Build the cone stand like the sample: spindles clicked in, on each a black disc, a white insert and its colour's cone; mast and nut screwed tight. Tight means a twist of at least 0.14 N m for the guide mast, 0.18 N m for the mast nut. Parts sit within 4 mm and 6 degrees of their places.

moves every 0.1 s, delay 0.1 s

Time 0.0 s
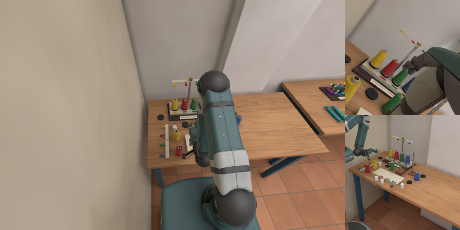C553 R527696360492588547494452588096t515488623i521606624m504606625e533580339

hold
Rm500498500
Ri498500500m500481499
Ri496500500m500456485
Ri495500500m501445462
Rm502460457
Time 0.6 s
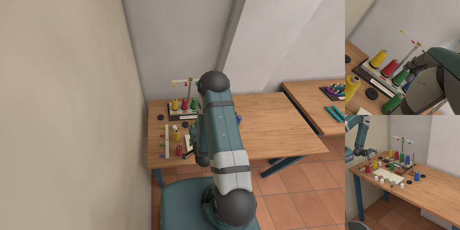C553 R527696360492588547494452588085t515488623i518605624m504571617e533580339

Ri498500500m502483470
hold
Rm500499494
Rt500501500i500499500m500500495
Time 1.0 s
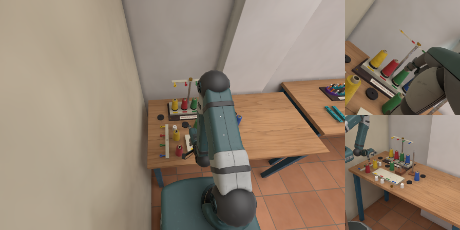C553 R527696360492588547494452588071t515488623i516605624m506543579e533580339

R501501504498500500500t500512501i500489501
R503502510495501499500t500513501i500487501
R507504520492502499500t500514501i500485501
R512506529491503498500t500513500i500486500
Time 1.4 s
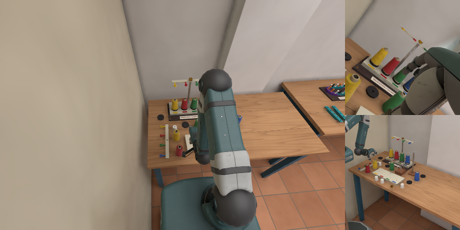C553 R528697362493590543495456590054t515499624i516593625m506543574e534578338

R516508536491504498500t500513500i500487500
R519509539491505499500t500513500i500488500
R521509541491505499500t500511500i500488500
R523509540491505499500t500510500i500488500
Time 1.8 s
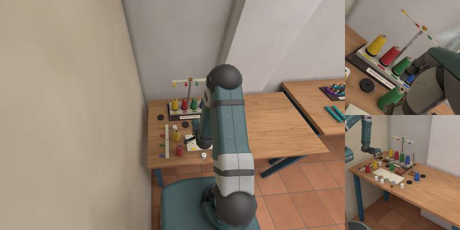C553 R534701377497595532500468595030t515515625i516576625m506543574e539572336

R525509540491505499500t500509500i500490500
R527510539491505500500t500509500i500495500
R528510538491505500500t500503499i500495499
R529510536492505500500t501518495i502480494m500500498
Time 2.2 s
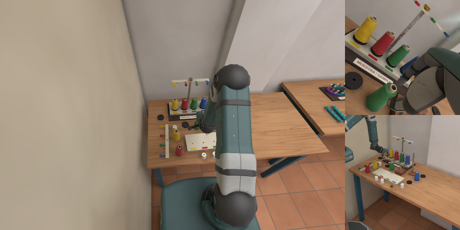C553 R544705393500598519507481598013t515526625i516566625m506543574e544572336

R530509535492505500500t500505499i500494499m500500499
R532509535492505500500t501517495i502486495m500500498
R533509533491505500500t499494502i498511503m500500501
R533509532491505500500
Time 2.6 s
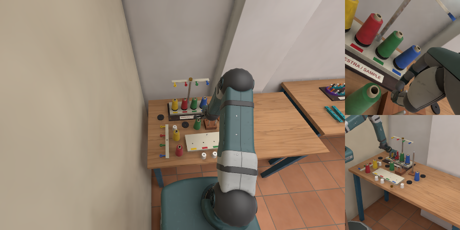C553 R556709407500600507513493599000t516539621i517552622m506543573e550577338

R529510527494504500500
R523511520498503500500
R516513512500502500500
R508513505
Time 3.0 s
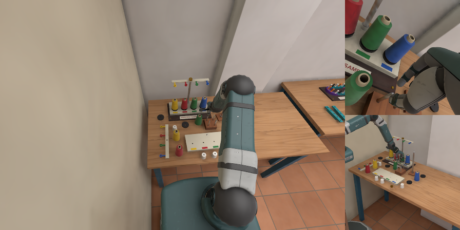C553 R567713417500600500519500598009t515530624i515564625m506544574e556586341

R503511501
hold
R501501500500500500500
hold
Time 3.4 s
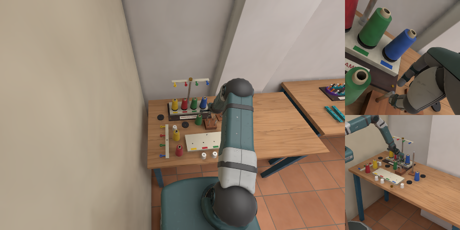C553 R568717418500600500519500598009t515529624i515564625m506544574e557590342

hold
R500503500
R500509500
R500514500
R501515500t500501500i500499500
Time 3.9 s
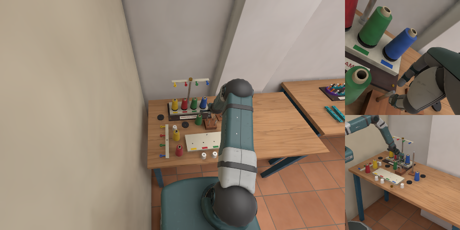C553 R568718418500600500519500598009t515529624i515564625m506544574e557591343

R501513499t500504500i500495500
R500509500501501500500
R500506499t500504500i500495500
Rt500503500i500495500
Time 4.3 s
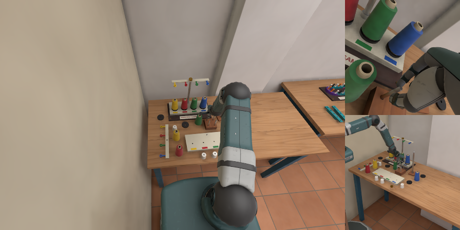C553 R568724418500600500519500598004t515532624i515560626m506544574e558596344

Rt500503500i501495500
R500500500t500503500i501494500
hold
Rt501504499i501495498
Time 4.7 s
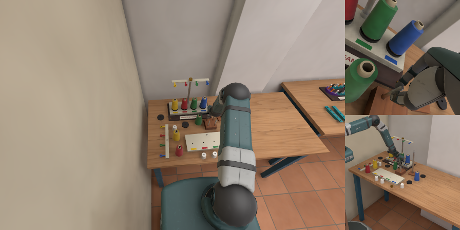C553 R568724418500600501520499598000t515535624i516555626m506544574e558596344

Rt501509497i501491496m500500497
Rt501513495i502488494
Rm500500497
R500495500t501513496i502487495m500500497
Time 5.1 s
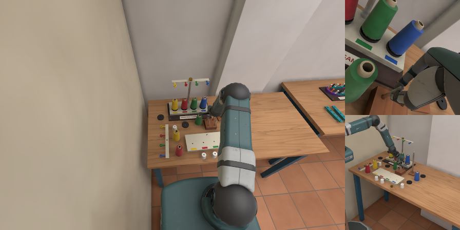C553 R568724417500600501520500598000t515536624i516554625m506544572e558596344

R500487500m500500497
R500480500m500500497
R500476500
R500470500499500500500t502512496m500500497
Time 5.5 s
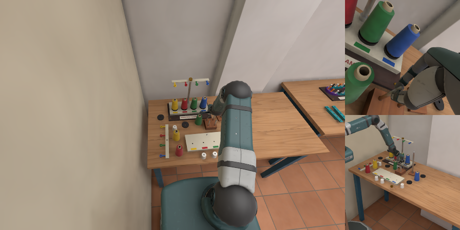C553 R568720417500600501520499598000t515537624i516554625m506544568e557593343

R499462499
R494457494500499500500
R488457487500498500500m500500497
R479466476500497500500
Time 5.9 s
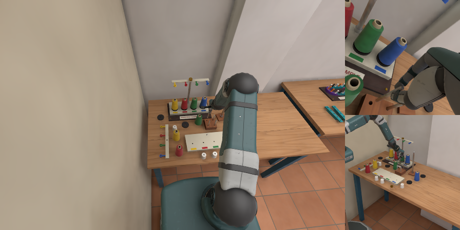C553 R568706417500600500519500598000t515536624i516554625m506544566e556580338

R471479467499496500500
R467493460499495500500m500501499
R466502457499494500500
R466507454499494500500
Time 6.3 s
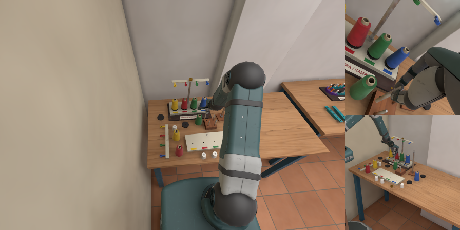C553 R558696404500600500514500599000t515536624i516554625m506544563e551567332

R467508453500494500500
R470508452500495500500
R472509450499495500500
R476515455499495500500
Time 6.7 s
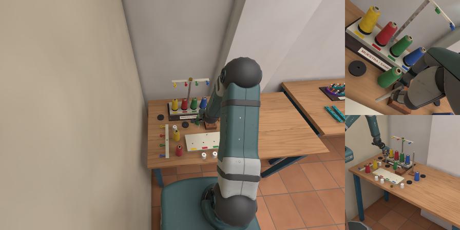C553 R545699385500600501506499600000t515536624i516554625m507545563e545562329

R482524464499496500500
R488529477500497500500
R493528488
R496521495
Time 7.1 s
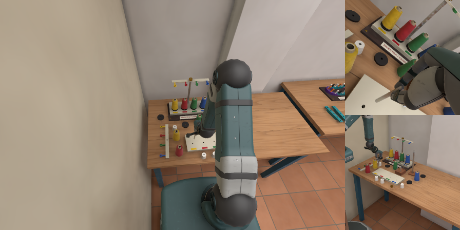C553 R538707370500600500500500600000t515536624i516554625m507545563e541567332

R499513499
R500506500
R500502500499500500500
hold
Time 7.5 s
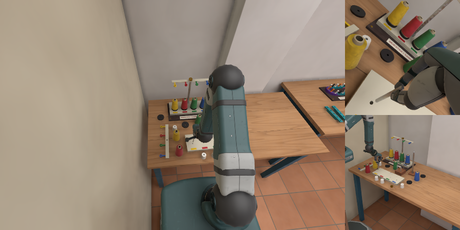C553 R537714368500600500499500600000t515536624i516554625m507545563e541573336

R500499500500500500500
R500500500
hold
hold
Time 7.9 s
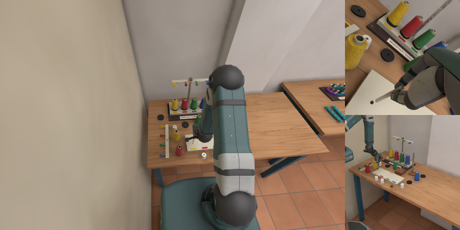C553 R537714369500600500499500600000t515536624i516554625m507545563e541573336

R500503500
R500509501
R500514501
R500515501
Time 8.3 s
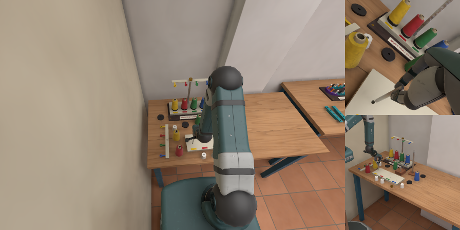C553 R537716369500600500499500600000t515536624i516554625m507545563e541575337

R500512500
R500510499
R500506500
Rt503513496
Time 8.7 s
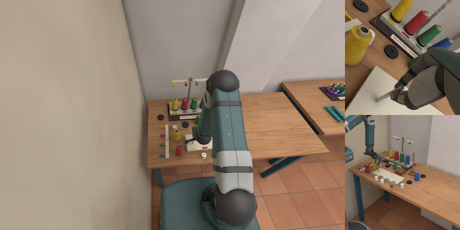C553 R537721369500600500499500600000t515536624i516554625m507545563e541580340

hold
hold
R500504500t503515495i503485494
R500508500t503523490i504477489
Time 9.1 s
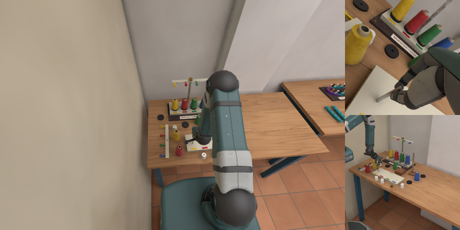C553 R537721369500600500499500600000t516537624i516554625m507545563e541581340

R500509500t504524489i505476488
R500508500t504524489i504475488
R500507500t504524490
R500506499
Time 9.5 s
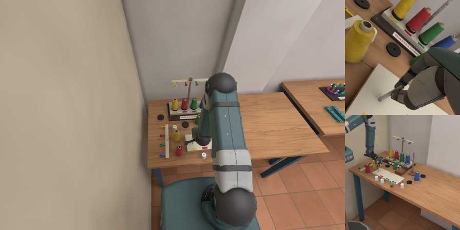C553 R537725369500600500499500600000t516538623i516554625m507545563e541584341

R500505500
R499505500500500500500t503519493i503482492
R499502500t501507498i501494498
R500500500t500499500i499501500
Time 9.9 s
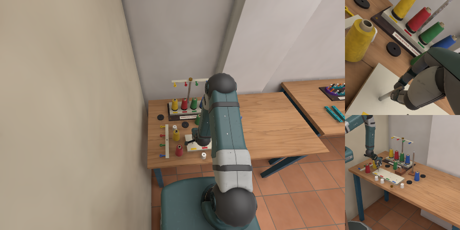C553 R537725369500600501499499600000t515536624i518553625m507545563e540584342

R500499500t500497500i498503500
Rt500495500i499505500
R500500500t500492500i498511499m500499505
Rt501495500i499509500m500499504
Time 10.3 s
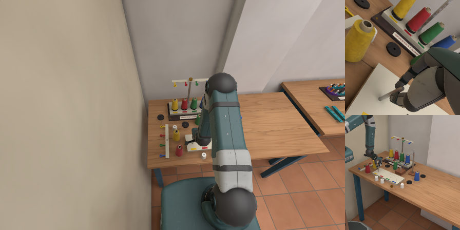C553 R537724369500600500499500600004t515532624i516557625m507545563e541584341

Rt500499500i499505500m500499507
R500499500t500501500m500500504
R500491500m500501504
R500483500m500500502
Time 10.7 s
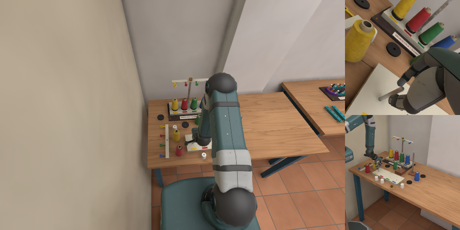C553 R537724369500600500499500600010t515529624i515564625m507544570e541584341

R501477503m500500502
R504476506500501500500m500500502
R511482516500503500500m500500502
R517491525500504500500
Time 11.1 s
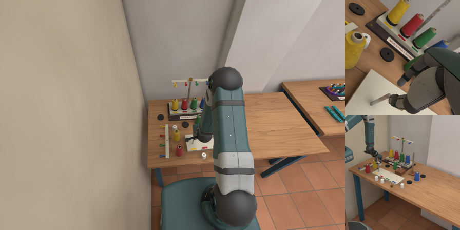C553 R538715371500600501500499600010t515529624i515564625m507544573e541576338

R525497535500506500500m499500501
R531498540500507500500
R535498541500507500500m500500501
R537497540500507500500
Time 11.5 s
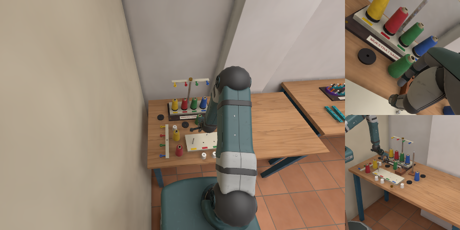C553 R548714385500600500509500600010t515529624i515564625m506544574e547575337

R539497538500507500500
R539498535500507500500
R535501529500506500500
R528503522501504500500
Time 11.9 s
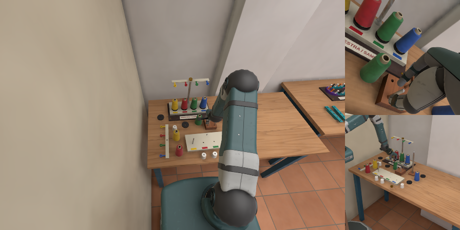C553 R563713400500600500518500598009t515529624i515564625m507543574e554578338

R517509512501502499500
R508512505
R503509501
hold
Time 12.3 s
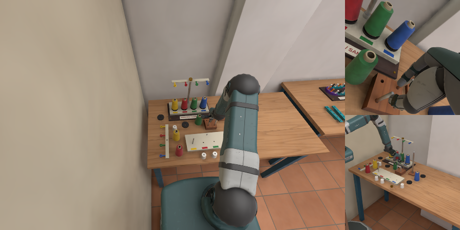C553 R569716405500600500521500598009t515529624i515564625m507544574e558584340

hold
hold
R500506500
R500512500499501501500
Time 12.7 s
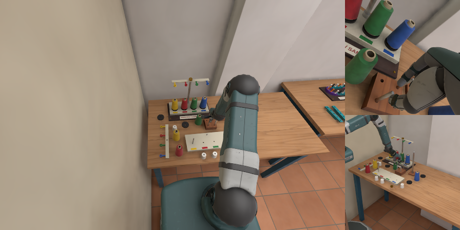C553 R569717405500600500521499598009t515529624i515564625m507544574e559584340

R500516499
R500515499t500504500i500495500
R500512499
R500508500t500504500i500495500
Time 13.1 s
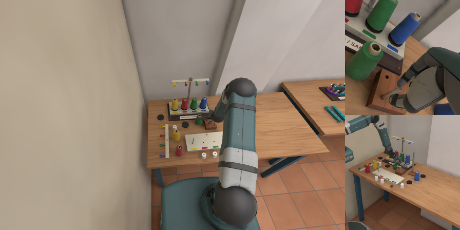C553 R569723405499600499522501598006t515531624i515562626m507544574e559589341

Rt500504500i501495500
Ri501495500
Rt500504500i501495500
Rt500504500i500495500
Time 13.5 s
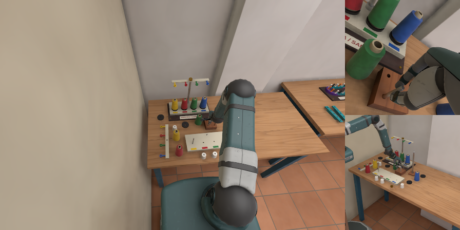C553 R569724405500600499522501598000t515535624i516556626m507544574e559591342

Rt500502499i500497498
Rt501507497i501492496m500500498
Rt501512496i502488495m500500497
Rt501513496m500500497
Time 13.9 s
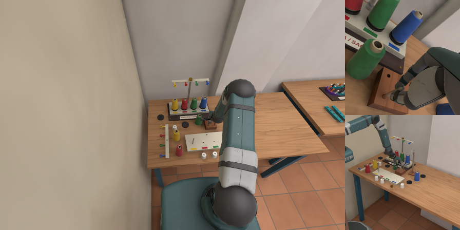C553 R569724405500600499522501598000t515536624i516554625m507544573e559591342

R500499500m500500497
R500493500i502488495m500500497
R500485500t502511496m500500497
R500479500m500500497
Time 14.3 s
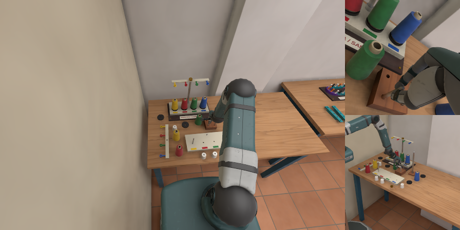C553 R569723405500600500522501598000t515537624i516554625m507544569e559590342

R500477498
R497479492500499500500m500500497
R493483484
R487488470500499500500m500500497
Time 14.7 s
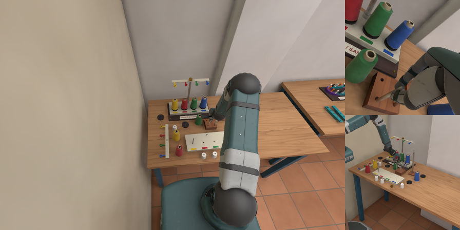C553 R568714403500600500521500598000t515536624i516554625m507544566e558582339

R483493459500498500500
R481495451500498500500
R481496450500498500500i502489496m500501499
R483497453
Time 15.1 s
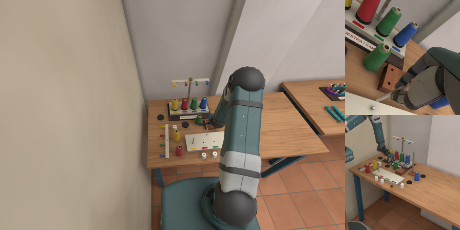C553 R562711386500600500519500598000t515536624i516554625m507544564e556574335

R485499459499498500500
R490504472
R494510484
R497511494
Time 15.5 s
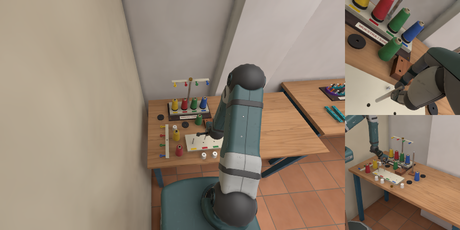C553 R557711371500600500517500599000t515537624i516554625m507545563e554571334

R499508498
hold
hold
hold
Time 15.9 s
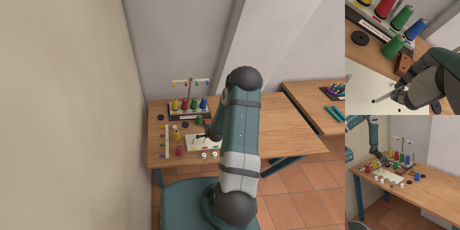C553 R556714370500600500517500599000t515537624i516554625m507545563e554574335

R500506501503500500500
R500512501505500499500
R500515500
R500513501
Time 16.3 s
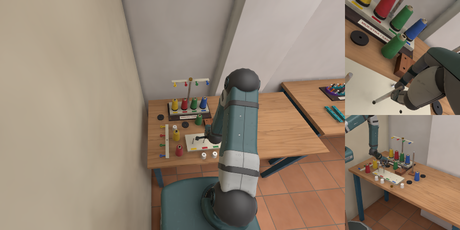C553 R556717370501600504517496598000t515537624i516554625m507545563e554577337

R500510500
R500507500
R500504500
hold
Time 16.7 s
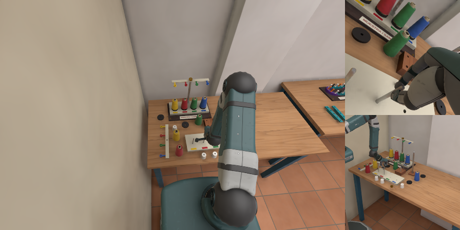C553 R556721371501600504517496598000t515537624i516554625m507545563e555581339

hold
hold
R500504500t502518493i503482492
R500508500t503523491i504477489
R500509500t503523490i503476488
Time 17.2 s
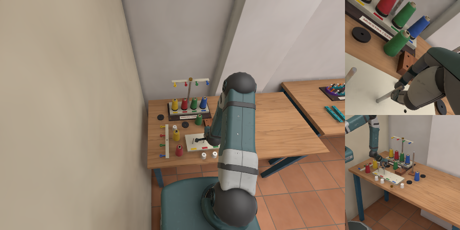C553 R556722370501600504517496598000t515537624i518554625m507545563e555582340

R500507500i502476488
R500507499t505523490
R500506499t506523491
R500506499
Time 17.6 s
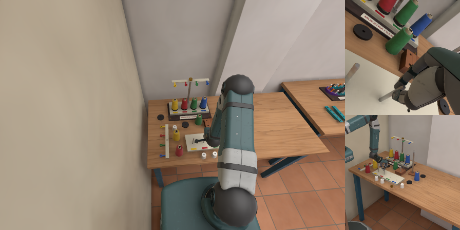C553 R556725371501600504517496598000t513538623i517554625m507545563e555585341

Rt505517494i503482492
R500502500t502506498i501494498
R500499500t500499500i501501500
Rt500497500i500503500
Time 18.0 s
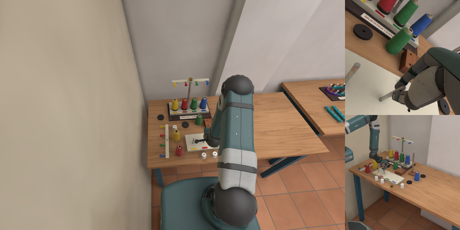C553 R556725371501600504517496598000t513537623i516555625m507545563e555586341

Rt500496500i500505500
Rt502492500i499509500m500498503
R500499500t502494501i499508500m500498505
Rt502497501i499504500m500499507
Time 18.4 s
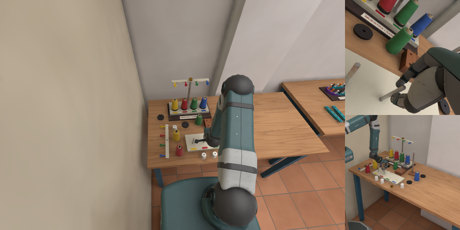C553 R556725370501600504517496598007t514531624i516562625m507544565e555585341

R500498500i499501500
R500492500
R501484500m500500502
R502478502499500500500m500500502
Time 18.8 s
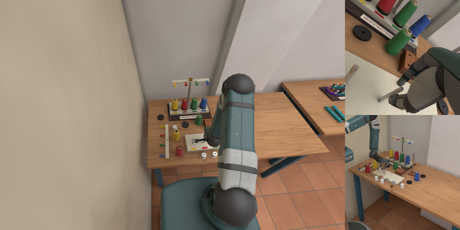C553 R556723370501600504517496598009t515529624i515565625m507543571e555584340

R503475506m499500502
R508480515499501500500m499500502
R515488525499503500500
R522492535499504500500m500501502
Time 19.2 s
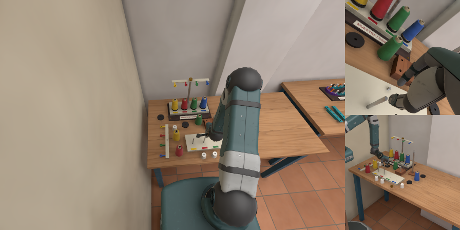C553 R559714375501600503518497598009t515529624i515565625m506543573e555575336

R526493541499504500500m500501501
R529493543499504500500
R530493542499504500500
R531494539499504500500
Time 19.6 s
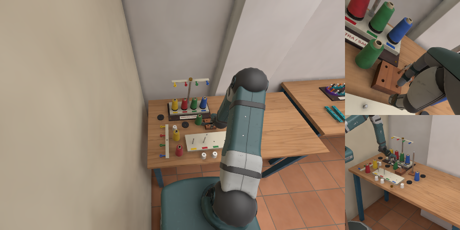C553 R569711391500600501524499597009t515529624i515565625m506544574e559575335

R530496536500504500500
R525504528500503500500
R518512519500502500500
R510517510
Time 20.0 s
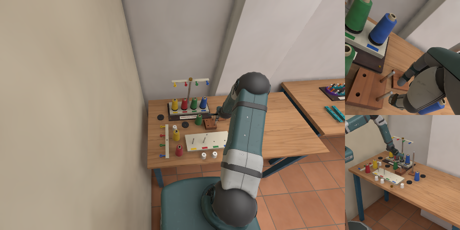C553 R580711404500600500528500596009t515529624i515565625m506544574e563580337

R505516504501501500500
R502510501
hold
R500500500
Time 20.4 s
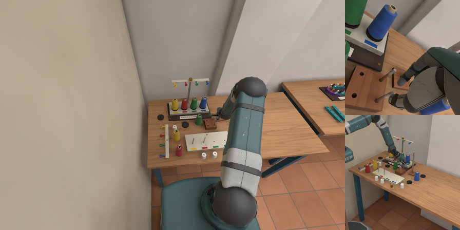C553 R582717406500600500529500596009t515529624i515565625m506544574e565586339

hold
R500501499
R500506499
R500512499
R500515499
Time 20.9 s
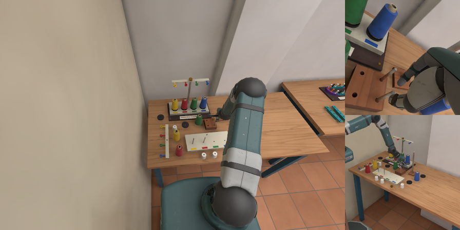C553 R582718406500600501529499596009t515529624i515565625m506544574e565587339

R500515499t500505500i500495500
R500512499
R500508499t500505500i500495500
R500504500t500505500i501495500
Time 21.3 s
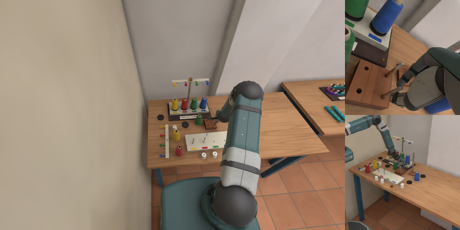C553 R582724406500600500529500596003t515533625i515560625m506544574e566591341

Rt500505500i501495500
Rt500505500i501495500
Rt500502499i500498499
Rt501506497i501493497m500500499
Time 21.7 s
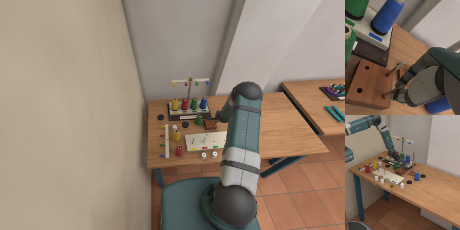C553 R582724406500600501529499596000t515537625i516557626m506544574e566592341

Rt501511495i502488495m500500497
Rt501513495i502487495
Ri502488496m500500497
R500499500m500500497
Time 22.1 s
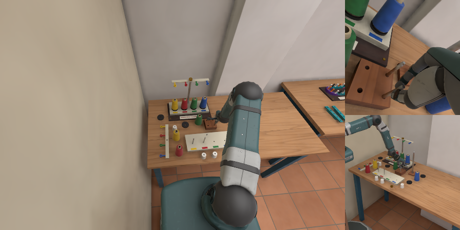C553 R582724406500600501529499596000t515538624i516555625m506544572e566592341

R500493500m500500497
R500485500m500500497
R500479500
R500478499499500500500t502512496m500500497
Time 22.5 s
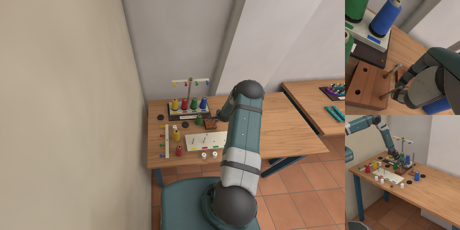C553 R582721406500600501529499596000t515538624i517555625m506544568e565590340

R499479493
R498482485m500500497
R496487472500501500500
R494492460m500501498
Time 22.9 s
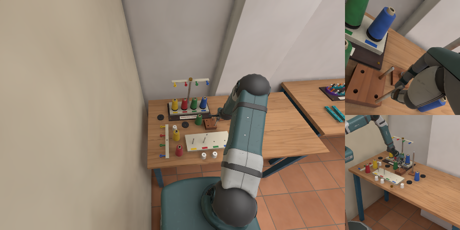C553 R581713402500600500529500596000t515538624i517555625m506544565e565582337

R493495452500502500500
R492496449
R492497453499502500500
R493499461
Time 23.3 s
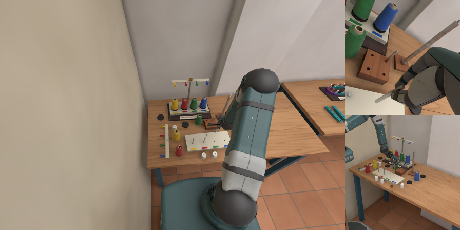C553 R578711382500600500532500595000t515538624i517555625m506545563e565574333

R495505474
R497510485
R499510494
R500507498
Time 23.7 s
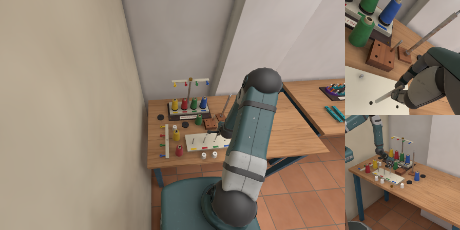C553 R576713372500600500533500595000t515538624i517555625m506545563e566572332

hold
R500501500
hold
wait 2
R500506500505501499500
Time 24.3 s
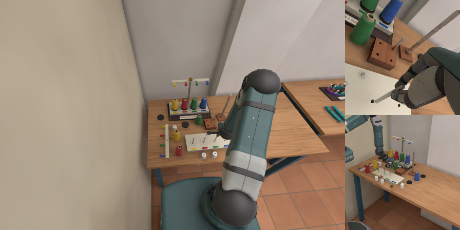C553 R576714372500600499533500595000t515538624i517555625m506545563e566574333

R500512499508501498500
R499515498506501498500
R500514500
R500511500501500500500
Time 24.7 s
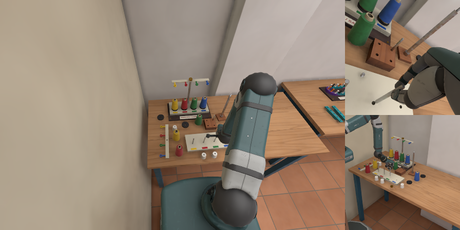C553 R576718372502600507533493594000t515538624i517555625m506545563e567579335

R500508500
hold
R500502500
R500500500
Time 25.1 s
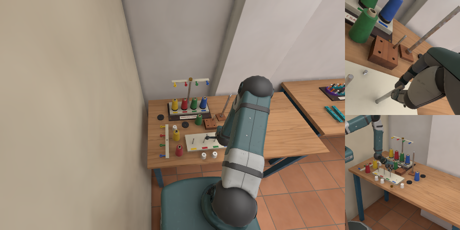C553 R576722372502600507534492594000t515538624i517555625m506545563e568583337

hold
R500500500t503515495i502486494
R500504500t504522491i504478489
R500508500t504524490i504477488
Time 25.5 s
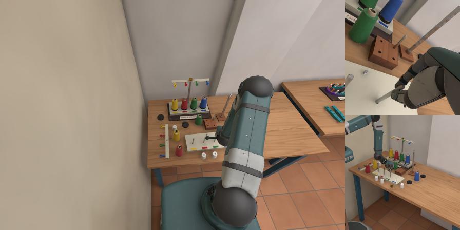C553 R576722372502600508534492594000t515538624i517555625m506545563e568583337

R500509500
R500508500m500500499
R500506500i504477489
R500507499
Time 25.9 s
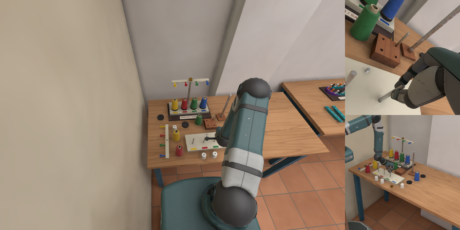C553 R576725373502600508534492594000t516538624i517555625m506545563e568586338

hold
Rt503518493i503482492
R500502500t501506498i501494498
R500499500t500499500i500501500
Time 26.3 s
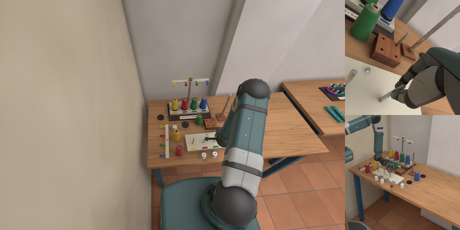C553 R576725373502600508534492594000t515539624i517555625m506545563e568587339

Rt500497500i499503500
Rt500495500i499504500
Rt500493500i499507500m500499505
Rt500494500m500499504
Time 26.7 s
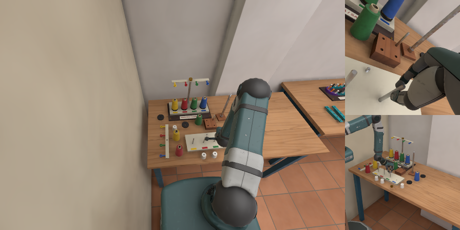C553 R576725372502600508534492594001t515535624i516558625m506545563e568587338

Rm500499507
R500498500m500500504
R500492500499500500500m500501504
R500483500m500500502
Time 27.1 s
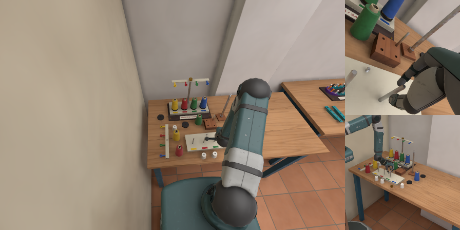C553 R576725372502600508534492594009t515530624i515564625m506544569e568586338

R500472503498500501500m500500502
R501466507m500500502
R502470516498499501500m500500502
R504480527498498500500m500500502
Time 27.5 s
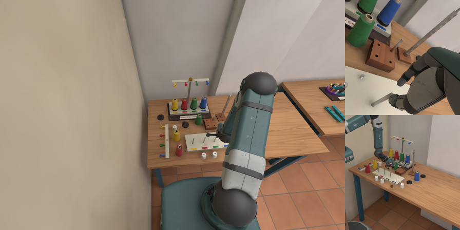C553 R576715374501600506534494594010t515529624i515564625m506544572e567576334

R506491540498498500500
R506500548498498501500
R506504552498498501500
R505504552499498500500
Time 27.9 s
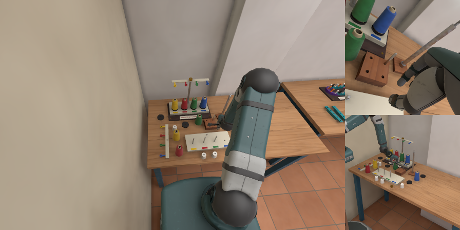C553 R578710388501600503531497595009t515529624i515564625m506544574e565574333

R504503551499498500500
R503504550499498500500
R503506543499498500500
R502508533
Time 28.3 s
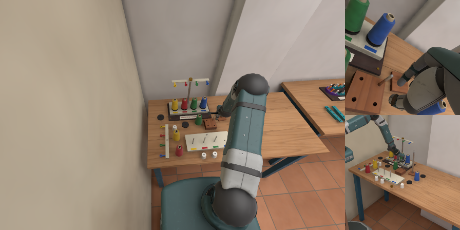C553 R580711409500600500528500596009t515529624i515564625m506544574e563583338

R500511519
R500513508
R500509502
R500503501
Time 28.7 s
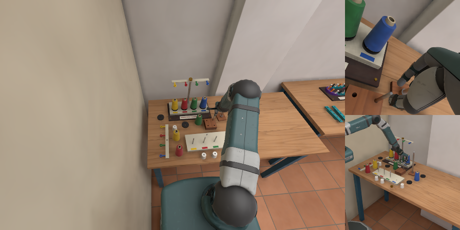C553 R581716418500600499527501596009t515529624i515564625m506544574e563591341

hold
hold
R500506498
R501512498
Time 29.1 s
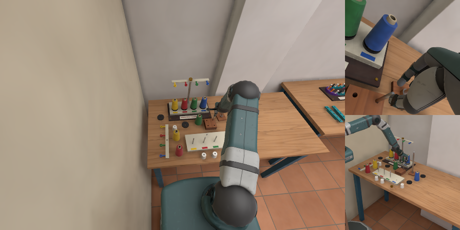C553 R581717419500600500527500596009t515529624i515564625m506544574e563592341

R501516498500499499500
R500515500t500504500i500496500
R500512500
R500508500i500496500
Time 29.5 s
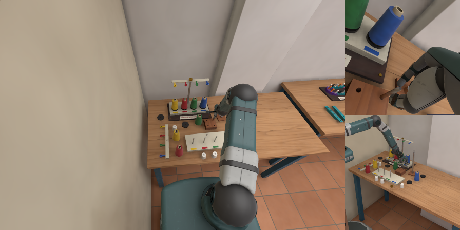C553 R581723418500600500526500597007t515531624i516562625m506544574e564596342

Rt500503500i500495500
hold
Rt500503500i501495500
R500500500t500503500i501495500
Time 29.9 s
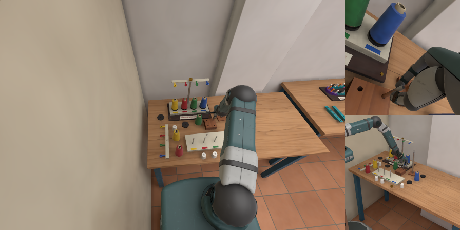C553 R581724418500600500526500597001t515535624i516557626m506544574e564598343

Ri501495500
Ri500497499
Rt501507498i501493497m500500498
Rt501512496i502489495m500500497
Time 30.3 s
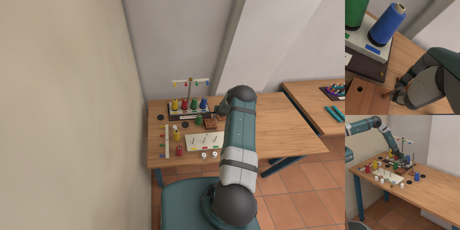C553 R581724418500600500526500597000t515535624i516555626m506544574e564598343

R500499500t501512496i502489495m500500497
R500492500t501513496i502488496m500500497
R500485500m500500497
R500479500i502487495m500500497
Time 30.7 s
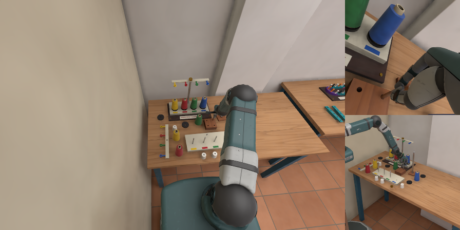C553 R581723418501600500526500597000t515537624i517554626m506544570e564597343

R501478499500501500500m500500497
R503479493
R508483485500502500500i502488495m500500497
R514488473500504500500
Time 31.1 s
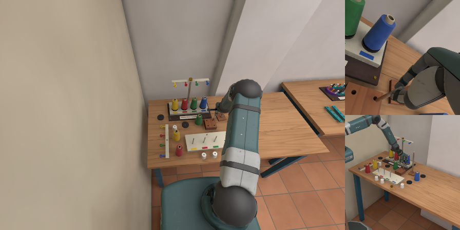C553 R582714416501600500527500596000t515536624i516554625m506544567e564590340

R518493461500506500500t502512496m500500497
R520496453500507500500
R520497449500507500500
R519497448499507500500
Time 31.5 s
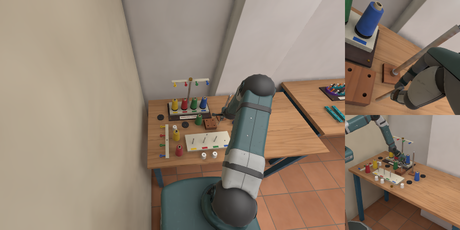C553 R589711400500600501535499594000t515536624i516554625m507544563e568581336

R517496448499507500500
R514497453499507500500
R511499459500506500500
R507505472499504500500
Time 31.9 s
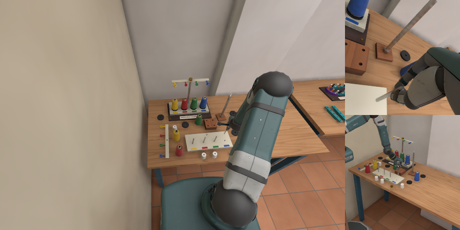C553 R595710381500600501544499590000t515536624i516554625m507544563e573574330

R505510484499502500500
R503511494
R501507498
R500503499
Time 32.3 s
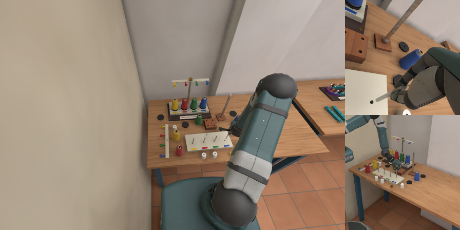C553 R596713374500600500546500589000t515536624i516554625m507544563e576575329

R500501500
hold
hold
hold
R500505501
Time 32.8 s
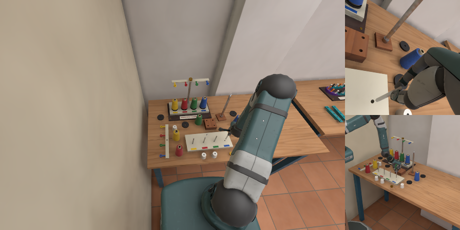C553 R596714374500600500546500589000t515536624i516554625m507544563e577576329

R501511502
R501514502
R500514501501501500500
R500511500
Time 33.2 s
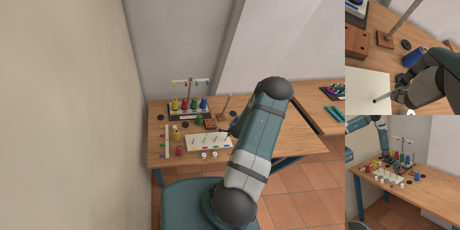C553 R597718375500600500546500589000t515536624i516554625m507544563e577579330

R500508499500500500500
hold
hold
R500500500
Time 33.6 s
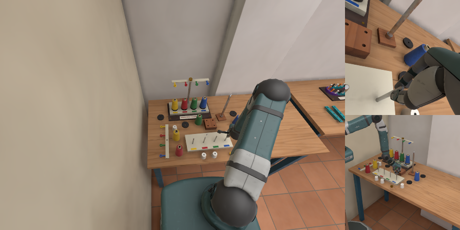C553 R597721375500600500547500588000t515536624i516554625m507544563e578582332

hold
R500501500t503516494i503486494m500501500
R500504500t503523490i504478490
R500507500t503525489i504477489
R500508500i504476488
R500508500t504523490i504475488
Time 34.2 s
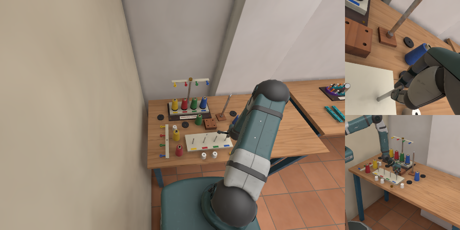C553 R597723375500600500547500588000t515538623i517554625m507545563e578584332

R499507500
R499506500
R499506499
Rt503518493i503481492
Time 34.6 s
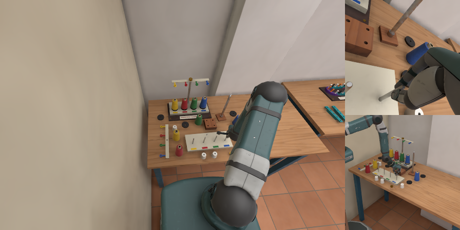C553 R597725375500600501547499588000t515538624i516554625m507545563e579586334

R500502499t501506498i501494498
R500499499t500499500i499501500
Rt500496500i498503500
Rt500495500i499505500
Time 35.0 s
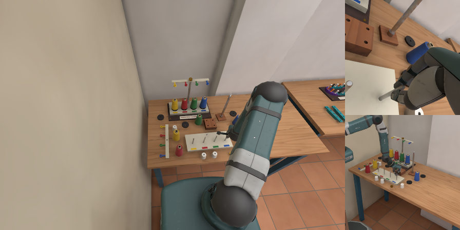C553 R597725375500600500547500588000t515536624i517555626m507545563e579586333

Rt500492500i498510499m500498503
Rt500494500i498508499m500499503
Rt500498501i498504500m500499507
R500498500i499501500m500500505
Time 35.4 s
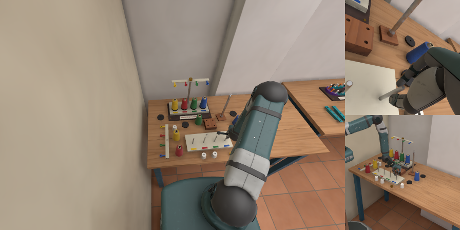C553 R597725375500600500547500588009t515529624i516563625m507544566e579586333

R500493500
R500487500m500500502
R500484500m500500502
R500485500m500500502
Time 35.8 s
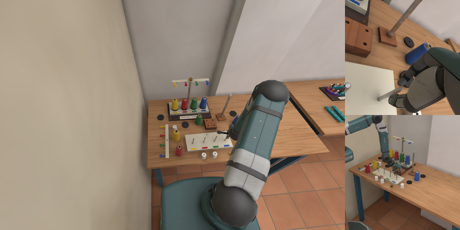C553 R596722375500600500547500588010t515529625i515565625m507544571e578583332

R499491500m499500502
Rm499500502
hold
hold
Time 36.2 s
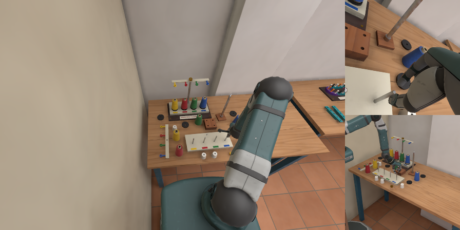C553 R596718375500600500547500588009t515529625i515565625m506543573e577579331

Rt500499500i500502501m500500502
Rt500490501i500512502m500501512
Rt500476502i503526502m499512533
Rt500465499i506532499m498542546
Rt500469497i507524498m499554537
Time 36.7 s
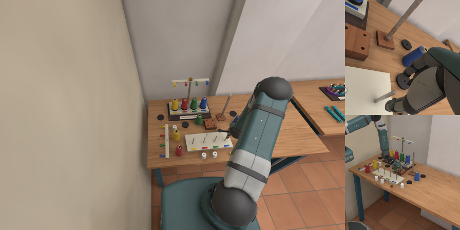C553 R596718375500600500547500588038t515513627i516585628m505548599e577580331

Ri506516497m502548516
Rm502527502
hold
hold
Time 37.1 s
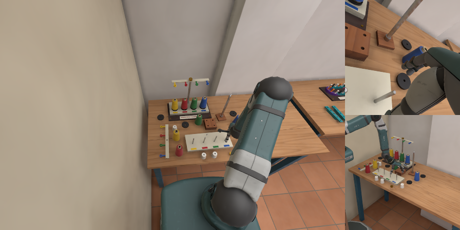C553 R596718375500600500547500588096t515489623i523605625m506604625e577580331

hold
hold
R500491501t500511501i500488501m500488500
R499479502
R495465507500498500500t500514501i500489500m500488500
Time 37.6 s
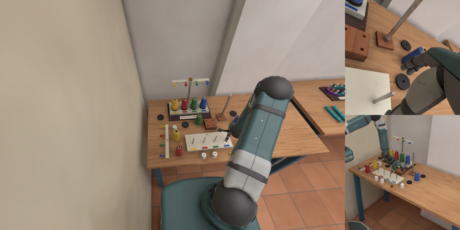C553 R596716375500600500547500589088t515494624i523597626m506599625e577579330

R489458513500496500500t500502500i500502499m500499500
R481459523500494500500t501511501i500497500m500494500
R473466532500492500500t500502500i500499500m500498500
R466474538500490500500t500512500i500493501m500494500
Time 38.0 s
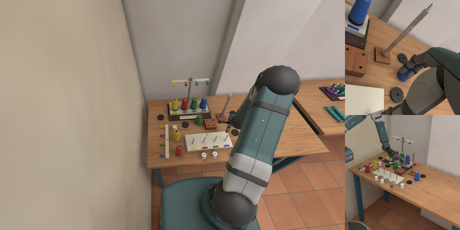C553 R591700382500600500541500591071t515505625i523592626m506591625e571566326

R462480539500490500500t500499499i500497500m500498500
R458483538500490500500t500505500i500496500m500495500
R456484537500490500500t500496499i500500499m501500500
R454484535500489500500t500497500m500501500
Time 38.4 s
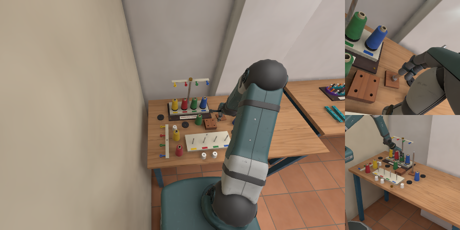C553 R575692397500600500527500596062t515509625i523587626m506587625e561563326

R453484533500490500500m500502500
R452484531500490500500t500498500
R451485529500490500500
R449485527500490500500
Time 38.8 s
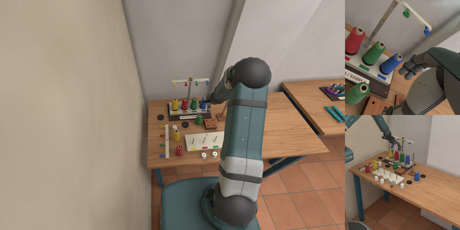C553 R557685410500600500512500599067t515506624i523588625m506588625e551562328

R448485524501491501500
R447485522501491501500
R446486520500491500500
R446486518500490500500
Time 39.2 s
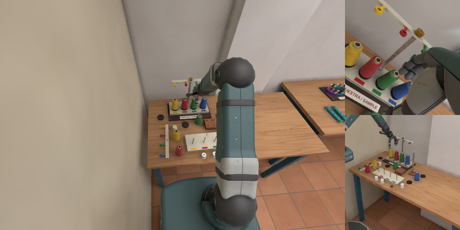C553 R536679420500600500499500600068t515505624i523588625m506588625e542563330

R445486516500491500500
R445485514500491500500
R444485512500491500500
R443486510501491500500
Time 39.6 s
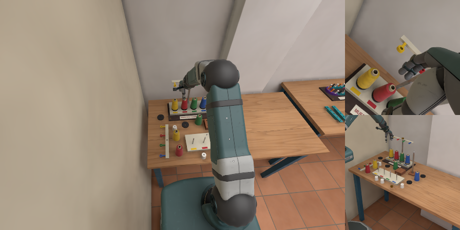C553 R514673427500600499485501599068t515505624i523588625m506588625e533565330

R443487508501491501500
R442489506500492501500
R443494504500492500500
R449506502500492500500
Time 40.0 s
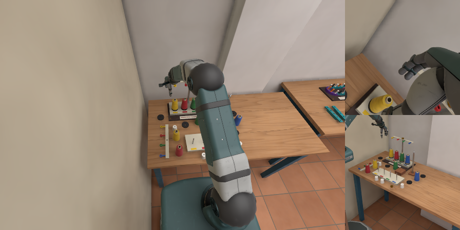C553 R491668430500600500473500596068t515505624i523588625m506588625e524568331

R458519501501494500500
R472535500500496501500
R484547500
R493555500500499500500
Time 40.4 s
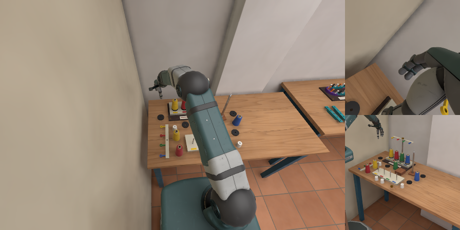C553 R476678430500600499466501594068t515505624i523588625m506588625e516577334

R497558500
R499558499
R500558499
R501558500
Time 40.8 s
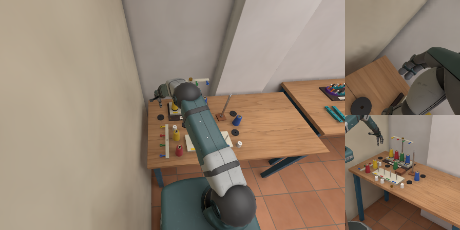C553 R475701430500600499465501594068t515505624i523588625m506588625e513592339

R501557500
R501555500
R500551499
R500539500
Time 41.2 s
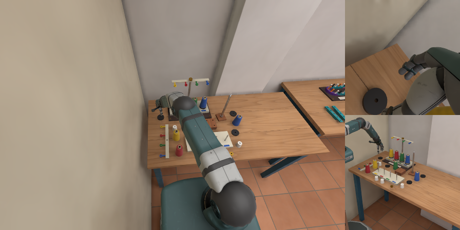C553 R475725430500600499465501594068t515505624i523588625m506588625e512612342

R500527500
R501513500
hold
R500500500
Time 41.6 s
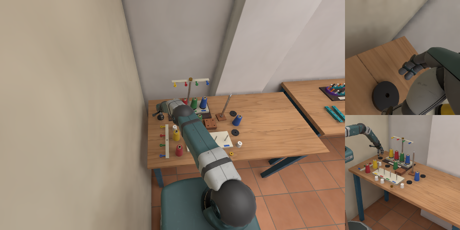C553 R475734430500600499465501594068t515505624i523588625m506588625e512624342

hold
R500501500
R500506500501500500500
R500512500
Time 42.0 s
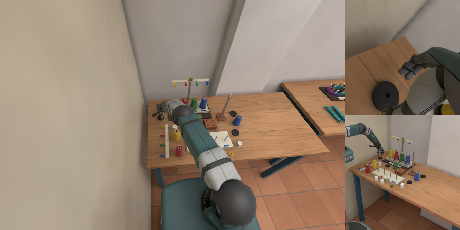C553 R475735430500600500465500594068t515505624i523588625m506588625e512625342

R500517500
R500518500t500505500i500494500m500495500
R500514500
R500509500t500505500i500494500m500495500
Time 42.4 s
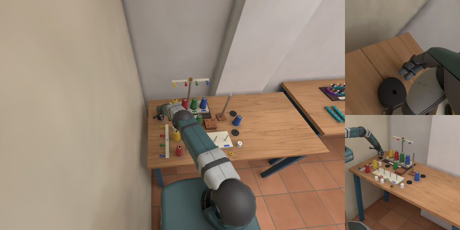C553 R475741430500600500465500594062t515508624i523585625m506586625e512632341

R500504500t500504500i500495500m500495500
Rt500504500i500495500m500495500
Rt500504500i500495500m500495500
Rt500499500i500501500m500495500
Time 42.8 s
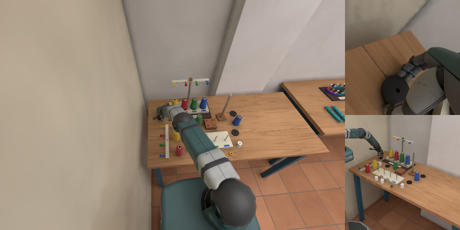C553 R475743430500600500465500594053t515512624i524579625m506580625e512635340

Rt500504500i500499500m500499500
Rt501513499i500495500m500496499
Rt501521497i499491499m500493498
Rt501520497i499491499m500491498
R500498500t501521496i499488498m500489497
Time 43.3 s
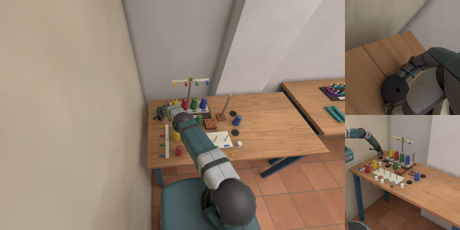C553 R475743430500600500465500594049t515514624i524579625m506579625e512635340

R500491500
R501481499t501520497
R506468496500501500500
R513458492500502500500
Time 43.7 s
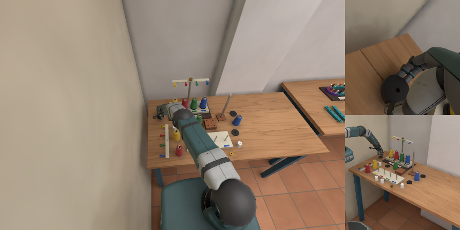C553 R475738430500600501465499594049t515514624i524578625m506578625e512630341

R524458485500503500500
R534466478500504500500
R541477472499505500500
R544485469499506500500
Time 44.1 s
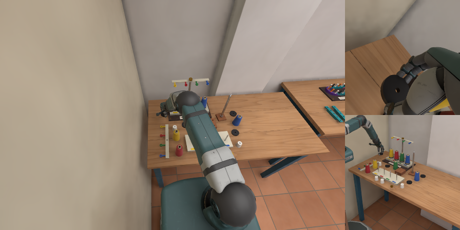C553 R486723423499600502470498595049t515514624i524578625m506578625e515605343

R545491467499506500500
R545492465499506499500
R544493463499506499500
R542492462499506500500
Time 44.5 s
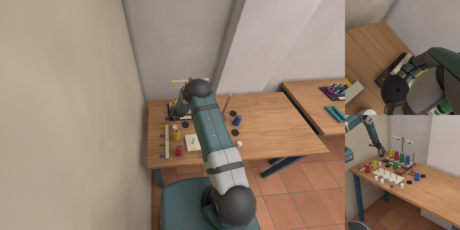C553 R503718409499600501478499597049t515514624i524578625m506578625e522590341

R540492461499506500500
R539492460499506500500
R538492458499506500500
R536492456500506500500
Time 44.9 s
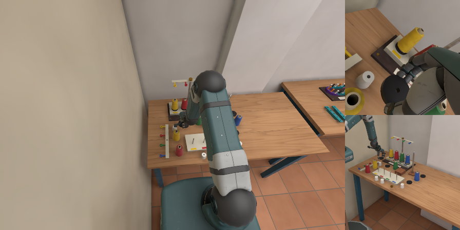C553 R519715393499600501487499599049t515514624i524578625m506578625e530580339

R534492456500506500500
R531493457499506500500
R525495463499505500500t502521497m500490498
R518499471499504500500
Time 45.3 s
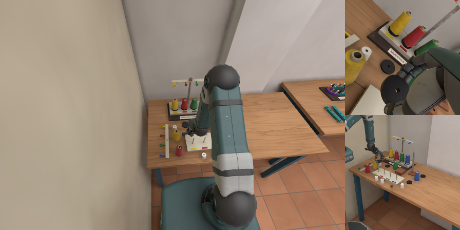C553 R532712375500600501496499600049t515514624i524578625m506578625e537573336

R511507482
R506512492500501500500
R503510498
R501504500
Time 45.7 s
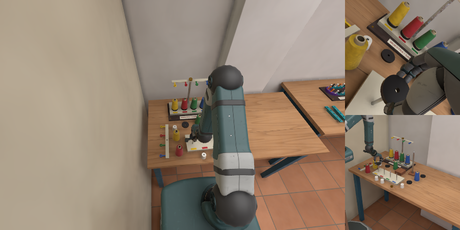C553 R536715369500600501499499600049t515514624i524578625m506578625e540574336

R501501500499500500500
hold
R500500500500500500500
hold
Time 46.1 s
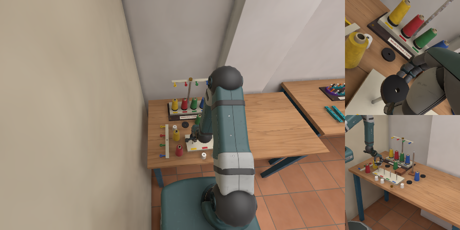C553 R537715369500600500499500600049t515514624i524578625m506578625e541575337

hold
R500505499500501500500
R501511498500501501500
R501517499500502501500
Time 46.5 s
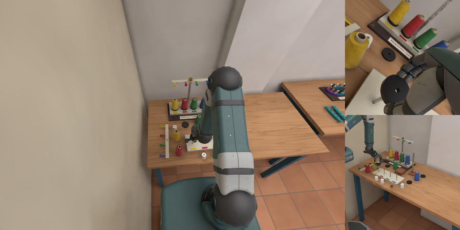C553 R536717368500600500499500600049t515514624i524578625m506578625e541575338

R500521500
R500528500500501501500
R500534500500502501500
R500533500
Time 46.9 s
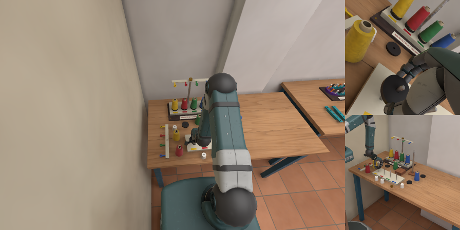C553 R536726368498600500501500600049t515514624i524578625m506578625e541584342

R500526499
R500518499
R500512500t502516498i499492499m500492499
R500506500t501505500i500497500m500497500
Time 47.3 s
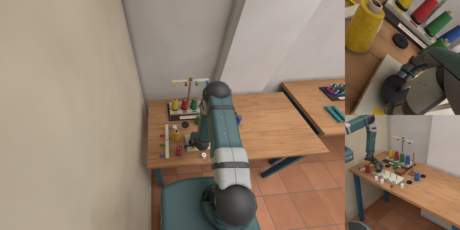C553 R536737368498600500502500600049t515514624i524578625m506578625e541596345

Rt500499500i500501500m500501500
R500500499t500497500i500503500m500503500
Rt500496500i500505500m500505500
Rt500490500i500512500m500512500
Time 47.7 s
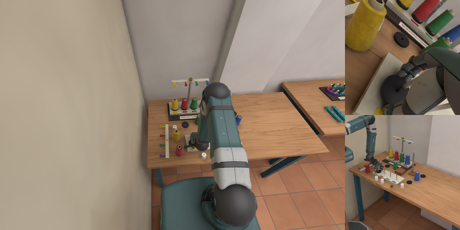C553 R537737368498600500502500600054t515511624i524580625m506581626e541597346

Rt500492500i500509500m500509500
Rt500496500
hold
hold
R500492500t500503500i500498500m500499500
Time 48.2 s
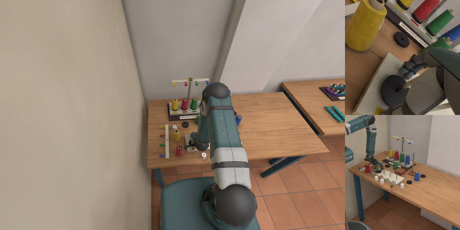C553 R537737368498600500502500600072t515503625i524590625m506590626e541597346

R500482500t500509500i499495500m500495499
R500469500500499499500t500503500i499498500m500498499
R500460501t500499500
R499456507500499499500i500502500
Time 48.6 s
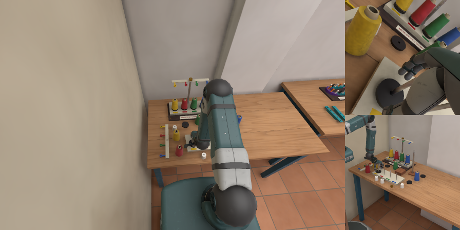C553 R537731368498600500502500600063t515509625i523587625m506587625e541590344

R497459513500499500500m500501501
R495470523500498500500
R493483533500498500500
R491498542499497499500
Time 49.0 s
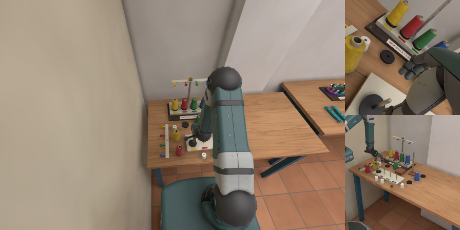C553 R535715373499600501500499600067t515506625i523588625m506589625e540575337

R489508547499497499500
R488514548500497500500
R488516548501497500500
R488518547
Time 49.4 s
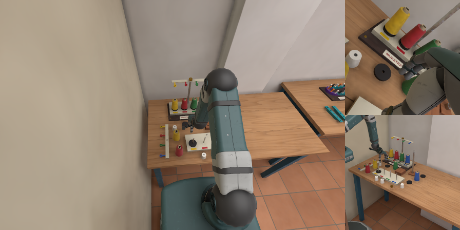C553 R531716391499600499496501600067t515506625i523588625m506589626e538579339

R488521544501498500500
R490526534501498500500
R492531523
R496528512
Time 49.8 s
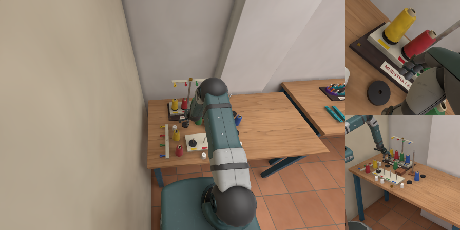C553 R527725409500600500493500600067t515506625i523588625m506589626e535592344

R499521504
R500511501
hold
hold
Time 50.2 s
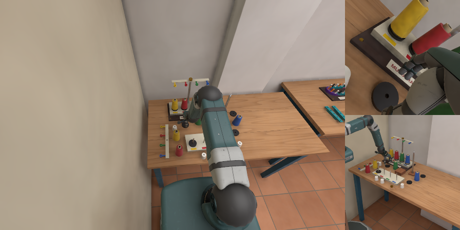C553 R525734412500600500492500600067t515506625i523588625m506589626e535602346

hold
R501506499500499499500
R501513499
R500518499
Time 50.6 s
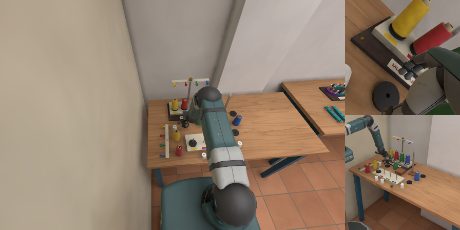C553 R526736412500600500491500600067t515506625i523588625m506589626e535603346

R500517499t500504500i500495500m500495500
R500514498
R501509499t500504500i500495500m500495500
R500505500t500504500i500495500m500495500
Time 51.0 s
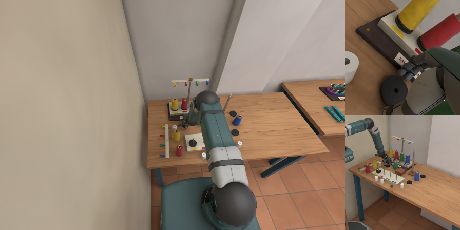C553 R526742411500600500491500600060t515509625i523584625m506584626e535609347

Ri500495500m500495500
Rt500504500i500495500m500494500
Rt500504500i500495500m500494500
Rt500499500i501500500m500499500
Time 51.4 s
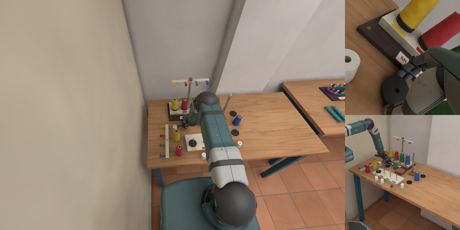C553 R526743411500600500491500600052t515511625i523579625m506579626e535610347

Rt500507500i500498500m500497499
Rt501516498i499494499m500494498
Rt501521497i499491499m500491497
R500498500i499491499
R500491500t501521496i499488498m500488497
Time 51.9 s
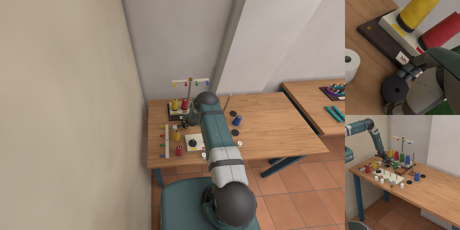C553 R526743411500600500491500600049t515514625i524578625m506578625e535610347

R500481500
R500466500
R501454500
R503447498499501500500
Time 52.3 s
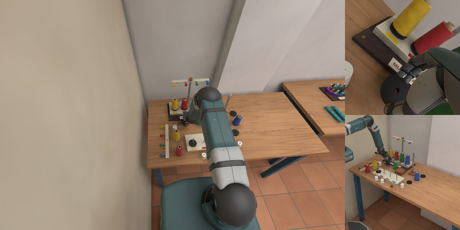C553 R526733411500600501491499600049t515513624i524577625m506577625e535603346

R507448493
R514455485499503500500
R522465476500504500500
R530479467500506500500
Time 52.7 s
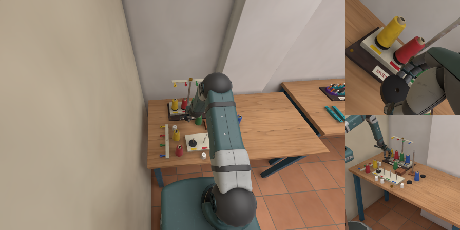C553 R530713407500600500494500600049t515513624i524577625m506577625e537584341

R536491461499507500500
R537498457499508500500
R535501456499508500500
R532503454500508500500
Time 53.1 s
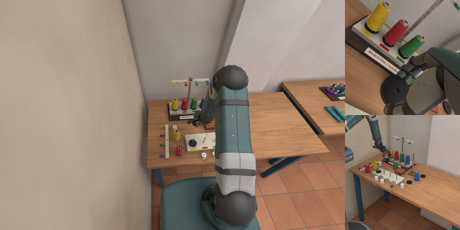C553 R543709391500600500504500600049t515513624i524577625m506577625e544573336

R530503454500508500500
R525504459499507500500
R519506468499505500500
R511511480
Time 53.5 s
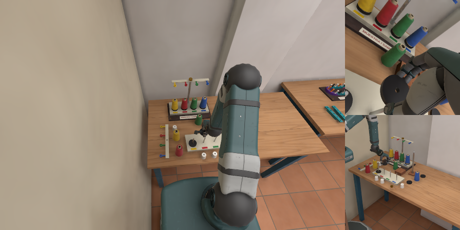C553 R554711374500600500515500599049t515513624i524577625m506577625e551571334

R505514491500501500500
R503511497
hold
R501500500499500500500
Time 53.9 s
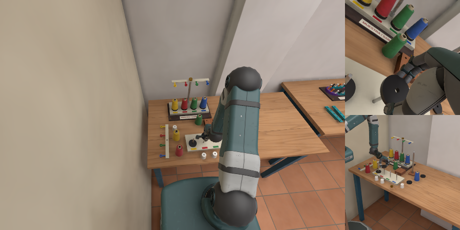C553 R556715370500600500517500599049t515513624i524577625m506577625e554574336

hold
R500500500500500500500
R500500500
hold
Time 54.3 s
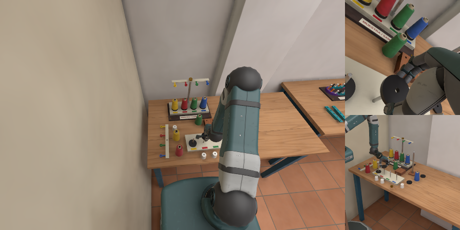C553 R556715370500600500517500599049t515513624i524577625m506577625e554574336

R500500500
R500505501
R501511502500501501500
R501517501500502501500
R501521500
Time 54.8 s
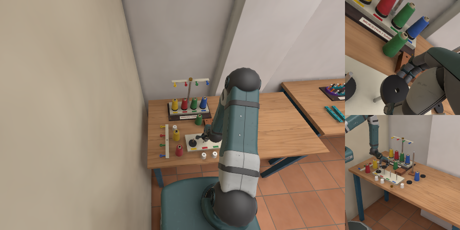C553 R556717370500600500517501598049t515513624i524577625m506577625e555577337

R500529500501501501500
R500534500501501501500
R500533500t502521497m500490498
R500526500
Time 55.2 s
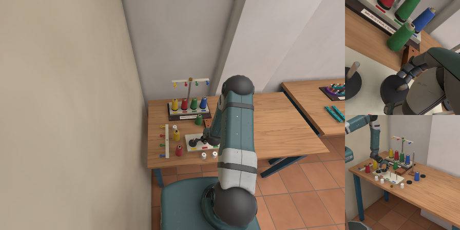C553 R557728370498600500519500598049t515513624i524577625m506577625e555588342

R500518499500500500500
R500512499t501516498i499492499m500492498
Rt500505500i500497500m500497500
R500502500t500499500i500501500m500501500
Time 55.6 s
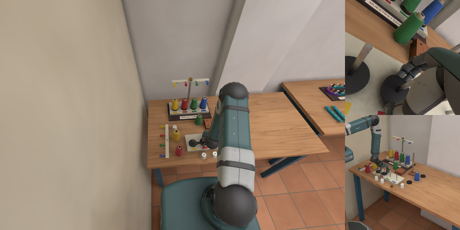C553 R557737370498600500520500598049t515513624i524578625m506578625e556596344

Rt500497500i500503500m500503500
Rt500495500i500505500m500505500
Rt500489500i500512500m500512500
Rt500493500i500510500m500510500
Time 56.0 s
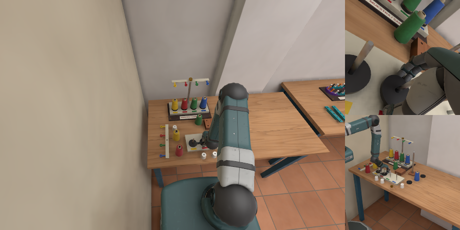C553 R557738370498600500520500598056t515510624i524581625m506581626e556597344

Ri500506500
Ri500501500
Rm500500499
Rm500499500
Rt500501500
hold
R500498500
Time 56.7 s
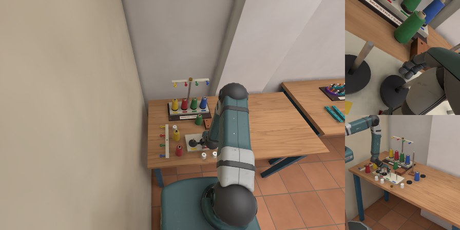C553 R557738370498600500520500598072t515503624i524590625m506590625e556597344

R500491500t500505500i500497500m500497499
R500482500t500501500i499500500m500499500
R503469502t501508500i499496500m500496500
R508459505500501500500t500499500i500499500m500500501
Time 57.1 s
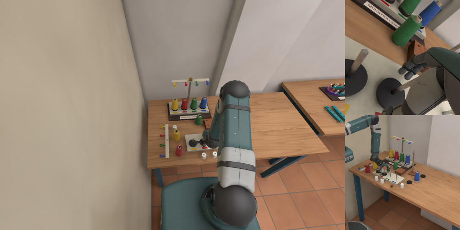C553 R557733370498600500520500598068t515506624i524589625m506588625e556593343

R517457511500503500500m500501500
R526463517500505500500
R536474522500507500500i500501500
R542484525500508500500
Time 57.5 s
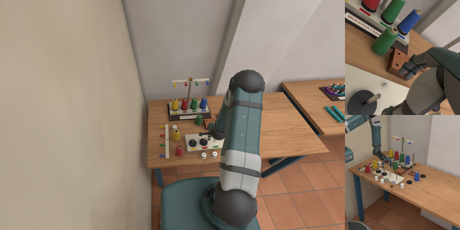C553 R565716376499600501525500597067t515505624i524588625m506588625e558578337

R547491525500508500500
R550493523500508500500
R551494519500508499500
R553494517500508499500
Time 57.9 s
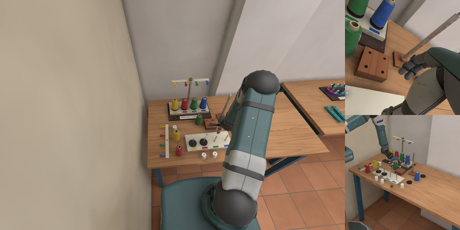C553 R583712386499600500536500593068t515505624i524588625m506589625e567576333

R554495515500508499500
R554496513500509500500
R552501509500508500500
R550508507500507499500
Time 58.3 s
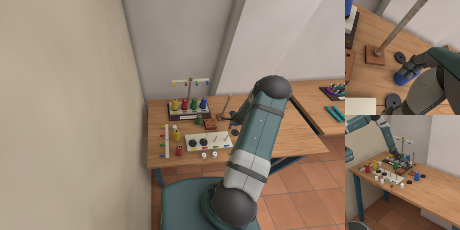C553 R605711392499600500547501588068t515505624i524588625m506589625e576578331

R542522505500506499500
R532533503501504499500
R519542501501502499500
R508544500
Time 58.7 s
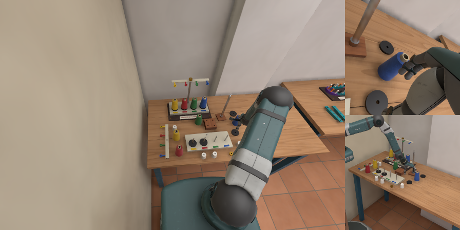C553 R620721394500600500553500585068t515505624i524588625m506589625e584589331

R502536500
R500525499500500500500
R500512499
hold
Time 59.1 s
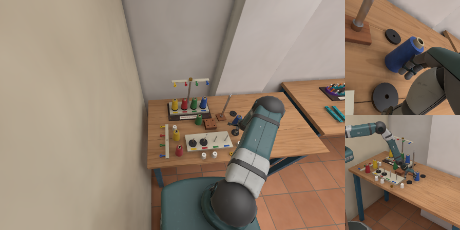C553 R621734394500600500554500584068t515505624i524588625m506589625e587603333

R500500500
hold
R500501500
R500506500
R500512500
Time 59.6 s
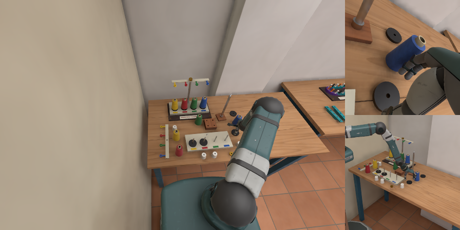C553 R621735394500600500554500584068t515505624i524588625m506589625e587604334

R500517500
R501518500t500505500i500495500m500495500
R501515499
R500509499i500495500m500495500
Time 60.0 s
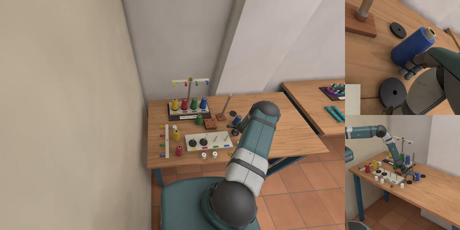C553 R622741394500600500554500584063t515507624i524586625m506586625e587610334

R500504500t500504500i500495500m500495500
Rt500504500i500495500m500495500
R500500500t500504500i500495500m500495500
Rt500499500i500499500m500495500
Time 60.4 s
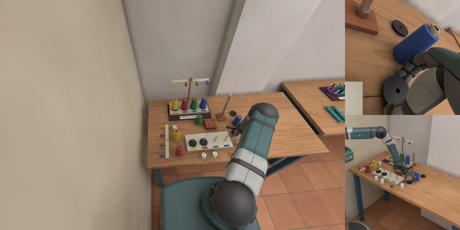C553 R622743394500600500554500584053t515512624i524580625m506580625e587612334

Rt501500500m500499500
Rt501508499i500497499m500498499
Rt501517498i499493499m500495498
Rt501521497i499490499m500491498
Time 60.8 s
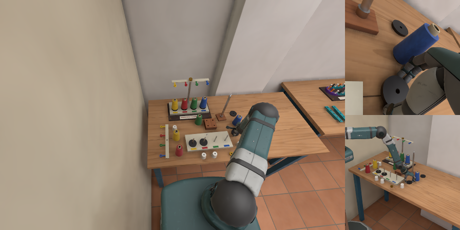C553 R621743394500600500554500584051t516512624i524579625m506579625e587612334

R500499500
R500492500t500520497i499489499m500489498
R500481500
R500467500
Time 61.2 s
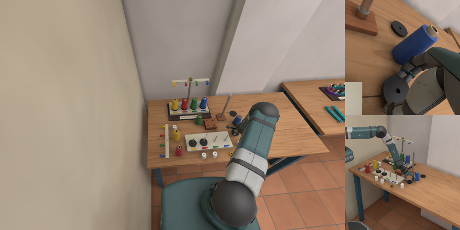C553 R621741394500600500554500584049t515514624i524578625m506578625e587611334

R498457498
R492452494
R484453489500499500500
R473461482500498500500
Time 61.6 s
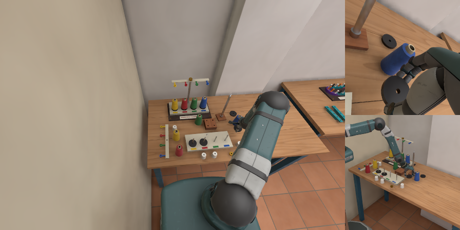C553 R619724392500600500554500584049t515513624i524578625m506578625e586595332

R465471477500497500500
R460481472500496500500
R460489470499496500500
R465495473499496501500
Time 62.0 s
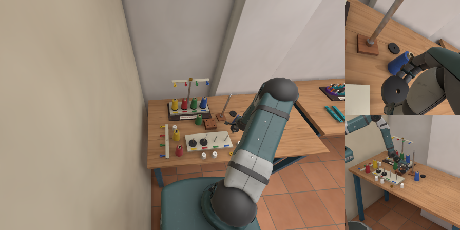C553 R605713382501600501550499587049t515513624i524578625m506578625e580579329

R474500480
R484507489500498500500
R493512495
R498510498
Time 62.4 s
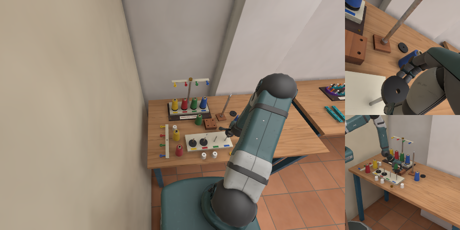C553 R596713375501600501546499589049t515513624i524578625m506578625e576575329

R499504500499500501500
hold
R500499500500500500500
hold
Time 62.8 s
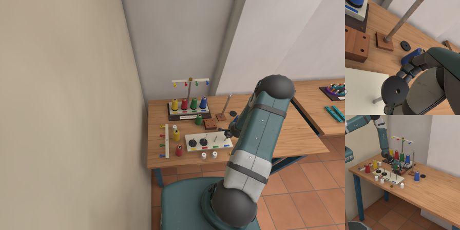C553 R596715375500600500546500589049t515513624i524578625m506578625e577577330

hold
R500506501
R500512501500501501500
R500517501
R500520500501501500500
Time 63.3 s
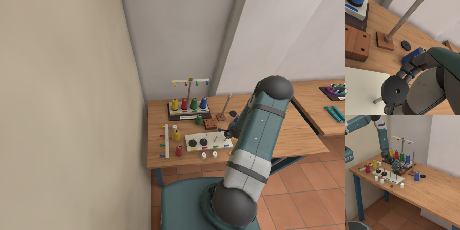C553 R596717375500600500547500588049t515513624i524578625m506578625e577579331

R500528499501501500500
R500534499
R500533500
R500527500501501500500
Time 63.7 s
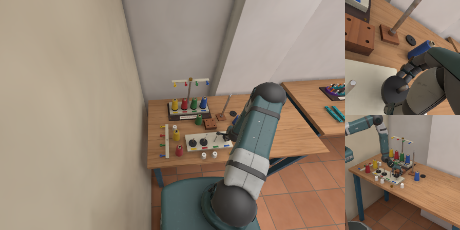C553 R596728375499600501548500588049t515513624i524578625m506578625e579589334

R500518500
R500512499t501516498i499492499m500492498
R500506500500500500500t500505500i500497500m500497500
Rt500499500i500501500m500501500
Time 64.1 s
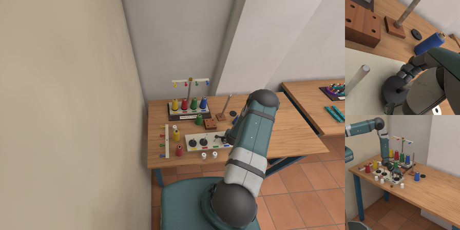C553 R596737375499600502548499587049t515513624i524578625m506578625e580597336

Rt500497500i500503500m500503500
Rt500496500i500505500m500505500
Rt500489500i500513500m500512500
Rt500492500i500510500m500510500
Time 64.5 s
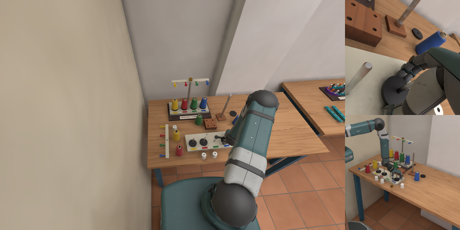C553 R596738375499600502548499587058t515509624i524582626m506582625e580598336

Rt500496500i500505500m500506500
Rm500501500
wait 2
R500491500t501512500i500490500m500488500
R500481500
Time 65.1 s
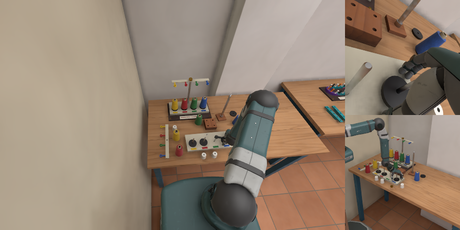C553 R596738375499600502548499587072t515503624i524590626m507590626e580598336

R500468500499499500500t500511500i500490500m500489500
R499459499t500503500
R495455495500499500500t500502500i500497500
R489457489500498500500i500498499m500498499
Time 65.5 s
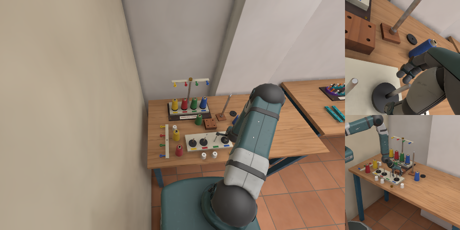C553 R596726375499600501548500588048t515515625i524578626m506577626e579587333

R481468480499497500500t500508499i499495499m500496499
R474481473499496500500t500501500i500499500m500501500
R468496467499496500500i500501500
R466507463500496500500
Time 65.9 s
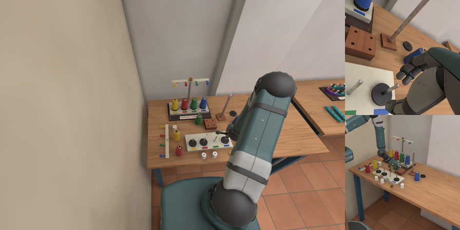C553 R589712367500600501545500589040t515519624i524575625m506575625e574573329

R468518463500496500500
R472526466499496500500
R479534475499497500500
R486538484
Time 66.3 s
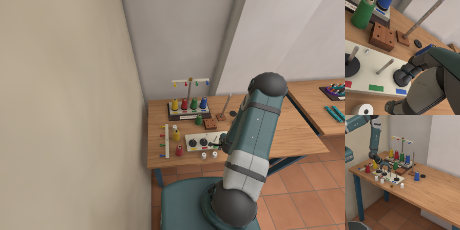C553 R576718353500600500540500592045t515517625i524577625m506577625e572578333

R493534492
R497524497500500500500
R499512500
R500504500
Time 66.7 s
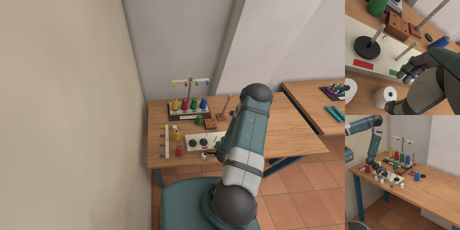C553 R573731348500600500538500592045t515517625i524577625m506577625e573593338

hold
hold
R500505500
R500511500
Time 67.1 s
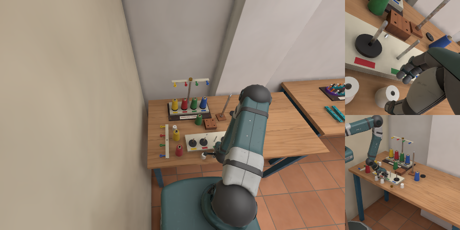C553 R573733348500600500538500592045t515517625i524577625m506577625e573594339

R500514499
R501514500t500506500i500496500m500495500
R501511499
R500508500i500496500m500495500
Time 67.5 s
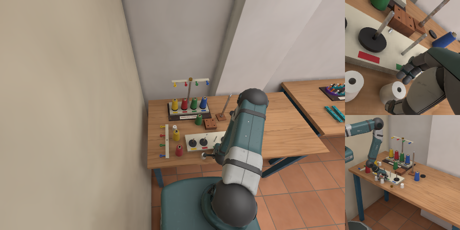C553 R573738348500600500538500592040t515520625i524575625m506575625e573599340

R500504500t500505500i500496500m500495500
Rt500504500i500496500m500495500
Rt500504500i500496500m500495500
Rt500505500i500496500m500495500
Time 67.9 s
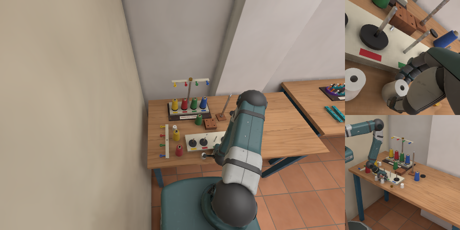C553 R573740348500600500538500592029t515525625i524570625m506569626e574602340

Rt499500500i500496501m500500499
Rt500505499i500499500m500498499
Rt501513497i499496499m500494498
Rt502519494i499494497m500491497
R500499500t501515496i499494498m500493498
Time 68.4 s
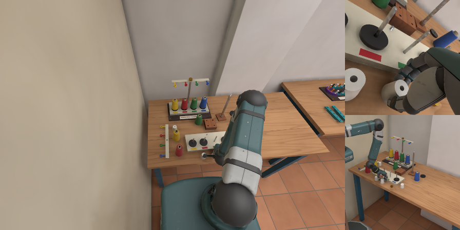C553 R573740348500600500538500592027t515526625i524568626m507567625e574602340

R500492500
R501482501t501513497
R504470505
R508461510500501500500
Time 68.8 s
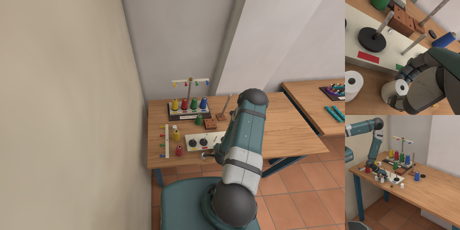C553 R573736348500600500538500592025t516527624i524568625m507567625e573598339

R514459518500502500500
R520462526500502500500
R526469532500503500500
R530474535500503500500
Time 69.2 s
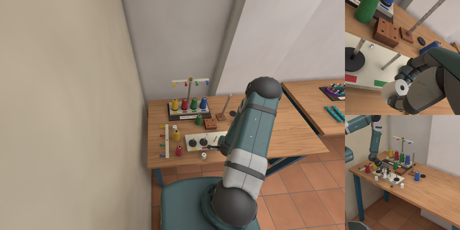C553 R578721355500600500540500592026t516527624i524568625m507567625e573580333

R532478535500503500500
R531479534500503500500
R527485527500503500500
R520492519500502500500
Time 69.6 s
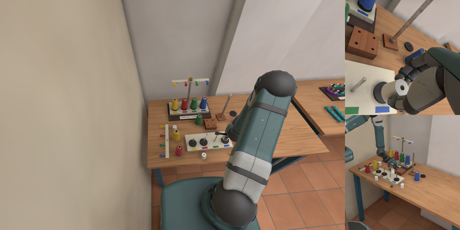C553 R590711369500600500544500590026t516527624i524568625m507567625e574571328

R512502511
R506509505
R502509501
hold
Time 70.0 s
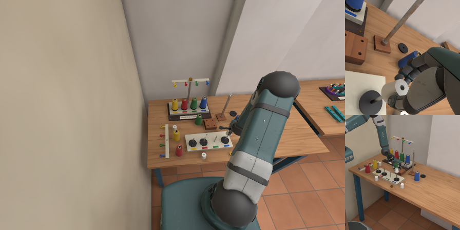C553 R596711375500600499546500589026t516527624i524568625m507567625e576573328

hold
hold
R500505499
R500511499500499499500
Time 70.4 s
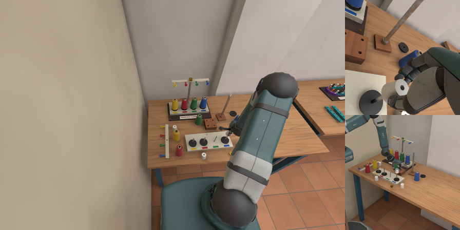C553 R596712375500600500546500589026t516527624i524568625m507567625e576574328

R499516499500498498500
R499519499501498498500
R500525500501498498500
R500530500
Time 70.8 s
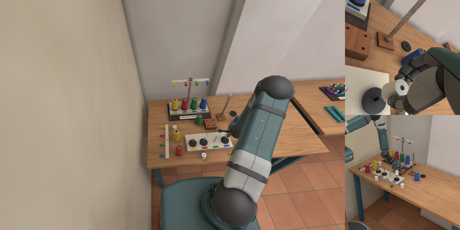C553 R596717374502600500544499590026t516527624i524568625m507567625e577579331

R500529500500499499500
R500523500
R500516500
R500511500500500500500t501510498i499495499m499494498
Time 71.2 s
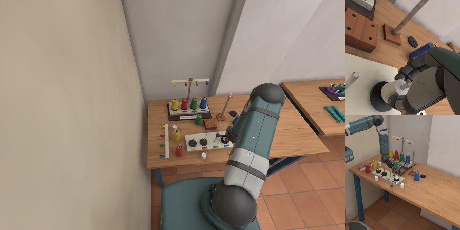C553 R596729374504600500543498590026t516527624i524568625m507567625e579589334

R500505500t500503499i500498499m500498499
Rt500499500i500501500m500501500
Rt500497500i500503500m501504500
Rt500496500i500505500m500505500
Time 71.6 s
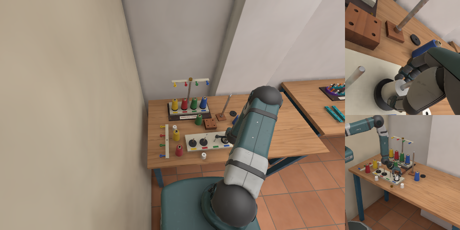C553 R596732374504600500543498590028t516525624i524569625m506568625e579592335

R500500500t500489500i500511500m500510500
Rt500492500i500507500m500508500
Ri500503500m500504500
hold
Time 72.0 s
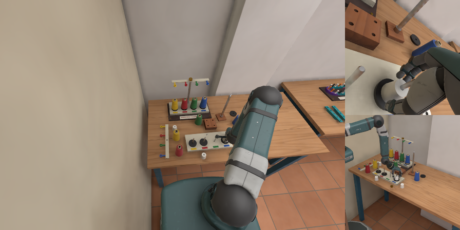C553 R596732374504600500543498590045t515517625i524578625m507577626e579592335

hold
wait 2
R500493500500501501500
R500486500500503502500
R502479499500504503500
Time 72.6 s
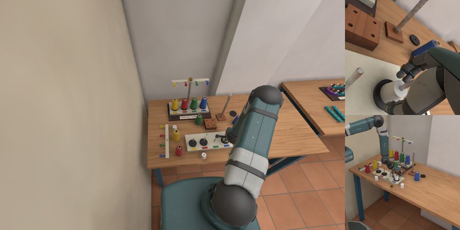C553 R596730374503600500544498590047t515516624i524578625m507578625e579591335

R505477498500504502500
R511482494500504501500
R517490491500505501500
R518497490500505500500
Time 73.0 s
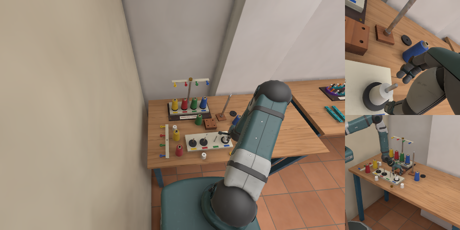C553 R599722373500600500549499587047t515516624i524578625m507578625e580583332

R516499492500504500500
R509500495
hold
R501500499
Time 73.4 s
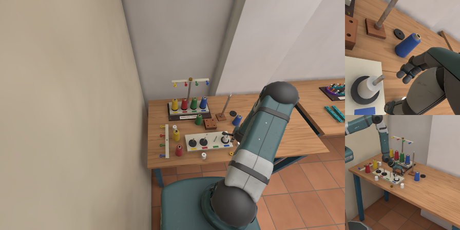C553 R604722370500600500553500585047t515516624i524578625m507578625e583583329

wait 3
B500500498
B500500494
B500500487
B500500479
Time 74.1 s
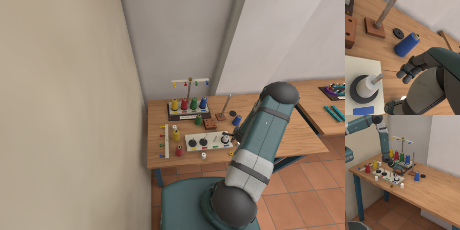C553 R604722370500600500553500585047t515516624i524578625m507578625e583583329

R501500500 B500500471
B500500465
B500500459
B500500453
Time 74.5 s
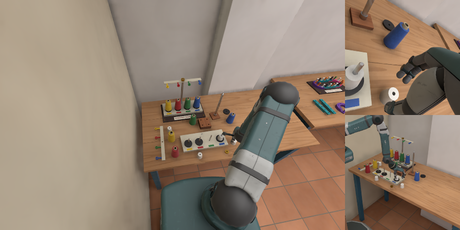C553 R605722370500600500553500585047t515516624i524578625m507578625e583583329

B500500446
R501500499 B500500440
B500500435
B500500430
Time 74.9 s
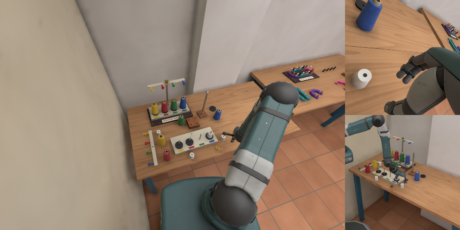C553 R605722370500600500553500585047t515516624i524578625m507578625e583583329

B500500426
R500500500500501500500 B500500422
B500500419
R501500500500500500500 B500500415
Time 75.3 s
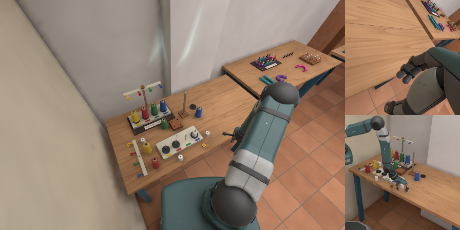C553 R605722370500600500553500585047t515516624i524578625m507578625e583583329

B500500413
B500500412
B500500412
B500500410
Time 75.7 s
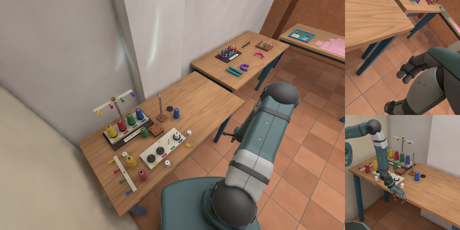C553 R605722370500600500553500585047t515516624i524578625m507578625e583583329

B500500410
B500500410
B500500412
B500500414
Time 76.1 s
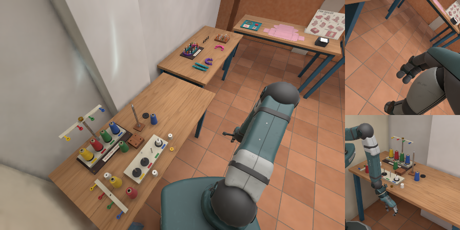C553 R605722370500600500553500585047t515516624i524578625m507578625e583583329

B500500416
B500500419
B500500423
B500500428
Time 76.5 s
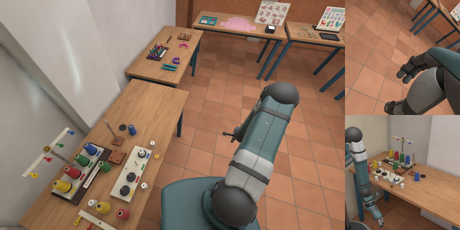C553 R605722370500600500553500585047t515516624i524578625m507578625e583583329

B500500432
B500500437
B500500443
R499500500 B500500449
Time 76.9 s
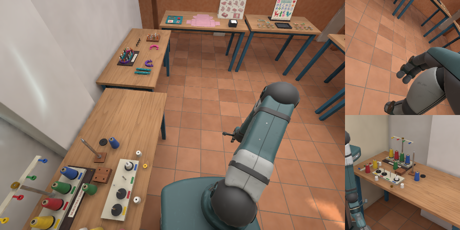C553 R605722370500600500553500585047t515516624i524578625m507578625e583583329

B500500455
B500500461
B500500468
B500500475
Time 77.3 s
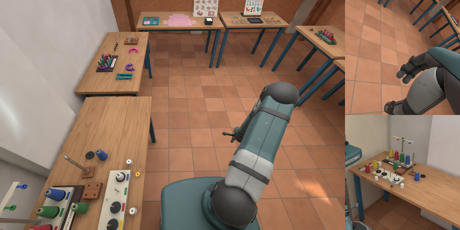C553 R605722370500600500553500585047t515516624i524578625m507578625e583583329

B500500482
R499499500 B500500489
B502500496
B509500500
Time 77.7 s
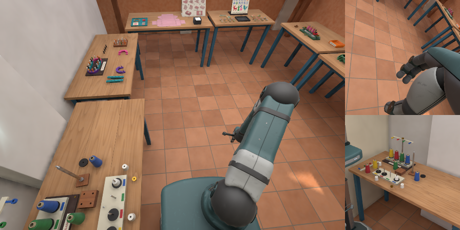C553 R604722370500600500553500585047t515516624i524578625m507578625e583583329

B521500501
R500501502 B535500501
B547500500
B557500500
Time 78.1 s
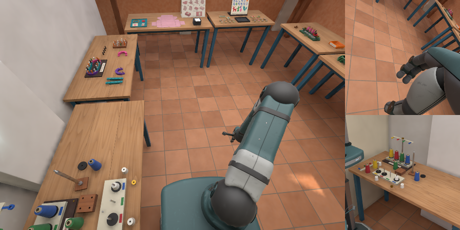C553 R604721370500600501553499585047t515516624i524578625m507578625e583583330

B563500500
B566500501
B565500500
B562500500
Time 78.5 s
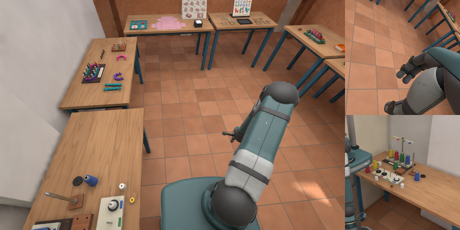C553 R604722370500600500553500585047t515516624i524578625m507578625e583583329

B555500500
B545500501
B533500500
B520500500
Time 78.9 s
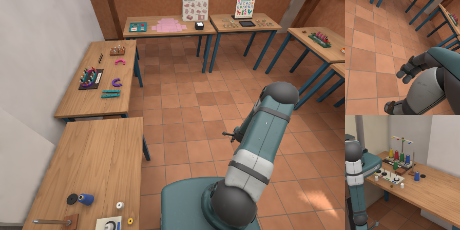C553 R604722369500600500553500585047t515516624i524578625m507578625e583583328

B508500501
B501500507
B499500517
B499500528
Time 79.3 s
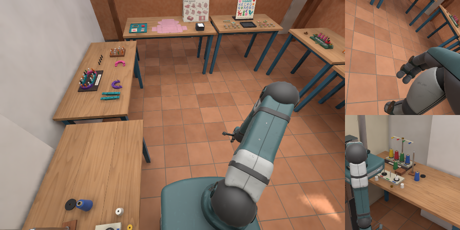C553 R604722370500600500553500585047t515516624i524578625m507578625e583583329

R499501501 B500500539
R499500501 B500500548
B500500556
B500500563
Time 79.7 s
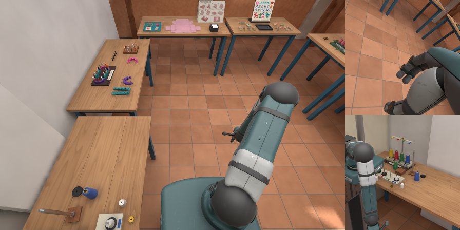C553 R604722370500600500553500585047t515516624i524578625m507578625e583583329

R499500500 B500500569
B500500575
B500500580
B500500584
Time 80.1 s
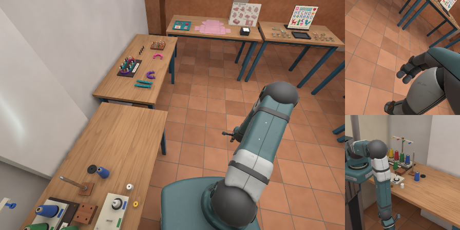C553 R604722370500600500553500585047t515516624i524578625m507578625e583583329

B500500586
B500500586
R499500500500499500500 B500500585
B500500583
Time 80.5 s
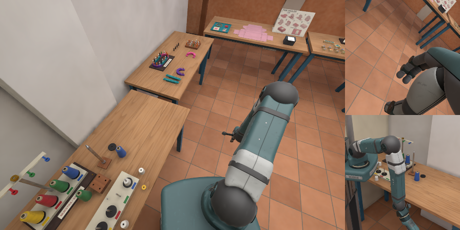C553 R604722370500600500553500585047t515516624i524578625m507578625e583583329

R500500500500500500500 B500500580
B500500576
B500500570
B500500562
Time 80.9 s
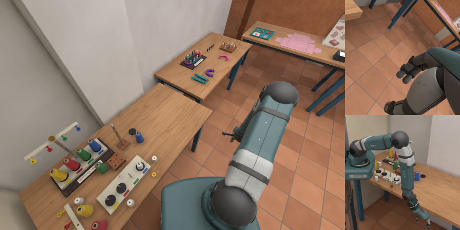C553 R604722370500600500553500585047t515516624i524578625m507578625e583583329

B500500554
B500500546
R501500500 B500500537
B500500527
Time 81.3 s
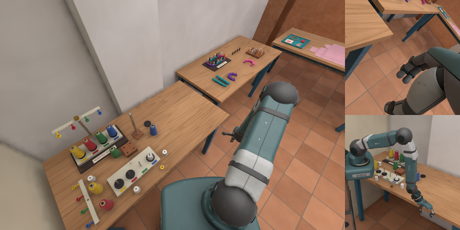C553 R604722370500600500553500585047t515516624i524578625m507578625e583583329

B500500516
R501500499
hold
hold
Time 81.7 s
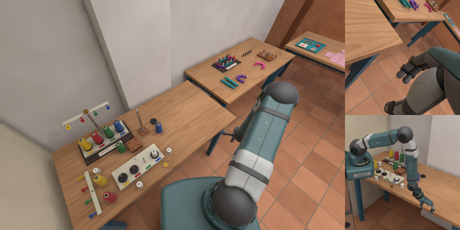C553 R604722370500600500553500585047t515516624i524578625m507578625e583583329

hold
R499499500i500501500m500501500
R498493502t500496500i500505500m500505500
R495488505500498500500
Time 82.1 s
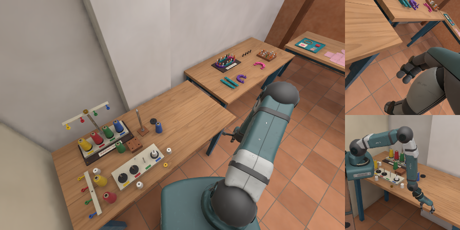C553 R604721370500600500553500585047t515516624i524578625m507578626e583583329

R486489513500496500500
R476493520500493500500t500498500
R466496527500490500500
R459497531500489500500
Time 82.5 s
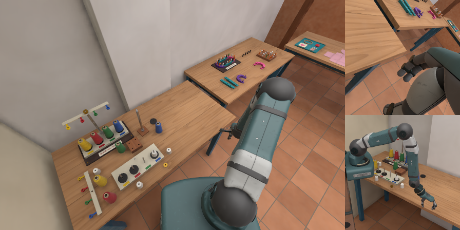C553 R597717376500600500547500588055t515512624i524582625m507582625e579579330

R454498531500488500500
R452498529500488500500
R450497528500488500500
R449497526500489501500
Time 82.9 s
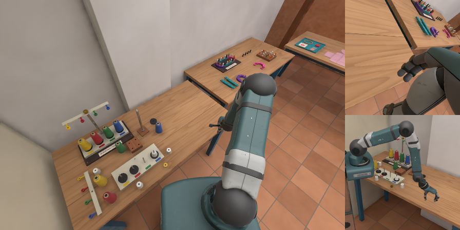C553 R579716388501600500531500595056t515511625i524582625m507583625e567579335

R448497523500489501500
R447498520500489500500
R446497519501488500500
R446497517500488500500
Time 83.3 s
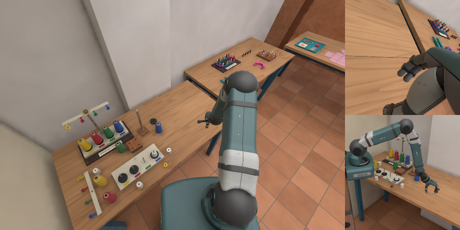C553 R559715397500600500515500599056t515511625i524582625m507583625e555580339

R445497515500489500500
R445498512500489501500
R444497509500489501500
R444497507500489500500
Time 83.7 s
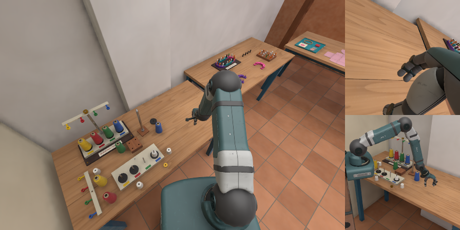C553 R537714403500600500499500600056t515511625i524582625m507583625e543580340

R444497505501489500500
R443498503501489500500
R443498501500490501500
R443498498500490501500
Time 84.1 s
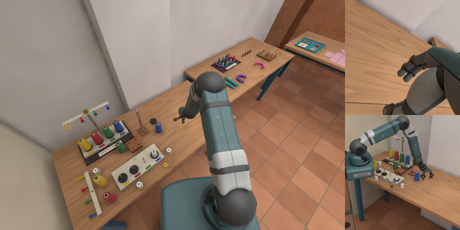C553 R514713405500600500483500599056t515511625i524582625m507583625e530581339

R443497496500489500500
R444497493500489500500
R445498491500490500500
R446498490500490501500
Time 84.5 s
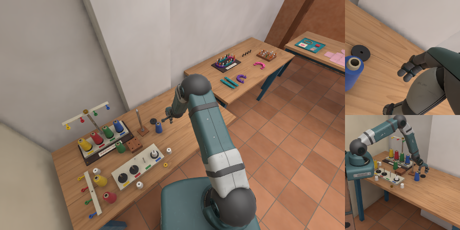C553 R492712403500600500469500595056t515511625i524582625m507583625e519582337

R453500490500491500500
R464503492500493500500
R477509494
R488512496
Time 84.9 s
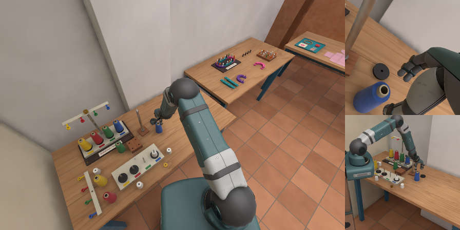C553 R475713399501600500458500591056t515511625i524582625m507583625e509584335

R496509498500500501500
hold
hold
hold
R500509500
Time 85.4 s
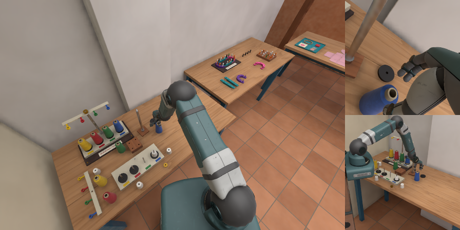C553 R473716399500600500458500591056t515511625i524582625m507583625e507587335

R500517499500499500500
R501522499
R501522499t500505500i500495500m500495500
R501518499500500500500
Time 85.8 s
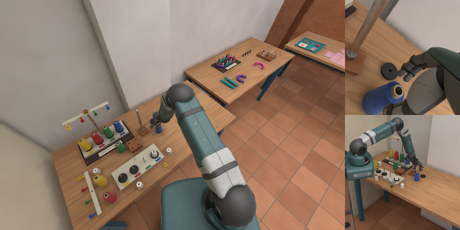C553 R473722398500600500457500590056t515511625i524582625m507583625e507591336

R500512499t500505500i500495500m500495500
R500506500t500504500i500495500m500495500
Rt500504500m500495500
Rt500504500i500495500m500495500
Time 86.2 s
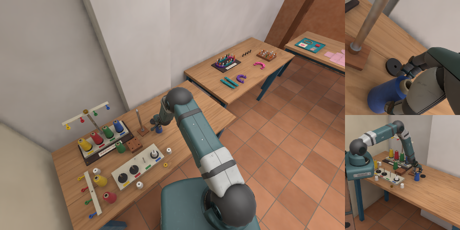C553 R473727398500600500457500590044t516517625i524576625m507576625e506596337

Rt500504500i500496500m500495500
Rt500504500i500496500m500499500
Rt499500499i500499500
Rt500506499i499498500m500496499
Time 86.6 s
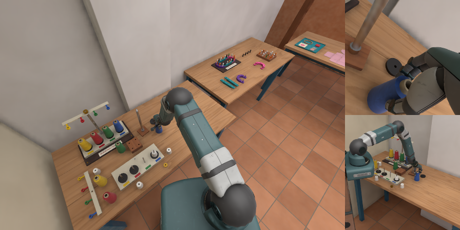C553 R473727398500600500457500590037t516519625i524572625m507572626e506596337

Rt501512498i499496499m499493498
R500499500t501517496i499493498m499491497
R500491500
R500481498t501516497i499493499
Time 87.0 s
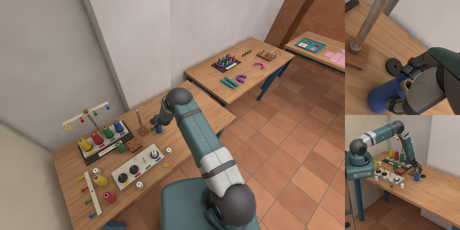C553 R473727398500600500457500590035t516521624i524571625m506572625e506596337

R499467493500499500500m500491497
R497458485500498500500
R494458474500497500500
R492464463500495500500
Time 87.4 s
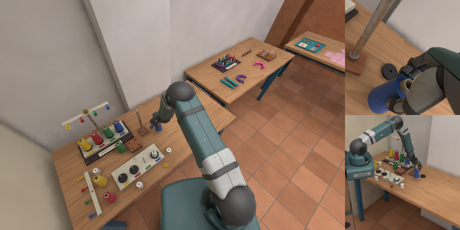C553 R473715395500600500456500590035t516521624i523571625m506571625e507585334

R491473454500494500500
R491480449499493500500
R493485446499493500500
R495486446499493500500
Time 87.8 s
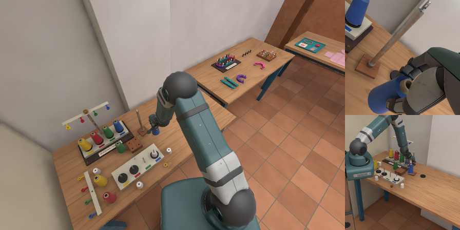C553 R470703378500600501449499586035t516521624i523571625m506571625e505570324

R497486446499493500500
R499486449499493500500
R500490457499494500500
R501496467499496500500
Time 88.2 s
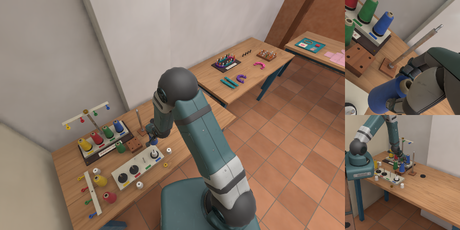C553 R469698356500600501441500581035t516521624i523571625m506571625e503560315

R501505480
R500511490500499500500
R499509496500499500500t500516497
R499504499
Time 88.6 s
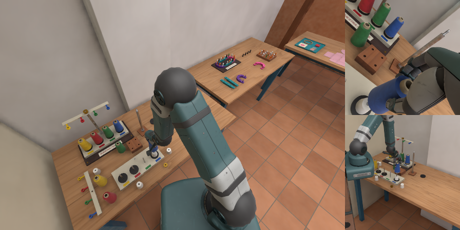C553 R469698347500600500438500578035t516521624i523571625m506571625e501560313

hold
hold
R500505500
R499510499499501500500
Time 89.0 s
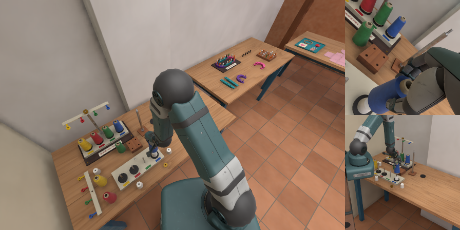C553 R469700347500600500437500578035t515521624i523571625m506571625e501561313

R499515499
R500518500499501501500
R501525500
R501530500500501501500
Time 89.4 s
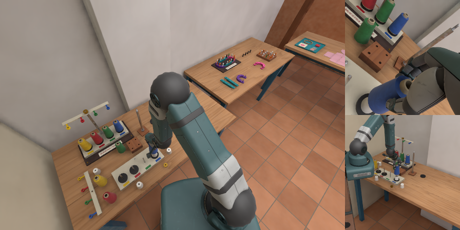C553 R469705346500600499438501579035t515521624i523571625m506571625e498565316

R500528500
R500522500
R500515500
R501511499t499512498i500495499m500494499
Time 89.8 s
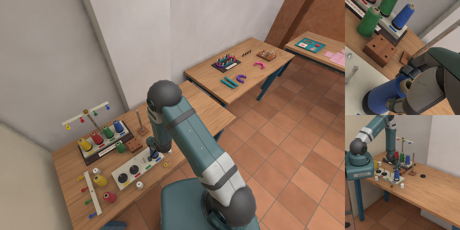C553 R469716346499600499439500579035t515521625i523571625m506571625e494576321

R501506500t500504500i500498500m500498500
Rt500499500i500501500m500501500
Rt501497500i500503500m500503500
Rt500496500i500505500m500505500
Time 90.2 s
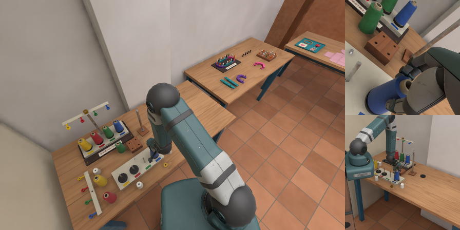C553 R469719346499600499439500579037t515520625i524571625m506572626e494579322

Rt500489500i500512500m500511500
Rt500492500i500510500
Ri500506500m500505500
hold
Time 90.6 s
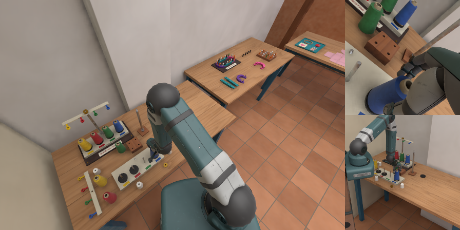C553 R469719346499600499439500579056t515511625i524582626m506582626e493579322

hold
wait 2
R500491500t500495500i500505500m500505500
R500481500
R500469500
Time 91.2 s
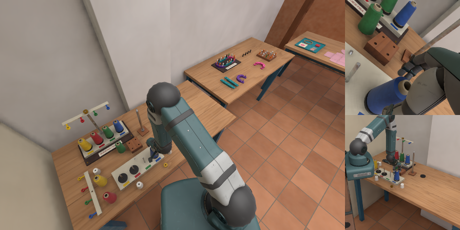C553 R469717346499600499439500579063t515508625i524586626m506586626e494578322

R499463502
R497467509
R495477518500501499500
R491489532500503500500
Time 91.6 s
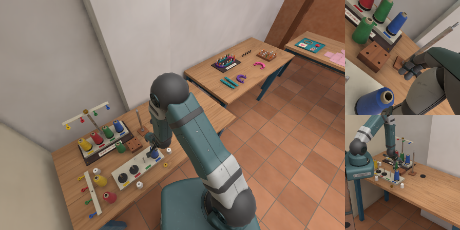C553 R468704349499600499439500579068t515505625i524588626m506588626e498566317

R488499543500504500500
R488505549500504500500
R489505552500504500500
R491505552500504500500
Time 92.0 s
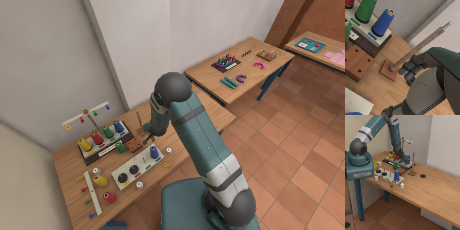C553 R463704366499600499443501582068t515505625i524588626m506588626e501567319

R493505553501504500500
R495505554501504500500
R496505554501504500500
R498505554501504500500
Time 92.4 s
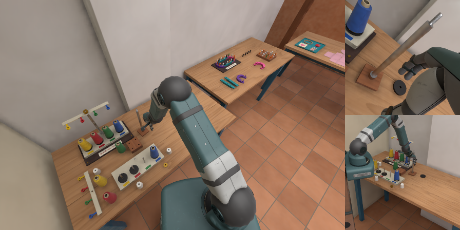C553 R460706388500600499448501586068t515505625i524588626m506588626e502576326

R500506553501504500500
R502511552501505500500
R503519549501504500500
R503531539501503500500
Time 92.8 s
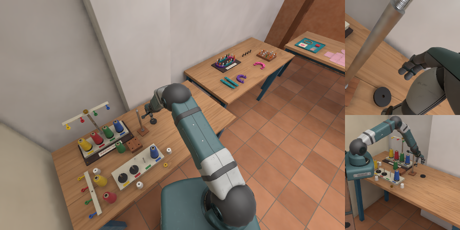C553 R460709409500600499454501589068t515505625i524588626m506588626e503588334

R502540529501502500500
R501546516
R501546507
R501537501
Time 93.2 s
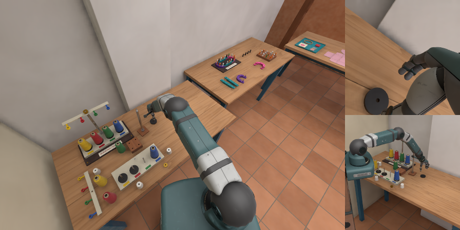C553 R460725420501600499456501590068t515505625i524588626m506588626e504609339

R501525500
R501512500
hold
R500500500
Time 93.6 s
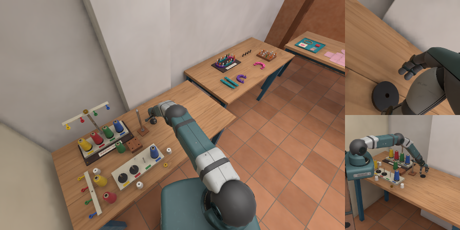C553 R461734420500600500456500590068t515505625i524588626m506588626e504621339

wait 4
R499499499
hold
R500500500
hold
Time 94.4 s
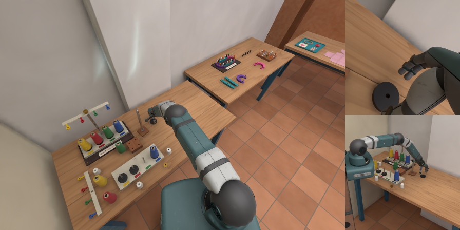C553 R460734420500600500456500590068t515505625i524588626m506588626e504620339

hold
R500506500
R500513500500501501500
R501518499
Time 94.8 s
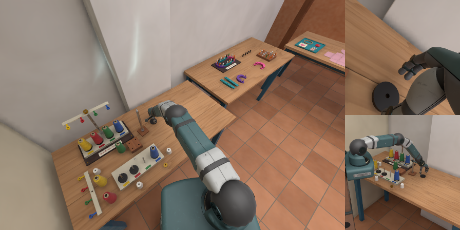C553 R460735420500600500456500590068t515505625i524588626m506588626e504621339

R501517500t500503500i500496500m500495500
R501514500
R501510500t500503500i500495500m500495500
Rt500503500i500495500m500495500
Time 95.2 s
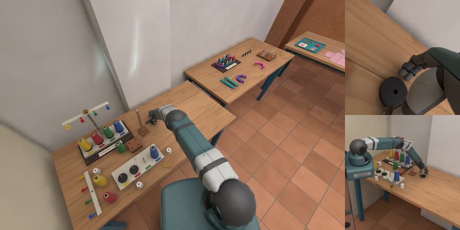C553 R460742420500600500457500590063t515507625i524585626m506584626e505629338

Rt500503500i500495500m500495500
Rt500503500i500495500m500494500
Rt500503500i500495500m500494500
Rt500499500i500495500m500494500
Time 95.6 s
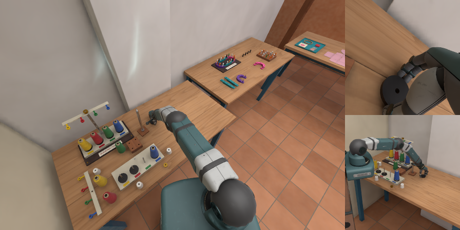C553 R461743420499600500457500590054t515510625i524580626m506579626e505630338

Rt500502499i500499499m500498499
Rt500512499i499497499m500496498
Rt501521498i499494499m500494498
R500498500t501521498i499492499m500492498
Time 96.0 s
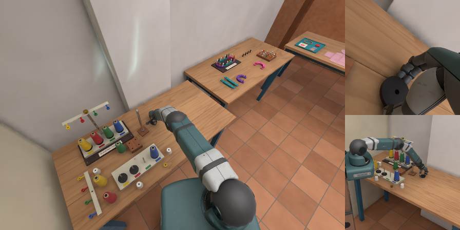C553 R461743420500600500457500590051t515510624i524577625m506576625e505630338

R500490500t501521497i499489499m500489498
R500480500m500488497
R500466500
R500454500
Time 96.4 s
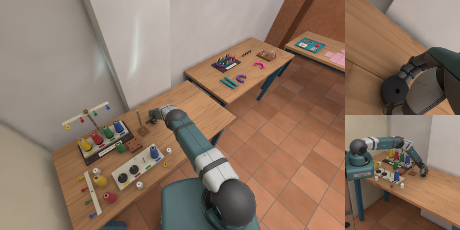C553 R461739420499600500457500590049t516512624i524577625m506576625e505626338

R500445500
R500444500
R500443500
R500443500
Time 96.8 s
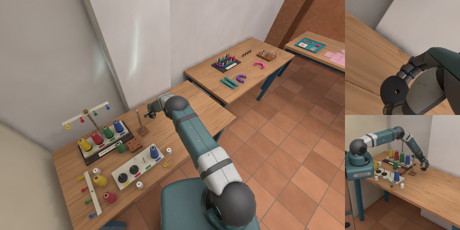C553 R461719420499600501457499590049t516512624i524577625m506576625e504605338

R500443500
R500443500
R500443500
R500443499
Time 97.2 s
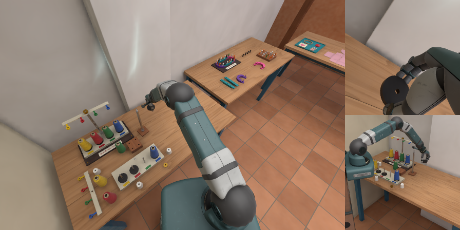C553 R461696420499600500457499590049t516512624i524577625m506576625e506587334

R498445495499499499500
R496450488499498499500
R492462475500497500500
R488475463500496500500
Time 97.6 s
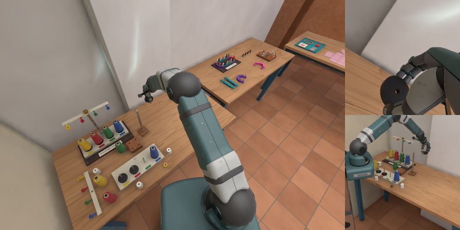C553 R460673418500600500455500590049t516512624i524577625m506576625e509572328

R485489453500494500500
R484500448500493500500
R485507446499493500500
R487509445499493500500
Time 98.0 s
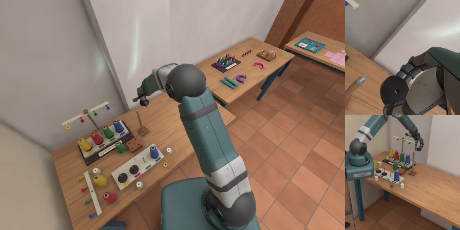C553 R455667400499600501449499586049t516512624i524577625m506576625e508560318

R490509444499493500500
R492510443499492500500
R494510443499492500500
R496510444500492500500
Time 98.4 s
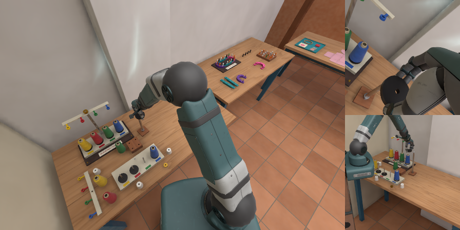C553 R451671377500600500440500580049t516512624i524577625m506576625e507553309

R499509444500492500500
R501510443499493500500
R504513445499493500500
R506519448499493500500
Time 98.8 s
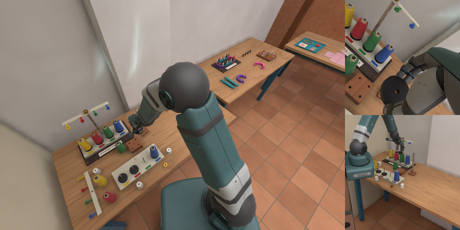C553 R451675355500600501432499573049t516512624i524577625m506576625e506549301

R506530456499494499500
R504540466499495500500
R502550479
R501554489500498500500
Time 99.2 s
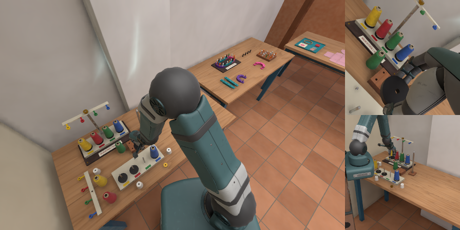C553 R453686337500600500426500567049t516512624i524577625m506576625e500551300

R500554496
R500550498
R500538499
R500526500
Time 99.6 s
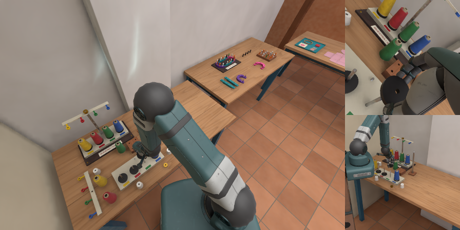C553 R454708334500600500425500566049t516512624i524577625m506576625e488568309

R500513500
hold
hold
hold
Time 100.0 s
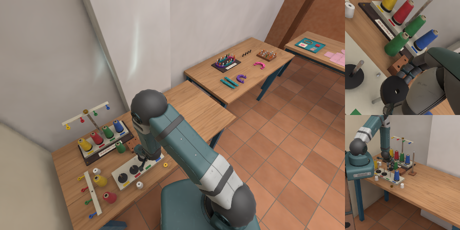C553 R454715334500600500425500566049t516512624i524577625m506576625e485575312

hold
R500505500499501500500
R500511500
R500517501499502501500
R500520501
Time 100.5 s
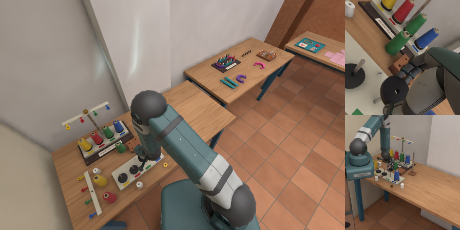C553 R454717334500600499425501566049t516512624i524577625m506576625e484577312

R501528500499502501500
R500533500
R500532500
R501526500
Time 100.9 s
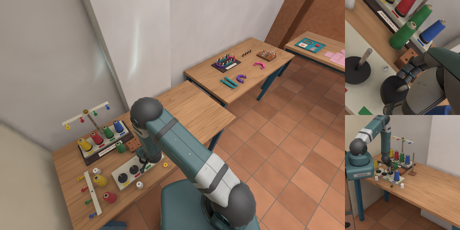C553 R453728334499600498427500568049t516512624i524577625m506576625e481588315

R501518500
R500512500t500516498i499492499m500492498
R500506499t500505500i500497500m500497500
Rt500499500i500501500m500501500
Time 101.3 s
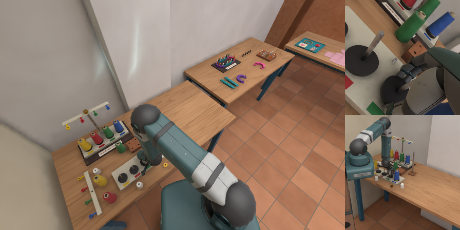C553 R453737334499600498427500568049t516512624i524577625m506576625e479596317

R501500500t500497500i500503500m500503500
Rt500495500i500505500m500505500
Rt500489500i500513500m500514500
Rt500494500i500511500m500511500
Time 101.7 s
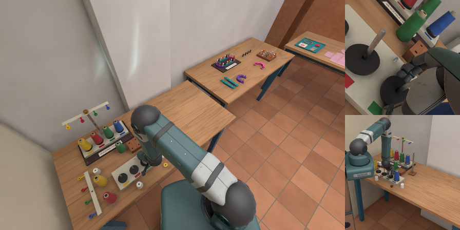C553 R454737334499600498427500568056t515509625i524580626m506580626e479597317

Rt500498500i500506500
hold
hold
R500492500t500511500i500490500m500488500
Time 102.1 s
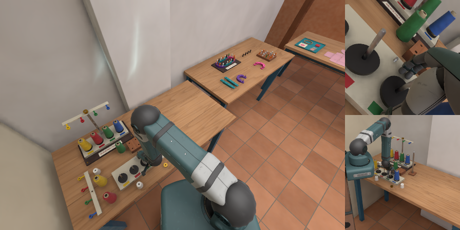C553 R454737334499600498427500568072t515503625i524590626m506590626e479597317

R500482499
R499468496501498500500t500510500i500490500m500489500
R498460491501497500500t500503500
R496457481500495500500t500502500i500496500
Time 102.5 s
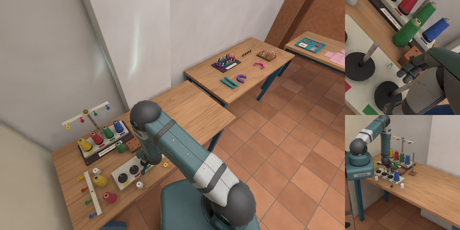C553 R453728333499600499426500567050t515514625i524579626m506578626e480590315

R494461471500493499500t500498500i500499500
R492470461500490499500t500504499i499496499m500497499
R491480455500488499500t500503500i500499500m500500499
R493491452500487500500m500501500
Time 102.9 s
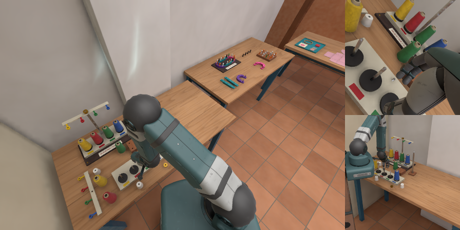C553 R451714320499600499419500558045t515516624i524576625m506575625e481574306

R496500453500488500500i500501500
R498514459500490500500
R498526468500492500500
R498537480500495500500
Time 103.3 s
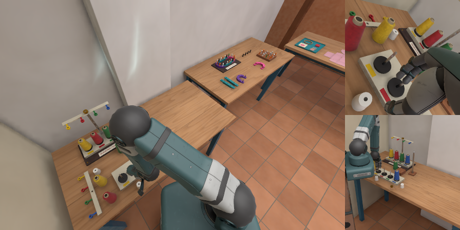C553 R450716303500600500410500544044t516517625i524576625m506577625e475574296

R499541490500497500500
R500535496
R500523498
R500511500
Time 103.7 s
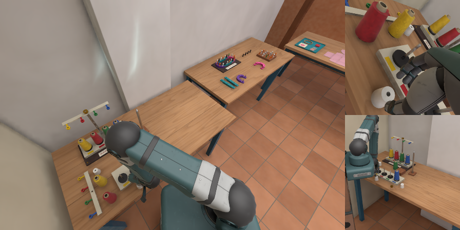C553 R450731299500600500409500541044t516517625i524576625m506577625e468589295

hold
R500500500
hold
R500501500
R500506500
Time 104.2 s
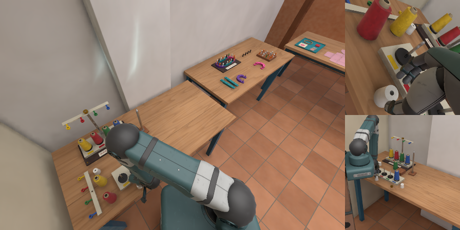C553 R449732299500600500409500541044t516517625i524576625m506577625e467592296

R500511500
R500513499
R501514499t500506500i500495500m500495500
R500511499
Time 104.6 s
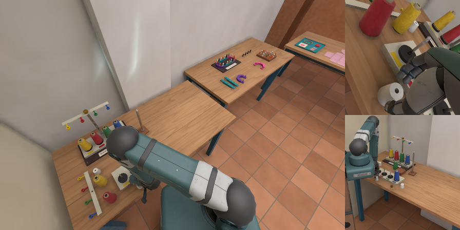C553 R449737299500600500409500541044t516517625i524576625m506577626e466596296

R501508499t500505500i500495500m500495500
R500504500t499505500i500495500m500495500
Rt499505500i500495500m500495500
Rt500505500i500495500m500494500
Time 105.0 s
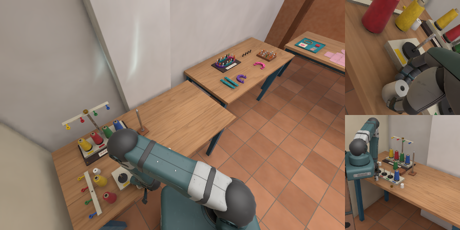C553 R449740299500600500409500541030t515524625i524569625m506570626e465600296

Rt500500499i500499500m500497500
Rt501509498i500497499m500497499
Rt501517495i499494498m500494497
Rt501516496
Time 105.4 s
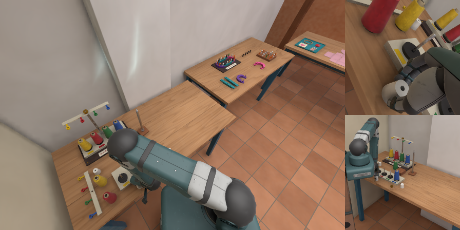C553 R449740299500600500409500541027t515525624i524567625m506568626e465600296

Ri499493498
R500498500i499492498m500493497
R500492500t501515496
R500483500
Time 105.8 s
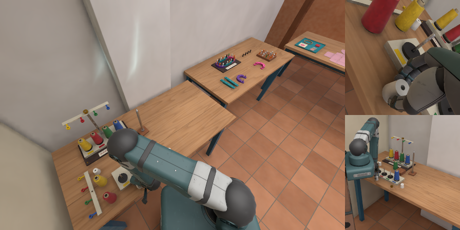C553 R449739299500600500409500541026t515527624i524567625m506568625e465600296

R499471500
R497462501t501516496m500492498
R491456503i499492498
R483456506500499500500t501517496
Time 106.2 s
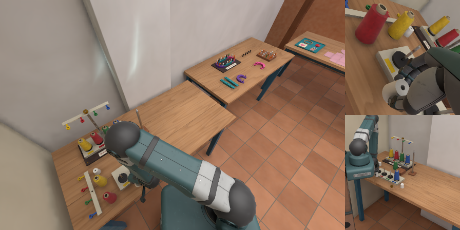C553 R449727299500600500409500541025t515527624i524567625m507568625e468589295

R472462510m499492497
R464470513i498491498m499491497
R459477514500499500500t502517495
R459483514
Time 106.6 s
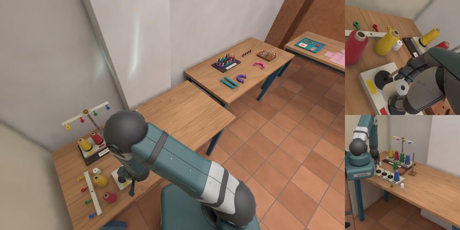C553 R436712304500600500408500540025t515527624i524567625m506568626e474573292

R466491512500499500500t502518494m500491496
R475497509i499490497
R485505505t501519494m500490496
R493510502
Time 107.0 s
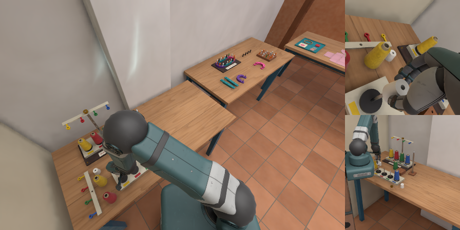C553 R424709308500600500408500539025t516527624i524567625m506567625e474571291

R499509500
R500503500
hold
hold
hold
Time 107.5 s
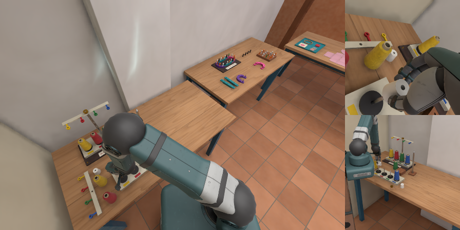C553 R423712308500600500408500539025t515527624i524567625m506567625e473574291

R502505500
R503511499
R502516499500501501500
R500518500
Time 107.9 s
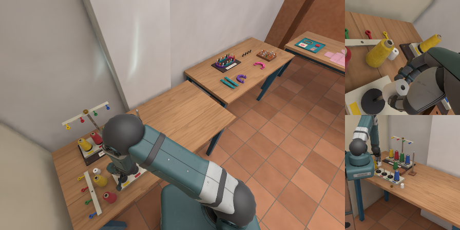C553 R423715308500600500408500539025t515527624i524567625m506567625e472576292

R500525500500501501500
R500531500500501501500
R501530500
R501524500
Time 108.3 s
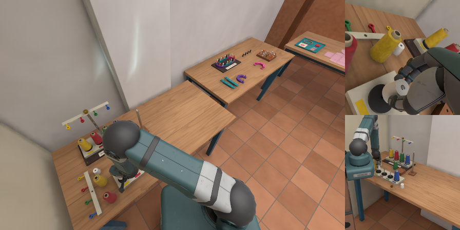C553 R423726308498600499408499540025t515527624i524567625m506567625e468585293

R501516500
R500511500t501514496i499493498m500493497
Rt500505499i499498499m500497499
R500502500t500499500i500501500m500501500
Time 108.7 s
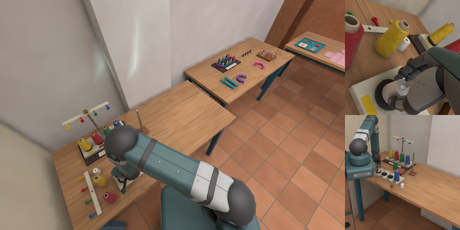C553 R423732308498600500408499540025t515527624i524567625m506567625e466593294

Rt500497500i500503500m500503500
Rt500495500i500505500m500505500
Rt500490500i500510500m500511500
Ri500508500m500508500
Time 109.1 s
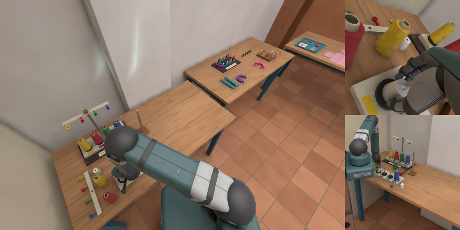C553 R423732308498600500408499540034t515522624i524572625m506572625e466593294

Rt500495500m500504500
hold
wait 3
R500492500t500496500i500504500m500504500
R500482500
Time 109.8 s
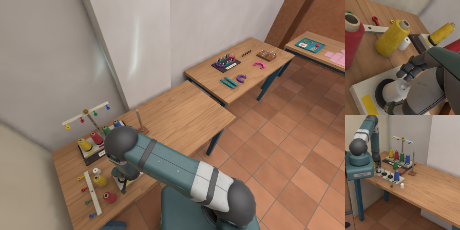C553 R423732308498600500408498540047t515516624i524578625m506578625e466593294

R499470500500500499500
R496462500500499499500
R487460499500498499500
R478465498500497499500
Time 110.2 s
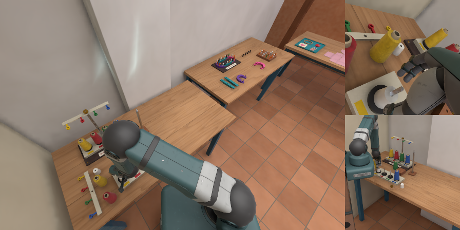C553 R422721308499600500408499540055t515512624i524582625m506582625e469583293

R465475497500496499500
R457486496500495499500
R452496494500495500500
R452502493500495500500
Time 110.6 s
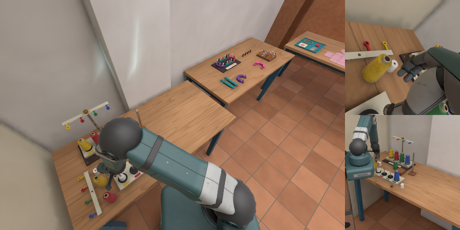C553 R410710307500600500406500535055t515512624i524582625m506582625e470577289

R459506493500496500500
R470508494500497500500
R482511496
R492513498
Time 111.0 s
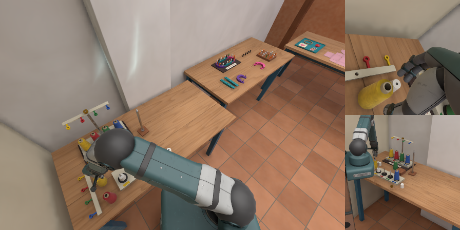C553 R393712304501600500404501529055t515512624i524582625m506582625e466585286

R498509499
hold
hold
hold
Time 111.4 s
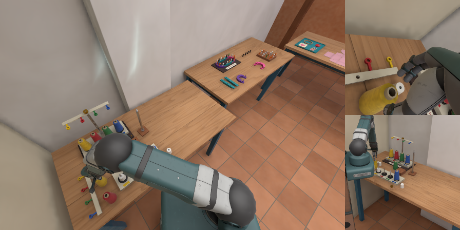C553 R391716304501600500404501529055t515512624i524582625m506582625e464589286

R500500500
hold
R500504499
R501512498501499501500
R501519498
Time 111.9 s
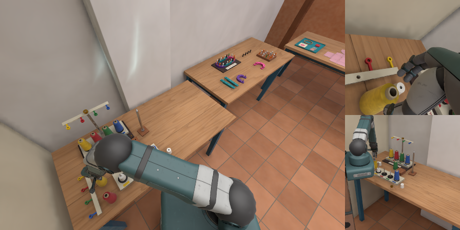C553 R391717304500600500404500529055t515512624i524582625m506582625e464589286

R500523499
R500520500t500506500i499495500m500495500
R500515500
R500508500t500506500i500495500m500495500
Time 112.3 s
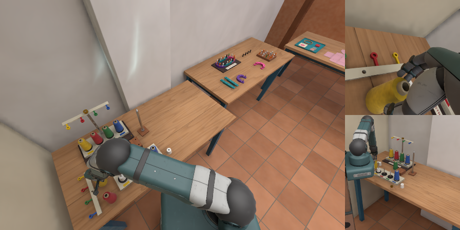C553 R391726303500600500404500528050t515515624i524579625m506579625e462596286

R501504500t500504500i500495500m500495500
Rt500504500m500495500
Ri500495500m500495500
Rt500504500i500496500m500495500
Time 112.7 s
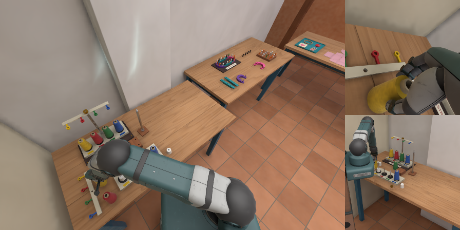C553 R391727303500600500404499528038t515520624i524573625m506573625e462598286

Rt500499500i500499500m501500500
Rt500506499i500499500m500498499
Rt501512498i499496499m500495498
Rt501517497i499494499m500493498
R500495500t501515497i499493499m500493498
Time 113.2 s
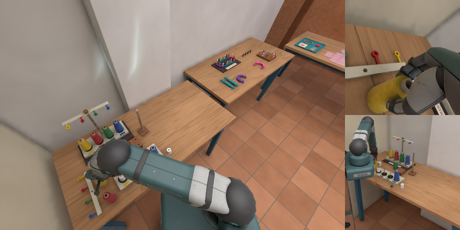C553 R391727303500600500404499528036t515521624i524572625m506572625e462598286

R500487500t501516497i499492499m500491498
R500475500t501515497
R502462500
R507454501500501499500
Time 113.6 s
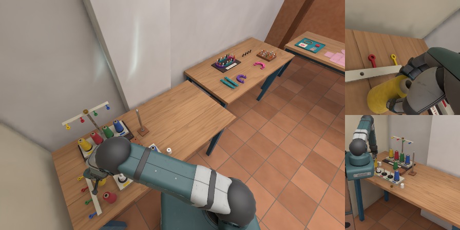C553 R391720303499600501404499528035t515521624i523572626m506571625e463594286

R516452503500502499500
R527458506500503500500
R538466508500504500500
R546476508500504499500
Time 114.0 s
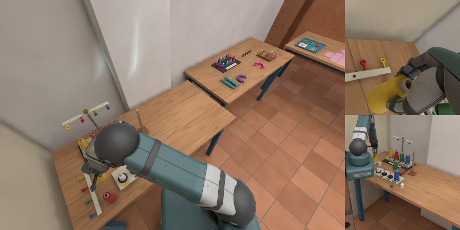C553 R399702305499600500405499531035t515521624i523572626m506571625e470576285

R550484508500505499500
R546491507500505499500
R537496505500504499500
R525503503
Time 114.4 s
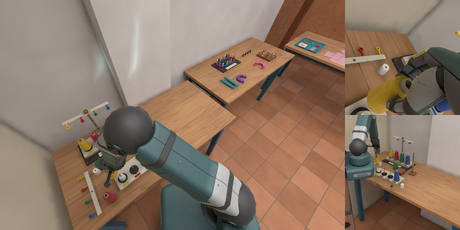C553 R417696308500600500407499537035t515521624i523572626m506571625e478564287

R514510502500501500500
R506511501500501500500
hold
hold
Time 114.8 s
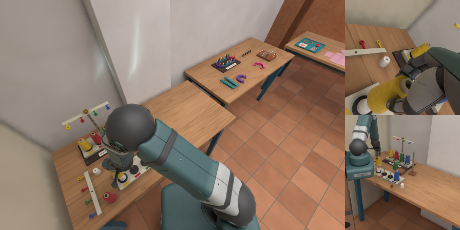C553 R423699308500600500408500539035t515521624i523572626m506571625e479564288

hold
hold
hold
R500505500
R501511500
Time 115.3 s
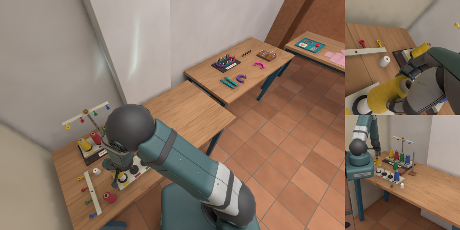C553 R423699308500600500408500539035t515521624i523572626m506571625e479564289

R501516500
R500519500
R500525500
R500530500
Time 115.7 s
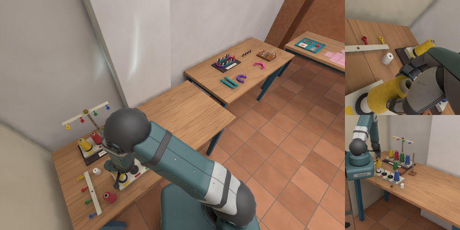C553 R423706308500600500408500539035t515521624i523572626m506571625e476569290

R501528500
R500522500500500501500
R500516500
R501511500t501512498i500494499m500494498
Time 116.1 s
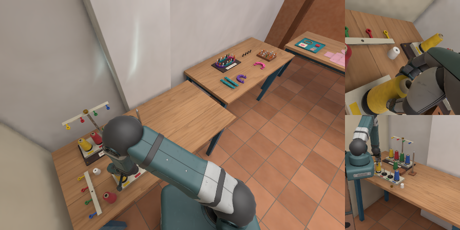C553 R423717308499600500408499539035t515521624i523572626m506571625e471578292

R501505500t500504500i500498500m500498500
R500501500t500499500i500501500m500501500
Rt500497500i499503500m500503500
Rt500495500i500505500m500505500
Rt500489500i500511500m500512500
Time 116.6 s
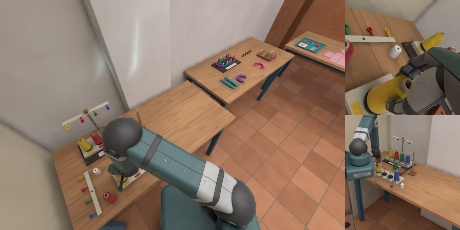C553 R423719308499600500408499539039t515519625i524573626m506573626e470581293

Rt500492500i500509500m500510500
Rm500505500
Ri500501500
hold
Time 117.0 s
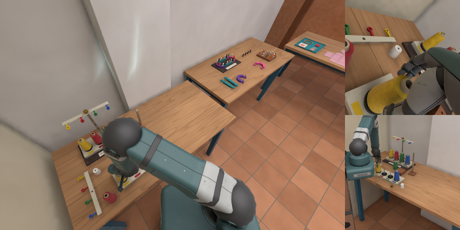C553 R423719308499600500408499539058t515510625i524583626m506583626e470581292

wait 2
R500491500t500505500i500496500m500495500
R500481500
R500467500i500496500m500495500
R499459501t500501500i500499500m500499500
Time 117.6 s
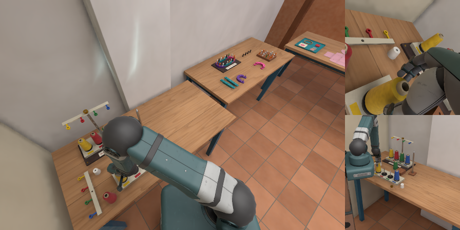C553 R423716308499600500408499539052t515513625i524580626m506580626e471578292

R493461502t500505499i500497499m500497499
R486471504t500503500i500498500m500499500
R476490507499499499500t500505499i500497499m500497499
R467506509t500499500i500499500m500501500
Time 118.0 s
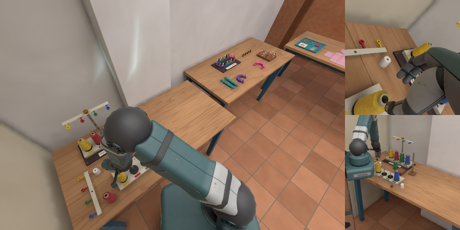C553 R420701309499600500408499539045t515517624i524577625m506577625e477567289

R461521510t500499500m500501500
R458528511500499500500
R457532511
R457533511501498500500
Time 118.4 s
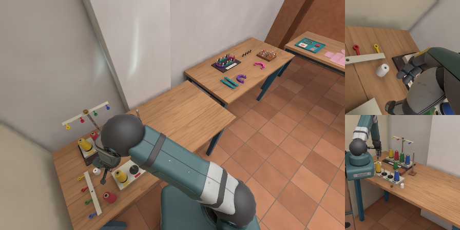C553 R405707313500600499407501538044t515517624i524576625m506577625e471577290

R457533510
R457533510500499501500
R461532509
R467530507500499501500
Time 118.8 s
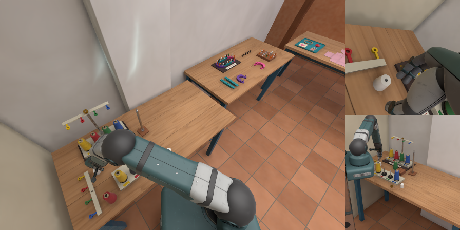C553 R387721317501600500407501536044t515517624i524576625m506577625e464597292

R479526504
R490521502
R498512501
hold
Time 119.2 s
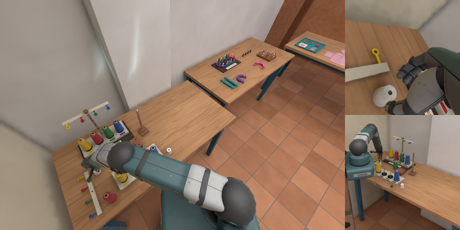C553 R378732319501600499406501535044t515517624i524576625m506577625e462614292

hold
hold
R500505499
R500511498501499501500
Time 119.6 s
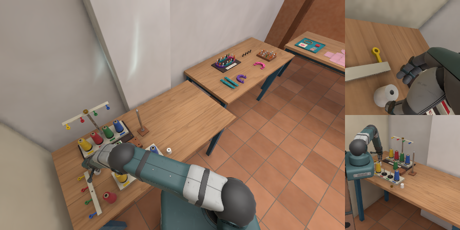C553 R377733319500600500406501535044t515517624i524576625m506577625e462615292

R501515498
R500514499t500505500i500495500m500495500
R500511500
R500508500i500495500m500495500
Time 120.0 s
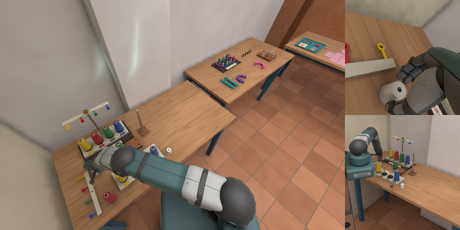C553 R377738319500600500406500534040t515519624i524574625m506575625e462620292

Rt500504500i500496500m500495500
Ri500496500m500495500
Rt500504500i500496500m500495500
Rt500504500i500496500m500495500
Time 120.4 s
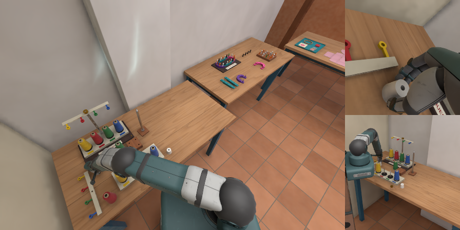C553 R377740319500600500406500534030t515523624i523568625m506569625e462622292

R500500500t500499500i500495500m500500499
Rt500504499i500499500m500498499
Rt501512497i500497499m500495498
Rt502519495i499494498m500492498
R501499500t501514497i499494498m500493498
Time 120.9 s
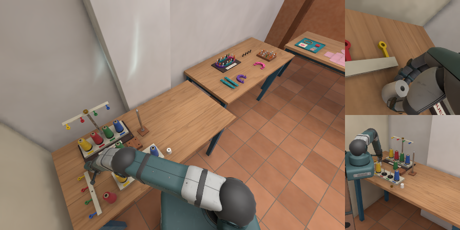C553 R377740319500600500406499534027t515524624i524566625m506567625e462623292

R501492500t501514497
R503484502500501500500i499494498m499492497
R512477506500502500500
R523474511500503500500t501515496i499493498
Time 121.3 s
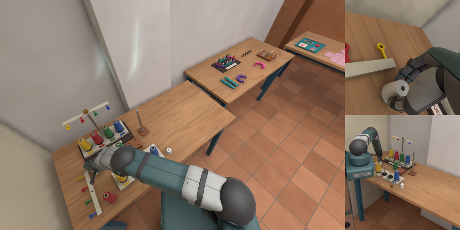C553 R378737319499600500406499534026t515526624i524566625m507567625e462619292

R533473514500504500500
R540473515500505499500t501517495i499492498m500491497
R545475512499505499500t501519495i499491498m500490497
R548476507500505499500
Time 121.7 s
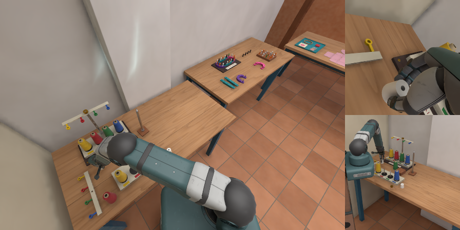C553 R390726324499600501408499540025t515526624i524566625m506567625e464602296

R550478503500505499500
R551480500500504499500
R551482497500504499500
R550484494500504499500
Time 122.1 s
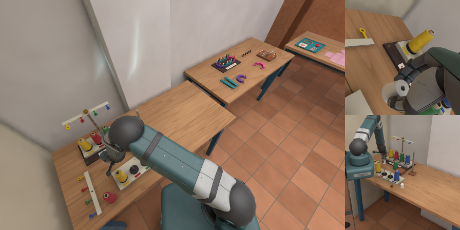C553 R410717326499600500411499546025t515526624i524566625m506567625e471585299

R549484493500504499500
R547485492500503499500
R540490492500503499500
R530496494
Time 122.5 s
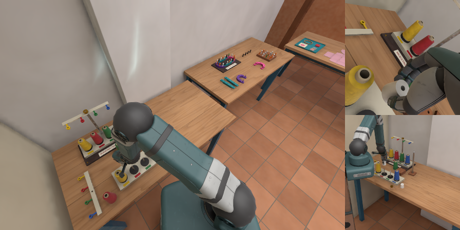C553 R430710323499600501413499550025t515526624i524566625m506567625e478573299

R517505496
R507510499500501500500
R503509500
hold
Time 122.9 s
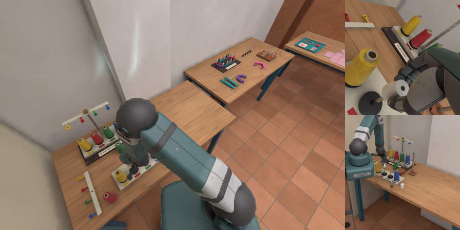C553 R438711321500600500414499552025t515526624i524566625m506567625e479572300

hold
R500500500
R499501500
R500505500500499499500
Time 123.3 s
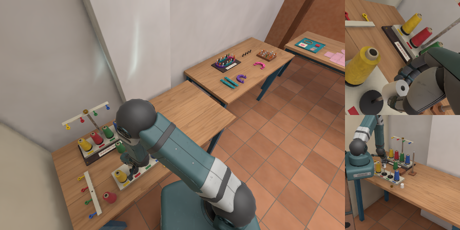C553 R438712321499600500415499552025t515526624i524566625m506567625e478573301

R500510500501498499500
R500515500
R500519499501498500500
R500525500502498500500
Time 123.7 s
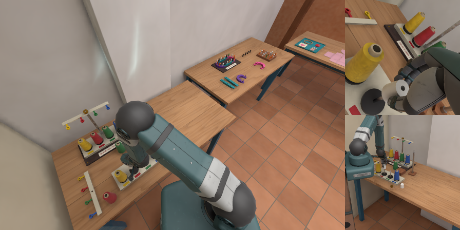C553 R438716321501600501414500550025t515526624i524566625m506567625e477576302

R500530500
R500529500501499500500
R500523500
R501516500
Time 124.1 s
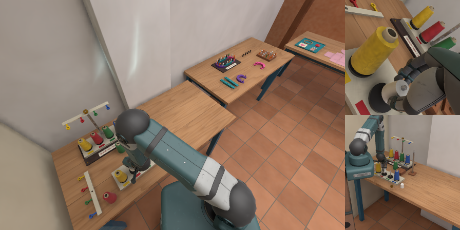C553 R438727321501600503413499548025t515526624i524565625m506566625e473587304

R501511500t501514496i499494498m500492497
Rt500505499i500498499m500497499
Rt500499500i500501500m500501500
Rt500497500i500503500m500503500
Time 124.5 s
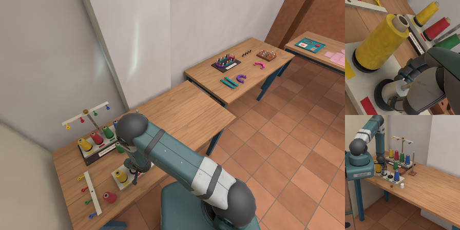C553 R438732321501600503412499548026t515525624i524566625m506566625e472592305

Rt500496500i500505500m500505500
Rt500490500i500512500m500512500
Rt500493500i500509500m500509500
Rt500496500m500505500
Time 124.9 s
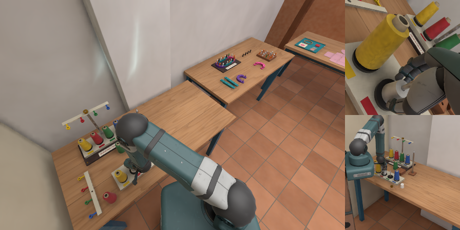C553 R438732321501600503412499548038t515519624i524572625m506573625e472592305

R500500500
hold
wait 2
R500491500t500501500i500499500m500499500
R500480500499501500500
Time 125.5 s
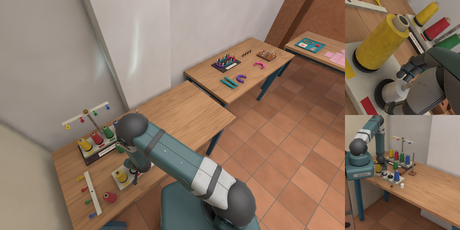C553 R438732321501600503412499548047t515515624i524578625m506578625e471592305

R502466502499502500500
R506457505499503500500
R514455514500505500500
R523460522500508500500
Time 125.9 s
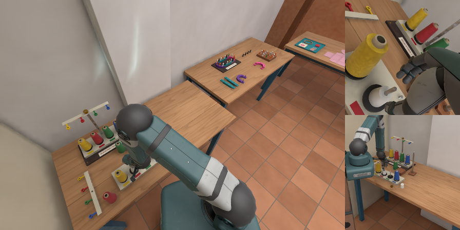C553 R440717322500600502414499551045t515516624i524577625m506577625e476580303

R532471530499511500500
R538482534499513500500
R542490535500514500500
R546493534500514500500
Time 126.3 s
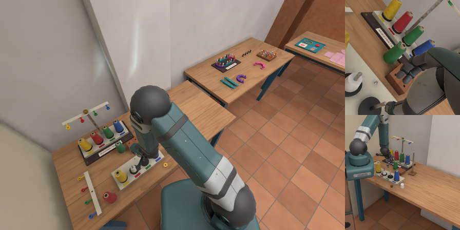C553 R453707334500600501423499564045t515516624i524577625m506577625e487568307

R548493532500514500500
R550494529500515500500
R552495526499515500500
R551497523499514500500
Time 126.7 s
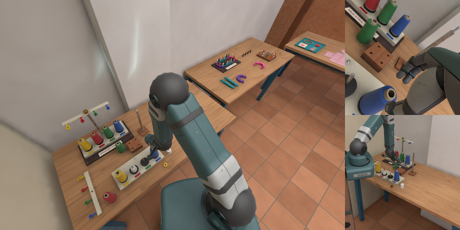C553 R472704346500600501438499579045t515516624i524577625m506577625e498565315

R548506519500513500500
R543518515500512500500
R532533511500509500500
R521544508500506500500
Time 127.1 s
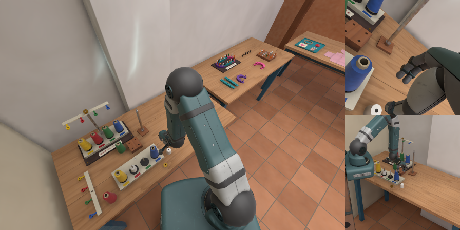C553 R489708353500600500454500589045t515516624i524577625m506577625e508566323

R511550504
R505548501
R502538500
R501525500500500500500
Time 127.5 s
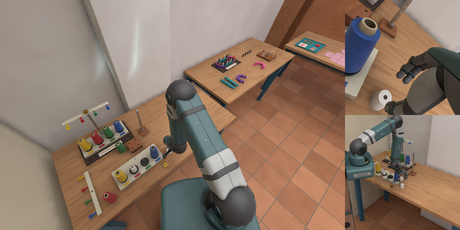C553 R493728354500600500457500590045t515516624i524577625m506577625e507585334

R500512500
R500504500
hold
hold
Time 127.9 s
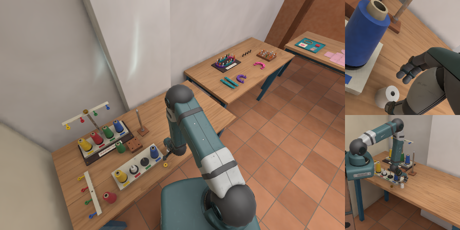C553 R493733354500600500457500590045t515516624i524577625m506577625e506592336

R500505500
R501511500
R501514500
R501514500t500505500i500496500m500495500
R500511499
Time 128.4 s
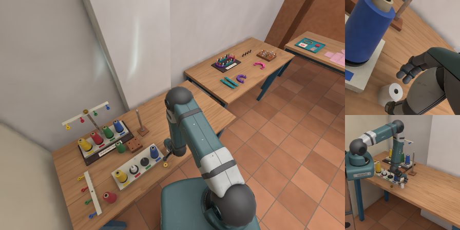C553 R494736354500600500457500590045t515516624i524577625m506577625e506596337

R500508500i500496500m500495500
R500504500t500504500i500496500m500495500
Rt500504500i500496500m500495500
Rt500504500i500496500m500495500
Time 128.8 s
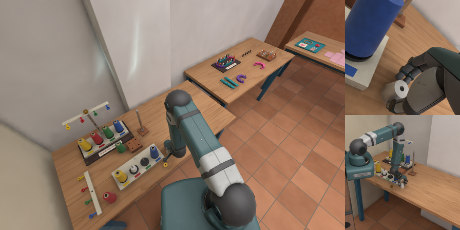C553 R494740354500600500457500590035t515521624i524572625m506571625e506599338

Rt500504500i500496500m500495500
Rt500499500i500496500m500499500
Ri500496500
Ri500496500
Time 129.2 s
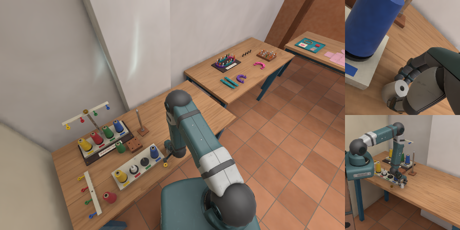C553 R494740354500600500457500590028t515523625i524567625m506567626e506599338

Rt501506499i499500500m500497499
R500499500t501513498i499498499m500494498
R500492500t501512498
R500482500t501511498i500495499m500494498
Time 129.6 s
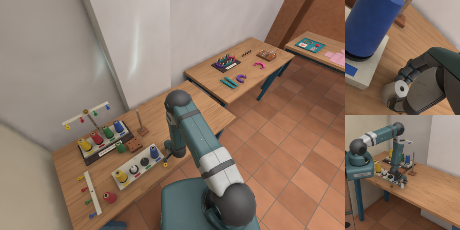C553 R494740354500600500457500590027t515524624i524566625m507566625e506599338

R500469500t501512497i499494498m499493497
R500458500t501513496m499492497
R500451500t501514496i499494498
R499449500500499500500t501515497i499493499m500492498
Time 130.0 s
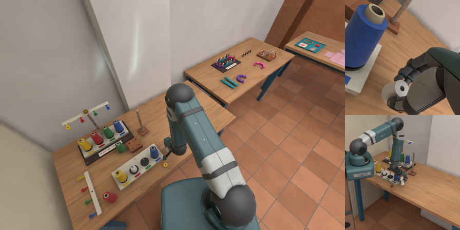C553 R494728354500600500457500590026t515525624i524565625m506566625e507588335

R492449498500497499500t501517496i499492498m500491497
R484452495499495500500t501519495m500490496
R473459490499493500500t501520494i499491497m500489496
R463468486500490500500
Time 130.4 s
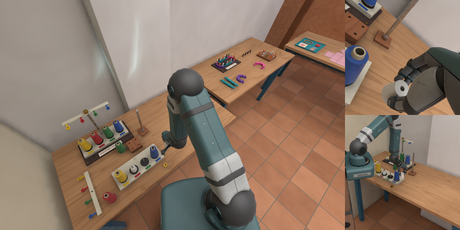C553 R491708353500600500454500589025t515525624i524565625m506566625e509567325

R457479484500488500500t500514497i499494499m500492498
R454487481500487500500t500516496m499491497
R454492477500487500500t500514497m499492497
R455496474500487500500t501516496i499493498m499491496
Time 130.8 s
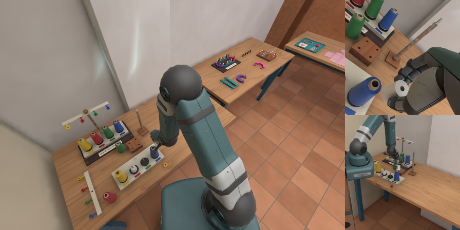C553 R475698347501600500440500580025t515525624i524565625m506566626e504558313

R459504473500488500500t501518495i499492497m500490496
R464514475500490500500t502520495i499491497m500489496
R473526481500493501500
R482534487500495501500
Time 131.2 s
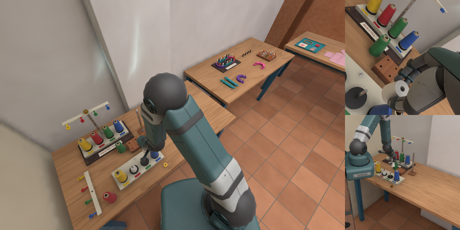C553 R459699337501600500427500569025t515525624i524565625m506566625e495560307

R491531493
R497522497500499500500t501518495i499493498m500490496
R500511498t501516496i499494498m500491497
Rt501514496i499495498m500492497
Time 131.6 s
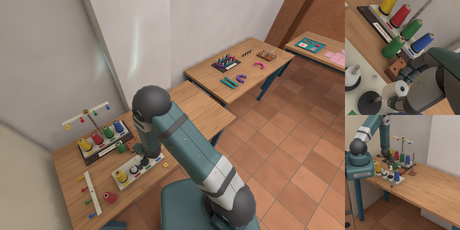C553 R454711334500600500424500565025t515525624i524565625m506566625e487571310

hold
Rt501514497
R500500500i499495499m499492497
R499505500
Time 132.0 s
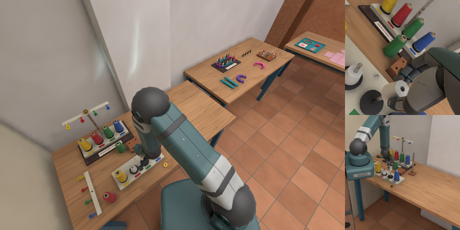C553 R454712334500600500424500565025t515525624i524565625m507566626e486572310

R498510501500499500500
R499515501501498499500
R499518500
R500526499501498499500
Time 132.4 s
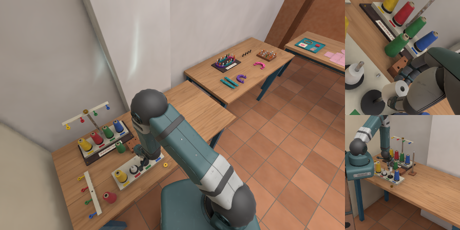C553 R453715334501600501423500564025t515525624i524565625m506566626e485575311

R500530500
R500529500501499500500
R501522500
R500516500
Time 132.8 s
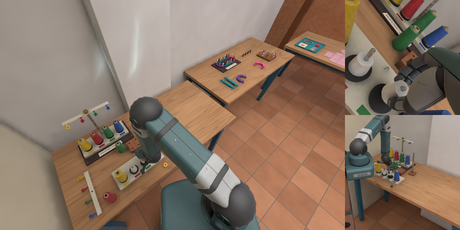C553 R453727334502600502422500563025t515525624i524565625m506566626e481586314

R500511500t500511498i500496499m500494498
R500506500t500504499i500499499m500498499
Rt500499500i500501500m500501500
Rt500497500i500503500m500503500
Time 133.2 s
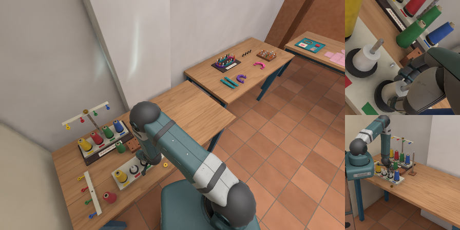C553 R453732334501600502422500563026t515524625i524565625m506566626e480591315

Rt500495500i500505500m500505500
Rt500490499i500511500m500512499
Rt500493500m500509500
Rt501497500
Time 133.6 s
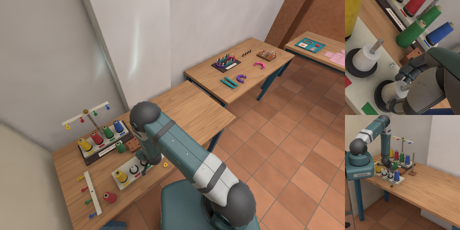C553 R453732334501600502422500563038t515518624i524571625m506573625e480591315

hold
hold
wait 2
R500491500t500496500i500505501m500504500
R500480500
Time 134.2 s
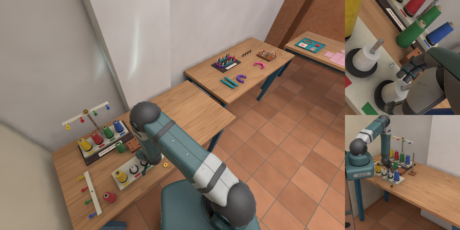C553 R453732334501600502422500563047t515515624i524578625m506578626e480591315

R500466500499501500500
R500455500
R500448500m500501500
R498447498
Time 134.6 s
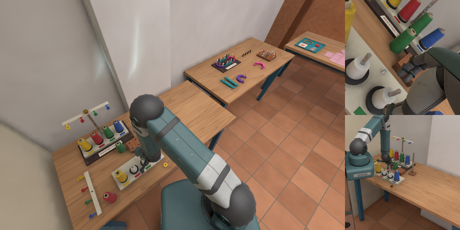C553 R453719334501600501423500563055t515512624i524582626m506582626e483579312

R491453493500498500500
R483463486500495500500
R473479479500492500500
R465493472499490500500
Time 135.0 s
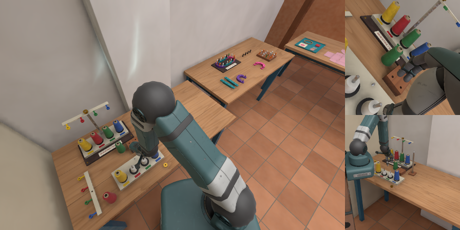C553 R450700331501600501421500561056t515511624i524582626m506582625e490562303

R461505467499489500500
R461511463499489500500
R462514460500488501500
R463514458500488501500
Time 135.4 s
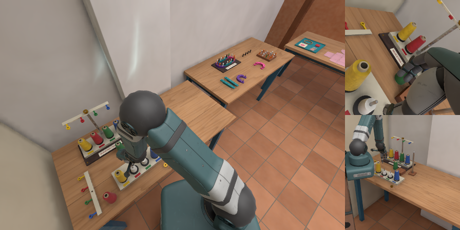C553 R435700319501600501412501548056t515511624i524582626m506582625e483563295

R466514455499488501500
R468514454499489500500
R470513453499489500500
R473513453499489501500
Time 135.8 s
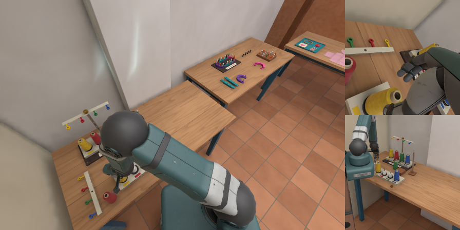C553 R421706301501600500406501533056t515511624i524582626m506582625e474569286

R478513457500490501500
R483513464500492501500
R490515476500495500500
R495516488
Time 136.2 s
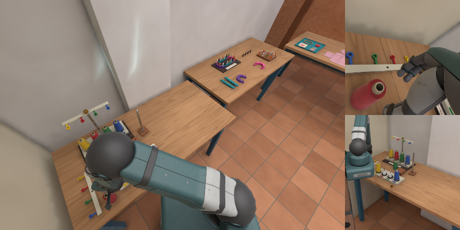C553 R412712285500600500402500519056t515511624i524582626m506582625e468575277

R499511495
R499503498500500501500
R501500499
hold
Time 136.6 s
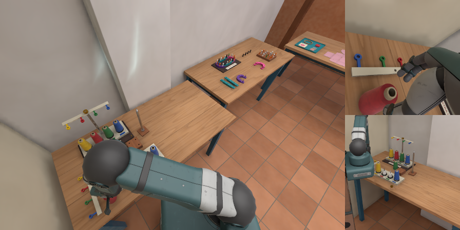C553 R411716281500600500402500517056t515511624i524582626m506582625e466579276

R501501500
R501508499
R501515498
R501521498
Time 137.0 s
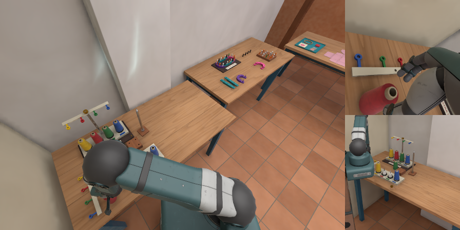C553 R411717281500600500402500517056t515511624i524582626m506582625e465580276

R500522500500500500500t500505500i500496500m500495500
R501519500
R500512500t500505500i500495500m500495500
R500506500t500504500i500494500m500495500
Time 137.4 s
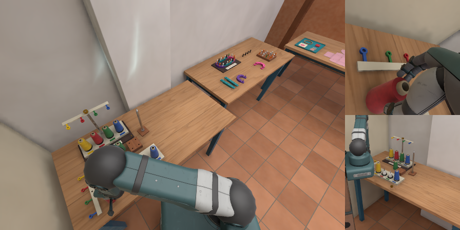C553 R411726281500600500401500517049t515515624i524579626m506579626e462588276

Rt500504500i500494500m500495500
Rt500504500i500493500m500495500
Rt500504500i500493500m500495500
Rt500499500m500494500
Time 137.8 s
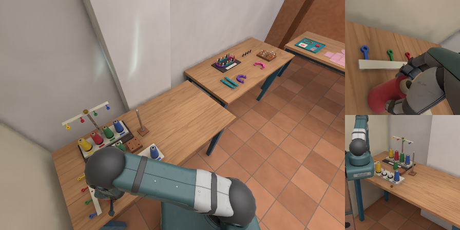C553 R411727281500600500401500517039t516519624i524572626m506573626e462589276

R501500500t500505499i499496499m500498499
Rt501513498i499495498m500497498
Rt501519497i499493498m500495498
Rm500494498
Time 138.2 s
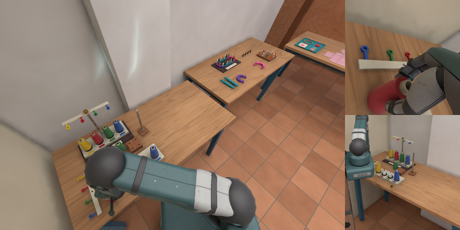C553 R411727281500600500401500517036t515519624i524570626m506571625e462589276

Ri499490498m500492498
R500495500
R500487500
R500474500
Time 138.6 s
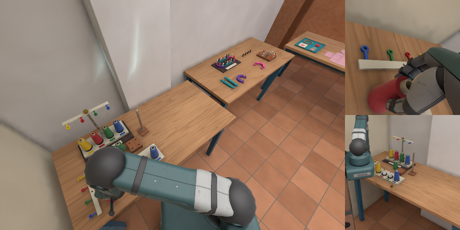C553 R411727281500600500401500517035t515520625i524570626m506571625e462589276

R500461500
R500452500
R500448500t502517496
R502448503
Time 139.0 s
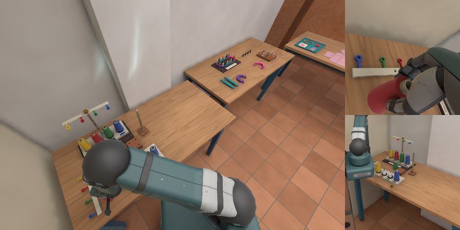C553 R411712281500600500401500517035t515520625i524569626m506571625e467576275

R505449509500502499500
R510456519500505499500
R516466530500507500500
R521478539500509500500
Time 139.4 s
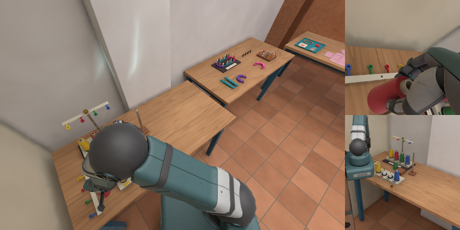C553 R413692285500600500402500520034t515520624i524569626m506571625e479560275

R524489544500511500500
R528497546500512500500
R531500546500512500500
R533502544500512499500
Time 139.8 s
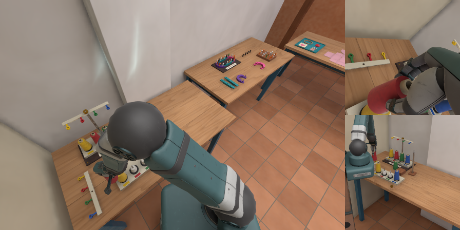C553 R423686301500600500406500535034t515520624i524569626m506571625e486554282

R534505540500511499500
R529514533501509500500
R522525524501507500500
R513529516500504500500
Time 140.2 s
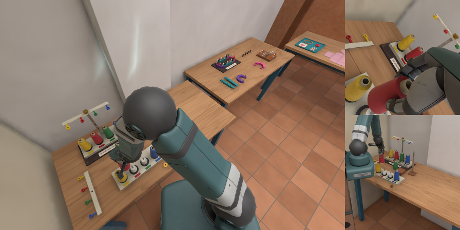C553 R435689317500600500413500549034t515520624i524569626m506571625e490554291

R507525508500502499500
R503516503
R502507501
hold
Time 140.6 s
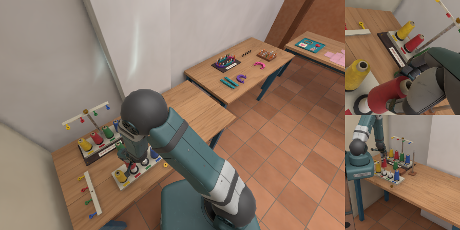C553 R439699321501600500415501552034t515520624i524569626m506571625e486561296

hold
hold
R499505500
R498510500500500501500t503517497
R498515500
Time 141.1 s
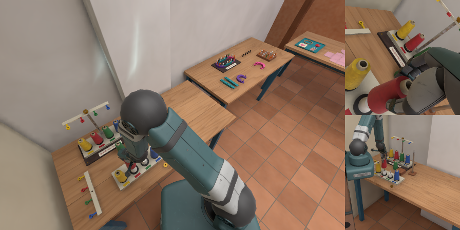C553 R439700321501600500415501552034t515520624i524569626m506571625e485562297

R499518500
R501525500
R501530500
R500529500
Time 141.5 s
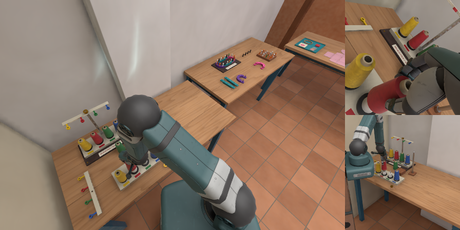C553 R438708321500600500415500552035t516520625i524570626m506570625e480569299

R500523500
R501515500
R501510500t501513497i499493498m500494498
R500505500t500504499i500498499m500498499
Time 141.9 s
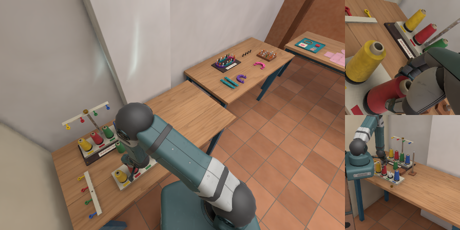C553 R438718321500600500415500552035t516520625i524570626m506570625e476578302

Rt500499500i500501500m500501500
Rt500497500i500503500m500503500
R501500500t500496500i500505500m500505500
Rt500489500i499514500m500513500
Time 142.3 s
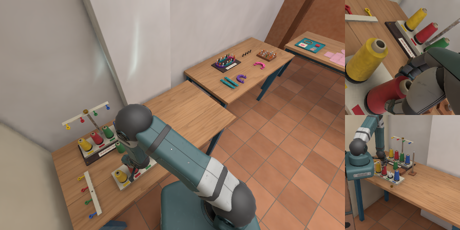C553 R438719321500600500415500552039t516518625i525571626m507572625e476579302

Rt499492500i499511500m500510500
Rt499496500
hold
hold
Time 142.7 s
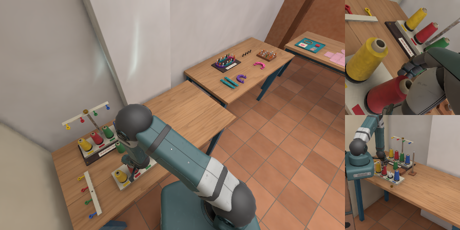C553 R438719321500600500415500552059t515510625i524584626m507584625e476579302

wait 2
R500490500t500504500i500499500m500498500
R500480500t500508500i500497500m500496500
R499468501t500501500i500499500m500499500
R498462503
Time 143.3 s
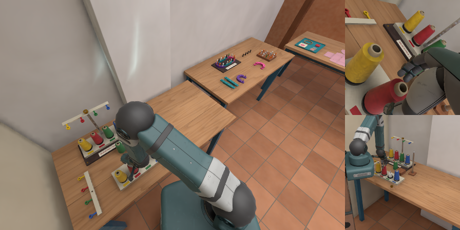C553 R438714321500600500415500552052t515514625i524582626m507581625e477576301

R491469508500501500500
R483483515
R473498525500501500500
R466508533500502500500
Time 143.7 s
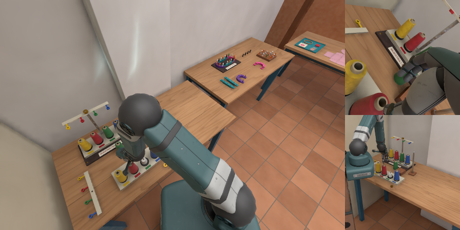C553 R433704325500600500415500553055t515512625i524582626m507582625e482567299

R462514537500502500500
R462515539500502500500
R467515536500502501500
R474515530501502501500
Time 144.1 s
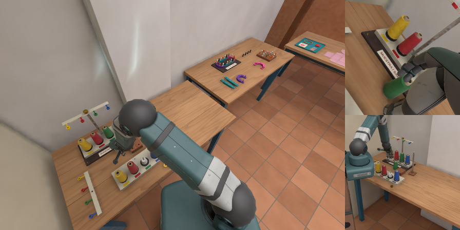C553 R418709340501600500417501555055t515512625i524582626m507582625e478577304

R484517519
R492517509
R498511503
hold
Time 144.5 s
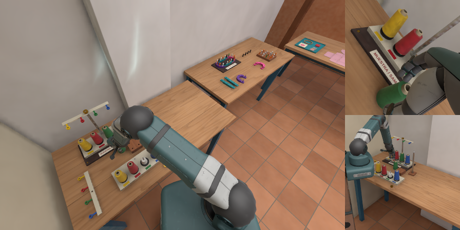C553 R412716347500600500417500556055t515512625i524582626m507582625e475587308

hold
hold
R500500500
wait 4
R500494502499501500500
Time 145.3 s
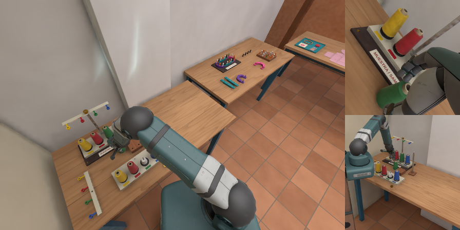C553 R412716347500600500417499556055t515512625i524582626m507582625e475588308

R499489505
R497488513500502500500
R495493521500502500500
R494499524500503500500
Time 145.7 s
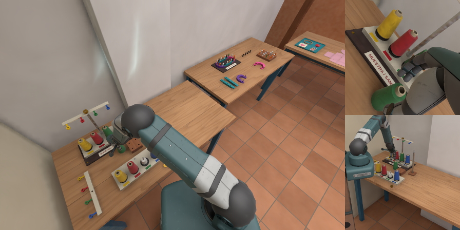C553 R411712351500600500419500558055t515512625i524582626m507582625e476586308

R495505521
R497509513500502500500
R499511506
R500508502
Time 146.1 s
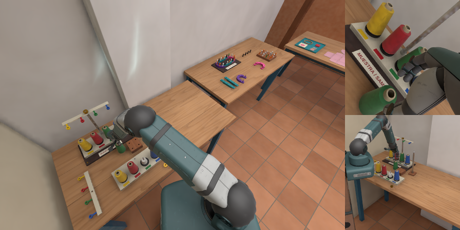C553 R409715357500600499421500561055t515512625i524582626m507582625e476591311

hold
hold
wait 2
R500507499500499500500
R501515498
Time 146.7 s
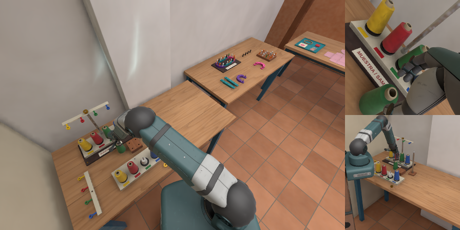C553 R409716358500600500421500561055t515512625i524582626m507582625e476593312

R501521498500499500500
R500522499t500504500i500495500m500495500
R500518500
R501512500t500504500i500495500m500495500
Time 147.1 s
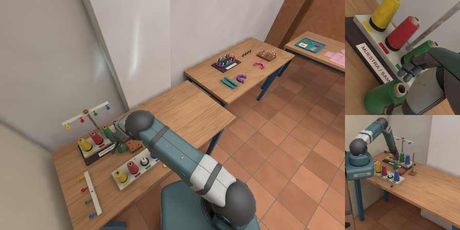C553 R409724357500600500420500560053t515512625i524581626m507581625e475599312

R501506500t500504500i500495500m500495500
Rt500504500i500495500m500495500
Rt500504500i500494500m500495500
Rt500504500i500494500m500495500
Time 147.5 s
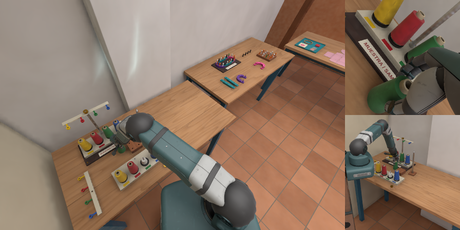C553 R409727357500600500420500560041t515518625i524574626m507574625e474602313

Rt500501500i500494500m500499500
R500500500500500500500t500504499i500498499m500498499
Rt500511498i500497499m500496499
Rt501517496i499494498m500493497
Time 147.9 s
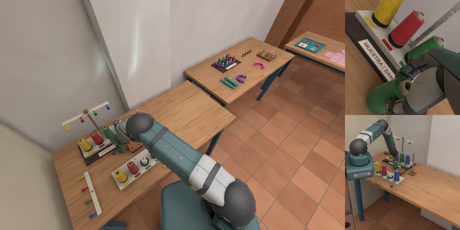C553 R409727357500600500420500560038t515518625i524570626m507572625e474602313

R500498500
R501491500t502516497i499491498m499492498
R502481499
R506468497
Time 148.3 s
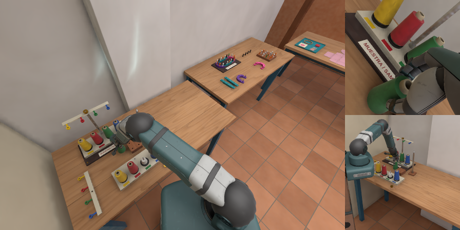C553 R409726357500600500420500560035t515521624i524571625m506571625e475601313

R512459494m500492498
R523457489500501500500
R533463484
R541472480500502500500
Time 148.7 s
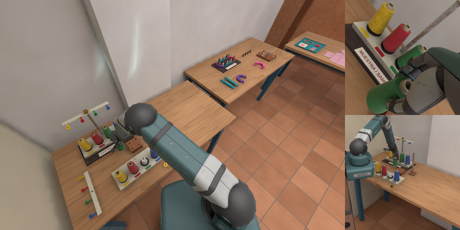C553 R414711355500600501420499560035t516520624i524571625m506571625e478585311

R545480477
R547484475499502499500
R547485475499502499500
R547486475499502499500
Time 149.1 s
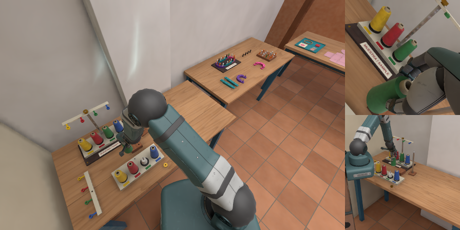C553 R431701346499600501422499562035t516520624i524571625m506571625e486569307

R544487475499502499500
R537490479
R528496484500501500500
R517505490500501500500
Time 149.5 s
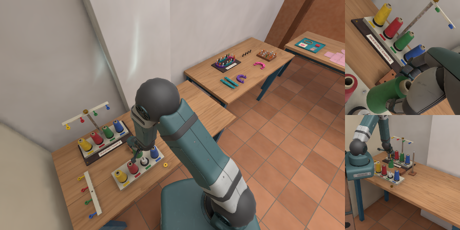C553 R449696336500600500424500565035t516520624i524571625m506571625e493559304

R508511496
R503509499
hold
hold
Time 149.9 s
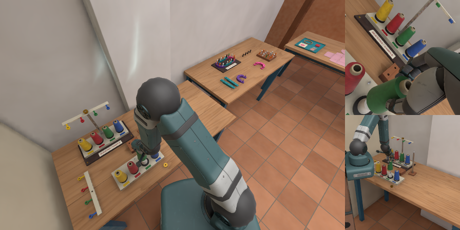C553 R454699333500600500424500565035t516520624i524571625m506571625e493560305

hold
R500505500
R499511501500499499500
R499516501
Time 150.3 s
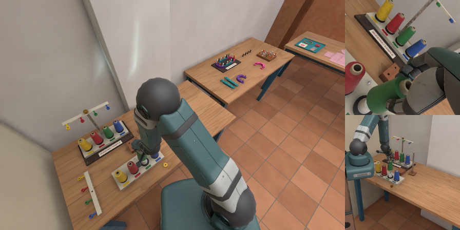C553 R454700334500600500424500565035t516520624i524571625m506571625e492561305

R500519501
R500525500500499500500
R500530500
R500529500501499500500
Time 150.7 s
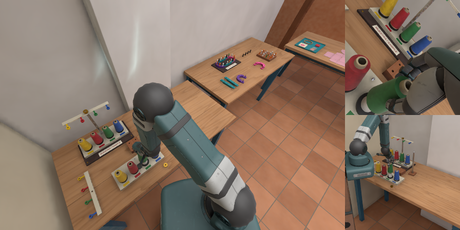C553 R453708334501600500424501564035t516520624i524571625m506571625e488568309

R501523500
R501516500500500500500
R501511499t501512498i499493499m500494498
Rt500504500i500498500m500498500
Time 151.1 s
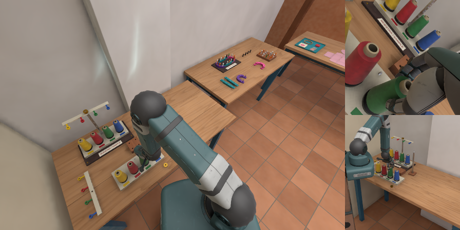C553 R454718334501600501423500564035t516520624i524571625m506571625e484577312

R500501500t500499500i500501500m500501500
Rt500497500i500504500m500503500
Rt500496500i500505500m500505500
Rt500489500i500512500m500513500
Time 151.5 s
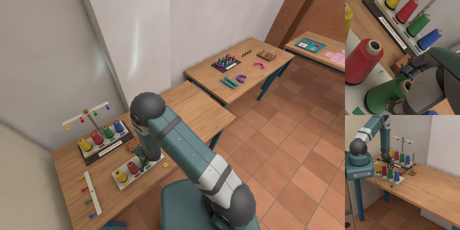C553 R454719334501600501423500564039t515518625i524572626m506572625e483579313

Rt500493500i500509500m500510500
R500500500
hold
hold
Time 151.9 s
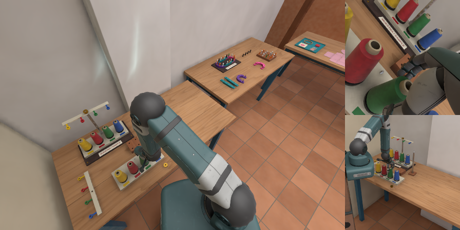C553 R454719334501600501423500564058t515510625i524583626m506583626e483579313

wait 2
R500494500500501501500
R500488500499502501500
R500481500499502501500
R501478500
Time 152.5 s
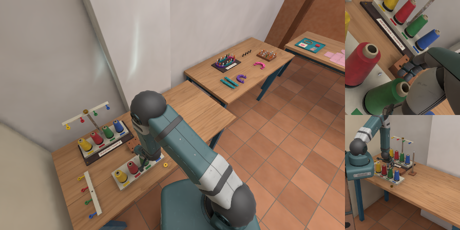C553 R453716334500600500424500565058t515510625i524583626m506584626e484577312

R501480500
R500486500
R500493500
hold
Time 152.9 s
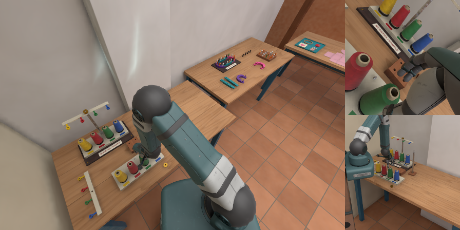C553 R453709334500600500425500566058t515510625i524583626m506584626e487570309

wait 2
Rt500498500i499504500m500495498
Rt500491501i496511501m499481489
Rt500484500i494518500m499464468
Rt500482498i494517498m500468460
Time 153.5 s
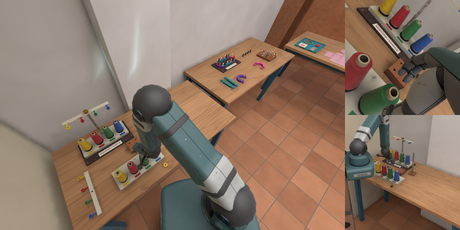C553 R454709334500600500425500566060t515507625i523588626m506575622e488569309

R500499500t500487498i495510497m501483464
hold
Rm501499492
Rm500500497
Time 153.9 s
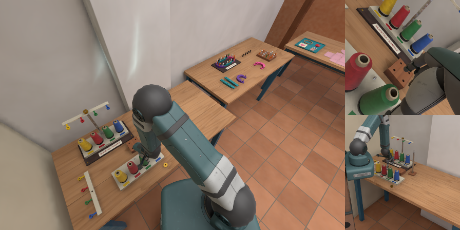C553 R454709334500600500425500566070t515488623i516603625m506544577e488569309

hold
hold
R498492503t500508501i499496500
R496484508t500516501i499488500
R490480519500502500500t500515501i500490500
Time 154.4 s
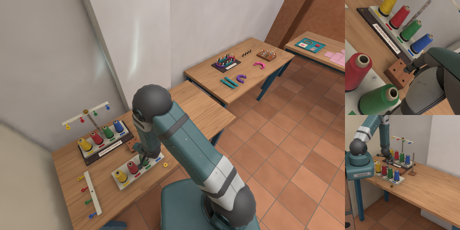C553 R453708334500600500425500566067t515490624i515600625m506544574e488568309

R484480531500503500500t500512500i500493499
R479479541500504500500t500513500i500491499
R478478546500504500500t500513500i500489500
R480477548500504500500t500512500i500489500
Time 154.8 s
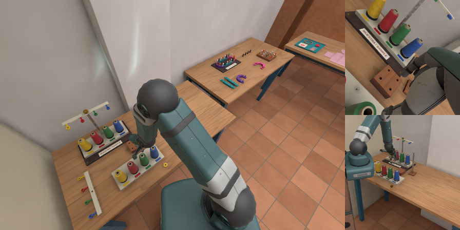C553 R447699345500600500427500568042t515508624i515587626m506544574e492564308

R484476550500505500500t500510500i500488500
R487475550500505500500t500501500i500496500
R491474550501505500500t500502499i500495499m500500499
R495472549501505500500t500502500i500495500m500499500
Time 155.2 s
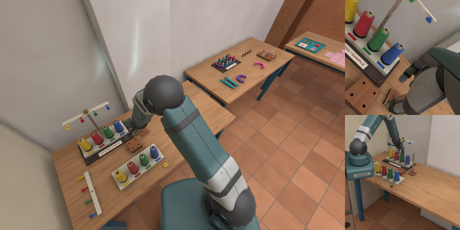C553 R440690365500600499432501573023t515520625i515574626m506544574e495563311

R500470549501506500500t500503500
R505469546500506500500t500503500m500500501
R510470543500506500500t500506499i500494499m500501499
R511476536501505500500t500502500i500499500m500501500
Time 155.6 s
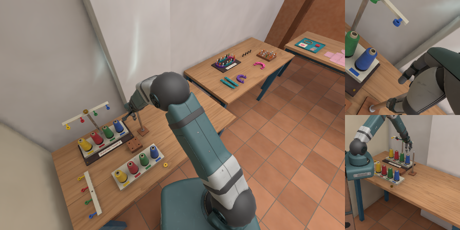C553 R439678385501600499437501578019t515522624i515570626m506543574e499564315

R510484527501504501500i500501500
R506498516m500500501
R503508507500501500500
R502509503
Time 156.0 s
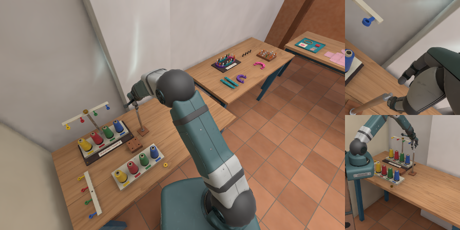C553 R442671396500600500442500582016t515525624i515569625m506544574e502565318

hold
R501500500
hold
R500501499
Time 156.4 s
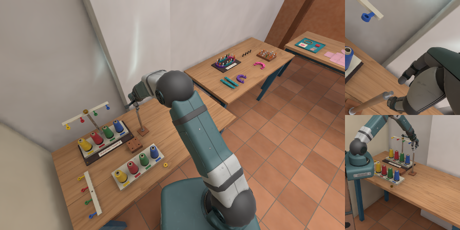C553 R442673397500600500442500582017t515524624i515569625m506544574e502566319

R500508499
R500515498
R500520498
R501522499t500505500i500495500
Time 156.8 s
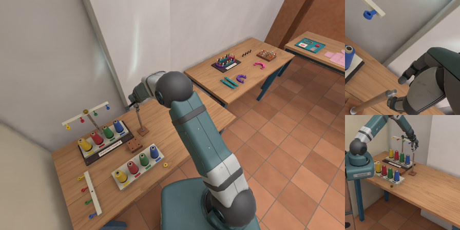C553 R442676397500600500442500582017t515524624i515569625m506544574e501567320

R501519500
R500512500t500505500i500495500
R500506500t500504500i500495500
Rt500504500i500495500
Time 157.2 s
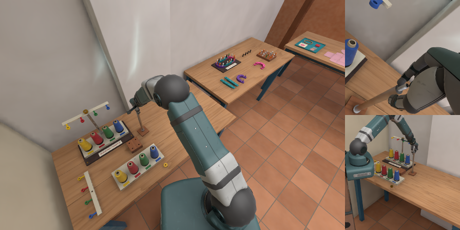C553 R443684396500600500442500582010t515529624i515565626m506544574e500571322

Rt500504500i501494500
Rt500504500i501494500
Rt500503499i500496499
Rt501510497i501489496m500500497
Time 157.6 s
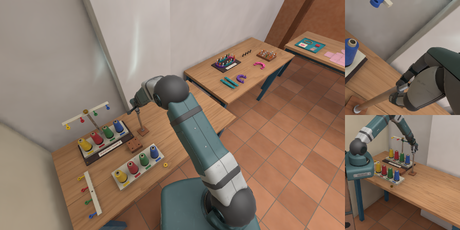C553 R442684396500600500442500582004t515532625i516560626m506544574e499572322

Rt502518494i503483493
Rt502519493i503482493m500500497
R500498500t502521493i503481493m500500497
R500494500m500500497
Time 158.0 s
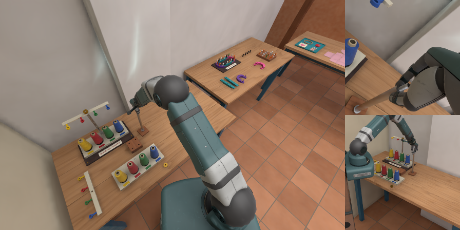C553 R443684396500600500442500582003t516533624i516558625m506544571e499572322

R500488500m500500497
R500482499i504481492m500500497
R500477497
R499478494m500500497
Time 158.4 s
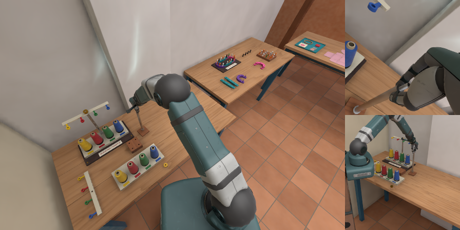C553 R442680396500600500442500582002t516534624i516559626m506544568e500569321

R497480490500499500500
R495486484500498500500m500500497
R494491477500497500500
R493496470500496500500t505519493m500501498
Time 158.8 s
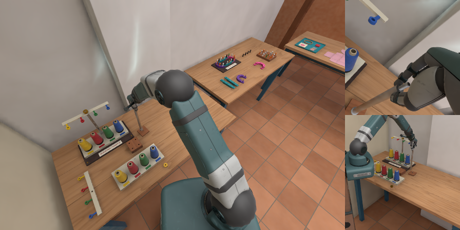C553 R441672392500600500441500581002t514534624i520558626m506544565e502563317

R492499465500495500500
R491501459500494500500
R491500456500493500500t506519493
R493501452500493500500
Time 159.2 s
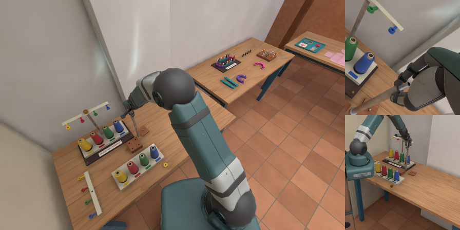C553 R439672379500600500436499577002t514534624i520558626m506545563e501558310

R495501452499493500500
R496501452499493500500
R497501454499493500500t506519493
R499501457499494500500
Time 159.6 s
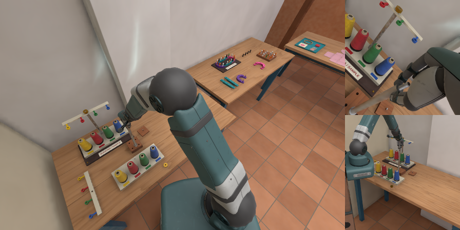C553 R437672360500600500428499570002t515534624i520558626m506545563e501553302

R500501462499494500500
R500500469500495500500
R501501475500496500500
R501504482499497500500
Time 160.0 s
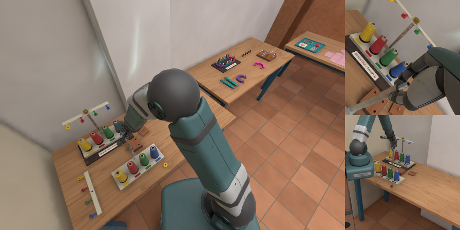C553 R437673344500600500423499564003t518534624i520558626m506545563e501549296

R501508487
R500510493
R500510496
R499506499
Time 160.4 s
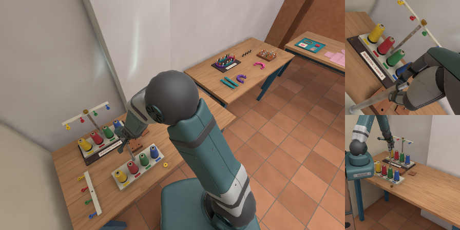C553 R437676339500600500421500562003t518534624i520558626m506545563e500549295

hold
R500500500t504520493
hold
hold
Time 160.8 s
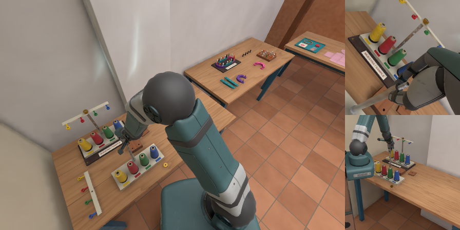C553 R437677339500600500421500562003t518534624i520558626m506545563e499550295

hold
hold
hold
hold
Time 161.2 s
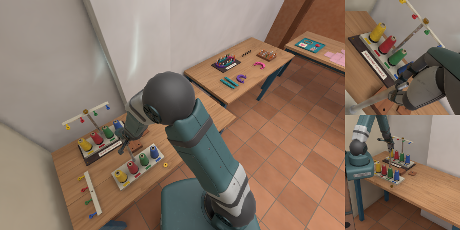C553 R437678338500600500421500562003t519534624i520558626m506545563e499550296

hold
hold
hold
hold
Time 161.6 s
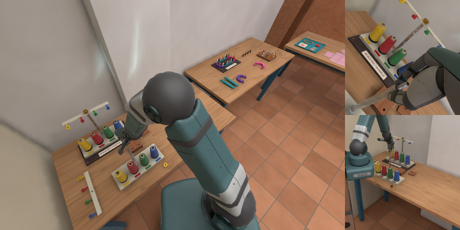C553 R437677338500600500421500562003t519534624i520558626m506545563e499550296

hold
hold
hold
hold
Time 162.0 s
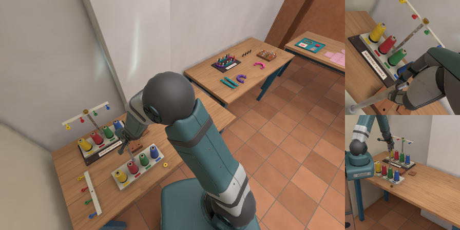C553 R437677338500600500421500562003t519534624i520558626m506545563e499550296

R501500502
R501501504
R502502506500501500500
R502502507
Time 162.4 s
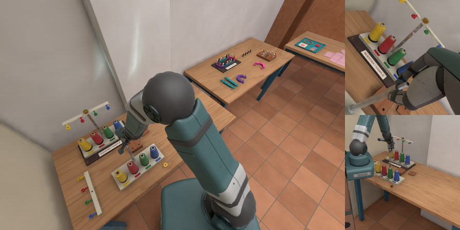C553 R437678339500600500421500562003t519534624i520558626m506545563e499550296

R502501507500501500500
R501501505500501500500
R501501503
hold
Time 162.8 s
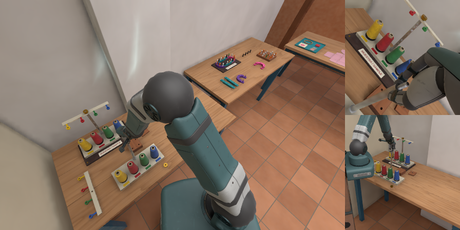C553 R438679342500600500422500563003t519534624i520558626m506545563e498551297

R500501501
R500502500
R500503500
hold
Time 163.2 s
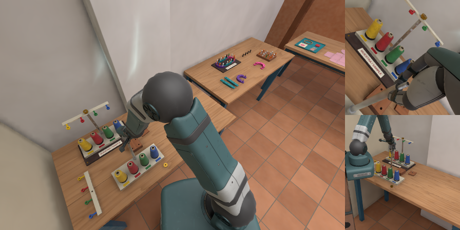C553 R438679342500600500423500563003t519534624i520558626m506545563e498552298

Rt504519493i500480491
hold
hold
R501500499
R501498500
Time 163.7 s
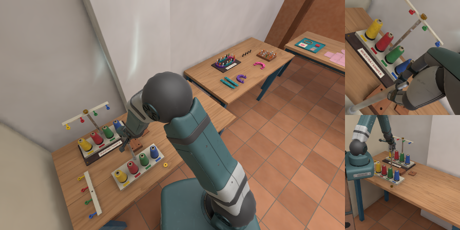C553 R438679342500600500423500563003t520533624i521558626m506545563e498552298

R501496500
R500495500
hold
R500498500
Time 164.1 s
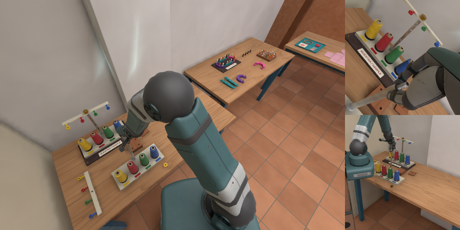C553 R438678342500600500423500563003t521533624i521558626m506545563e499551297

hold
hold
hold
hold
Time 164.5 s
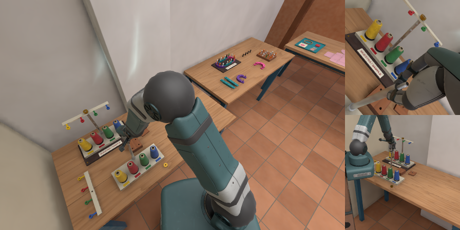C553 R438678342500600500423500563003t521533624i521558626m506545563e499551297

hold
hold
hold
hold
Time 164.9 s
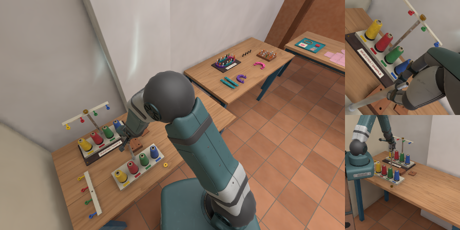C553 R438678342500600500423500563003t521533624i521558626m506545563e499551297

hold
hold
hold
hold
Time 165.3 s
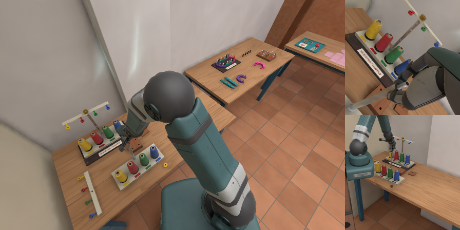C553 R438678342500600500423500563003t521533624i521558626m506545563e499551297

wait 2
R501500500
hold
R502501500
R502501500500501501500
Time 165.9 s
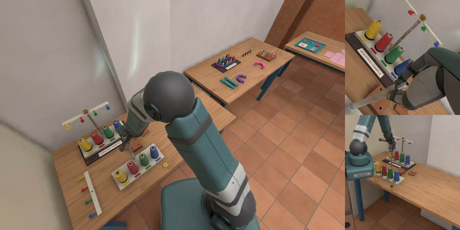C553 R438678342500600500423500563003t521533624i521558626m506545563e499551297

R503501500t501520493
hold
R501500500
R501501500
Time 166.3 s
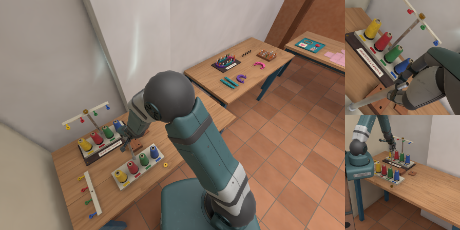C553 R439679342499600500423499564003t521533624i521558626m506545563e499551298

R500502500
R500503500
R500503500
hold
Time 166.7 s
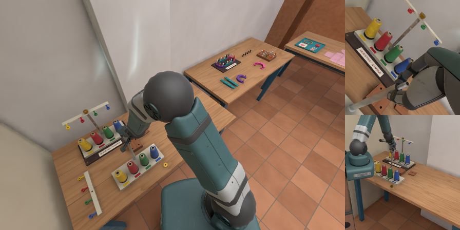C553 R439680342499600500423499564003t520533624i521558626m506545563e498551298

hold
hold
R498500494500499500500
R495501490500497500500
R495501489
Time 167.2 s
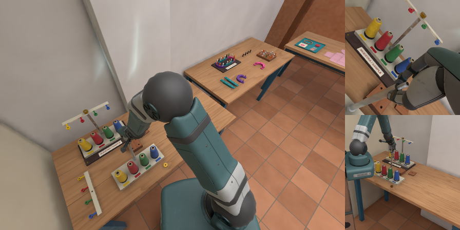C553 R439680342499600500423500564003t520533624i521558626m506545563e498552298

R496501492500498500500
hold
hold
R498499497
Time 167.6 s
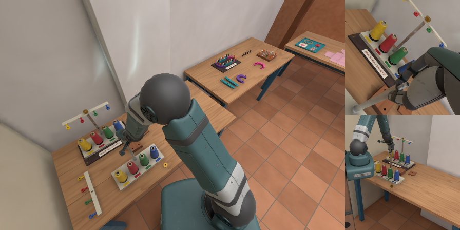C553 R437681339500600500421499561003t519534624i520558626m506545563e497552297

hold
hold
R498499497
R498499496500499500500
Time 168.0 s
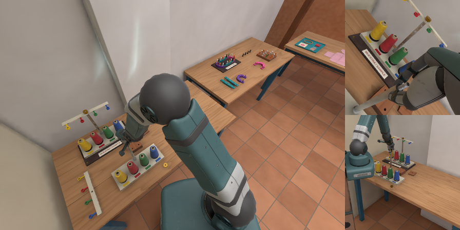C553 R437681338500600500421499561003t518534624i520558626m506545563e497552297

R498499496t505520493
hold
hold
Rt502508497i500492497m500500501
Rt500496500i501504500m500500502
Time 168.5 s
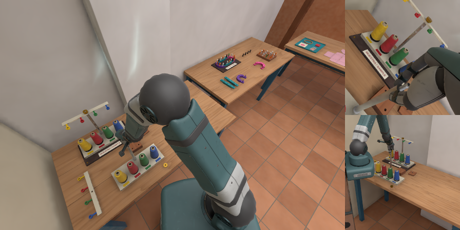C553 R437681338500600500421499561002t517534624i520558626m506545563e496552296

Rt498495500i501505500m500500503
R501499501t494496500i504504500
R501500501t491501500i508499500m500500502
Rt491505500i509496500m500500502
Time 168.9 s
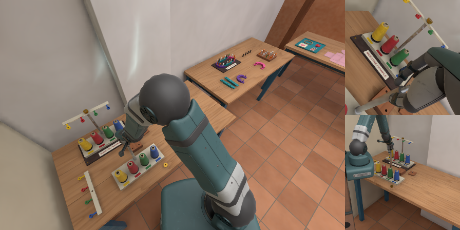C553 R436681338500600500420499561007t515530624i522561625m506545565e497552297

Rt494506500i505495500
Rt501509500i499492499m500500502
Rt509513498i493487497
Rt513516497i491484495
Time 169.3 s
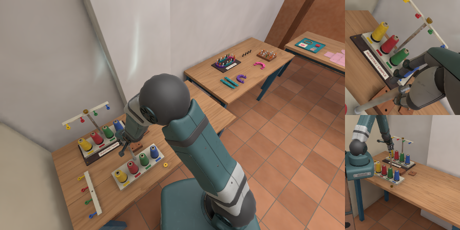C553 R437681338500600500421500561000t506535625i530556625m506545568e497552297

Rt514511498i495491497
Rt513510497i496493496
Rt512512496i496493496
Rt506512495i496494496m500500501
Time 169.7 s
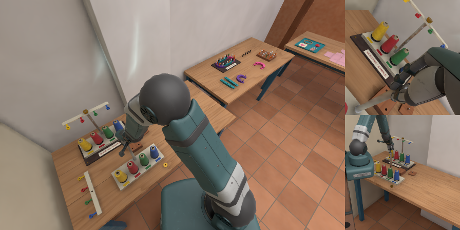C553 R437681338500600500420500561000t517537625i524547623m506545568e497552297

Rt505512494
Rt505513494i497493496
Rt505513494i497493496
Rt505514494i497492496
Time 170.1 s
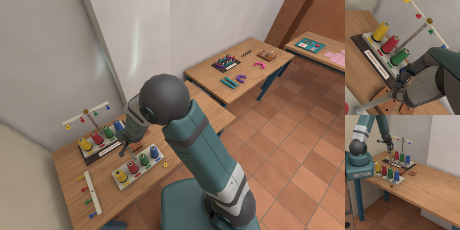C553 R437681338500600500420500561000t519539624i522548623m506545569e497552297

hold
Rt504495501i497510503
Rt505492501i497513503
Rt505492501i498514503
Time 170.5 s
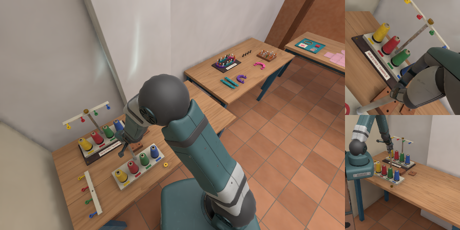C553 R436681337500600500420500561000t518538624i518548623m506545568e497552297

Rt497494500i501512502
Rt489498500i508505501
Rt485503500i513497500
R500500499t487506500i512495500
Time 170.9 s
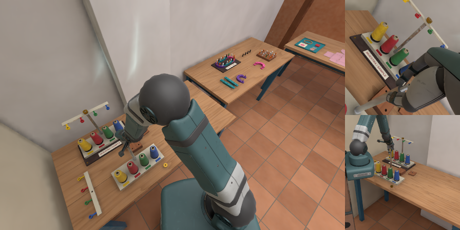C553 R436681338500600500421500561008t518530624i520562625m506545569e497552296

Rt496508499i505492499
R500500500t505512499i496488498
Rt512515497i491484495
Rt514511498i492488496
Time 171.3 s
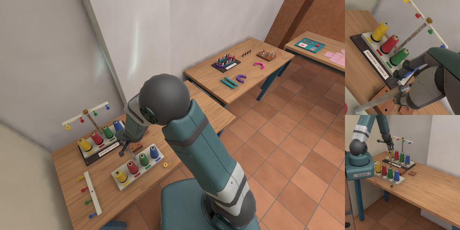C553 R437681338500600500420500561000t508536625i529553625m506545569e497552297

Ri496494497
Rt510510496
Rt506511496i497496497
Rt506512494i497495496
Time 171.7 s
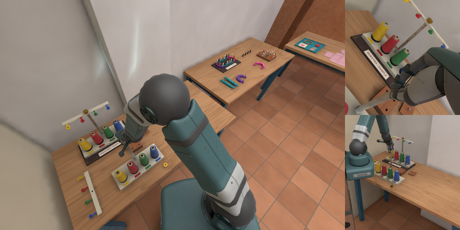C553 R437681338500600500420500561000t517538625i523546623m506545569e497552297

R499500502t506513494i497494496
Rt506513494i497493496
R500499503t506514494i497493497
hold
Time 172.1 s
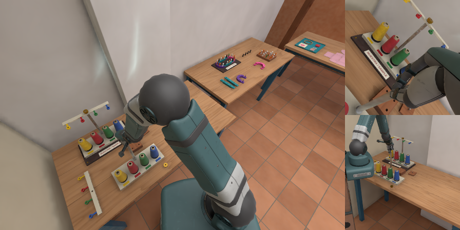C553 R436681337500600500420500561000t518538624i521548622m506545569e497552297

Rt505496501i497510503
Rt506493501i497513503
Rt506492500i497515503
Rt500494500i499513503m500499501
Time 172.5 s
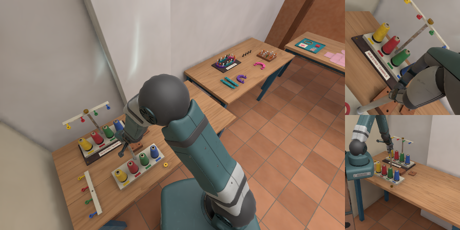C553 R436681337500600500420500561000t521535624i518550623m506545569e497552297

R503500505t492497500i505510502
Rt486502500i512501500
Rt485506500i513495500
R499500499t492508500i508493500
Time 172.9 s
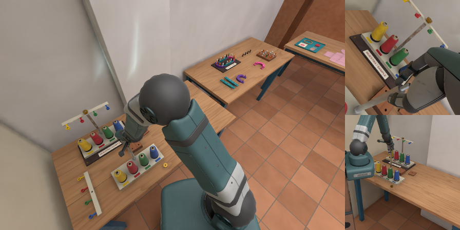C553 R436681338500600500421500561008t514530624i523562625m506545570e497552296

Rt501510499i499490498
R500500500t510513498i492486496
Rt513515496i491485494
Rt513510498i495492497
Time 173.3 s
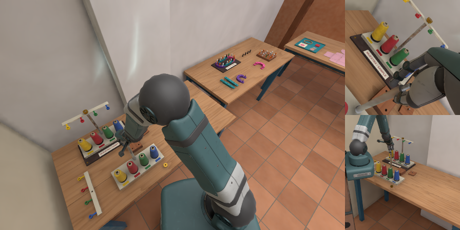C553 R436681338500600500420500561000t508537625i527550624m506544570e496552296

Rt511509497
Rt509509496i498497498
Rt508511495i497496497
Rt508512495i497495497
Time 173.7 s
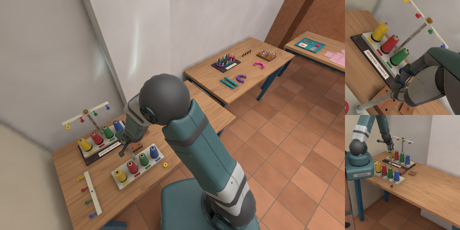C553 R437681338500600500421500561000t516539624i523546623m506544569e497552297

R499500502t507513495
Rt508513494i498494497
Rt508514494
Ri498493497
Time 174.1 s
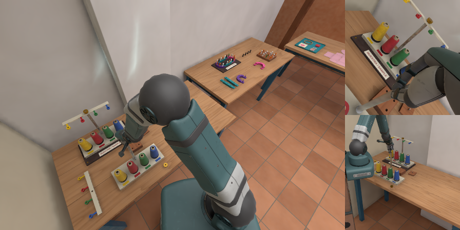C553 R437681338500600500420500561000t516539624i521547622m506544569e497552297

Rt507494501i496512503
Rt508491501i496515503
Rt507492500
Rt497495500i502514503
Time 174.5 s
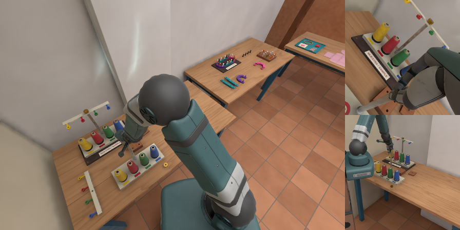C553 R436681337500600500420500561000t521534624i518549622m506545568e497552297

Rt488500500i508510503
Rt485504500i513502502
Rt488507500i510495500
Rt497509500i503492499
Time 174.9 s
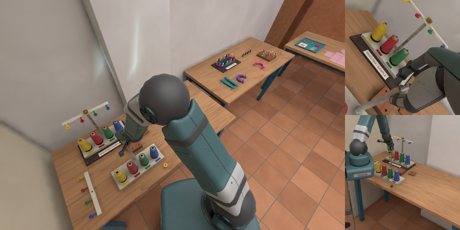C553 R436681338500600500421500561006t511531624i526561626m506544569e496552296

R500500499t507512499i495488497
Rt512515497i491484495
Rt514510498i493489496
hold
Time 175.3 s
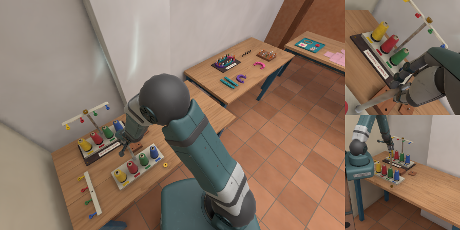C553 R437681338500600500421500561000t509538625i525547623m506544569e496552297

Rt510509497i498497498
Rt508510495i498496497
Rt508512494i497496496
Ri497495497
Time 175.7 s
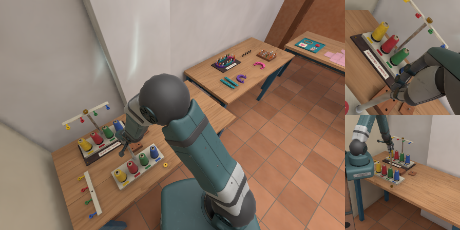C553 R437681338500600500421500561000t516538625i523546622m506544569e496552297

R499500502t507513494i497494497
Rt507514494
Ri498493497
R501500503t505511496i499496498
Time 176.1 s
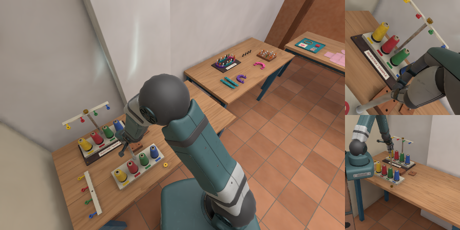C553 R436681338500600500420500561000t516539623i520547622m506544568e497552297

Rt506503499i498503501
Rt508494501i497513503
Rt509491501i497515504
Rt505493500
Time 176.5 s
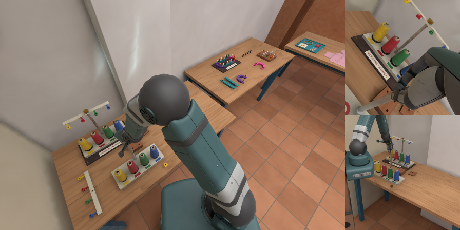C553 R436681337500600500420500561000t516536624i518548622m506545568e497552297

Rt498496500i500513503
Rt495498500i502512502
Rt495499500i503509502
Rt500501500i499498500
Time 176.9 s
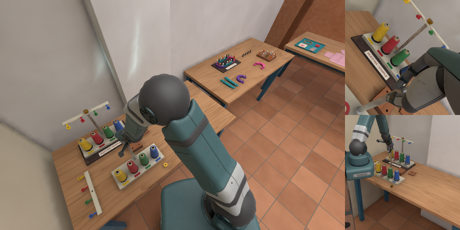C553 R436681338500600500420499561007t519529624i518559625m506544569e497552297

R500500500t498501500i496501500m500499504
R499500499t498501500i496502500m500499505
R500500499t497504500i497500500
Rt499505500i499500500
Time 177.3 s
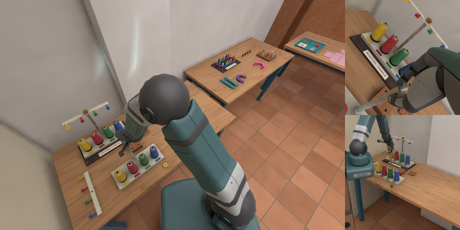C553 R436681338500600500421499561008t517530624i516563626m506543571e497552297

hold
Rt500504500
Rt500504500
Rt500504500
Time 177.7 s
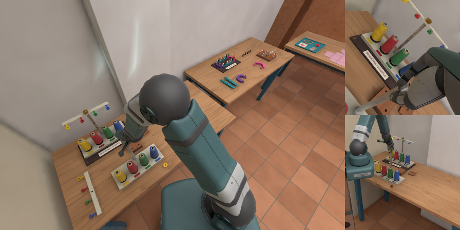C553 R436680338499600500421499561002t516535625i515563626m506543573e496552296

R500502500t500504498i501494498m500501501
Rt501509496i502488496m500501498
Rt501514494i503483494m500500497
R500501500i502485495m500500497
Rm500500497
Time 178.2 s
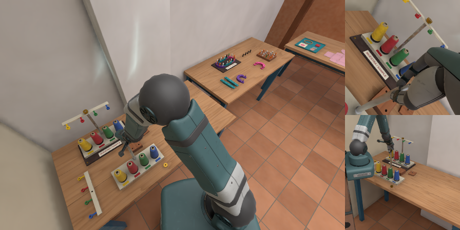C553 R436681338499600500421499561000t516537624i516560625m506544570e497552296

Rt501511497i501489497m500500497
R501500501t501506498i501494498m500500497
Rt501505499i501495499m500500497
Rm500500497
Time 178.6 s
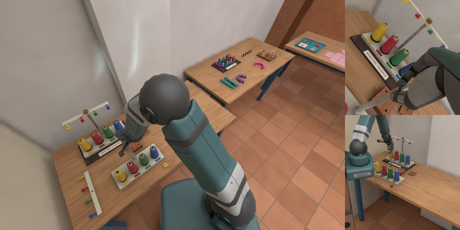C553 R436681338500600500421499561001t515536624i516561625m507544566e497552297

Rm500501498
Rt501507498i501493498m500501498
Rt501509497i501491497
Rt501510497i501489497
Rt501512496i502488496
Rt501513495i502487495
Rt501514495i502486495
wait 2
Rt501510497i502491497m500500501
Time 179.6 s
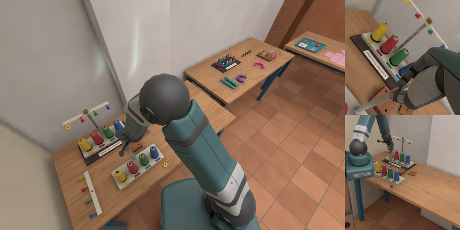C553 R436681338500600500420499561001t516537624i516560625m507545563e497552297

Rt500497500i500503500m500500502
Rt499495500i501505500m500500503
Rt495496500i504503500
Rt491500500i508499500m500500502
R500500500t489504500i510496500m500500502
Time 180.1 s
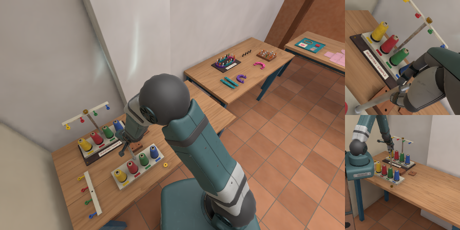C553 R437681338500600500421500561007t513533624i519564625m507545566e497552297

Rt493506500i507495500
Rt500509499i501492499m500500502
Rt508513498i496488497
Rt512516496i494485495
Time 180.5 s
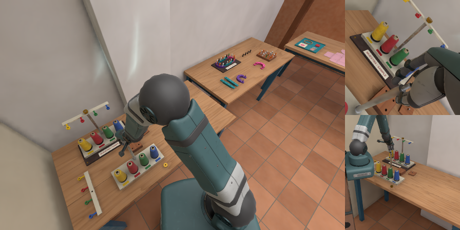C553 R437681338500600500421500561000t505538624i526557624m507545568e497552297

Rt514512498i496491497
Rt513512497
Rt512513496i497492496m500500501
Rt511514494i497490495
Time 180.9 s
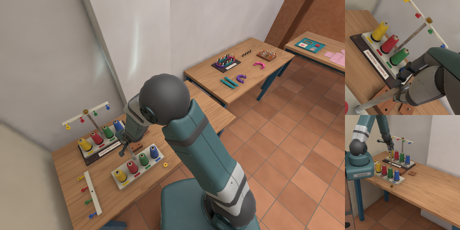C553 R437681338500600500421500561000t510538625i523555625m507545569e497552297

Rt511515494i497489495
Rt509516493
Ri498488495
Rt501512495i498489495
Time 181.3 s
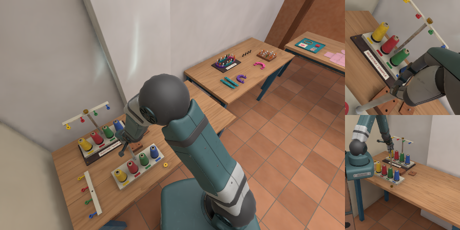C553 R436681338500600500420500561000t521543622i520555624m507545569e497552297

Rt500511495
Rt496493502i497506501
Rt496489502i498509501
Rt497488502i498510501
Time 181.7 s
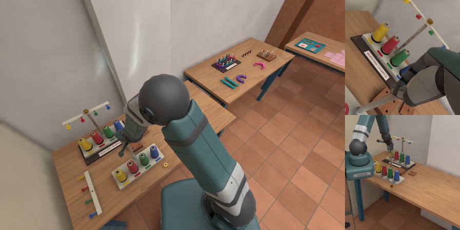C553 R436681338500600500420499561000t520542623i516557624m507545569e497552297

Rt494493500i501506500
Rt491498500i507501500
Rt488503500i510497500
R500500499t489505500i510495500
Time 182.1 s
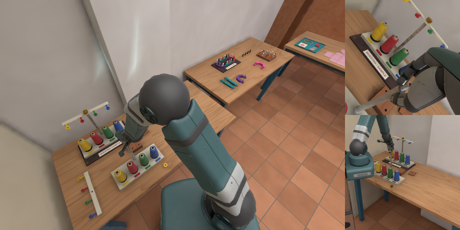C553 R437681338500600500421500561007t512533624i520564625m507545570e497552297

Rt496507499i504493499
Rt505511499i498489498
Rt511516497i494485496
Rt514513498i495489497
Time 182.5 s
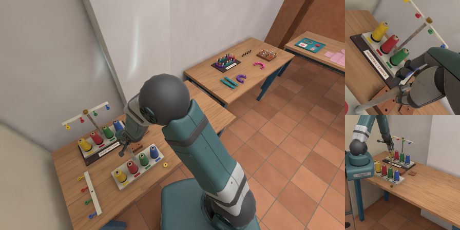C553 R437681338500600500421500561000t506538624i525554624m507545570e496552297

Ri497493497
Rt513512496
Rt512514495i497492496
Rt509515494i497491496
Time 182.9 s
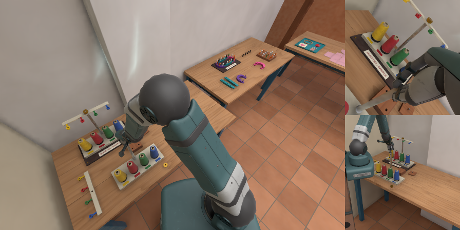C553 R437681338500600500421500561000t514538625i522554624m507545569e496552297

R500500502i497490495
Rt502512494
hold
Ri500490496
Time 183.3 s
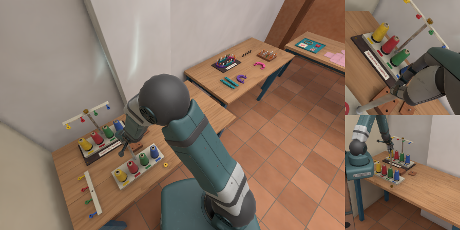C553 R436681338500600500420500561000t520543623i518554623m507545569e497552297

Rt497494501i497506501
Rt497491501i497509501
Rt497490501i497510501
Rt497493501i499507501
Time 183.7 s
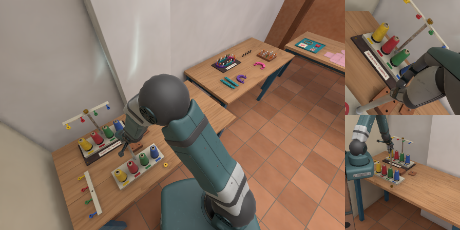C553 R436681338500600500420499561000t518537623i516560624m507545569e497552297

R501501501t493497500i504502500
Rt489501500i509498500
Rt489505500i511496500
R500500500t493506500i507495500
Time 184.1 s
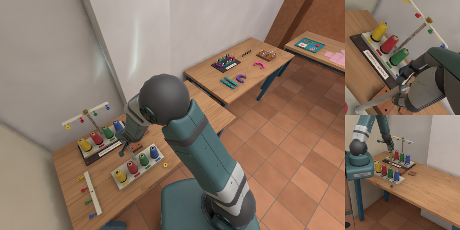C553 R436681338500600500421499561005t509534624i522563625m507545570e497552297

Rt501510499i500491499
Rt509514497i495487496
Rt512517496i494485495
Rt514512497i497492497
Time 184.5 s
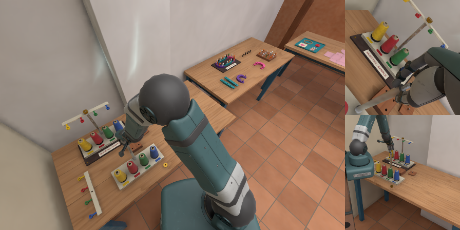C553 R436681338500600500421500561000t506538624i524554624m507545570e496552297

hold
Rt513513496i497492496
Rt512515495i497491496
Rt512516494i497489495
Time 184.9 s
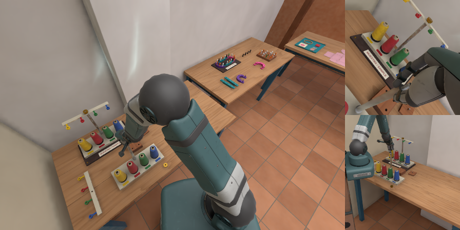C553 R436681338500600500420500561000t510537625i522556624m507545569e496552297

R500500501i498488495
Rt505516493i498488495
hold
hold
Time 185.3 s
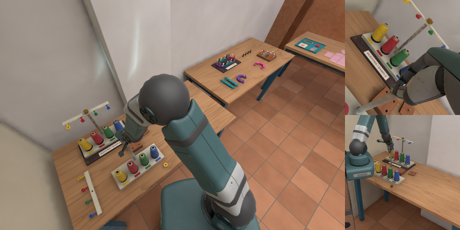C553 R436681338500600500420499561000t521545622i518555624m507545569e497552297

Rt495491502i498506501
Rt496487502i498509501
Ri498509501
R503501502t493493500i502505500
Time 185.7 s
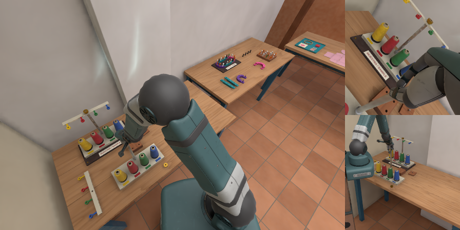C553 R436681338500600500420499561001t519537623i516562625m507545569e497552297

Rt490499500i508500500
Rt488503500i511497500
R499500499t490505500i509495500
Rt498508499i503493499
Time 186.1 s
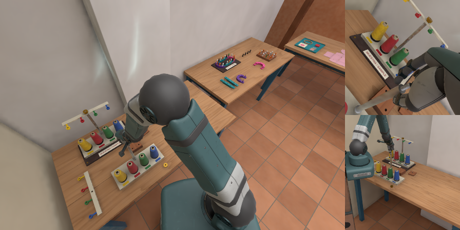C553 R437681338500600500421499561004t507534624i525562625m507545570e497552297

Rt506512498i497488497
Rt512516497i494485495
Rt514513498i495490497
hold
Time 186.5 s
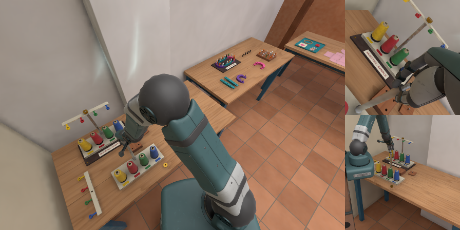C553 R436681338500600500421500561000t506538624i524553623m507545570e496552297

Rt513513496i497493497
Rt512514495
R500501501t508515494i498491496
R501501502t503513494i498491496
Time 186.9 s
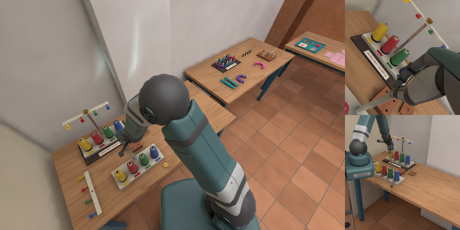C553 R436681338500600500420500561000t520542624i521553624m507545569e496552297

Rt501512494
Ri498490495
hold
Rt497494501i497507501
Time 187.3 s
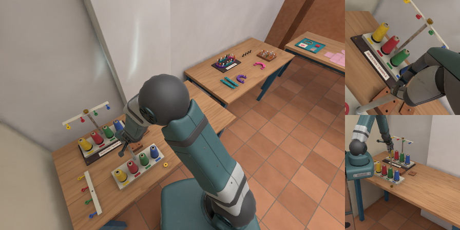C553 R436681338499600500420499561000t520543622i517554623m507545569e497552297

Rt497490502i498509502
Rt498490501i498511502
Rt496493501i500507501
Rt493498500i506502500
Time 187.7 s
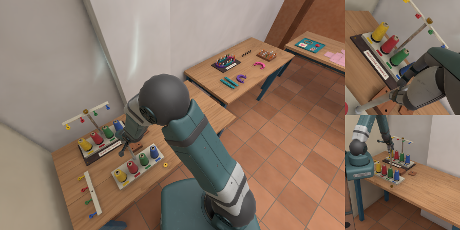C553 R436681338500600500420499561005t517534624i515563625m507545569e496552297

Rt489502500i510498500
R500500499t489505500i511495500
Rt494507499i506494499
Rt503510499i499490498
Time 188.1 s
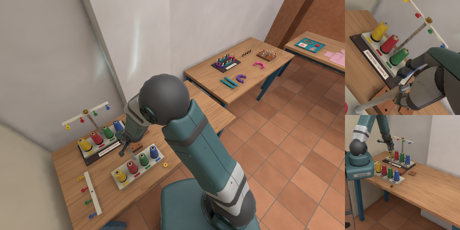C553 R436681338500600500421499561002t505536624i527561625m507545569e496552297

Rt510515497i494486496
Rt512517496i494485495
Rt514512497i497492497
Ri497493497
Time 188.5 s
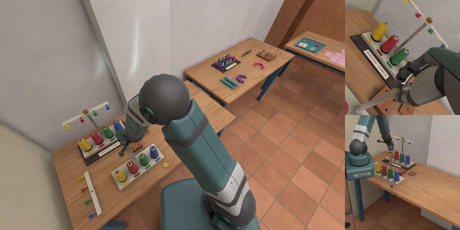C553 R436681338500600500421500561000t507539624i523553624m507545569e496552297

Rt513513496i497492496
Rt511515494
R500501502i497491495
Rt502512494i498491496
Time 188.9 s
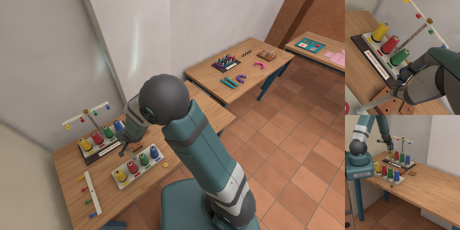C553 R436681338500600500421500561000t520542624i521553623m507545569e497552297

Ri498490496
Rt502512494
hold
Rt498492501i498509502
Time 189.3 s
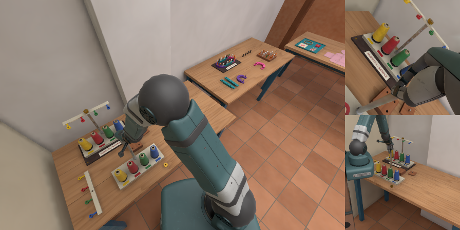C553 R436681337499600500420499561000t519543622i517553623m507545568e497552297

Rt498489501i498512501
Rt497490501
Rt494495501i503506501
Rt490500500i508500500
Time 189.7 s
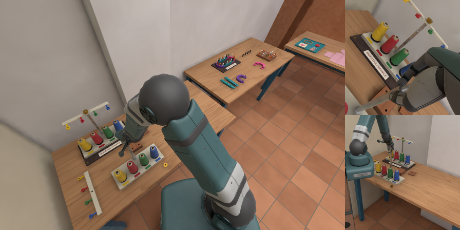C553 R436681338500600500420499561006t517533623i516564624m507545569e496552296

Rt488504500i511496500
Rt492506500i508494500
R500500500t500509499i502492499
Rt508513498i496487497
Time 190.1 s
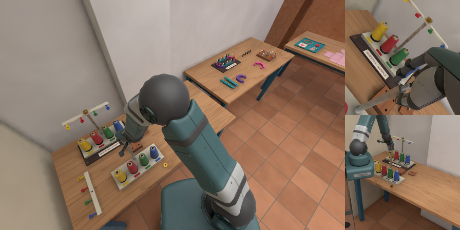C553 R436681338500600500421500561001t504537624i527560625m507545569e496552297

Rt512516496i494485495
Rt514512498i496491497
Rt513512497
Rt513513496i497492496
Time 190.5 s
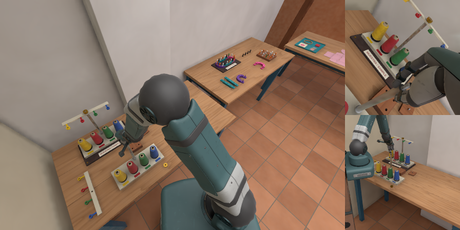C553 R436681338500600500421500561000t508538624i523554624m507545570e496552297

Rt512514495i497491496
Rt512515494i497490495
Rt511516494i497489495
Rt505516493i497488495
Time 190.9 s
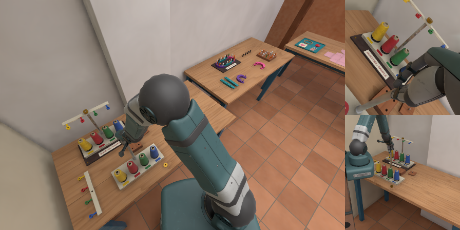C553 R436681338500600500421500561000t518540624i521555624m507545569e496552297

R501501502t501512494
hold
Rt496492501i498506501
Rt497489502i498509501
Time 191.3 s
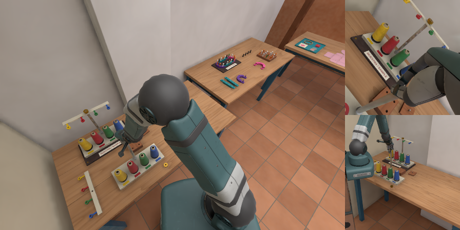C553 R436681338499600500420499561000t521544622i517554624m507545568e497552297

Rt497489502i498510501
Rt495493501i501506500
Rt491498500i507501500
Rt488503500i510497500
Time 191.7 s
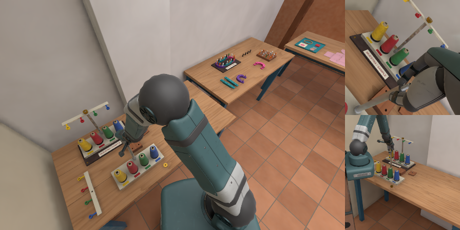C553 R436681338500600500421499561006t516533624i517564624m507545569e496552297

R500500499t489505500i510495500
Rt496507500i504494500
Rt505511499i498490498
Rt511516497i494485496
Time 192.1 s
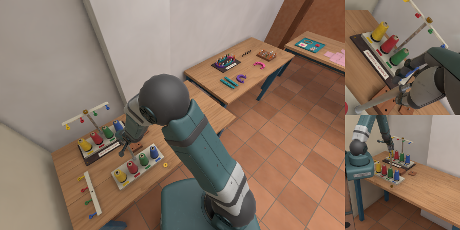C553 R436681338500600500421500561000t505537624i527558625m507545569e496552297

Rt514513497i495489496
hold
Rt513512496
Rt513513495i497491496
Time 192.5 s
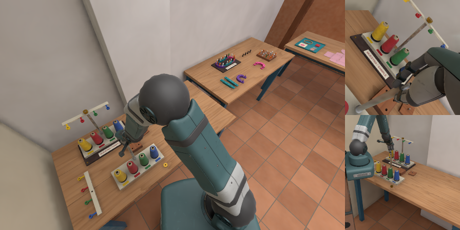C553 R436681338500600500421500561000t508538624i523554624m507545569e496552297

Rt512515494
R499501501i497490495
R500501502i497490495
Rt502512495
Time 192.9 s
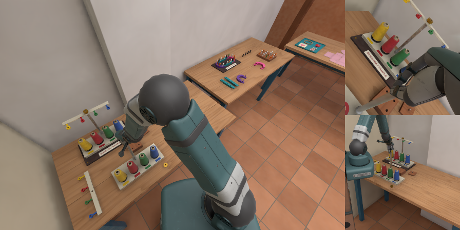C553 R436681338500600500421499561000t520542623i520554623m507545569e496552297

Ri499490496
Rt497494501i497506502
R503501503t497491501i497509502
Rt498490501i498511501
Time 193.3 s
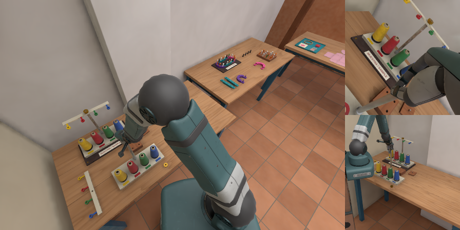C553 R436681337499600500420499561000t519541623i517555624m507545569e497552297

Rt497493500
Rt494497500i505503500
Rt489501500i509498500
Rt489505500i511495500
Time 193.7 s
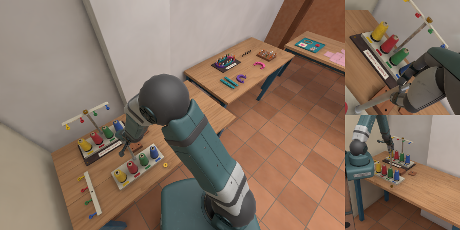C553 R436681338500600500421500561007t513533623i519565625m507545569e496552297

Rt493506500i507494500
Rt501509499i500491498
Rt509514498i495487496
Rt512517496i494485495
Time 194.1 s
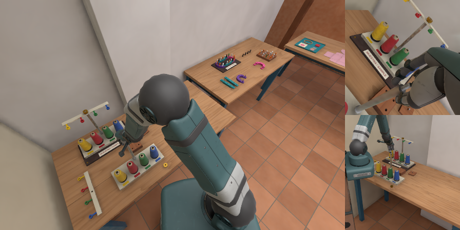C553 R436681338500600500421500561000t505538624i526556624m507545569e496552297

Rt513512497i496492497
R499501500t513512497
Rt513513496i497491496
Rt512515495
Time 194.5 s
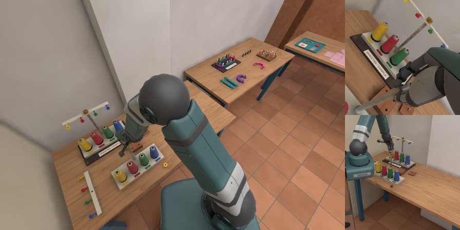C553 R436681338500600500421500561000t509538625i522555624m507545569e496552297

Rt511516494i497489495
R500501501t511517493
Ri497488495
Ri499488495
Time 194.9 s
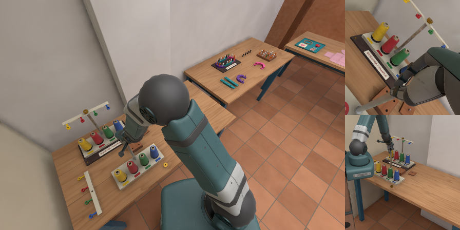C553 R436681338499600500421499561000t521544623i519555624m507545569e497552297

hold
Rt496491502i498506501
Rt496488502i498509501
Rt496488502i498509501
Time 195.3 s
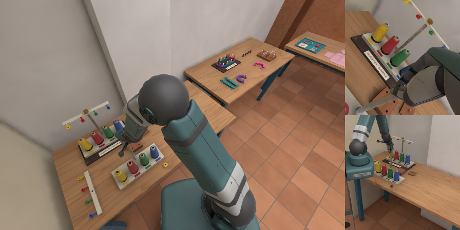C553 R436681338499600500420499560000t520542623i517558624m507545568e497552297

Rt494493500i503505500
Rt490499500i507500500
Rt488504500i510497500
Rt490505500i509495500
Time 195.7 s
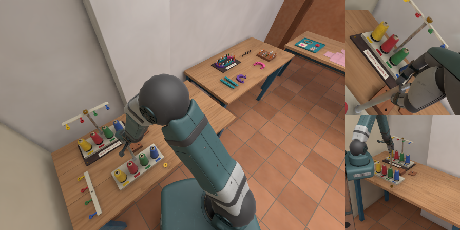C553 R437681338500600500421500561006t511533624i521564625m507545569e496552297

R499501500t497508499i503493499
Rt506512498i497488497
Rt512516497i494485496
Rt515512498i496490497
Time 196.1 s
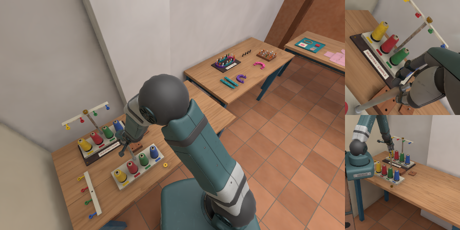C553 R436681338500600500421500561000t505538624i525554624m507545569e496552297

Rt514512497i497492497
R499501500t514513496i497492496
Rt513514495i497491495
Rt512515494i496490495
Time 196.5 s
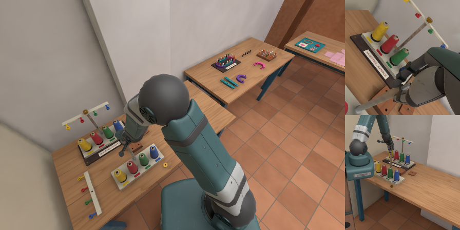C553 R436681338500600500421500561000t509537625i523555624m507545569e496552297

Rt512517494i497488495
Rt510518493i497487495
R501501501
Rt501512494
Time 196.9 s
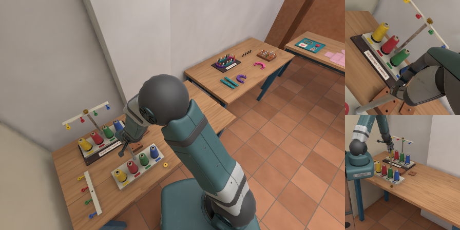C553 R436681338499600500420499561000t521544622i517555624m507545568e496552297

Rt496492502i499505501
Rt496488502i499508501
Rt496487502i498509501
Rt495492501i501506500
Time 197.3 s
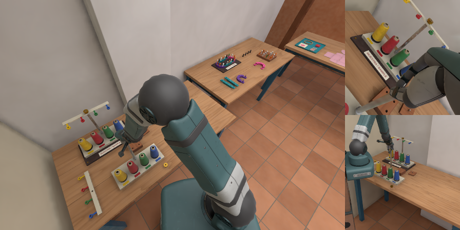C553 R436681338499600500420499561000t519538623i516561625m507545569e496552297

Rt492497500i506502500
Rt489502500i510498500
Rt489505500i510495500
R500501500t494507500i505493500
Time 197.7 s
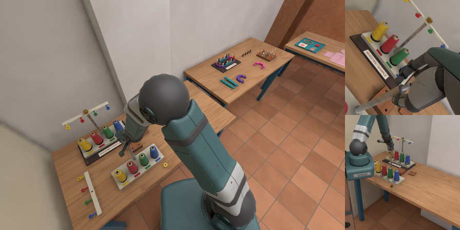C553 R436681338500600500421499561005t509534624i524563625m507545569e496552297

Rt503511499i499490498
Rt510515497i495486495
Rt512517496i494486495
Rt513512497i496492497
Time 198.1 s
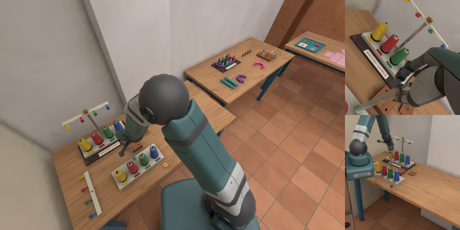C553 R436681338500600500421500561000t507539624i524554623m507545569e496552297

hold
Rt513513495
Rt512515494i497490495
Rt511516494
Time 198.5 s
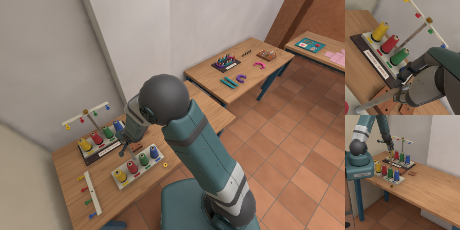C553 R436681338500600500421500561000t512537625i522555624m507545569e496552297

Rt507516493i497489495
hold
Rt501511495
hold
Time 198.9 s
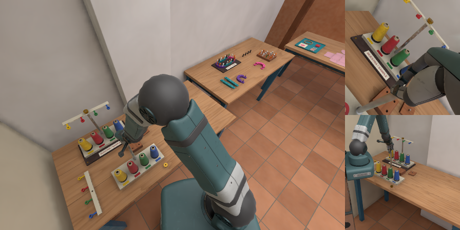C553 R436681338499600500420499561000t521544622i518554623m507545568e496552297

Rt497491502i498508502
Rt497488502i498511502
Rt496489501i498510501
Rt493494500i503505500
Rt489500500i508499500
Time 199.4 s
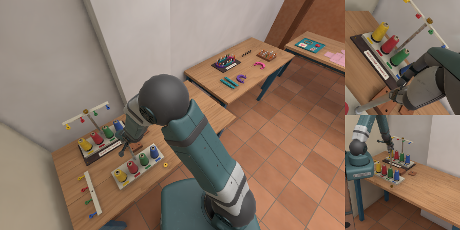C553 R436681338499600500420499561005t518534624i516563625m507545569e496552297

Rt488504500i510496500
Rt492506500i508494500
Rt500509500i502492499
Rt508513498i496488497
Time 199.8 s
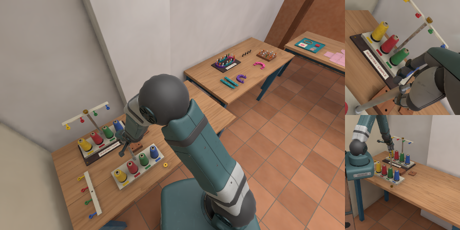C553 R436681338500600500421499561002t505535624i526561625m507545569e496552297

Rt512517496i494485494
Rt514512497i496491496
Rt513512497
Rt513513496i497492496
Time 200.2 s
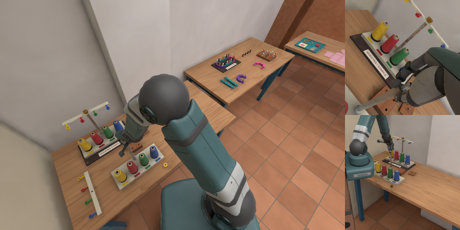C553 R437681338500600500421500561000t507538624i524554624m507545569e496552297

R499501500500500500500t510514495i496491496
Rt509515494i496490495
Rt507516493i497489495
Ri498489495
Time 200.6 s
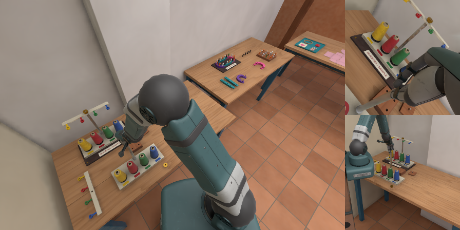C553 R436681337500600500421500561000t518540624i520555624m507545568e496552297

R502501503
Ri500489496
Rt497492502i498506502
Rt497489502i498509502
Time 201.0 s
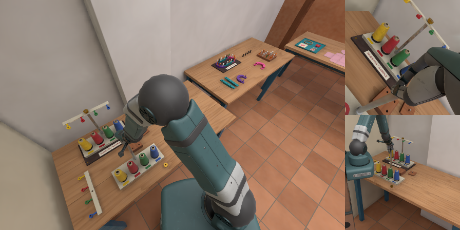C553 R436681338500600500421500561000t520544622i517555623m507545568e497552297

Rt497489501i498510501
R503502502t495493500i501506500
Rt491498500i506501500
Rt488503500i510497500
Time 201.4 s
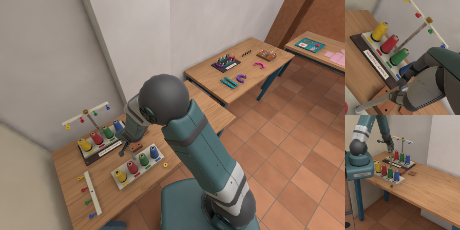C553 R436681338500600500421500561006t517533624i516564625m507545569e496552297

R499501499t489506500i510495500
Rt496508499i505494499
Rt505511499i498490498
Rt511515497i494485495
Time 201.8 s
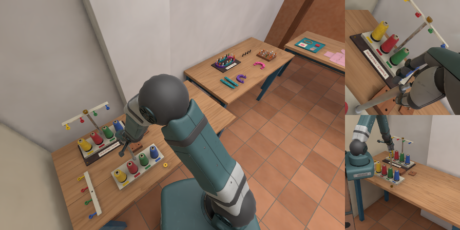C553 R436681338500600500421500561000t504537624i527560625m507545569e496552297

Rt515512498i495489497
Rt514512497
hold
Rt513514495i497490495
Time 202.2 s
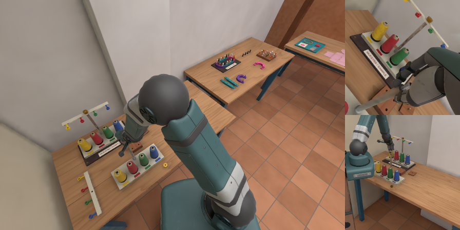C553 R436681338500600500421500561000t507538625i523555625m507545569e496552297

Rt513515494i497489494
Rt513516494i497488494
Rt512517493i497487494
Rt512518493
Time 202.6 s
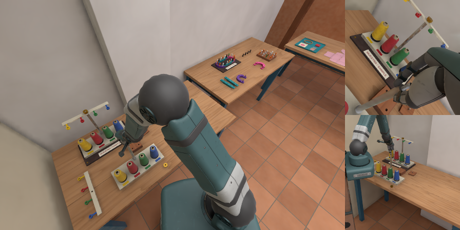C553 R436681338499600500421500561000t509537624i521557624m507545569e496552297

R500501500
R501501501t506501500i498502501
Rt504498499i498504500
Rt500495500i498506500
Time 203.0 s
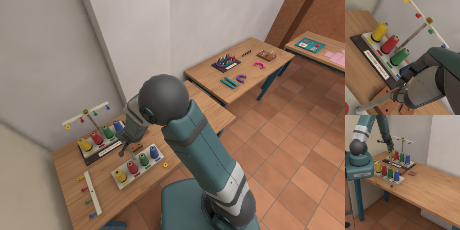C553 R436681338499600500421500561000t517537624i517559625m507545568e496552297

Rt498496500i499504500
Rt494498500i504502500
Rt489502500i509498500
Rt489505500i511495500
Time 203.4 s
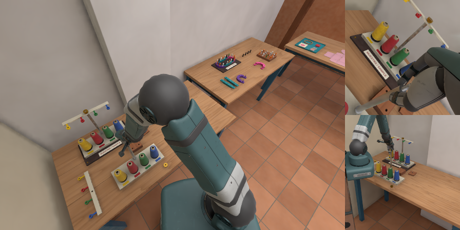C553 R436681338500600500421500561007t515533624i517565625m507545568e496552297

Rt493506500i507494500
Rt501509499i500491498
Rt509514497i495487496
Rt512517496i494485495
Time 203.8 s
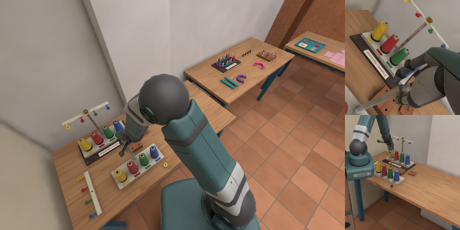C553 R437681338500600500421500561000t505537624i526558625m507545569e496552297

Rt513512497i496491497
Rt513512497
Rt513513496
Rt511515494i497490495
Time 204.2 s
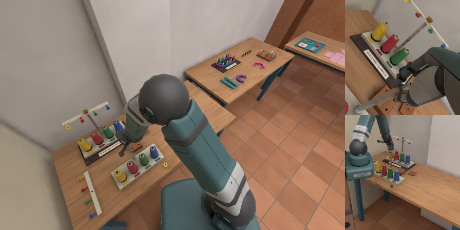C553 R436681338500600500421500561000t509538625i522556625m507545569e496552297

Rt510516494i497489495
Rt510517493i497488494
R500501501
Ri500487495
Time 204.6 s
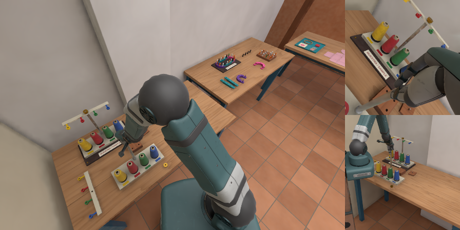C553 R436681338500600500421500561000t519540624i519557624m507545568e496552297

hold
R503501502t495490502i498505501
Rt495487502i497509501
hold
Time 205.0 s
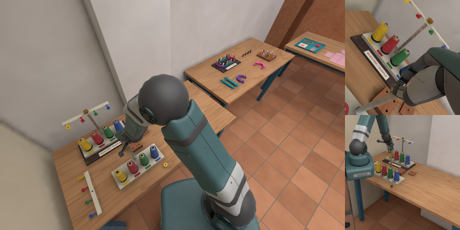C553 R436681338500600500420500561000t521542622i517558624m507545568e497552297

Rt493493501i502505500
Rt490499500i507500500
Rt488503500i511497500
R499501499t490505500i509495500
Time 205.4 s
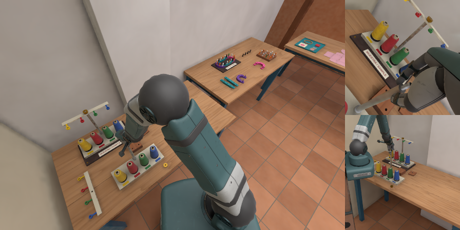C553 R437681338500600500421500561006t511533624i521564625m507545569e496552297

Rt498508500i503493499
Rt507512498i497488497
Rt512516496i494485495
Rt514512498i495490497
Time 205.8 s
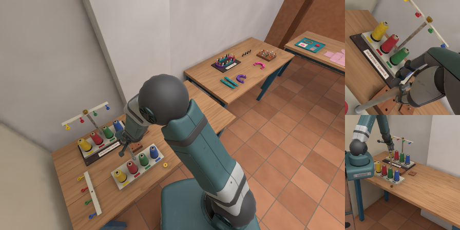C553 R436681338500600500421500561000t506539624i525555624m507545569e496552297

Rt514512497
hold
Rt513514495i497490495
Rt512516494i497489495
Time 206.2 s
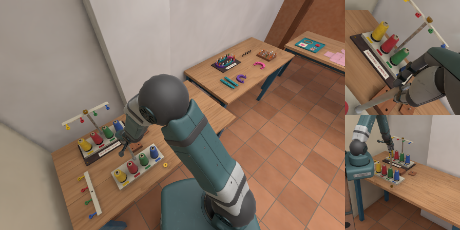C553 R436681338500600500421500561000t508537625i522556625m507545569e496552297

Rt512517493i497488494
Ri498486494
hold
R501501501t509519493
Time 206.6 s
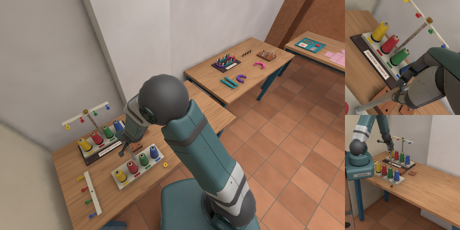C553 R436681338499600500421500561000t513536624i517559625m507545568e496552297

Rt501500499i499502500
Rt497492501i499505501
Rt496488502i499507501
Rt494492501i501505500
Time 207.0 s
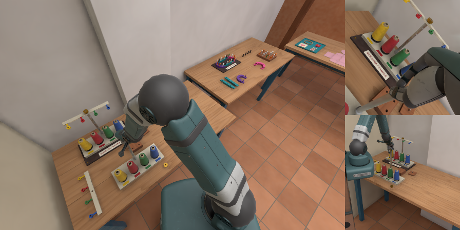C553 R436681338500600500421499561001t519538623i515561625m507545568e496552297

Rt492497500i506502499
Rt488502500i510498500
Rt488505500i510495500
Rt494507500i505494500
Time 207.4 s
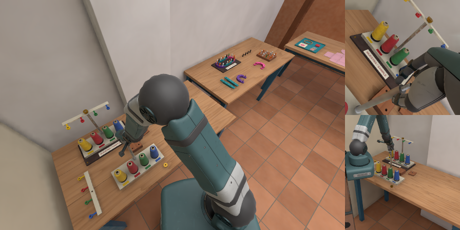C553 R437681338500600500421500561005t508534624i523563625m507545569e496552297

Rt503510499i499490498
Rt511515497i495486496
R499501499t513517496i495485495
Rt513512497i496491497
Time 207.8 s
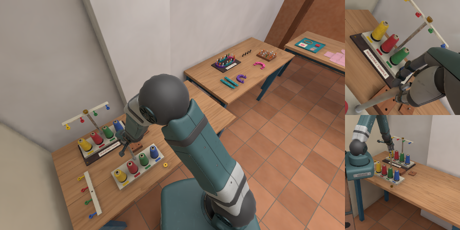C553 R437681338500600500421500561000t506539624i524555624m507545569e496552297

hold
Rt513513496i496491496
Rt513514495i496489495
Rt513516494
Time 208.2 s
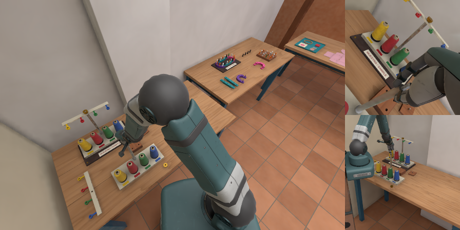C553 R436681338500600500421500561000t508538625i522556625m507545569e496552297

Rt513517493i498487494
hold
hold
R503502502
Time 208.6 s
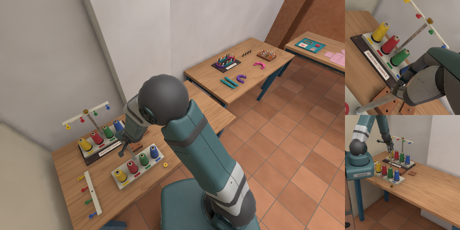C553 R436681338499600500421499561000t522545622i518556624m507545568e496552297

Rt495490502i498506501
Rt495486503i497509501
hold
Rt492493501i503504500
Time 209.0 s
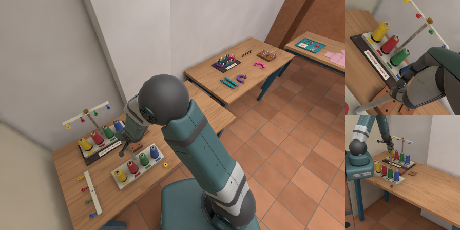C553 R436681338500600500421499561002t519536623i516562625m507545568e496552297

Rt489500500i509499500
Rt487504500i511496500
Rt492506500i508495500
R499501499t500509499i502492499
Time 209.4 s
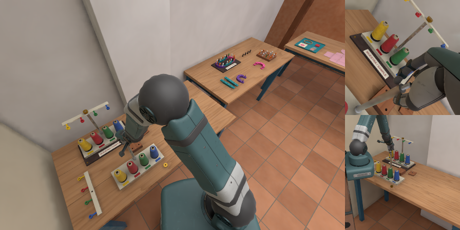C553 R437682338500600500421500561003t506535624i525562625m507545569e496552297

Rt508513498i496488497
Rt512516496i494485495
Rt514512498i496491497
Rt514512497
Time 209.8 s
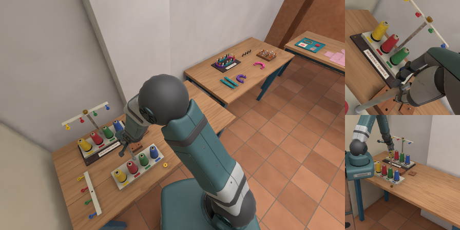C553 R436681338500600500421500561000t506539624i524554624m507545569e496552297

Rt513513496i496491496
Rt512515494i496490495
hold
Rt510517493i498488494
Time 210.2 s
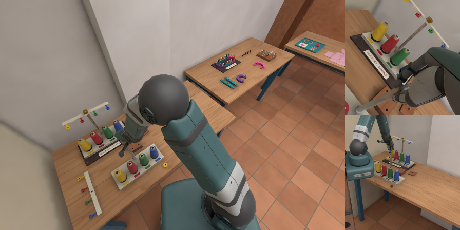C553 R436681337499600500421500561000t514537625i521556625m507545568e496552297

Ri498488495
R502502502
hold
Rt496492501i498506501
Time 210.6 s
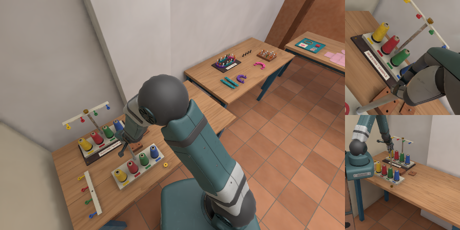C553 R436681338499600500421499561000t521545622i517555624m507545568e496552297

Rt497489502i499509501
Rt497489501i499510501
Rt495493501i502506501
Rt491498500i506501500
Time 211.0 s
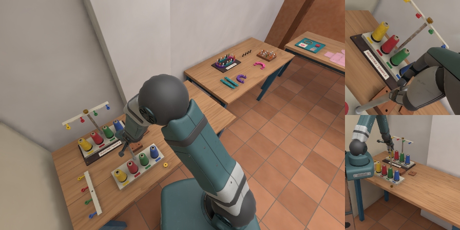C553 R436681338500600500421500561005t518534623i516564625m507545568e496552297

Rt488503500i510497500
Rt489505500i509495500
Rt496507500i504494500
Rt505511499i498489498
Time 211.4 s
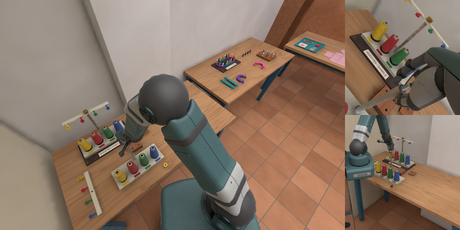C553 R436681338500600500421500561002t504536624i526561625m507545568e496552297

Rt511516497i494485495
Rt514513497i495489496
Ri497492497
Rt513513496i497491496
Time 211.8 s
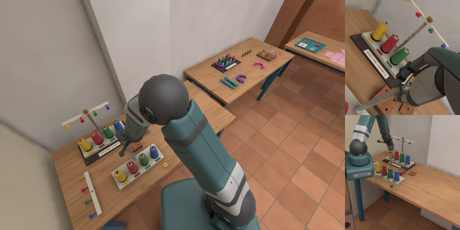C553 R436681338500600500421500561000t507538624i523555625m507545569e496552297

hold
Rt512515495i497489495
Rt511516493i497488494
Rt510517493i497487494
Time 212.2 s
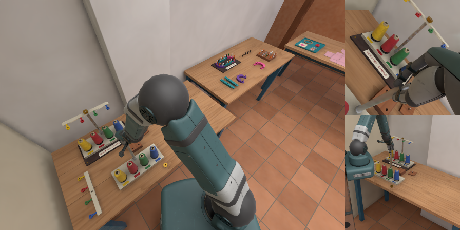C553 R436681338500600500421500561000t512537625i521557625m507545568e496552297

Ri498486494
Rt504516493
Rt496493502i498504501
Rt495488503i498506501
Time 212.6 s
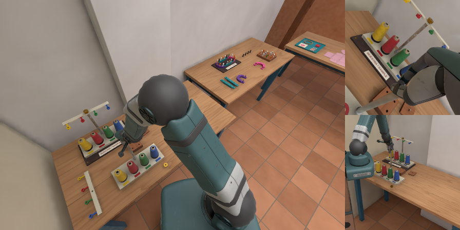C553 R436681338499600500421499561000t522546621i517556624m507545567e496552297

Rt496487503i499508501
Rt495491501
Rt493496500i505502500
Rt489501500i509499500
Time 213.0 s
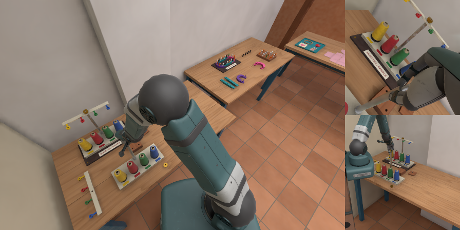C553 R436681338500600500421500561006t516533624i516564625m507545568e496552297

Rt488505500i510496500
Rt493507499i507494499
Rt501510498i500491498
Rt509514497i495487496
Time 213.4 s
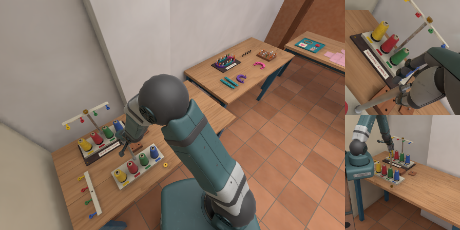C553 R436681338500600500421500561000t504537624i527559625m507545568e496552297

Rt512517496i494485495
Rt514512498i497491498
Rt513512497i497492497
R499502500t513513496i497491496
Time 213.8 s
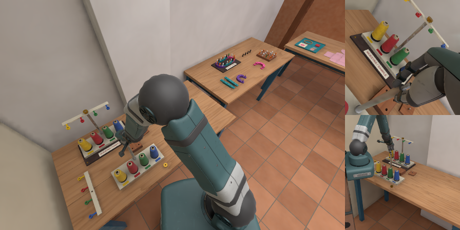C553 R436681338500600500421500561000t508538625i523555625m507545569e496552297

Rt511515495i497490495
Rt510516494i497489495
Rt510517493i497488495
Rt509518492i498487494
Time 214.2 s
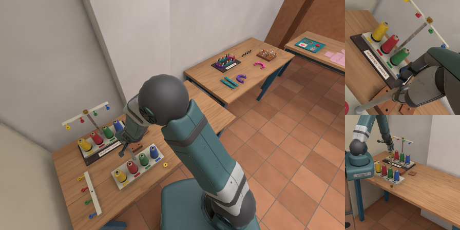C553 R436681338499600500421500561000t513537625i520557625m507545568e496552297

hold
R503502502i501488495
Rt495490502i498506501
Rt495487503i498509501
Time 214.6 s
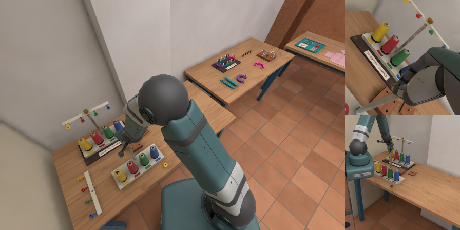C553 R436681338499600500421499561000t522546621i517556624m507545567e496552297

Rt495487503
Rt493493501i502505500
Rt490499500i507500500
Rt488503500i511497500
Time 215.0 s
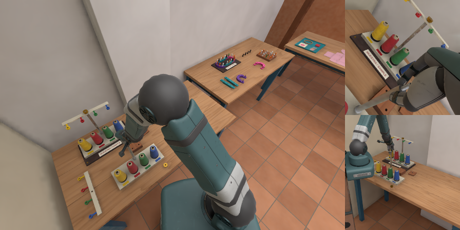C553 R436682338500600500421500561006t515533624i517564625m507545568e496552297

Rt490505500i509495500
Rt498508499i503493499
Rt507512498i497488497
R499502499t512516496i494485495
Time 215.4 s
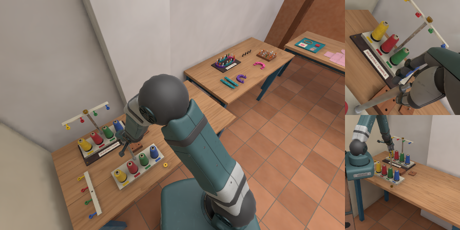C553 R436682338500600500421500561000t505538624i526558624m507545568e496552297

Rt514512498i495490497
hold
Rt513513496
Rt513514495
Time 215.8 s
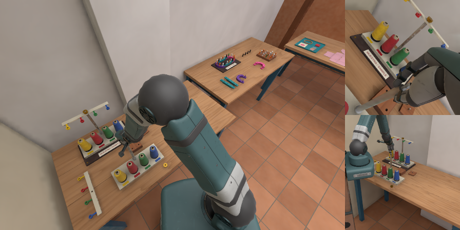C553 R436681338499600500421500561000t508537625i522556625m507545569e496552297

Rt513516494i498489495
Ri497488494
Rt512517493i497487494
R500502500t512518493
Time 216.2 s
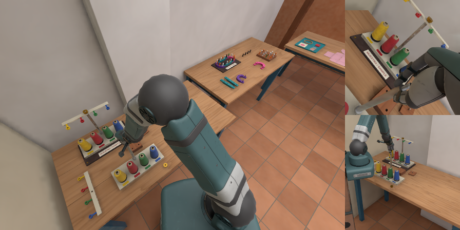C553 R436682338499600500421499561000t510537624i520558625m507545568e496552297

hold
Rt503500499i498502500
R502502502t497493501i498506501
Rt496489502i498508501
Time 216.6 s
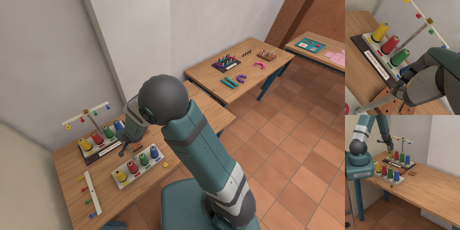C553 R436681338499600500421499561000t521542622i516558624m507545568e496552297

Rt495493501i501505500
Rt492497500i506502500
Rt489502500i510498500
Rt489505500i510495500
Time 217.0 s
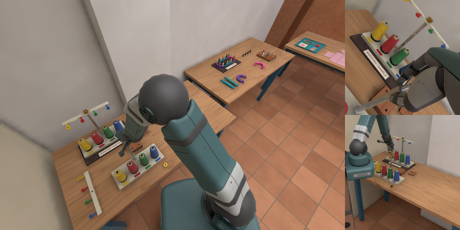C553 R436682338500600500421500561007t513533624i520564625m507545568e496552297

Rt494507500i505494500
Rt503511499i499490498
Rt510515497i495486496
Rt512517496i494485495
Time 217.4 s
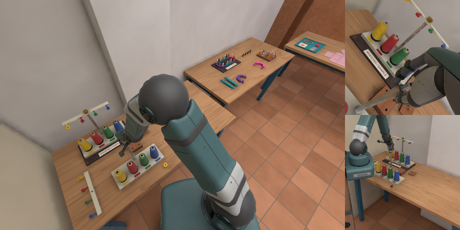C553 R437682338500600500421500561000t506538624i525555624m507545569e496552297

Rt513512497i496491497
R499502499
R499502500t513514495i497490495
Rt512515494
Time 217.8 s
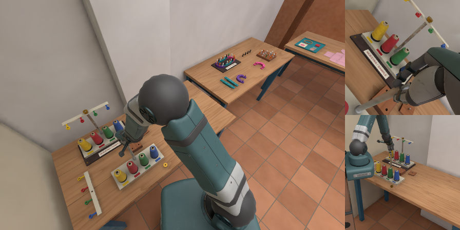C553 R436682338499600500421500561000t509538625i523555625m507545569e496552297

Rt511516493i496488494
Rt510517493
hold
hold
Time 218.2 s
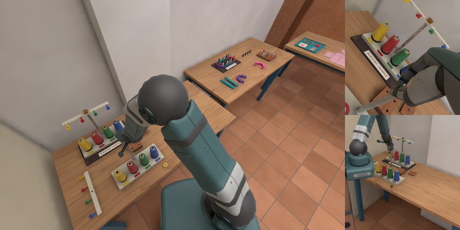C553 R436681337499600500421499561000t521544622i517555624m507545567e496552297

hold
Rt496490502i498507501
R503502502t496487502i498509501
Rt495488502
Rt492494501i503504500
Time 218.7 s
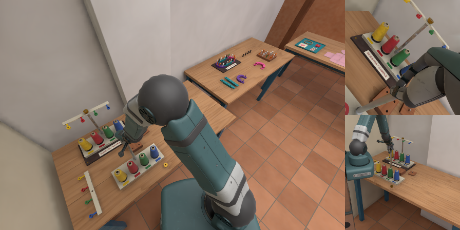C553 R436681338500600500420499561000t520539623i516560624m507545568e496552297

Rt489500500i508500500
Rt488504500i511497500
Rt492506500i508495500
R500502499t500509499i502492499
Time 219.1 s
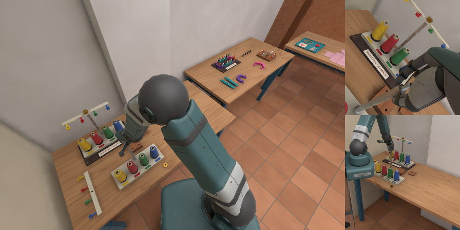C553 R436682338500600500421500561005t508534624i523563625m507545568e496552297

Rt508513498i496487497
Rt512517496i494485495
Rt514513497i496491497
hold
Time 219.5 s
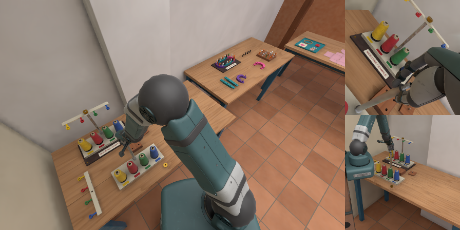C553 R436682338500600500421500561000t506538624i524554624m507545569e496552297

Rt513513496i497491496
Rt512514495
Rt512516494i496489495
Rt511517493
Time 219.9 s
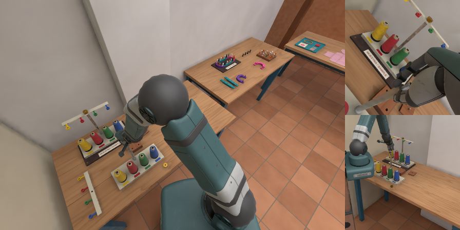C553 R436682338499600500421500561000t510537625i522556624m507545568e496552297

hold
Rt507518493
Ri500487495
R503502502t496492502i498505501
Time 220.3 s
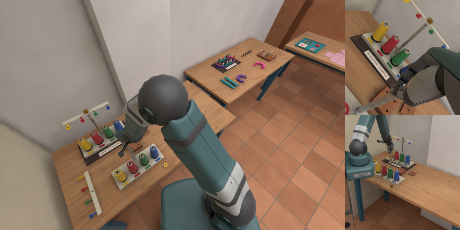C553 R436681338499600500421499561000t521545622i518556624m507545567e496552297

Rt496488502i498508501
Rt496488502i498509501
Rt494492501i501505500
Rt491498500i507501500
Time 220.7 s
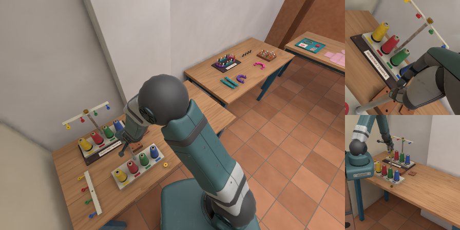C553 R436681338500600500421499561003t518536624i516563625m507545568e496552297

Rt488503500i510497500
Rt489505500i510495500
Rt496507500i504493499
R500502500t505511498i498489497
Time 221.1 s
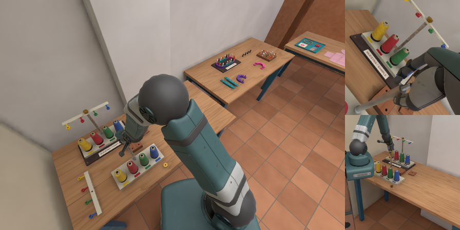C553 R436682338500600500421500561003t506535624i526562625m507545568e496552297

R500502499t511516496i494485495
Rt514513498i495490497
Rt513512497
Rt513513496
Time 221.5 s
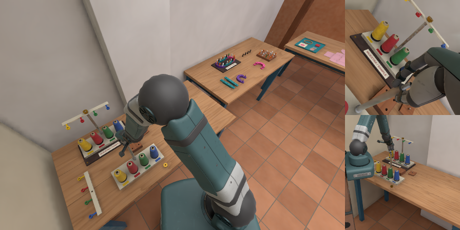C553 R436682338500600500421500561000t507538624i524555624m507545569e496552297

Rt512514495i497490495
Rt511515494i497489495
Rt510516493i497488494
Rt508517493i497487495
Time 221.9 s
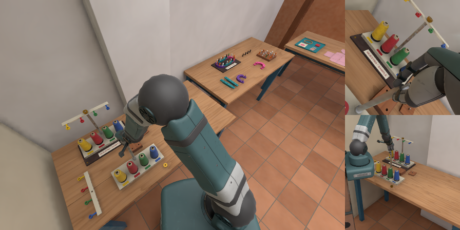C553 R436682337499600500421500561000t513537625i522556624m507545568e496552297

hold
Rt500511495
R503503502t496493502i498505501
Rt496490502i497508501
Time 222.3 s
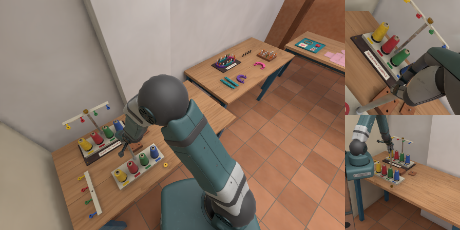C553 R436681337499600500421499561000t521545622i518555624m507545567e496552297

Rt496489502i497509501
Rt496492501i499506500
Rt493497500i505502500
Rt489501500i509499500
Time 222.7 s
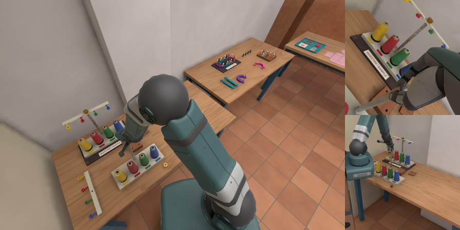C553 R436682338500600500421499561005t517534624i515564625m507545568e496552297

Rt488505500i511496500
Rt493506500i507494500
Rt501510499i500491498
Rt509514497i495486496
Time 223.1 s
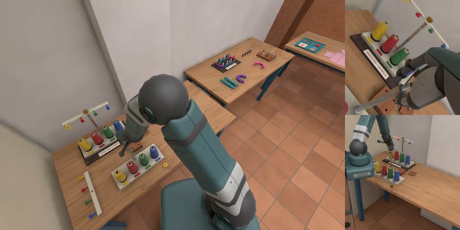C553 R436682338500600500421500561001t504536624i527561625m507545568e496553297

Rt512517496i494485495
R499502499t514512497i496491497
hold
Rt513513496i497491496
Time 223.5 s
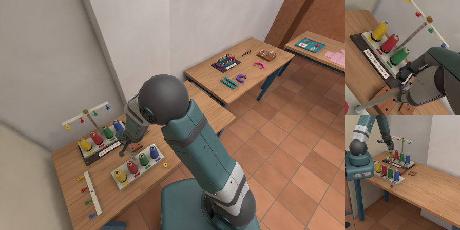C553 R436682338500600500421500561000t507538625i523555625m507545568e496552297

Rt512515495i497490495
Rt512516494i497488495
Rt511517493
Ri498486494
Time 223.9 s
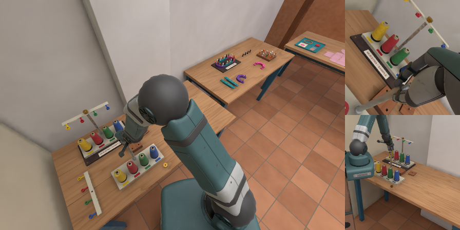C553 R436682337499600500421500561000t511537625i521557625m507545568e496552297

Rt505516493
R502503502
Rt496491502i498506501
Rt496487502i498509501
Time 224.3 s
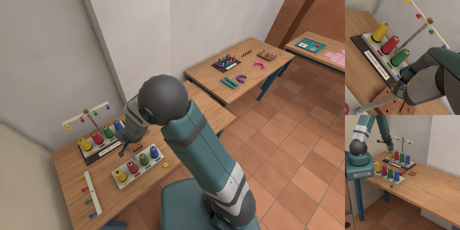C553 R436682338499600500421499561000t522546622i517555624m507545567e496552297

Rt495488502i498509501
Rt493493501i502505500
Rt490499500i507500500
Rt488503500i510497500
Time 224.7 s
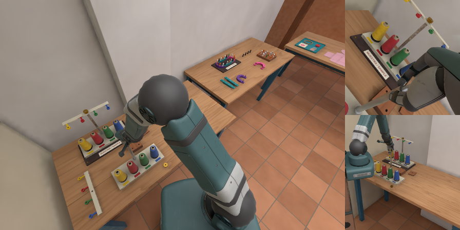C553 R436682338500600500421499561006t516533624i516564625m507545568e496553297

Rt490505500i509495500
Rt497508500i503493499
Rt506513498i497488497
Rt512517496i494485495
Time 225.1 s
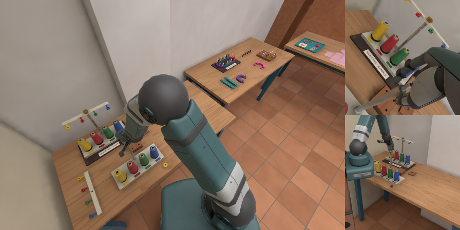C553 R436682338500600500421500561001t504536624i527559625m507545568e496553297

Rt515513497i496490497
Ri497492497
Rt513513496
Rt512514495i497490495
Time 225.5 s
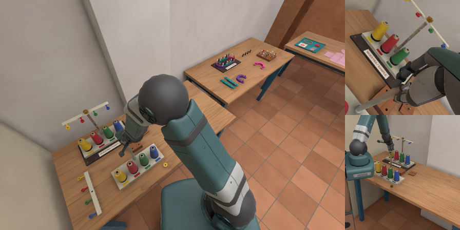C553 R436682338500600500421500561000t508538625i523555625m507545569e496552297

Rt511515494i496489495
Rt511516493i496488494
Rt510517493
Rt507518493
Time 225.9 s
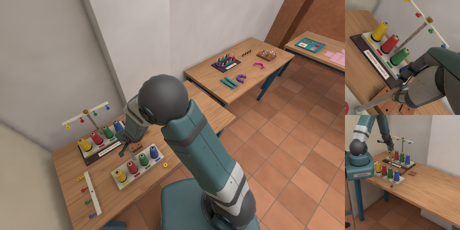C553 R436682337499600500421499561000t514537624i519557625m507545568e496552297

Ri501487495
Rt495491502i498504501
Rt495488502i498507501
Rt495487502i498508501
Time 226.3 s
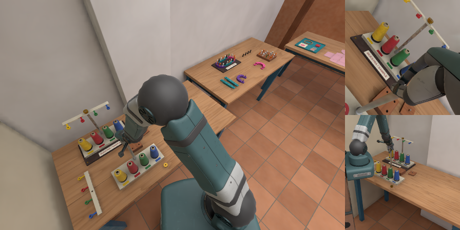C553 R436682338499600500421499561000t522545621i517557624m507545567e496553297

Rt495492501i501505500
R502503501t492497501i506502500
Rt489502500i510498500
Rt488505500i510496500
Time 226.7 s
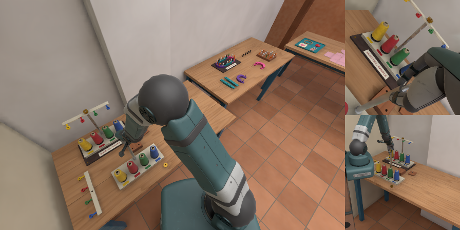C553 R436682338500600500421499561007t515533624i518564625m507545568e496553297

Rt494507500i505494500
Rt503511499i499490498
Rt511515497i495486496
Rt513517496i495485495
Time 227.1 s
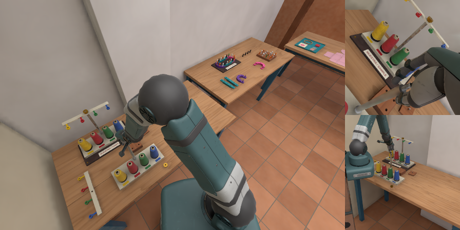C553 R436682338500600500421500561000t505538624i526557624m507545568e496553297

Rt513512497i496491497
hold
Rt513512497
Ri498491496
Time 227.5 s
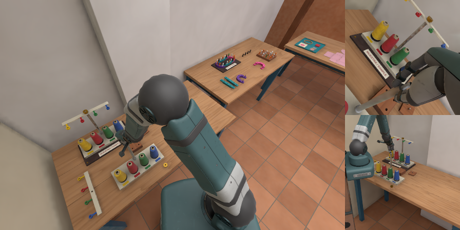C553 R436682338500600500421500561000t508538625i523555625m507545569e496553297

R499503500i498491496
hold
hold
hold
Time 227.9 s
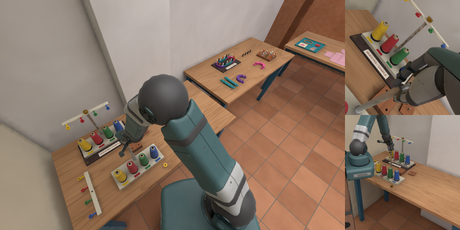C553 R436682338499600500421499561000t509538625i523556625m507545568e496553297

Rt511513496
Rt506513496
Rt500505498i501499499
Rt496499499i504504500
Rt498498499i503505500
Rt502497499i499506500
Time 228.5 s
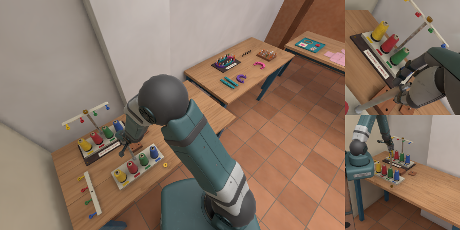C553 R436682338499600500421499561000t506536624i525558624m507545568e495553297

Rt506496500i493505500
Rt509497500i491504500
Rt499500500i501500500m500500501
Rt501499501i499499501m500499503
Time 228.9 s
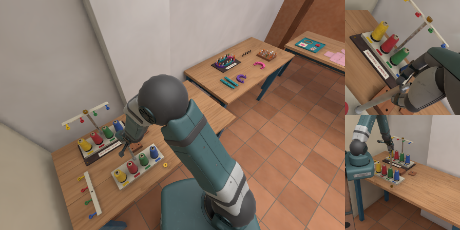C553 R436682338499600500421499561007t513533624i518564625m507545568e495553297

Rt503497501i496499501m500500504
hold
Rt503506500i497497500m500499506
Rt501506500i500494500
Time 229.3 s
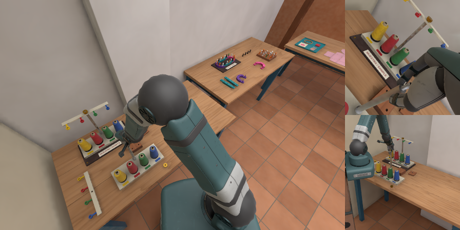C553 R436682338499600500421499561008t515531625i516564626m507544569e495553297

Rt500506500i500499500
Rt500502499i500497499
Rt501506498i501491498m499501503
Rt501512496i502486496m500501500
Rt502516494i503482494m500501498
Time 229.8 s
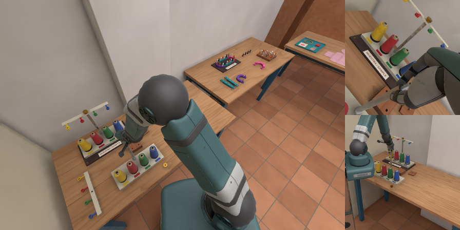C553 R436682338499600500421499561001t515536624i515562626m506543570e495552297

Rm500500497
Rt501516494m500500497
Rt502517494m500500497
Rm500500497
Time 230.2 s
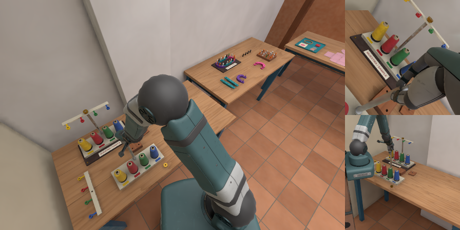C553 R436682338499600500421500561001t514536624i516560626m506544566e496553297

hold
R501502501
hold
Rm500501499
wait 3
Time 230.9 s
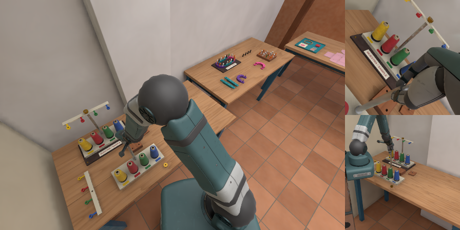C553 R436682338500600500421500561001t514537624i516560626m507545563e496553297

hold
hold
Rt504516494
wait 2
Rt501510497i501490497m500500501
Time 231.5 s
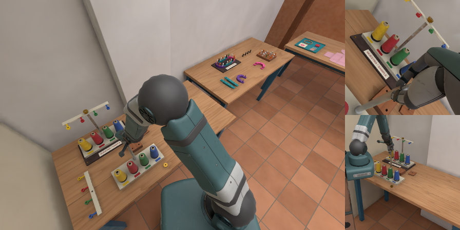C553 R436682338500600500421500561000t515537624i516560626m507545563e496553297

Rt499497500i500503500m500500502
Rt498495500i501505500m500500503
Rt495497500i505503500
Rt491501500i508499500m500500503
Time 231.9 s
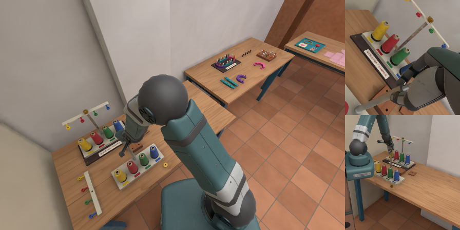C553 R436682338500600500421500561005t514534624i517563626m507545564e496553297

R500501499t490505500i510495500
Rt493507500i506494500m500500503
Rt501509500i501492499
Rt508512498i495488497
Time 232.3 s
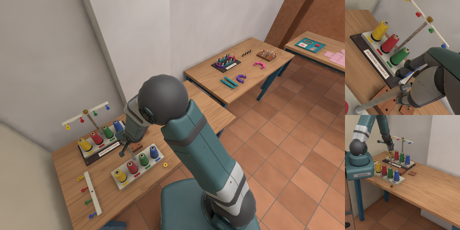C553 R436682338500600500421500561000t503538624i527559626m507545566e496553297

Rt513515497i494485495m500500503
Rt515510498i496492497
Rt514511498
Rt514512496i496492496
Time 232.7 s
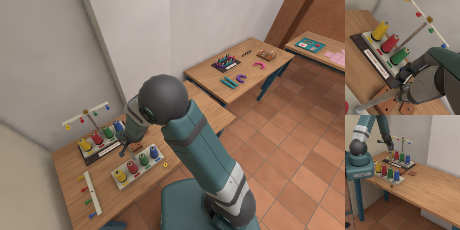C553 R436682338500600500421500561000t506539625i524554625m507545567e496553297

Rt514513495i496490495
Rt513514494
Rt512516493i497487494
hold
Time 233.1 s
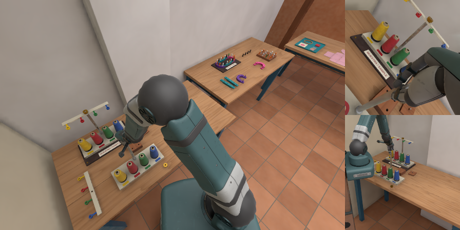C553 R436682337499600500421499561000t517539624i521556625m507545566e495553297

Rt502514494i498487495
hold
R503503503t496492502i498506501
Rt496488502i498509501
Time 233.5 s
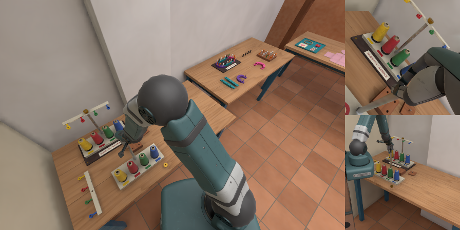C553 R436682338499600500421499561000t520545622i516555625m507545566e496553297

Rt497488502i499509501
R503503502t494493501i501505501
Rt490499500i507501500m500499503
Rt488504500i511497500
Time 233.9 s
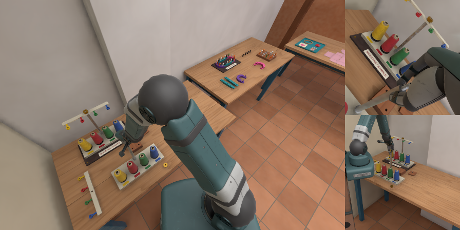C553 R436682338500600500421500561006t515533624i517564626m507545567e496553297

Rt489506500i510494500
R500502499t496508499i504493499
Rt505511499i497489498
Rt512515497i494486495
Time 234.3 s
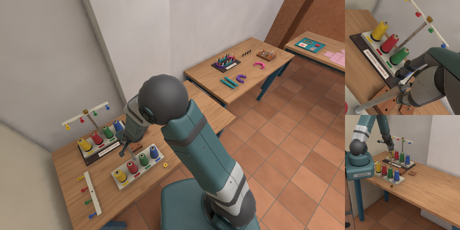C553 R436682338500600500421500561000t503538624i527557625m507545568e496553297

R499502499t515511498i495490497
hold
Rt514512497
Rt514513496i497490496
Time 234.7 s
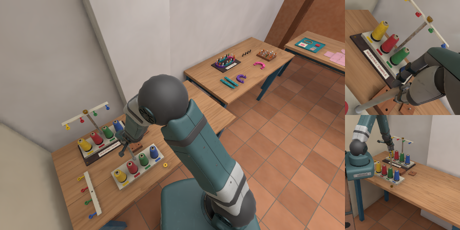C553 R436682338499600500421500561000t507538625i523555626m507544569e495553297

Rt514515495i497489495
Rt513516494i496488494
Rt513517493i497486494
Rt512518493
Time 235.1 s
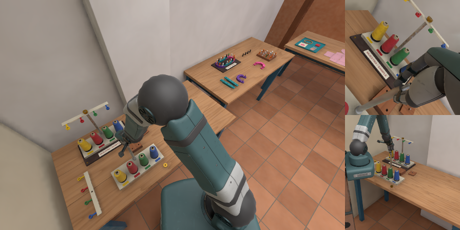C553 R436682337499600500421499561000t509536625i519558626m507544568e495553297

hold
Rt504501499i497502500
R502503501t499497500i497505500
Rt498492500i498507500
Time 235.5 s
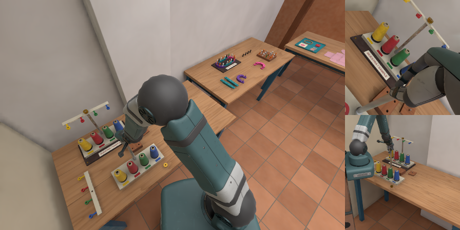C553 R436682338499600500421499561000t519539624i516559626m507544567e496553297

Rt496494500i500505500
Rt493497500i505502500
Rt488502500i509498500
Rt488506500i511495500
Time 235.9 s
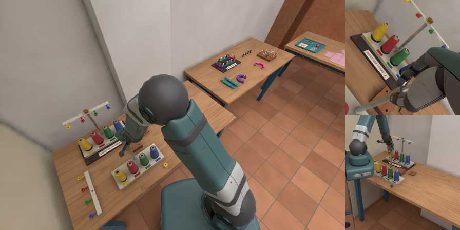C553 R436682338500600500421499561006t513533624i519564626m507544568e496552297

R501503500t493507500i507493500
Rt501510499i500491498
Rt510514498i495487496
Rt513516497i494485495
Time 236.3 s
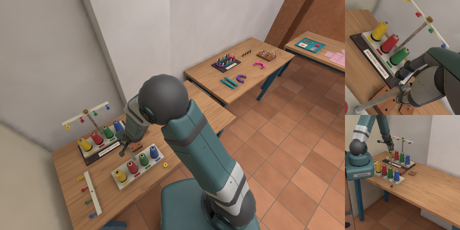C553 R437682338500600500421500561000t504539624i526555625m507544568e496553297

Rt514511498i496491497
R499503499
Rt514512496i496491496
Rt514514495i496489495
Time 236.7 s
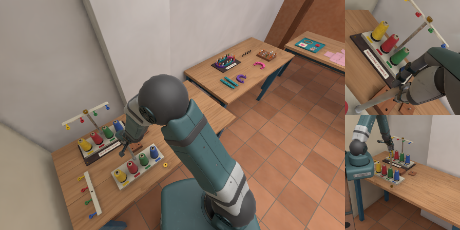C553 R436682338499600500421500561000t507539625i524555626m507544569e496553297

Rt513515494
R499503500t513516494i497486494
Rt512518493
Ri498485494
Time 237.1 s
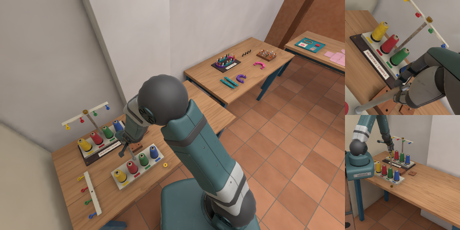C553 R436682337499600500421499561000t510536624i520557626m507544568e495553297

hold
Rt506500499i498503500
Rt505497499i499506500
Rt501496500
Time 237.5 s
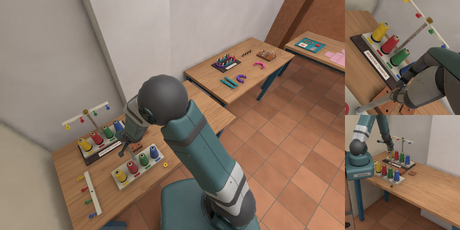C553 R436682338499600500421499561001t516536624i516560626m507544567e496553297

R502503501t496497500i503503500
Rt491500500i508499500
Rt488505500i511496500
Rt489506500i509494500
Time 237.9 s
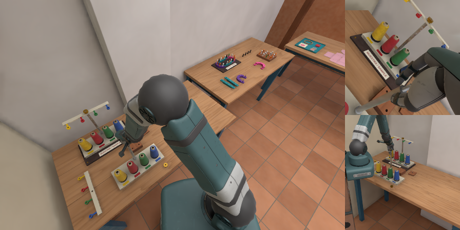C553 R436682338499600500421499561005t510533624i522563626m507544568e496553297

Rt497509499i502492499
Rt507513498i496488497
Rt513516497i494485495
Rt515511498i496491497
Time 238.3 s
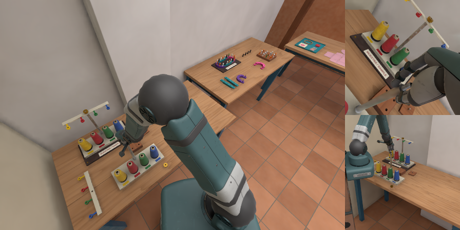C553 R437682338500600500421500561000t505539624i525553625m507545568e496553297

Ri496492497
R499503500t513512496i496492496
Rt512513495i496490495
R499503500t512515495i496489495
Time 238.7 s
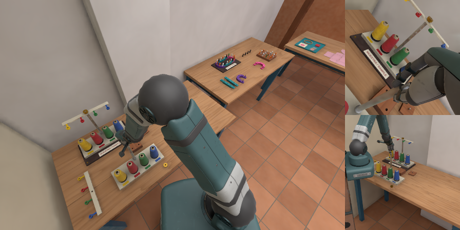C553 R436682338499600500421500561000t509538625i523555625m507544568e496553297

Rt511516494i496488495
Rt510517493i497486494
Rt508518492
hold
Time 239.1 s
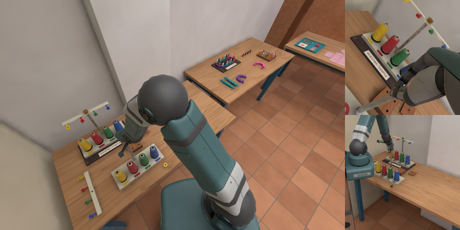C553 R436682338499600500421499561000t521544622i517556625m507544567e496553297

Rt495491502i499504501
R504503502t495487503i499507501
Rt496486503i499508501
Rt494491501i501506500
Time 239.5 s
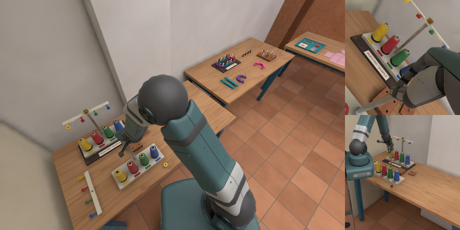C553 R436682338499600501420499561000t519538623i515560626m507544567e496553297

Rt491498500i506502500
Rt487503500i510497500
Rt488506500i510494500
Rt494507500i505493500
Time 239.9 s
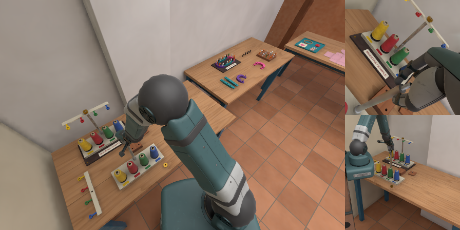C553 R436682338500600500421500561004t507534624i524562626m507544568e496553297

Rt504510499i499490498
R499502498t511514498i495486496
Rt513516497i494486495
R499503499t515511498i496492497
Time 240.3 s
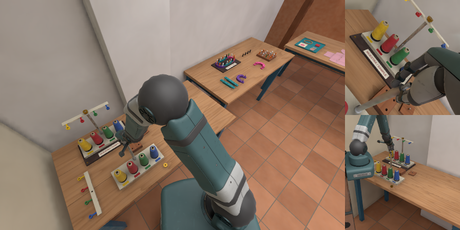C553 R436682338500600500421500561000t505539624i525553625m507545568e496553297

Rt515511497
Rt515513496i497491496
Rt514514495i496489495
Rt514516494i496488494
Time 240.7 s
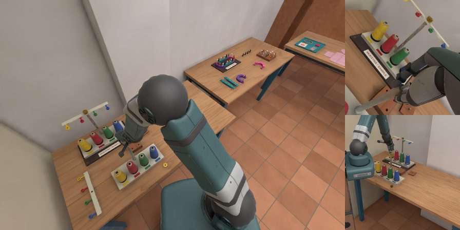C553 R436682338499600500421500561000t507538625i522556626m507544568e495553297

Rt513517493
hold
Rt511519493i500485494
hold
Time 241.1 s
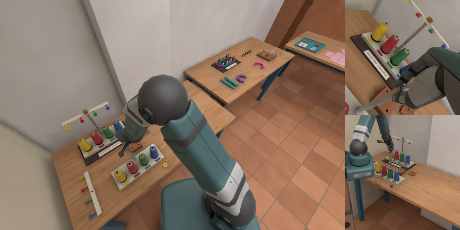C553 R436682337499600500421499561000t511536624i518558626m507544567e495553297

Rt505499499i498503500
R503503502t499494500i498507500
R504503502t495490501
Rt493495500i504504500
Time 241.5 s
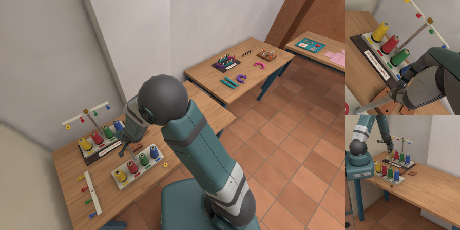C553 R436682338499600500421499561002t518536624i515562625m507544567e496553297

Rt489501500i509499500
Rt487505500i511495500
Rt491507500i508494500
Rt500509499i502492499
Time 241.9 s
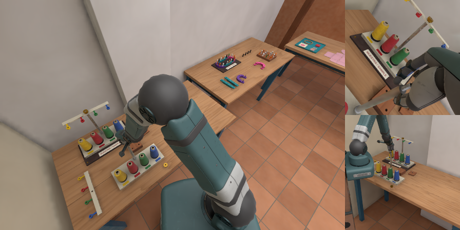C553 R436682338500600500421499561002t505535624i526561626m507544568e496553297

Rt509513498i496488497
Rt513516497i493485495
Rt514511498i495491497
R499503499t514511498
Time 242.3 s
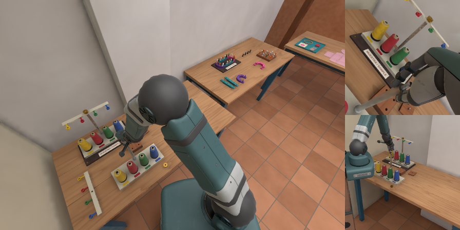C553 R436682338500600500421500561000t506539624i524555625m507545569e496553297

Rt514512497
R499503500t513513495i497489495
Rt513515494i496488494
R499503500i496487494
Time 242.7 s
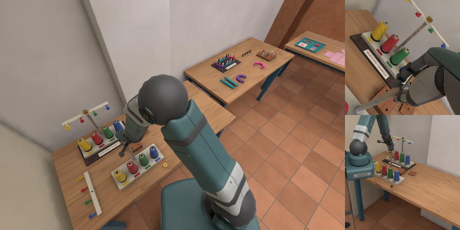C553 R436682338499600500421499561000t508538624i522556626m507544568e495553297

Rt512517493
hold
Rt510519493
Rt504500499i498502500
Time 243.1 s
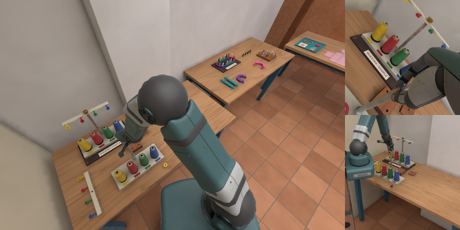C553 R436682337499600500421499561000t515537624i517558625m507544567e495553297

Rt499495500i498506500
R503503502t496491501i498507500
Rt494494500i502504500
Rt490499500i507500500
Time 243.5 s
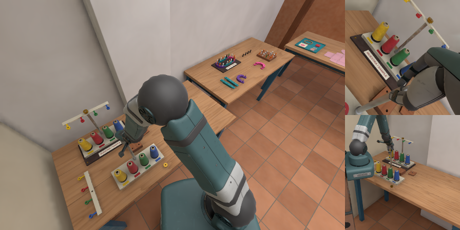C553 R436682338499600500421499561005t517534624i515564625m507544567e496553297

Rt488504500i511496500
Rt489506500i510494500
Rt496508500i504493500
Rt505511499i497490498
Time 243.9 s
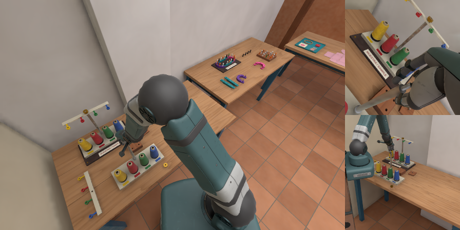C553 R436682338500600500421500561000t504537624i527559626m507544568e496553297

Rt512515498i494486496
Rt515511498i495490497
hold
R499503499t514512497
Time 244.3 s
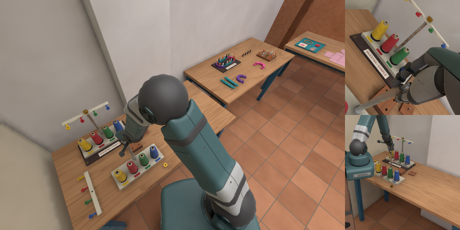C553 R436682338500600500421500561000t506539625i524555626m507544569e496553297

Rt513513496i496489495
Rt513514495
Rt513516494i496487494
Rt512517493
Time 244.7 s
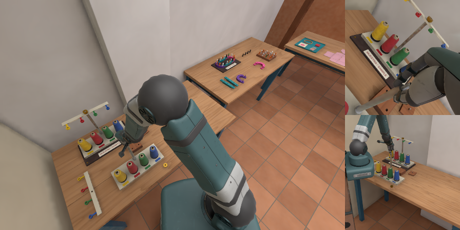C553 R436682338499600500421499561000t509537625i521557626m507544568e495553297

R500503500t511518493i499485494
hold
Rt502501499i498501500
Rt497495500i498504500
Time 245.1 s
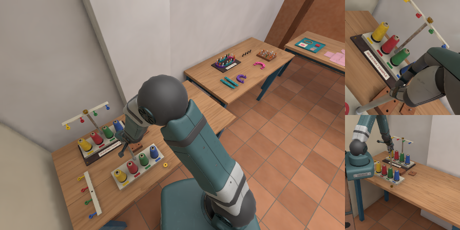C553 R436682337499600500421499561000t521542623i517557626m507544567e496553297

Rt496490501i498507500
R503504502t496493501i500505500
Rt493497500i505502500
Rt489502500i510498500
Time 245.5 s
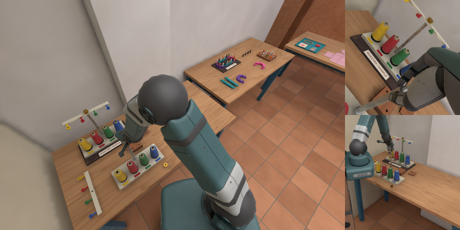C553 R436682338499600500421499561006t516533624i516564626m507544567e496553297

Rt488506500i511495500
Rt492507500i507494500
Rt501510499i500491498
Rt510514497i495486496
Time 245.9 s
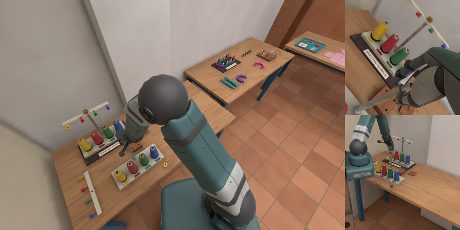C553 R436682338500600500421499561000t503537624i528559626m507544568e496553297

Rt513516496i493485495
Rt514511498i495491497
R499502499
Rt514512496i497490496
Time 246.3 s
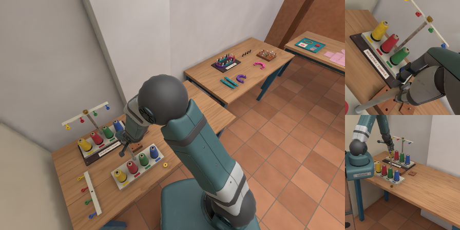C553 R436682338499600500421499561000t507538625i523555626m507545568e495553297

R499503500t513514495i497489495
Rt513516494i497488494
R500503500t512517493i497487494
Rt512518493i498486494
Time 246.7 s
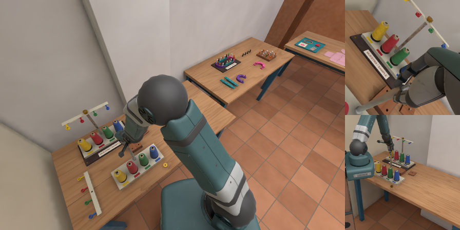C553 R436682337499600500421499561000t509537625i520557625m507544567e495553297

Rt511519493
hold
Rt498496500i498504500
R504503503t496487502i498509501
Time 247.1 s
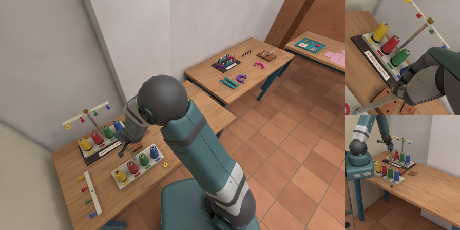C553 R436682338499600500421499561000t521545622i517555625m507544567e496553297

Rt495488502
R503504501t493493501i502505501
Rt490500500i508500500
Rt488504500i511496500
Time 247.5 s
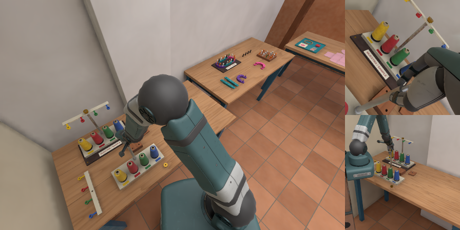C553 R436682338499600500421499561006t514533624i517564626m507544568e496553297

Rt489506500i509494500
Rt497509499i503492499
Rt507512498i497488497
Rt513515497i494485495
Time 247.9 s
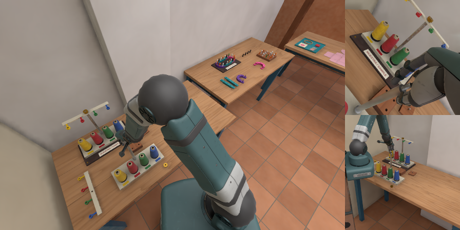C553 R436682338500600500421499561000t503538624i527556625m507545568e496553297

Rt515511498i495491497
hold
R499503499t514512497i496491496
Rt513513496i496490495
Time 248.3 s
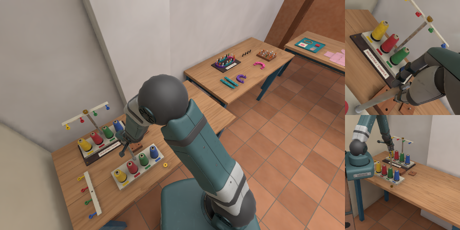C553 R436682338499600500421499561000t507539625i524555626m507544568e495553297

Rt513514495i496488495
R499503500t513516494i496487494
Rt513517493
Ri498485494
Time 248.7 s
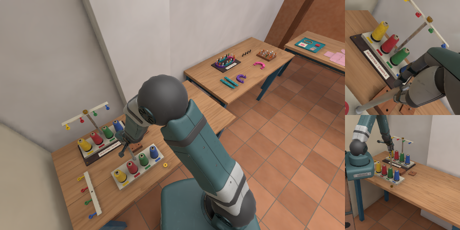C553 R436682337499600500421499561000t509537625i519558626m507544567e495553297

hold
Rt502500499i498502500
Rt497491501i499507500
R504503502t496487502i499508501
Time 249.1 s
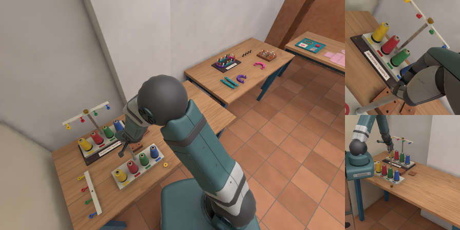C553 R436682338499600500421499561000t521543622i516558625m507544567e496553297

Rt494492501i501506500
R502504501t491497500i506502500
Rt488503500i510497500
Rt488506500i510494500
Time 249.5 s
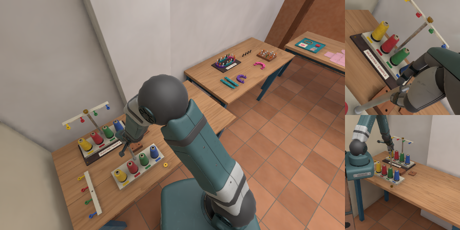C553 R436682338500600500421499561006t512533624i520564625m507544568e496553297

Rt494508500i505493500
Rt503511499i499490498
Rt511514498i494486496
Rt513516496i494486495
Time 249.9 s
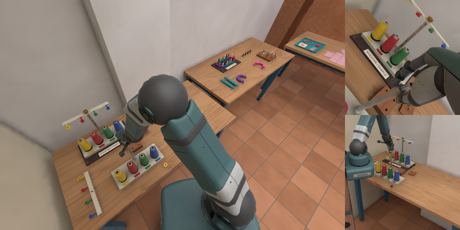C553 R436682338500600500421500561000t504539624i526554625m507545568e496553297

R499503499t514511498i496492497
R499503499t514511497
Rt514512496i497490496
Rt514514495i497489495
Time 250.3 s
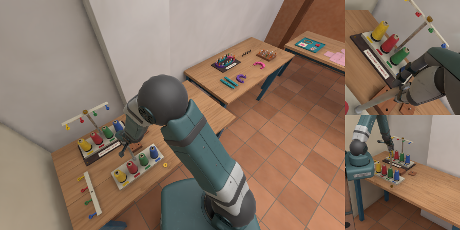C553 R436682337499600500421499561000t507538625i523556626m507544568e495553297

Rt513516494i496488494
Rt513517494i496487494
Rt513518493
Ri500484494
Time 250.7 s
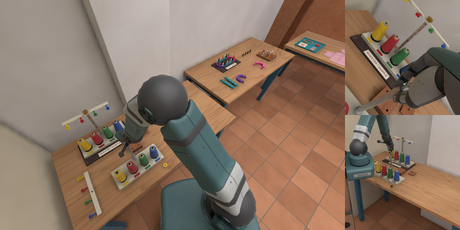C553 R436682337499600500421499561000t510536625i517559626m507544567e495553297

hold
Rt502499499i499503500
Rt497492500i499506500
Rt494488502
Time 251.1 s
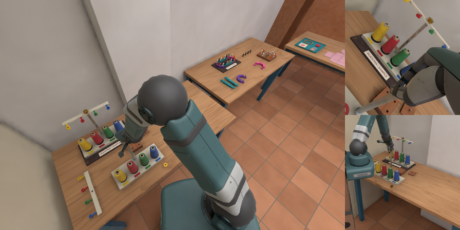C553 R436682338499600500421499561000t521542622i516559625m507544567e496553297

Rt491494501i504504500
R502504501t489500500i509499500
Rt488505500i512495500
Rt491507500i508493500
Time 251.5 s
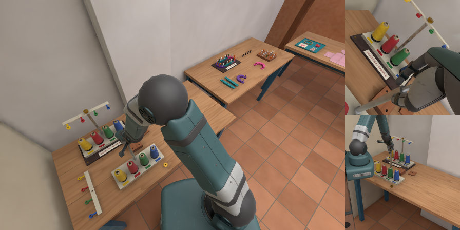C553 R436682338500600501420499561005t509533624i522563625m507544567e496553297

Rt499510500i501492499
Rt508513498i495488497
Rt514516496i494485495
Rt515511498i496491497
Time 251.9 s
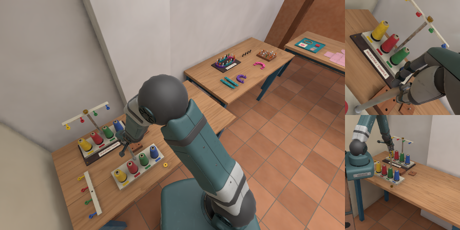C553 R436682338500600500421500561000t505539625i525554625m507545568e496553297

hold
R499503499t514512497i496491496
Rt514514495i496490495
Rt514515494i496489494
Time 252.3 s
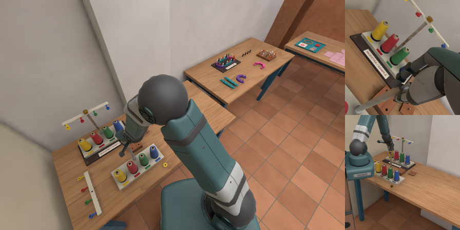C553 R436682338499600500421499561000t507538625i523555626m507544568e495553297

Rt513516493i496487494
Rt512517493
Rt511518493
Rt509519493
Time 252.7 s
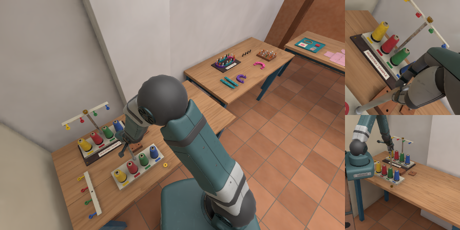C553 R436682337499600500421499561000t513536624i517558625m507544567e495553297

Rt501499500i499502501
Rt496490502i499507501
Rt495487502i498508500
Rt493492501i502505500
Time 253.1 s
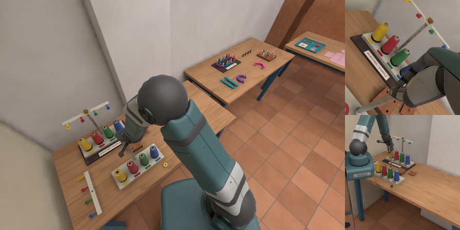C553 R436682338499600500421499561000t519538624i516561626m507544567e496553297

R502504501t490498500i507501500
Rt488503500i511496500
Rt489506500i510494500
Rt496508500i504493500
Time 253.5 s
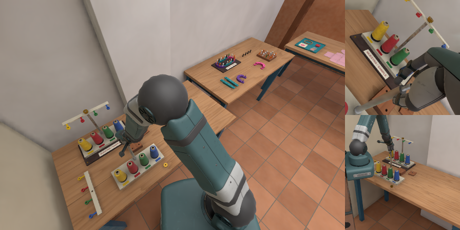C553 R436682338500600500421499561004t507534624i525562626m507544568e496553297

Rt505512499i497489498
Rt512515497i494485495
Rt515512498i495490497
Ri496492497
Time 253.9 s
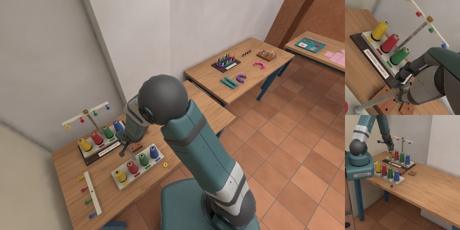C553 R436682338500600500421500561000t506539625i525554625m507545568e495553297

Rt514512497i496491496
R499503499t513513495
Rt513515494i496489494
Ri496487494
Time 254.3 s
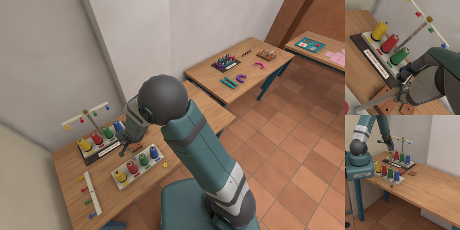C553 R436682338499600500421499561000t509537625i523556626m507544568e495553297

Rt512517493
Rt510518493
hold
Rt497495501i498504501
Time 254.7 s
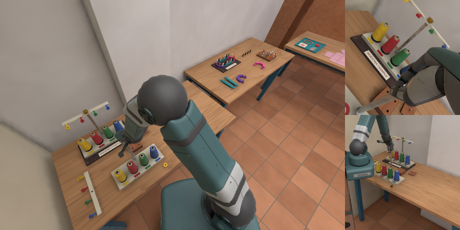C553 R436682337499600500421499561000t521544622i518555625m507544567e495553297

R504504503t496489502i498507501
Rt496488502i498509501
Rt495492501
Rt492497500i505502500
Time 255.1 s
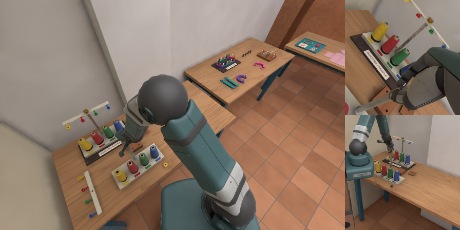C553 R436682338499600501421499561004t518534624i516563626m507544567e496553298

Rt488502500i509498500
Rt488506500i511494500
Rt493507500i507494500
Rt501510499i500491498
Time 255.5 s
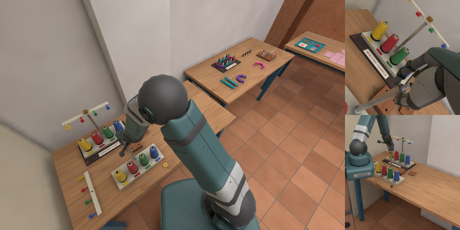C553 R436682338500600500421499561001t504536624i526560626m507544568e496553298

R500503498t510513498i495487496
Rt513516497i494485495
Rt515511498i496491497
hold
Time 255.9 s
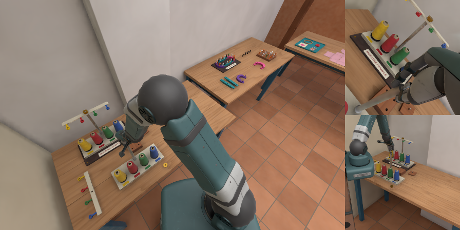C553 R436682338500600500421500561000t505539625i524554625m507545568e495553297

R499503499t514512496i496491496
Rt514514495i496489495
Rt514515494i496488494
Rt514517494
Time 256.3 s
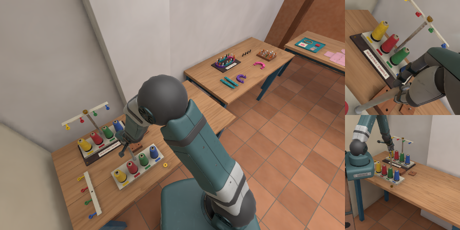C553 R436682338499600500421499561000t508537625i522557626m507544568e495553297

Rt513518493i498486494
hold
hold
Rt505500499i497503500
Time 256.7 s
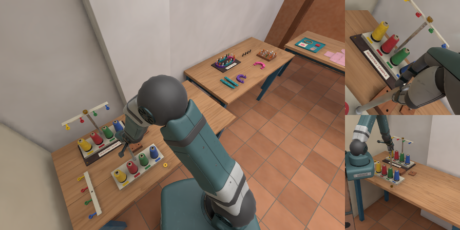C553 R436682337499600500421499561000t512536625i518558626m507544567e495553297

Rt504497499i497506500
Rt500496500
R502504501t496497500i503503500
Rt491501500i508499500
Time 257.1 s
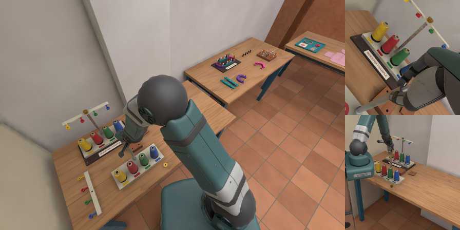C553 R436682338499600500421499561005t516533624i515564626m507544567e495553297

Rt488505500i511496500
Rt489506500i509494500
Rt497509499i503493499
Rt507513498i497488497
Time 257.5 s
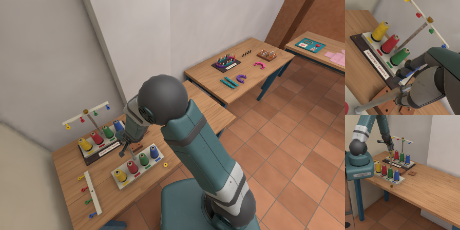C553 R436682338499600500421499561001t503536625i527559626m507544567e496553297

Rt513516497i493485495
Rt515512498i495491497
hold
Rt513512497
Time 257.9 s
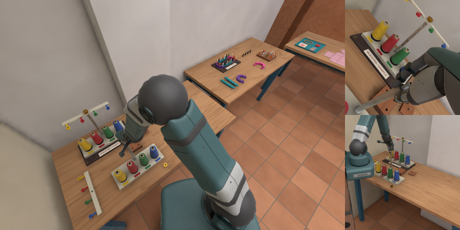C553 R436682338500600500421499561000t507538625i523554625m507545568e495553297

Rt512514495i497491496
Rt510515494i496490495
Rt510516493i496489495
R500504501t507517493i497488495
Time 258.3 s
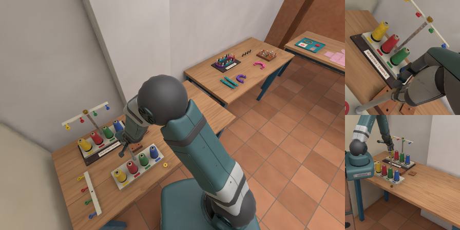C553 R436682337499600500421499561000t516538625i521555625m507544567e495553297

hold
hold
R504504502t496493501i498506501
Rt496490501i498509501
Rt497489501i498510501
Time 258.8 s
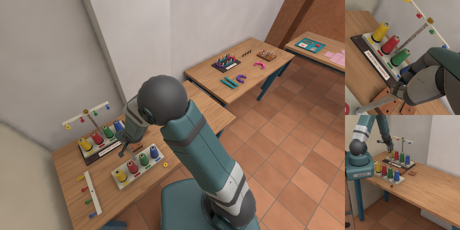C553 R436682338499600500421499561000t520543623i517555625m507544567e496553297

R503504502t495493501i500506501
Rt491498500i505501500
Rt487503500i510497500
Rt488506500i511494500
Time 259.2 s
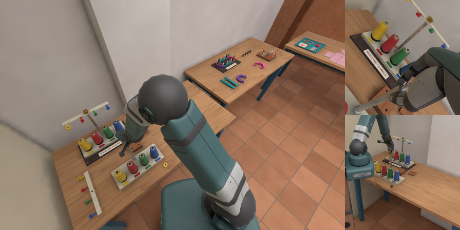C553 R436682338500600500421499561006t514533624i517564626m507544568e496553297

Rt494507500i506493500
R500503499t504511499i499490498
Rt511514498i494486496
Rt514516497i494486495
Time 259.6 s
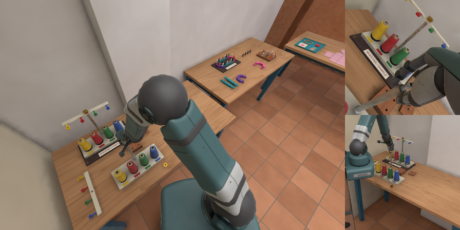C553 R436682338500600500421499561000t504538624i527556626m507544568e496553297

Rt515511498i496492497
Rt515511497
Rt514513496i496491496
Rt514514495i496489495
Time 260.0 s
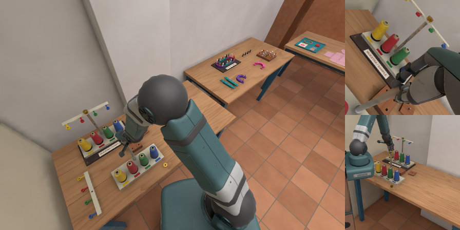C553 R436682338499600500421500561000t506538625i523555626m507545568e495553297

Rt513515494i496488494
Rt513517494i497486494
Rt512518493
hold
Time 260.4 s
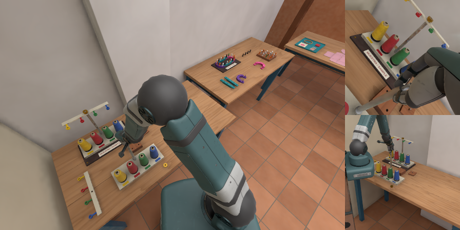C553 R436682337499600500421499561000t510536625i518558626m507544567e495553297

Rt509519492
Rt501498499i499503500
Rt496491501i498507500
Rt494488502i499507500
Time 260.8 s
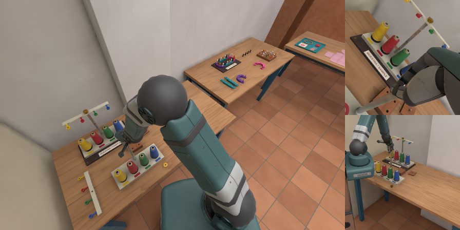C553 R436682338499600500421499561000t522544622i517558626m507544567e495553297

Rt491494501i503504500
Rt489500500i509499500
Rt487505500i511495500
Rt491507500i508493500
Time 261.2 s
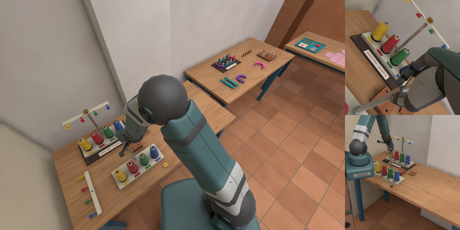C553 R436682338499600501421499561006t512533624i520564626m507544567e496553298

Rt499510500i501492499
Rt509513498i496488497
Rt513516496i494485495
Rt515511498i496491497
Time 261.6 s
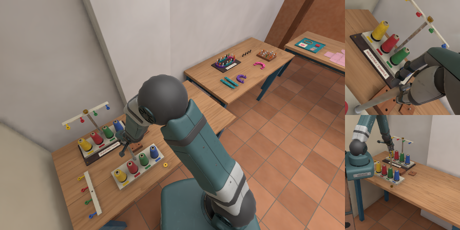C553 R436682338500600500421500561000t505539625i525554625m507545568e496553298

hold
Rt514512497i496491496
Rt514514495i496490495
Rt513515494i496488494
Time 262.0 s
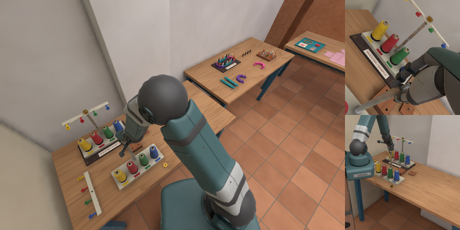C553 R436682338499600500421499561000t507538625i524555626m507544568e495553297

Rt513516493
Rt512517493i497486494
R500503500t511518493i498485494
Rt510519493
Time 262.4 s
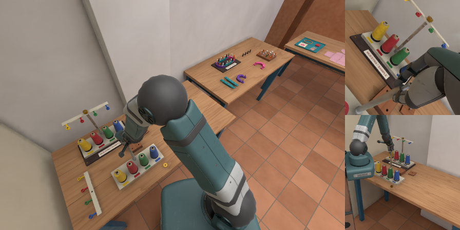C553 R436682337499600500421499561000t511536624i520558626m507544567e495553297

Rt504500499i498502500
Rt498493501i498507501
R504504502t496489502i498509501
Rt494493501i502505500
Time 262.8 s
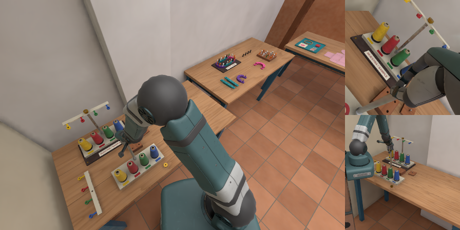C553 R436682338499600500421499561000t520539623i516559625m507544567e496553297

Rt490498500i507501500
Rt488503500i511496500
Rt489506500i510494500
Rt496508499i504493499
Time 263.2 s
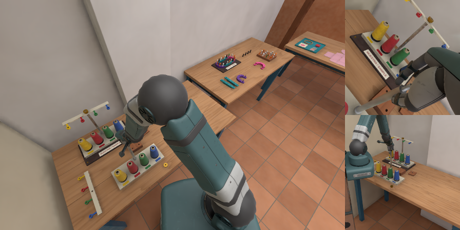C553 R436682338500600501421499561005t509533624i523563626m507545567e496553298

Rt505512499i497490498
Rt512515497i494486495
Rt515512498i495490497
hold
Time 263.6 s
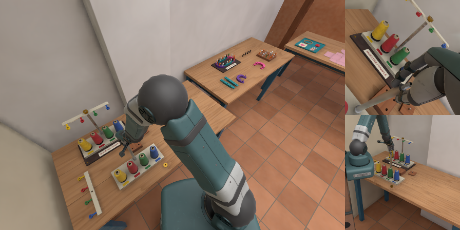C553 R436682338500600500421500561000t506539625i525554625m507545568e495553297

Rt513512497
Rt513513495i496489495
Rt513514494
Rt513516494i496487494
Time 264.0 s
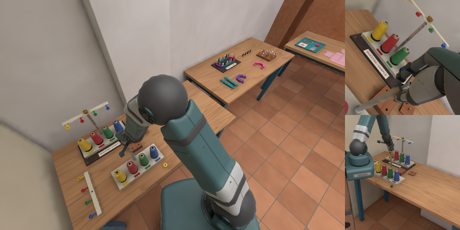C553 R436682338499600500421499561000t508538625i523556626m507544568e495553297

Rt512517493
Rt511518493i498485494
R500504500
Rt504501500i497501500
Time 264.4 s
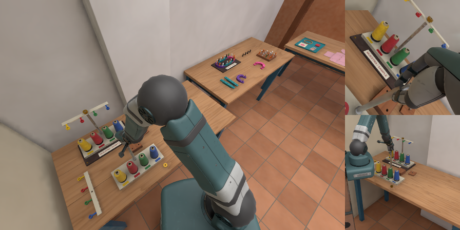C553 R436682337499600500421499561000t513536624i518558626m507544567e495553297

Rt500497500i497504500
Rt497493500i498507500
R503504502t496494500i500505500
Rt493498500i505502500
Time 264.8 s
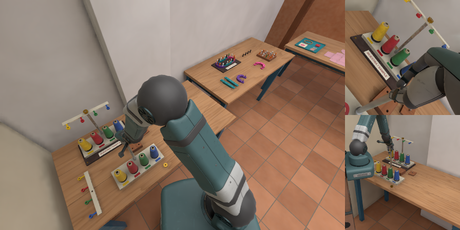C553 R436682338499600500421499561002t518535624i515562626m507544567e495553297

Rt489502500i510498500
Rt488506500i511494500
Rt493507500i507493500
Rt501510499i500491498
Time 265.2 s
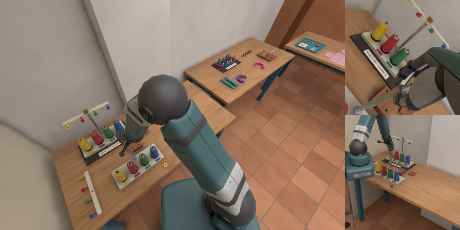C553 R436682338500600500421499561003t506534624i525562626m507544567e496553298

Rt510514498i495487496
Rt513516496i494485495
Rt514511498i496492497
Rt514511497i496491496
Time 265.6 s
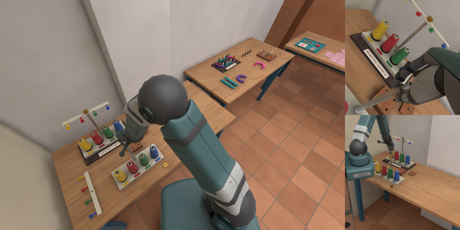C553 R436682338500600500421500561000t506539625i525554625m507545568e495553298

R499503499t514512496i496491496
Rt513514495i496489495
Rt513515494i496488494
Rt512517493i496487494
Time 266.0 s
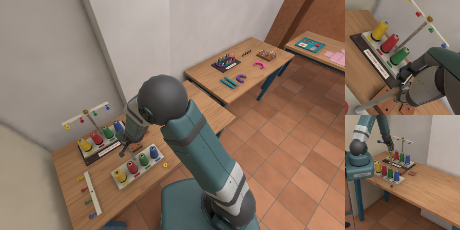C553 R436682338499600500421499561000t508537625i523556626m507544568e495553297

Ri497486494
Rt510519493
R501504501
Rt500498500i499503501
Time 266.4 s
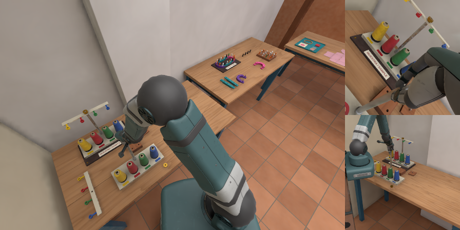C553 R436682337499600500421499561000t517538624i517558625m507544567e495553297

Rt496488502i499508501
R504504502t495487502
Rt492492501i502505500
Rt489499500i508500500
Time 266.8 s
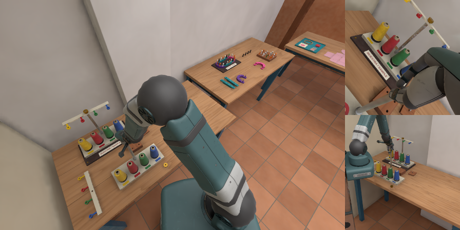C553 R436682338499600500421499561003t518535624i516562626m507544567e495553298

Rt487504500i511496500
Rt490507500i510494500
Rt498509499i503492499
Rt507512498i496488497
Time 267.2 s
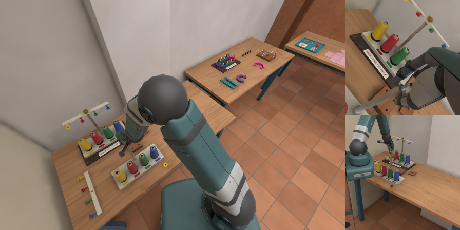C553 R436682338500600500421499561001t504536624i527560626m507544568e495553298

Rt513516497i493485495
Rt515511498i495491497
R499503498t514511498
Rt514512497
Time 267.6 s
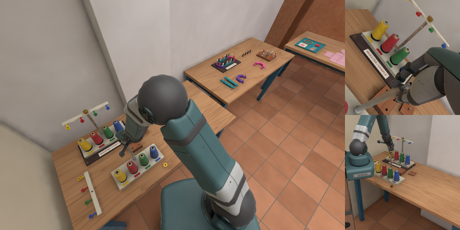C553 R436682338500600500421500561000t506539625i524554625m507545568e495553298

Rt513514495i496490495
Rt513515494i496488494
Rt513516494
Rt512518493
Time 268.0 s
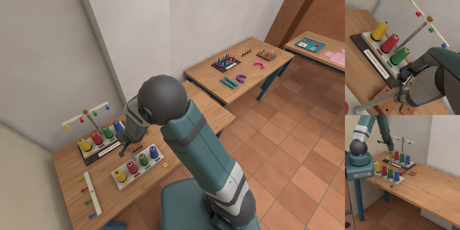C553 R436682337499600500421499561000t508537625i521557626m507544568e495553297

Ri498485494
hold
Rt506501499i497502500
Rt503498499i499504500
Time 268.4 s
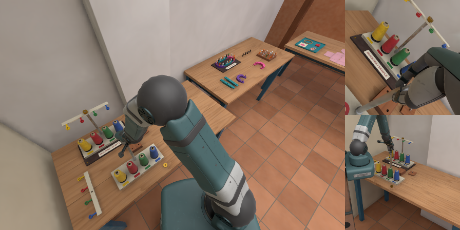C553 R435682337499600500421499561000t513536625i516558626m507544567e495553297

Rt499494500i499506500
R503504502t496495500i501504500
Rt492498500i506502500
Rt488503500i510497500
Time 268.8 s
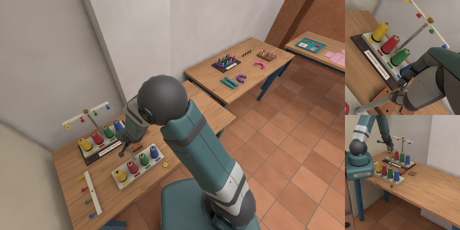C553 R436682338499600500421499561005t516533624i515563625m507544567e495553297

Rt489506500i511494500
Rt495508500i506493500
Rt504511499i499490498
Rt511514498i494486496
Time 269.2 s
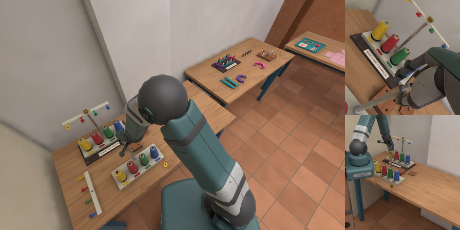C553 R436682338500600500421499561000t504537624i528559626m507544568e496553298

Rt513516496i494486495
Rt514511498i496492497
R499503499t514511497i496491496
Rt514513496
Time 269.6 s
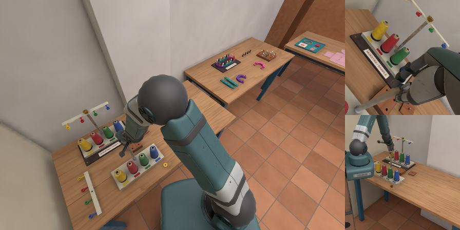C553 R436682338500600500421500561000t506539625i524554625m507545568e495553297

Rt513514495i496489495
Rt513516494i496488494
Rt513517493i497487494
Ri498485494
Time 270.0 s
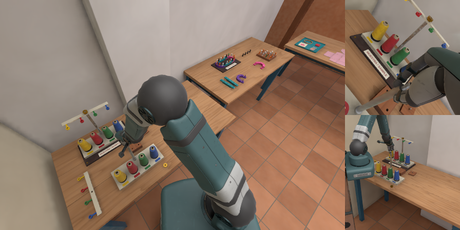C553 R436682337499600500421499561000t509537625i521557626m507544567e495553297

hold
R501504501
Rt496491502i498506501
R504504502t495486503i498509501
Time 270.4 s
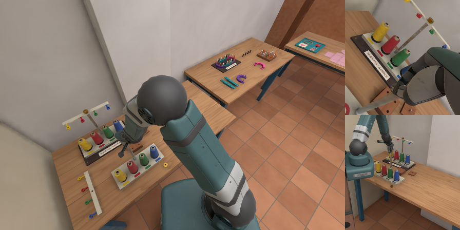C553 R436682338499600500421499561000t522546621i517555625m507544567e496553297

Rt495487502
Rt492493501i504504500
Rt488500500i509499500
Rt487505500i511496500
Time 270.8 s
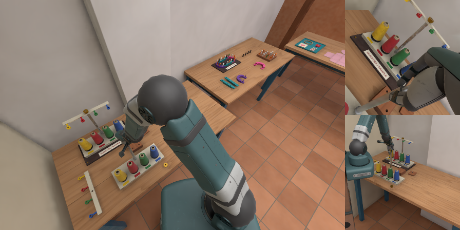C553 R436682338499600501420499561006t516533624i516563626m507544567e496553298

Rt491507500i508494500
Rt500510499i502492499
Rt509513498i496488497
Rt513516497i493485495
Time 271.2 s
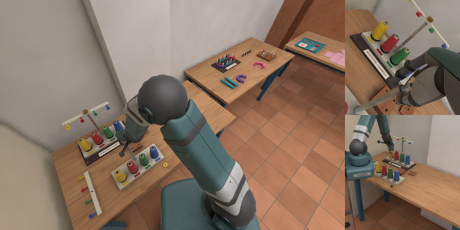C553 R436682338500600500421499561000t503537625i527557626m507545568e495553298

Rt515511498i496491497
Ri497492497
Rt514512496i497491496
Rt514514495i496489495
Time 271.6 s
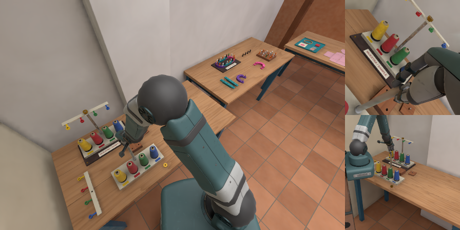C553 R436683338499600500421499561000t507538625i524555626m507545568e495553297

R499503499t513515494
Rt513517494i497487494
Rt512518493i497486494
hold
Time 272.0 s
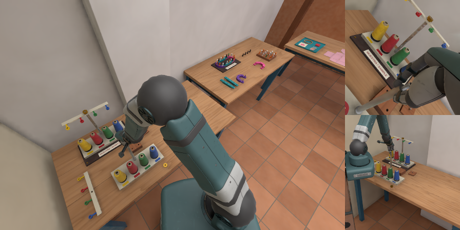C553 R436683337499600500421499561000t509537625i521557626m507544568e495553297

hold
Rt505500499i498502500
Rt498494500i498506500
R504504502t496489502i498509501
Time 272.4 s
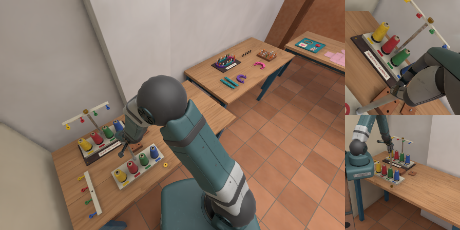C553 R435682337499600500421499561000t520543622i517556625m507544567e495553297

Rt495493501i502506500
Rt491499500i507501500
Rt488504500i511496500
Rt489506500i510494500
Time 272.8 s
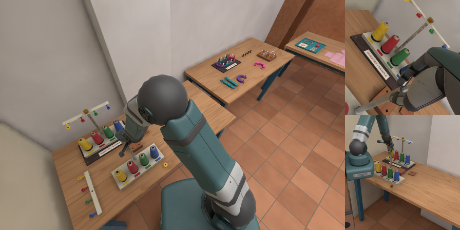C553 R436682338499600501420499561006t513533624i518564626m507545567e496553298

Rt495508499i504493499
Rt505512499i498489498
Rt512515497i494486496
Rt515512498i495490497
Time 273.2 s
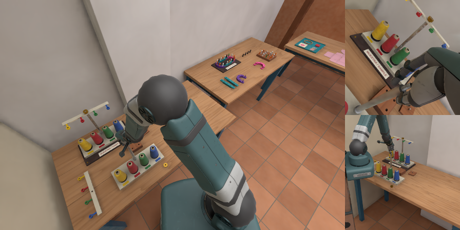C553 R436682338500600500421499561000t504538624i526555625m507545568e495553298

hold
Rt513512497i496491496
Rt513513496
Rt513514495i496489495
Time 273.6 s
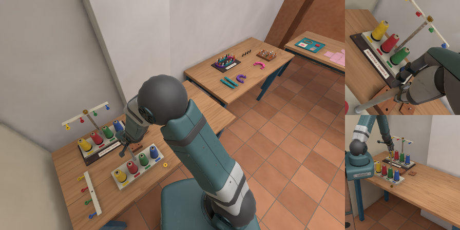C553 R436682338499600500421499561000t507538625i524555626m507544568e495553297

R499504500t513516493i496487494
hold
Rt512518493
hold
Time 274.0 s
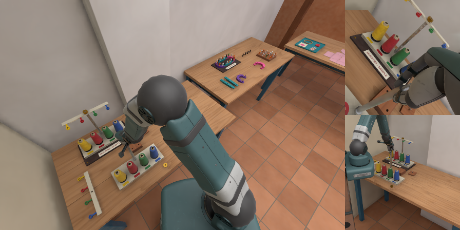C553 R436682337499600500421499561000t511536625i518558626m507544567e495553297

Rt502501499i498502500
Rt497494501i498505501
R504504502t496489502i498508501
Rt495492501i500506500
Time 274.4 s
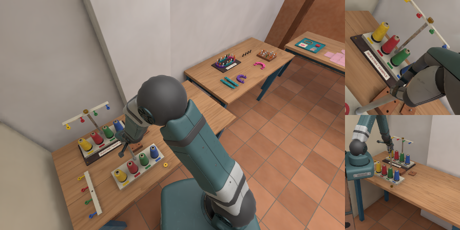C553 R436682338499600500421499561000t520540623i516559626m507544567e495553297

Rt492497500i505502500
Rt488502500i509498500
Rt488506500i511495500
Rt493507500i507494500
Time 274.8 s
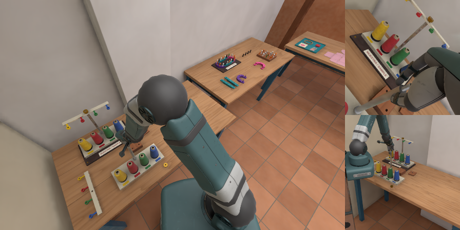C553 R436682338500600501421499561005t511533624i521563626m507544567e496553298

Rt501510499i500491498
Rt510514497i495487496
Rt513516496i493485495
Rt514511498i495491497
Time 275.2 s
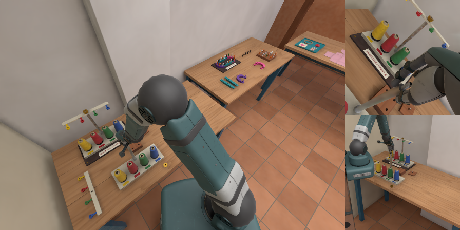C553 R436683338500600500421500561000t505539625i525554625m507545568e495553298

R499503499t514511497
Rt513513496
Rt513514495i497489495
Rt513516494i497488494
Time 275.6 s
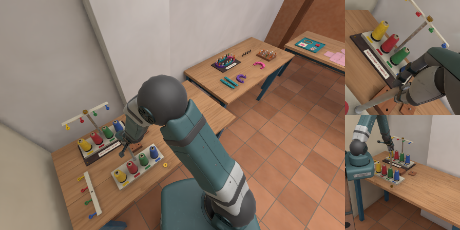C553 R436683338499600500421499561000t507538625i522556626m507544568e495553297

Ri497487494
R500504500t513518493
Ri498486494
hold
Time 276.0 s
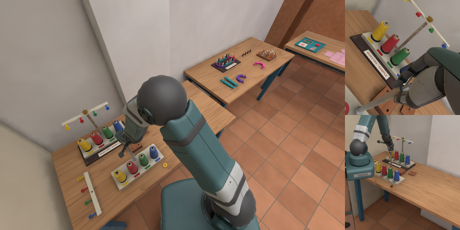C553 R435683337499600500421499561000t508536624i519557625m507545567e495553297

Rt505500499i498504500
Rt498491501i498509501
R505504503t497489502
Rt494493501i503505501
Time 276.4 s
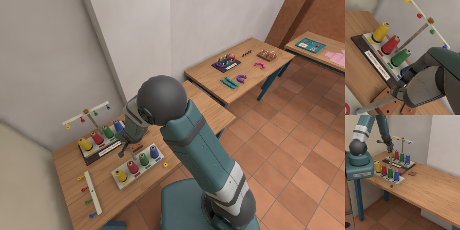C553 R436682338499600500421499561000t519539623i516559625m507545567e495553297

Rt489499500i508500500
Rt487504500i511496500
R501503499t489506500i509495500
Rt498509499i503493499
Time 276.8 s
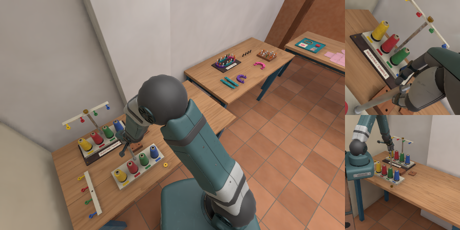C553 R436683338500600501421499561004t508534624i523562626m507544568e495553298

Rt507512498i496489497
Rt513515497i494485495
Rt515511498i495490497
R499503499i496491497
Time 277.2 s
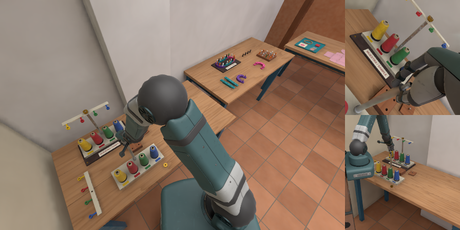C553 R436683338500600500421500561000t505539624i525554625m507545568e495553297

Rt514512497
Rt515513496i497490496
Rt515514495i497489495
R500503499t515515494i496488494
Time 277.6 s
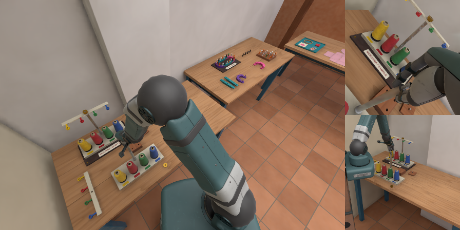C553 R436683337499600500421499561000t505539624i523555625m507544568e495553297

Rt516516494i497487494
Rt516517494
Rt514519493
Rt503500500i497504501
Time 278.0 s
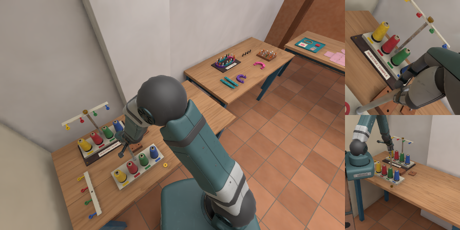C553 R435682337499600500421499561000t513537624i518555625m507545567e495553297

Rt498492501i497510502
R504504503t498490501i497511501
Rt496493500i500507500
Rt492498500i506502500
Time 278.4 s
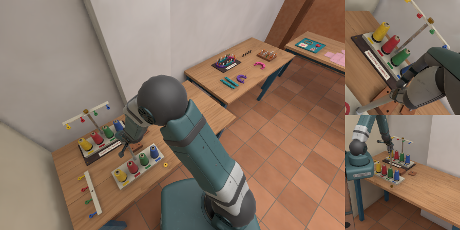C553 R436682338499600500420499561002t517536624i516562626m507545567e496553297

Rt488503500i510497500
Rt488506500i511494500
Rt494507500i506493500
R500503499t503511499i499490498
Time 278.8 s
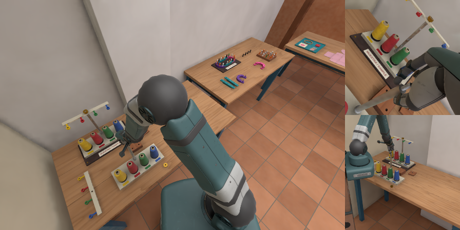C553 R436683338500600500421499561002t505535624i525561626m507544568e495553298

Rt511514498i494486496
Rt514516496i494486495
R499503499t515511498i496492497
Rt514511497
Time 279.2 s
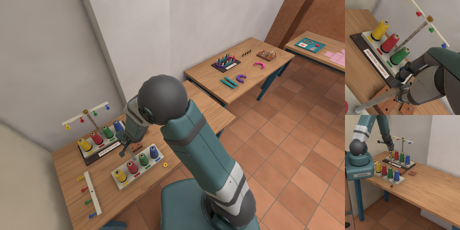C553 R436683338500600500421500561000t505539624i525554625m507545568e495553298

Rt514512496i496491496
Rt515514495i496490495
Rt515515495i496489495
R500503500t515516494
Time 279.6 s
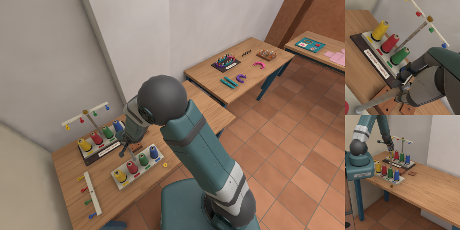C553 R436683337499600500421499561000t506538624i522555625m507545568e495553297

Ri497488495
R501504502t511518493
hold
R504504503t497492501i498508501
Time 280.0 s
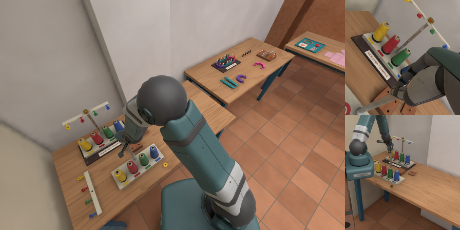C553 R435682337499600500421499561000t519543623i517553624m507545567e495553297

R504504503t498489501i498511501
Rt497490501
Rt493495501i503505501
Rt489501500i509500500
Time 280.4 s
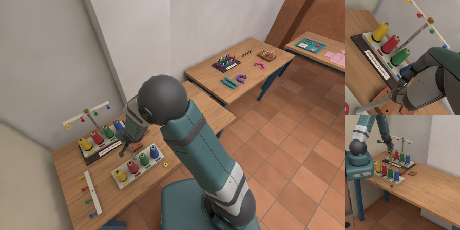C553 R436682338500600501420499561004t517534624i515562625m507544567e496553298

Rt487505500i511495500
Rt491507500i508494500
Rt500509499i502492499
Rt509513498i496488497
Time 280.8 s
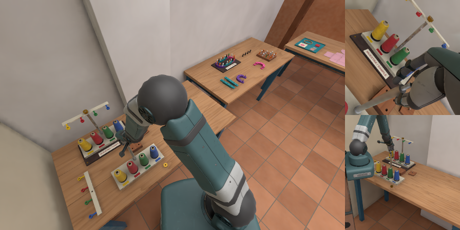C553 R436683338500600500421499561001t504536624i527560626m507544568e495553298

Rt513516496i494485495
Rt515511498i496491497
R499503499i496492497
Rt514512497i496491496
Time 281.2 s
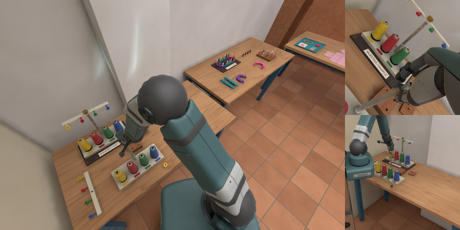C553 R436683338500600500421500561000t506539624i524554625m507545568e495553298

Rt514514496
Rt515515495i496489495
Rt515516494
Rt516517493i497488494
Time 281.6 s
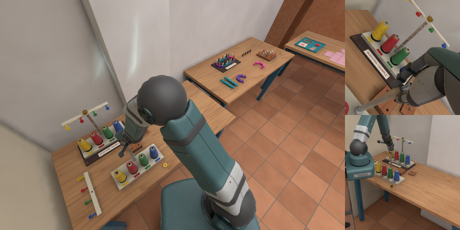C553 R435683337499600500421499561000t505538624i522555625m507545568e494553297

hold
R502504502i500488495
Rt499496501i498507502
R504504503t498491501i498510502
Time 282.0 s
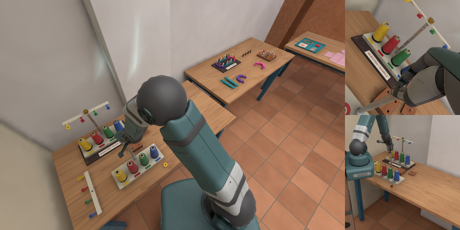C553 R435682337499600500421499561000t519543622i518553624m507545567e495553297

Rt497490501i497511501
Rt495493500i501507500
Rt491498500i507501500
Rt488504500i511497500
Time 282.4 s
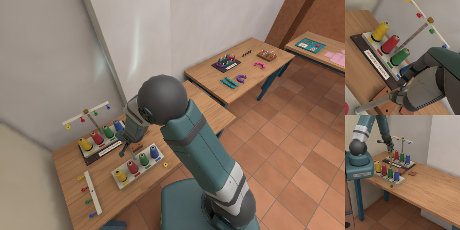C553 R436682338500600501420499561005t516533624i516564625m507544567e496553298

Rt489507500i510494500
Rt495508500i504493500
Rt505512499i497489498
Rt512515497i494485495
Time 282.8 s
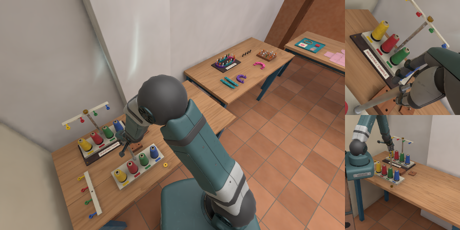C553 R436683338500600500421499561000t503537624i528559626m507544568e495553298

Rt515512498i495490497
hold
Rt514512497
Rt514513496i496490496
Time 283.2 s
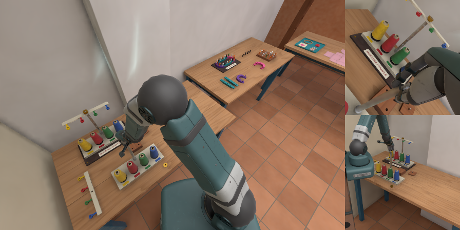C553 R436683338499600500421500561000t506538625i524554626m507545568e495553297

Rt514514495i496489495
Rt514515494i496489494
R500504500t515517493i497488494
hold
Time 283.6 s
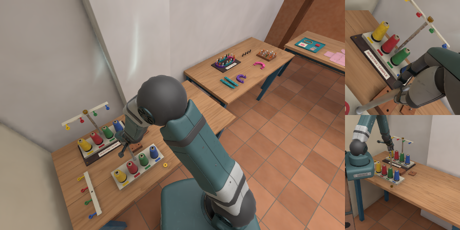C553 R435682337499600500421500561000t509536624i520554625m507545567e495553297

hold
R504504503t498495501i498507502
R504504503t497492502i498509502
Rt498490501i498511501
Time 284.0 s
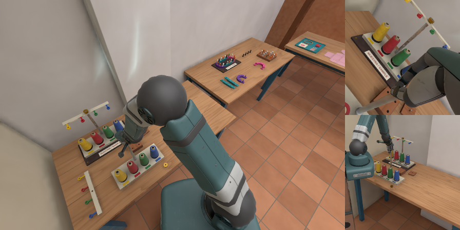C553 R436682338499600500420499561000t519541623i517556625m507545567e495553297

Rt497493500i500507500
Rt493497500i505503500
Rt488502500i509498500
Rt487506500i510494500
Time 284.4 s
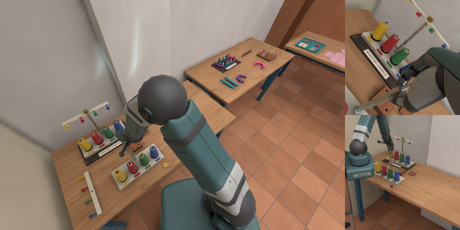C553 R436683338500600500421499561006t513533624i519564626m507544568e495553297

Rt493508500i507493500
Rt501510500i500491499
Rt510514498i495487496
Rt514516496i494485495
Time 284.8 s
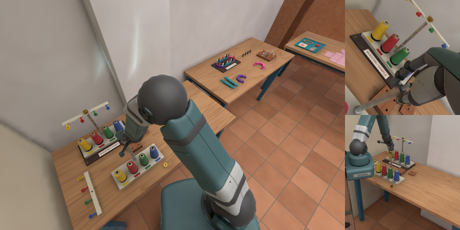C553 R436683338500600500421499561000t504538625i526555625m507545568e495553298

Rt515511497i496492497
Rt514511497
Rt514513496i496491496
Rt514514495i496490495
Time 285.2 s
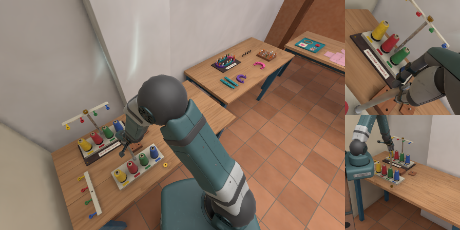C553 R436683338499600500421500561000t506538624i523554625m507545568e495553297

Rt514515495
R500504500t515517494i497489495
R501504501i498488495
Rt511519493
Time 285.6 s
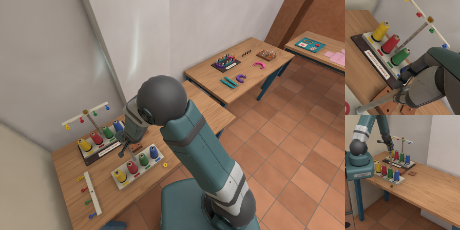C553 R435682337499600500421500561000t513537625i519554625m507545567e495553297

hold
Rt497493501i498508501
R504504503t497490501i497511501
Rt497490501
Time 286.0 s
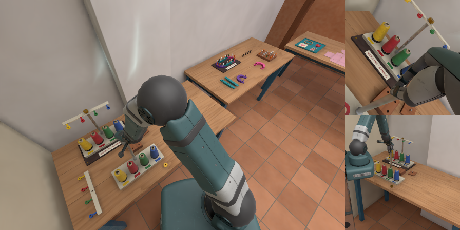C553 R436682338499600500421499561000t519541623i517556625m507545567e495553297

Rt494494501i502505501
Rt489500500i508500500
R501504499t487504500i511496500
Rt490506500i510494500
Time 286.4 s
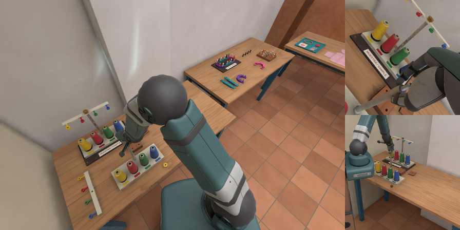C553 R436683338500600500421499561005t510533624i521563626m507544568e495553298

Rt498509499i503493499
Rt507512498i496489497
Rt513516497i494485496
Rt515511498i495491497
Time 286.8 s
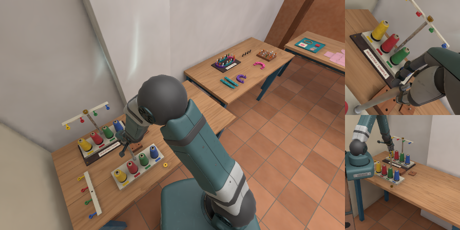C553 R436683338500600500421499561000t505538624i525554625m507545568e495553298

Rt514511498
Rt514512497i496491496
Rt515514496
R500504499t515515495i497489495
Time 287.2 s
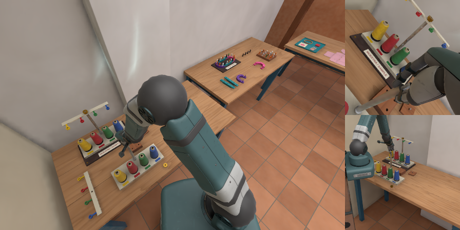C553 R436683337499600500421499561000t506538625i523555625m507545568e495553297

Rt515516494i497488495
R500504500t515517493i497488494
hold
Rt514519493
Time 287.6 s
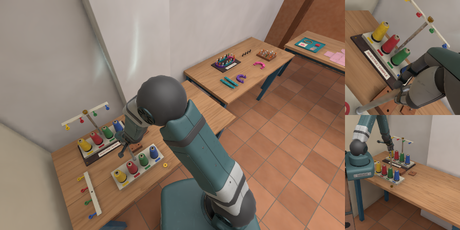C553 R435682337499600499421500561000t508536624i519554625m507545567e495553297

Rt505500499i497506501
Rt499492501i497510502
R504505503t498491501i497511502
R504504502t496494501i500507501
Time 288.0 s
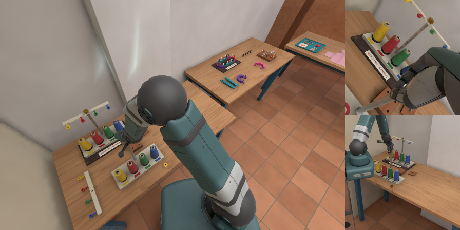C553 R436682338499600500420499561001t518537623i516560625m507545567e495553297

R503504501t492498500i506502500
Rt488503500i510497500
Rt488506500i510494500
Rt494508500i506493500
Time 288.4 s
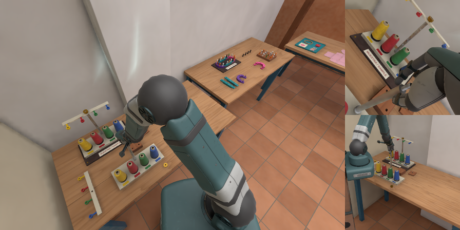C553 R436683338500600500421499561004t507534624i524562626m507544568e495553297

Rt503511499i499490498
Rt511514498i494486496
Rt514516496i494486495
R499503499t515510498i496492497
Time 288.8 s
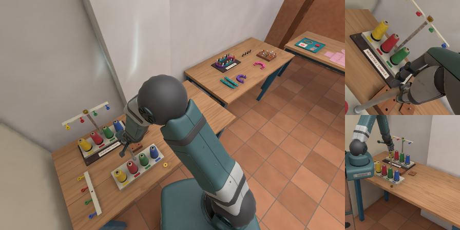C553 R436683338500600500421499561000t505540625i524554625m507545568e495553298

Rt515511497
Rt514512496i496491495
Rt514514495i496489495
Rt515515494
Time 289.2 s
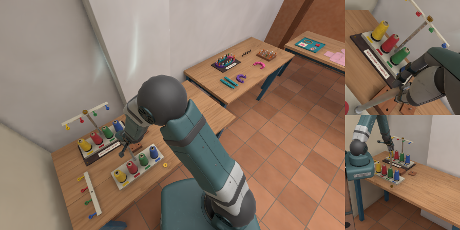C553 R436683337499600500421499561000t506538624i522555625m507545568e495553297

R500503500t515517494i497488495
Rt513518493
hold
R504504504
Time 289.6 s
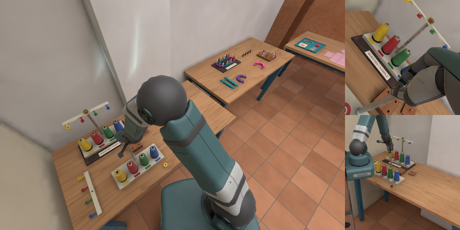C553 R435682337499600500421499561000t519543623i517553624m507545567e495553297

Rt498506497i500494497
Rt498496500i499504500
Rt498490501i498511501
R504504503i498511502
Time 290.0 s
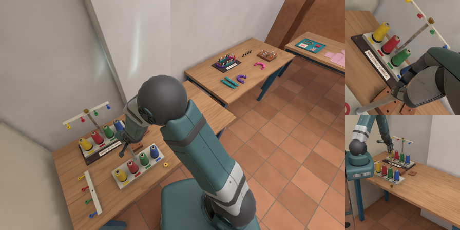C553 R436682338499600500420499561000t518541623i517554624m507545567e496553298

Rt498493501
R501504500t497497501i500503501
Ri501501500
Rt501500500i500499500m500500501
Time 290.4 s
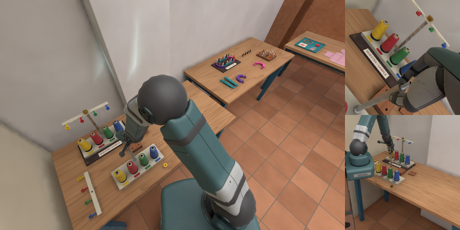C553 R436683338500600500421500561007t516532624i515565626m507544568e495553297

R499502498t500499500m500500502
hold
R499502498m500500503
Rt499504500i500493499m500499506
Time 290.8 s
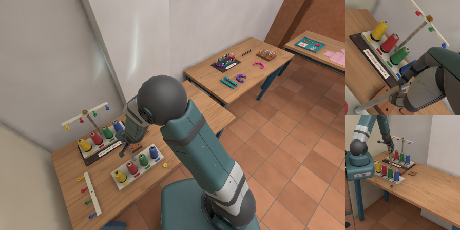C553 R436683337499600500421499561007t516531624i515564626m507544569e495553297

hold
Rt500504500i501498499
Rt500504500i500498499
hold
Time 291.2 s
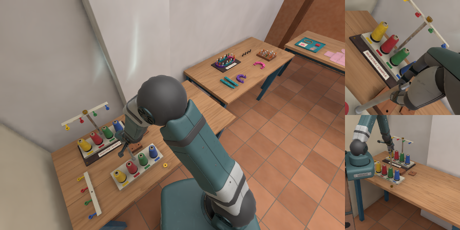C553 R435682337498600499421499561003t515535624i515564626m507544571e495553296

Rt500504500
Rt500504499i501492498m500500502
Rt501509497i502486496m500499499
R503505499t502514494i503481494m500500497
hold
Rt502514495i503482494m500500497
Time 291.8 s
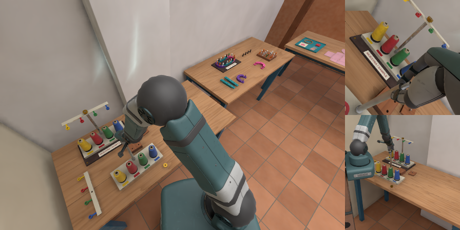C553 R435682337499600499421499561001t515537624i515563626m507545569e495553296

R504504500m500500497
Rt502514495
Rm500500497
hold
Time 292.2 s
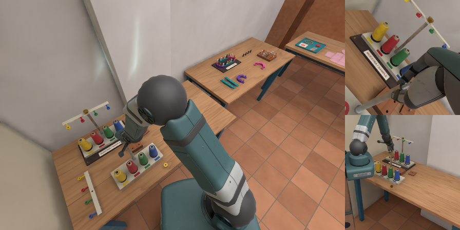C553 R436683338499600500421499561001t515538624i515563626m507546566e496553297

hold
Rm500499498
hold
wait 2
Rt501510496i502490497m500500501
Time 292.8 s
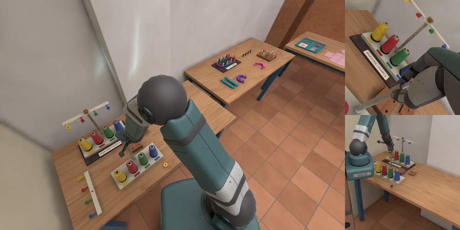C553 R436683338499600501421499561001t515538624i515563626m507545563e496553298

Rt500497500i500503500m500500502
Rt499495500i501504500m500500503
Rt495496501i504502500m500500503
Rt491500500i509498500m500500503
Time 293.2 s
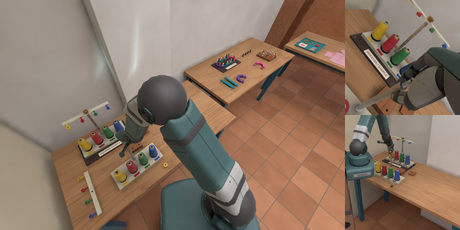C553 R436683338499600500421499561005t515536623i516568626m507545565e495553298

Rt488504500i510495500
R500501499t492506500i507493500m500500502
Rt500508499i501491498m500500502
Rt508513498i496487497
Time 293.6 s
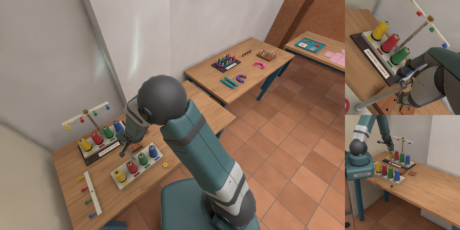C553 R436683338500600500421499561000t503539624i527563626m507545567e495553298

Rt512515496i494484495m500500502
Rt512508498i495488496
Rm500500503
Rt512509497i496487495
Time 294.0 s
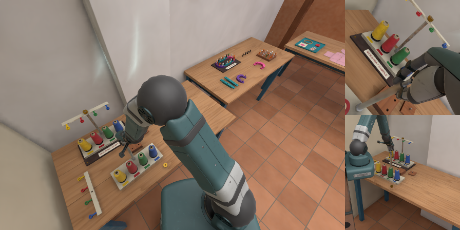C553 R436683337499600500421499561000t507544623i524562626m507545567e495553297

Rt511510496i495486495
R500502500t512511495i495485494
Rt511512494i495484494
Rt509513494i496482494
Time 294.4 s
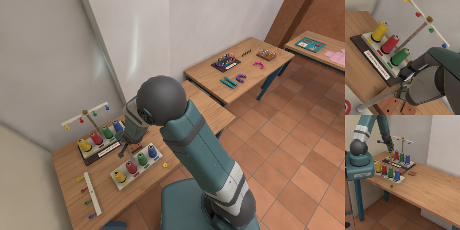C553 R435683336498600499421499562000t513543623i522564627m507545568e494553296

Rt506512494
hold
Rt499508496i497481494
Rt498499500i496490497
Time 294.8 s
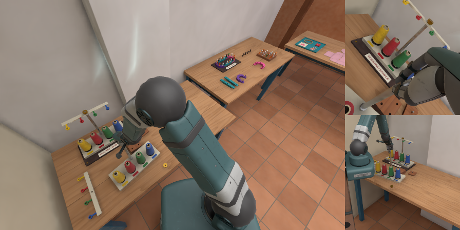C553 R433682335497600498421498562000t519546621i520566627m507546568e494553295

Rt498489502i495500499
Rt499488502i495502499
hold
Rt499496501
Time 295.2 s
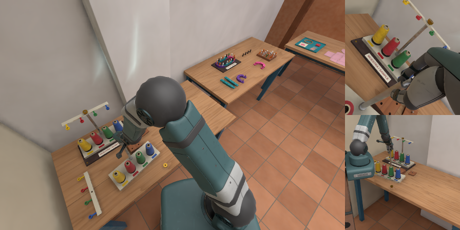C553 R433682336497600499421498561007t517536623i516572627m507546569e494553296

R510506505
Rt499499500
Rt500499500i500493499m500501500
R507502502t499496500i500485498m499499504
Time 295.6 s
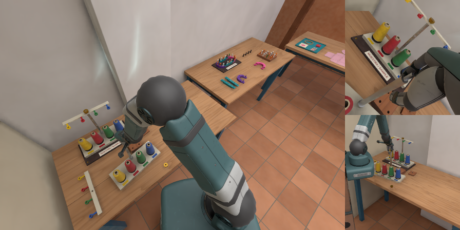C553 R435683337499600500421499561013t516534624i515579627m507545570e496553297

hold
Ri501482498
R502500498i503481497
R500500498t500494500i502487497m500500501
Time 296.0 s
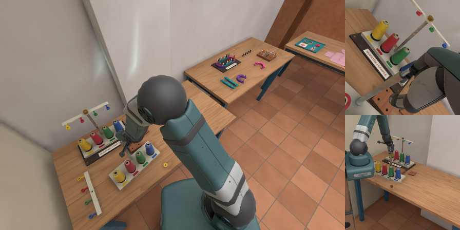C553 R436683338499600500421499561013t515530624i514573627m506544573e495554297

R496499500i502489497
R492498502499499499500
R489496503i502491498
R488495503
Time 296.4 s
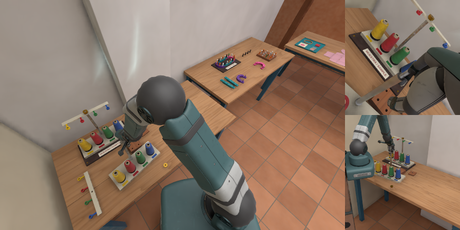C553 R435683339501600499421501561015t515525624i515566625m506543574e495554298

R490495502i501496499
Ri501498499
Ri501500500
Ri500501500
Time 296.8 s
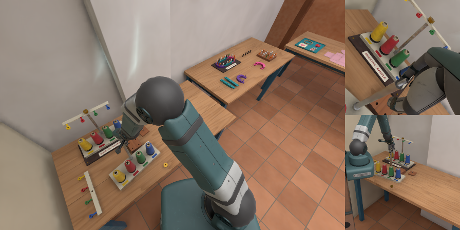C553 R432682341501600499421501561014t515524624i516564624m506543574e494555298

Ri500502500
R496499499501499500500i500502501
R493499498501499501500i499503501
R495499499i499503501
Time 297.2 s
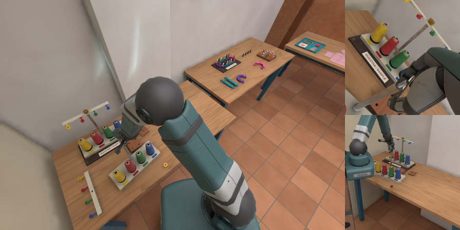C553 R431682341500600500420500560015t515524624i516566625m506544574e494555298

hold
hold
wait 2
Rt500504501i500495500
hold
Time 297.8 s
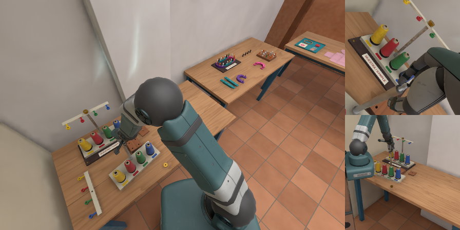C553 R430682340500600500420500560016t515525624i515568625m506544574e494555298

Rt500504500i500495500
Rt500505500i500495500
Rt500505500i500495500
Rt500504500i500494500
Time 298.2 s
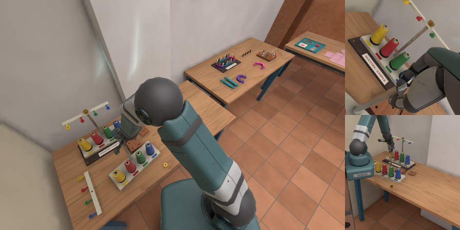C553 R430682340500600500420500560007t515530625i516562626m506544574e494555298

Ri501494500
Rt500504499i501496499
Rt501511497i502491496m500500497
R500500499t501516495i502485494
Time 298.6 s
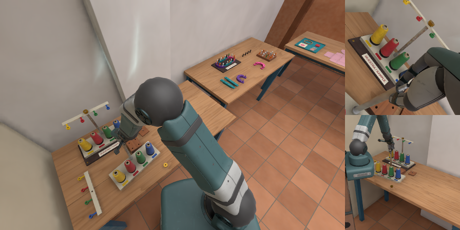C553 R430682340500600500420500560004t515532625i516559626m506544574e494555298

Rt501516495i502485494m500500497
Rt502516495i503484494m500500497
Ri503484494m500500497
Rm500500497
Rm500500497
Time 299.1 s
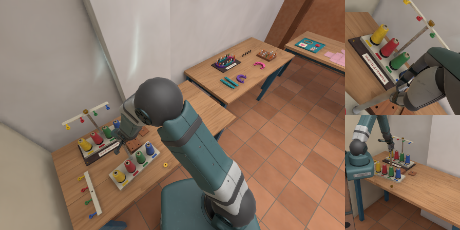C553 R430682340500600500420500560003t515533624i516558625m506544570e494555298

hold
Rm500500497
hold
Rm500500497
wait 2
Rm500501499
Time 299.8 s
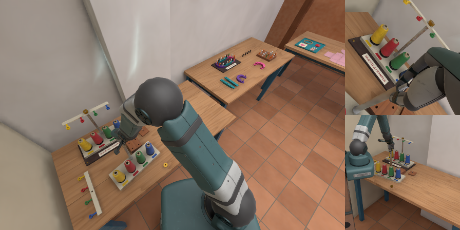C553 R430682340500600500420500560003t515533624i516558625m506544564e494555298

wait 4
Rt501508497i501492497m500500501
Rt500496500i500504500m500500502
Rt499495500i502505500m500500503
Rt494497500i505503500
Rt490502500i509499500m500500502
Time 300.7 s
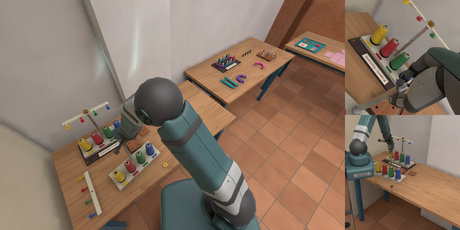C553 R430682340500600500420500560009t515529624i517562625m506545565e494555298

Rt489505500i510495500m500500502
Rt493507500i507493500
Rt501509500i500491499m500500502
Rt509513498i495487496
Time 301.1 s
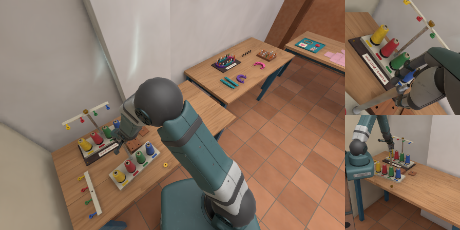C553 R430682340500600500420500560001t503534624i528557626m506545568e494555298

Rt513515497i493485494
Rt514509498i495490496
Rt513509498
Rt513510498i495489496
Rt513511497i495489495m500500501
Rt514512496
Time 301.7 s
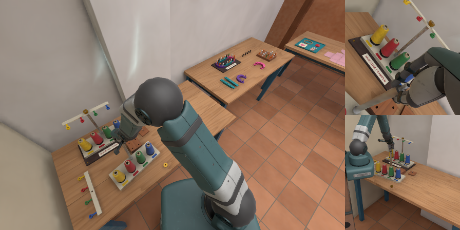C553 R430682340500600500420500560000t506537624i524554625m506545569e493555298

hold
Rt515513496
Ri497488494
Rt515515495
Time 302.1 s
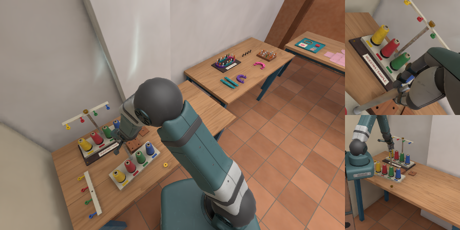C553 R430682340500600500420500560000t505536624i522554625m506545570e493555298

Rt507497501i498505501
Rt507494501i500508501
Ri501508501
R502500502500500500500t499498500i503503500
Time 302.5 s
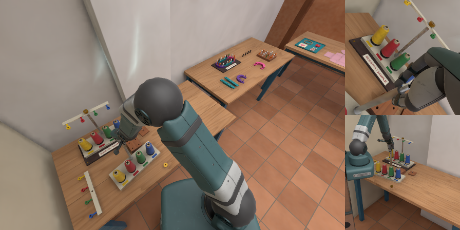C553 R430682340500600500420500560006t510531625i519560626m506545570e493555298

Rt494501500i506499500
R500500500t492504500i508496500
Rt493505500i507495500
R500500500t499507500i501493499
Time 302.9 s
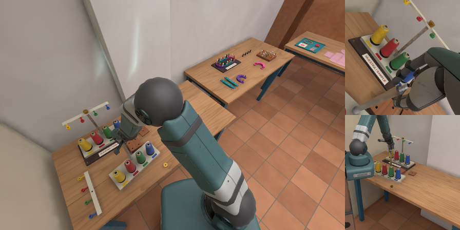C553 R430682340500600500420500560005t504532625i527559626m506545570e494555298

Rt507511499i496489497
Rt513515497i493485495
Rt514510498i494489496
hold
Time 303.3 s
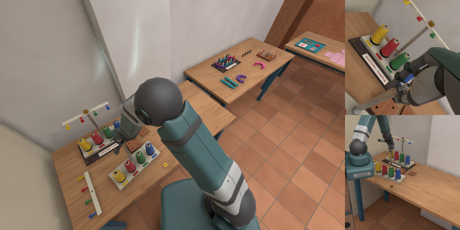C553 R430682340500600500420500560000t506538625i526553625m506545570e493555298

Rt513509498
Rt514510498i497490496
Rt514511497i496490495
R501500501i496489495
Rt515512497
Rt516513496i498489495
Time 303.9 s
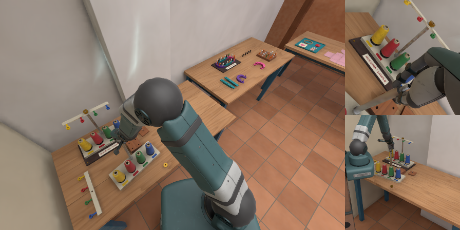C553 R430682340500600500420500559000t504536624i522554625m506545570e493555298

hold
Rt512515495i498488494
Rt510508498i499495497
Rt506498500i500504500
Rt505494501i502508501
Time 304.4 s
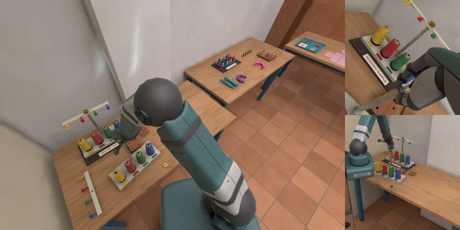C553 R430682340500600500420500559000t503536623i521554624m506545570e493555298

Rt505494501i500508501
Rt505496501i498505501
Rt505497500i495503500
Rt505499500i495501500
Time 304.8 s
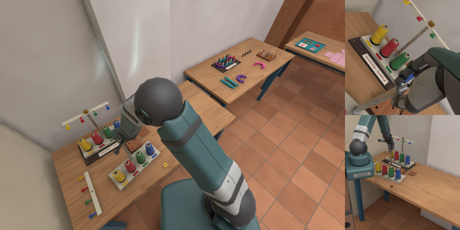C553 R430682340500600500420500560009t511529624i521563626m506545570e494555298

Rt499500500i501500500
Rt501501500i498501500m500499503
Rt502501500i497501500m500499504
Ri497501500m500499504
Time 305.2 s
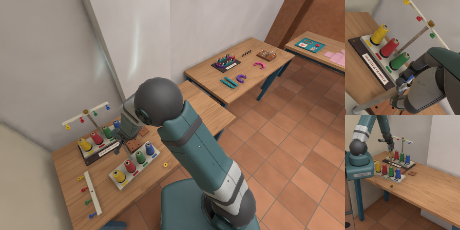C553 R430682340500600500420500560010t513529624i517564626m506544571e493555298

R500496499m500500502
R500490499m500500501
R500483500500500499500
R500478501
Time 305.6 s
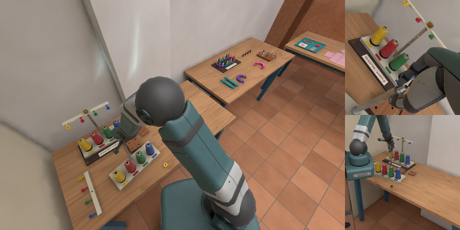C553 R430679340500600500420500560009t515529624i516564626m506544574e494554297

R501479501
R501484500500500500500
R500490500
hold
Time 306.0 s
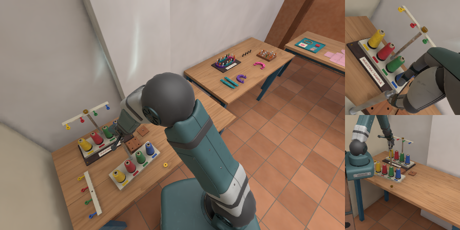C553 R430672340500600500420500559009t515529624i516564626m506544574e498550294

hold
hold
Rt501500500i499502500
Rt520505500i499515501m500498508
Rt542526489i499542496m498515537
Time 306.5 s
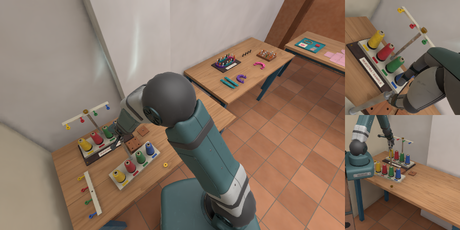C553 R430671340500600500420500559010t516529624i515566626m506544575e499549294

Rt548545474i504563482m495563550
Rt529556460i507557475m495604519
Rt497553458i509533479m500587493
Rt487533473i508512489m503543481
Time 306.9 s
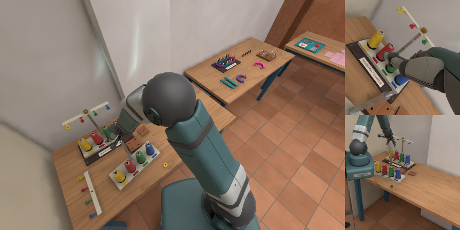C553 R430671340500600500420500559034t570580593i520633607m501625622e499549294

Rt495511489i505504495m503511491
Rt499498502i498488511m501493504
Rt497483511i491456526m499452518
Rt486470513i491426525m500410497
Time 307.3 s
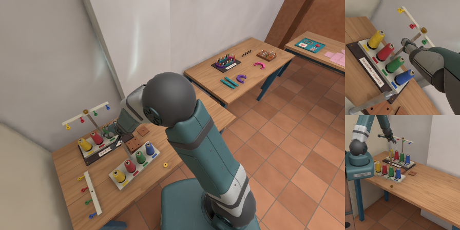C553 R430671340500600500420500559022t559599578i523633608m504641613e499549294

Rt474459505i497424510m502415463
Rt470459495i500452499m503450450
Rt477472492
Rt489487495i500494498
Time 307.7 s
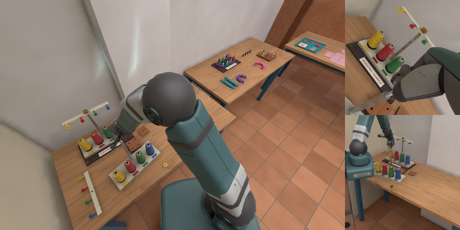C553 R430671340500600500420500559000t531554584i517551626m506545581e499549294

Rt495497498m500499497
R500497500t498498499
R498490499
R494486498500499500500
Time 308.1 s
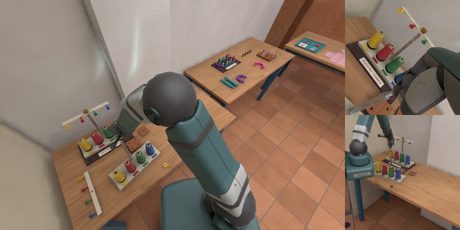C553 R430671340500600500420500559000t523544581i517547624m506543575e499549294

R486491496500498500500t499500500
R476502494500496500500t499500500
R465515491500494500500i500502501
R458525487500493500500t499500500
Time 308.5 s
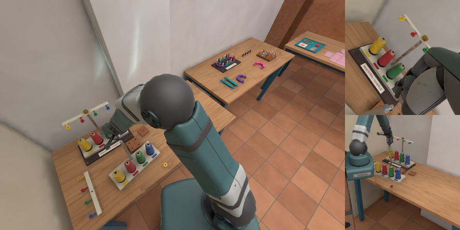C553 R423669339500600500417500556000t522544581i517546624m506543575e498549293

R455529483500493500500
R454529481500493501500
R454529479500493501500
R455529477500493501500
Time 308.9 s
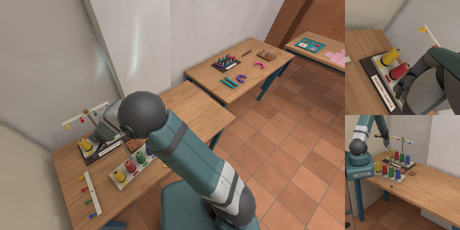C553 R405680332501600500412501547000t521544581i517548625m506543575e485560294

R455529475500493501500
R456529474500493501500
R456529473500492501500
R457529471500492501500
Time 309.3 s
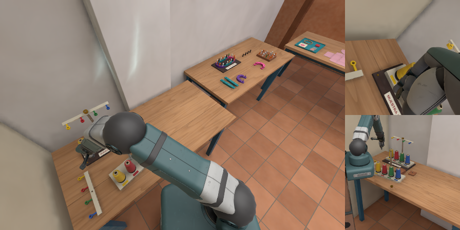C553 R387692322501600500408501538000t521544581i517548625m506543575e473574292

R459529469500493501500
R461530469500493501500
R465535471500494501500
R471542475500495501500
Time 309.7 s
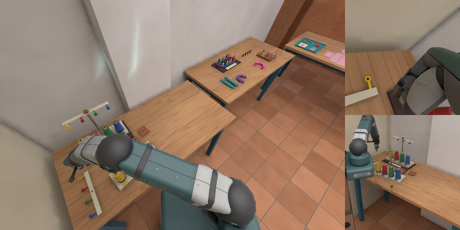C553 R370704311501600500404501529000t521544581i517548625m506543575e464592287

R479549481500497501500
R486553487500498501500
R493554493
R498549497
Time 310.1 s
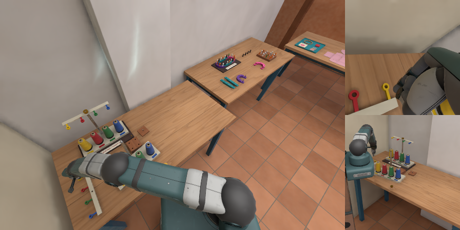C553 R363724304501600500403501525000t521544581i517548625m506543575e459615283

R500539499
R501525500
R500512500
hold
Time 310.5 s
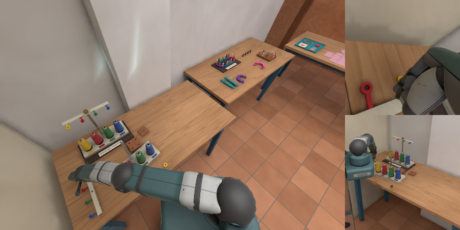C553 R362738303500600500403500524000t521544581i517548625m506543575e461634282

hold
hold
R501505500
R501510499501499500500
R501511499
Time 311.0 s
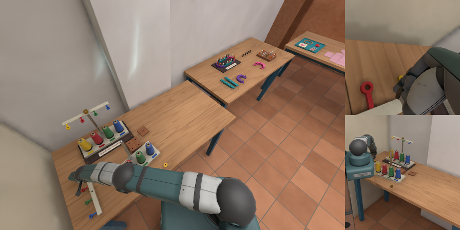C553 R362739303500600500403500525000t521544581i517548625m506543575e461636282

R501509500
R503505502
R505502504500501500500
R507500505
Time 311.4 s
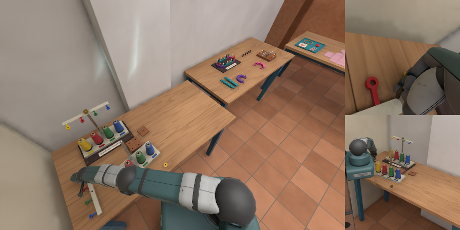C553 R363743303500600501403500524000t521544581i517548625m506543575e463641282

R509500507500502500500
R513500508500502500500
R516500510500503500500
R519500512500503500500
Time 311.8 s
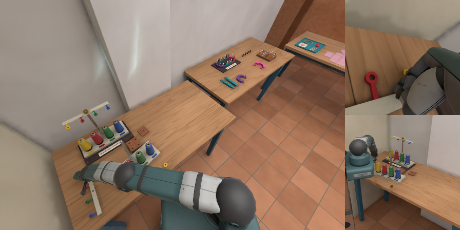C553 R366743306500600500403500526000t521544581i517548625m506543575e462635284

R523499513500503500500
R526499512500503500500
R527500511500503500500
R526500509500503499500
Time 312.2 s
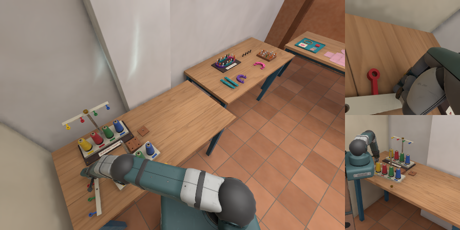C553 R375743311500600500405499530000t521544581i517548625m506543575e461625288

R525500507500502499500
R521500506500502500500
R518500504
R514500503500501500500
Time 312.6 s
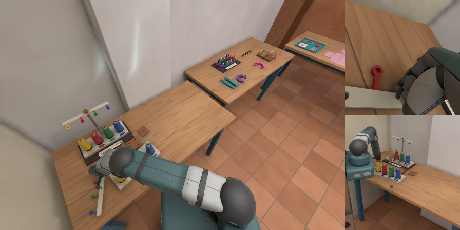C553 R385743314500600500406500533000t521544581i517548625m506543575e461618291

R510499502
R502497501
R496494500
R496488499
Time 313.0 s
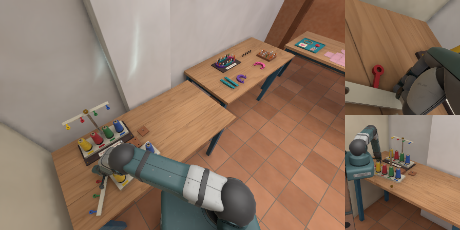C553 R389743314500600501406499534000t521544581i517548625m506543575e462616292

R499481499
R500480500
R500485500
R500492500
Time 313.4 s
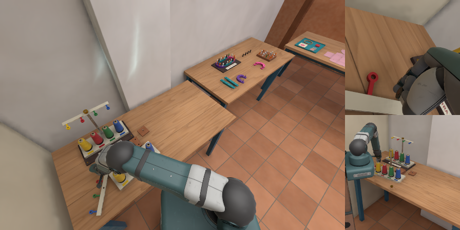C553 R388736314499600500406499534000t521544581i517548625m506543575e462610291

R500497500
hold
hold
Rt500501502i499503501
Rt499498517i498517503
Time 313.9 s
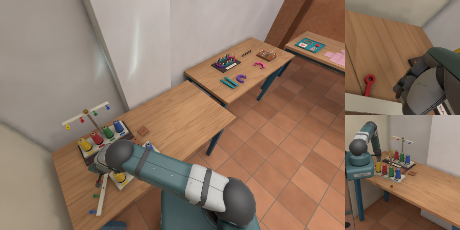C553 R388734314500600500406500534000t521544581i517548625m506543575e462608291

Rt497481538i498531504
Rt495458540i498548499
Rt495449523i499539497
Rt498466506
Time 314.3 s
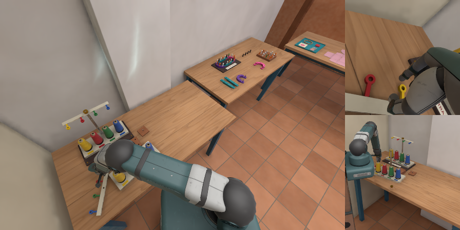C553 R388735314500600500406500534034t517517623i515588628m506543575e462608291

Rt499482499i501512497
hold
Rt499495499
Rt500498499i500502499
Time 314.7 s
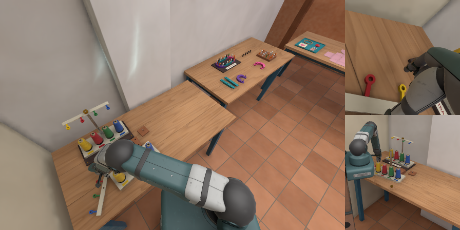C553 R388735314500600500406500534069t515490624i516604624m506543575e462608291

hold
R500498500t500513501i499489501
R501494498t500516500i500488501
R502492495500499500500t500515496i500489499
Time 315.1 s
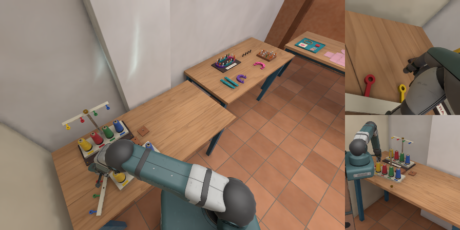C553 R388734314500600500406500534059t515496624i515596626m506543575e462608291

R503494490t500512489i500491491
R505499484500498499500t500512484i500489483
R508504477500496499500t501510487i501490484
R510508473500496500500i501491491
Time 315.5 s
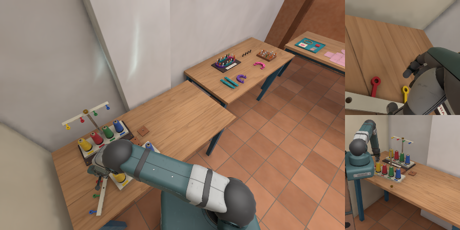C553 R389732309500600500405500532032t516514611i515580613m506543575e462605290

R511510471500496500500i500497497
R511511473500496500500t500502499i500499499
R509513480500497500500t500504499i501497499m500500499
R505514487500498500500t500503500i500498500
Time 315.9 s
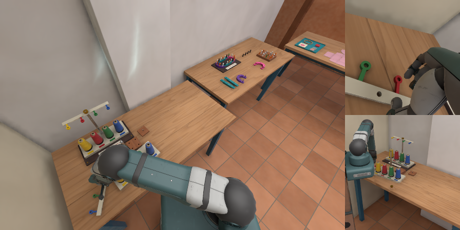C553 R394737299500600500403500526025t516518606i516575607m506543575e460605285

R502513493t500503500i500497500
R501509497t500500501i500500501
R501505499t500502499i500497499
Rt500499500i500501500m500500501
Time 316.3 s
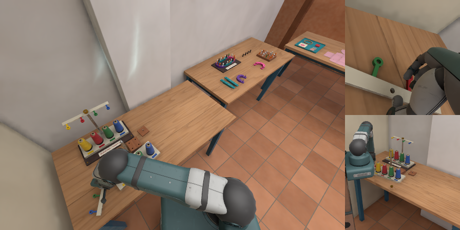C553 R395741296500600500403500525021t516521607i517572608m506543574e459608283

Rt500499500
hold
R500502499
R500506498
R500510498
R500512499500500500500
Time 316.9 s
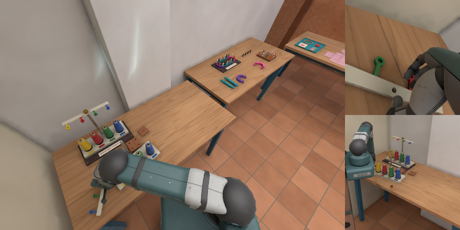C553 R395743296500600500403500525022t516521606i517573607m506543575e459610283

R501512499
R500509500
R500506500
R500502500
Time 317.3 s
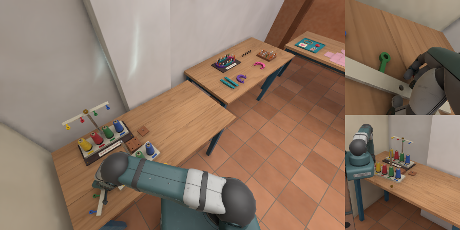C553 R395747295500600500403500524022t516521606i517573607m506543575e459614283

hold
Rt501505500i501496500
hold
Ri500495500
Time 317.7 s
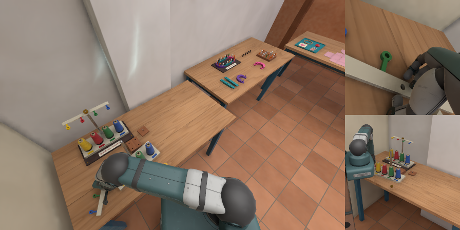C553 R395748295500600500403500524019t517523606i517571607m506543575e459615283

Rt500502500i500495500
Ri500495500
Rt500502500i500495500
Rt500503500i500500501
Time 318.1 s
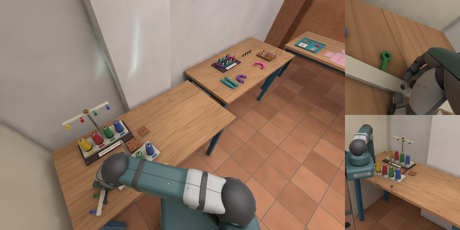C553 R395748295500600500403500524013t517526606i517565608m506543575e459615283

Rt500501499i500498499m500500499
Rt500504498i501495497m500500497
Rt501507497i502491496
Rm500500497
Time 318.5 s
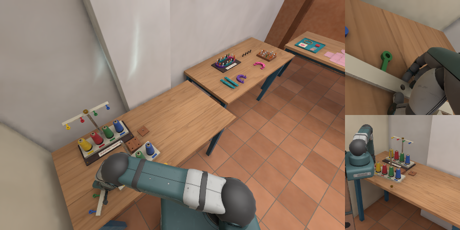C553 R395748295500600500403500524012t517527606i518565608m506543573e459615283

Rt501508497i502490496m500500497
Rm500500497
Rt500508497m500500497
hold
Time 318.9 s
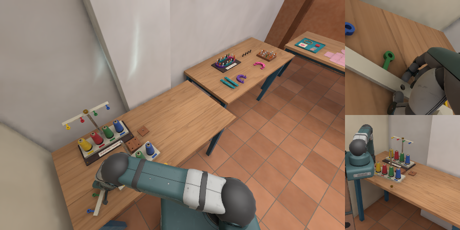C553 R395748295500600500403500524011t518528606i518564608m506543569e459615283

Rm500500497
hold
Rm500500497
R501501501
hold
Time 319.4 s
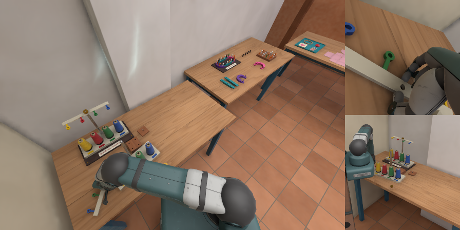C553 R395748295500600500403500524010t518528607i518564608m506543565e459615283

Rm500501498
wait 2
R501491500
R501480500
R500463500
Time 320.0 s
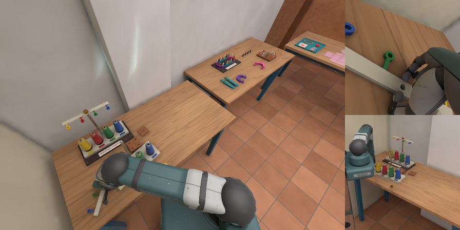C553 R395747295500600500403500524011t517528607i518564608m506544563e459614283

R501452501
R500444501
R500442501
R500442500
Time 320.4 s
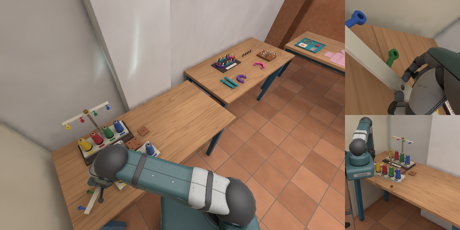C553 R395729295500600500403500524010t518529606i518564608m506544563e461597283

R501442501
R504443506500501499500
R508445513500503499500
R513450523500505500500
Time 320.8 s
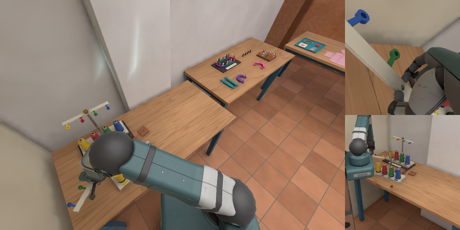C553 R396705296500600500403500525010t518529606i518564608m506544563e468577281

R518456531500507500500
R522464538500508500500
R526469542500509499500
R529472543500510499500
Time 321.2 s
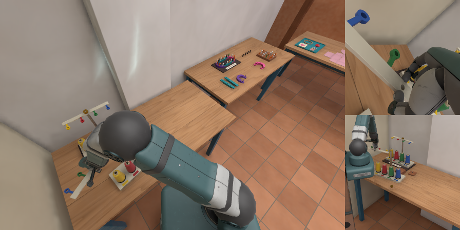C553 R402687308499600500406499533010t518529606i518564608m506544563e479562284

R531473543500510500500
R534473542500510500500
R535473540500510499500
R535475537500510499500
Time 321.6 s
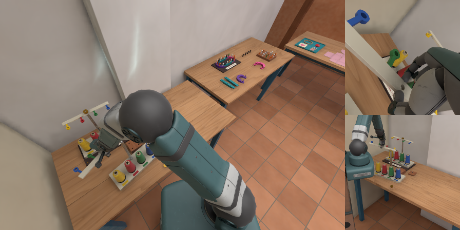C553 R415676324500600500411500547010t518529606i518564608m506544563e490553289

R533480533500509500500
R528493527500507500500
R521507520500505500500
R512518512500503499500
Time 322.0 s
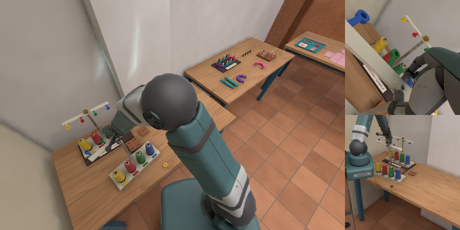C553 R427668337500600500418500557010t518529606i518564608m506544563e499548292

R505519506
R502513502
hold
hold
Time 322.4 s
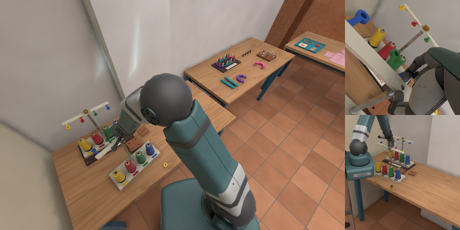C553 R431675340501600500420501560010t518529606i518564608m506544563e497551295

hold
hold
hold
R500499500
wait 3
R499499500503496499500
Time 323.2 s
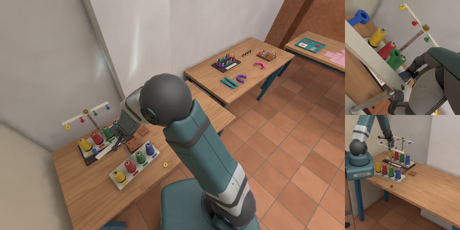C553 R430675340500600500420500560010t518529606i518564608m506544563e497551295

R499499500506492498500
R500500499507490497500
R500501499507490497500
R500500499507490497500
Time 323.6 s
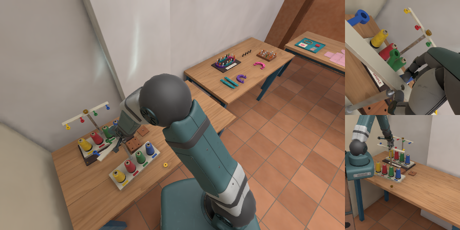C553 R430675341503600506415499552010t518529606i518564608m506544563e497551295

R500500500507490496500
R500500499507489496500
R499500499506490497500
R500500499504494498500
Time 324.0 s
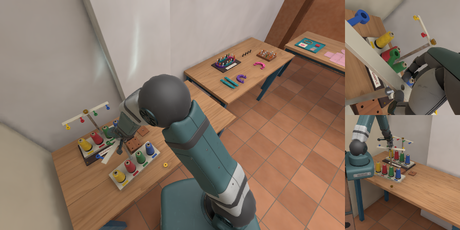C553 R430675341506598517408499539010t518529606i518564608m506544563e497551295

R500500500t500506498i501490494m500501500
hold
hold
hold
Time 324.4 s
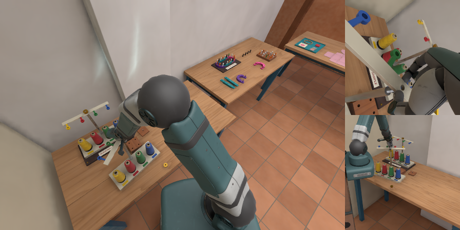C553 R430675341507598521406499534010t518529607i518564608m506545563e496551294

R500502500497501498500
R501504500495502497500
R501505501496502497500
R501505500
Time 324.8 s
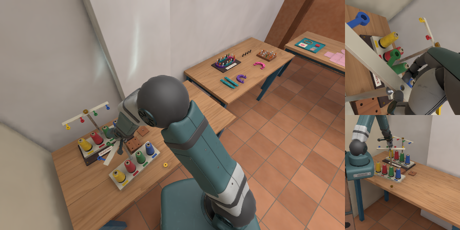C553 R430676341509598517406503535010t518529607i518564608m506545563e496551295

R500503500
hold
R500500500
hold
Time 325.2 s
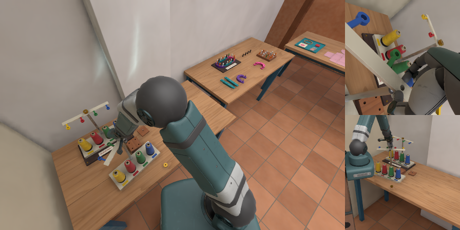C553 R431677341511598516407504536010t518529607i518564608m506545563e495552296

R500501500
R500505500
R500510500
R500511500
R500509500t499505498i501493497
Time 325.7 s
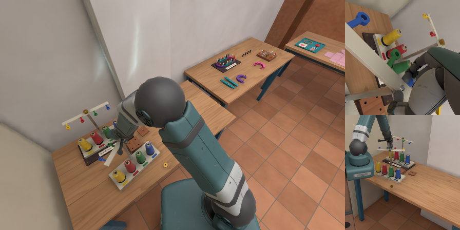C553 R430679341511598516407504536010t518529607i518564608m506545563e494553296

R501505500t500502499i501497499
Rt500499500i500501500
Rt500496501i500503500
Rt499494500i499505499
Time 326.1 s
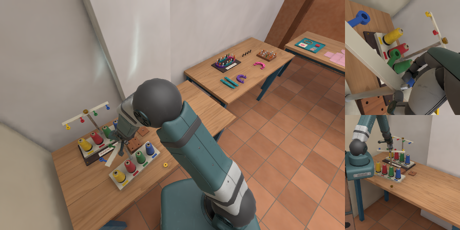C553 R431682341511598516407504536011t519529607i518564608m506545563e493555297

Rt499493500i499507499m500499505
Rt499497499i499505500m500498507
Rm500498507
Rm500500506
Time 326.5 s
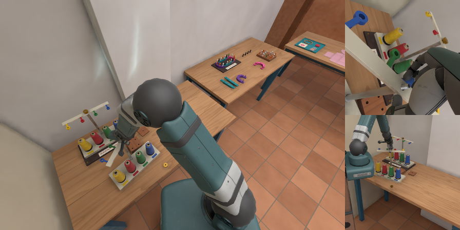C553 R431682341511598516407504536021t518522607i517571607m506544567e493555297

Rm500500505
hold
hold
hold
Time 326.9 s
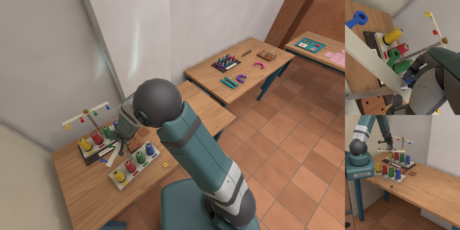C553 R431682341511598516407504536020t517522606i517572608m506543574e493555297

hold
hold
hold
R500495500498505503500
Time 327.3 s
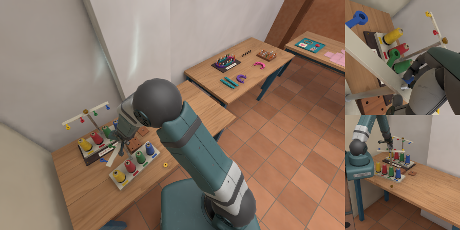C553 R431682341511598516407504536020t517522606i517572608m506543574e493555297

R500490501495510505500
R501485501493513506500
R501482501493513506500
R501484501493513506500
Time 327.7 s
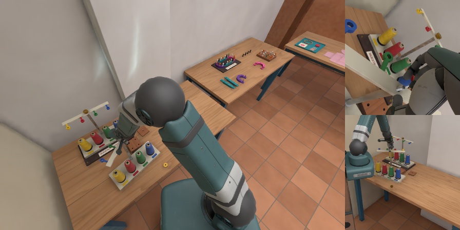C553 R430678341507599509411502546020t517522606i517572608m506543574e495553296

R502488502494512506500
R501494501496508504500
hold
R500500500
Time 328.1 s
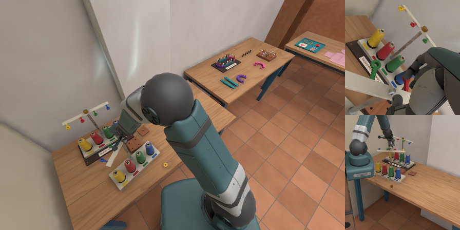C553 R430673341500600501420499560020t517522606i517572608m506543574e498550295

hold
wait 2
Rt503502501i500503502m500500501
Rt525516503i500518508m500499515
Rt544535496i503546505m498528545
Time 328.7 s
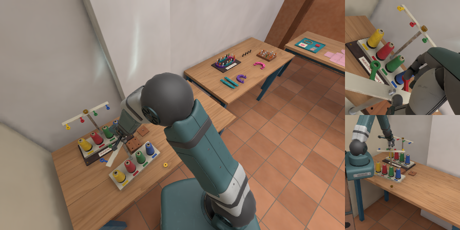C553 R430673341500600500420499560020t518522607i517573608m506543574e498550295

Rt544552482i505557493m497581544
Rt522559469i508548482m499601513
Rt495550470i508525485m501575485
Rt487529481i505510491m501532482
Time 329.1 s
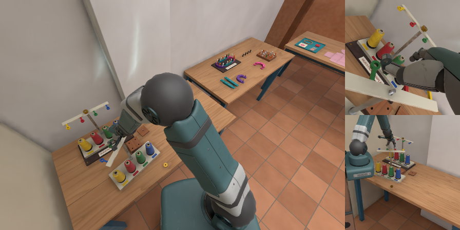C553 R430673341500600500420499560036t571573593i521633606m503616625e498550295

Rt494509494i501499501m500507494
Rt497494505i494478518m499479512
Rt493479512i491446529m499432515
Rt481465512i492420522m501405482
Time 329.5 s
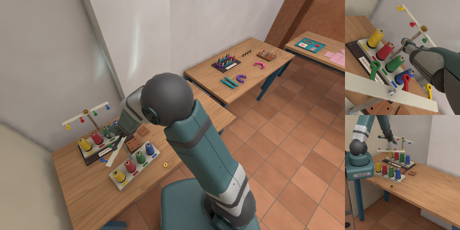C553 R430673341500600500420499560024t560600577i524636605m504641612e498550295

Rt470457501i497434508m503426454
Rt472466495i501462498m502467454
Rt482478494i501488498
Rt492490497i500497499
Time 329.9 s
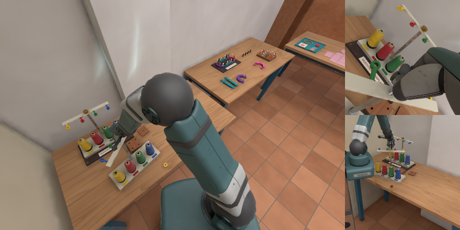C553 R430673341500600500420499560000t531556585i516555627m506544581e498550295

Rt496497496i500496499
R502497502t497498498i501494498
R504492505500501500500t498498499i501493498
R508490512499503500500t499498499
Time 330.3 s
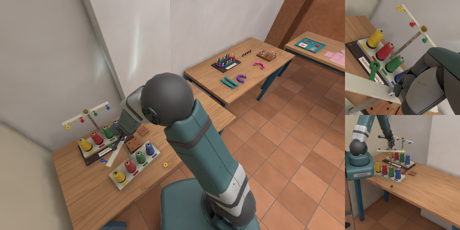C553 R431673341500600500420499560000t522546581i517551626m506543575e498550295

R514492522499506500500t500499499i500498500
R520497529500507500500i500501500
R523500532500508500500
R521506527500507500500
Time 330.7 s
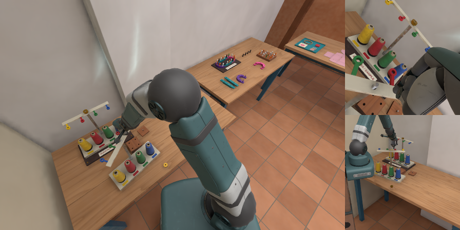C553 R436670349500600500424500566000t521544580i518546624m506543575e502549297

R515515519500505500500i500502501
R508520511i500502501
R504520505
R500514503
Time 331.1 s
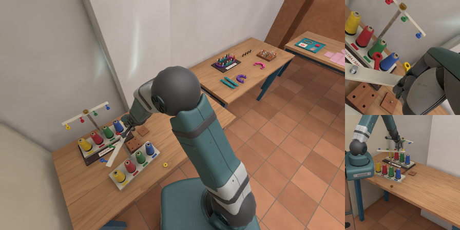C553 R441675357500600500430500571000t521544580i518546624m506543575e502552302

R497507503
R493502504
R490500505500499500500
R487499505
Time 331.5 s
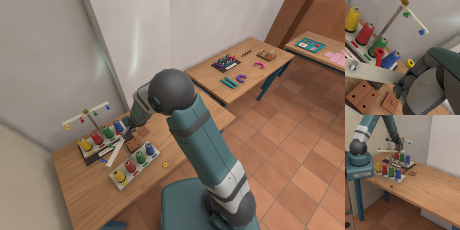C553 R440679358500600500429500571000t521544580i518547624m506543575e499555304

R483500505500498500500
R479500504500498500500
R475500503500497500500
R472500499500496500500
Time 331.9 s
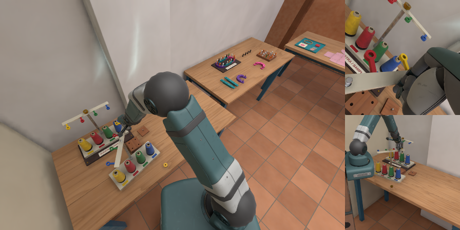C553 R434679360500600500428500569000t521544580i518547624m506543575e497557305

R471499495500495500500
R472499490500495501500
R473499487500495501500
R476500483500495501500
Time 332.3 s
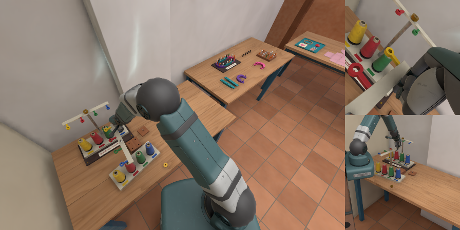C553 R422679359500600500424500565000t521544580i518547624m506543575e492561305

R479500479500495500500
R482500476500494500500
R485500474500494500500
R489500472500495501500
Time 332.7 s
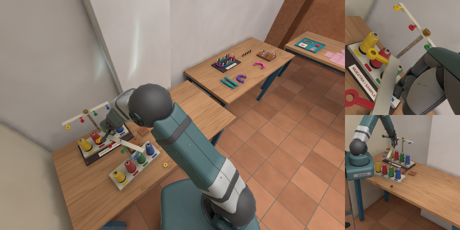C553 R413679351500600500419500559000t521544580i518547624m506543575e488562301

R493499470500495501500
R498499470500495500500
R502500472500496500500
R504500475500497500500
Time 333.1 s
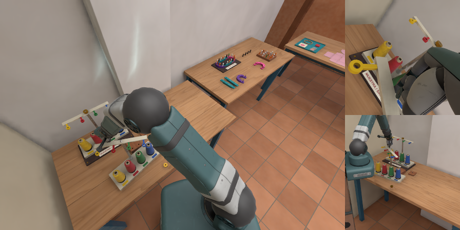C553 R410679340500600500415500553000t521544580i518547624m506543575e487560297

R506500479500497500500
R506500483
R506500488
R505500492499499500500
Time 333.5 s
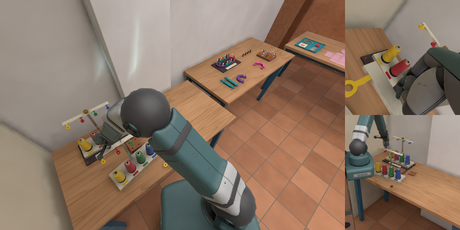C553 R413679331500600500413499549000t521544580i518547624m506543575e487557293

R504500493
R502500495
hold
hold
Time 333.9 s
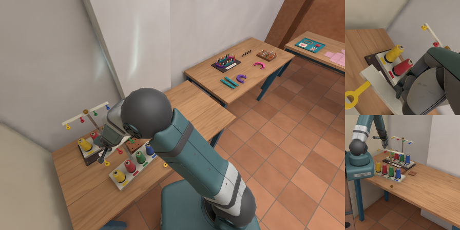C553 R414679328500600500412500548000t521544580i518547624m506543575e488556292

hold
R502500498
R503499497500499500500
R503499497
R502499497
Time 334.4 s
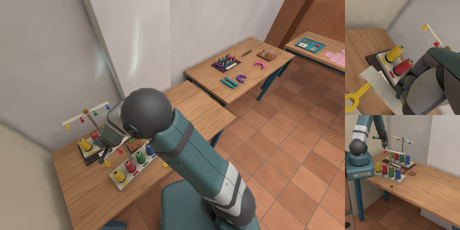C553 R415679327500600500412500548000t521544580i518547624m506543575e488556291

R500498500
R498495503
R498488503
R500483501
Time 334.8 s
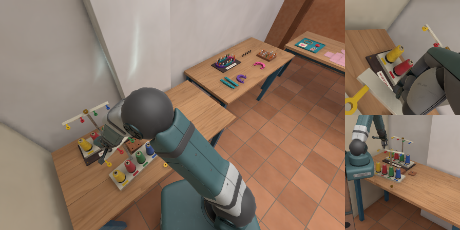C553 R415678327500600500412500548000t521544580i518547624m506543575e489555291

R501482500500500500500
R501486500
hold
hold
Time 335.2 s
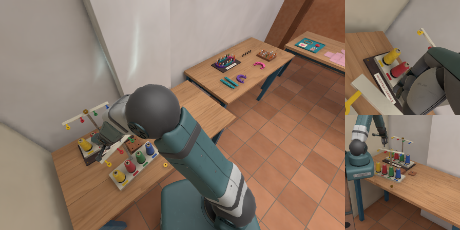C553 R415671327500600500412500548000t521544580i518547624m506543575e492552289

R500500500
hold
Ri500501500
Rt499501508i498509503
Rt498492529i497528504
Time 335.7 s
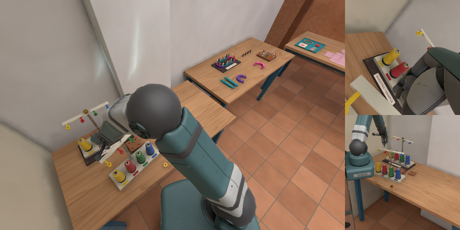C553 R415671327500600500412500548000t521544580i518547624m506543575e492551289

Rt495468543i497544503
Rt495449533i499548498
Rt497455514i500535495
Rt499472499
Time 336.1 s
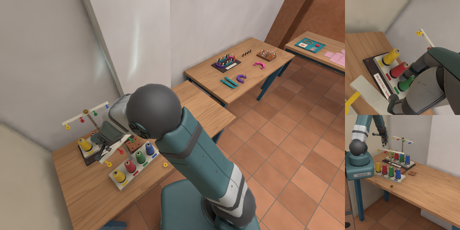C553 R415671327500600500412500548034t517516624i515588628m506543575e492551289

hold
hold
hold
R500491500t499510501i500494501
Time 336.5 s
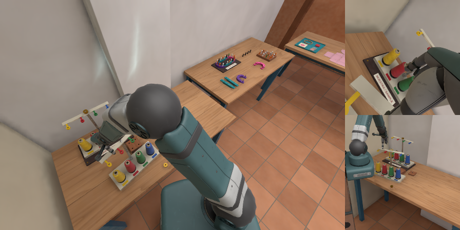C553 R415671327500600500412500548071t516488623i515606624m506543575e492551289

R500480500t500517502i500489502
R500464500t500515501i500487501
R500454500t500511500i500487500
R500447500t500510500i500489500
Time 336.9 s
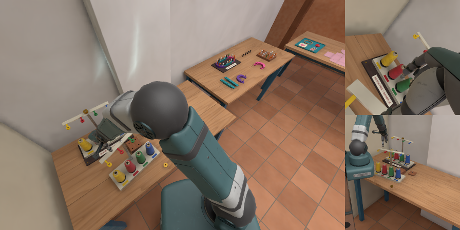C553 R415663327500600500412500548051t515503625i515595626m506543575e496548287

R500444500t500513500i500488500
R500443500t500506500i500492500
R500444500t500503500i500496500m500500499
R502447500t500501500i500496500m500500499
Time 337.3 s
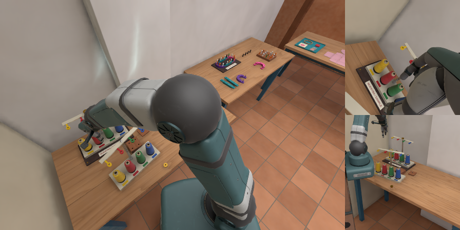C553 R415641327500600500412500548031t515515625i515580625m506543575e507540281

R504450501t500502500i500496500m500501500
R509464503500502500500t500503500m500500501
R516481505500503500500t500506499i500494499m500500499
R523503508500504500500t500502500i500499500m500499500
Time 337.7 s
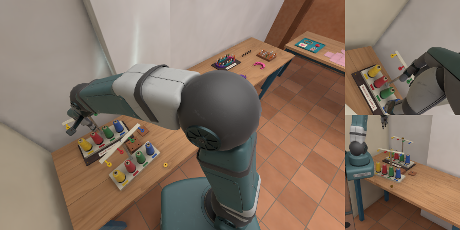C553 R416621328500600500413500549028t515517625i515576625m506544574e515536277

R529520510500505499500
R533533510500506499500m500500501
R536541510500506500500
R536544508500506500500
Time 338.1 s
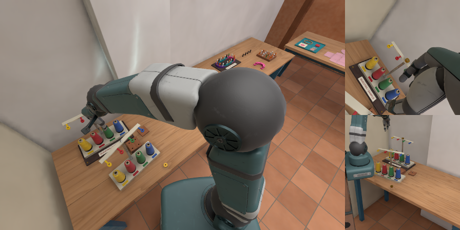C553 R427627331500600500416500554025t515519625i515575625m506543574e520534276

R536544508500506500500
R536543507500506499500
R536544505500505499500
R536544504500506500500
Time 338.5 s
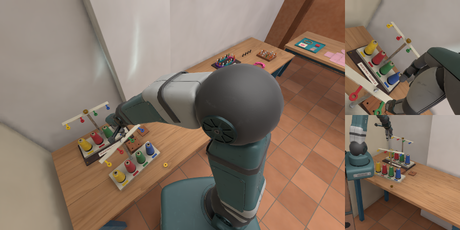C553 R442645334500600500421500561025t515519625i515575625m506543574e520535279

R536545503500506500500
R535544502500506500500
R535545501500506500500
R535545500500506500500
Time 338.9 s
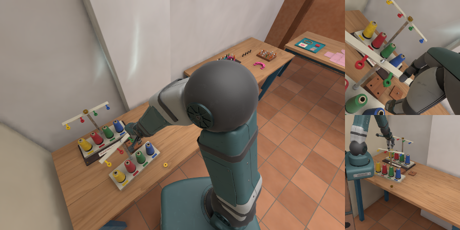C553 R456663335500600500426500568025t515519625i515575625m506543574e516538285

R536545499500506499500
R535544498500506500500
R534545497501506500500
R533546495501506500500
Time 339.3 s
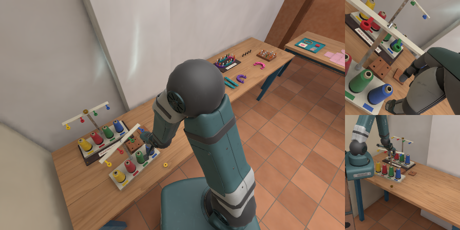C553 R470682334500600499432500574025t515519625i515575625m506543574e509545297

R532547494500506499500
R529548494500505499500
R525550494500504500500
R519552496500504500500
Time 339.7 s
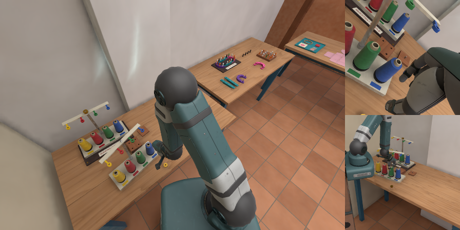C553 R482701332500600500438500579025t515519625i515575625m506543574e501561313

R514554498500503500500
R509553499
R504549499
R501537500
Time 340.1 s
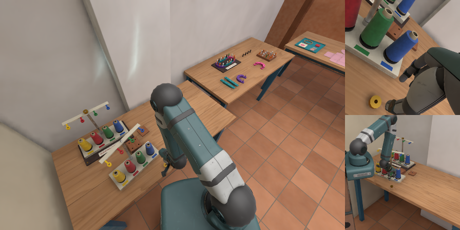C553 R488723330500600500442500581025t515519625i515575625m506543574e495585327

R501525500
R501513500
hold
hold
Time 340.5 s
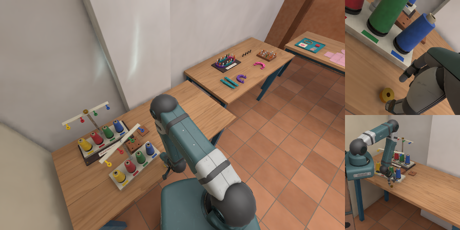C553 R489735330500600500442500581025t515519625i515575625m506543574e493598330

hold
R500505500
R500511500
R500514500
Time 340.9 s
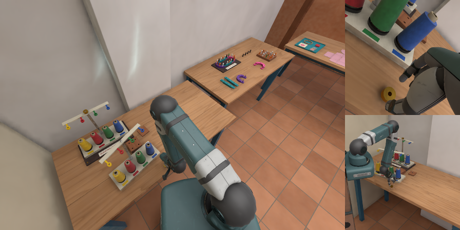C553 R488737330500600500442500581025t515519625i515575625m506543574e493599330

R501513499t500506500i500495500
R500511500
R500508500t500506500i500495500
R500504500t500505500i500495500
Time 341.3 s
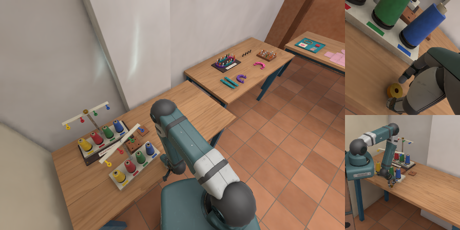C553 R488742330500600500442500581018t515524625i515571625m506543574e492605331

Rt500505500i500495500
Rt500505500i500495500
Rt500501500
Rt500505498i500495498m500500499
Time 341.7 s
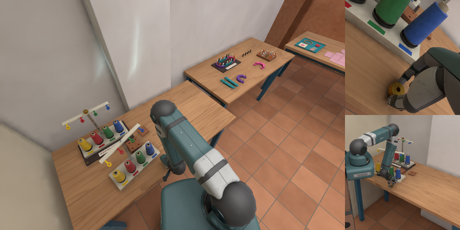C553 R489742330500600500442500581012t515528625i515567626m506543574e492606331

Rt500510497i501490497m500500497
Rt501514496i502487496
Rm500500497
R500499500m500500497
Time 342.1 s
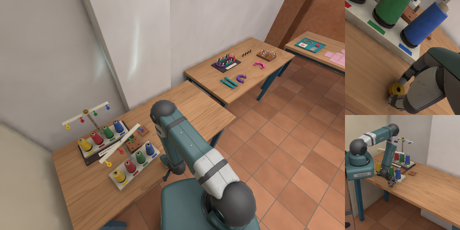C553 R489742330500600500442500581011t515529624i515566625m506543572e492606331

R500491500m500500497
R500480500m500500497
R500466500
R501455500m500500497
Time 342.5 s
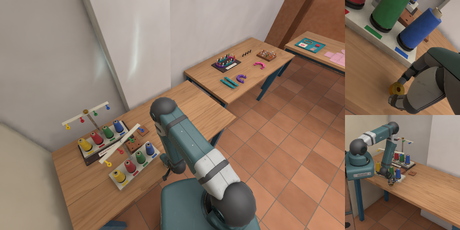C553 R489737330500600500442500581011t515529624i516566625m506544568e493602331

R500448500
R499446500m500500497
R496445502500499500500
R491446504
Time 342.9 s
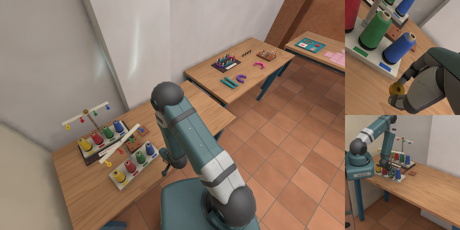C553 R488716330500600500442500581011t515529624i516566625m506544565e496580325

R484447506500497500500m500501498
R477451508500496500500
R470455511500495500500
R465459513500494500500
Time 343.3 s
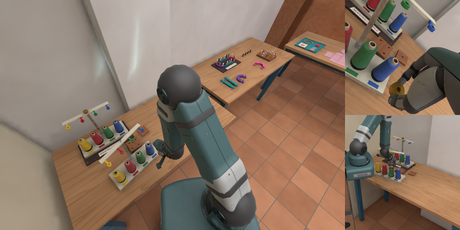C553 R481695333500600500438500579011t515529624i516566625m506545563e504556311

R462461512500494500500
R459462511500494500500
R458463509500494500500
R458463508500494500500
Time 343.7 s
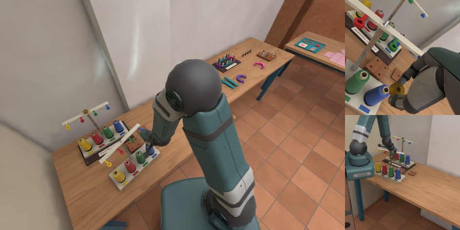C553 R465679338500600500431500573011t515529624i516566625m506545563e509545297

R457463506500494500500
R457464504500494501500
R457465502500494501500
R457468500500494500500
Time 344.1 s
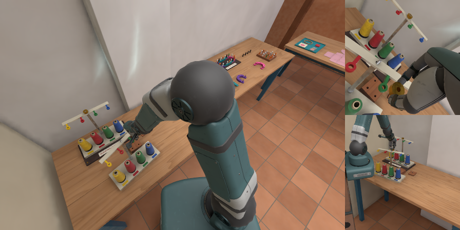C553 R448664340500600500425500567011t515529624i516566625m506545563e512541290

R460479500500494500500
R467495499500495500500
R476514499500497501500
R484527499500498501500
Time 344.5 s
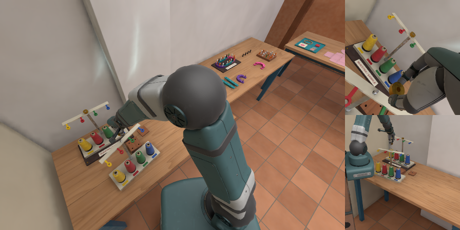C553 R433657341501600500420500561011t515529624i516566625m506545563e508541288

R492529499
R497523499
R500515499
R501508499
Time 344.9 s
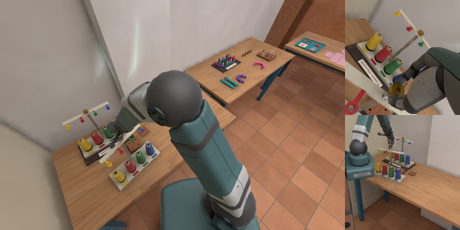C553 R430668340500600500420500560011t515529624i516566625m506545563e501547292

R501503500
hold
hold
hold
R501502499
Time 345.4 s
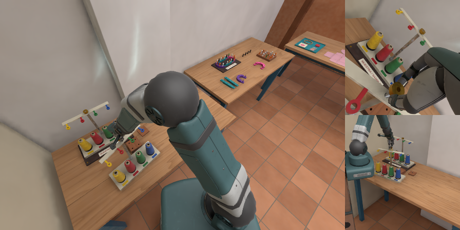C553 R430669340500600500420500560011t515529624i516566625m506545563e500548293

R501505498500499500500
R501507498
R501507499
R501504500500500500500
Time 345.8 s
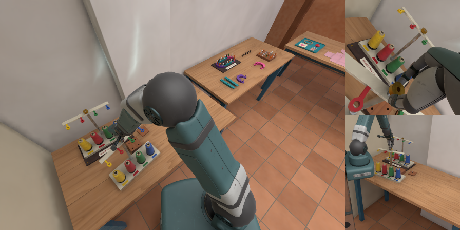C553 R431672340500600500419500559011t515529624i516566625m506545563e499549294

hold
hold
hold
hold
R500502499
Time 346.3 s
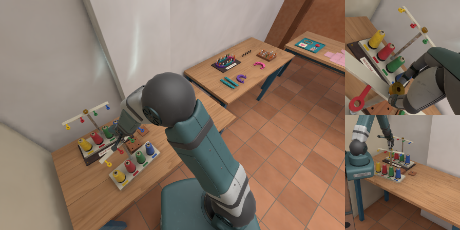C553 R431672340500600500419500559011t515529624i516566625m506545563e499549294

R500504499
hold
R501502500
hold
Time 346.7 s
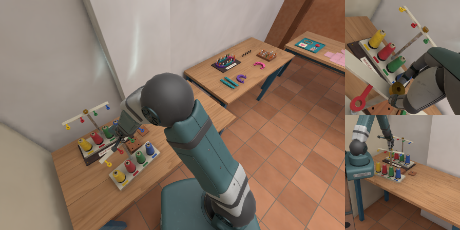C553 R430673340500600500419500559011t515529624i516566625m506545563e498550294

hold
Rm500500501
Rt500500499i500500499m500500502
Rt499495500i500505500
Rt496496500i504504500m500500503
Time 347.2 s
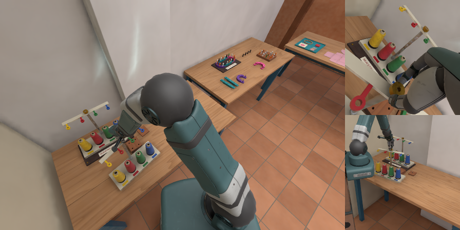C553 R431674340500600500419500559012t515528624i515568625m506545564e498550294

Rt490499500i510500500
Rt485505500i514495500m500500502
Rt487508500i513492500m500500502
Rt494509500i506492500
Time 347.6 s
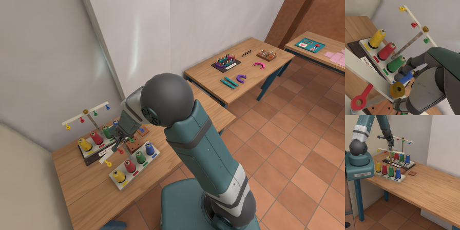C553 R431674340500600500419500559013t502528624i528567625m506545567e498550294

Rt504511499i498489498
Rt510513499i492487497
Rt513509500m500500501
Rt512508499
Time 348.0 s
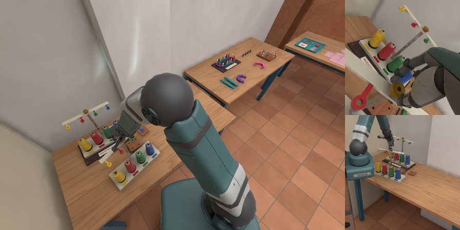C553 R431674340500600500419500559001t501535624i529560625m506545568e498550295

Rt512509498i495491496
Rt512510497i494490495
Ri493490495
Rt512511496i493490496
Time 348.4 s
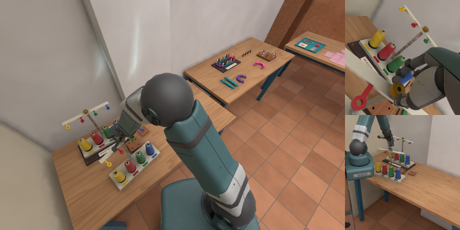C553 R431674340500600500419500559006t506532625i526562625m506544569e498550294

Rt512513496i493489496
Rt511514495i494487496
Rt509515495m500500501
Rt502500499i497500500
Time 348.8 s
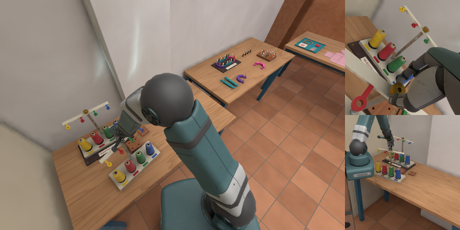C553 R431674340500600500419500559010t516530625i517566626m506544569e498550295

Rt499497500i498502500
Rt499495500i499504500
Rt497496499i501503499
Rt491498499i507501499
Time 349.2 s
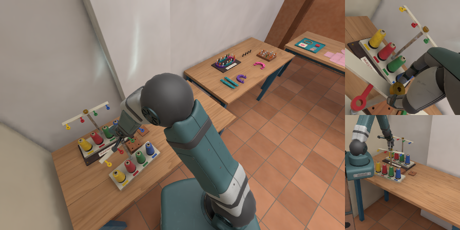C553 R431674340500600500419500559015t517526624i515570626m506545570e498550294

Rt485503500i513497500
Rt484507500i515493500
Rt490509500i510492500
R500500499t499511500i501490499
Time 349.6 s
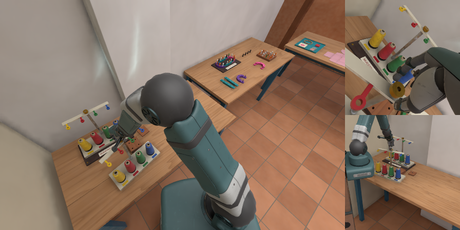C553 R431674340500600500419500559010t500529624i530566625m506545570e498550295

Rt508513499i495487497
Rt511513498i492486496
Rt512508499i494491497
Rt512508499i494491497
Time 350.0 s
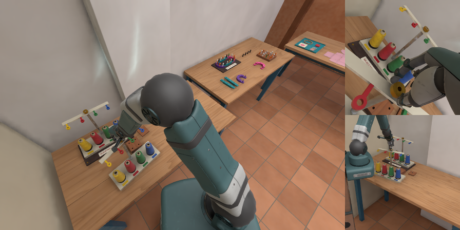C553 R431674339500600500419500559001t501536624i529559625m506545570e498550294

R500500501t512508498i494491496
Rt512510497i493491496
Rt513511496i493490495
Rt513512496i494489496
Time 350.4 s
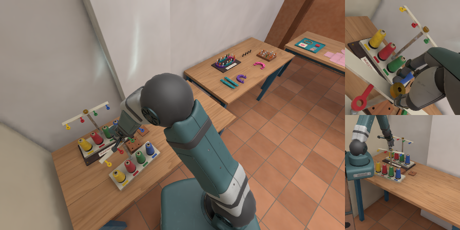C553 R431674339500600500419500559007t506532625i524563626m506545570e498550295

Rt512514495i495488495
Ri496487496
Rt507515495
Rt501498500i497501500
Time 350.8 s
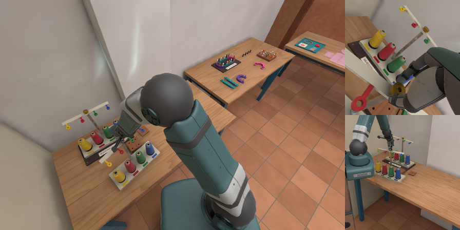C553 R430674339500600500419500559010t516530624i517566625m506545570e498550295

Rt500495500i498504500
Rt499495500i499504500
Rt494497500i504502500
Rt487501500i511499500
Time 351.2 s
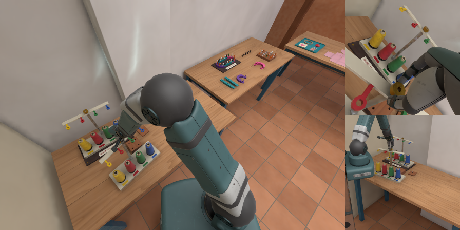C553 R431674340500600500419500559016t517526624i515570626m506545570e498550294

Rt483506500i515494500
Rt486508499i513493499
Rt496509499i505491499
Rt505512499i497489498
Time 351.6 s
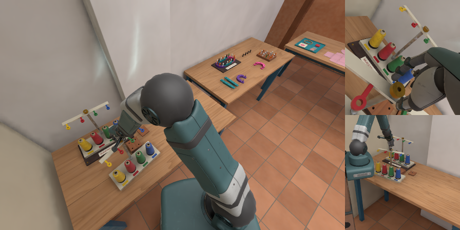C553 R431674340500600500419500559008t498531624i532564625m506545570e498550295

Rt511514499i493486497
Rt512509500i493490497
Rt512508499
Rt512508498i494491496
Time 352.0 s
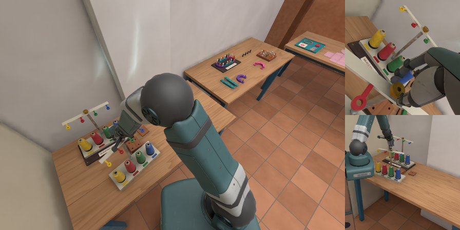C553 R431674340500600500419500559002t502535625i529560625m506545570e498550295

Rt512509497i494490495
Rt512511496i493490495
Rt513512496i493489496
Ri493488496
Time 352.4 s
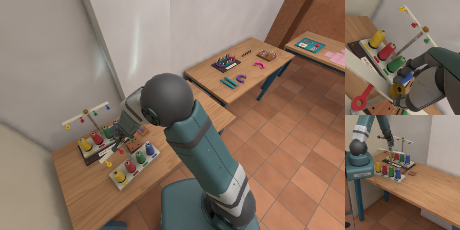C553 R431674339500600500419500559008t508531624i524564625m506545570e498550294

Rt511514495i495487496
Ri497486496
Rt502500500i497500500
Rt500496500i498503500
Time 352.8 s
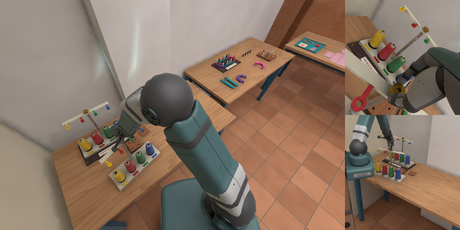C553 R430674339500600500419500559010t517530624i516566626m506545570e498550294

Rt500495500i499504500
Rt496496499i502503499
Rt490499499i509500499
Rt484504500i514496500
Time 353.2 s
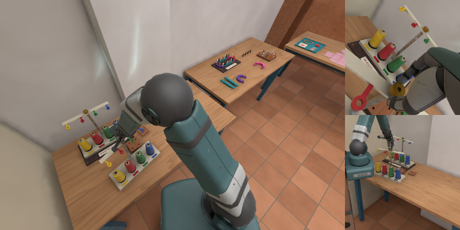C553 R431674339500600500419500559017t515525624i516570625m506545570e498550294

Rt485508500i515493500
Rt492509500i508492500
Rt502511499i500490498
Rt509513499i494487497
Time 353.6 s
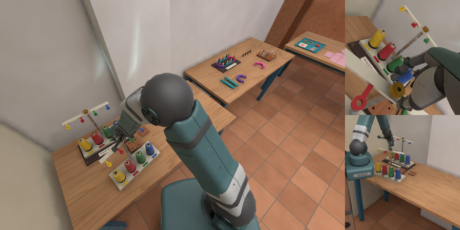C553 R431674340500600500419500559005t499533624i532562625m506545570e498550295

Rt511513498i493487496
Rt512508499i494490497
Ri494491497
Rt512508498i493491496
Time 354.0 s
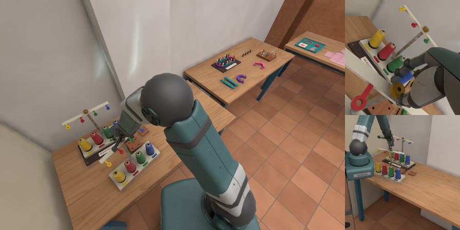C553 R431674340500600500419500559002t502535624i529560625m506545570e498550295

Rt512510497i492490496
Rt513511496i493490495
Rt512513496i493489496
Rt511514495
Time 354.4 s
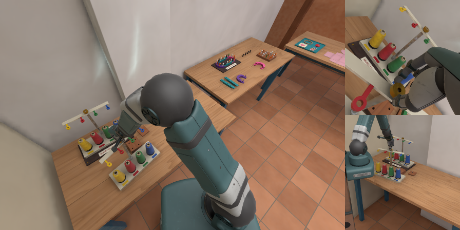C553 R431674339500600500419500559009t509530624i522564625m506545570e498550295

Rt510515495i496486496
hold
Rt501498500i498502500
Rt499495500i499504500
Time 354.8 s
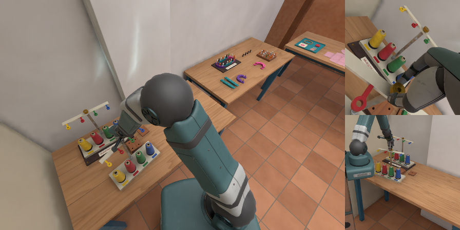C553 R430674340500600500419500559010t518530624i515566626m506545570e498550294

Rt497495500i500504500
Rt492497500i506502500
Rt486502500i512498500
Rt484506500i516493500
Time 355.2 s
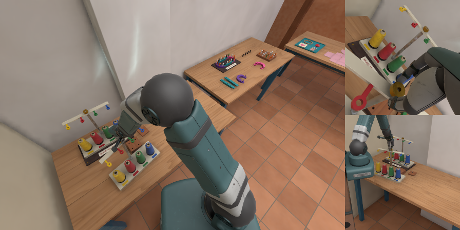C553 R431674340500600500419500559017t512525624i518570626m506545570e498550295

Rt488509499i511492499
Rt498510499i503491498
Rt506512499i495488497
Rt511513498i493486496
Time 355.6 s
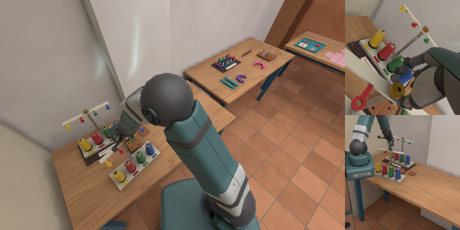C553 R431674340500600500419500559003t500535624i531561625m506545570e498550295

Rt512509500i494490498
Rt512508499i494491497
Rt512508498i493491496
Rt512510497
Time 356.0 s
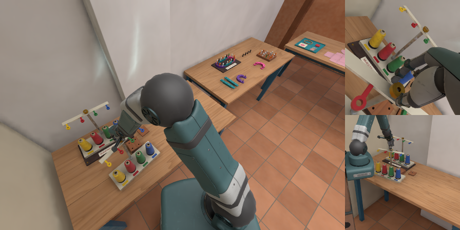C553 R430673340500600500419500559004t503534625i528561626m506545570e498550295

Rt512511496i493490495
Rt512512496i493489496
Rt512513496
Rt511514495i496487496
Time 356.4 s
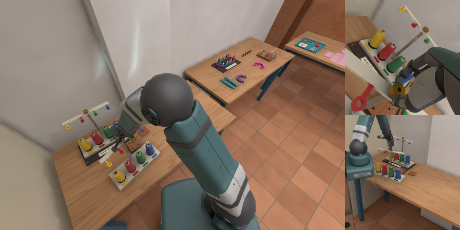C553 R430674339500600500419500559010t510530625i520565626m506545570e498550295

hold
Rt502499500i497501500
Rt500496500i498504500
Rt499495500i498504500
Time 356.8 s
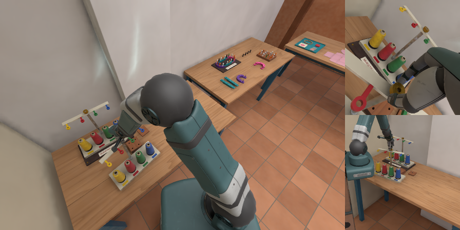C553 R430674339500600500419500559012t517529624i516567626m506545570e498550294

Rt496497500i503502500
Rt489500500i510499500
Rt484505500i515495500
Rt485508499i514493499
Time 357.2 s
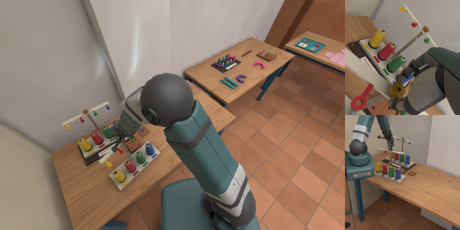C553 R431674340500600500419500559016t509526625i522569626m506545570e498550294

Rt493509499i506492499
Rt503511499i498489498
Rt510513499i493486497
Rt512509500i493489497
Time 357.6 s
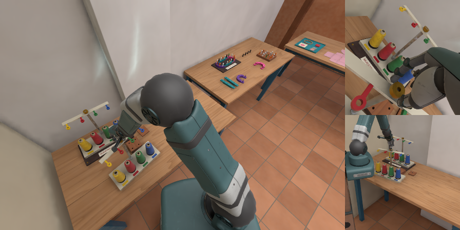C553 R431674340500600500419500559001t500535624i530560625m506545570e498550295

Rt512508500i494491497
Rt512509498i494491496
Rt512509498i494491496
Rt512510497i493490496
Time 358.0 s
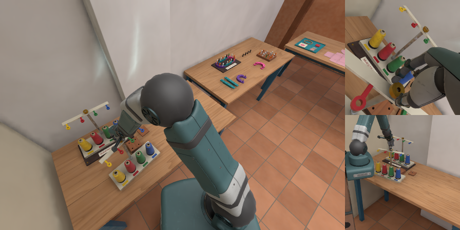C553 R431673340500600500419500559004t504534625i527561626m506545570e498550294

Rt513511496i493489495
Rt513512495i494488495
Rt512514495i495487495
R501500500t510515495i497486496
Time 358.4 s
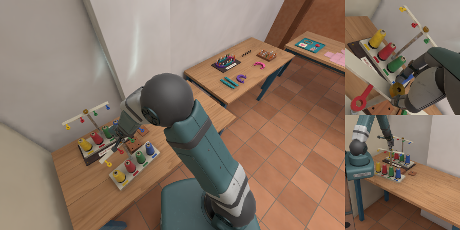C553 R431674339500600500419500559010t511530624i519566625m506545570e498550294

Rt504500500i497500500
Rt501497500i498502500
Rt500495500i499504500
Rt498496500i501503500
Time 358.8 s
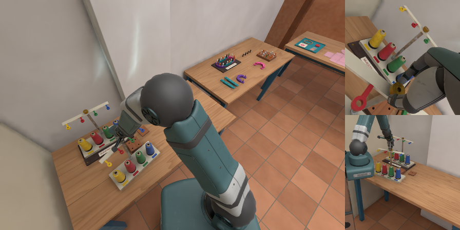C553 R431674339500600500419500559014t516528624i515569626m506545570e498550295

Rt492498500i507501500
Rt485503500i513496500
Rt484508500i515492500
Rt490509499i510492499
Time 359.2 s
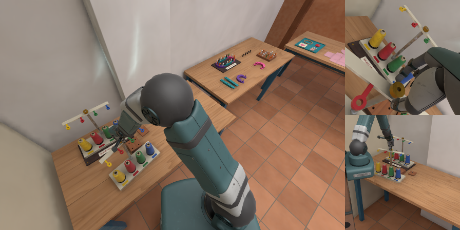C553 R431674340500600500419500559015t505526625i525568626m506545570e498550295

Rt500511499i502490498
Rt508513499i495488497
Rt511513498i492487496
Rt512508499i494490497
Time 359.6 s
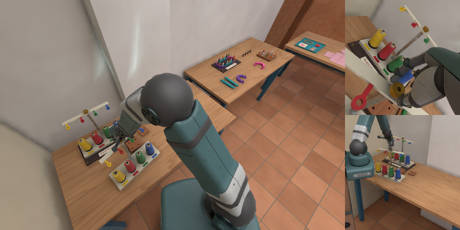C553 R431674340500600500419500559001t501536624i530559625m506545570e498550295

Ri494491497
Rt512508498i493490496
Rt513509497i493490496
Rt513511497i493490496
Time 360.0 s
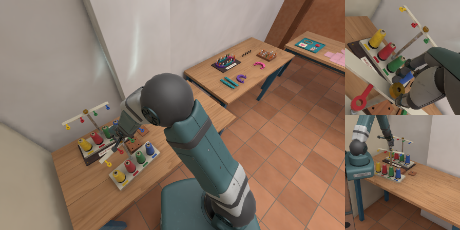C553 R431674339500600500419500559005t504533624i526562625m506545570e498550294

Rt513512496i494489495
Rt512513495i494488495
Rt511514495
Rt508515495i498486496
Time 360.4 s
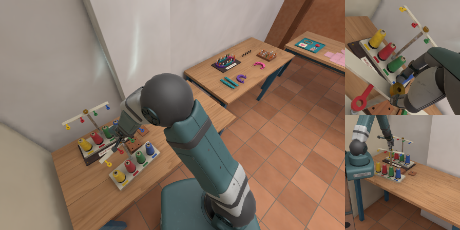C553 R431674339500600500419500559010t513530624i518566625m506545570e498550295

Rt502498500i498501500
Rt500495500i498504500
Rt499495500i499504500
Rt494497500i504502500
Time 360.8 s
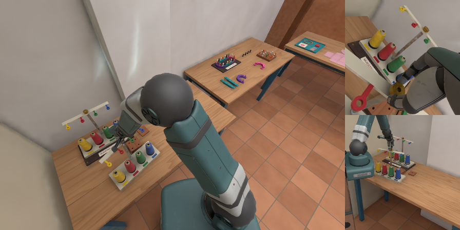C553 R431674340500600500419500559015t517527624i515569625m506545570e498550295

Rt487501500i511498500
Rt483506500i515494500
Rt486508500i513492500
Rt496510499i505491499
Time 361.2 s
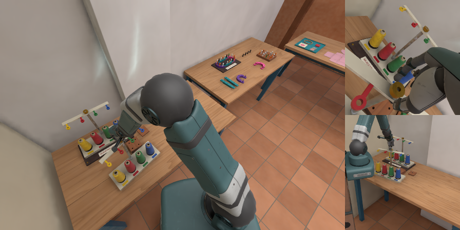C553 R431674340500600500419500559012t502528625i528567626m506545570e498550295

Rt506512499i497489498
Rt511514498i492486496
Rt512508500i493490497
Rt512508499
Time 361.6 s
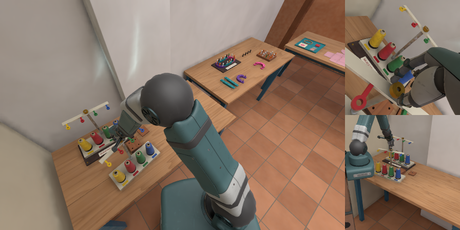C553 R431674340500600500419500559001t501536624i529560625m506545570e498550295

Ri494490496
Rt512509498i494490496
Rt513510496i493490495
Rt514511496i493489495
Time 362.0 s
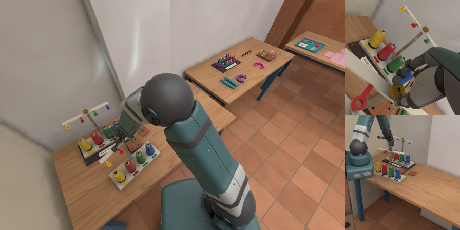C553 R431674340500600500419500559005t504533625i526562626m506545570e498550294

Rt513512495i493488495
Rt512514496i495487496
R501500500t509515495
Rt503500500i498500500
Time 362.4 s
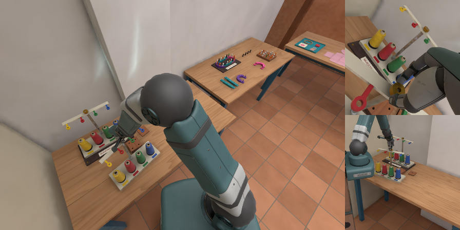C553 R431674339500600500419500559010t515530625i516566625m506545570e498550295

Rt500496500i498503500
Rt500495500i499504500
Rt497496499i502502499
Rt490499500i509500500
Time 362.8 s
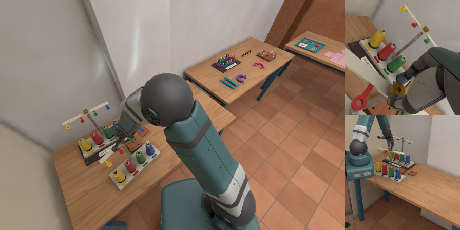C553 R431674340500600500419500559016t517526624i515570626m506545570e498550295

Rt484504500i514496500
Rt484508500i514493500
Rt492509499i508492499
Rt502511499i500490498
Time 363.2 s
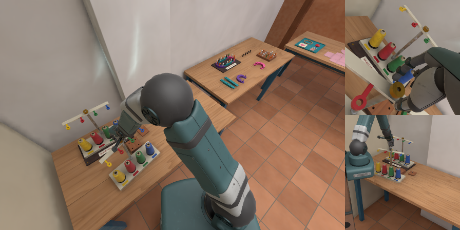C553 R431674340500600500419500559010t499530624i531565625m506545570e498550295

Rt509513499i494487497
Rt511513498i493487496
Rt512508499i494490497
Ri494491497
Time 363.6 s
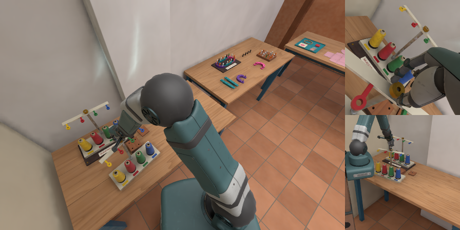C553 R431674340500600500419500559001t502536624i529560625m506545570e498550295

Rt512508498i493491496
Rt513509497i493490496
Rt513511496i493489495
Rt513512496i494488496
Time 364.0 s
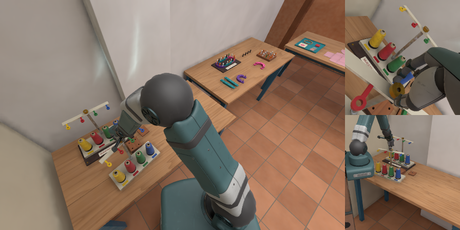C553 R431674340500600500419500559007t506532624i524563625m506545570e498550295

Rt512513496i494487496
hold
Rt508515495
Rt502498499i498502499
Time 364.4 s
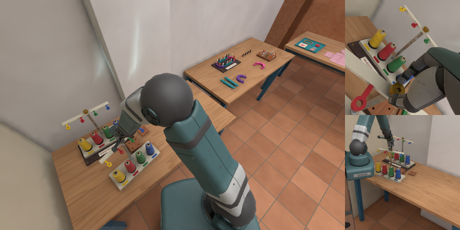C553 R431674340500600500419500559010t516530625i516566626m506545570e498550295

Rt500495500i498504500
Rt498495500i499504500
Rt493497500i506501500
Rt486502500i512497500
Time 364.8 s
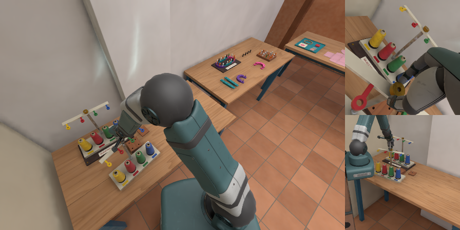C553 R431674340500600500419500559017t516525624i515570626m506545570e498550295

Rt484507500i516493500
Rt488509500i511492500
R500500500t497510500i503491499
Rt506512499i495488497
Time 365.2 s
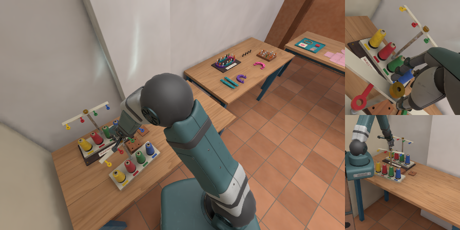C553 R431674340500600500419500559007t499532625i532563626m506545570e498550295

Rt511514498i492486496
Rt512508499i494490497
Rt512508499
Rt512508498i494491496
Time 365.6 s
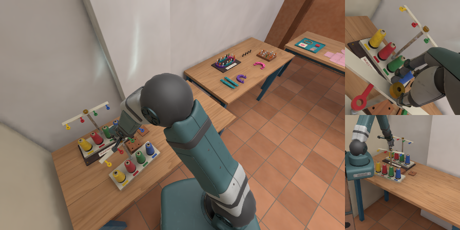C553 R431674340500600500419500559002t502535624i529560626m506545570e498550295

Rt513509497i493490495
Rt513510496i492490495
Rt513511496i493489495
Rt512513496i494488496
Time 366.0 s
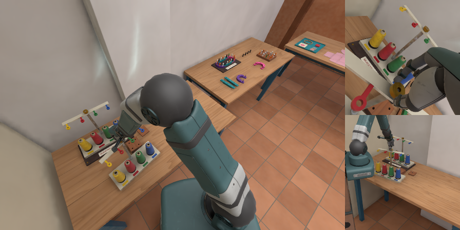C553 R431674339500600500419500559008t507531624i522564625m506545570e498550295

Rt511514496i496486496
Rt509515495i498486496
Rt504499500i498500500
Rt501496500i499503500
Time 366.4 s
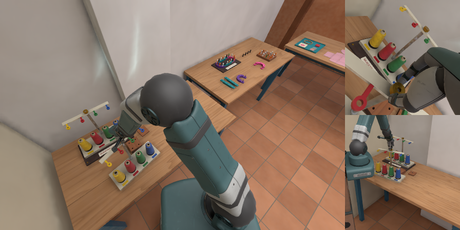C553 R431674339500600500419500559010t517530624i515567626m506545570e498550295

Rt500495500i500504500
Rt495497499i503502499
Rt488500499i510499499
Rt484505500i515495500
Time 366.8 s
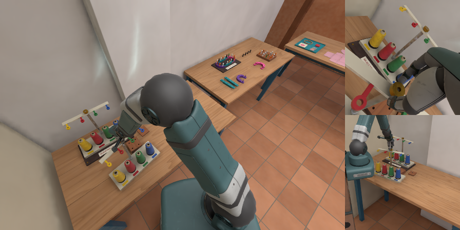C553 R431674340500600500419500559017t514525624i517570625m506545570e498550295

Rt485508500i514493500
Rt494509500i507492500
Rt503511499i498489498
Rt510514499i493486497
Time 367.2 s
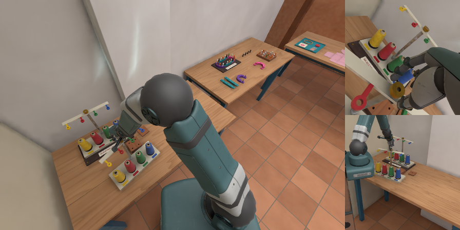C553 R431674340500600500419500559004t499534624i532562625m506545570e498550295

Rt512509500i493489497
Rt512508499
Rt512508498i494491496
Rt512509498i493490496
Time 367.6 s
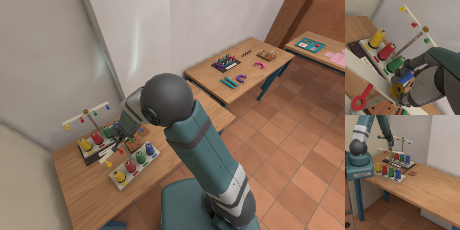C553 R431674340500600500419500559003t503534625i529560626m506545570e498550295

Rt513510497i493490496
Rt513511496i493489495
Rt513512495i493488495
Rt512514495i494487495
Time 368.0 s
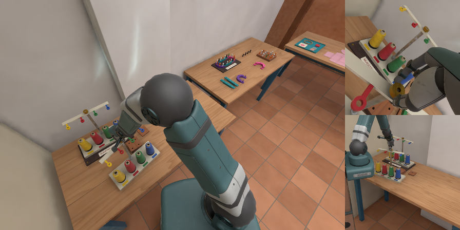C553 R431674339500600500419500559009t509530625i522565626m506545570e498550295

Rt510515495
Rt503500500i498500500
Rt500497500i499502500
Rt499495500i499504500
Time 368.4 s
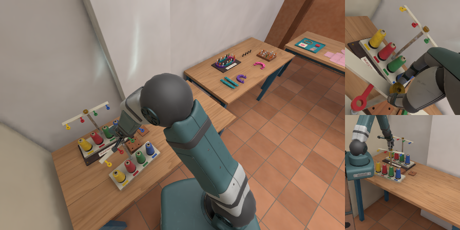C553 R431674339500600500419500559012t517529624i515567626m506545570e498550295

Rt498496500i501503500
Rt491499500i507501500
Rt485503500i513496500
Rt484507500i515493500
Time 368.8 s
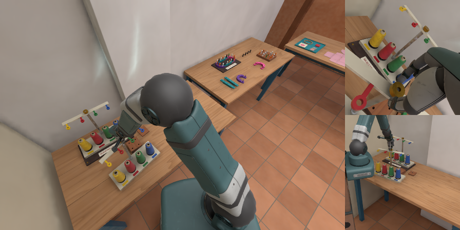C553 R431674340500600500419500559017t511525625i520570626m506545570e498550295

Rt490509499i510492499
Rt500511499i502490498
Rt508513499i495487497
Rt511513498i492486496
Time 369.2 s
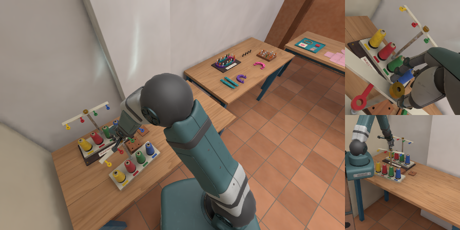C553 R431674340500600500419500559002t500535624i531560625m506545570e498550295

Rt511508499i493490497
Rt512508499i494491497
Rt513508498i494491496
Rt513510497i493491496
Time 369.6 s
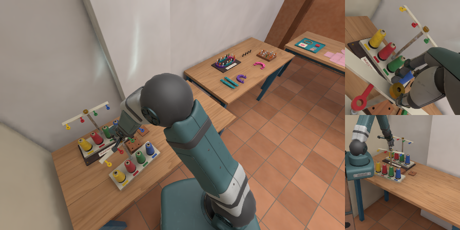C553 R431674340500600500419500559003t503534625i528560625m506545570e498550295

Rt513511496i493490495
Rt512512496i493489496
Rt511513495i494488495
Rt510515495i496487496
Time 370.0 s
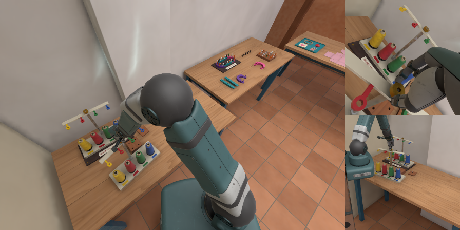C553 R431674339500600500419500559010t511530625i520565625m506545570e498550295

Ri498486496
Rt501498500i498501500
Rt499495500i498504500
Rt498495500i499504500
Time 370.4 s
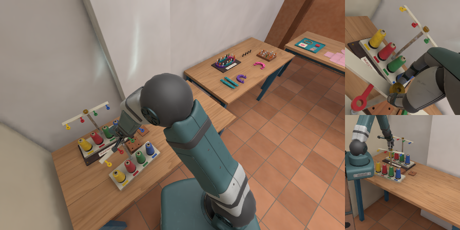C553 R431674340500600500419500559012t518529624i515568626m506545570e498550295

Rt494497500i505502500
Rt487501500i511498500
Rt483506500i515494500
Rt486508500i513492500
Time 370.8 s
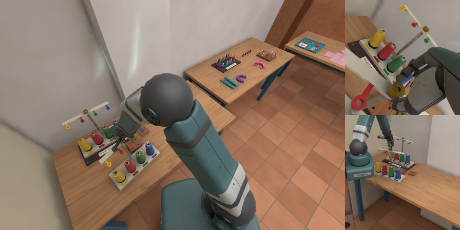C553 R431674340500600500419500559016t507526625i523569626m506545570e498550295

Rt496510499i505491499
Rt506512499i497489498
Rt511514498i492486496
Rt512508500i493490497
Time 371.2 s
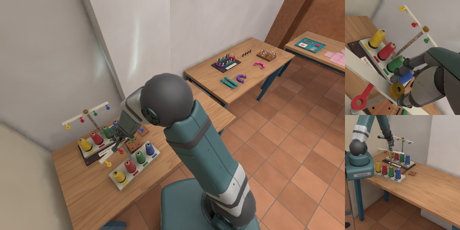C553 R431674340500600500419500559001t500536624i530560625m506545570e498550295

Rt512508499
Rt512508498i494491496
Rt512509497i494490495
Rt512510496i493490495
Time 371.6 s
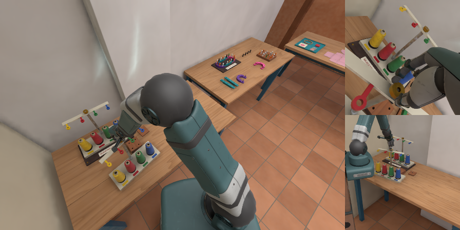C553 R431674339500600500419500559005t504533625i527562626m506545570e498550295

Rt512512496i493489496
Rt512513496i494488496
R501500500t511514496i495487496
Rt509515495
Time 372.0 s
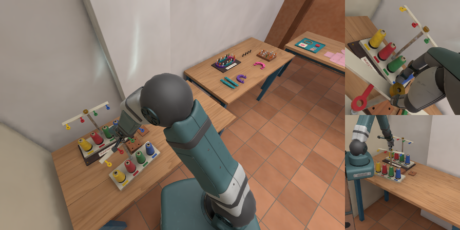C553 R431674340500600500419500559010t513530625i519565626m506545570e498550295

Rt503500499i497501499
Rt500496500i498503500
Rt499495500i499504500
Rt496496500i502502500
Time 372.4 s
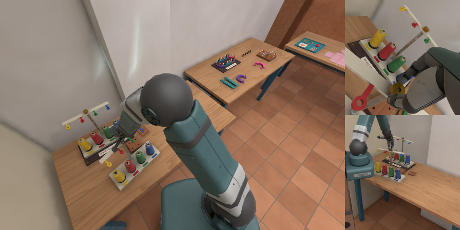C553 R431674339500600500419500559014t517528624i515569626m506545570e498550295

Rt490499500i509500500
Rt484504500i514496500
Rt484508500i514493500
Rt492509499i508492499
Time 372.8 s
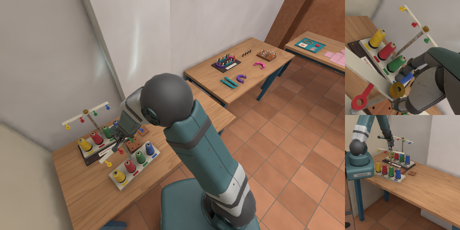C553 R431674339500600500419500559014t504527625i526568626m506545570e498550295

Rt502511499i500490498
Rt510513499i494487497
Rt511513498i493487496
Rt512508499i494490497
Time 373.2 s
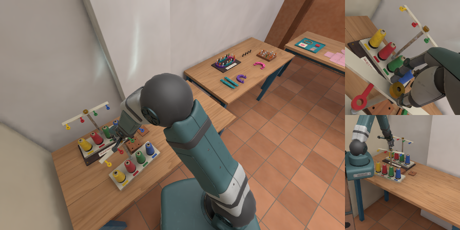C553 R431674340500600500419500559001t501536624i530560625m506545570e498550295

Ri494491497
Rt512508498i493491496
Rt513510497i493490496
Rt513511496i493489495
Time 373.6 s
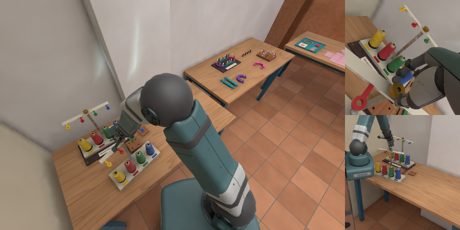C553 R431674339500600500419500559006t505533625i526562625m506545570e498550295

Rt512512495i493488495
Rt511514495
Rt509515495i496486496
Rt507515495
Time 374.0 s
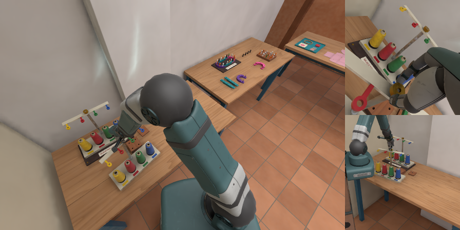C553 R431674339500600500419500559010t515530624i517566625m506545570e498550295

Rt501498500i498502500
Rt499494500i499504500
Rt497495500i500504500
Rt492497500i506501500
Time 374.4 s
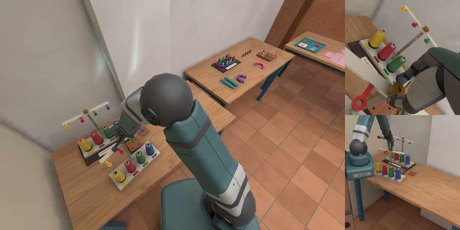C553 R431674339500600500419500559015t517527624i514570626m506545570e498550295

Rt486502500i513497500
Rt484507500i516493500
Rt488509500i511492500
Rt498510500i503491499
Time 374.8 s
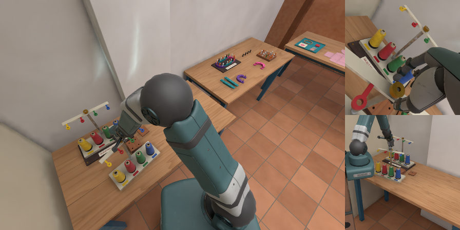C553 R431674339500600500419500559011t501529625i530566626m506545570e498550295

Rt506512499i495488497
Rt511514498i492486496
Rt512508499i494490497
Ri494491497
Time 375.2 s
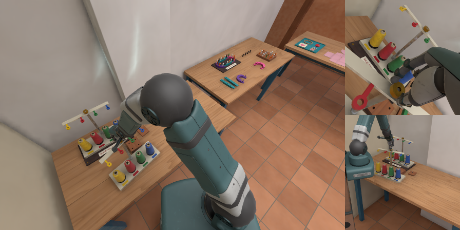C553 R431674339500600500419500559001t501536624i529559625m506545570e498550295

R500500501t512508498i494491496
Rt512510497i493491495
Rt512511496i493490495
Rt512512496i493489496
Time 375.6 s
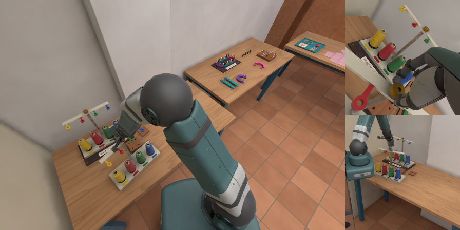C553 R431674340500600500419500559007t506532625i525563625m506545570e498550295

Rt512513495
Rt510515495i496487496
Rt508515495
Rt501499500i497501500
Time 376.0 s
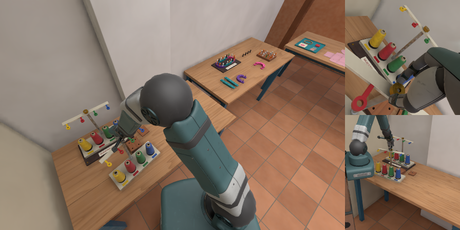C553 R430674340500600500419500559010t516530624i517566626m506545570e498550295

Rt500496500i499504500
Rt499495500i499504500
Rt495497499i503503499
Rt489500500i510499500
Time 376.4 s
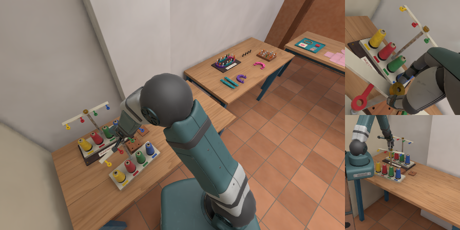C553 R431674340500600500419500559016t517526624i515570626m506545570e498550295

Rt484505500i515495500
Rt485508500i514492500
Rt493509499i506492499
Rt503511499i498489498
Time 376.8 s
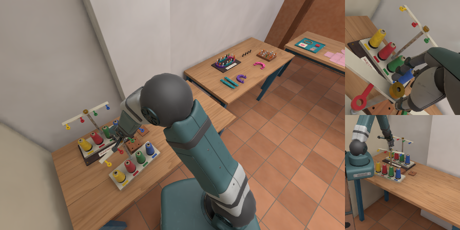C553 R431674340500600500419500559009t499530624i532564626m506545570e498550295

Rt510514499i493487497
Rt512509500i493489497
Rt512508499
Ri494491496
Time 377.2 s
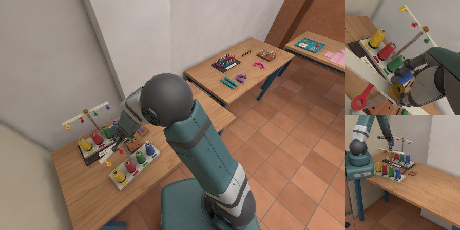C553 R431674340500600500419500559002t502535625i529560625m506545570e498550295

Rt512509498i493490496
Rt513510497
Rt513511496i493489496
Rt512513495i493488495
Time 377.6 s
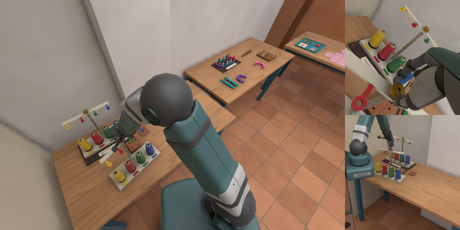C553 R430674340500600500419500559007t507531625i524563626m506545570e498550295

Rt511514495
Rt509515495i497486495
Rt503500500i498500500
Rt501497500i499502500
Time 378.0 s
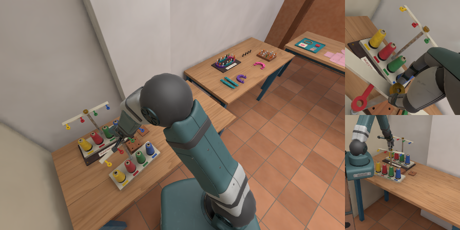C553 R430674340500600500419500559010t517530624i516566625m506545570e498550295

Rt500495500i499504500
Rt498496499i501503499
Rt491499500i507501500
Rt485503500i513497500
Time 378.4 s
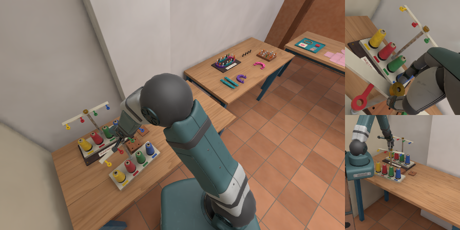C553 R431674340500600500419500559017t516525624i516570625m506545570e498550295

Rt484508500i515493500
Rt490509500i510492500
Rt499511500i501490499
Rt508513499i494487497
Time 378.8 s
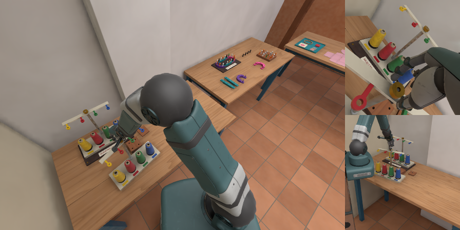C553 R431674340500600500419500559006t499532625i532563626m506545570e498550295

Rt511514498i492486496
Rt512508499i494490497
Rt512508498i494491496
Rt513508498i494491496
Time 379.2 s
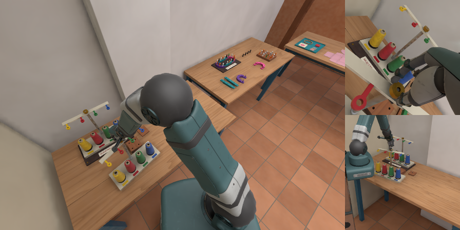C553 R431674340500600500419500559002t502535625i528560626m506545570e498550295

Rt513509497i493490496
R501500500t513511496i493490495
Rt513512496i493489496
R501500500t512513495
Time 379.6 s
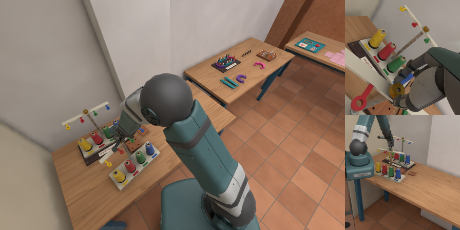C553 R431674340500600500419500559008t508531624i522565625m506545570e498550295

Rt511514495i496486496
Rt508515495
Rt502498500i498501500
Rt499495500i499504500
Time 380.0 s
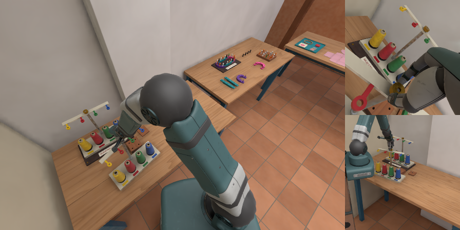C553 R431674340500600500419500559010t518530624i515566626m506545570e498550295

Rt498495500
Rt493497500i504502500
Rt487501500i511498500
Rt484506500i516494500
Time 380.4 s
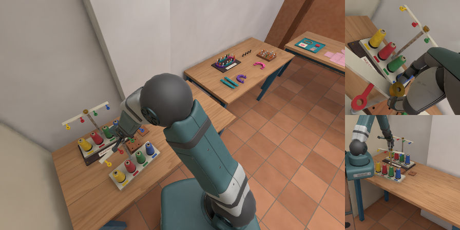C553 R431674340500600500419500559017t513525624i517570626m506545570e498550295

Rt486508500i513493500
Rt496510500i505491499
Rt505512499i496489497
Rt511514498i492486496
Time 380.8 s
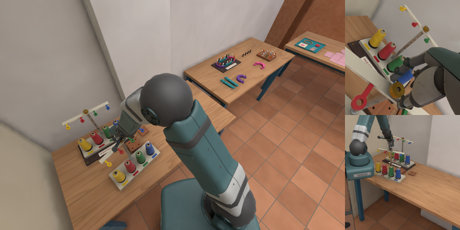C553 R431674340500600500419500559003t499534625i531561625m506545570e498550295

Rt512508499i493490497
Rt512508499
Rt512508498
Rt512510498i494490496
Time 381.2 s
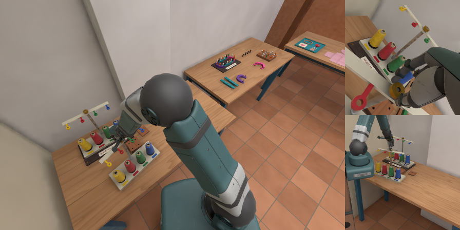C553 R431674340500600500419500559004t503534625i528561626m506545570e498550295

Rt513510496i493490495
Rt513511496i493489495
Rt513513495i494488495
Ri495487495
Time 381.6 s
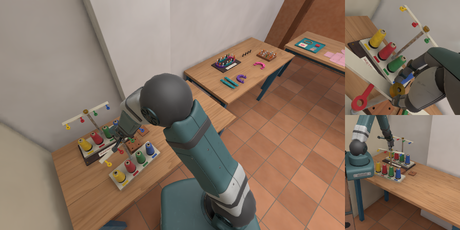C553 R431674340500600500419500559009t510530624i521565626m506545570e498550295

Rt509515495i497486496
Rt502500500i497500500
Rt500496500i498503500
Rt500495500i499504500
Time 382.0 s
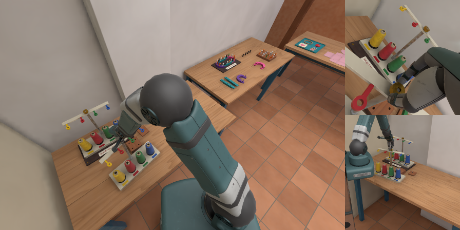C553 R431674340500600500419500559012t517529624i515568626m506545570e498550295

Rt496496500i502503500
Rt490499500i509500500
Rt484504500i514495500
Rt484508500i514492500
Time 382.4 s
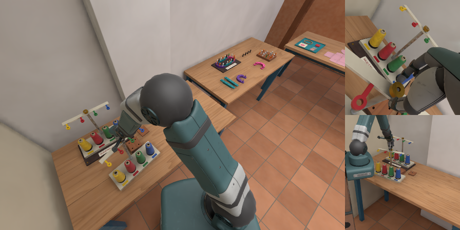C553 R431674340500600500419500559017t510525625i521570626m506545570e498550295

Rt492509499i508492499
Rt502511499i500490498
Rt510514498i494487496
Rt511513498i493487496
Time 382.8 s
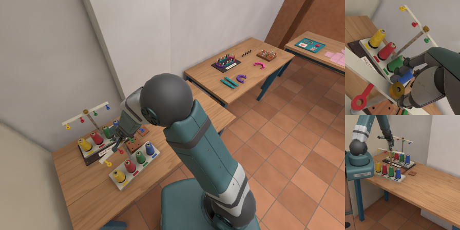C553 R431674340500600500419500559002t500535624i531560625m506545570e498550295

Rt512508499i494490497
R500500500i494490497
Rt512508498i493490496
Rt512509497i492490496
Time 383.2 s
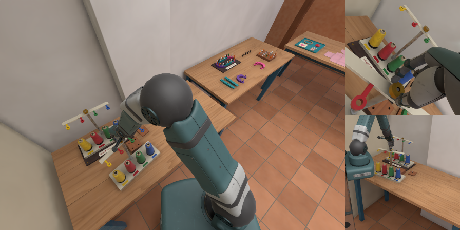C553 R431674340500600500419500559003t503534624i528561625m506545570e498550295

Rt513510496i492490495
Rt513512496i493489495
Rt513514496i495487496
Ri497486496
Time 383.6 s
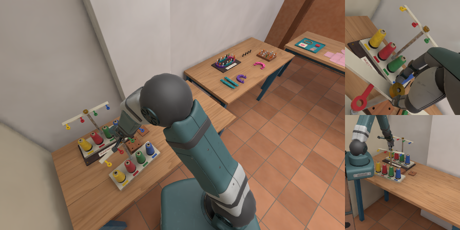C553 R430674340500600500419500559010t510530624i519565625m506545570e498550295

Rt509515495
Rt502498499i498501499
Rt500495500i498504500
Rt498495500i500504500
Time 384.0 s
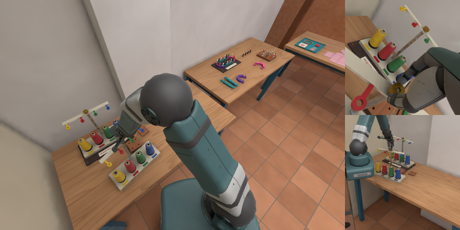C553 R431674340500600500419500559012t518528624i515568625m506545570e498550295

Rt492497500i506502500
Rt486502500i513498500
Rt483507500i515493500
Rt488509500i511492500
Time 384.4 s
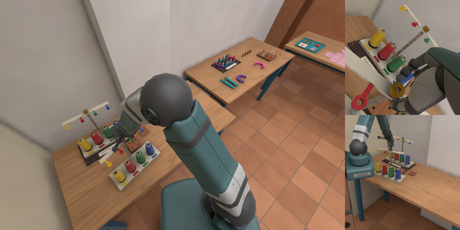C553 R431674340500600500419500559015t506526625i524569626m506545570e498550295

Rt498510500i503491499
Rt507513499i495488497
Rt511514498i492486496
Rt512508499i494490497
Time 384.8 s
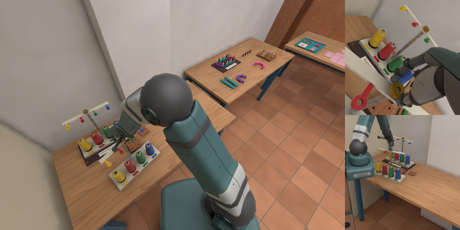C553 R431674340500600500419500559001t501536625i530560625m506545570e498550295

Ri494490497
Rt512508498i494490496
Rt512509497i493490496
Rt513511496i493490495
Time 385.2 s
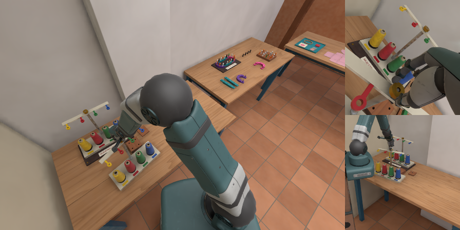C553 R431674340500600500419500559005t504533625i527562626m506545570e498550295

Rt513512496i493489495
Rt513513495
Rt511514495i496486496
Rt509515495
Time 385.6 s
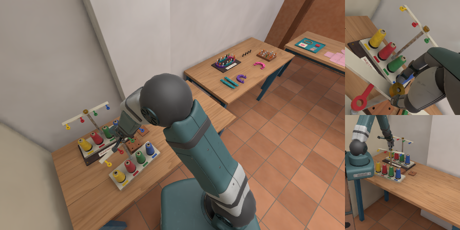C553 R431674340500600500419500559010t512530624i518566625m506545570e498550295

Rt502499500i497501500
Rt501496500i499503500
Rt499495500i499504500
Rt495497500i503502500
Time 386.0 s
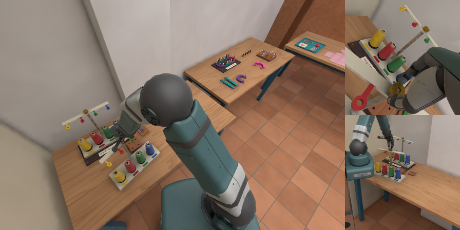C553 R431674340500600500419500559014t517527624i515569626m506545570e498550295

Rt489500500i510499500
Rt484505500i515495500
Rt485508500i514493500
Rt493509500i506492499
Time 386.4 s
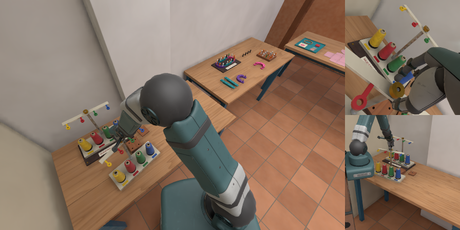C553 R431674340500600500419500559013t503528625i527567626m506545570e498550295

Rt503512499i498489498
Rt511514498i493486496
Rt513509499
Ri494490497
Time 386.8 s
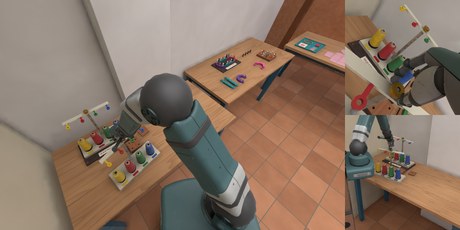C553 R431674340500600500419500559001t501536624i530560625m506545570e498550295

Rt512508498i494490496
Rt512509498i493490496
Rt513510497i493490496
Rt513511496i493489495
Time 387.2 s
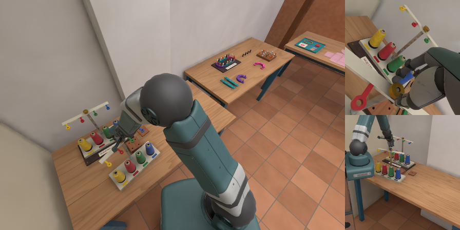C553 R431674340500600500419500559005t504533625i526562626m506545570e498550295

Rt513512495i493488495
Rt512514495i494487495
Rt511515496
Rt504500500i497500500
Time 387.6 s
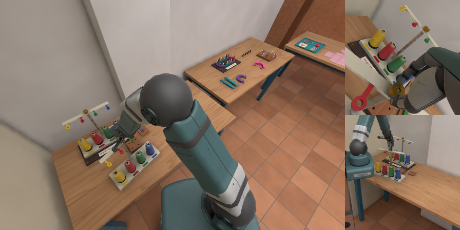C553 R431674340500600500419500559011t513529624i516566625m506545570e498550295

Rt502498500i499502500
Rt500495500i499504500
Rt498496499i501503499
Rt492499500i508501500
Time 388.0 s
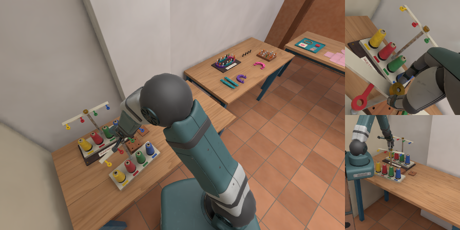C553 R431674340500600500419500559016t516526625i514570625m506545570e498550295

Rt486503500i514497500
Rt484508500i515493500
Rt489509500i509491500
Rt499510499i501490499
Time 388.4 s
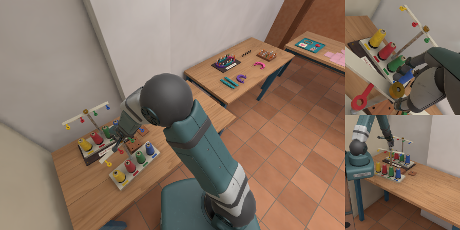C553 R431674340500600500419500559011t500529625i530566625m506545570e498550295

Rt508513498i494487497
Rt512514498i493487496
Rt512508499i494490497
R500500500t512508499
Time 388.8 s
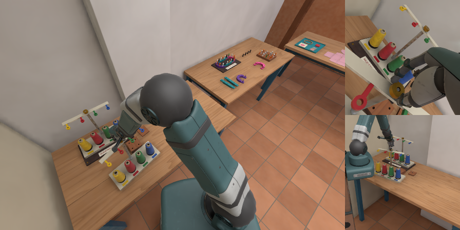C553 R431674340500600500419500559001t501536624i529560625m506545570e498550295

Rt512508498i493490496
Rt513509497
Rt513510496i492490495
Rt513512496i493489495
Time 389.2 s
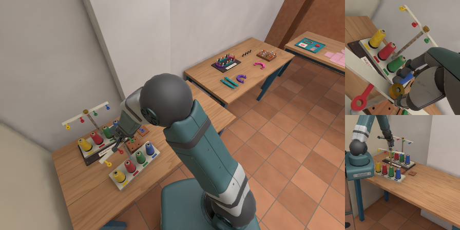C553 R430674340500600500419500559006t505532624i525563626m506545570e498550295

Rt513513496i494488496
Rt511515496i496486496
Rt509515495
R501500500t503499499i498501499
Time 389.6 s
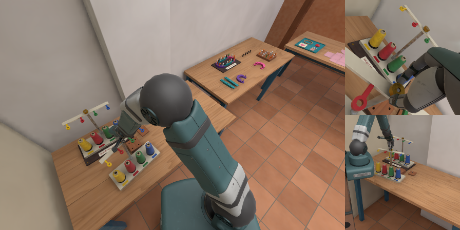C553 R430674340500600500419500559011t515530625i516566626m506545570e497550295

Rt500495500i499504500
Rt499495500i500504500
Rt494497500i505502500
Rt487501500i511498500
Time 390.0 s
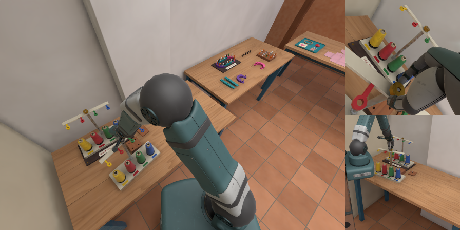C553 R431674340500600500419500559017t516525624i515570626m506545570e497550295

Rt483506500i515494500
Rt486508500i513492500
Rt496510499i505491499
Rt506512499i497489498
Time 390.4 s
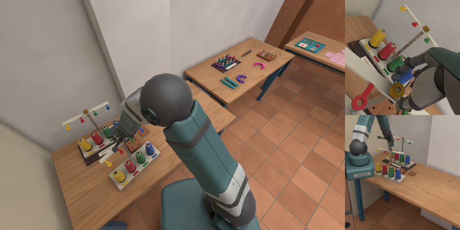C553 R431674340500600500419500559008t498531625i532564626m506545570e498550295

Rt511514498i492486496
Rt512508500i493490497
Rt512508499
Ri494490496
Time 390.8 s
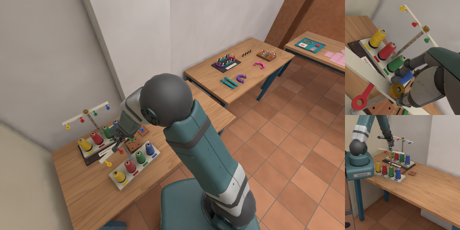C553 R431674340500600500419500559002t502535625i528560626m506545570e498550295

Rt512509497
Rt513510496i493490495
Rt514511496i493489495
Ri493488495
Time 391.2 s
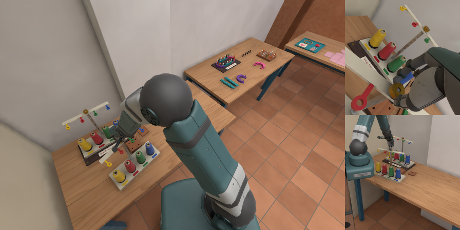C553 R431674340500600500419500559008t507531624i524564626m506545570e498550295

Rt511514496i495487496
hold
Rt502500499i497500500
Rt500497499i498503500
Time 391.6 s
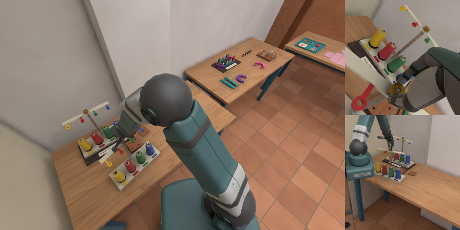C553 R431674340500600500419500559010t517530625i516566626m506545570e498550295

Rt500495499i499504499
Rt497496500i502503500
Rt491499500i509500500
Rt484504500i514496500
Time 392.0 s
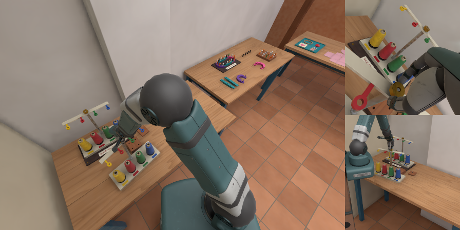C553 R431674340500600500419500559017t515525624i516571625m506545570e497550295

Rt484508500i514492500
Rt491509500i508492499
Rt502511499i500490498
Rt510514499i494487497
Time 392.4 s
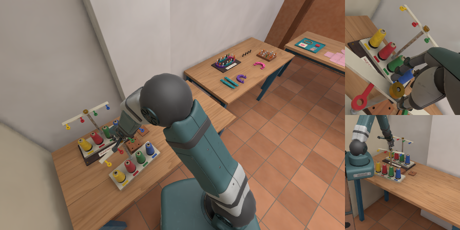C553 R431674340500600500419500559005t498533624i531562625m506545570e498550295

Rt511513498i493487496
Rt512508499i494490497
Ri494491497
Rt512508498i493491496
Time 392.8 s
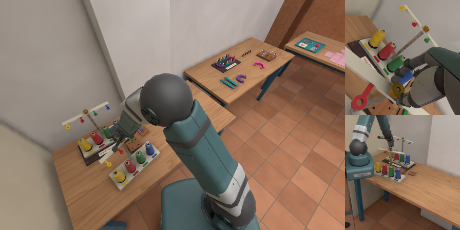C553 R431674340500600500419500559002t502535624i529560625m506545570e498550295

Rt513509497i493490496
Rt513511496i493489495
Rt513512496i494488496
Rt512514496i494487496
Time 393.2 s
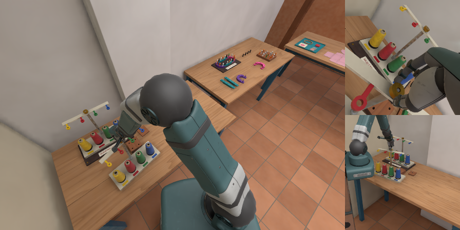C553 R431674340500600500419500559009t508531624i522564625m506545570e498550295

Rt511515496
Rt509515495
Rt503498499i499501499
Rt500495499i499504499
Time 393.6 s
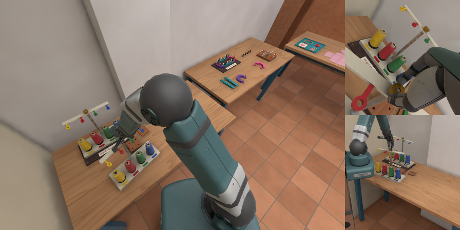C553 R431674340500600500419500559010t518530625i515566626m506545570e498550295

Rt497495500i500504500
Rt492497500i506502500
Rt486502500i513498500
Rt484507500i516493500
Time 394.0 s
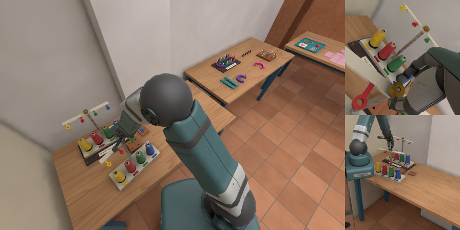C553 R431674340500600500419500559017t512525624i518570625m506545570e497550295

Rt488509500i511492500
Rt497510500i502491499
Rt507512499i495488497
Rt511514498i492486496
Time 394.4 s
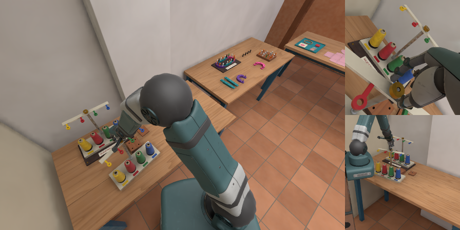C553 R431674340500600500419500559003t499535624i531561625m506545570e498550295

Rt512508499i494490497
Rt512508499
Rt512508498i494490496
Rt513509498i494490496
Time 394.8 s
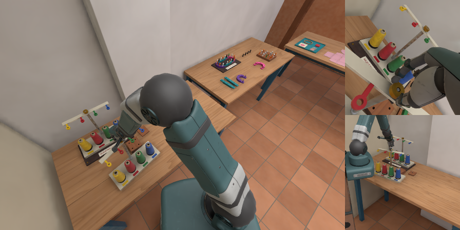C553 R431674340500600500419500559003t503534624i528561625m506545570e498550295

Rt513510497i493490496
Rt513512496i493489495
Rt513513495i493488495
Rt512514495
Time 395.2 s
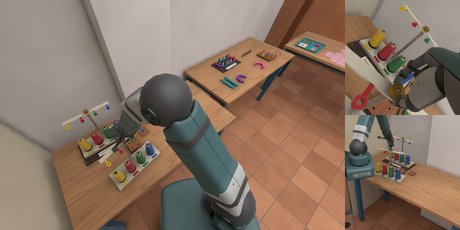C553 R430674339500600500419500559009t508531624i521565625m506545570e498550295

Rt511515495i498486496
Rt506499500i498501500
Rt504496500i498504500
Rt502495500i498504500
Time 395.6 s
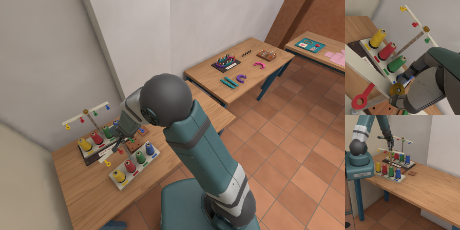C553 R430674339500600500419500559012t515529624i516567626m506545570e497550295

Rt497497500i503502500
Rt489500500i510499500
Rt484505500i515495500
Rt485508500i514493500
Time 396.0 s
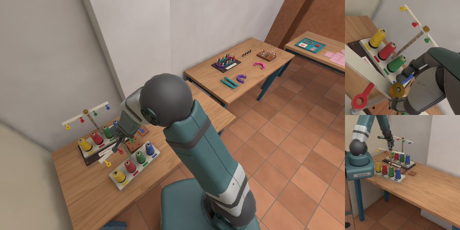C553 R431674340500600500419500559016t509525624i522569626m506545570e497550295

Rt493509499i506492499
Rt504512499i498489498
Rt510514498i493486496
Rt513509500
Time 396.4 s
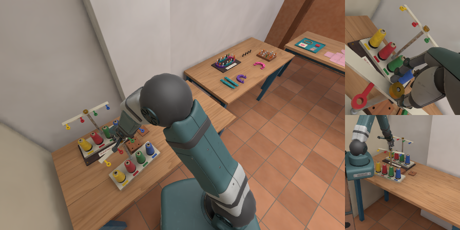C553 R431674340500600500419500559001t500535624i530560625m506545570e498550295

Rt512508499i494491497
Rt512508499i494491497
Rt512509497i493491496
Rt513510497i493491496
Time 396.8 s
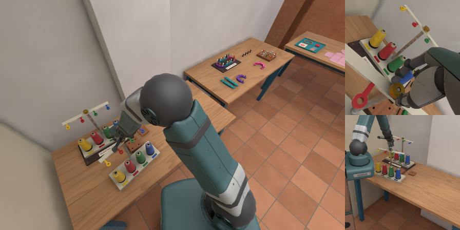C553 R431674339500600500419500559003t503534625i528560625m506545570e497550295

Rt513511496i492490495
Rt514512496i493489496
Rt514513496i494488496
hold
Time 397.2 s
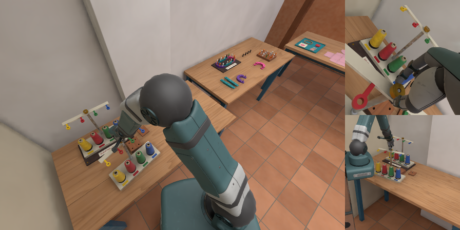C553 R430674339500600500419500559009t507530624i519564625m506545570e498550295

Rt509514496
R502500501t508509498i500492498
Rt508500499i499501499
Rt508495500i498506500
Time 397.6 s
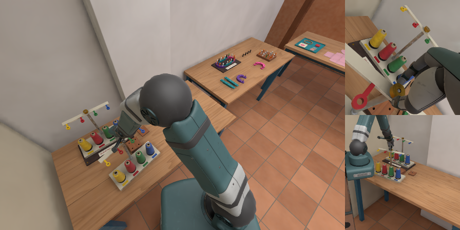C553 R430674339500600500419500559011t509529624i516566626m506545570e497550295

hold
Rt501497500
Rt499499500i500501500
Ri501500500
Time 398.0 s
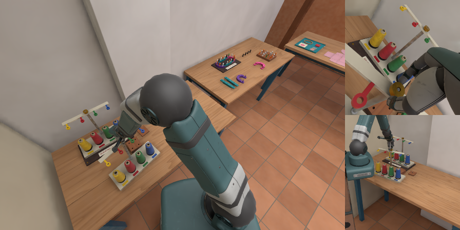C553 R431674340500600500419500559018t516525624i515571625m506545570e497550295

R500500500t500499500i500499500
Rt500499500i500499500m500499503
R500500500t499499501m500499504
hold
R500496500t499499500m500500502
R500491500
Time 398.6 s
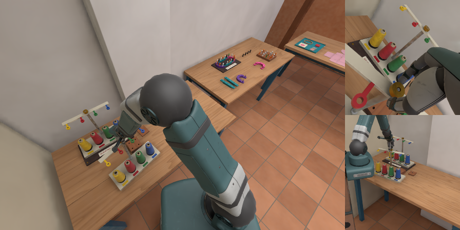C553 R431675340500600500419500559018t515524625i515571625m506543573e497550295

R501487500
R501487500
R500490500
hold
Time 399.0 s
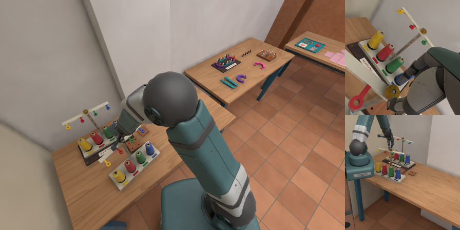C553 R431670340500600500419500559019t515523624i515571625m507543574e500548293

R500499500
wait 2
Rt500499501i500502501m500500502
Rt500491502i501508501m499501514
Rt500482502i503521502m498512534
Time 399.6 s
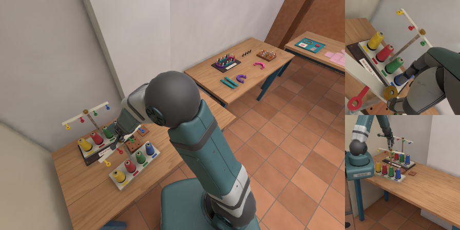C553 R431669340500600500419500559019t515523624i515571626m507543574e500548293

Rt500472499i506528499m498544546
Rt501477498i507523497m500554535
Rt501483497i506513497m502542515
Rm502520501
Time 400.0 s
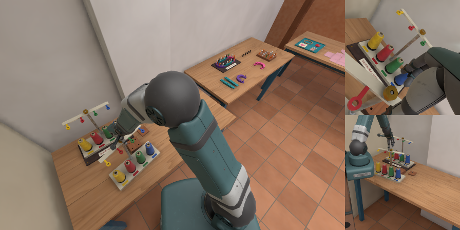C553 R431669340500600500419500559078t515496625i521598627m504580624e500548293

Rt500496499m501512499
hold
Rt500501500i500498500m500501500
R500500500500499499500t500512501i500486501m500488500
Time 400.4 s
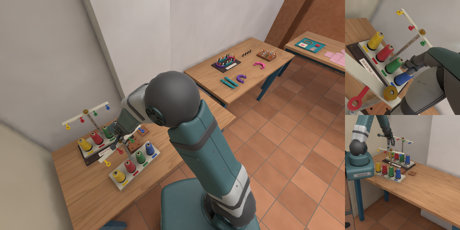C553 R431669340500600500419500559096t515488623i524605624m506604625e500548293

R500501500502497498500t500514501i500486501
R499503500503495498500t500514500i500488500m500488500
R499504500504494498500t499512500i500489500m500488500
R499504499504494498500t499514500i500489500m500488500
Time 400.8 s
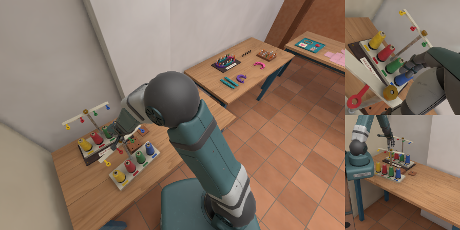C553 R431670340502600502417500556074t516502624i524590626m506592625e500548293

R500504499504494498500t500514500i500488500m500488500
R500504499503494498500t500512500i500489500m500488500
R500504500503494498500t500503500i500498500m500498500
R500504500504494498500t501514498i499493499m500493498
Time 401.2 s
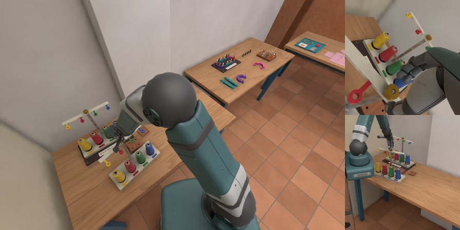C553 R430671340504600508413500549043t515518624i524576626m506576625e499549293

R500504499504494498500t501500500i500498500m500498500
R500504499503494498500t501511498i499491499m500492499
R500504499503494498500t500498500i501500500m500501500
R500504500503496499500t499497500m500501500
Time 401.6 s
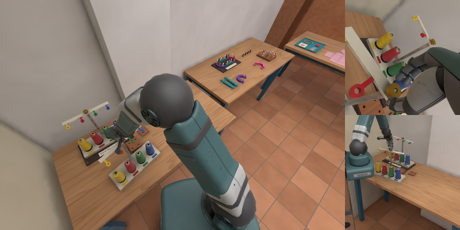C553 R430673340506599514409500541031t516525624i523570625m506571625e498550294

R500504500t499494501m500502501
R500503500i500501500
R500502500
R500501500
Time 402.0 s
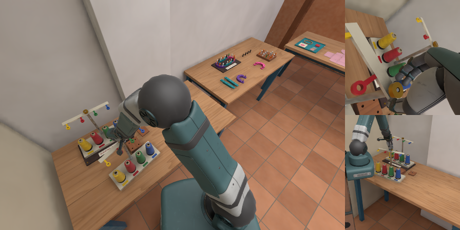C553 R430675340507598516407500538034t515522624i524571625m506572625e497550294

hold
Rt500505500i500496500m500495500
hold
Ri500496500m500495500
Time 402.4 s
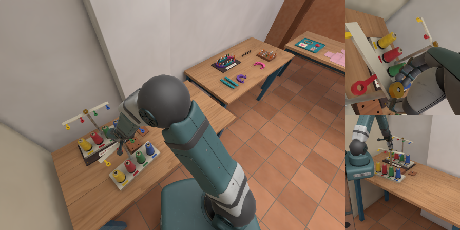C553 R430675340507598516407500538030t515524624i524569625m506569625e497551294

Rt500504500i500496500m500495500
Ri500496500m500495500
Rt500499500i500496500m500495500
Rt500506499i499498500m500497499
Rt502519495i498493498m500492496
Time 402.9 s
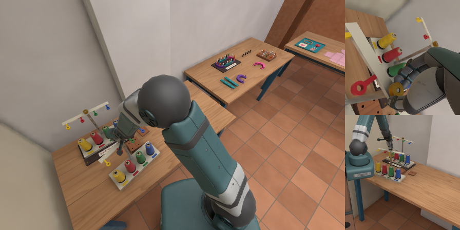C553 R430675340507598516407500538022t515527624i524565625m506564626e497551294

Rt503531488i498487495m499487493
Rt504532487i498485495m499485493
Rt504532487i498484495m499483493
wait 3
R501500500499501500500
R501500501496506501500
R501500502493511503500
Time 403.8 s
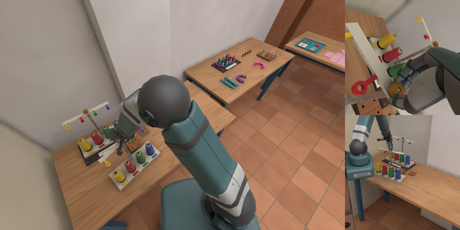C553 R430675340507598516408500538018t514529624i524563625m505563626e497551294

R501500502491514504500
R501500502491515505500
R502500502492515506500t508532487m500483492
R502500502492515506500
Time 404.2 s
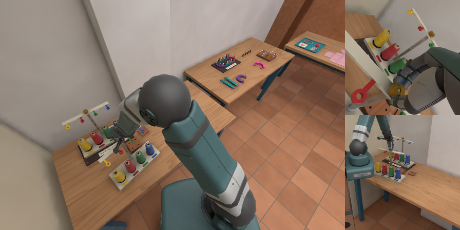C553 R430675340503600504416500553018t511529624i525562625m505563626e497551295

R502500502492515506500
R502500502492514506500t511532487i496485494
R502500501493514507500
R502500501494513507500
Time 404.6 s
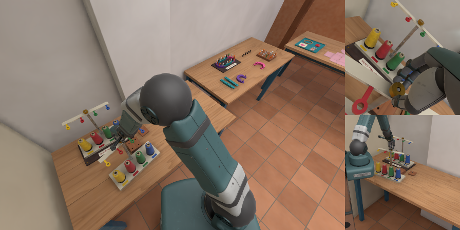C553 R430675340494600493428501569017t510530624i524563625m505563625e497551295

R501500501496508505500
Rt508523492i498490496m500488495
R501500501t503507499i500497499m500496499
Rt500499500i500501500m500501500
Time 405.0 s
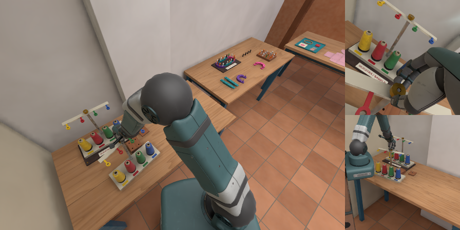C553 R430675340486598489437500577018t511530624i523563625m505564625e498551296

Rt500497500i500503500m500503500
Rt501495500i500505500m500505500
R501500500t503493500i500508500m501507500
Rt503496500i500506500m501504500
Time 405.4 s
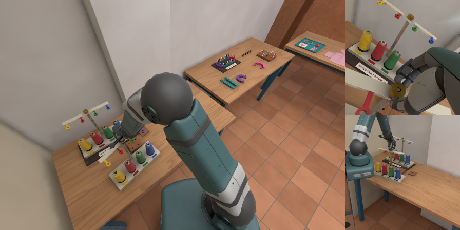C553 R430675340486598489437500578027t511525624i524567625m505568626e498551296

R500500500500500500500t503499500i500502500
hold
hold
R500499500500499500500
R500499500503494497500
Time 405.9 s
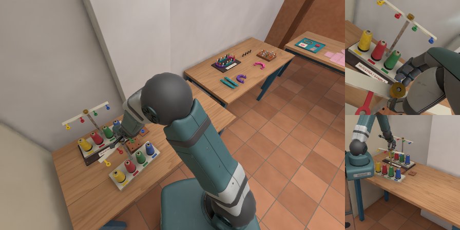C553 R431675340486598489437500578033t515523624i524571625m506571626e498551296

R499499499506489494500
R499500499507486492500
R499500499508485492500
R499500499508484493500
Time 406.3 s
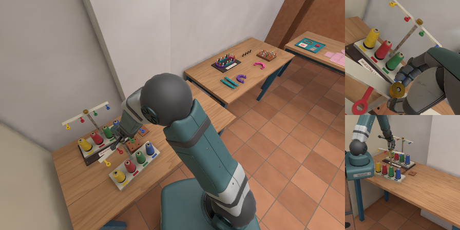C553 R431675340496600495426500567033t515523624i524571625m506571626e498551296

R499500498509484494500
R499500498509485494500
R499500498508486495500
R499500499505491497500
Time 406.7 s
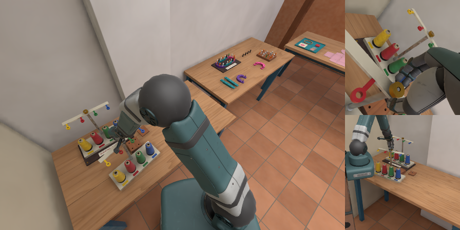C553 R430675340505600508413500549033t515523624i524571625m506571626e497551295

R500500499502496499500
hold
R500499500500500500500t500505500i500496500m501495499
hold
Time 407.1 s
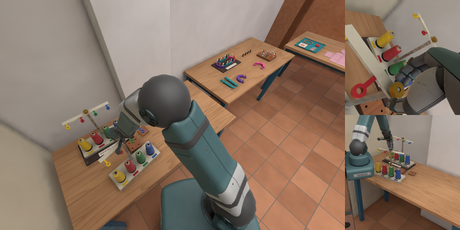C553 R430675340506599512410500544033t515523624i524570625m506571626e497551295

R500500500i500496500m500495500
Rt500504500i500496500m500496500
Rt500499500i500496500m500496500
Rt500499500i499500500m500499500
Rt501512497i499495499m499495498
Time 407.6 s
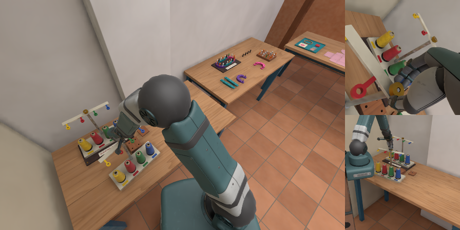C553 R430675340506599511410500544024t515526624i524565625m507565625e497551294

Rt503526492i498490497m499490496
Rt504533487i498485495m499485493
Ri498485494
Rt505531487i498483494m499484493
hold
R500499501499501500500m500484493
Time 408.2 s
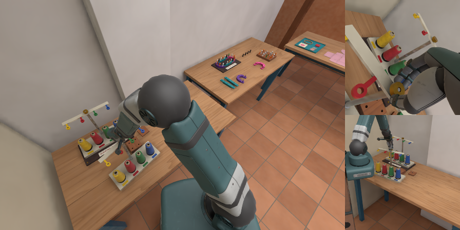C553 R430675340506599511410500544019t514530624i524563625m505564625e497551295

R501499501497506502500
R501499502494511504500
R501499502492514505500
R502500502491515506500
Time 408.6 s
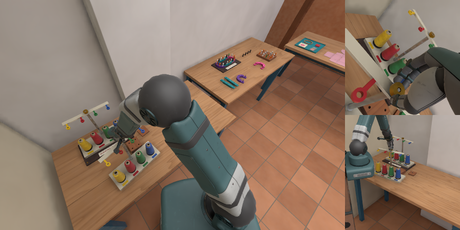C553 R430675340503600505415500552018t512530624i525563625m506564625e497551295

R502500503492515506500
R502500502492515506500t510531487i497486495
R502500502492515507500
R502500502493514507500
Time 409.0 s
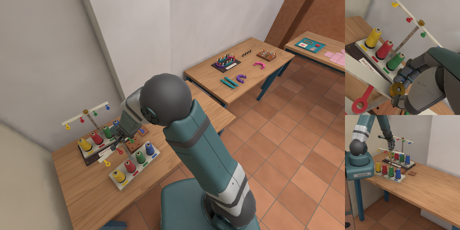C553 R430675340494600493427501569018t511530624i525563625m506564625e497551295

R502500501494514508500
R502500501494513507500
R502500501496508505500
Rt508524492i497489496m499487495
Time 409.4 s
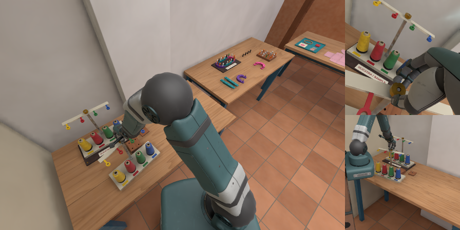C553 R430675340482598487441501581018t511530623i525563625m506564625e498551296

Rt503508498i499496499m500495499
Rt501499500i500501500m500501500
Rt501497500i500503500m500503500
Rt501496500i500505500m500505500
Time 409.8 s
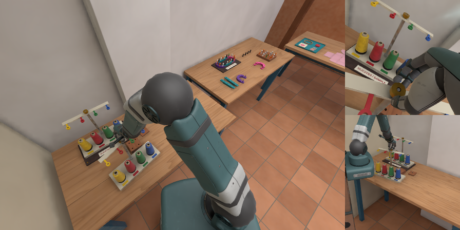C553 R431675340482597487442500581021t510529624i525564625m506566625e498551296

Rt503493500i499507500m500506500
Rt503495501i499506500m500503500
Ri499502500
Rt502500500
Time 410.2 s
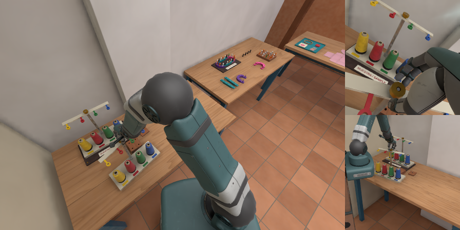C553 R431675340482597487442500582034t513522624i524571625m506571625e498551296

hold
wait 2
R499500500502495497500
R498499500505489493500
R498499499507485492500
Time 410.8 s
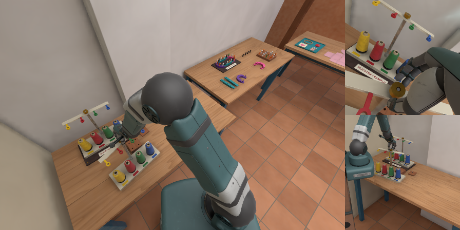C553 R431675340485598488439500579033t515523624i524571625m506571625e498551296

R498499499508485492500
R499500498508485493500
R499500498508485493500
R499500498508485493500
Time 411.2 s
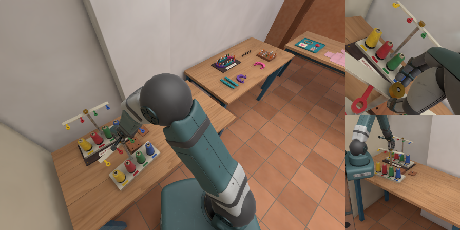C553 R430675340497600497423500564033t515523624i524571625m506571625e497551295

R499500499509485494500
R499500499509485495500
R500500498509485495500
R500500497510485495500
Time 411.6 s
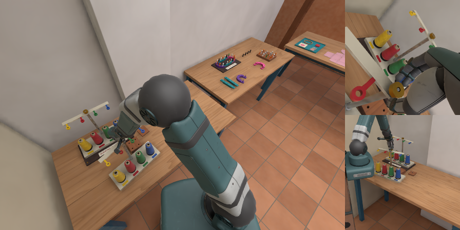C553 R430675340505599510411500546033t515523624i524571625m506571625e497551295

R500500498509486496500
R499500499506491498500
R500500499
hold
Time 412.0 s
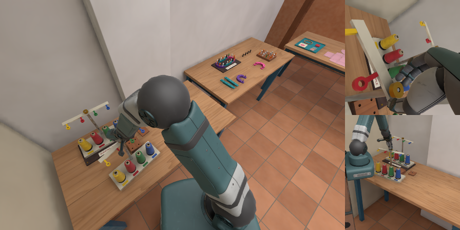C553 R430675340507597522405500531033t515523624i524571625m506571625e496551294

Rt500504500i500496500m500495500
hold
Ri500496500m500495500
Rt500503500i500496500m500495500
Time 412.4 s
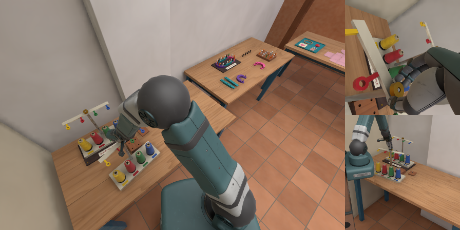C553 R430675340507597522405500531026t515526624i524567625m506567625e496551294

Ri500496500m500495500
Rt500498500i500496500m500500499
Rt501510498i499496499m500495498
Rt502523493i498490497m500489495
Rt502524492i498489496m500488495
Rt502520493
Rt502521493i499488496m499487495
hold
R500499501499501500500
R501499501496505501500
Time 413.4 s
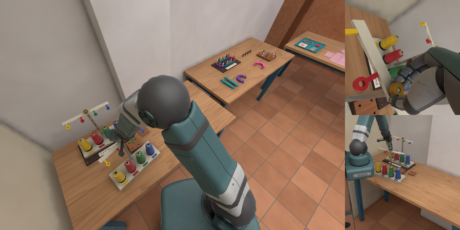C553 R430675340507597522405500531019t515529624i524563625m506563625e496551294

R501499502493510503500
R501499502491513504500t503523492
R501499502491514505500t504526491i497488496m500486494
R501500502491515505500t506529489i497486495m500484493
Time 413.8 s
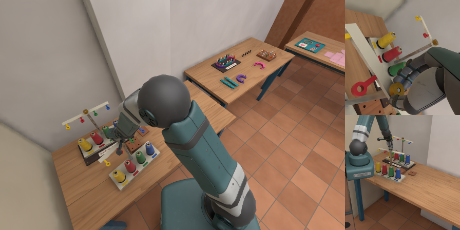C553 R430675340506599513409500542019t513529624i525563625m505563625e497551294

R502500502491515505500t507531488i497486495
R502500502492515505500t508531487
R503500502492515506500t509531487m499483492
R503500502492515507500t511531487
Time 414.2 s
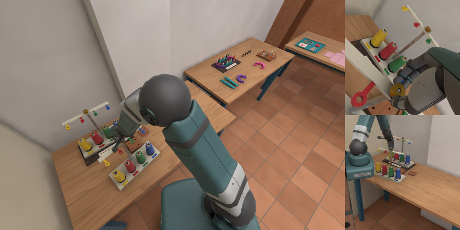C553 R430675340500600499420500560018t510529624i524561625m506564625e497551295

R503500502493514507500
R502500502496509504500
Rt509523492i497488496m500487495
Rt503508499i499495499m500496499
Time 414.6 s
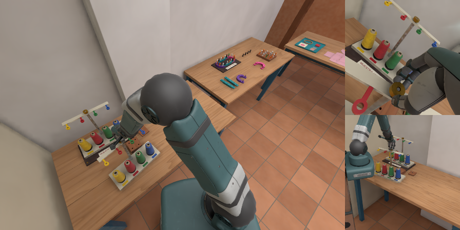C553 R430675340491599491431500573017t510531623i524563625m505563625e497551295

R500499500500500500500t500499500i500501500m500502500
Rt500497500i500503500m500504500
Rt500496500i500505500m500505500
R500500500t503494500i500506500m501507500
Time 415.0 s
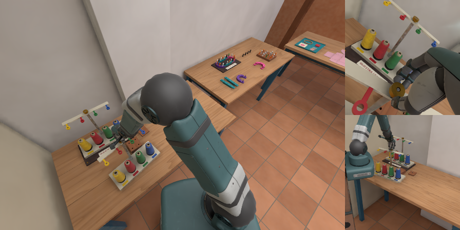C553 R430675340491599491432500573022t510528623i524565626m505565625e498551296

Rt504495501m501504500
Rt504498501
Ri499500500
hold
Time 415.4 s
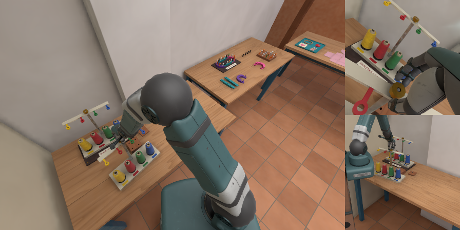C553 R430675340491599491432500573033t514522624i524571626m506571625e498551296

Rt501500500
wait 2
R500500500503494497500
R499500499506488494500
R499500499508485493500
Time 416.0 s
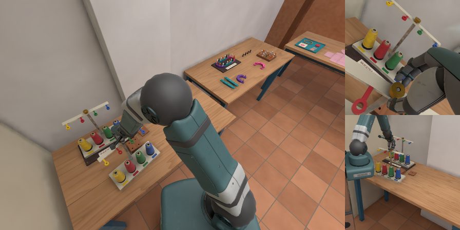C553 R431675340494600493428500569033t515523624i524570626m506571625e498551296

R499500499508485493500
R499499498509484494500
R499499498509484494500
R499500498509485495500
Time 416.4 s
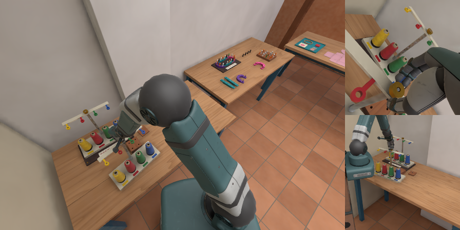C553 R430675340503600506414500552033t515523624i524570626m506571625e497551295

R499500498509486496500
R500500498506491497500
hold
hold
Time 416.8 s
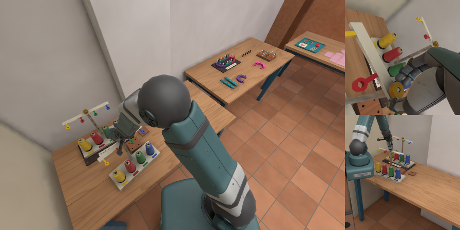C553 R430675340507598516407501537033t515523624i524570626m506571625e497551294

Rt500505500i500495500m500495500
hold
Rt500505500i500494500m500495500
Rt500505500i500494500m500495500
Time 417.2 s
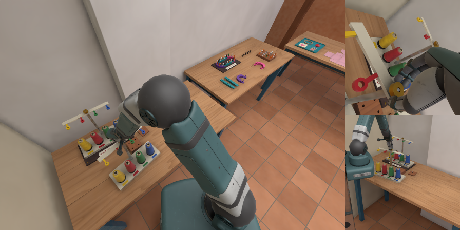C553 R430675340507598516407501538025t515527624i524566626m506567625e497551294

Rt500502500i500499500m500495500
Rt501506499i500496499m500498499
Rt502519494i499490497m500493497
Rt503525491i498487496m500490495
Rt502523492
R500500500t502523492i498486496m499488496
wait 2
R500500500500501500500
R500500501497505502500
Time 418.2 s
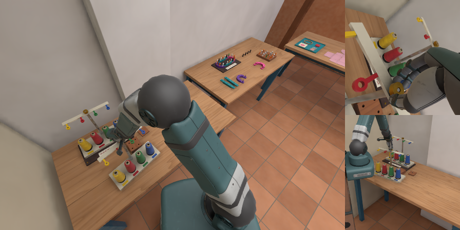C553 R430675340507598516407500538018t515530624i525563626m506564625e497551294

R501500502493511503500
R501500502491514504500
R501500502491514505500t505525491i497487495m500488495
R502500502492514506500t506529489i496486495m500487494
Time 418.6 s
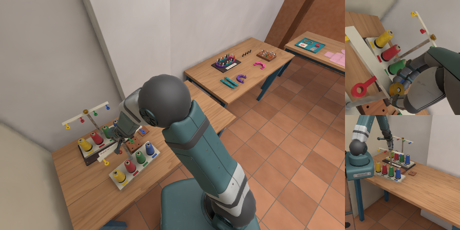C553 R430675340505600507413500549018t513529624i525562626m506564625e497551295

R502500502492515506500t508532487i496485494m500485493
R502500502492515506500t509533486i496484494
R502500503492515506500t511533486m499483492
R503500503493515507500
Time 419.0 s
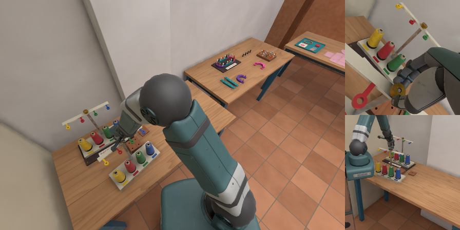C553 R430675340497600496424500565018t509530624i524562625m506565625e497551295

R503500502494513507500
R503500502496509505500
Rt511525491i498487495m500487495
Rt504509498i499495499m500495499
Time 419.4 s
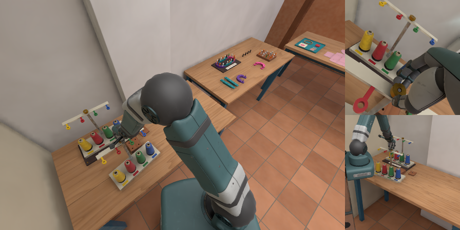C553 R430675340486598489436500577018t509530624i524562626m506565625e498551296

Rt500499500i500501500m500501500
Rt500497500i499503500m500503500
Rt500495500i499505500m500504500
Rt503493500i499508499m500508500
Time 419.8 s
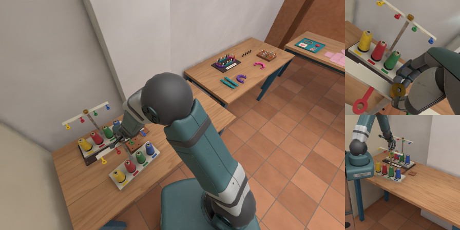C553 R431675340486598489437500578023t509528624i524565626m506567625e498551296

R500500500t505495500m500504500
Ri500503500m501500500
Rt503500500
Ri501499500m500499500
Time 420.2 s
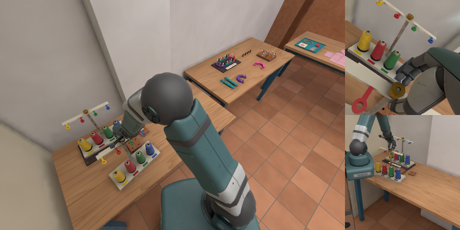C553 R431675340486598489437500578035t513522624i523572625m506572625e498551296

hold
hold
R499500499503494497500
R498500499506488493500
R498499499507485492500
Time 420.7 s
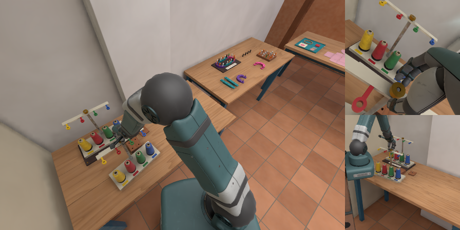C553 R430675340489599491433500574033t514522624i524571625m506571625e498551296

R499499499508485492500
R500499499508485493500
R500500498509484494500
R499500498509484494500
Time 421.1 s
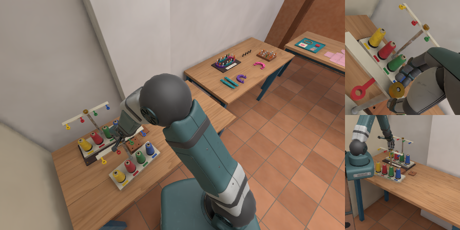C553 R431675340501600501419500558033t514522624i524571625m506571625e497551295

R499500498509486495500
R499500499505491497500
hold
hold
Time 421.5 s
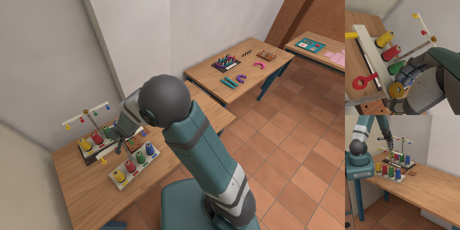C553 R430675340506599511410500544033t514522624i524571625m506571625e497551295

R500500500500500500500t501504500i500495500m500495500
hold
Ri500495500m500495500
Rt500503500i500495500m500495500
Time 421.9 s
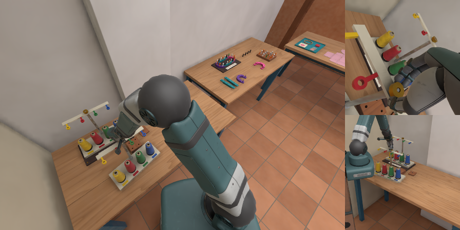C553 R430675340506599511410500544026t515526624i524567625m506567625e497551295

Rt500503500i500495500m500495500
Rt500500501i500497500m500499500
Rt501510497i499495498m500495497
Rt502523492i498489496m500489495
Rt503532487i497485494m499485493
Rt503530488
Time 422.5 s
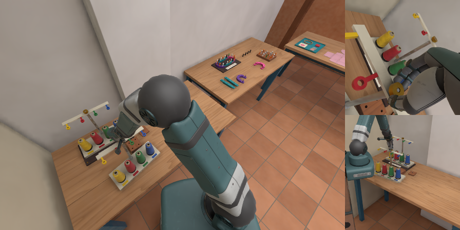C553 R430675340506599511410500544019t516529624i524563625m506563625e497551295

Rt503530488i497483494m499484493
hold
R501499500500501500500
R501499501497506502500
R501499501493511504500
R501499501492514505500
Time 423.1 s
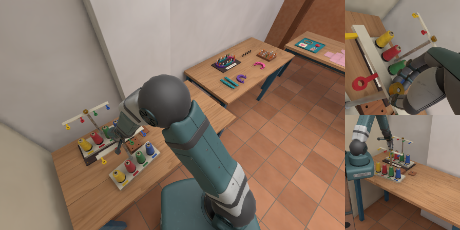C553 R430675340505599510411500546018t515529624i524562625m505562625e497551295

R502500502492514506500
R502500502492515506500
R502500502492515506500
R503500502492515507500t508531487i497485494
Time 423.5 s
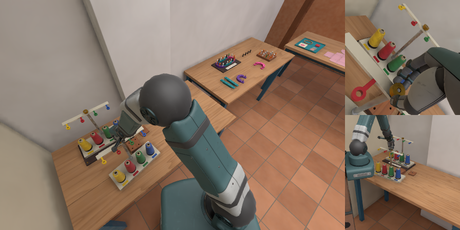C553 R430675340498600498422500563018t512529623i524561625m505563625e497551295

R503500502493514507500
R503500501493514508500
R503500501494513507500t512530488
R503500501496509505500
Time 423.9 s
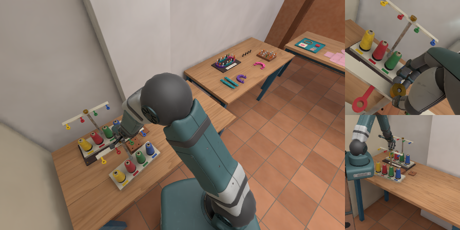C553 R430675340487598489436500577017t509530623i525561625m505564625e498551296

R502500501t511523492i497489496m500486494
Rt504508499i499496499m500495499
Rt500499500i500501500m500501500
Rt500497500i500503500m500503500
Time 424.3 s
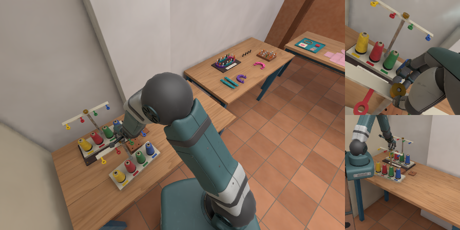C553 R430675340481597487442500582018t508530623i525562625m505564625e498551296

Rt500495500i499504500m500505500
Rt504493501i499507500m501507500
Rt506495501i499507500m501504500
Ri499504500
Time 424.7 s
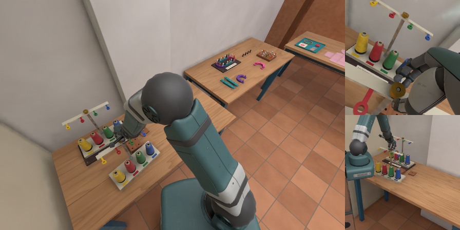C553 R431675340481597487442500582028t509525623i525567625m505570625e498551296

Rt503500501i499501500
Rt502500500
hold
Rt501500500m501500500
hold
R500500500501499499500
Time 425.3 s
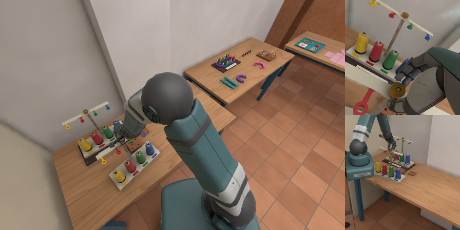C553 R431675340481597487442500582033t515523624i524571625m506571625e498551296

R499500500503494497500
R499499499505489494500
R498499499506486492500
R498499499507485492500
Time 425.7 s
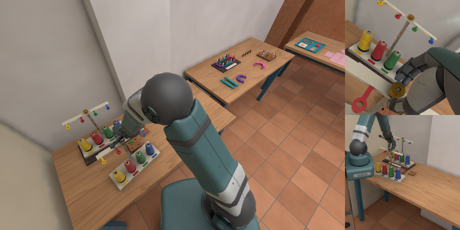C553 R431675340488599490434500575033t515522624i524571625m507571625e498551296

R499500499508485492500
R499500499508485493500
R499500498508485494500
R499500498509485494500
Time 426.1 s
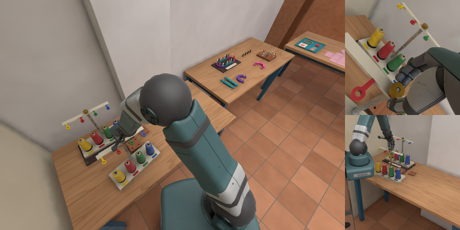C553 R430675340500600500420500560033t515522624i524571625m507571625e497551295

R499500498509484494500
R499500498509485495500
R500500498510485496500
R500500498509486496500
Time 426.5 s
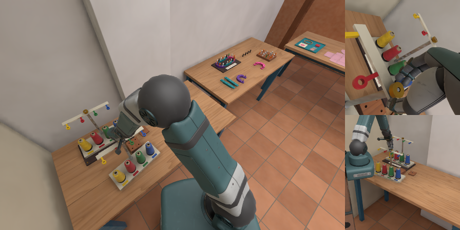C553 R430675340506599514409500541033t515522624i524571625m507571625e497551295

R500500498506491498500
R500500499502497499500
hold
Rt500505500i500495500m500495500
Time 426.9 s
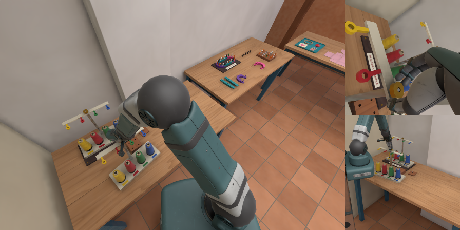C553 R430675340507597522405500531033t515522624i524571625m507571625e496551294

hold
Rt500505500i500495500m500495500
Rt500504500i500495500m500495500
Rt500499500i500495500m500495500
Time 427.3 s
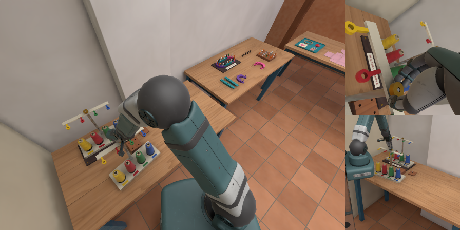C553 R430675340507597521405500531023t515527625i524566626m507566626e496551294

Rt501506499i500497499m500497499
Rt502519494i499492497m499492496
Rt503531488i498487495m499487493
Rt503533486i497485494m499485493
Rt503532487i497484494m499484493
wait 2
R500499500500501500500
R500499501496505502500
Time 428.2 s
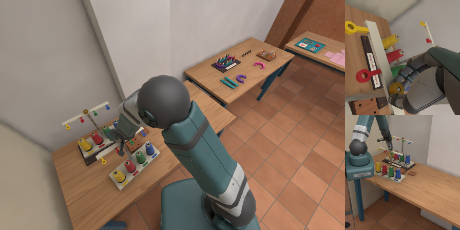C553 R430675340508597521405501531019t516530624i524564625m505564625e496551294

R500499501493510503500
R500499502491513504500
R501499502491514505500
R501499502491514505500
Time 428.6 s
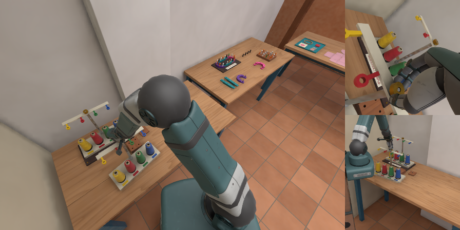C553 R430675340506599512409500542018t514530624i524564625m505563625e497551294

R501499502491514505500
R501499502492515506500
R502499502492515507500
R502500502492515507500
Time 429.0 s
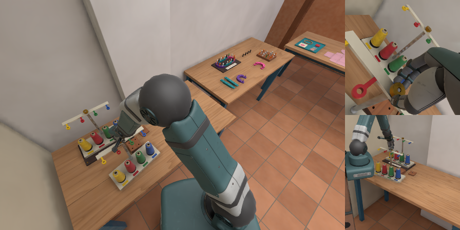C553 R430675340500600499420500560018t511530624i524562625m505564625e497551295

R502500502493513506500
R502500502496509504500t512531487
Rt510524492i498489497m500488495
Rt504508498i499496499m500496499
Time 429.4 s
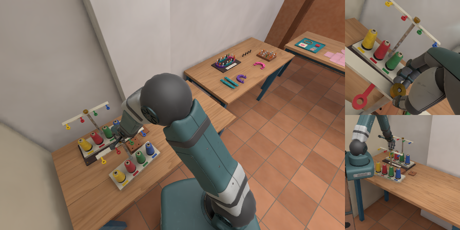C553 R430675340491599491431500573017t508531623i524562625m506564625e497551296

Rt500499500i500501500m500501500
Rt500497500i500503500m500503500
Rt501495500i500505500m500505500
Rt505493501i499508500m500506500
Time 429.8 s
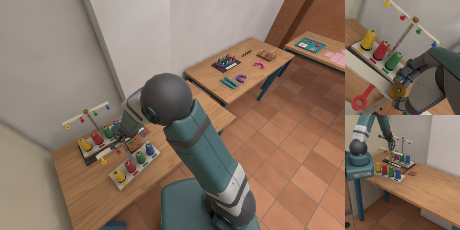C553 R430675340490599491432500573022t507528623i525564625m506566625e498551296

Rt506495501i499507500m500503500
Rt505498501i500503500
R500500500500500500500t503500500
Ri500499500
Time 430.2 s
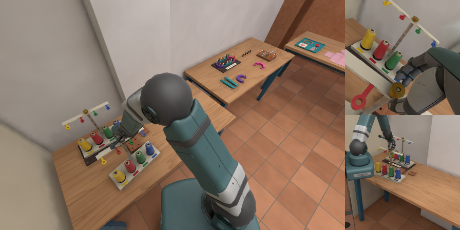C553 R431675340490599491432500573034t513522624i524572625m506571625e498551296

Rm501500500
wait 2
R501495500t501499500i500502500m500501500
R501490500500499499500t501494500i500507500m500507500
R500487499503495497500t500492500i500508500m500508500
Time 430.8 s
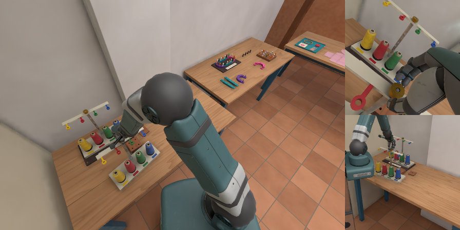C553 R431674340491599491432500573034t515522624i524572625m507572625e498550296

R499487499505490496500
R498487499506488494500
R499488499506488494500
R500493499504492496500
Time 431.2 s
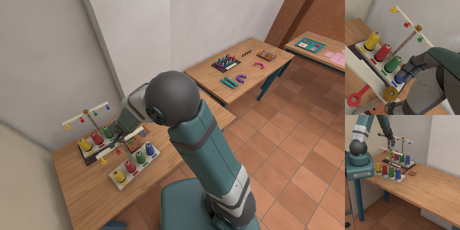C553 R430669340498600497423500564049t515515624i524579625m507579625e500548293

R500497500
hold
hold
Rt501500500i500501500
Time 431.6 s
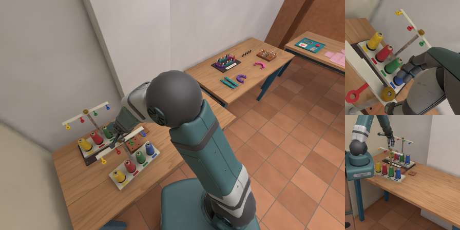C553 R431667340501600500420501560049t515515624i524579625m507579625e501547292

Rt516507501i501511500m500505501
Rt541527494i502533495m500520502
Rt552549478i502549483m499543497
Rt536564461i501546476m498560482
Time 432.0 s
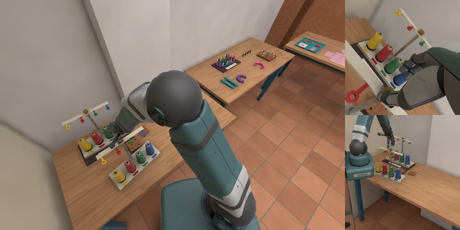C553 R430667340500600500420501560053t545530623i526602623m507593627e501547292

Rt499566455i500526482m498546481
Rt484544468i500512490m498523485
Rt488517488i500506494m499509491
Rt496500501i497493507m499498501
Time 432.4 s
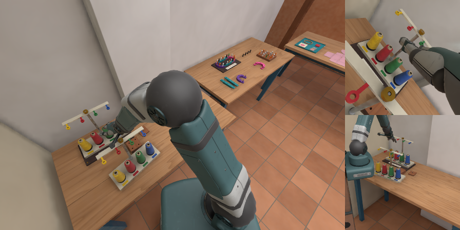C553 R430667340500600499420501560026t560601575i526639601m504647609e501547292

Rt498486510i491463524m499458518
Rt489472514i491430527m500411504
Rt477460508i495425514m502408465
Rt468459496i500446501m503444454
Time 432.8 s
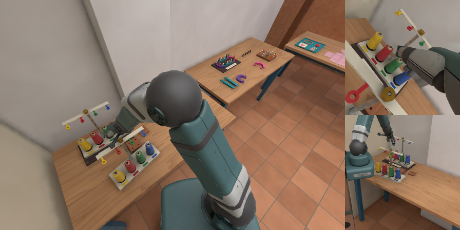C553 R430667340500600499420501560000t551583587i516589628m504578621e501547292

Rt475469493i501473496
Rt487484495i500492498
Rt494494497i500495499m500499494
R499500499t497498498m500500495
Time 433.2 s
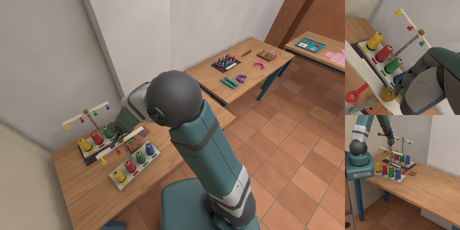C553 R430667340500600499420501560000t524546582i517551625m506544579e501547292

R492500497500498500500t498498499i500498499m500500496
R484500493500497500500i500499500
R473500488500495500500
R465500484500493500500
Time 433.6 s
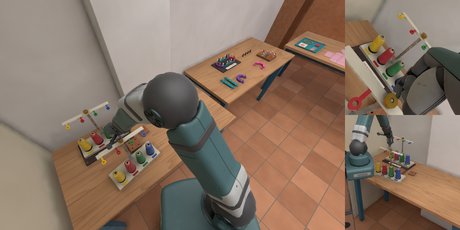C553 R426667338500600499418501557000t521544580i517548625m506544574e499548292

R460500480500492500500
R460500479500493501500
R465503479500494501500
R471507481500494501500
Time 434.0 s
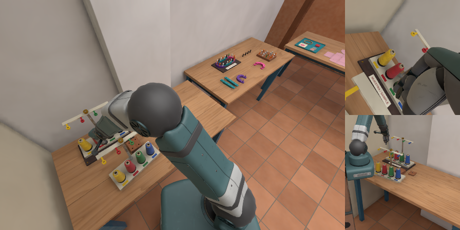C553 R410667331500600500413500549000t521544580i517548625m506544574e493552290

R481517487
R491525493500498500500
R498525496
R500518497
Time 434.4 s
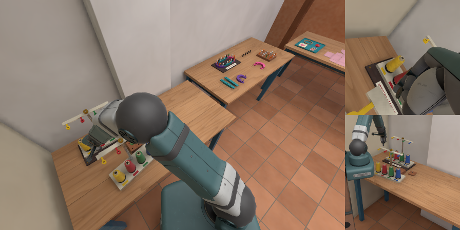C553 R404675326501600500410501544000t521544580i517548625m506544574e486557290

R503509495
R505503493500499501500
R504499493
R504500494500499500500
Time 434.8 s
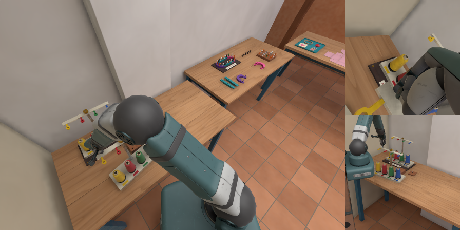C553 R405679324500600500410500544000t521544580i517548625m506544574e484559290

R503500496
hold
R501500499
Ri500497499
hold
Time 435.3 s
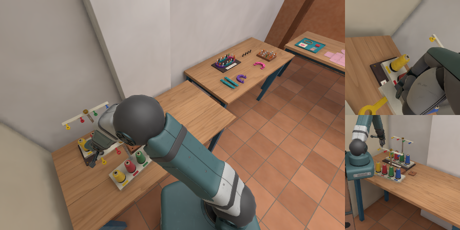C553 R406679323500600500410500543000t521544580i517550625m506544574e484558289

R501500498i501497499
R502500497i501497499
Ri501497499
Ri500496499
hold
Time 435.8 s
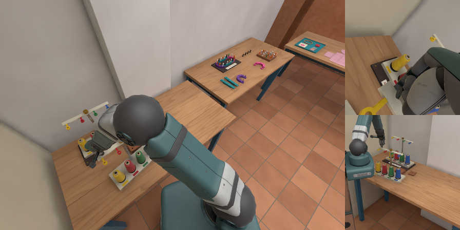C553 R406679322500600500410500543000t521544580i518549625m506544574e485558289

hold
R498498503
R496496507
R497488506
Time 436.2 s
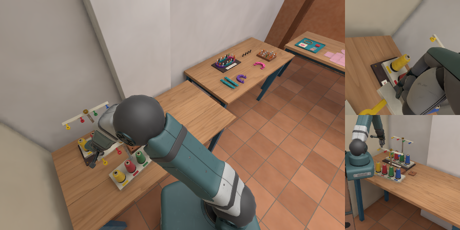C553 R406679323500600500410500543000t521544580i518546624m506544574e485558289

R499481503i500501500
R500479501
R500483500
R500490501i499504502
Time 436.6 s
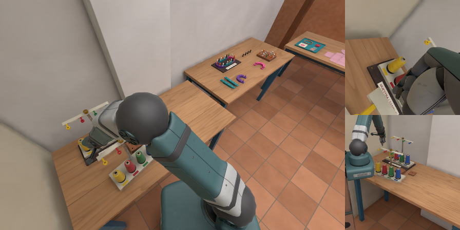C553 R405672324500600500410500543000t521543580i518544623m506544574e487556289

hold
Ri500502501
Ri500501500
R501499499
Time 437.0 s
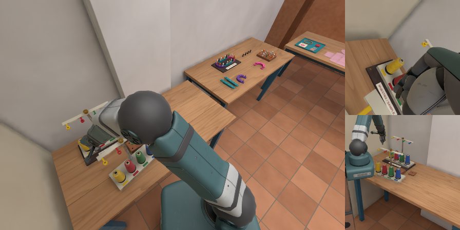C553 R405670324500600500410500543000t521544580i517548625m506544574e488555288

R502491499
R506483497i500498500
R517480492500501500500
R529482487
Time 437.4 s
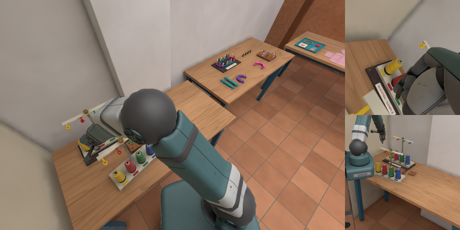C553 R407666323500600500410500543000t521544580i517547624m506544574e490552287

R537485484i500501500
R538488483i500502501
R532492485
R523495489
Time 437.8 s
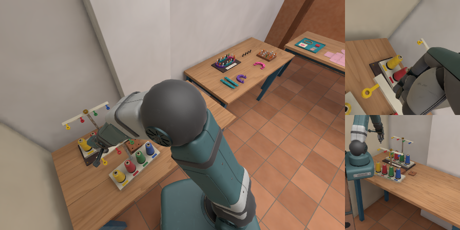C553 R421660317500600500410500544000t521544580i517548625m506544574e501543282

R512497495
hold
hold
hold
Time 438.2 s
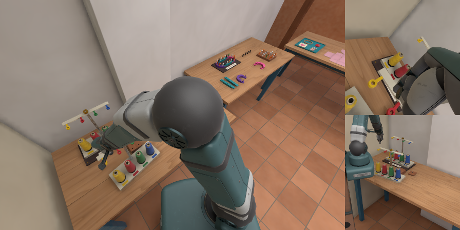C553 R425659315500600500410500544000t521544580i517548625m506544574e506540280

Rt500501502i499503501m500500501
Rt499498518i499517504m499501512
Rt496481538i501536504m499512533
Rt495458540i504542501m499541546
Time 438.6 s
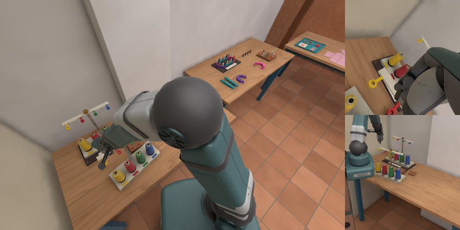C553 R425659315500600500410500544000t521544592i516559627m506544583e506540280

Rt495449523i506538496m500554535
Rt498463506i505523496m501546516
Rt499482498i504513496m501527502
Rt500493498
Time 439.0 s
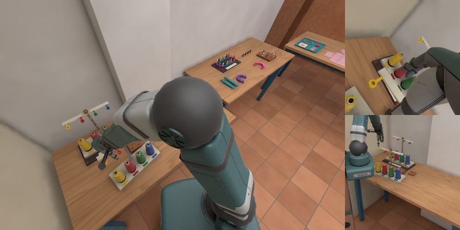C553 R425659315500600500410500544093t515492624i522602626m506599626e505540280

Ri501503499
hold
hold
R501501502500501500500t500513501i500487501m500491500
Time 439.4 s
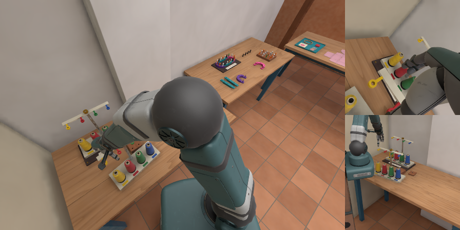C553 R425659315500600500410500544096t515488623i524606624m506606625e506540280

R501503506t500517501i500484501m500487500
R501505510500502500500t500516501i500487500m500487500
R502506514500503500500t500514500i500488500m500487500
R503506517500504500500t500514500i500487500m500488500
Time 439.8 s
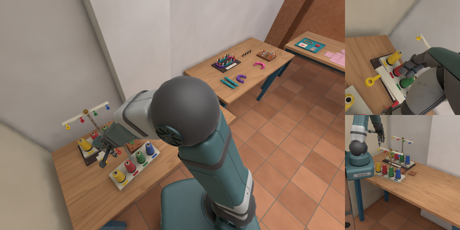C553 R425660318500600500411500546070t516505624i524590625m506592625e505541281

R503506519500504500500t500514500i500487500m500488500
R504507520500504500500i500489500m501488500
R505509521500504500500t500502500i500495500m501490500
R505508521500504500500t500502500i500497500m500495500
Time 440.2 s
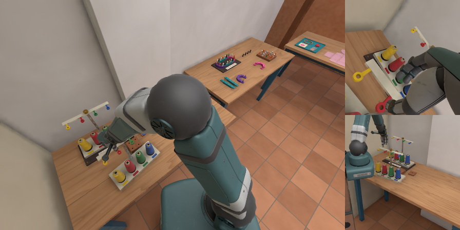C553 R427663325500600500414500551040t515520624i524574625m506577625e503543285

R505508520500504500500t500501500m500499500
R505507520500504500500t500512498i499493499m500496499
R506507520501504500500t500504500i500498500m500498500
R506506518501504501500t500498500i500501500m500500501
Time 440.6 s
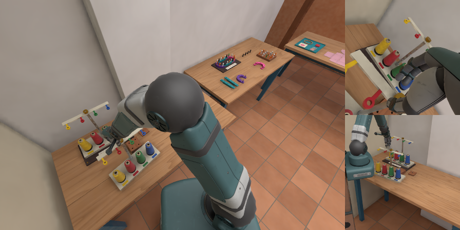C553 R428666333500600499417501556029t515526624i523569625m507572625e501545289

R505505515500503500500m500501501
R504504511500502500500
R503503508500501500500
hold
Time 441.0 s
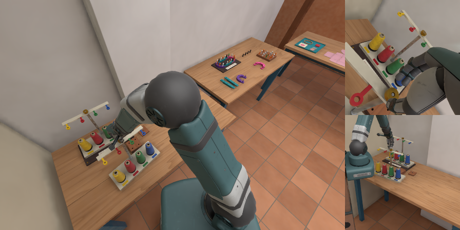C553 R430668339500600500419500559035t515521624i524572625m507572626e500547292

R501500502
R501500501500500500500
hold
R500500500
hold
R500501500501498500500t500501500
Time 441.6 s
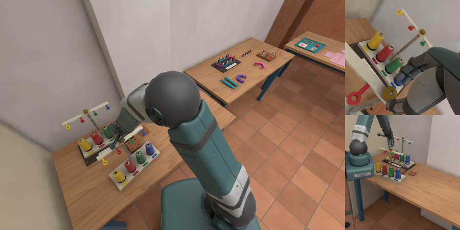C553 R430669340500600500420500559036t515521624i524572625m507572626e500548293

R500504500504494498500
R500507499506490497500
R499508499507489496500
R500509498507489496500
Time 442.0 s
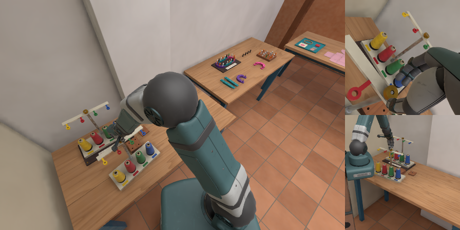C553 R430671340503600506414499551035t515522624i524572625m507572626e499548293

R500509499507489497500
R500508499507490497500
R500507498507490496500
R500505498505492497500
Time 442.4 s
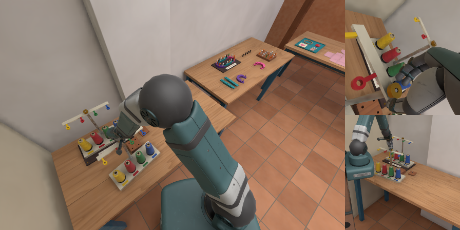C553 R430674340506598517407499538035t515522624i524572625m507572626e497550294

R500503499
R500501500501499500500
hold
Rt500504500i500496500m500494499
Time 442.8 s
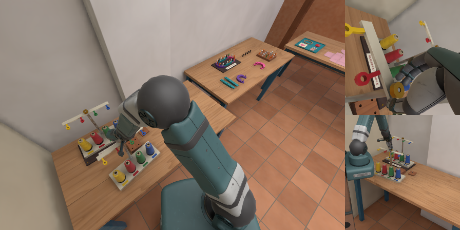C553 R430675340507598521405500532035t515522624i524572625m507572626e496551294

hold
Rt500504500i500496500m500495500
Rt500503500i500496500m500496500
Rt500503500i500496500m500496500
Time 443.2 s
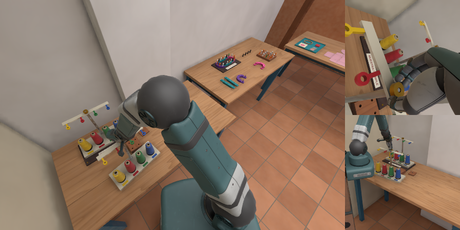C553 R430675340507598521405500533026t516526624i524568625m507566625e496551294

Rt499500500i500496500m499500500
Rt499498500i500496500m500501500
Rt500505499i500498500m500497499
Rt501518496i499493498m500491497
Rt502524492i498489496m499488495
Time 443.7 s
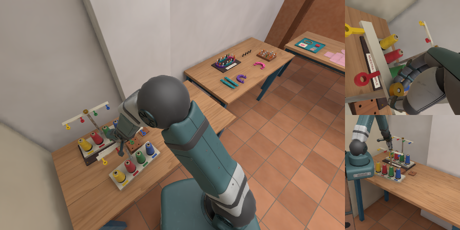C553 R430675340507598521405500533022t515527624i524564626m506565625e496551294

Rt502522493
Rt502523492i498488496m500488495
Rm500488495
Rt502524492i498487496
R500499500498503500500t502524491m499487495
R500499501494508502500t502525491
R501499502492512504500t502526490i498487495m500487495
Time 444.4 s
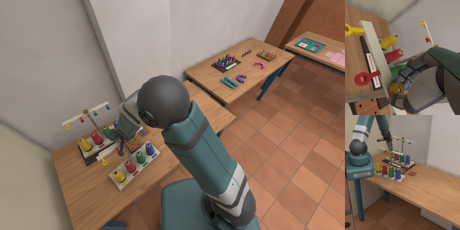C553 R430675340507598519406500534019t516529624i524563625m506564625e496551294

R501499502491514504500i498486495
R501499502491514505500t504528489m500486494
R501499502492514505500t505531487i497485494m499484493
R502499502492514506500t506531487
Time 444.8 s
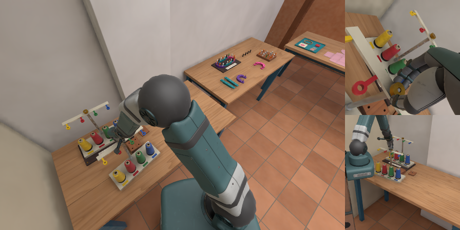C553 R430675340504600506414500550018t513529624i524562625m506564625e497551295

R502499502492515506500
R502499502492515507500t509531487
R503500503492515507500
R503500502494511505500
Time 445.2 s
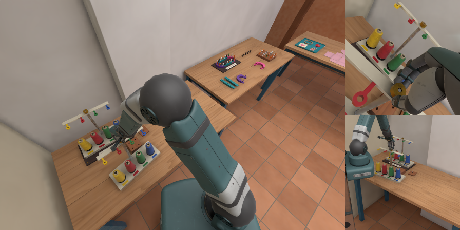C553 R430675340495600495426500567018t509530623i523562624m506564625e497551295

R502500502497506503500t513531487i498486495
R502500501499502501500t507516496i499493498m500491497
Rt501500500i499500500m500499500
Rt500498500i499502500m500502500
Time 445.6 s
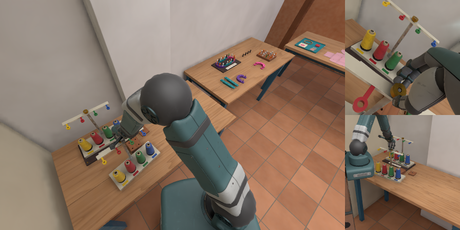C553 R430675340489599491433500574018t508530623i524562625m506565625e498551296

Rt500496500i499504500m500503500
Rt503493500i500507500m500506500
R501500501t505494501i500507500
Rt505497501m500502500
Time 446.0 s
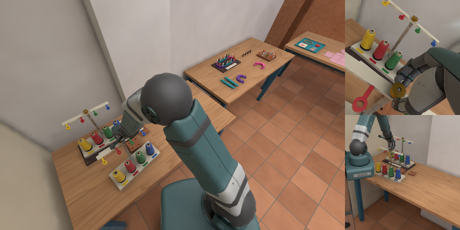C553 R431675340490599490433500574027t509525623i523567625m506569625e498551296

Rt504500501i500501501
Ri500499500
R500499499
Rt501500500
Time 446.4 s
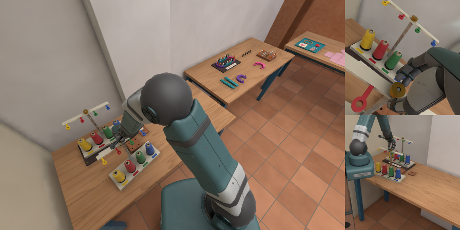C553 R431675340490599490433500574033t514523625i524571625m506571626e498551296

hold
hold
R500500500503495497500
R500500500505490495500
R499500500507487494500
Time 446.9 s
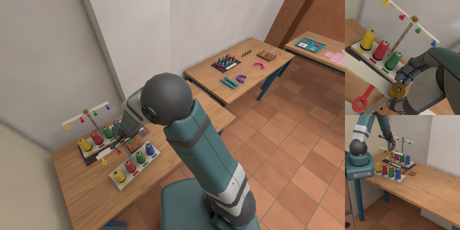C553 R430675340491599491431500573033t515523625i523570625m506571626e498551296

R499500499507486494500
R499500499508486494500
R499500499508486494500
R499500498508487495500
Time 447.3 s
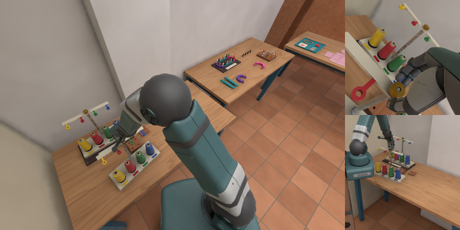C553 R431675340501600501419500558033t515523625i523570625m506571626e497551295

R499500498508487495500
R499500498508487496500
R499500498508488496500
R500500499505492498500
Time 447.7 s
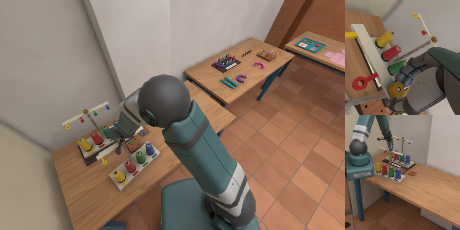C553 R430675340506599513409500542033t515523625i523570625m506571626e497551295

hold
hold
Rt500506500i500496501m501495500
hold
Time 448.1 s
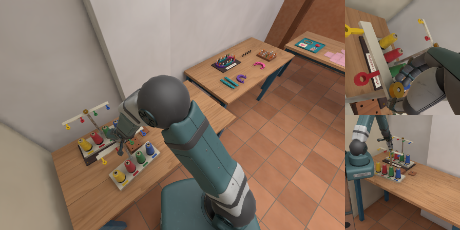C553 R430675340507598518406500535033t515523625i523570625m506571626e496551294

Rt500506500i500495500m500495500
Rt500501500i500493500m500494500
Ri500493500m500494500
Rt501508498i500496499m500497499
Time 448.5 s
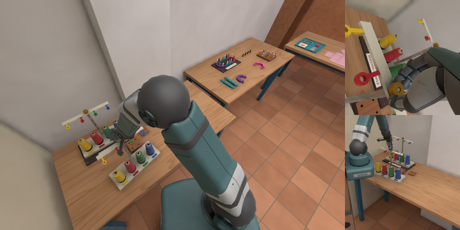C553 R430675340507598518406500535023t515527625i524565626m506565626e496551294

Rt502522493i499492496m499493496
Rt503533487i498487494m499488493
Rt504534486i497483494m499486493
Ri497481493
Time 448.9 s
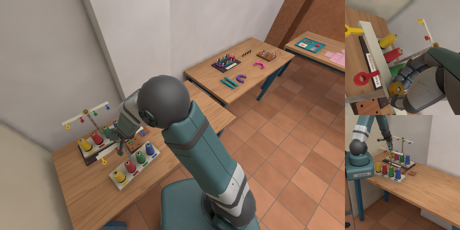C553 R430675340507598518407500536020t516529624i524565626m506563625e496551294

Rt503532487
Rm500486494
R500499499499500500500
R499499499496505501500
R499499500493510503500
R500499501492513504500
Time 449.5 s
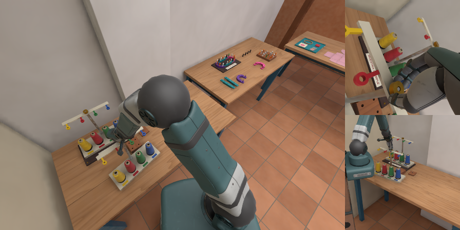C553 R431675340507598516408500538018t516530624i524564625m506563625e497551294

R500499501491514505500
R500499501491515506500
R501499502492515506500
R502499502492514506500
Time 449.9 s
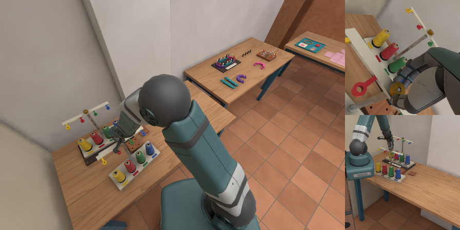C553 R430675340502600503417500555018t512530624i524563625m506564625e497551295

R502499502492514506500t509532486i497485494m499485493
R502499502493515507500
R502499502493514507500
R502499501496509505500t513532487m499484493
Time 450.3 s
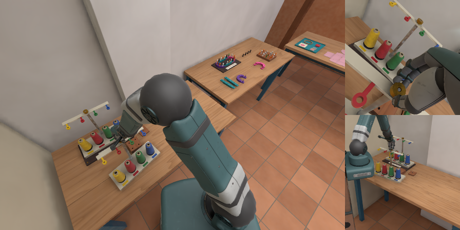C553 R430675340492599492430500571017t509531623i525562625m507564625e497551296

Rt511524492i497489496m499487495
Rt504508498i499496499m500495498
Rt501499500i500501500m500501500
Rt501497500i500503500m500503500
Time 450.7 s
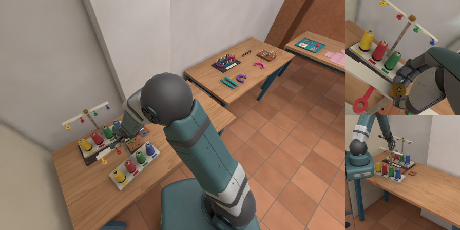C553 R430675340487599490435500576018t507530623i525562625m507566625e498551296

R501500501t501495500i500505500m500504500
Rt505492501i499508500m500507500
Rt506494501m500503500
Rt505497501i499503500
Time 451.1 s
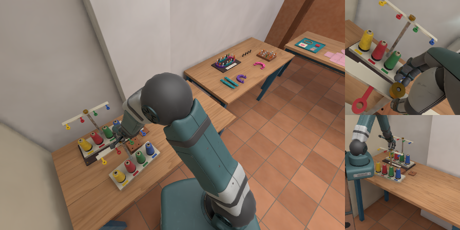C553 R431675340487599490435500576032t510523624i525570625m507572625e498551296

Rt503500500
hold
Rt501501500
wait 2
R500500500503494497500
R499500499506488494500
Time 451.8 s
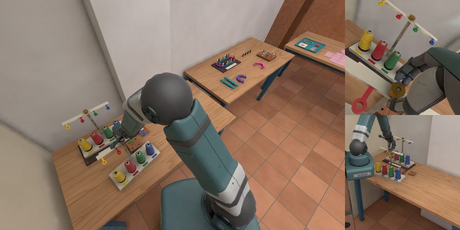C553 R431675340487599490435500576033t515523624i524571625m507571625e498551296

R498499499507485492500
R499500498508485492500
R499500498508485493500
R499500498509485494500
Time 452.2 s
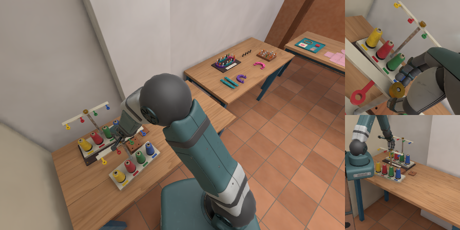C553 R431675340498600498422500563033t515523624i524571625m507571625e497551295

R499499498509485495500
R499500498509486495500
R500500499506491497500
hold
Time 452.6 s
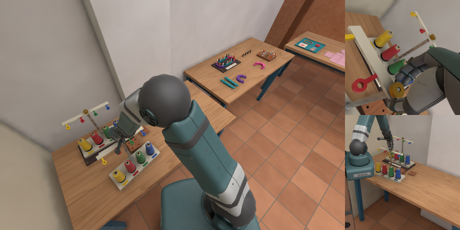C553 R430675340505599511411500545033t515523624i524571625m507571625e497551295

hold
R500500500500500500500t501505500i500496500m500495500
hold
Rt500505500i500496500m500495500
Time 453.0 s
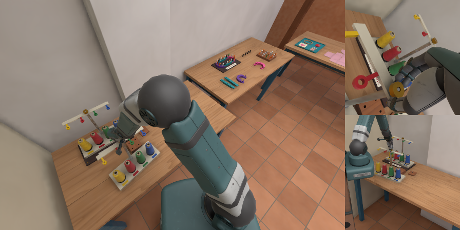C553 R430675340506599513409500542028t515525624i524569625m507569625e497551295

Rt500504500i500496500m500495500
Rt500499500i500496500m500495500
Ri500496500m499500500
Rt501508498i499498499m500497498
Rt502521494i498493498m499492496
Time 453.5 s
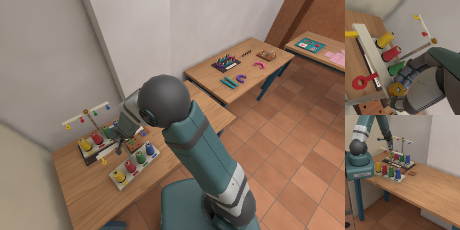C553 R430675340506599513409500542023t515526625i524564625m506565626e497551294

Rt502526492i498491497m500489496
Rt502523492i498490497
Ri498489497m500489496
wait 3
R500499500499501500500
R500499501496505502500
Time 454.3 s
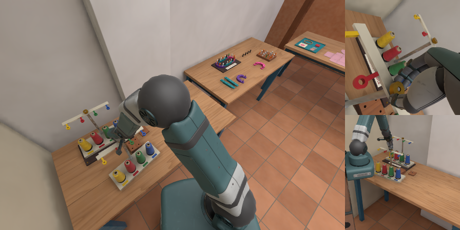C553 R430675340506599513409500542019t516530624i523565625m507564625e497551295

R500499501493511503500
R501499502492514505500
R501499502492515506500t503524491i499489496m499488495
R501499502492514506500t504527490i499488496m499486494
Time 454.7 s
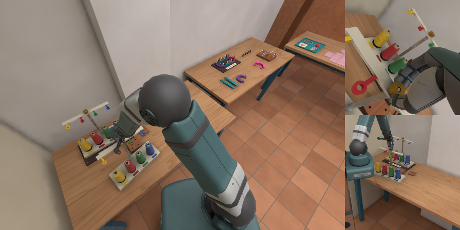C553 R430675340503600505415500553019t513530624i523564625m507564625e497551295

R502500502492515506500t506530488i498487495m499484493
R502500502492515507500t508532487i497487495
R502499502493514507500
R503499502493514507500t510531487
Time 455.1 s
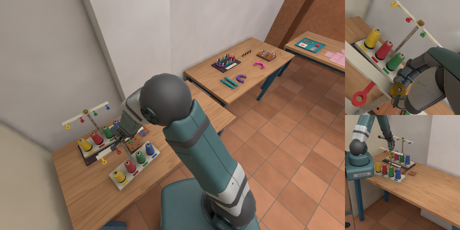C553 R430675340493600494428500569018t510530624i524562625m506564625e497551296

R503500502494513507500
R502500502496509505500t513531487m499483492
Rt511524492i498490497m499486495
Rt504508498i499497499m500495498
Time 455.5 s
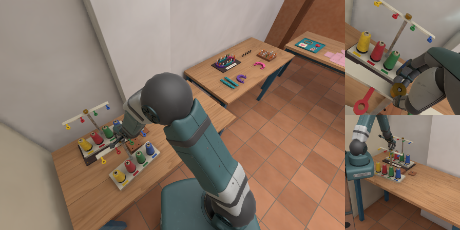C553 R430675340483598488440500580018t508531623i524562625m507565625e498551296

Rt500499500i500501500m500501500
Rt500497500i500503500m500503500
Rt501496500i500505500m500505500
R501500500t504493500i500507500m500506500
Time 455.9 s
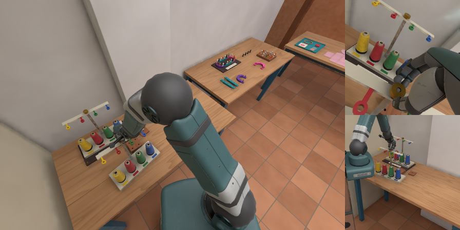C553 R430675340483598487441500580022t507528623i524565625m507567625e498551296

Rt506495501i500504500m500503500
hold
Rt503500501
Rt502501500
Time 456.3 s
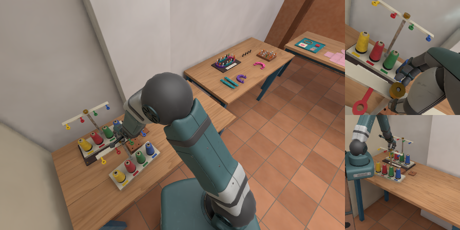C553 R431675340483598487441500581033t513522624i524570625m507571625e498551296

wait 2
R500496500t501498500i500502500m499501500
R500491500500499499500t500493500i500507500m499506500
R500490499503494497500t500492500i500509500m500508500
R499491499506489495500
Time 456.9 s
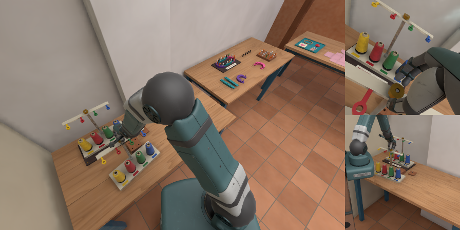C553 R431673340483598487440500580037t515521624i524573625m506573625e499550295

R499490499507487493500
R499489499507487493500
R499490499507486493500
R499493499506487493500
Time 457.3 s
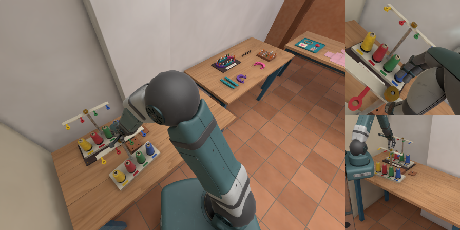C553 R431669340493600494428499569049t515515624i524579625m507579625e501548293

R499496499504492495500
hold
hold
R500500500500500500500
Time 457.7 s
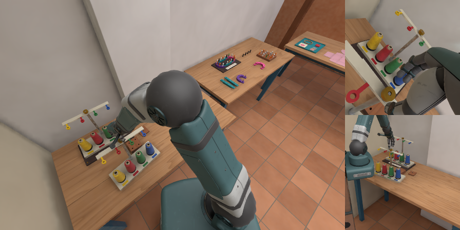C553 R431668340500600500420500560049t515515624i524579625m507579625e501547292

Rt501499500
Rt516505501i500511500m500504501
Rt542528493i501530496m500518502
Rt552551477i502551481m499551493
Rt535566461i502546476m498557484
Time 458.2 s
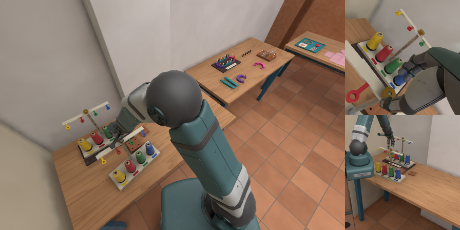C553 R431668340500600500420500560052t534522625i525593625m507586627e501547292

Rt503563455i501528482m498545480
Rt485542470i500510492m498522485
Rt491516487i500506494m499508493
Rt497500501i496494506m499496503
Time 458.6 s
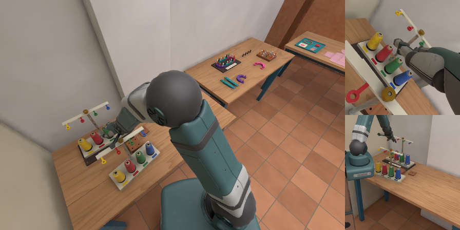C553 R431668340500600500420500560030t565597577i527639602m505647609e501547292

Rt497486511i491465523m499459519
Rt487473514i491430527m500413504
Rt475461508i495425515m502409467
Rt468459495i500444501m503443450
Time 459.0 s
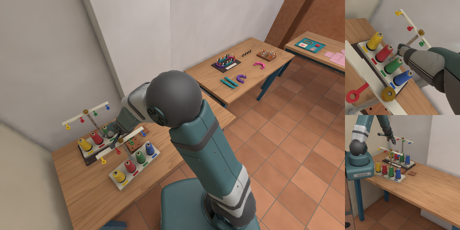C553 R431668340500600500420500560000t556588587i518605624m503601625e501547292

Rt476470494i501470495m502482464
Rt487484495i500490498
Rt494495497i500495499m500499496
R499500500t499498499
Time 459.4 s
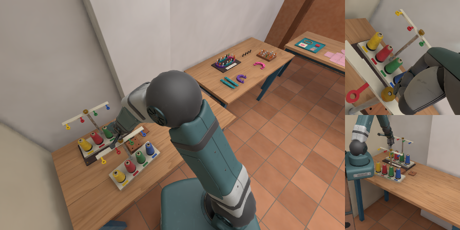C553 R431668340500600500420500560000t525547583i517549625m506544576e501547292

R492500497500499500500t498498499i500498499
R484500493500497500500t499499499
R473500488500495500500i500501500
R465500484500493500500t499501499
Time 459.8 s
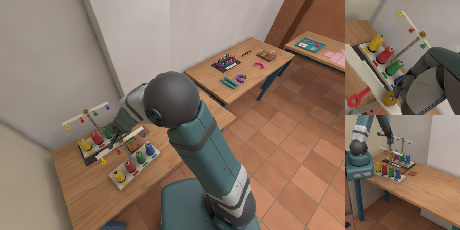C553 R427668339500600500419500558000t522544581i517546624m506543574e499548292

R460500481500492500500i500502501
R460500479500492500500
R465503479500493501500
R471507481500495501500
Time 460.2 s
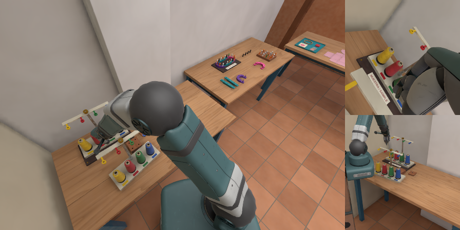C553 R412668332501600500413501549000t522544581i518547624m506543574e493552290

R481516488500497501500
R490525493
R497525496500499500500
R500518496
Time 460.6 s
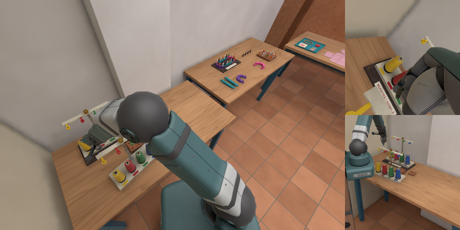C553 R404674327500600500411500545000t521544580i518548625m506543574e486557290

R503509495
R505503493500499500500
R505499493
R505500493
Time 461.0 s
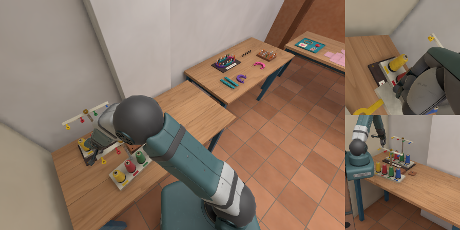C553 R404679325500600500410500544000t521544580i518548625m506543574e484560290

hold
R501500498
hold
Ri500498499
R501500499
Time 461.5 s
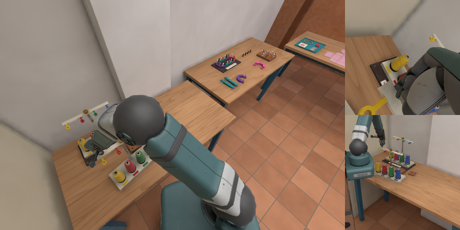C553 R406679323500600500410500543000t521544580i517549625m506543574e484559289

R502500498
R502500497500499500500i499501500
Ri499500500
hold
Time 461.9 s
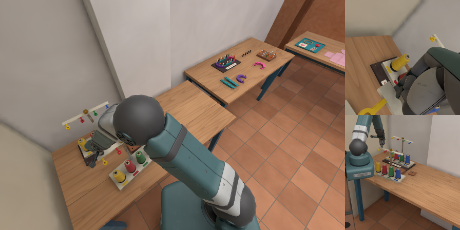C553 R406679322500600500410500543000t521544580i517547624m506543574e485558289

Ri499501500
R501500500500500501500
hold
R501500499500500500500i499502501
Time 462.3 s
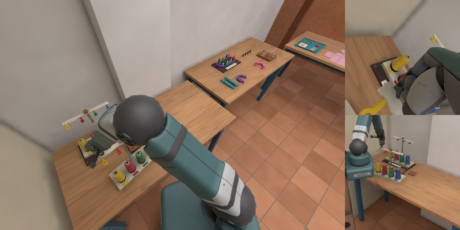C553 R406679322500600500410500543000t521544580i517547624m506543574e485558289

R500499500
R498498503
R496495506500501500500
R497488505i500501500
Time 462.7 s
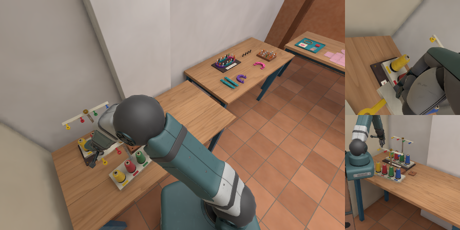C553 R406678323500600500410500543000t521544580i517548625m506543574e485558289

R499481503i499500500
R500480501i500501500
R501484500
R500491500i500501500
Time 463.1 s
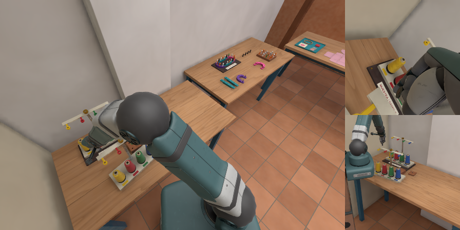C553 R405672324500600500410500543000t521544580i517547624m506543574e487556289

hold
hold
Ri500502501
hold
Rt499501507i499510503m500500504
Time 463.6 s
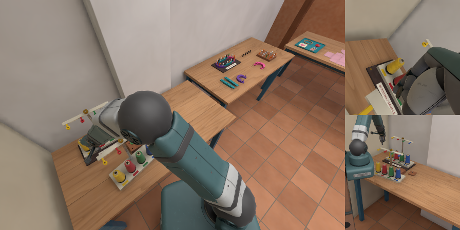C553 R405670324500600500410500543000t521544580i518546624m506543574e488555288

Rt498493527i499523505m499505522
Rt496470542i502542503m499522542
Rt495447533i504544499m500555543
Rt496453516i506534496m501552527
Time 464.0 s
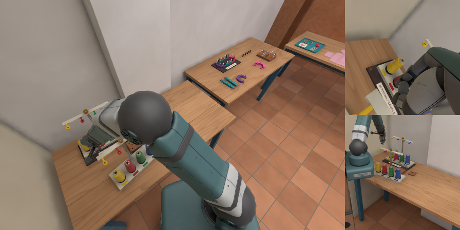C553 R405670324500600500410500543007t519537608i517570629m505548599e488555288

Rt498472501i504519496m501535508
Rt499489498i503509498m501517500
Rt500496499
hold
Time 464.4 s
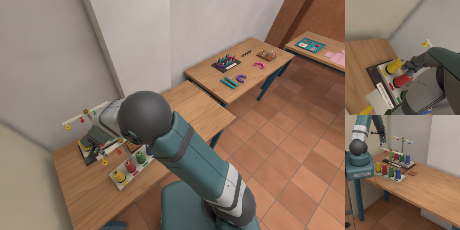C553 R405670324500600500410500543096t515490624i523605625m506602626e488555288

R501499501t500509501i500494501m500495499
R503499502t500511502i500487501m500489500
R506499504500501500500t500514501m500489500
R510499508500502500500t500511500m500488500
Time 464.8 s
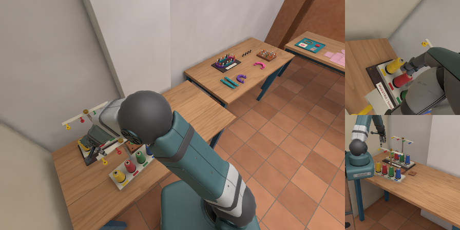C553 R405670324500600500410500543087t515496625i523597627m506600625e488554288

R514499510500503500500t500509500i501493499m500488500
R517499512500504500500t500509500i500490500m500488500
R519499513500504500500t500510500i500489500m500488500
R520499514500504500500t500509500i500489500m500488500
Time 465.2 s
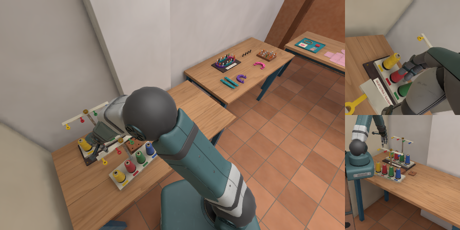C553 R410670328500600500412500547061t515508625i524586626m506585626e491553289

R520499513500504500500t500509500i500490500m500495500
R521499513500504500500t500502500i500495500m500495500
R521499513500504500500t500503500i500497500
R521498513500504500500t500502499i500497499
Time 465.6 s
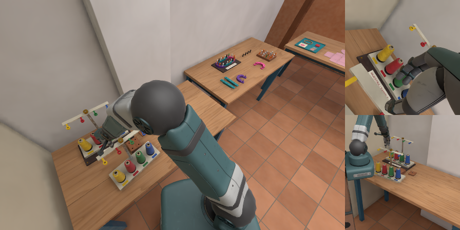C553 R418669333500600500415500552040t515518625i524574626m506574626e495550291

R521499512500504500500t500511498i500494499m500495499
R519499510500504500500t500502500i500499500m501500500
R517499508500503500500i500502500m500501500
R513499507500503500500
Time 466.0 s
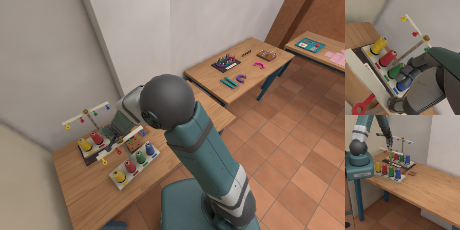C553 R426669338500600500418499557030t515525624i524570625m506570625e498548292

R509499505
R504499503
R502500501
hold
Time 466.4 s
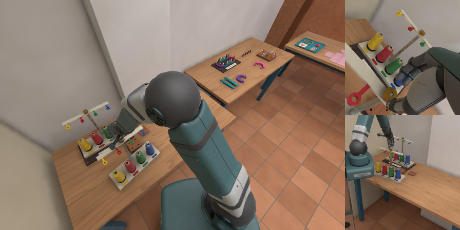C553 R430668340500600500419499559035t515522625i524572625m506572625e500547293

hold
R500504500503495498500i500499500
R500508500507489496500
R500511499509486495500
R500512498509486495500
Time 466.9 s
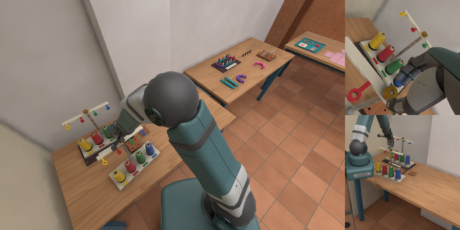C553 R430670340502600505415499553035t515522625i524572625m506572625e499548293

R500511498509486495500
R500509498508487495500
R500505499505492497500
hold
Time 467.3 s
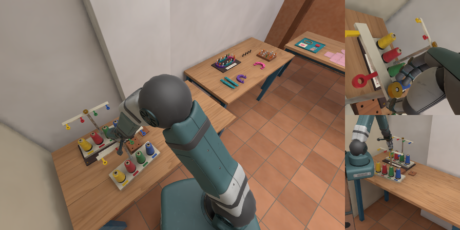C553 R431674340507598518407500536035t515522625i524571625m506572625e497550294

R500500500
Rt500506500i500496501m500495500
hold
Rt500506500i500495500m500495500
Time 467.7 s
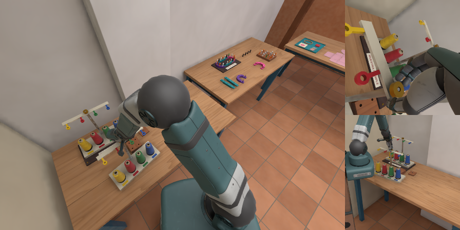C553 R430675340507598520406500533030t515524625i524570626m506570625e496551294

Rt500506500i500493500m500495500
Rt500505500i500493500m500495500
Rt500502499i500498499m500499499
Rt501514495i499494497m500495497
Rt502526490i498488495m500489495
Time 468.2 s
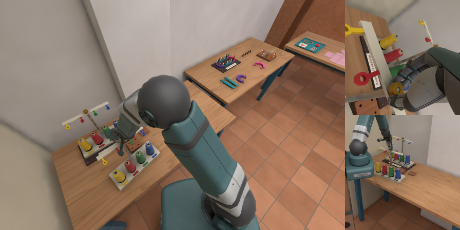C553 R430675340507598520406500533022t515528625i524565626m506565626e497551294

Rt503534486i497483494m499485494
Rt503532487m499485494
hold
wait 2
R500499501497505502500
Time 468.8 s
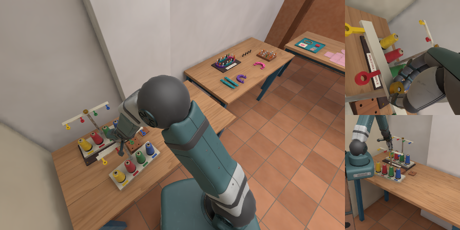C553 R431675340507598520406500533019t516530624i523565625m505564625e496551294

R500499501493511503500
R500499502491514504500
R501499502491514504500
R501499502491514505500
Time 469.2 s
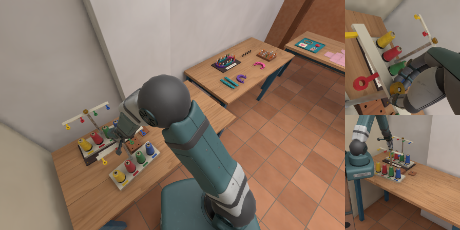C553 R430675340506599511410500544018t514530624i523564625m505564625e497551295

R501499502492515506500
R502499503492515506500
R502499503492515506500t509532487
R502499502492515507500
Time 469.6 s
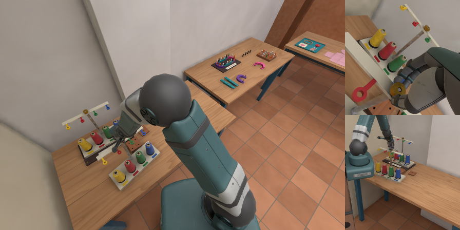C553 R430675340499600499421500561018t510531624i524563625m505564625e497551295

R503499502493514507500t511532487
hold
R502500502499503502500t511524491i498489496m500488495
Rt504508498i499496499m500496499
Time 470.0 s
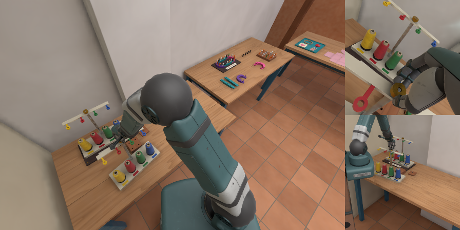C553 R430675340490599491433500574017t508531624i524562625m506565625e498551296

R502499501499501500500t500499500i500501500m500501500
Rt500497500i500503500m500503500
Rt501495500i499505500m500504500
R501500501t504492500i499507500m500507500
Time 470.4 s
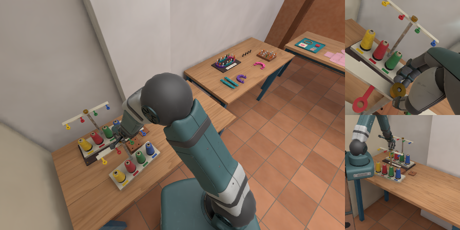C553 R431675340489599490433500575022t507529624i524565625m506567625e498551296

Rt505494501i499507500m500503500
Rt505497501i500502500
Rt504500500
Rt502501500
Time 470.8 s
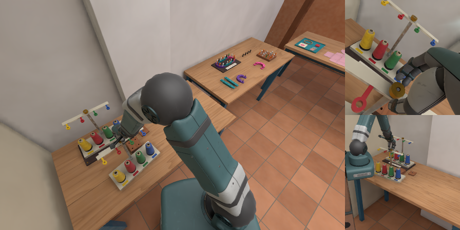C553 R431675340489599490434500575035t512522624i523572625m506572625e498551296

R500500499t501501500
hold
hold
R500495500t501499500i500502500m500501500
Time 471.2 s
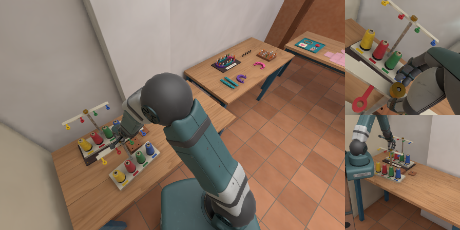C553 R431675340489599490434500575033t514523624i524571625m506571625e498551296

R500491500501499500500t501493500i500507500m500506500
R501486500502496498500t500482500i500518500m500518500
R501482499504493496500t500472500i500528500m500528500
R505477496505491496500t500473499i500524500m500527500
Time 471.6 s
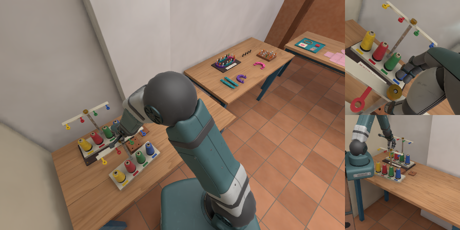C553 R431671340491599492431500572058t515511625i524584626m506584626e499549295

R511476491505490496500t500482498
R520480485505491495500i500506498
R527486480504491495500
R531490478503494497500
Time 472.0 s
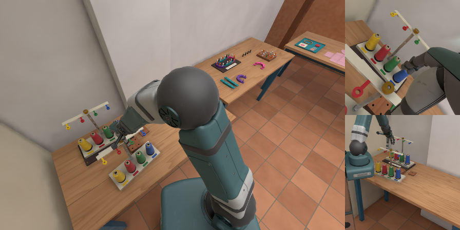C553 R437662336498600498422500562096t515488623i524603625m506606625e506543289

R530491479501498499500
R524494483
R516496488
R508498494
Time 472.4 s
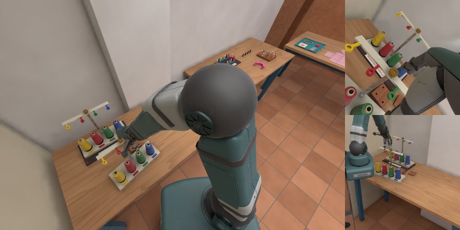C553 R448659328500600500420499560096t515488623i524601626m506606625e515537282

hold
hold
hold
hold
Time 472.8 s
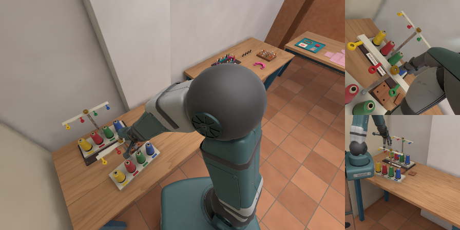C553 R449659327500600500420500560096t515488623i524601626m506606625e517536281

hold
hold
hold
hold
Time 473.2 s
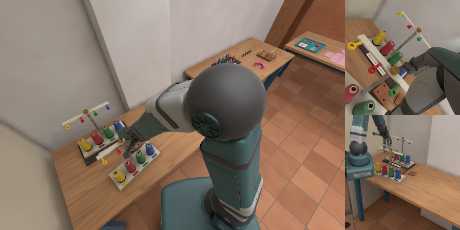C553 R449659327500600500420500560096t515488623i524601626m506606625e517536281

hold
hold
hold
hold
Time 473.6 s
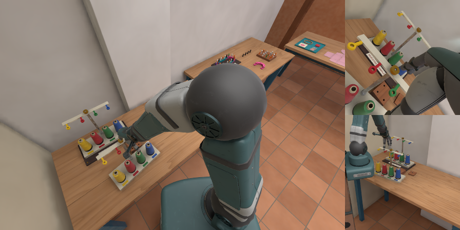C553 R449659327500600500420500560096t515488623i524601626m506606625e517536281

done
